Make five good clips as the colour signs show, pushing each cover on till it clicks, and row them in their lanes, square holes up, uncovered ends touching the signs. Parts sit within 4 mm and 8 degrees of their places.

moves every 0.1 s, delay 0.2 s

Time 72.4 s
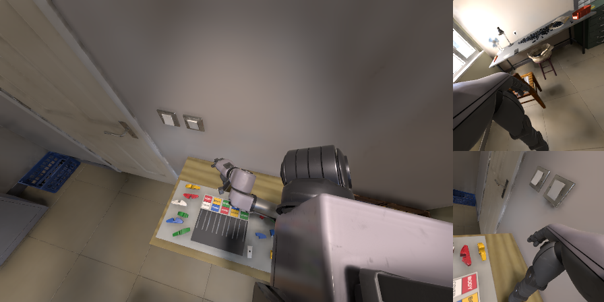C559 R489675321483598504452488587096t515488623i526605624m505606625r484606622l460602603e581646263 L371676156488599500496500600096t515512623i526395624m505394625r484394622l460398603e457637179 E424559

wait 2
Lr501511501l500502501
Lr504542494l505524507
Lr505562467l511553495
Lr503549448l512559467
Lr501520459l507536454
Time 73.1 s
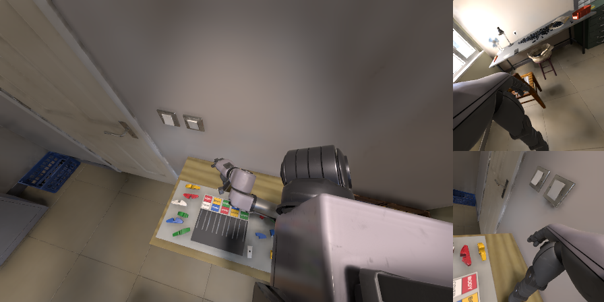C559 R489675321483598504452488587096t515488623i526605624m505606625r484606622l460602603e581646263 L371676156488599500497500600096t515512623i526395624m505394625r487425619l464415609e457637179 E424559

Lr500503481l501509467
Lr500501493l499498486
Lr500500495l500499494
hold
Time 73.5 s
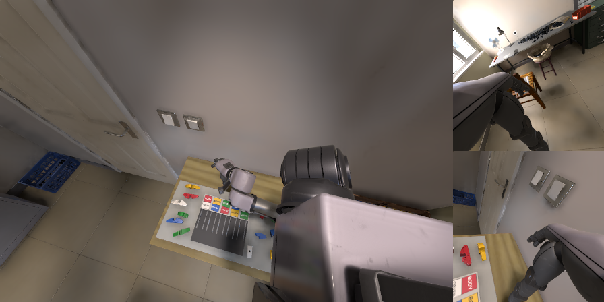C559 R489675321483598504452488587096t515488623i526605624m505606625r484606622l460602603e581646263 L371676156488599500497500600096t515512623i526395624m505394625r489460571l473463564e457637179 E424559

Rr501490501l500498501
Rr504458494l505476507 Lr500500499
Rr505437467l511447495
Rr503451447l512441467
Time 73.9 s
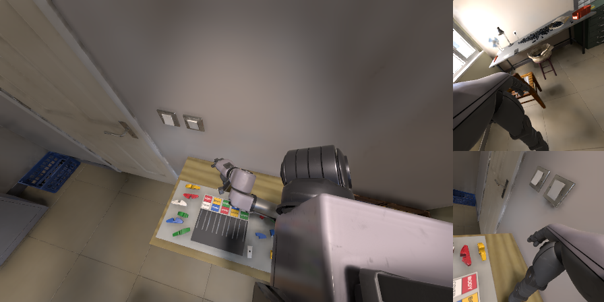C559 R489675321483598504452488587096t515488623i526605624m505606625r485598623l461600604e581646263 L371676156488599500497500600096t515512623i526395624m505394625r489460567l473462560e457637179 E424559

Rr501480455l507464454
Rr500498478l501491467
Rr500500493l499502486
Rl500501494
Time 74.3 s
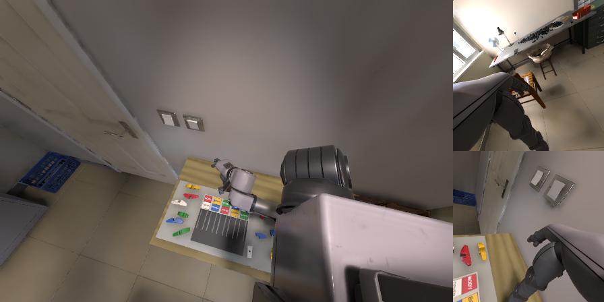C559 R489675321483598504452488587096t515488623i526605624m505606625r489540570l473536569e581646263 L371676156488599500497500600096t515512623i526395624m505394625r489460566l473462560e457637179 E424559

Rr500500499 B500501498
B499504493
B498508486
B497513479
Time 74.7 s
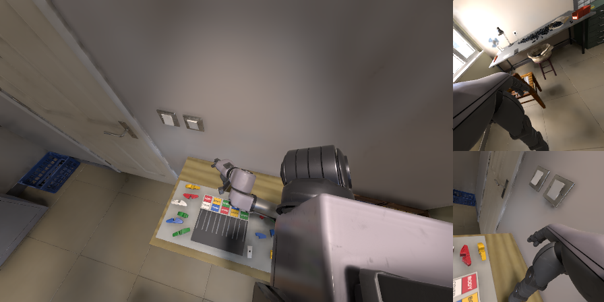C559 R489675321483598504452488587096t515488623i526605624m505606625r489540566l473538560e581646263 L371676156488599500497500600096t515512623i526395624m505394625r489460566l473462560e457637179 E424559

B496518471
B495522464
B494526457
B493530451
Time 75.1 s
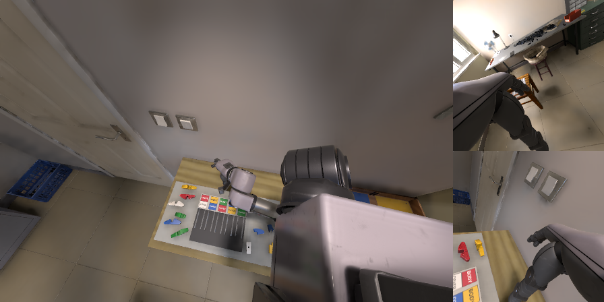C559 R489675321483598504452488587096t515488623i526605624m505606625r489540566l473538560e580646265 L371676156488599499497500600096t515512623i526395624m505394625r489460566l473462560e458637179 E424559

B493534445
B493537440
B492540434
B492542430
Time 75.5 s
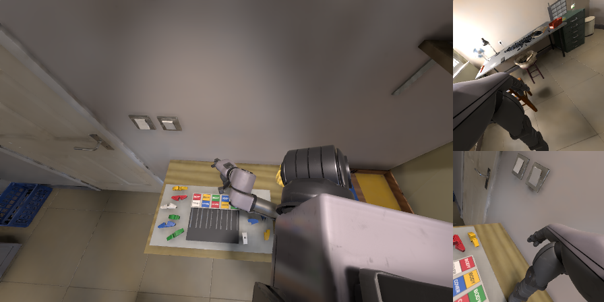C559 R489675321483598504452488587096t515488623i526605624m505606625r489540566l473538560e580646266 L371676156489599499496500600096t515512623i526395624m505394625r489460566l473462560e458637179 E424559

B491545426
B491549421
B491550419
B491552414
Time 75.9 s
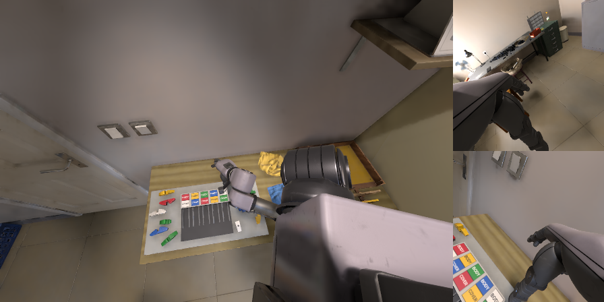C559 R489675321483598504452488587096t515488623i526605624m505606625r489540566l473538560e580646267 L371676156489599499496500600096t515512623i526395624m505394625r489460566l473462560e458637180 E424559

B491552414
B490553413
B490554412
B490556410
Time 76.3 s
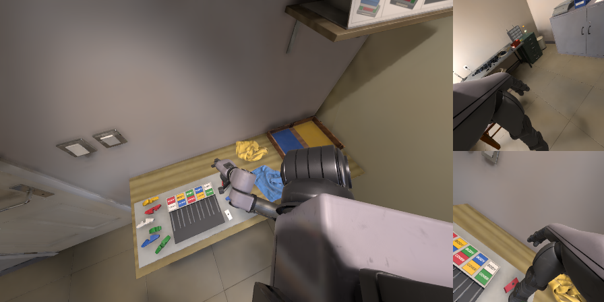C559 R489675321483598504452488587096t515488623i526605624m505606625r489540566l473538560e580646267 L371676156489599499496500600096t515512623i526395624m505394625r489460566l473462560e458637179 E424559

B491555410
B491554412
B491553412
B491552415
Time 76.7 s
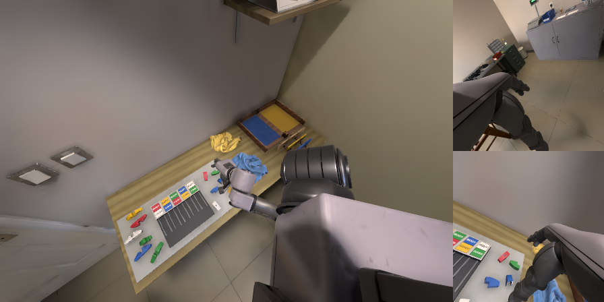C559 R489675321483598504452488587096t515488623i526605624m505606625r489540566l473538560e580646268 L371676156489599499496500600096t515512623i526395624m505394625r489460566l473462560e459637179 E424559

B491549420
B491547423
B491546424
B491544428
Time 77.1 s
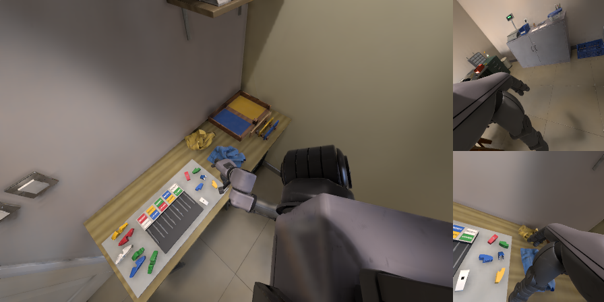C559 R489675321483598504452488587096t515488623i526605624m505606625r489540566l473538560e580646267 L371676156489599499496500600096t515512623i526395624m505394625r489460566l473462560e458637179 E424559

B492541433
B493536440
B493533445
B494529452
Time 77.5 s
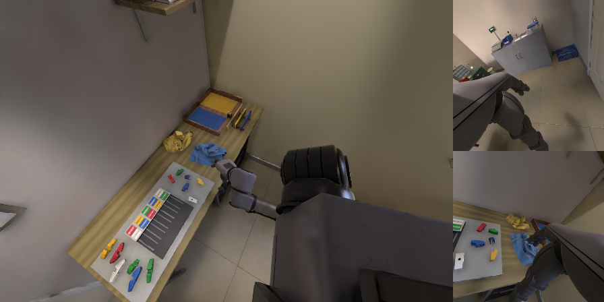C559 R489675321483598504452488587096t515488623i526605624m505606625r489540566l473538560e580646266 L371676156489599499496500600096t515512623i526395624m505394625r489460566l473462560e458637179 E424559

B494526458
B495521465
B496518471
B497513478
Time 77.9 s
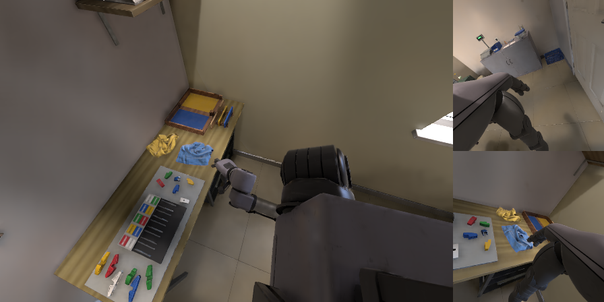C559 R489675321483598504452488587096t515488623i526605624m505606625r489540566l473538560e581646265 L371676156489599499496500600096t515512623i526395624m505394625r489460566l473462560e458637179 E424559

B498509485
hold
hold
hold
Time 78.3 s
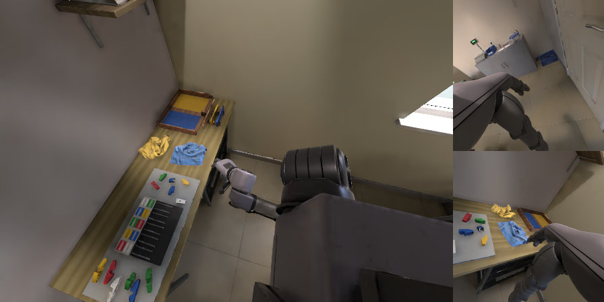C559 R489675321483598504452488587096t515488623i526605624m505606625r489540566l473538560e581646263 L371676156489599499496500600096t515512623i526395624m505394625r489460566l473462560e457637179 E424559

hold
hold
R498500499499499500500t500502501i500498501m500498500 L503500501501502500500t500498501i500502501m500502500
R496500498498498500500t500506501i499495501m500494500 L506500503502505500500t500495501i499505501m500506500
R494501497497496500500t500508501i499492501m500491500 L511501505503508501500t500492501i499508501m500509500
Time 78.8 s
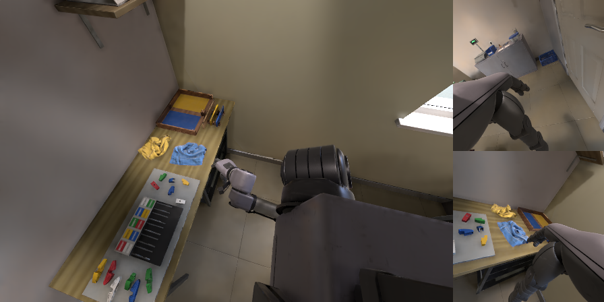C559 R489675321483598504452488587096t515488623i526605624m505606625r489540566l473538560e581646263 L371676156488599500497500600096t515512623i526395624m505394625r489460566l473462560e457637179 E424559

R491501496496494501500t500510501i499490500m500490500 L515502506505511502500t500490501i499510500m500510500
R489501494494492501500t500510500i499490500m500490500 L521502508506515502500t500489500i499510500m500510500
R488501492493490501500t500511500i499490500m500489500 L523501509507518502500t500489500i499510500m500511500
R488501492493490500500t500511500i499490500m500489500 L524501510507519502500t500490500i499510500m500511500
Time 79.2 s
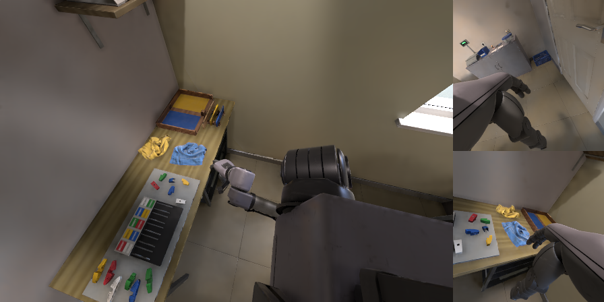C559 R486676320483599500447491585085t515497624i525596626m505597625r489540566l473538560e580647265 L375676158487599505507496600085t515504624i525404626m505403625r489460566l473462560e464642178 E424559

R487501492493490501500t500511500i499490500m500489500 L524502510508518502500t500490500i499510500m500511500
R487501492493490501500t500511500i499490500m500489500 L524502510508518502500t500489500i499510500m500511500
R489501491493490501500t500501500i500499500m500499500 L524502510508518501500t500491500i500505500m500505500
R490501491493490500500t500506499i500497499m500497499r500500499l500500499 L524502510507518501500t500497500i500505500m500505500
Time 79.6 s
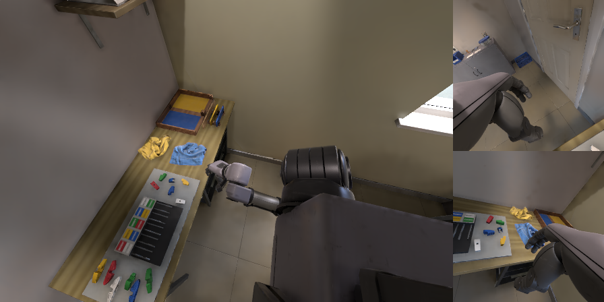C559 R481676316483598488436499577058t515510625i524583626m505583625r489540566l473538560e579649273 L385676162487597518532487594058t515490625i524417626m505417625r489460566l473462560e478650173 E424559

R490501491493490500500t499500500i500497500m500497500r500501500 L523501510507519502500t500497500
R490501492493490501500t500504500i500495500m500495500r500500501 L524502511508519502500
R491502491493491501500t500503500i500499500m500499500r500500501 L523502510508518502500t500492499i500505499m500504499r500500498l500500498
R491502491493490500500t501510499i500496499m500497499r500500498l500500499 L523502510508518502500t499500500i500501500m500501500r500500501l500500499
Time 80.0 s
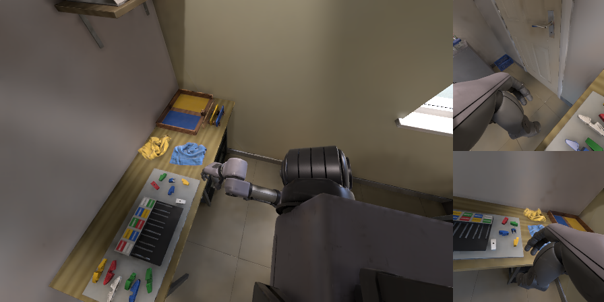C559 R477677312485596476426505567046t515517624i523577625m505577625r489540566l473538559e578650283 L395677167491595531556479580043t515483625i523425626m505425625r489460566l473462560e490655167 E424559

R492501491493490500500t500501500i500499500m500499500r500500499l500500501 L523502509508518502500t500501500i500499500m500499500r500500501
R493501491493490501500t500503500i500497500m500497500l500500501 L523502510508519502500r500500501l500500501
R494502491493491501500t500496501i500501501m500501501r500500501 L523502510508519502500t500501500
R494502491493490501500i500501500 L523502511508519501500
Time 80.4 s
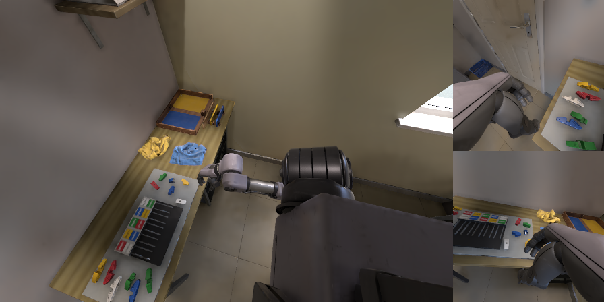C559 R473677307489593465417511555036t515523624i523573625m505574625r489540565l473538559e576649292 L405678172498591542575474560038t515480624i523427625m505427625r489460566l473462559e501656157 E424559

R494502491493490500500m500501500 L523502510508518501500
R495502492493490500500 L523502511508518502500
R495502491493490501500 L523502510508519502500
R496502492493490501500 L523502511508519502500
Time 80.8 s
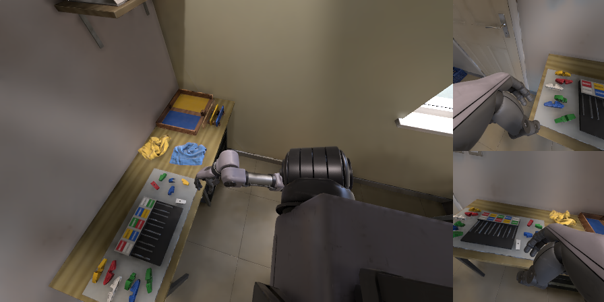C559 R471678303494589455410515541040t515519625i523574625m505574625r489540566l473538560e576648301 L414678177508586551589470535040t515481624i523426625m505425625r489460566l473462559e510654145 E424559

R497501492493491501500 L522502510508518502500
R498501493492491501500 L522502511508518502500
R499502493492491501500 L522503510508518501500
R498502494493491501500 L521502511508518501500
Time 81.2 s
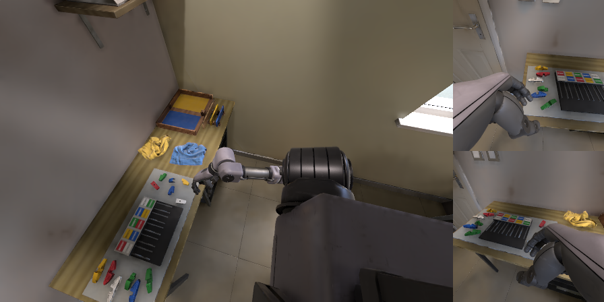C559 R470679299500584446405518527040t515519625i523574625m505574625r489540566l473538560e574646309 L424679182520581556596471508040t515481624i523426625m505425625r489460566l473462559e516649133 E424559

R499502494493491500500 L521502510508518502500
R499502494492490500500 L522502511508518502500
R500503495492491501500 L522503511507518502500
R500502495493492501500 L519502510507517502500
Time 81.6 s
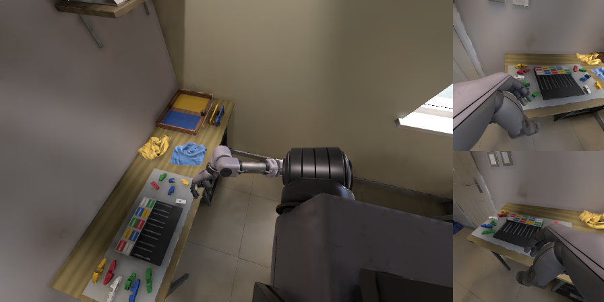C559 R469679296508578438403519512040t515519625i523574625m505574625r489540566l473538560e571644317 L434679187533575558594475479040t515481624i523426625m505425625r489460566l473462559e519644124 E424559

R501502496494493501500 L517502509506514501500
R500501497495495501500 L512501506504510501500
R500501499497497500500 L508501504503506500500
L503501501502503500500
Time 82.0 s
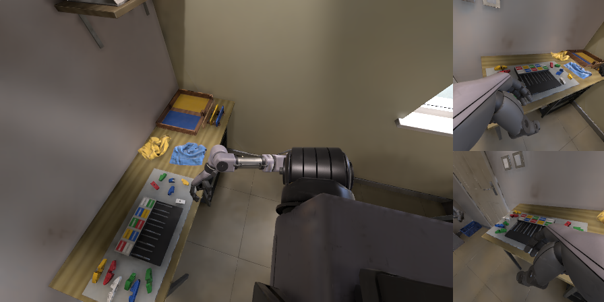C559 R470680294515571431402519498040t515519625i523574625m505574625r489540566l473538560e569643321 L443680191544571555587480456040t515481624i523426625m505425625r489460566l473462559e519642122 E424559

hold
L500500500
hold
E502500
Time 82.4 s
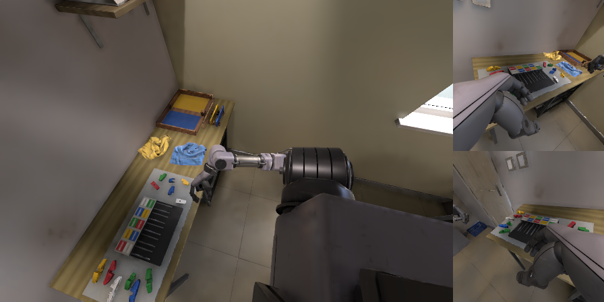C559 R470680293517569430402519495040t515519625i523574625m505574625r489540566l473538560e568642322 L445680192547569555585482450040t515481624i523426625m505425625r489460566l473462559e519642122 E424559

E515501
E540503
E573506
E606508
E633510
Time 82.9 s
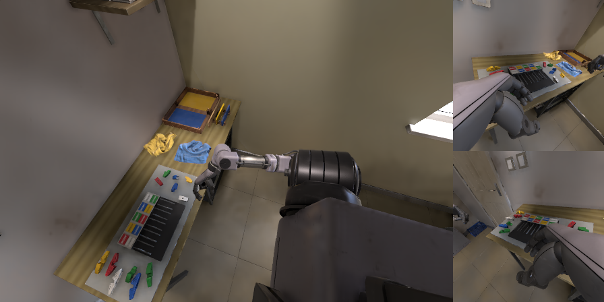C559 R475680296511569429402519503040t515519625i523574625m505574625r489540566l473538560e575642316 L442680197551569551580482443040t515481624i523426625m505425625r489460566l473462559e510642120 E429559

E651511
E660512
E655511
E640510
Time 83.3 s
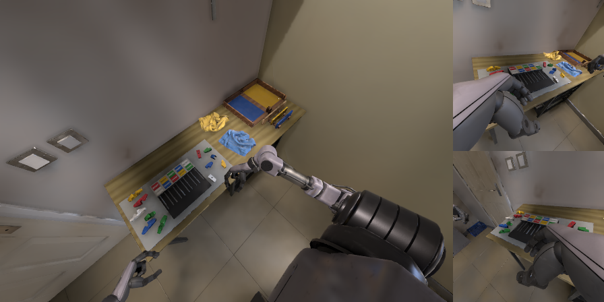C561 R511679299472569433418519553040t515519625i523574625m505574625r489540566l473538560e606642265 L431679231570569517540482410040t515481624i523426625m505425625r489460566l473462559e450641131 E460561

E617509
E585507
E550504
hold
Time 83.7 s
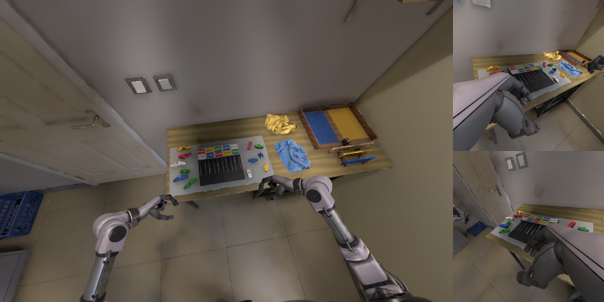C564 R544679282441569459460519590040t515519625i523574625m505574625r489540566l473538560e606641202 L441679268568569477485482403040t515481624i523426625m505425625r489460566l473462559e402641174 E493564

hold
hold
hold
hold
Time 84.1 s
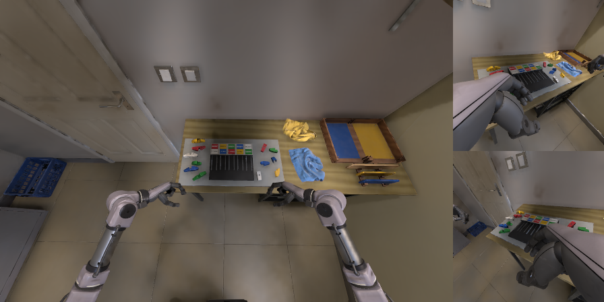C564 R550679276436569466471519594040t515519625i523574625m505574625r489540566l473538560e601641189 L445679275565569468473482405040t515481624i523426625m505425625r489460566l473462559e395641186 E500564

hold
R500501500 L500501500
R500506500e501505500 L500506500e500506501
R500514500e502513500 L500514500e500515501
R500521500e501521500 L500521500e501522501
R500526500e498524500 L500526500e503525500
R500527500e497524500 L500527500e504525500
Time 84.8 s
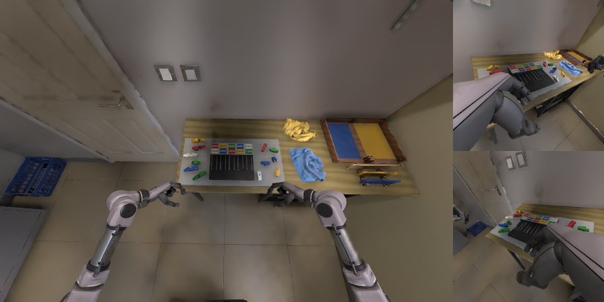C564 R550679276436569467471519594040t515519625i523574625m505574625r489540566l473538560e601641189 L445679275565569468473482405040t515481624i523426625m505425625r489460566l473462559e396641186 E500564

R500525500e498523500 L500525500e502524500
R500522500e500521500 L500522500e500522501
R500522500e500522500 L500522500e500522500
R500518500e503519500 L500518500e497520501
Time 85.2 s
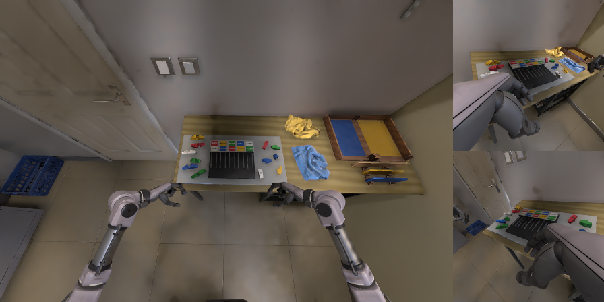C564 R550680276436569466471519594040t515519625i523574625m505574625r489540566l473538560e600641189 L445680275565569468473482405040t515481624i523426625m505425625r489460566l473462559e397641186 E500564

R500511500e505514500 L500511500e495515501
hold
hold
hold
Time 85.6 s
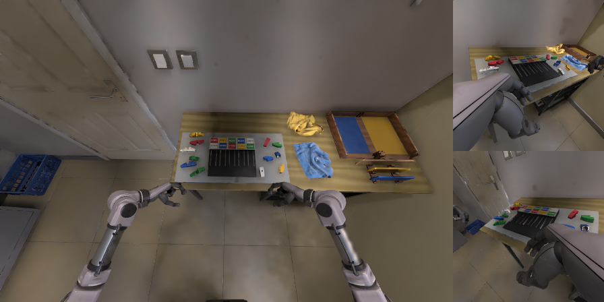C564 R550679276436569467471519594040t515519625i523574625m505574625r489540566l473538560e601641189 L445679275565569468473482405040t515481624i523426625m505425625r489460566l473462559e396641186 E500564

hold
hold
B499504500
B497514499
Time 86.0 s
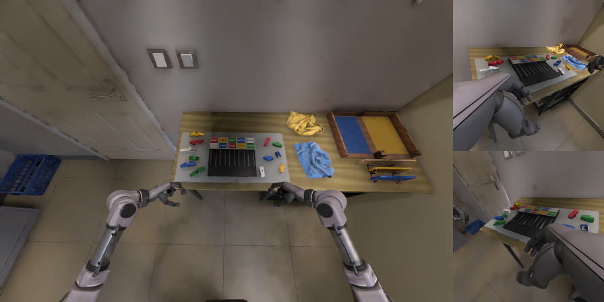C564 R550678276436569466471519594040t515519625i523574625m505574625r489540566l473538560e601641189 L445678275565569468473482405040t515481624i523426625m505425625r489460566l473462559e395641186 E500564

B493527498
B490541497
B488552497
B486559496
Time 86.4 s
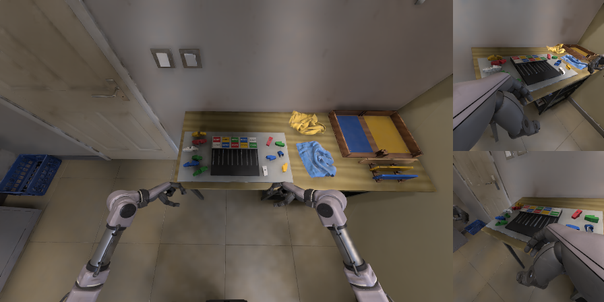C564 R550678276436569467471519594040t515519625i523574625m505574625r489540566l473538560e603641189 L445679275565569468473482405040t515481624i523426625m505425625r489460566l473462559e397641187 E500564

B485563496
B485562496
L500500500 B486559496
B488552497
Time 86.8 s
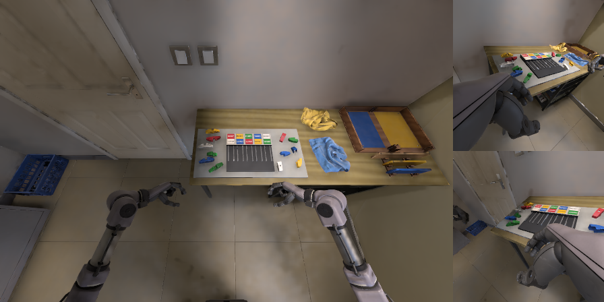C564 R550678276436569466471519594040t515519625i523574625m505574625r489540566l473538560e605641190 L445679275565569468473482405040t515481624i523426625m505425625r489460566l473462559e399641187 E500564

B490541497
B493528498
B496514499
hold
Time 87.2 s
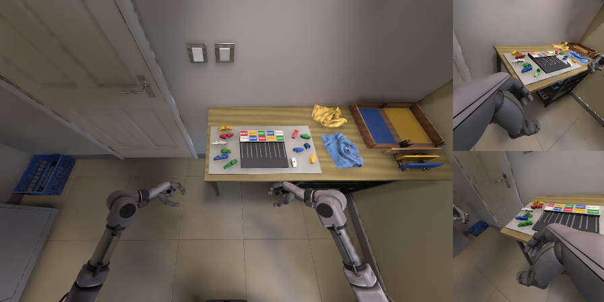C564 R549679276436569466471519594040t515519625i523574625m505574625r489540566l473538560e603641189 L445678275565569468473482405040t515481624i523426625m505425625r489460566l473462559e397641186 E500564

hold
hold
hold
hold
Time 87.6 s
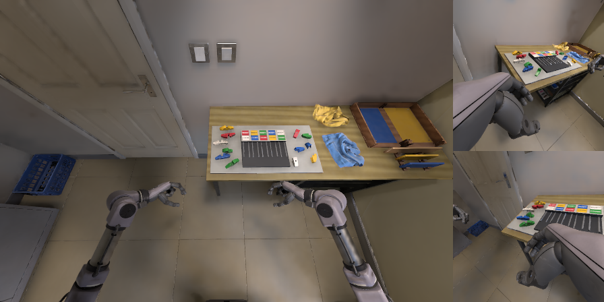C564 R550678276436569466471519594040t515519625i523574625m505574625r489540566l473538560e601641189 L445679275565569468473482405040t515481624i523426625m505425625r489460566l473462559e395641186 E500564

hold
R497501504501499500500t500503499i500498500m500498500 L502500503501502501500t500498500i500503500m500502500
R493503510501498499500t500505499i500499500m500499500 L503500506503503502500t500497500i500502500m500501500
R487505519503497498500t500509498i500497499m500497499r500500498l500500498 L506501512506506503500t500492499i500504499m500503499r500500498l500500499
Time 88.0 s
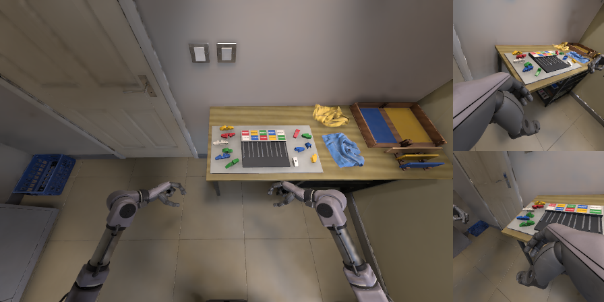C564 R550678276436569466471519594040t515519625i523574625m505574625r489540566l473538560e601641189 L445679275565569468473482405040t515481624i523426625m505425625r489460566l473462559e395641186 E500564

R482508526504496498500t500501500i500498500m500498500r500499500l500499500 L508501517509509504500t500499500i500501500m500500501r500500499l500501500
R477510533505495497500t500502500m500498500r500499500l500500499 L512501522512511505500m500501500r500500501l500500501
R473511538505495496500t500497501i500501501m500500501r500500501l500500501 L513502525513513506500r500500501l500500501
R471511539506494496500i500500501 L513502525513513506500m500501500
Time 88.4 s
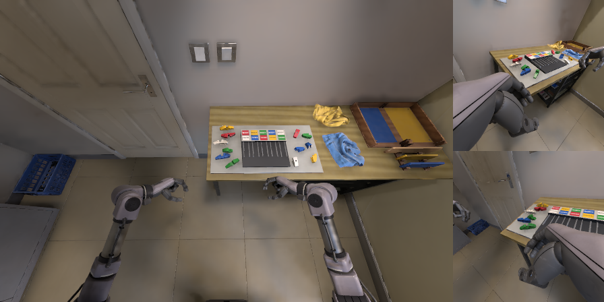C564 R544681285439572467467515593032t515525624i523571625m505571625r489540565l473537559e589649195 L448679281558575469464490407033t515476624i523429625m505427625r489460565l473463559e402646191 E500564

R471512540506494496500 L514502526514514506500
R472512540506494496500i500499500 L514502526514514506500
R472511540506494496500 L514502525514514507500
R471511540506494496500 L514502525514514507500
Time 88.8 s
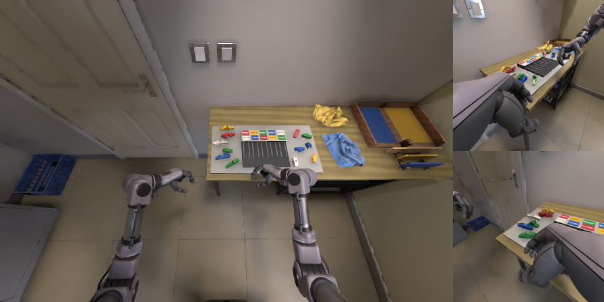C564 R532686300446578468460510591034t515523624i523571626m505571625r489540566l473537559e566656212 L453680291546585475447503415035t515478624i523428625m505428625r489460566l473463560e416653202 E500564

R472511539506494496500 L514502525514513506500
R472512539506494496500 L513502525514513506500
R472512539506494496500 L513502524514513506500
R475511535506495496500 L512502522512512506500
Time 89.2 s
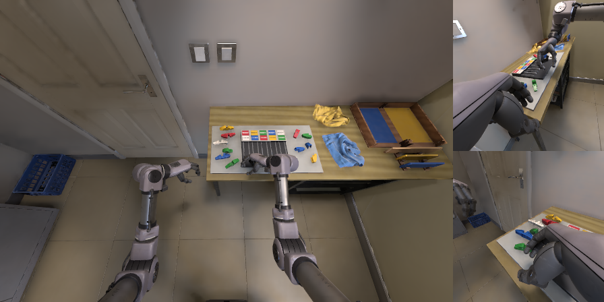C564 R521691317453583469452505588034t515523624i523571626m505571626r489540566l473537560e550653229 L458682302534593485431513429035t515478624i523428625m505428625r489460566l473463560e429655214 E500564

R480509529505496497500 L510502518510510505500
R486506521504497498500 L507501513507507504500
R490504514 L505501508505505502500
R495502507502500499500 L502500504503503501500
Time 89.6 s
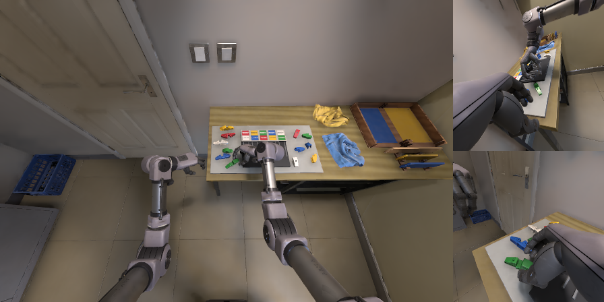C564 R511696330458586472446501584034t515523624i523571626m505571626r489540566l473537560e542647243 L462683311525597495420518443035t515478624i523428625m505428625r489460566l473463560e438655223 E500564

hold
hold
R500500500500500500500
R500500500
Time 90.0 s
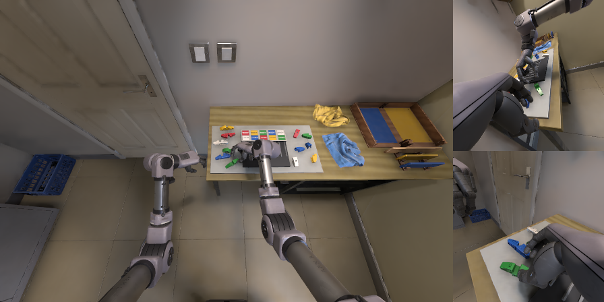C564 R509696333460588473445500584034t515523624i523571626m505571626r489540566l473537560e541645247 L463683313523597498417518447035t515478624i523428625m505428625r489460566l473463560e440654225 E500564

R500502500
R500510500
R500519500
R500522500
R500519500
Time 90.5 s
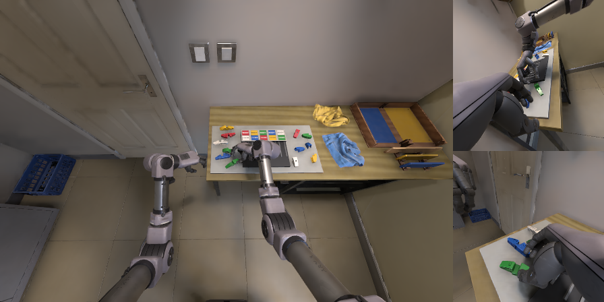C564 R509699333459587473445500583034t515523624i523571626m505571626r489540566l473537560e541644247 L462683313523597498417518447035t515478624i523428625m505428625r489460566l473463560e440654225 E500564

R500514500500500500500
R500510499
hold
R500502500
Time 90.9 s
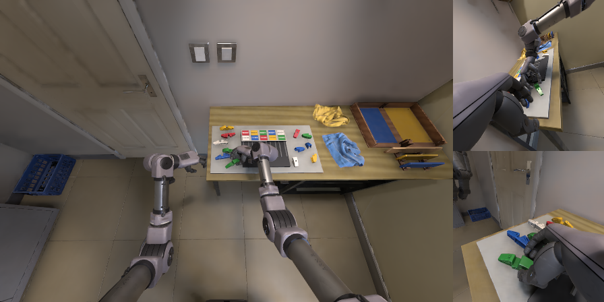C564 R509706333459587473445500583034t515523624i523571626m505571626r489540566l473537560e542643249 L462683313523597498417518447035t515478624i523428625m505428625r489460566l473463560e440654225 E500564

hold
hold
Rt500502500i500497500m500498500
Rt500505500i499494500m500495500
Ri499494500m500495500
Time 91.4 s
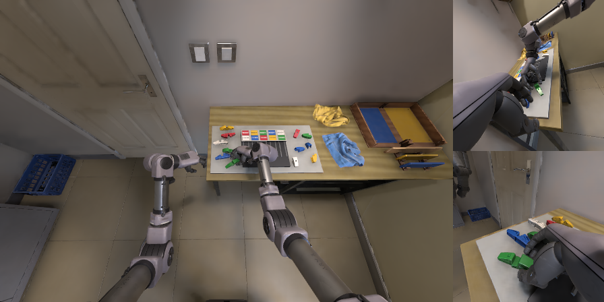C564 R509707333459587473445500583034t515523624i523571626m505571626r489540566l473537560e542643250 L462683313523597498417518447035t515478624i523428625m505428625r489460566l473463560e440654225 E500564

Rt500504500i499493500m500494500
Rt500504500i499493500m500494500
Rt499504500i499493500m500494500
Rt500499500i500499499m500494500
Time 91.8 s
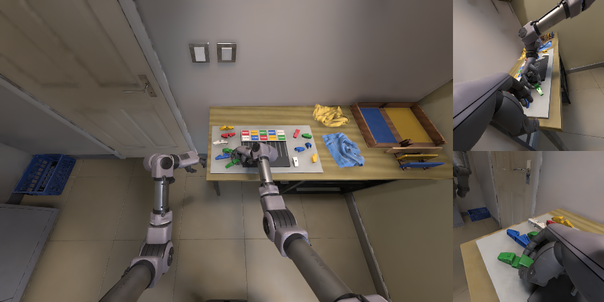C564 R509707333459587473445500583022t516528624i522564626m505566626r489540566l473537560e542643250 L462683313523597498417518447035t515478624i523428625m505428625r489460566l473463560e440654225 E500564

Rt500502499i500495498m500499499
Rt501508498i499494498m500498498r500500499l500500499
Rt501515496i499492498m500496498r500500497l500500497
Rt501518495i499491497m500494497
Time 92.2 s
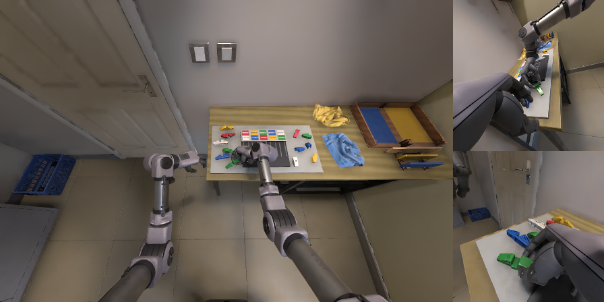C564 R509707333459587473445500583019t515527625i522561626m505560626r489540566l473537560e542643250 L462683313523597498417518447035t515478624i523428625m505428625r489460566l473463560e440654225 E500564

Rr500500497l500500497
Rt502515496i499490497r500500497l500500498
Rm500494498l500500498
Rr500500497l500500498
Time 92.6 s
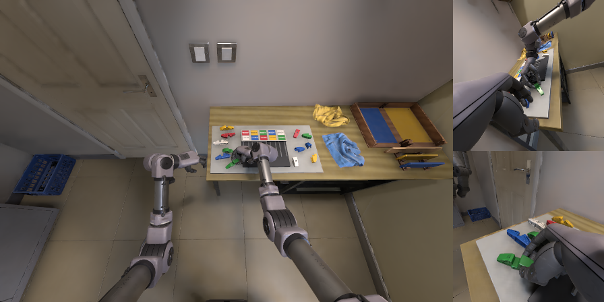C564 R509707333459587473445500583017t514529624i522560626m505561625r489540563l473537556e542643250 L462683313523597498417518447035t515478624i523428625m505428625r489460566l473463560e440654225 E500564

R500499500
R500496500t502516496r500501497l500501498
R500491500
R500484500
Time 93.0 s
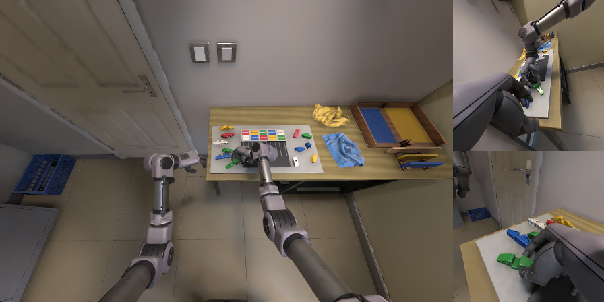C564 R509707333459587473445500583017t515529624i522560626m505560625r489540559l473537554e542643250 L462683313523597498417518447035t515478624i523428625m505428625r489460566l473463560e440654225 E500564

R500476500r500501499l500501499
R500469500
R500466500
R500472500r500501499l500501499
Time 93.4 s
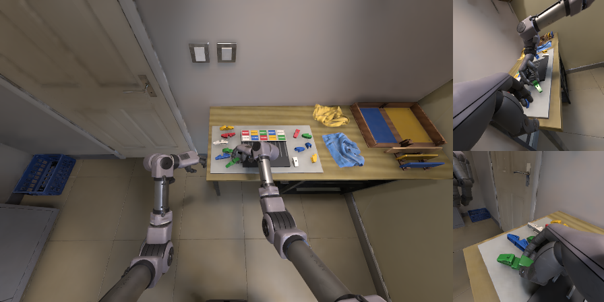C564 R509701333459587473445500583017t515529625i522560626m505560625r488541557l473539552e541644248 L462683313523597498417518447035t515478624i523428625m505428625r489460566l473463560e440654225 E500564

R500480500
R499489500
hold
hold
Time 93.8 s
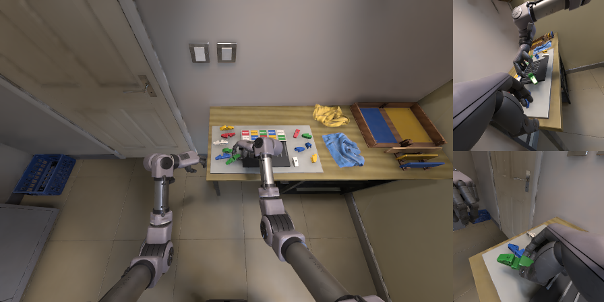C564 R509689333460588473445500584017t515529625i522560626m505560625r488543556l472540551e540645246 L462683313523597498417518447035t515478624i523428625m505428625r489460566l473463560e440654225 E500564

hold
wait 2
R501500501
hold
hold
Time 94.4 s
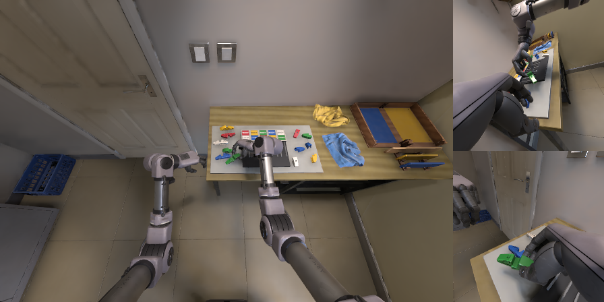C564 R509688333459587473445500583017t515529625i522560626m505560625r488543556l472540551e539645246 L462683313523597498417518447035t515478624i523428625m505428625r489460566l473463560e440654225 E500564

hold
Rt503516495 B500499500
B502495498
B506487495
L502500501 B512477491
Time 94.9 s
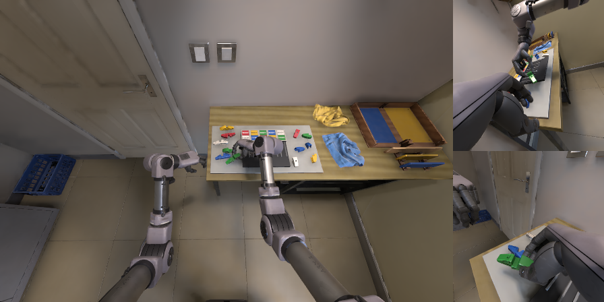C564 R509688333459587473445500583017t515529624i522560626m505560625r488543556l472540551e540645247 L462683313523597498417518447035t515478624i523428625m505428625r489460566l473463560e440654225 E500564

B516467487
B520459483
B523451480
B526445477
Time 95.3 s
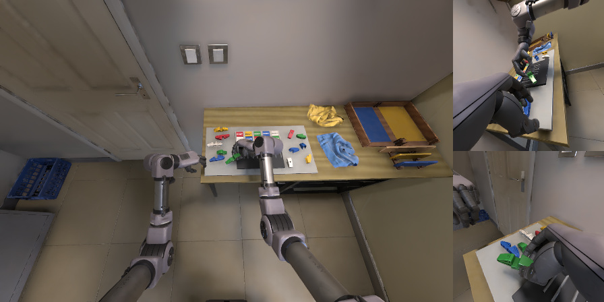C564 R509688333459587473445500583017t515529624i522560626m505560625r488543556l472540551e540645247 L463683313523597498417518447035t515478624i523428625m505428625r489460566l473463560e440654225 E500564

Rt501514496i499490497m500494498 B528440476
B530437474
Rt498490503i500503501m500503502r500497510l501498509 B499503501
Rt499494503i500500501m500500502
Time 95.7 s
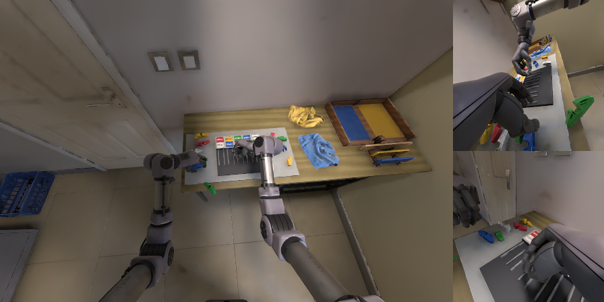C564 R509688333459587473445500583000t517542621i521553624m505555623r488543556l472540551e540645247 L463683313523597498417518447035t515478624i523428625m505428625r489460566l473463560e440654225 E500564

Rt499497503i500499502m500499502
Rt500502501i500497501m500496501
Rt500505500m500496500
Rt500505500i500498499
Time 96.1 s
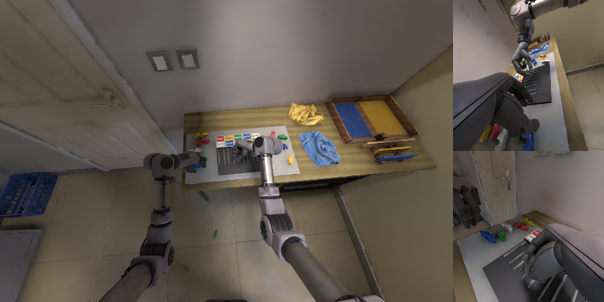C565 R505689331457586472445500583004t515535624i521554626m505555625r489540565l473538559e541644247 L459683311521598497417516447035t515478624i523429625m505428625r489460566l473463560e441654226 E500564

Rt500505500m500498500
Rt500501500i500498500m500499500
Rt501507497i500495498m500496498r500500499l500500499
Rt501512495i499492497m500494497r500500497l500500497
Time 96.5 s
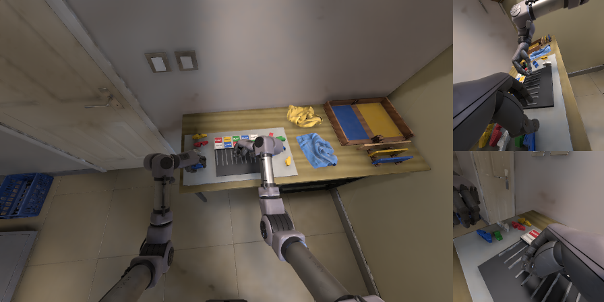C564 R509688333459587473445500583000t515540625i521552626m505551625r489540566l473538560e540645247 L462683313523597498417518447035t515478624i523429625m505428625r489460566l473463560e440654225 E500564

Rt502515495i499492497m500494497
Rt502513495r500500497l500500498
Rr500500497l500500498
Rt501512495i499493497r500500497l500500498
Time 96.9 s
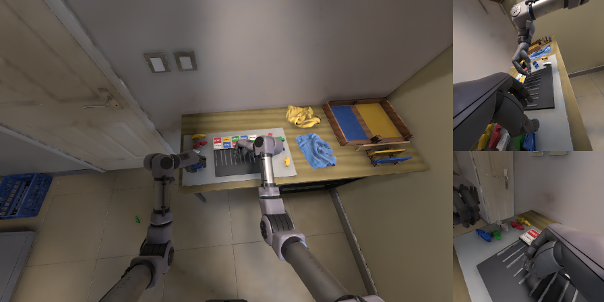C564 R509688333459587473445500583000t515542624i521551626m505548624r489540563l473538557e540645247 L463683313523597498417518447035t515478624i523429625m505428625r489460566l473463560e440654225 E500564

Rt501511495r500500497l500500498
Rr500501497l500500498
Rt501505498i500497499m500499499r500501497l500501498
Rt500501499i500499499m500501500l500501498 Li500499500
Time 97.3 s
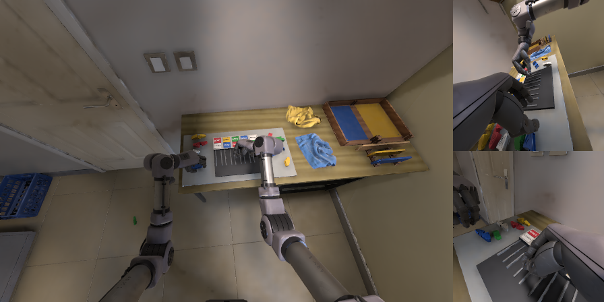C564 R509688333459587473445500583000t515542623i521551626m505548624r489540560l473538555e540645247 L463683313523597498417518447035t515478624i523429625m505428625r489460566l473463560e440654225 E500564

R503499498500501500500t500497500i500503500m500504501r500500501l500500499 L499500499500499499500t500503500i500497500m500497500
R506498495501502500500t500488501i501511501m500514502r500499505l500499503 L497499498499497499500
R513497489502503501500t500479501i502520501m500522502r500500507l500498505 L494498495498493497500t500502500m500498500
R518496483503505501500t500480501i502522501m500518500r500500507l500499505 L492497494498490496500
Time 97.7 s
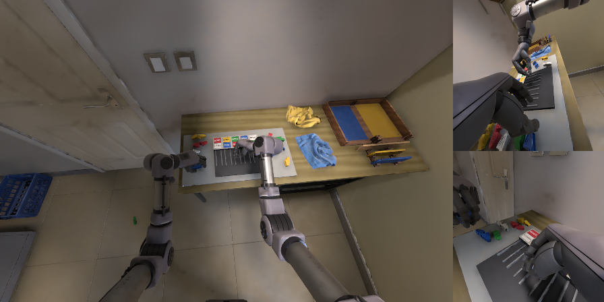C564 R510688333459587473445500584000t515541623i521552625m505550625r488541557l473539553e540645246 L463683313523597498418519446036t515479624i523427625m505427625r489460566l473463560e440654225 E500564

R525493477504507501500t500488500i501513499m500512499l500500504 L489497491498487494500
R529492473505508502500 L486496490497484493500
R531492472505508502500 L485496489496483493500
R531492473505508502500 L486496489497484493500
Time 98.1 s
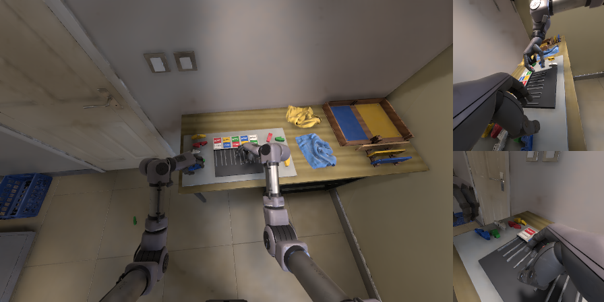C564 R517686327457588480451496587039t515520624i523575626m505572625r489540565l473537558e543650237 L460681310529596499426521436040t515481624i523426625m505426625r489460566l473463560e435655219 E500564

R532491472505508502500t500501500i500499500 L486496489497483493500
R531491472505508502500 L486497488497483493500
R532491471505509502500 L486496489496483493500
R531492472505509502500 L486496489496483493500
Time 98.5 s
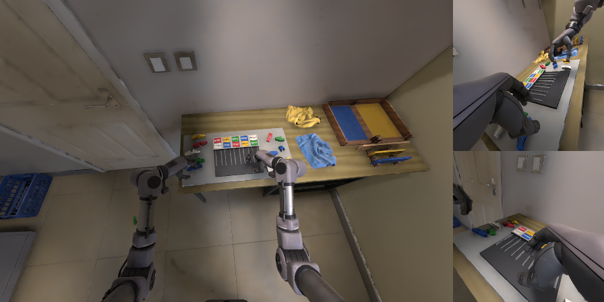C564 R529682316453588492462488592042t515518624i523575625m505574625r489540566l473537560e554656219 L454680306538592502446524419040t515481624i523426625m505426625r489460566l473463560e427655207 E500564

R529493474505508501500 L487495490497484493500
R526493477504506501500 L489497490498486494500
R518495483503505501500 L491498493499490496500
R513496490502504501500 L495498496499493497500
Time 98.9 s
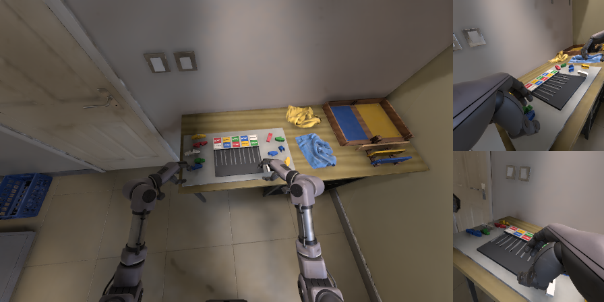C564 R542679306451587505474480594040t515519624i523574625m505574625r489540566l473537560e570655201 L449678301547588508470524408040t515481624i523426625m505426625r489460566l473463560e420653196 E500564

R507498494 L496499498
R503499498
R500500500501500500500 L500500500500500500500
hold
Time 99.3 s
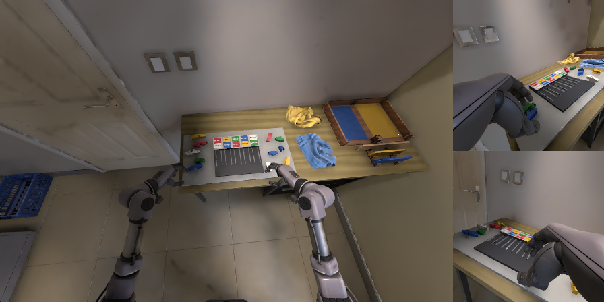C564 R548677301450586510479477595040t515519624i523574625m505574625r489540566l473537560e579652193 L446677299550586512481524405040t515481624i523426625m505426625r489460566l473463560e417652190 E500564

hold
hold
hold
hold
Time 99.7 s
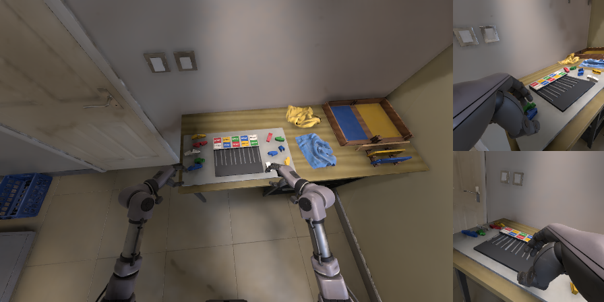C564 R548677301450586511479476595040t515519624i523574625m505574625r489540566l473537560e579652192 L446677299550586512481524405040t515481624i523426625m505426625r489460566l473463560e417652190 E500564

R499500500
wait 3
B500501500
B500504500
B500509499
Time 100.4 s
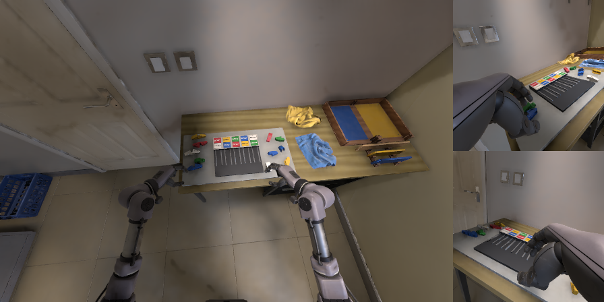C564 R548677301450586511479476595040t515519624i523574625m505574625r489540566l473537560e579652192 L446677299550586512481524405040t515481624i523426625m505426625r489460566l473463560e417652190 E500564

B501515498
B501522497
B501528497
B502533497
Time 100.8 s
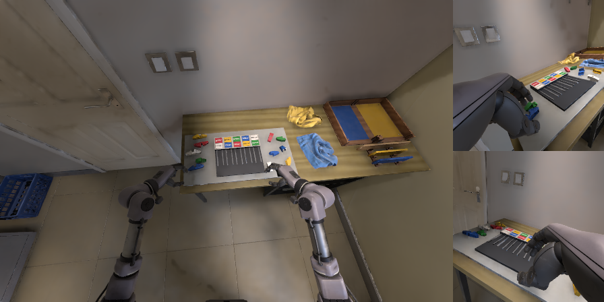C564 R548677300450586511479476595040t515519624i523574625m505574625r489540566l473537560e579652192 L446677299550586512481524405040t515481624i523426625m505426625r489460566l473463560e417652190 E500564

B502538496
B502544495
B502548495
B503553494
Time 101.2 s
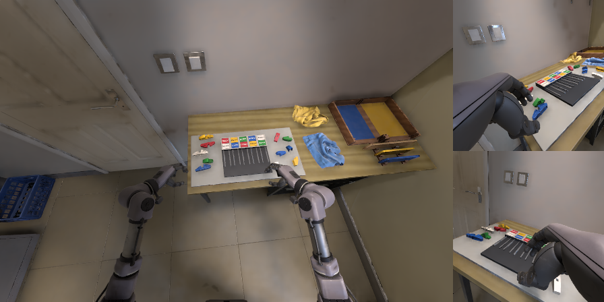C564 R548677301450586511479476595040t515519624i523574625m505574625r489540566l473537560e579652192 L446677299550586512481524405040t515481624i523426625m505426625r489460566l473463560e417652190 E500564

B503557494
B503561493
B503564493
B504568493
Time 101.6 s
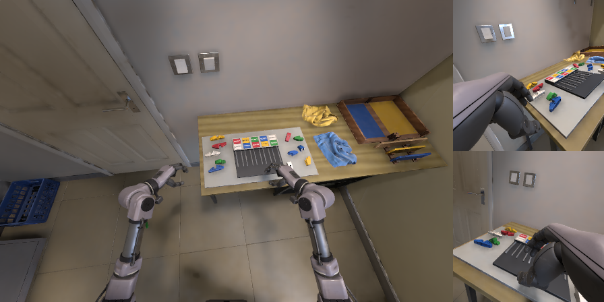C564 R548677301450586511479476595040t515519624i523574625m505574625r489540566l473537560e579652192 L446677299550586512481524405040t515481624i523426625m505426625r489460566l473463560e417652190 E500564

B504570493
B504573492
B504574491
B504576491
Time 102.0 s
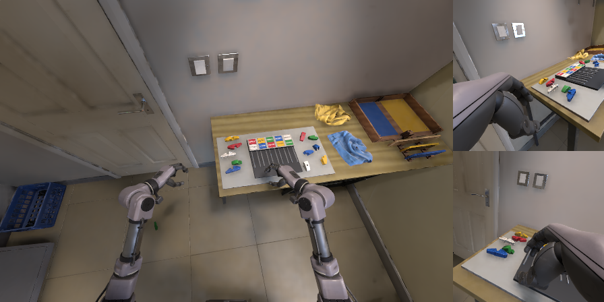C564 R548677301450586511479476595040t515519624i523574625m505574625r489540566l473537560e579652192 L446677299550586512481524405040t515481624i523426625m505426625r489460566l473463560e417652190 E500564

R500500500 B504578492
B504579492
B504577492
B504577491
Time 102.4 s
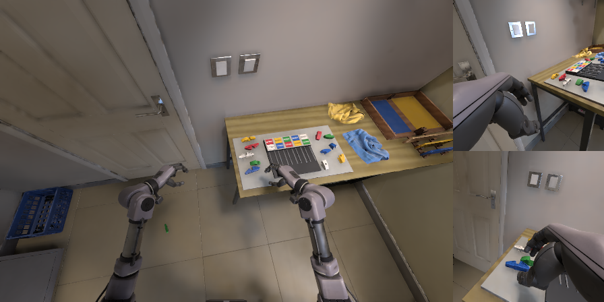C564 R548677300450586511479476595040t515519624i523574625m505574625r489540566l473537560e579652192 L446677299550586512481524405040t515481624i523426625m505426625r489460566l473463560e417652190 E500564

B504577491
B504576492
B504574492
B504572492
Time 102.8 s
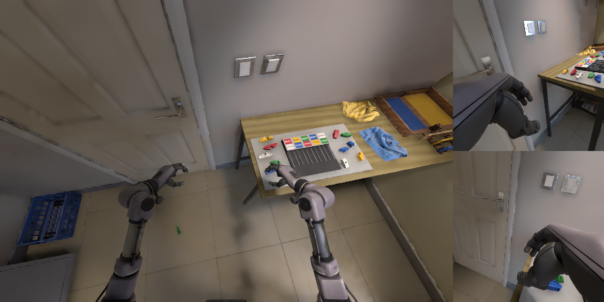C564 R548677300450586511479476595040t515519624i523574625m505574625r489540566l473537560e579652192 L446677299550586512481524405040t515481624i523426625m505426625r489460566l473463560e417652190 E500564

B504571492
B504566493
B503562494
B503559494
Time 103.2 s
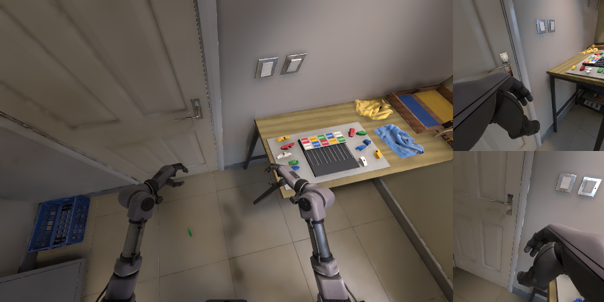C564 R548677300450586511479476595040t515519624i523574625m505574625r489540566l473537560e579652192 L446677299550586512481524405040t515481624i523426625m505426625r489460566l473463560e417652190 E500564

B503555494
B503551494
B502546495
B502541496
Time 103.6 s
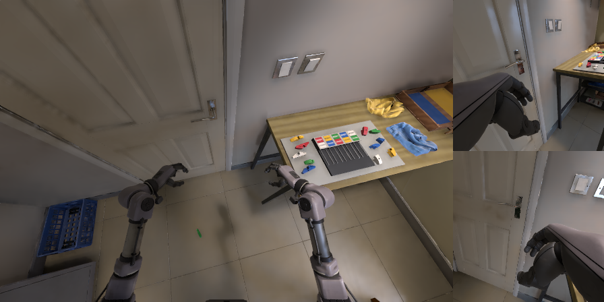C564 R548677300450586511479476595040t515519624i523574625m505574625r489540566l473537560e579652192 L446677299550586511481524405040t515481624i523426625m505426625r489460566l473463560e417652190 E500564

B502535496
B501530496
B501524497
B501518498
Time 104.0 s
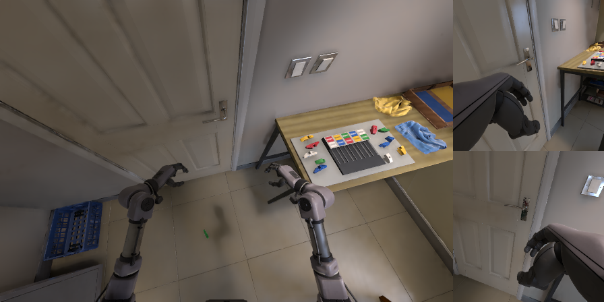C564 R548677300450586511479476595040t515519624i523574625m505574625r489540566l473537560e579652192 L446677299550586512481524405040t515481624i523426625m505426625r489460566l473463560e417652190 E500564

B501513499
B500507500
hold
hold
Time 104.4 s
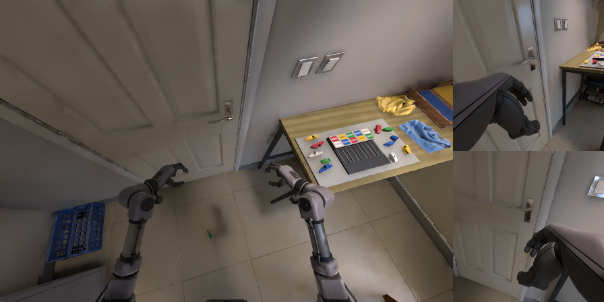C564 R548677301450586511479476595040t515519624i523574625m505574625r489540566l473537560e579652192 L446677299550586512481524405040t515481624i523426625m505426625r489460566l473463560e417652190 E500564

hold
hold
hold
R500501500 L500501500
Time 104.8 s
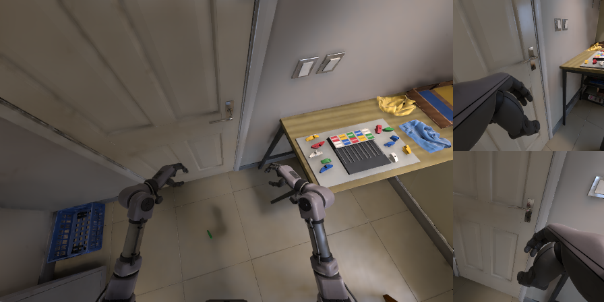C564 R548677300450586511479476595040t515519624i523574625m505574625r489540566l473537560e579652192 L446677299550586512481524405040t515481624i523426625m505426625r489460566l473463560e417652190 E500564

R500503500e500503500 L500503500e500503500
R500507500e500507500 L500507500e500507500
R500510500e500511500 L500510500e500511500
R500513500e500514500 L500513500e500514500
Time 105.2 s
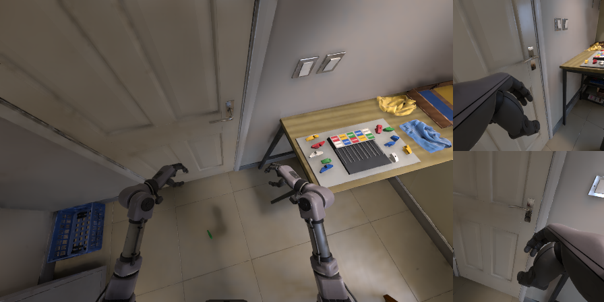C564 R548677300450586511479476595040t515519624i523574625m505574625r489540566l473537560e579652192 L446677299550586512481524405040t515481624i523426625m505426625r489460566l473463560e417652190 E500564

R500517500e500518500 L500517500e500518500
R500520500e500521500 L500520500e500521500
R500523500e500522500 L500523500e500522500
R500525500e499522500 L500525500e501522500
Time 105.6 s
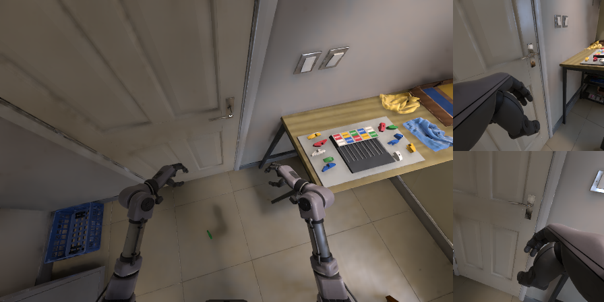C564 R548677300450586511479476595040t515519624i523574625m505574625r489540566l473537560e579651192 L446677299550586512481524405040t515481624i523426625m505426625r489460566l473463560e417651190 E500564

R500527500e498522499 L500527500e502522499
R500524500e499522500 L500524500e501522500
R500523500e500522500 L500523500e500522500
R500521500e500522500 L500521500e500522500
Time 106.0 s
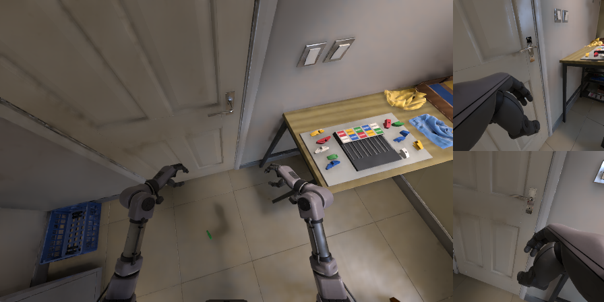C564 R548679300450586511479476595040t515519624i523574625m505574625r489540566l473537560e578651192 L446679299550586512481524405040t515481624i523426625m505426625r489460566l473463560e418651190 E500564

R500521500e500522500 L500521500e500522500
R500522500e500522500 L500522500e500522500
R500523500e500522500 L500523500e500522500
R500521500e500522500 L500521500e500522500
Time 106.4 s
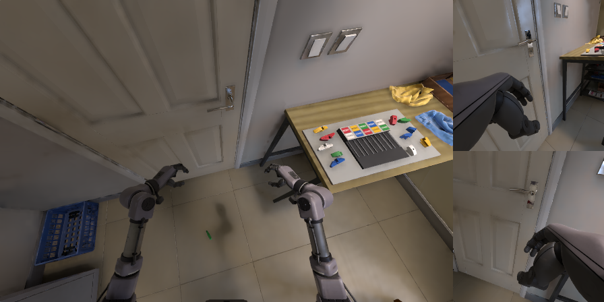C564 R548678300450586511479476595040t515519624i523574625m505574625r489540566l473537560e578651192 L446678299550586512481524405040t515481624i523426625m505426625r489460566l473463560e418651190 E500564

R500522500e500522500 L500522500e500522500
R500521500e500522500 L500521500e500522500
R500522500e500521500 L500522500e500521500
R500522500e500521500 L500522500e500521500
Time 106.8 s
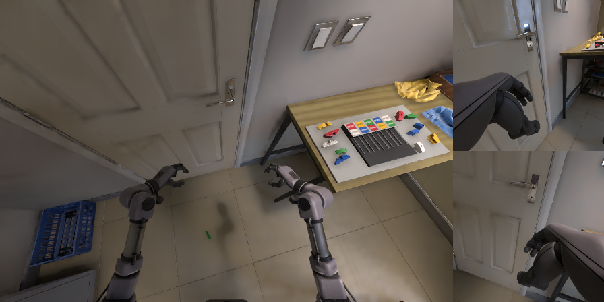C564 R548679300450586511479476595040t515519624i523574625m505574625r489540566l473537560e578651192 L446679299550586511481524405040t515481624i523426625m505426625r489460566l473463560e418651190 E500564

R500522500e500521500 L500522500e500521500
R500521500e500521500 L500521500e500521500
R500521500e500522500 L500521500e500522500
R500520500e500522500 L500520500e500522500
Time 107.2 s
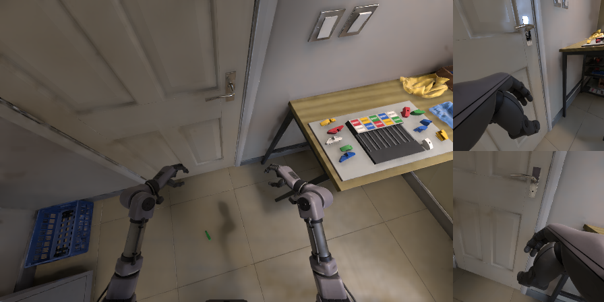C564 R548679300450586511479476595040t515519624i523574625m505574625r489540566l473537560e578651192 L446679299550586512481524405040t515481624i523426625m505426625r489460566l473463560e418651190 E500564

R500520500e501522500 L500520500e499522500
R500523500e500522500 L500523500e500522500
R500522500e500522500 L500523500e500522500
R500521500e500522500 L500521500e500522500
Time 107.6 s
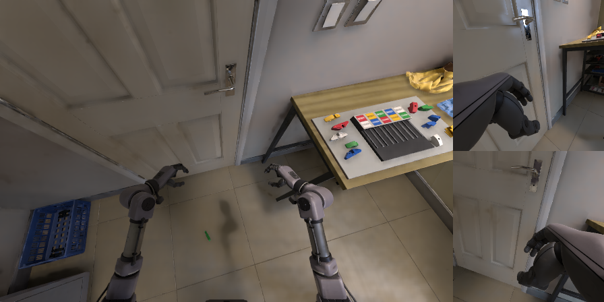C564 R548678300450586511479476595040t515519624i523574625m505574625r489540566l473537560e578651192 L446678299550586512481524405040t515481624i523426625m505426625r489460566l473463560e418651190 E500564

R500522500e500523500 L500522500e500523500
R500522500e500523500 L500522500e500523500
R500522500e500522500 L500522500e500522500
R500523500e500522500 L500523500e500522500
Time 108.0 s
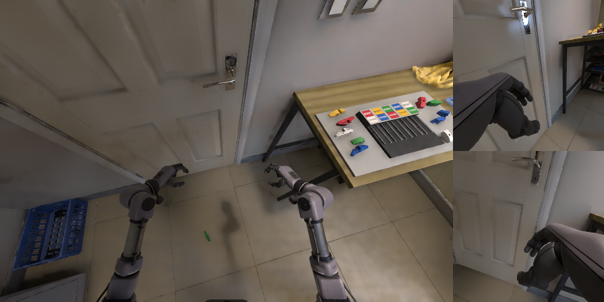C564 R548678300450586511479476595040t515519624i523574625m505574625r489540566l473537560e578651192 L446678299550586512481524405040t515481624i523426625m505426625r489460566l473463560e418651190 E500564

R500522500e500522500 L500522500e500522500
R500521500e500521500 L500521500e500521500
R500522500e500521500 L500522500e500521500
R500522500e500521500 L500522500e500521500
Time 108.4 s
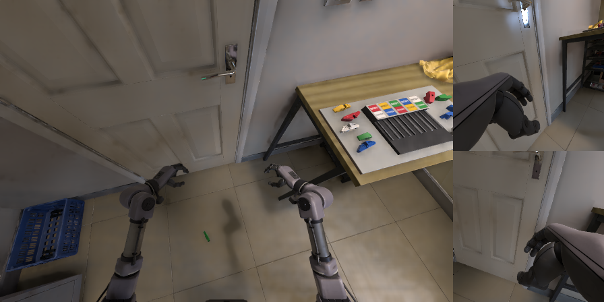C564 R548678300450586511479476595040t515519624i523574625m505574625r489540566l473537560e578651192 L446678299550586512481524405040t515481624i523426625m505426625r489460566l473463560e418651190 E500564

R500521500e500521500 L500521500e500521500
R500521500e500522500 L500521500e499522500
R500521500e500522500 L500521500e500522500
R500522500e500522500 L500521500e500522500
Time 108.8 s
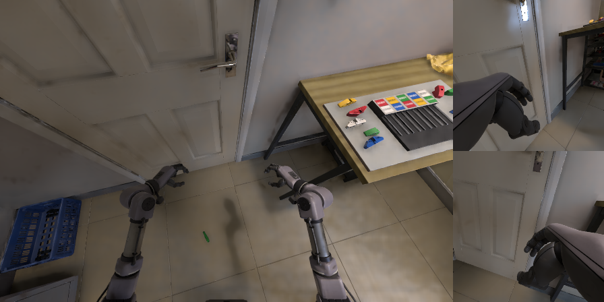C564 R548679300450586511479476595040t515519624i523574625m505574625r489540566l473537560e578651192 L446679299550586512481524405040t515481624i523426625m505426625r489460566l473463560e418651190 E500564

R500522500e500522500 L500522500e500522500
R500522500e500522500 L500522500e500522500
R500521500e500522500 L500522500e500522500
R500520500e501522500 L500520500e499522500
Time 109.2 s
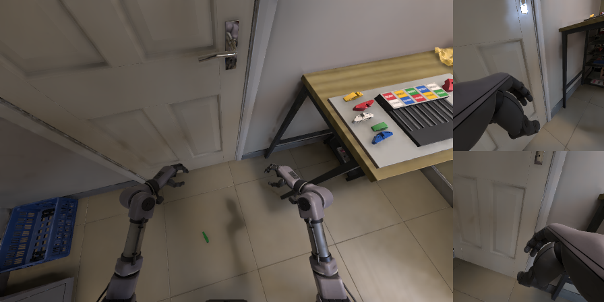C564 R548678300450586511479476595040t515519624i523574625m505574625r489540566l473537560e578651192 L446678299550586512481524405040t515481624i523426625m505426625r489460566l473463560e418651190 E500564

R500518500e502522500 L500517500e498522500
R500514500e502519500 L500514500e498519500
R500510500e501513500 L500510500e499513500
R500507500e500507500 L500507500e500508500
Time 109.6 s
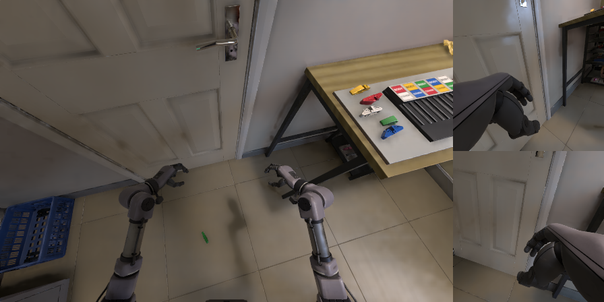C564 R548677300450586511479476595040t515519624i523574625m505574625r489540566l473537560e579651192 L446677299550586512481524405040t515481624i523426625m505426625r489460566l473463560e418651190 E500564

L500504500
R500502500
L500501500
hold
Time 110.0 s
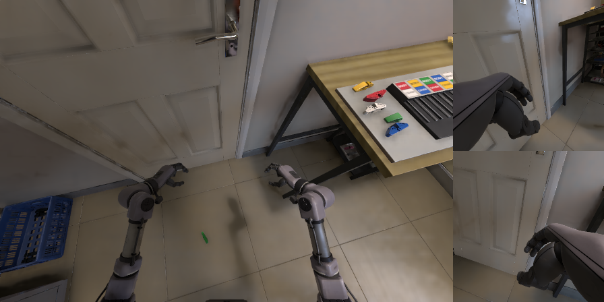C564 R548676300450586511479476595040t515519624i523574625m505574625r489540566l473537560e579652192 L446676299550586512481524405040t515481624i523426625m505426625r489460566l473463560e417652190 E500564

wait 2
R500502500 L500502500
R500505500e500505500 L500505500e500505500
R500510500e500511500 L500510500e500511500
R500515500e501516500 L500514500e499516500
R500518500e501518500 L500518500e499518500
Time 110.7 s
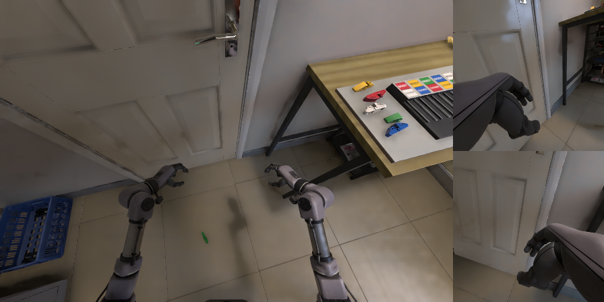C564 R548677300450586511479476595040t515519624i523574625m505574625r489540566l473537560e579652192 L446677299550586512481524405040t515481624i523426625m505426625r489460566l473463560e418652190 E500564

R500522500e500521500 L500523500e500521500
R500526500e499522499 L500527500e501523499
R500527500e498523499 L500527500e501523499
R500525500e499522499 L500525500e501522500
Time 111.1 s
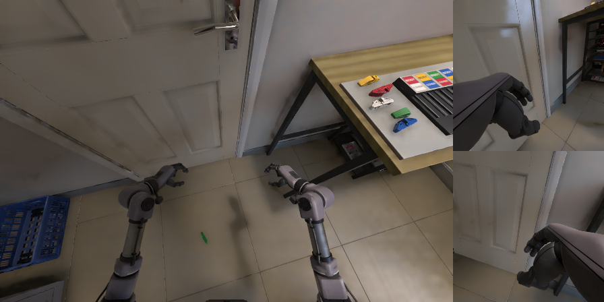C564 R548677301450586511479476595040t515519624i523574625m505574625r489540566l473537560e579652192 L446677299550586512481524405040t515481624i523426625m505426625r489460566l473463560e417652190 E500564

R500523500e500522500 L500523500e501522500
R500522500e500522500 L500522500e500522500
R500522500e500522500 L500521500e500522500
R500522500e500522500 L500521500e500522500
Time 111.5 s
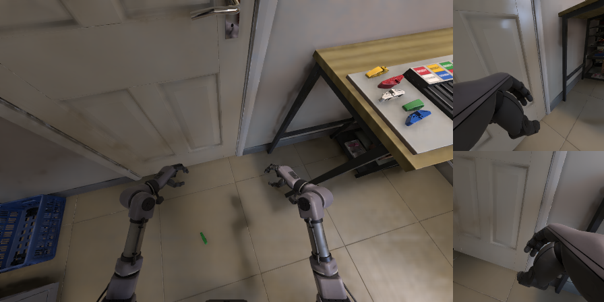C564 R548678301450586511479476595040t515519624i523574625m505574625r489540566l473537560e578652192 L446679299550586512481524405040t515481624i523426625m505426625r489460566l473463560e418652190 E500564

R500522500e500522500 L500522500e500522500
R500521500e500522500 L500522500e500522500
R500522500e500522500 L500522500e500522500
R500521500e500522500 L500521500e500522500
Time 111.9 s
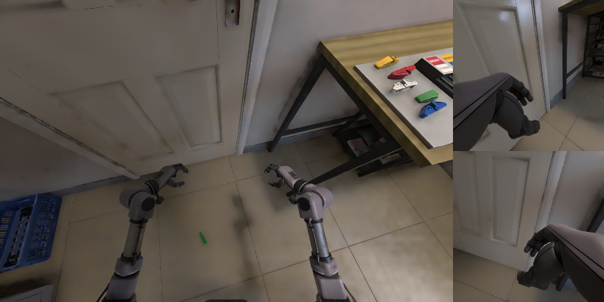C564 R548678300450586511479476595040t515519624i523574625m505574625r489540566l473537560e578652192 L446678299550586512481524405040t515481624i523426625m505426625r489460566l473463560e418652190 E500564

R500522500e500522500 L500522500e500522500
R500522500e500522500 L500522500e500522500
R500523500e500522500 L500523500e500522500
R500521500e500522500 L500521500e500522500
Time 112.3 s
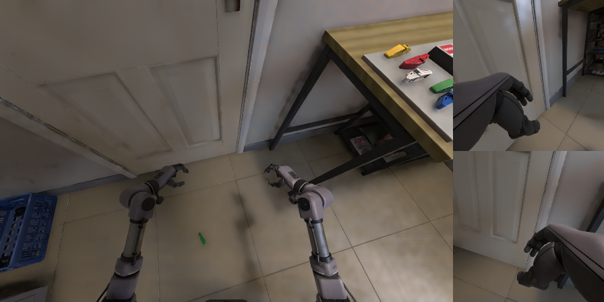C564 R548678300450586511479476595040t515519624i523574625m505574625r489540566l473537560e578652192 L446678299550586512481524405040t515481624i523426625m505426625r489460566l473463560e418652190 E500564

R500522500e500522500 L500522500e500522500
R500523500e500522500 L500523500e500522500
R500521500e500522500 L500522500e500522500
R500521500e500522500 L500521500e500522500
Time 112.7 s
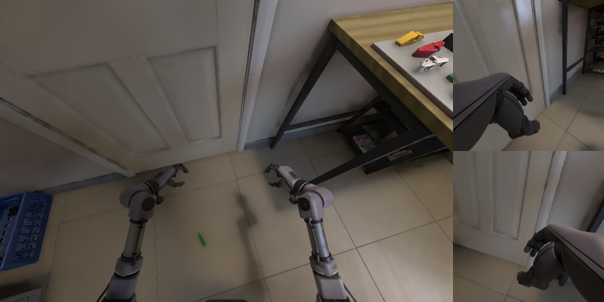C564 R548678300450586511479476595040t515519624i523574625m505574625r489540566l473537560e578652192 L446678299550586512481524405040t515481624i523426625m505426625r489460566l473463560e418652190 E500564

R500522500e500522500 L500521500e499522500
R500522500e500522500 L500522500e500522500
R500521500e500522500 L500521500e500522500
R500521500e500521500 L500521500e500522500
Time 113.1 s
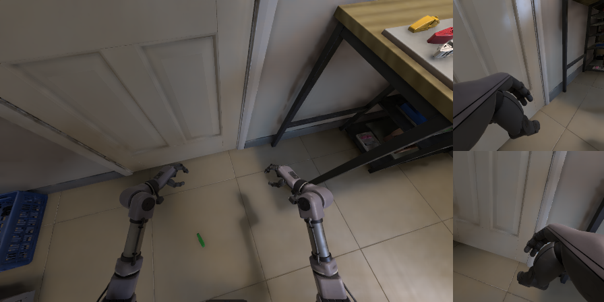C564 R548678300450586511479476595040t515519624i523574625m505574625r489540566l473537560e578652192 L446678299550586512481524405040t515481624i523426625m505426625r489460566l473463560e418652190 E500564

R500521500e500521500 L500521500e500521500
R500521500e500521500 L500521500e500521500
R500518500e501521500 L500518500e499521500
R500515500e502520500 L500515500e498520500
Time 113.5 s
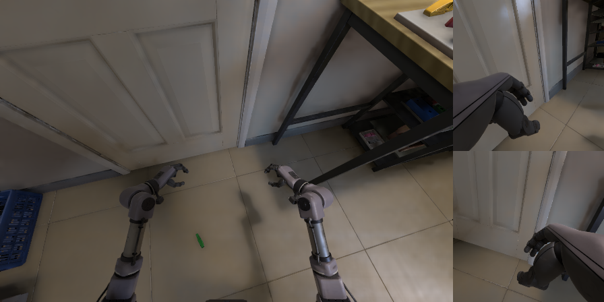C564 R548678300450586511479476595040t515519624i523574625m505574625r489540566l473537560e578652192 L446678299550586512481524405040t515481624i523426625m505426625r489460566l473463560e418652190 E500564

R500509500e502514500 L500510500e498514500
R500505500
hold
hold
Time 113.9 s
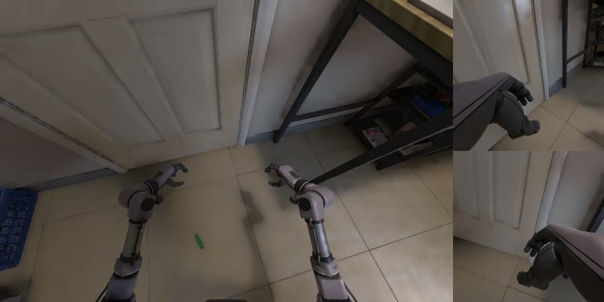C564 R548676300450586511479476595040t515519624i523574625m505574625r489540566l473537560e579652192 L446677299550586511481524405040t515481624i523426625m505426625r489460566l473463560e417652190 E500564

hold
hold
L501505496500501501500
L501511491500502502500
L503520482501504504500
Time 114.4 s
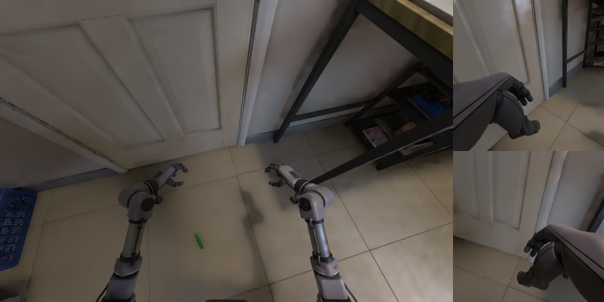C564 R548677300450586511479476595040t515519624i523574625m505574625r489540566l473537560e579652192 L446677299550586512481524405040t515481624i523426625m505426625r489460566l473463560e417652190 E500564

L504527475501506506500
L505535468501508507500
L506540464502509508500
L506542462502510509500
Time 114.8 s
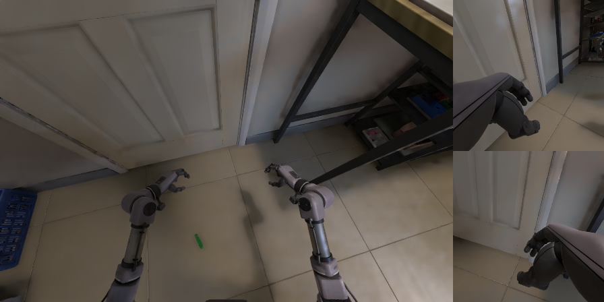C564 R548677300450586511479476595040t515519624i523574625m505574625r489540566l473537560e579652192 L447684293546588510475523406040t515481624i523426625m505426625r489460566l473463560e420652185 E500564

L506542462502510509500
L506541463502509509500
L507542462502509509500
L507541463501510509500
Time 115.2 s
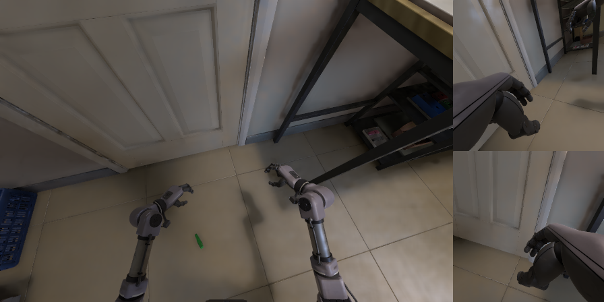C564 R548677300450586511479476595040t515519624i523574625m505574625r489540566l473537560e579652192 L449700278536593507460522411040t515481624i523426625m505426625r489460566l473463560e425650174 E500564

L506542462501510509500
L506542462502510509500
L506541462502509509500
L506542462502509509500
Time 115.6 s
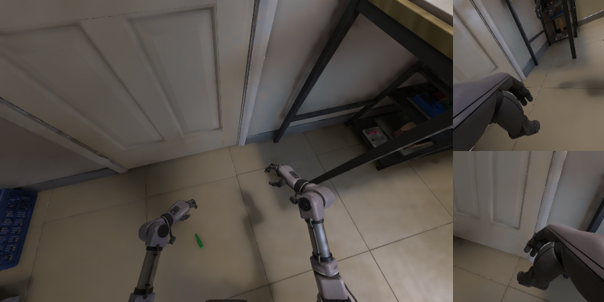C564 R548677300450586511479476595040t515519624i523574625m505574625r489540566l473537560e579652192 L452718262524597505446518418040t515481624i523426625m505426625r489460566l473463560e432648166 E500564

L506542462501510509500
L507541463501510509500
L506542462502510509500
L506542462502509509500
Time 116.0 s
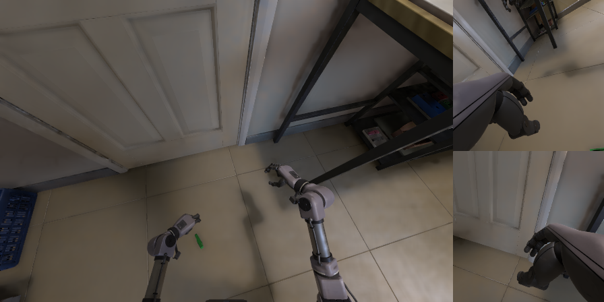C564 R548677300450586511479476595040t515519624i523574625m505574625r489540566l473537560e579652192 L454735247513599505433512427040t515481624i523426625m505426625r489460566l473463560e439646162 E500564

L506542462502509509500
L506536467502508508500
L505531472501508507500
L503522480500506505500
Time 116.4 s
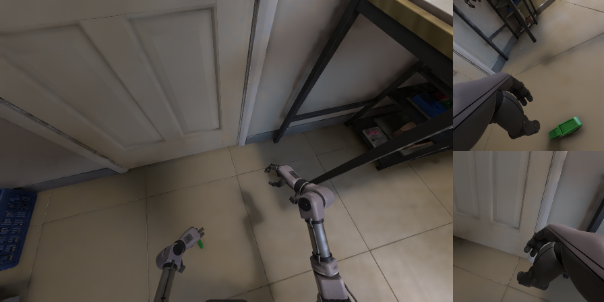C564 R548677300450586511479476595040t515519624i523574625m505574625r489540566l473537560e579652192 L456753231501600507423505436040t515481624i523426625m505426625r489460566l473463560e444646161 E500564

L502515487500504503500
L500507494
hold
L500500500
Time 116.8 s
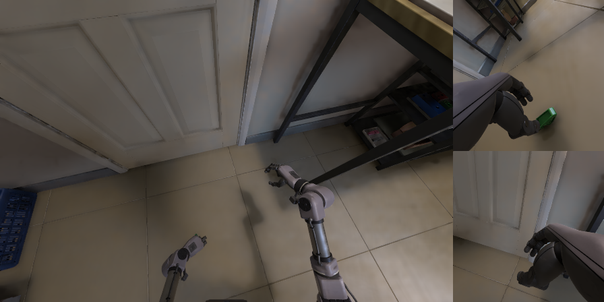C564 R548677300450586511479476595040t515519624i523574625m505574625r489540566l473537560e579652192 L458763222494599508418500443040t515481624i523426625m505426625r489460566l473463560e446647163 E500564

hold
hold
hold
L500508498501499499500
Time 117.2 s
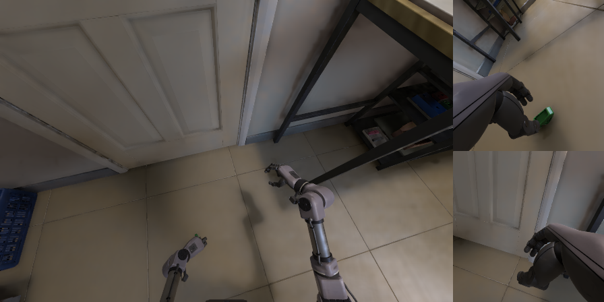C564 R548677300450586511479476595040t515519624i523574625m505574625r489540566l473537560e579652192 L458763221494599508417500444040t515481624i523426625m505426625r489460566l473463560e446647163 E500564

L500515497501499497500
L499519498
L499519500500499499500
L500518500
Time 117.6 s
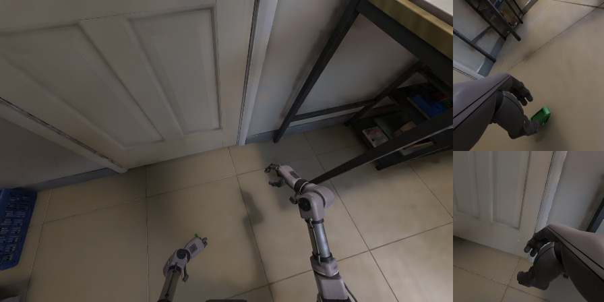C564 R548677300450586511479476595040t515519624i523574625m505574625r489540566l473537560e579652192 L458767221496600509418502443040t515481624i523426625m505426625r489460566l473463560e444648166 E500564

L500517500
L500513500
L500509500
L500504499
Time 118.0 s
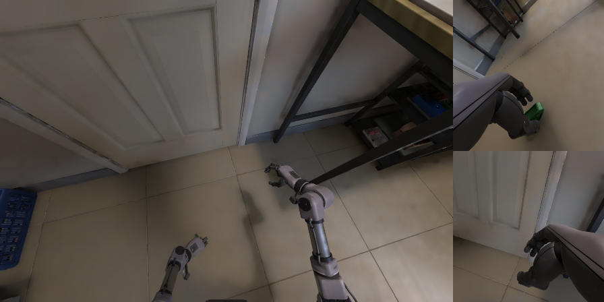C564 R548677300450586511479476595040t515519624i523574625m505574625r489540566l473537560e579652192 L458775221496599509419502442040t515481624i523426625m505426625r489460566l473463560e442651173 E500564

hold
hold
L500500500
Lt500498500i500502500m500502500
L500503501t500495500i500505500m500505500
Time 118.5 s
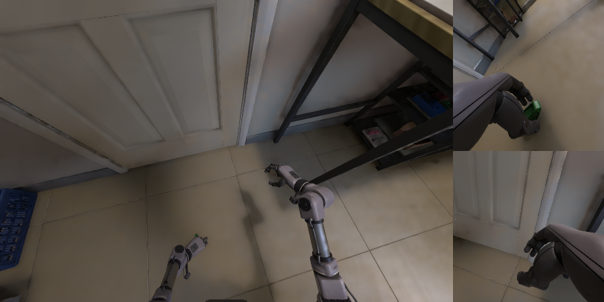C564 R548677300450586511479476595040t515519624i523574625m505574625r489540566l473537560e579652192 L458776221496600509418502442040t515481624i523426625m505426625r489460566l473463560e441652177 E500564

L500505502t500495500i500505500m500505500
L500504502t500495500i499505500m500505500
Lt500496500i499505500m500505500
Lt500496500i499505500m500505500
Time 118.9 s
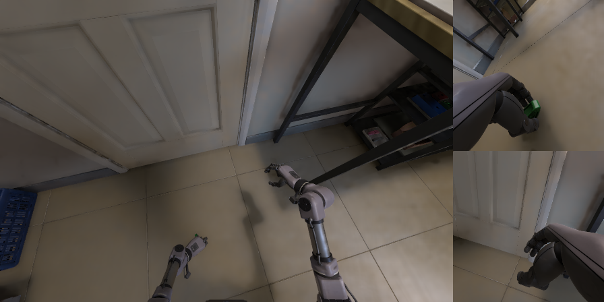C564 R548677300450586511479476595040t515519624i523574625m505574625r489540566l473537560e579652192 L458777221496600509418502442030t515476624i522430625m505430625r489460566l473463560e441653178 E500564

Lt500496500i499506500m500505500
Lt500496500i499506500m500505500
Lt500496500i499506500m500506500
Lt500498499i500502499m500501499
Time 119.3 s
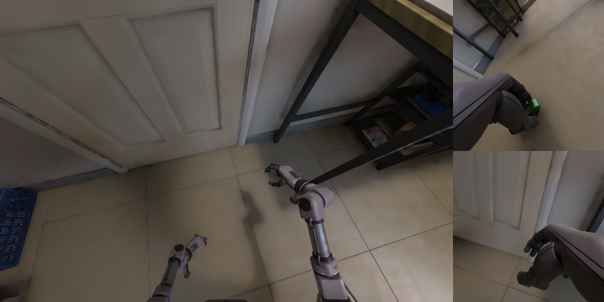C564 R548677300450586511479476595040t515519624i523574625m505574625r489540566l473537560e579652192 L458777221496600509418502442020t515471624i522437626m505436626r489460566l473463560e441653179 E500564

Lt501492498i500503498m500503498r500500499l500500498
Lt501486496i500505498m500505497r500500497
Lt501485496i499507498l500500497
Li499508498m500507498r500500497
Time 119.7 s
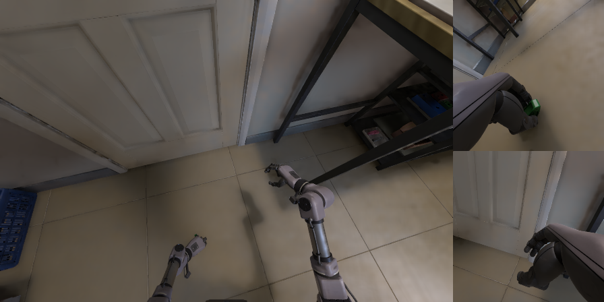C564 R548677300450586511479476595040t515519624i523574625m505574625r489540566l473537560e579652192 L458777221496600509418502442018t515471624i522438625m505438625r489460565l473463559e441653179 E500564

Lm500507497r500500497l500500498
Lt502486496r500500497l500500498
L500498500r500500497l500500498
L500495500
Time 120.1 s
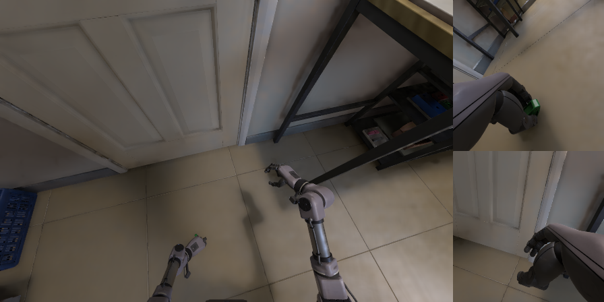C564 R548677300450586511479476595040t515519624i523574625m505574625r489540566l473537560e579652192 L458777221496600509418502442016t515470624i522439625m505438625r489460561l473463556e441653179 E500564

L501489500m500506498r500499497l500499498
L501483501
L500476504500499499500
L498469511499497497500r500499499l500499498
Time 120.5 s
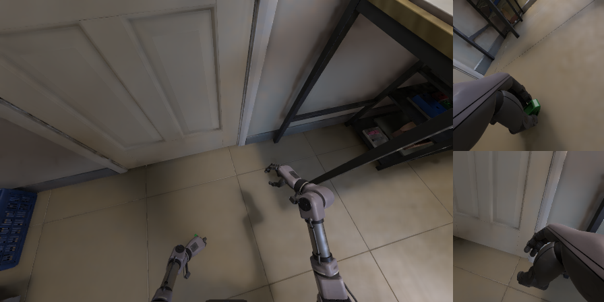C564 R548677300450586511479476595040t515519624i523574625m505574625r489540566l473537560e579652192 L458774221496600509418502442016t515470624i522439625m505438625r488459558l473462554e442652176 E500564

L496464519499495496500
L495461528499494494500
L495459533499492493500r500499499l500499499
L494458536498491492500
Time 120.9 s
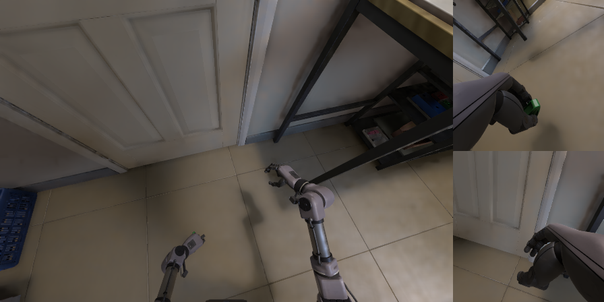C564 R548677300450586511479476595040t515519624i523574625m505574625r489540566l473537560e579652192 L457761227500600508421505438016t515470624i522439625m505438625r488458557l472461552e443648166 E500564

L494458537498491492500
L493458537498491492500
L494458537499491492500
L494459536499491492500
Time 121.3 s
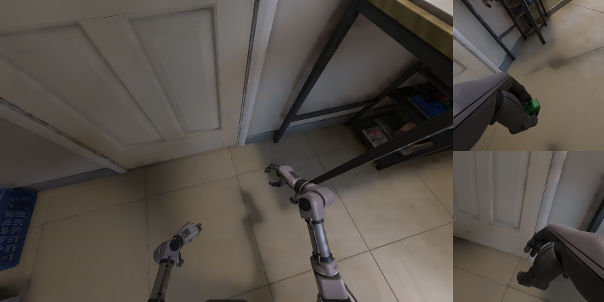C564 R548677300450586511479476595040t515519624i523574625m505574625r489540566l473537560e579652192 L455744241510599506431511429016t515470624i522439625m505438625r488457556l472460551e440646163 E500564

L494457538498491491500
L494458537498491491500
L494457537498491492500
L494459536498491492500
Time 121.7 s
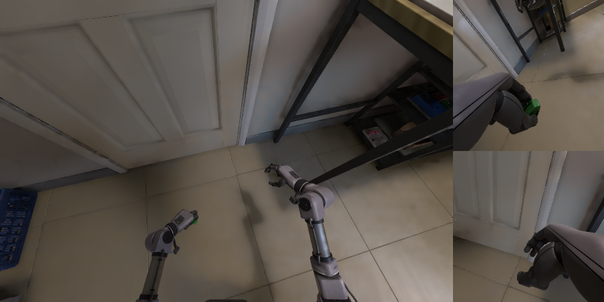C564 R548677300450586511479476595040t515519624i523574625m505574625r489540566l473537560e579652192 L453726256521598505442517420016t515470624i522439625m505438625r488457556l472460551e436647164 E500564

L494458537499491492500
L494459536499491492500
L494458536498491491500
L494459536498491491500
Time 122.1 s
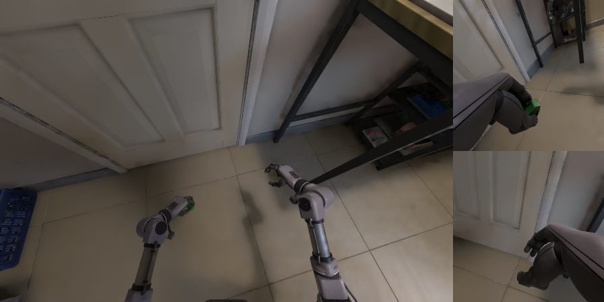C564 R548677300450586511479476595040t515519624i523574625m505574625r489540566l473537560e579652192 L450709271531595507455521413016t515470624i522439625m505438625r488457556l472460551e430649169 E500564

L494458537498491492500
L494459536498491492500
L494460534499492492500
L495466529499493493500
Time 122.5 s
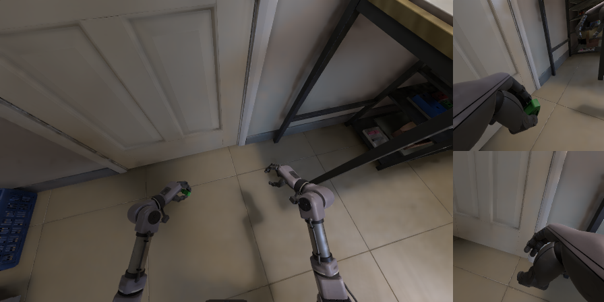C564 R548677300450586511479476595040t515519624i523574625m505574625r489540566l473537560e579652192 L448692286541591508469523408016t515470624i522439625m505438625r488457556l472460551e423651178 E500564

L496473523499494495500
L498481516499496497500
L499489509500498498500
hold
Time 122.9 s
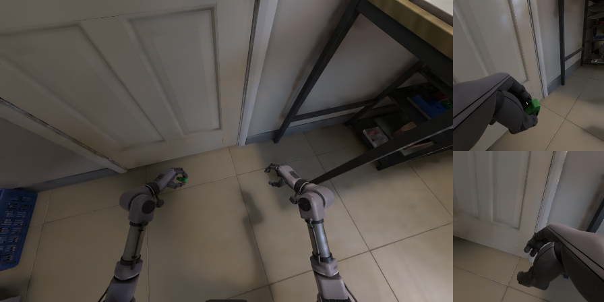C564 R548677300450586511479476595040t515519624i523574625m505574625r489540566l473537560e579652192 L446678298548587511480524405016t515470624i522439625m505438625r488457556l472460551e418652188 E500564

hold
hold
L500500500
hold
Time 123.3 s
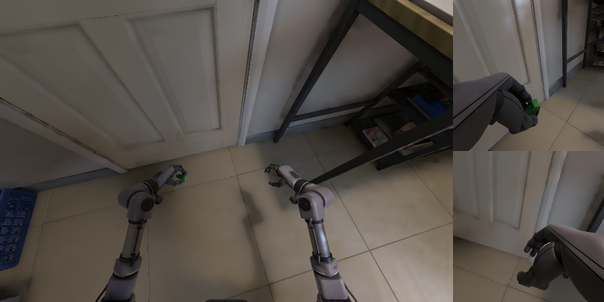C564 R548677300450586511479476595040t515519624i523574625m505574625r489540566l473537560e579652192 L446676299549586512481524405016t515470624i522439625m505438625r488457556l472460551e417652190 E500564

R500498500 L500498501
R500495500e500496500 L500495500e501496500
R500492500e500491500 L500492500e501492499
R500489500e500487500 L500489500e501487499
R500486500e500485500 L500486500e501485500
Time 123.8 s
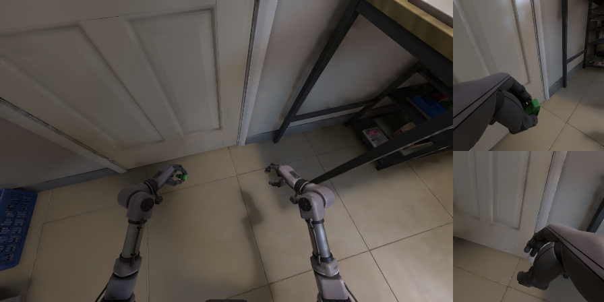C564 R548676300450586511479476595040t515519624i523574625m505574625r489540566l473537560e579653192 L446676299549586512481524405016t515470624i522439625m505438625r488457556l472460551e417652190 E500564

R500482500e500481500 L500482500e500481500
R500478500e500479500 L500478500e500479500
R500476500e501478500 L500476500e500478500
R500473500e502477501 L500473500e499477500
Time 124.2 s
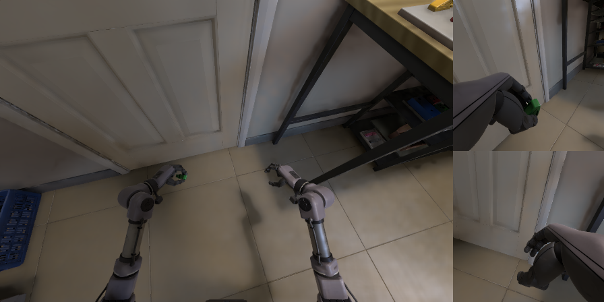C564 R548677300450586511479476595040t515519624i523574625m505574625r489540566l473537560e579653192 L446676299549586512481524405016t515470624i522439625m505438625r488457556l472460551e417653190 E500564

R500473500e502477501 L500473500e499477500
R500477500e501478500 L500477500e500478500
R500477500e500478500 L500477500e500478500
R500478500e500478500 L500478500e500478500
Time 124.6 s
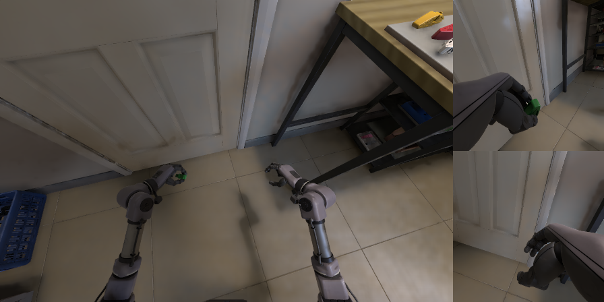C564 R548675300450586511479476595040t515519624i523574625m505574625r489540566l473537560e579653192 L446675299549586512481524405016t515470624i522439625m505438625r488457556l472460551e417653190 E500564

R500478500e500478500 L500478500e500478500
R500477500e500477500 L500477500e500477500
R500477500e500477500 L500477500e500477500
R500479500e500478500 L500479500e501478499
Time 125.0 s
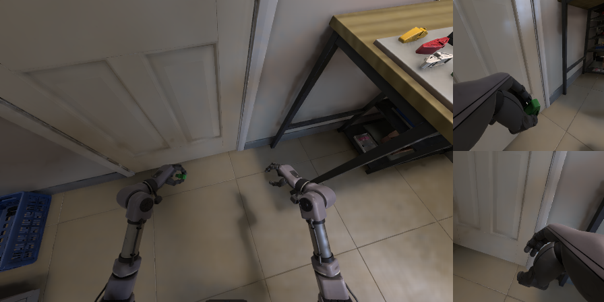C564 R548675300450586511479476595040t515519624i523574625m505574625r489540566l473537560e580653192 L446675299549586512481524405016t515470624i522439625m505438625r488457556l472460551e417653190 E500564

R500478500e500478500 L500478500e500478500
R500479500e500479500 L500479500e500479500
R500478500e500478500 L500478500e500478500
R500479500e500479500 L500478500e500478500
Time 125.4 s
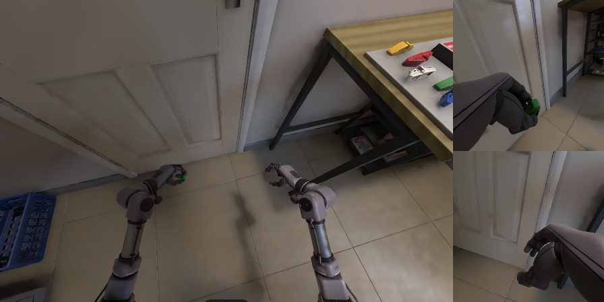C564 R548675300450586511479476595040t515519624i523574625m505574625r489540566l473537560e579653192 L446675299549586512481524405016t515470624i522439625m505438625r488457556l472460551e417653190 E500564

R500478500e500479500 L500478500e500478500
R500478500e500478500 L500478500e500478500
R500479500e500478500 L500479500e501478499
R500479500e499478500 L500479500e501478499
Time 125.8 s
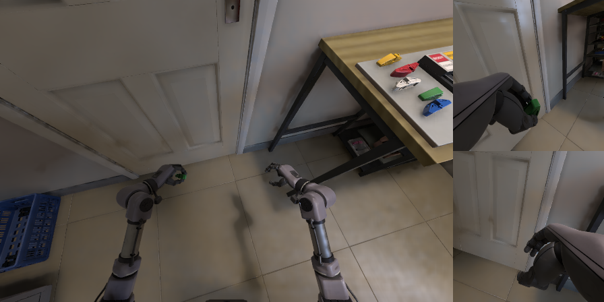C564 R548675300450586511479476595040t515519624i523574625m505574625r489540566l473537560e580653192 L446674299549586512481524405016t515470624i522439625m505438625r488457556l472460551e417653190 E500564

R500478500e500478500 L500478500e500478500
R500478500e500478500 L500478500e500478500
R500478500e500478500 L500478500e500478500
R500480500e499479500 L500480500e501479500
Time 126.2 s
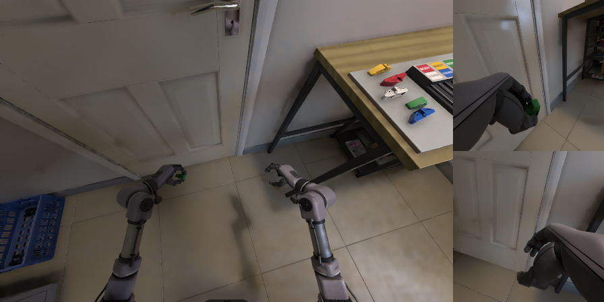C564 R548675300450586511479476595040t515519624i523574625m505574625r489540566l473537560e579653192 L446675299549586512481524405016t515470624i522439625m505438625r488457556l472460551e417653190 E500564

R500478500e500479500 L500478500e500479500
R500478500e500479500 L500478500e500479500
R500479500e500478500 L500479500e500478500
R500479500e500478500 L500479500e500478500
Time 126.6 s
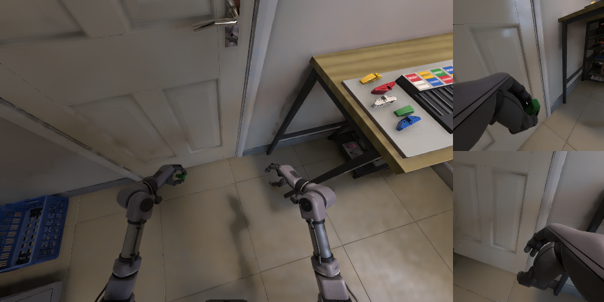C564 R548675300450586511479476595040t515519624i523574625m505574625r489540566l473537560e579653192 L446675299549586512481524405016t515470624i522439625m505438625r488457556l472460551e417653190 E500564

R500478500e500478500 L500478500e500478500
R500477500e500478500 L500477500e500478500
R500477500e500478500 L500477500e500477500
R500478500e500478500 L500478500e500478500
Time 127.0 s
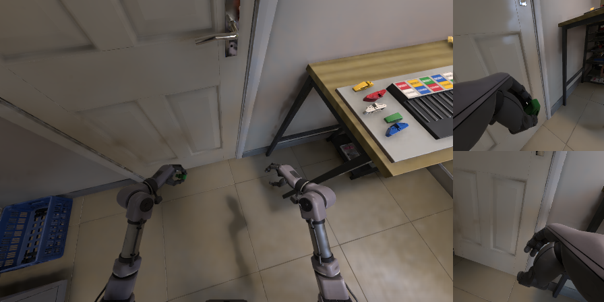C564 R548675300450586511479476595040t515519624i523574625m505574625r489540566l473537560e579653192 L446675299549586512481524405016t515470624i522439625m505438625r488457556l472460551e417653190 E500564

R500479500e500479500 L500479500e500479500
R500479500e500479500 L500479500e500479500
R500480500e500479500 L500479500e500479500
R500479500e500479500 L500479500e500479500
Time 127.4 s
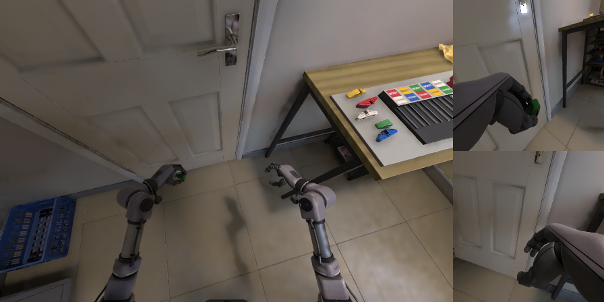C564 R548675300450586511479476595040t515519624i523574625m505574625r489540566l473537560e580653192 L446675299549586512481524405016t515470624i522439625m505438625r488457556l472460551e417653190 E500564

R500478500e500478500 L500479500e500478500
R500478500e500478500 L500478500e500478500
R500479500e500478500 L500478500e500478500
R500480500e499478500 L500480500e501478499
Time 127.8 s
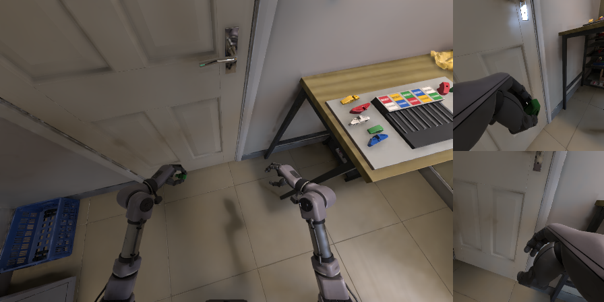C564 R548675300450586511479476595040t515519624i523574625m505574625r489540566l473537560e580653192 L446675299549586512481524405016t515470624i522439625m505438625r488457556l472460551e417653190 E500564

R500484500e498479500 L500484500e502478499
R500488500e498483500 L500488500e502483499
R500491500e499489500 L500491500e501489499
R500495500e500495500 L500495500e500495500
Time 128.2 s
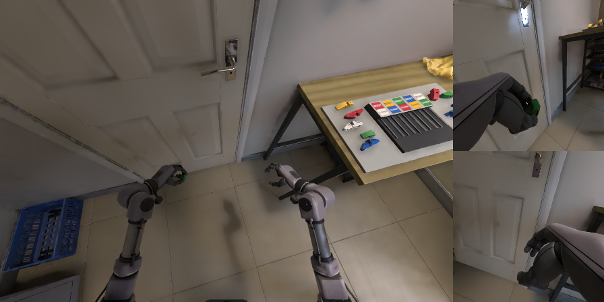C564 R548676300450586511479476595040t515519624i523574625m505574625r489540566l473537560e579653192 L446676299549586512481524405016t515470624i522439625m505438625r488457556l472460551e417653190 E500564

hold
hold
R500499500
hold
hold
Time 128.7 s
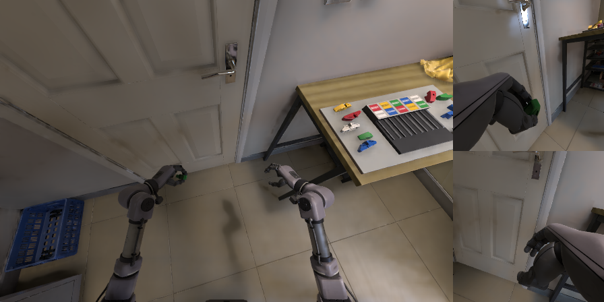C564 R548677300450586511479476595040t515519624i523574625m505574625r489540566l473537560e579652192 L446677299549586512481524405016t515470624i522439625m505438625r488457556l472460551e417652190 E500564

R500499500 L500499500
R500497500 L500497500
R500493500e500493500 L500493500e500493500
R500488500e500487500 L500488500e500487500
R500483500e499481500 L500483500e501481499
R500480500e499479500 L500480500e500479499
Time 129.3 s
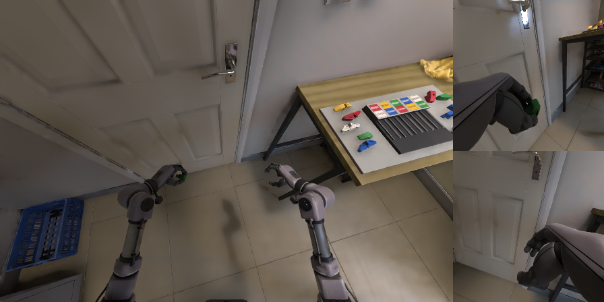C564 R548676300450586511479476595040t515519624i523574625m505574625r489540566l473537560e579652192 L446676299549586512481524405016t515470624i522439625m505438625r488457556l472460551e417652190 E500564

R500475500e500477500 L500475500e499477500
R500473500e502478501 L499473500e498478500
R500473500e502478501 L500472500e498478501
R500477500e501479500 L500477500e500479500
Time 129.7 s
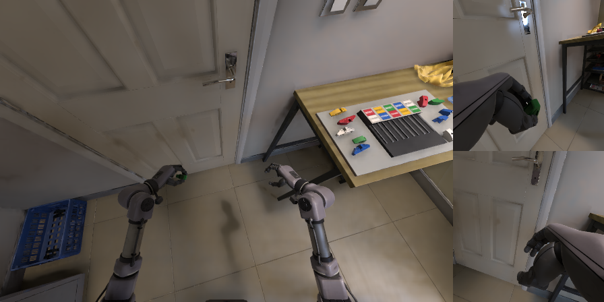C564 R548676300450586511479476595040t515519624i523574625m505574625r489540566l473537560e579652192 L446676299549586512481524405016t515470624i522439625m505438625r488457556l472460551e417652190 E500564

R500478500e500479500 L500478500e501479500
R500478500e500478500 L500478500e500478500
R500478500e500478500 L500477500e500478500
R500479500e500478500 L500479500e501478500
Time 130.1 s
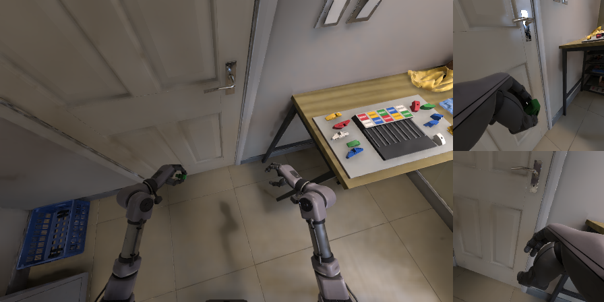C564 R548675300450586511479476595040t515519624i523574625m505574625r489540566l473537560e580652192 L446675299549586512481524405016t515470624i522439625m505438625r488457556l472460551e417652190 E500564

R500478500e500478500 L500479500e500478500
R500478500e500478500 L500479500e501478500
R500479500e499478500 L500479500e501478500
R500479500e500478500 L500478500e500478500
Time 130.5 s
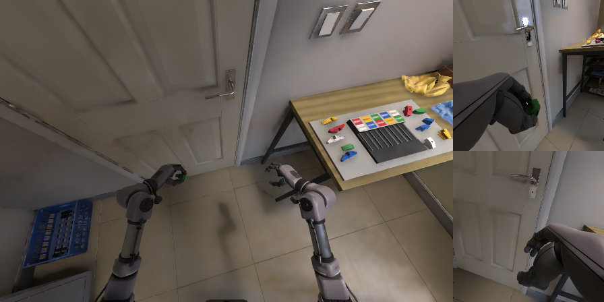C564 R548675300450586511479476595040t515519624i523574625m505574625r489540566l473537560e580652192 L446675299549586512481524405016t515470624i522439625m505438625r488457556l472460551e417652190 E500564

R500477500e500478500 L500476500e500478500
R500477500e500478500 L500477500e500478500
R500479500e500478500 L500479500e501478500
R500479500e500478500 L500479500e500478500
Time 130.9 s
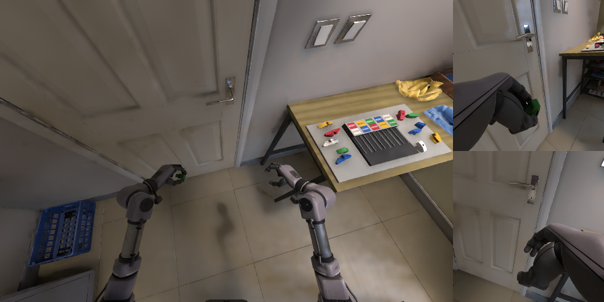C564 R548675300450586511479476595040t515519624i523574625m505574625r489540566l473537560e580652192 L446674299549586512481524405016t515470624i522439625m505438625r488457556l472460551e417652190 E500564

R500478500e500478500 L500478500e500478500
R500477500e500478500 L500477500e500478500
R500478500e500478500 L500478500e500478500
R500479500e500479500 L500479500e500479500
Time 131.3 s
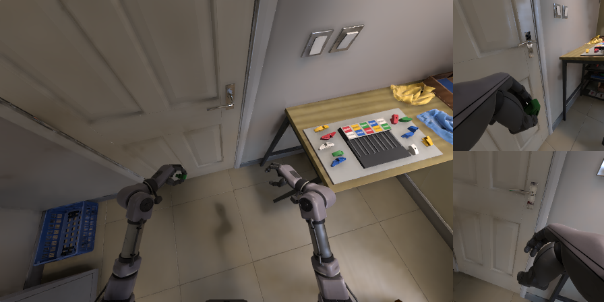C564 R548675300450586511479476595040t515519624i523574625m505574625r489540566l473537560e580652192 L446675299549586512481524405016t515470624i522439625m505438625r488457556l472460551e417652190 E500564

R500480500e499479500 L500480500e501479500
R500478500e500478500 L500478500e500478500
R500477500e500478500 L500477500e500478500
R500478500e500478500 L500478500e500478500
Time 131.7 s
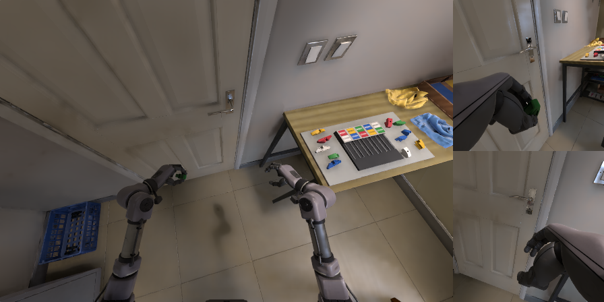C564 R548675300450586511479476595040t515519624i523574625m505574625r489540566l473537560e580652192 L446675299549586512481524405016t515470624i522439625m505438625r488457556l472460551e417652190 E500564

R500479500e499478500 L500479500e500478500
R500480500e499478500 L500481500e501478499
R500484500e498479500 L500484500e502479499
R500489500e498484500 L500489500e502484499
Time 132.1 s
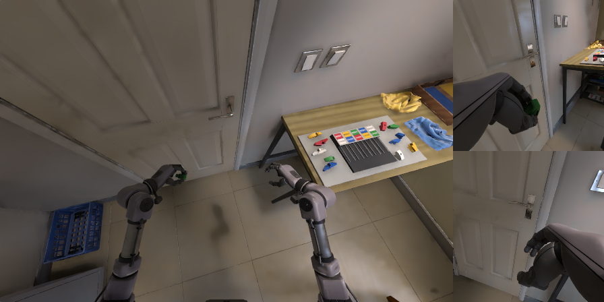C564 R548675300450586511479476595040t515519624i523574625m505574625r489540566l473537560e579652192 L446675299549586512481524405016t515470624i522439625m505438625r488457556l472460551e417652190 E500564

R500493500e499491500 L500493500e501491500
hold
R500499500
hold
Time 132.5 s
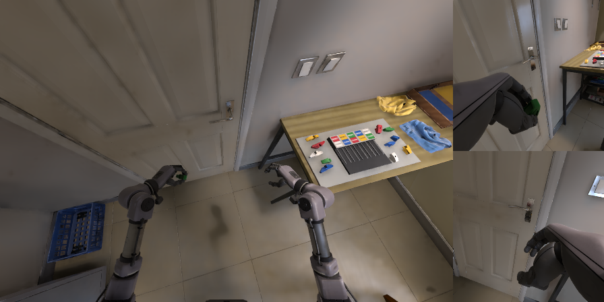C564 R548677300450586511479476595040t515519624i523574625m505574625r489540566l473537560e579652192 L446677299549586512481524405016t515470624i522439625m505438625r488457556l472460551e418652190 E500564

hold
B500499500
B501494501
B502487503
B503478506
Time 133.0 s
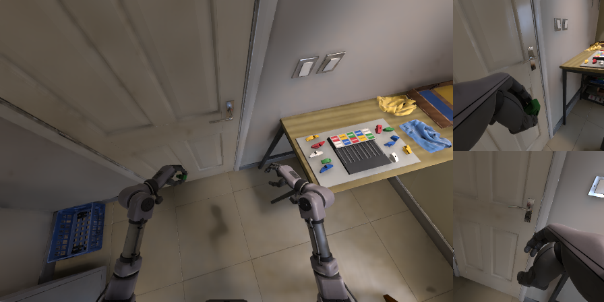C564 R548677300450586511479476595040t515519624i523574625m505574625r489540566l473537560e579652192 L446676299549586512481524405016t515470624i522439625m505438625r488457556l472460551e417652190 E500564

B504470508
B506463509
B507456510
B508450512
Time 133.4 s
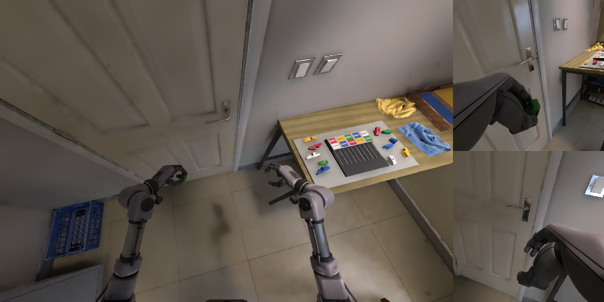C564 R548677300450586511479476595040t515519624i523574625m505574625r489540566l473537560e577652192 L446676299549586512481524405016t515470624i522439625m505438625r488457556l472460551e416652190 E500564

B509444514
B510439515
B510433516
B511431516
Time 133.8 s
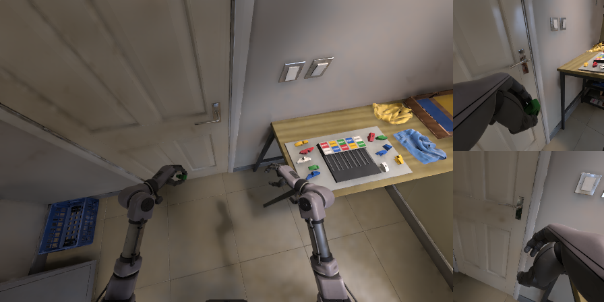C564 R548677300450586511479476595040t515519624i523574625m505574625r489540566l473537560e576652191 L446676299549586512481524405016t515470624i522439625m505438625r488457556l472460551e414652190 E500564

B511429517
B512427518
B512426518
B512425518
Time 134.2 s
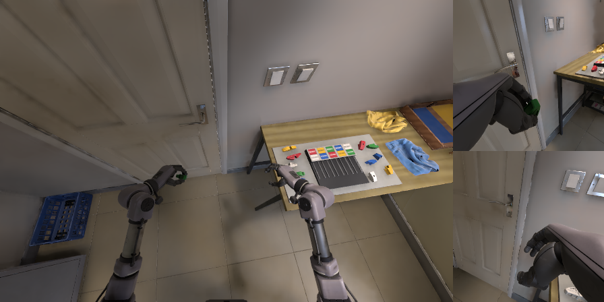C564 R548677301450586511479476595040t515519624i523574625m505574625r489540566l473537560e575652191 L446676299549586512481524405016t515470624i522439625m505438625r488457556l472460551e414652190 E500564

B512427518
B512427518
B511429517
B510434516
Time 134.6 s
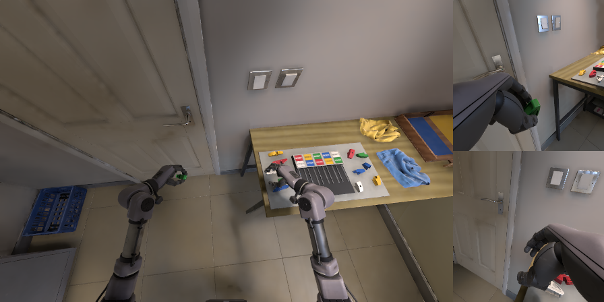C564 R548677300450586511479476595040t515519624i523574625m505574625r489540566l473537560e575652191 L446676299549586512481524405016t515470624i522439625m505438625r488457556l472460551e414652190 E500564

B510438515
B509443514
B508450512
B507455511
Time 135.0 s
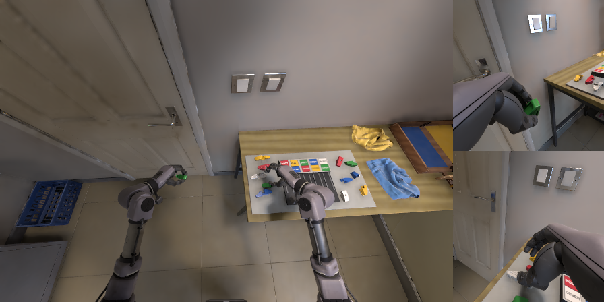C564 R548677301450586511479476595040t515519624i523574625m505574625r489540566l473537560e576652191 L446676299549586512481524405016t515470624i522439625m505438625r488457556l472460551e414652190 E500564

B506462510
B504470507
B503478505
B502485503
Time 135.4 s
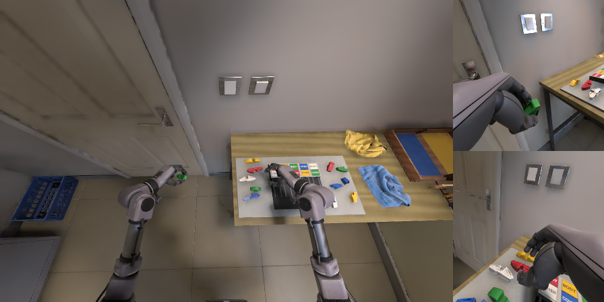C564 R548677301450586511479476595040t515519624i523574625m505574625r489540566l473537560e577652192 L447676299549586512481524405016t515470624i522439625m505438625r488457556l472460551e416652190 E500564

hold
hold
hold
hold
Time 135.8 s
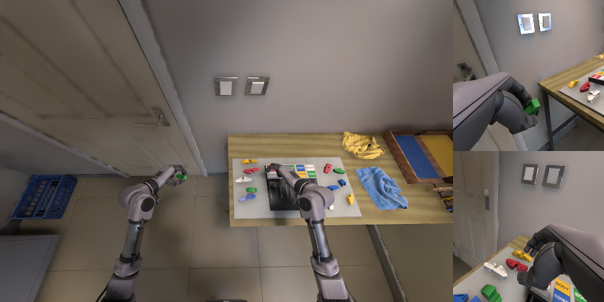C564 R548677301450586511479476595040t515519624i523574625m505574625r489540566l473537560e579652192 L446676299549586512481524405016t515470624i522439625m505438625r488457556l472460551e417652190 E500564

hold
hold
R503501501500502500500t500501500i500499500m500499500 L500499502499499499500
R507501501500505501500t500502500 L501498504497498497500
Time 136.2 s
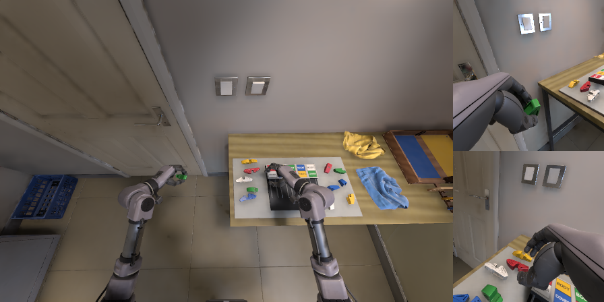C564 R548677300450586511479476595040t515519624i523574625m505574625r489540566l473537560e579652192 L446676299549586512481524405016t515470624i522439625m505438625r488457556l472460551e417652190 E500564

R513503502500509501500t501507499i500497499m500497499r500500499l500500499 L503497508494497494500
R519504503499512501500t501500500i500499500m500499500r500499500l500501500 L504497510491495492500
R524505505499516502500t500504500i500498500m500498500r500500499l500500499 L504496514489494490500
R527506505499518503500t500498501i500501501m500500501r500500501l500500501 L505496515487493488500
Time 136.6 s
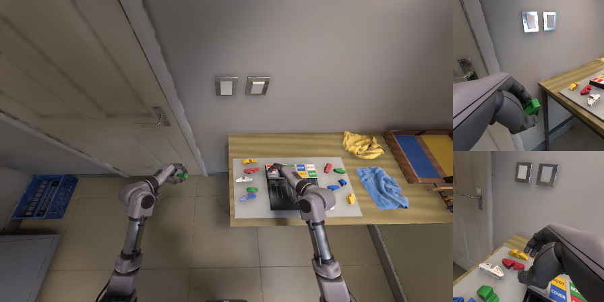C564 R552677301450585515488476596034t515523624i523572625m505572625r489540565l473538559e580651191 L447676301554584508485519403016t515470624i522439625m505438625r488457556l472460551e418652192 E500564

R528507505499520503500t500502500i500499500m500499500l500499500 L505495516487492487500
R529507506499520502500t500498500i500500501 L506496516486492488500
R528506506500520502500i500499500 L505498516487493488500
R528506506500519502500 L505498516487493488500
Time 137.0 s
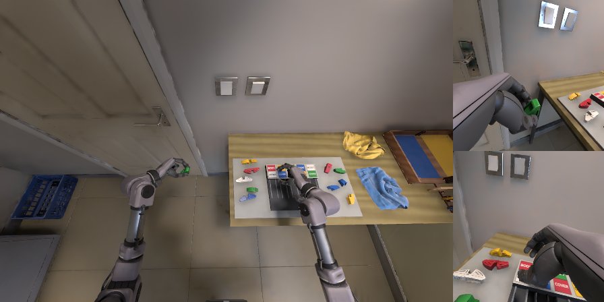C564 R563680304452584526514478597034t515523624i523572625m505572625r489540566l473537559e583650187 L450673307567574501497503400016t515470624i522439625m505438625r488457556l472460551e419653201 E500564

R528506505499519502500 L505499515487492488500
R529506505499520502500 L506499515486492488500
R528506506499520502500i500501500 L506500515487492488500
R527506506499520502500 L505500515487492488500
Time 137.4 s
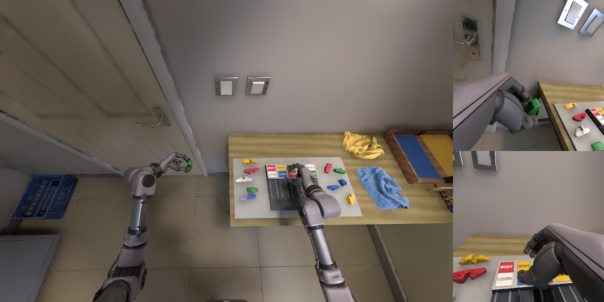C564 R575682307458583537540480590035t515522624i523571626m505571625r489540566l473537559e582650185 L452672313579561495507484402016t515470624i522439625m505438625r488457556l472460551e420654209 E500564

R527506506499520502500 L505501515487492487500
R528506506499520502500 L506501516487493487500
R527507506499520502500 L505501515487493488500
R528506506499520502500 L506502515486492488500
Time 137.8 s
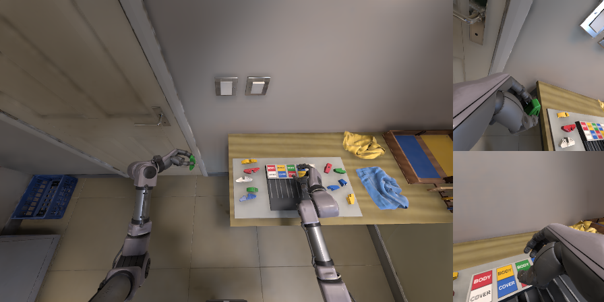C564 R586685310467582546563483575035t515522624i523572626m505571625r489540566l473537559e581650187 L455672319590544495513464408016t515470624i522439625m505438625r488457556l472460551e422653216 E500564

R528506506500520502500 L506503514486492488500
R528506507500519502500 L506503514487492488500
R527506507499519502500 L506503514487493488500
R527505507499520502500 L506504514487493488500
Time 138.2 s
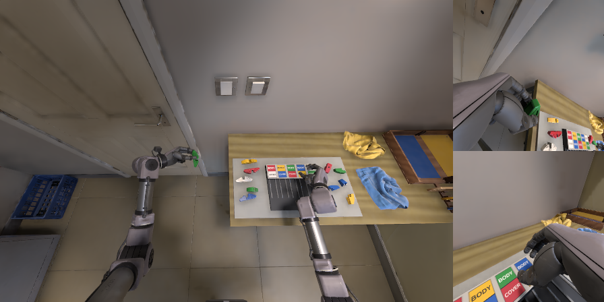C564 R598687312478582553582486555035t515522624i523572626m505571625r489540566l473537559e581651191 L457672326596527498514444418016t515470624i522439625m505438625r488457556l472460551e424653223 E500564

R527506506499520503500 L506504515487492488500
R527506506499519503500 L507505514487492488500
R527506506499519502500 L507505513487492488500
R527505507499519502500 L507506513487493488500
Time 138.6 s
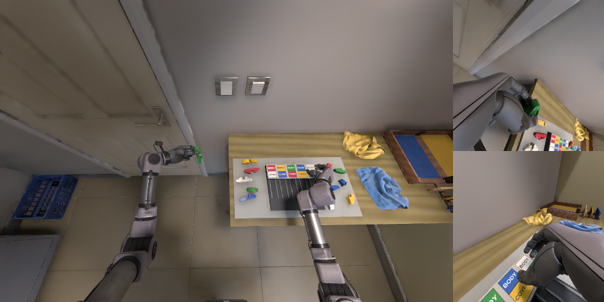C564 R610690315489582557595491531035t515522624i523572626m505571625r489540566l473537559e581652198 L460673332599509505510428431016t515470624i522439625m505438625r488457556l472460551e426651229 E500564

R528506507499520502500 L506506514487492488500
R528506508498520502500 L507506515487492488500
R528506508498520502500 L508507514486492487500
R527505507499519502500 L507507513486493487500
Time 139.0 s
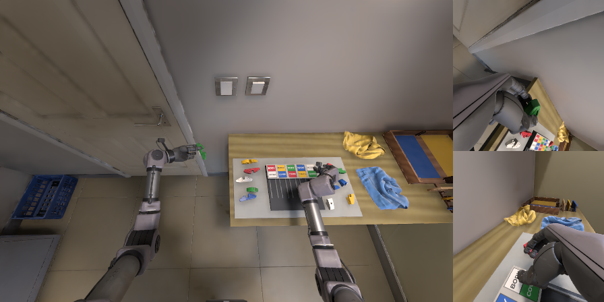C564 R622692318502582557600495504035t515522624i523572626m505571625r489540566l473537559e581652208 L463675338598493516503416447016t515470624i522439625m505438625r488457556l472460551e428650234 E500564

R527505507499519502500 L507507513487493488500
R527505507499519502500 L507508513487492488500
R524504507499517502500 L507507512488493490500
R521504505499515502500 L506507510490494491500
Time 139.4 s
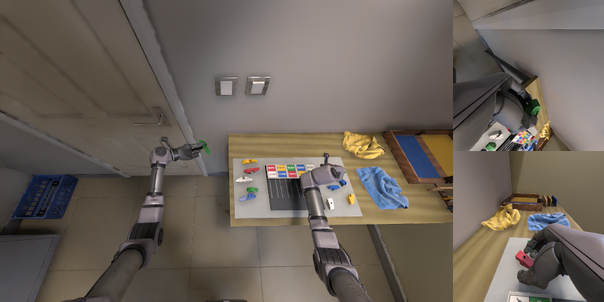C564 R634695321514584553597498477035t515522624i523572626m505571625r489540566l473537559e582651221 L466677344594480528491407463016t515470624i522439625m505438625r488457556l472460551e430648239 E500564

R515503503499511501500 L504505508493496494500
R510502502499507501500 L502504505495497496500
L501502502497499498500
R501501501500501500500
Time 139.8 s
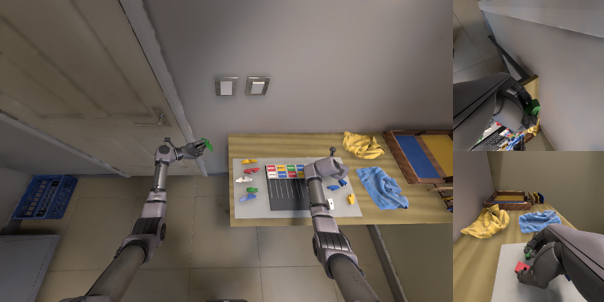C564 R642696323522585549591500459035t515522624i523572626m505571625r489540566l473537559e582647233 L468679349588473539482405474016t515470624i522439625m505438625r488457556l472460551e433647243 E500564

hold
R500500500
R500501500
R500510500
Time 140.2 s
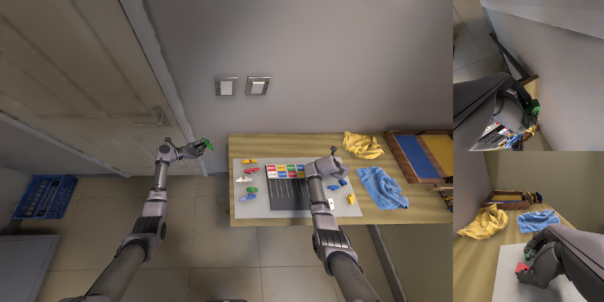C564 R642697323523585548590500457035t515522624i523572626m505571625r489540566l473537559e582646235 L468680349588473540481405476016t515470624i522439625m505438625r488457556l472460551e433646243 E500564

R499519501
R500522500
R500519500
R500514500
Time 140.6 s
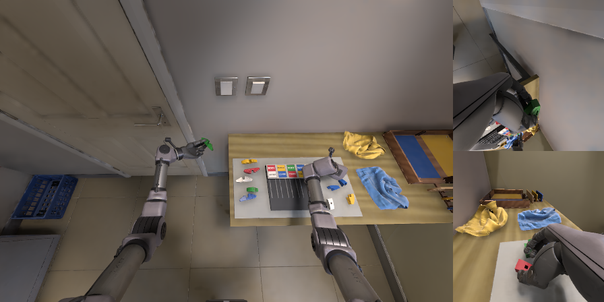C564 R642701324523585548590500457035t515522624i523572626m505571625r489540566l473537559e581646236 L468680349588473539481405476016t515470624i522439625m505438625r488457556l472460551e433646243 E500564

R500509500
R500505499
hold
hold
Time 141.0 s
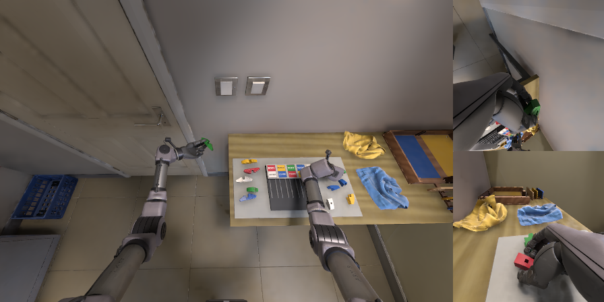C564 R643707324523585548590500457035t515522624i523572626m505571625r489540566l473537559e580646238 L468680349588473539481405476016t515470624i522439625m505438625r488457556l472460551e433647243 E500564

hold
Rt500501500i500498500m500499500
Rt500505500i499494500m500495500
hold
Rt500504500i499494500m500495500
Rt500504500i499494500m500495500
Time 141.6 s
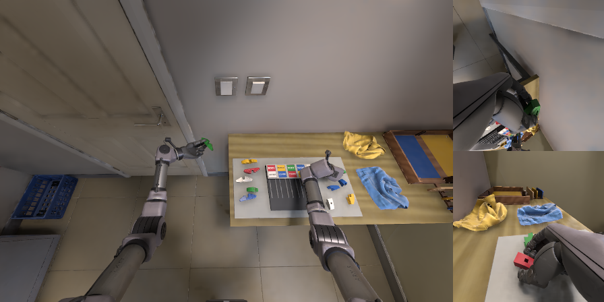C564 R642707323523585548590500457029t515525624i522568626m505568625r489540566l473537559e580646238 L468680349588473539481405476016t515470624i522439625m505438625r488457556l472460551e433646243 E500564

Rt500504500i499494500m500495500
Rt500504500i499494500m500495500
Rt500499500i500499499m500498500
Rt500506498i500496498m500499499r500500499l500501500
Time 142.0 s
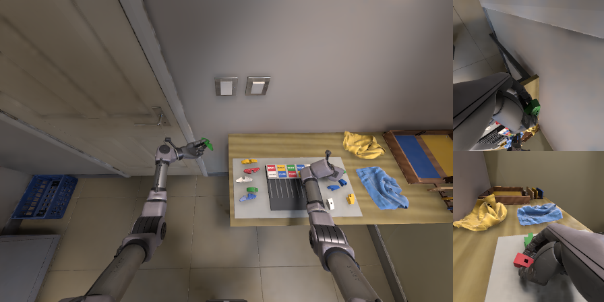C564 R642707323523585548590500457020t515528625i522562626m505563625r489540566l473537559e580646238 L468680349588473539481405476016t515470624i522439625m505438625r488457556l472460551e433647243 E500564

Rt501512497i500494498m500497498r500500497l500501498
Rt501516496i499492498m500495498
Rm500494498r500500497l500500497
Ri499491497r500500497
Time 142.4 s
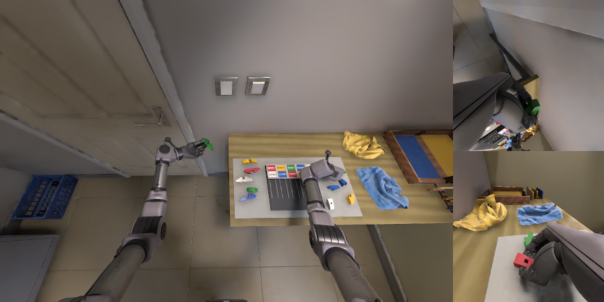C564 R642707323523585548590500457018t515529624i522562626m505562625r489540564l473538558e580646238 L468680349588473539481405476016t515470624i522439625m505438625r488457556l472460551e433646243 E500564

Rt502514496r500500497l500500498
Rr500500497l500500498
R500499500
R500496500r500501497l500501498 L501500500500500499500
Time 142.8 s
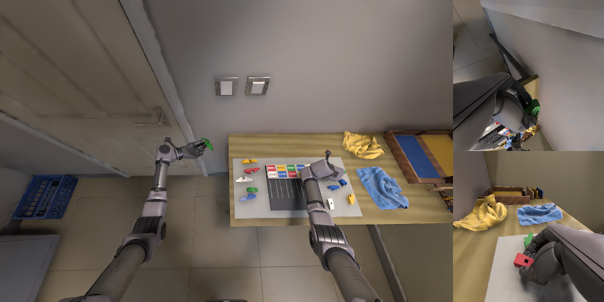C564 R642707323523585548590500457017t515529624i522561626m505562625r489540561l473538555e580646238 L468680349588473539481405476016t515470624i522439625m505438625r488457556l472460551e433646243 E500564

R500493500 L503499501
R498487501500499501500r500501498l500501498 L506498502500500499500
R493482501499498502500 L509497503500501499500
R484479502499497505500r500501499l500501498 L511497504500501498500
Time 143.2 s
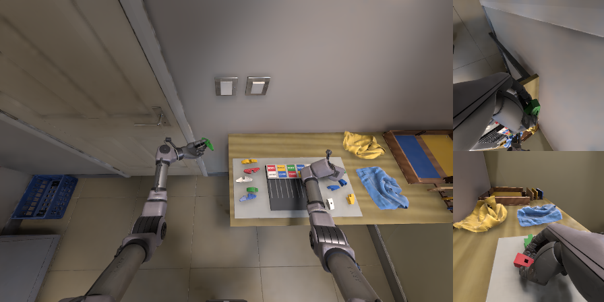C564 R642705323523585548590500457017t515529624i522561626m505562625r488541557l473539553e580646237 L469680349588472539480405476016t515470624i522439625m505438625r488457556l472460551e433646244 E500564

R474479503499495507500 L512497505500501497500
R463481505498492510500 L513497504
R455484505497491512500 L513497504501501498500
R450486506497490514500 L514496504501501498500
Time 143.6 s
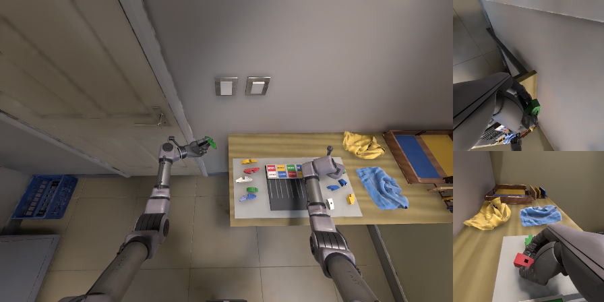C564 R634697324514587548592506462017t515529624i522561626m505562625r488542556l472540551e580648233 L473678351587469538477406476016t515470624i522439625m505438625r488457556l472460551e435645246 E500564

R449486507498489515500 L513496505500501497500
R448487507498488515500 L513497504
R447487506497488515500 L513497504500501498500
R447487506497489515500 L513496505500501498500
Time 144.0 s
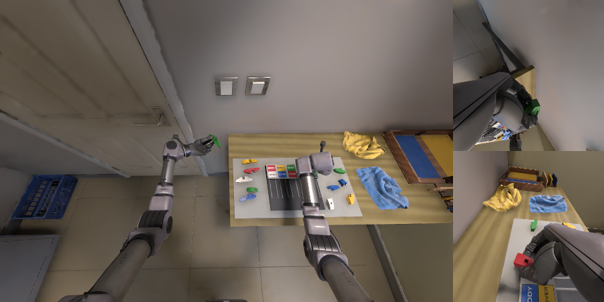C564 R613690326490589545594523476017t515529624i522561626m505562625r488542556l472540551e576650231 L479677352586466537474407476016t515470624i522439625m505438625r488457556l472460551e438644248 E500564

R447486507497489515500 L513496505500502497500
R447487508497489515500 L513497505
R448487508497489515500 L513497504500501498500
R447487507497489515500 L514497504500501498500
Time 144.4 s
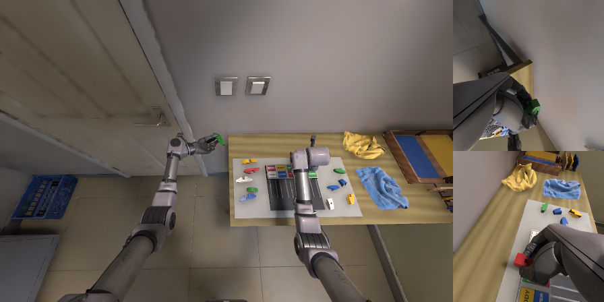C564 R590685328466586538590541489017t515529624i522561626m505562625r488542556l472540551e568651233 L484675354586463535470408476016t515470624i522439625m505438625r488457556l472460551e441642251 E500564

R447487507497489515500 L513496504500501497500
R447488507497489515500 L512496505500501498500
R447487508498489515500 L513497504500501498500
R448488507498489515500 L513497504501501498500
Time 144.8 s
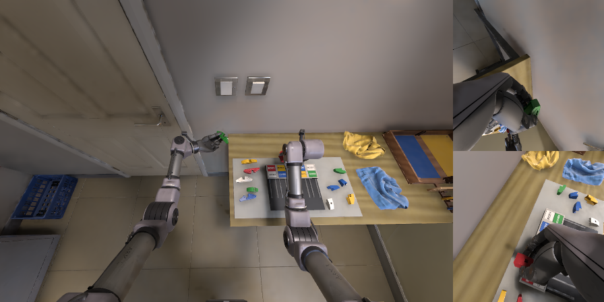C564 R568679330443578527581559500017t515529624i522561626m505562625r488542556l472540551e560650238 L489674356585460534466409477016t515470624i522439625m505438625r488457556l472460551e443640255 E500564

R446488507497489515500 L513497503500501498500
R447488507497489515500 L510497502500501498500
R448489507497489515500 L509497501
R449489508498489514500 L507499498
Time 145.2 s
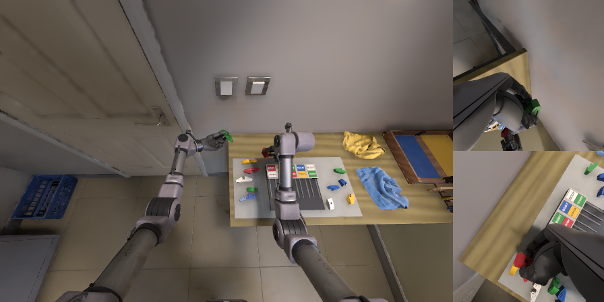C564 R545674332425565514566574509017t515529624i522561626m505562625r488542556l472540551e551647244 L494672357584458533464410477016t515470624i522439625m505438625r488457556l472460551e446637258 E500564

R451490509498490513500 L506499496
R460492510498492510500 L504500495
R469494510498494508500 L504499495
R481497508 L502499497500500499500
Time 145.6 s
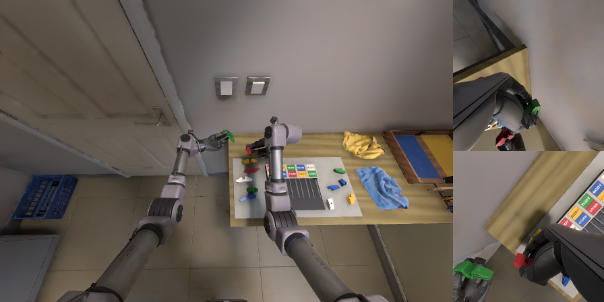C564 R524669335413550500549586515017t515529624i522561626m505562625r488542556l472540551e543643250 L497672357584457532463410477016t515470624i522439625m505438625r488457556l472460551e447638258 E500564

R489500506500499502500 L501500497
L500500499
R499500501
hold
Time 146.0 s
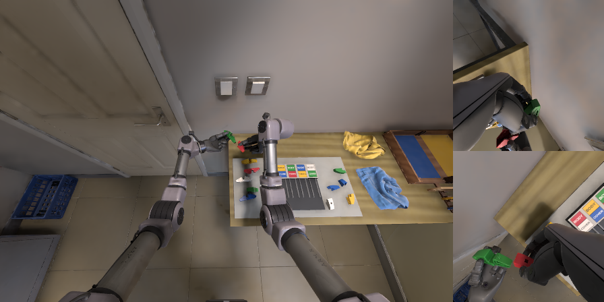C564 R516668338411545496544589516017t515529624i522561626m505562625r488542556l472540551e539639255 L498671355584456532462410477016t515470624i522439625m505438625r488457556l472460551e448639256 E500564

hold
Rt503514496r500501499
R499500502
R497500503501500500500
R496500504
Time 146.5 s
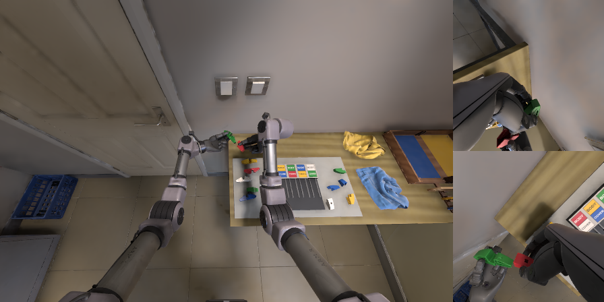C564 R516668338411545496544589516017t515529624i522561626m505562625r488542556l472540551e539639255 L498671355584456532462410477016t515470624i522439625m505438625r488457556l472460551e448639255 E500564

R496500503501500500500
R496500504501500500500
R496500504
R496500504
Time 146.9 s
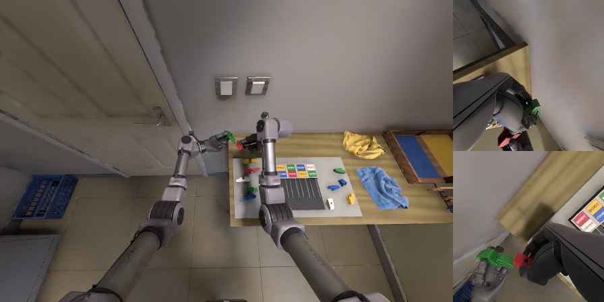C564 R515668339411545497544588517017t516529624i522561626m505561625r488543555l472540551e538639255 L498671355584456532462410477016t515470624i522439625m505438625r488457556l472460551e448639255 E500564

R496500504
R497500504
R498501503
R499500502
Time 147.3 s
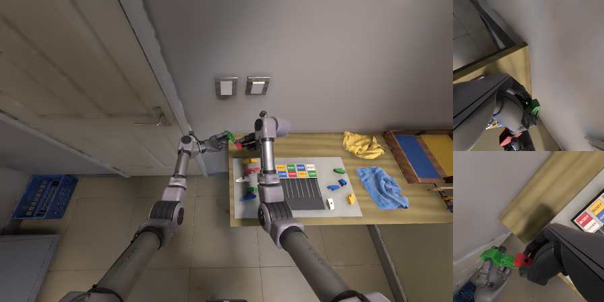C564 R513668341411545497544588517017t516529624i522561626m505561625r488543555l472540551e537638256 L498671355584456532462410477016t515470624i522439625m505438625r488457556l472460551e448639255 E500564

R498500502
hold
R499500502
hold
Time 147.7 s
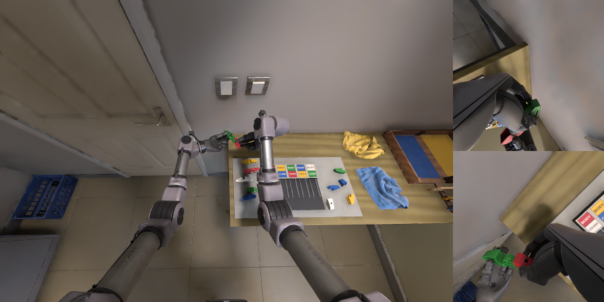C564 R512668342411545497544588517018t516529624i522561626m505561625r488543555l472540551e537637257 L498671355584456532462410477016t515470624i522439625m505438625r488457556l472460551e448639255 E500564

R499500502
hold
R498500502t501515496
hold
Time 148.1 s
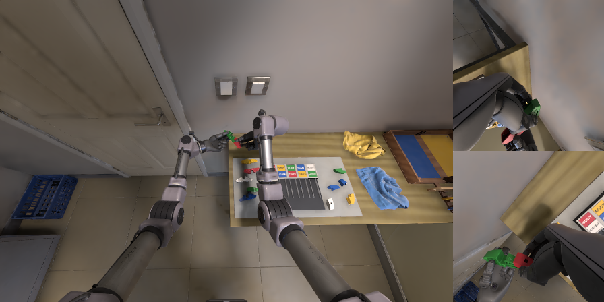C564 R512668343411545497544588517018t516529624i522562626m505561625r488543555l472540551e537636258 L498671355584456532462410477016t515470624i522439625m505438625r488457556l472460551e448639255 E500564

R498500502
R498501503
R497501504
R497500505
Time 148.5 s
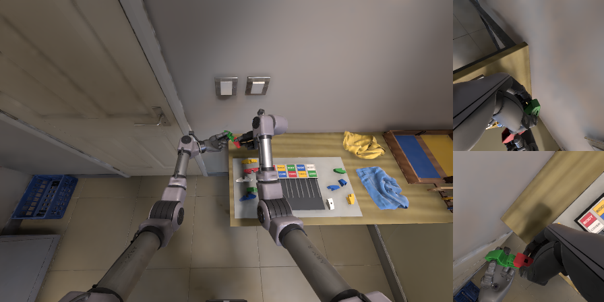C564 R511668343411545497544588517018t515529624i522561626m505561625r488543555l472540551e536636258 L498671355584456532462410477016t515470624i522439625m505438625r488457556l472460551e448639255 E500564

R497500505
R497500505
R497501504
R498501503
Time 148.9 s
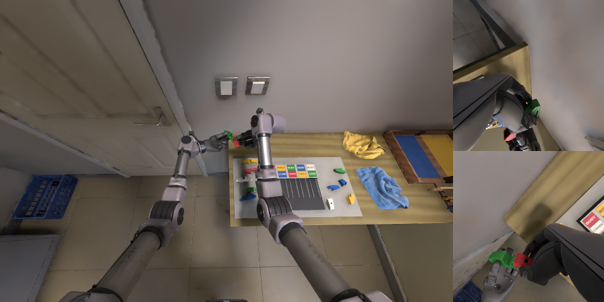C564 R510668345411545497544588517018t515529624i522561626m505561625r488543555l472540551e536634260 L498671355584456532462410477016t515470624i522439625m505438625r488457556l472460551e448639255 E500564

hold
hold
hold
R499500501t502523492i499487496m500490495r500500501l500500501 L501499499t502477492i499512496m500510496r500500501
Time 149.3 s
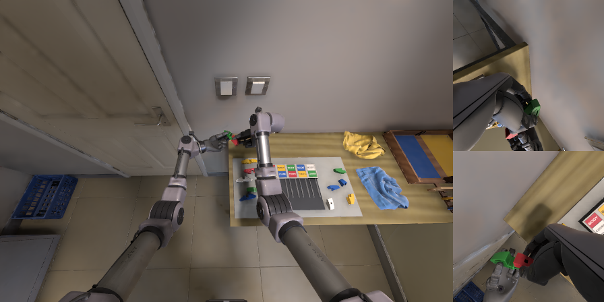C564 R509668346411545497544588517018t515529624i522561626m505561625r488543555l472540551e536633261 L498672355584456532462410477016t515470624i522439625m505438625r488457556l472460551e448639255 E500564

R498500503t504534485i499482493m500485492 L502499497t504467486i499517493m500515493
R497500504 L503500496t504467485i499518493
R497500503t505535485i498481493m500484493l500500499 L503500496t505466485i499519492m500517492
R497500503t505534485m500484492 L503500496r500500499
R497500504 L503500496
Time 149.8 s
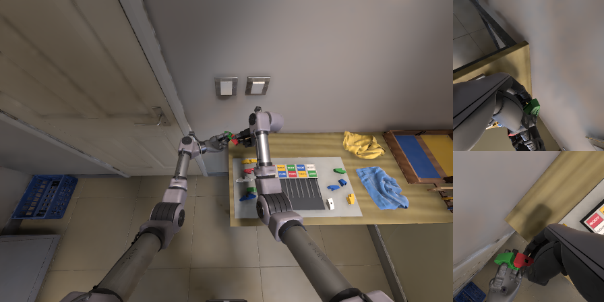C564 R508669347411545497544588517016t515530624i522561626m505561625r488543556l472540552e535633262 L499671354584456532462410477015t514469624i522439625m505438625r488457557l472460551e449640254 E500564

R497500504 L504499496
R496500505 L505499495
hold
hold
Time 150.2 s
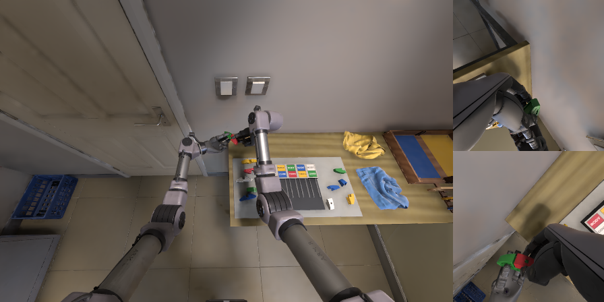C564 R508669348411545496544588517016t513530624i522560626m505561625r488543556l472540551e535632263 L499671354584457533463410476015t515468624i522439625m505438625r488457556l472460551e449641252 E500564

hold
R498499501t509535485m500484493r500500499 L504499499
R499499499 L503499501
R500500497 L501500502
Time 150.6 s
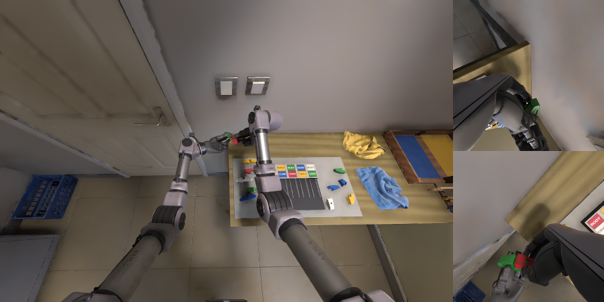C564 R508669348411545496544588517016t512530624i522560626m505561624r488543556l472540551e535631263 L499671353584457533463410476015t515468624i522439625m505438626r488457556l472460551e449642252 E500564

R500500497 L500500502
L499500502
R501500499
hold
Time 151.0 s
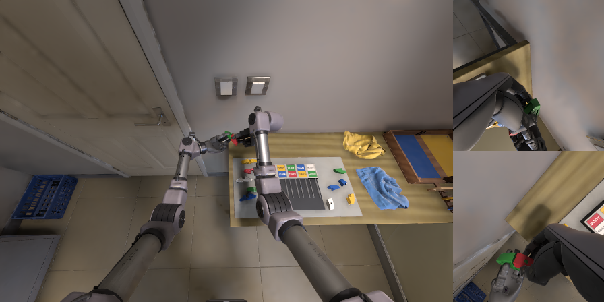C564 R508668348411545497544588517016t515530624i522561626m505561625r488543555l472540551e535632262 L499671354584456532462410477015t515469624i522439625m505439625r488457556l472460551e449641253 E500564

hold
L500500500
hold
hold
hold
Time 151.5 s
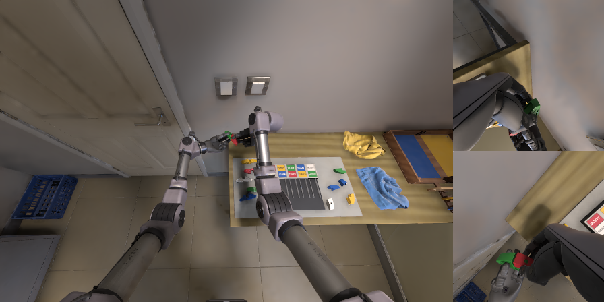C564 R508668348411545497544588517016t515530624i522561626m505561625r488543555l472540551e535633262 L499671354584456532462410477015t515469624i522439625m505439625r488457556l472460551e449640254 E500564

L500500500
hold
hold
hold
hold
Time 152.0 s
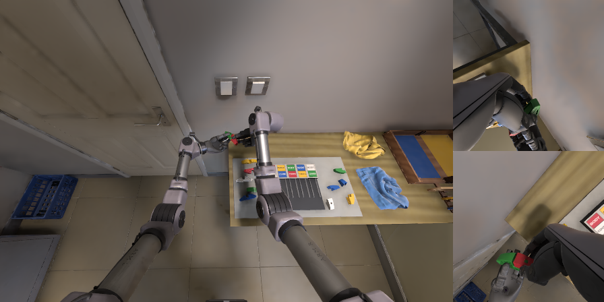C564 R508668347411545497544588517016t515530624i522561626m505561625r488543555l472540551e535633262 L499671354584456532462410477015t515469624i522439625m505439625r488457556l472460551e449641253 E500564

Lt501482495i499510497m500508497
Lt501500500i500501500m500501500
Lt500501500i500499500m500499500
hold
Li500499500m500499500
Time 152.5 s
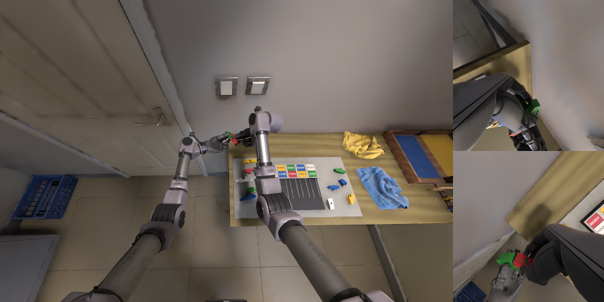C564 R508668347411545497544588517016t515530624i522561626m505561625r488543555l472540551e535633262 L499672354584456532462410477018t515471625i522438626m505438626r488457556l472460551e449641253 E500564

Lt500500499i500499500m500499500
Lt500504499i500495499m500495499r500500501
Lt500508500i501491499m500491499r500502505l500501504
Lt500506501i501493500m500493500r500501505
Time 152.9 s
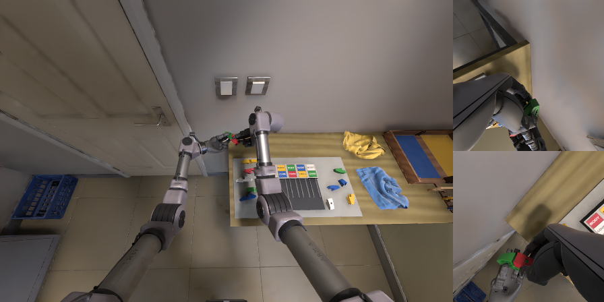C564 R508668347411545497544588517016t515530624i522561626m505561625r488543555l472540551e535633262 L499671354584456532462410477020t515471624i522436626m505436626r488457556l472460551e449641253 E500564

Li500497500m500497500r500501505l500501505
L497501500r500501505l500501504
L491504499t500499500r500501505l500501504
L486506497
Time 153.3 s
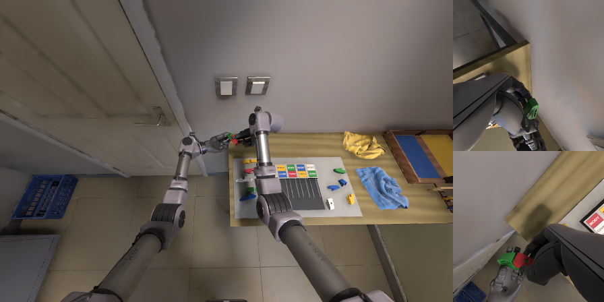C564 R508669347411545497544588517016t515530624i522561626m505560625r488543555l472540551e535633262 L499671354584456532462410477034t515478625i523429625m505429625r489459562l473461556e449641253 E500564

L483509495
L486507495
L492504497
hold
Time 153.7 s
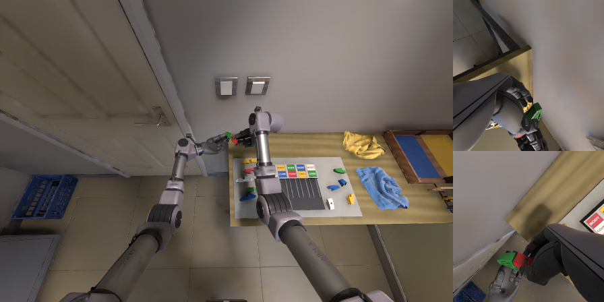C564 R508668347411545497544588517016t515530624i522561626m505560625r488543555l472540551e535633262 L494674352584456532462410477033t515477625i523429625m505429625r489460566l473462559e446641253 E500564

hold
R504501498501502499500t505532487i499482493m500487494 L498500498502501502500
R510502496501504497500t505528490i499484494m500489495l500501500 L496500496504502504500
R519505493501506494500t504524492i499486495m500490496 L493501493506503506500
R526507490501509492500t504522492i499487495m500492496 L491500491509504508500
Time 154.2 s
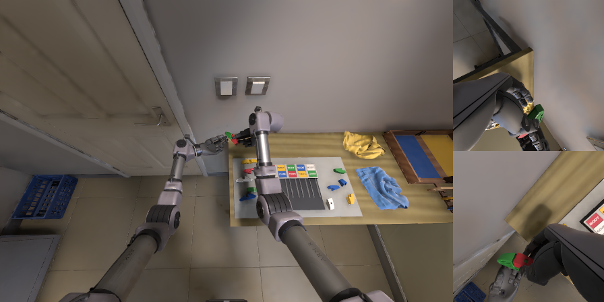C564 R509668347411545498544588517017t515530624i522561626m505560625r488543555l472540551e535633261 L492674352584457531463410476033t515477625i523429625m505429625r489460566l473462559e445642252 E500564

R534509486502512489500t503520494i499488496m500493497 L488499489512505510500
R540510481502513487500t502519494i499489496 L485500487514505512500
R544511478503513486500t501515496i499490497m500495498 L484500486515506513500
R543511476503512486500 L485499486514506512500
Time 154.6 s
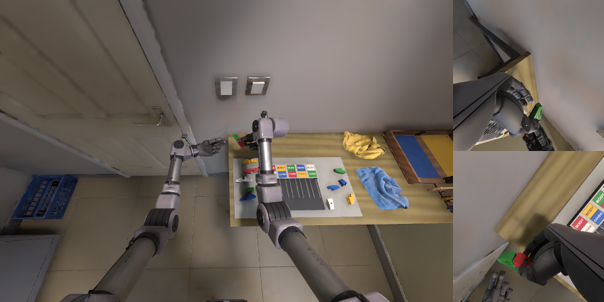C564 R519671344417555509555582513017t517529624i522562626m505560625r488543555l472541551e536639255 L489675348590463522471410467033t515477625i523429625m505429625r489460566l473462559e443644249 E500564

R544511474503511485500 L486498486514506512500
R543511472504510485500 L485499485515506513500
R542512471504509485500 L486499486515506513500
R542512469504509485500 L486499486515506512500
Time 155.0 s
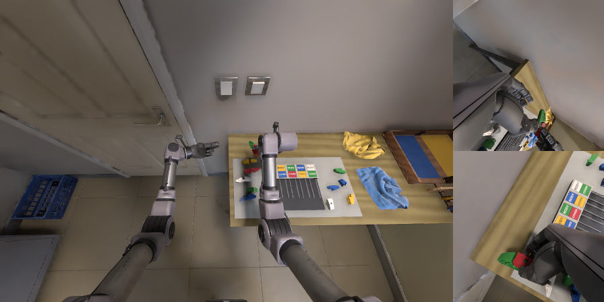C564 R538676335433569526572569505018t516529625i522561626m505561625r488543555l472541551e538647243 L483675341597478508484414451033t515477625i523429625m505429625r489460566l473462559e440647243 E500564

R541512467505508484500 L486499486514506512500
R539512466505506484500 L486499485514506512500
R537513465505505483500 L486499485514506513500
R537513464505504483500 L487498485515506513500
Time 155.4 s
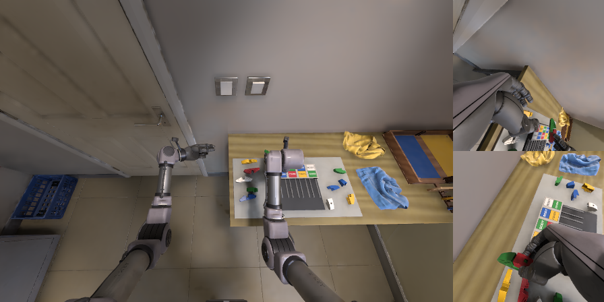C564 R557681323453579538586552499018t516529625i522561626m505561625r488543555l472541551e541653227 L477675335600496497495424435033t515477625i523429625m505429625r489460566l473462559e437650238 E500564

R534514463506503483500 L486498485515506512500
R533514462506502482500 L486499485514506512500
R530515461506500482500 L487499485514506512500
R527515461506498482500 L487499485514506512500
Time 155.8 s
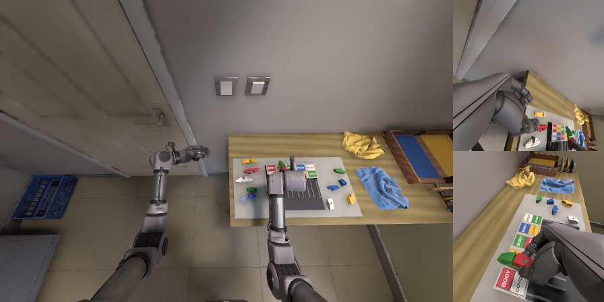C564 R573687309475585547595530497018t516529625i522561626m505561625r488543555l472541551e545656208 L471675328598516489501439421033t515477625i523429625m505429625r489460566l473462559e434652231 E500564

R521514466506497484500 L488499486513505511500
R516512472505497486500 L490499488511504510500
R511509479504498490500t500516495 L493499492508503507500
R507506486503499493500 L496499495505502504500
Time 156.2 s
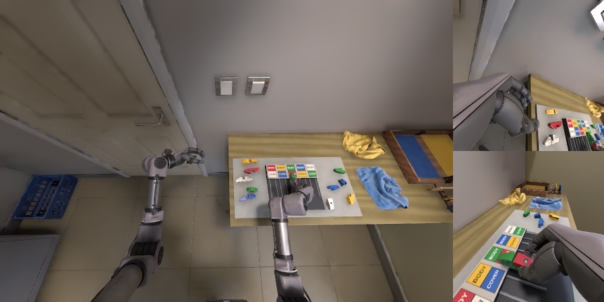C564 R585692294494584554600506501018t516529625i522561626m505561625r488543555l472541551e549655187 L466676322593535487504456410033t515477625i523429625m505429625r489460566l473462559e431653224 E500564

R503503495 L498499498503501502500
R501501498
hold
hold
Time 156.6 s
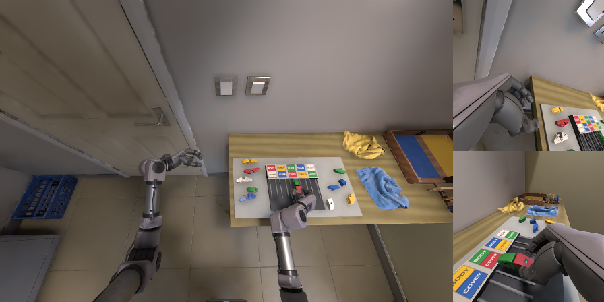C564 R588695287502582557600495503018t515529624i522561626m505561625r488543555l472541551e552653179 L463676320589543487504464407033t515477625i523429625m505429625r489460566l473462559e430654221 E500564

hold
R501507502498501499500
R502514504497503498500
R501516504
R500514502
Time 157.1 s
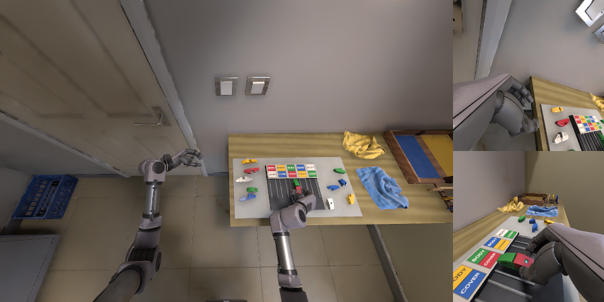C564 R589697288504583556600494502018t514529624i522561626m505561625r488543555l472541551e552653179 L464676320589543487504465407033t515477625i523429625m505429625r489460566l473462559e430654221 E500564

R501511501
R501508502t503515496
R500506503
R499505502
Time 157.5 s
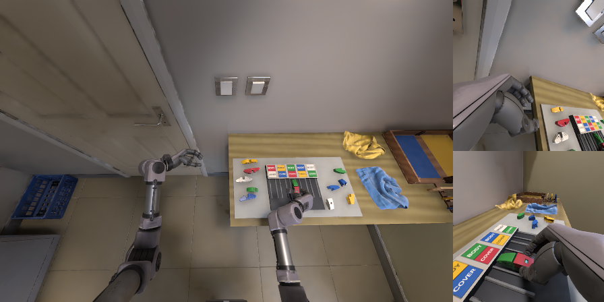C564 R589702289505583555600494500018t515529624i522561626m505561625r488543555l472541551e552654182 L463676320589543487504465407033t515477625i523429625m505429625r489460566l473462559e430654221 E500564

R500503502
hold
hold
R500500500
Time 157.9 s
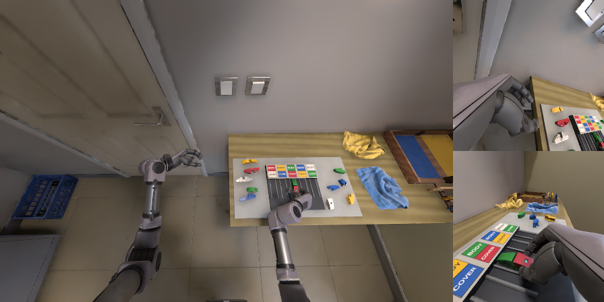C564 R589704290505583555600494500018t515529624i522561626m505561625r488543555l472541551e552654183 L464676320589543487504465407033t515477625i523429625m505429625r489460566l473462559e430654221 E500564

hold
hold
hold
Rt501513496i499492497m500495498
Rt500506499i500497499m500498499
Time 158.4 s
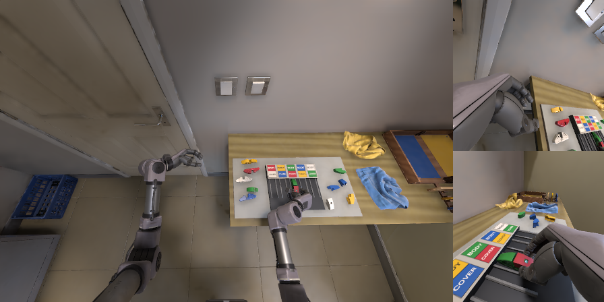C564 R589704290505583555600494500018t515529624i522561626m505561625r488543555l472541551e552654183 L463676320589543487504465407033t515477625i523429625m505429625r489460566l473462559e430654221 E500564

Rt500499500i500501500m500501500
hold
Ri500501500m500501500
Rt500499500i500501500m500501500
Rt500498500i500502500m500503500
Rt500495500i500505500m500507500r500499502l500499502
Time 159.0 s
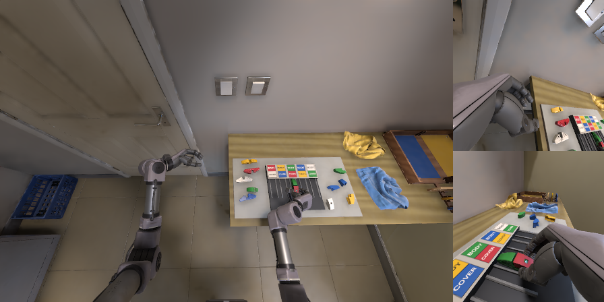C564 R589704290505583555600494500021t515527625i522563626m505562625r488543555l472541551e552654183 L463676320589543487504465407033t515477625i523429625m505429625r489460566l473462559e430654221 E500564

Rt500497500i501505500m500507501r500498506l500499504
Rt500500499i500503499m500505500r500498507l500499504
Rt500502500m500501500r500498506l500499505
R500496500t500502500m500499500r500499505
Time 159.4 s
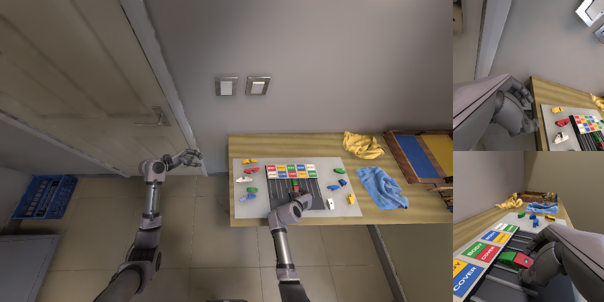C564 R589704290505583555600494500030t515523625i522568626m505568625r488542558l472540553e552654183 L463676320589543487504465407033t515477625i523429625m505429625r489460566l473462559e430654221 E500564

R500491501l500499503
R500482501m500499500l500499502
R500473501l500499502
R500472500
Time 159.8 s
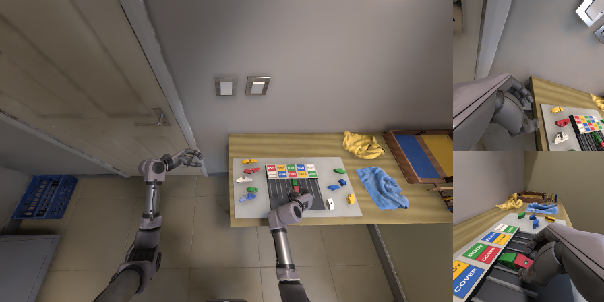C564 R589702290505583555600494500029t515525624i522568625m505569625r489540565l473539558e552654183 L463676320589543487504465407033t515477625i523429625m505429625r489460566l473462559e430654221 E500564

R499476500
R499486500
R500494500
hold
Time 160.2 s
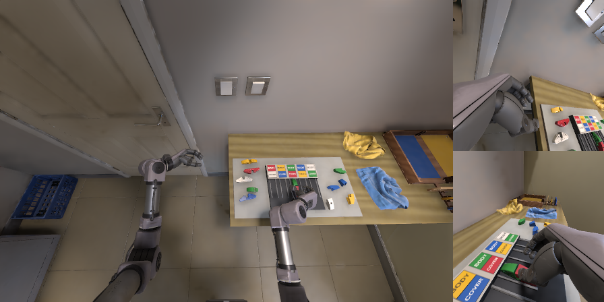C564 R589692290505583555600494500028t515525624i522568625m505568625r489540566l473538560e550654183 L464676320589543487504465407033t515477625i523429625m505429625r489460566l473462559e430654221 E500564

hold
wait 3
R501500500
hold
hold
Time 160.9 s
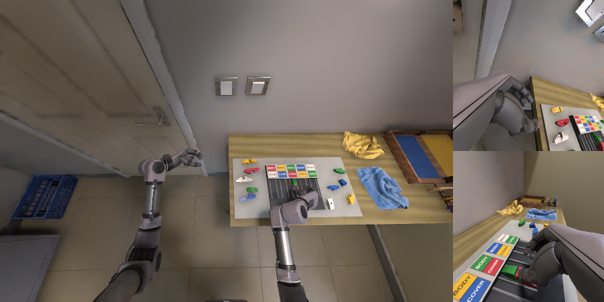C564 R589690290505583555600494500028t515525624i522568625m505568625r489540566l473538560e550654183 L463676320589543487504465407033t515477625i523429625m505429625r489460566l473462559e430654221 E500564

hold
B500498500
B500491500
B500480500
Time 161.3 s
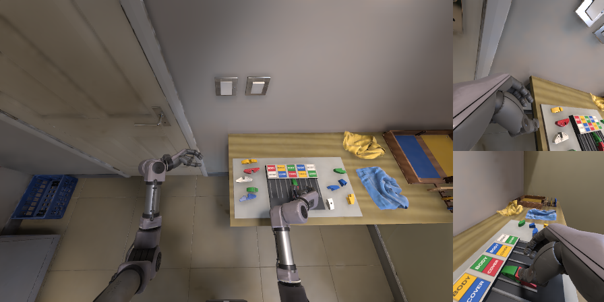C564 R589690290505583555600494500028t515525624i522568625m505568625r489540566l473538560e550654183 L463676320589543487504465407033t515477625i523429625m505429625r489460566l473462559e430654221 E500564

B501467501
B501456501
B501447501
B501439501
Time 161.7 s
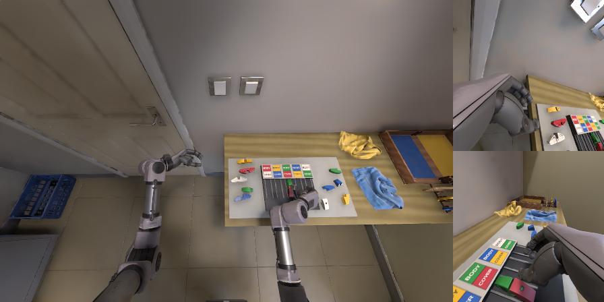C564 R589691290505583555600494500028t515525624i522568625m505568625r489540566l473538560e548654182 L463676320589543487504464407033t515477625i523429625m505429625r489460566l473462559e428654221 E500564

B501433502
B501430502
B501432502
B501434501
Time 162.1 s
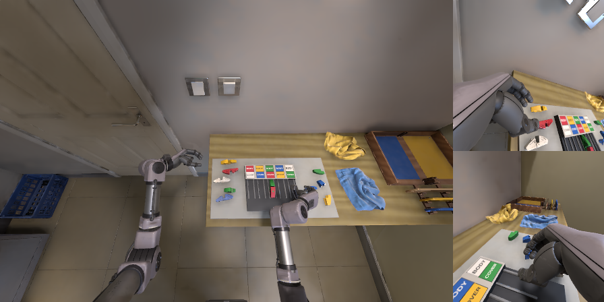C564 R590690290505583555600493500028t515525624i522568625m505568625r489540566l473538560e547654182 L464676320589543487504465407033t515477625i523429625m505429625r489460566l473462559e426654221 E500564

B501438501
B501443501
B501453501
B501464501
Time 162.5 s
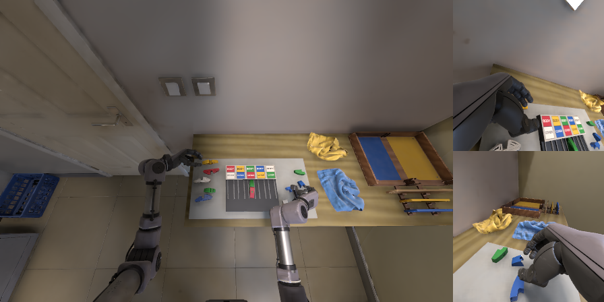C564 R590690290505583555600494500028t515525624i522568625m505568625r489540566l473538560e547654182 L464676320589543487504465407033t515477625i523429625m505429625r489460566l473462559e427654221 E500564

B500476501
B500488501
R498501500
hold
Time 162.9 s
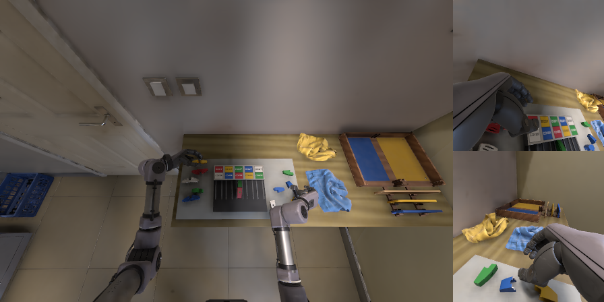C564 R590690290505583555600494500028t515525624i522568625m505568625r489540566l473538560e550654183 L464676320589543487504465407033t515477625i523429625m505429625r489460566l473462559e429654221 E500564

hold
hold
hold
L498502496501500502500t500501500i500499500m500499500
L497504492502500504500t500503500i500498500m500498500
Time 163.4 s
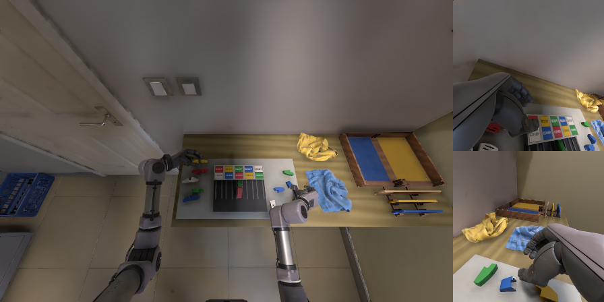C564 R589691290505583555600494500028t515525624i522568625m505568625r489540566l473538560e551654183 L463676320589543487504465407033t515477625i523429625m505429625r489460566l473462559e430654221 E500564

L494507484503499508500m500498500
L492510479503499511500
L489513472504499514500i500499500
L488514469505500516500
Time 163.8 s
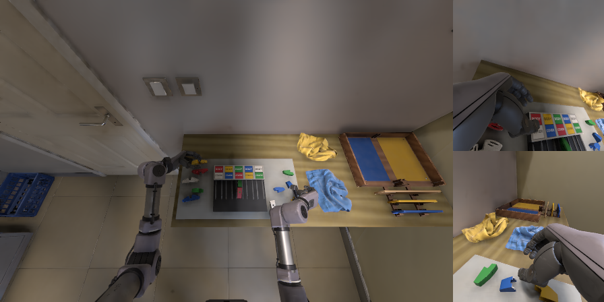C564 R589691290505583555600494500028t515525624i522568625m505568625r489540566l473538560e551654183 L462677317587549489506467406037t515479625i523427625m505427625r489460566l473462559e430655217 E500564

L487515466506500517500
L487516467506499517500
L487516467506499517500
L488516467506499517500
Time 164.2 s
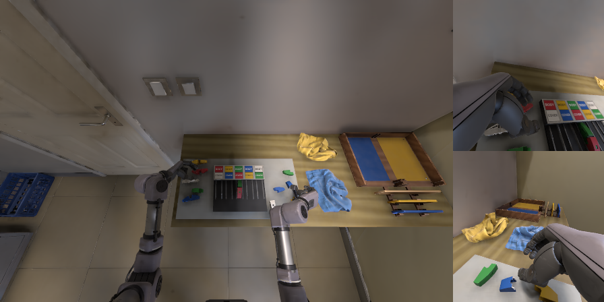C564 R589691290505583555600494500028t515525624i522568625m505568625r489540566l473538560e551654183 L457684304574567494514476404038t515480624i523426625m505427625r489460566l473462559e433656203 E500564

L488516467506499517500
L488516468506499516500
L489515471505500515500
L491512475504500513500
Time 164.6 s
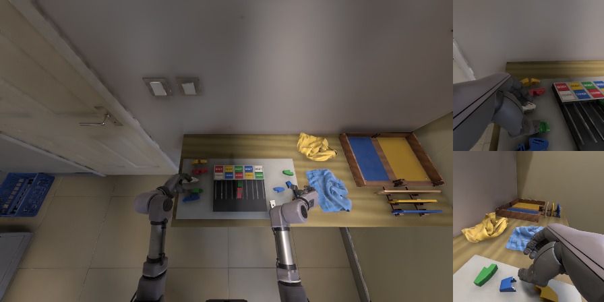C564 R589691290505583555600494500028t515525624i522568625m505568625r489540566l473538560e551654183 L451691291555583501520489403038t515480624i523426625m505427625r489460566l473462559e441655186 E500564

L494509482503500509500
L496506488502500506500
L498503495501500503500
L500501498
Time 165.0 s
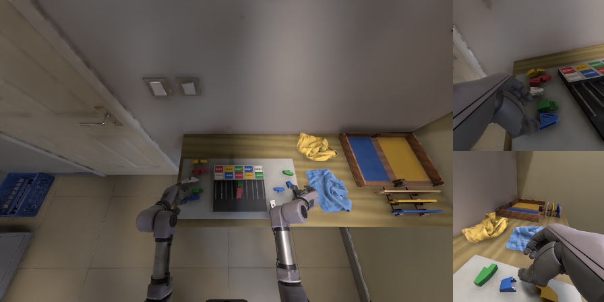C564 R589690290505583555600494500028t515525624i522568625m505568625r489540566l473538560e550654183 L446696281540592507521498402038t515480624i523426625m505427625r489460566l473462559e447651174 E500564

hold
hold
L499511501500499500500
L498521501
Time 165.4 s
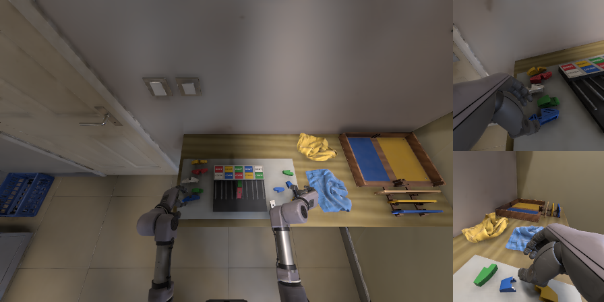C564 R589691290505583555600494500028t515525624i522568625m505568625r489540566l473538560e551654183 L446697279537593508521500402038t515480624i523426625m505427625r489460566l473462559e448650172 E500564

L498524500
L499519500
L500514500
L500509500501500501500
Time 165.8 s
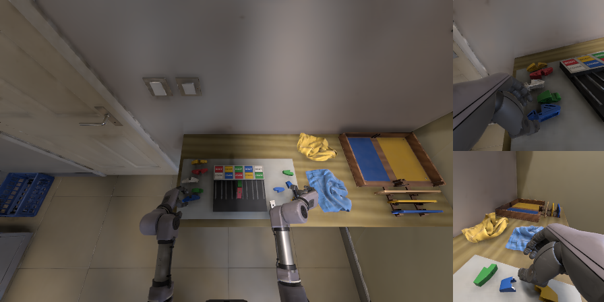C564 R589691290505583555600494500028t515525624i522568625m505568625r489540566l473538560e551654183 L445703279537593508522500402038t515480624i523426625m505427625r489460566l473462559e447651172 E500564

L500505500
hold
hold
hold
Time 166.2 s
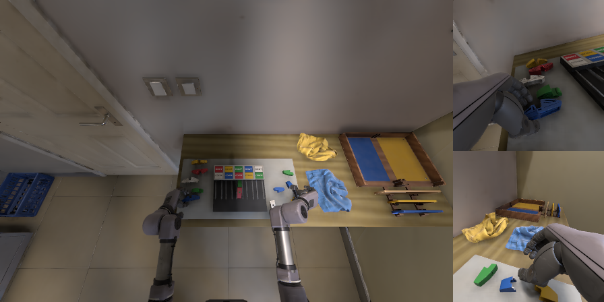C564 R589691290505583555600494500028t515525624i522568625m505568625r489540566l473538560e551654183 L445708279536593509522501402038t515480624i523426625m505427625r489460566l473462559e447651173 E500564

Lt500496500i500503500m500503500
Lt500494500i500504500m500505500
Li500504500
Lt500495500i500504500m500505500
Lt500496500i500504500m500505500
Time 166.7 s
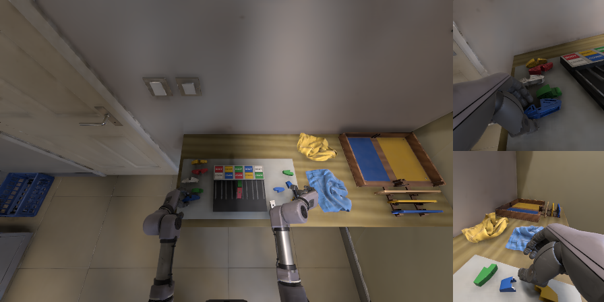C564 R589691290505583555600494500028t515525624i522568625m505568625r489540566l473538560e551654183 L445708279536593509522501403033t515477625i523429625m505429625r489460566l473462559e447651173 E500564

Lt500495500i500504500m500505500
Lt500495500i500504500m500505500
Lt500496500i500504500m500505500
Lt500501500i500499500m500505500
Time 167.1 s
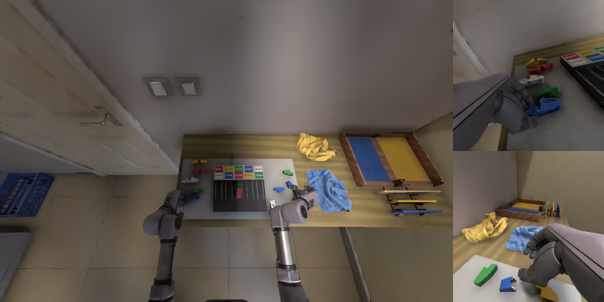C564 R589691290505583555600494500028t515525624i522568625m505568625r489540566l473538560e551654183 L445708279536593509522501403021t515471625i522434625m505436625r489460566l473462559e447651173 E500564

Lt501496499i500501500m500501500
Lt501489497i500504499m500502498r500500498l500500499
Lt501485495i499506498m500504497r500500497l500500497
Lt501489497i500505499m500504498r500500497
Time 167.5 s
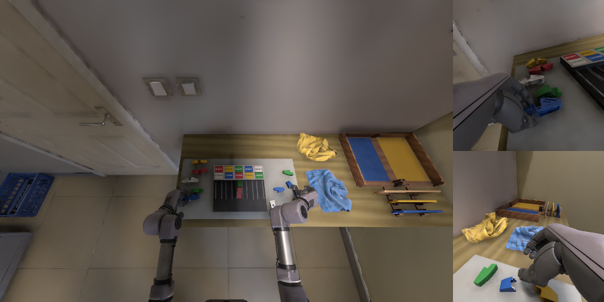C564 R589691290505583555600494500028t515525624i522568625m505568625r489540566l473538560e551654183 L445708279536593509522501403019t515471625i522434625m505439626r489460566l473462559e447651173 E500564

Li500506498m500505498r500500497l500500498
Lr500500497l500500498
Lr500500497l500500498
Lt501489497r500499497l500500498
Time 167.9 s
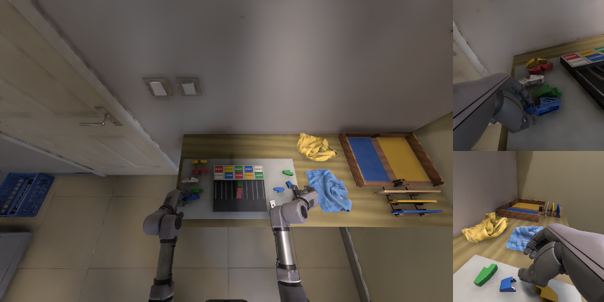C564 R589691290505583555600494500028t515525624i522568625m505568625r489540566l473538560e551654183 L445708279536593509522501402017t515468624i522434625m505438625r489460562l473462556e447651173 E500564

L500497500m500505498r500499497l500499498
L500493500t501488497i499506499l500499498
L501488498r500499498l500499498
L502482496500502500500i499507499m500506498
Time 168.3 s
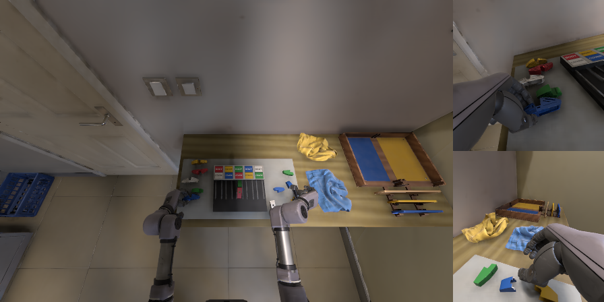C564 R589691290505583555600494500028t515525624i522568625m505568625r489540566l473538560e551654183 L445708279536593509522501402017t515468624i522435625m505439625r488459558l473462554e447651173 E500564

L504480490501505500500r500499499l500499499
L506482483502508500500t501487496i499507498r500499499l500499499
L508488479502509500500
L507494481501509500500t501486496i499508498
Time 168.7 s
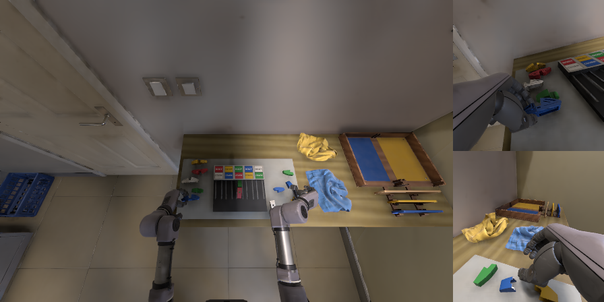C564 R589691290505583555600494500028t515525624i522568625m505568625r489540566l473538560e551654183 L446701278536593508519501402017t515468624i522435626m505439625r488458556l472461552e448650170 E500564

L505498488501506500500t502486496m500507497
L502499494
hold
hold
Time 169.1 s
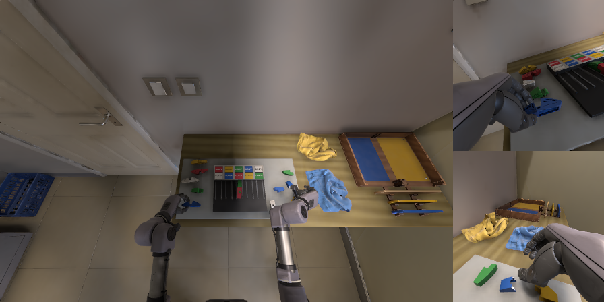C564 R589691290505583555600494500028t515525624i522568625m505568625r489540566l473538560e551654183 L449698270536593506508503400016t514468624i522435626m505439625r488457556l472460551e447647164 E500564

hold
hold
L499511500500499499500
L499522501
L500524500499499499500
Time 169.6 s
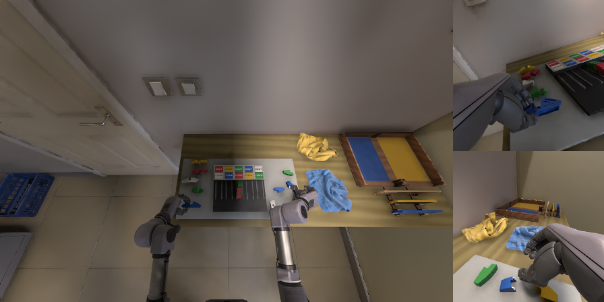C564 R589691290505583555600494500028t515525624i522568625m505568625r489540566l473538560e551654183 L449698270537593506508504400016t515468624i522435626m505439625r488457556l472460551e447647163 E500564

L500518500
L500512500
L500508500
hold
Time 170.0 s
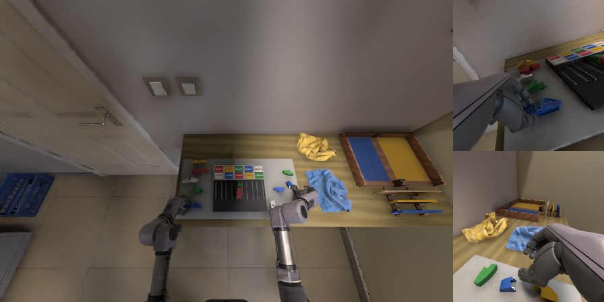C564 R589690290505583555600494500028t515525624i522568625m505568625r489540566l473538560e550654183 L449706270538592506509503400016t515468624i522435626m505439625r488457556l472460551e446647164 E500564

L500501500
hold
hold
Lt501489497i500506498m500505498
Lt500496499i500502499m500502499
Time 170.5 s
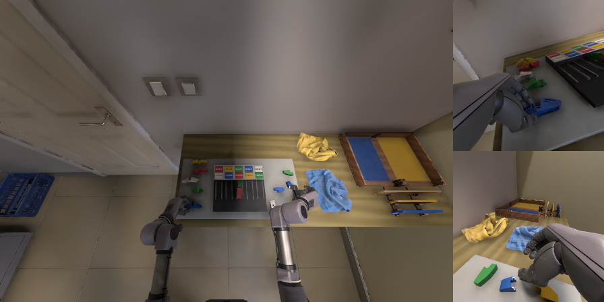C564 R589691290505583555600494500028t515525624i522568625m505568625r489540566l473538560e551654183 L449708270538592506509503400016t515468624i522435626m505439625r488457556l472460551e446648165 E500564

Lt500501500i500499500m500499500
hold
Lt500501500i500499500m500499500
Li500499500m500499500
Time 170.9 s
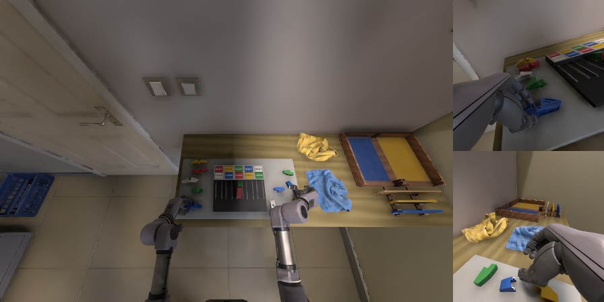C564 R589691290505583555600494500028t515525624i522568625m505568625r489540566l473538560e551654183 L449708270538592506509503400019t515470625i522434626m505438625r488457556l472460551e446648165 E500564

Lt500503500i500497500m500497500
Lt500507500i501494500m500493500r500501503l500501502
Lt500509500i501492500m500490500r500501505l500501504
Li500495500r500501505l500501504
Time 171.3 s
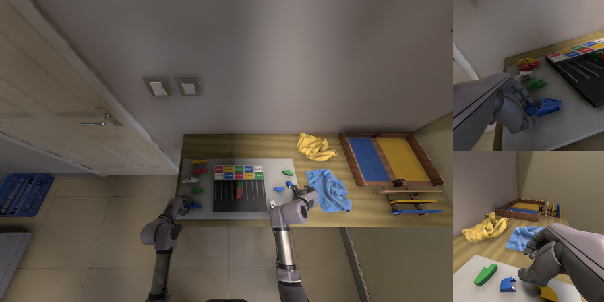C564 R589691290505583555600494500028t515525624i522568625m505568625r489540566l473538560e551654183 L449708270538592506509503400024t514472625i522431626m505435625r488457556l472460551e446647165 E500564

Li500499500r500501505l500501505
Lr500501505l500501504
L500499500r500501504l500501504
R500498500 L500495500
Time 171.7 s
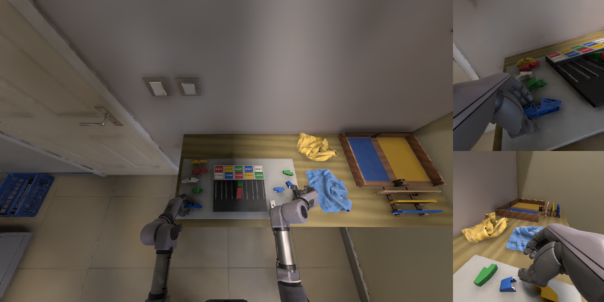C564 R589691290505583555600494500028t515525624i522568625m505568625r489540566l473538560e551654183 L449708270538592506509503400039t514480625i523426626m505426625r489459562l473462557e446647165 E500564

R500495500 L500489500r500501501
R500491500 L500479500
R500489500 L500472500
R500490500 L500472500
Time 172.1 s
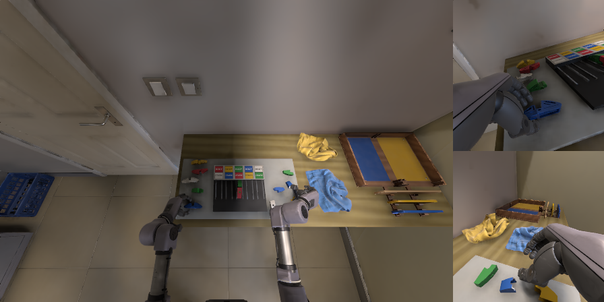C564 R589689290505583555600494500028t515525624i522568625m505568625r489540566l473538560e550654183 L449705270538592506509503400039t514480625i523426626m505426625r489460566l473462560e446647165 E500564

R500493500 L500478500
L500487500
hold
R500500500
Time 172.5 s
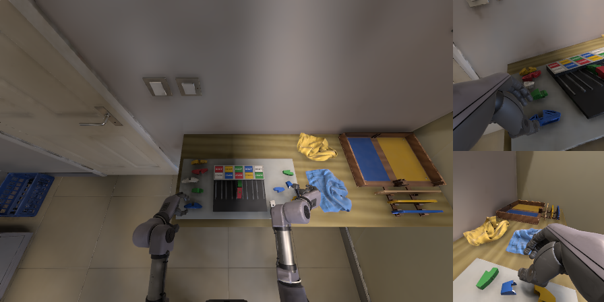C564 R589686290505583555600494500028t515525624i522568625m505568625r489540566l473538560e550654183 L449695270538592506509503400039t514480625i523426626m505426625r489460566l473462560e447647163 E500564

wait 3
B500499500
B499493500
B498484500
B497474500
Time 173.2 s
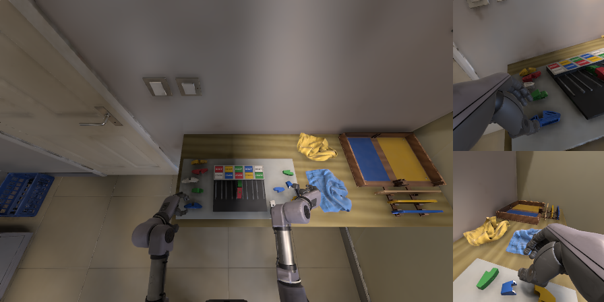C564 R589686290505583555600494500028t515525624i522568625m505568625r489540566l473538560e550654183 L449694270538592506509503400039t514480625i523426626m505426625r489460566l473462560e447647163 E500564

B496465500
B495457500
B494450501
B493443501
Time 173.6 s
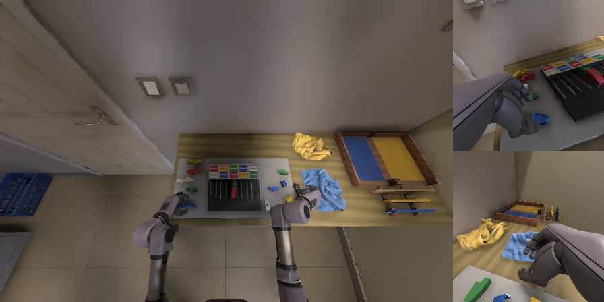C564 R589686290505583555600494500028t515525624i522568625m505568625r489540566l473538560e550654183 L449694270538592506509503400039t514480625i523426626m505426625r489460566l473462560e447647163 E500564

B492438501
B491434500
B491431500
B491428500
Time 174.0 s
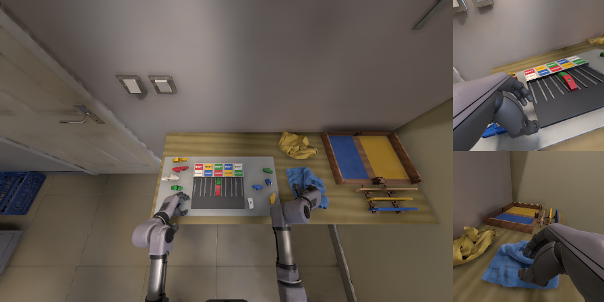C564 R589686290505583555600494500028t515525624i522568625m505568625r489540566l473538560e550654183 L449694270538592506509503400039t514480625i523426626m505426625r489460566l473462560e447647163 E500564

B491427501
B491427501
B491426501
B491428500
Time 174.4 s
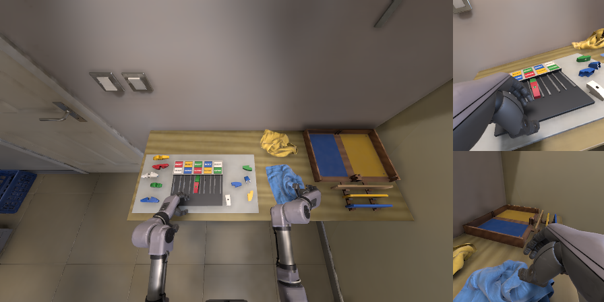C564 R589685290505583555600494500028t515525624i522568625m505568625r489540566l473538560e550654183 L449694270538592506509503400039t514480625i523426626m505426625r489460566l473462560e447647163 E500564

B492433500
B492436500
B493442501
B494449501
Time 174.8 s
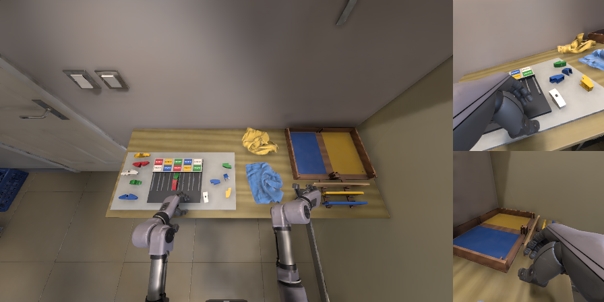C564 R589686290505583555600494500028t515525624i522568625m505568625r489540566l473538560e550654183 L449694270538592506509503400039t514480625i523426626m505426625r489460566l473462560e447647163 E500564

B495455500
B495462500
B496472500
B498480500
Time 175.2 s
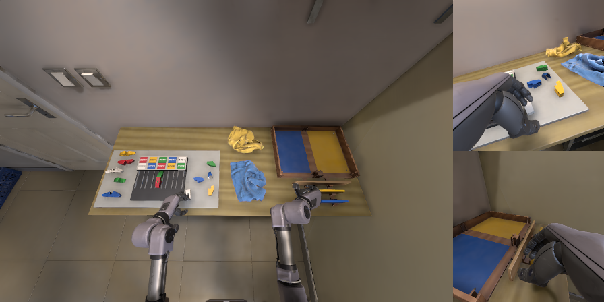C564 R589685290505583555600494500028t515525624i522568625m505568625r489540566l473538560e550654183 L449694270538592506509503400039t514480625i523426626m505426625r489460566l473462560e447647163 E500564

B499490500
hold
hold
hold
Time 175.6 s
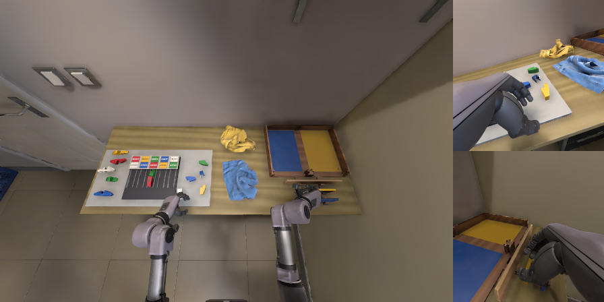C564 R590685290505583555600494500028t515525624i522568625m505568625r489540566l473538560e550654183 L449694270538592506509503400039t514480625i523426626m505426625r489460566l473462560e447647163 E500564

hold
hold
hold
R497499504499499502500t500498500i500502500m500502500 L499501506500499499500t501501500i500499500m500499500
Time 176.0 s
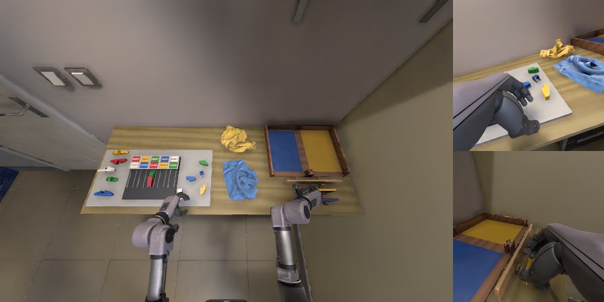C564 R589685290505583555600494500028t515525624i522568625m505568625r489540566l473538560e550654183 L449694270538592506509503400039t514480625i523426626m505426625r489460566l473462560e447647163 E500564

R494497509498498504500t500497500i500503500m500503500 L499501515500497499500t501502500m500498500
R488495517497497508500 L497502528500495498500
R483493523495496511500 L497503538500493497500t500501500
R478491529493495515500 L495504548500491496500
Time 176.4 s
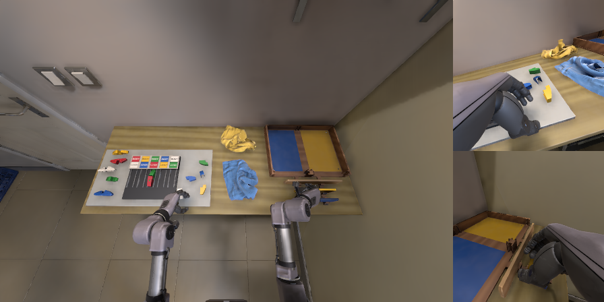C564 R588685292501585553600497502033t515523624i523571625m505571625r489540566l473538560e549654185 L449694274539592507512503401041t515481625i523425626m505425625r489460566l473462560e447648166 E500564

R476490533492494516500 L495505553500490495500
R477490533493494516500 L495505552500490495500
R480492527494495513500 L495503544500492497500
R486495518495496510500 L497503531500494498500
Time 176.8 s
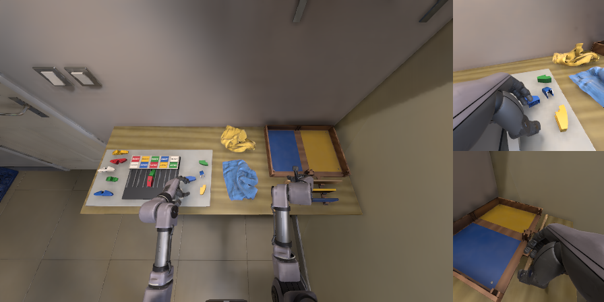C564 R578682304480587545598518509034t515522624i523571625m505571625r489540566l473538560e547656200 L447697294544589512524501403042t515482625i523425626m505424625r489460566l473462560e446654182 E500564

R491496512497497507500 L499502521500496498500
R496499505 L500501509
R499500501 L499501502500499500500
hold
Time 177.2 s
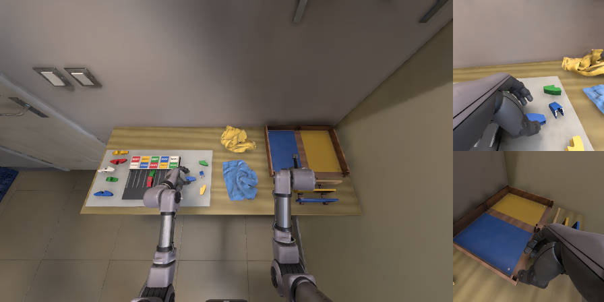C564 R572679310467586538594531512034t515522624i523571625m505571625r489540566l473538560e548656212 L446697306546588515531500405042t515482625i523425626m505424625r489460566l473462560e445656194 E500564

hold
L500509500
L500519500
L500522500500500501500
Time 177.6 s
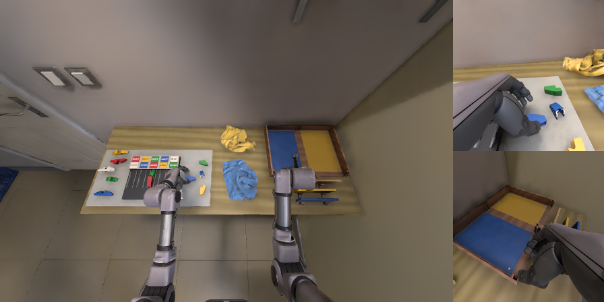C564 R572679311466586538594531512034t515522624i523571625m505571625r489540566l473538560e548656213 L445698306546588515532500405042t515482625i523425626m505424625r489460566l473462560e445656195 E500564

L500519500
L500514500
L500509499
L500504500
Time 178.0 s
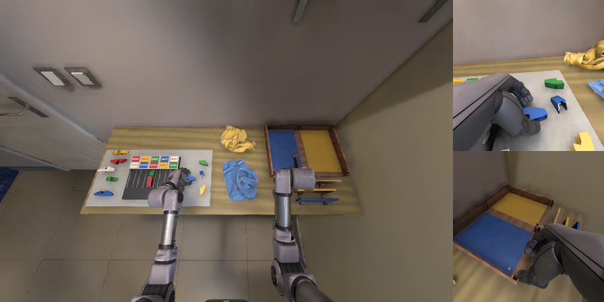C564 R572679311466586538594531512034t515522624i523571625m505571625r489540566l473538560e548656213 L445706306545588515532500405042t515482625i523425626m505424625r489460566l473462560e445656196 E500564

L500502500
hold
hold
Lt500498500i500503500m500502500
Lt500494500i499506500m500505500
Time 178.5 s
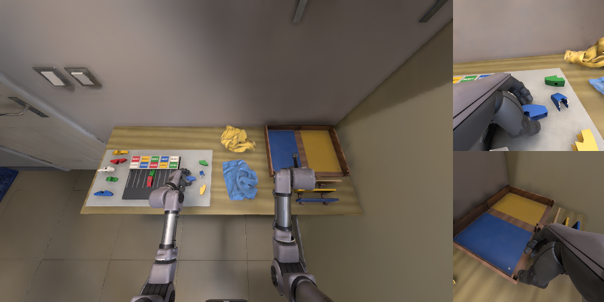C564 R572679311466586538594531512034t515522624i523571625m505571625r489540566l473538560e548656213 L445708306545588515532500405042t515482625i523425626m505424625r489460566l473462560e445656196 E500564

Li499506500m500505500
Lt500495500i499506500m500505500
Lt500495500i499506500m500505500
Lt500495500i499506500m500505500
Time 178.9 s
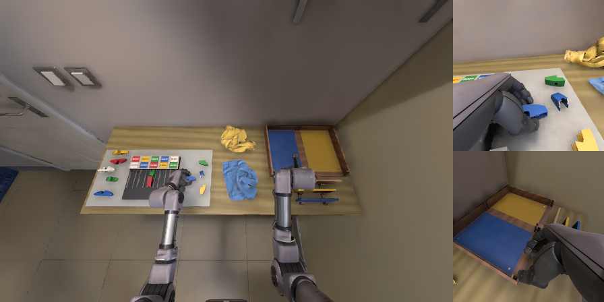C564 R572679311466586538594531512034t515522624i523571625m505571625r489540566l473538560e548656213 L445708306545588515532500405031t515476625i522431626m505429625r489460566l473462560e445656196 E500564

Lt500495500i499507500m500505500
Lt500495500i499507500m500505500
Lt500495500i499507500m500505500
Lt500500499i500502499m500505500
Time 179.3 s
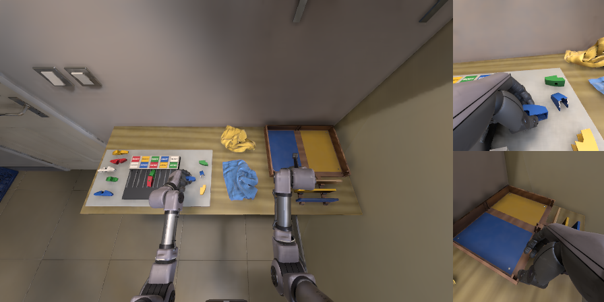C564 R572679311466586538594531512034t515522624i523571625m505571625r489540566l473538560e548656213 L445708306545588515532500405019t515471625i522439626m505435625r489460566l473462560e445656196 E500564

Lt500496498i500505498m500501499
Lt501489497i499507497m500502498r500500499l500500498
Lt501483496i499509498m500504498r500500497
Lt502483495i499509497m500506498l500500497
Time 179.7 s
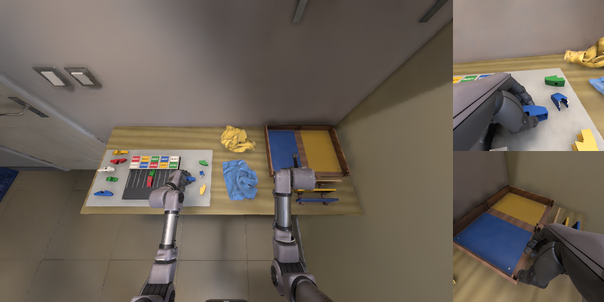C564 R572679311466586538594531512034t515522624i523571625m505571625r489540566l473538560e548656213 L445708306545588515532500405017t515471624i521441626m505438625r489460566l473462560e445656196 E500564

Li499510497r500500497
Lt503484496r500500497l500500498
Ll500500498
Lr500500497l500500498
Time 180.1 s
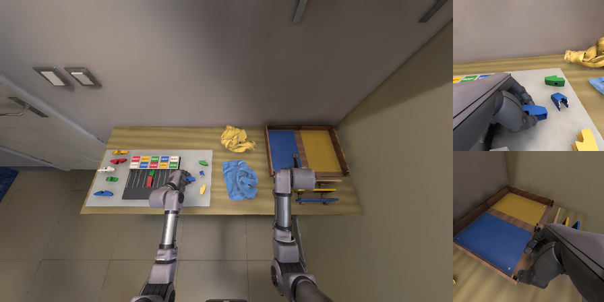C564 R572679311466586538594531512034t515522624i523571625m505571625r489540566l473538560e548656213 L445708306545588515532500405015t514470624i521441626m505438625r489460562l473462556e445656196 E500564

hold
L500499500r500499497l500499498
L500496500
L500491500
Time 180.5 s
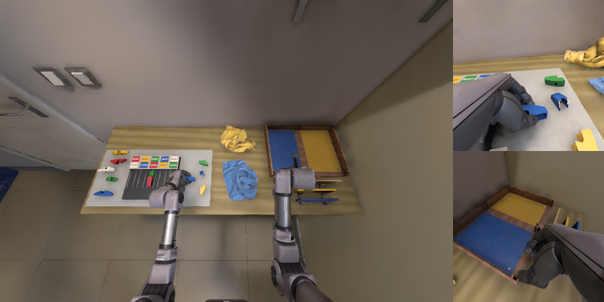C564 R572679311466586538594531512034t515522624i523571625m505571625r489540566l473538560e548656213 L445708306545588515532500405015t515470625i521441626m505438625r489460559l473462554e445656196 E500564

L500483500r500499499l500499498
L500476500
L500470500
L500467500r500498499l500499499
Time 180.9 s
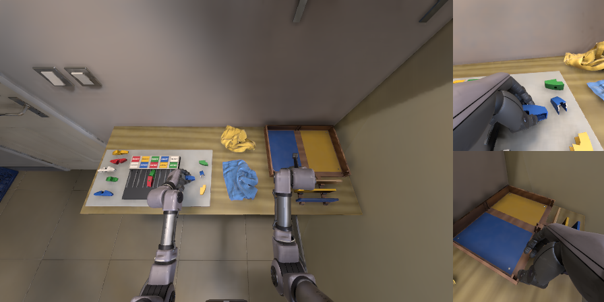C564 R572679311466586538594531512034t515522624i523571625m505571625r489540566l473538560e548656213 L445703306545588515532500405015t515470625i521441626m505438625r488459557l472461552e445656195 E500564

L500471500
L500479500
L500489500
hold
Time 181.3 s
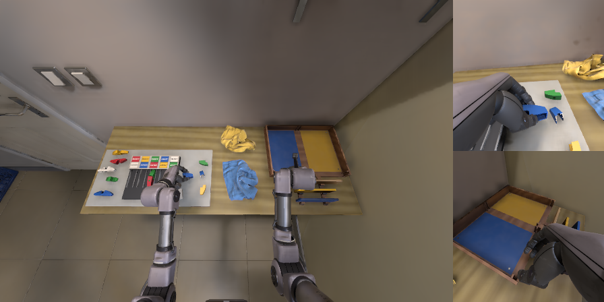C564 R572679311466586538594531512034t515522624i523571625m505571625r489540566l473538560e548656213 L445691306545588515532500405015t515470625i521441626m505439625r488457556l472460551e446656195 E500564

hold
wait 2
B500501500
B500504499
B499511497
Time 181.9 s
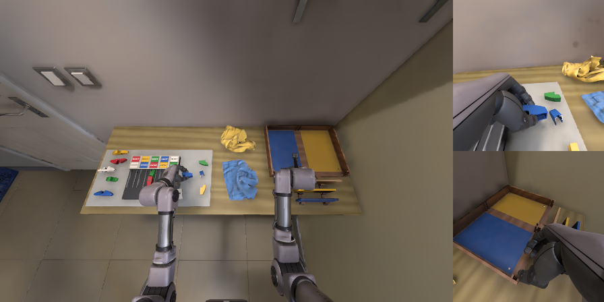C564 R572679311466586538594531512034t515522624i523571625m505571625r489540566l473538560e548656213 L445689306545588515532500405015t515470625i521441626m505439625r488457555l472460551e446656196 E500564

B497520494
B496528492
B495536490
B495543488
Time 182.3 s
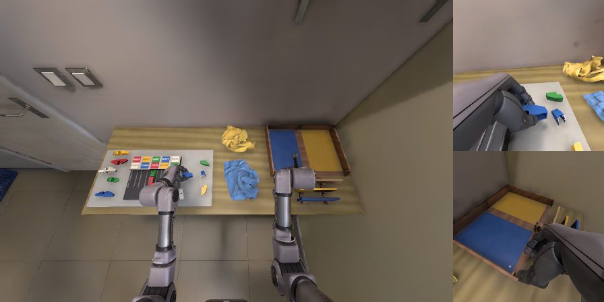C564 R572679311466586538594531512034t515522624i523571625m505571625r489540566l473538560e548656213 L445689306545588515532500405015t515470625i521441626m505439625r488457555l472460551e446656196 E500564

B494550486
B494555484
B493562482
B492566481
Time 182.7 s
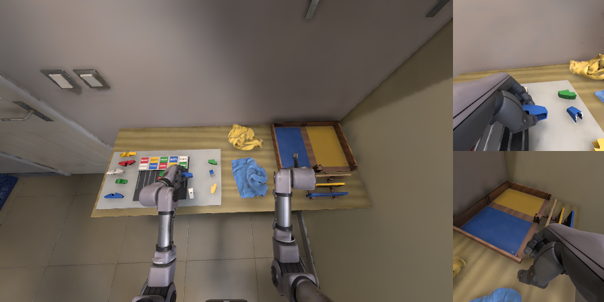C564 R572679311466586538594532512034t515522624i523571625m505571625r489540566l473538560e548656213 L445689306545588515532500405015t515470625i521441626m505439625r488457555l472460551e446656196 E500564

B492570480
B492573479
Lt504484495 B492575479
B491575479
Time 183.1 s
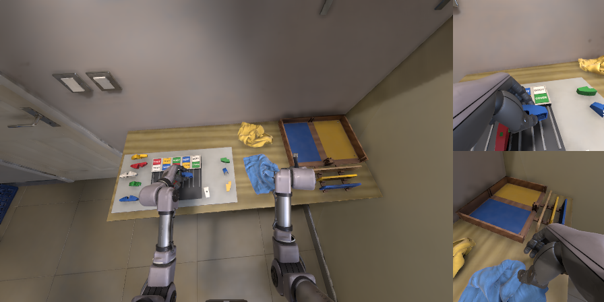C564 R572679311466586538594531512034t515522624i523571625m505571625r489540566l473538560e548656213 L445689306545588515532500405015t515470625i521441626m505439625r488457555l472460551e446656196 E500564

B491574479
B492574479
B492572479
B492569480
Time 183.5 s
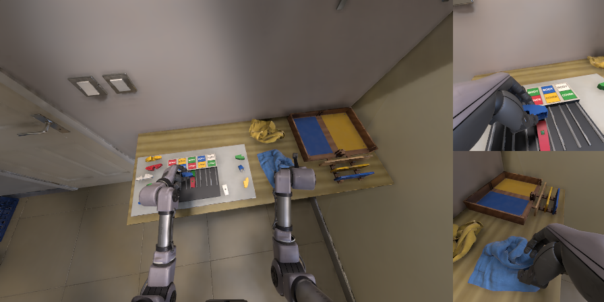C564 R572679311466586538594531512034t515522624i523571625m505571625r489540566l473538560e548656213 L445689306545588515532500405015t516470625i521441626m505439625r488457555l472460551e446656196 E500564

B492566481
B493562483
Lt501484495m500505498 B494554485
B495549486
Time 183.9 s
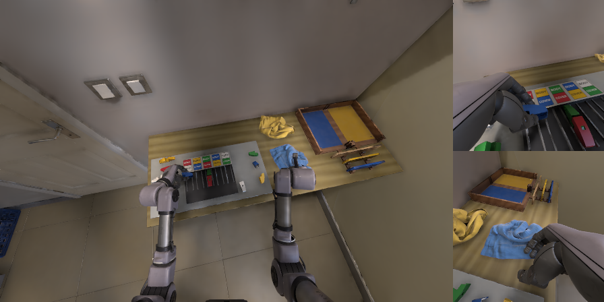C564 R572679311466586538594531512034t515522624i523571625m505571625r489540566l473538560e548656213 L445689306545588515532500405015t516470625i521441626m505439625r488457555l472460551e446656196 E500564

B495543487
B496535490
B496527492
B497519494
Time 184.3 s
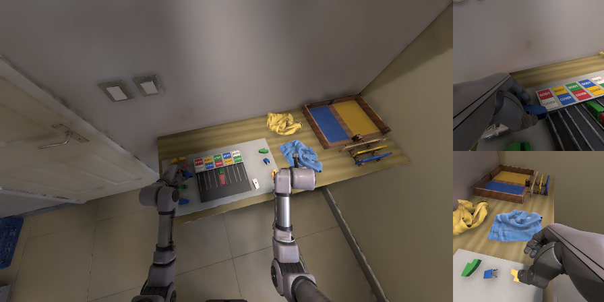C564 R571680311466586538594532512034t515522624i523571625m505571625r489540566l473538560e548656213 L445689306545588515532500405015t515470625i521441626m505439625r488457555l472460551e446656196 E500564

B498511497
hold
hold
hold
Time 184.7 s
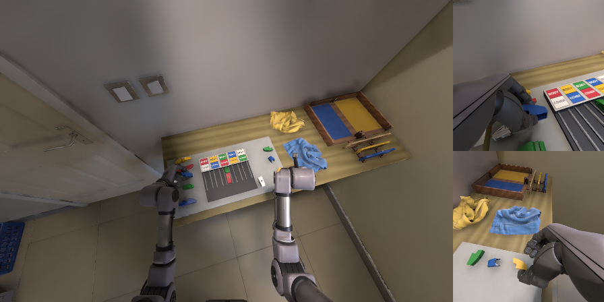C564 R571680311466586538594531512034t515522624i523571625m505571625r489540566l473538560e548656213 L445689306545588515532500405015t515470625i521441626m505439625r488457555l472460551e446656196 E500564

hold
hold
hold
R496498503499499502500 L503498503501502499500
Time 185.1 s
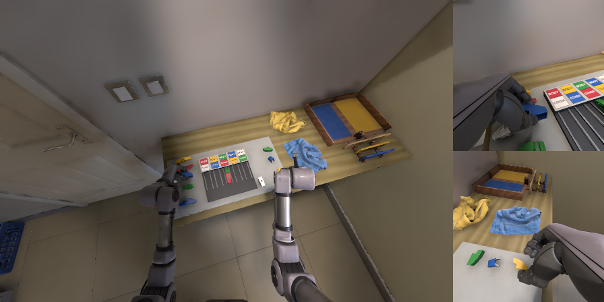C564 R572679311466586538594531512034t515522624i523571625m505571625r489540566l473538560e548656213 L445689306545588515532500405015t515470625i521441626m505439625r488457555l472460551e446656196 E500564

R491496507498498504500 L506496506502503499500
R485493513497496507500 L512492512503506498500
R479491517496495509500 L517490515503509496500
R473488522495494512500 L521486520505512495500
R468486526493493514500 L523484524506513494500
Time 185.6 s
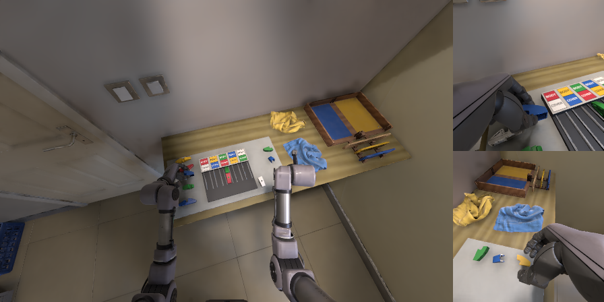C564 R568678313461585535592537514034t515522624i523571625m505571625r489540566l473538560e547656217 L448688308547587515528502404015t515470625i521441626m505439625r488457555l472460551e446656198 E500564

R467485527493492515500 L525484525506513494500
R466485527493491515500 L526484525506514494500
R467487526493492515500 L525484523506514494500
R466487527493492515500 L525484523506514494500
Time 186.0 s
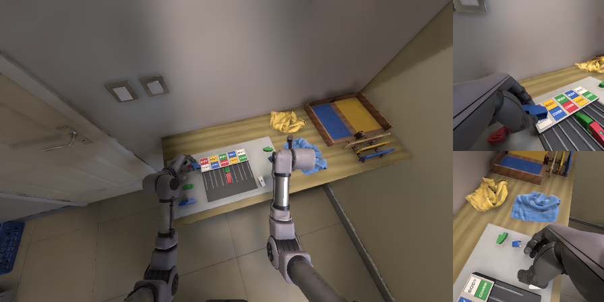C564 R555673322443579523582554518034t515522624i523571625m505571625r489540566l473538560e545652232 L458681317556582512511508401015t515470625i521441626m505439625r488457555l472460551e446657208 E500564

R467486527493492515500 L525484524506513494500
R467486526493492515500 L525484525506513494500
R466486527493492516500 L526484525506514494500
R466487527494492516500 L525484525506514494500
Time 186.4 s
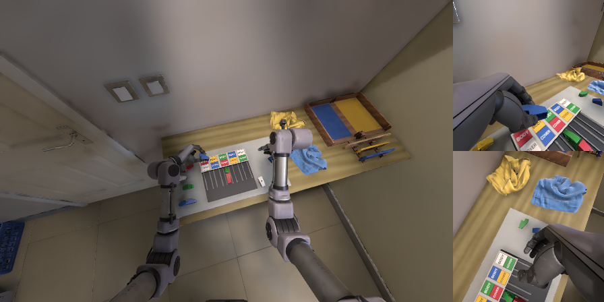C564 R540667332426567508567572520034t515522624i523571625m505571625r489540566l473538560e545645247 L468675327564577507492516402015t515470625i521441626m505439625r488457555l472460551e446655220 E500564

R466487527494492515500 L525484525506514494500
R466488526493493515500 L526484525506513494500
R467489524494494514500 L525484524506513494500
R469492520495494512500 L525484524506513494500
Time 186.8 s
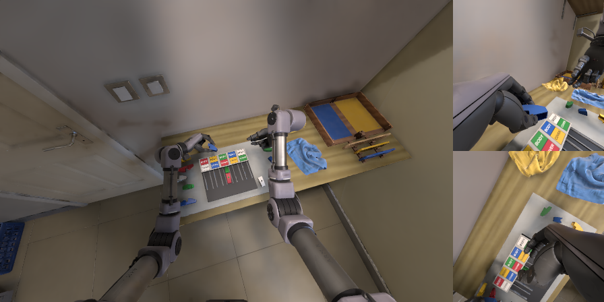C564 R525661343413549493547586519034t515522624i523571625m505571625r489540566l473538560e545635261 L479668337571571500475526407015t515470625i521441626m505439625r488457555l472460551e446651235 E500564

R472496514496496508500 L523486522505512495500
R477499509498497505500 L520488519504510496500
R485501503499499503500 L514492512503507497500
R491502500 L509494508502505497500
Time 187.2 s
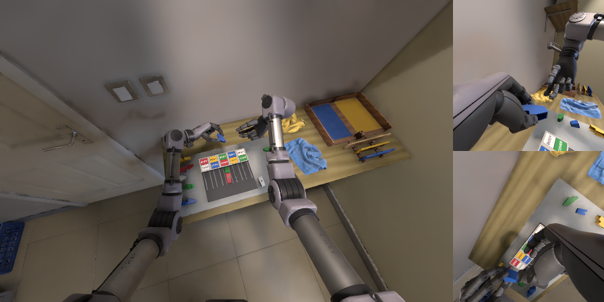C564 R512656350407533481530594515034t515522624i523571625m505571625r489540566l473538560e543623273 L490661347576565492460536415015t515470625i521441626m505439625r488457555l472460551e447643250 E500564

R496502499 L504497504
L501499501501501500500
hold
hold
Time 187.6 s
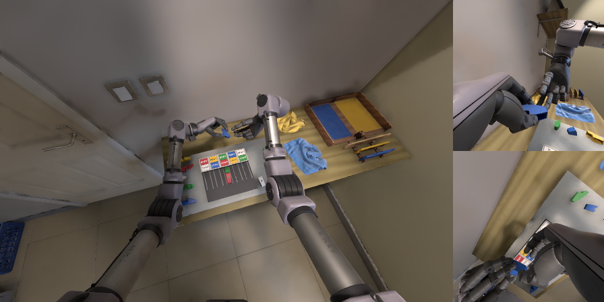C564 R507657351407530480527595514034t515522624i523571625m505571625r489540566l473538560e542621274 L494658351577562488455540420015t515470625i521441626m505439625r488457555l472460551e447638257 E500564

R493502497
R486504495500501500500
R481505495
R482505496
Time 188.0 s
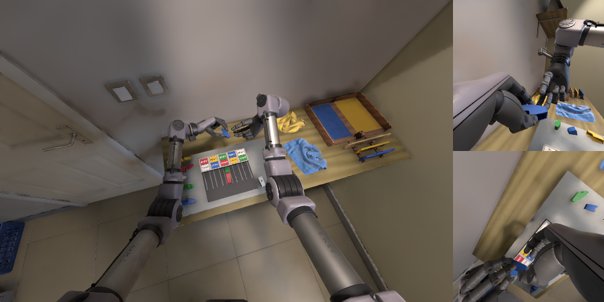C564 R506657351407530480528595514034t515522624i523571625m505571625r489540566l473538560e541622273 L494659351577563488455540420015t515470625i521441626m505439625r488457555l472460551e447638257 E500564

R486504498
R491503498
R495501499
hold
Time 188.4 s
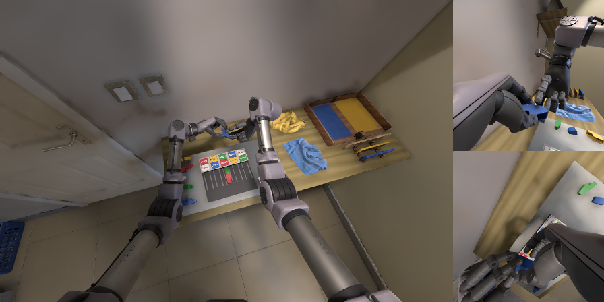C564 R499659349406530481527595514034t515522624i523571625m505571625r489540566l473538560e537623271 L494659350577563488455540420015t515470625i521441626m505439625r488457555l472460551e448638257 E500564

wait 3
Rt500503500i500499500m500498500
Rt500506500i500496500m500495500
Rm500495500
Rt500505500i500496500m500495500
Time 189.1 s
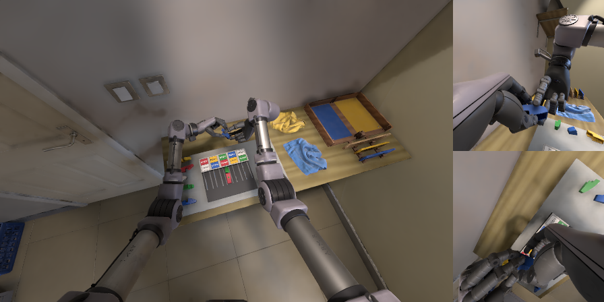C564 R498659349406530481527595514033t515523624i523571625m505571625r489540566l473538560e536623271 L494659350577563488455540420015t515470625i521441626m505439625r488457555l472460551e447638257 E500564

Rt500504500i500496500m500495500
Rt500504500i500496500m500495500
Rt500499500i500496500m500495500
Ri500495500m500500499
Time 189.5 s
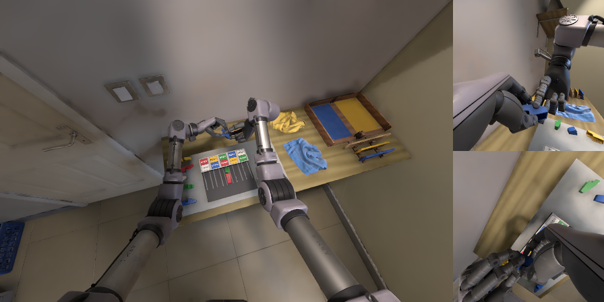C564 R498659349406530481527595514021t515529625i522566625m505564625r489540566l473538560e536623271 L494659350577563488455540420015t515470625i521441626m505439625r488457555l472460551e447638257 E500564

Rt500504499i500499500m500498499
R500500500t500511497i500498499m500496498r500500499l500500499
Rt501516496i500496498m500493498r500500497l500500497
Rt501516496i500494498m500492497
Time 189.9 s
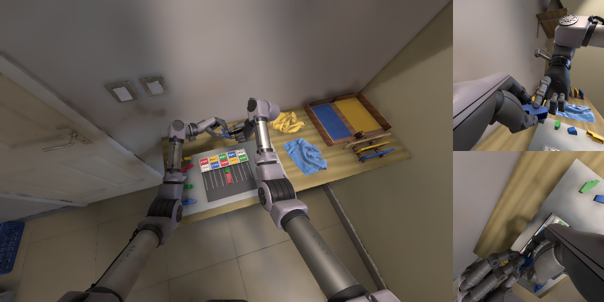C564 R498659349406530481528595514020t515528625i522563626m505563625r489540566l473538560e536623271 L494659350577563488455540420015t515470625i521441626m505439625r488457555l472460551e447638257 E500564

Rr500500497l500500498
Rt502514496r500500497l500500498
Rl500500498
Rr500500497l500500498
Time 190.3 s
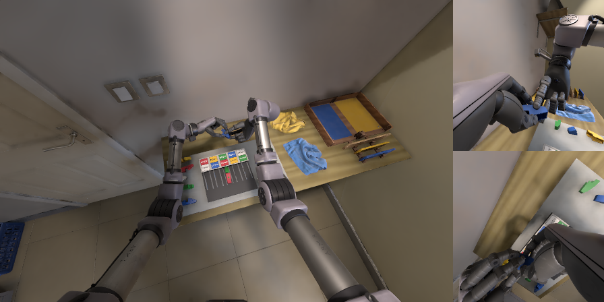C564 R498659349406530481527595514017t515531624i522563625m505562625r489540562l473538557e536623271 L494659350577563488455540420015t515469625i521441626m505439625r488457555l472460551e447638257 E500564

hold
Rr500501497l500501498 Lt502488497i499508497m500503499
Lt501496499i500503499m500501500
Lt500501500i500499500m500500499
Rr500501499l500501498 Lm500499500
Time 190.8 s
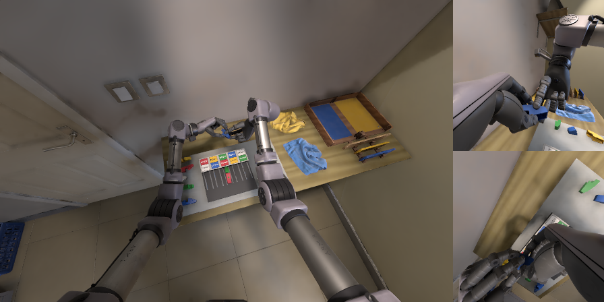C564 R498659349406530481527595514017t515531624i522563625m505562625r488540558l473538554e536623271 L494659350577563488455540420015t515469625i521441626m505438625r488457555l472460551e447638257 E500564

Lt500501500
Lt500501500i500499500m500499500
Lt500503500i500497500m500497500
Lt500507500i501492499m500494500r500501503l500501502
Lt500509500i501489499m500491500r500501505l501502505
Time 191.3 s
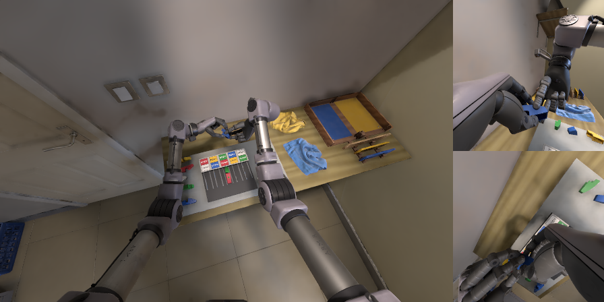C564 R498659349406530481527595514017t515531624i522563625m505562625r488542556l472539551e536623271 L494659350577563488455540420019t515471625i522439627m505437625r488457555l472460551e447638257 E500564

Lt500509500i501488499m500490500r500501505l501502506
Lt500505500i501493500r500501505l500501505
Lt500501500m500497500r500501505l500501504
Lr500502504
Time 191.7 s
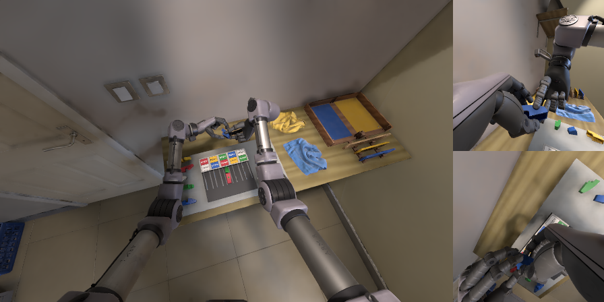C564 R498659349406530481527595514017t515531624i522563625m505562625r488542556l472539551e536623271 L494659350577563488455540420038t515480625i523428625m505427625r488458560l473462555e447638257 E500564

hold
Lr500501501
R503501500501499500500 L497498501
R507502501502497498500 L494495501
R514503502505495496500 L489492502500499500500
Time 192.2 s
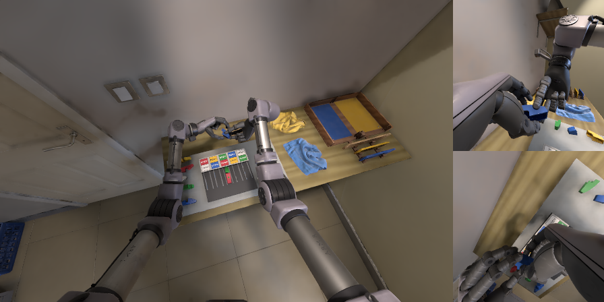C564 R498659349406530481527595514017t515531624i522563625m505562625r488542556l472539551e536623271 L494659350577563488455540420042t515481625i523424626m505424625r489460565l473463559e447638257 E500564

R518504503507494495500 L484492501499498500500
R524506502509492494500 L476497499498496502500
R527507503510491493500 L471503496496493503500
R529507504511490493500 L467512493495488504500
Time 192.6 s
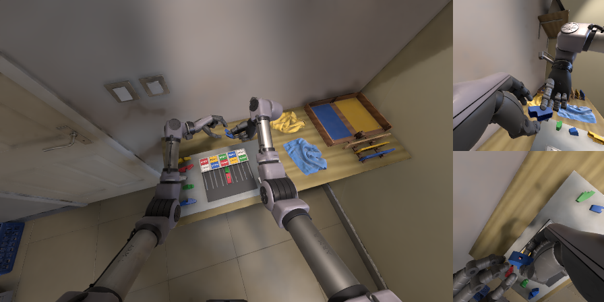C564 R503660349409535478531593522017t515531624i522563625m505562625r488542556l472539551e538623271 L490656351577563489456540420042t515481625i523424626m505424625r489460566l473463559e445638257 E500564

R529507503511490493500 L465520490494485505500
R528507502511490492500 L464525487493484506500
R529507503511490492500 L464527487493483506500
R528507503511490492500 L464527487493483506500
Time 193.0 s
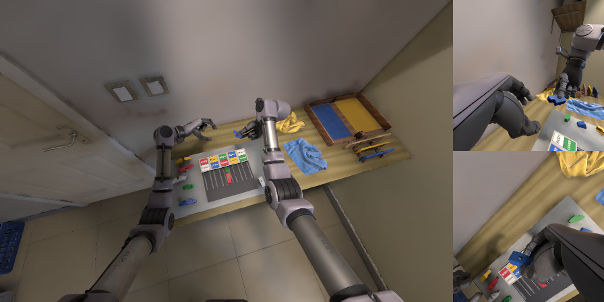C564 R515664351417547472535585540017t515531624i522563625m505562625r488542556l472539551e542624271 L477660349574567496467532411042t515481625i523424626m505424625r489460566l473463559e439644249 E500564

R529508503511490492500 L463528487492483507500
R527508502511490493500 L463528487492483507500
R528507503511490493500 L463528488493483507500
R529507503511490492500 L463529487493483507500
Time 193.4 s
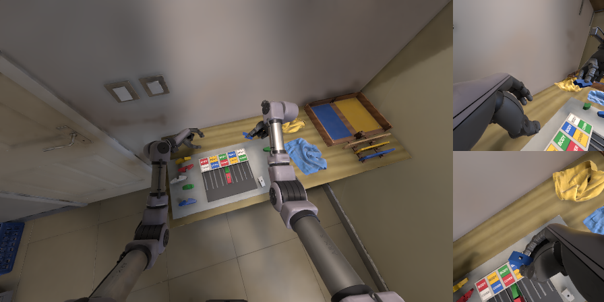C564 R527667352427561469537573558017t515531624i522563625m505562625r488542556l472539551e546626270 L461672343568573506487520403042t515481625i523424626m505424625r489460566l473463559e435650237 E500564

R528507502511490492500 L464528487493483507500
R528507502511491493500 L464527488492483507500
R528507502511491493500 L465527488492483506500
R526507502510491493500 L468526490493484506500
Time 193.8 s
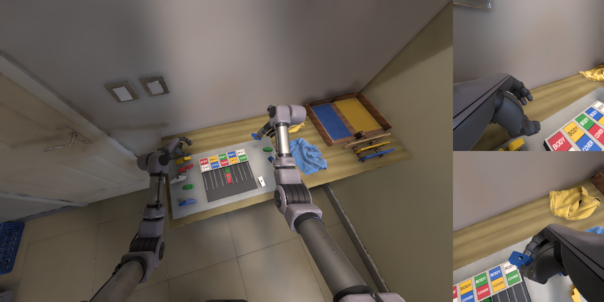C564 R539671353439573470534559573017t515531624i522563625m505562625r488542556l472539551e550629268 L445683338558580513510509401042t515481625i523424626m505424625r489460566l473463559e432653227 E500564

R521505502508493494500 L473522491495487505500
R515504502506495496500 L480515494496490504500
R510503501504497498500t500513496i500493498r500501499l500501500 L487510495497494503500
R505502500502498499500 L494505498499497502500
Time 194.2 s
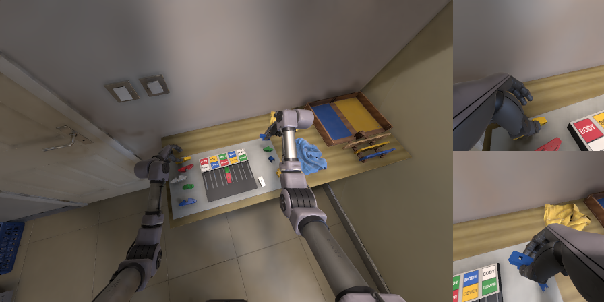C564 R550674354449582474529545585017t515531624i522563625m505562625r488542556l472539551e555632266 L432694334549586517531502405042t515481625i523424626m505424625r489460566l473463559e430654222 E500564

L498502500
hold
hold
L499510500499500500500t500497500i500503500m500502500
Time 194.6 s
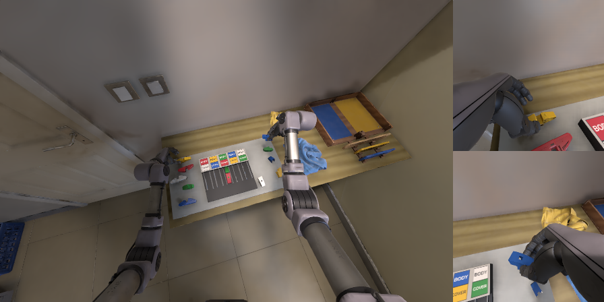C564 R553675354452584475527541587017t515531624i522563625m505562625r488543555l472540551e557633265 L428696333545587518537500407042t515481625i523424626m505424625r489460566l473463559e430654221 E500564

L499520500t500498500i500501500m500501500
L499523500t500494499i500503499m500503499
L500518500t500498500i500502500m500501500
L500513500t500498500
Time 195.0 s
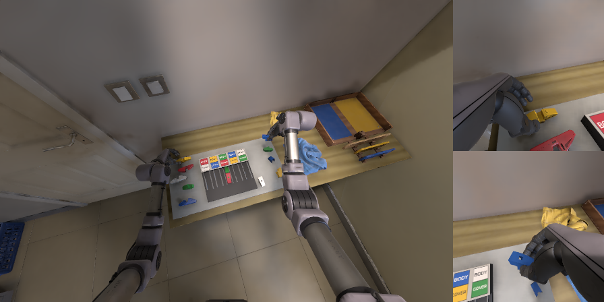C564 R553675354452584475527541587017t515531624i522563625m505562625r488543555l472540551e557633265 L428702333545587517537499407039t515479625i523426626m505425625r489460566l473463559e430654221 E500564

L500510500t500494499i500503500m500503500r500500499l500499499
L500505500t500501500i500501500m500502500r500500501l500500501
Lt500502500r500500501l500500501
hold
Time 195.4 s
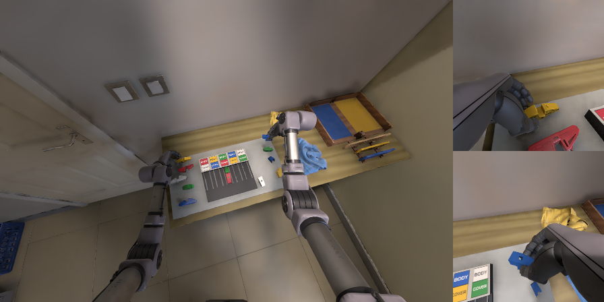C564 R553675354452584475527541587017t515531624i522563625m505562625r488543555l472540551e557633265 L428707333545587517537499407030t515474624i523429625m505428625r489460565l473462559e431654222 E500564

hold
Lt500499500i500502500m500501500
Lt500495500i499505500m500505500
Li499505500
Lt500496500i499506500m500505500
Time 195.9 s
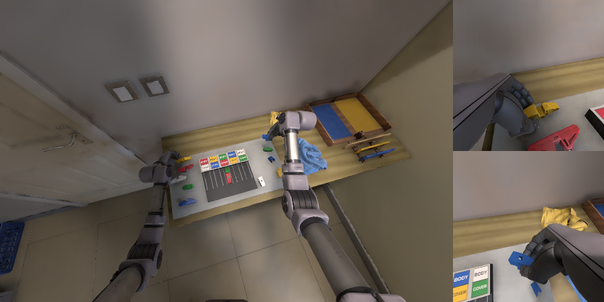C564 R553675354452584475527541587017t515531624i522563625m505562625r488543555l472540551e557633265 L428707333545587517537499407032t515477624i523430625m505429625r489460566l473463560e431654222 E500564

Rt502514496 Lt500496500i499506500m500505500
Lt500496500i499506500m500505500
Lt500499500m500505500
Lt500501500i500501499m500505500
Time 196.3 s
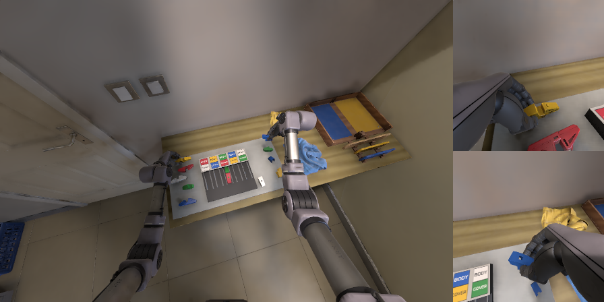C564 R553675354452584475527541587017t515531624i522563625m505562625r488543555l472540551e557633265 L428707333545587517537499407020t515472624i522437626m505436625r489460566l473463560e431654222 E500564

Lt500496499i500504499m500501499
Lt501489497i500506498m500502498r500500498l500500498
Lt501483496i499508498m500504498r500500497
Lt502484496m500505498r500500497l500500497
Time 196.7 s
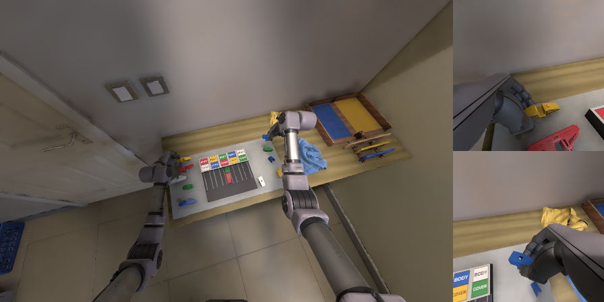C564 R553675354452584475527541587017t515531624i522563625m505562625r488543555l472540551e557633265 L428707333545587517537499407018t515472625i522439626m505439625r489460566l473463560e431654222 E500564

Li499509498m500506498r500500497
Li499509497r500500497l500500498
Lr500500497l500500498
Lr500500497l500500498
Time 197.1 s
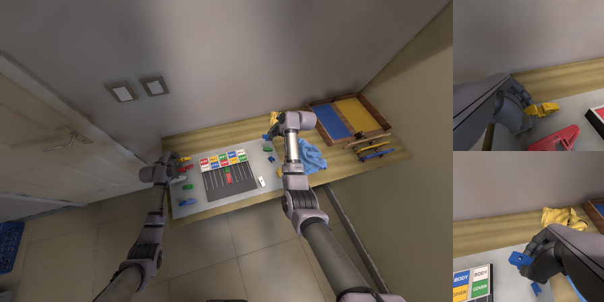C564 R553675354452584475527541587017t515531624i522563625m505562625r488543555l472540551e557633265 L428707333545587517537499407016t515470624i522439626m505438625r489460562l473463556e431654222 E500564

hold
Lr500499497l500499498
R498499500 L500497500
R495498501500499501500 L500493500
R491497501 L501488501r500499499l500499498
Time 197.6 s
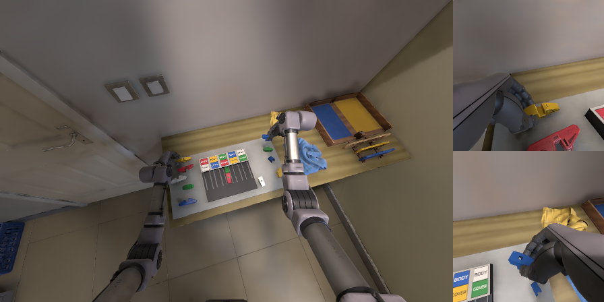C564 R553675354452584475527541587017t515531624i522563625m505562625r488543555l472540551e557633265 L428707333545587517537499407016t515470624i522439626m505439625r489460558l473462554e431654222 E500564

R488497501500498502500 L504483502499500500500
R484496500500497502500 L511479505498502499500
R482495501500497503500 L519477508496503497500r500499499l500499499
R481494501500497503500 L528478512494505496500
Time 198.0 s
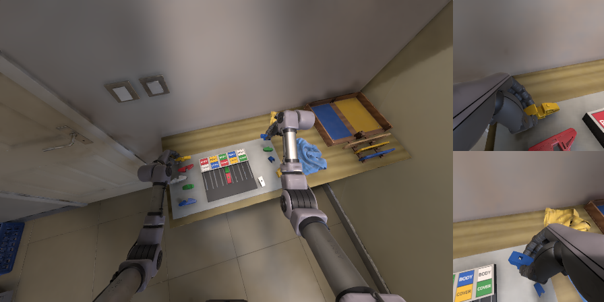C564 R550674355451583475525541587017t515531624i522563625m505562625r488543555l472540551e555632265 L428702333545588517537499407016t515470624i522439626m505439625r488458556l472461552e431654222 E500564

R481494501500497503500 L536479515492506495500
R481494501500496503500 L541481516491507494500
R481494501500496503500 L544481517490508494500
R481495501500497503500 L544481518490508494500
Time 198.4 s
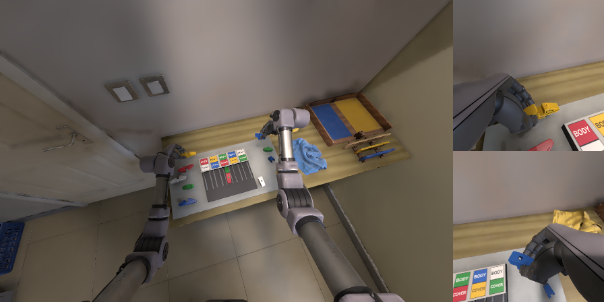C564 R542671355449581472520542588017t515531624i522563625m505562625r488543555l472540551e552631266 L439693337550586507531490405016t515470624i522439626m505439625r488457556l472460551e436652230 E500564

R480494501500497503500 L545481519490508494500
R482494501500497503500 L543482517490507494500
R481494501500497503500 L545482517490507494500
R482495501500497503500 L543482517491507494500
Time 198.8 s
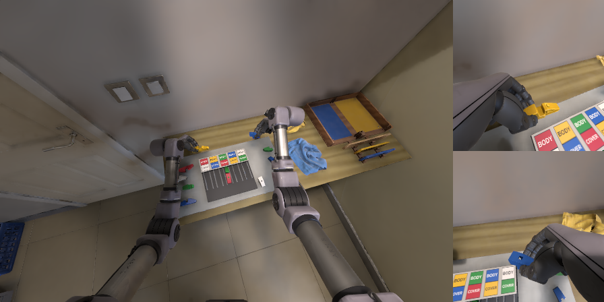C564 R534669355447579470514543589017t515531624i522563625m505562625r488543555l472540551e548630267 L457686344558581490519475405016t515470624i522439626m505439625r488457555l472460551e446646245 E500564

R482496501500497502500 L543482517491508494500
R484497501500498502500 L543483517491507495500
R486498501 L541484515492506495500
R490501500500499501500 L535487511494505496500
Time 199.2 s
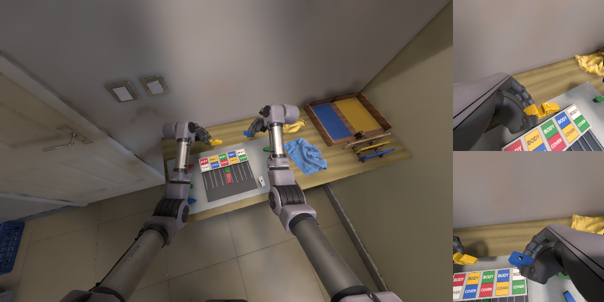C564 R527667355446577467508543590017t515531624i522563625m505562625r488543555l472540551e545629268 L476678350563573473506461408016t515470624i522439626m505439625r488457555l472460551e454635259 E500564

R492501500 L528490508496504497500
R494501500 L519494505498502499500
R496501499 L512497502
R498501499 L505499501
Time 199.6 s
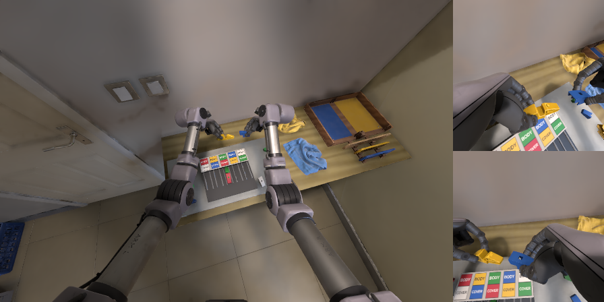C564 R522667355445577467506543590017t515531624i522563625m505562625r488543555l472540551e542628268 L491672355564566461496452412016t515470624i522439626m505439625r488457555l472460551e459623270 E500564

hold
hold
hold
hold
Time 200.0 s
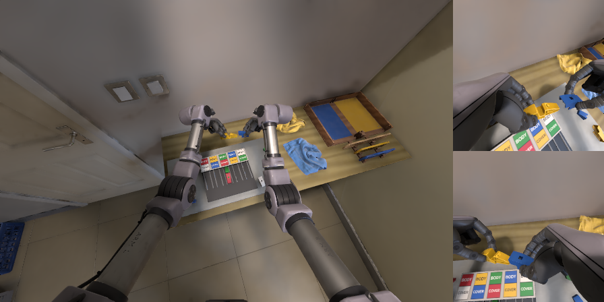C564 R521667355445577467506543590017t515531624i522563625m505562625r488543555l472540551e541628268 L494671356564566460496452413016t515470624i522439626m505439625r488457555l472460551e460621272 E500564

R498500500
R496501501
R495501501
R496501500
R495501500
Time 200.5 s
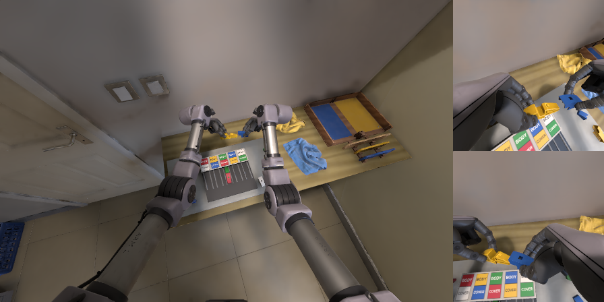C564 R520667355445577467506543590017t515531624i522563625m505562625r488543555l472540551e541628268 L494671356564566461496452413016t515470624i522439626m505439625r488457555l472460551e460621272 E500564

R495501500
R495501500
R495501500m500494498
R495501500
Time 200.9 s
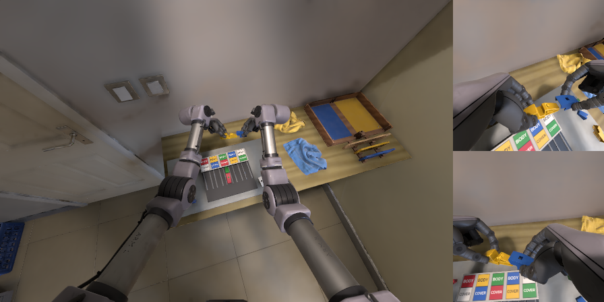C564 R518667355445576467506543590017t515531624i522563625m505562625r488543555l472540551e540628268 L494671356564566461496452413016t515470624i522439626m505439625r488457555l472460551e460621272 E500564

R496500500
R497500500
R498501500
R498501500
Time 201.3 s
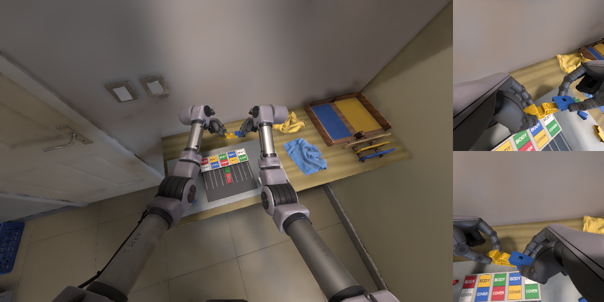C564 R516668355445577467506543590017t515531624i522563625m505562626r488543555l472540551e539627268 L494671356564566461496452413016t515470624i522439626m505439625r488457555l472460551e460621272 E500564

R498500500
R498500500
hold
R498501500
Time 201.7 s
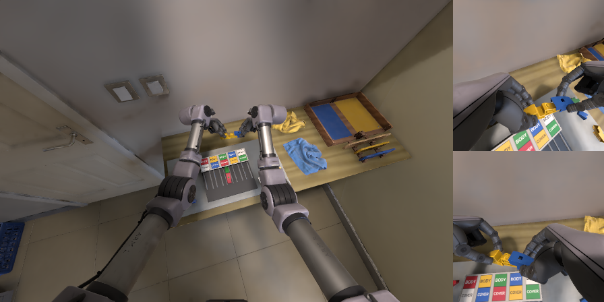C564 R515668355445577467506543590017t515531624i522563625m505562626r488543555l472540551e538627268 L494671356564566461496452413016t515470624i522439626m505439625r488457555l472460551e460621272 E500564

hold
R497500500
R497500500
R496501500
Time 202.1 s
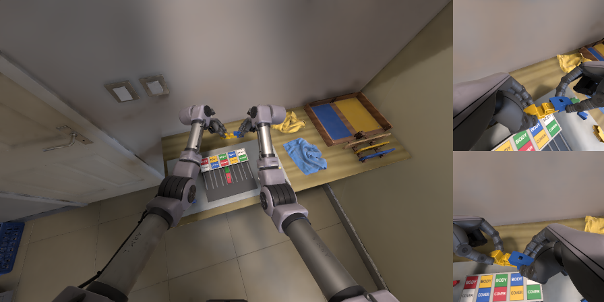C564 R515668355445577467506543590017t515531624i522563625m505563626r488543555l472540551e538627268 L494671356564566461496452413016t515470624i522439626m505439625r488457555l472460551e460621272 E500564

R496501500
R495501500
R494501500
R494501499
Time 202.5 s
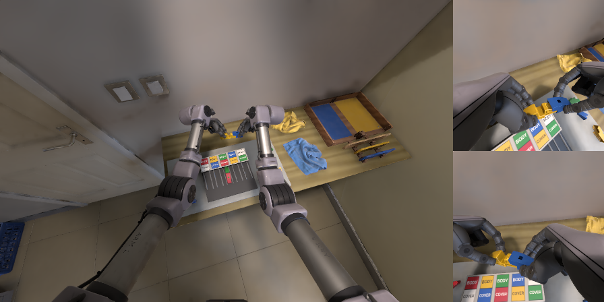C564 R513668355445576467506543590017t515531624i522563625m505563626r488543555l472540551e537627268 L494671356564566461496452413016t515470624i522439626m505439625r488457555l472460551e460621272 E500564

R494501499
hold
hold
hold
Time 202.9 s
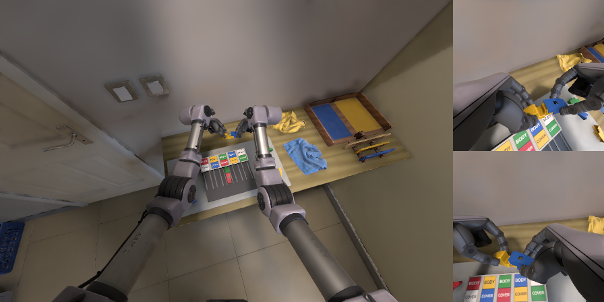C564 R511669355445577467506543590017t515531624i522563625m505563626r488543555l472540551e535627268 L494671356564566461496452413016t515470624i522439626m505439625r488457555l472460551e460621272 E500564

R498500500t502517494i499491497m500491496r500500501 L502499500t503482494i499510496m500508496r500500501
R497501500t503528489i499486495m500486494 L503499500t504471489i499516494m500513494l500500501
R496501500t504533485i499483493m500483492 L504499500t505466485i498519493m500515493
R496501501t504533485i499482493 L504499500t505466485m500515493
R495500500t504533485m500483492 L505499500
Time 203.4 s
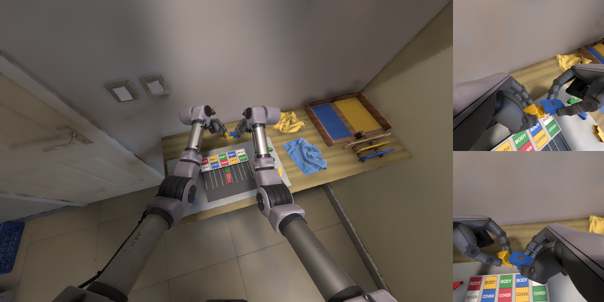C564 R510669355445576467506543590016t515532624i522563625m505562626r488543556l472540551e535627267 L494671356564566461496452413016t515470624i522439625m505439625r488457556l472460551e461621272 E500564

R495501500 L505499500i498520492r500500499l500500499
R494501499 L506499500
R493501499 L507499500
R493501499500499500500
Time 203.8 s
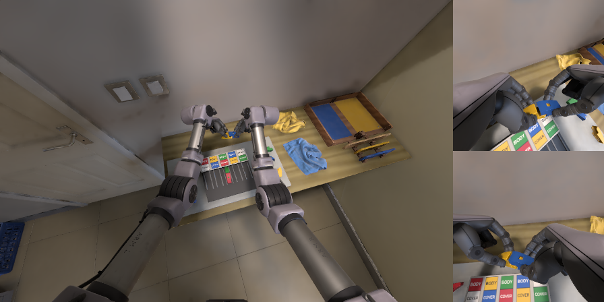C564 R509669355445577467506543590016t514532624i522563625m505562625r488543556l472540551e534626268 L495671356564566461496452413015t514469624i522439626m505439625r488457556l472460551e461620272 E500564

hold
hold
R497501499 L504500499
R499500499 L501501499
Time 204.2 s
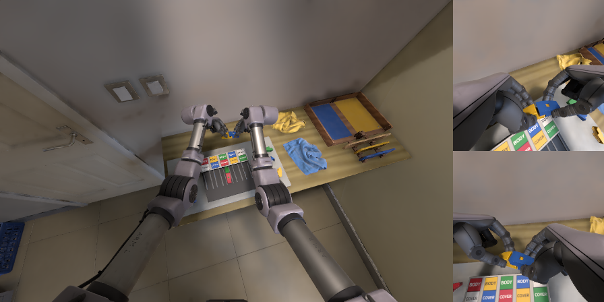C564 R508669355446577467507543590015t514532624i522562625m505562625r488543556l472540551e533626268 L496671356563567461497452413015t514469624i522439626m505439625r488457555l472460551e462620272 E500564

R501500499 L499501499
R502500499 L498501499
L498501499
hold
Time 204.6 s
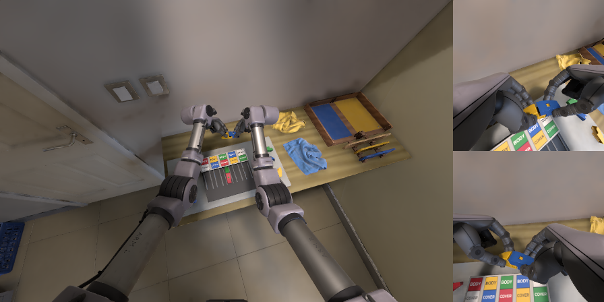C564 R509669355446577467506543590016t515532624i522563625m505562625r488543556l472540551e534626268 L495671356564566461496452413015t515469624i522439626m505439625r488457555l472460551e461620272 E500564

hold
Rt504526490i499487495m500487494
Rt501509498i500495499m500495499
Rt499500500i500501500m500501500
Rt499500500
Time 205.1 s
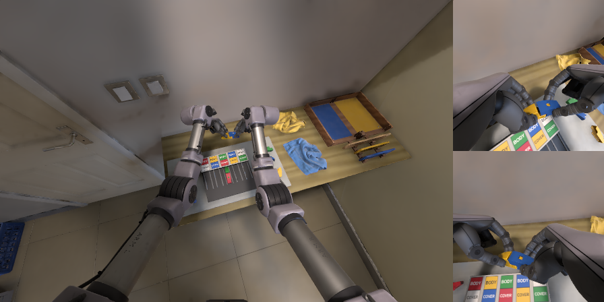C564 R509669355445577466506543590016t515532624i522563625m505562626r488543556l472540551e534626268 L495671355564566461496452413015t515469624i522439626m505439625r488457555l472460551e461621271 E500564

Rt500500499m500501499
Rt500500499i500501500
Rt500498500i500503500m500503500
Rt500492500i501507500m500507500r500499503l500499502
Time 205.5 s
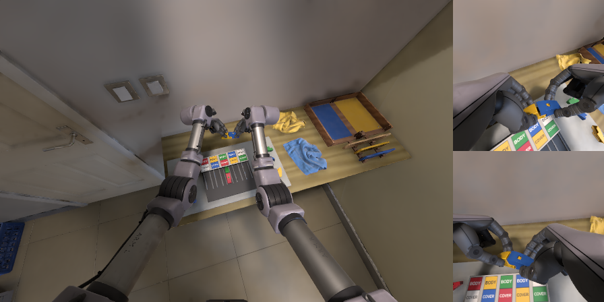C564 R509669355446577466506543590020t515530624i522565625m505564626r488543556l472540551e534626268 L495671355564566461496452413015t515469624i522439626m505439625r488457555l472460551e461621271 E500564

Ri501507500r500498506l500499504
Rt500495500i500504500r500498507l500499504
R501499500i500501500r500499505l500499504
R503496502i500499500r500499503l500499504
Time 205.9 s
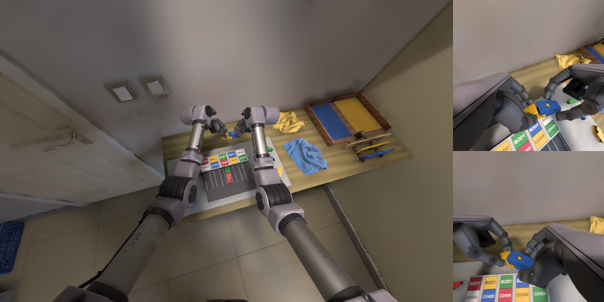C564 R509669355446577466506543590034t515523624i523572625m505571625r488541561l472539554e534626268 L495671356564566461496452413015t515469624i522439626m505439625r488457555l472460551e461621271 E500564

R506491504r500500502l500499503
R509487506l500499502
R511485506r500500501
R508490505
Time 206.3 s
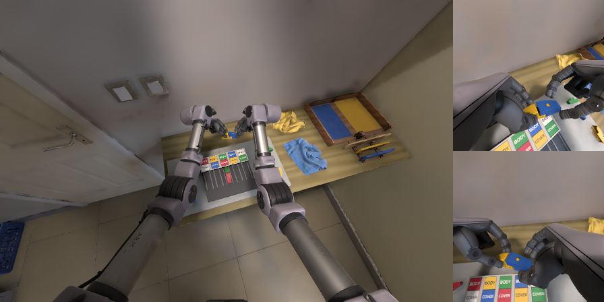C564 R511667356446577466506543590035t515522624i523571625m505571625r489540565l473538559e535626268 L495671356564566461496452413015t515469624i522439626m505439625r488457555l472460551e461621271 E500564

R503496502
hold
hold
R503501498499502498500t500498500i500502500m500502500 L499501498500502499500t504469487i499518493m500514494
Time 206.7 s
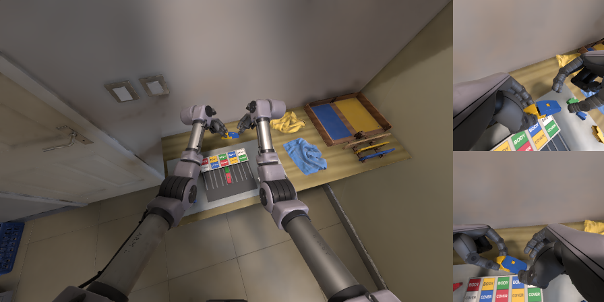C564 R513663358446577466506543590035t515522624i523571625m505571625r489540566l473538559e537624271 L495671355564566461496452413015t515469624i522439626m505439625r488457555l472460551e461621271 E500564

R507502495499503496500t500496500i500504500m500504500 L499503495501504499500t504473489i499516494m500511495
R512505491498505493500 L497506491503508499500t503476492i499514495m500510496
R517508487497507491500 L497508486505511498500t503479493i499513496m500509496
R522509484496510488500 L496509483506514498500t503481494i499512496m500508497
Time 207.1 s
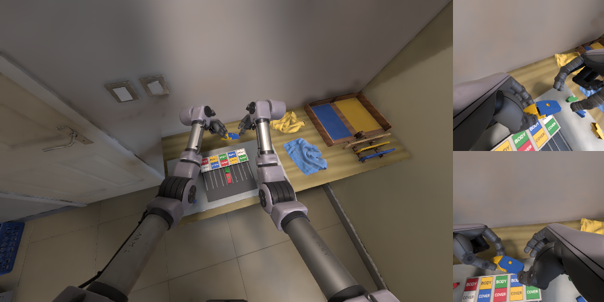C564 R515664356447579467510544589040t515520624i523574625m505574626r489540566l473538559e537625270 L495672354563566459492453412015t515469624i522439626m505439625r488457555l472460551e460621271 E500564

R525510482495511486500 L496511480507516497500t503482494i499511496m500507497
R527511481495512484500 L496511479508518497500
R527511481495511484500 L495512479508518497500t502483495
R526512481495511484500 L495511479507518497500t502484495m500506497
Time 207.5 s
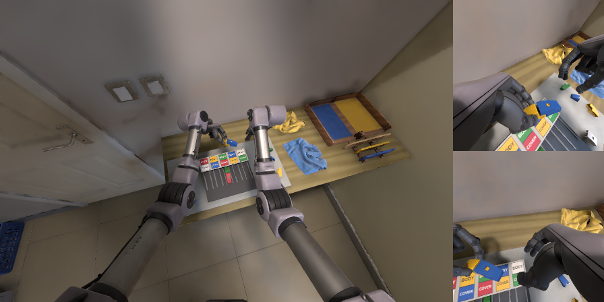C564 R525668350457585470530545584042t515518624i523575625m505575626r489540566l473538559e535630264 L493676347556568453473461412016t516470624i522439626m505439625r488457555l472460551e459626268 E500564

R526511482495511484500 L496511479507517497500i499510497
R527511481495512484500 L496511480507517497500m500505498
R528512480495512484500 L496512478507518497500
R526512482495511484500 L495511479507517498500
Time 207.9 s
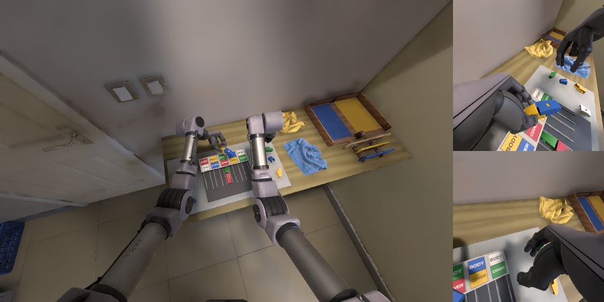C564 R537673342472591470553541574042t515518624i523575625m505575626r489540566l473538559e533634259 L491681338546572448450473418016t516470624i522439626m505439625r488457555l472460551e457630264 E500564

R526512482495511484500 L495511479508518498500
R526512481495511484500 L496512479507518497500t501485496
R527512481495512484500 L496511479507517497500
R527512482495512484500 L496511478507517497500
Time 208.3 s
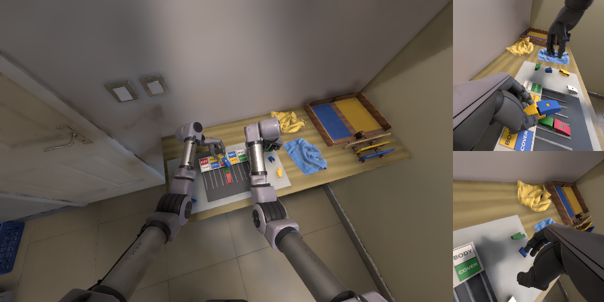C564 R548678335487594467572532561042t515518624i523575625m505575626r489540566l473538559e532637256 L489686329535576445430483431016t516470624i522439626m505439625r488457555l472460551e456634261 E500564

R527512482495511485500 L496511478507517497500
R527512482495511485500 L496511479507518497500
R526512482495511485500 L496511479507517498500
R524511484496510486500 L496510480506516498500
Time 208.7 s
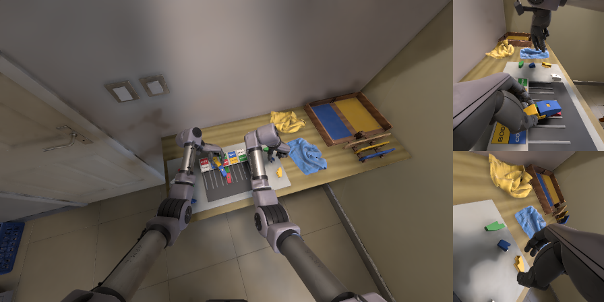C564 R560683327502592462587518547042t515518624i523575625m505575626r489540566l473538559e534639253 L487690320525581446415492449016t515470624i522439626m505439625r488457555l472460551e455637257 E500564

R520509487496509488500 L497508483505513498500
R515507490497507491500 L497506488504510498500
R509504494499504494500 L498504493503506499500
R505503497 L499502496501503500500
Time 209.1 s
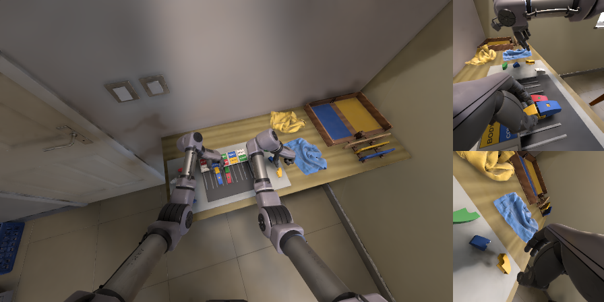C564 R570687321513589456594503533042t515518624i523575625m505575626r489540566l473538559e538641253 L485694313516585450405499467016t515470624i522439626m505439625r488457555l472460551e456640254 E500564

hold
hold
hold
L500508501
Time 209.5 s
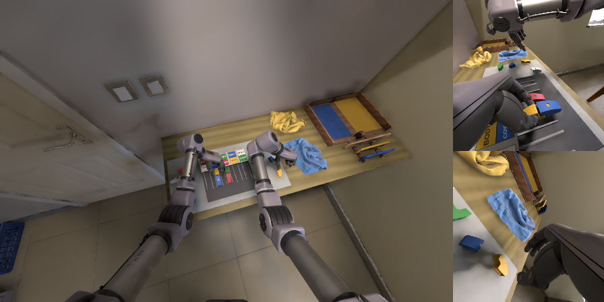C564 R572688320515588455595499531042t515518624i523575625m505575626r489540566l473538559e539641252 L484695311514586450404499471016t515470624i522439626m505439625r488457555l472460551e456640252 E500564

L501515502501499500500
L500517503
L500514502
L499510502
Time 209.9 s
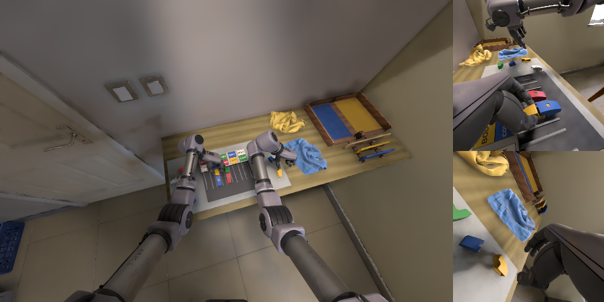C564 R572688320515588455595499531042t515518624i523575625m505575626r489540566l473538559e539641252 L485699312515586451404500471016t515470624i522439626m505439625r488457555l472460551e456640253 E500564

L500508502
L499506503
L499504503
L499503502
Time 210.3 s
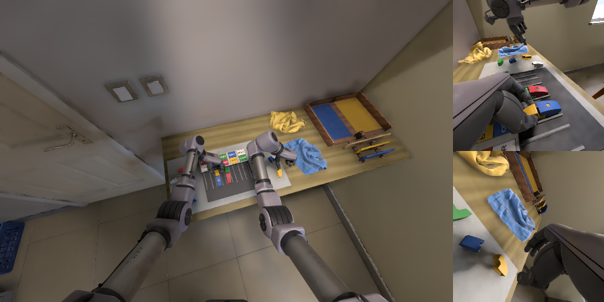C564 R572688320515588455595499531042t515518624i523575625m505575626r489540566l473538559e539641252 L484703312515586451404500470016t515470624i522439626m505439625r488457555l472460551e455638256 E500564

L500502501
hold
hold
L500500500
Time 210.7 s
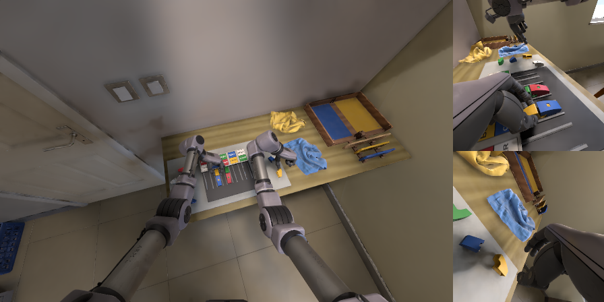C564 R572688320515588455595500531042t515518624i523575625m505575626r489540566l473538559e539641252 L484704313515586451404500471016t515471624i522439626m505439625r488457555l472460551e455637257 E500564

hold
hold
hold
L500500500
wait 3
Li499509497m500505498
Lt501493498i500504499m500502499
Lt500501500i500499500m500500501
Lm500499500
hold
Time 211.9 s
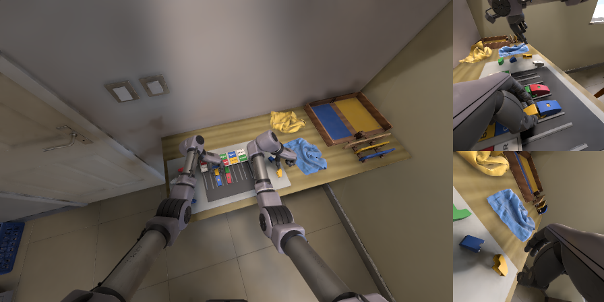C564 R572688320515588455595499531042t515518624i523575625m505575626r489540566l473538559e539641252 L484704313515586451404500470017t515471624i522439626m505439625r488457555l472460551e455637257 E500564

Lt500500499i500499500m500498500
Lt500501500i500498500m500498500
Lt500504500i500496500m500494500
Lt500504500m500494500
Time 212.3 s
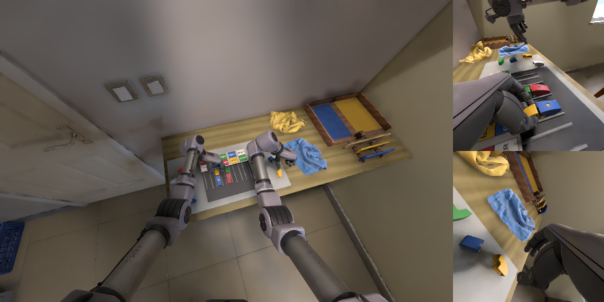C564 R572688320515588455595500531042t515518624i523575625m505575626r489540566l473538559e539641252 L484704313515586451404500470020t515473624i522437626m505438625r488457555l472460551e455637257 E500564

Lt500502500m500494501
Lt500499500m500496501
R500506499499501500500 L500496500t500499500
R500515499 L501490500t500499500i500499500r500501502l500501501
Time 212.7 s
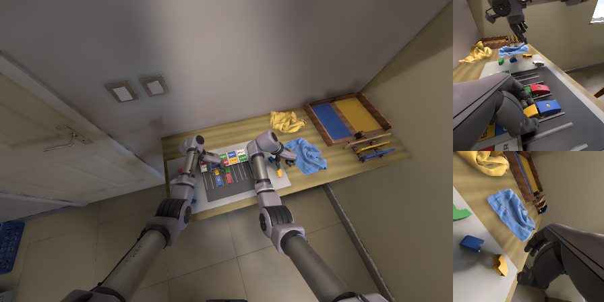C564 R572688320515588455595499531042t515518624i523575625m505575626r489540566l473538559e539641252 L484704313515586451404500470028t515476624i522434626m505433624r488457555l472460551e455637257 E500564

R500522499 L501484500t500499500i500498499m500501500r500501505l500501504
R499525499 L500482500m500502500r500501506l501502505
R499518499 L500486500t500499500i500499500r500501506l500502505
R499508500500500501500 L500493500r500501505l500501505
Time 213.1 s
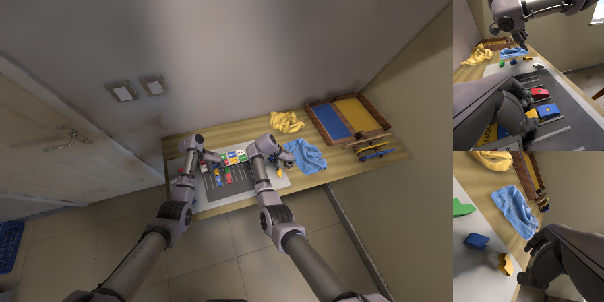C564 R572694319515587454595500530042t515518624i523575625m505575626r489540566l473538559e539640253 L484699313515586451405500470028t515475624i522432625m505431625r488459559l473461553e455638255 E500564

Li500501500r500501504
hold
R500500500 Ll500500501
R501507500
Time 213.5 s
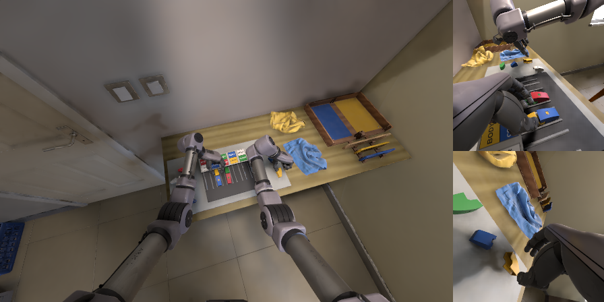C564 R571697319514588454595501530042t515518624i523575625m505575626r489540566l473538559e539640254 L484697313515586451404500470027t515474624i522432625m505433625r489460565l473462559e456639254 E500564

R501517500501499499500
R501522500
R500521500
R500516500
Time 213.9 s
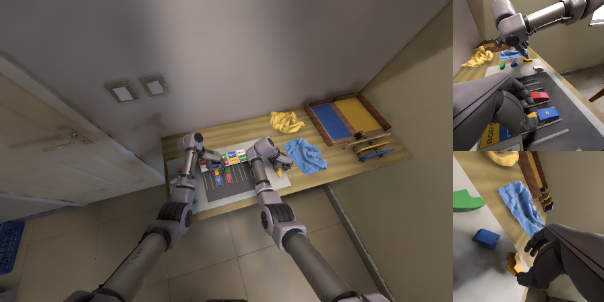C564 R572702319515588454595500531042t515518624i523575625m505575626r489540566l473538559e540640254 L484697313515586451404500470027t515474624i522433625m505433625r489460566l473463559e456639254 E500564

R500512500
R500506500
hold
hold
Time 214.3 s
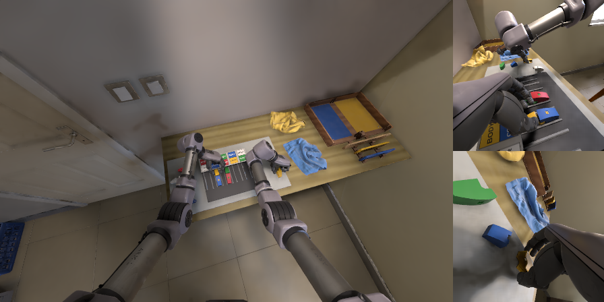C564 R572708319515588454595500531042t515518624i523575625m505575626r489540566l473538559e540639256 L484697313515586451404500470027t515474624i522433625m505433625r489460566l473463559e456639254 E500564

hold
Rt500503500i500499500m500497500
Rt500506500i500496500m500495500
Rm500495500
Rt500505500i500496500m500494500
Rt500504500i500496500m500494500
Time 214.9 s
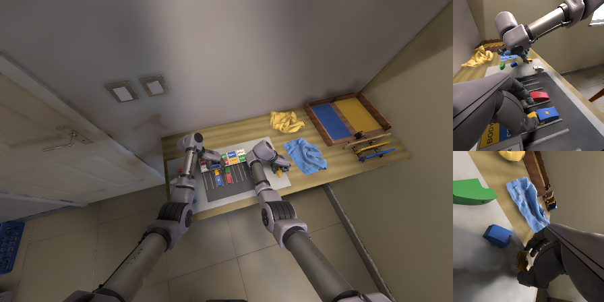C564 R572708319515588455595499531037t515521624i523574625m505572626r489540566l473538559e540639256 L484697313515586451404500470027t515474624i522433625m505433625r489460566l473463559e456639254 E500564

Rt500504500i500496500m500494500
Rt500504500i500496500m500494500
Rt500504500i500496500m500494500
Rt500504500i500496500m500494500
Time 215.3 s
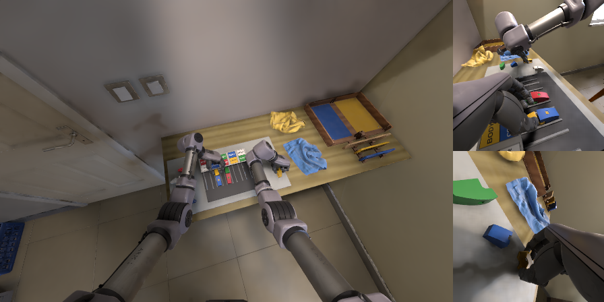C564 R572708319515588455595499531025t515527624i522568625m505565626r489540566l473538559e540639256 L484697313515586451404500470027t515474624i522433625m505433625r489460566l473463559e456639254 E500564

Rt500504500i500496500m500497499
Rt500499500i500496500m500500499
Ri500495500m500500499
Rt501506499i500499500m500496499
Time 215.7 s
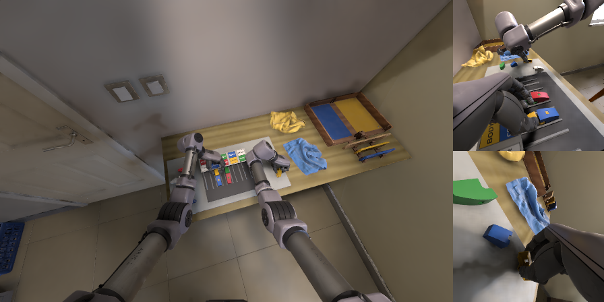C564 R572708319515588455595499531018t515530625i522564625m505560626r489540566l473538559e540639256 L484697313515586451404500470027t515474624i522433625m505433625r489460566l473463559e456639254 E500564

Rt501513497i500498499m500493498r500500498l500500498
Rt502517495i500496498m500492497r500500497
Ri500494497m500491496r500500497l500500497
Ri499493498r500500497
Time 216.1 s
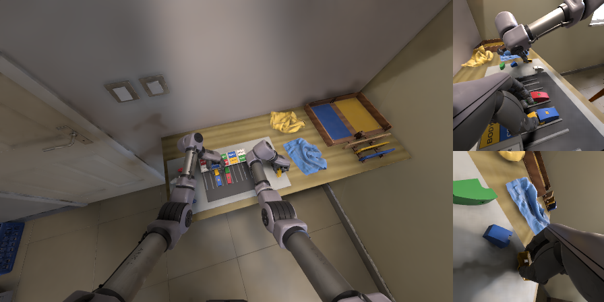C564 R572708319515588455595499531016t515530625i522563626m505560626r489540565l473538559e540639256 L484697313515586451404500470027t515474624i522433625m505433625r489460566l473463559e456639254 E500564

Rr500500497l500500498
Rr500500497l500500498
hold
Ri500494498r500501497l500501498
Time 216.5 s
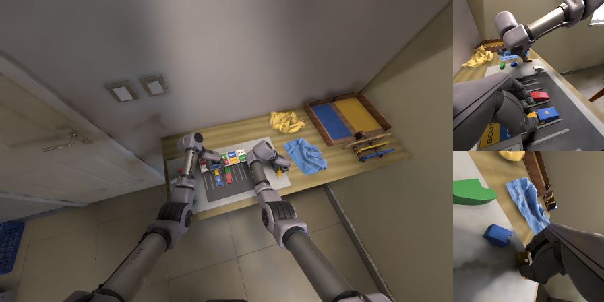C564 R572708319515588455595500531015t515531624i522562625m505560626r489540561l473538556e540639256 L484697313515586451404500470027t515474624i522433625m505433625r489460566l473463559e456639254 E500564

Lt500502500i500498500m500498500
R500497500 L499499502500499499500t500504500i500496500m500496500
R500492500t501515496r500501498l500501498 L499498503499498498500
R499486501500501501500 L498496506498495497500t500502500
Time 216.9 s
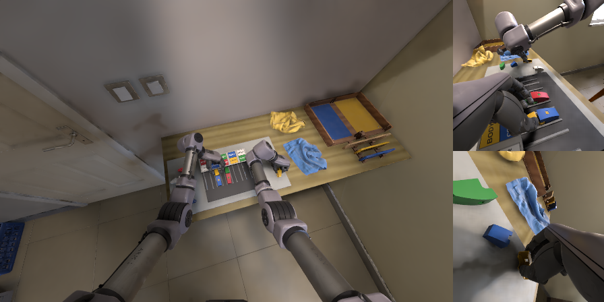C564 R572708319515588455595500531015t515531624i522562625m505560625r488541557l473538553e540639256 L484697313515586451404500470029t515475624i522431625m505432625r489460566l473463559e456639254 E500564

R498482501499502502500 L498495508496493497500
R495480503499504504500 L496493510496492496500
R491480505499507506500 L496493511495491495500
R488482508499511509500 L496493511495490495500
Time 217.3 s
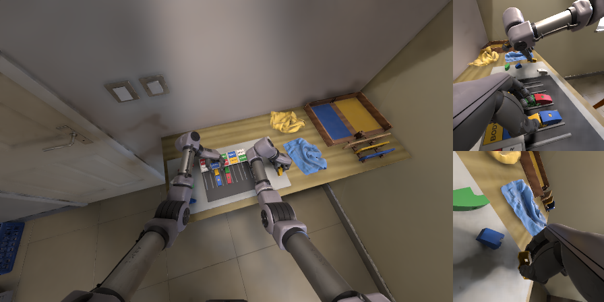C564 R571702319513588454596501529015t515531624i522562625m505560625r488542556l472539551e540639255 L484695316522583449407502463034t515478624i523429625m505429625r489460566l473463559e453638256 E500564

R486484510498513511500 L496493511495490495500
R486487510498514512500 L496492512495491495500
R485488510498514513500 L496493511495491495500
R484489510498515513500 L496493511495490495500
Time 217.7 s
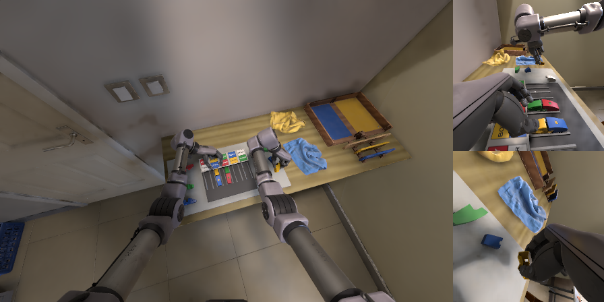C564 R565695323494588452598514514015t515531624i522562625m505560625r488542556l472539551e540635261 L483692320535578448413506451034t515478624i523429625m505429625r489460566l473463559e449637258 E500564

R484489509498514513500 L497493510495490495500
R484489509498515513500 L496493511495490495500
R484489509498515513500 L496493511495490495500
R484490510498515513500 L496493511495490495500
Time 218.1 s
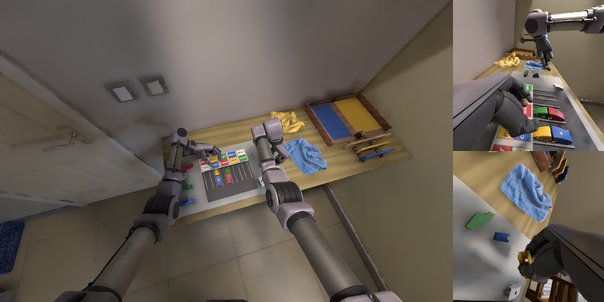C564 R558690326468583453594532494015t515531624i522562625m505560625r488542556l472539551e542627269 L482688325547571448421508439034t515478624i523429625m505429625r489460566l473463559e445636260 E500564

R484491509499514512500 L496493510495491496500
R484491509499515513500 L496493511495491495500
R484492508498514513500 L497493511495491495500
R484492508498514513500 L496493510495490495500
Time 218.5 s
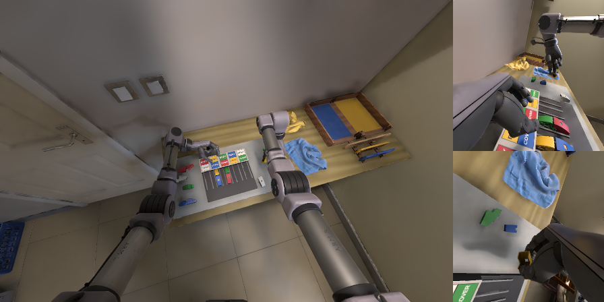C564 R550686330445574461584548474015t515531624i522562625m505560625r488542556l472539551e546619276 L480685329558564450430508429034t515478624i523429625m505429625r489460566l473463559e441636260 E500564

R483491509498515513500 L496493510495490495500
R483492508498515513500 L496494509495490495500
R484492509499515513500 L497493510495490495500
R484494508499515512500 L497493510495490495500
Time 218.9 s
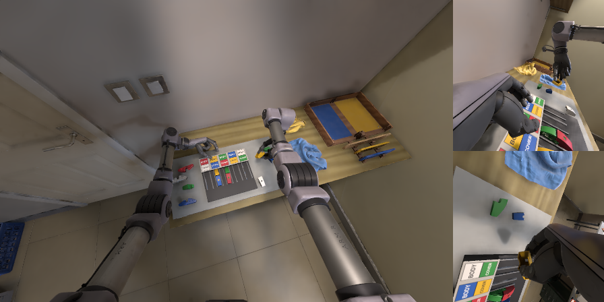C564 R542682334426561472566561456015t515531624i522562625m505560625r488542556l472539551e549612280 L479682334569556454441507419034t515478624i523429625m505429625r489460566l473463559e438636260 E500564

R483495507498514513500 L496493510495491495500
R482495508498514513500 L497493510495491495500
R483494509499515513500 L497493511495490495500
R482495507499515513500 L497494509495490496500
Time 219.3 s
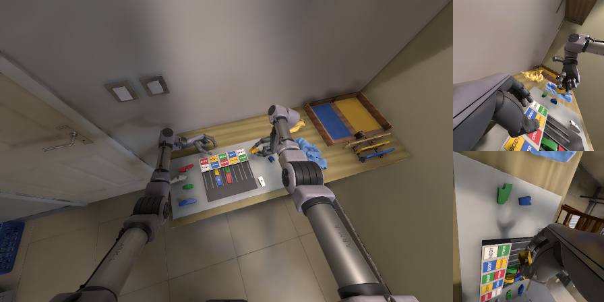C564 R534679338412546488544569443015t515531624i522562625m505560625r488542556l472539551e552611281 L478679338579548461453505412034t515478624i523429625m505429625r489460566l473463559e436637259 E500564

R482496506499515513500 L496494509495490495500
R482496508498515513500 L497492510495490495500
R482496508498514513500 L497493510495490495500
R482496508499514513500 L497493510495491495500
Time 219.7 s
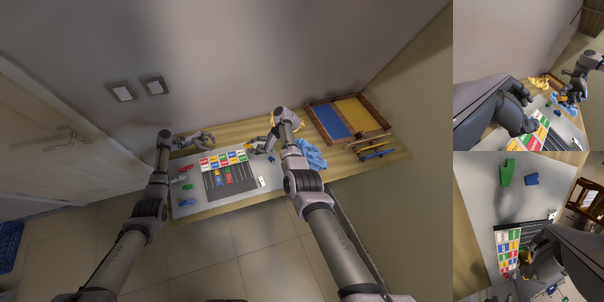C564 R526676342405529507518574435015t515531624i522562625m505560625r488542556l472539551e555618277 L477676343587539469466501406034t515478624i523429625m505429625r489460566l473463559e435638257 E500564

R481497507499515513500 L497493510495491495500
R481497507498515513500 L497493510495490495500
R481497507498514513500 L497494509495490495500
R481497507499515513500 L497493509495490495500
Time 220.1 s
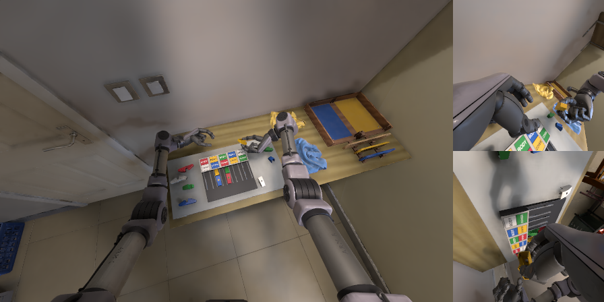C564 R518674346404512526491573432015t515531624i522562625m505560625r488542556l472539551e556625272 L476672347593531479479496402034t515478624i523429625m505429625r489460566l473463559e434639255 E500564

R480498507499515513500 L497493510495490496500
R480498507499515513500 L498493509495491496500
R480497508499515513500 L498493510495491495500
R479498508498515513500 L497493510495490495500
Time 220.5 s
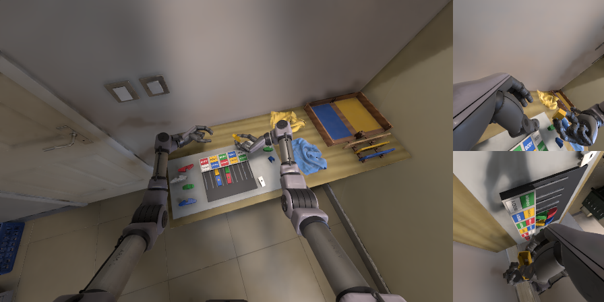C564 R511672349411496545464567435015t515531624i522562625m505560625r488542556l472539551e556632265 L475669351597524490492490401034t515478624i523429625m505429625r489460566l473463559e434641252 E500564

R479499507498515513500i500495499m500490496r500501500l500501499 L497493509495490495500
R480499508499514513500 L498493509495490495500
R479498508499514513500 L500493509496491495500
R479498508499515512500 L503495508497493496500
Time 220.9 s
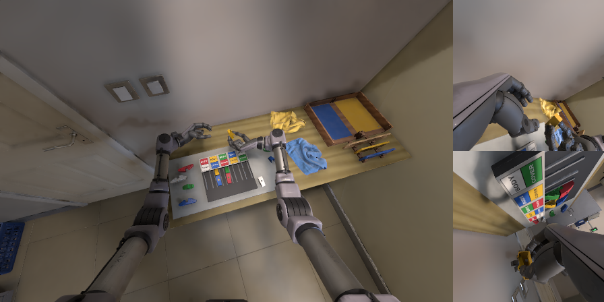C564 R503671353424483563440556443015t515531624i522562625m505559626r488543556l472540551e553638259 L474666356599517501504483402034t515478624i523429625m505429625r489460566l473463559e435643250 E500564

R479499507498515512500 L506496506497495497500
R482500506498513511500 L508499504498496499500
R485500506499511509500 L509500503
R489501504499508507500 L508500502
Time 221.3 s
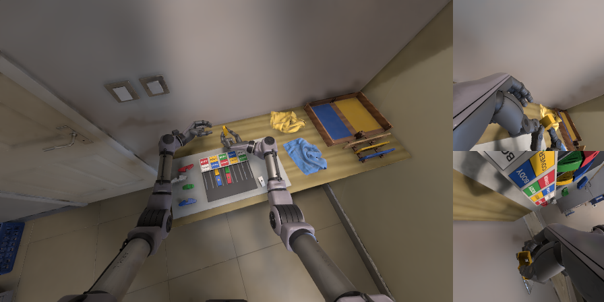C564 R495670357443473577421543456015t515531624i522562625m505559626r488543556l472540550e548641254 L475664359599512510512478403034t515478624i523429625m505429625r489460566l473463559e438644249 E500564

R493501503500505504500 L505501501500500500500
R497500502500502502500
L501500500
hold
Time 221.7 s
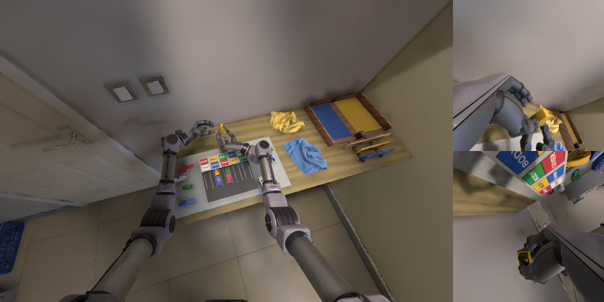C564 R491670359454469583413535465015t515531624i522562625m505559626r488543556l472540550e544642252 L478664360599512511514477404034t515478624i523429625m505429625r489460566l473463559e441644249 E500564

hold
L508502502500501499500
R500500500 L515504504500501498500
L520504504
L519504502
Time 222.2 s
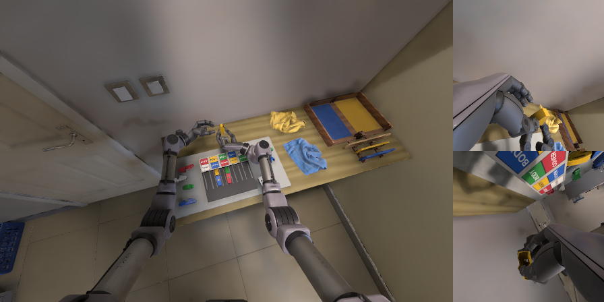C564 R491670359454469583413535464015t515531624i522562625m505559626r488543556l472540550e544642252 L479664360599511511513477403034t515478624i523429625m505429625r489460566l473463559e441644250 E500564

L515502501
L510501501
hold
hold
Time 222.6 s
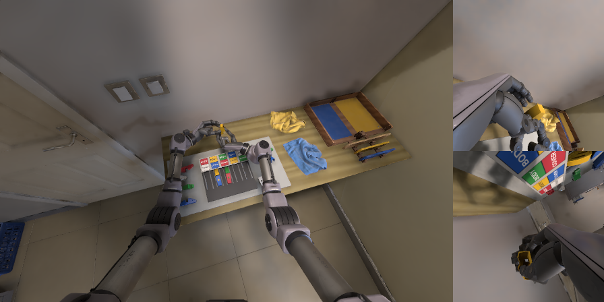C564 R491670359453469583413535464015t515531624i522562625m505559626r488543556l472540550e544642252 L486666361599510510512477403034t515478624i523429625m505429625r489460566l473463559e446642251 E500564

hold
Lt500496500i500503500m500503500
Lt500494500i500505500m500505500
Lm500505500
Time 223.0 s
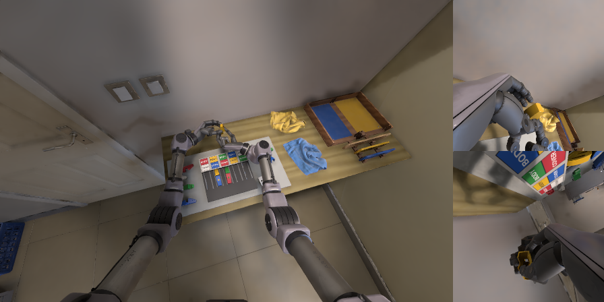C564 R491670359453469583413535464015t515531624i522562625m505559626r488543556l472540550e544642252 L487666361599510510512477403034t515478624i523429625m505429625r489460566l473463559e446642251 E500564

Lt500495500i500505500m500505500
Lt500496500i500505500m500505500
Lt500501500i500505500m500505500
Lt500501500i500505500m500505500
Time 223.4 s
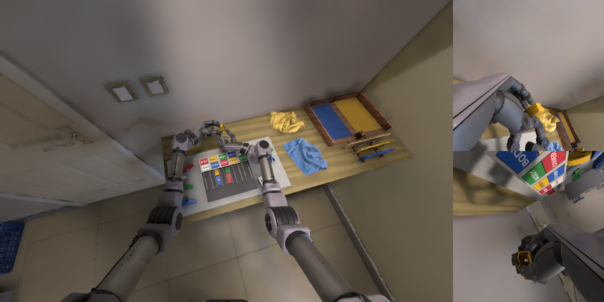C564 R491670359453469583413535464015t515531624i522562625m505559626r488543556l472540550e544642252 L487666361599510510512477403022t515472625i522435625m505435625r489460566l473463559e446642251 E500564

Li499505500m500500499
Lt500497499i500501499m500501499
Lt501491498i500502499m500503499r500500499l500500499
Lt501486496i500505498m500506498r500500497l500500497
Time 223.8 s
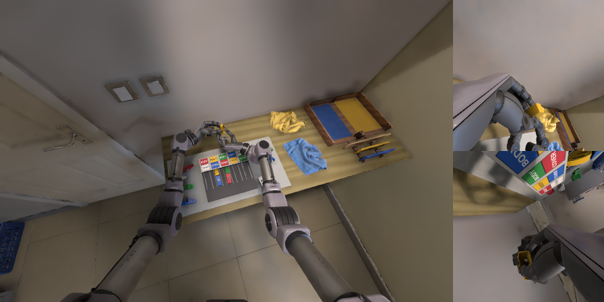C564 R491670359453469583413535464015t515531624i522562625m505559626r488543556l472540550e544642252 L487666361599510510513477403020t515473625i522439626m505438625r489460566l473463559e446642251 E500564

Lt501485496i499507498m500508497
Lr500500497l500500497
Lr500500497l500500498
Li499507498l500500498
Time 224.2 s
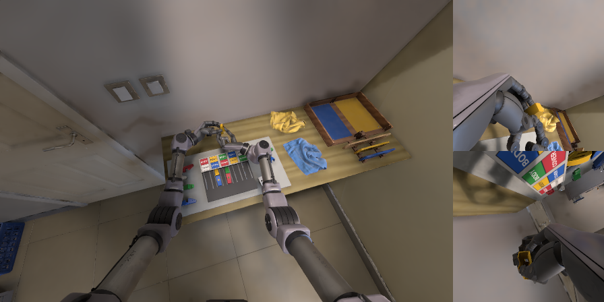C564 R491670359453469583413535464015t515531624i522562625m505559626r488543556l472540550e544642252 L487666361599510510513477403016t515470624i522439625m505439625r489460563l473463557e446642251 E500564

Lr500500497l500500498
hold
Rt501507498i500497499m500495497 Lr500499497l500499498
Rt500501500i500499500m500499500
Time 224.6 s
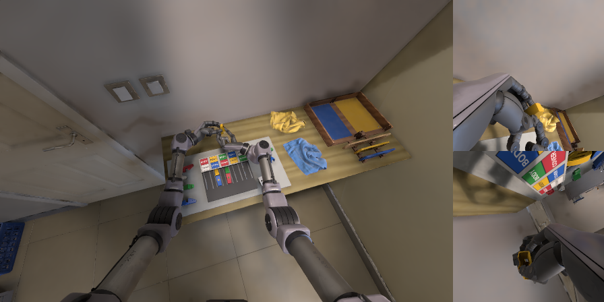C564 R491670359453469583413535464015t515531624i522562625m505559626r488543556l472540550e544642252 L487666361599510510513477403016t515470624i522440625m505439625r489460559l473462554e446642251 E500564

Rt500499500i500501500m500501500
Lr500499499l500499499
Rt500499500i500501500m500501500
Rt500499500i500501500
Rt500495500i500505500m500505500 Lr500499499l500499499
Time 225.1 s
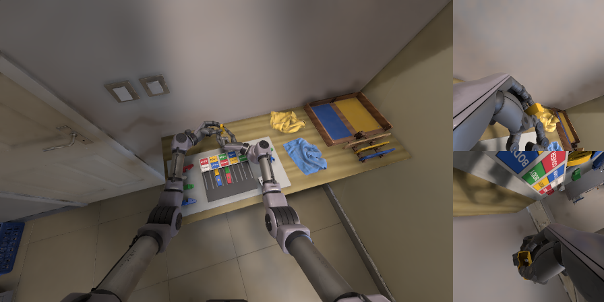C564 R491670359453469583413535464018t514530625i522563625m505561626r488543556l472540550e544642252 L487666361599510510512477403016t515470624i522440625m505439625r488458557l472461552e446642251 E500564

Rt501490500i501508500m500510499r500498505l500499504
Rt501486499i501510500m500512499r500497506
Rt501491500i501508500m500509500r500498507l500499504
Rt500497500i500504500r500499505l500499505
Rt500501500r500500504
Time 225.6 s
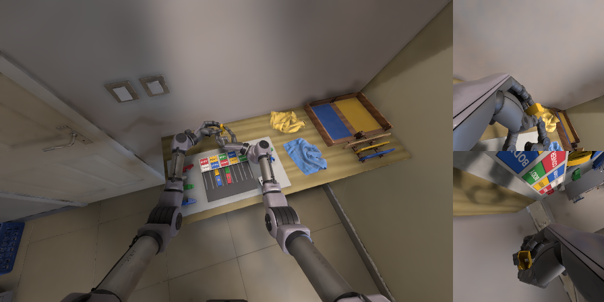C564 R491670359453469583413535464036t515520624i523571625m505571625r489541560l472539553e544642252 L487666361599510510513477403016t515470624i522440625m505439625r488457556l472460551e446642251 E500564

R500500499l500499504
R501501496l500499502
R504503493
R506505489
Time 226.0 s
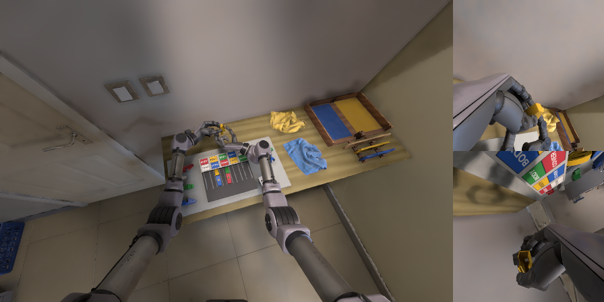C564 R491670359453469583413535464043t515518624i523575625m505575626r489540565l473538559e544642252 L487666361599510510513477403016t515470624i522440625m505439625r488457556l472460551e446642251 E500564

R510503486
R513499485502501499500
R518494487503502498500 L499499498500500501500
R521487491504502497500 L495498495500500502500
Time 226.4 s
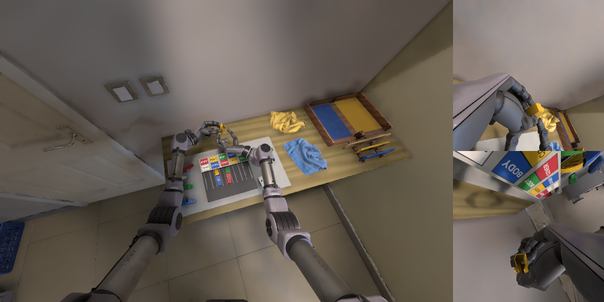C564 R493671355453469583413535464043t515518624i523575625m505575626r489540566l473537560e545645247 L487666361599510510512477403016t515470624i522440625m505439625r488457556l472460551e446642251 E500564

R524481494505502496500 L489495489501500504500
R523479497506503496500 L483493482502500506500
R519481498505503496500 L477490475503500508500
R514486499504502497500 L472488470503500509500
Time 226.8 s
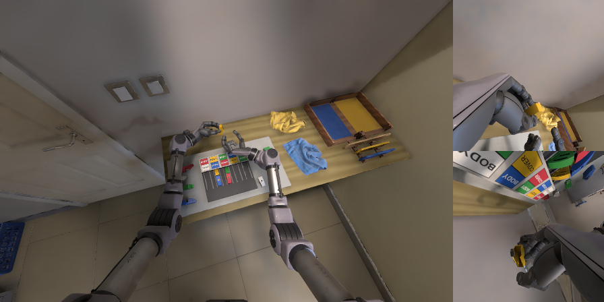C564 R502666351454467582414540469043t515518624i523575625m505575626r489540566l473537560e548650239 L485665359599513510513478403016t515470624i522440625m505439625r488457556l472460551e446644249 E500564

R508492499 L470486468503500510500
R503497500 L469487467504500511500
R500499500 L471487469504500510500
L475489473503500509500
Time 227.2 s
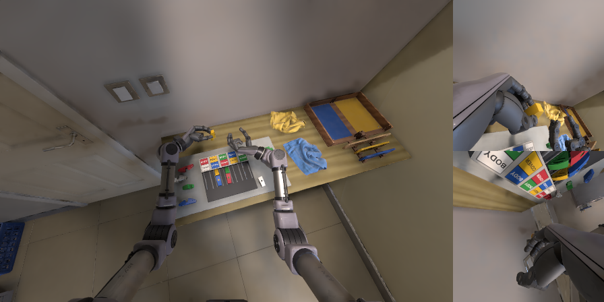C564 R508660350455464582415546473043t515518624i523575625m505575626r489540566l473537560e551651236 L474661348596525512516484403016t515470624i522440625m505439625r488457556l472460551e441650236 E500564

L480490478502500507500
L486494485502501504500
L492496491501501502500
hold
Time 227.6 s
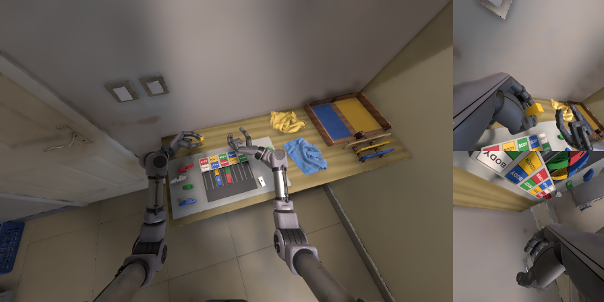C564 R508660350455464582415545473043t515518624i523575625m505575626r489540566l473537560e552651236 L464656336592538514519490402016t515470624i522440625m505439625r488457556l472460551e434654225 E500564

hold
hold
hold
hold
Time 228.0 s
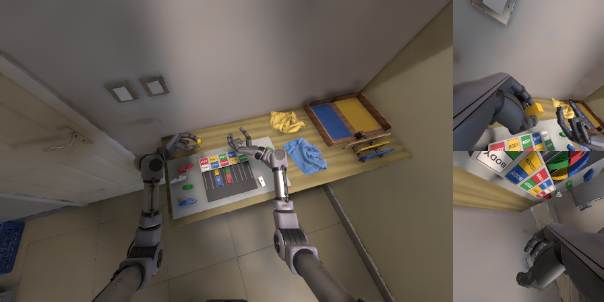C564 R508660350455464582415545473043t515518624i523575625m505575626r489540566l473537560e552651236 L462656334591539513518491402016t515470624i522440625m505439625r488457556l472460551e431654223 E500564

B501506500
B502516500
B504529500
B505540500
B507550500
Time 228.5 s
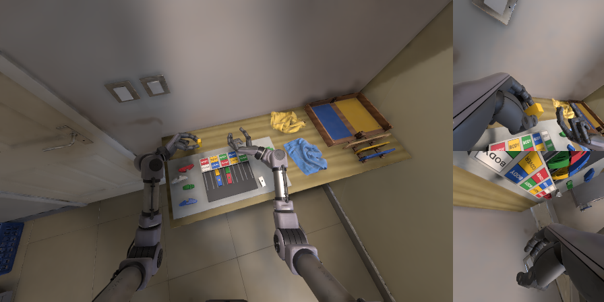C564 R509660350455464582415546473043t515518624i523575625m505575626r489540566l473537560e551651236 L462656334591539513518491402016t515470624i522440625m505439625r488457556l472460551e431654223 E500564

B508558500
B508564500
B509568500
B509569499
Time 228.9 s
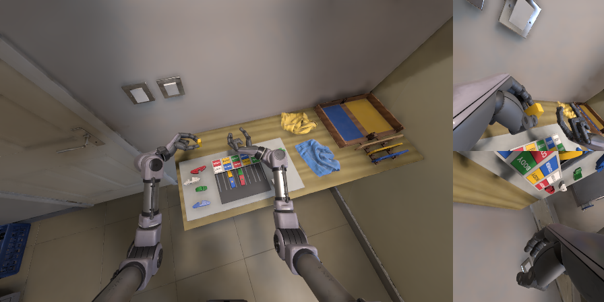C564 R508660350455464582415545473043t515518624i523575625m505575626r489540566l473537560e552651236 L462656334591539513518491402016t515470624i522440625m505439625r488457556l472460551e431654223 E500564

L500500500 B509569499
Lt502487497m500508497 B509565500
B508558500
B507551500
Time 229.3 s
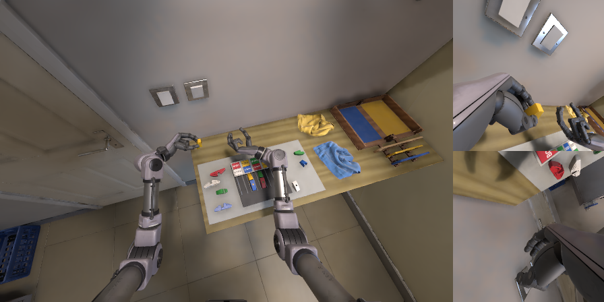C564 R508660350455464582415545473043t515518624i523575625m505575626r489540566l473537560e552651236 L462655334591539513518491402016t515470624i522440625m505439625r488457556l472460551e431654223 E500564

B506543500
B504532500
B502519500
hold
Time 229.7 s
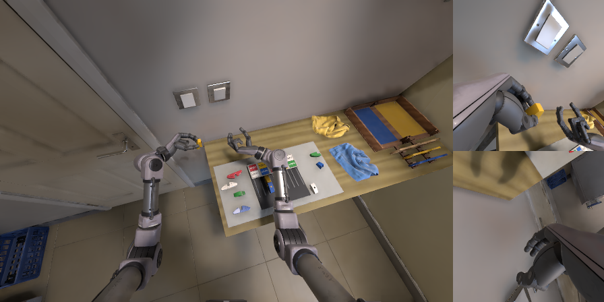C564 R508660350455464582415545474043t515518624i523575625m505575626r489540566l473537560e552651236 L461656334591539513518491402016t515471624i522440625m505440625r488457556l472460551e431654223 E500564

hold
hold
hold
hold
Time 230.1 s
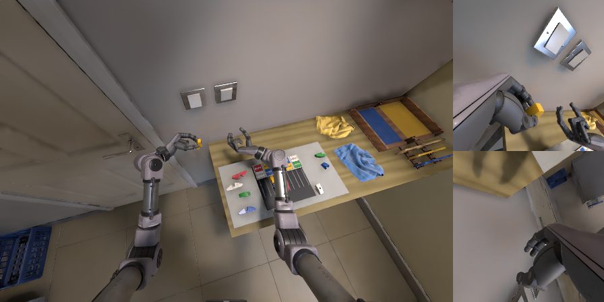C564 R508660350455464582415545474043t515518624i523575625m505575626r489540566l473537560e552651236 L462656334591539513518491402016t515471624i522440625m505440625r488457556l472460551e431654223 E500564

hold
hold
R500501498502500498500 L500500499501501500500
R501502496504500497500 L501501497502502501500
R502504492507500494500 L502502495504503501500
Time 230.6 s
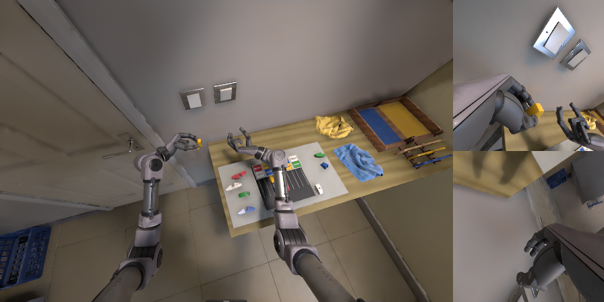C564 R508660350455464582415545473043t515518624i523575625m505575626r489540566l473537560e552651236 L462656334591539513518491402016t515471624i522440625m505440625r488457556l472460551e431654223 E500564

R504506489509500491500 L503503493506504501500
R504508486511500489500 L503504491507506502500
R505509485513499487500 L503504490508507502500
R505509484515499486500 L503504490509507502500
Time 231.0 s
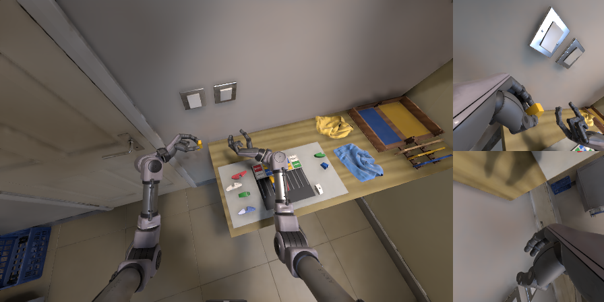C564 R509661347452460578419554478043t515518624i523575625m505575626r489540566l473537560e552652233 L463656332591540512514497401016t515471624i522440625m505440625r488457556l472460551e430654222 E500564

R505508484515499486500 L504504489509507502500
R505509484515498487500 L504504489509507502500
R505508484515498487500 L504504489509507502500
R505508484514498486500 L504504490509507502500t500486496m500507496
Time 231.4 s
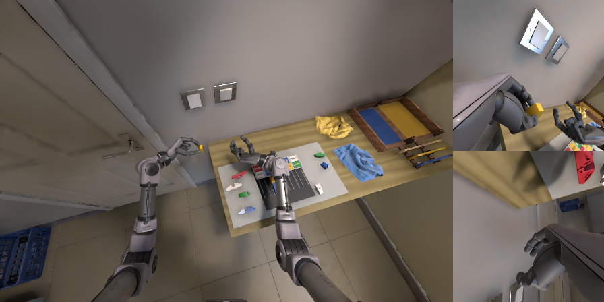C564 R511664340443455569431572490043t515518624i523575625m505575626r489540566l473537560e553654227 L464658328591542508504509401016t515471624i522440625m505440625r488457556l472460551e427654219 E500564

R505508484514498486500 L504505489509508502500
R505508484514498487500 L503504489509508502500
R506507485515497487500 L503504490509507502500
R505508484515497486500 L504504489509507502500
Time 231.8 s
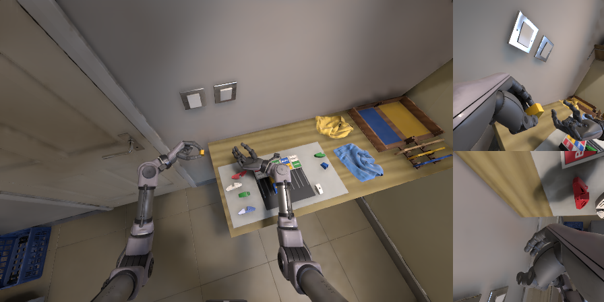C564 R512668333432454558447585505043t515518624i523575625m505575626r489540566l473537560e555655221 L466660323590544504493522403016t515471624i522440625m505440624r488457556l472460551e424654217 E500564

R506508484514497486500 L505504489509507502500
R505508484514496487500 L504504490509507503500
R505507484514496487500 L503504490509507503500
R505506484514496486500 L504504490509507502500
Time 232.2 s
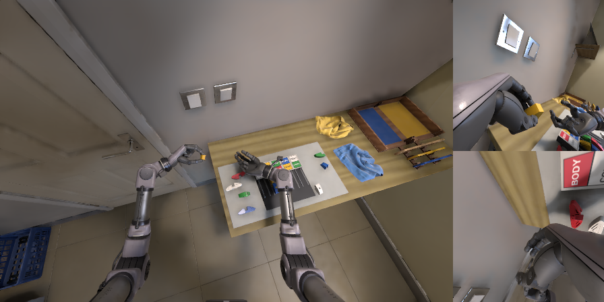C564 R514671326422458545463591521043t515518624i523575625m505575626r489540566l473537560e556656216 L467661318589546501483534408016t515471624i522440625m505440624r488457556l472460551e422654215 E500564

R505507484514496486500 L504504489509508502500
R505507484514495486500 L504504489509508502500
R505507485513495487500 L504504489508507502500
R504506484513495487500 L504504489508507502500
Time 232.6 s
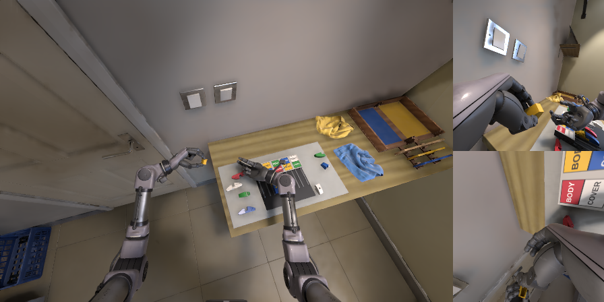C564 R516674319412466532479590538043t515518624i523575625m505575626r489540566l473537560e558656211 L469663314587550498472545415016t515471624i522440625m505440624r488457556l472460551e421653214 E500564

R505507483513494486500 L504504489509507502500
R505506483514494486500 L504504490509507502500
R505506484514494487500 L504504489509507502500
R504507484513494487500 L504504489509508503500
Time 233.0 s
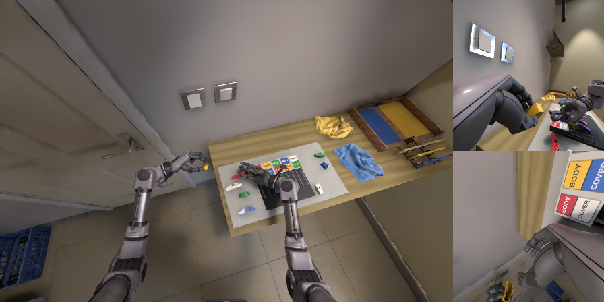C564 R518678312404479520493584554043t515518624i523575625m505575626r489540566l473537560e560657206 L471665309585553496463554425016t515471624i522440625m505440624r488457556l472460551e420653214 E500564

R504507484513493486500 L504504489509508503500
R504506484513493486500 L504504490509507502500
R504505484512493486500 L504504489509507502500
R504506483512493486500 L504504489509507502500
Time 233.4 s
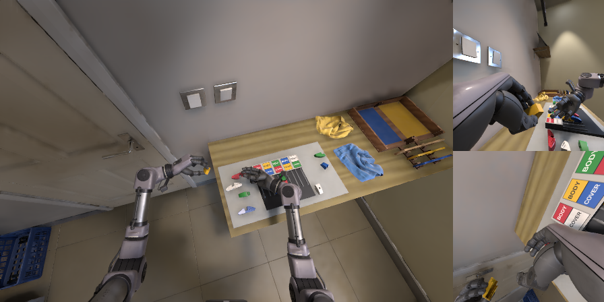C564 R520681305400495509503572569043t515518624i523575625m505575626r489540566l473537560e561656200 L472667305582557494453562437016t515471624i522440625m505440624r488457556l472460551e420653214 E500564

R503506484512492487500 L504503489509507502500
R504506483513492487500 L505504489509508502500
R504506483512492486500 L505504489509508502500
R504506483512491486500 L504504489509507502500
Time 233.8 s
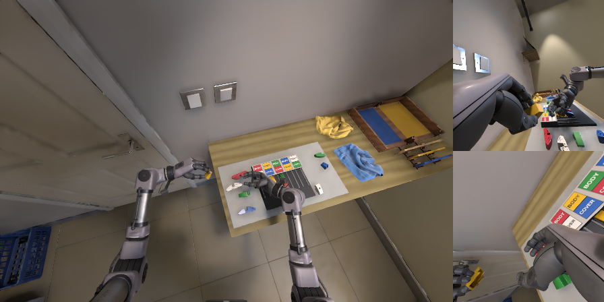C564 R521684298401514499508557581043t515518624i523575625m505575626r489540566l473537560e562656195 L474669300580560494446567450016t515471624i522440625m505440624r488457556l472460551e421653213 E500564

R502506483512491487500 L503504489508507503500
R503506483511491487500 L504504489508507503500
R503506483511491486500 L504503489509507502500
R503506483511490486500 L504504489509507502500
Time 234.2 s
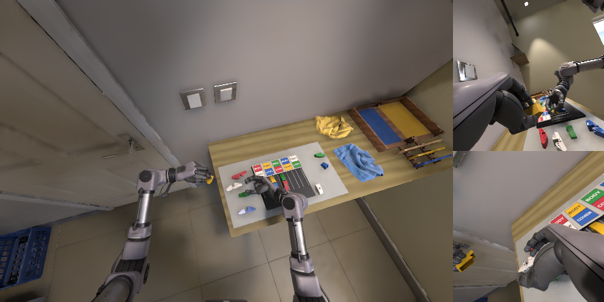C564 R523687291406534492507541591043t515518624i523575625m505575626r489540566l473537560e561655190 L475671296577563494439571465016t515471624i522440625m505440624r488457556l472460551e422654213 E500564

R502506482511490486500 L504504489509508502500
R503506483511490486500 L505504489509508503500
R502506483511490486500 L504504489509507503500
R502507482510489487500 L504504488509507502500
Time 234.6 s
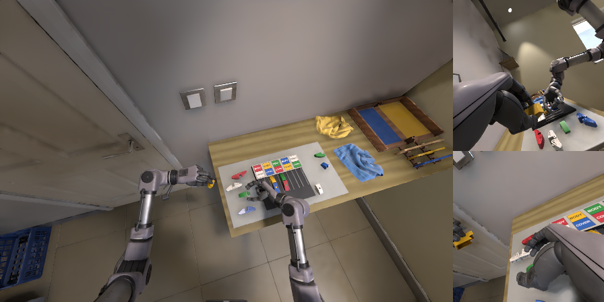C564 R525691283416553487500525597043t515518624i523575625m505575626r489540566l473537560e559654184 L477672291574567494434572481016t515471624i522440625m505440624r488457556l472460551e424654212 E500564

R502507482510489487500 L504504488509507502500
R502507482509489487500 L504503490508506502500
R502506482509489486500 L503503492507506502500
R502506484508490488500 L502502494505504501500
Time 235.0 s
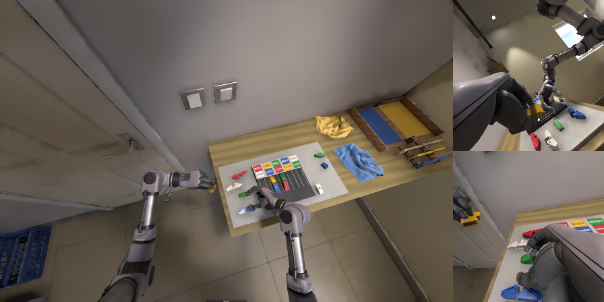C564 R527694276430570485489511599043t515518624i523575625m505575626r489540566l473537560e556653178 L479674287571570496430571497016t515471624i522440625m505440624r488457556l472460551e427655211 E500564

R501505487507491490500 L502501496503503501500
R501504490505493492500
R500502494503496495500
R500501497
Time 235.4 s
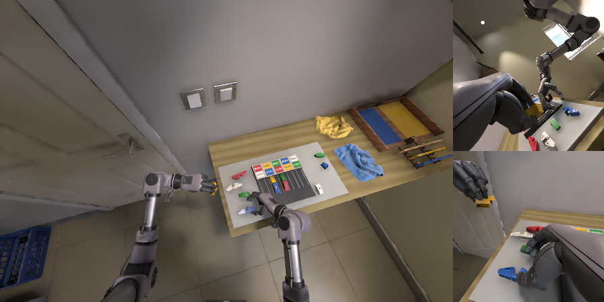C564 R528697269446583485476501597043t515518624i523575625m505575626r489540566l473537560e551651173 L480675284570572497429570507016t515471624i522440625m505440624r488457556l472460551e428655210 E500564

hold
R500500500500500500500
hold
R500502501
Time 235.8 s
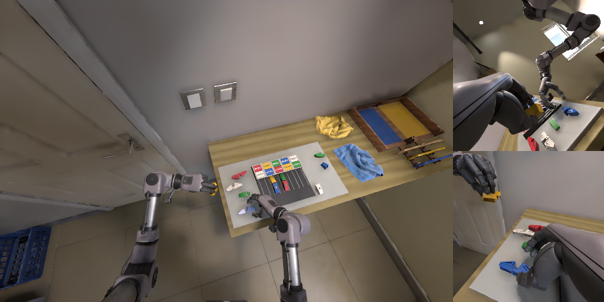C564 R528698268450586486473500596043t515518624i523575625m505575626r489540566l473537560e549650172 L480675284569572497428569507016t515471624i522440625m505440624r488457556l472460551e429655210 E500564

R501510501
R501519501500501500500
R501522500
R500519500
R500514500
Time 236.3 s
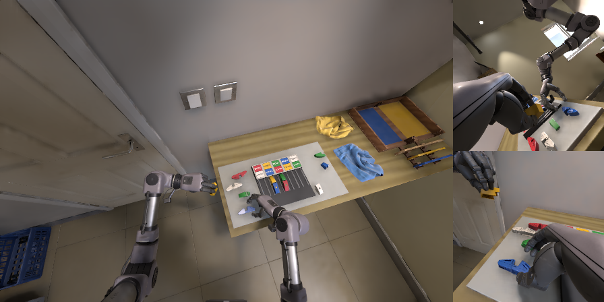C564 R529701268450586486473500596043t515518624i523575625m505575626r489540566l473537560e550650172 L480675284569572497428569507016t515471624i522440625m505440624r488457556l472460551e429655210 E500564

R500510500
Lt502486496m500507498
R501502499500500499500
Rm500501500
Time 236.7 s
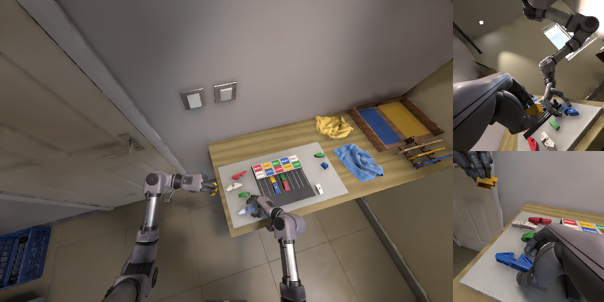C564 R528708268450586486473500596043t515518624i523575625m505575626r489540566l473537560e550651173 L480675284569572497428569507016t515471624i522440625m505440624r488457556l472460551e429655210 E500564

hold
Rt500501500i500498500m500498500
Rt500505500i500495500m500495500
L500500500
Rt500504500i500495500m500495500
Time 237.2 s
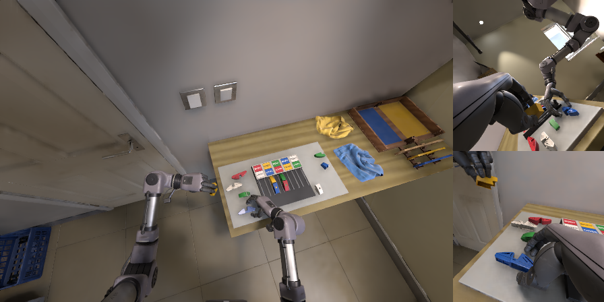C564 R529708268451586487473499596042t515518624i523575625m505575625r489540566l473537560e550651173 L480675284569572497428569507016t515471624i522440625m505440625r488457556l472460551e429655210 E500564

Rt500503500i500495500m500495500
Rt500503500i500495500m500495500
Rt500503500i500495500m500494500
Rt500504500i500495500m500494499
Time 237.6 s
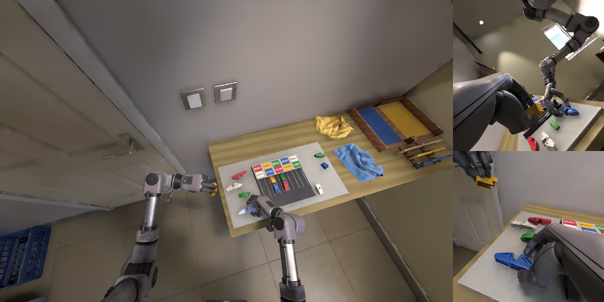C564 R529708268451586487474499596033t515523624i522568625m505573626r489540566l473537560e550651173 L480675284569572497428569507016t515471624i522440625m505440625r488457556l472460551e429655210 E500564

Ri499495500m500493499
R500502498t500499500i500499500m500493499
hold
Rm500495500
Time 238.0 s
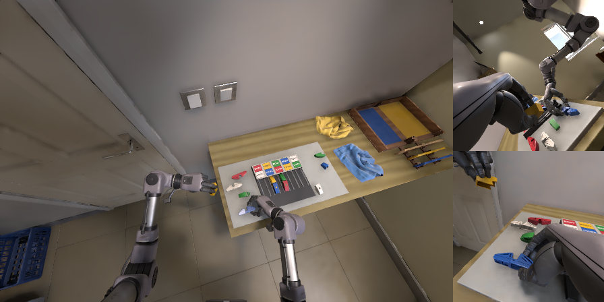C564 R529708268451586487474499596026t515526624i522564626m505568626r489540566l473537560e550651173 L480675284569572497428569507016t515471624i522440625m505440625r488457556l472460551e429655210 E500564

Rm500495500
Rm500495500
Rm500494499
Rm500494499
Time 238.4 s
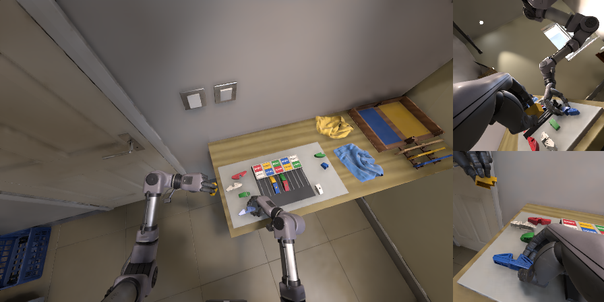C564 R529708269451586487474499596025t515524624i522564626m505564626r489540566l473537560e550651173 L480675284569572497428569507016t515471624i522440625m505440625r488457556l472460551e429655210 E500564

Rm500494500
Rm500495500
Rm500494500
Rm500493499
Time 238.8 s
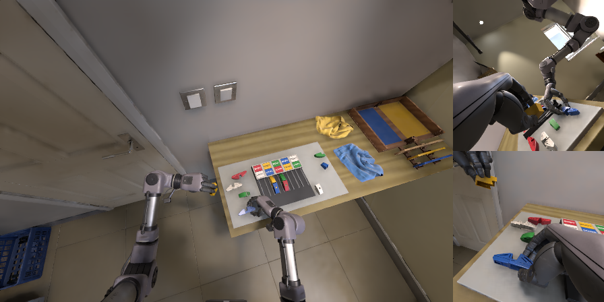C564 R529708269451586487474499596023t515524624i522564626m505559626r489540566l473537560e550651173 L480675284569572497428569507016t515471624i522440625m505440625r488457556l472460551e429655210 E500564

Rt500504499i500497499m500497498
Rt500510498i500494498m500496497r500500498l500500498
Rt501516497i499493498m500494497r500500497
Rt501515497i499493498m500493497r500500497l500500497
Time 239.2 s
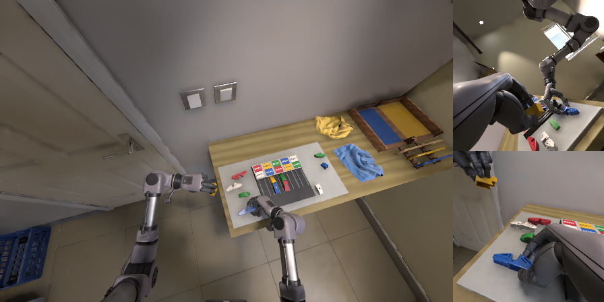C564 R529708269451586487474499596021t515524624i522563625m505557626r489540566l473537560e550651173 L480675284569572497428569507016t515471624i522440625m505440625r488457556l472460551e429655210 E500564

Rm500492497r500500497
Ri499492498r500500497l500500498
Rr500500497l500500498
Rr500501497l500500498
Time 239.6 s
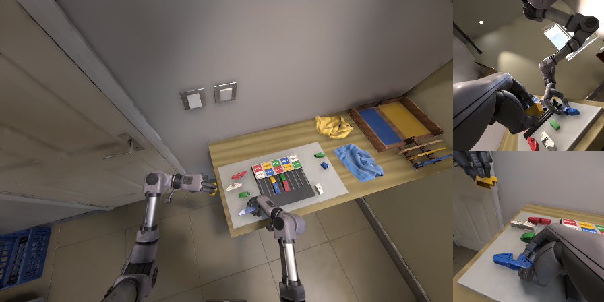C564 R529708269451586487474499596019t515526624i522562625m505557626r489540562l473537556e550651173 L480675284569572497428569507016t515471624i522440625m505440625r488457556l472460551e429655210 E500564

Lt500487496m500507496
R500501498r500501498l500501498
R500498498
R500493498r500501498l500501498
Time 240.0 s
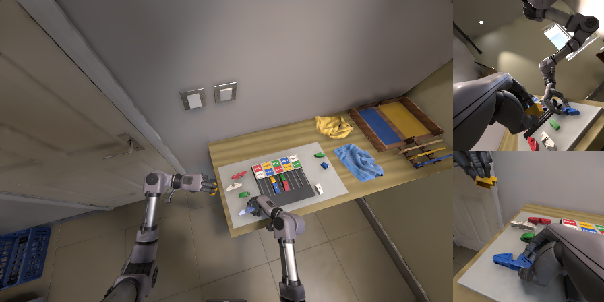C564 R529708269451586487474499596019t515526624i522562625m505557626r488541558l473537554e550651173 L480675284569572497428569507016t515471624i522440625m505440625r488457556l472460551e429655210 E500564

R500484499t502512497i500494498m500494497
R500475500t501510498i500495499m500495498r500501499l500501499
R500469500l500501499
R499466501l500501499
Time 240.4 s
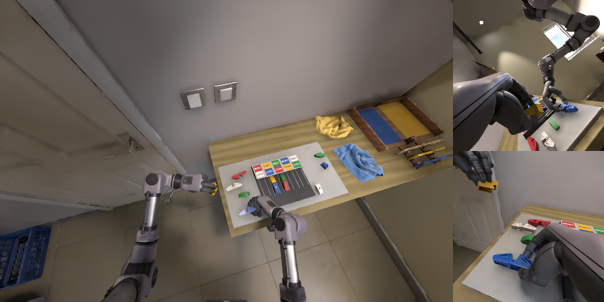C564 R529703268451586487474500596019t515526624i522562625m505557626r488542556l473539552e550650173 L480675284569572497428569507016t514471624i522440625m505440624r488457556l472460551e429655210 E500564

R499472501t501511497i500494498m500494497l500501499
R500479500t501510498
R500489500m500495498
hold
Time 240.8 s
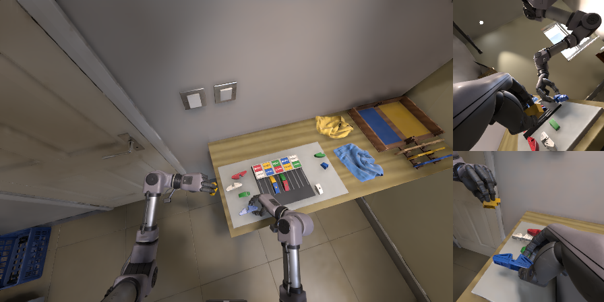C564 R529691268451586487474500596019t515526624i522562626m505557626r488543556l472540551e547650172 L480675284569572497428569507016t514471624i522440625m505440624r488457556l472460551e429655210 E500564

Ri500495499
hold
B500499500
B500495500
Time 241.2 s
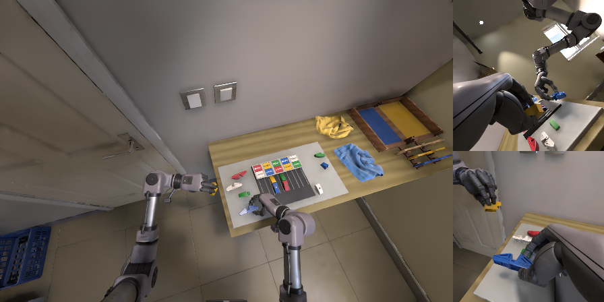C564 R529689268451586486474500596019t515525624i522562626m505557626r488543556l472540551e547650172 L480675284569572497428569507016t514471624i522440625m505440624r488457556l472460551e429655210 E500564

B500489500
B501480500
B502471500
B502463500
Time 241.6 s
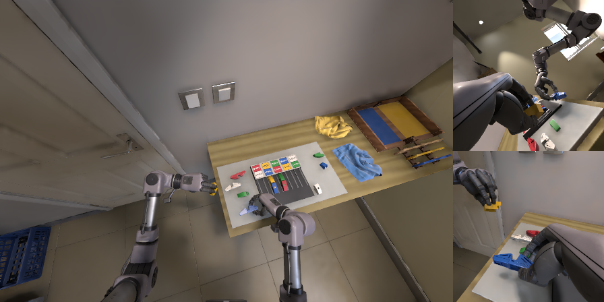C564 R528689268451586486474500596019t515526624i522562626m505557626r488543556l472540551e546650172 L480675284569572497428569507016t514471624i522440625m505440624r488457556l472460551e428655210 E500564

B502456499
B502450499
Lt502486497 B502444499
B503438500
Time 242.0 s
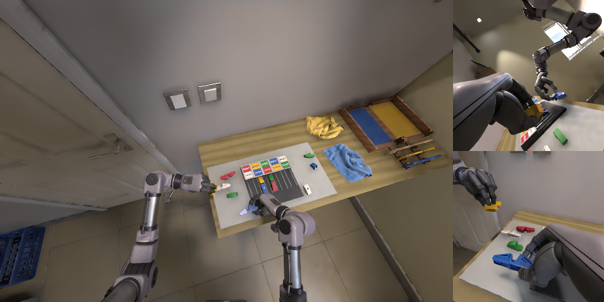C564 R528689268451586486474500596019t515526624i522562626m505557626r488543556l472540551e545650172 L480675284569572497428569507016t514471624i522440625m505440624r488457556l472460551e426655210 E500564

B503433500
B503429500
B503427499
B503425499
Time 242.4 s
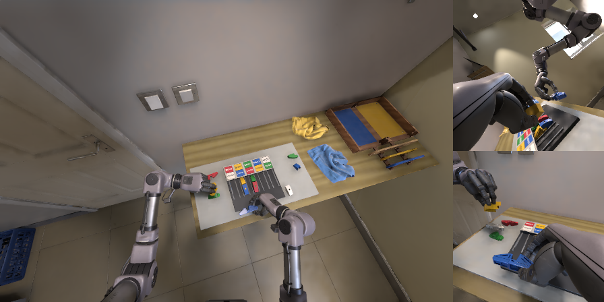C564 R529689268451586487474500596019t515526624i522562626m505557626r488543556l472540551e543650172 L480675284569572497428569507016t515471625i522440625m505440624r488457556l472460551e425655210 E500564

B503425499
B503424500
B504426500
B503429499
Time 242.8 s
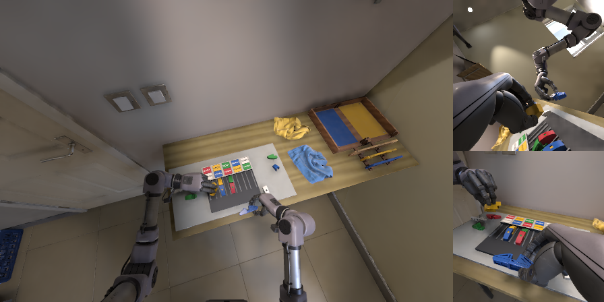C564 R528689268451586486474500596019t515526624i522562626m505557626r488543556l472540551e543650172 L480675284569572497428569507016t515471625i522440625m505440624r488457556l472460551e425655210 E500564

B503433499
B503436499
B503440500
B502446500
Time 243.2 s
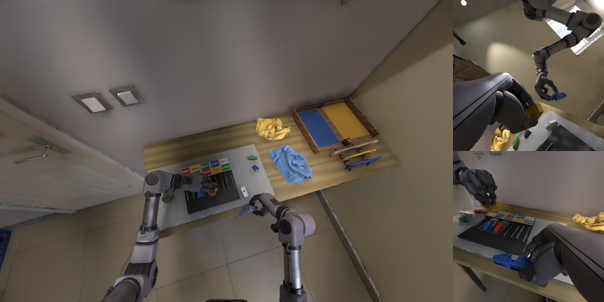C564 R529689268451586486473500596019t515526624i522562626m505557626r488543556l472540551e544650172 L480675284569572497428569507016t515471625i522440625m505440624r488457556l472460551e425655210 E500564

B502453500
B502461499
B501468499
B501476500
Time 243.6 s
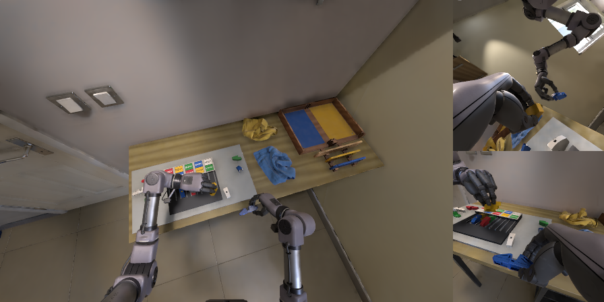C564 R529689268451586486473500596019t515526624i522562626m505557626r488543556l472540551e545650172 L480675284569572497428569507016t515471625i522440625m505440624r488457556l472460551e426655210 E500564

B501484500
hold
Lt501486496m500506498
hold
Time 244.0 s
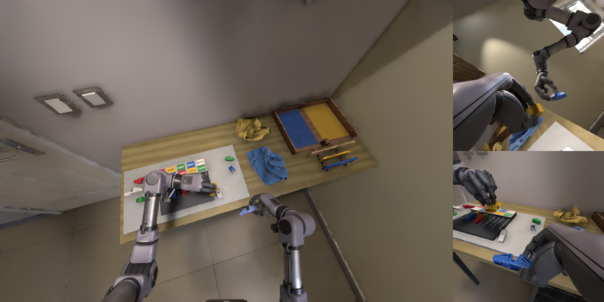C564 R529689268451586486473500596019t515526624i522562626m505557626r488543556l472540551e547650172 L480675284569572497428569507016t515471625i522440625m505440624r488457556l472460551e428655210 E500564

hold
hold
hold
R499498504501498501500 L502499500
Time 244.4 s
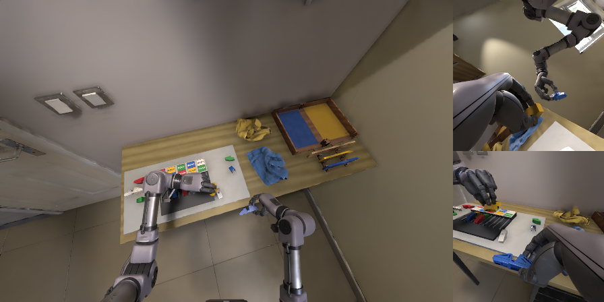C564 R529689268451586486473500596019t515526624i522562626m505557626r488543556l472540551e547650172 L480675284569572497428569507016t515471625i522440625m505439625r488457556l472460551e429655210 E500564

R498496509502496503500 L504497499500500499500
R497494516503493505500 L507494499500500497500
R495491521504491507500 L510493498500501496500
R494488528505488509500 L513491498500501496500
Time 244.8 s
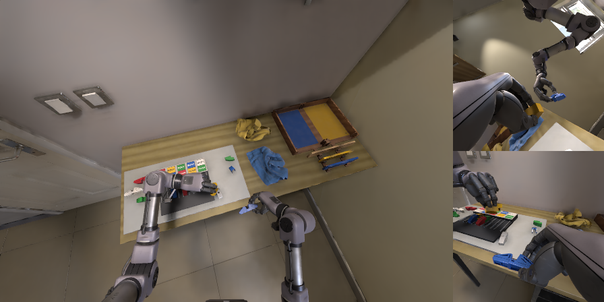C564 R528688270449585486470498595019t515526624i522562626m505557626r488543556l472540551e549651174 L481674284570571497429570507016t515471625i522440625m505439625r488457556l472460551e429656210 E500564

R493486532506486511500t502512497i499493497 L515489498500501495500
R493486534507485512500t502514496 L516488498500501495500
R492486535507485512500t502515496i499492497m500494497 L516488498500501495500
R492486535507486512500 L516488497499501495500
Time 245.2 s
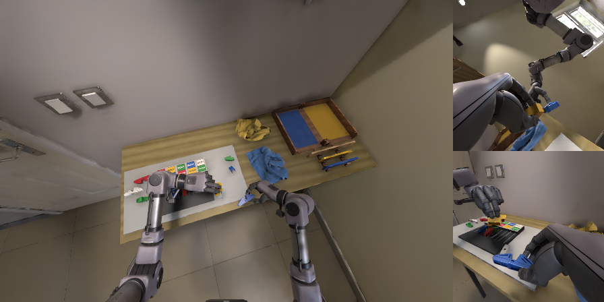C564 R525683282441579482454486588019t515526624i522562625m505557626r488543556l472540551e560655187 L487670283574567496434574508016t515471625i522440625m505439625r488457556l472460551e433656210 E500564

R492485535507486512500 L515489497499501495500
R492485535507485512500 L515490498500501495500
R492485535507485511500 L514491500500501495500
R491486532506486511500 L512493502500501496500
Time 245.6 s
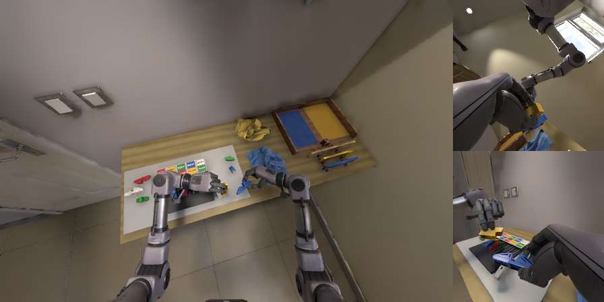C564 R521677296433570476441469574019t515526624i522562625m505557626r488543556l472540551e567656207 L493665282579561495439579509016t515471625i522440625m505439625r488457556l472460551e439656210 E500564

R491486527506488510500 L510496503
R491489519505490508500 L507498505500500499500
R492492511504493505500 L504500505
R494495504502496503500 L502501504
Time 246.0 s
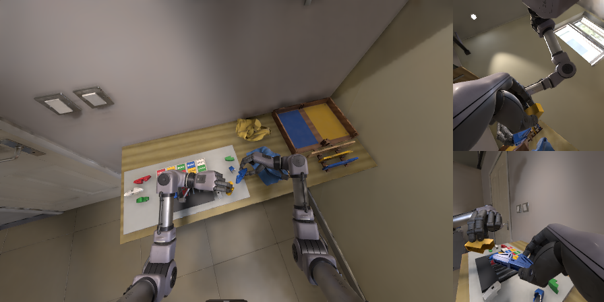C564 R517671308428562469434453559019t515526624i522562625m505557626r488543556l472540551e567653228 L498663283581558494443581509016t515471625i522440625m505439625r488457556l472460551e444657211 E500564

R497496499t501510498i500494499m500496499 L502501503
hold
R499500499500500500500i500494498m500496498
hold
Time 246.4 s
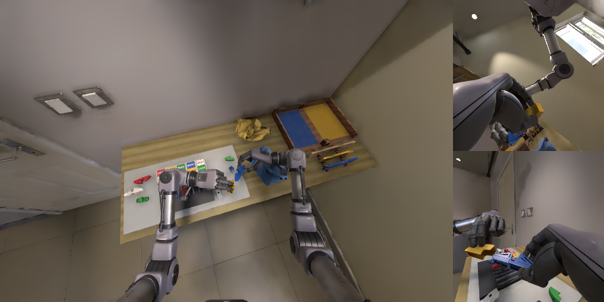C564 R515669309428560466433449554019t515526624i522562626m505557626r488543556l472540551e565651234 L499663284582558494443582509016t515471625i522440625m505439625r488457556l472460551e445656213 E500564

hold
hold
L501501502
L503501504499499499500
L504501505498499499500
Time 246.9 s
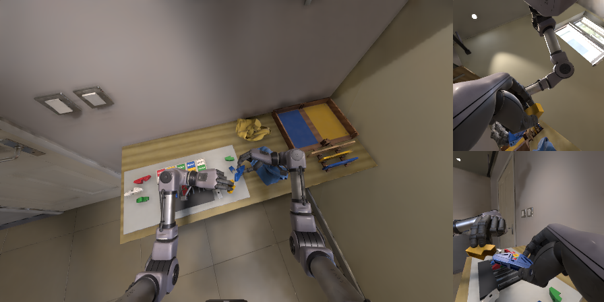C564 R515669309428560466433449554019t515526624i522562625m505557626r488543556l472540551e565651234 L499663284582558494443582509016t515471625i522440625m505439625r488457556l472460551e445656213 E500564

L503500504498499500500
L503500504499498500500
L503501504499498500500
L503502504
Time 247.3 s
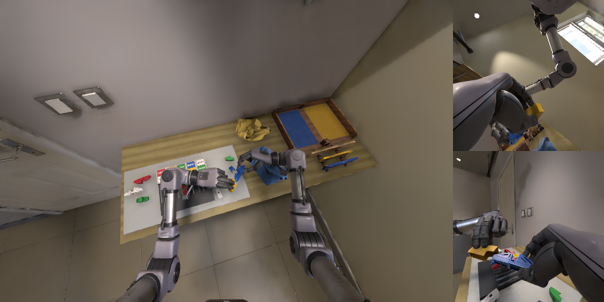C564 R515669309428560466433449554019t515526624i522562625m505557626r488543556l472540551e565651234 L500663286582557494444582507016t515471625i522440625m505439625r488457556l472460551e447656214 E500564

L503501505
L503501504
L502501503
L501501503
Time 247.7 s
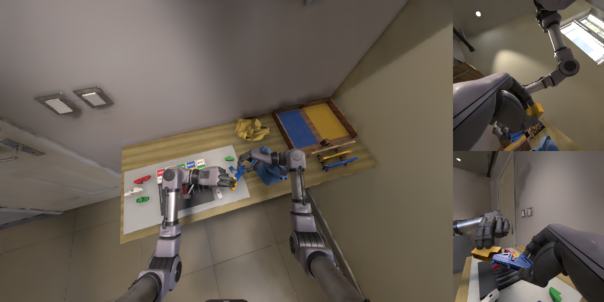C564 R515669309428560466433449554019t515526624i522562625m505557626r488543556l472540551e565651234 L502664288582557494443582505016t515471625i522440625m505439625r488457556l472460551e448656215 E500564

hold
L501500502
hold
L501500502
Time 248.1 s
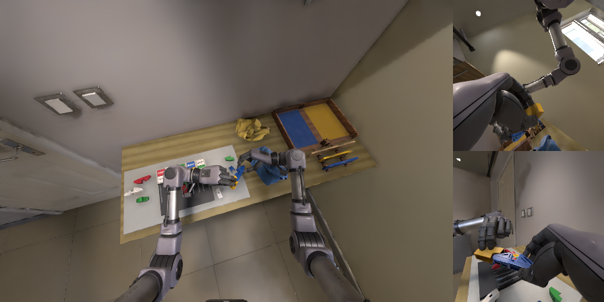C564 R515669309428560466433449554019t515526624i522562625m505557626r488543556l472540551e565651234 L502664289582557495444582505016t515471625i522440625m505439625r488457556l472460551e448656216 E500564

hold
L501501502
L501501502
hold
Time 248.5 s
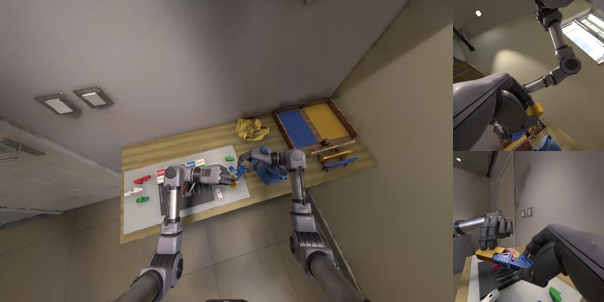C564 R515669309428560466433449554019t515526624i522562625m505557626r488543556l472540551e565651234 L503664290582557495444582505016t515471625i522440625m505439625r488457556l472460551e449656217 E500564

L501500502
L501501503
L502501505
L502501505
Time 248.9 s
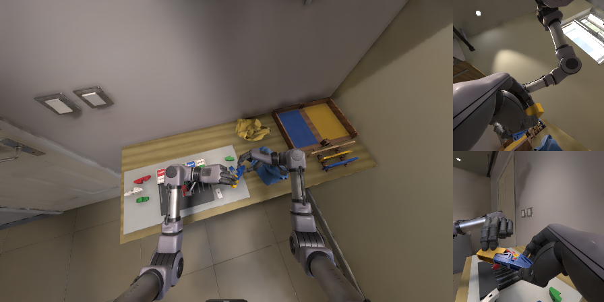C564 R515669309428560466433449554019t515526624i522562625m505557626r488543556l472540551e565651234 L503664290582557495443582505016t515471625i522440625m505439625r488457556l472460551e449655217 E500564

L503501505
L503501505
L503501505
hold
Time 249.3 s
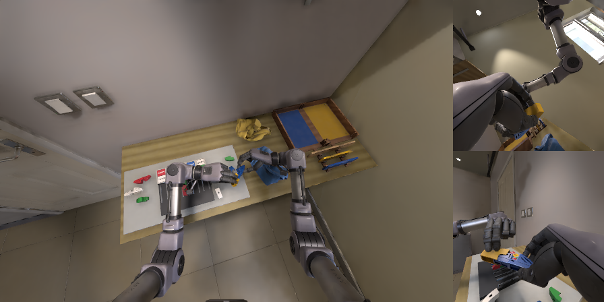C564 R515669309428560466433449554019t515526624i522562625m505557626r488543556l472540551e565651234 L504665292582557495443582505016t515471625i522440625m505439625r488457556l472460551e450655219 E500564

hold
L500500500
hold
Rt501513497i500493498m500495498 L500500501t501482494i500508497m500509496
R499499498t501521494i499489497m500492497r500500501l500500501 L501501502t502472489i499514495m500514494r500500501l500500501
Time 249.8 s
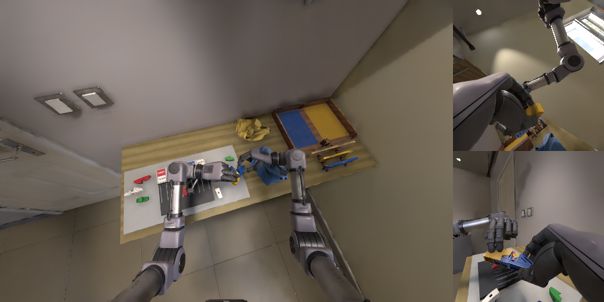C564 R515669309428560466433449554019t515526624i522562625m505557626r488543556l472540551e565651234 L505665294582557495443582505016t515471625i522440625m505439625r488457556l472460551e450655221 E500564

R498499497t502525492i499487496m500490496 L501501503t503467485i499517493m500516492
R498499496t503526491i499485495m500488494r500501500 L502501504t504466486i499518493m500518492
R498499496m500487494r500500499 L502501504l500500499
R498499496l500500499 L502501504t504466485m500518491r500500499
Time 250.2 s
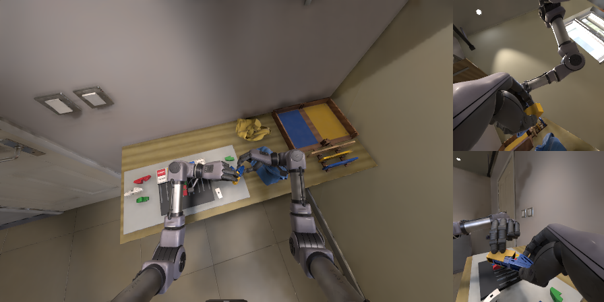C564 R514669308428560466433449554018t514527624i522562626m505557626r488543557l472540551e565651233 L505665294582557494444582505015t514469624i522440625m505439625r488457556l472460552e450655222 E500564

R498499496 L502501504
R497499495t504529490i499484494m500486494 L502501505
R497499494t505532488i499482493m500484492 L503501506
Rt506535485i498480492m500482491
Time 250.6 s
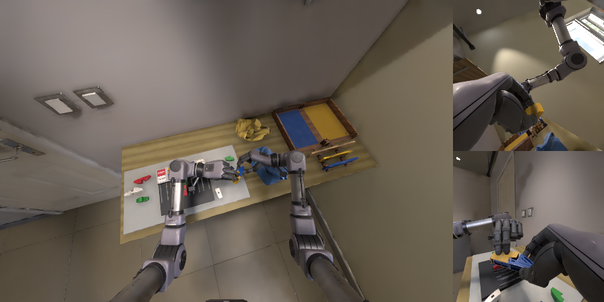C564 R514668307428561467433450554018t514527624i522561625m505557626r488543556l472540551e565652232 L505666295582557494444582505015t515470624i522440625m505440625r488457556l472460551e451654223 E500564

Rt506535486i498481493m500481490
hold
Rm500481489
hold
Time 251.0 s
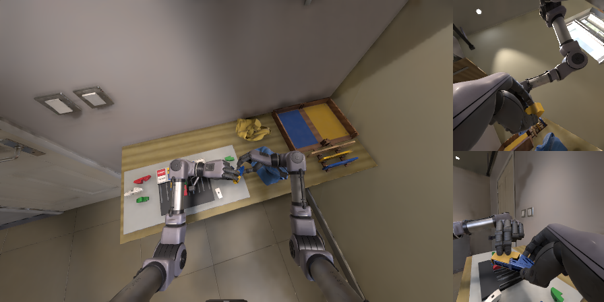C564 R514668307428561467433450554018t512527624i522561626m505557626r488543556l472540551e565652231 L506666296582557494444582506015t516470624i522440625m505440625r488457556l472460551e451654224 E500564

R498500497 L500500502
R499501499 L499500500
R500501501 L499500499
R501501502500499501500 L499499498t504465485m500517492
R501501502 L499499498
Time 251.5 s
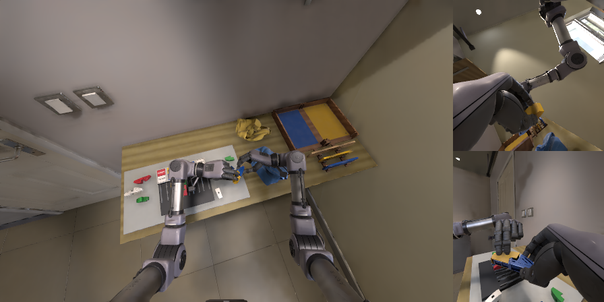C564 R514668307428560466433450554018t513527624i522561626m505557626r488543556l472540551e565652232 L505666295582557494444582506015t515470624i522440625m505440625r488457556l472460551e451654223 E500564

Rt503529490i499485494m500485492
Ri499484494
Rt503532487i499483493m500483491
R500500500500500500500t504536485i498481492m500482490
hold
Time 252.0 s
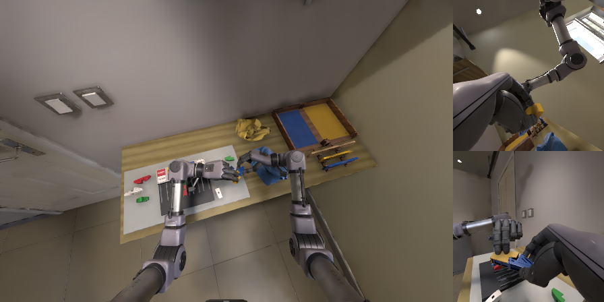C564 R514668307427560466433449554018t514527624i522561626m505557626r488543556l472540551e565652233 L505665295582557495443582505015t515470624i522440625m505440625r488457556l472460551e451654222 E500564

Rt504535485
hold
R500500500
Lt506465484
hold
Rt503535485
Rt503534487i499482493m500483491
Rt501517495i499491497m500491496
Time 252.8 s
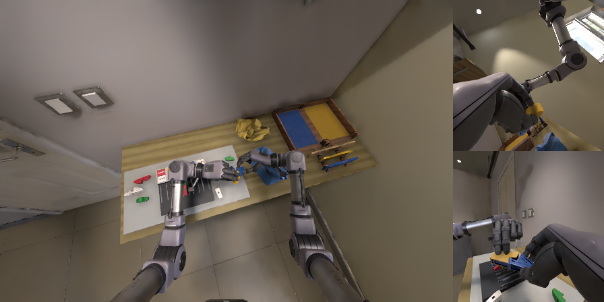C564 R514668307427559466433449554017t513527624i522561626m505557626r488543556l472540551e565652232 L505665295582557495443582505015t515470624i522440625m505440625r488457556l472460551e451654222 E500564

Rt501500500i500499500m500499500
Rt500499500i500501500m500501500
hold
Rt500500499i500501499m500501499
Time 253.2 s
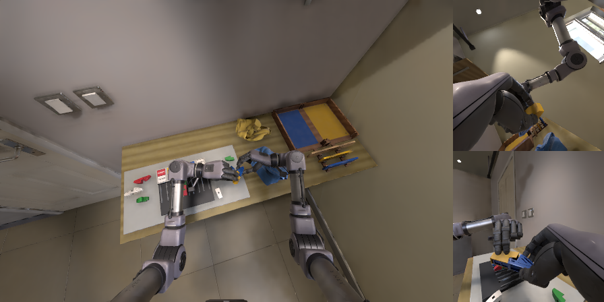C564 R514668307427559466433449554020t513525624i522562626m505557626r488543556l472540551e564652232 L505665295582557495443582505015t516470624i522440625m505440625r488457556l472460551e451654222 E500564

Ri500501500m500501500
Rt500496500i500505500m500505500r500500501l500500501
Rt501494500i501507500m500511499r500499505l500499504
Rt501494500i501508499m500513499
Rt501498501i500505500r500499505l500499504
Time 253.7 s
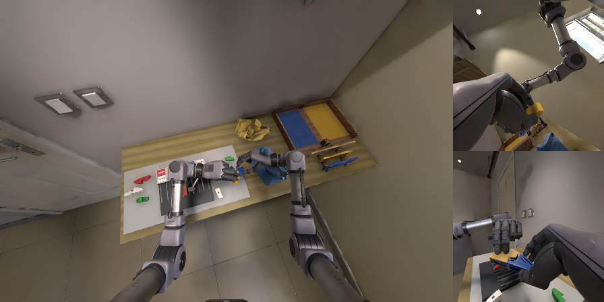C564 R514668307427560466433449554027t513522624i522566626m505562626r488543556l472540551e565652232 L505665295582557495443582505015t516470624i522439625m505440625r488457556l472460551e451654222 E500564

Rt501501500m500504500r500499505l500499504
Rt501503500r500499505l500499504
R503498502r500499503l500499503
R507495505
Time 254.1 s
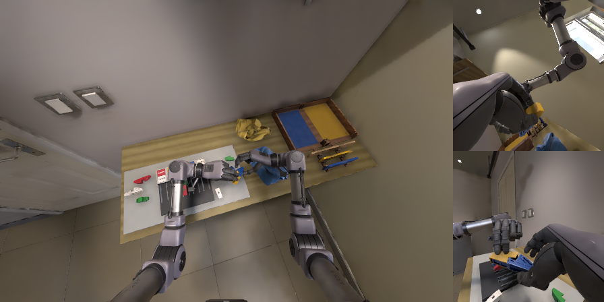C564 R514668307427560466433449554039t515519624i523573626m505573625r489541564l473539557e565652232 L505665295582557495443582505015t516470624i522439625m505440625r488457556l472460551e451654222 E500564

R512491507500500499500
R515488507
R512490505
hold
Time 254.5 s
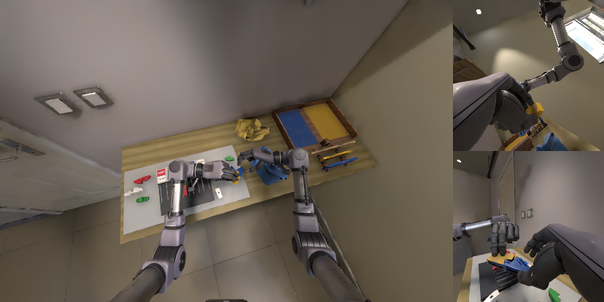C564 R517666309428560466432449554037t515521624i523573626m505573625r489540566l473538559e567651234 L505665295582557495443582505015t516470624i522439625m505440625r488457556l472460551e451654222 E500564

hold
hold
R500500500
B495498501
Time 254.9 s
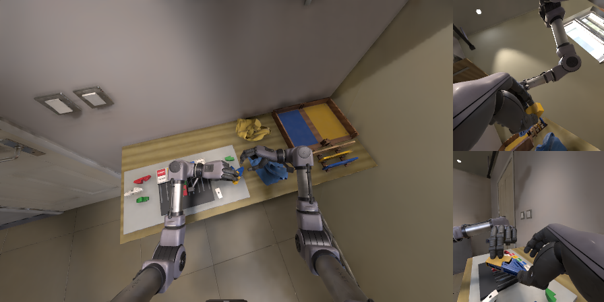C564 R519664310428560466432449554037t515521624i523573626m505573625r489540566l473538559e570650235 L505665295582557495443582505015t516470624i522439625m505440625r488457556l472460551e451654222 E500564

B484492503
B472485505
B467482505
B472485504
B485492503
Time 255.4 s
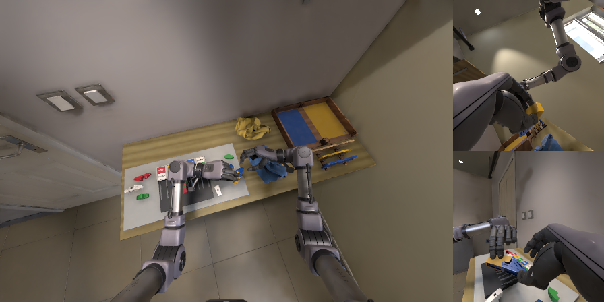C564 R519664310428560466432449554037t515521624i523573626m505573625r489540566l473538559e570650235 L505665295582557495443582505015t516470624i522439625m505440625r488457556l472460551e451654222 E500564

hold
hold
hold
hold
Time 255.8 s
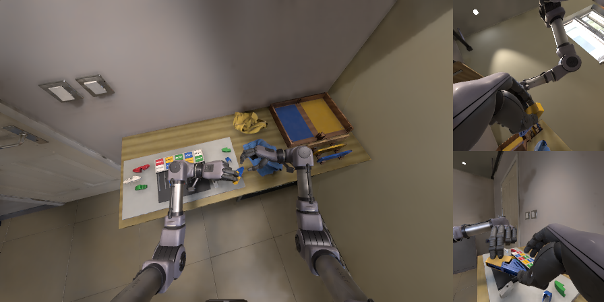C564 R519664310428560466432449554037t515521624i523573626m505573625r489540566l473538559e570650235 L505665295582557495443582505015t516470624i522439625m505440625r488457556l472460551e451654222 E500564

hold
hold
R503500501499502499500 L497502500501499502500t503469487i499517494m500516492
R508499502498504498500 L493503501501498504500t503473490i499514495m500514493
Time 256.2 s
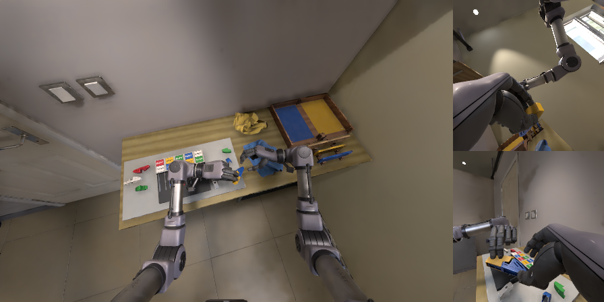C564 R519664310428560466432449554037t515521624i523573626m505573625r489540566l473538559e570650235 L505665295582557495443582505015t516470624i522439625m505440625r488457556l472460551e451654222 E500564

R514499503497508497500 L487506501502497507500t502477491i499513495m500512494
R518499504496512495500 L483509502503495510500t502479493i499512496m500511495
R522499505495515494500 L478512503505494513500t501483495i499509497m500509496
R524499506495517493500 L474514503505493514500t501485496i499508498m500508497
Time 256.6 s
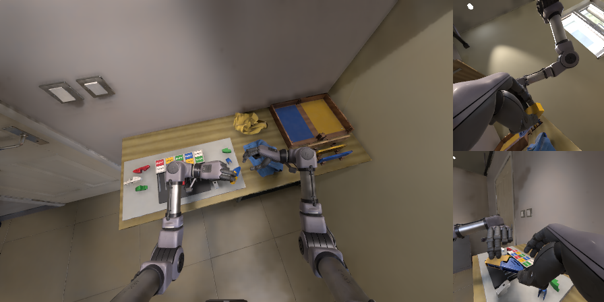C564 R523664312427562470435453561037t515521624i523573626m505573625r489540566l473538559e572650234 L501667295578563498438578505015t516470624i522440625m505440625r488457556l472460551e449655221 E500564

R524500507494517493500 L473514504506493515500
R523500507494518493500 L472515503506492516500
R522501507494518493500 L474515503506492516500
R521501507494518492500 L474515503505492516500
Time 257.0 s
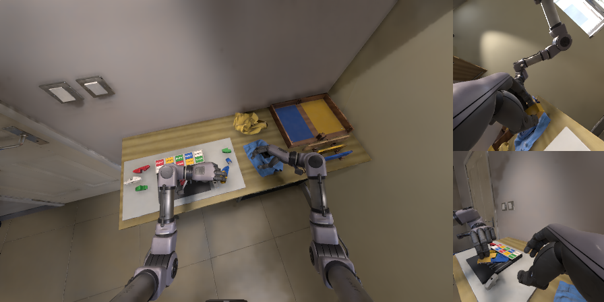C564 R533664315428567481448465578037t515521624i523573626m505573625r489540566l473538559e580650226 L490674297563577511423563503016t516471625i522440626m505440625r488457556l472460551e444656217 E500564

R520502507493518492500 L473515504505493516500
R519502507494518492500 L473515504505493515500
R518503507494518492500 L473515504506492516500
R517504507494518493500 L474516503506492516500
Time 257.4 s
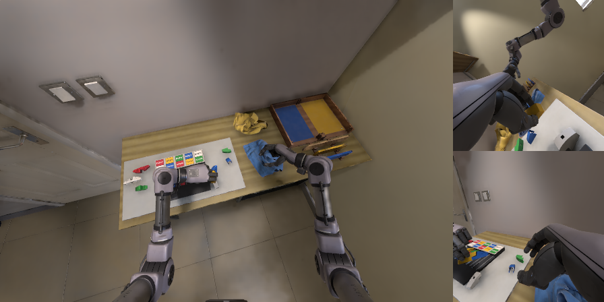C564 R542664318432573493466478591037t515521624i523573626m505573625r489540566l473538559e583650221 L478680299543587522410545498016t516471625i522440626m505440625r488457556l472460551e442656212 E500564

R516504508493518493500 L474515504506493516500
R515505508493518492500 L473517504505493516500
R513505508494517492500 L474516504505492516500
R513506508494517492500 L475516504506492516500
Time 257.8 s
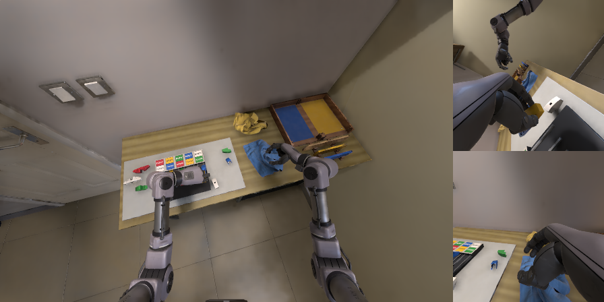C564 R549666322440580503489488599037t515521624i523573626m505573625r489540566l473538559e580652218 L466687301520592533403524491016t516471625i522440626m505440625r488457556l472460551e442657208 E500564

R512505507494516493500 L477514503505493514500
R509505505495513494500 L481512503504494512500
R506504504496510495500 L486509502503496509500
R503503503498506496500 L492506501502497506500
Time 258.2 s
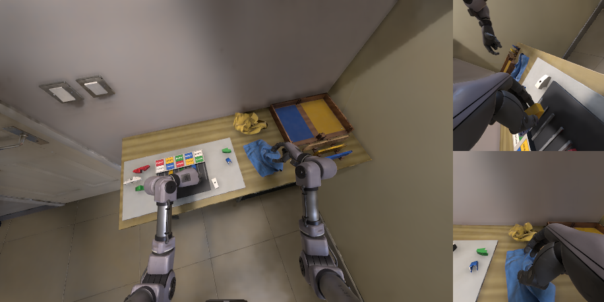C564 R555668325449586509512497599037t515521624i523573626m505573625r489540566l473538559e572654219 L455693303497592540402505482016t516471625i522440626m505440625r488457556l472460551e444657204 E500564

R501501502499503498500 L495503501
R500501501
hold
hold
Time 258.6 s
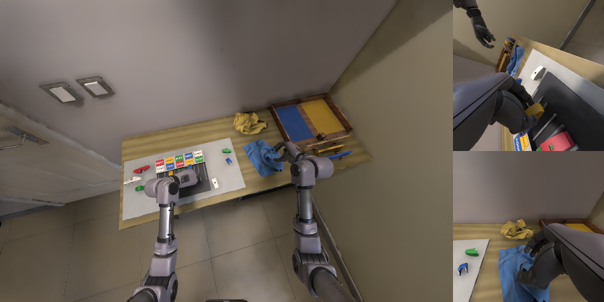C564 R556669326453588510520499598037t515521624i523573626m505573625r489540566l473538559e566655220 L452695303489590542402498478016t516471625i522440626m505440625r488457556l472460551e446657202 E500564

L501507501500499501500
L501515502499497500500
L501517502
L499514502
L499510502
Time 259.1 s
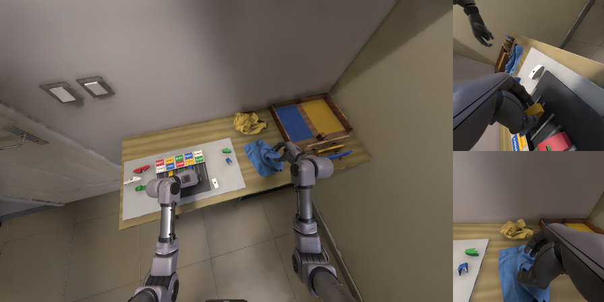C564 R556669326454588510519499598037t515521624i523573626m505573625r489540566l473538559e566654221 L452698303488590541403498477016t516471625i522440626m505440625r488457556l472460551e447657202 E500564

L500508503
L500506503
L500504502
L499503501
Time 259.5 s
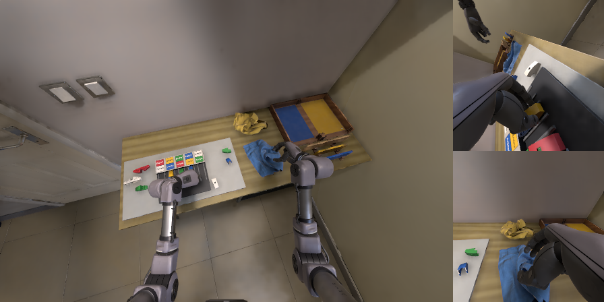C564 R556669326454588510519499598037t515521624i523573626m505573625r489540566l473538559e566654221 L452703304488591541403498476016t516471625i522440626m505440625r488457556l472460551e446657203 E500564

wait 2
L500501501t501488497i500506498m500506498
Lt500496499i500502499m500502499
Lt500501500i500499500m500499500
hold
Li500499500m500499500
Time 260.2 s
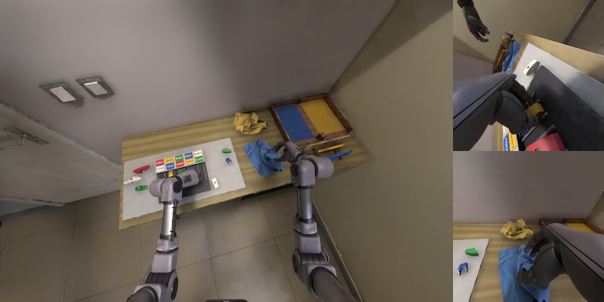C564 R556669326454588510519499598037t515521624i523573626m505573625r489540566l473538559e566654221 L452704305488591541403498476018t516472625i522439626m505439625r488457556l472460551e446657204 E500564

Lt500501500i500498500m500499500
Lt500503500i500496500m500497500
L500501500t500505500i501492500m500494500r500501503l500501502
Lt500503500i501491500r500501505l501502505
Lt499500500i501495500r500501505l501502506
Lt500497500i500499500r500501506l500501505
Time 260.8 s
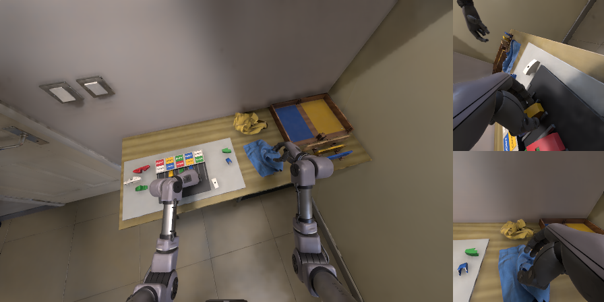C564 R556669326454588510519499598037t515521624i523573626m505573625r489540566l473538559e566654220 L452704305488591541403498476028t516477625i522433625m505434626r488458557l472461552e446657204 E500564

R500500498500499500500 L500497500i500502500r500501505l500500504
R499501496501498500500 L500493500r500501504
R498503493502497500500 L499487500500499500500
R496503490503496500500 L497483500500498499500
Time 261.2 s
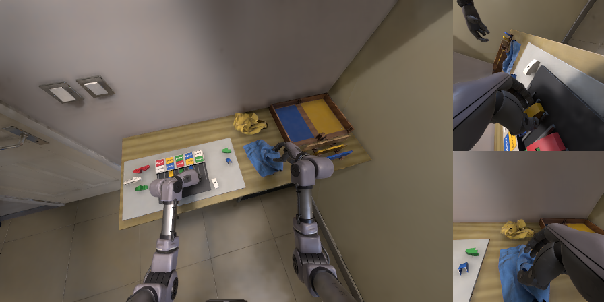C564 R556669326453588510519499598037t515521624i523573626m505573625r489540566l473538559e566654220 L452704305488591541403498476028t515475625i522431625m505432626r489459564l473462559e446657204 E500564

R496504487503494500500 L492481501499496498500
R495504485504493500500 L486481503498493496500
R495505484504493500500 L480485505497489495500
R495505484504493500500 L475489505497485493500
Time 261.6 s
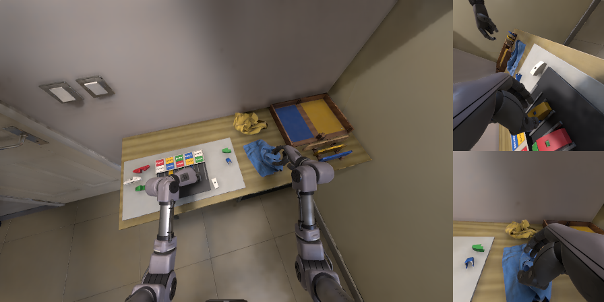C564 R555671321453588510512495599037t515521624i523573626m505573625r489540566l473538559e568655216 L449697305488591539404500472027t515474625i522432625m505432626r489460566l473462559e445657204 E500564

R495505484504493500500 L472492505497483492500
R495505484504492500500 L470494505496483492500
R495505485504492500500 L470495505496484492500
R495504485504493500500 L471496506497484492500
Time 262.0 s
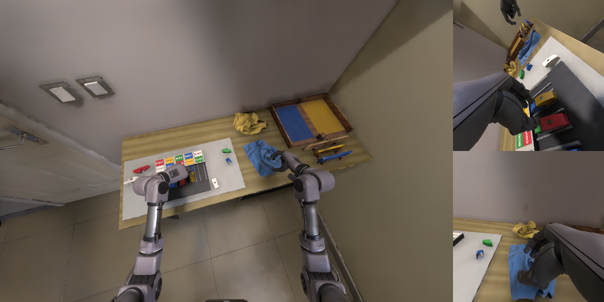C564 R553672315452587511502489599037t515521624i523573626m505573625r489540566l473538559e571655208 L439692307490594533412507452027t515474625i522432625m505432626r489460566l473462559e433656203 E500564

R495504485504493500500 L470496506497483492500
R495505485503493500500 L471497505496483492500
R495505485504493500500 L470498505496483492500
R495505484504493500500 L470499505496483493500
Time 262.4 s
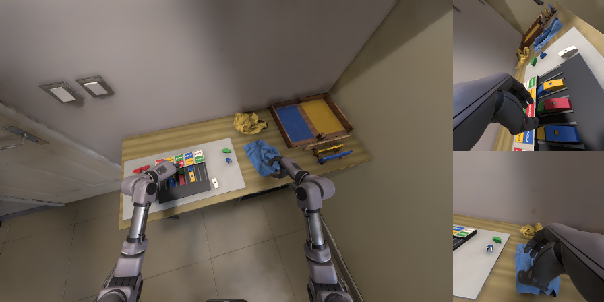C564 R551674308451587511491483598037t515521624i523573626m505573625r489540566l473538559e575654201 L427691309494596526427514433027t515474625i522432625m505432626r489460566l473462559e419654202 E500564

R496505485503493500500 L470499505496483492500
R497503489503495500500 L471499506497483492500
R497502492502496500500 L470500506497483492500
R498502494501497500500 L470501504496483493500
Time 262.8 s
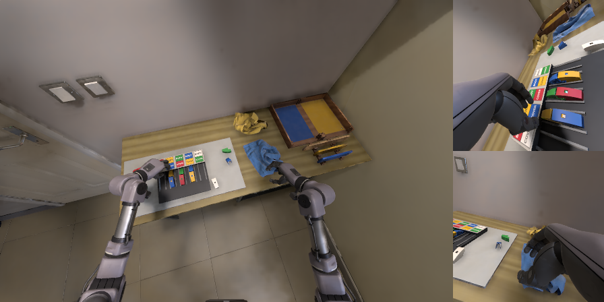C564 R549676302451586510482478596037t515521624i523573626m505573625r489540566l473538559e578653195 L415690311500598519447517417027t515474625i522432625m505432626r489460566l473462559e408650202 E500564

L470502505496483493500
L470502505497483493500
L470503505497484492500
L470504505496483492500
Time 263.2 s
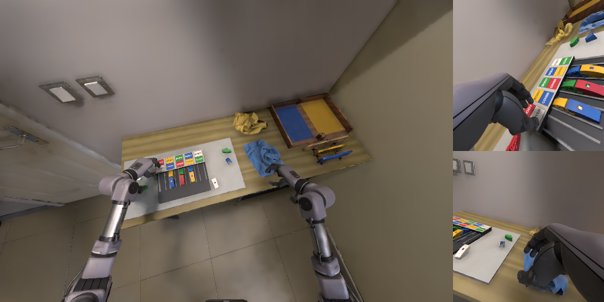C564 R548677300450586510479477595037t515521624i523573626m505573625r489540566l473538559e580652192 L403691313507599515471516406027t515474625i522432625m505432626r489460566l473462559e400645202 E500564

L471504505496483492500
R500500500 L470504505496483492500
L469505505496483493500
L470506505496483493500
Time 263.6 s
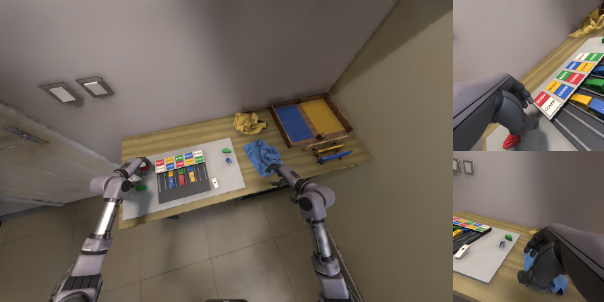C564 R548677300450586510479477595037t515521624i523573626m505573625r489540566l473538559e580652192 L391692314516598512496513401027t515474625i522432625m505432626r489460566l473462559e394642204 E500564

L472507505497483493500
L471507505497484493500
L473507504497485493500
L477506503497487494500
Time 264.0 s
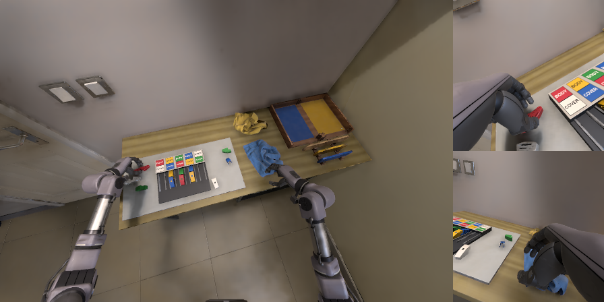C564 R548677300450586510479477595037t515521624i523573626m505573625r489540566l473538559e580652192 L379695316524596512521507403027t515474625i522432625m505432626r489460566l473462559e391640207 E500564

L484506502498491496500
L490504502499494498500
L496502501499497499500
L499501500
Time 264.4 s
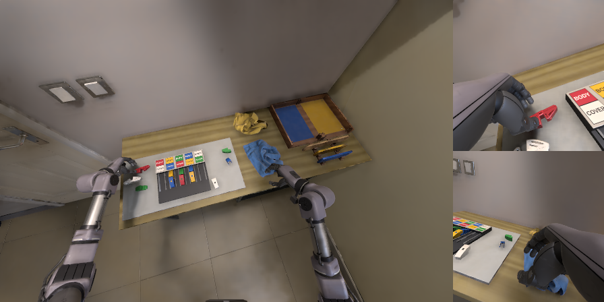C564 R548677300450586510479477595037t515521624i523573626m505573625r489540566l473538559e580652192 L371697317529595513537501407027t515474625i522432625m505432626r489460566l473462559e390638211 E500564

hold
hold
L500511500t500501500i500499500m500499500
L500521499t500504500i500496500m500496500
L501524499
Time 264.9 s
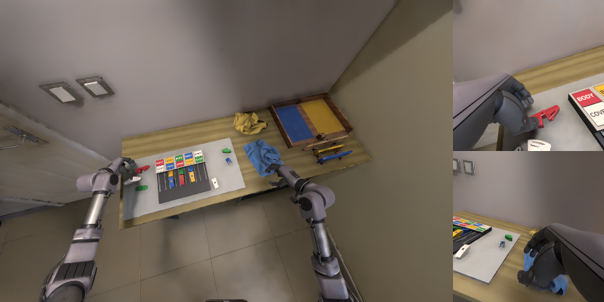C564 R548677300450586510479477595037t515521624i523573626m505573625r489540566l473538559e580652192 L370698318530595513539500408027t515474625i522432625m505432626r489460566l473462559e390638212 E500564

L500519500
L499513500
L500509500
L500505500
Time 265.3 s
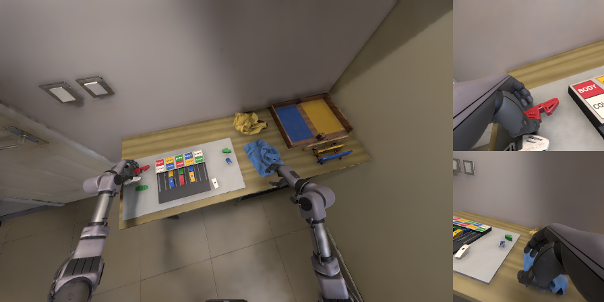C564 R548677300450586510479477595037t515521624i523573626m505573625r489540566l473538559e580652192 L370706317530595513539500408035t515478625i523428625m505428626r489460566l473462559e393641215 E500564

hold
hold
Lm500499500
Lt500496500i500502500m500502500
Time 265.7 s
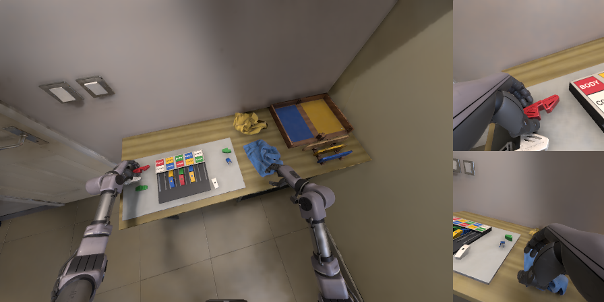C564 R548677300450586510479477595037t515521624i523573626m505573625r489540566l473538559e580652192 L370708317530595513539501408035t515478625i523428625m505429625r489460566l473462559e395641216 E500564

Lt500493500i500505500m500505500
hold
Lt500494500i500505500m500505500
Lt500495500i500505500m500505500
Lt500500499i500503500m500503500
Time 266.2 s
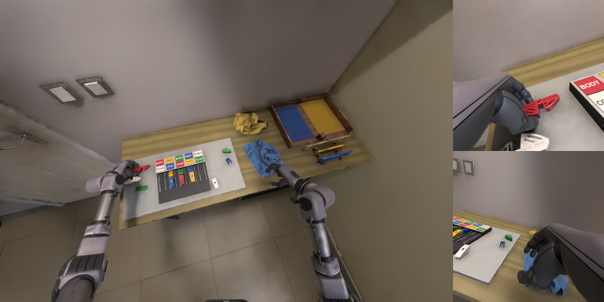C564 R548677300450586510479477595037t515521624i523573626m505573625r489540566l473538559e580652192 L370708318529595513539501408025t515472625i522433625m505432625r489460566l473462559e395641216 E500564

Lt500494498i500502499m500503499
Lt501488496i500504498m500504497r500500497l500500498
Lt501483495i500506498m500506497
Lt501487497m500505498r500500497l500500497
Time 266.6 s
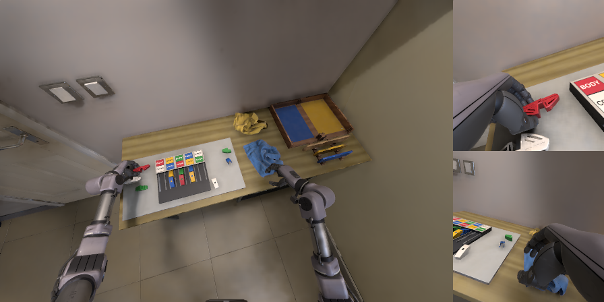C564 R548677300450586510479477595037t515521624i523573626m505573625r489540566l473538559e580652192 L370708317529595513539501408022t515471624i522434625m505434626r489460566l473462559e395641216 E500564

Lt501491498i500505499m500504499r500500497
Ll500500498
Lr500500497l500500498
L500499500r500499497l500500498
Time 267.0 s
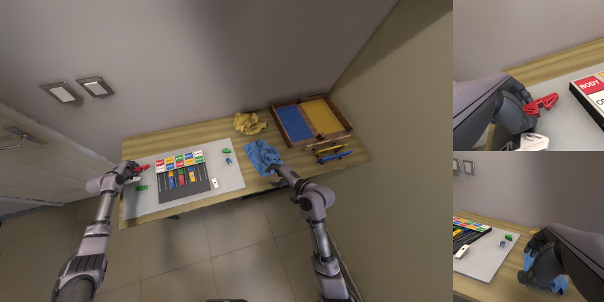C564 R548677300450586510479477595037t515521624i523573626m505573625r489540566l473538559e580652192 L370708317530595513539500408021t515470624i522434625m505434625r489460561l473462556e395641216 E500564

L500497500
L500493500r500499498l500499498
L501488500
L504483500
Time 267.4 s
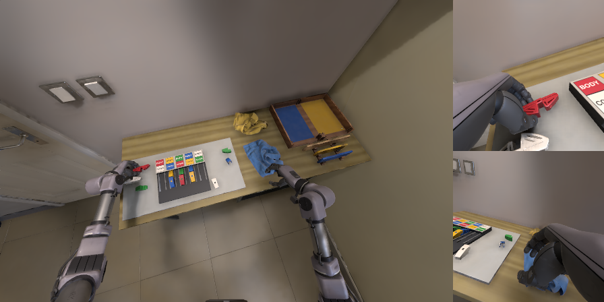C564 R548677300450586510479477595037t515521624i523573626m505573625r489540566l473538559e580652192 L370708317529595513539500408021t515470624i522434625m505434625r488459558l473462554e394641215 E500564

L511481501501501499500r500499499l500499498
L519479501503503498500
L528480501505505497500
L536482501506506496500
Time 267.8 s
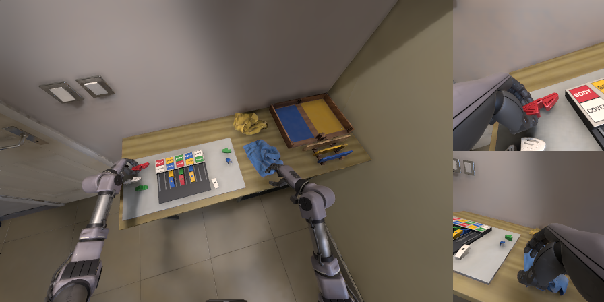C564 R548677300450586510479477595037t515521624i523573626m505573625r489540566l473538559e580652192 L373701318530594514538501407021t515470624i522434625m505434625r488458557l472461551e392640213 E500564

L543484502507506495500
L545485502507507495500
L545484502507507495500t501489497i499507498m500505498l500499500
L545484502507507495500t501490497i500506498r500499499
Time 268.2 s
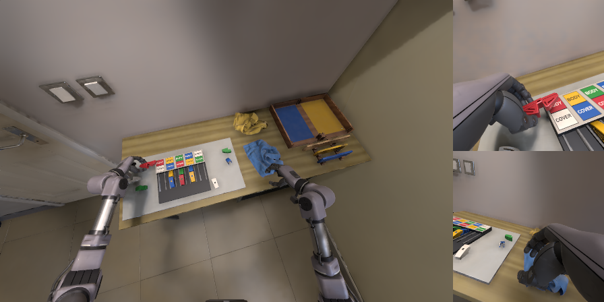C564 R548677300450586510479477595037t515521624i523573626m505573625r489540566l473538559e580652192 L388693319536591519531508405021t515470624i522434625m505434625r488458556l472460551e393641207 E500564

L541486501506506495500t501491498i500505499m500504499
L534489501505505496500t501490498m500504499
L524492501504504497500
L516494501503503498500
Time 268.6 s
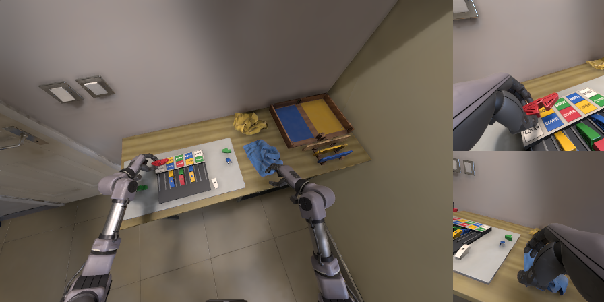C564 R548677300450586510479477595037t515521624i523573626m505573625r489540566l473538559e580652192 L406687319544587524523515404021t515470624i522434625m505434625r488457555l472459551e399645204 E500564

L508497500
hold
hold
hold
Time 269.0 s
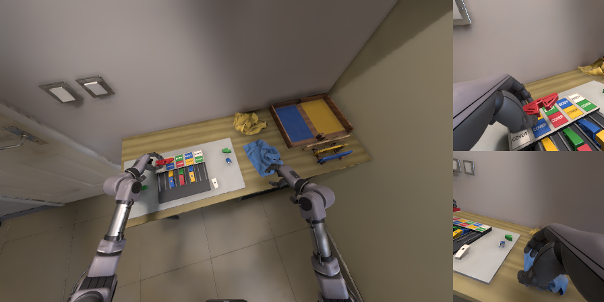C564 R548677300450586510479477595037t515521624i523573626m505573625r489540566l473538559e580652192 L412685320546585525520518404021t515470625i522434625m505434625r488457555l472459551e403647203 E500564

B500502499
B499508498
B498516495
B496526492
B495534489
B494542487
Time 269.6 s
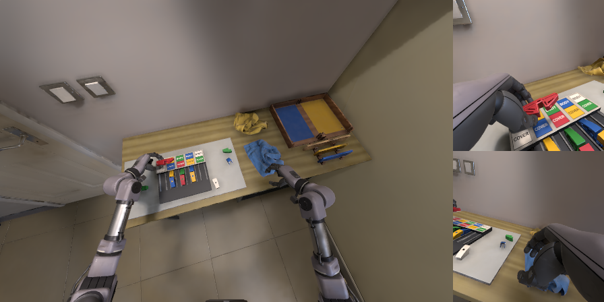C564 R548677300450586510479477595037t515521624i523573626m505573625r489540566l473538559e580652192 L412685320546585525520518404021t515470625i522434625m505434625r488457555l472459551e403647203 E500564

B493549485
B492556483
B492561481
B491566479
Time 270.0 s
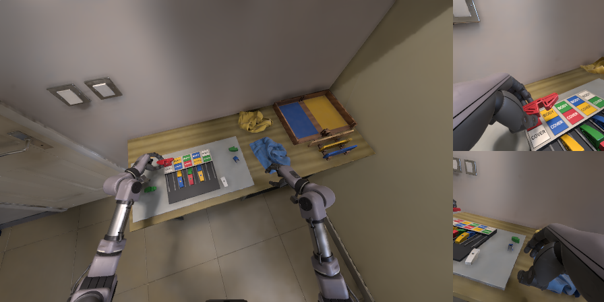C564 R548677300450586510479477595037t515521624i523573626m505573625r489540566l473538559e580652192 L412685320546585525520518404021t515470625i522434625m505434625r488457555l472459551e403647203 E500564

B491570478
B490573478
B491575477
B491573477
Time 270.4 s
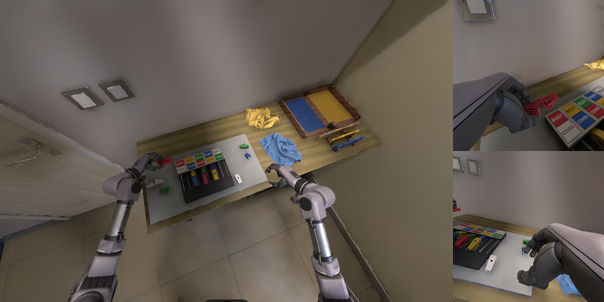C564 R548677300450586510479477595037t515521624i523573626m505573625r489540566l473538559e580652192 L412685320546585525520518404021t515470625i522434625m505434625r488457555l472459551e403647203 E500564

B491572477
B490570478
B491569479
B491564481
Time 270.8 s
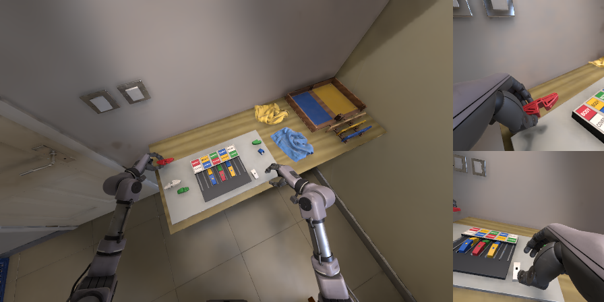C564 R548677300450586510479477595037t515521624i523573626m505573625r489540566l473538559e580652192 L412685320546585525520518404021t515470625i522434625m505434625r488457555l472459551e403647203 E500564

B492559482
B493552484
B494546485
B495539488
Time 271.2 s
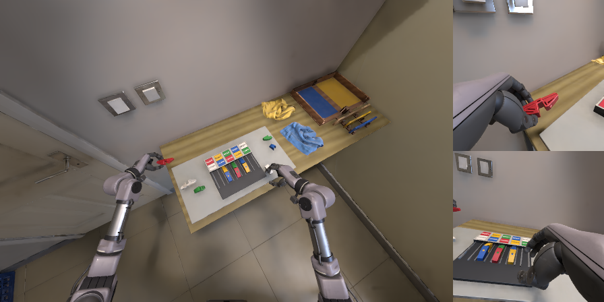C564 R548677300450586510479477595037t515521624i523573626m505573625r489540566l473538559e580652192 L412685320546585525520518404021t515470625i522434625m505434625r488457555l472459551e403647203 E500564

B496529491
L502500501 B497521493
B498512496
hold
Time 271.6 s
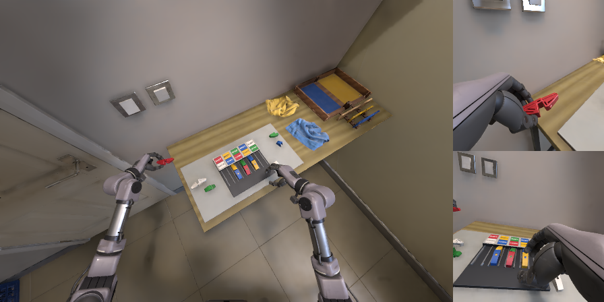C564 R548677300450586510479477595037t515521624i523573626m505573625r489540566l473538559e580652192 L412685320546585525520518404021t515470625i522434625m505434625r488457555l472459551e403647203 E500564

hold
hold
hold
hold
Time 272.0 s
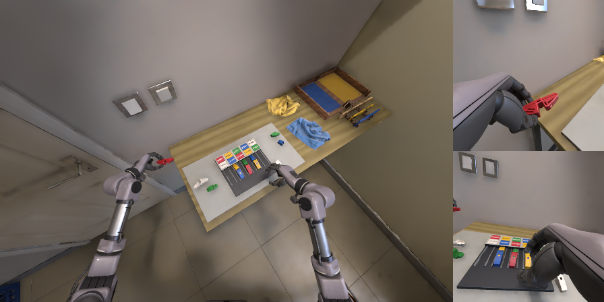C564 R548677300450586510479477595037t515521624i523573626m505573625r489540566l473538559e579652192 L412685320546585525520518404021t515470625i522434625m505434625r488457555l472459551e403647203 E500564

hold
R502501502500502500500 L503500502498499499500
R504503504499505501500 L507499504496498497500
R507505507498509501500 L513498508493497495500
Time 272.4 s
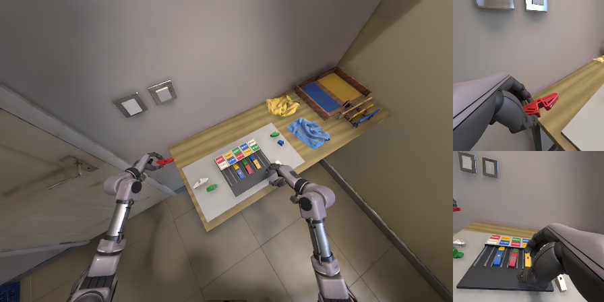C564 R548677300450586510479477595037t515521624i523573626m505573625r489540566l473538559e580652192 L412685320546585525520518404021t515470625i522434625m505434625r488457555l472459551e403647203 E500564

R509508510498512502500 L517498511490496493500
R512510513497516502500 L522497515488494492500
R514512515497518503500 L526497517486493491500
R515512515497519502500 L527497517485493490500
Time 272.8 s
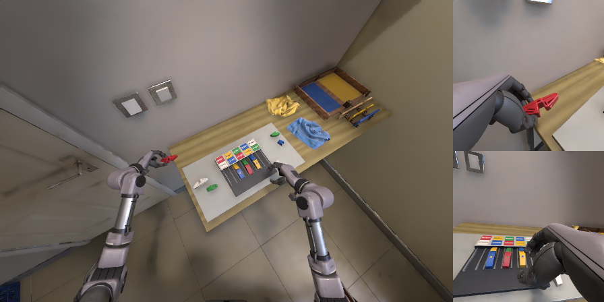C564 R551679304450585515493479597037t515521624i523573626m505573625r489540566l473538559e577653192 L418684323552584518525505403021t515470625i522434625m505434625r488457555l472459551e407649208 E500564

R515512515497519502500 L527497517484493489500
R514511516496519502500 L526498516484493490500
R515512516496520503500 L527497517485493490500t502490497i499507498
R514512516497519502500 L527497517485493490500
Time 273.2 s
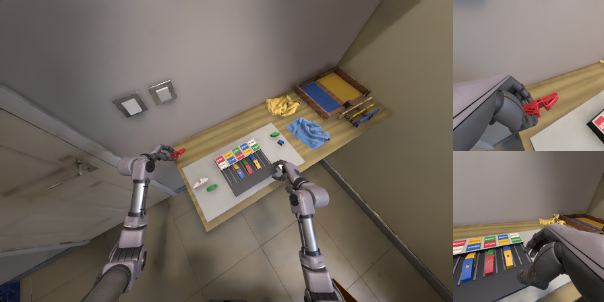C564 R558684310452584523520484597037t515521624i523573626m505573625r489540566l473538559e571654194 L429683330563577507534480408021t515470625i522434625m505434625r488457555l472459551e419652221 E500564

R514512515497519502500 L526498516485493490500
R514512516496519502500 L527498516485493490500t501491498i500506499
R515512516496520502500 L527498516485493489500
R514512516497520502500 L527498517485493489500
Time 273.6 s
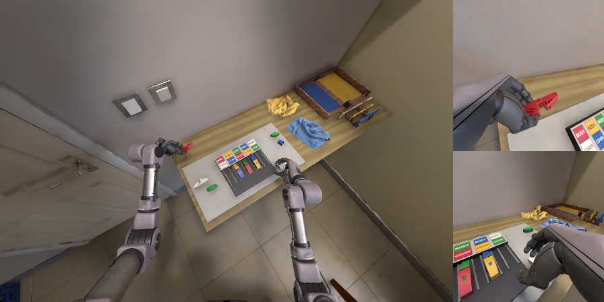C564 R564689317456584531545491589037t515521624i523573626m505573625r489540566l473538559e564656199 L440682336573568498538456419021t516470624i522434625m505434625r488457555l472459551e428650235 E500564

R514511515497519502500 L527498516485493490500
R512510514497517502500 L524498514486494491500
R511509512497514502500 L520498512488495493500
R507507509498511501500 L514499509492497495500
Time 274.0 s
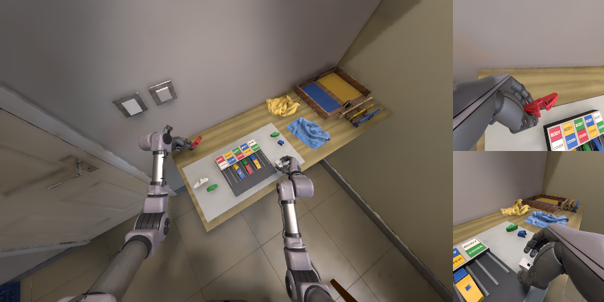C564 R570694324463584538568497574037t515521624i523573626m505573625r489540566l473538559e559657206 L452680343583555493537435434021t516470625i522434626m505434625r488457555l472459551e435645247 E500564

R506504506499507501500 L510499506495498496500
R503502502499504500500 L505500502497499498500
R501501500
R499500500500500500500
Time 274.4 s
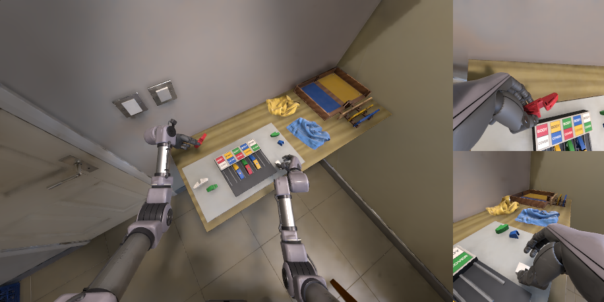C564 R573696328466585541577500564037t515521624i523573626m505573625r489540566l473538559e557657211 L458679346588547491535425443021t516470625i522434626m505434625r488457555l472459551e438640254 E500564

hold
R500500500
R501502500
R501510500
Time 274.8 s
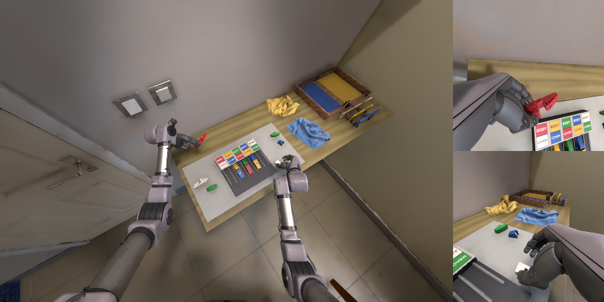C564 R573696328466585541577500563037t515521624i523573626m505573625r489540566l473538559e557656211 L458679346588547491535425444021t516470625i522434626m505434625r488457555l472459551e439640255 E500564

R502519500
R501521500 Lt500491497i500506498m500503499
R501519500
R500514500
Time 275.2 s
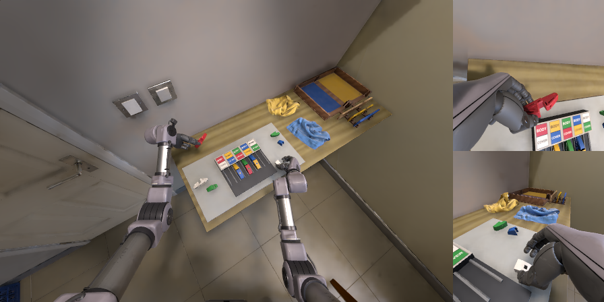C564 R573702328466585541577500563037t515521624i523573626m505573625r489540566l473538559e557656212 L458679346588547491535425444021t516470625i522434626m505434625r488457555l472459551e439640255 E500564

R500509500
R500504500
hold
hold
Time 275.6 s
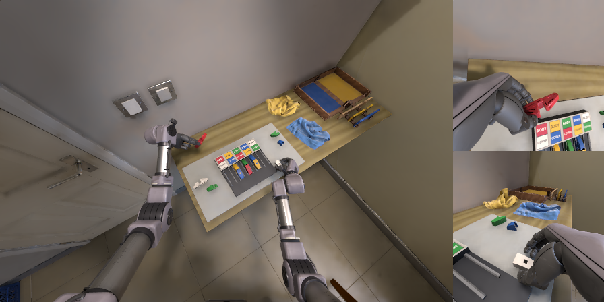C564 R573706328466585541577500563037t515521624i523573626m505573625r489540566l473538559e557656212 L458679346588547491535425444021t515471624i522435625m505434625r488457555l472459551e439640255 E500564

hold
Rt500502500i500496500m500497500
Rt500504500i499494500m500495500
Ri499494500m500495500
Rt500503500i499494500m500495500
Rt500503500i499494500m500495500
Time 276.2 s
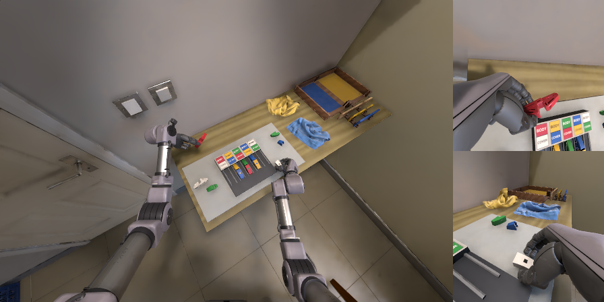C564 R573707328466585541577500563032t515523624i522569626m505570625r489540566l473538559e557656212 L458679346588547491535425444021t515471624i522435625m505434625r488457555l472459551e439640255 E500564

Rt500503500i499494499m500495500
Rt500503500i499494499m500495500
Rt500499500i500499500m500495500
Rm500495500
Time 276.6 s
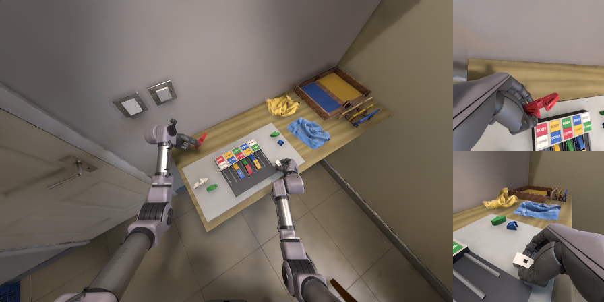C564 R573707328466585541577500563022t515526624i522562626m505564625r489540566l473538559e557656212 L458679346588547491535425444021t515471624i522435625m505434625r488457555l472459551e439640255 E500564

Rt500503499i500498499m500499499
Rt501511498i500495498m500498498r500500499l500500499
Rt501516497i499494498m500496498r500500497l500500497
Rt501516496i499493498m500494497
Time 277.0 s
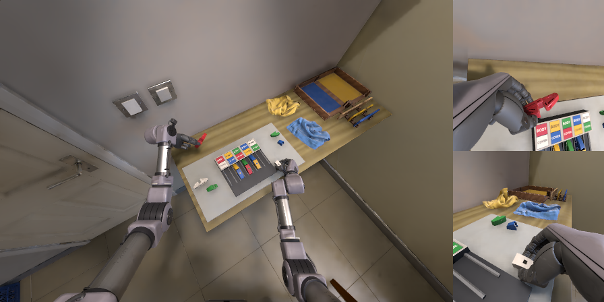C564 R573707328466585541577500563021t515525624i522561625m505560626r489540566l473538559e557656212 L458679346588547491535425444021t515471624i522435625m505434625r488457555l472459551e439640255 E500564

Ri499492498r500500497l500500498
Rm500493497r500500497l500500498
Rl500500498
Rr500500497l500500498
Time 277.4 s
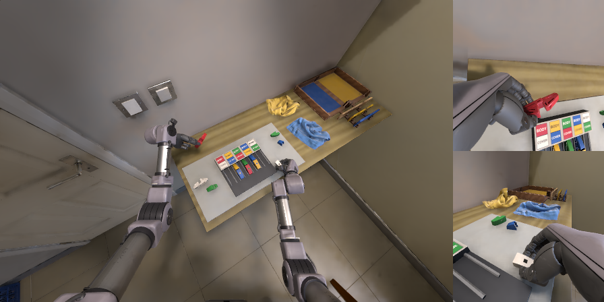C564 R573707328466585541577500563017t515528624i522561625m505560625r489540562l473538556e557656212 L458679346588547491535425444021t515471624i522435625m505434625r488457555l472459551e439640255 E500564

R500498500
R500495500r500501497l500501498 L502500500
R499490500 L504500499500500499500
R499485501501499500500 L506499498
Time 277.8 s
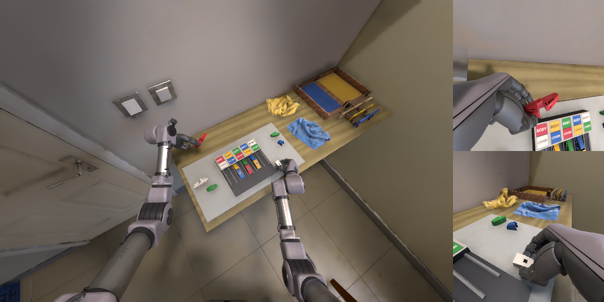C564 R573706328466585541577500563017t515528624i522560625m505560625r489540559l473538554e557656212 L458679346588547491535425444021t515471624i522435625m505434625r488457555l472459551e439640255 E500564

R496481503502496499500r500501499l500501499 L508499498500501499500
R492479505502493498500 L510498498500501498500
R487480507503490497500 L511498498500501498500
R483483509504486497500 L511498497500501498500
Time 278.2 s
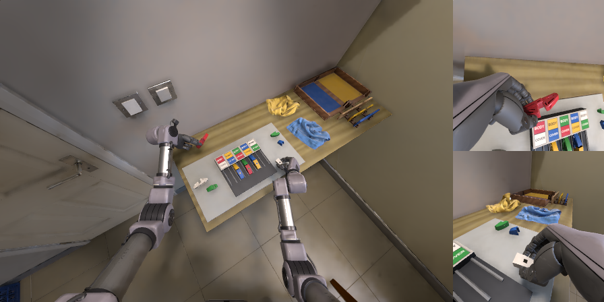C564 R572700328466585541575498566017t515528624i522560625m505560625r488542557l472539552e557656212 L461679345588546490533424444021t515471624i522435625m505434625r488457555l472459551e440641254 E500564

R480486510505483496500 L512498497500501498500
R479486512506482495500 L512498497500501498500
R478487512506482495500 L511498497500501498500
R478486512506482496500 L511499497500501498500
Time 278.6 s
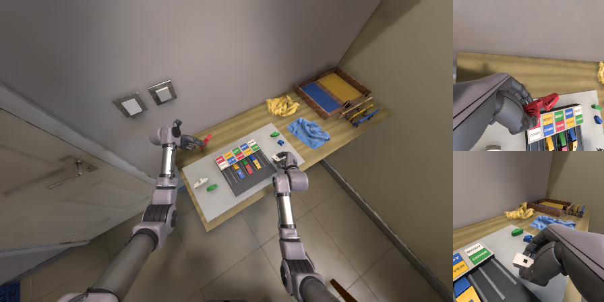C564 R565693332462584539560490579017t515528624i522560625m505560625r488542556l472540552e556656213 L466678344589543489530423443021t515471624i522435625m505434625r488457555l472459551e442641253 E500564

R479486512505482496500 L511499497499501498500
R479487511505482496500 L511498498499502498500
R479486512505482495500 L511498498
R479486512506482495500 L511498497500501499500
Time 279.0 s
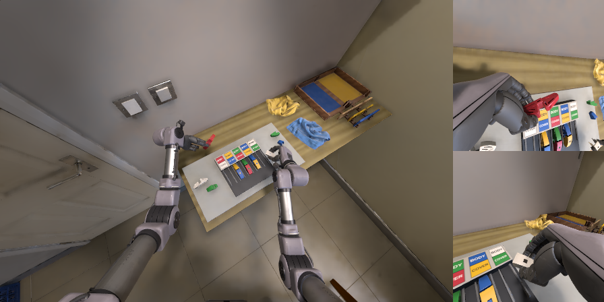C564 R556688337458584535537480591017t515528624i522560625m505560625r488542556l472540552e555656216 L470678343590541487527422443021t515471624i522435625m505434625r488457555l472459551e445642252 E500564

R479486512506482495500 L512499497500501498500
R478487511505482496500 L512499497500501498500
R478487512505482496500 L511498497500501498500
R479487512505482496500 L511498497500501498500
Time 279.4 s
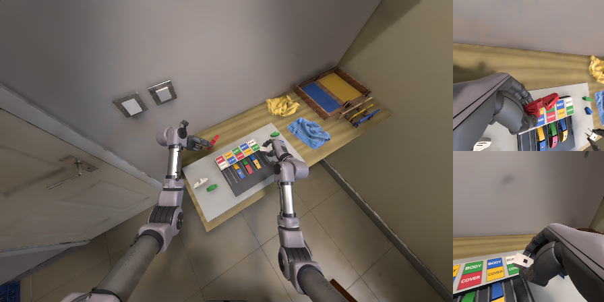C564 R547682341456584531512471595017t515528624i522560625m505560625r488542556l472540552e555655222 L475677342591539485524422443021t515471624i522435625m505434625r488457555l472459551e447642252 E500564

R479486512506482495500 L511499497500502498500
R479487512506482495500 L512498498
R478487512505482496500 L511498498500501498500
R478487512505482496500 L511498497500501498500
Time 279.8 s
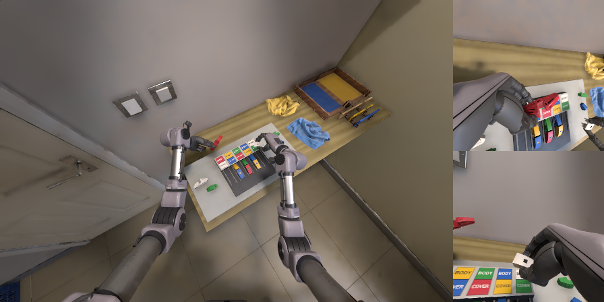C564 R537677346454585527485463592017t515528624i522560625m505560625r488542556l472540552e555653230 L480676341592537484521421442021t515471624i522435625m505434625r488457555l472459551e450642251 E500564

R478486511505482496500 L511498497500501498500
R478487511505482495500 L512498497500501498500
R478486512505482495500 L511498498
R478486513505482496500 L510498499500501499500
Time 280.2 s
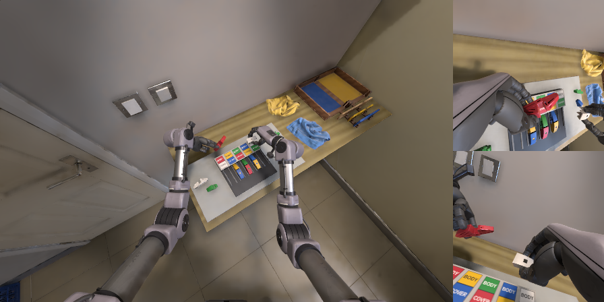C564 R528671350454586521461459582017t515528624i522560625m505560625r488542556l472540552e554649240 L484675340592534483519421442021t515471624i522435625m505434625r488457555l472459551e452642251 E500564

R478486512505482496500 L508498500500501499500
R478486512506482495500 L507498501
R478487511506483495500 L506498502
R479488509505484496500 L505498504
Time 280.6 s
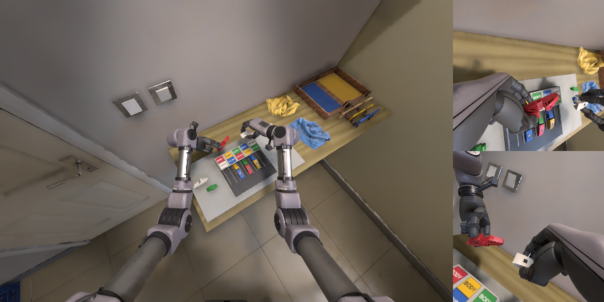C564 R519666355455588516438456565017t515528624i522560625m505560625r488542556l472540552e552643252 L488674339593533481517420442021t515471624i522435625m505434625r488457555l472459551e455642251 E500564

R480491506504486497500 L504498504
R483494503503489497500 L502498504
R487498499502493498500 L502498502
R491500497
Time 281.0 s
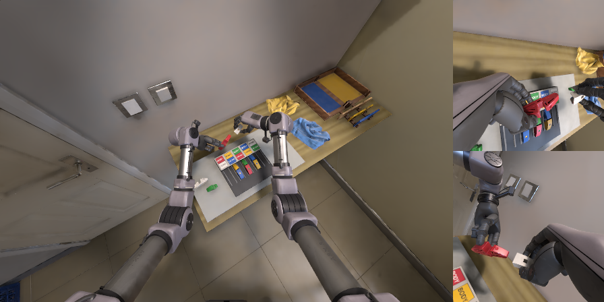C564 R511662358456589513424456547017t515528624i522560625m505560625r488542556l472540552e548635262 L490674341593533481516420442021t515471624i522435625m505434625r488457555l472459551e456641252 E500564

R496502497500499500500 L501499501
Rt502513497i499491497m500494498r500501499l500501499
hold
R500500500
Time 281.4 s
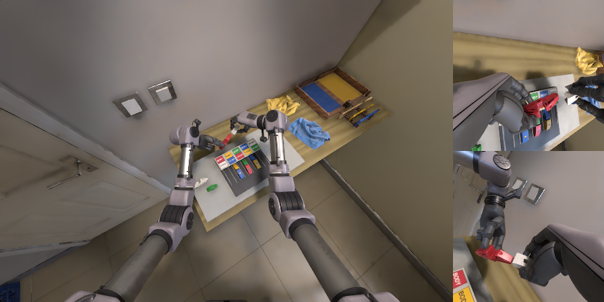C564 R507661357457589512421456543017t515528624i522560625m505560625r488542556l472540552e546633264 L491673341593533481516420442021t515471624i522435625m505434625r488457555l472459551e457640253 E500564

hold
R499500499
R497501498500499500500
R496501497
R496501497
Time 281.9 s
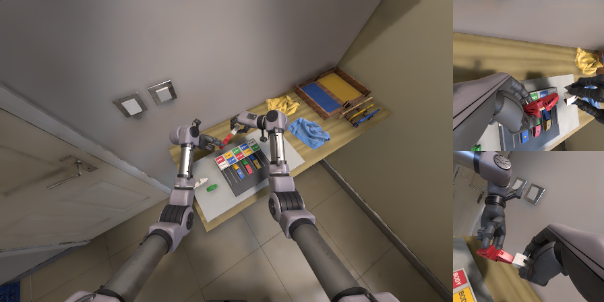C564 R507661357457589512421456543017t515528624i522560625m505560625r488543555l472540551e546633263 L491673341593533481516420442021t515471624i522435625m505434625r488457555l472459551e457640253 E500564

R496501497500499501500
R496501497
R496501497
R496502496
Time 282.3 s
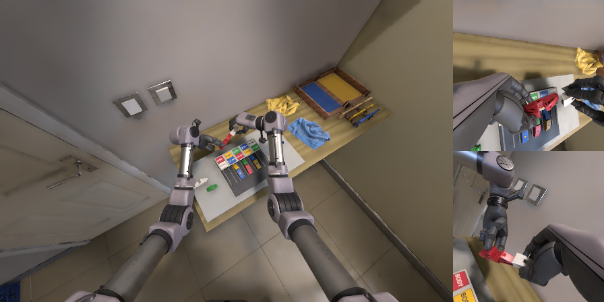C564 R506662356456589511421456542017t515528624i522560625m505560625r488543555l472540551e545634263 L491673341593533481516420442021t515471624i522435625m505434625r488457555l472459551e457640253 E500564

R497502496
R498502497
R498501498
R498501498
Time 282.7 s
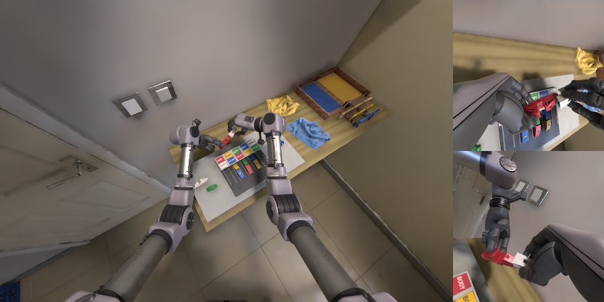C564 R504663354456589511421456542017t515528624i522560625m505560625r488543555l472540551e544635261 L491673341593533481516420442021t515471624i522435625m505434625r488457555l472459551e457640253 E500564

hold
R499501499
R499501499
R499501499 Lt502491498
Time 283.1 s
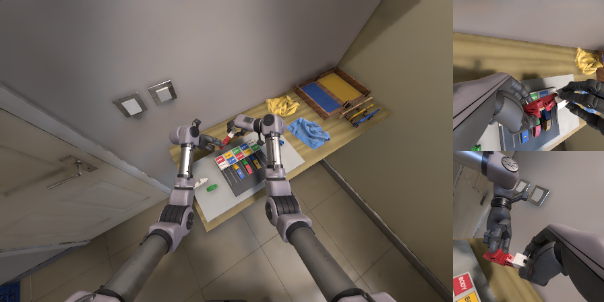C564 R503663353456589511421456542018t515528624i522560625m505560625r488543555l472540551e543636261 L491673341593533481516420442021t515471624i522435625m505434625r488457555l472459551e457640253 E500564

R499500499
R499500499
R498501498
R498501498
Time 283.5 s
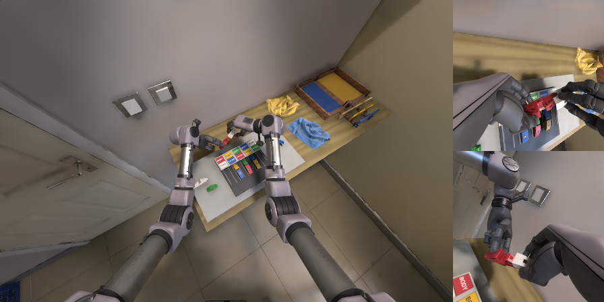C564 R503663353456589511421456542018t515528624i522560625m505560625r488543555l472540551e543636260 L491673341593533481516420442021t516471624i522435625m505434625r488457555l472459551e457640253 E500564

R498501498
R498502497
R497503496
R496503495
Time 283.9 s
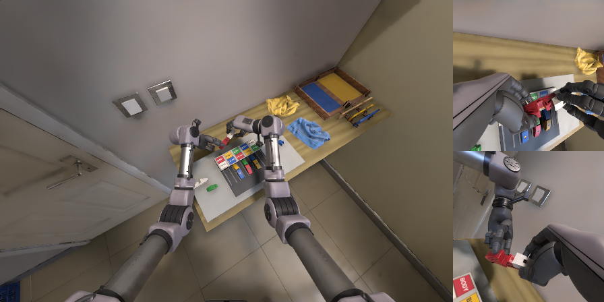C564 R502664352456589511421456542018t515528624i522560625m505560625r488543555l472540551e542636259 L491673341593533481516420442021t516471624i522435625m505434625r488457555l472459551e457640253 E500564

R496502496
R497502496
R498502497
hold
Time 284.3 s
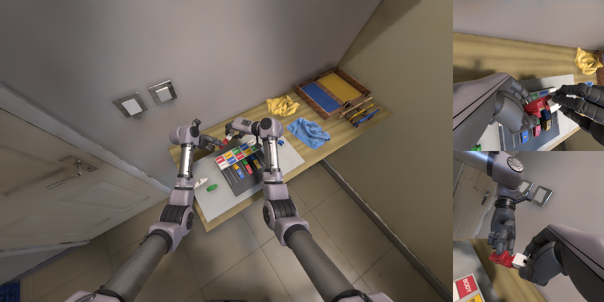C564 R501665351456589511421456542018t515528624i522560625m505560625r488543555l472540551e541638258 L491673341593533481516420442021t516471624i522435625m505434625r488457555l472459551e457640253 E500564

hold
Lt500491498
hold
R499500499t502523492i499487495m500491496r500500501l500500501 Lt501485496i499509498m500506498r500501501l500501501
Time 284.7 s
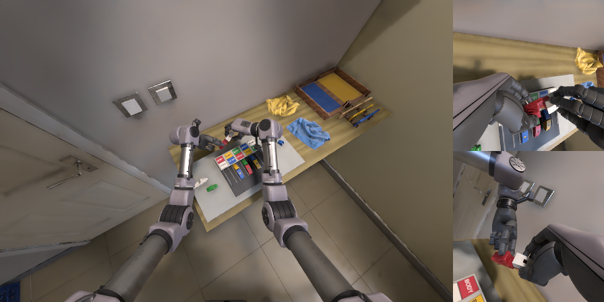C564 R500665350456589511421456542018t515528624i522560625m505560625r488543555l472540551e541638257 L491673341593533481516420442021t516471624i522435625m505434625r488457555l472459551e457640253 E500564

R498501498t503534486i499482492m500486493 L502499502t502477492i499513496m500510496
R497502497t504534486i498481492 L503499503t502477492
R497502497t505534486i498480492m500484493 L503498503t502476492i499513496m500511496
R497501497l500500499 L502498503t504477492m500510496l500499499
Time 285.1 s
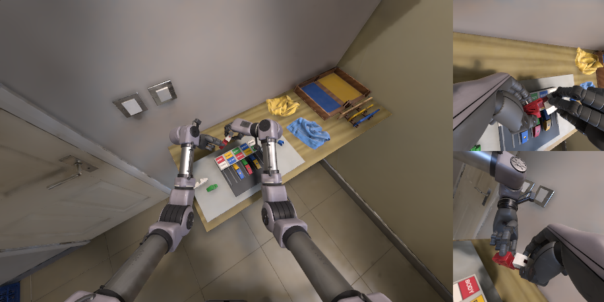C564 R500666349456589511421456542016t514529624i522560625m505560625r488543556l472540552e540638257 L491673342593533481516420442020t515470624i522435625m505435625r488458556l472460552e457640253 E500564

R497501497 L502498503t507475491i499515495m500511496
R497502496499499500500 L503498504t508471489i499516494m500513495
R496504495 L504497504t509468486i499518493m500514494
R496504495 L505496504500500499500r500499499
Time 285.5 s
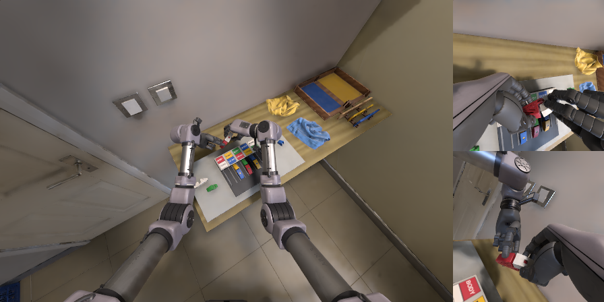C564 R499666349456589512421456542016t513528624i522559625m505560625r488543556l472540551e540639256 L492673343593533481517420442018t512469624i522436625m505436625r488458556l472460551e457639254 E500564

Rt507535485r500500499 L504496504t511468486i499517494
Lt512468486
hold
hold
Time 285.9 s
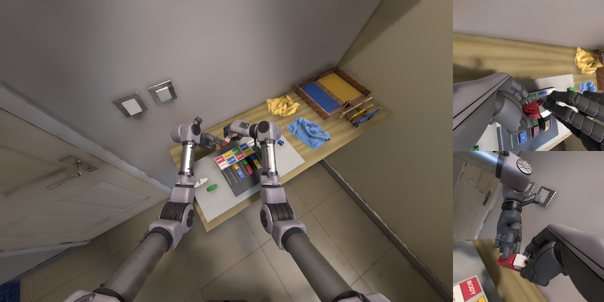C564 R499666348456589511421456541016t512528624i521559625m505560625r488543556l472540551e539639255 L492673343593532481516420442017t510469624i522437625m505436625r488457555l472459551e457639255 E500564

R498503498 L502497502t513467486
R499502500 L500498500
R500502501t509535485m500484492 L499499499
R501501501 L499500498
hold
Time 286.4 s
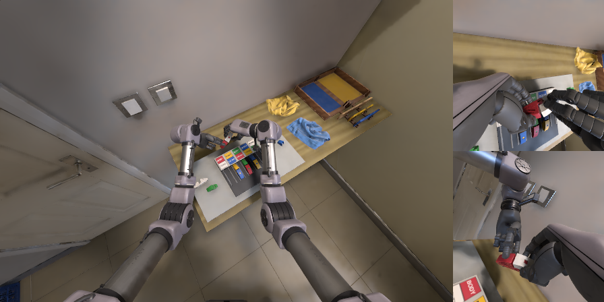C564 R499666349456589511420456542016t513528624i522559625m505560626r488543555l472540551e540639256 L492673342593532481516420442017t513469624i522436625m505436625r488457555l472459551e457639254 E500564

hold
R500499500
hold
Lt508474490i499514495m500510496
Lt503491498i500505499m500503499
Lt500501500i500499500m500499500
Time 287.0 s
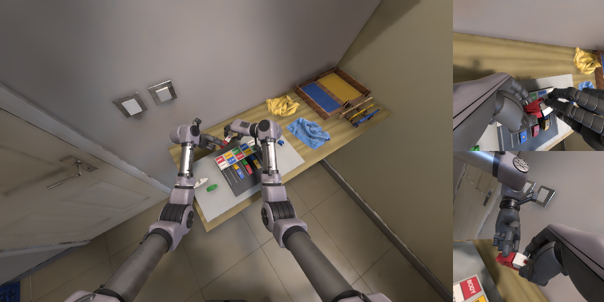C564 R500666349456589510420456541016t515528624i522559625m505559625r488543555l472540551e540638257 L492672342593532481515420442017t514469624i522436625m505437625r488457555l472459551e457639254 E500564

hold
L500500500i500499500m500499500
Lt501500500i500499500
Lt500502500i500497500m500498500
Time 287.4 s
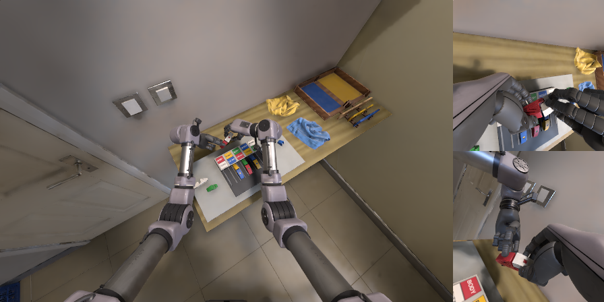C564 R500666349456589510420456541016t516528624i522559625m505559625r488543555l472540551e540638257 L491673342593532481516420442021t514471624i522434625m505435625r488457555l472459551e457639254 E500564

Lt501508500i501493500m500493500r500501503l500501502
Lt501510500i501493500m500490500r500501505l501502505
Rt504535485m500486493 Lt501506500m500494500r500501505l501503505
Lt500501500i500499500m500499500r500501505l500502505
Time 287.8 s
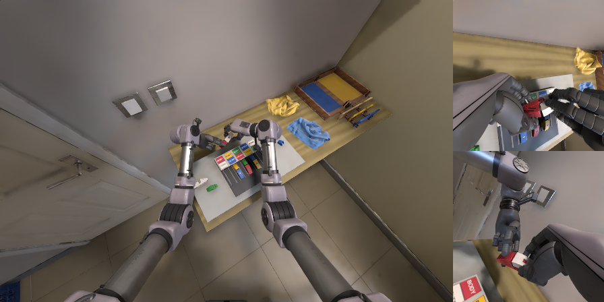C564 R499666349456589510420456541016t517528624i522560626m505559625r488543555l472540551e540638257 L491673342593532481516420442031t515476624i523429625m505430625r488457557l472460552e457639254 E500564

Li500501500m500502500r500501505l500501504
L499500500r500501504l500500503
L495498501r500501503
L489496503
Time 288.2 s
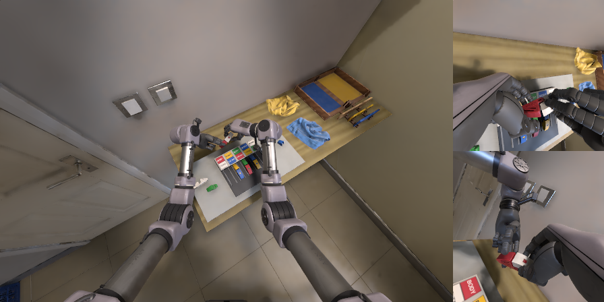C564 R500666349456589510420456541016t517528624i522560626m505559625r488543555l472540551e540638257 L491673342593532481516420442037t515479624i523427625m505427625r489459564l473463558e457639254 E500564

L483494504
Rt503535485 L482494504
L488496502
hold
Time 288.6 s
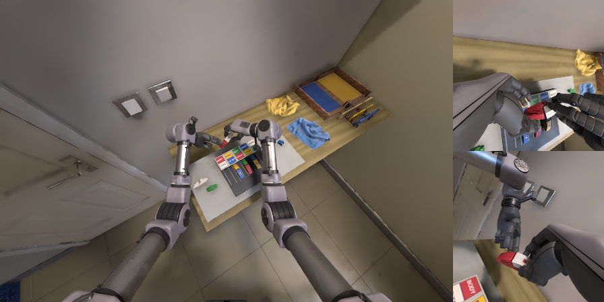C564 R500666349456589510420456541016t516528624i522560626m505559625r488543555l472540551e540638256 L486671343593532481516420442037t515479624i523427625m505427625r489460566l473463559e454639255 E500564

hold
hold
R505497497500501499500t503532487i499482493m500487494 L496497497500500501500
R511494493t502528490i499484494m500489495 L490494493500499502500
R521489486500502497500t502524492i499486495m500491496 L481489486500498503500
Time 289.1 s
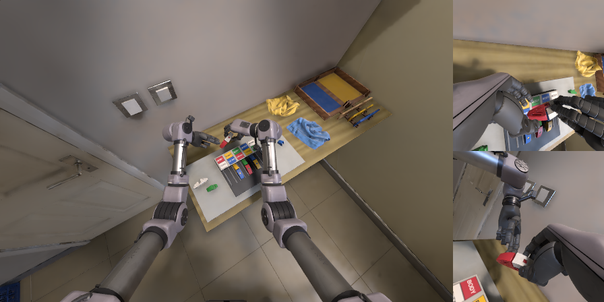C564 R500666349456589510420456541016t516528624i522560626m505559625r488543555l472540551e540638256 L484670343593532481516420442037t515479624i523427625m505427625r489460566l473463559e452639255 E500564

R528485482500503496500t502522493i499487495m500491496 L474485480500498503500
R533482479500503495500t502520494i499488495m500492496 L470482478501498504500
R530483480500502496500t502519495i499488496m500493497 L473483479501498504500
R525487485500502496500t502518495i499489496 L479486484500498503500
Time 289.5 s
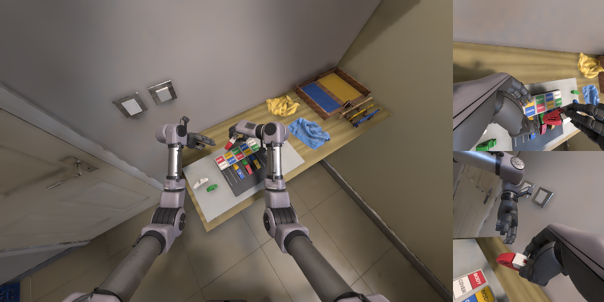C564 R507661344460591512420459544017t515528624i522560626m505560626r488543555l472540551e543642252 L477666338592536483520421442037t515479624i523427625m505427625r489460566l473463559e449643250 E500564

R516492490t502516496i499491497m500495498 L486491489500499501500
R508495495499501499500 L492495495
L497499498500500500500
hold
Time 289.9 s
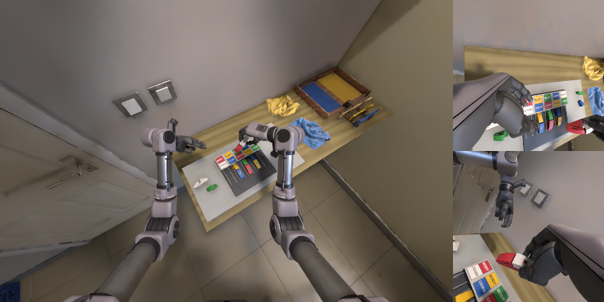C564 R518656338465593513419463546018t515527625i522560626m505560626r488543555l472540551e548646247 L468661331591540487526422442037t515479624i523427625m505427625r489460566l473463559e443646245 E500564

hold
hold
hold
B499502500
B497511500
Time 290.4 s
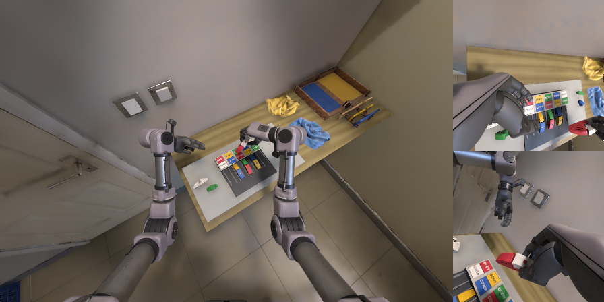C564 R518656337465593513420463547018t515527625i522560626m505560626r488543555l472540551e549646247 L468660331591540487526422442037t515479624i523427625m505427625r489460566l473463559e443647244 E500564

B493524500
B490538501
B487549501
R499501500 B485557501
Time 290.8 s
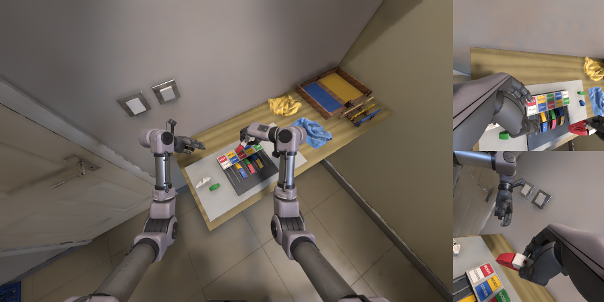C564 R519656337465593513420463547018t515527625i522560626m505560626r488543555l472540551e551646247 L468660331591540487525422442037t515479624i523427625m505427625r489460566l473463559e444647245 E500564

B483562501
B482564501
B482564500
B483560500
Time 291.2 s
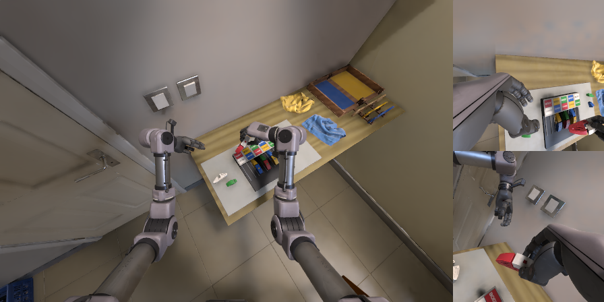C564 R518656337465593513420463547018t515527625i522560626m505560626r488543555l472540551e552646248 L468660331591540486526422442037t515479624i523427625m505427625r489460566l473463559e446647245 E500564

B485553501
B488543501
B491533500
B495520500
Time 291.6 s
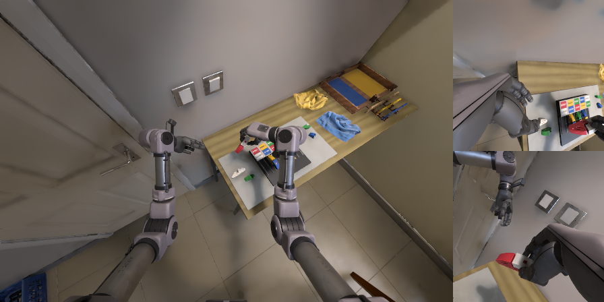C564 R518656337465593513420463547018t515527625i522560626m505560626r488543555l472540551e551646247 L468660331591540486526422442037t515479624i523427625m505427625r489460566l473463559e445647245 E500564

hold
hold
hold
hold
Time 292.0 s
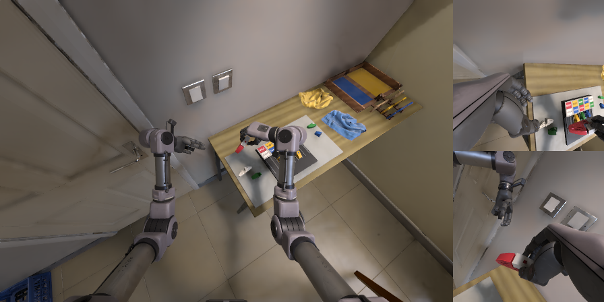C564 R518656337465593513420463547018t515527625i522560626m505560626r488543555l472540551e549646247 L468660331591540487526422442037t515479624i523427625m505427625r489460566l473463559e442647244 E500564

hold
hold
R502501499500502501500 L499500499501501501500
R504503498499505502500 L498501497503502501500
R508507497498509503500 L497503495505503502500
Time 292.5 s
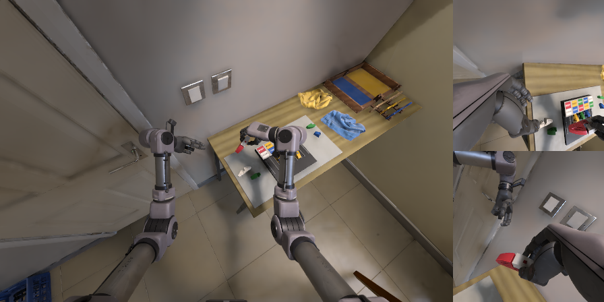C564 R518656337465593513420463547018t515527625i522560626m505560626r488543555l472540551e549646247 L468660331591540487526422442037t515479624i523427625m505427625r489460566l473463559e443647244 E500564

R511509496497512503500 L496504493507504503500
R515512495497515504500 L494504491509505505500
R516513494497517506500 L493504489510506505500
R517515493496519506500 L493505489511507505500
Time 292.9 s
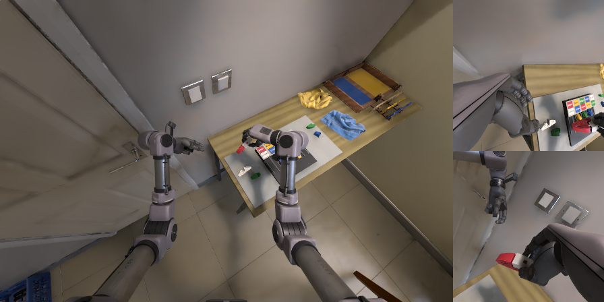C564 R521658336463592514427462556018t515527625i522560626m505560626r488543555l472540551e551648242 L466661329589544486525427436037t515479624i523427625m505427625r489460566l473463559e442648242 E500564

R517514493496519506500 L493505489511507505500
R516513494497519506500 L493505489511507505500
R517514494497519506500 L493505489511507505500
R516514493496519506500 L493505489510507505500
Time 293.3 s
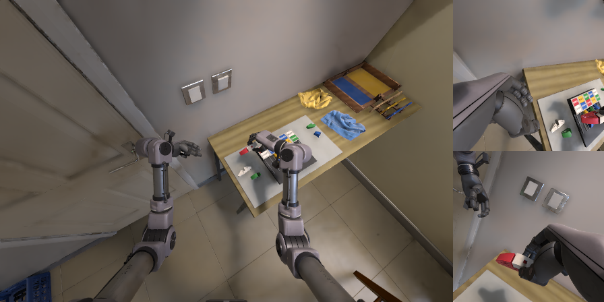C564 R528663334460590519446460575018t515527625i522560626m505560626r488543555l472540551e554653232 L463664325584552485524439424037t515479624i523427625m505427625r489460566l473463559e441651236 E500564

R517514494496519506500 L493505489511507505500
R517514494496519505500 L493505489511506505500
R517514493496519505500 L493505489511506505500
R516514493496519505500 L493505489510507505500
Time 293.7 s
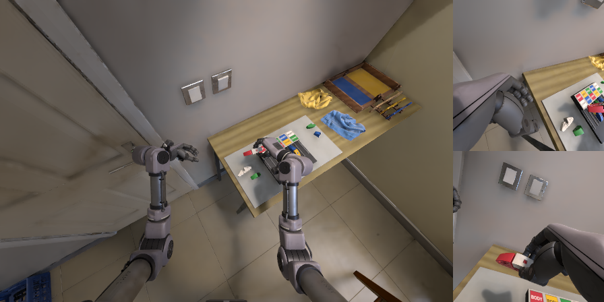C564 R535669332458587525472461588018t515527625i522560626m505560626r488543555l472540551e554655221 L460666320578561485520454414037t515479624i523427625m505427625r489460566l473463559e439653229 E500564

R516514494497519506500 L493505489511507505500
R516514494497519506500 L493505489511507505500
R516514493496519505500 L493506488510506505500
R516514494496519505500 L493505488511506505500
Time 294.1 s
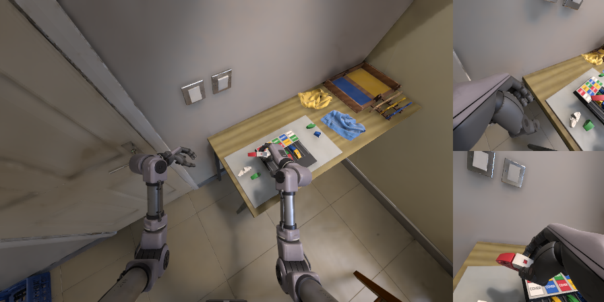C564 R542675330459585532500465594018t515527625i522560626m505560626r488543555l472540551e552656213 L457668316572568488514469406037t515479624i523427625m505427625r489460566l473463559e436655221 E500564

R516514494496519506500 L493505488511507505500
R516514494496519506500 L494505489511507505500
R516514494496519505500 L493505490511507505500
R515514493496519505500 L493505488511506505500
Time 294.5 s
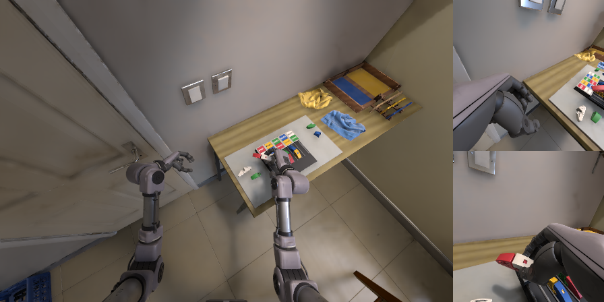C564 R549680327461584538528472592018t515527625i522560626m505560626r488543555l472540551e549657207 L454671311566575493507485401037t515479624i523427625m505427625r489460566l473463559e432656213 E500564

R516514493496519505500 L493506488510507505500
R516514493496519506500 L493506488511507505500
R516514495496519506500 L493505489511507505500
R516513495496519506500 L493505488511506505500
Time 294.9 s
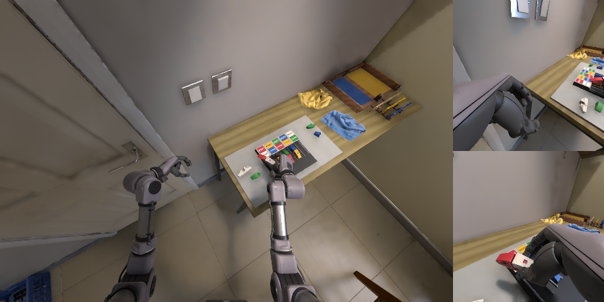C564 R556686325465583543553480582018t515527625i522560626m505560626r488543555l472540551e546656204 L451673307559581499498500400037t515479624i523427625m505427625r489460566l473463559e428655204 E500564

R516513494496519505500 L493505488510506505500
R514512494497517505500 L493506489509506504500
R512511495497515504500 L494505491508505504500
R509508497498511503500 L496503494506504503500
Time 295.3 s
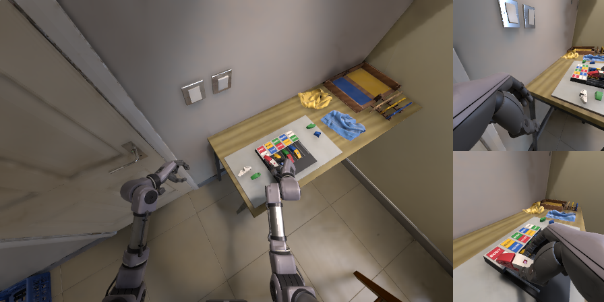C564 R563691323469583547574490566018t515527625i522560626m505560626r488543555l472540551e546656203 L448675302553584506488515402037t515479624i523427625m505427625r489460566l473463559e422654196 E500564

R506504499499507502500 L498501496504502502500
L499501498
R501501500499501500500 L500501499501501500500
hold
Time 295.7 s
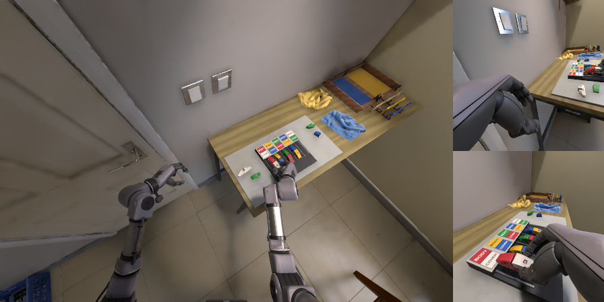C564 R567695321473583549584495554018t515527625i522560626m505560626r488543555l472540551e546656203 L446676300550586511482523404037t515479624i523427625m505427625r489460566l473463559e418652191 E500564

R500500500
hold
R500501499
R499506500500502499500
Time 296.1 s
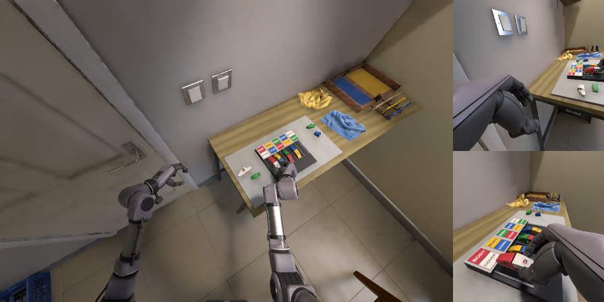C564 R567695321474583549585496553018t515527625i522560626m505560626r488543555l472540551e546656204 L446677299550586511481524405037t515479624i523427625m505427625r489460566l473463559e417652190 E500564

R499512500501503498500
R499515500
R499515500
R499511501
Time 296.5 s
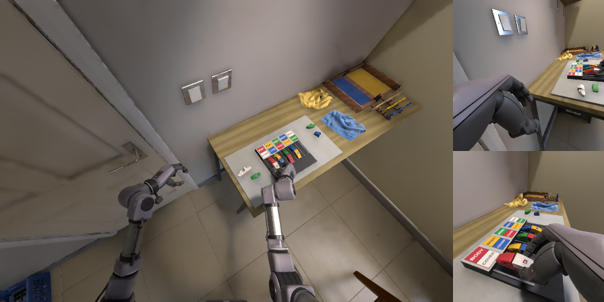C564 R567698321476583550586494551018t515527625i522560626m505560626r488543555l472540551e545656204 L446677299550586511481524405037t515479624i523427625m505427625r489460566l473463559e417652190 E500564

R499508502
R499506503
R499505502
R499503502
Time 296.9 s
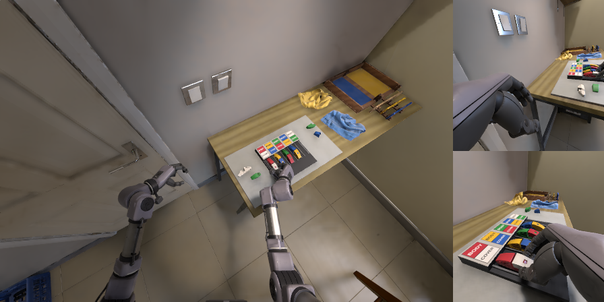C564 R566703322476583550586494551018t515527625i522560626m505560626r488543555l472540551e546656204 L446677299550586511481524405037t515479624i523427625m505427625r489460566l473463559e417652190 E500564

hold
Rt503516495
hold
hold
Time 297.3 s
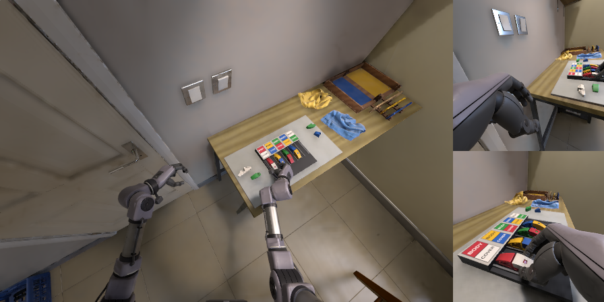C564 R566704322476583550586494551018t515527625i522560626m505560626r488543555l472540551e546656205 L446677299550586511481524405037t515479624i523427625m505427625r489460566l473463559e417652190 E500564

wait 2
R500501500
hold
R500502500
R500500500
hold
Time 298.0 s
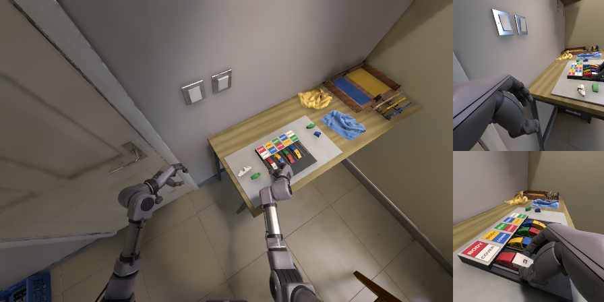C564 R566704322476583550586494551018t516527624i522560626m505559625r488543555l472540551e546656205 L446677299550586511481524405037t515479624i523427625m505427625r489460566l473463559e417652190 E500564

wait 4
Rt501511497i500494498m500496498
Rt500502500i500499500m500499500
R501500500t500499500i500501500m500501500
hold
Ri500501500m500502500
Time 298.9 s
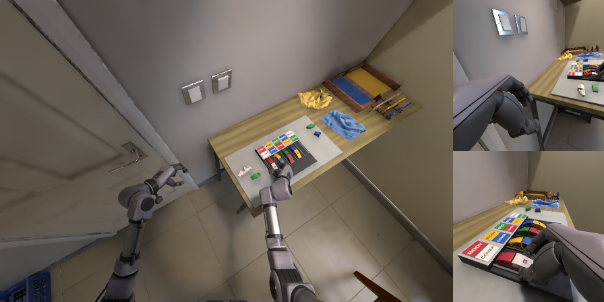C564 R566704322476583550586494551019t516526625i522561626m505560626r488543555l472540551e546656205 L446677299550586511481524405037t515479624i523427625m505427625r489460566l473463559e417652190 E500564

Rt500500499i500501500
Rt500497500i500504500m500505500
Rt500496500i501507500m500510500r500498504l500499503
Rt500497500m500510500r500497506l501497505
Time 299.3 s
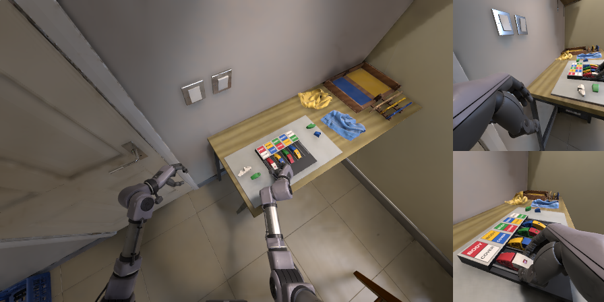C564 R566704322476583550586494551022t516525624i522562626m505561625r488543555l472540551e546656205 L446677299550586511481524405037t515479624i523427625m505427625r489460566l473463559e417652190 E500564

Rt499500500i500503500r500498508l501498506
R500498500t500503500m500500501l500499505
R500494500m500498500r500500504
R499487500t500503500l500500502
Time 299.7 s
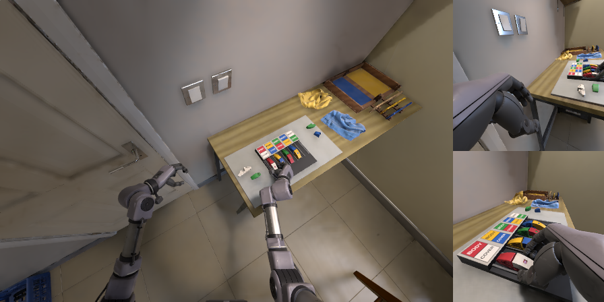C564 R566704322476583550586494551033t515522624i522568626m505571625r489540563l473538556e546656205 L446677299550586511481524405037t515479624i523427625m505427625r489460566l473463559e417652190 E500564

R499477500
R500472500m500499500r500500501
R500473500
R500480500
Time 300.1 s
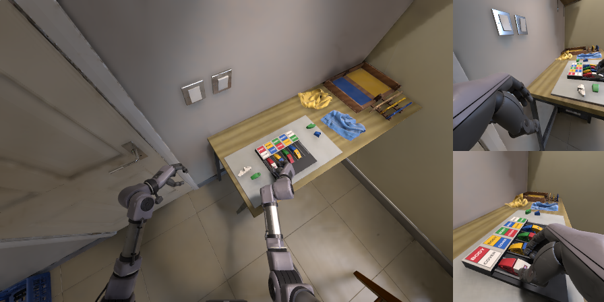C564 R566697322476583550586494551028t515526624i522568626m505569625r489540565l473538559e545656205 L446677299550586511481524405037t515479624i523427625m505427625r489460566l473463559e417652190 E500564

R500489501
hold
R500500500
hold
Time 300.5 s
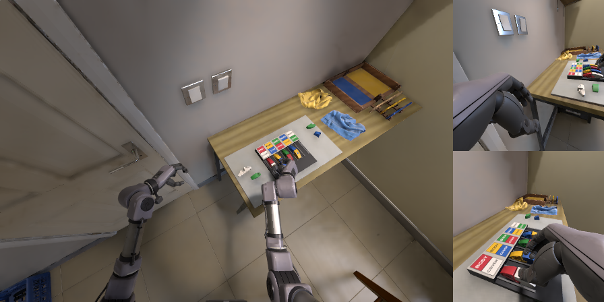C564 R566690322476583550586494551028t515526624i522568626m505568625r489540566l473538559e543656205 L446677299550586511481524405037t515479624i523427625m505427625r489460566l473463559e417652190 E500564

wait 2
B500498501
B501493503
B501485507
B502478510
B502470514
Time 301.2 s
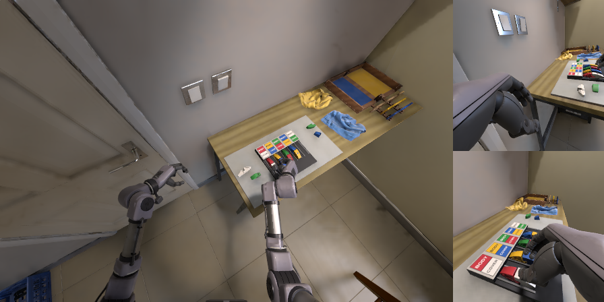C564 R566690322476583550586494551028t515526624i522568626m505568625r489540566l473538559e543656205 L446677299550586511481524405037t515479624i523427625m505427625r489460566l473463559e416652191 E500564

B503464516
B504457519
B505452522
B506446525
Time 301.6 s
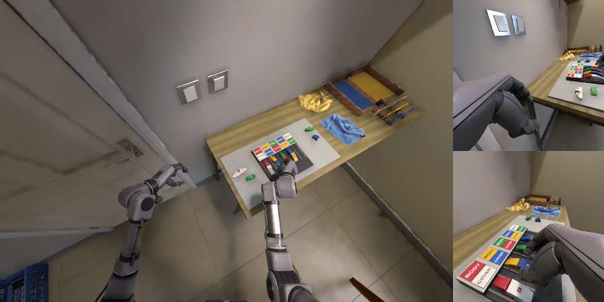C564 R566690322476583550586494551028t515526624i522568626m505568625r489540566l473538559e541656205 L446677299550586511481524405037t515479624i523427625m505427625r489460566l473463559e415652191 E500564

B506441527
B506436529
B507434531
B508429533
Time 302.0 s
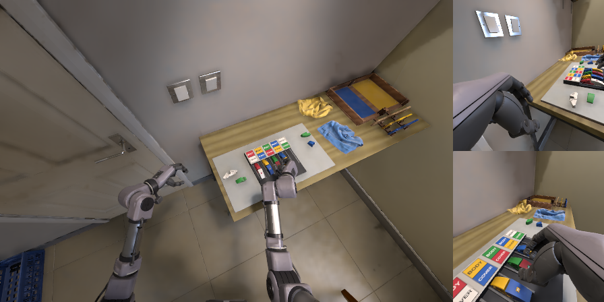C564 R566690322477583550586494551028t515526624i522568626m505568625r489540566l473538559e540656204 L446677299550586511481524405037t515479624i523427625m505427625r489460566l473463559e414652191 E500564

B508427533
B508424534
B508424535
B508424535
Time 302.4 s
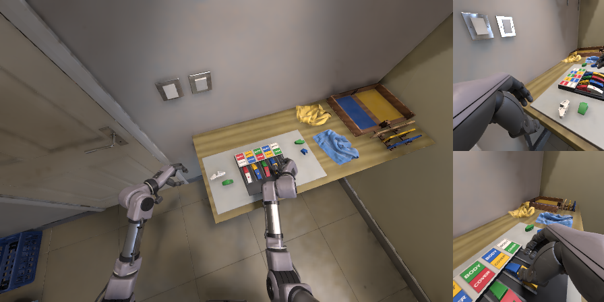C564 R566690322476583550586494551028t515526624i522568626m505568625r489540566l473538559e540656204 L446677299550586511481524405037t515479624i523427625m505427625r489460566l473463559e413652191 E500564

B509423536
B508425535
B508425535
B508428533
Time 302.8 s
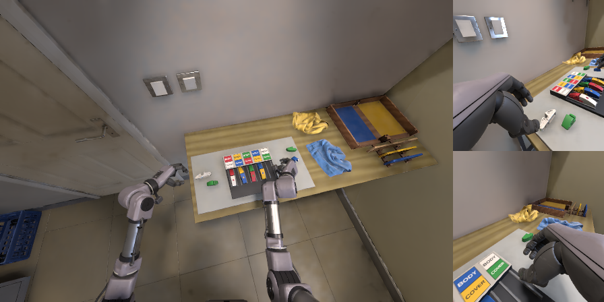C564 R566690322476583550586494551028t515526624i522568626m505568625r489540566l473538559e539656204 L446677299550586511481524405037t515479624i523427625m505427625r489460566l473463559e413652191 E500564

B508430532
B507435530
B506438528
B505442526
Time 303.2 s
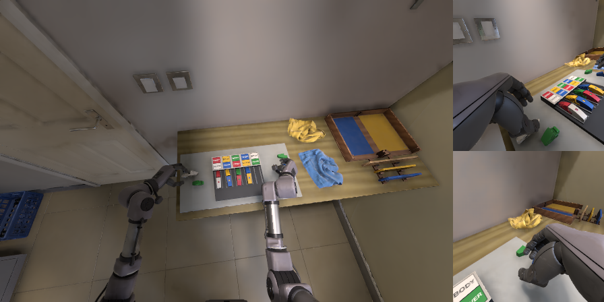C564 R566690322477583550586494551028t515526624i522568626m505568625r489540566l473538559e540656204 L446677299550586511481524405037t515479624i523427625m505427625r489460566l473463559e414652191 E500564

B505448524
B505454522
B504460519
B503465516
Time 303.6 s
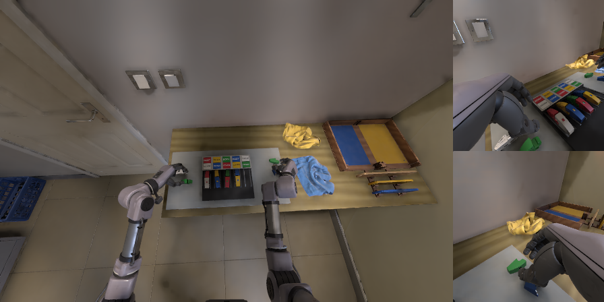C564 R566690322476583550586494551028t515526624i522568626m505568625r489540566l473538559e541656205 L446677299550586511481524405037t515479624i523427625m505427625r489460566l473463559e415652191 E500564

B502473512
B502481509
B501488506
B500494503
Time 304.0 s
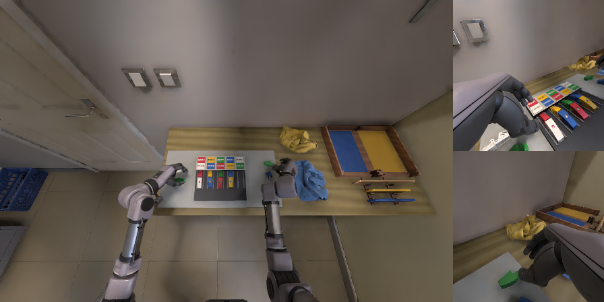C564 R566690322476583550586494551028t515526624i522568626m505568625r489540566l473538559e542656205 L446677299550586511481524405037t515479624i523427625m505427625r489460566l473463559e416652191 E500564

R500500500
hold
hold
hold
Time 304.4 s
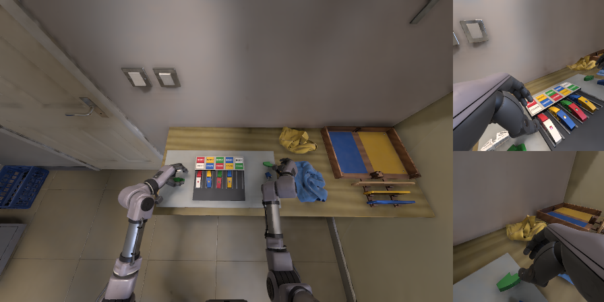C564 R566690322476583550586494551028t515526624i522568626m505568625r489540566l473538559e544656205 L446677299550586511481524405037t515479624i523427625m505427625r489460566l473463559e417652190 E500564

hold
hold
R500500501500498500500t500497500i500503499m500503500 L500500502499498499500
R499501501500495500500t500493500i501506499m500507500 L501501503497496498500
R499502502499491500500t500493500i501507500m500507500 L502502506495494496500
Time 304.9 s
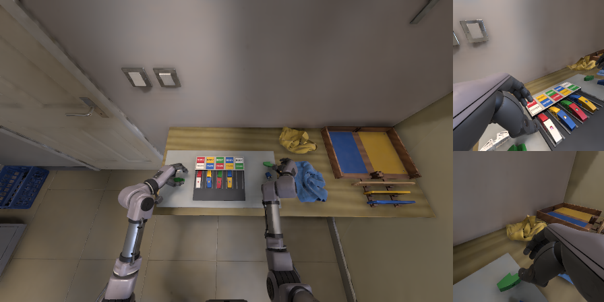C564 R566690322476583550586494551028t515526624i522568626m505568625r489540566l473538559e543656205 L446677299550586511481524405037t515479624i523427625m505427625r489460566l473463559e417652190 E500564

R499503503499488499500 L502502509492491495500
R499503505499485499500 L502503512490488494500
R498504505498482499500 L502503513489486493500
R498503505498481499500 L502503512489486492500
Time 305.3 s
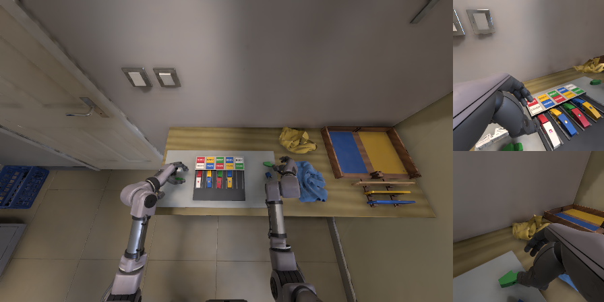C564 R565691323470584546578494562042t515519624i523576625m505575625r489540566l473538559e547656205 L447677302554584509492516402037t515479624i523427625m505427625r489460566l473463559e421653193 E500564

R498503505498481500500 L502503513489486492500
R497503506498481500500 L502504513488486492500
R498504506498481499500 L503504514488485492500
R497504506498481499500 L502503513488485493500
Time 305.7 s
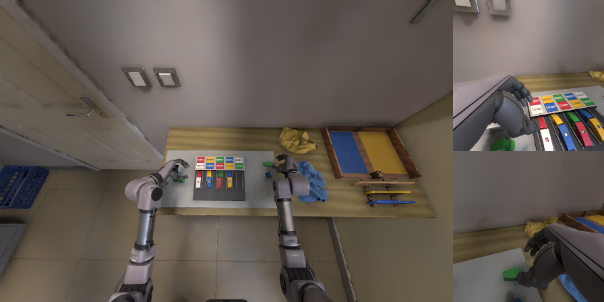C564 R564693325460585534559495581043t515518624i523576625m505576625r489540566l473538559e555657207 L448678307562578508513500401037t515479624i523427625m505427625r489460566l473463559e428655198 E500564

R497504505498481500500 L502503513488485493500
R497504505498481500500 L502503514488485492500
R497504506498481499500 L503504513488486492500
R497504506498481499500 L502504512489486493500
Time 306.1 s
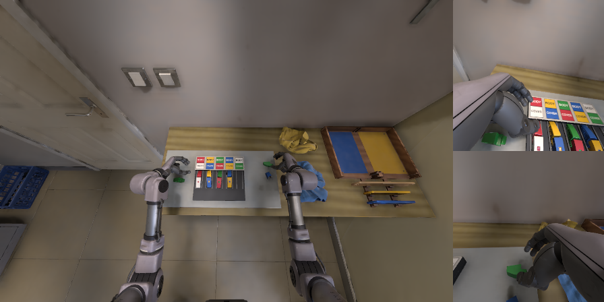C564 R562694327454587520535497594043t515518624i523576625m505576625r489540566l473538559e563656212 L449680313569572509533480407037t515479624i523427625m505427625r489460566l473463559e434656205 E500564

R497504506498481500500 L502503513489486493500
R498503505499482500500 L502503512490487493500
R498502504499486500500 L502502510491489494500
R498502503499490499500 L501502506493492496500
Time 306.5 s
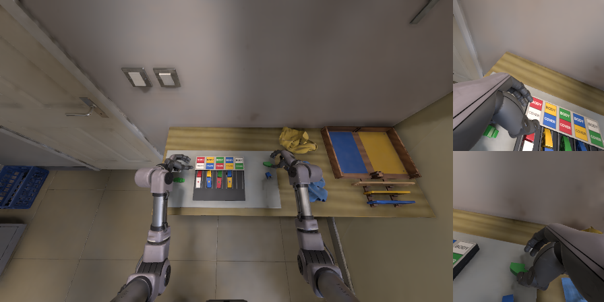C564 R561696329452587505509499600043t515518624i523576625m505576625r489540566l473538559e570654220 L450681318574566512547462420037t515479624i523427625m505427625r489460566l473463559e439656212 E500564

R498502502499493500500 L501501504496495497500
hold
L500500501499499500500
L500500500
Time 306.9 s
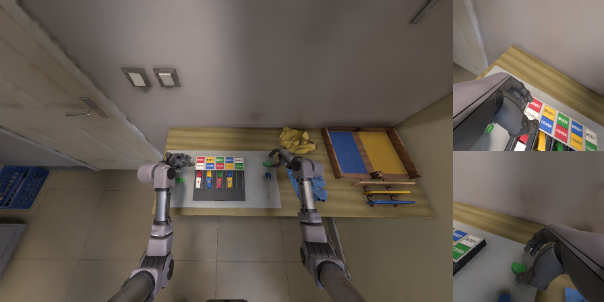C564 R560697329452588498495500600043t515518624i523576625m505576625r489540566l473538559e573652226 L451682321577562515552453429037t515479624i523427625m505427625r489460566l473463559e441656216 E500564

L500500500500500500500
hold
L500500500
R500502500
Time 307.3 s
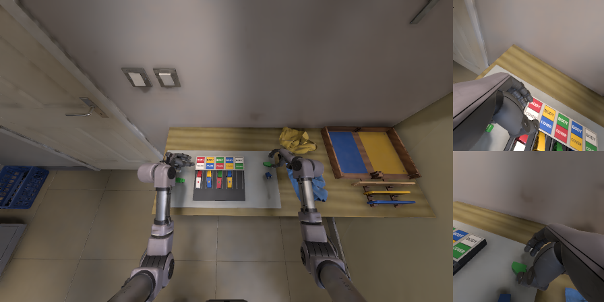C564 R560697329452588498495500600043t515518624i523576625m505576625r489540566l473538559e573652226 L451682321577562515552452429037t515479624i523427625m505427625r489460566l473463559e441656216 E500564

R500511500500500499500
R499520499
R499523499
R499520500
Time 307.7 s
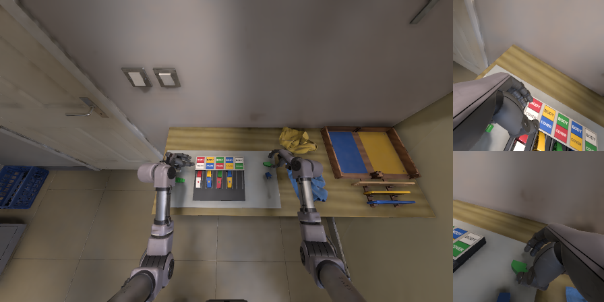C564 R560700329452588497495500600043t515518624i523576625m505576625r489540566l473538559e573652226 L451682321577562515552452429037t515479624i523427625m505427625r489460566l473463559e441656216 E500564

R500513500
R500509500
hold
hold
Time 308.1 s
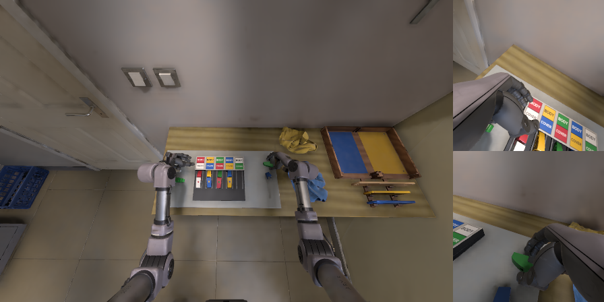C564 R560707329452588497495500600043t515518624i523576625m505576625r489540566l473538559e571652227 L451682321577562515552453429037t515479624i523427625m505427625r489460566l473463559e441656216 E500564

hold
Rt500503500i500498500m500498500
Rt500506500i500495500m500495500
Ri500495500
Rt500504500i499495500m500495500
Rt500504500i499495500m500495500
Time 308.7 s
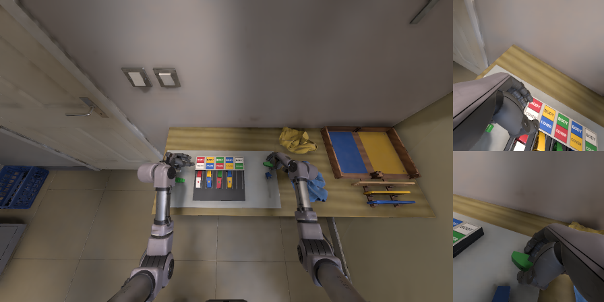C564 R560708329453588498495500600038t515521624i523574625m505573625r489540566l473538559e571652227 L451682321577562515552452429037t515479624i523427625m505427625r489460566l473463559e441656216 E500564

Ri499495500m500495500
Rt500504500i499494500m500495500
Rt500504500i499494500m500495500
Rt500504500i499494500m500495500
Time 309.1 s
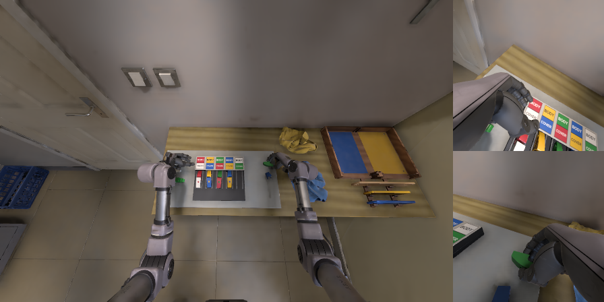C564 R560708329453588498495500600026t515526624i522567626m505567625r489540566l473538559e571652227 L451682321577562515552452429037t515479624i523427625m505427625r489460566l473463559e441656216 E500564

Rt500502499i500498499m500499499
Rt501508498i500497498m500497498r500500499l500500499
Rt501514496i500495498m500495497r500500497l500500497
Rt501515496i500494498m500493497
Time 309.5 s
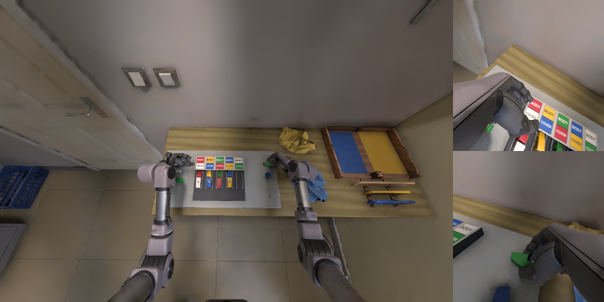C564 R560708329453588498495500600021t515527625i522562626m505563626r489540566l473538559e571652227 L451682321577562515552452429037t515479624i523427625m505427625r489460566l473463559e441656216 E500564

Rr500500497l500500498
Ri499494498m500492497r500500497l500500498
Rl500500498
Rr500500497l500500498
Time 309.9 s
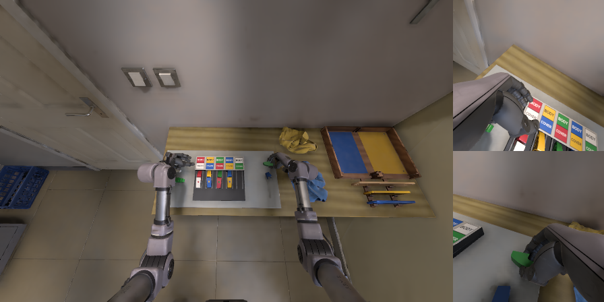C564 R560708329453588498495500600019t515529624i522562625m505564625r489540563l473538556e571652227 L451682321577562515552452429037t515479624i523427625m505427625r489460566l473463559e441656216 E500564

hold
R500498500r500501497l500501498 L502500501499499499500
R500495500 L504500502497497498500
R500491500 L508500505493494497500
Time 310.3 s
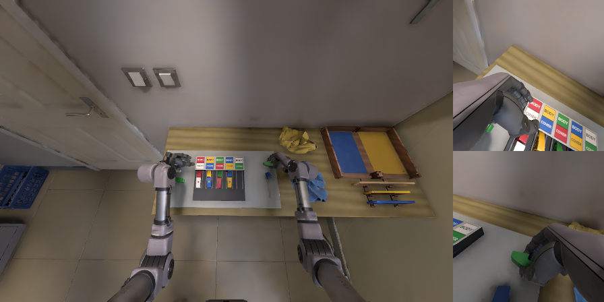C564 R560708329453588498495500600019t515529624i522562625m505564625r489540559l473538554e571652227 L451682321577562515552452429037t515479624i523427625m505427625r489460566l473463559e441656216 E500564

R500487500r500501498l500501499 L511501507491492495500
R498484502499500500500 L514501509488491494500
R495484503498501500500 L516501509487490493500
R489486505496503500500 L517501510486488493500
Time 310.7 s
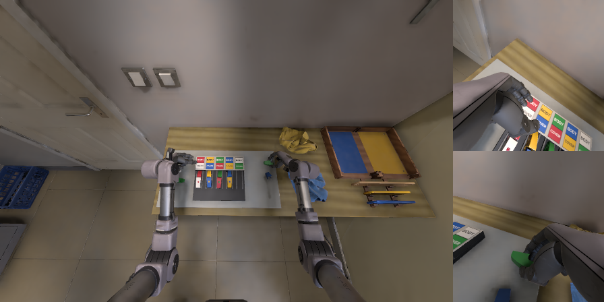C564 R560703329453588498495500600019t515529624i522562625m505564625r488542556l472539552e571652227 L454682323579559516555443439037t515479624i523427625m505427625r489460566l473463559e445655220 E500564

R484489507494505500500 L517502510486488492500
R478491509492507499500 L516501510486488492500
R475493511491508499500 L516500510486489493500
R473494512490508499500 L517501510486488493500
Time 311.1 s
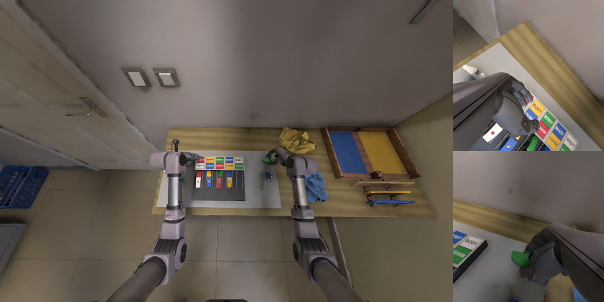C564 R555698331453588494500507600019t515529624i522562625m505564625r488542556l472540552e567652229 L461682327583553518556427461037t515479624i523427625m505427625r489460566l473463559e451653228 E500564

R474495512490508499500 L517501510486488493500
R474494512491508499500 L517501509486489492500
R473495512490509499500 L517500510486489492500
R474494512490509499500 L517501510486488493500
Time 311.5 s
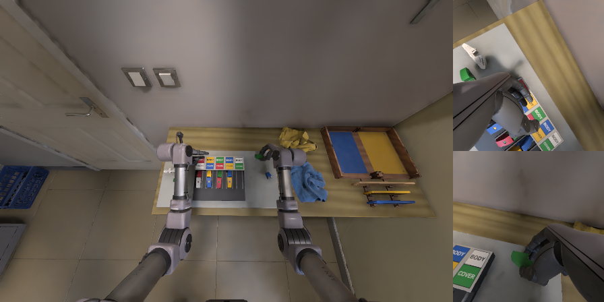C564 R544696336453587488512520597019t515529624i522562625m505564625r488542556l472540552e555651236 L468682332585549522552416487037t515479624i523427625m505427625r489460566l473463559e455650236 E500564

R474494512490508499500 L517501510486488493500
R474494512490508498500 L517501509486488492500
R474495511491508498500 L516501509486489492500
R473494511491508499500t503513497r500501500l500501499 L517501509486489493500
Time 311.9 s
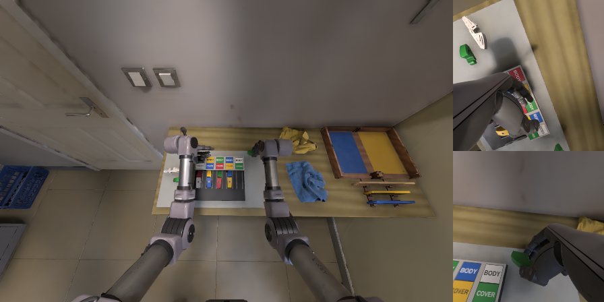C564 R533693340452586481524533591019t515529624i522562625m505564625r488542556l472540552e544647244 L475682336586544527542410512037t515479624i523427625m505427625r489460566l473463559e457646243 E500564

R474494511490508499500 L517501510486489493500
R474494512490509499500 L518500510486488492500
R474495512490509499500 L517500510487488492500
R474495512490508499500 L518502509488489493500
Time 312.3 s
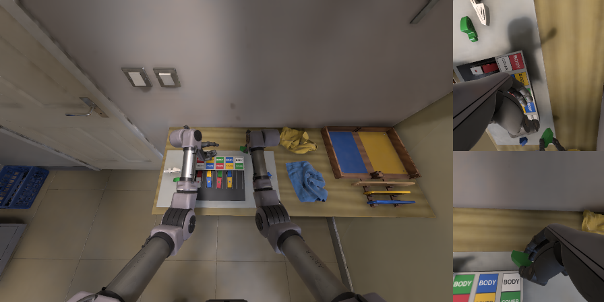C564 R523691344451584475535545582019t516529624i522562625m505564625r488543556l472540551e535640253 L482683340586540532528411536037t515479624i523427625m505427625r489460566l473463559e458641250 E500564

R476494512491508499500 L518503509489491494500
R478495510492507499500 L517503509491493496500
R481496508493506499500t500513496 L514503507494495497500
R486497506495505499500 L511503505
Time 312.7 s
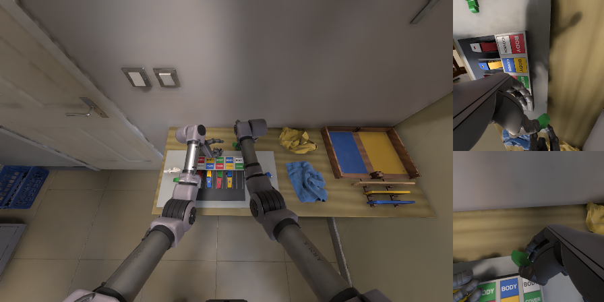C564 R512689349449581470545555570019t516529624i522562625m505564625r488543556l472541551e530630263 L490683344584538539513417554037t515479624i523427625m505427625r489460566l473463559e459637256 E500564

R491498504497503500500 L508503504499499499500
L504502502
R499499500
hold
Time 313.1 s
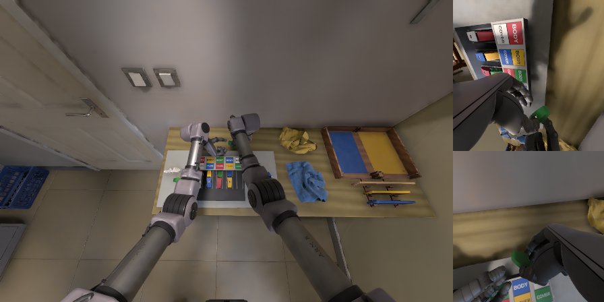C564 R507688351448579468549559564019t515529624i522562625m505564625r488543556l472541551e527621269 L494685347584538540509419557037t515479624i523427625m505427625r489460566l473463559e460633260 E500564

R500500500
L501501500
L506504502500501500500
L511507504
L514507506500501500500
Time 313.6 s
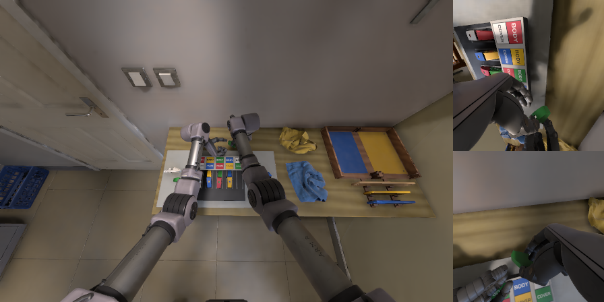C564 R507687351448579468549559564019t515529624i522562625m505564625r488543556l472541551e527621270 L494685347584538540509419557037t515479624i523427625m505427625r489460566l473463559e460633260 E500564

L515508506
L512505506
L508503504500500500500
hold
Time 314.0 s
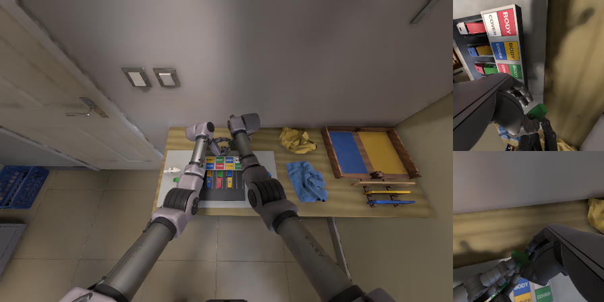C564 R507687351448579468549559564019t515529624i522562625m505564625r488543556l472541551e527621270 L499688349584537539510419557037t515479624i523427625m505427625r489460566l473463559e462629264 E500564

L501501500
hold
hold
Lt500498500i500501500m500501500
Lt500495500i500505500m500505500
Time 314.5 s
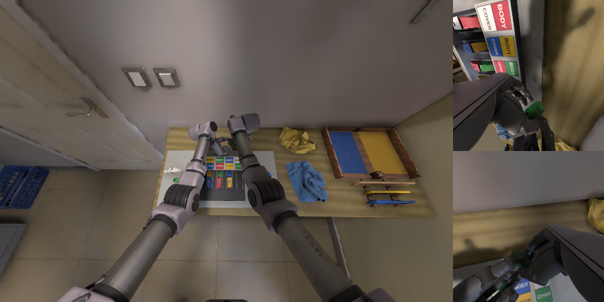C564 R507687351448579468549559564019t515529624i522562625m505564625r488543556l472541551e527621270 L501689350584537539510419557036t515479624i523428625m505428625r489460566l473463559e463626266 E500564

Lt500495500
Lt500495500i500505500m500505500
Lt500496500i500505500m500505500
Lt500496500i500505500m500505500
Ri500495499m500491496 Lt500500499i500505500m500505500
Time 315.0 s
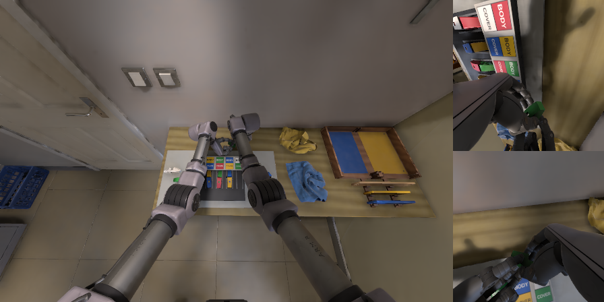C564 R507687351448579468549559564019t515529624i522562625m505564625r488543556l472541551e527621270 L501689350584537539510419557025t515473624i522433625m505433625r489460566l473463559e463626266 E500564

Lt500501500i500505500m500505500
Li500505500m500500499
Lt500495499i500501499m500501499
Lt501488498i500502499m500503499r500500498l500500498
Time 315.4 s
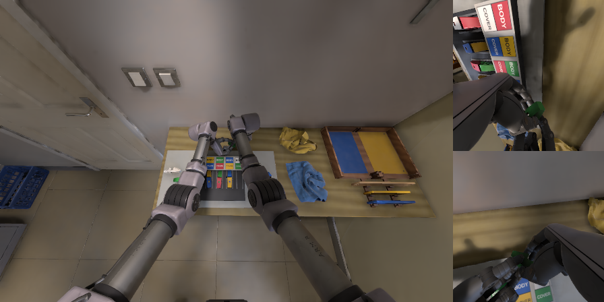C564 R507687351448579468549559564019t515529624i522562625m505564625r488543556l472541551e527621270 L501689350584537539510419557020t515474624i522439626m505438626r489460566l473463559e463626266 E500564

Lt502483496i500504498m500506498r500500497
Lt501486496i500506498r500500497l500500497
Lt501486496i499508498m500508497r500500497
Lr500500497l500500498
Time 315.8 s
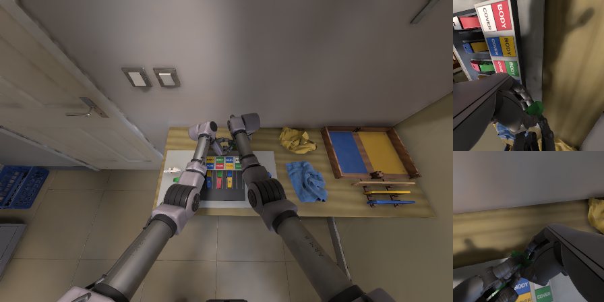C564 R507687351448579468549559564019t515529624i522562625m505564625r488543556l472541551e527621270 L501689350584537539510419557017t515470624i522438625m505438625r489460564l473463557e463626266 E500564

Lr500500497l500500498
hold
Rt501510497i500496499m500493497 Lr500499497l500499498
Rt500503499i500499499m500498499
Rt500499500i500501500m500501500
Lr500499498l500499498
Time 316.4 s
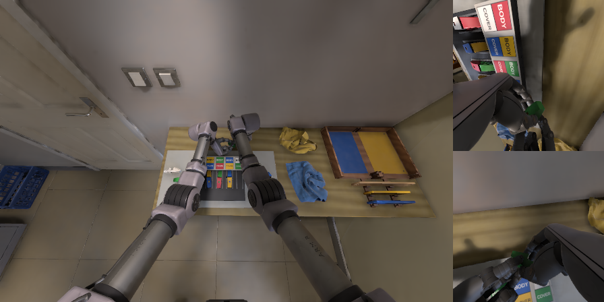C564 R507687351448579468549559564020t515529624i522562625m505564625r488543556l472541551e527621270 L501689350584537539510419557016t515470624i522439625m505439625r488459558l473462554e463626266 E500564

Ri500501500m500501500
Rt500499500m500502500
Rt500497500i500503500m500504500
Rt500493500i501509500m500506500r500499503l500499502 Lr500499500l500499499
Rt500491500i501511500m500509500r500499505l501498505
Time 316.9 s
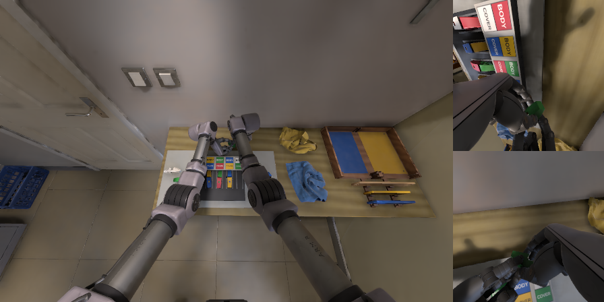C564 R507687351448579468549559564023t515527624i522564625m505566625r488543556l472541551e527621270 L501689350584537539510419557016t515470624i522439625m505439625r488458556l472461551e463626266 E500564

Rt500494500r500499505l501497505
Rr500499505l500498505
Rr500499505l500499504
Rr500499504l500500503
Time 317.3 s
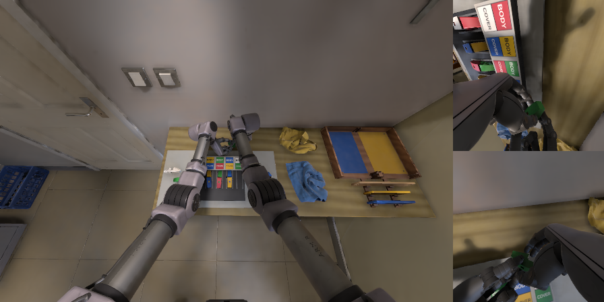C564 R507687351448579468549559564041t515519624i523575625m505575625r488542560l473538555e527621270 L501689350584537539510419557016t515470624i522439625m505439625r488457556l472460551e463626266 E500564

R501498501 L500499500
R504494503 L500497500
R507489505 L501494500
R510485506 L501492500
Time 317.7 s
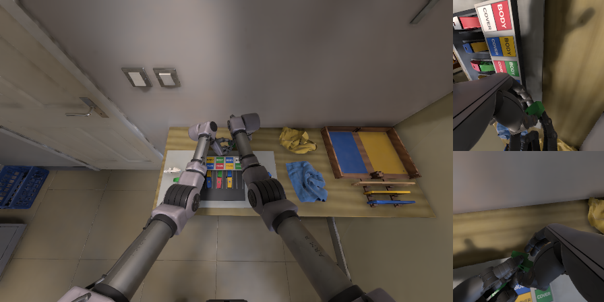C564 R507687351448579468549559564043t515518624i523576625m505576625r489540565l473537559e527621270 L501689350584537539510419557016t515470624i522439625m505439625r488457556l472460551e463626266 E500564

R510480505 L500492500
R508477505 L500492500
R504480503 L500493500
R502486502 L500495500
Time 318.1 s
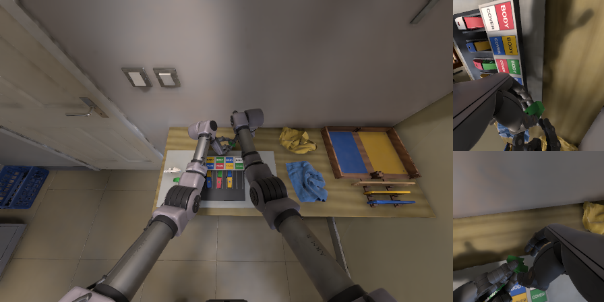C564 R510681353448579468549559564043t515518624i523576625m505576625r489540566l473537559e529620271 L501686350584537539510419557016t515470624i522439625m505439625r488457556l472460551e463627265 E500564

R501492500
hold
hold
hold
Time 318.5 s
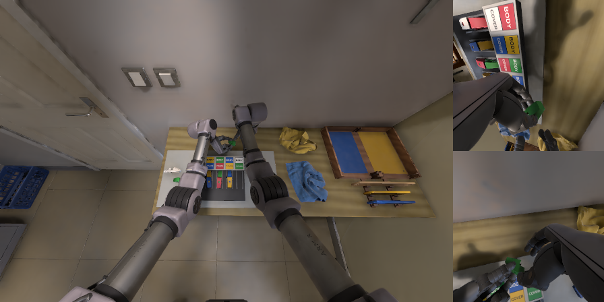C564 R512675354448579468549559564043t515518624i523576625m505576625r489540566l473537559e529620271 L501684350584537539510419557016t515470624i522439626m505439625r488457556l472460551e464628265 E500564

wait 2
B499502500
B497509500
B495518500
B492528499
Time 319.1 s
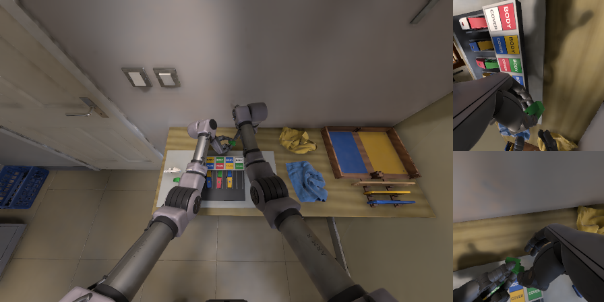C564 R512675354448579468549559564043t515518624i523576625m505576625r489540566l473537559e529620271 L502684350584537539510419557016t515470624i522439626m505439625r488457556l472460551e464628265 E500564

B489536499
B486545499
B483553500
B481559499
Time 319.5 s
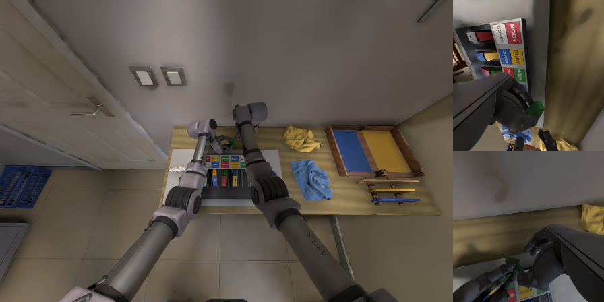C564 R512675354448579468549559564043t515518624i523576625m505576625r489540566l473537559e529620271 L502684350584537539510419557016t515470624i522439626m505439625r488457556l472460551e464628265 E500564

B480562499
B480565499
B479568499
B479570499
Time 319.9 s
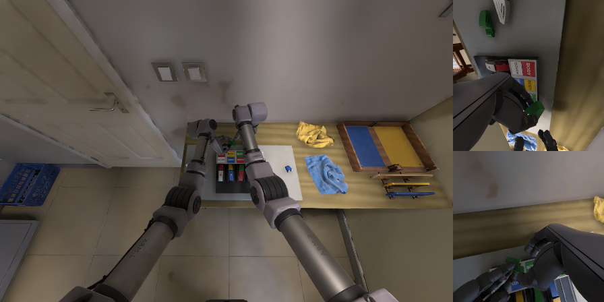C564 R512675354448579468549559564043t515518624i523576625m505576625r489540566l473537559e529620271 L501684350584537539510419557016t515470624i522439625m505439625r488457556l472460551e464628265 E500564

B479569499
B479567499
B480565499
B481560499
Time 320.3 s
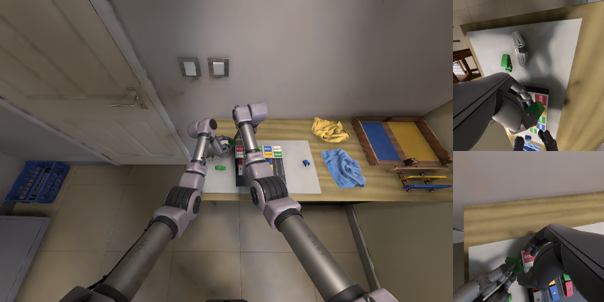C564 R511675354448579468549559564043t515518624i523576625m505576625r489540566l473537559e529620271 L501684350584537539510419557016t515470624i522439626m505439625r488457556l472460551e464628265 E500564

L500500501 B483553499
B485547499
B488539499
B491530499
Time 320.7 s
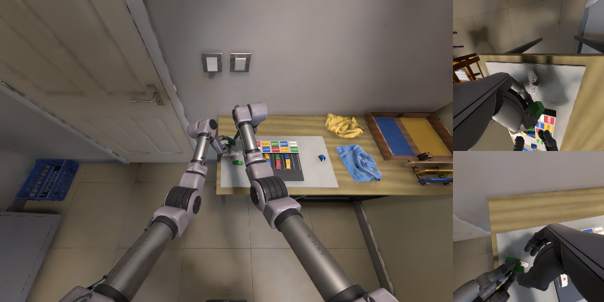C564 R511675354448579468549559564043t515518624i523576625m505576625r489540566l473537559e529620271 L501684350584537539510419557016t515470624i522439626m505439625r488457556l472460551e464628265 E500564

B494520500
Lt501487496m500508496 B496511500
hold
hold
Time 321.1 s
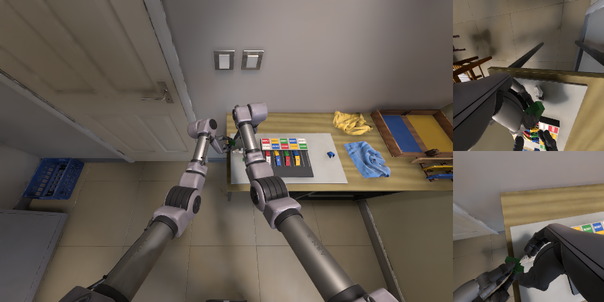C564 R511675354448579468549559564043t515518624i523576625m505576625r489540566l473537559e529620271 L501684350584537539510419557016t515470624i522439626m505439625r488457556l472460551e464628265 E500564

hold
hold
hold
R501500500502499500500t500503500i500497500m500497500 L499499500501502499500
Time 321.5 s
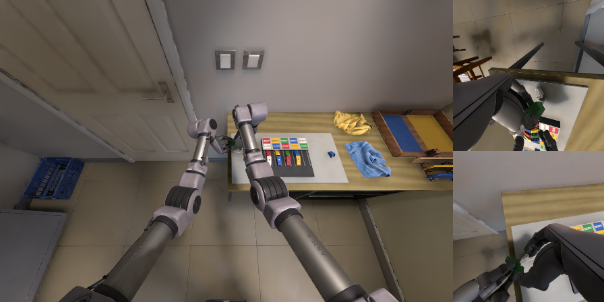C564 R512675354448579468549559564043t515518624i523576625m505576625r489540566l473537559e529620271 L501684350584537539510419557016t515471624i522439625m505439624r488457556l472460551e464628265 E500564

R502500499503497501500i500499500m500499500 L498499500503504499500
R504501498506494501500t501507499i500496499m500497499r500500499l500500499 L496498499506506498500
R506501498509492501500t500501500i500498500m500498500r500500501l500500501 L496498498509509497500
R507503497511490502500t500502500m500498500r500499500l500501500 L494497498512512496500
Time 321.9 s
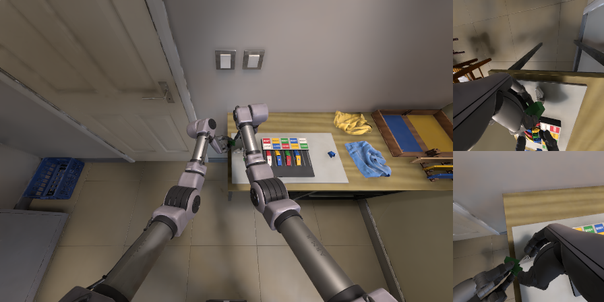C564 R512675354448579469547557567039t515521624i523574625m505574625r489540566l473537559e529621270 L501683350586536537511417554016t515471624i522439625m505439624r488457556l472460551e463628265 E500564

R508505498513488503500t500498501i500501501m500500501r500500501l500500501 L493496499514513496500
R509508498514488502500t500501500i500499500m500499500 L493496499514513496500
R509511497514488502500t500499500i500499500m500499500 L493496498514514496500
R508513497514488503500m500499500 L493495498514514496500
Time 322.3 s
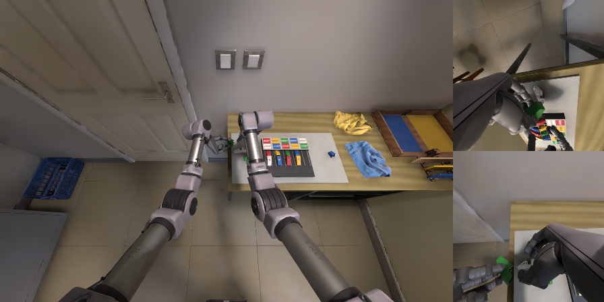C564 R515676353450583475534546582036t515522624i523573626m505572625r489540566l473538560e531629264 L499682349593526527514408537016t515471624i522439625m505439624r488457556l472460551e461630263 E500564

R508514498514488503500 L493495499515513496500
R509517497514488502500m500501500 L494495499515513496500
R509520497514488502500 L493496499515513496500
R509523497514488503500 L493495499515513497500
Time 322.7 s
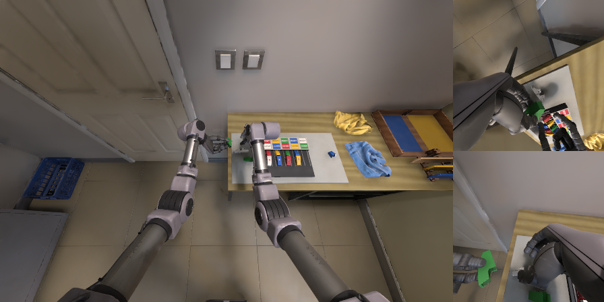C564 R519682353451585483518529594035t515522624i523572625m505571625r489540566l473537560e534636257 L496679347598516513514402515016t515471624i522439625m505439624r488457556l472460551e457632263 E500564

R509524497513488503500 L494495498515512497500
R509524497512489503500 L495496498514511497500
R507522498511491502500 L495497499512510497500
R505516499508493501500 L497497500508507498500
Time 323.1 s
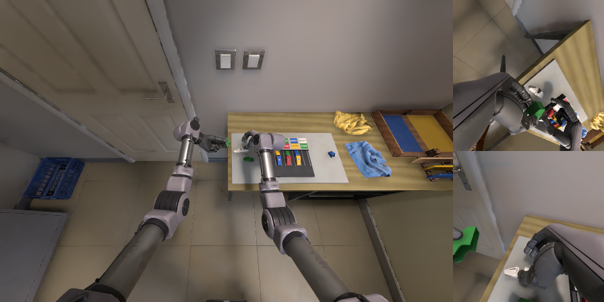C564 R522691352450586491500511599036t515522624i523572625m505572625r489540566l473537560e541642252 L494677346599511498510401491016t515471624i522439625m505439624r488457556l472460551e453633263 E500564

R503511499505496501500 L498498500505504499500
R502506500503498501500 L499499499503502500500
L500500500501501500500
L500500500
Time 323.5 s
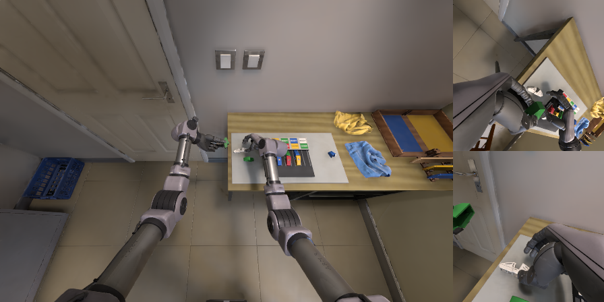C564 R524697351449586495491500600036t515522624i523572625m505572625r489540566l473537560e546644250 L493676346599509490507402479016t515471624i522439625m505439624r488457556l472460551e451633263 E500564

hold
R500501500
R501510499499500500500
R501518500
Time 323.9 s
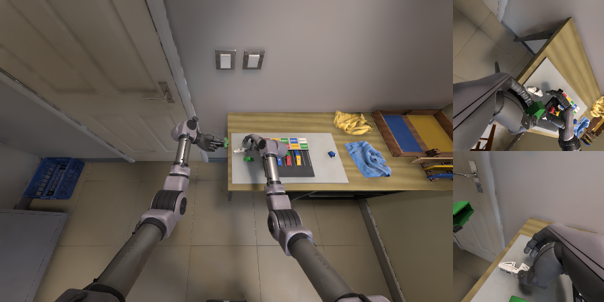C564 R524698352449586496491500600036t515522624i523572625m505572625r489540566l473537560e546644250 L493676346599509489507402479016t515471624i522439625m505439624r488457556l472460551e451633263 E500564

R501521500
R500519500
R501514500
R500509500
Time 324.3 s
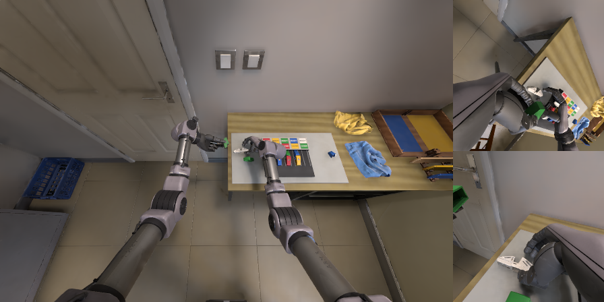C564 R524705351449586495491501600036t515522624i523572625m505572625r489540566l473537560e547643252 L493676346599509489507402479016t515471624i522439625m505439624r488457556l472460551e451633263 E500564

hold
hold
R500501499
hold
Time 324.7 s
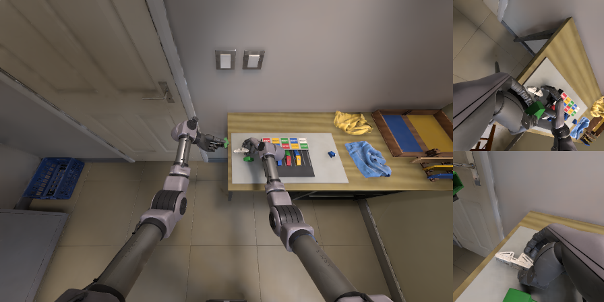C564 R524708352449586495491500600036t515522624i523572625m505572625r489540566l473537560e547642253 L493676346599509489507402479016t515471624i522439625m505439624r488457556l472460551e451633263 E500564

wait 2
Rt500503500i500496500m500497500
Rt500504500i500495500m500495500
Rt500504500i500495500
Rt500503500i500495500m500495500
Rt500503500i500495500m500495500
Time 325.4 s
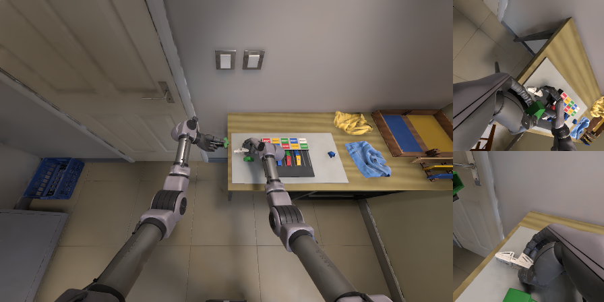C564 R524708351449586495491500600029t515525624i522568625m505570625r489540566l473537560e547642253 L493676346599509489507402479016t515471624i522439625m505439624r488457556l472460551e451633263 E500564

Rt500500501i500497500m500495500
Rt500499500i500500499m500495500
Rt500499500m500494500
Rm500494500
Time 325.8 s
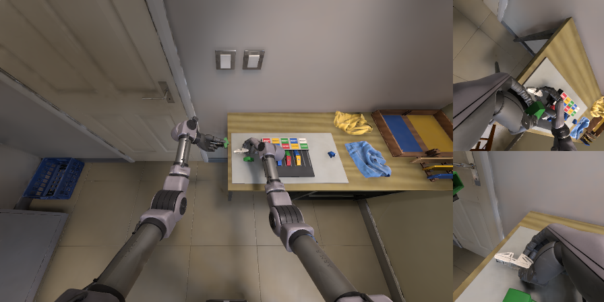C564 R525708352449586495491500600025t515525625i522565626m505566626r489540566l473537560e547642253 L493676346599509489507402479016t515471624i522439625m505439624r488457556l472460551e451633263 E500564

Ri500501501m500494500
Rm500493500
Ri500501500m500493499
Rm500492499
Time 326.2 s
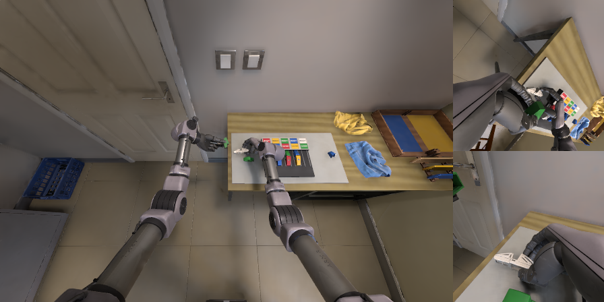C564 R525708352449586495491500600024t515525625i522566626m505561626r489540566l473537560e547642253 L493676346599509489507402479016t515471624i522439625m505439624r488457556l472460551e451633263 E500564

Rt500505499i500497499m500497498
Rt501511498i499494499m500496497r500500498l500500498 Lm500507498
Rt501516496i499492498m500494496r500500497
Rt501515496i499493498m500491496r500500497l500500497
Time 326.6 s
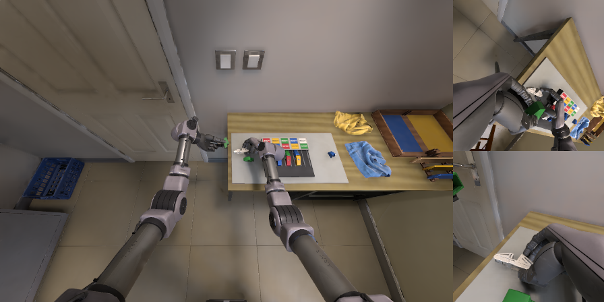C564 R525708352449586495491500600022t515525624i522565625m505558626r489540566l473537560e547642253 L493676346599509489507402479016t515471624i522439625m505439624r488457556l472460551e451633263 E500564

Rr500500497
Rr500500497l500500498
Rr500500497l500500498
Rr500500497l500500498
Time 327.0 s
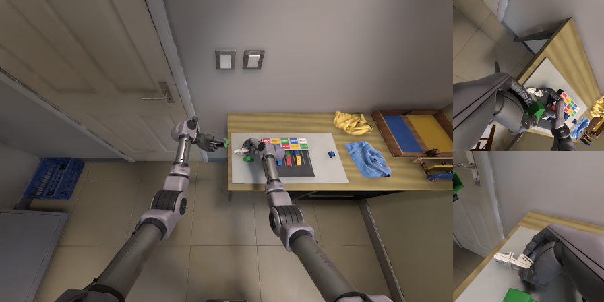C564 R525708351449586495491500600019t515527624i522563625m505558626r489540562l473537557e547642253 L493676346599509489507402479016t515471624i522439625m505439625r488457556l472460551e451633263 E500564

R500499500
R500495500r500501497l500501498
R500488500t501512497m500493497l500501498
R499479500t501509498i500495499m500494498r500501498l500501498
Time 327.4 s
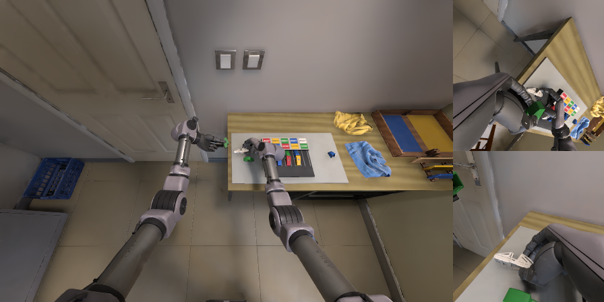C564 R525707351449586495491501600019t515527624i522563625m505558626r489540559l473537554e547642253 L493676346599509489507402479016t515471624i522439625m505439625r488457556l472460551e451633263 E500564

R499471500r500501499l500501498
R500467501r500501499
R500468501500499500500t501511498r500501499l500501499
R500474501t500510498l500501499
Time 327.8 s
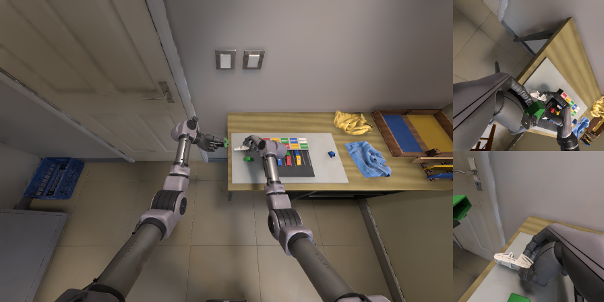C564 R524698351449586495491500600020t515527624i522564625m505558626r488542556l473539552e546643250 L493676346599509489507402479016t515471624i522439625m505439625r488457556l472460551e451632263 E500564

R500484500
hold
hold
hold
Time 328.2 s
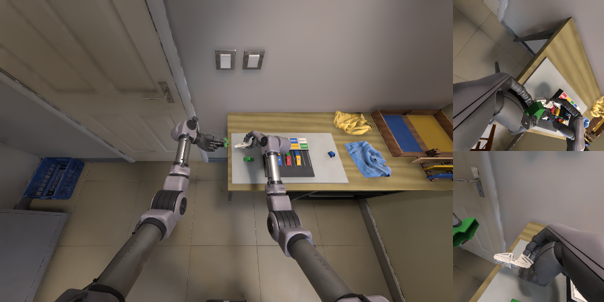C564 R525689351449586495490500600020t514527624i522563625m505558626r488543555l472540551e546644249 L493676346599509489507402479016t515471624i522439625m505439625r488457556l472460551e451632263 E500564

B500498500
B499493500
B499486500
R501500500 B498478500
B498470500
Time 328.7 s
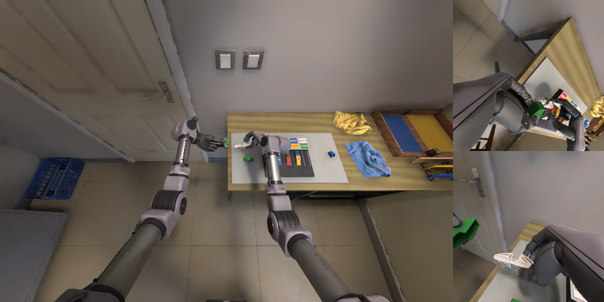C564 R524689351449586495490500599020t514527624i522563625m505558626r488543555l472540551e546644249 L492676346599509489507402479016t515471624i522439625m505439625r488457556l472460551e451633263 E500564

B497463500
B496456499
B495450499
B495444500
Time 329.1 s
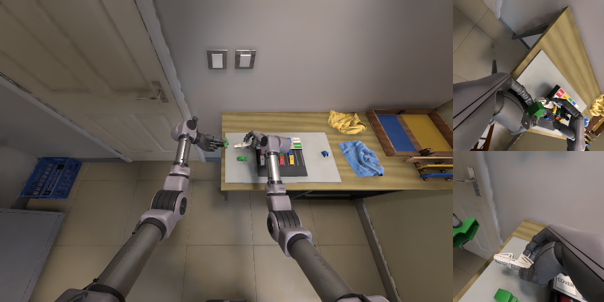C564 R524689351449586495490500599020t514527624i522563625m505558626r488543555l472540551e546644249 L492676346599509489507402479016t515471624i522439625m505439625r488457556l472460551e451633263 E500564

B494439500
B494436499
B494432499
B494428500
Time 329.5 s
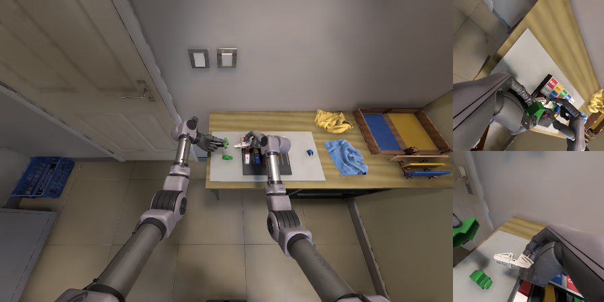C564 R525689351449586495490500599020t514527624i522563625m505558626r488543555l472540551e546644249 L493676346599509489507402479016t515471624i522439625m505439625r488457556l472460551e451633263 E500564

Lm500508496 B493425500
B493425499
B493424499
Rt502510498m500495498 B493424500
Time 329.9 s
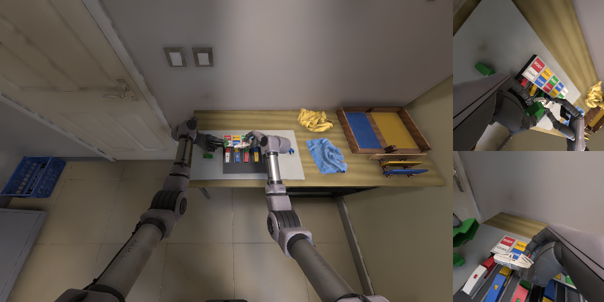C564 R525689351449586495490500599020t514527624i522563625m505558626r488543555l472540551e546644249 L493676346599509489507402479016t515471624i522439625m505439625r488457556l472460551e451633263 E500564

B493426500
B494429499
B494431499
B494434500
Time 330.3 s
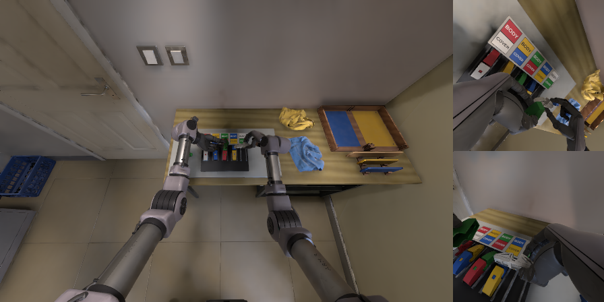C564 R525689351449586495490500599020t515526624i522563625m505558626r488543555l472540551e546644249 L493676346599509489507402479016t515471624i522440625m505440625r488457556l472460551e451632263 E500564

B494436500
B495441500
B495447499
B496454499
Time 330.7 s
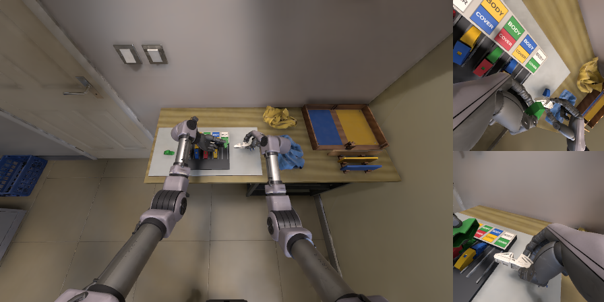C564 R525689351449586495490500599020t515527624i522563625m505558626r488543555l472540551e546644249 L493676345599509489507402479016t515471624i522440625m505440625r488457556l472460551e451633263 E500564

R498500500 B496460500
B497467500
B498475500
B499482500
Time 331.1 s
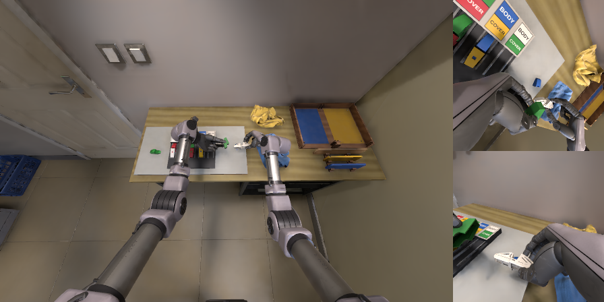C564 R525689351449586495490500599020t515527624i522563625m505558626r488543555l472540551e546644249 L493676346599509489507402479016t515471624i522440625m505440625r488457556l472460551e451633263 E500564

B499490500
hold
hold
hold
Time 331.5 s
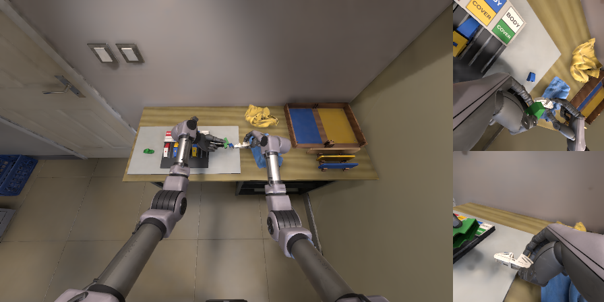C564 R525689352449586495490500599020t515527624i522563625m505558626r488543555l472540551e545644249 L493676346599509489507402479016t515471624i522440625m505440625r488457556l472460551e451633263 E500564

hold
hold
Rt500510497
hold
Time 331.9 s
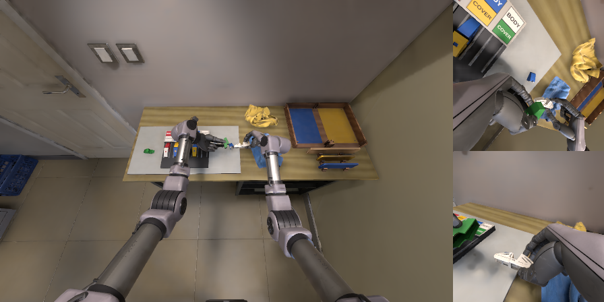C564 R524689351449586495490500599020t515527624i522563625m505558626r488543555l472540551e546644249 L493676346599509489507402479016t515471624i522440625m505440625r488457556l472460551e451633263 E500564

hold
R500499500 L500499500502501500500
R499497500501499501500 L500498499504503499500
R498495500502497501500 L500497498507505498500
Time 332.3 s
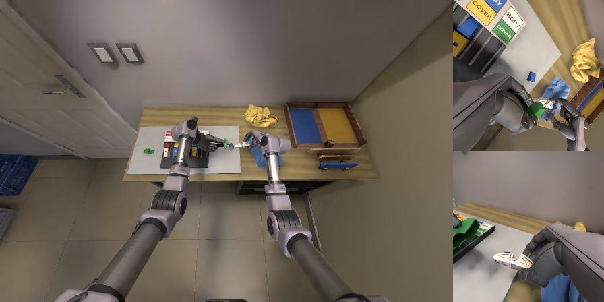C564 R524689351449586495490500599020t515527624i522563625m505558626r488543555l472540551e546644249 L493676346599509489507402479016t515471624i522440625m505440625r488457556l472460551e451633263 E500564

R498494500503496501500 L499496498509508497500
R498492500504496502500 L499495498512510497500
R498490500505495503500 L499493498515511497500
R498490500505495503500 L500493497516511497500
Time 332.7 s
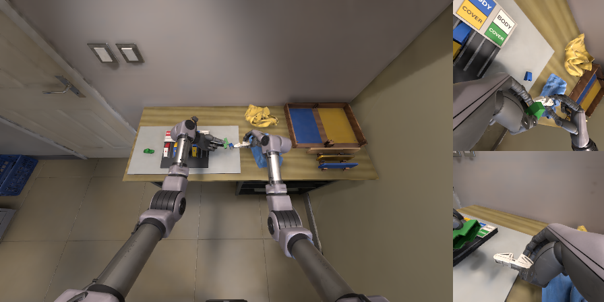C564 R524687351448585495486497599020t514527624i522563625m505558626r488543555l472540551e546644249 L492675345598508481502405468016t515471624i522440625m505440625r488457556l472460551e451633263 E500564

R497490500505495502500 L500493497516511496500
R496490500505495502500 L500493497516511496500
R497490500504495503500 L499493497516510496500
R498491500504494503500 L499492497516510496500
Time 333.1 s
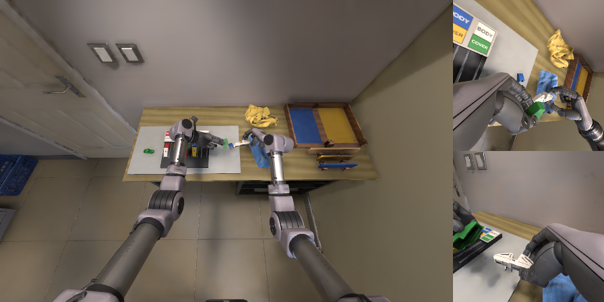C564 R522683352445584498479489597020t514527624i522563625m505558626r488543555l472540551e548644249 L492672343594509468491415448016t515471624i522440625m505440625r488457556l472460551e449633263 E500564

R497490500505494503500 L499493497516510497500
R497490500505495502500 L500492497516510497500
R497490500505495502500 L500492496516510497500
R497490500505495503500 L500492496517510497500
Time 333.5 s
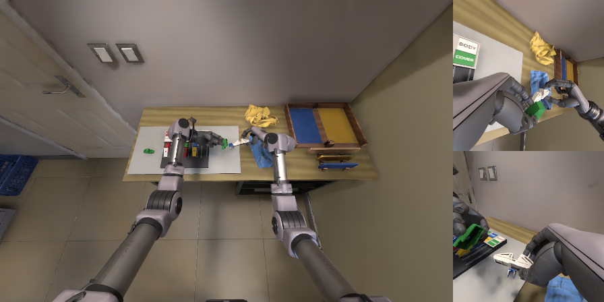C564 R521679352442582499472482594020t514527624i522563625m505558626r488543555l472540551e550644249 L492669341589514457479430432016t515471624i522440625m505440625r488457556l472460551e447633263 E500564

R497490501504495503500 L500493497517510497500
R497490500504495503500 L500493496517510496500
R497489501505494502500 L500492496517509496500
R498490500505495502500 L500492496517509497500
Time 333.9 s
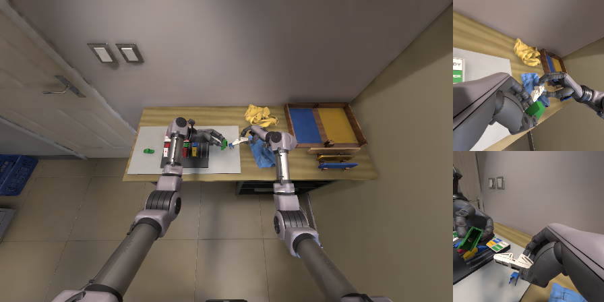C564 R520675352440580500466475591020t514527624i522563625m505558626r488543555l472540551e551644250 L492666339583522449465449421016t515471624i522440625m505440625r488457556l472460551e447633263 E500564

R498490500505495503500 L500492496517509497500
R497490500504495503500 L499492497517509497500
R497490500505494503500 L499492496517508497500
R497490500505494502500 L500492496518508497500
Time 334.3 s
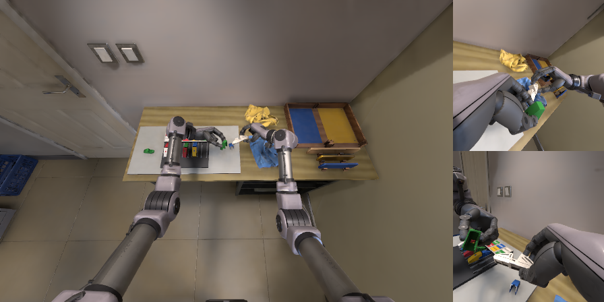C564 R518670352437577501461467586020t514527624i522563625m505558626r488543555l472540551e553644251 L491663338578531445453471417016t515471624i522440625m505440625r488457556l472460551e446633263 E500564

R498490500505495502500 L500492495518508497500
R497490501504495503500 L500492495517508497500
R497490501504495503500 L499492495517508497500
R497490501505495503500 L500493495518508497500
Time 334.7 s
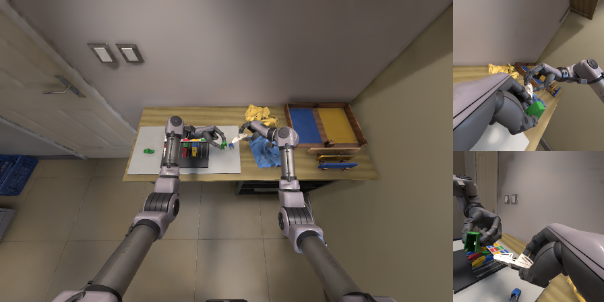C564 R517666352434575501456460580020t514527624i522563625m505558626r488543555l472540551e555643252 L491660336573543446443494418016t515471624i522440625m505440625r488457556l472460551e445634262 E500564

R497490500505495502500 L499492495518508496500
R497490500505495502500 L500492495518507496500
R497489500505495503500 L499492495518507497500
R497490500504494503500 L500493495518507497500
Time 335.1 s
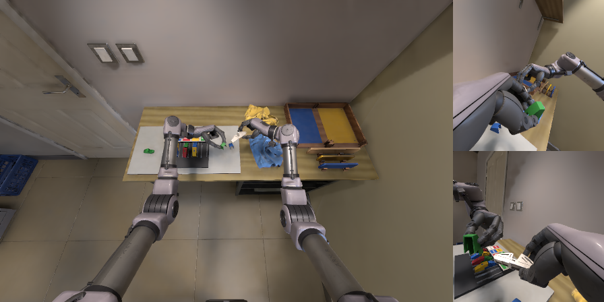C564 R516662352432573501451454574020t514527624i522563625m505558626r488543555l472540551e557641254 L491657334569553450434517426016t515471624i522440625m505440625r488457556l472460551e444635260 E500564

R497490500504494502500 L499492495518507497500
R497490501505495502500t502510498i500494498m500496498 L499492495518506497500
R497490501505495503500 L499493494518506497500
R497490500505495503500 L500493494518507496500
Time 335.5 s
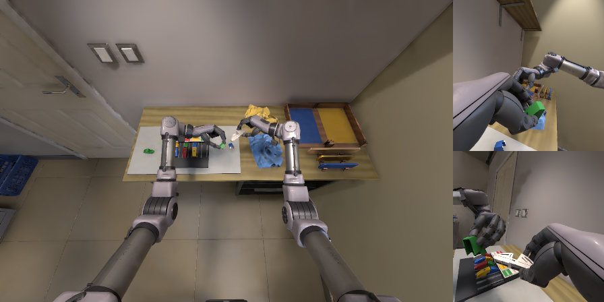C564 R514658352429571500448447567020t514527624i522563625m505558626r488543555l472540551e558639257 L490655332567562459429537440016t515471624i522440625m505440625r488457556l472460551e443637259 E500564

R497490501505495502500 L499493495518507496500
R497490501505495502500 L499493495518506496500
R497490500504494503500 L499493494518505497500
R498491500504494503500 L499493494518505497500
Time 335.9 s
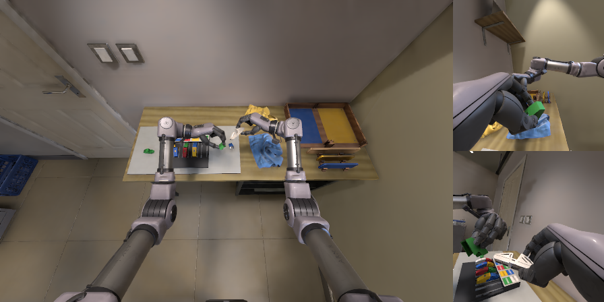C564 R513653352427568500445441559020t515526624i522563625m505558626r488543555l472540551e559638259 L490652330567569470426554459016t515471624i522440625m505440625r488457556l472460551e442638257 E500564

R497490500505495502500 L499494494518506496500
R497490501505495502500 L499493495519506496500
R497490500504495502500 L499494494518505496500
R498490501504495502500 L499494494518505496500
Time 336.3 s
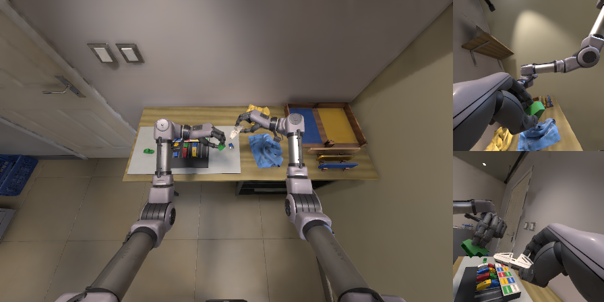C564 R512649352424565499443435550020t515526624i522563625m505558626r488543555l472540551e560635262 L490649329568571484427565480016t515471624i522440625m505440625r488457556l472460551e441640255 E500564

R497490500505495503500 L499494494518505496500
R497490501505495503500 L499493495519505496500
R497490501505495502500 L499494495518505496500
R497491500504495502500 L499495494518504496500
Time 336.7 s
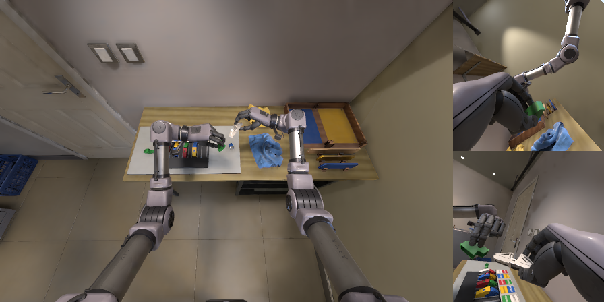C564 R510645352422563497442430542020t515526624i522563625m505558626r488543555l472540551e560632265 L489646327571570498430571504016t515471624i522440625m505440625r488457556l472460551e440641253 E500564

R496491499504495502500 L499495494518504496500
R496494497503496502500 L499494495518504496500
R496496496502497501500 L500495499516504496500
R496498494 L502496501513503497500
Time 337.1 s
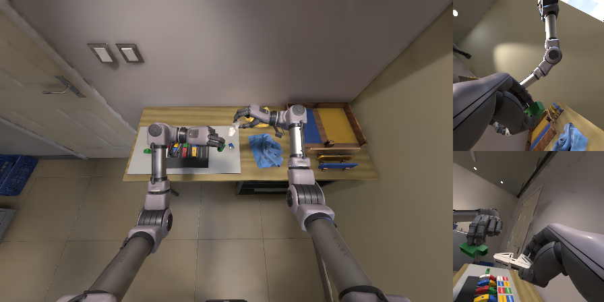C564 R509641352421561496442426533020t515526624i522563625m505558626r488543555l472540551e560629268 L489644325575565512435571527016t515471624i522440625m505440625r488457556l472460551e438643250 E500564

R496499494 L503497503509502498500
R497500495 L503498505505501498500
R498500497 L503499505503501499500
L502499504
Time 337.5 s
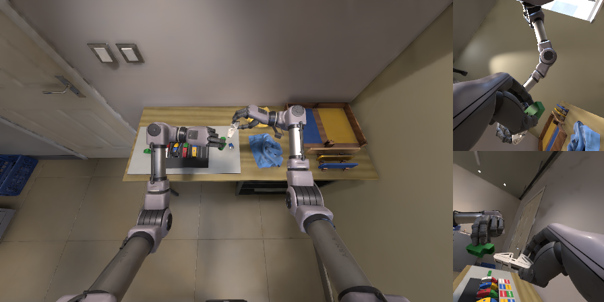C564 R507640350420560495441425531020t515526624i522563625m505558626r488543555l472540551e559630267 L490642326578559520438567541016t515471624i522440625m505440625r488457556l472460551e438643251 E500564

hold
R500500500
Rt500510498m500496499
hold
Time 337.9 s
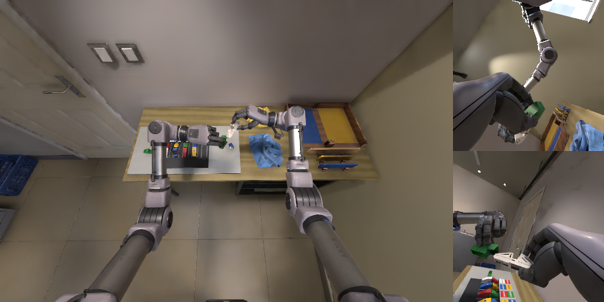C564 R507640349420560495441425531020t515526624i522563625m505558626r488543555l472540551e559631267 L491642327578559520439567543016t515471624i522440625m505440625r488457556l472460551e439642252 E500564

L502500501
L503500502500499501500
L504500502
L504500502500499501500
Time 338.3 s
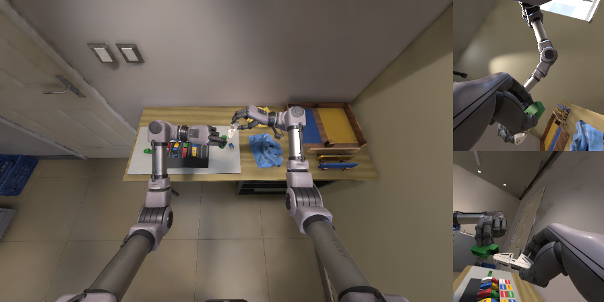C564 R507640349420560495441425531020t514526624i522563625m505559626r488543555l472540551e559631267 L491642327578559520439567543016t515471624i522440625m505440625r488457556l472460551e439642252 E500564

L504499502500499501500
L504499503
L503500504500499501500
L503500504
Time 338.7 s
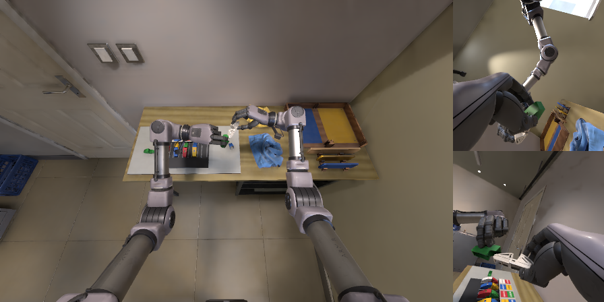C564 R507640349420560495441425531020t514526624i522563625m505559626r488543555l472540551e559631267 L493642328577560522437566542016t515471624i522440625m505440625r488457556l472460551e441642252 E500564

L503499504
L502499504
L501500503
Rt502510498 L501500502t502487497
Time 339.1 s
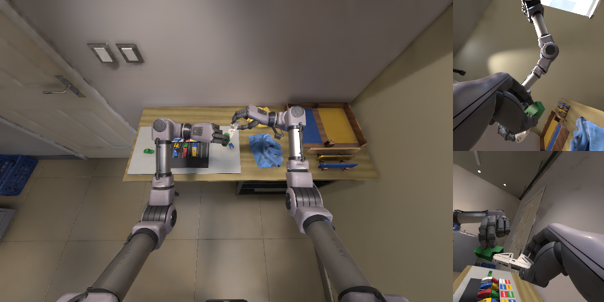C564 R507640349420560495441425531020t514526624i522563625m505559626r488543555l472540551e559631267 L494642330577560522437565541016t515471624i522440625m505440625r488457556l472460551e442641254 E500564

L501500501
L501500502
hold
L501500502
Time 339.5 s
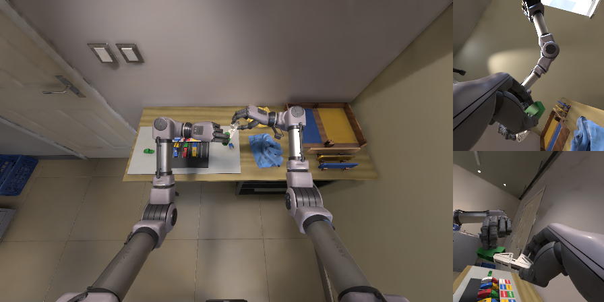C564 R507640349420560495441425531020t515526624i522563625m505558626r488543555l472540551e559631267 L494642331577560522437565541017t515472624i522440625m505440624r488457556l472460551e442640254 E500564

hold
L501500502
L501500502
L501499502
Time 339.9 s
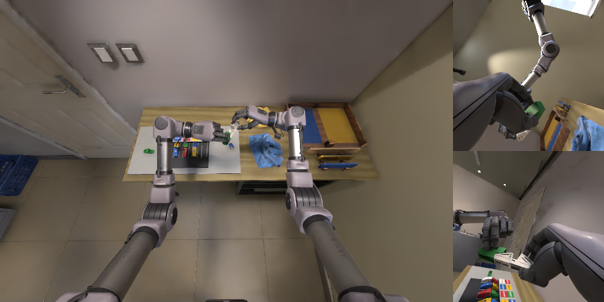C564 R507640349420560495441425531020t515526624i522563625m505558626r488543555l472540551e559631267 L495642331577560522437565541017t515472625i522440625m505440624r488457556l472460551e443640255 E500564

L502499503
L502499504
L503500505
L503500506t500486496m500507497
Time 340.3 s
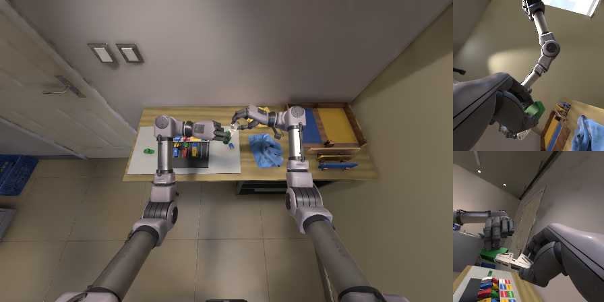C564 R507640349420560495441425531020t515526624i522563625m505558626r488543555l472540551e559631267 L495642333577560522437565541017t516472625i522440625m505440624r488457556l472460551e443639256 E500564

L503500506
L503499505
hold
L501500501
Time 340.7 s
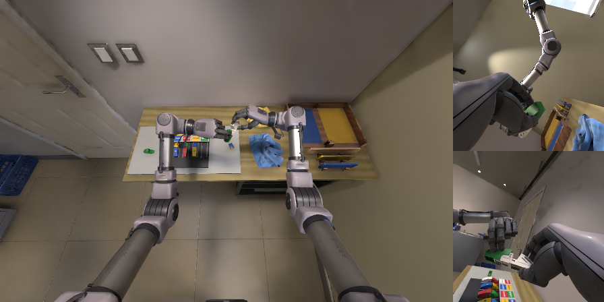C564 R507640349420560495441425531020t515526624i522563625m505558626r488543555l472540551e559631267 L496641335577560522437565541017t515472624i522440625m505440625r488457556l472460551e444638258 E500564

hold
hold
R499500498t502512497i500494498m500494497r500500501 L500500501t502482495i500509497m500508497l500500501
R498500497t503520495i499490497m500491496l500500501 L501500503t503471490i499514495m500513494
R498501496t503525492i499488496m500489495 L502500504t504466486i499517493m500516492
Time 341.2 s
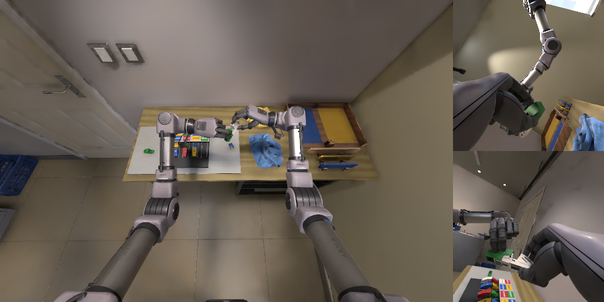C564 R507640349420560495441425531020t515526624i522563625m505558626r488543555l472540551e559631267 L497641335577560522436565541017t515472624i522440625m505440625r488457556l472460551e444637259 E500564

R498501496t503525492i499487496m500488495 L503500504t504466485i499518492m500518491
R498500496 L503499504
R498500496i499486495r500500499l500500499 L502499504l500500499
R497500495t504528490i499485495m500486494 L502499505
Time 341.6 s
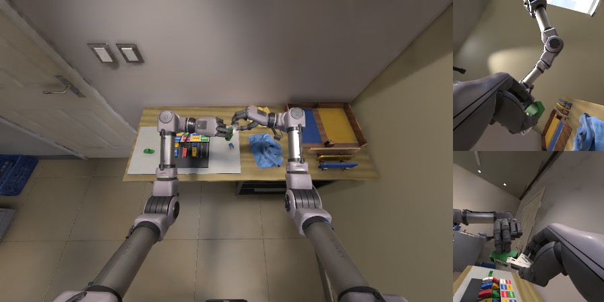C564 R506641348420560495441425531018t515527624i522563625m505558626r488543556l472540551e559632265 L497641337577560522437565541015t515470624i522440625m505440625r488457556l472460551e445636260 E500564

R496501494t505532488i499484494m500485493 L503500505
Rt506535486i499482493m500483491 L503499505
R496501495t506535485i499483494m500481489 Lt503465484i499518493m500517492
hold
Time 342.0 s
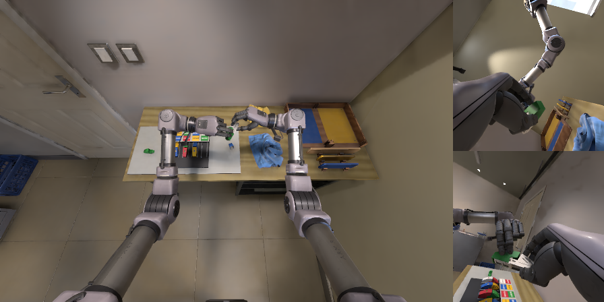C564 R506640347421561496441425532018t513527624i522562625m505558626r488543555l472540551e559633264 L498641337577561521437566541015t516470624i522440625m505440625r488457556l472460551e445635261 E500564

hold
R497501497 L501500502
R499501500 L500500500
R500501501 L499500499
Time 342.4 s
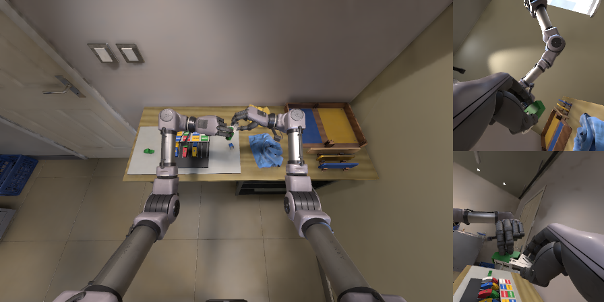C564 R506640347421561496442425532018t513528624i522562625m505558626r488543555l472540551e559633264 L498641337577561521437565541015t516470624i522439625m505439625r488457556l472460550e445635261 E500564

R501500502 L499500498
L499500498
Rt503527490i499486495m500485492
Rt502528490
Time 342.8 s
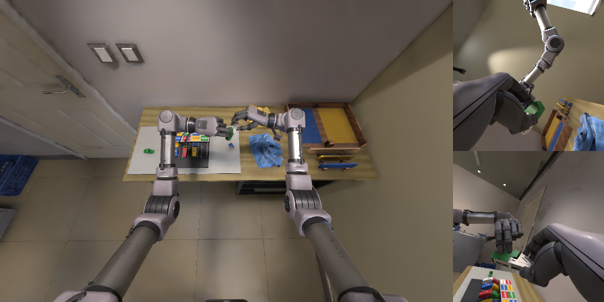C564 R506641348420560495442425531018t514528624i522563625m505558626r488543555l472540551e559632265 L497641337577560522437565541015t515470624i522439625m505439625r488457556l472460550e445636260 E500564

Rt503531488i499484494m500483491
Rt502525491i499487495m500486493
Rt501509498i500496499m500495498 Lt505465485
Rt500499500i500501500m500501500
hold
Ri500501500m500501500
R500500501t500500499i500501500m500501500
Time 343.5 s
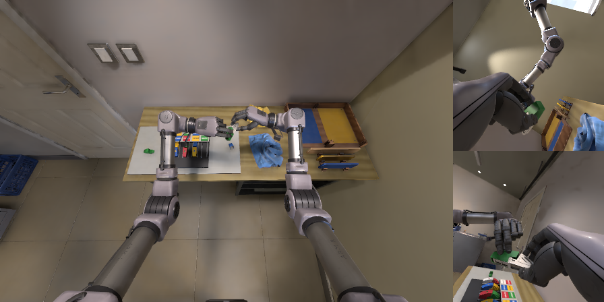C564 R506641348420560495442425531021t515526624i522564625m505559626r488543555l472540551e559632265 L497641337577560522436565541015t515470624i522439625m505439625r488457556l472460550e445636260 E500564

Rt500498500i500503500m500503500
Rt500495500i501506500m500508499r500499503l500499502
Rt500492500i501509500m500513499r500499505l500499504
Rt500495500i501506500m500510499r500499506l500499504
Rt501499500i500502500r500499506l500499505
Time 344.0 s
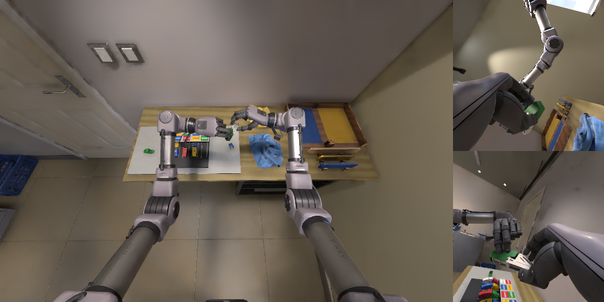C564 R507641348420560495441425531030t514522624i522569625m505565626r488542557l472539552e559632266 L497641336577560522436565541015t515470624i522439625m505439625r488457556l472460550e445636260 E500564

Rt501502500r500499505l500499504
R501500500l500499504
R505497500t500502500r500499502 Lt506465484
R510493500
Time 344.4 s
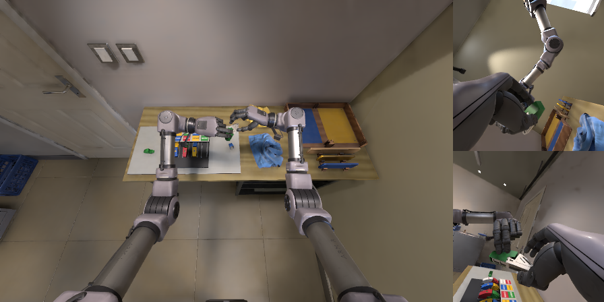C564 R507641348420560495441425531038t515520624i523573625m505573625r489541565l473538558e559632266 L497641336577561522436565541015t515470624i522439625m505439625r488457556l472460550e445636260 E500564

R514489501 L500500500
R515488501
R510492500
R504497500
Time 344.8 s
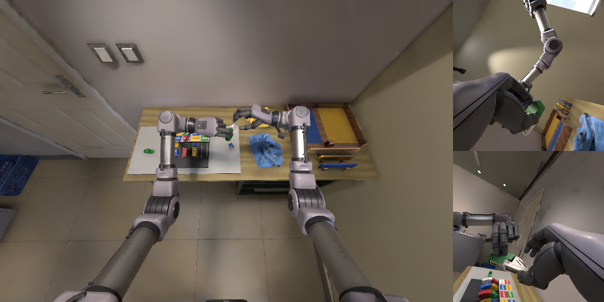C564 R511637348420560495441425531037t515521624i523573625m505573625r489540566l473538559e561631266 L497641336577560522436565541015t517470624i522439625m505440625r488457556l472460550e445636260 E500564

hold
hold
L498504500501499501500t503468487i499517494m500515493
L494509501501498504500t503472489i499515495m500513494
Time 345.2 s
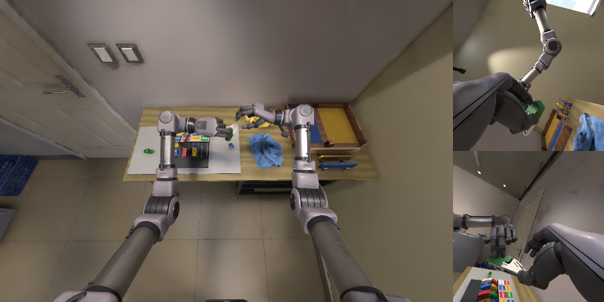C564 R512636349420560495441425531037t515521624i523573625m505573625r489540566l473538559e563631266 L497641336577560522436565541015t517470624i522439625m505440625r488457556l472460550e445636260 E500564

L490516502502496507500t502476491i499513495m500511495
L486522502502494510500t502478493i499512496m500510496
L482530502503493512500t502480493i499511496m500509496
L479534503503491514500t501481494i499510497
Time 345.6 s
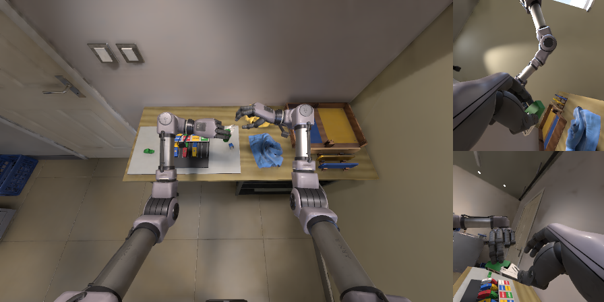C564 R512636349420560495441425531037t515521624i523573625m505573625r489540566l473538559e563631266 L494646337571565526431560540016t517470624i522439625m505440625r488457556l472460550e444637259 E500564

L479536504503491515500t501484495i499508497m500507497
L479536503503491516500
L479536503504491515500
L479537503504491515500t501484496
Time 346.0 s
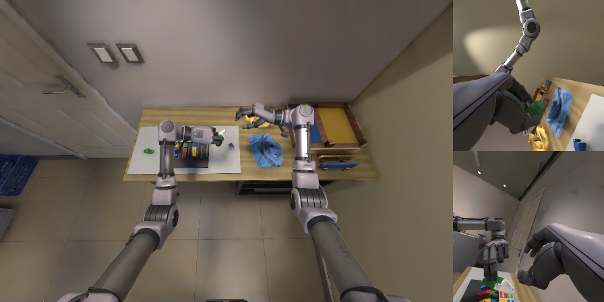C564 R512636349420560495441425531037t515521624i523573625m505573625r489540566l473538559e563631266 L485661339554576536416544532016t517471624i522439625m505440625r488457556l472460550e443641254 E500564

L480536504503491515500
L480536504503491516500
L479537504504491516500
L479536503504491515500
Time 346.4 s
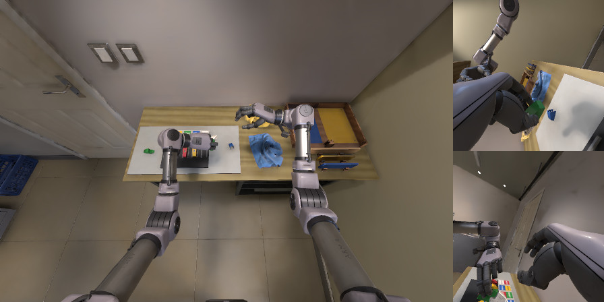C564 R512636349420560495441425531037t515521624i523573625m505573625r489540566l473538559e563631266 L476676341531583545405523523017t517471625i522439625m505440625r488457556l472460550e445644248 E500564

L481533503503491514500
L485528503503493512500
L490520502502495509500
L492513502501496506500
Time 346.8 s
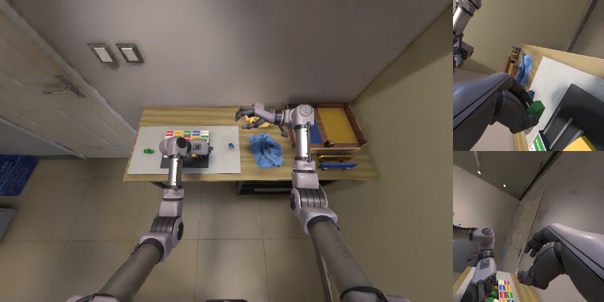C564 R512636349420560495441425531037t515521624i523573625m505573625r489540566l473538559e563631266 L467690342508585551401503511017t517471625i522439625m505440625r488457556l472460550e448646244 E500564

L496507501501498503500
hold
hold
hold
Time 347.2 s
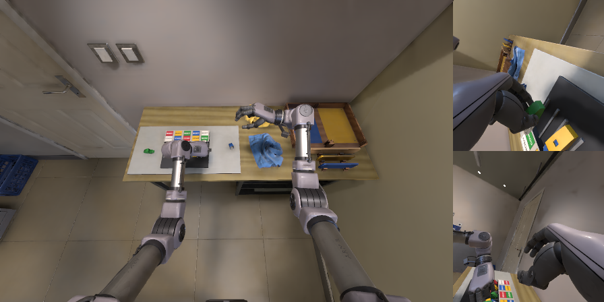C564 R512636349420560495441425531037t515521624i523573625m505573625r489540566l473538559e563631266 L463695343500585553400495507017t517471625i522439625m505440625r488457556l472460550e449647243 E500564

L500506499500499500500
L500513498501498500500
L500517499
L500515501501499500500
L500510503
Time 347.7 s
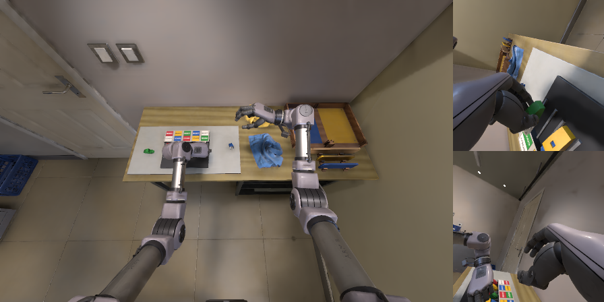C564 R512636349420560495441425531037t515521624i523573625m505573625r489540566l473538559e563631266 L463698343499584554400495506017t517471625i522439625m505440625r488457556l472460550e449647242 E500564

L500507502
L500506502
L500504502
L500503502
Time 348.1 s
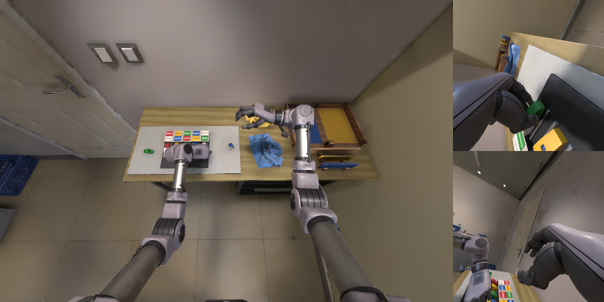C564 R512636349420560495441425531037t515521624i523573625m505573625r489540566l473538559e563631266 L464703343498584554400495505017t517471625i522439625m505440625r488457556l472460550e449647243 E500564

hold
hold
hold
hold
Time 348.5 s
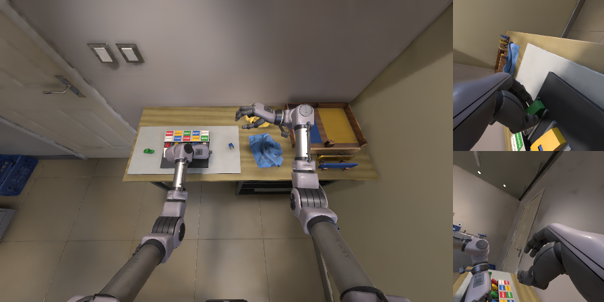C564 R512636349420560495441425531037t515521624i523573625m505573625r489540566l473538559e563631266 L464704344498584554400495505017t517471625i522439625m505440625r488457556l472460550e449647244 E500564

L500501500t500484495i499508498
L500502500
L500500500
hold
hold
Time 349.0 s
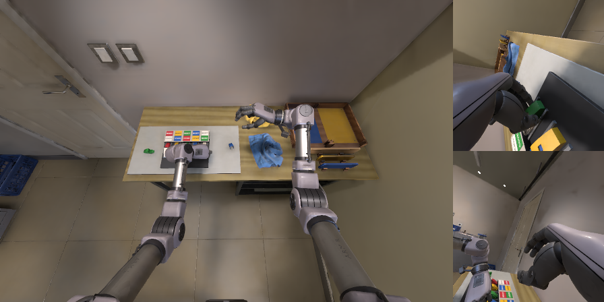C564 R512636349420560495441425531037t515521624i523573625m505573625r489540566l473538559e563631266 L464704344498584555400495505017t516471625i522439625m505440625r488457556l472460550e449647244 E500564

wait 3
Li499507498
Lt500492498i500503499m500504499
Lt500501500i500500499m500501500
Li500499500m500499500
hold
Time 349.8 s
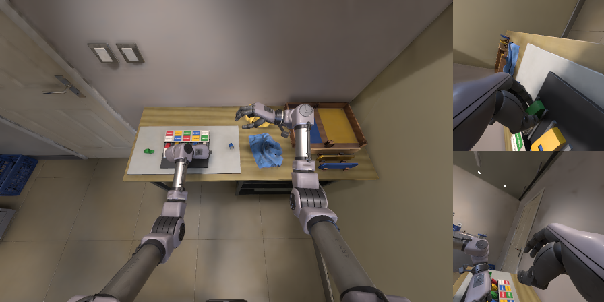C564 R512636349420560495441425531037t515521624i523573625m505573625r489540566l473538559e563631266 L463704344498584554400495505017t516471625i522439626m505439625r488457556l472460550e449647244 E500564

Lt500500499i500499501m500499500
Lt500501500i500498500m500498500
Lt500504500i501493500m500494500r500501501l500500501
Li501492500r500502505l500501504
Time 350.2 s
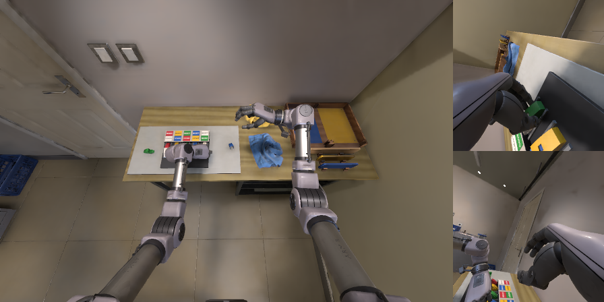C564 R512636349420560495441425531037t515521624i523573625m505573625r489540566l473538559e563631266 L463704344498584554400495505020t516473625i522438626m505438626r488457556l472460550e449647244 E500564

Lt500501500i501493500r500501505l500501504
Lt499499500i500499500r500501505l500501505
L499498501t499498500r500501505l500501504
L500495500i500502500r500501504l500501504
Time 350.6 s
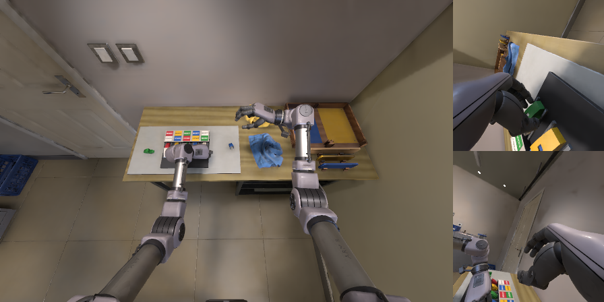C564 R512636349420560495441425531037t515521624i523573625m505573625r489540566l473538559e563631266 L463704344498584554400495505030t516476625i523430626m505432626r488459560l473461554e449647244 E500564

L499489500r500501503
L499484498499499500500
L497480495497498499500
L495477491496496498500
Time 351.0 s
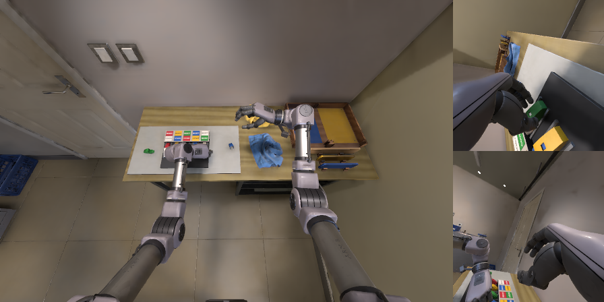C564 R512636349420560495441425531037t515521624i523573625m505573625r489540566l473538559e563631266 L463702344498584555400495505028t515475625i522432625m505432626r489460565l473462559e449647243 E500564

L491476485493493496500
L488476480491491494500
L486477477489490493500
L485477475488489493500
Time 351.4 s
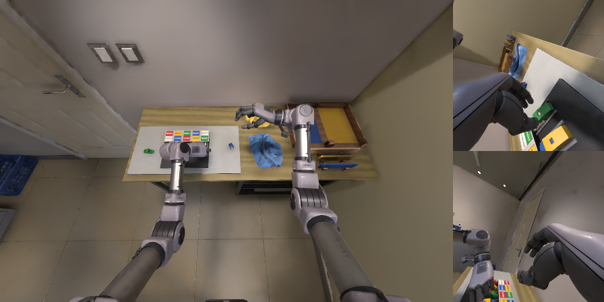C564 R512636349420560495441425531037t515521624i523573625m505573625r489540566l473538559e563631266 L461693340498587549400498499028t515474625i522432625m505432626r489460566l473462559e448649240 E500564

L484478474488488493500
L484478474488488493500
L485480476489489494500
L487482479490490494500
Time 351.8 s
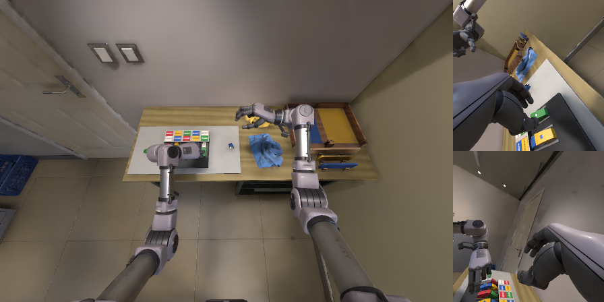C564 R512636349420560495441425531037t515521624i523573625m505573625r489540566l473538559e563631266 L455683329500594535402507483028t515474625i522432625m505432626r489460566l473462559e442652233 E500564

L490486483492493495500
L493490489494495497500
L496494494
L499499498498499499500
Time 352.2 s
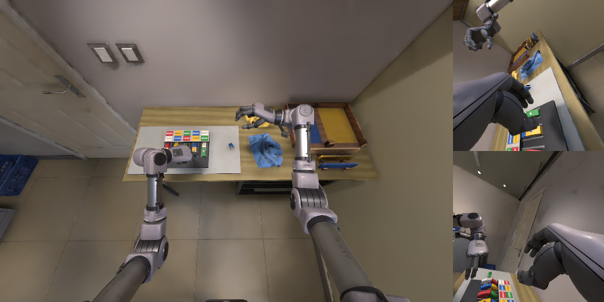C564 R512636349420560495441425531037t515521624i523573625m505573625r489540566l473538559e563631266 L450676320504597522406511469028t515474625i522432625m505432626r489460566l473462559e434653228 E500564

hold
L500500501500500500500
hold
hold
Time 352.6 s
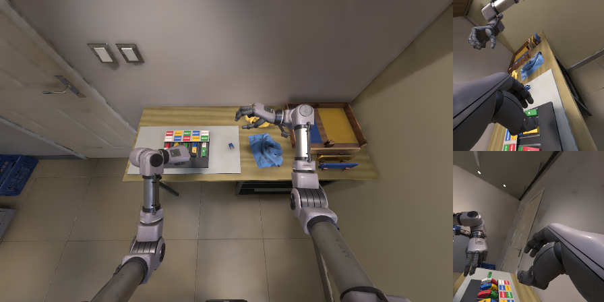C564 R512636349420560495441425531037t515521624i523573625m505573625r489540566l473538559e563631266 L449675318505598519407512466028t515474625i522432625m505432626r489460566l473462559e433653228 E500564

Lt506497500i500495501m500499500
Lt531483496i502474500m500484504r500501509l500501502
Lt548464483i505450491m500460502r500489536l500501516
Lt543448467i506442478m500432486r496445552l495475541
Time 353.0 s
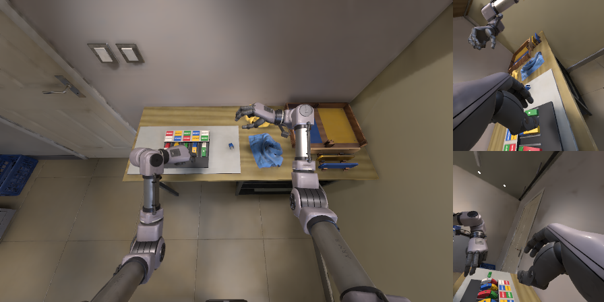C564 R512636349420560495441425531037t515521624i523573625m505573625r489540566l473538559e563631266 L449675318505598519407511466028t519473625i523428626m505431626r489460566l473462559e433653227 E500564

Lt514443458i505458477m500436474r492403525l486430534
Lt493458467m500460476r492410491l483418505
Li501492492m500489492r496458484l489451490
Lt493493496i500500501m500503502r499490493
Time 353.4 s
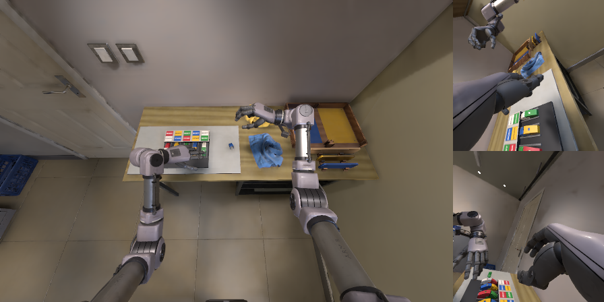C564 R512636349420560495441425531037t515521624i523573625m505573625r489540566l473538559e563631266 L449675318505598519407511466036t569412585i529365605m505356611r483385618l464415605e433653227 E500564

Lt497507506i497524518m500525516r501510508l500499499
Lt492522512i494557528m500576512r505552516l505522511
Lt482535510i492577519m500593480r508589491l513561503
Lt470544501i494564504m500570453r506580459l515572476
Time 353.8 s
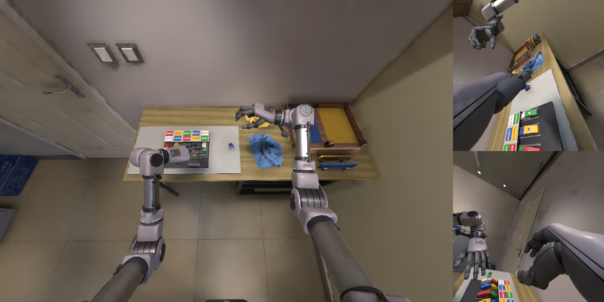C564 R512636349420560495441425531037t515521624i523573625m505573625r489540566l473538559e563631266 L449675318505598519407511466015t558403580i528376615m505369618r481369610l458386593e433653228 E500564

Lt473535495m500528460r503541449l509548457
Lt481521494r500509470
Lt490509494i500502499m500501493
Lr500500497l500500496
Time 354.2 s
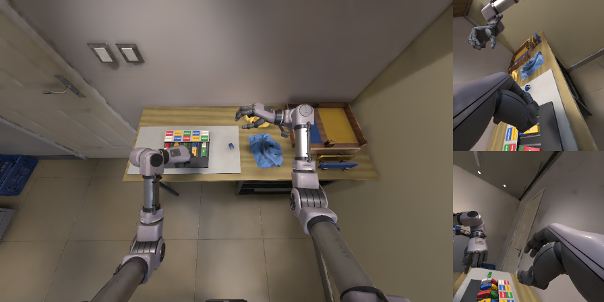C564 R512636349420560495441425531037t515521624i523573625m505573625r489540566l473538559e563631266 L449675318505598519407511466000t531449587i520455624m505456579r489460572l473462567e433653227 E500564

L499502501500501501500t496501497
L497505503500503502500t498501498r500500499
L494510508501505504500t499501499i500501500
L490515512502508506500
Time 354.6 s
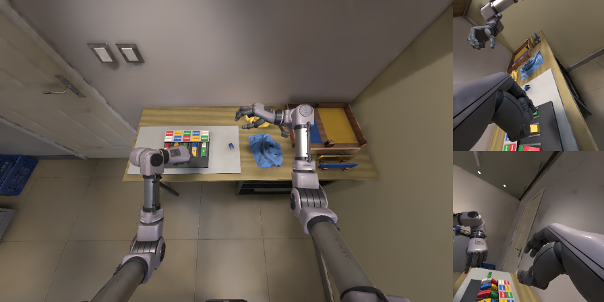C564 R512636349420560495441425531037t515521624i523573625m505573625r489540566l473538559e563631266 L449675318504598519406511467000t522455581i520453624m505456574r489460567l473462560e433653228 E500564

L488520517502511509500i500499500
L485525520502513511500i500499500
L485527522503514512500
L484527521503514512500
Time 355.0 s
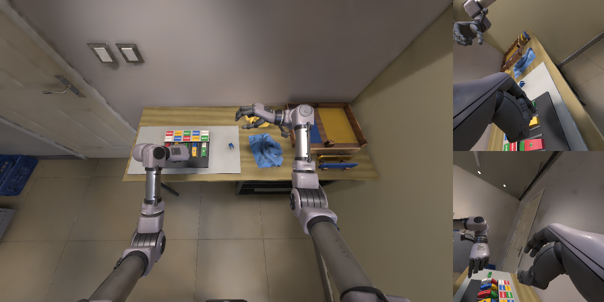C564 R512636348420560495441425531037t515521624i523573625m505573625r489540566l473538559e563631266 L445682324497598521402502479000t521456580i520454624m505456574r489460566l473462560e433651233 E500564

L486525519503513511500i500498501
L488522516503512510500
L490518513502510508500
L493511509501506506500
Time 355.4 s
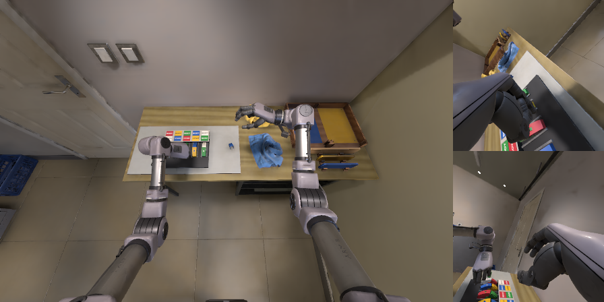C564 R512636349420560495441425531037t515521624i523573625m505573625r489540566l473538559e563631266 L438693332487596526401487498000t521456580i520454624m505456574r489460566l473462560e434647243 E500564

L496506505501503503500
hold
hold
hold
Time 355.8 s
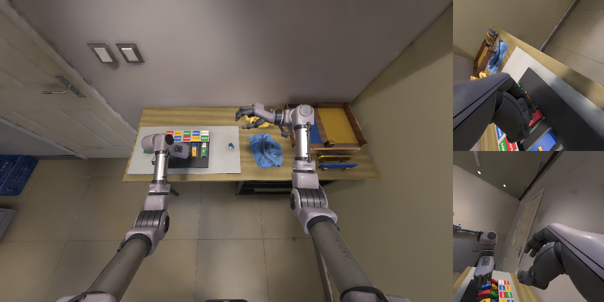C564 R512636349420560495441425531037t515521624i523573625m505573625r489540566l473538559e563631266 L435697336483594529402480506000t521456580i520453624m505456574r489460566l473462560e436644249 E500564

L500501501
L500508501
L500515501500500501500
L500518500
L501516500
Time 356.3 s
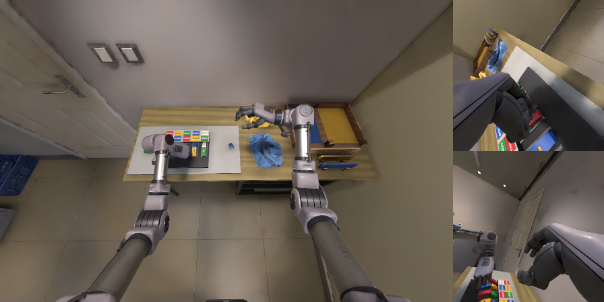C564 R512636349420560495441425531037t515521624i523573625m505573625r489540566l473538559e563631266 L435699336483594529402480506000t521456580i520453624m505456574r489460566l473462560e436644249 E500564

L500512500
L500508500
L500503503
L500501505
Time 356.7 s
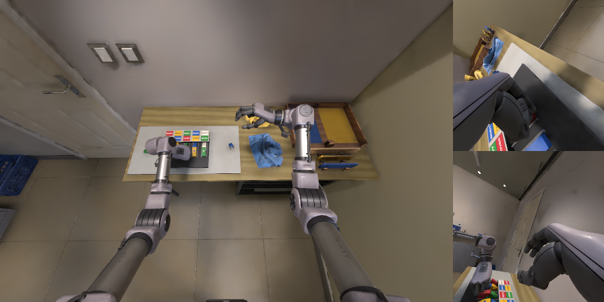C564 R512636349420560495441425531037t515521624i523573625m505573625r489540566l473538559e563631266 L435705336482594529402479506000t521456580i520453624m505456574r489460566l473462560e436643250 E500564

L500500505
L500500504
L500500503
L500499503
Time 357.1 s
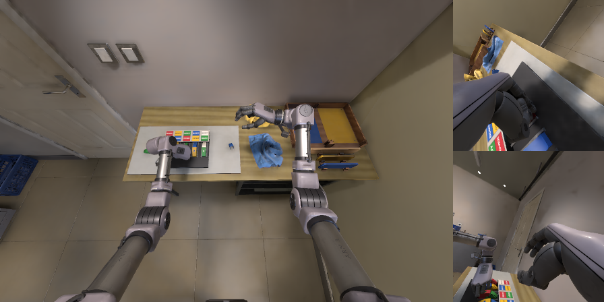C564 R512636349420560495441425531037t515521624i523573625m505573625r489540566l473538559e563631266 L435706337482594529402479506000t521456580i520453624m505456574r489460566l473462560e436642251 E500564

hold
hold
L500499497
L500497494
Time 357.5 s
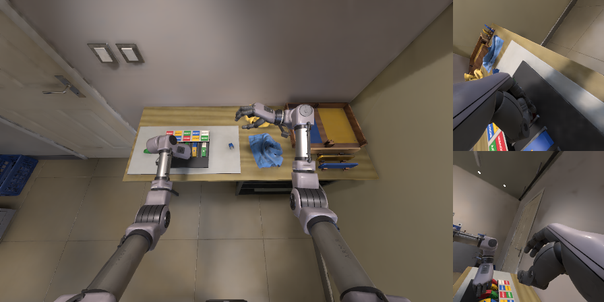C564 R512636348420560495441425531037t515521624i523573625m505573625r489540566l473538559e563631266 L435706338482594529402479506000t521456580i520453625m505456574r489460566l473462560e436641252 E500564

L500498494
hold
hold
L495496496
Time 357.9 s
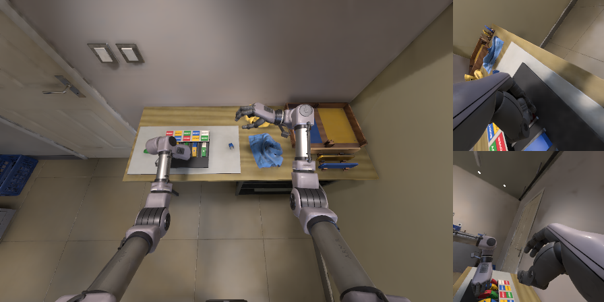C564 R512636348420560495441425531037t515521624i523573625m505573625r489540566l473538559e563631266 L435705337482594529402479506000t521456580i520453625m505456574r489460566l473462560e436643250 E500564

L488492492
L478491493
L470492498
L464495500
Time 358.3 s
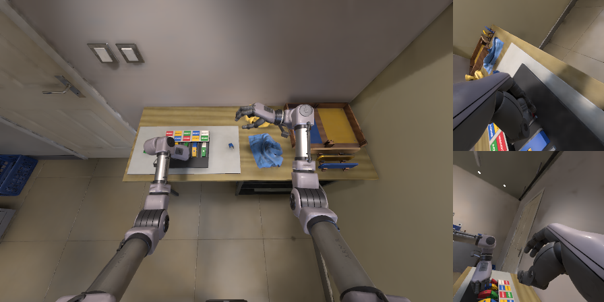C564 R512636349420560495441425531037t515521624i523573625m505573625r489540566l473538559e563631266 L433704335482594529402479506000t521456580i520453625m505456574r489460566l473462560e435644248 E500564

L461499500
L463504499
L466506500
L474509502
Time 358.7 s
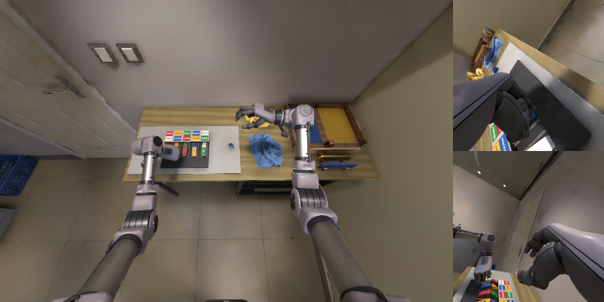C564 R512636349420560495441425531037t515521624i523573625m505573625r489540566l473538559e563631266 L419702334482594529402479506000t521456580i520453625m505456574r489460566l473462560e425642248 E500564

L482510505
L492507505
L498504503
L500502502
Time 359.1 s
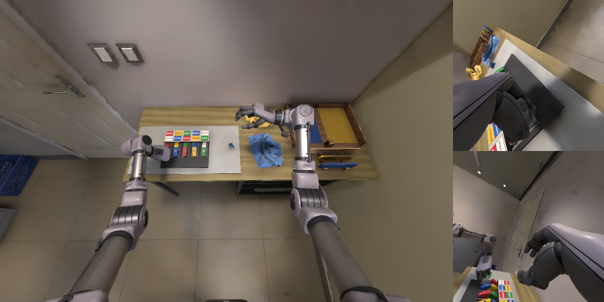C564 R512636349420560495441425531037t515521624i523573625m505573625r489540566l473538559e563631266 L408705335482594529402479506000t521456580i520453625m505456574r489460566l473462560e419638252 E500564

L500501504
L500499506
L500499505
L500500503
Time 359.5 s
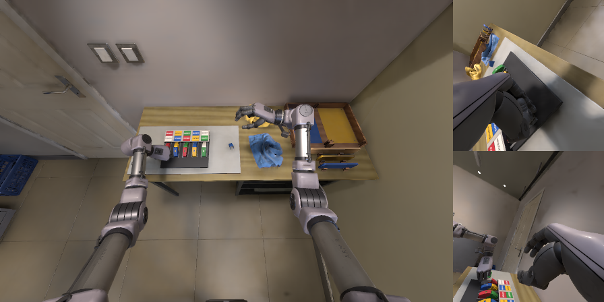C564 R512636349420560495441425531037t515521624i523573625m505573625r489540566l473538559e563631266 L407706336482594529402479506000t521456580i520453625m505456574r489460566l473462560e419637254 E500564

L500501502
L500500502
hold
L500498497
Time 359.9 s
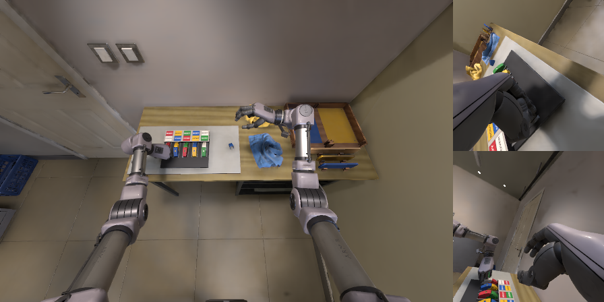C564 R512636349420560495441425531037t515521624i523573625m505573625r489540566l473538559e563631266 L407706338482594529402479506000t521456580i520453625m505456574r489460566l473462560e419635256 E500564

L500497494
L500498494
hold
hold
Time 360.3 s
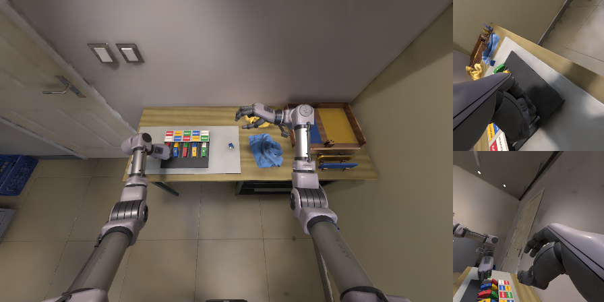C564 R512636349420560495441425531037t515521624i523573625m505573625r489540566l473538559e563631266 L408705337482594529402479506000t521456580i520453625m505456574r489460566l473462560e419636254 E500564

hold
L500489495
L499478490
L492468484
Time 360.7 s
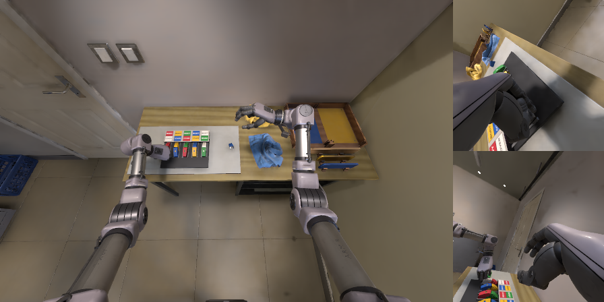C564 R512636349420560495441425531037t515521624i523573625m505573625r489540566l473538559e563631266 L408705336482594529402479506000t521456580i520453625m505456574r489460566l473462560e419637253 E500564

L486463481
L483467480
L484473480
L485478481
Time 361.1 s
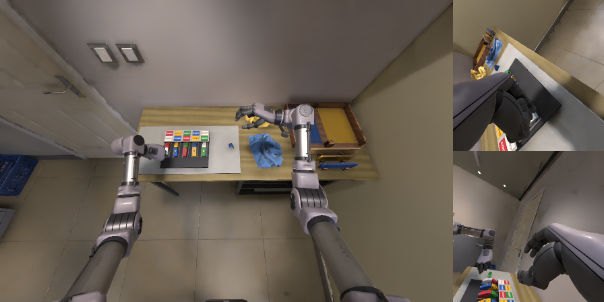C564 R513636349420560495441425531037t515521624i523573625m505573625r489540566l473538559e563631266 L405693331481594530402479506000t521456580i520453625m505456574r489460566l473462560e413641245 E500564

L484478480
L478474474
L473471467
L474472465
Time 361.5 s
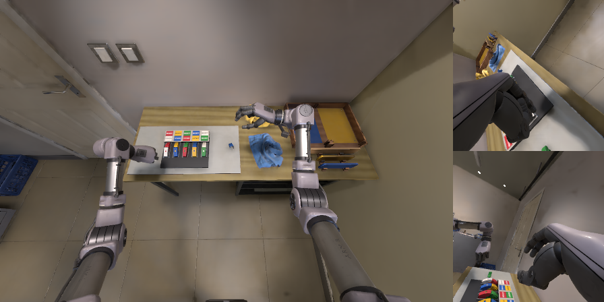C564 R513636349420560495441425531037t515521624i523573625m505573625r489540566l473538559e563631266 L399683322481594530402479506000t521456580i520453625m505456574r489460566l473462560e403640236 E500564

L480478471
L490488483
L496495494
hold
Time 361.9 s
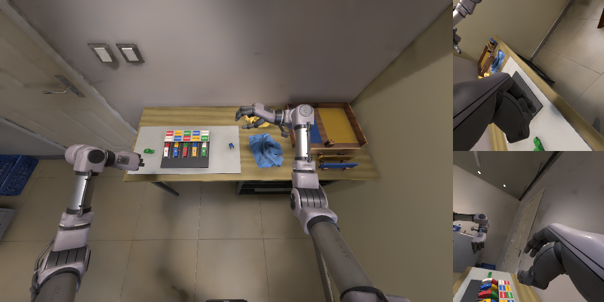C564 R512636349420560495441425531037t515521624i523573625m505573625r489540566l473538559e563631266 L389672309481594529403479506000t521456580i520453625m505456574r489460566l473462560e384631221 E500564

hold
hold
Lt500499508i501491503m500500504
Lt498508529i502477505m500496522
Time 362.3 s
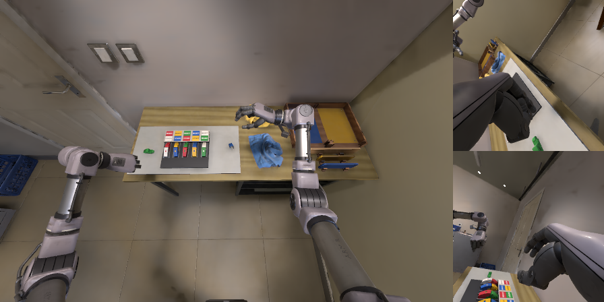C564 R512636349420560495441425531037t515521624i523573625m505573625r489540566l473538559e563631266 L388671308482594529402479506000t521456580i520453625m505456574r489460566l473462560e381629219 E500564

Lt496533542i504458503m500472543
Lt495551532i505452497m500449543
Lt497544513m500446525
Lt498526500i502483496m500464507
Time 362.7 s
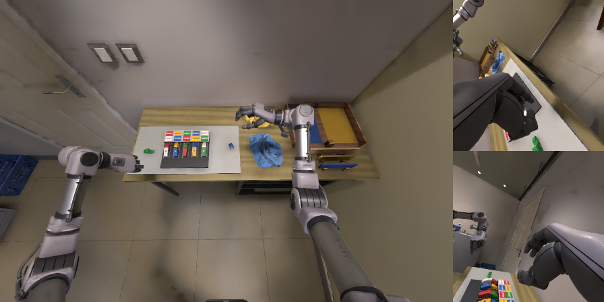C564 R512636349420560495441425531037t515521624i523573625m505573625r489540566l473538559e563631266 L388671308482594529402479506029t518475619i523420629m505441611r489460566l473462560e381629219 E500564

Lt499511498m500484500
hold
hold
hold
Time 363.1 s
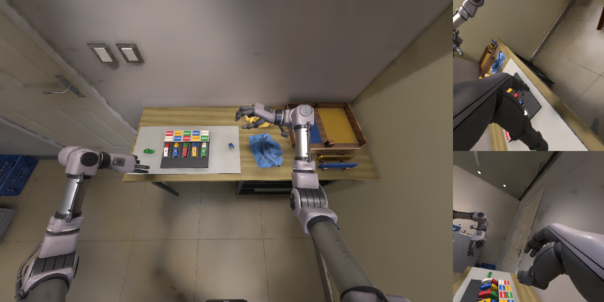C564 R512636349420560495441425531037t515521624i523573625m505573625r489540566l473538559e563631266 L388671308482594529402479506096t515511623i526394624m505394626r489460566l473462560e381629219 E500564

hold
hold
hold
hold
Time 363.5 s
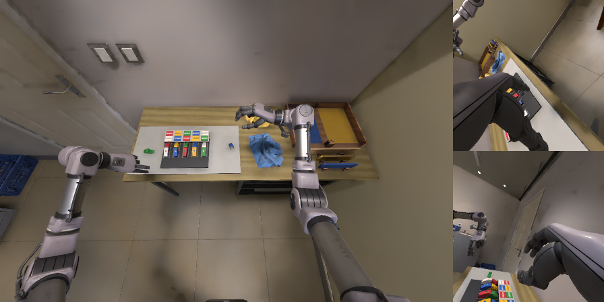C564 R512636349420560495441425531037t515521624i523573625m505573625r489540566l473538559e563631266 L388671308482594529402479506096t515512623i526394624m505394625r489460566l473462560e381629219 E500564

hold
hold
hold
hold
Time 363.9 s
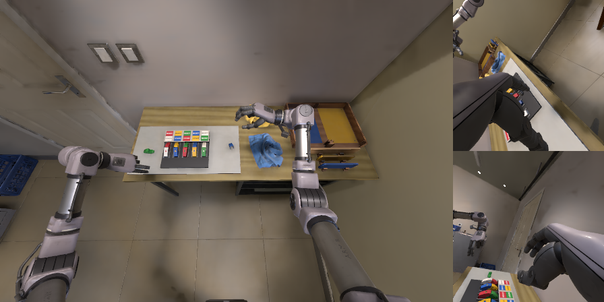C564 R512636349420560495441425531037t515521624i523573625m505573625r489540566l473538559e563631266 L388671308482594529402479506096t515512623i526394624m505394625r489460566l473462560e381629219 E500564

done
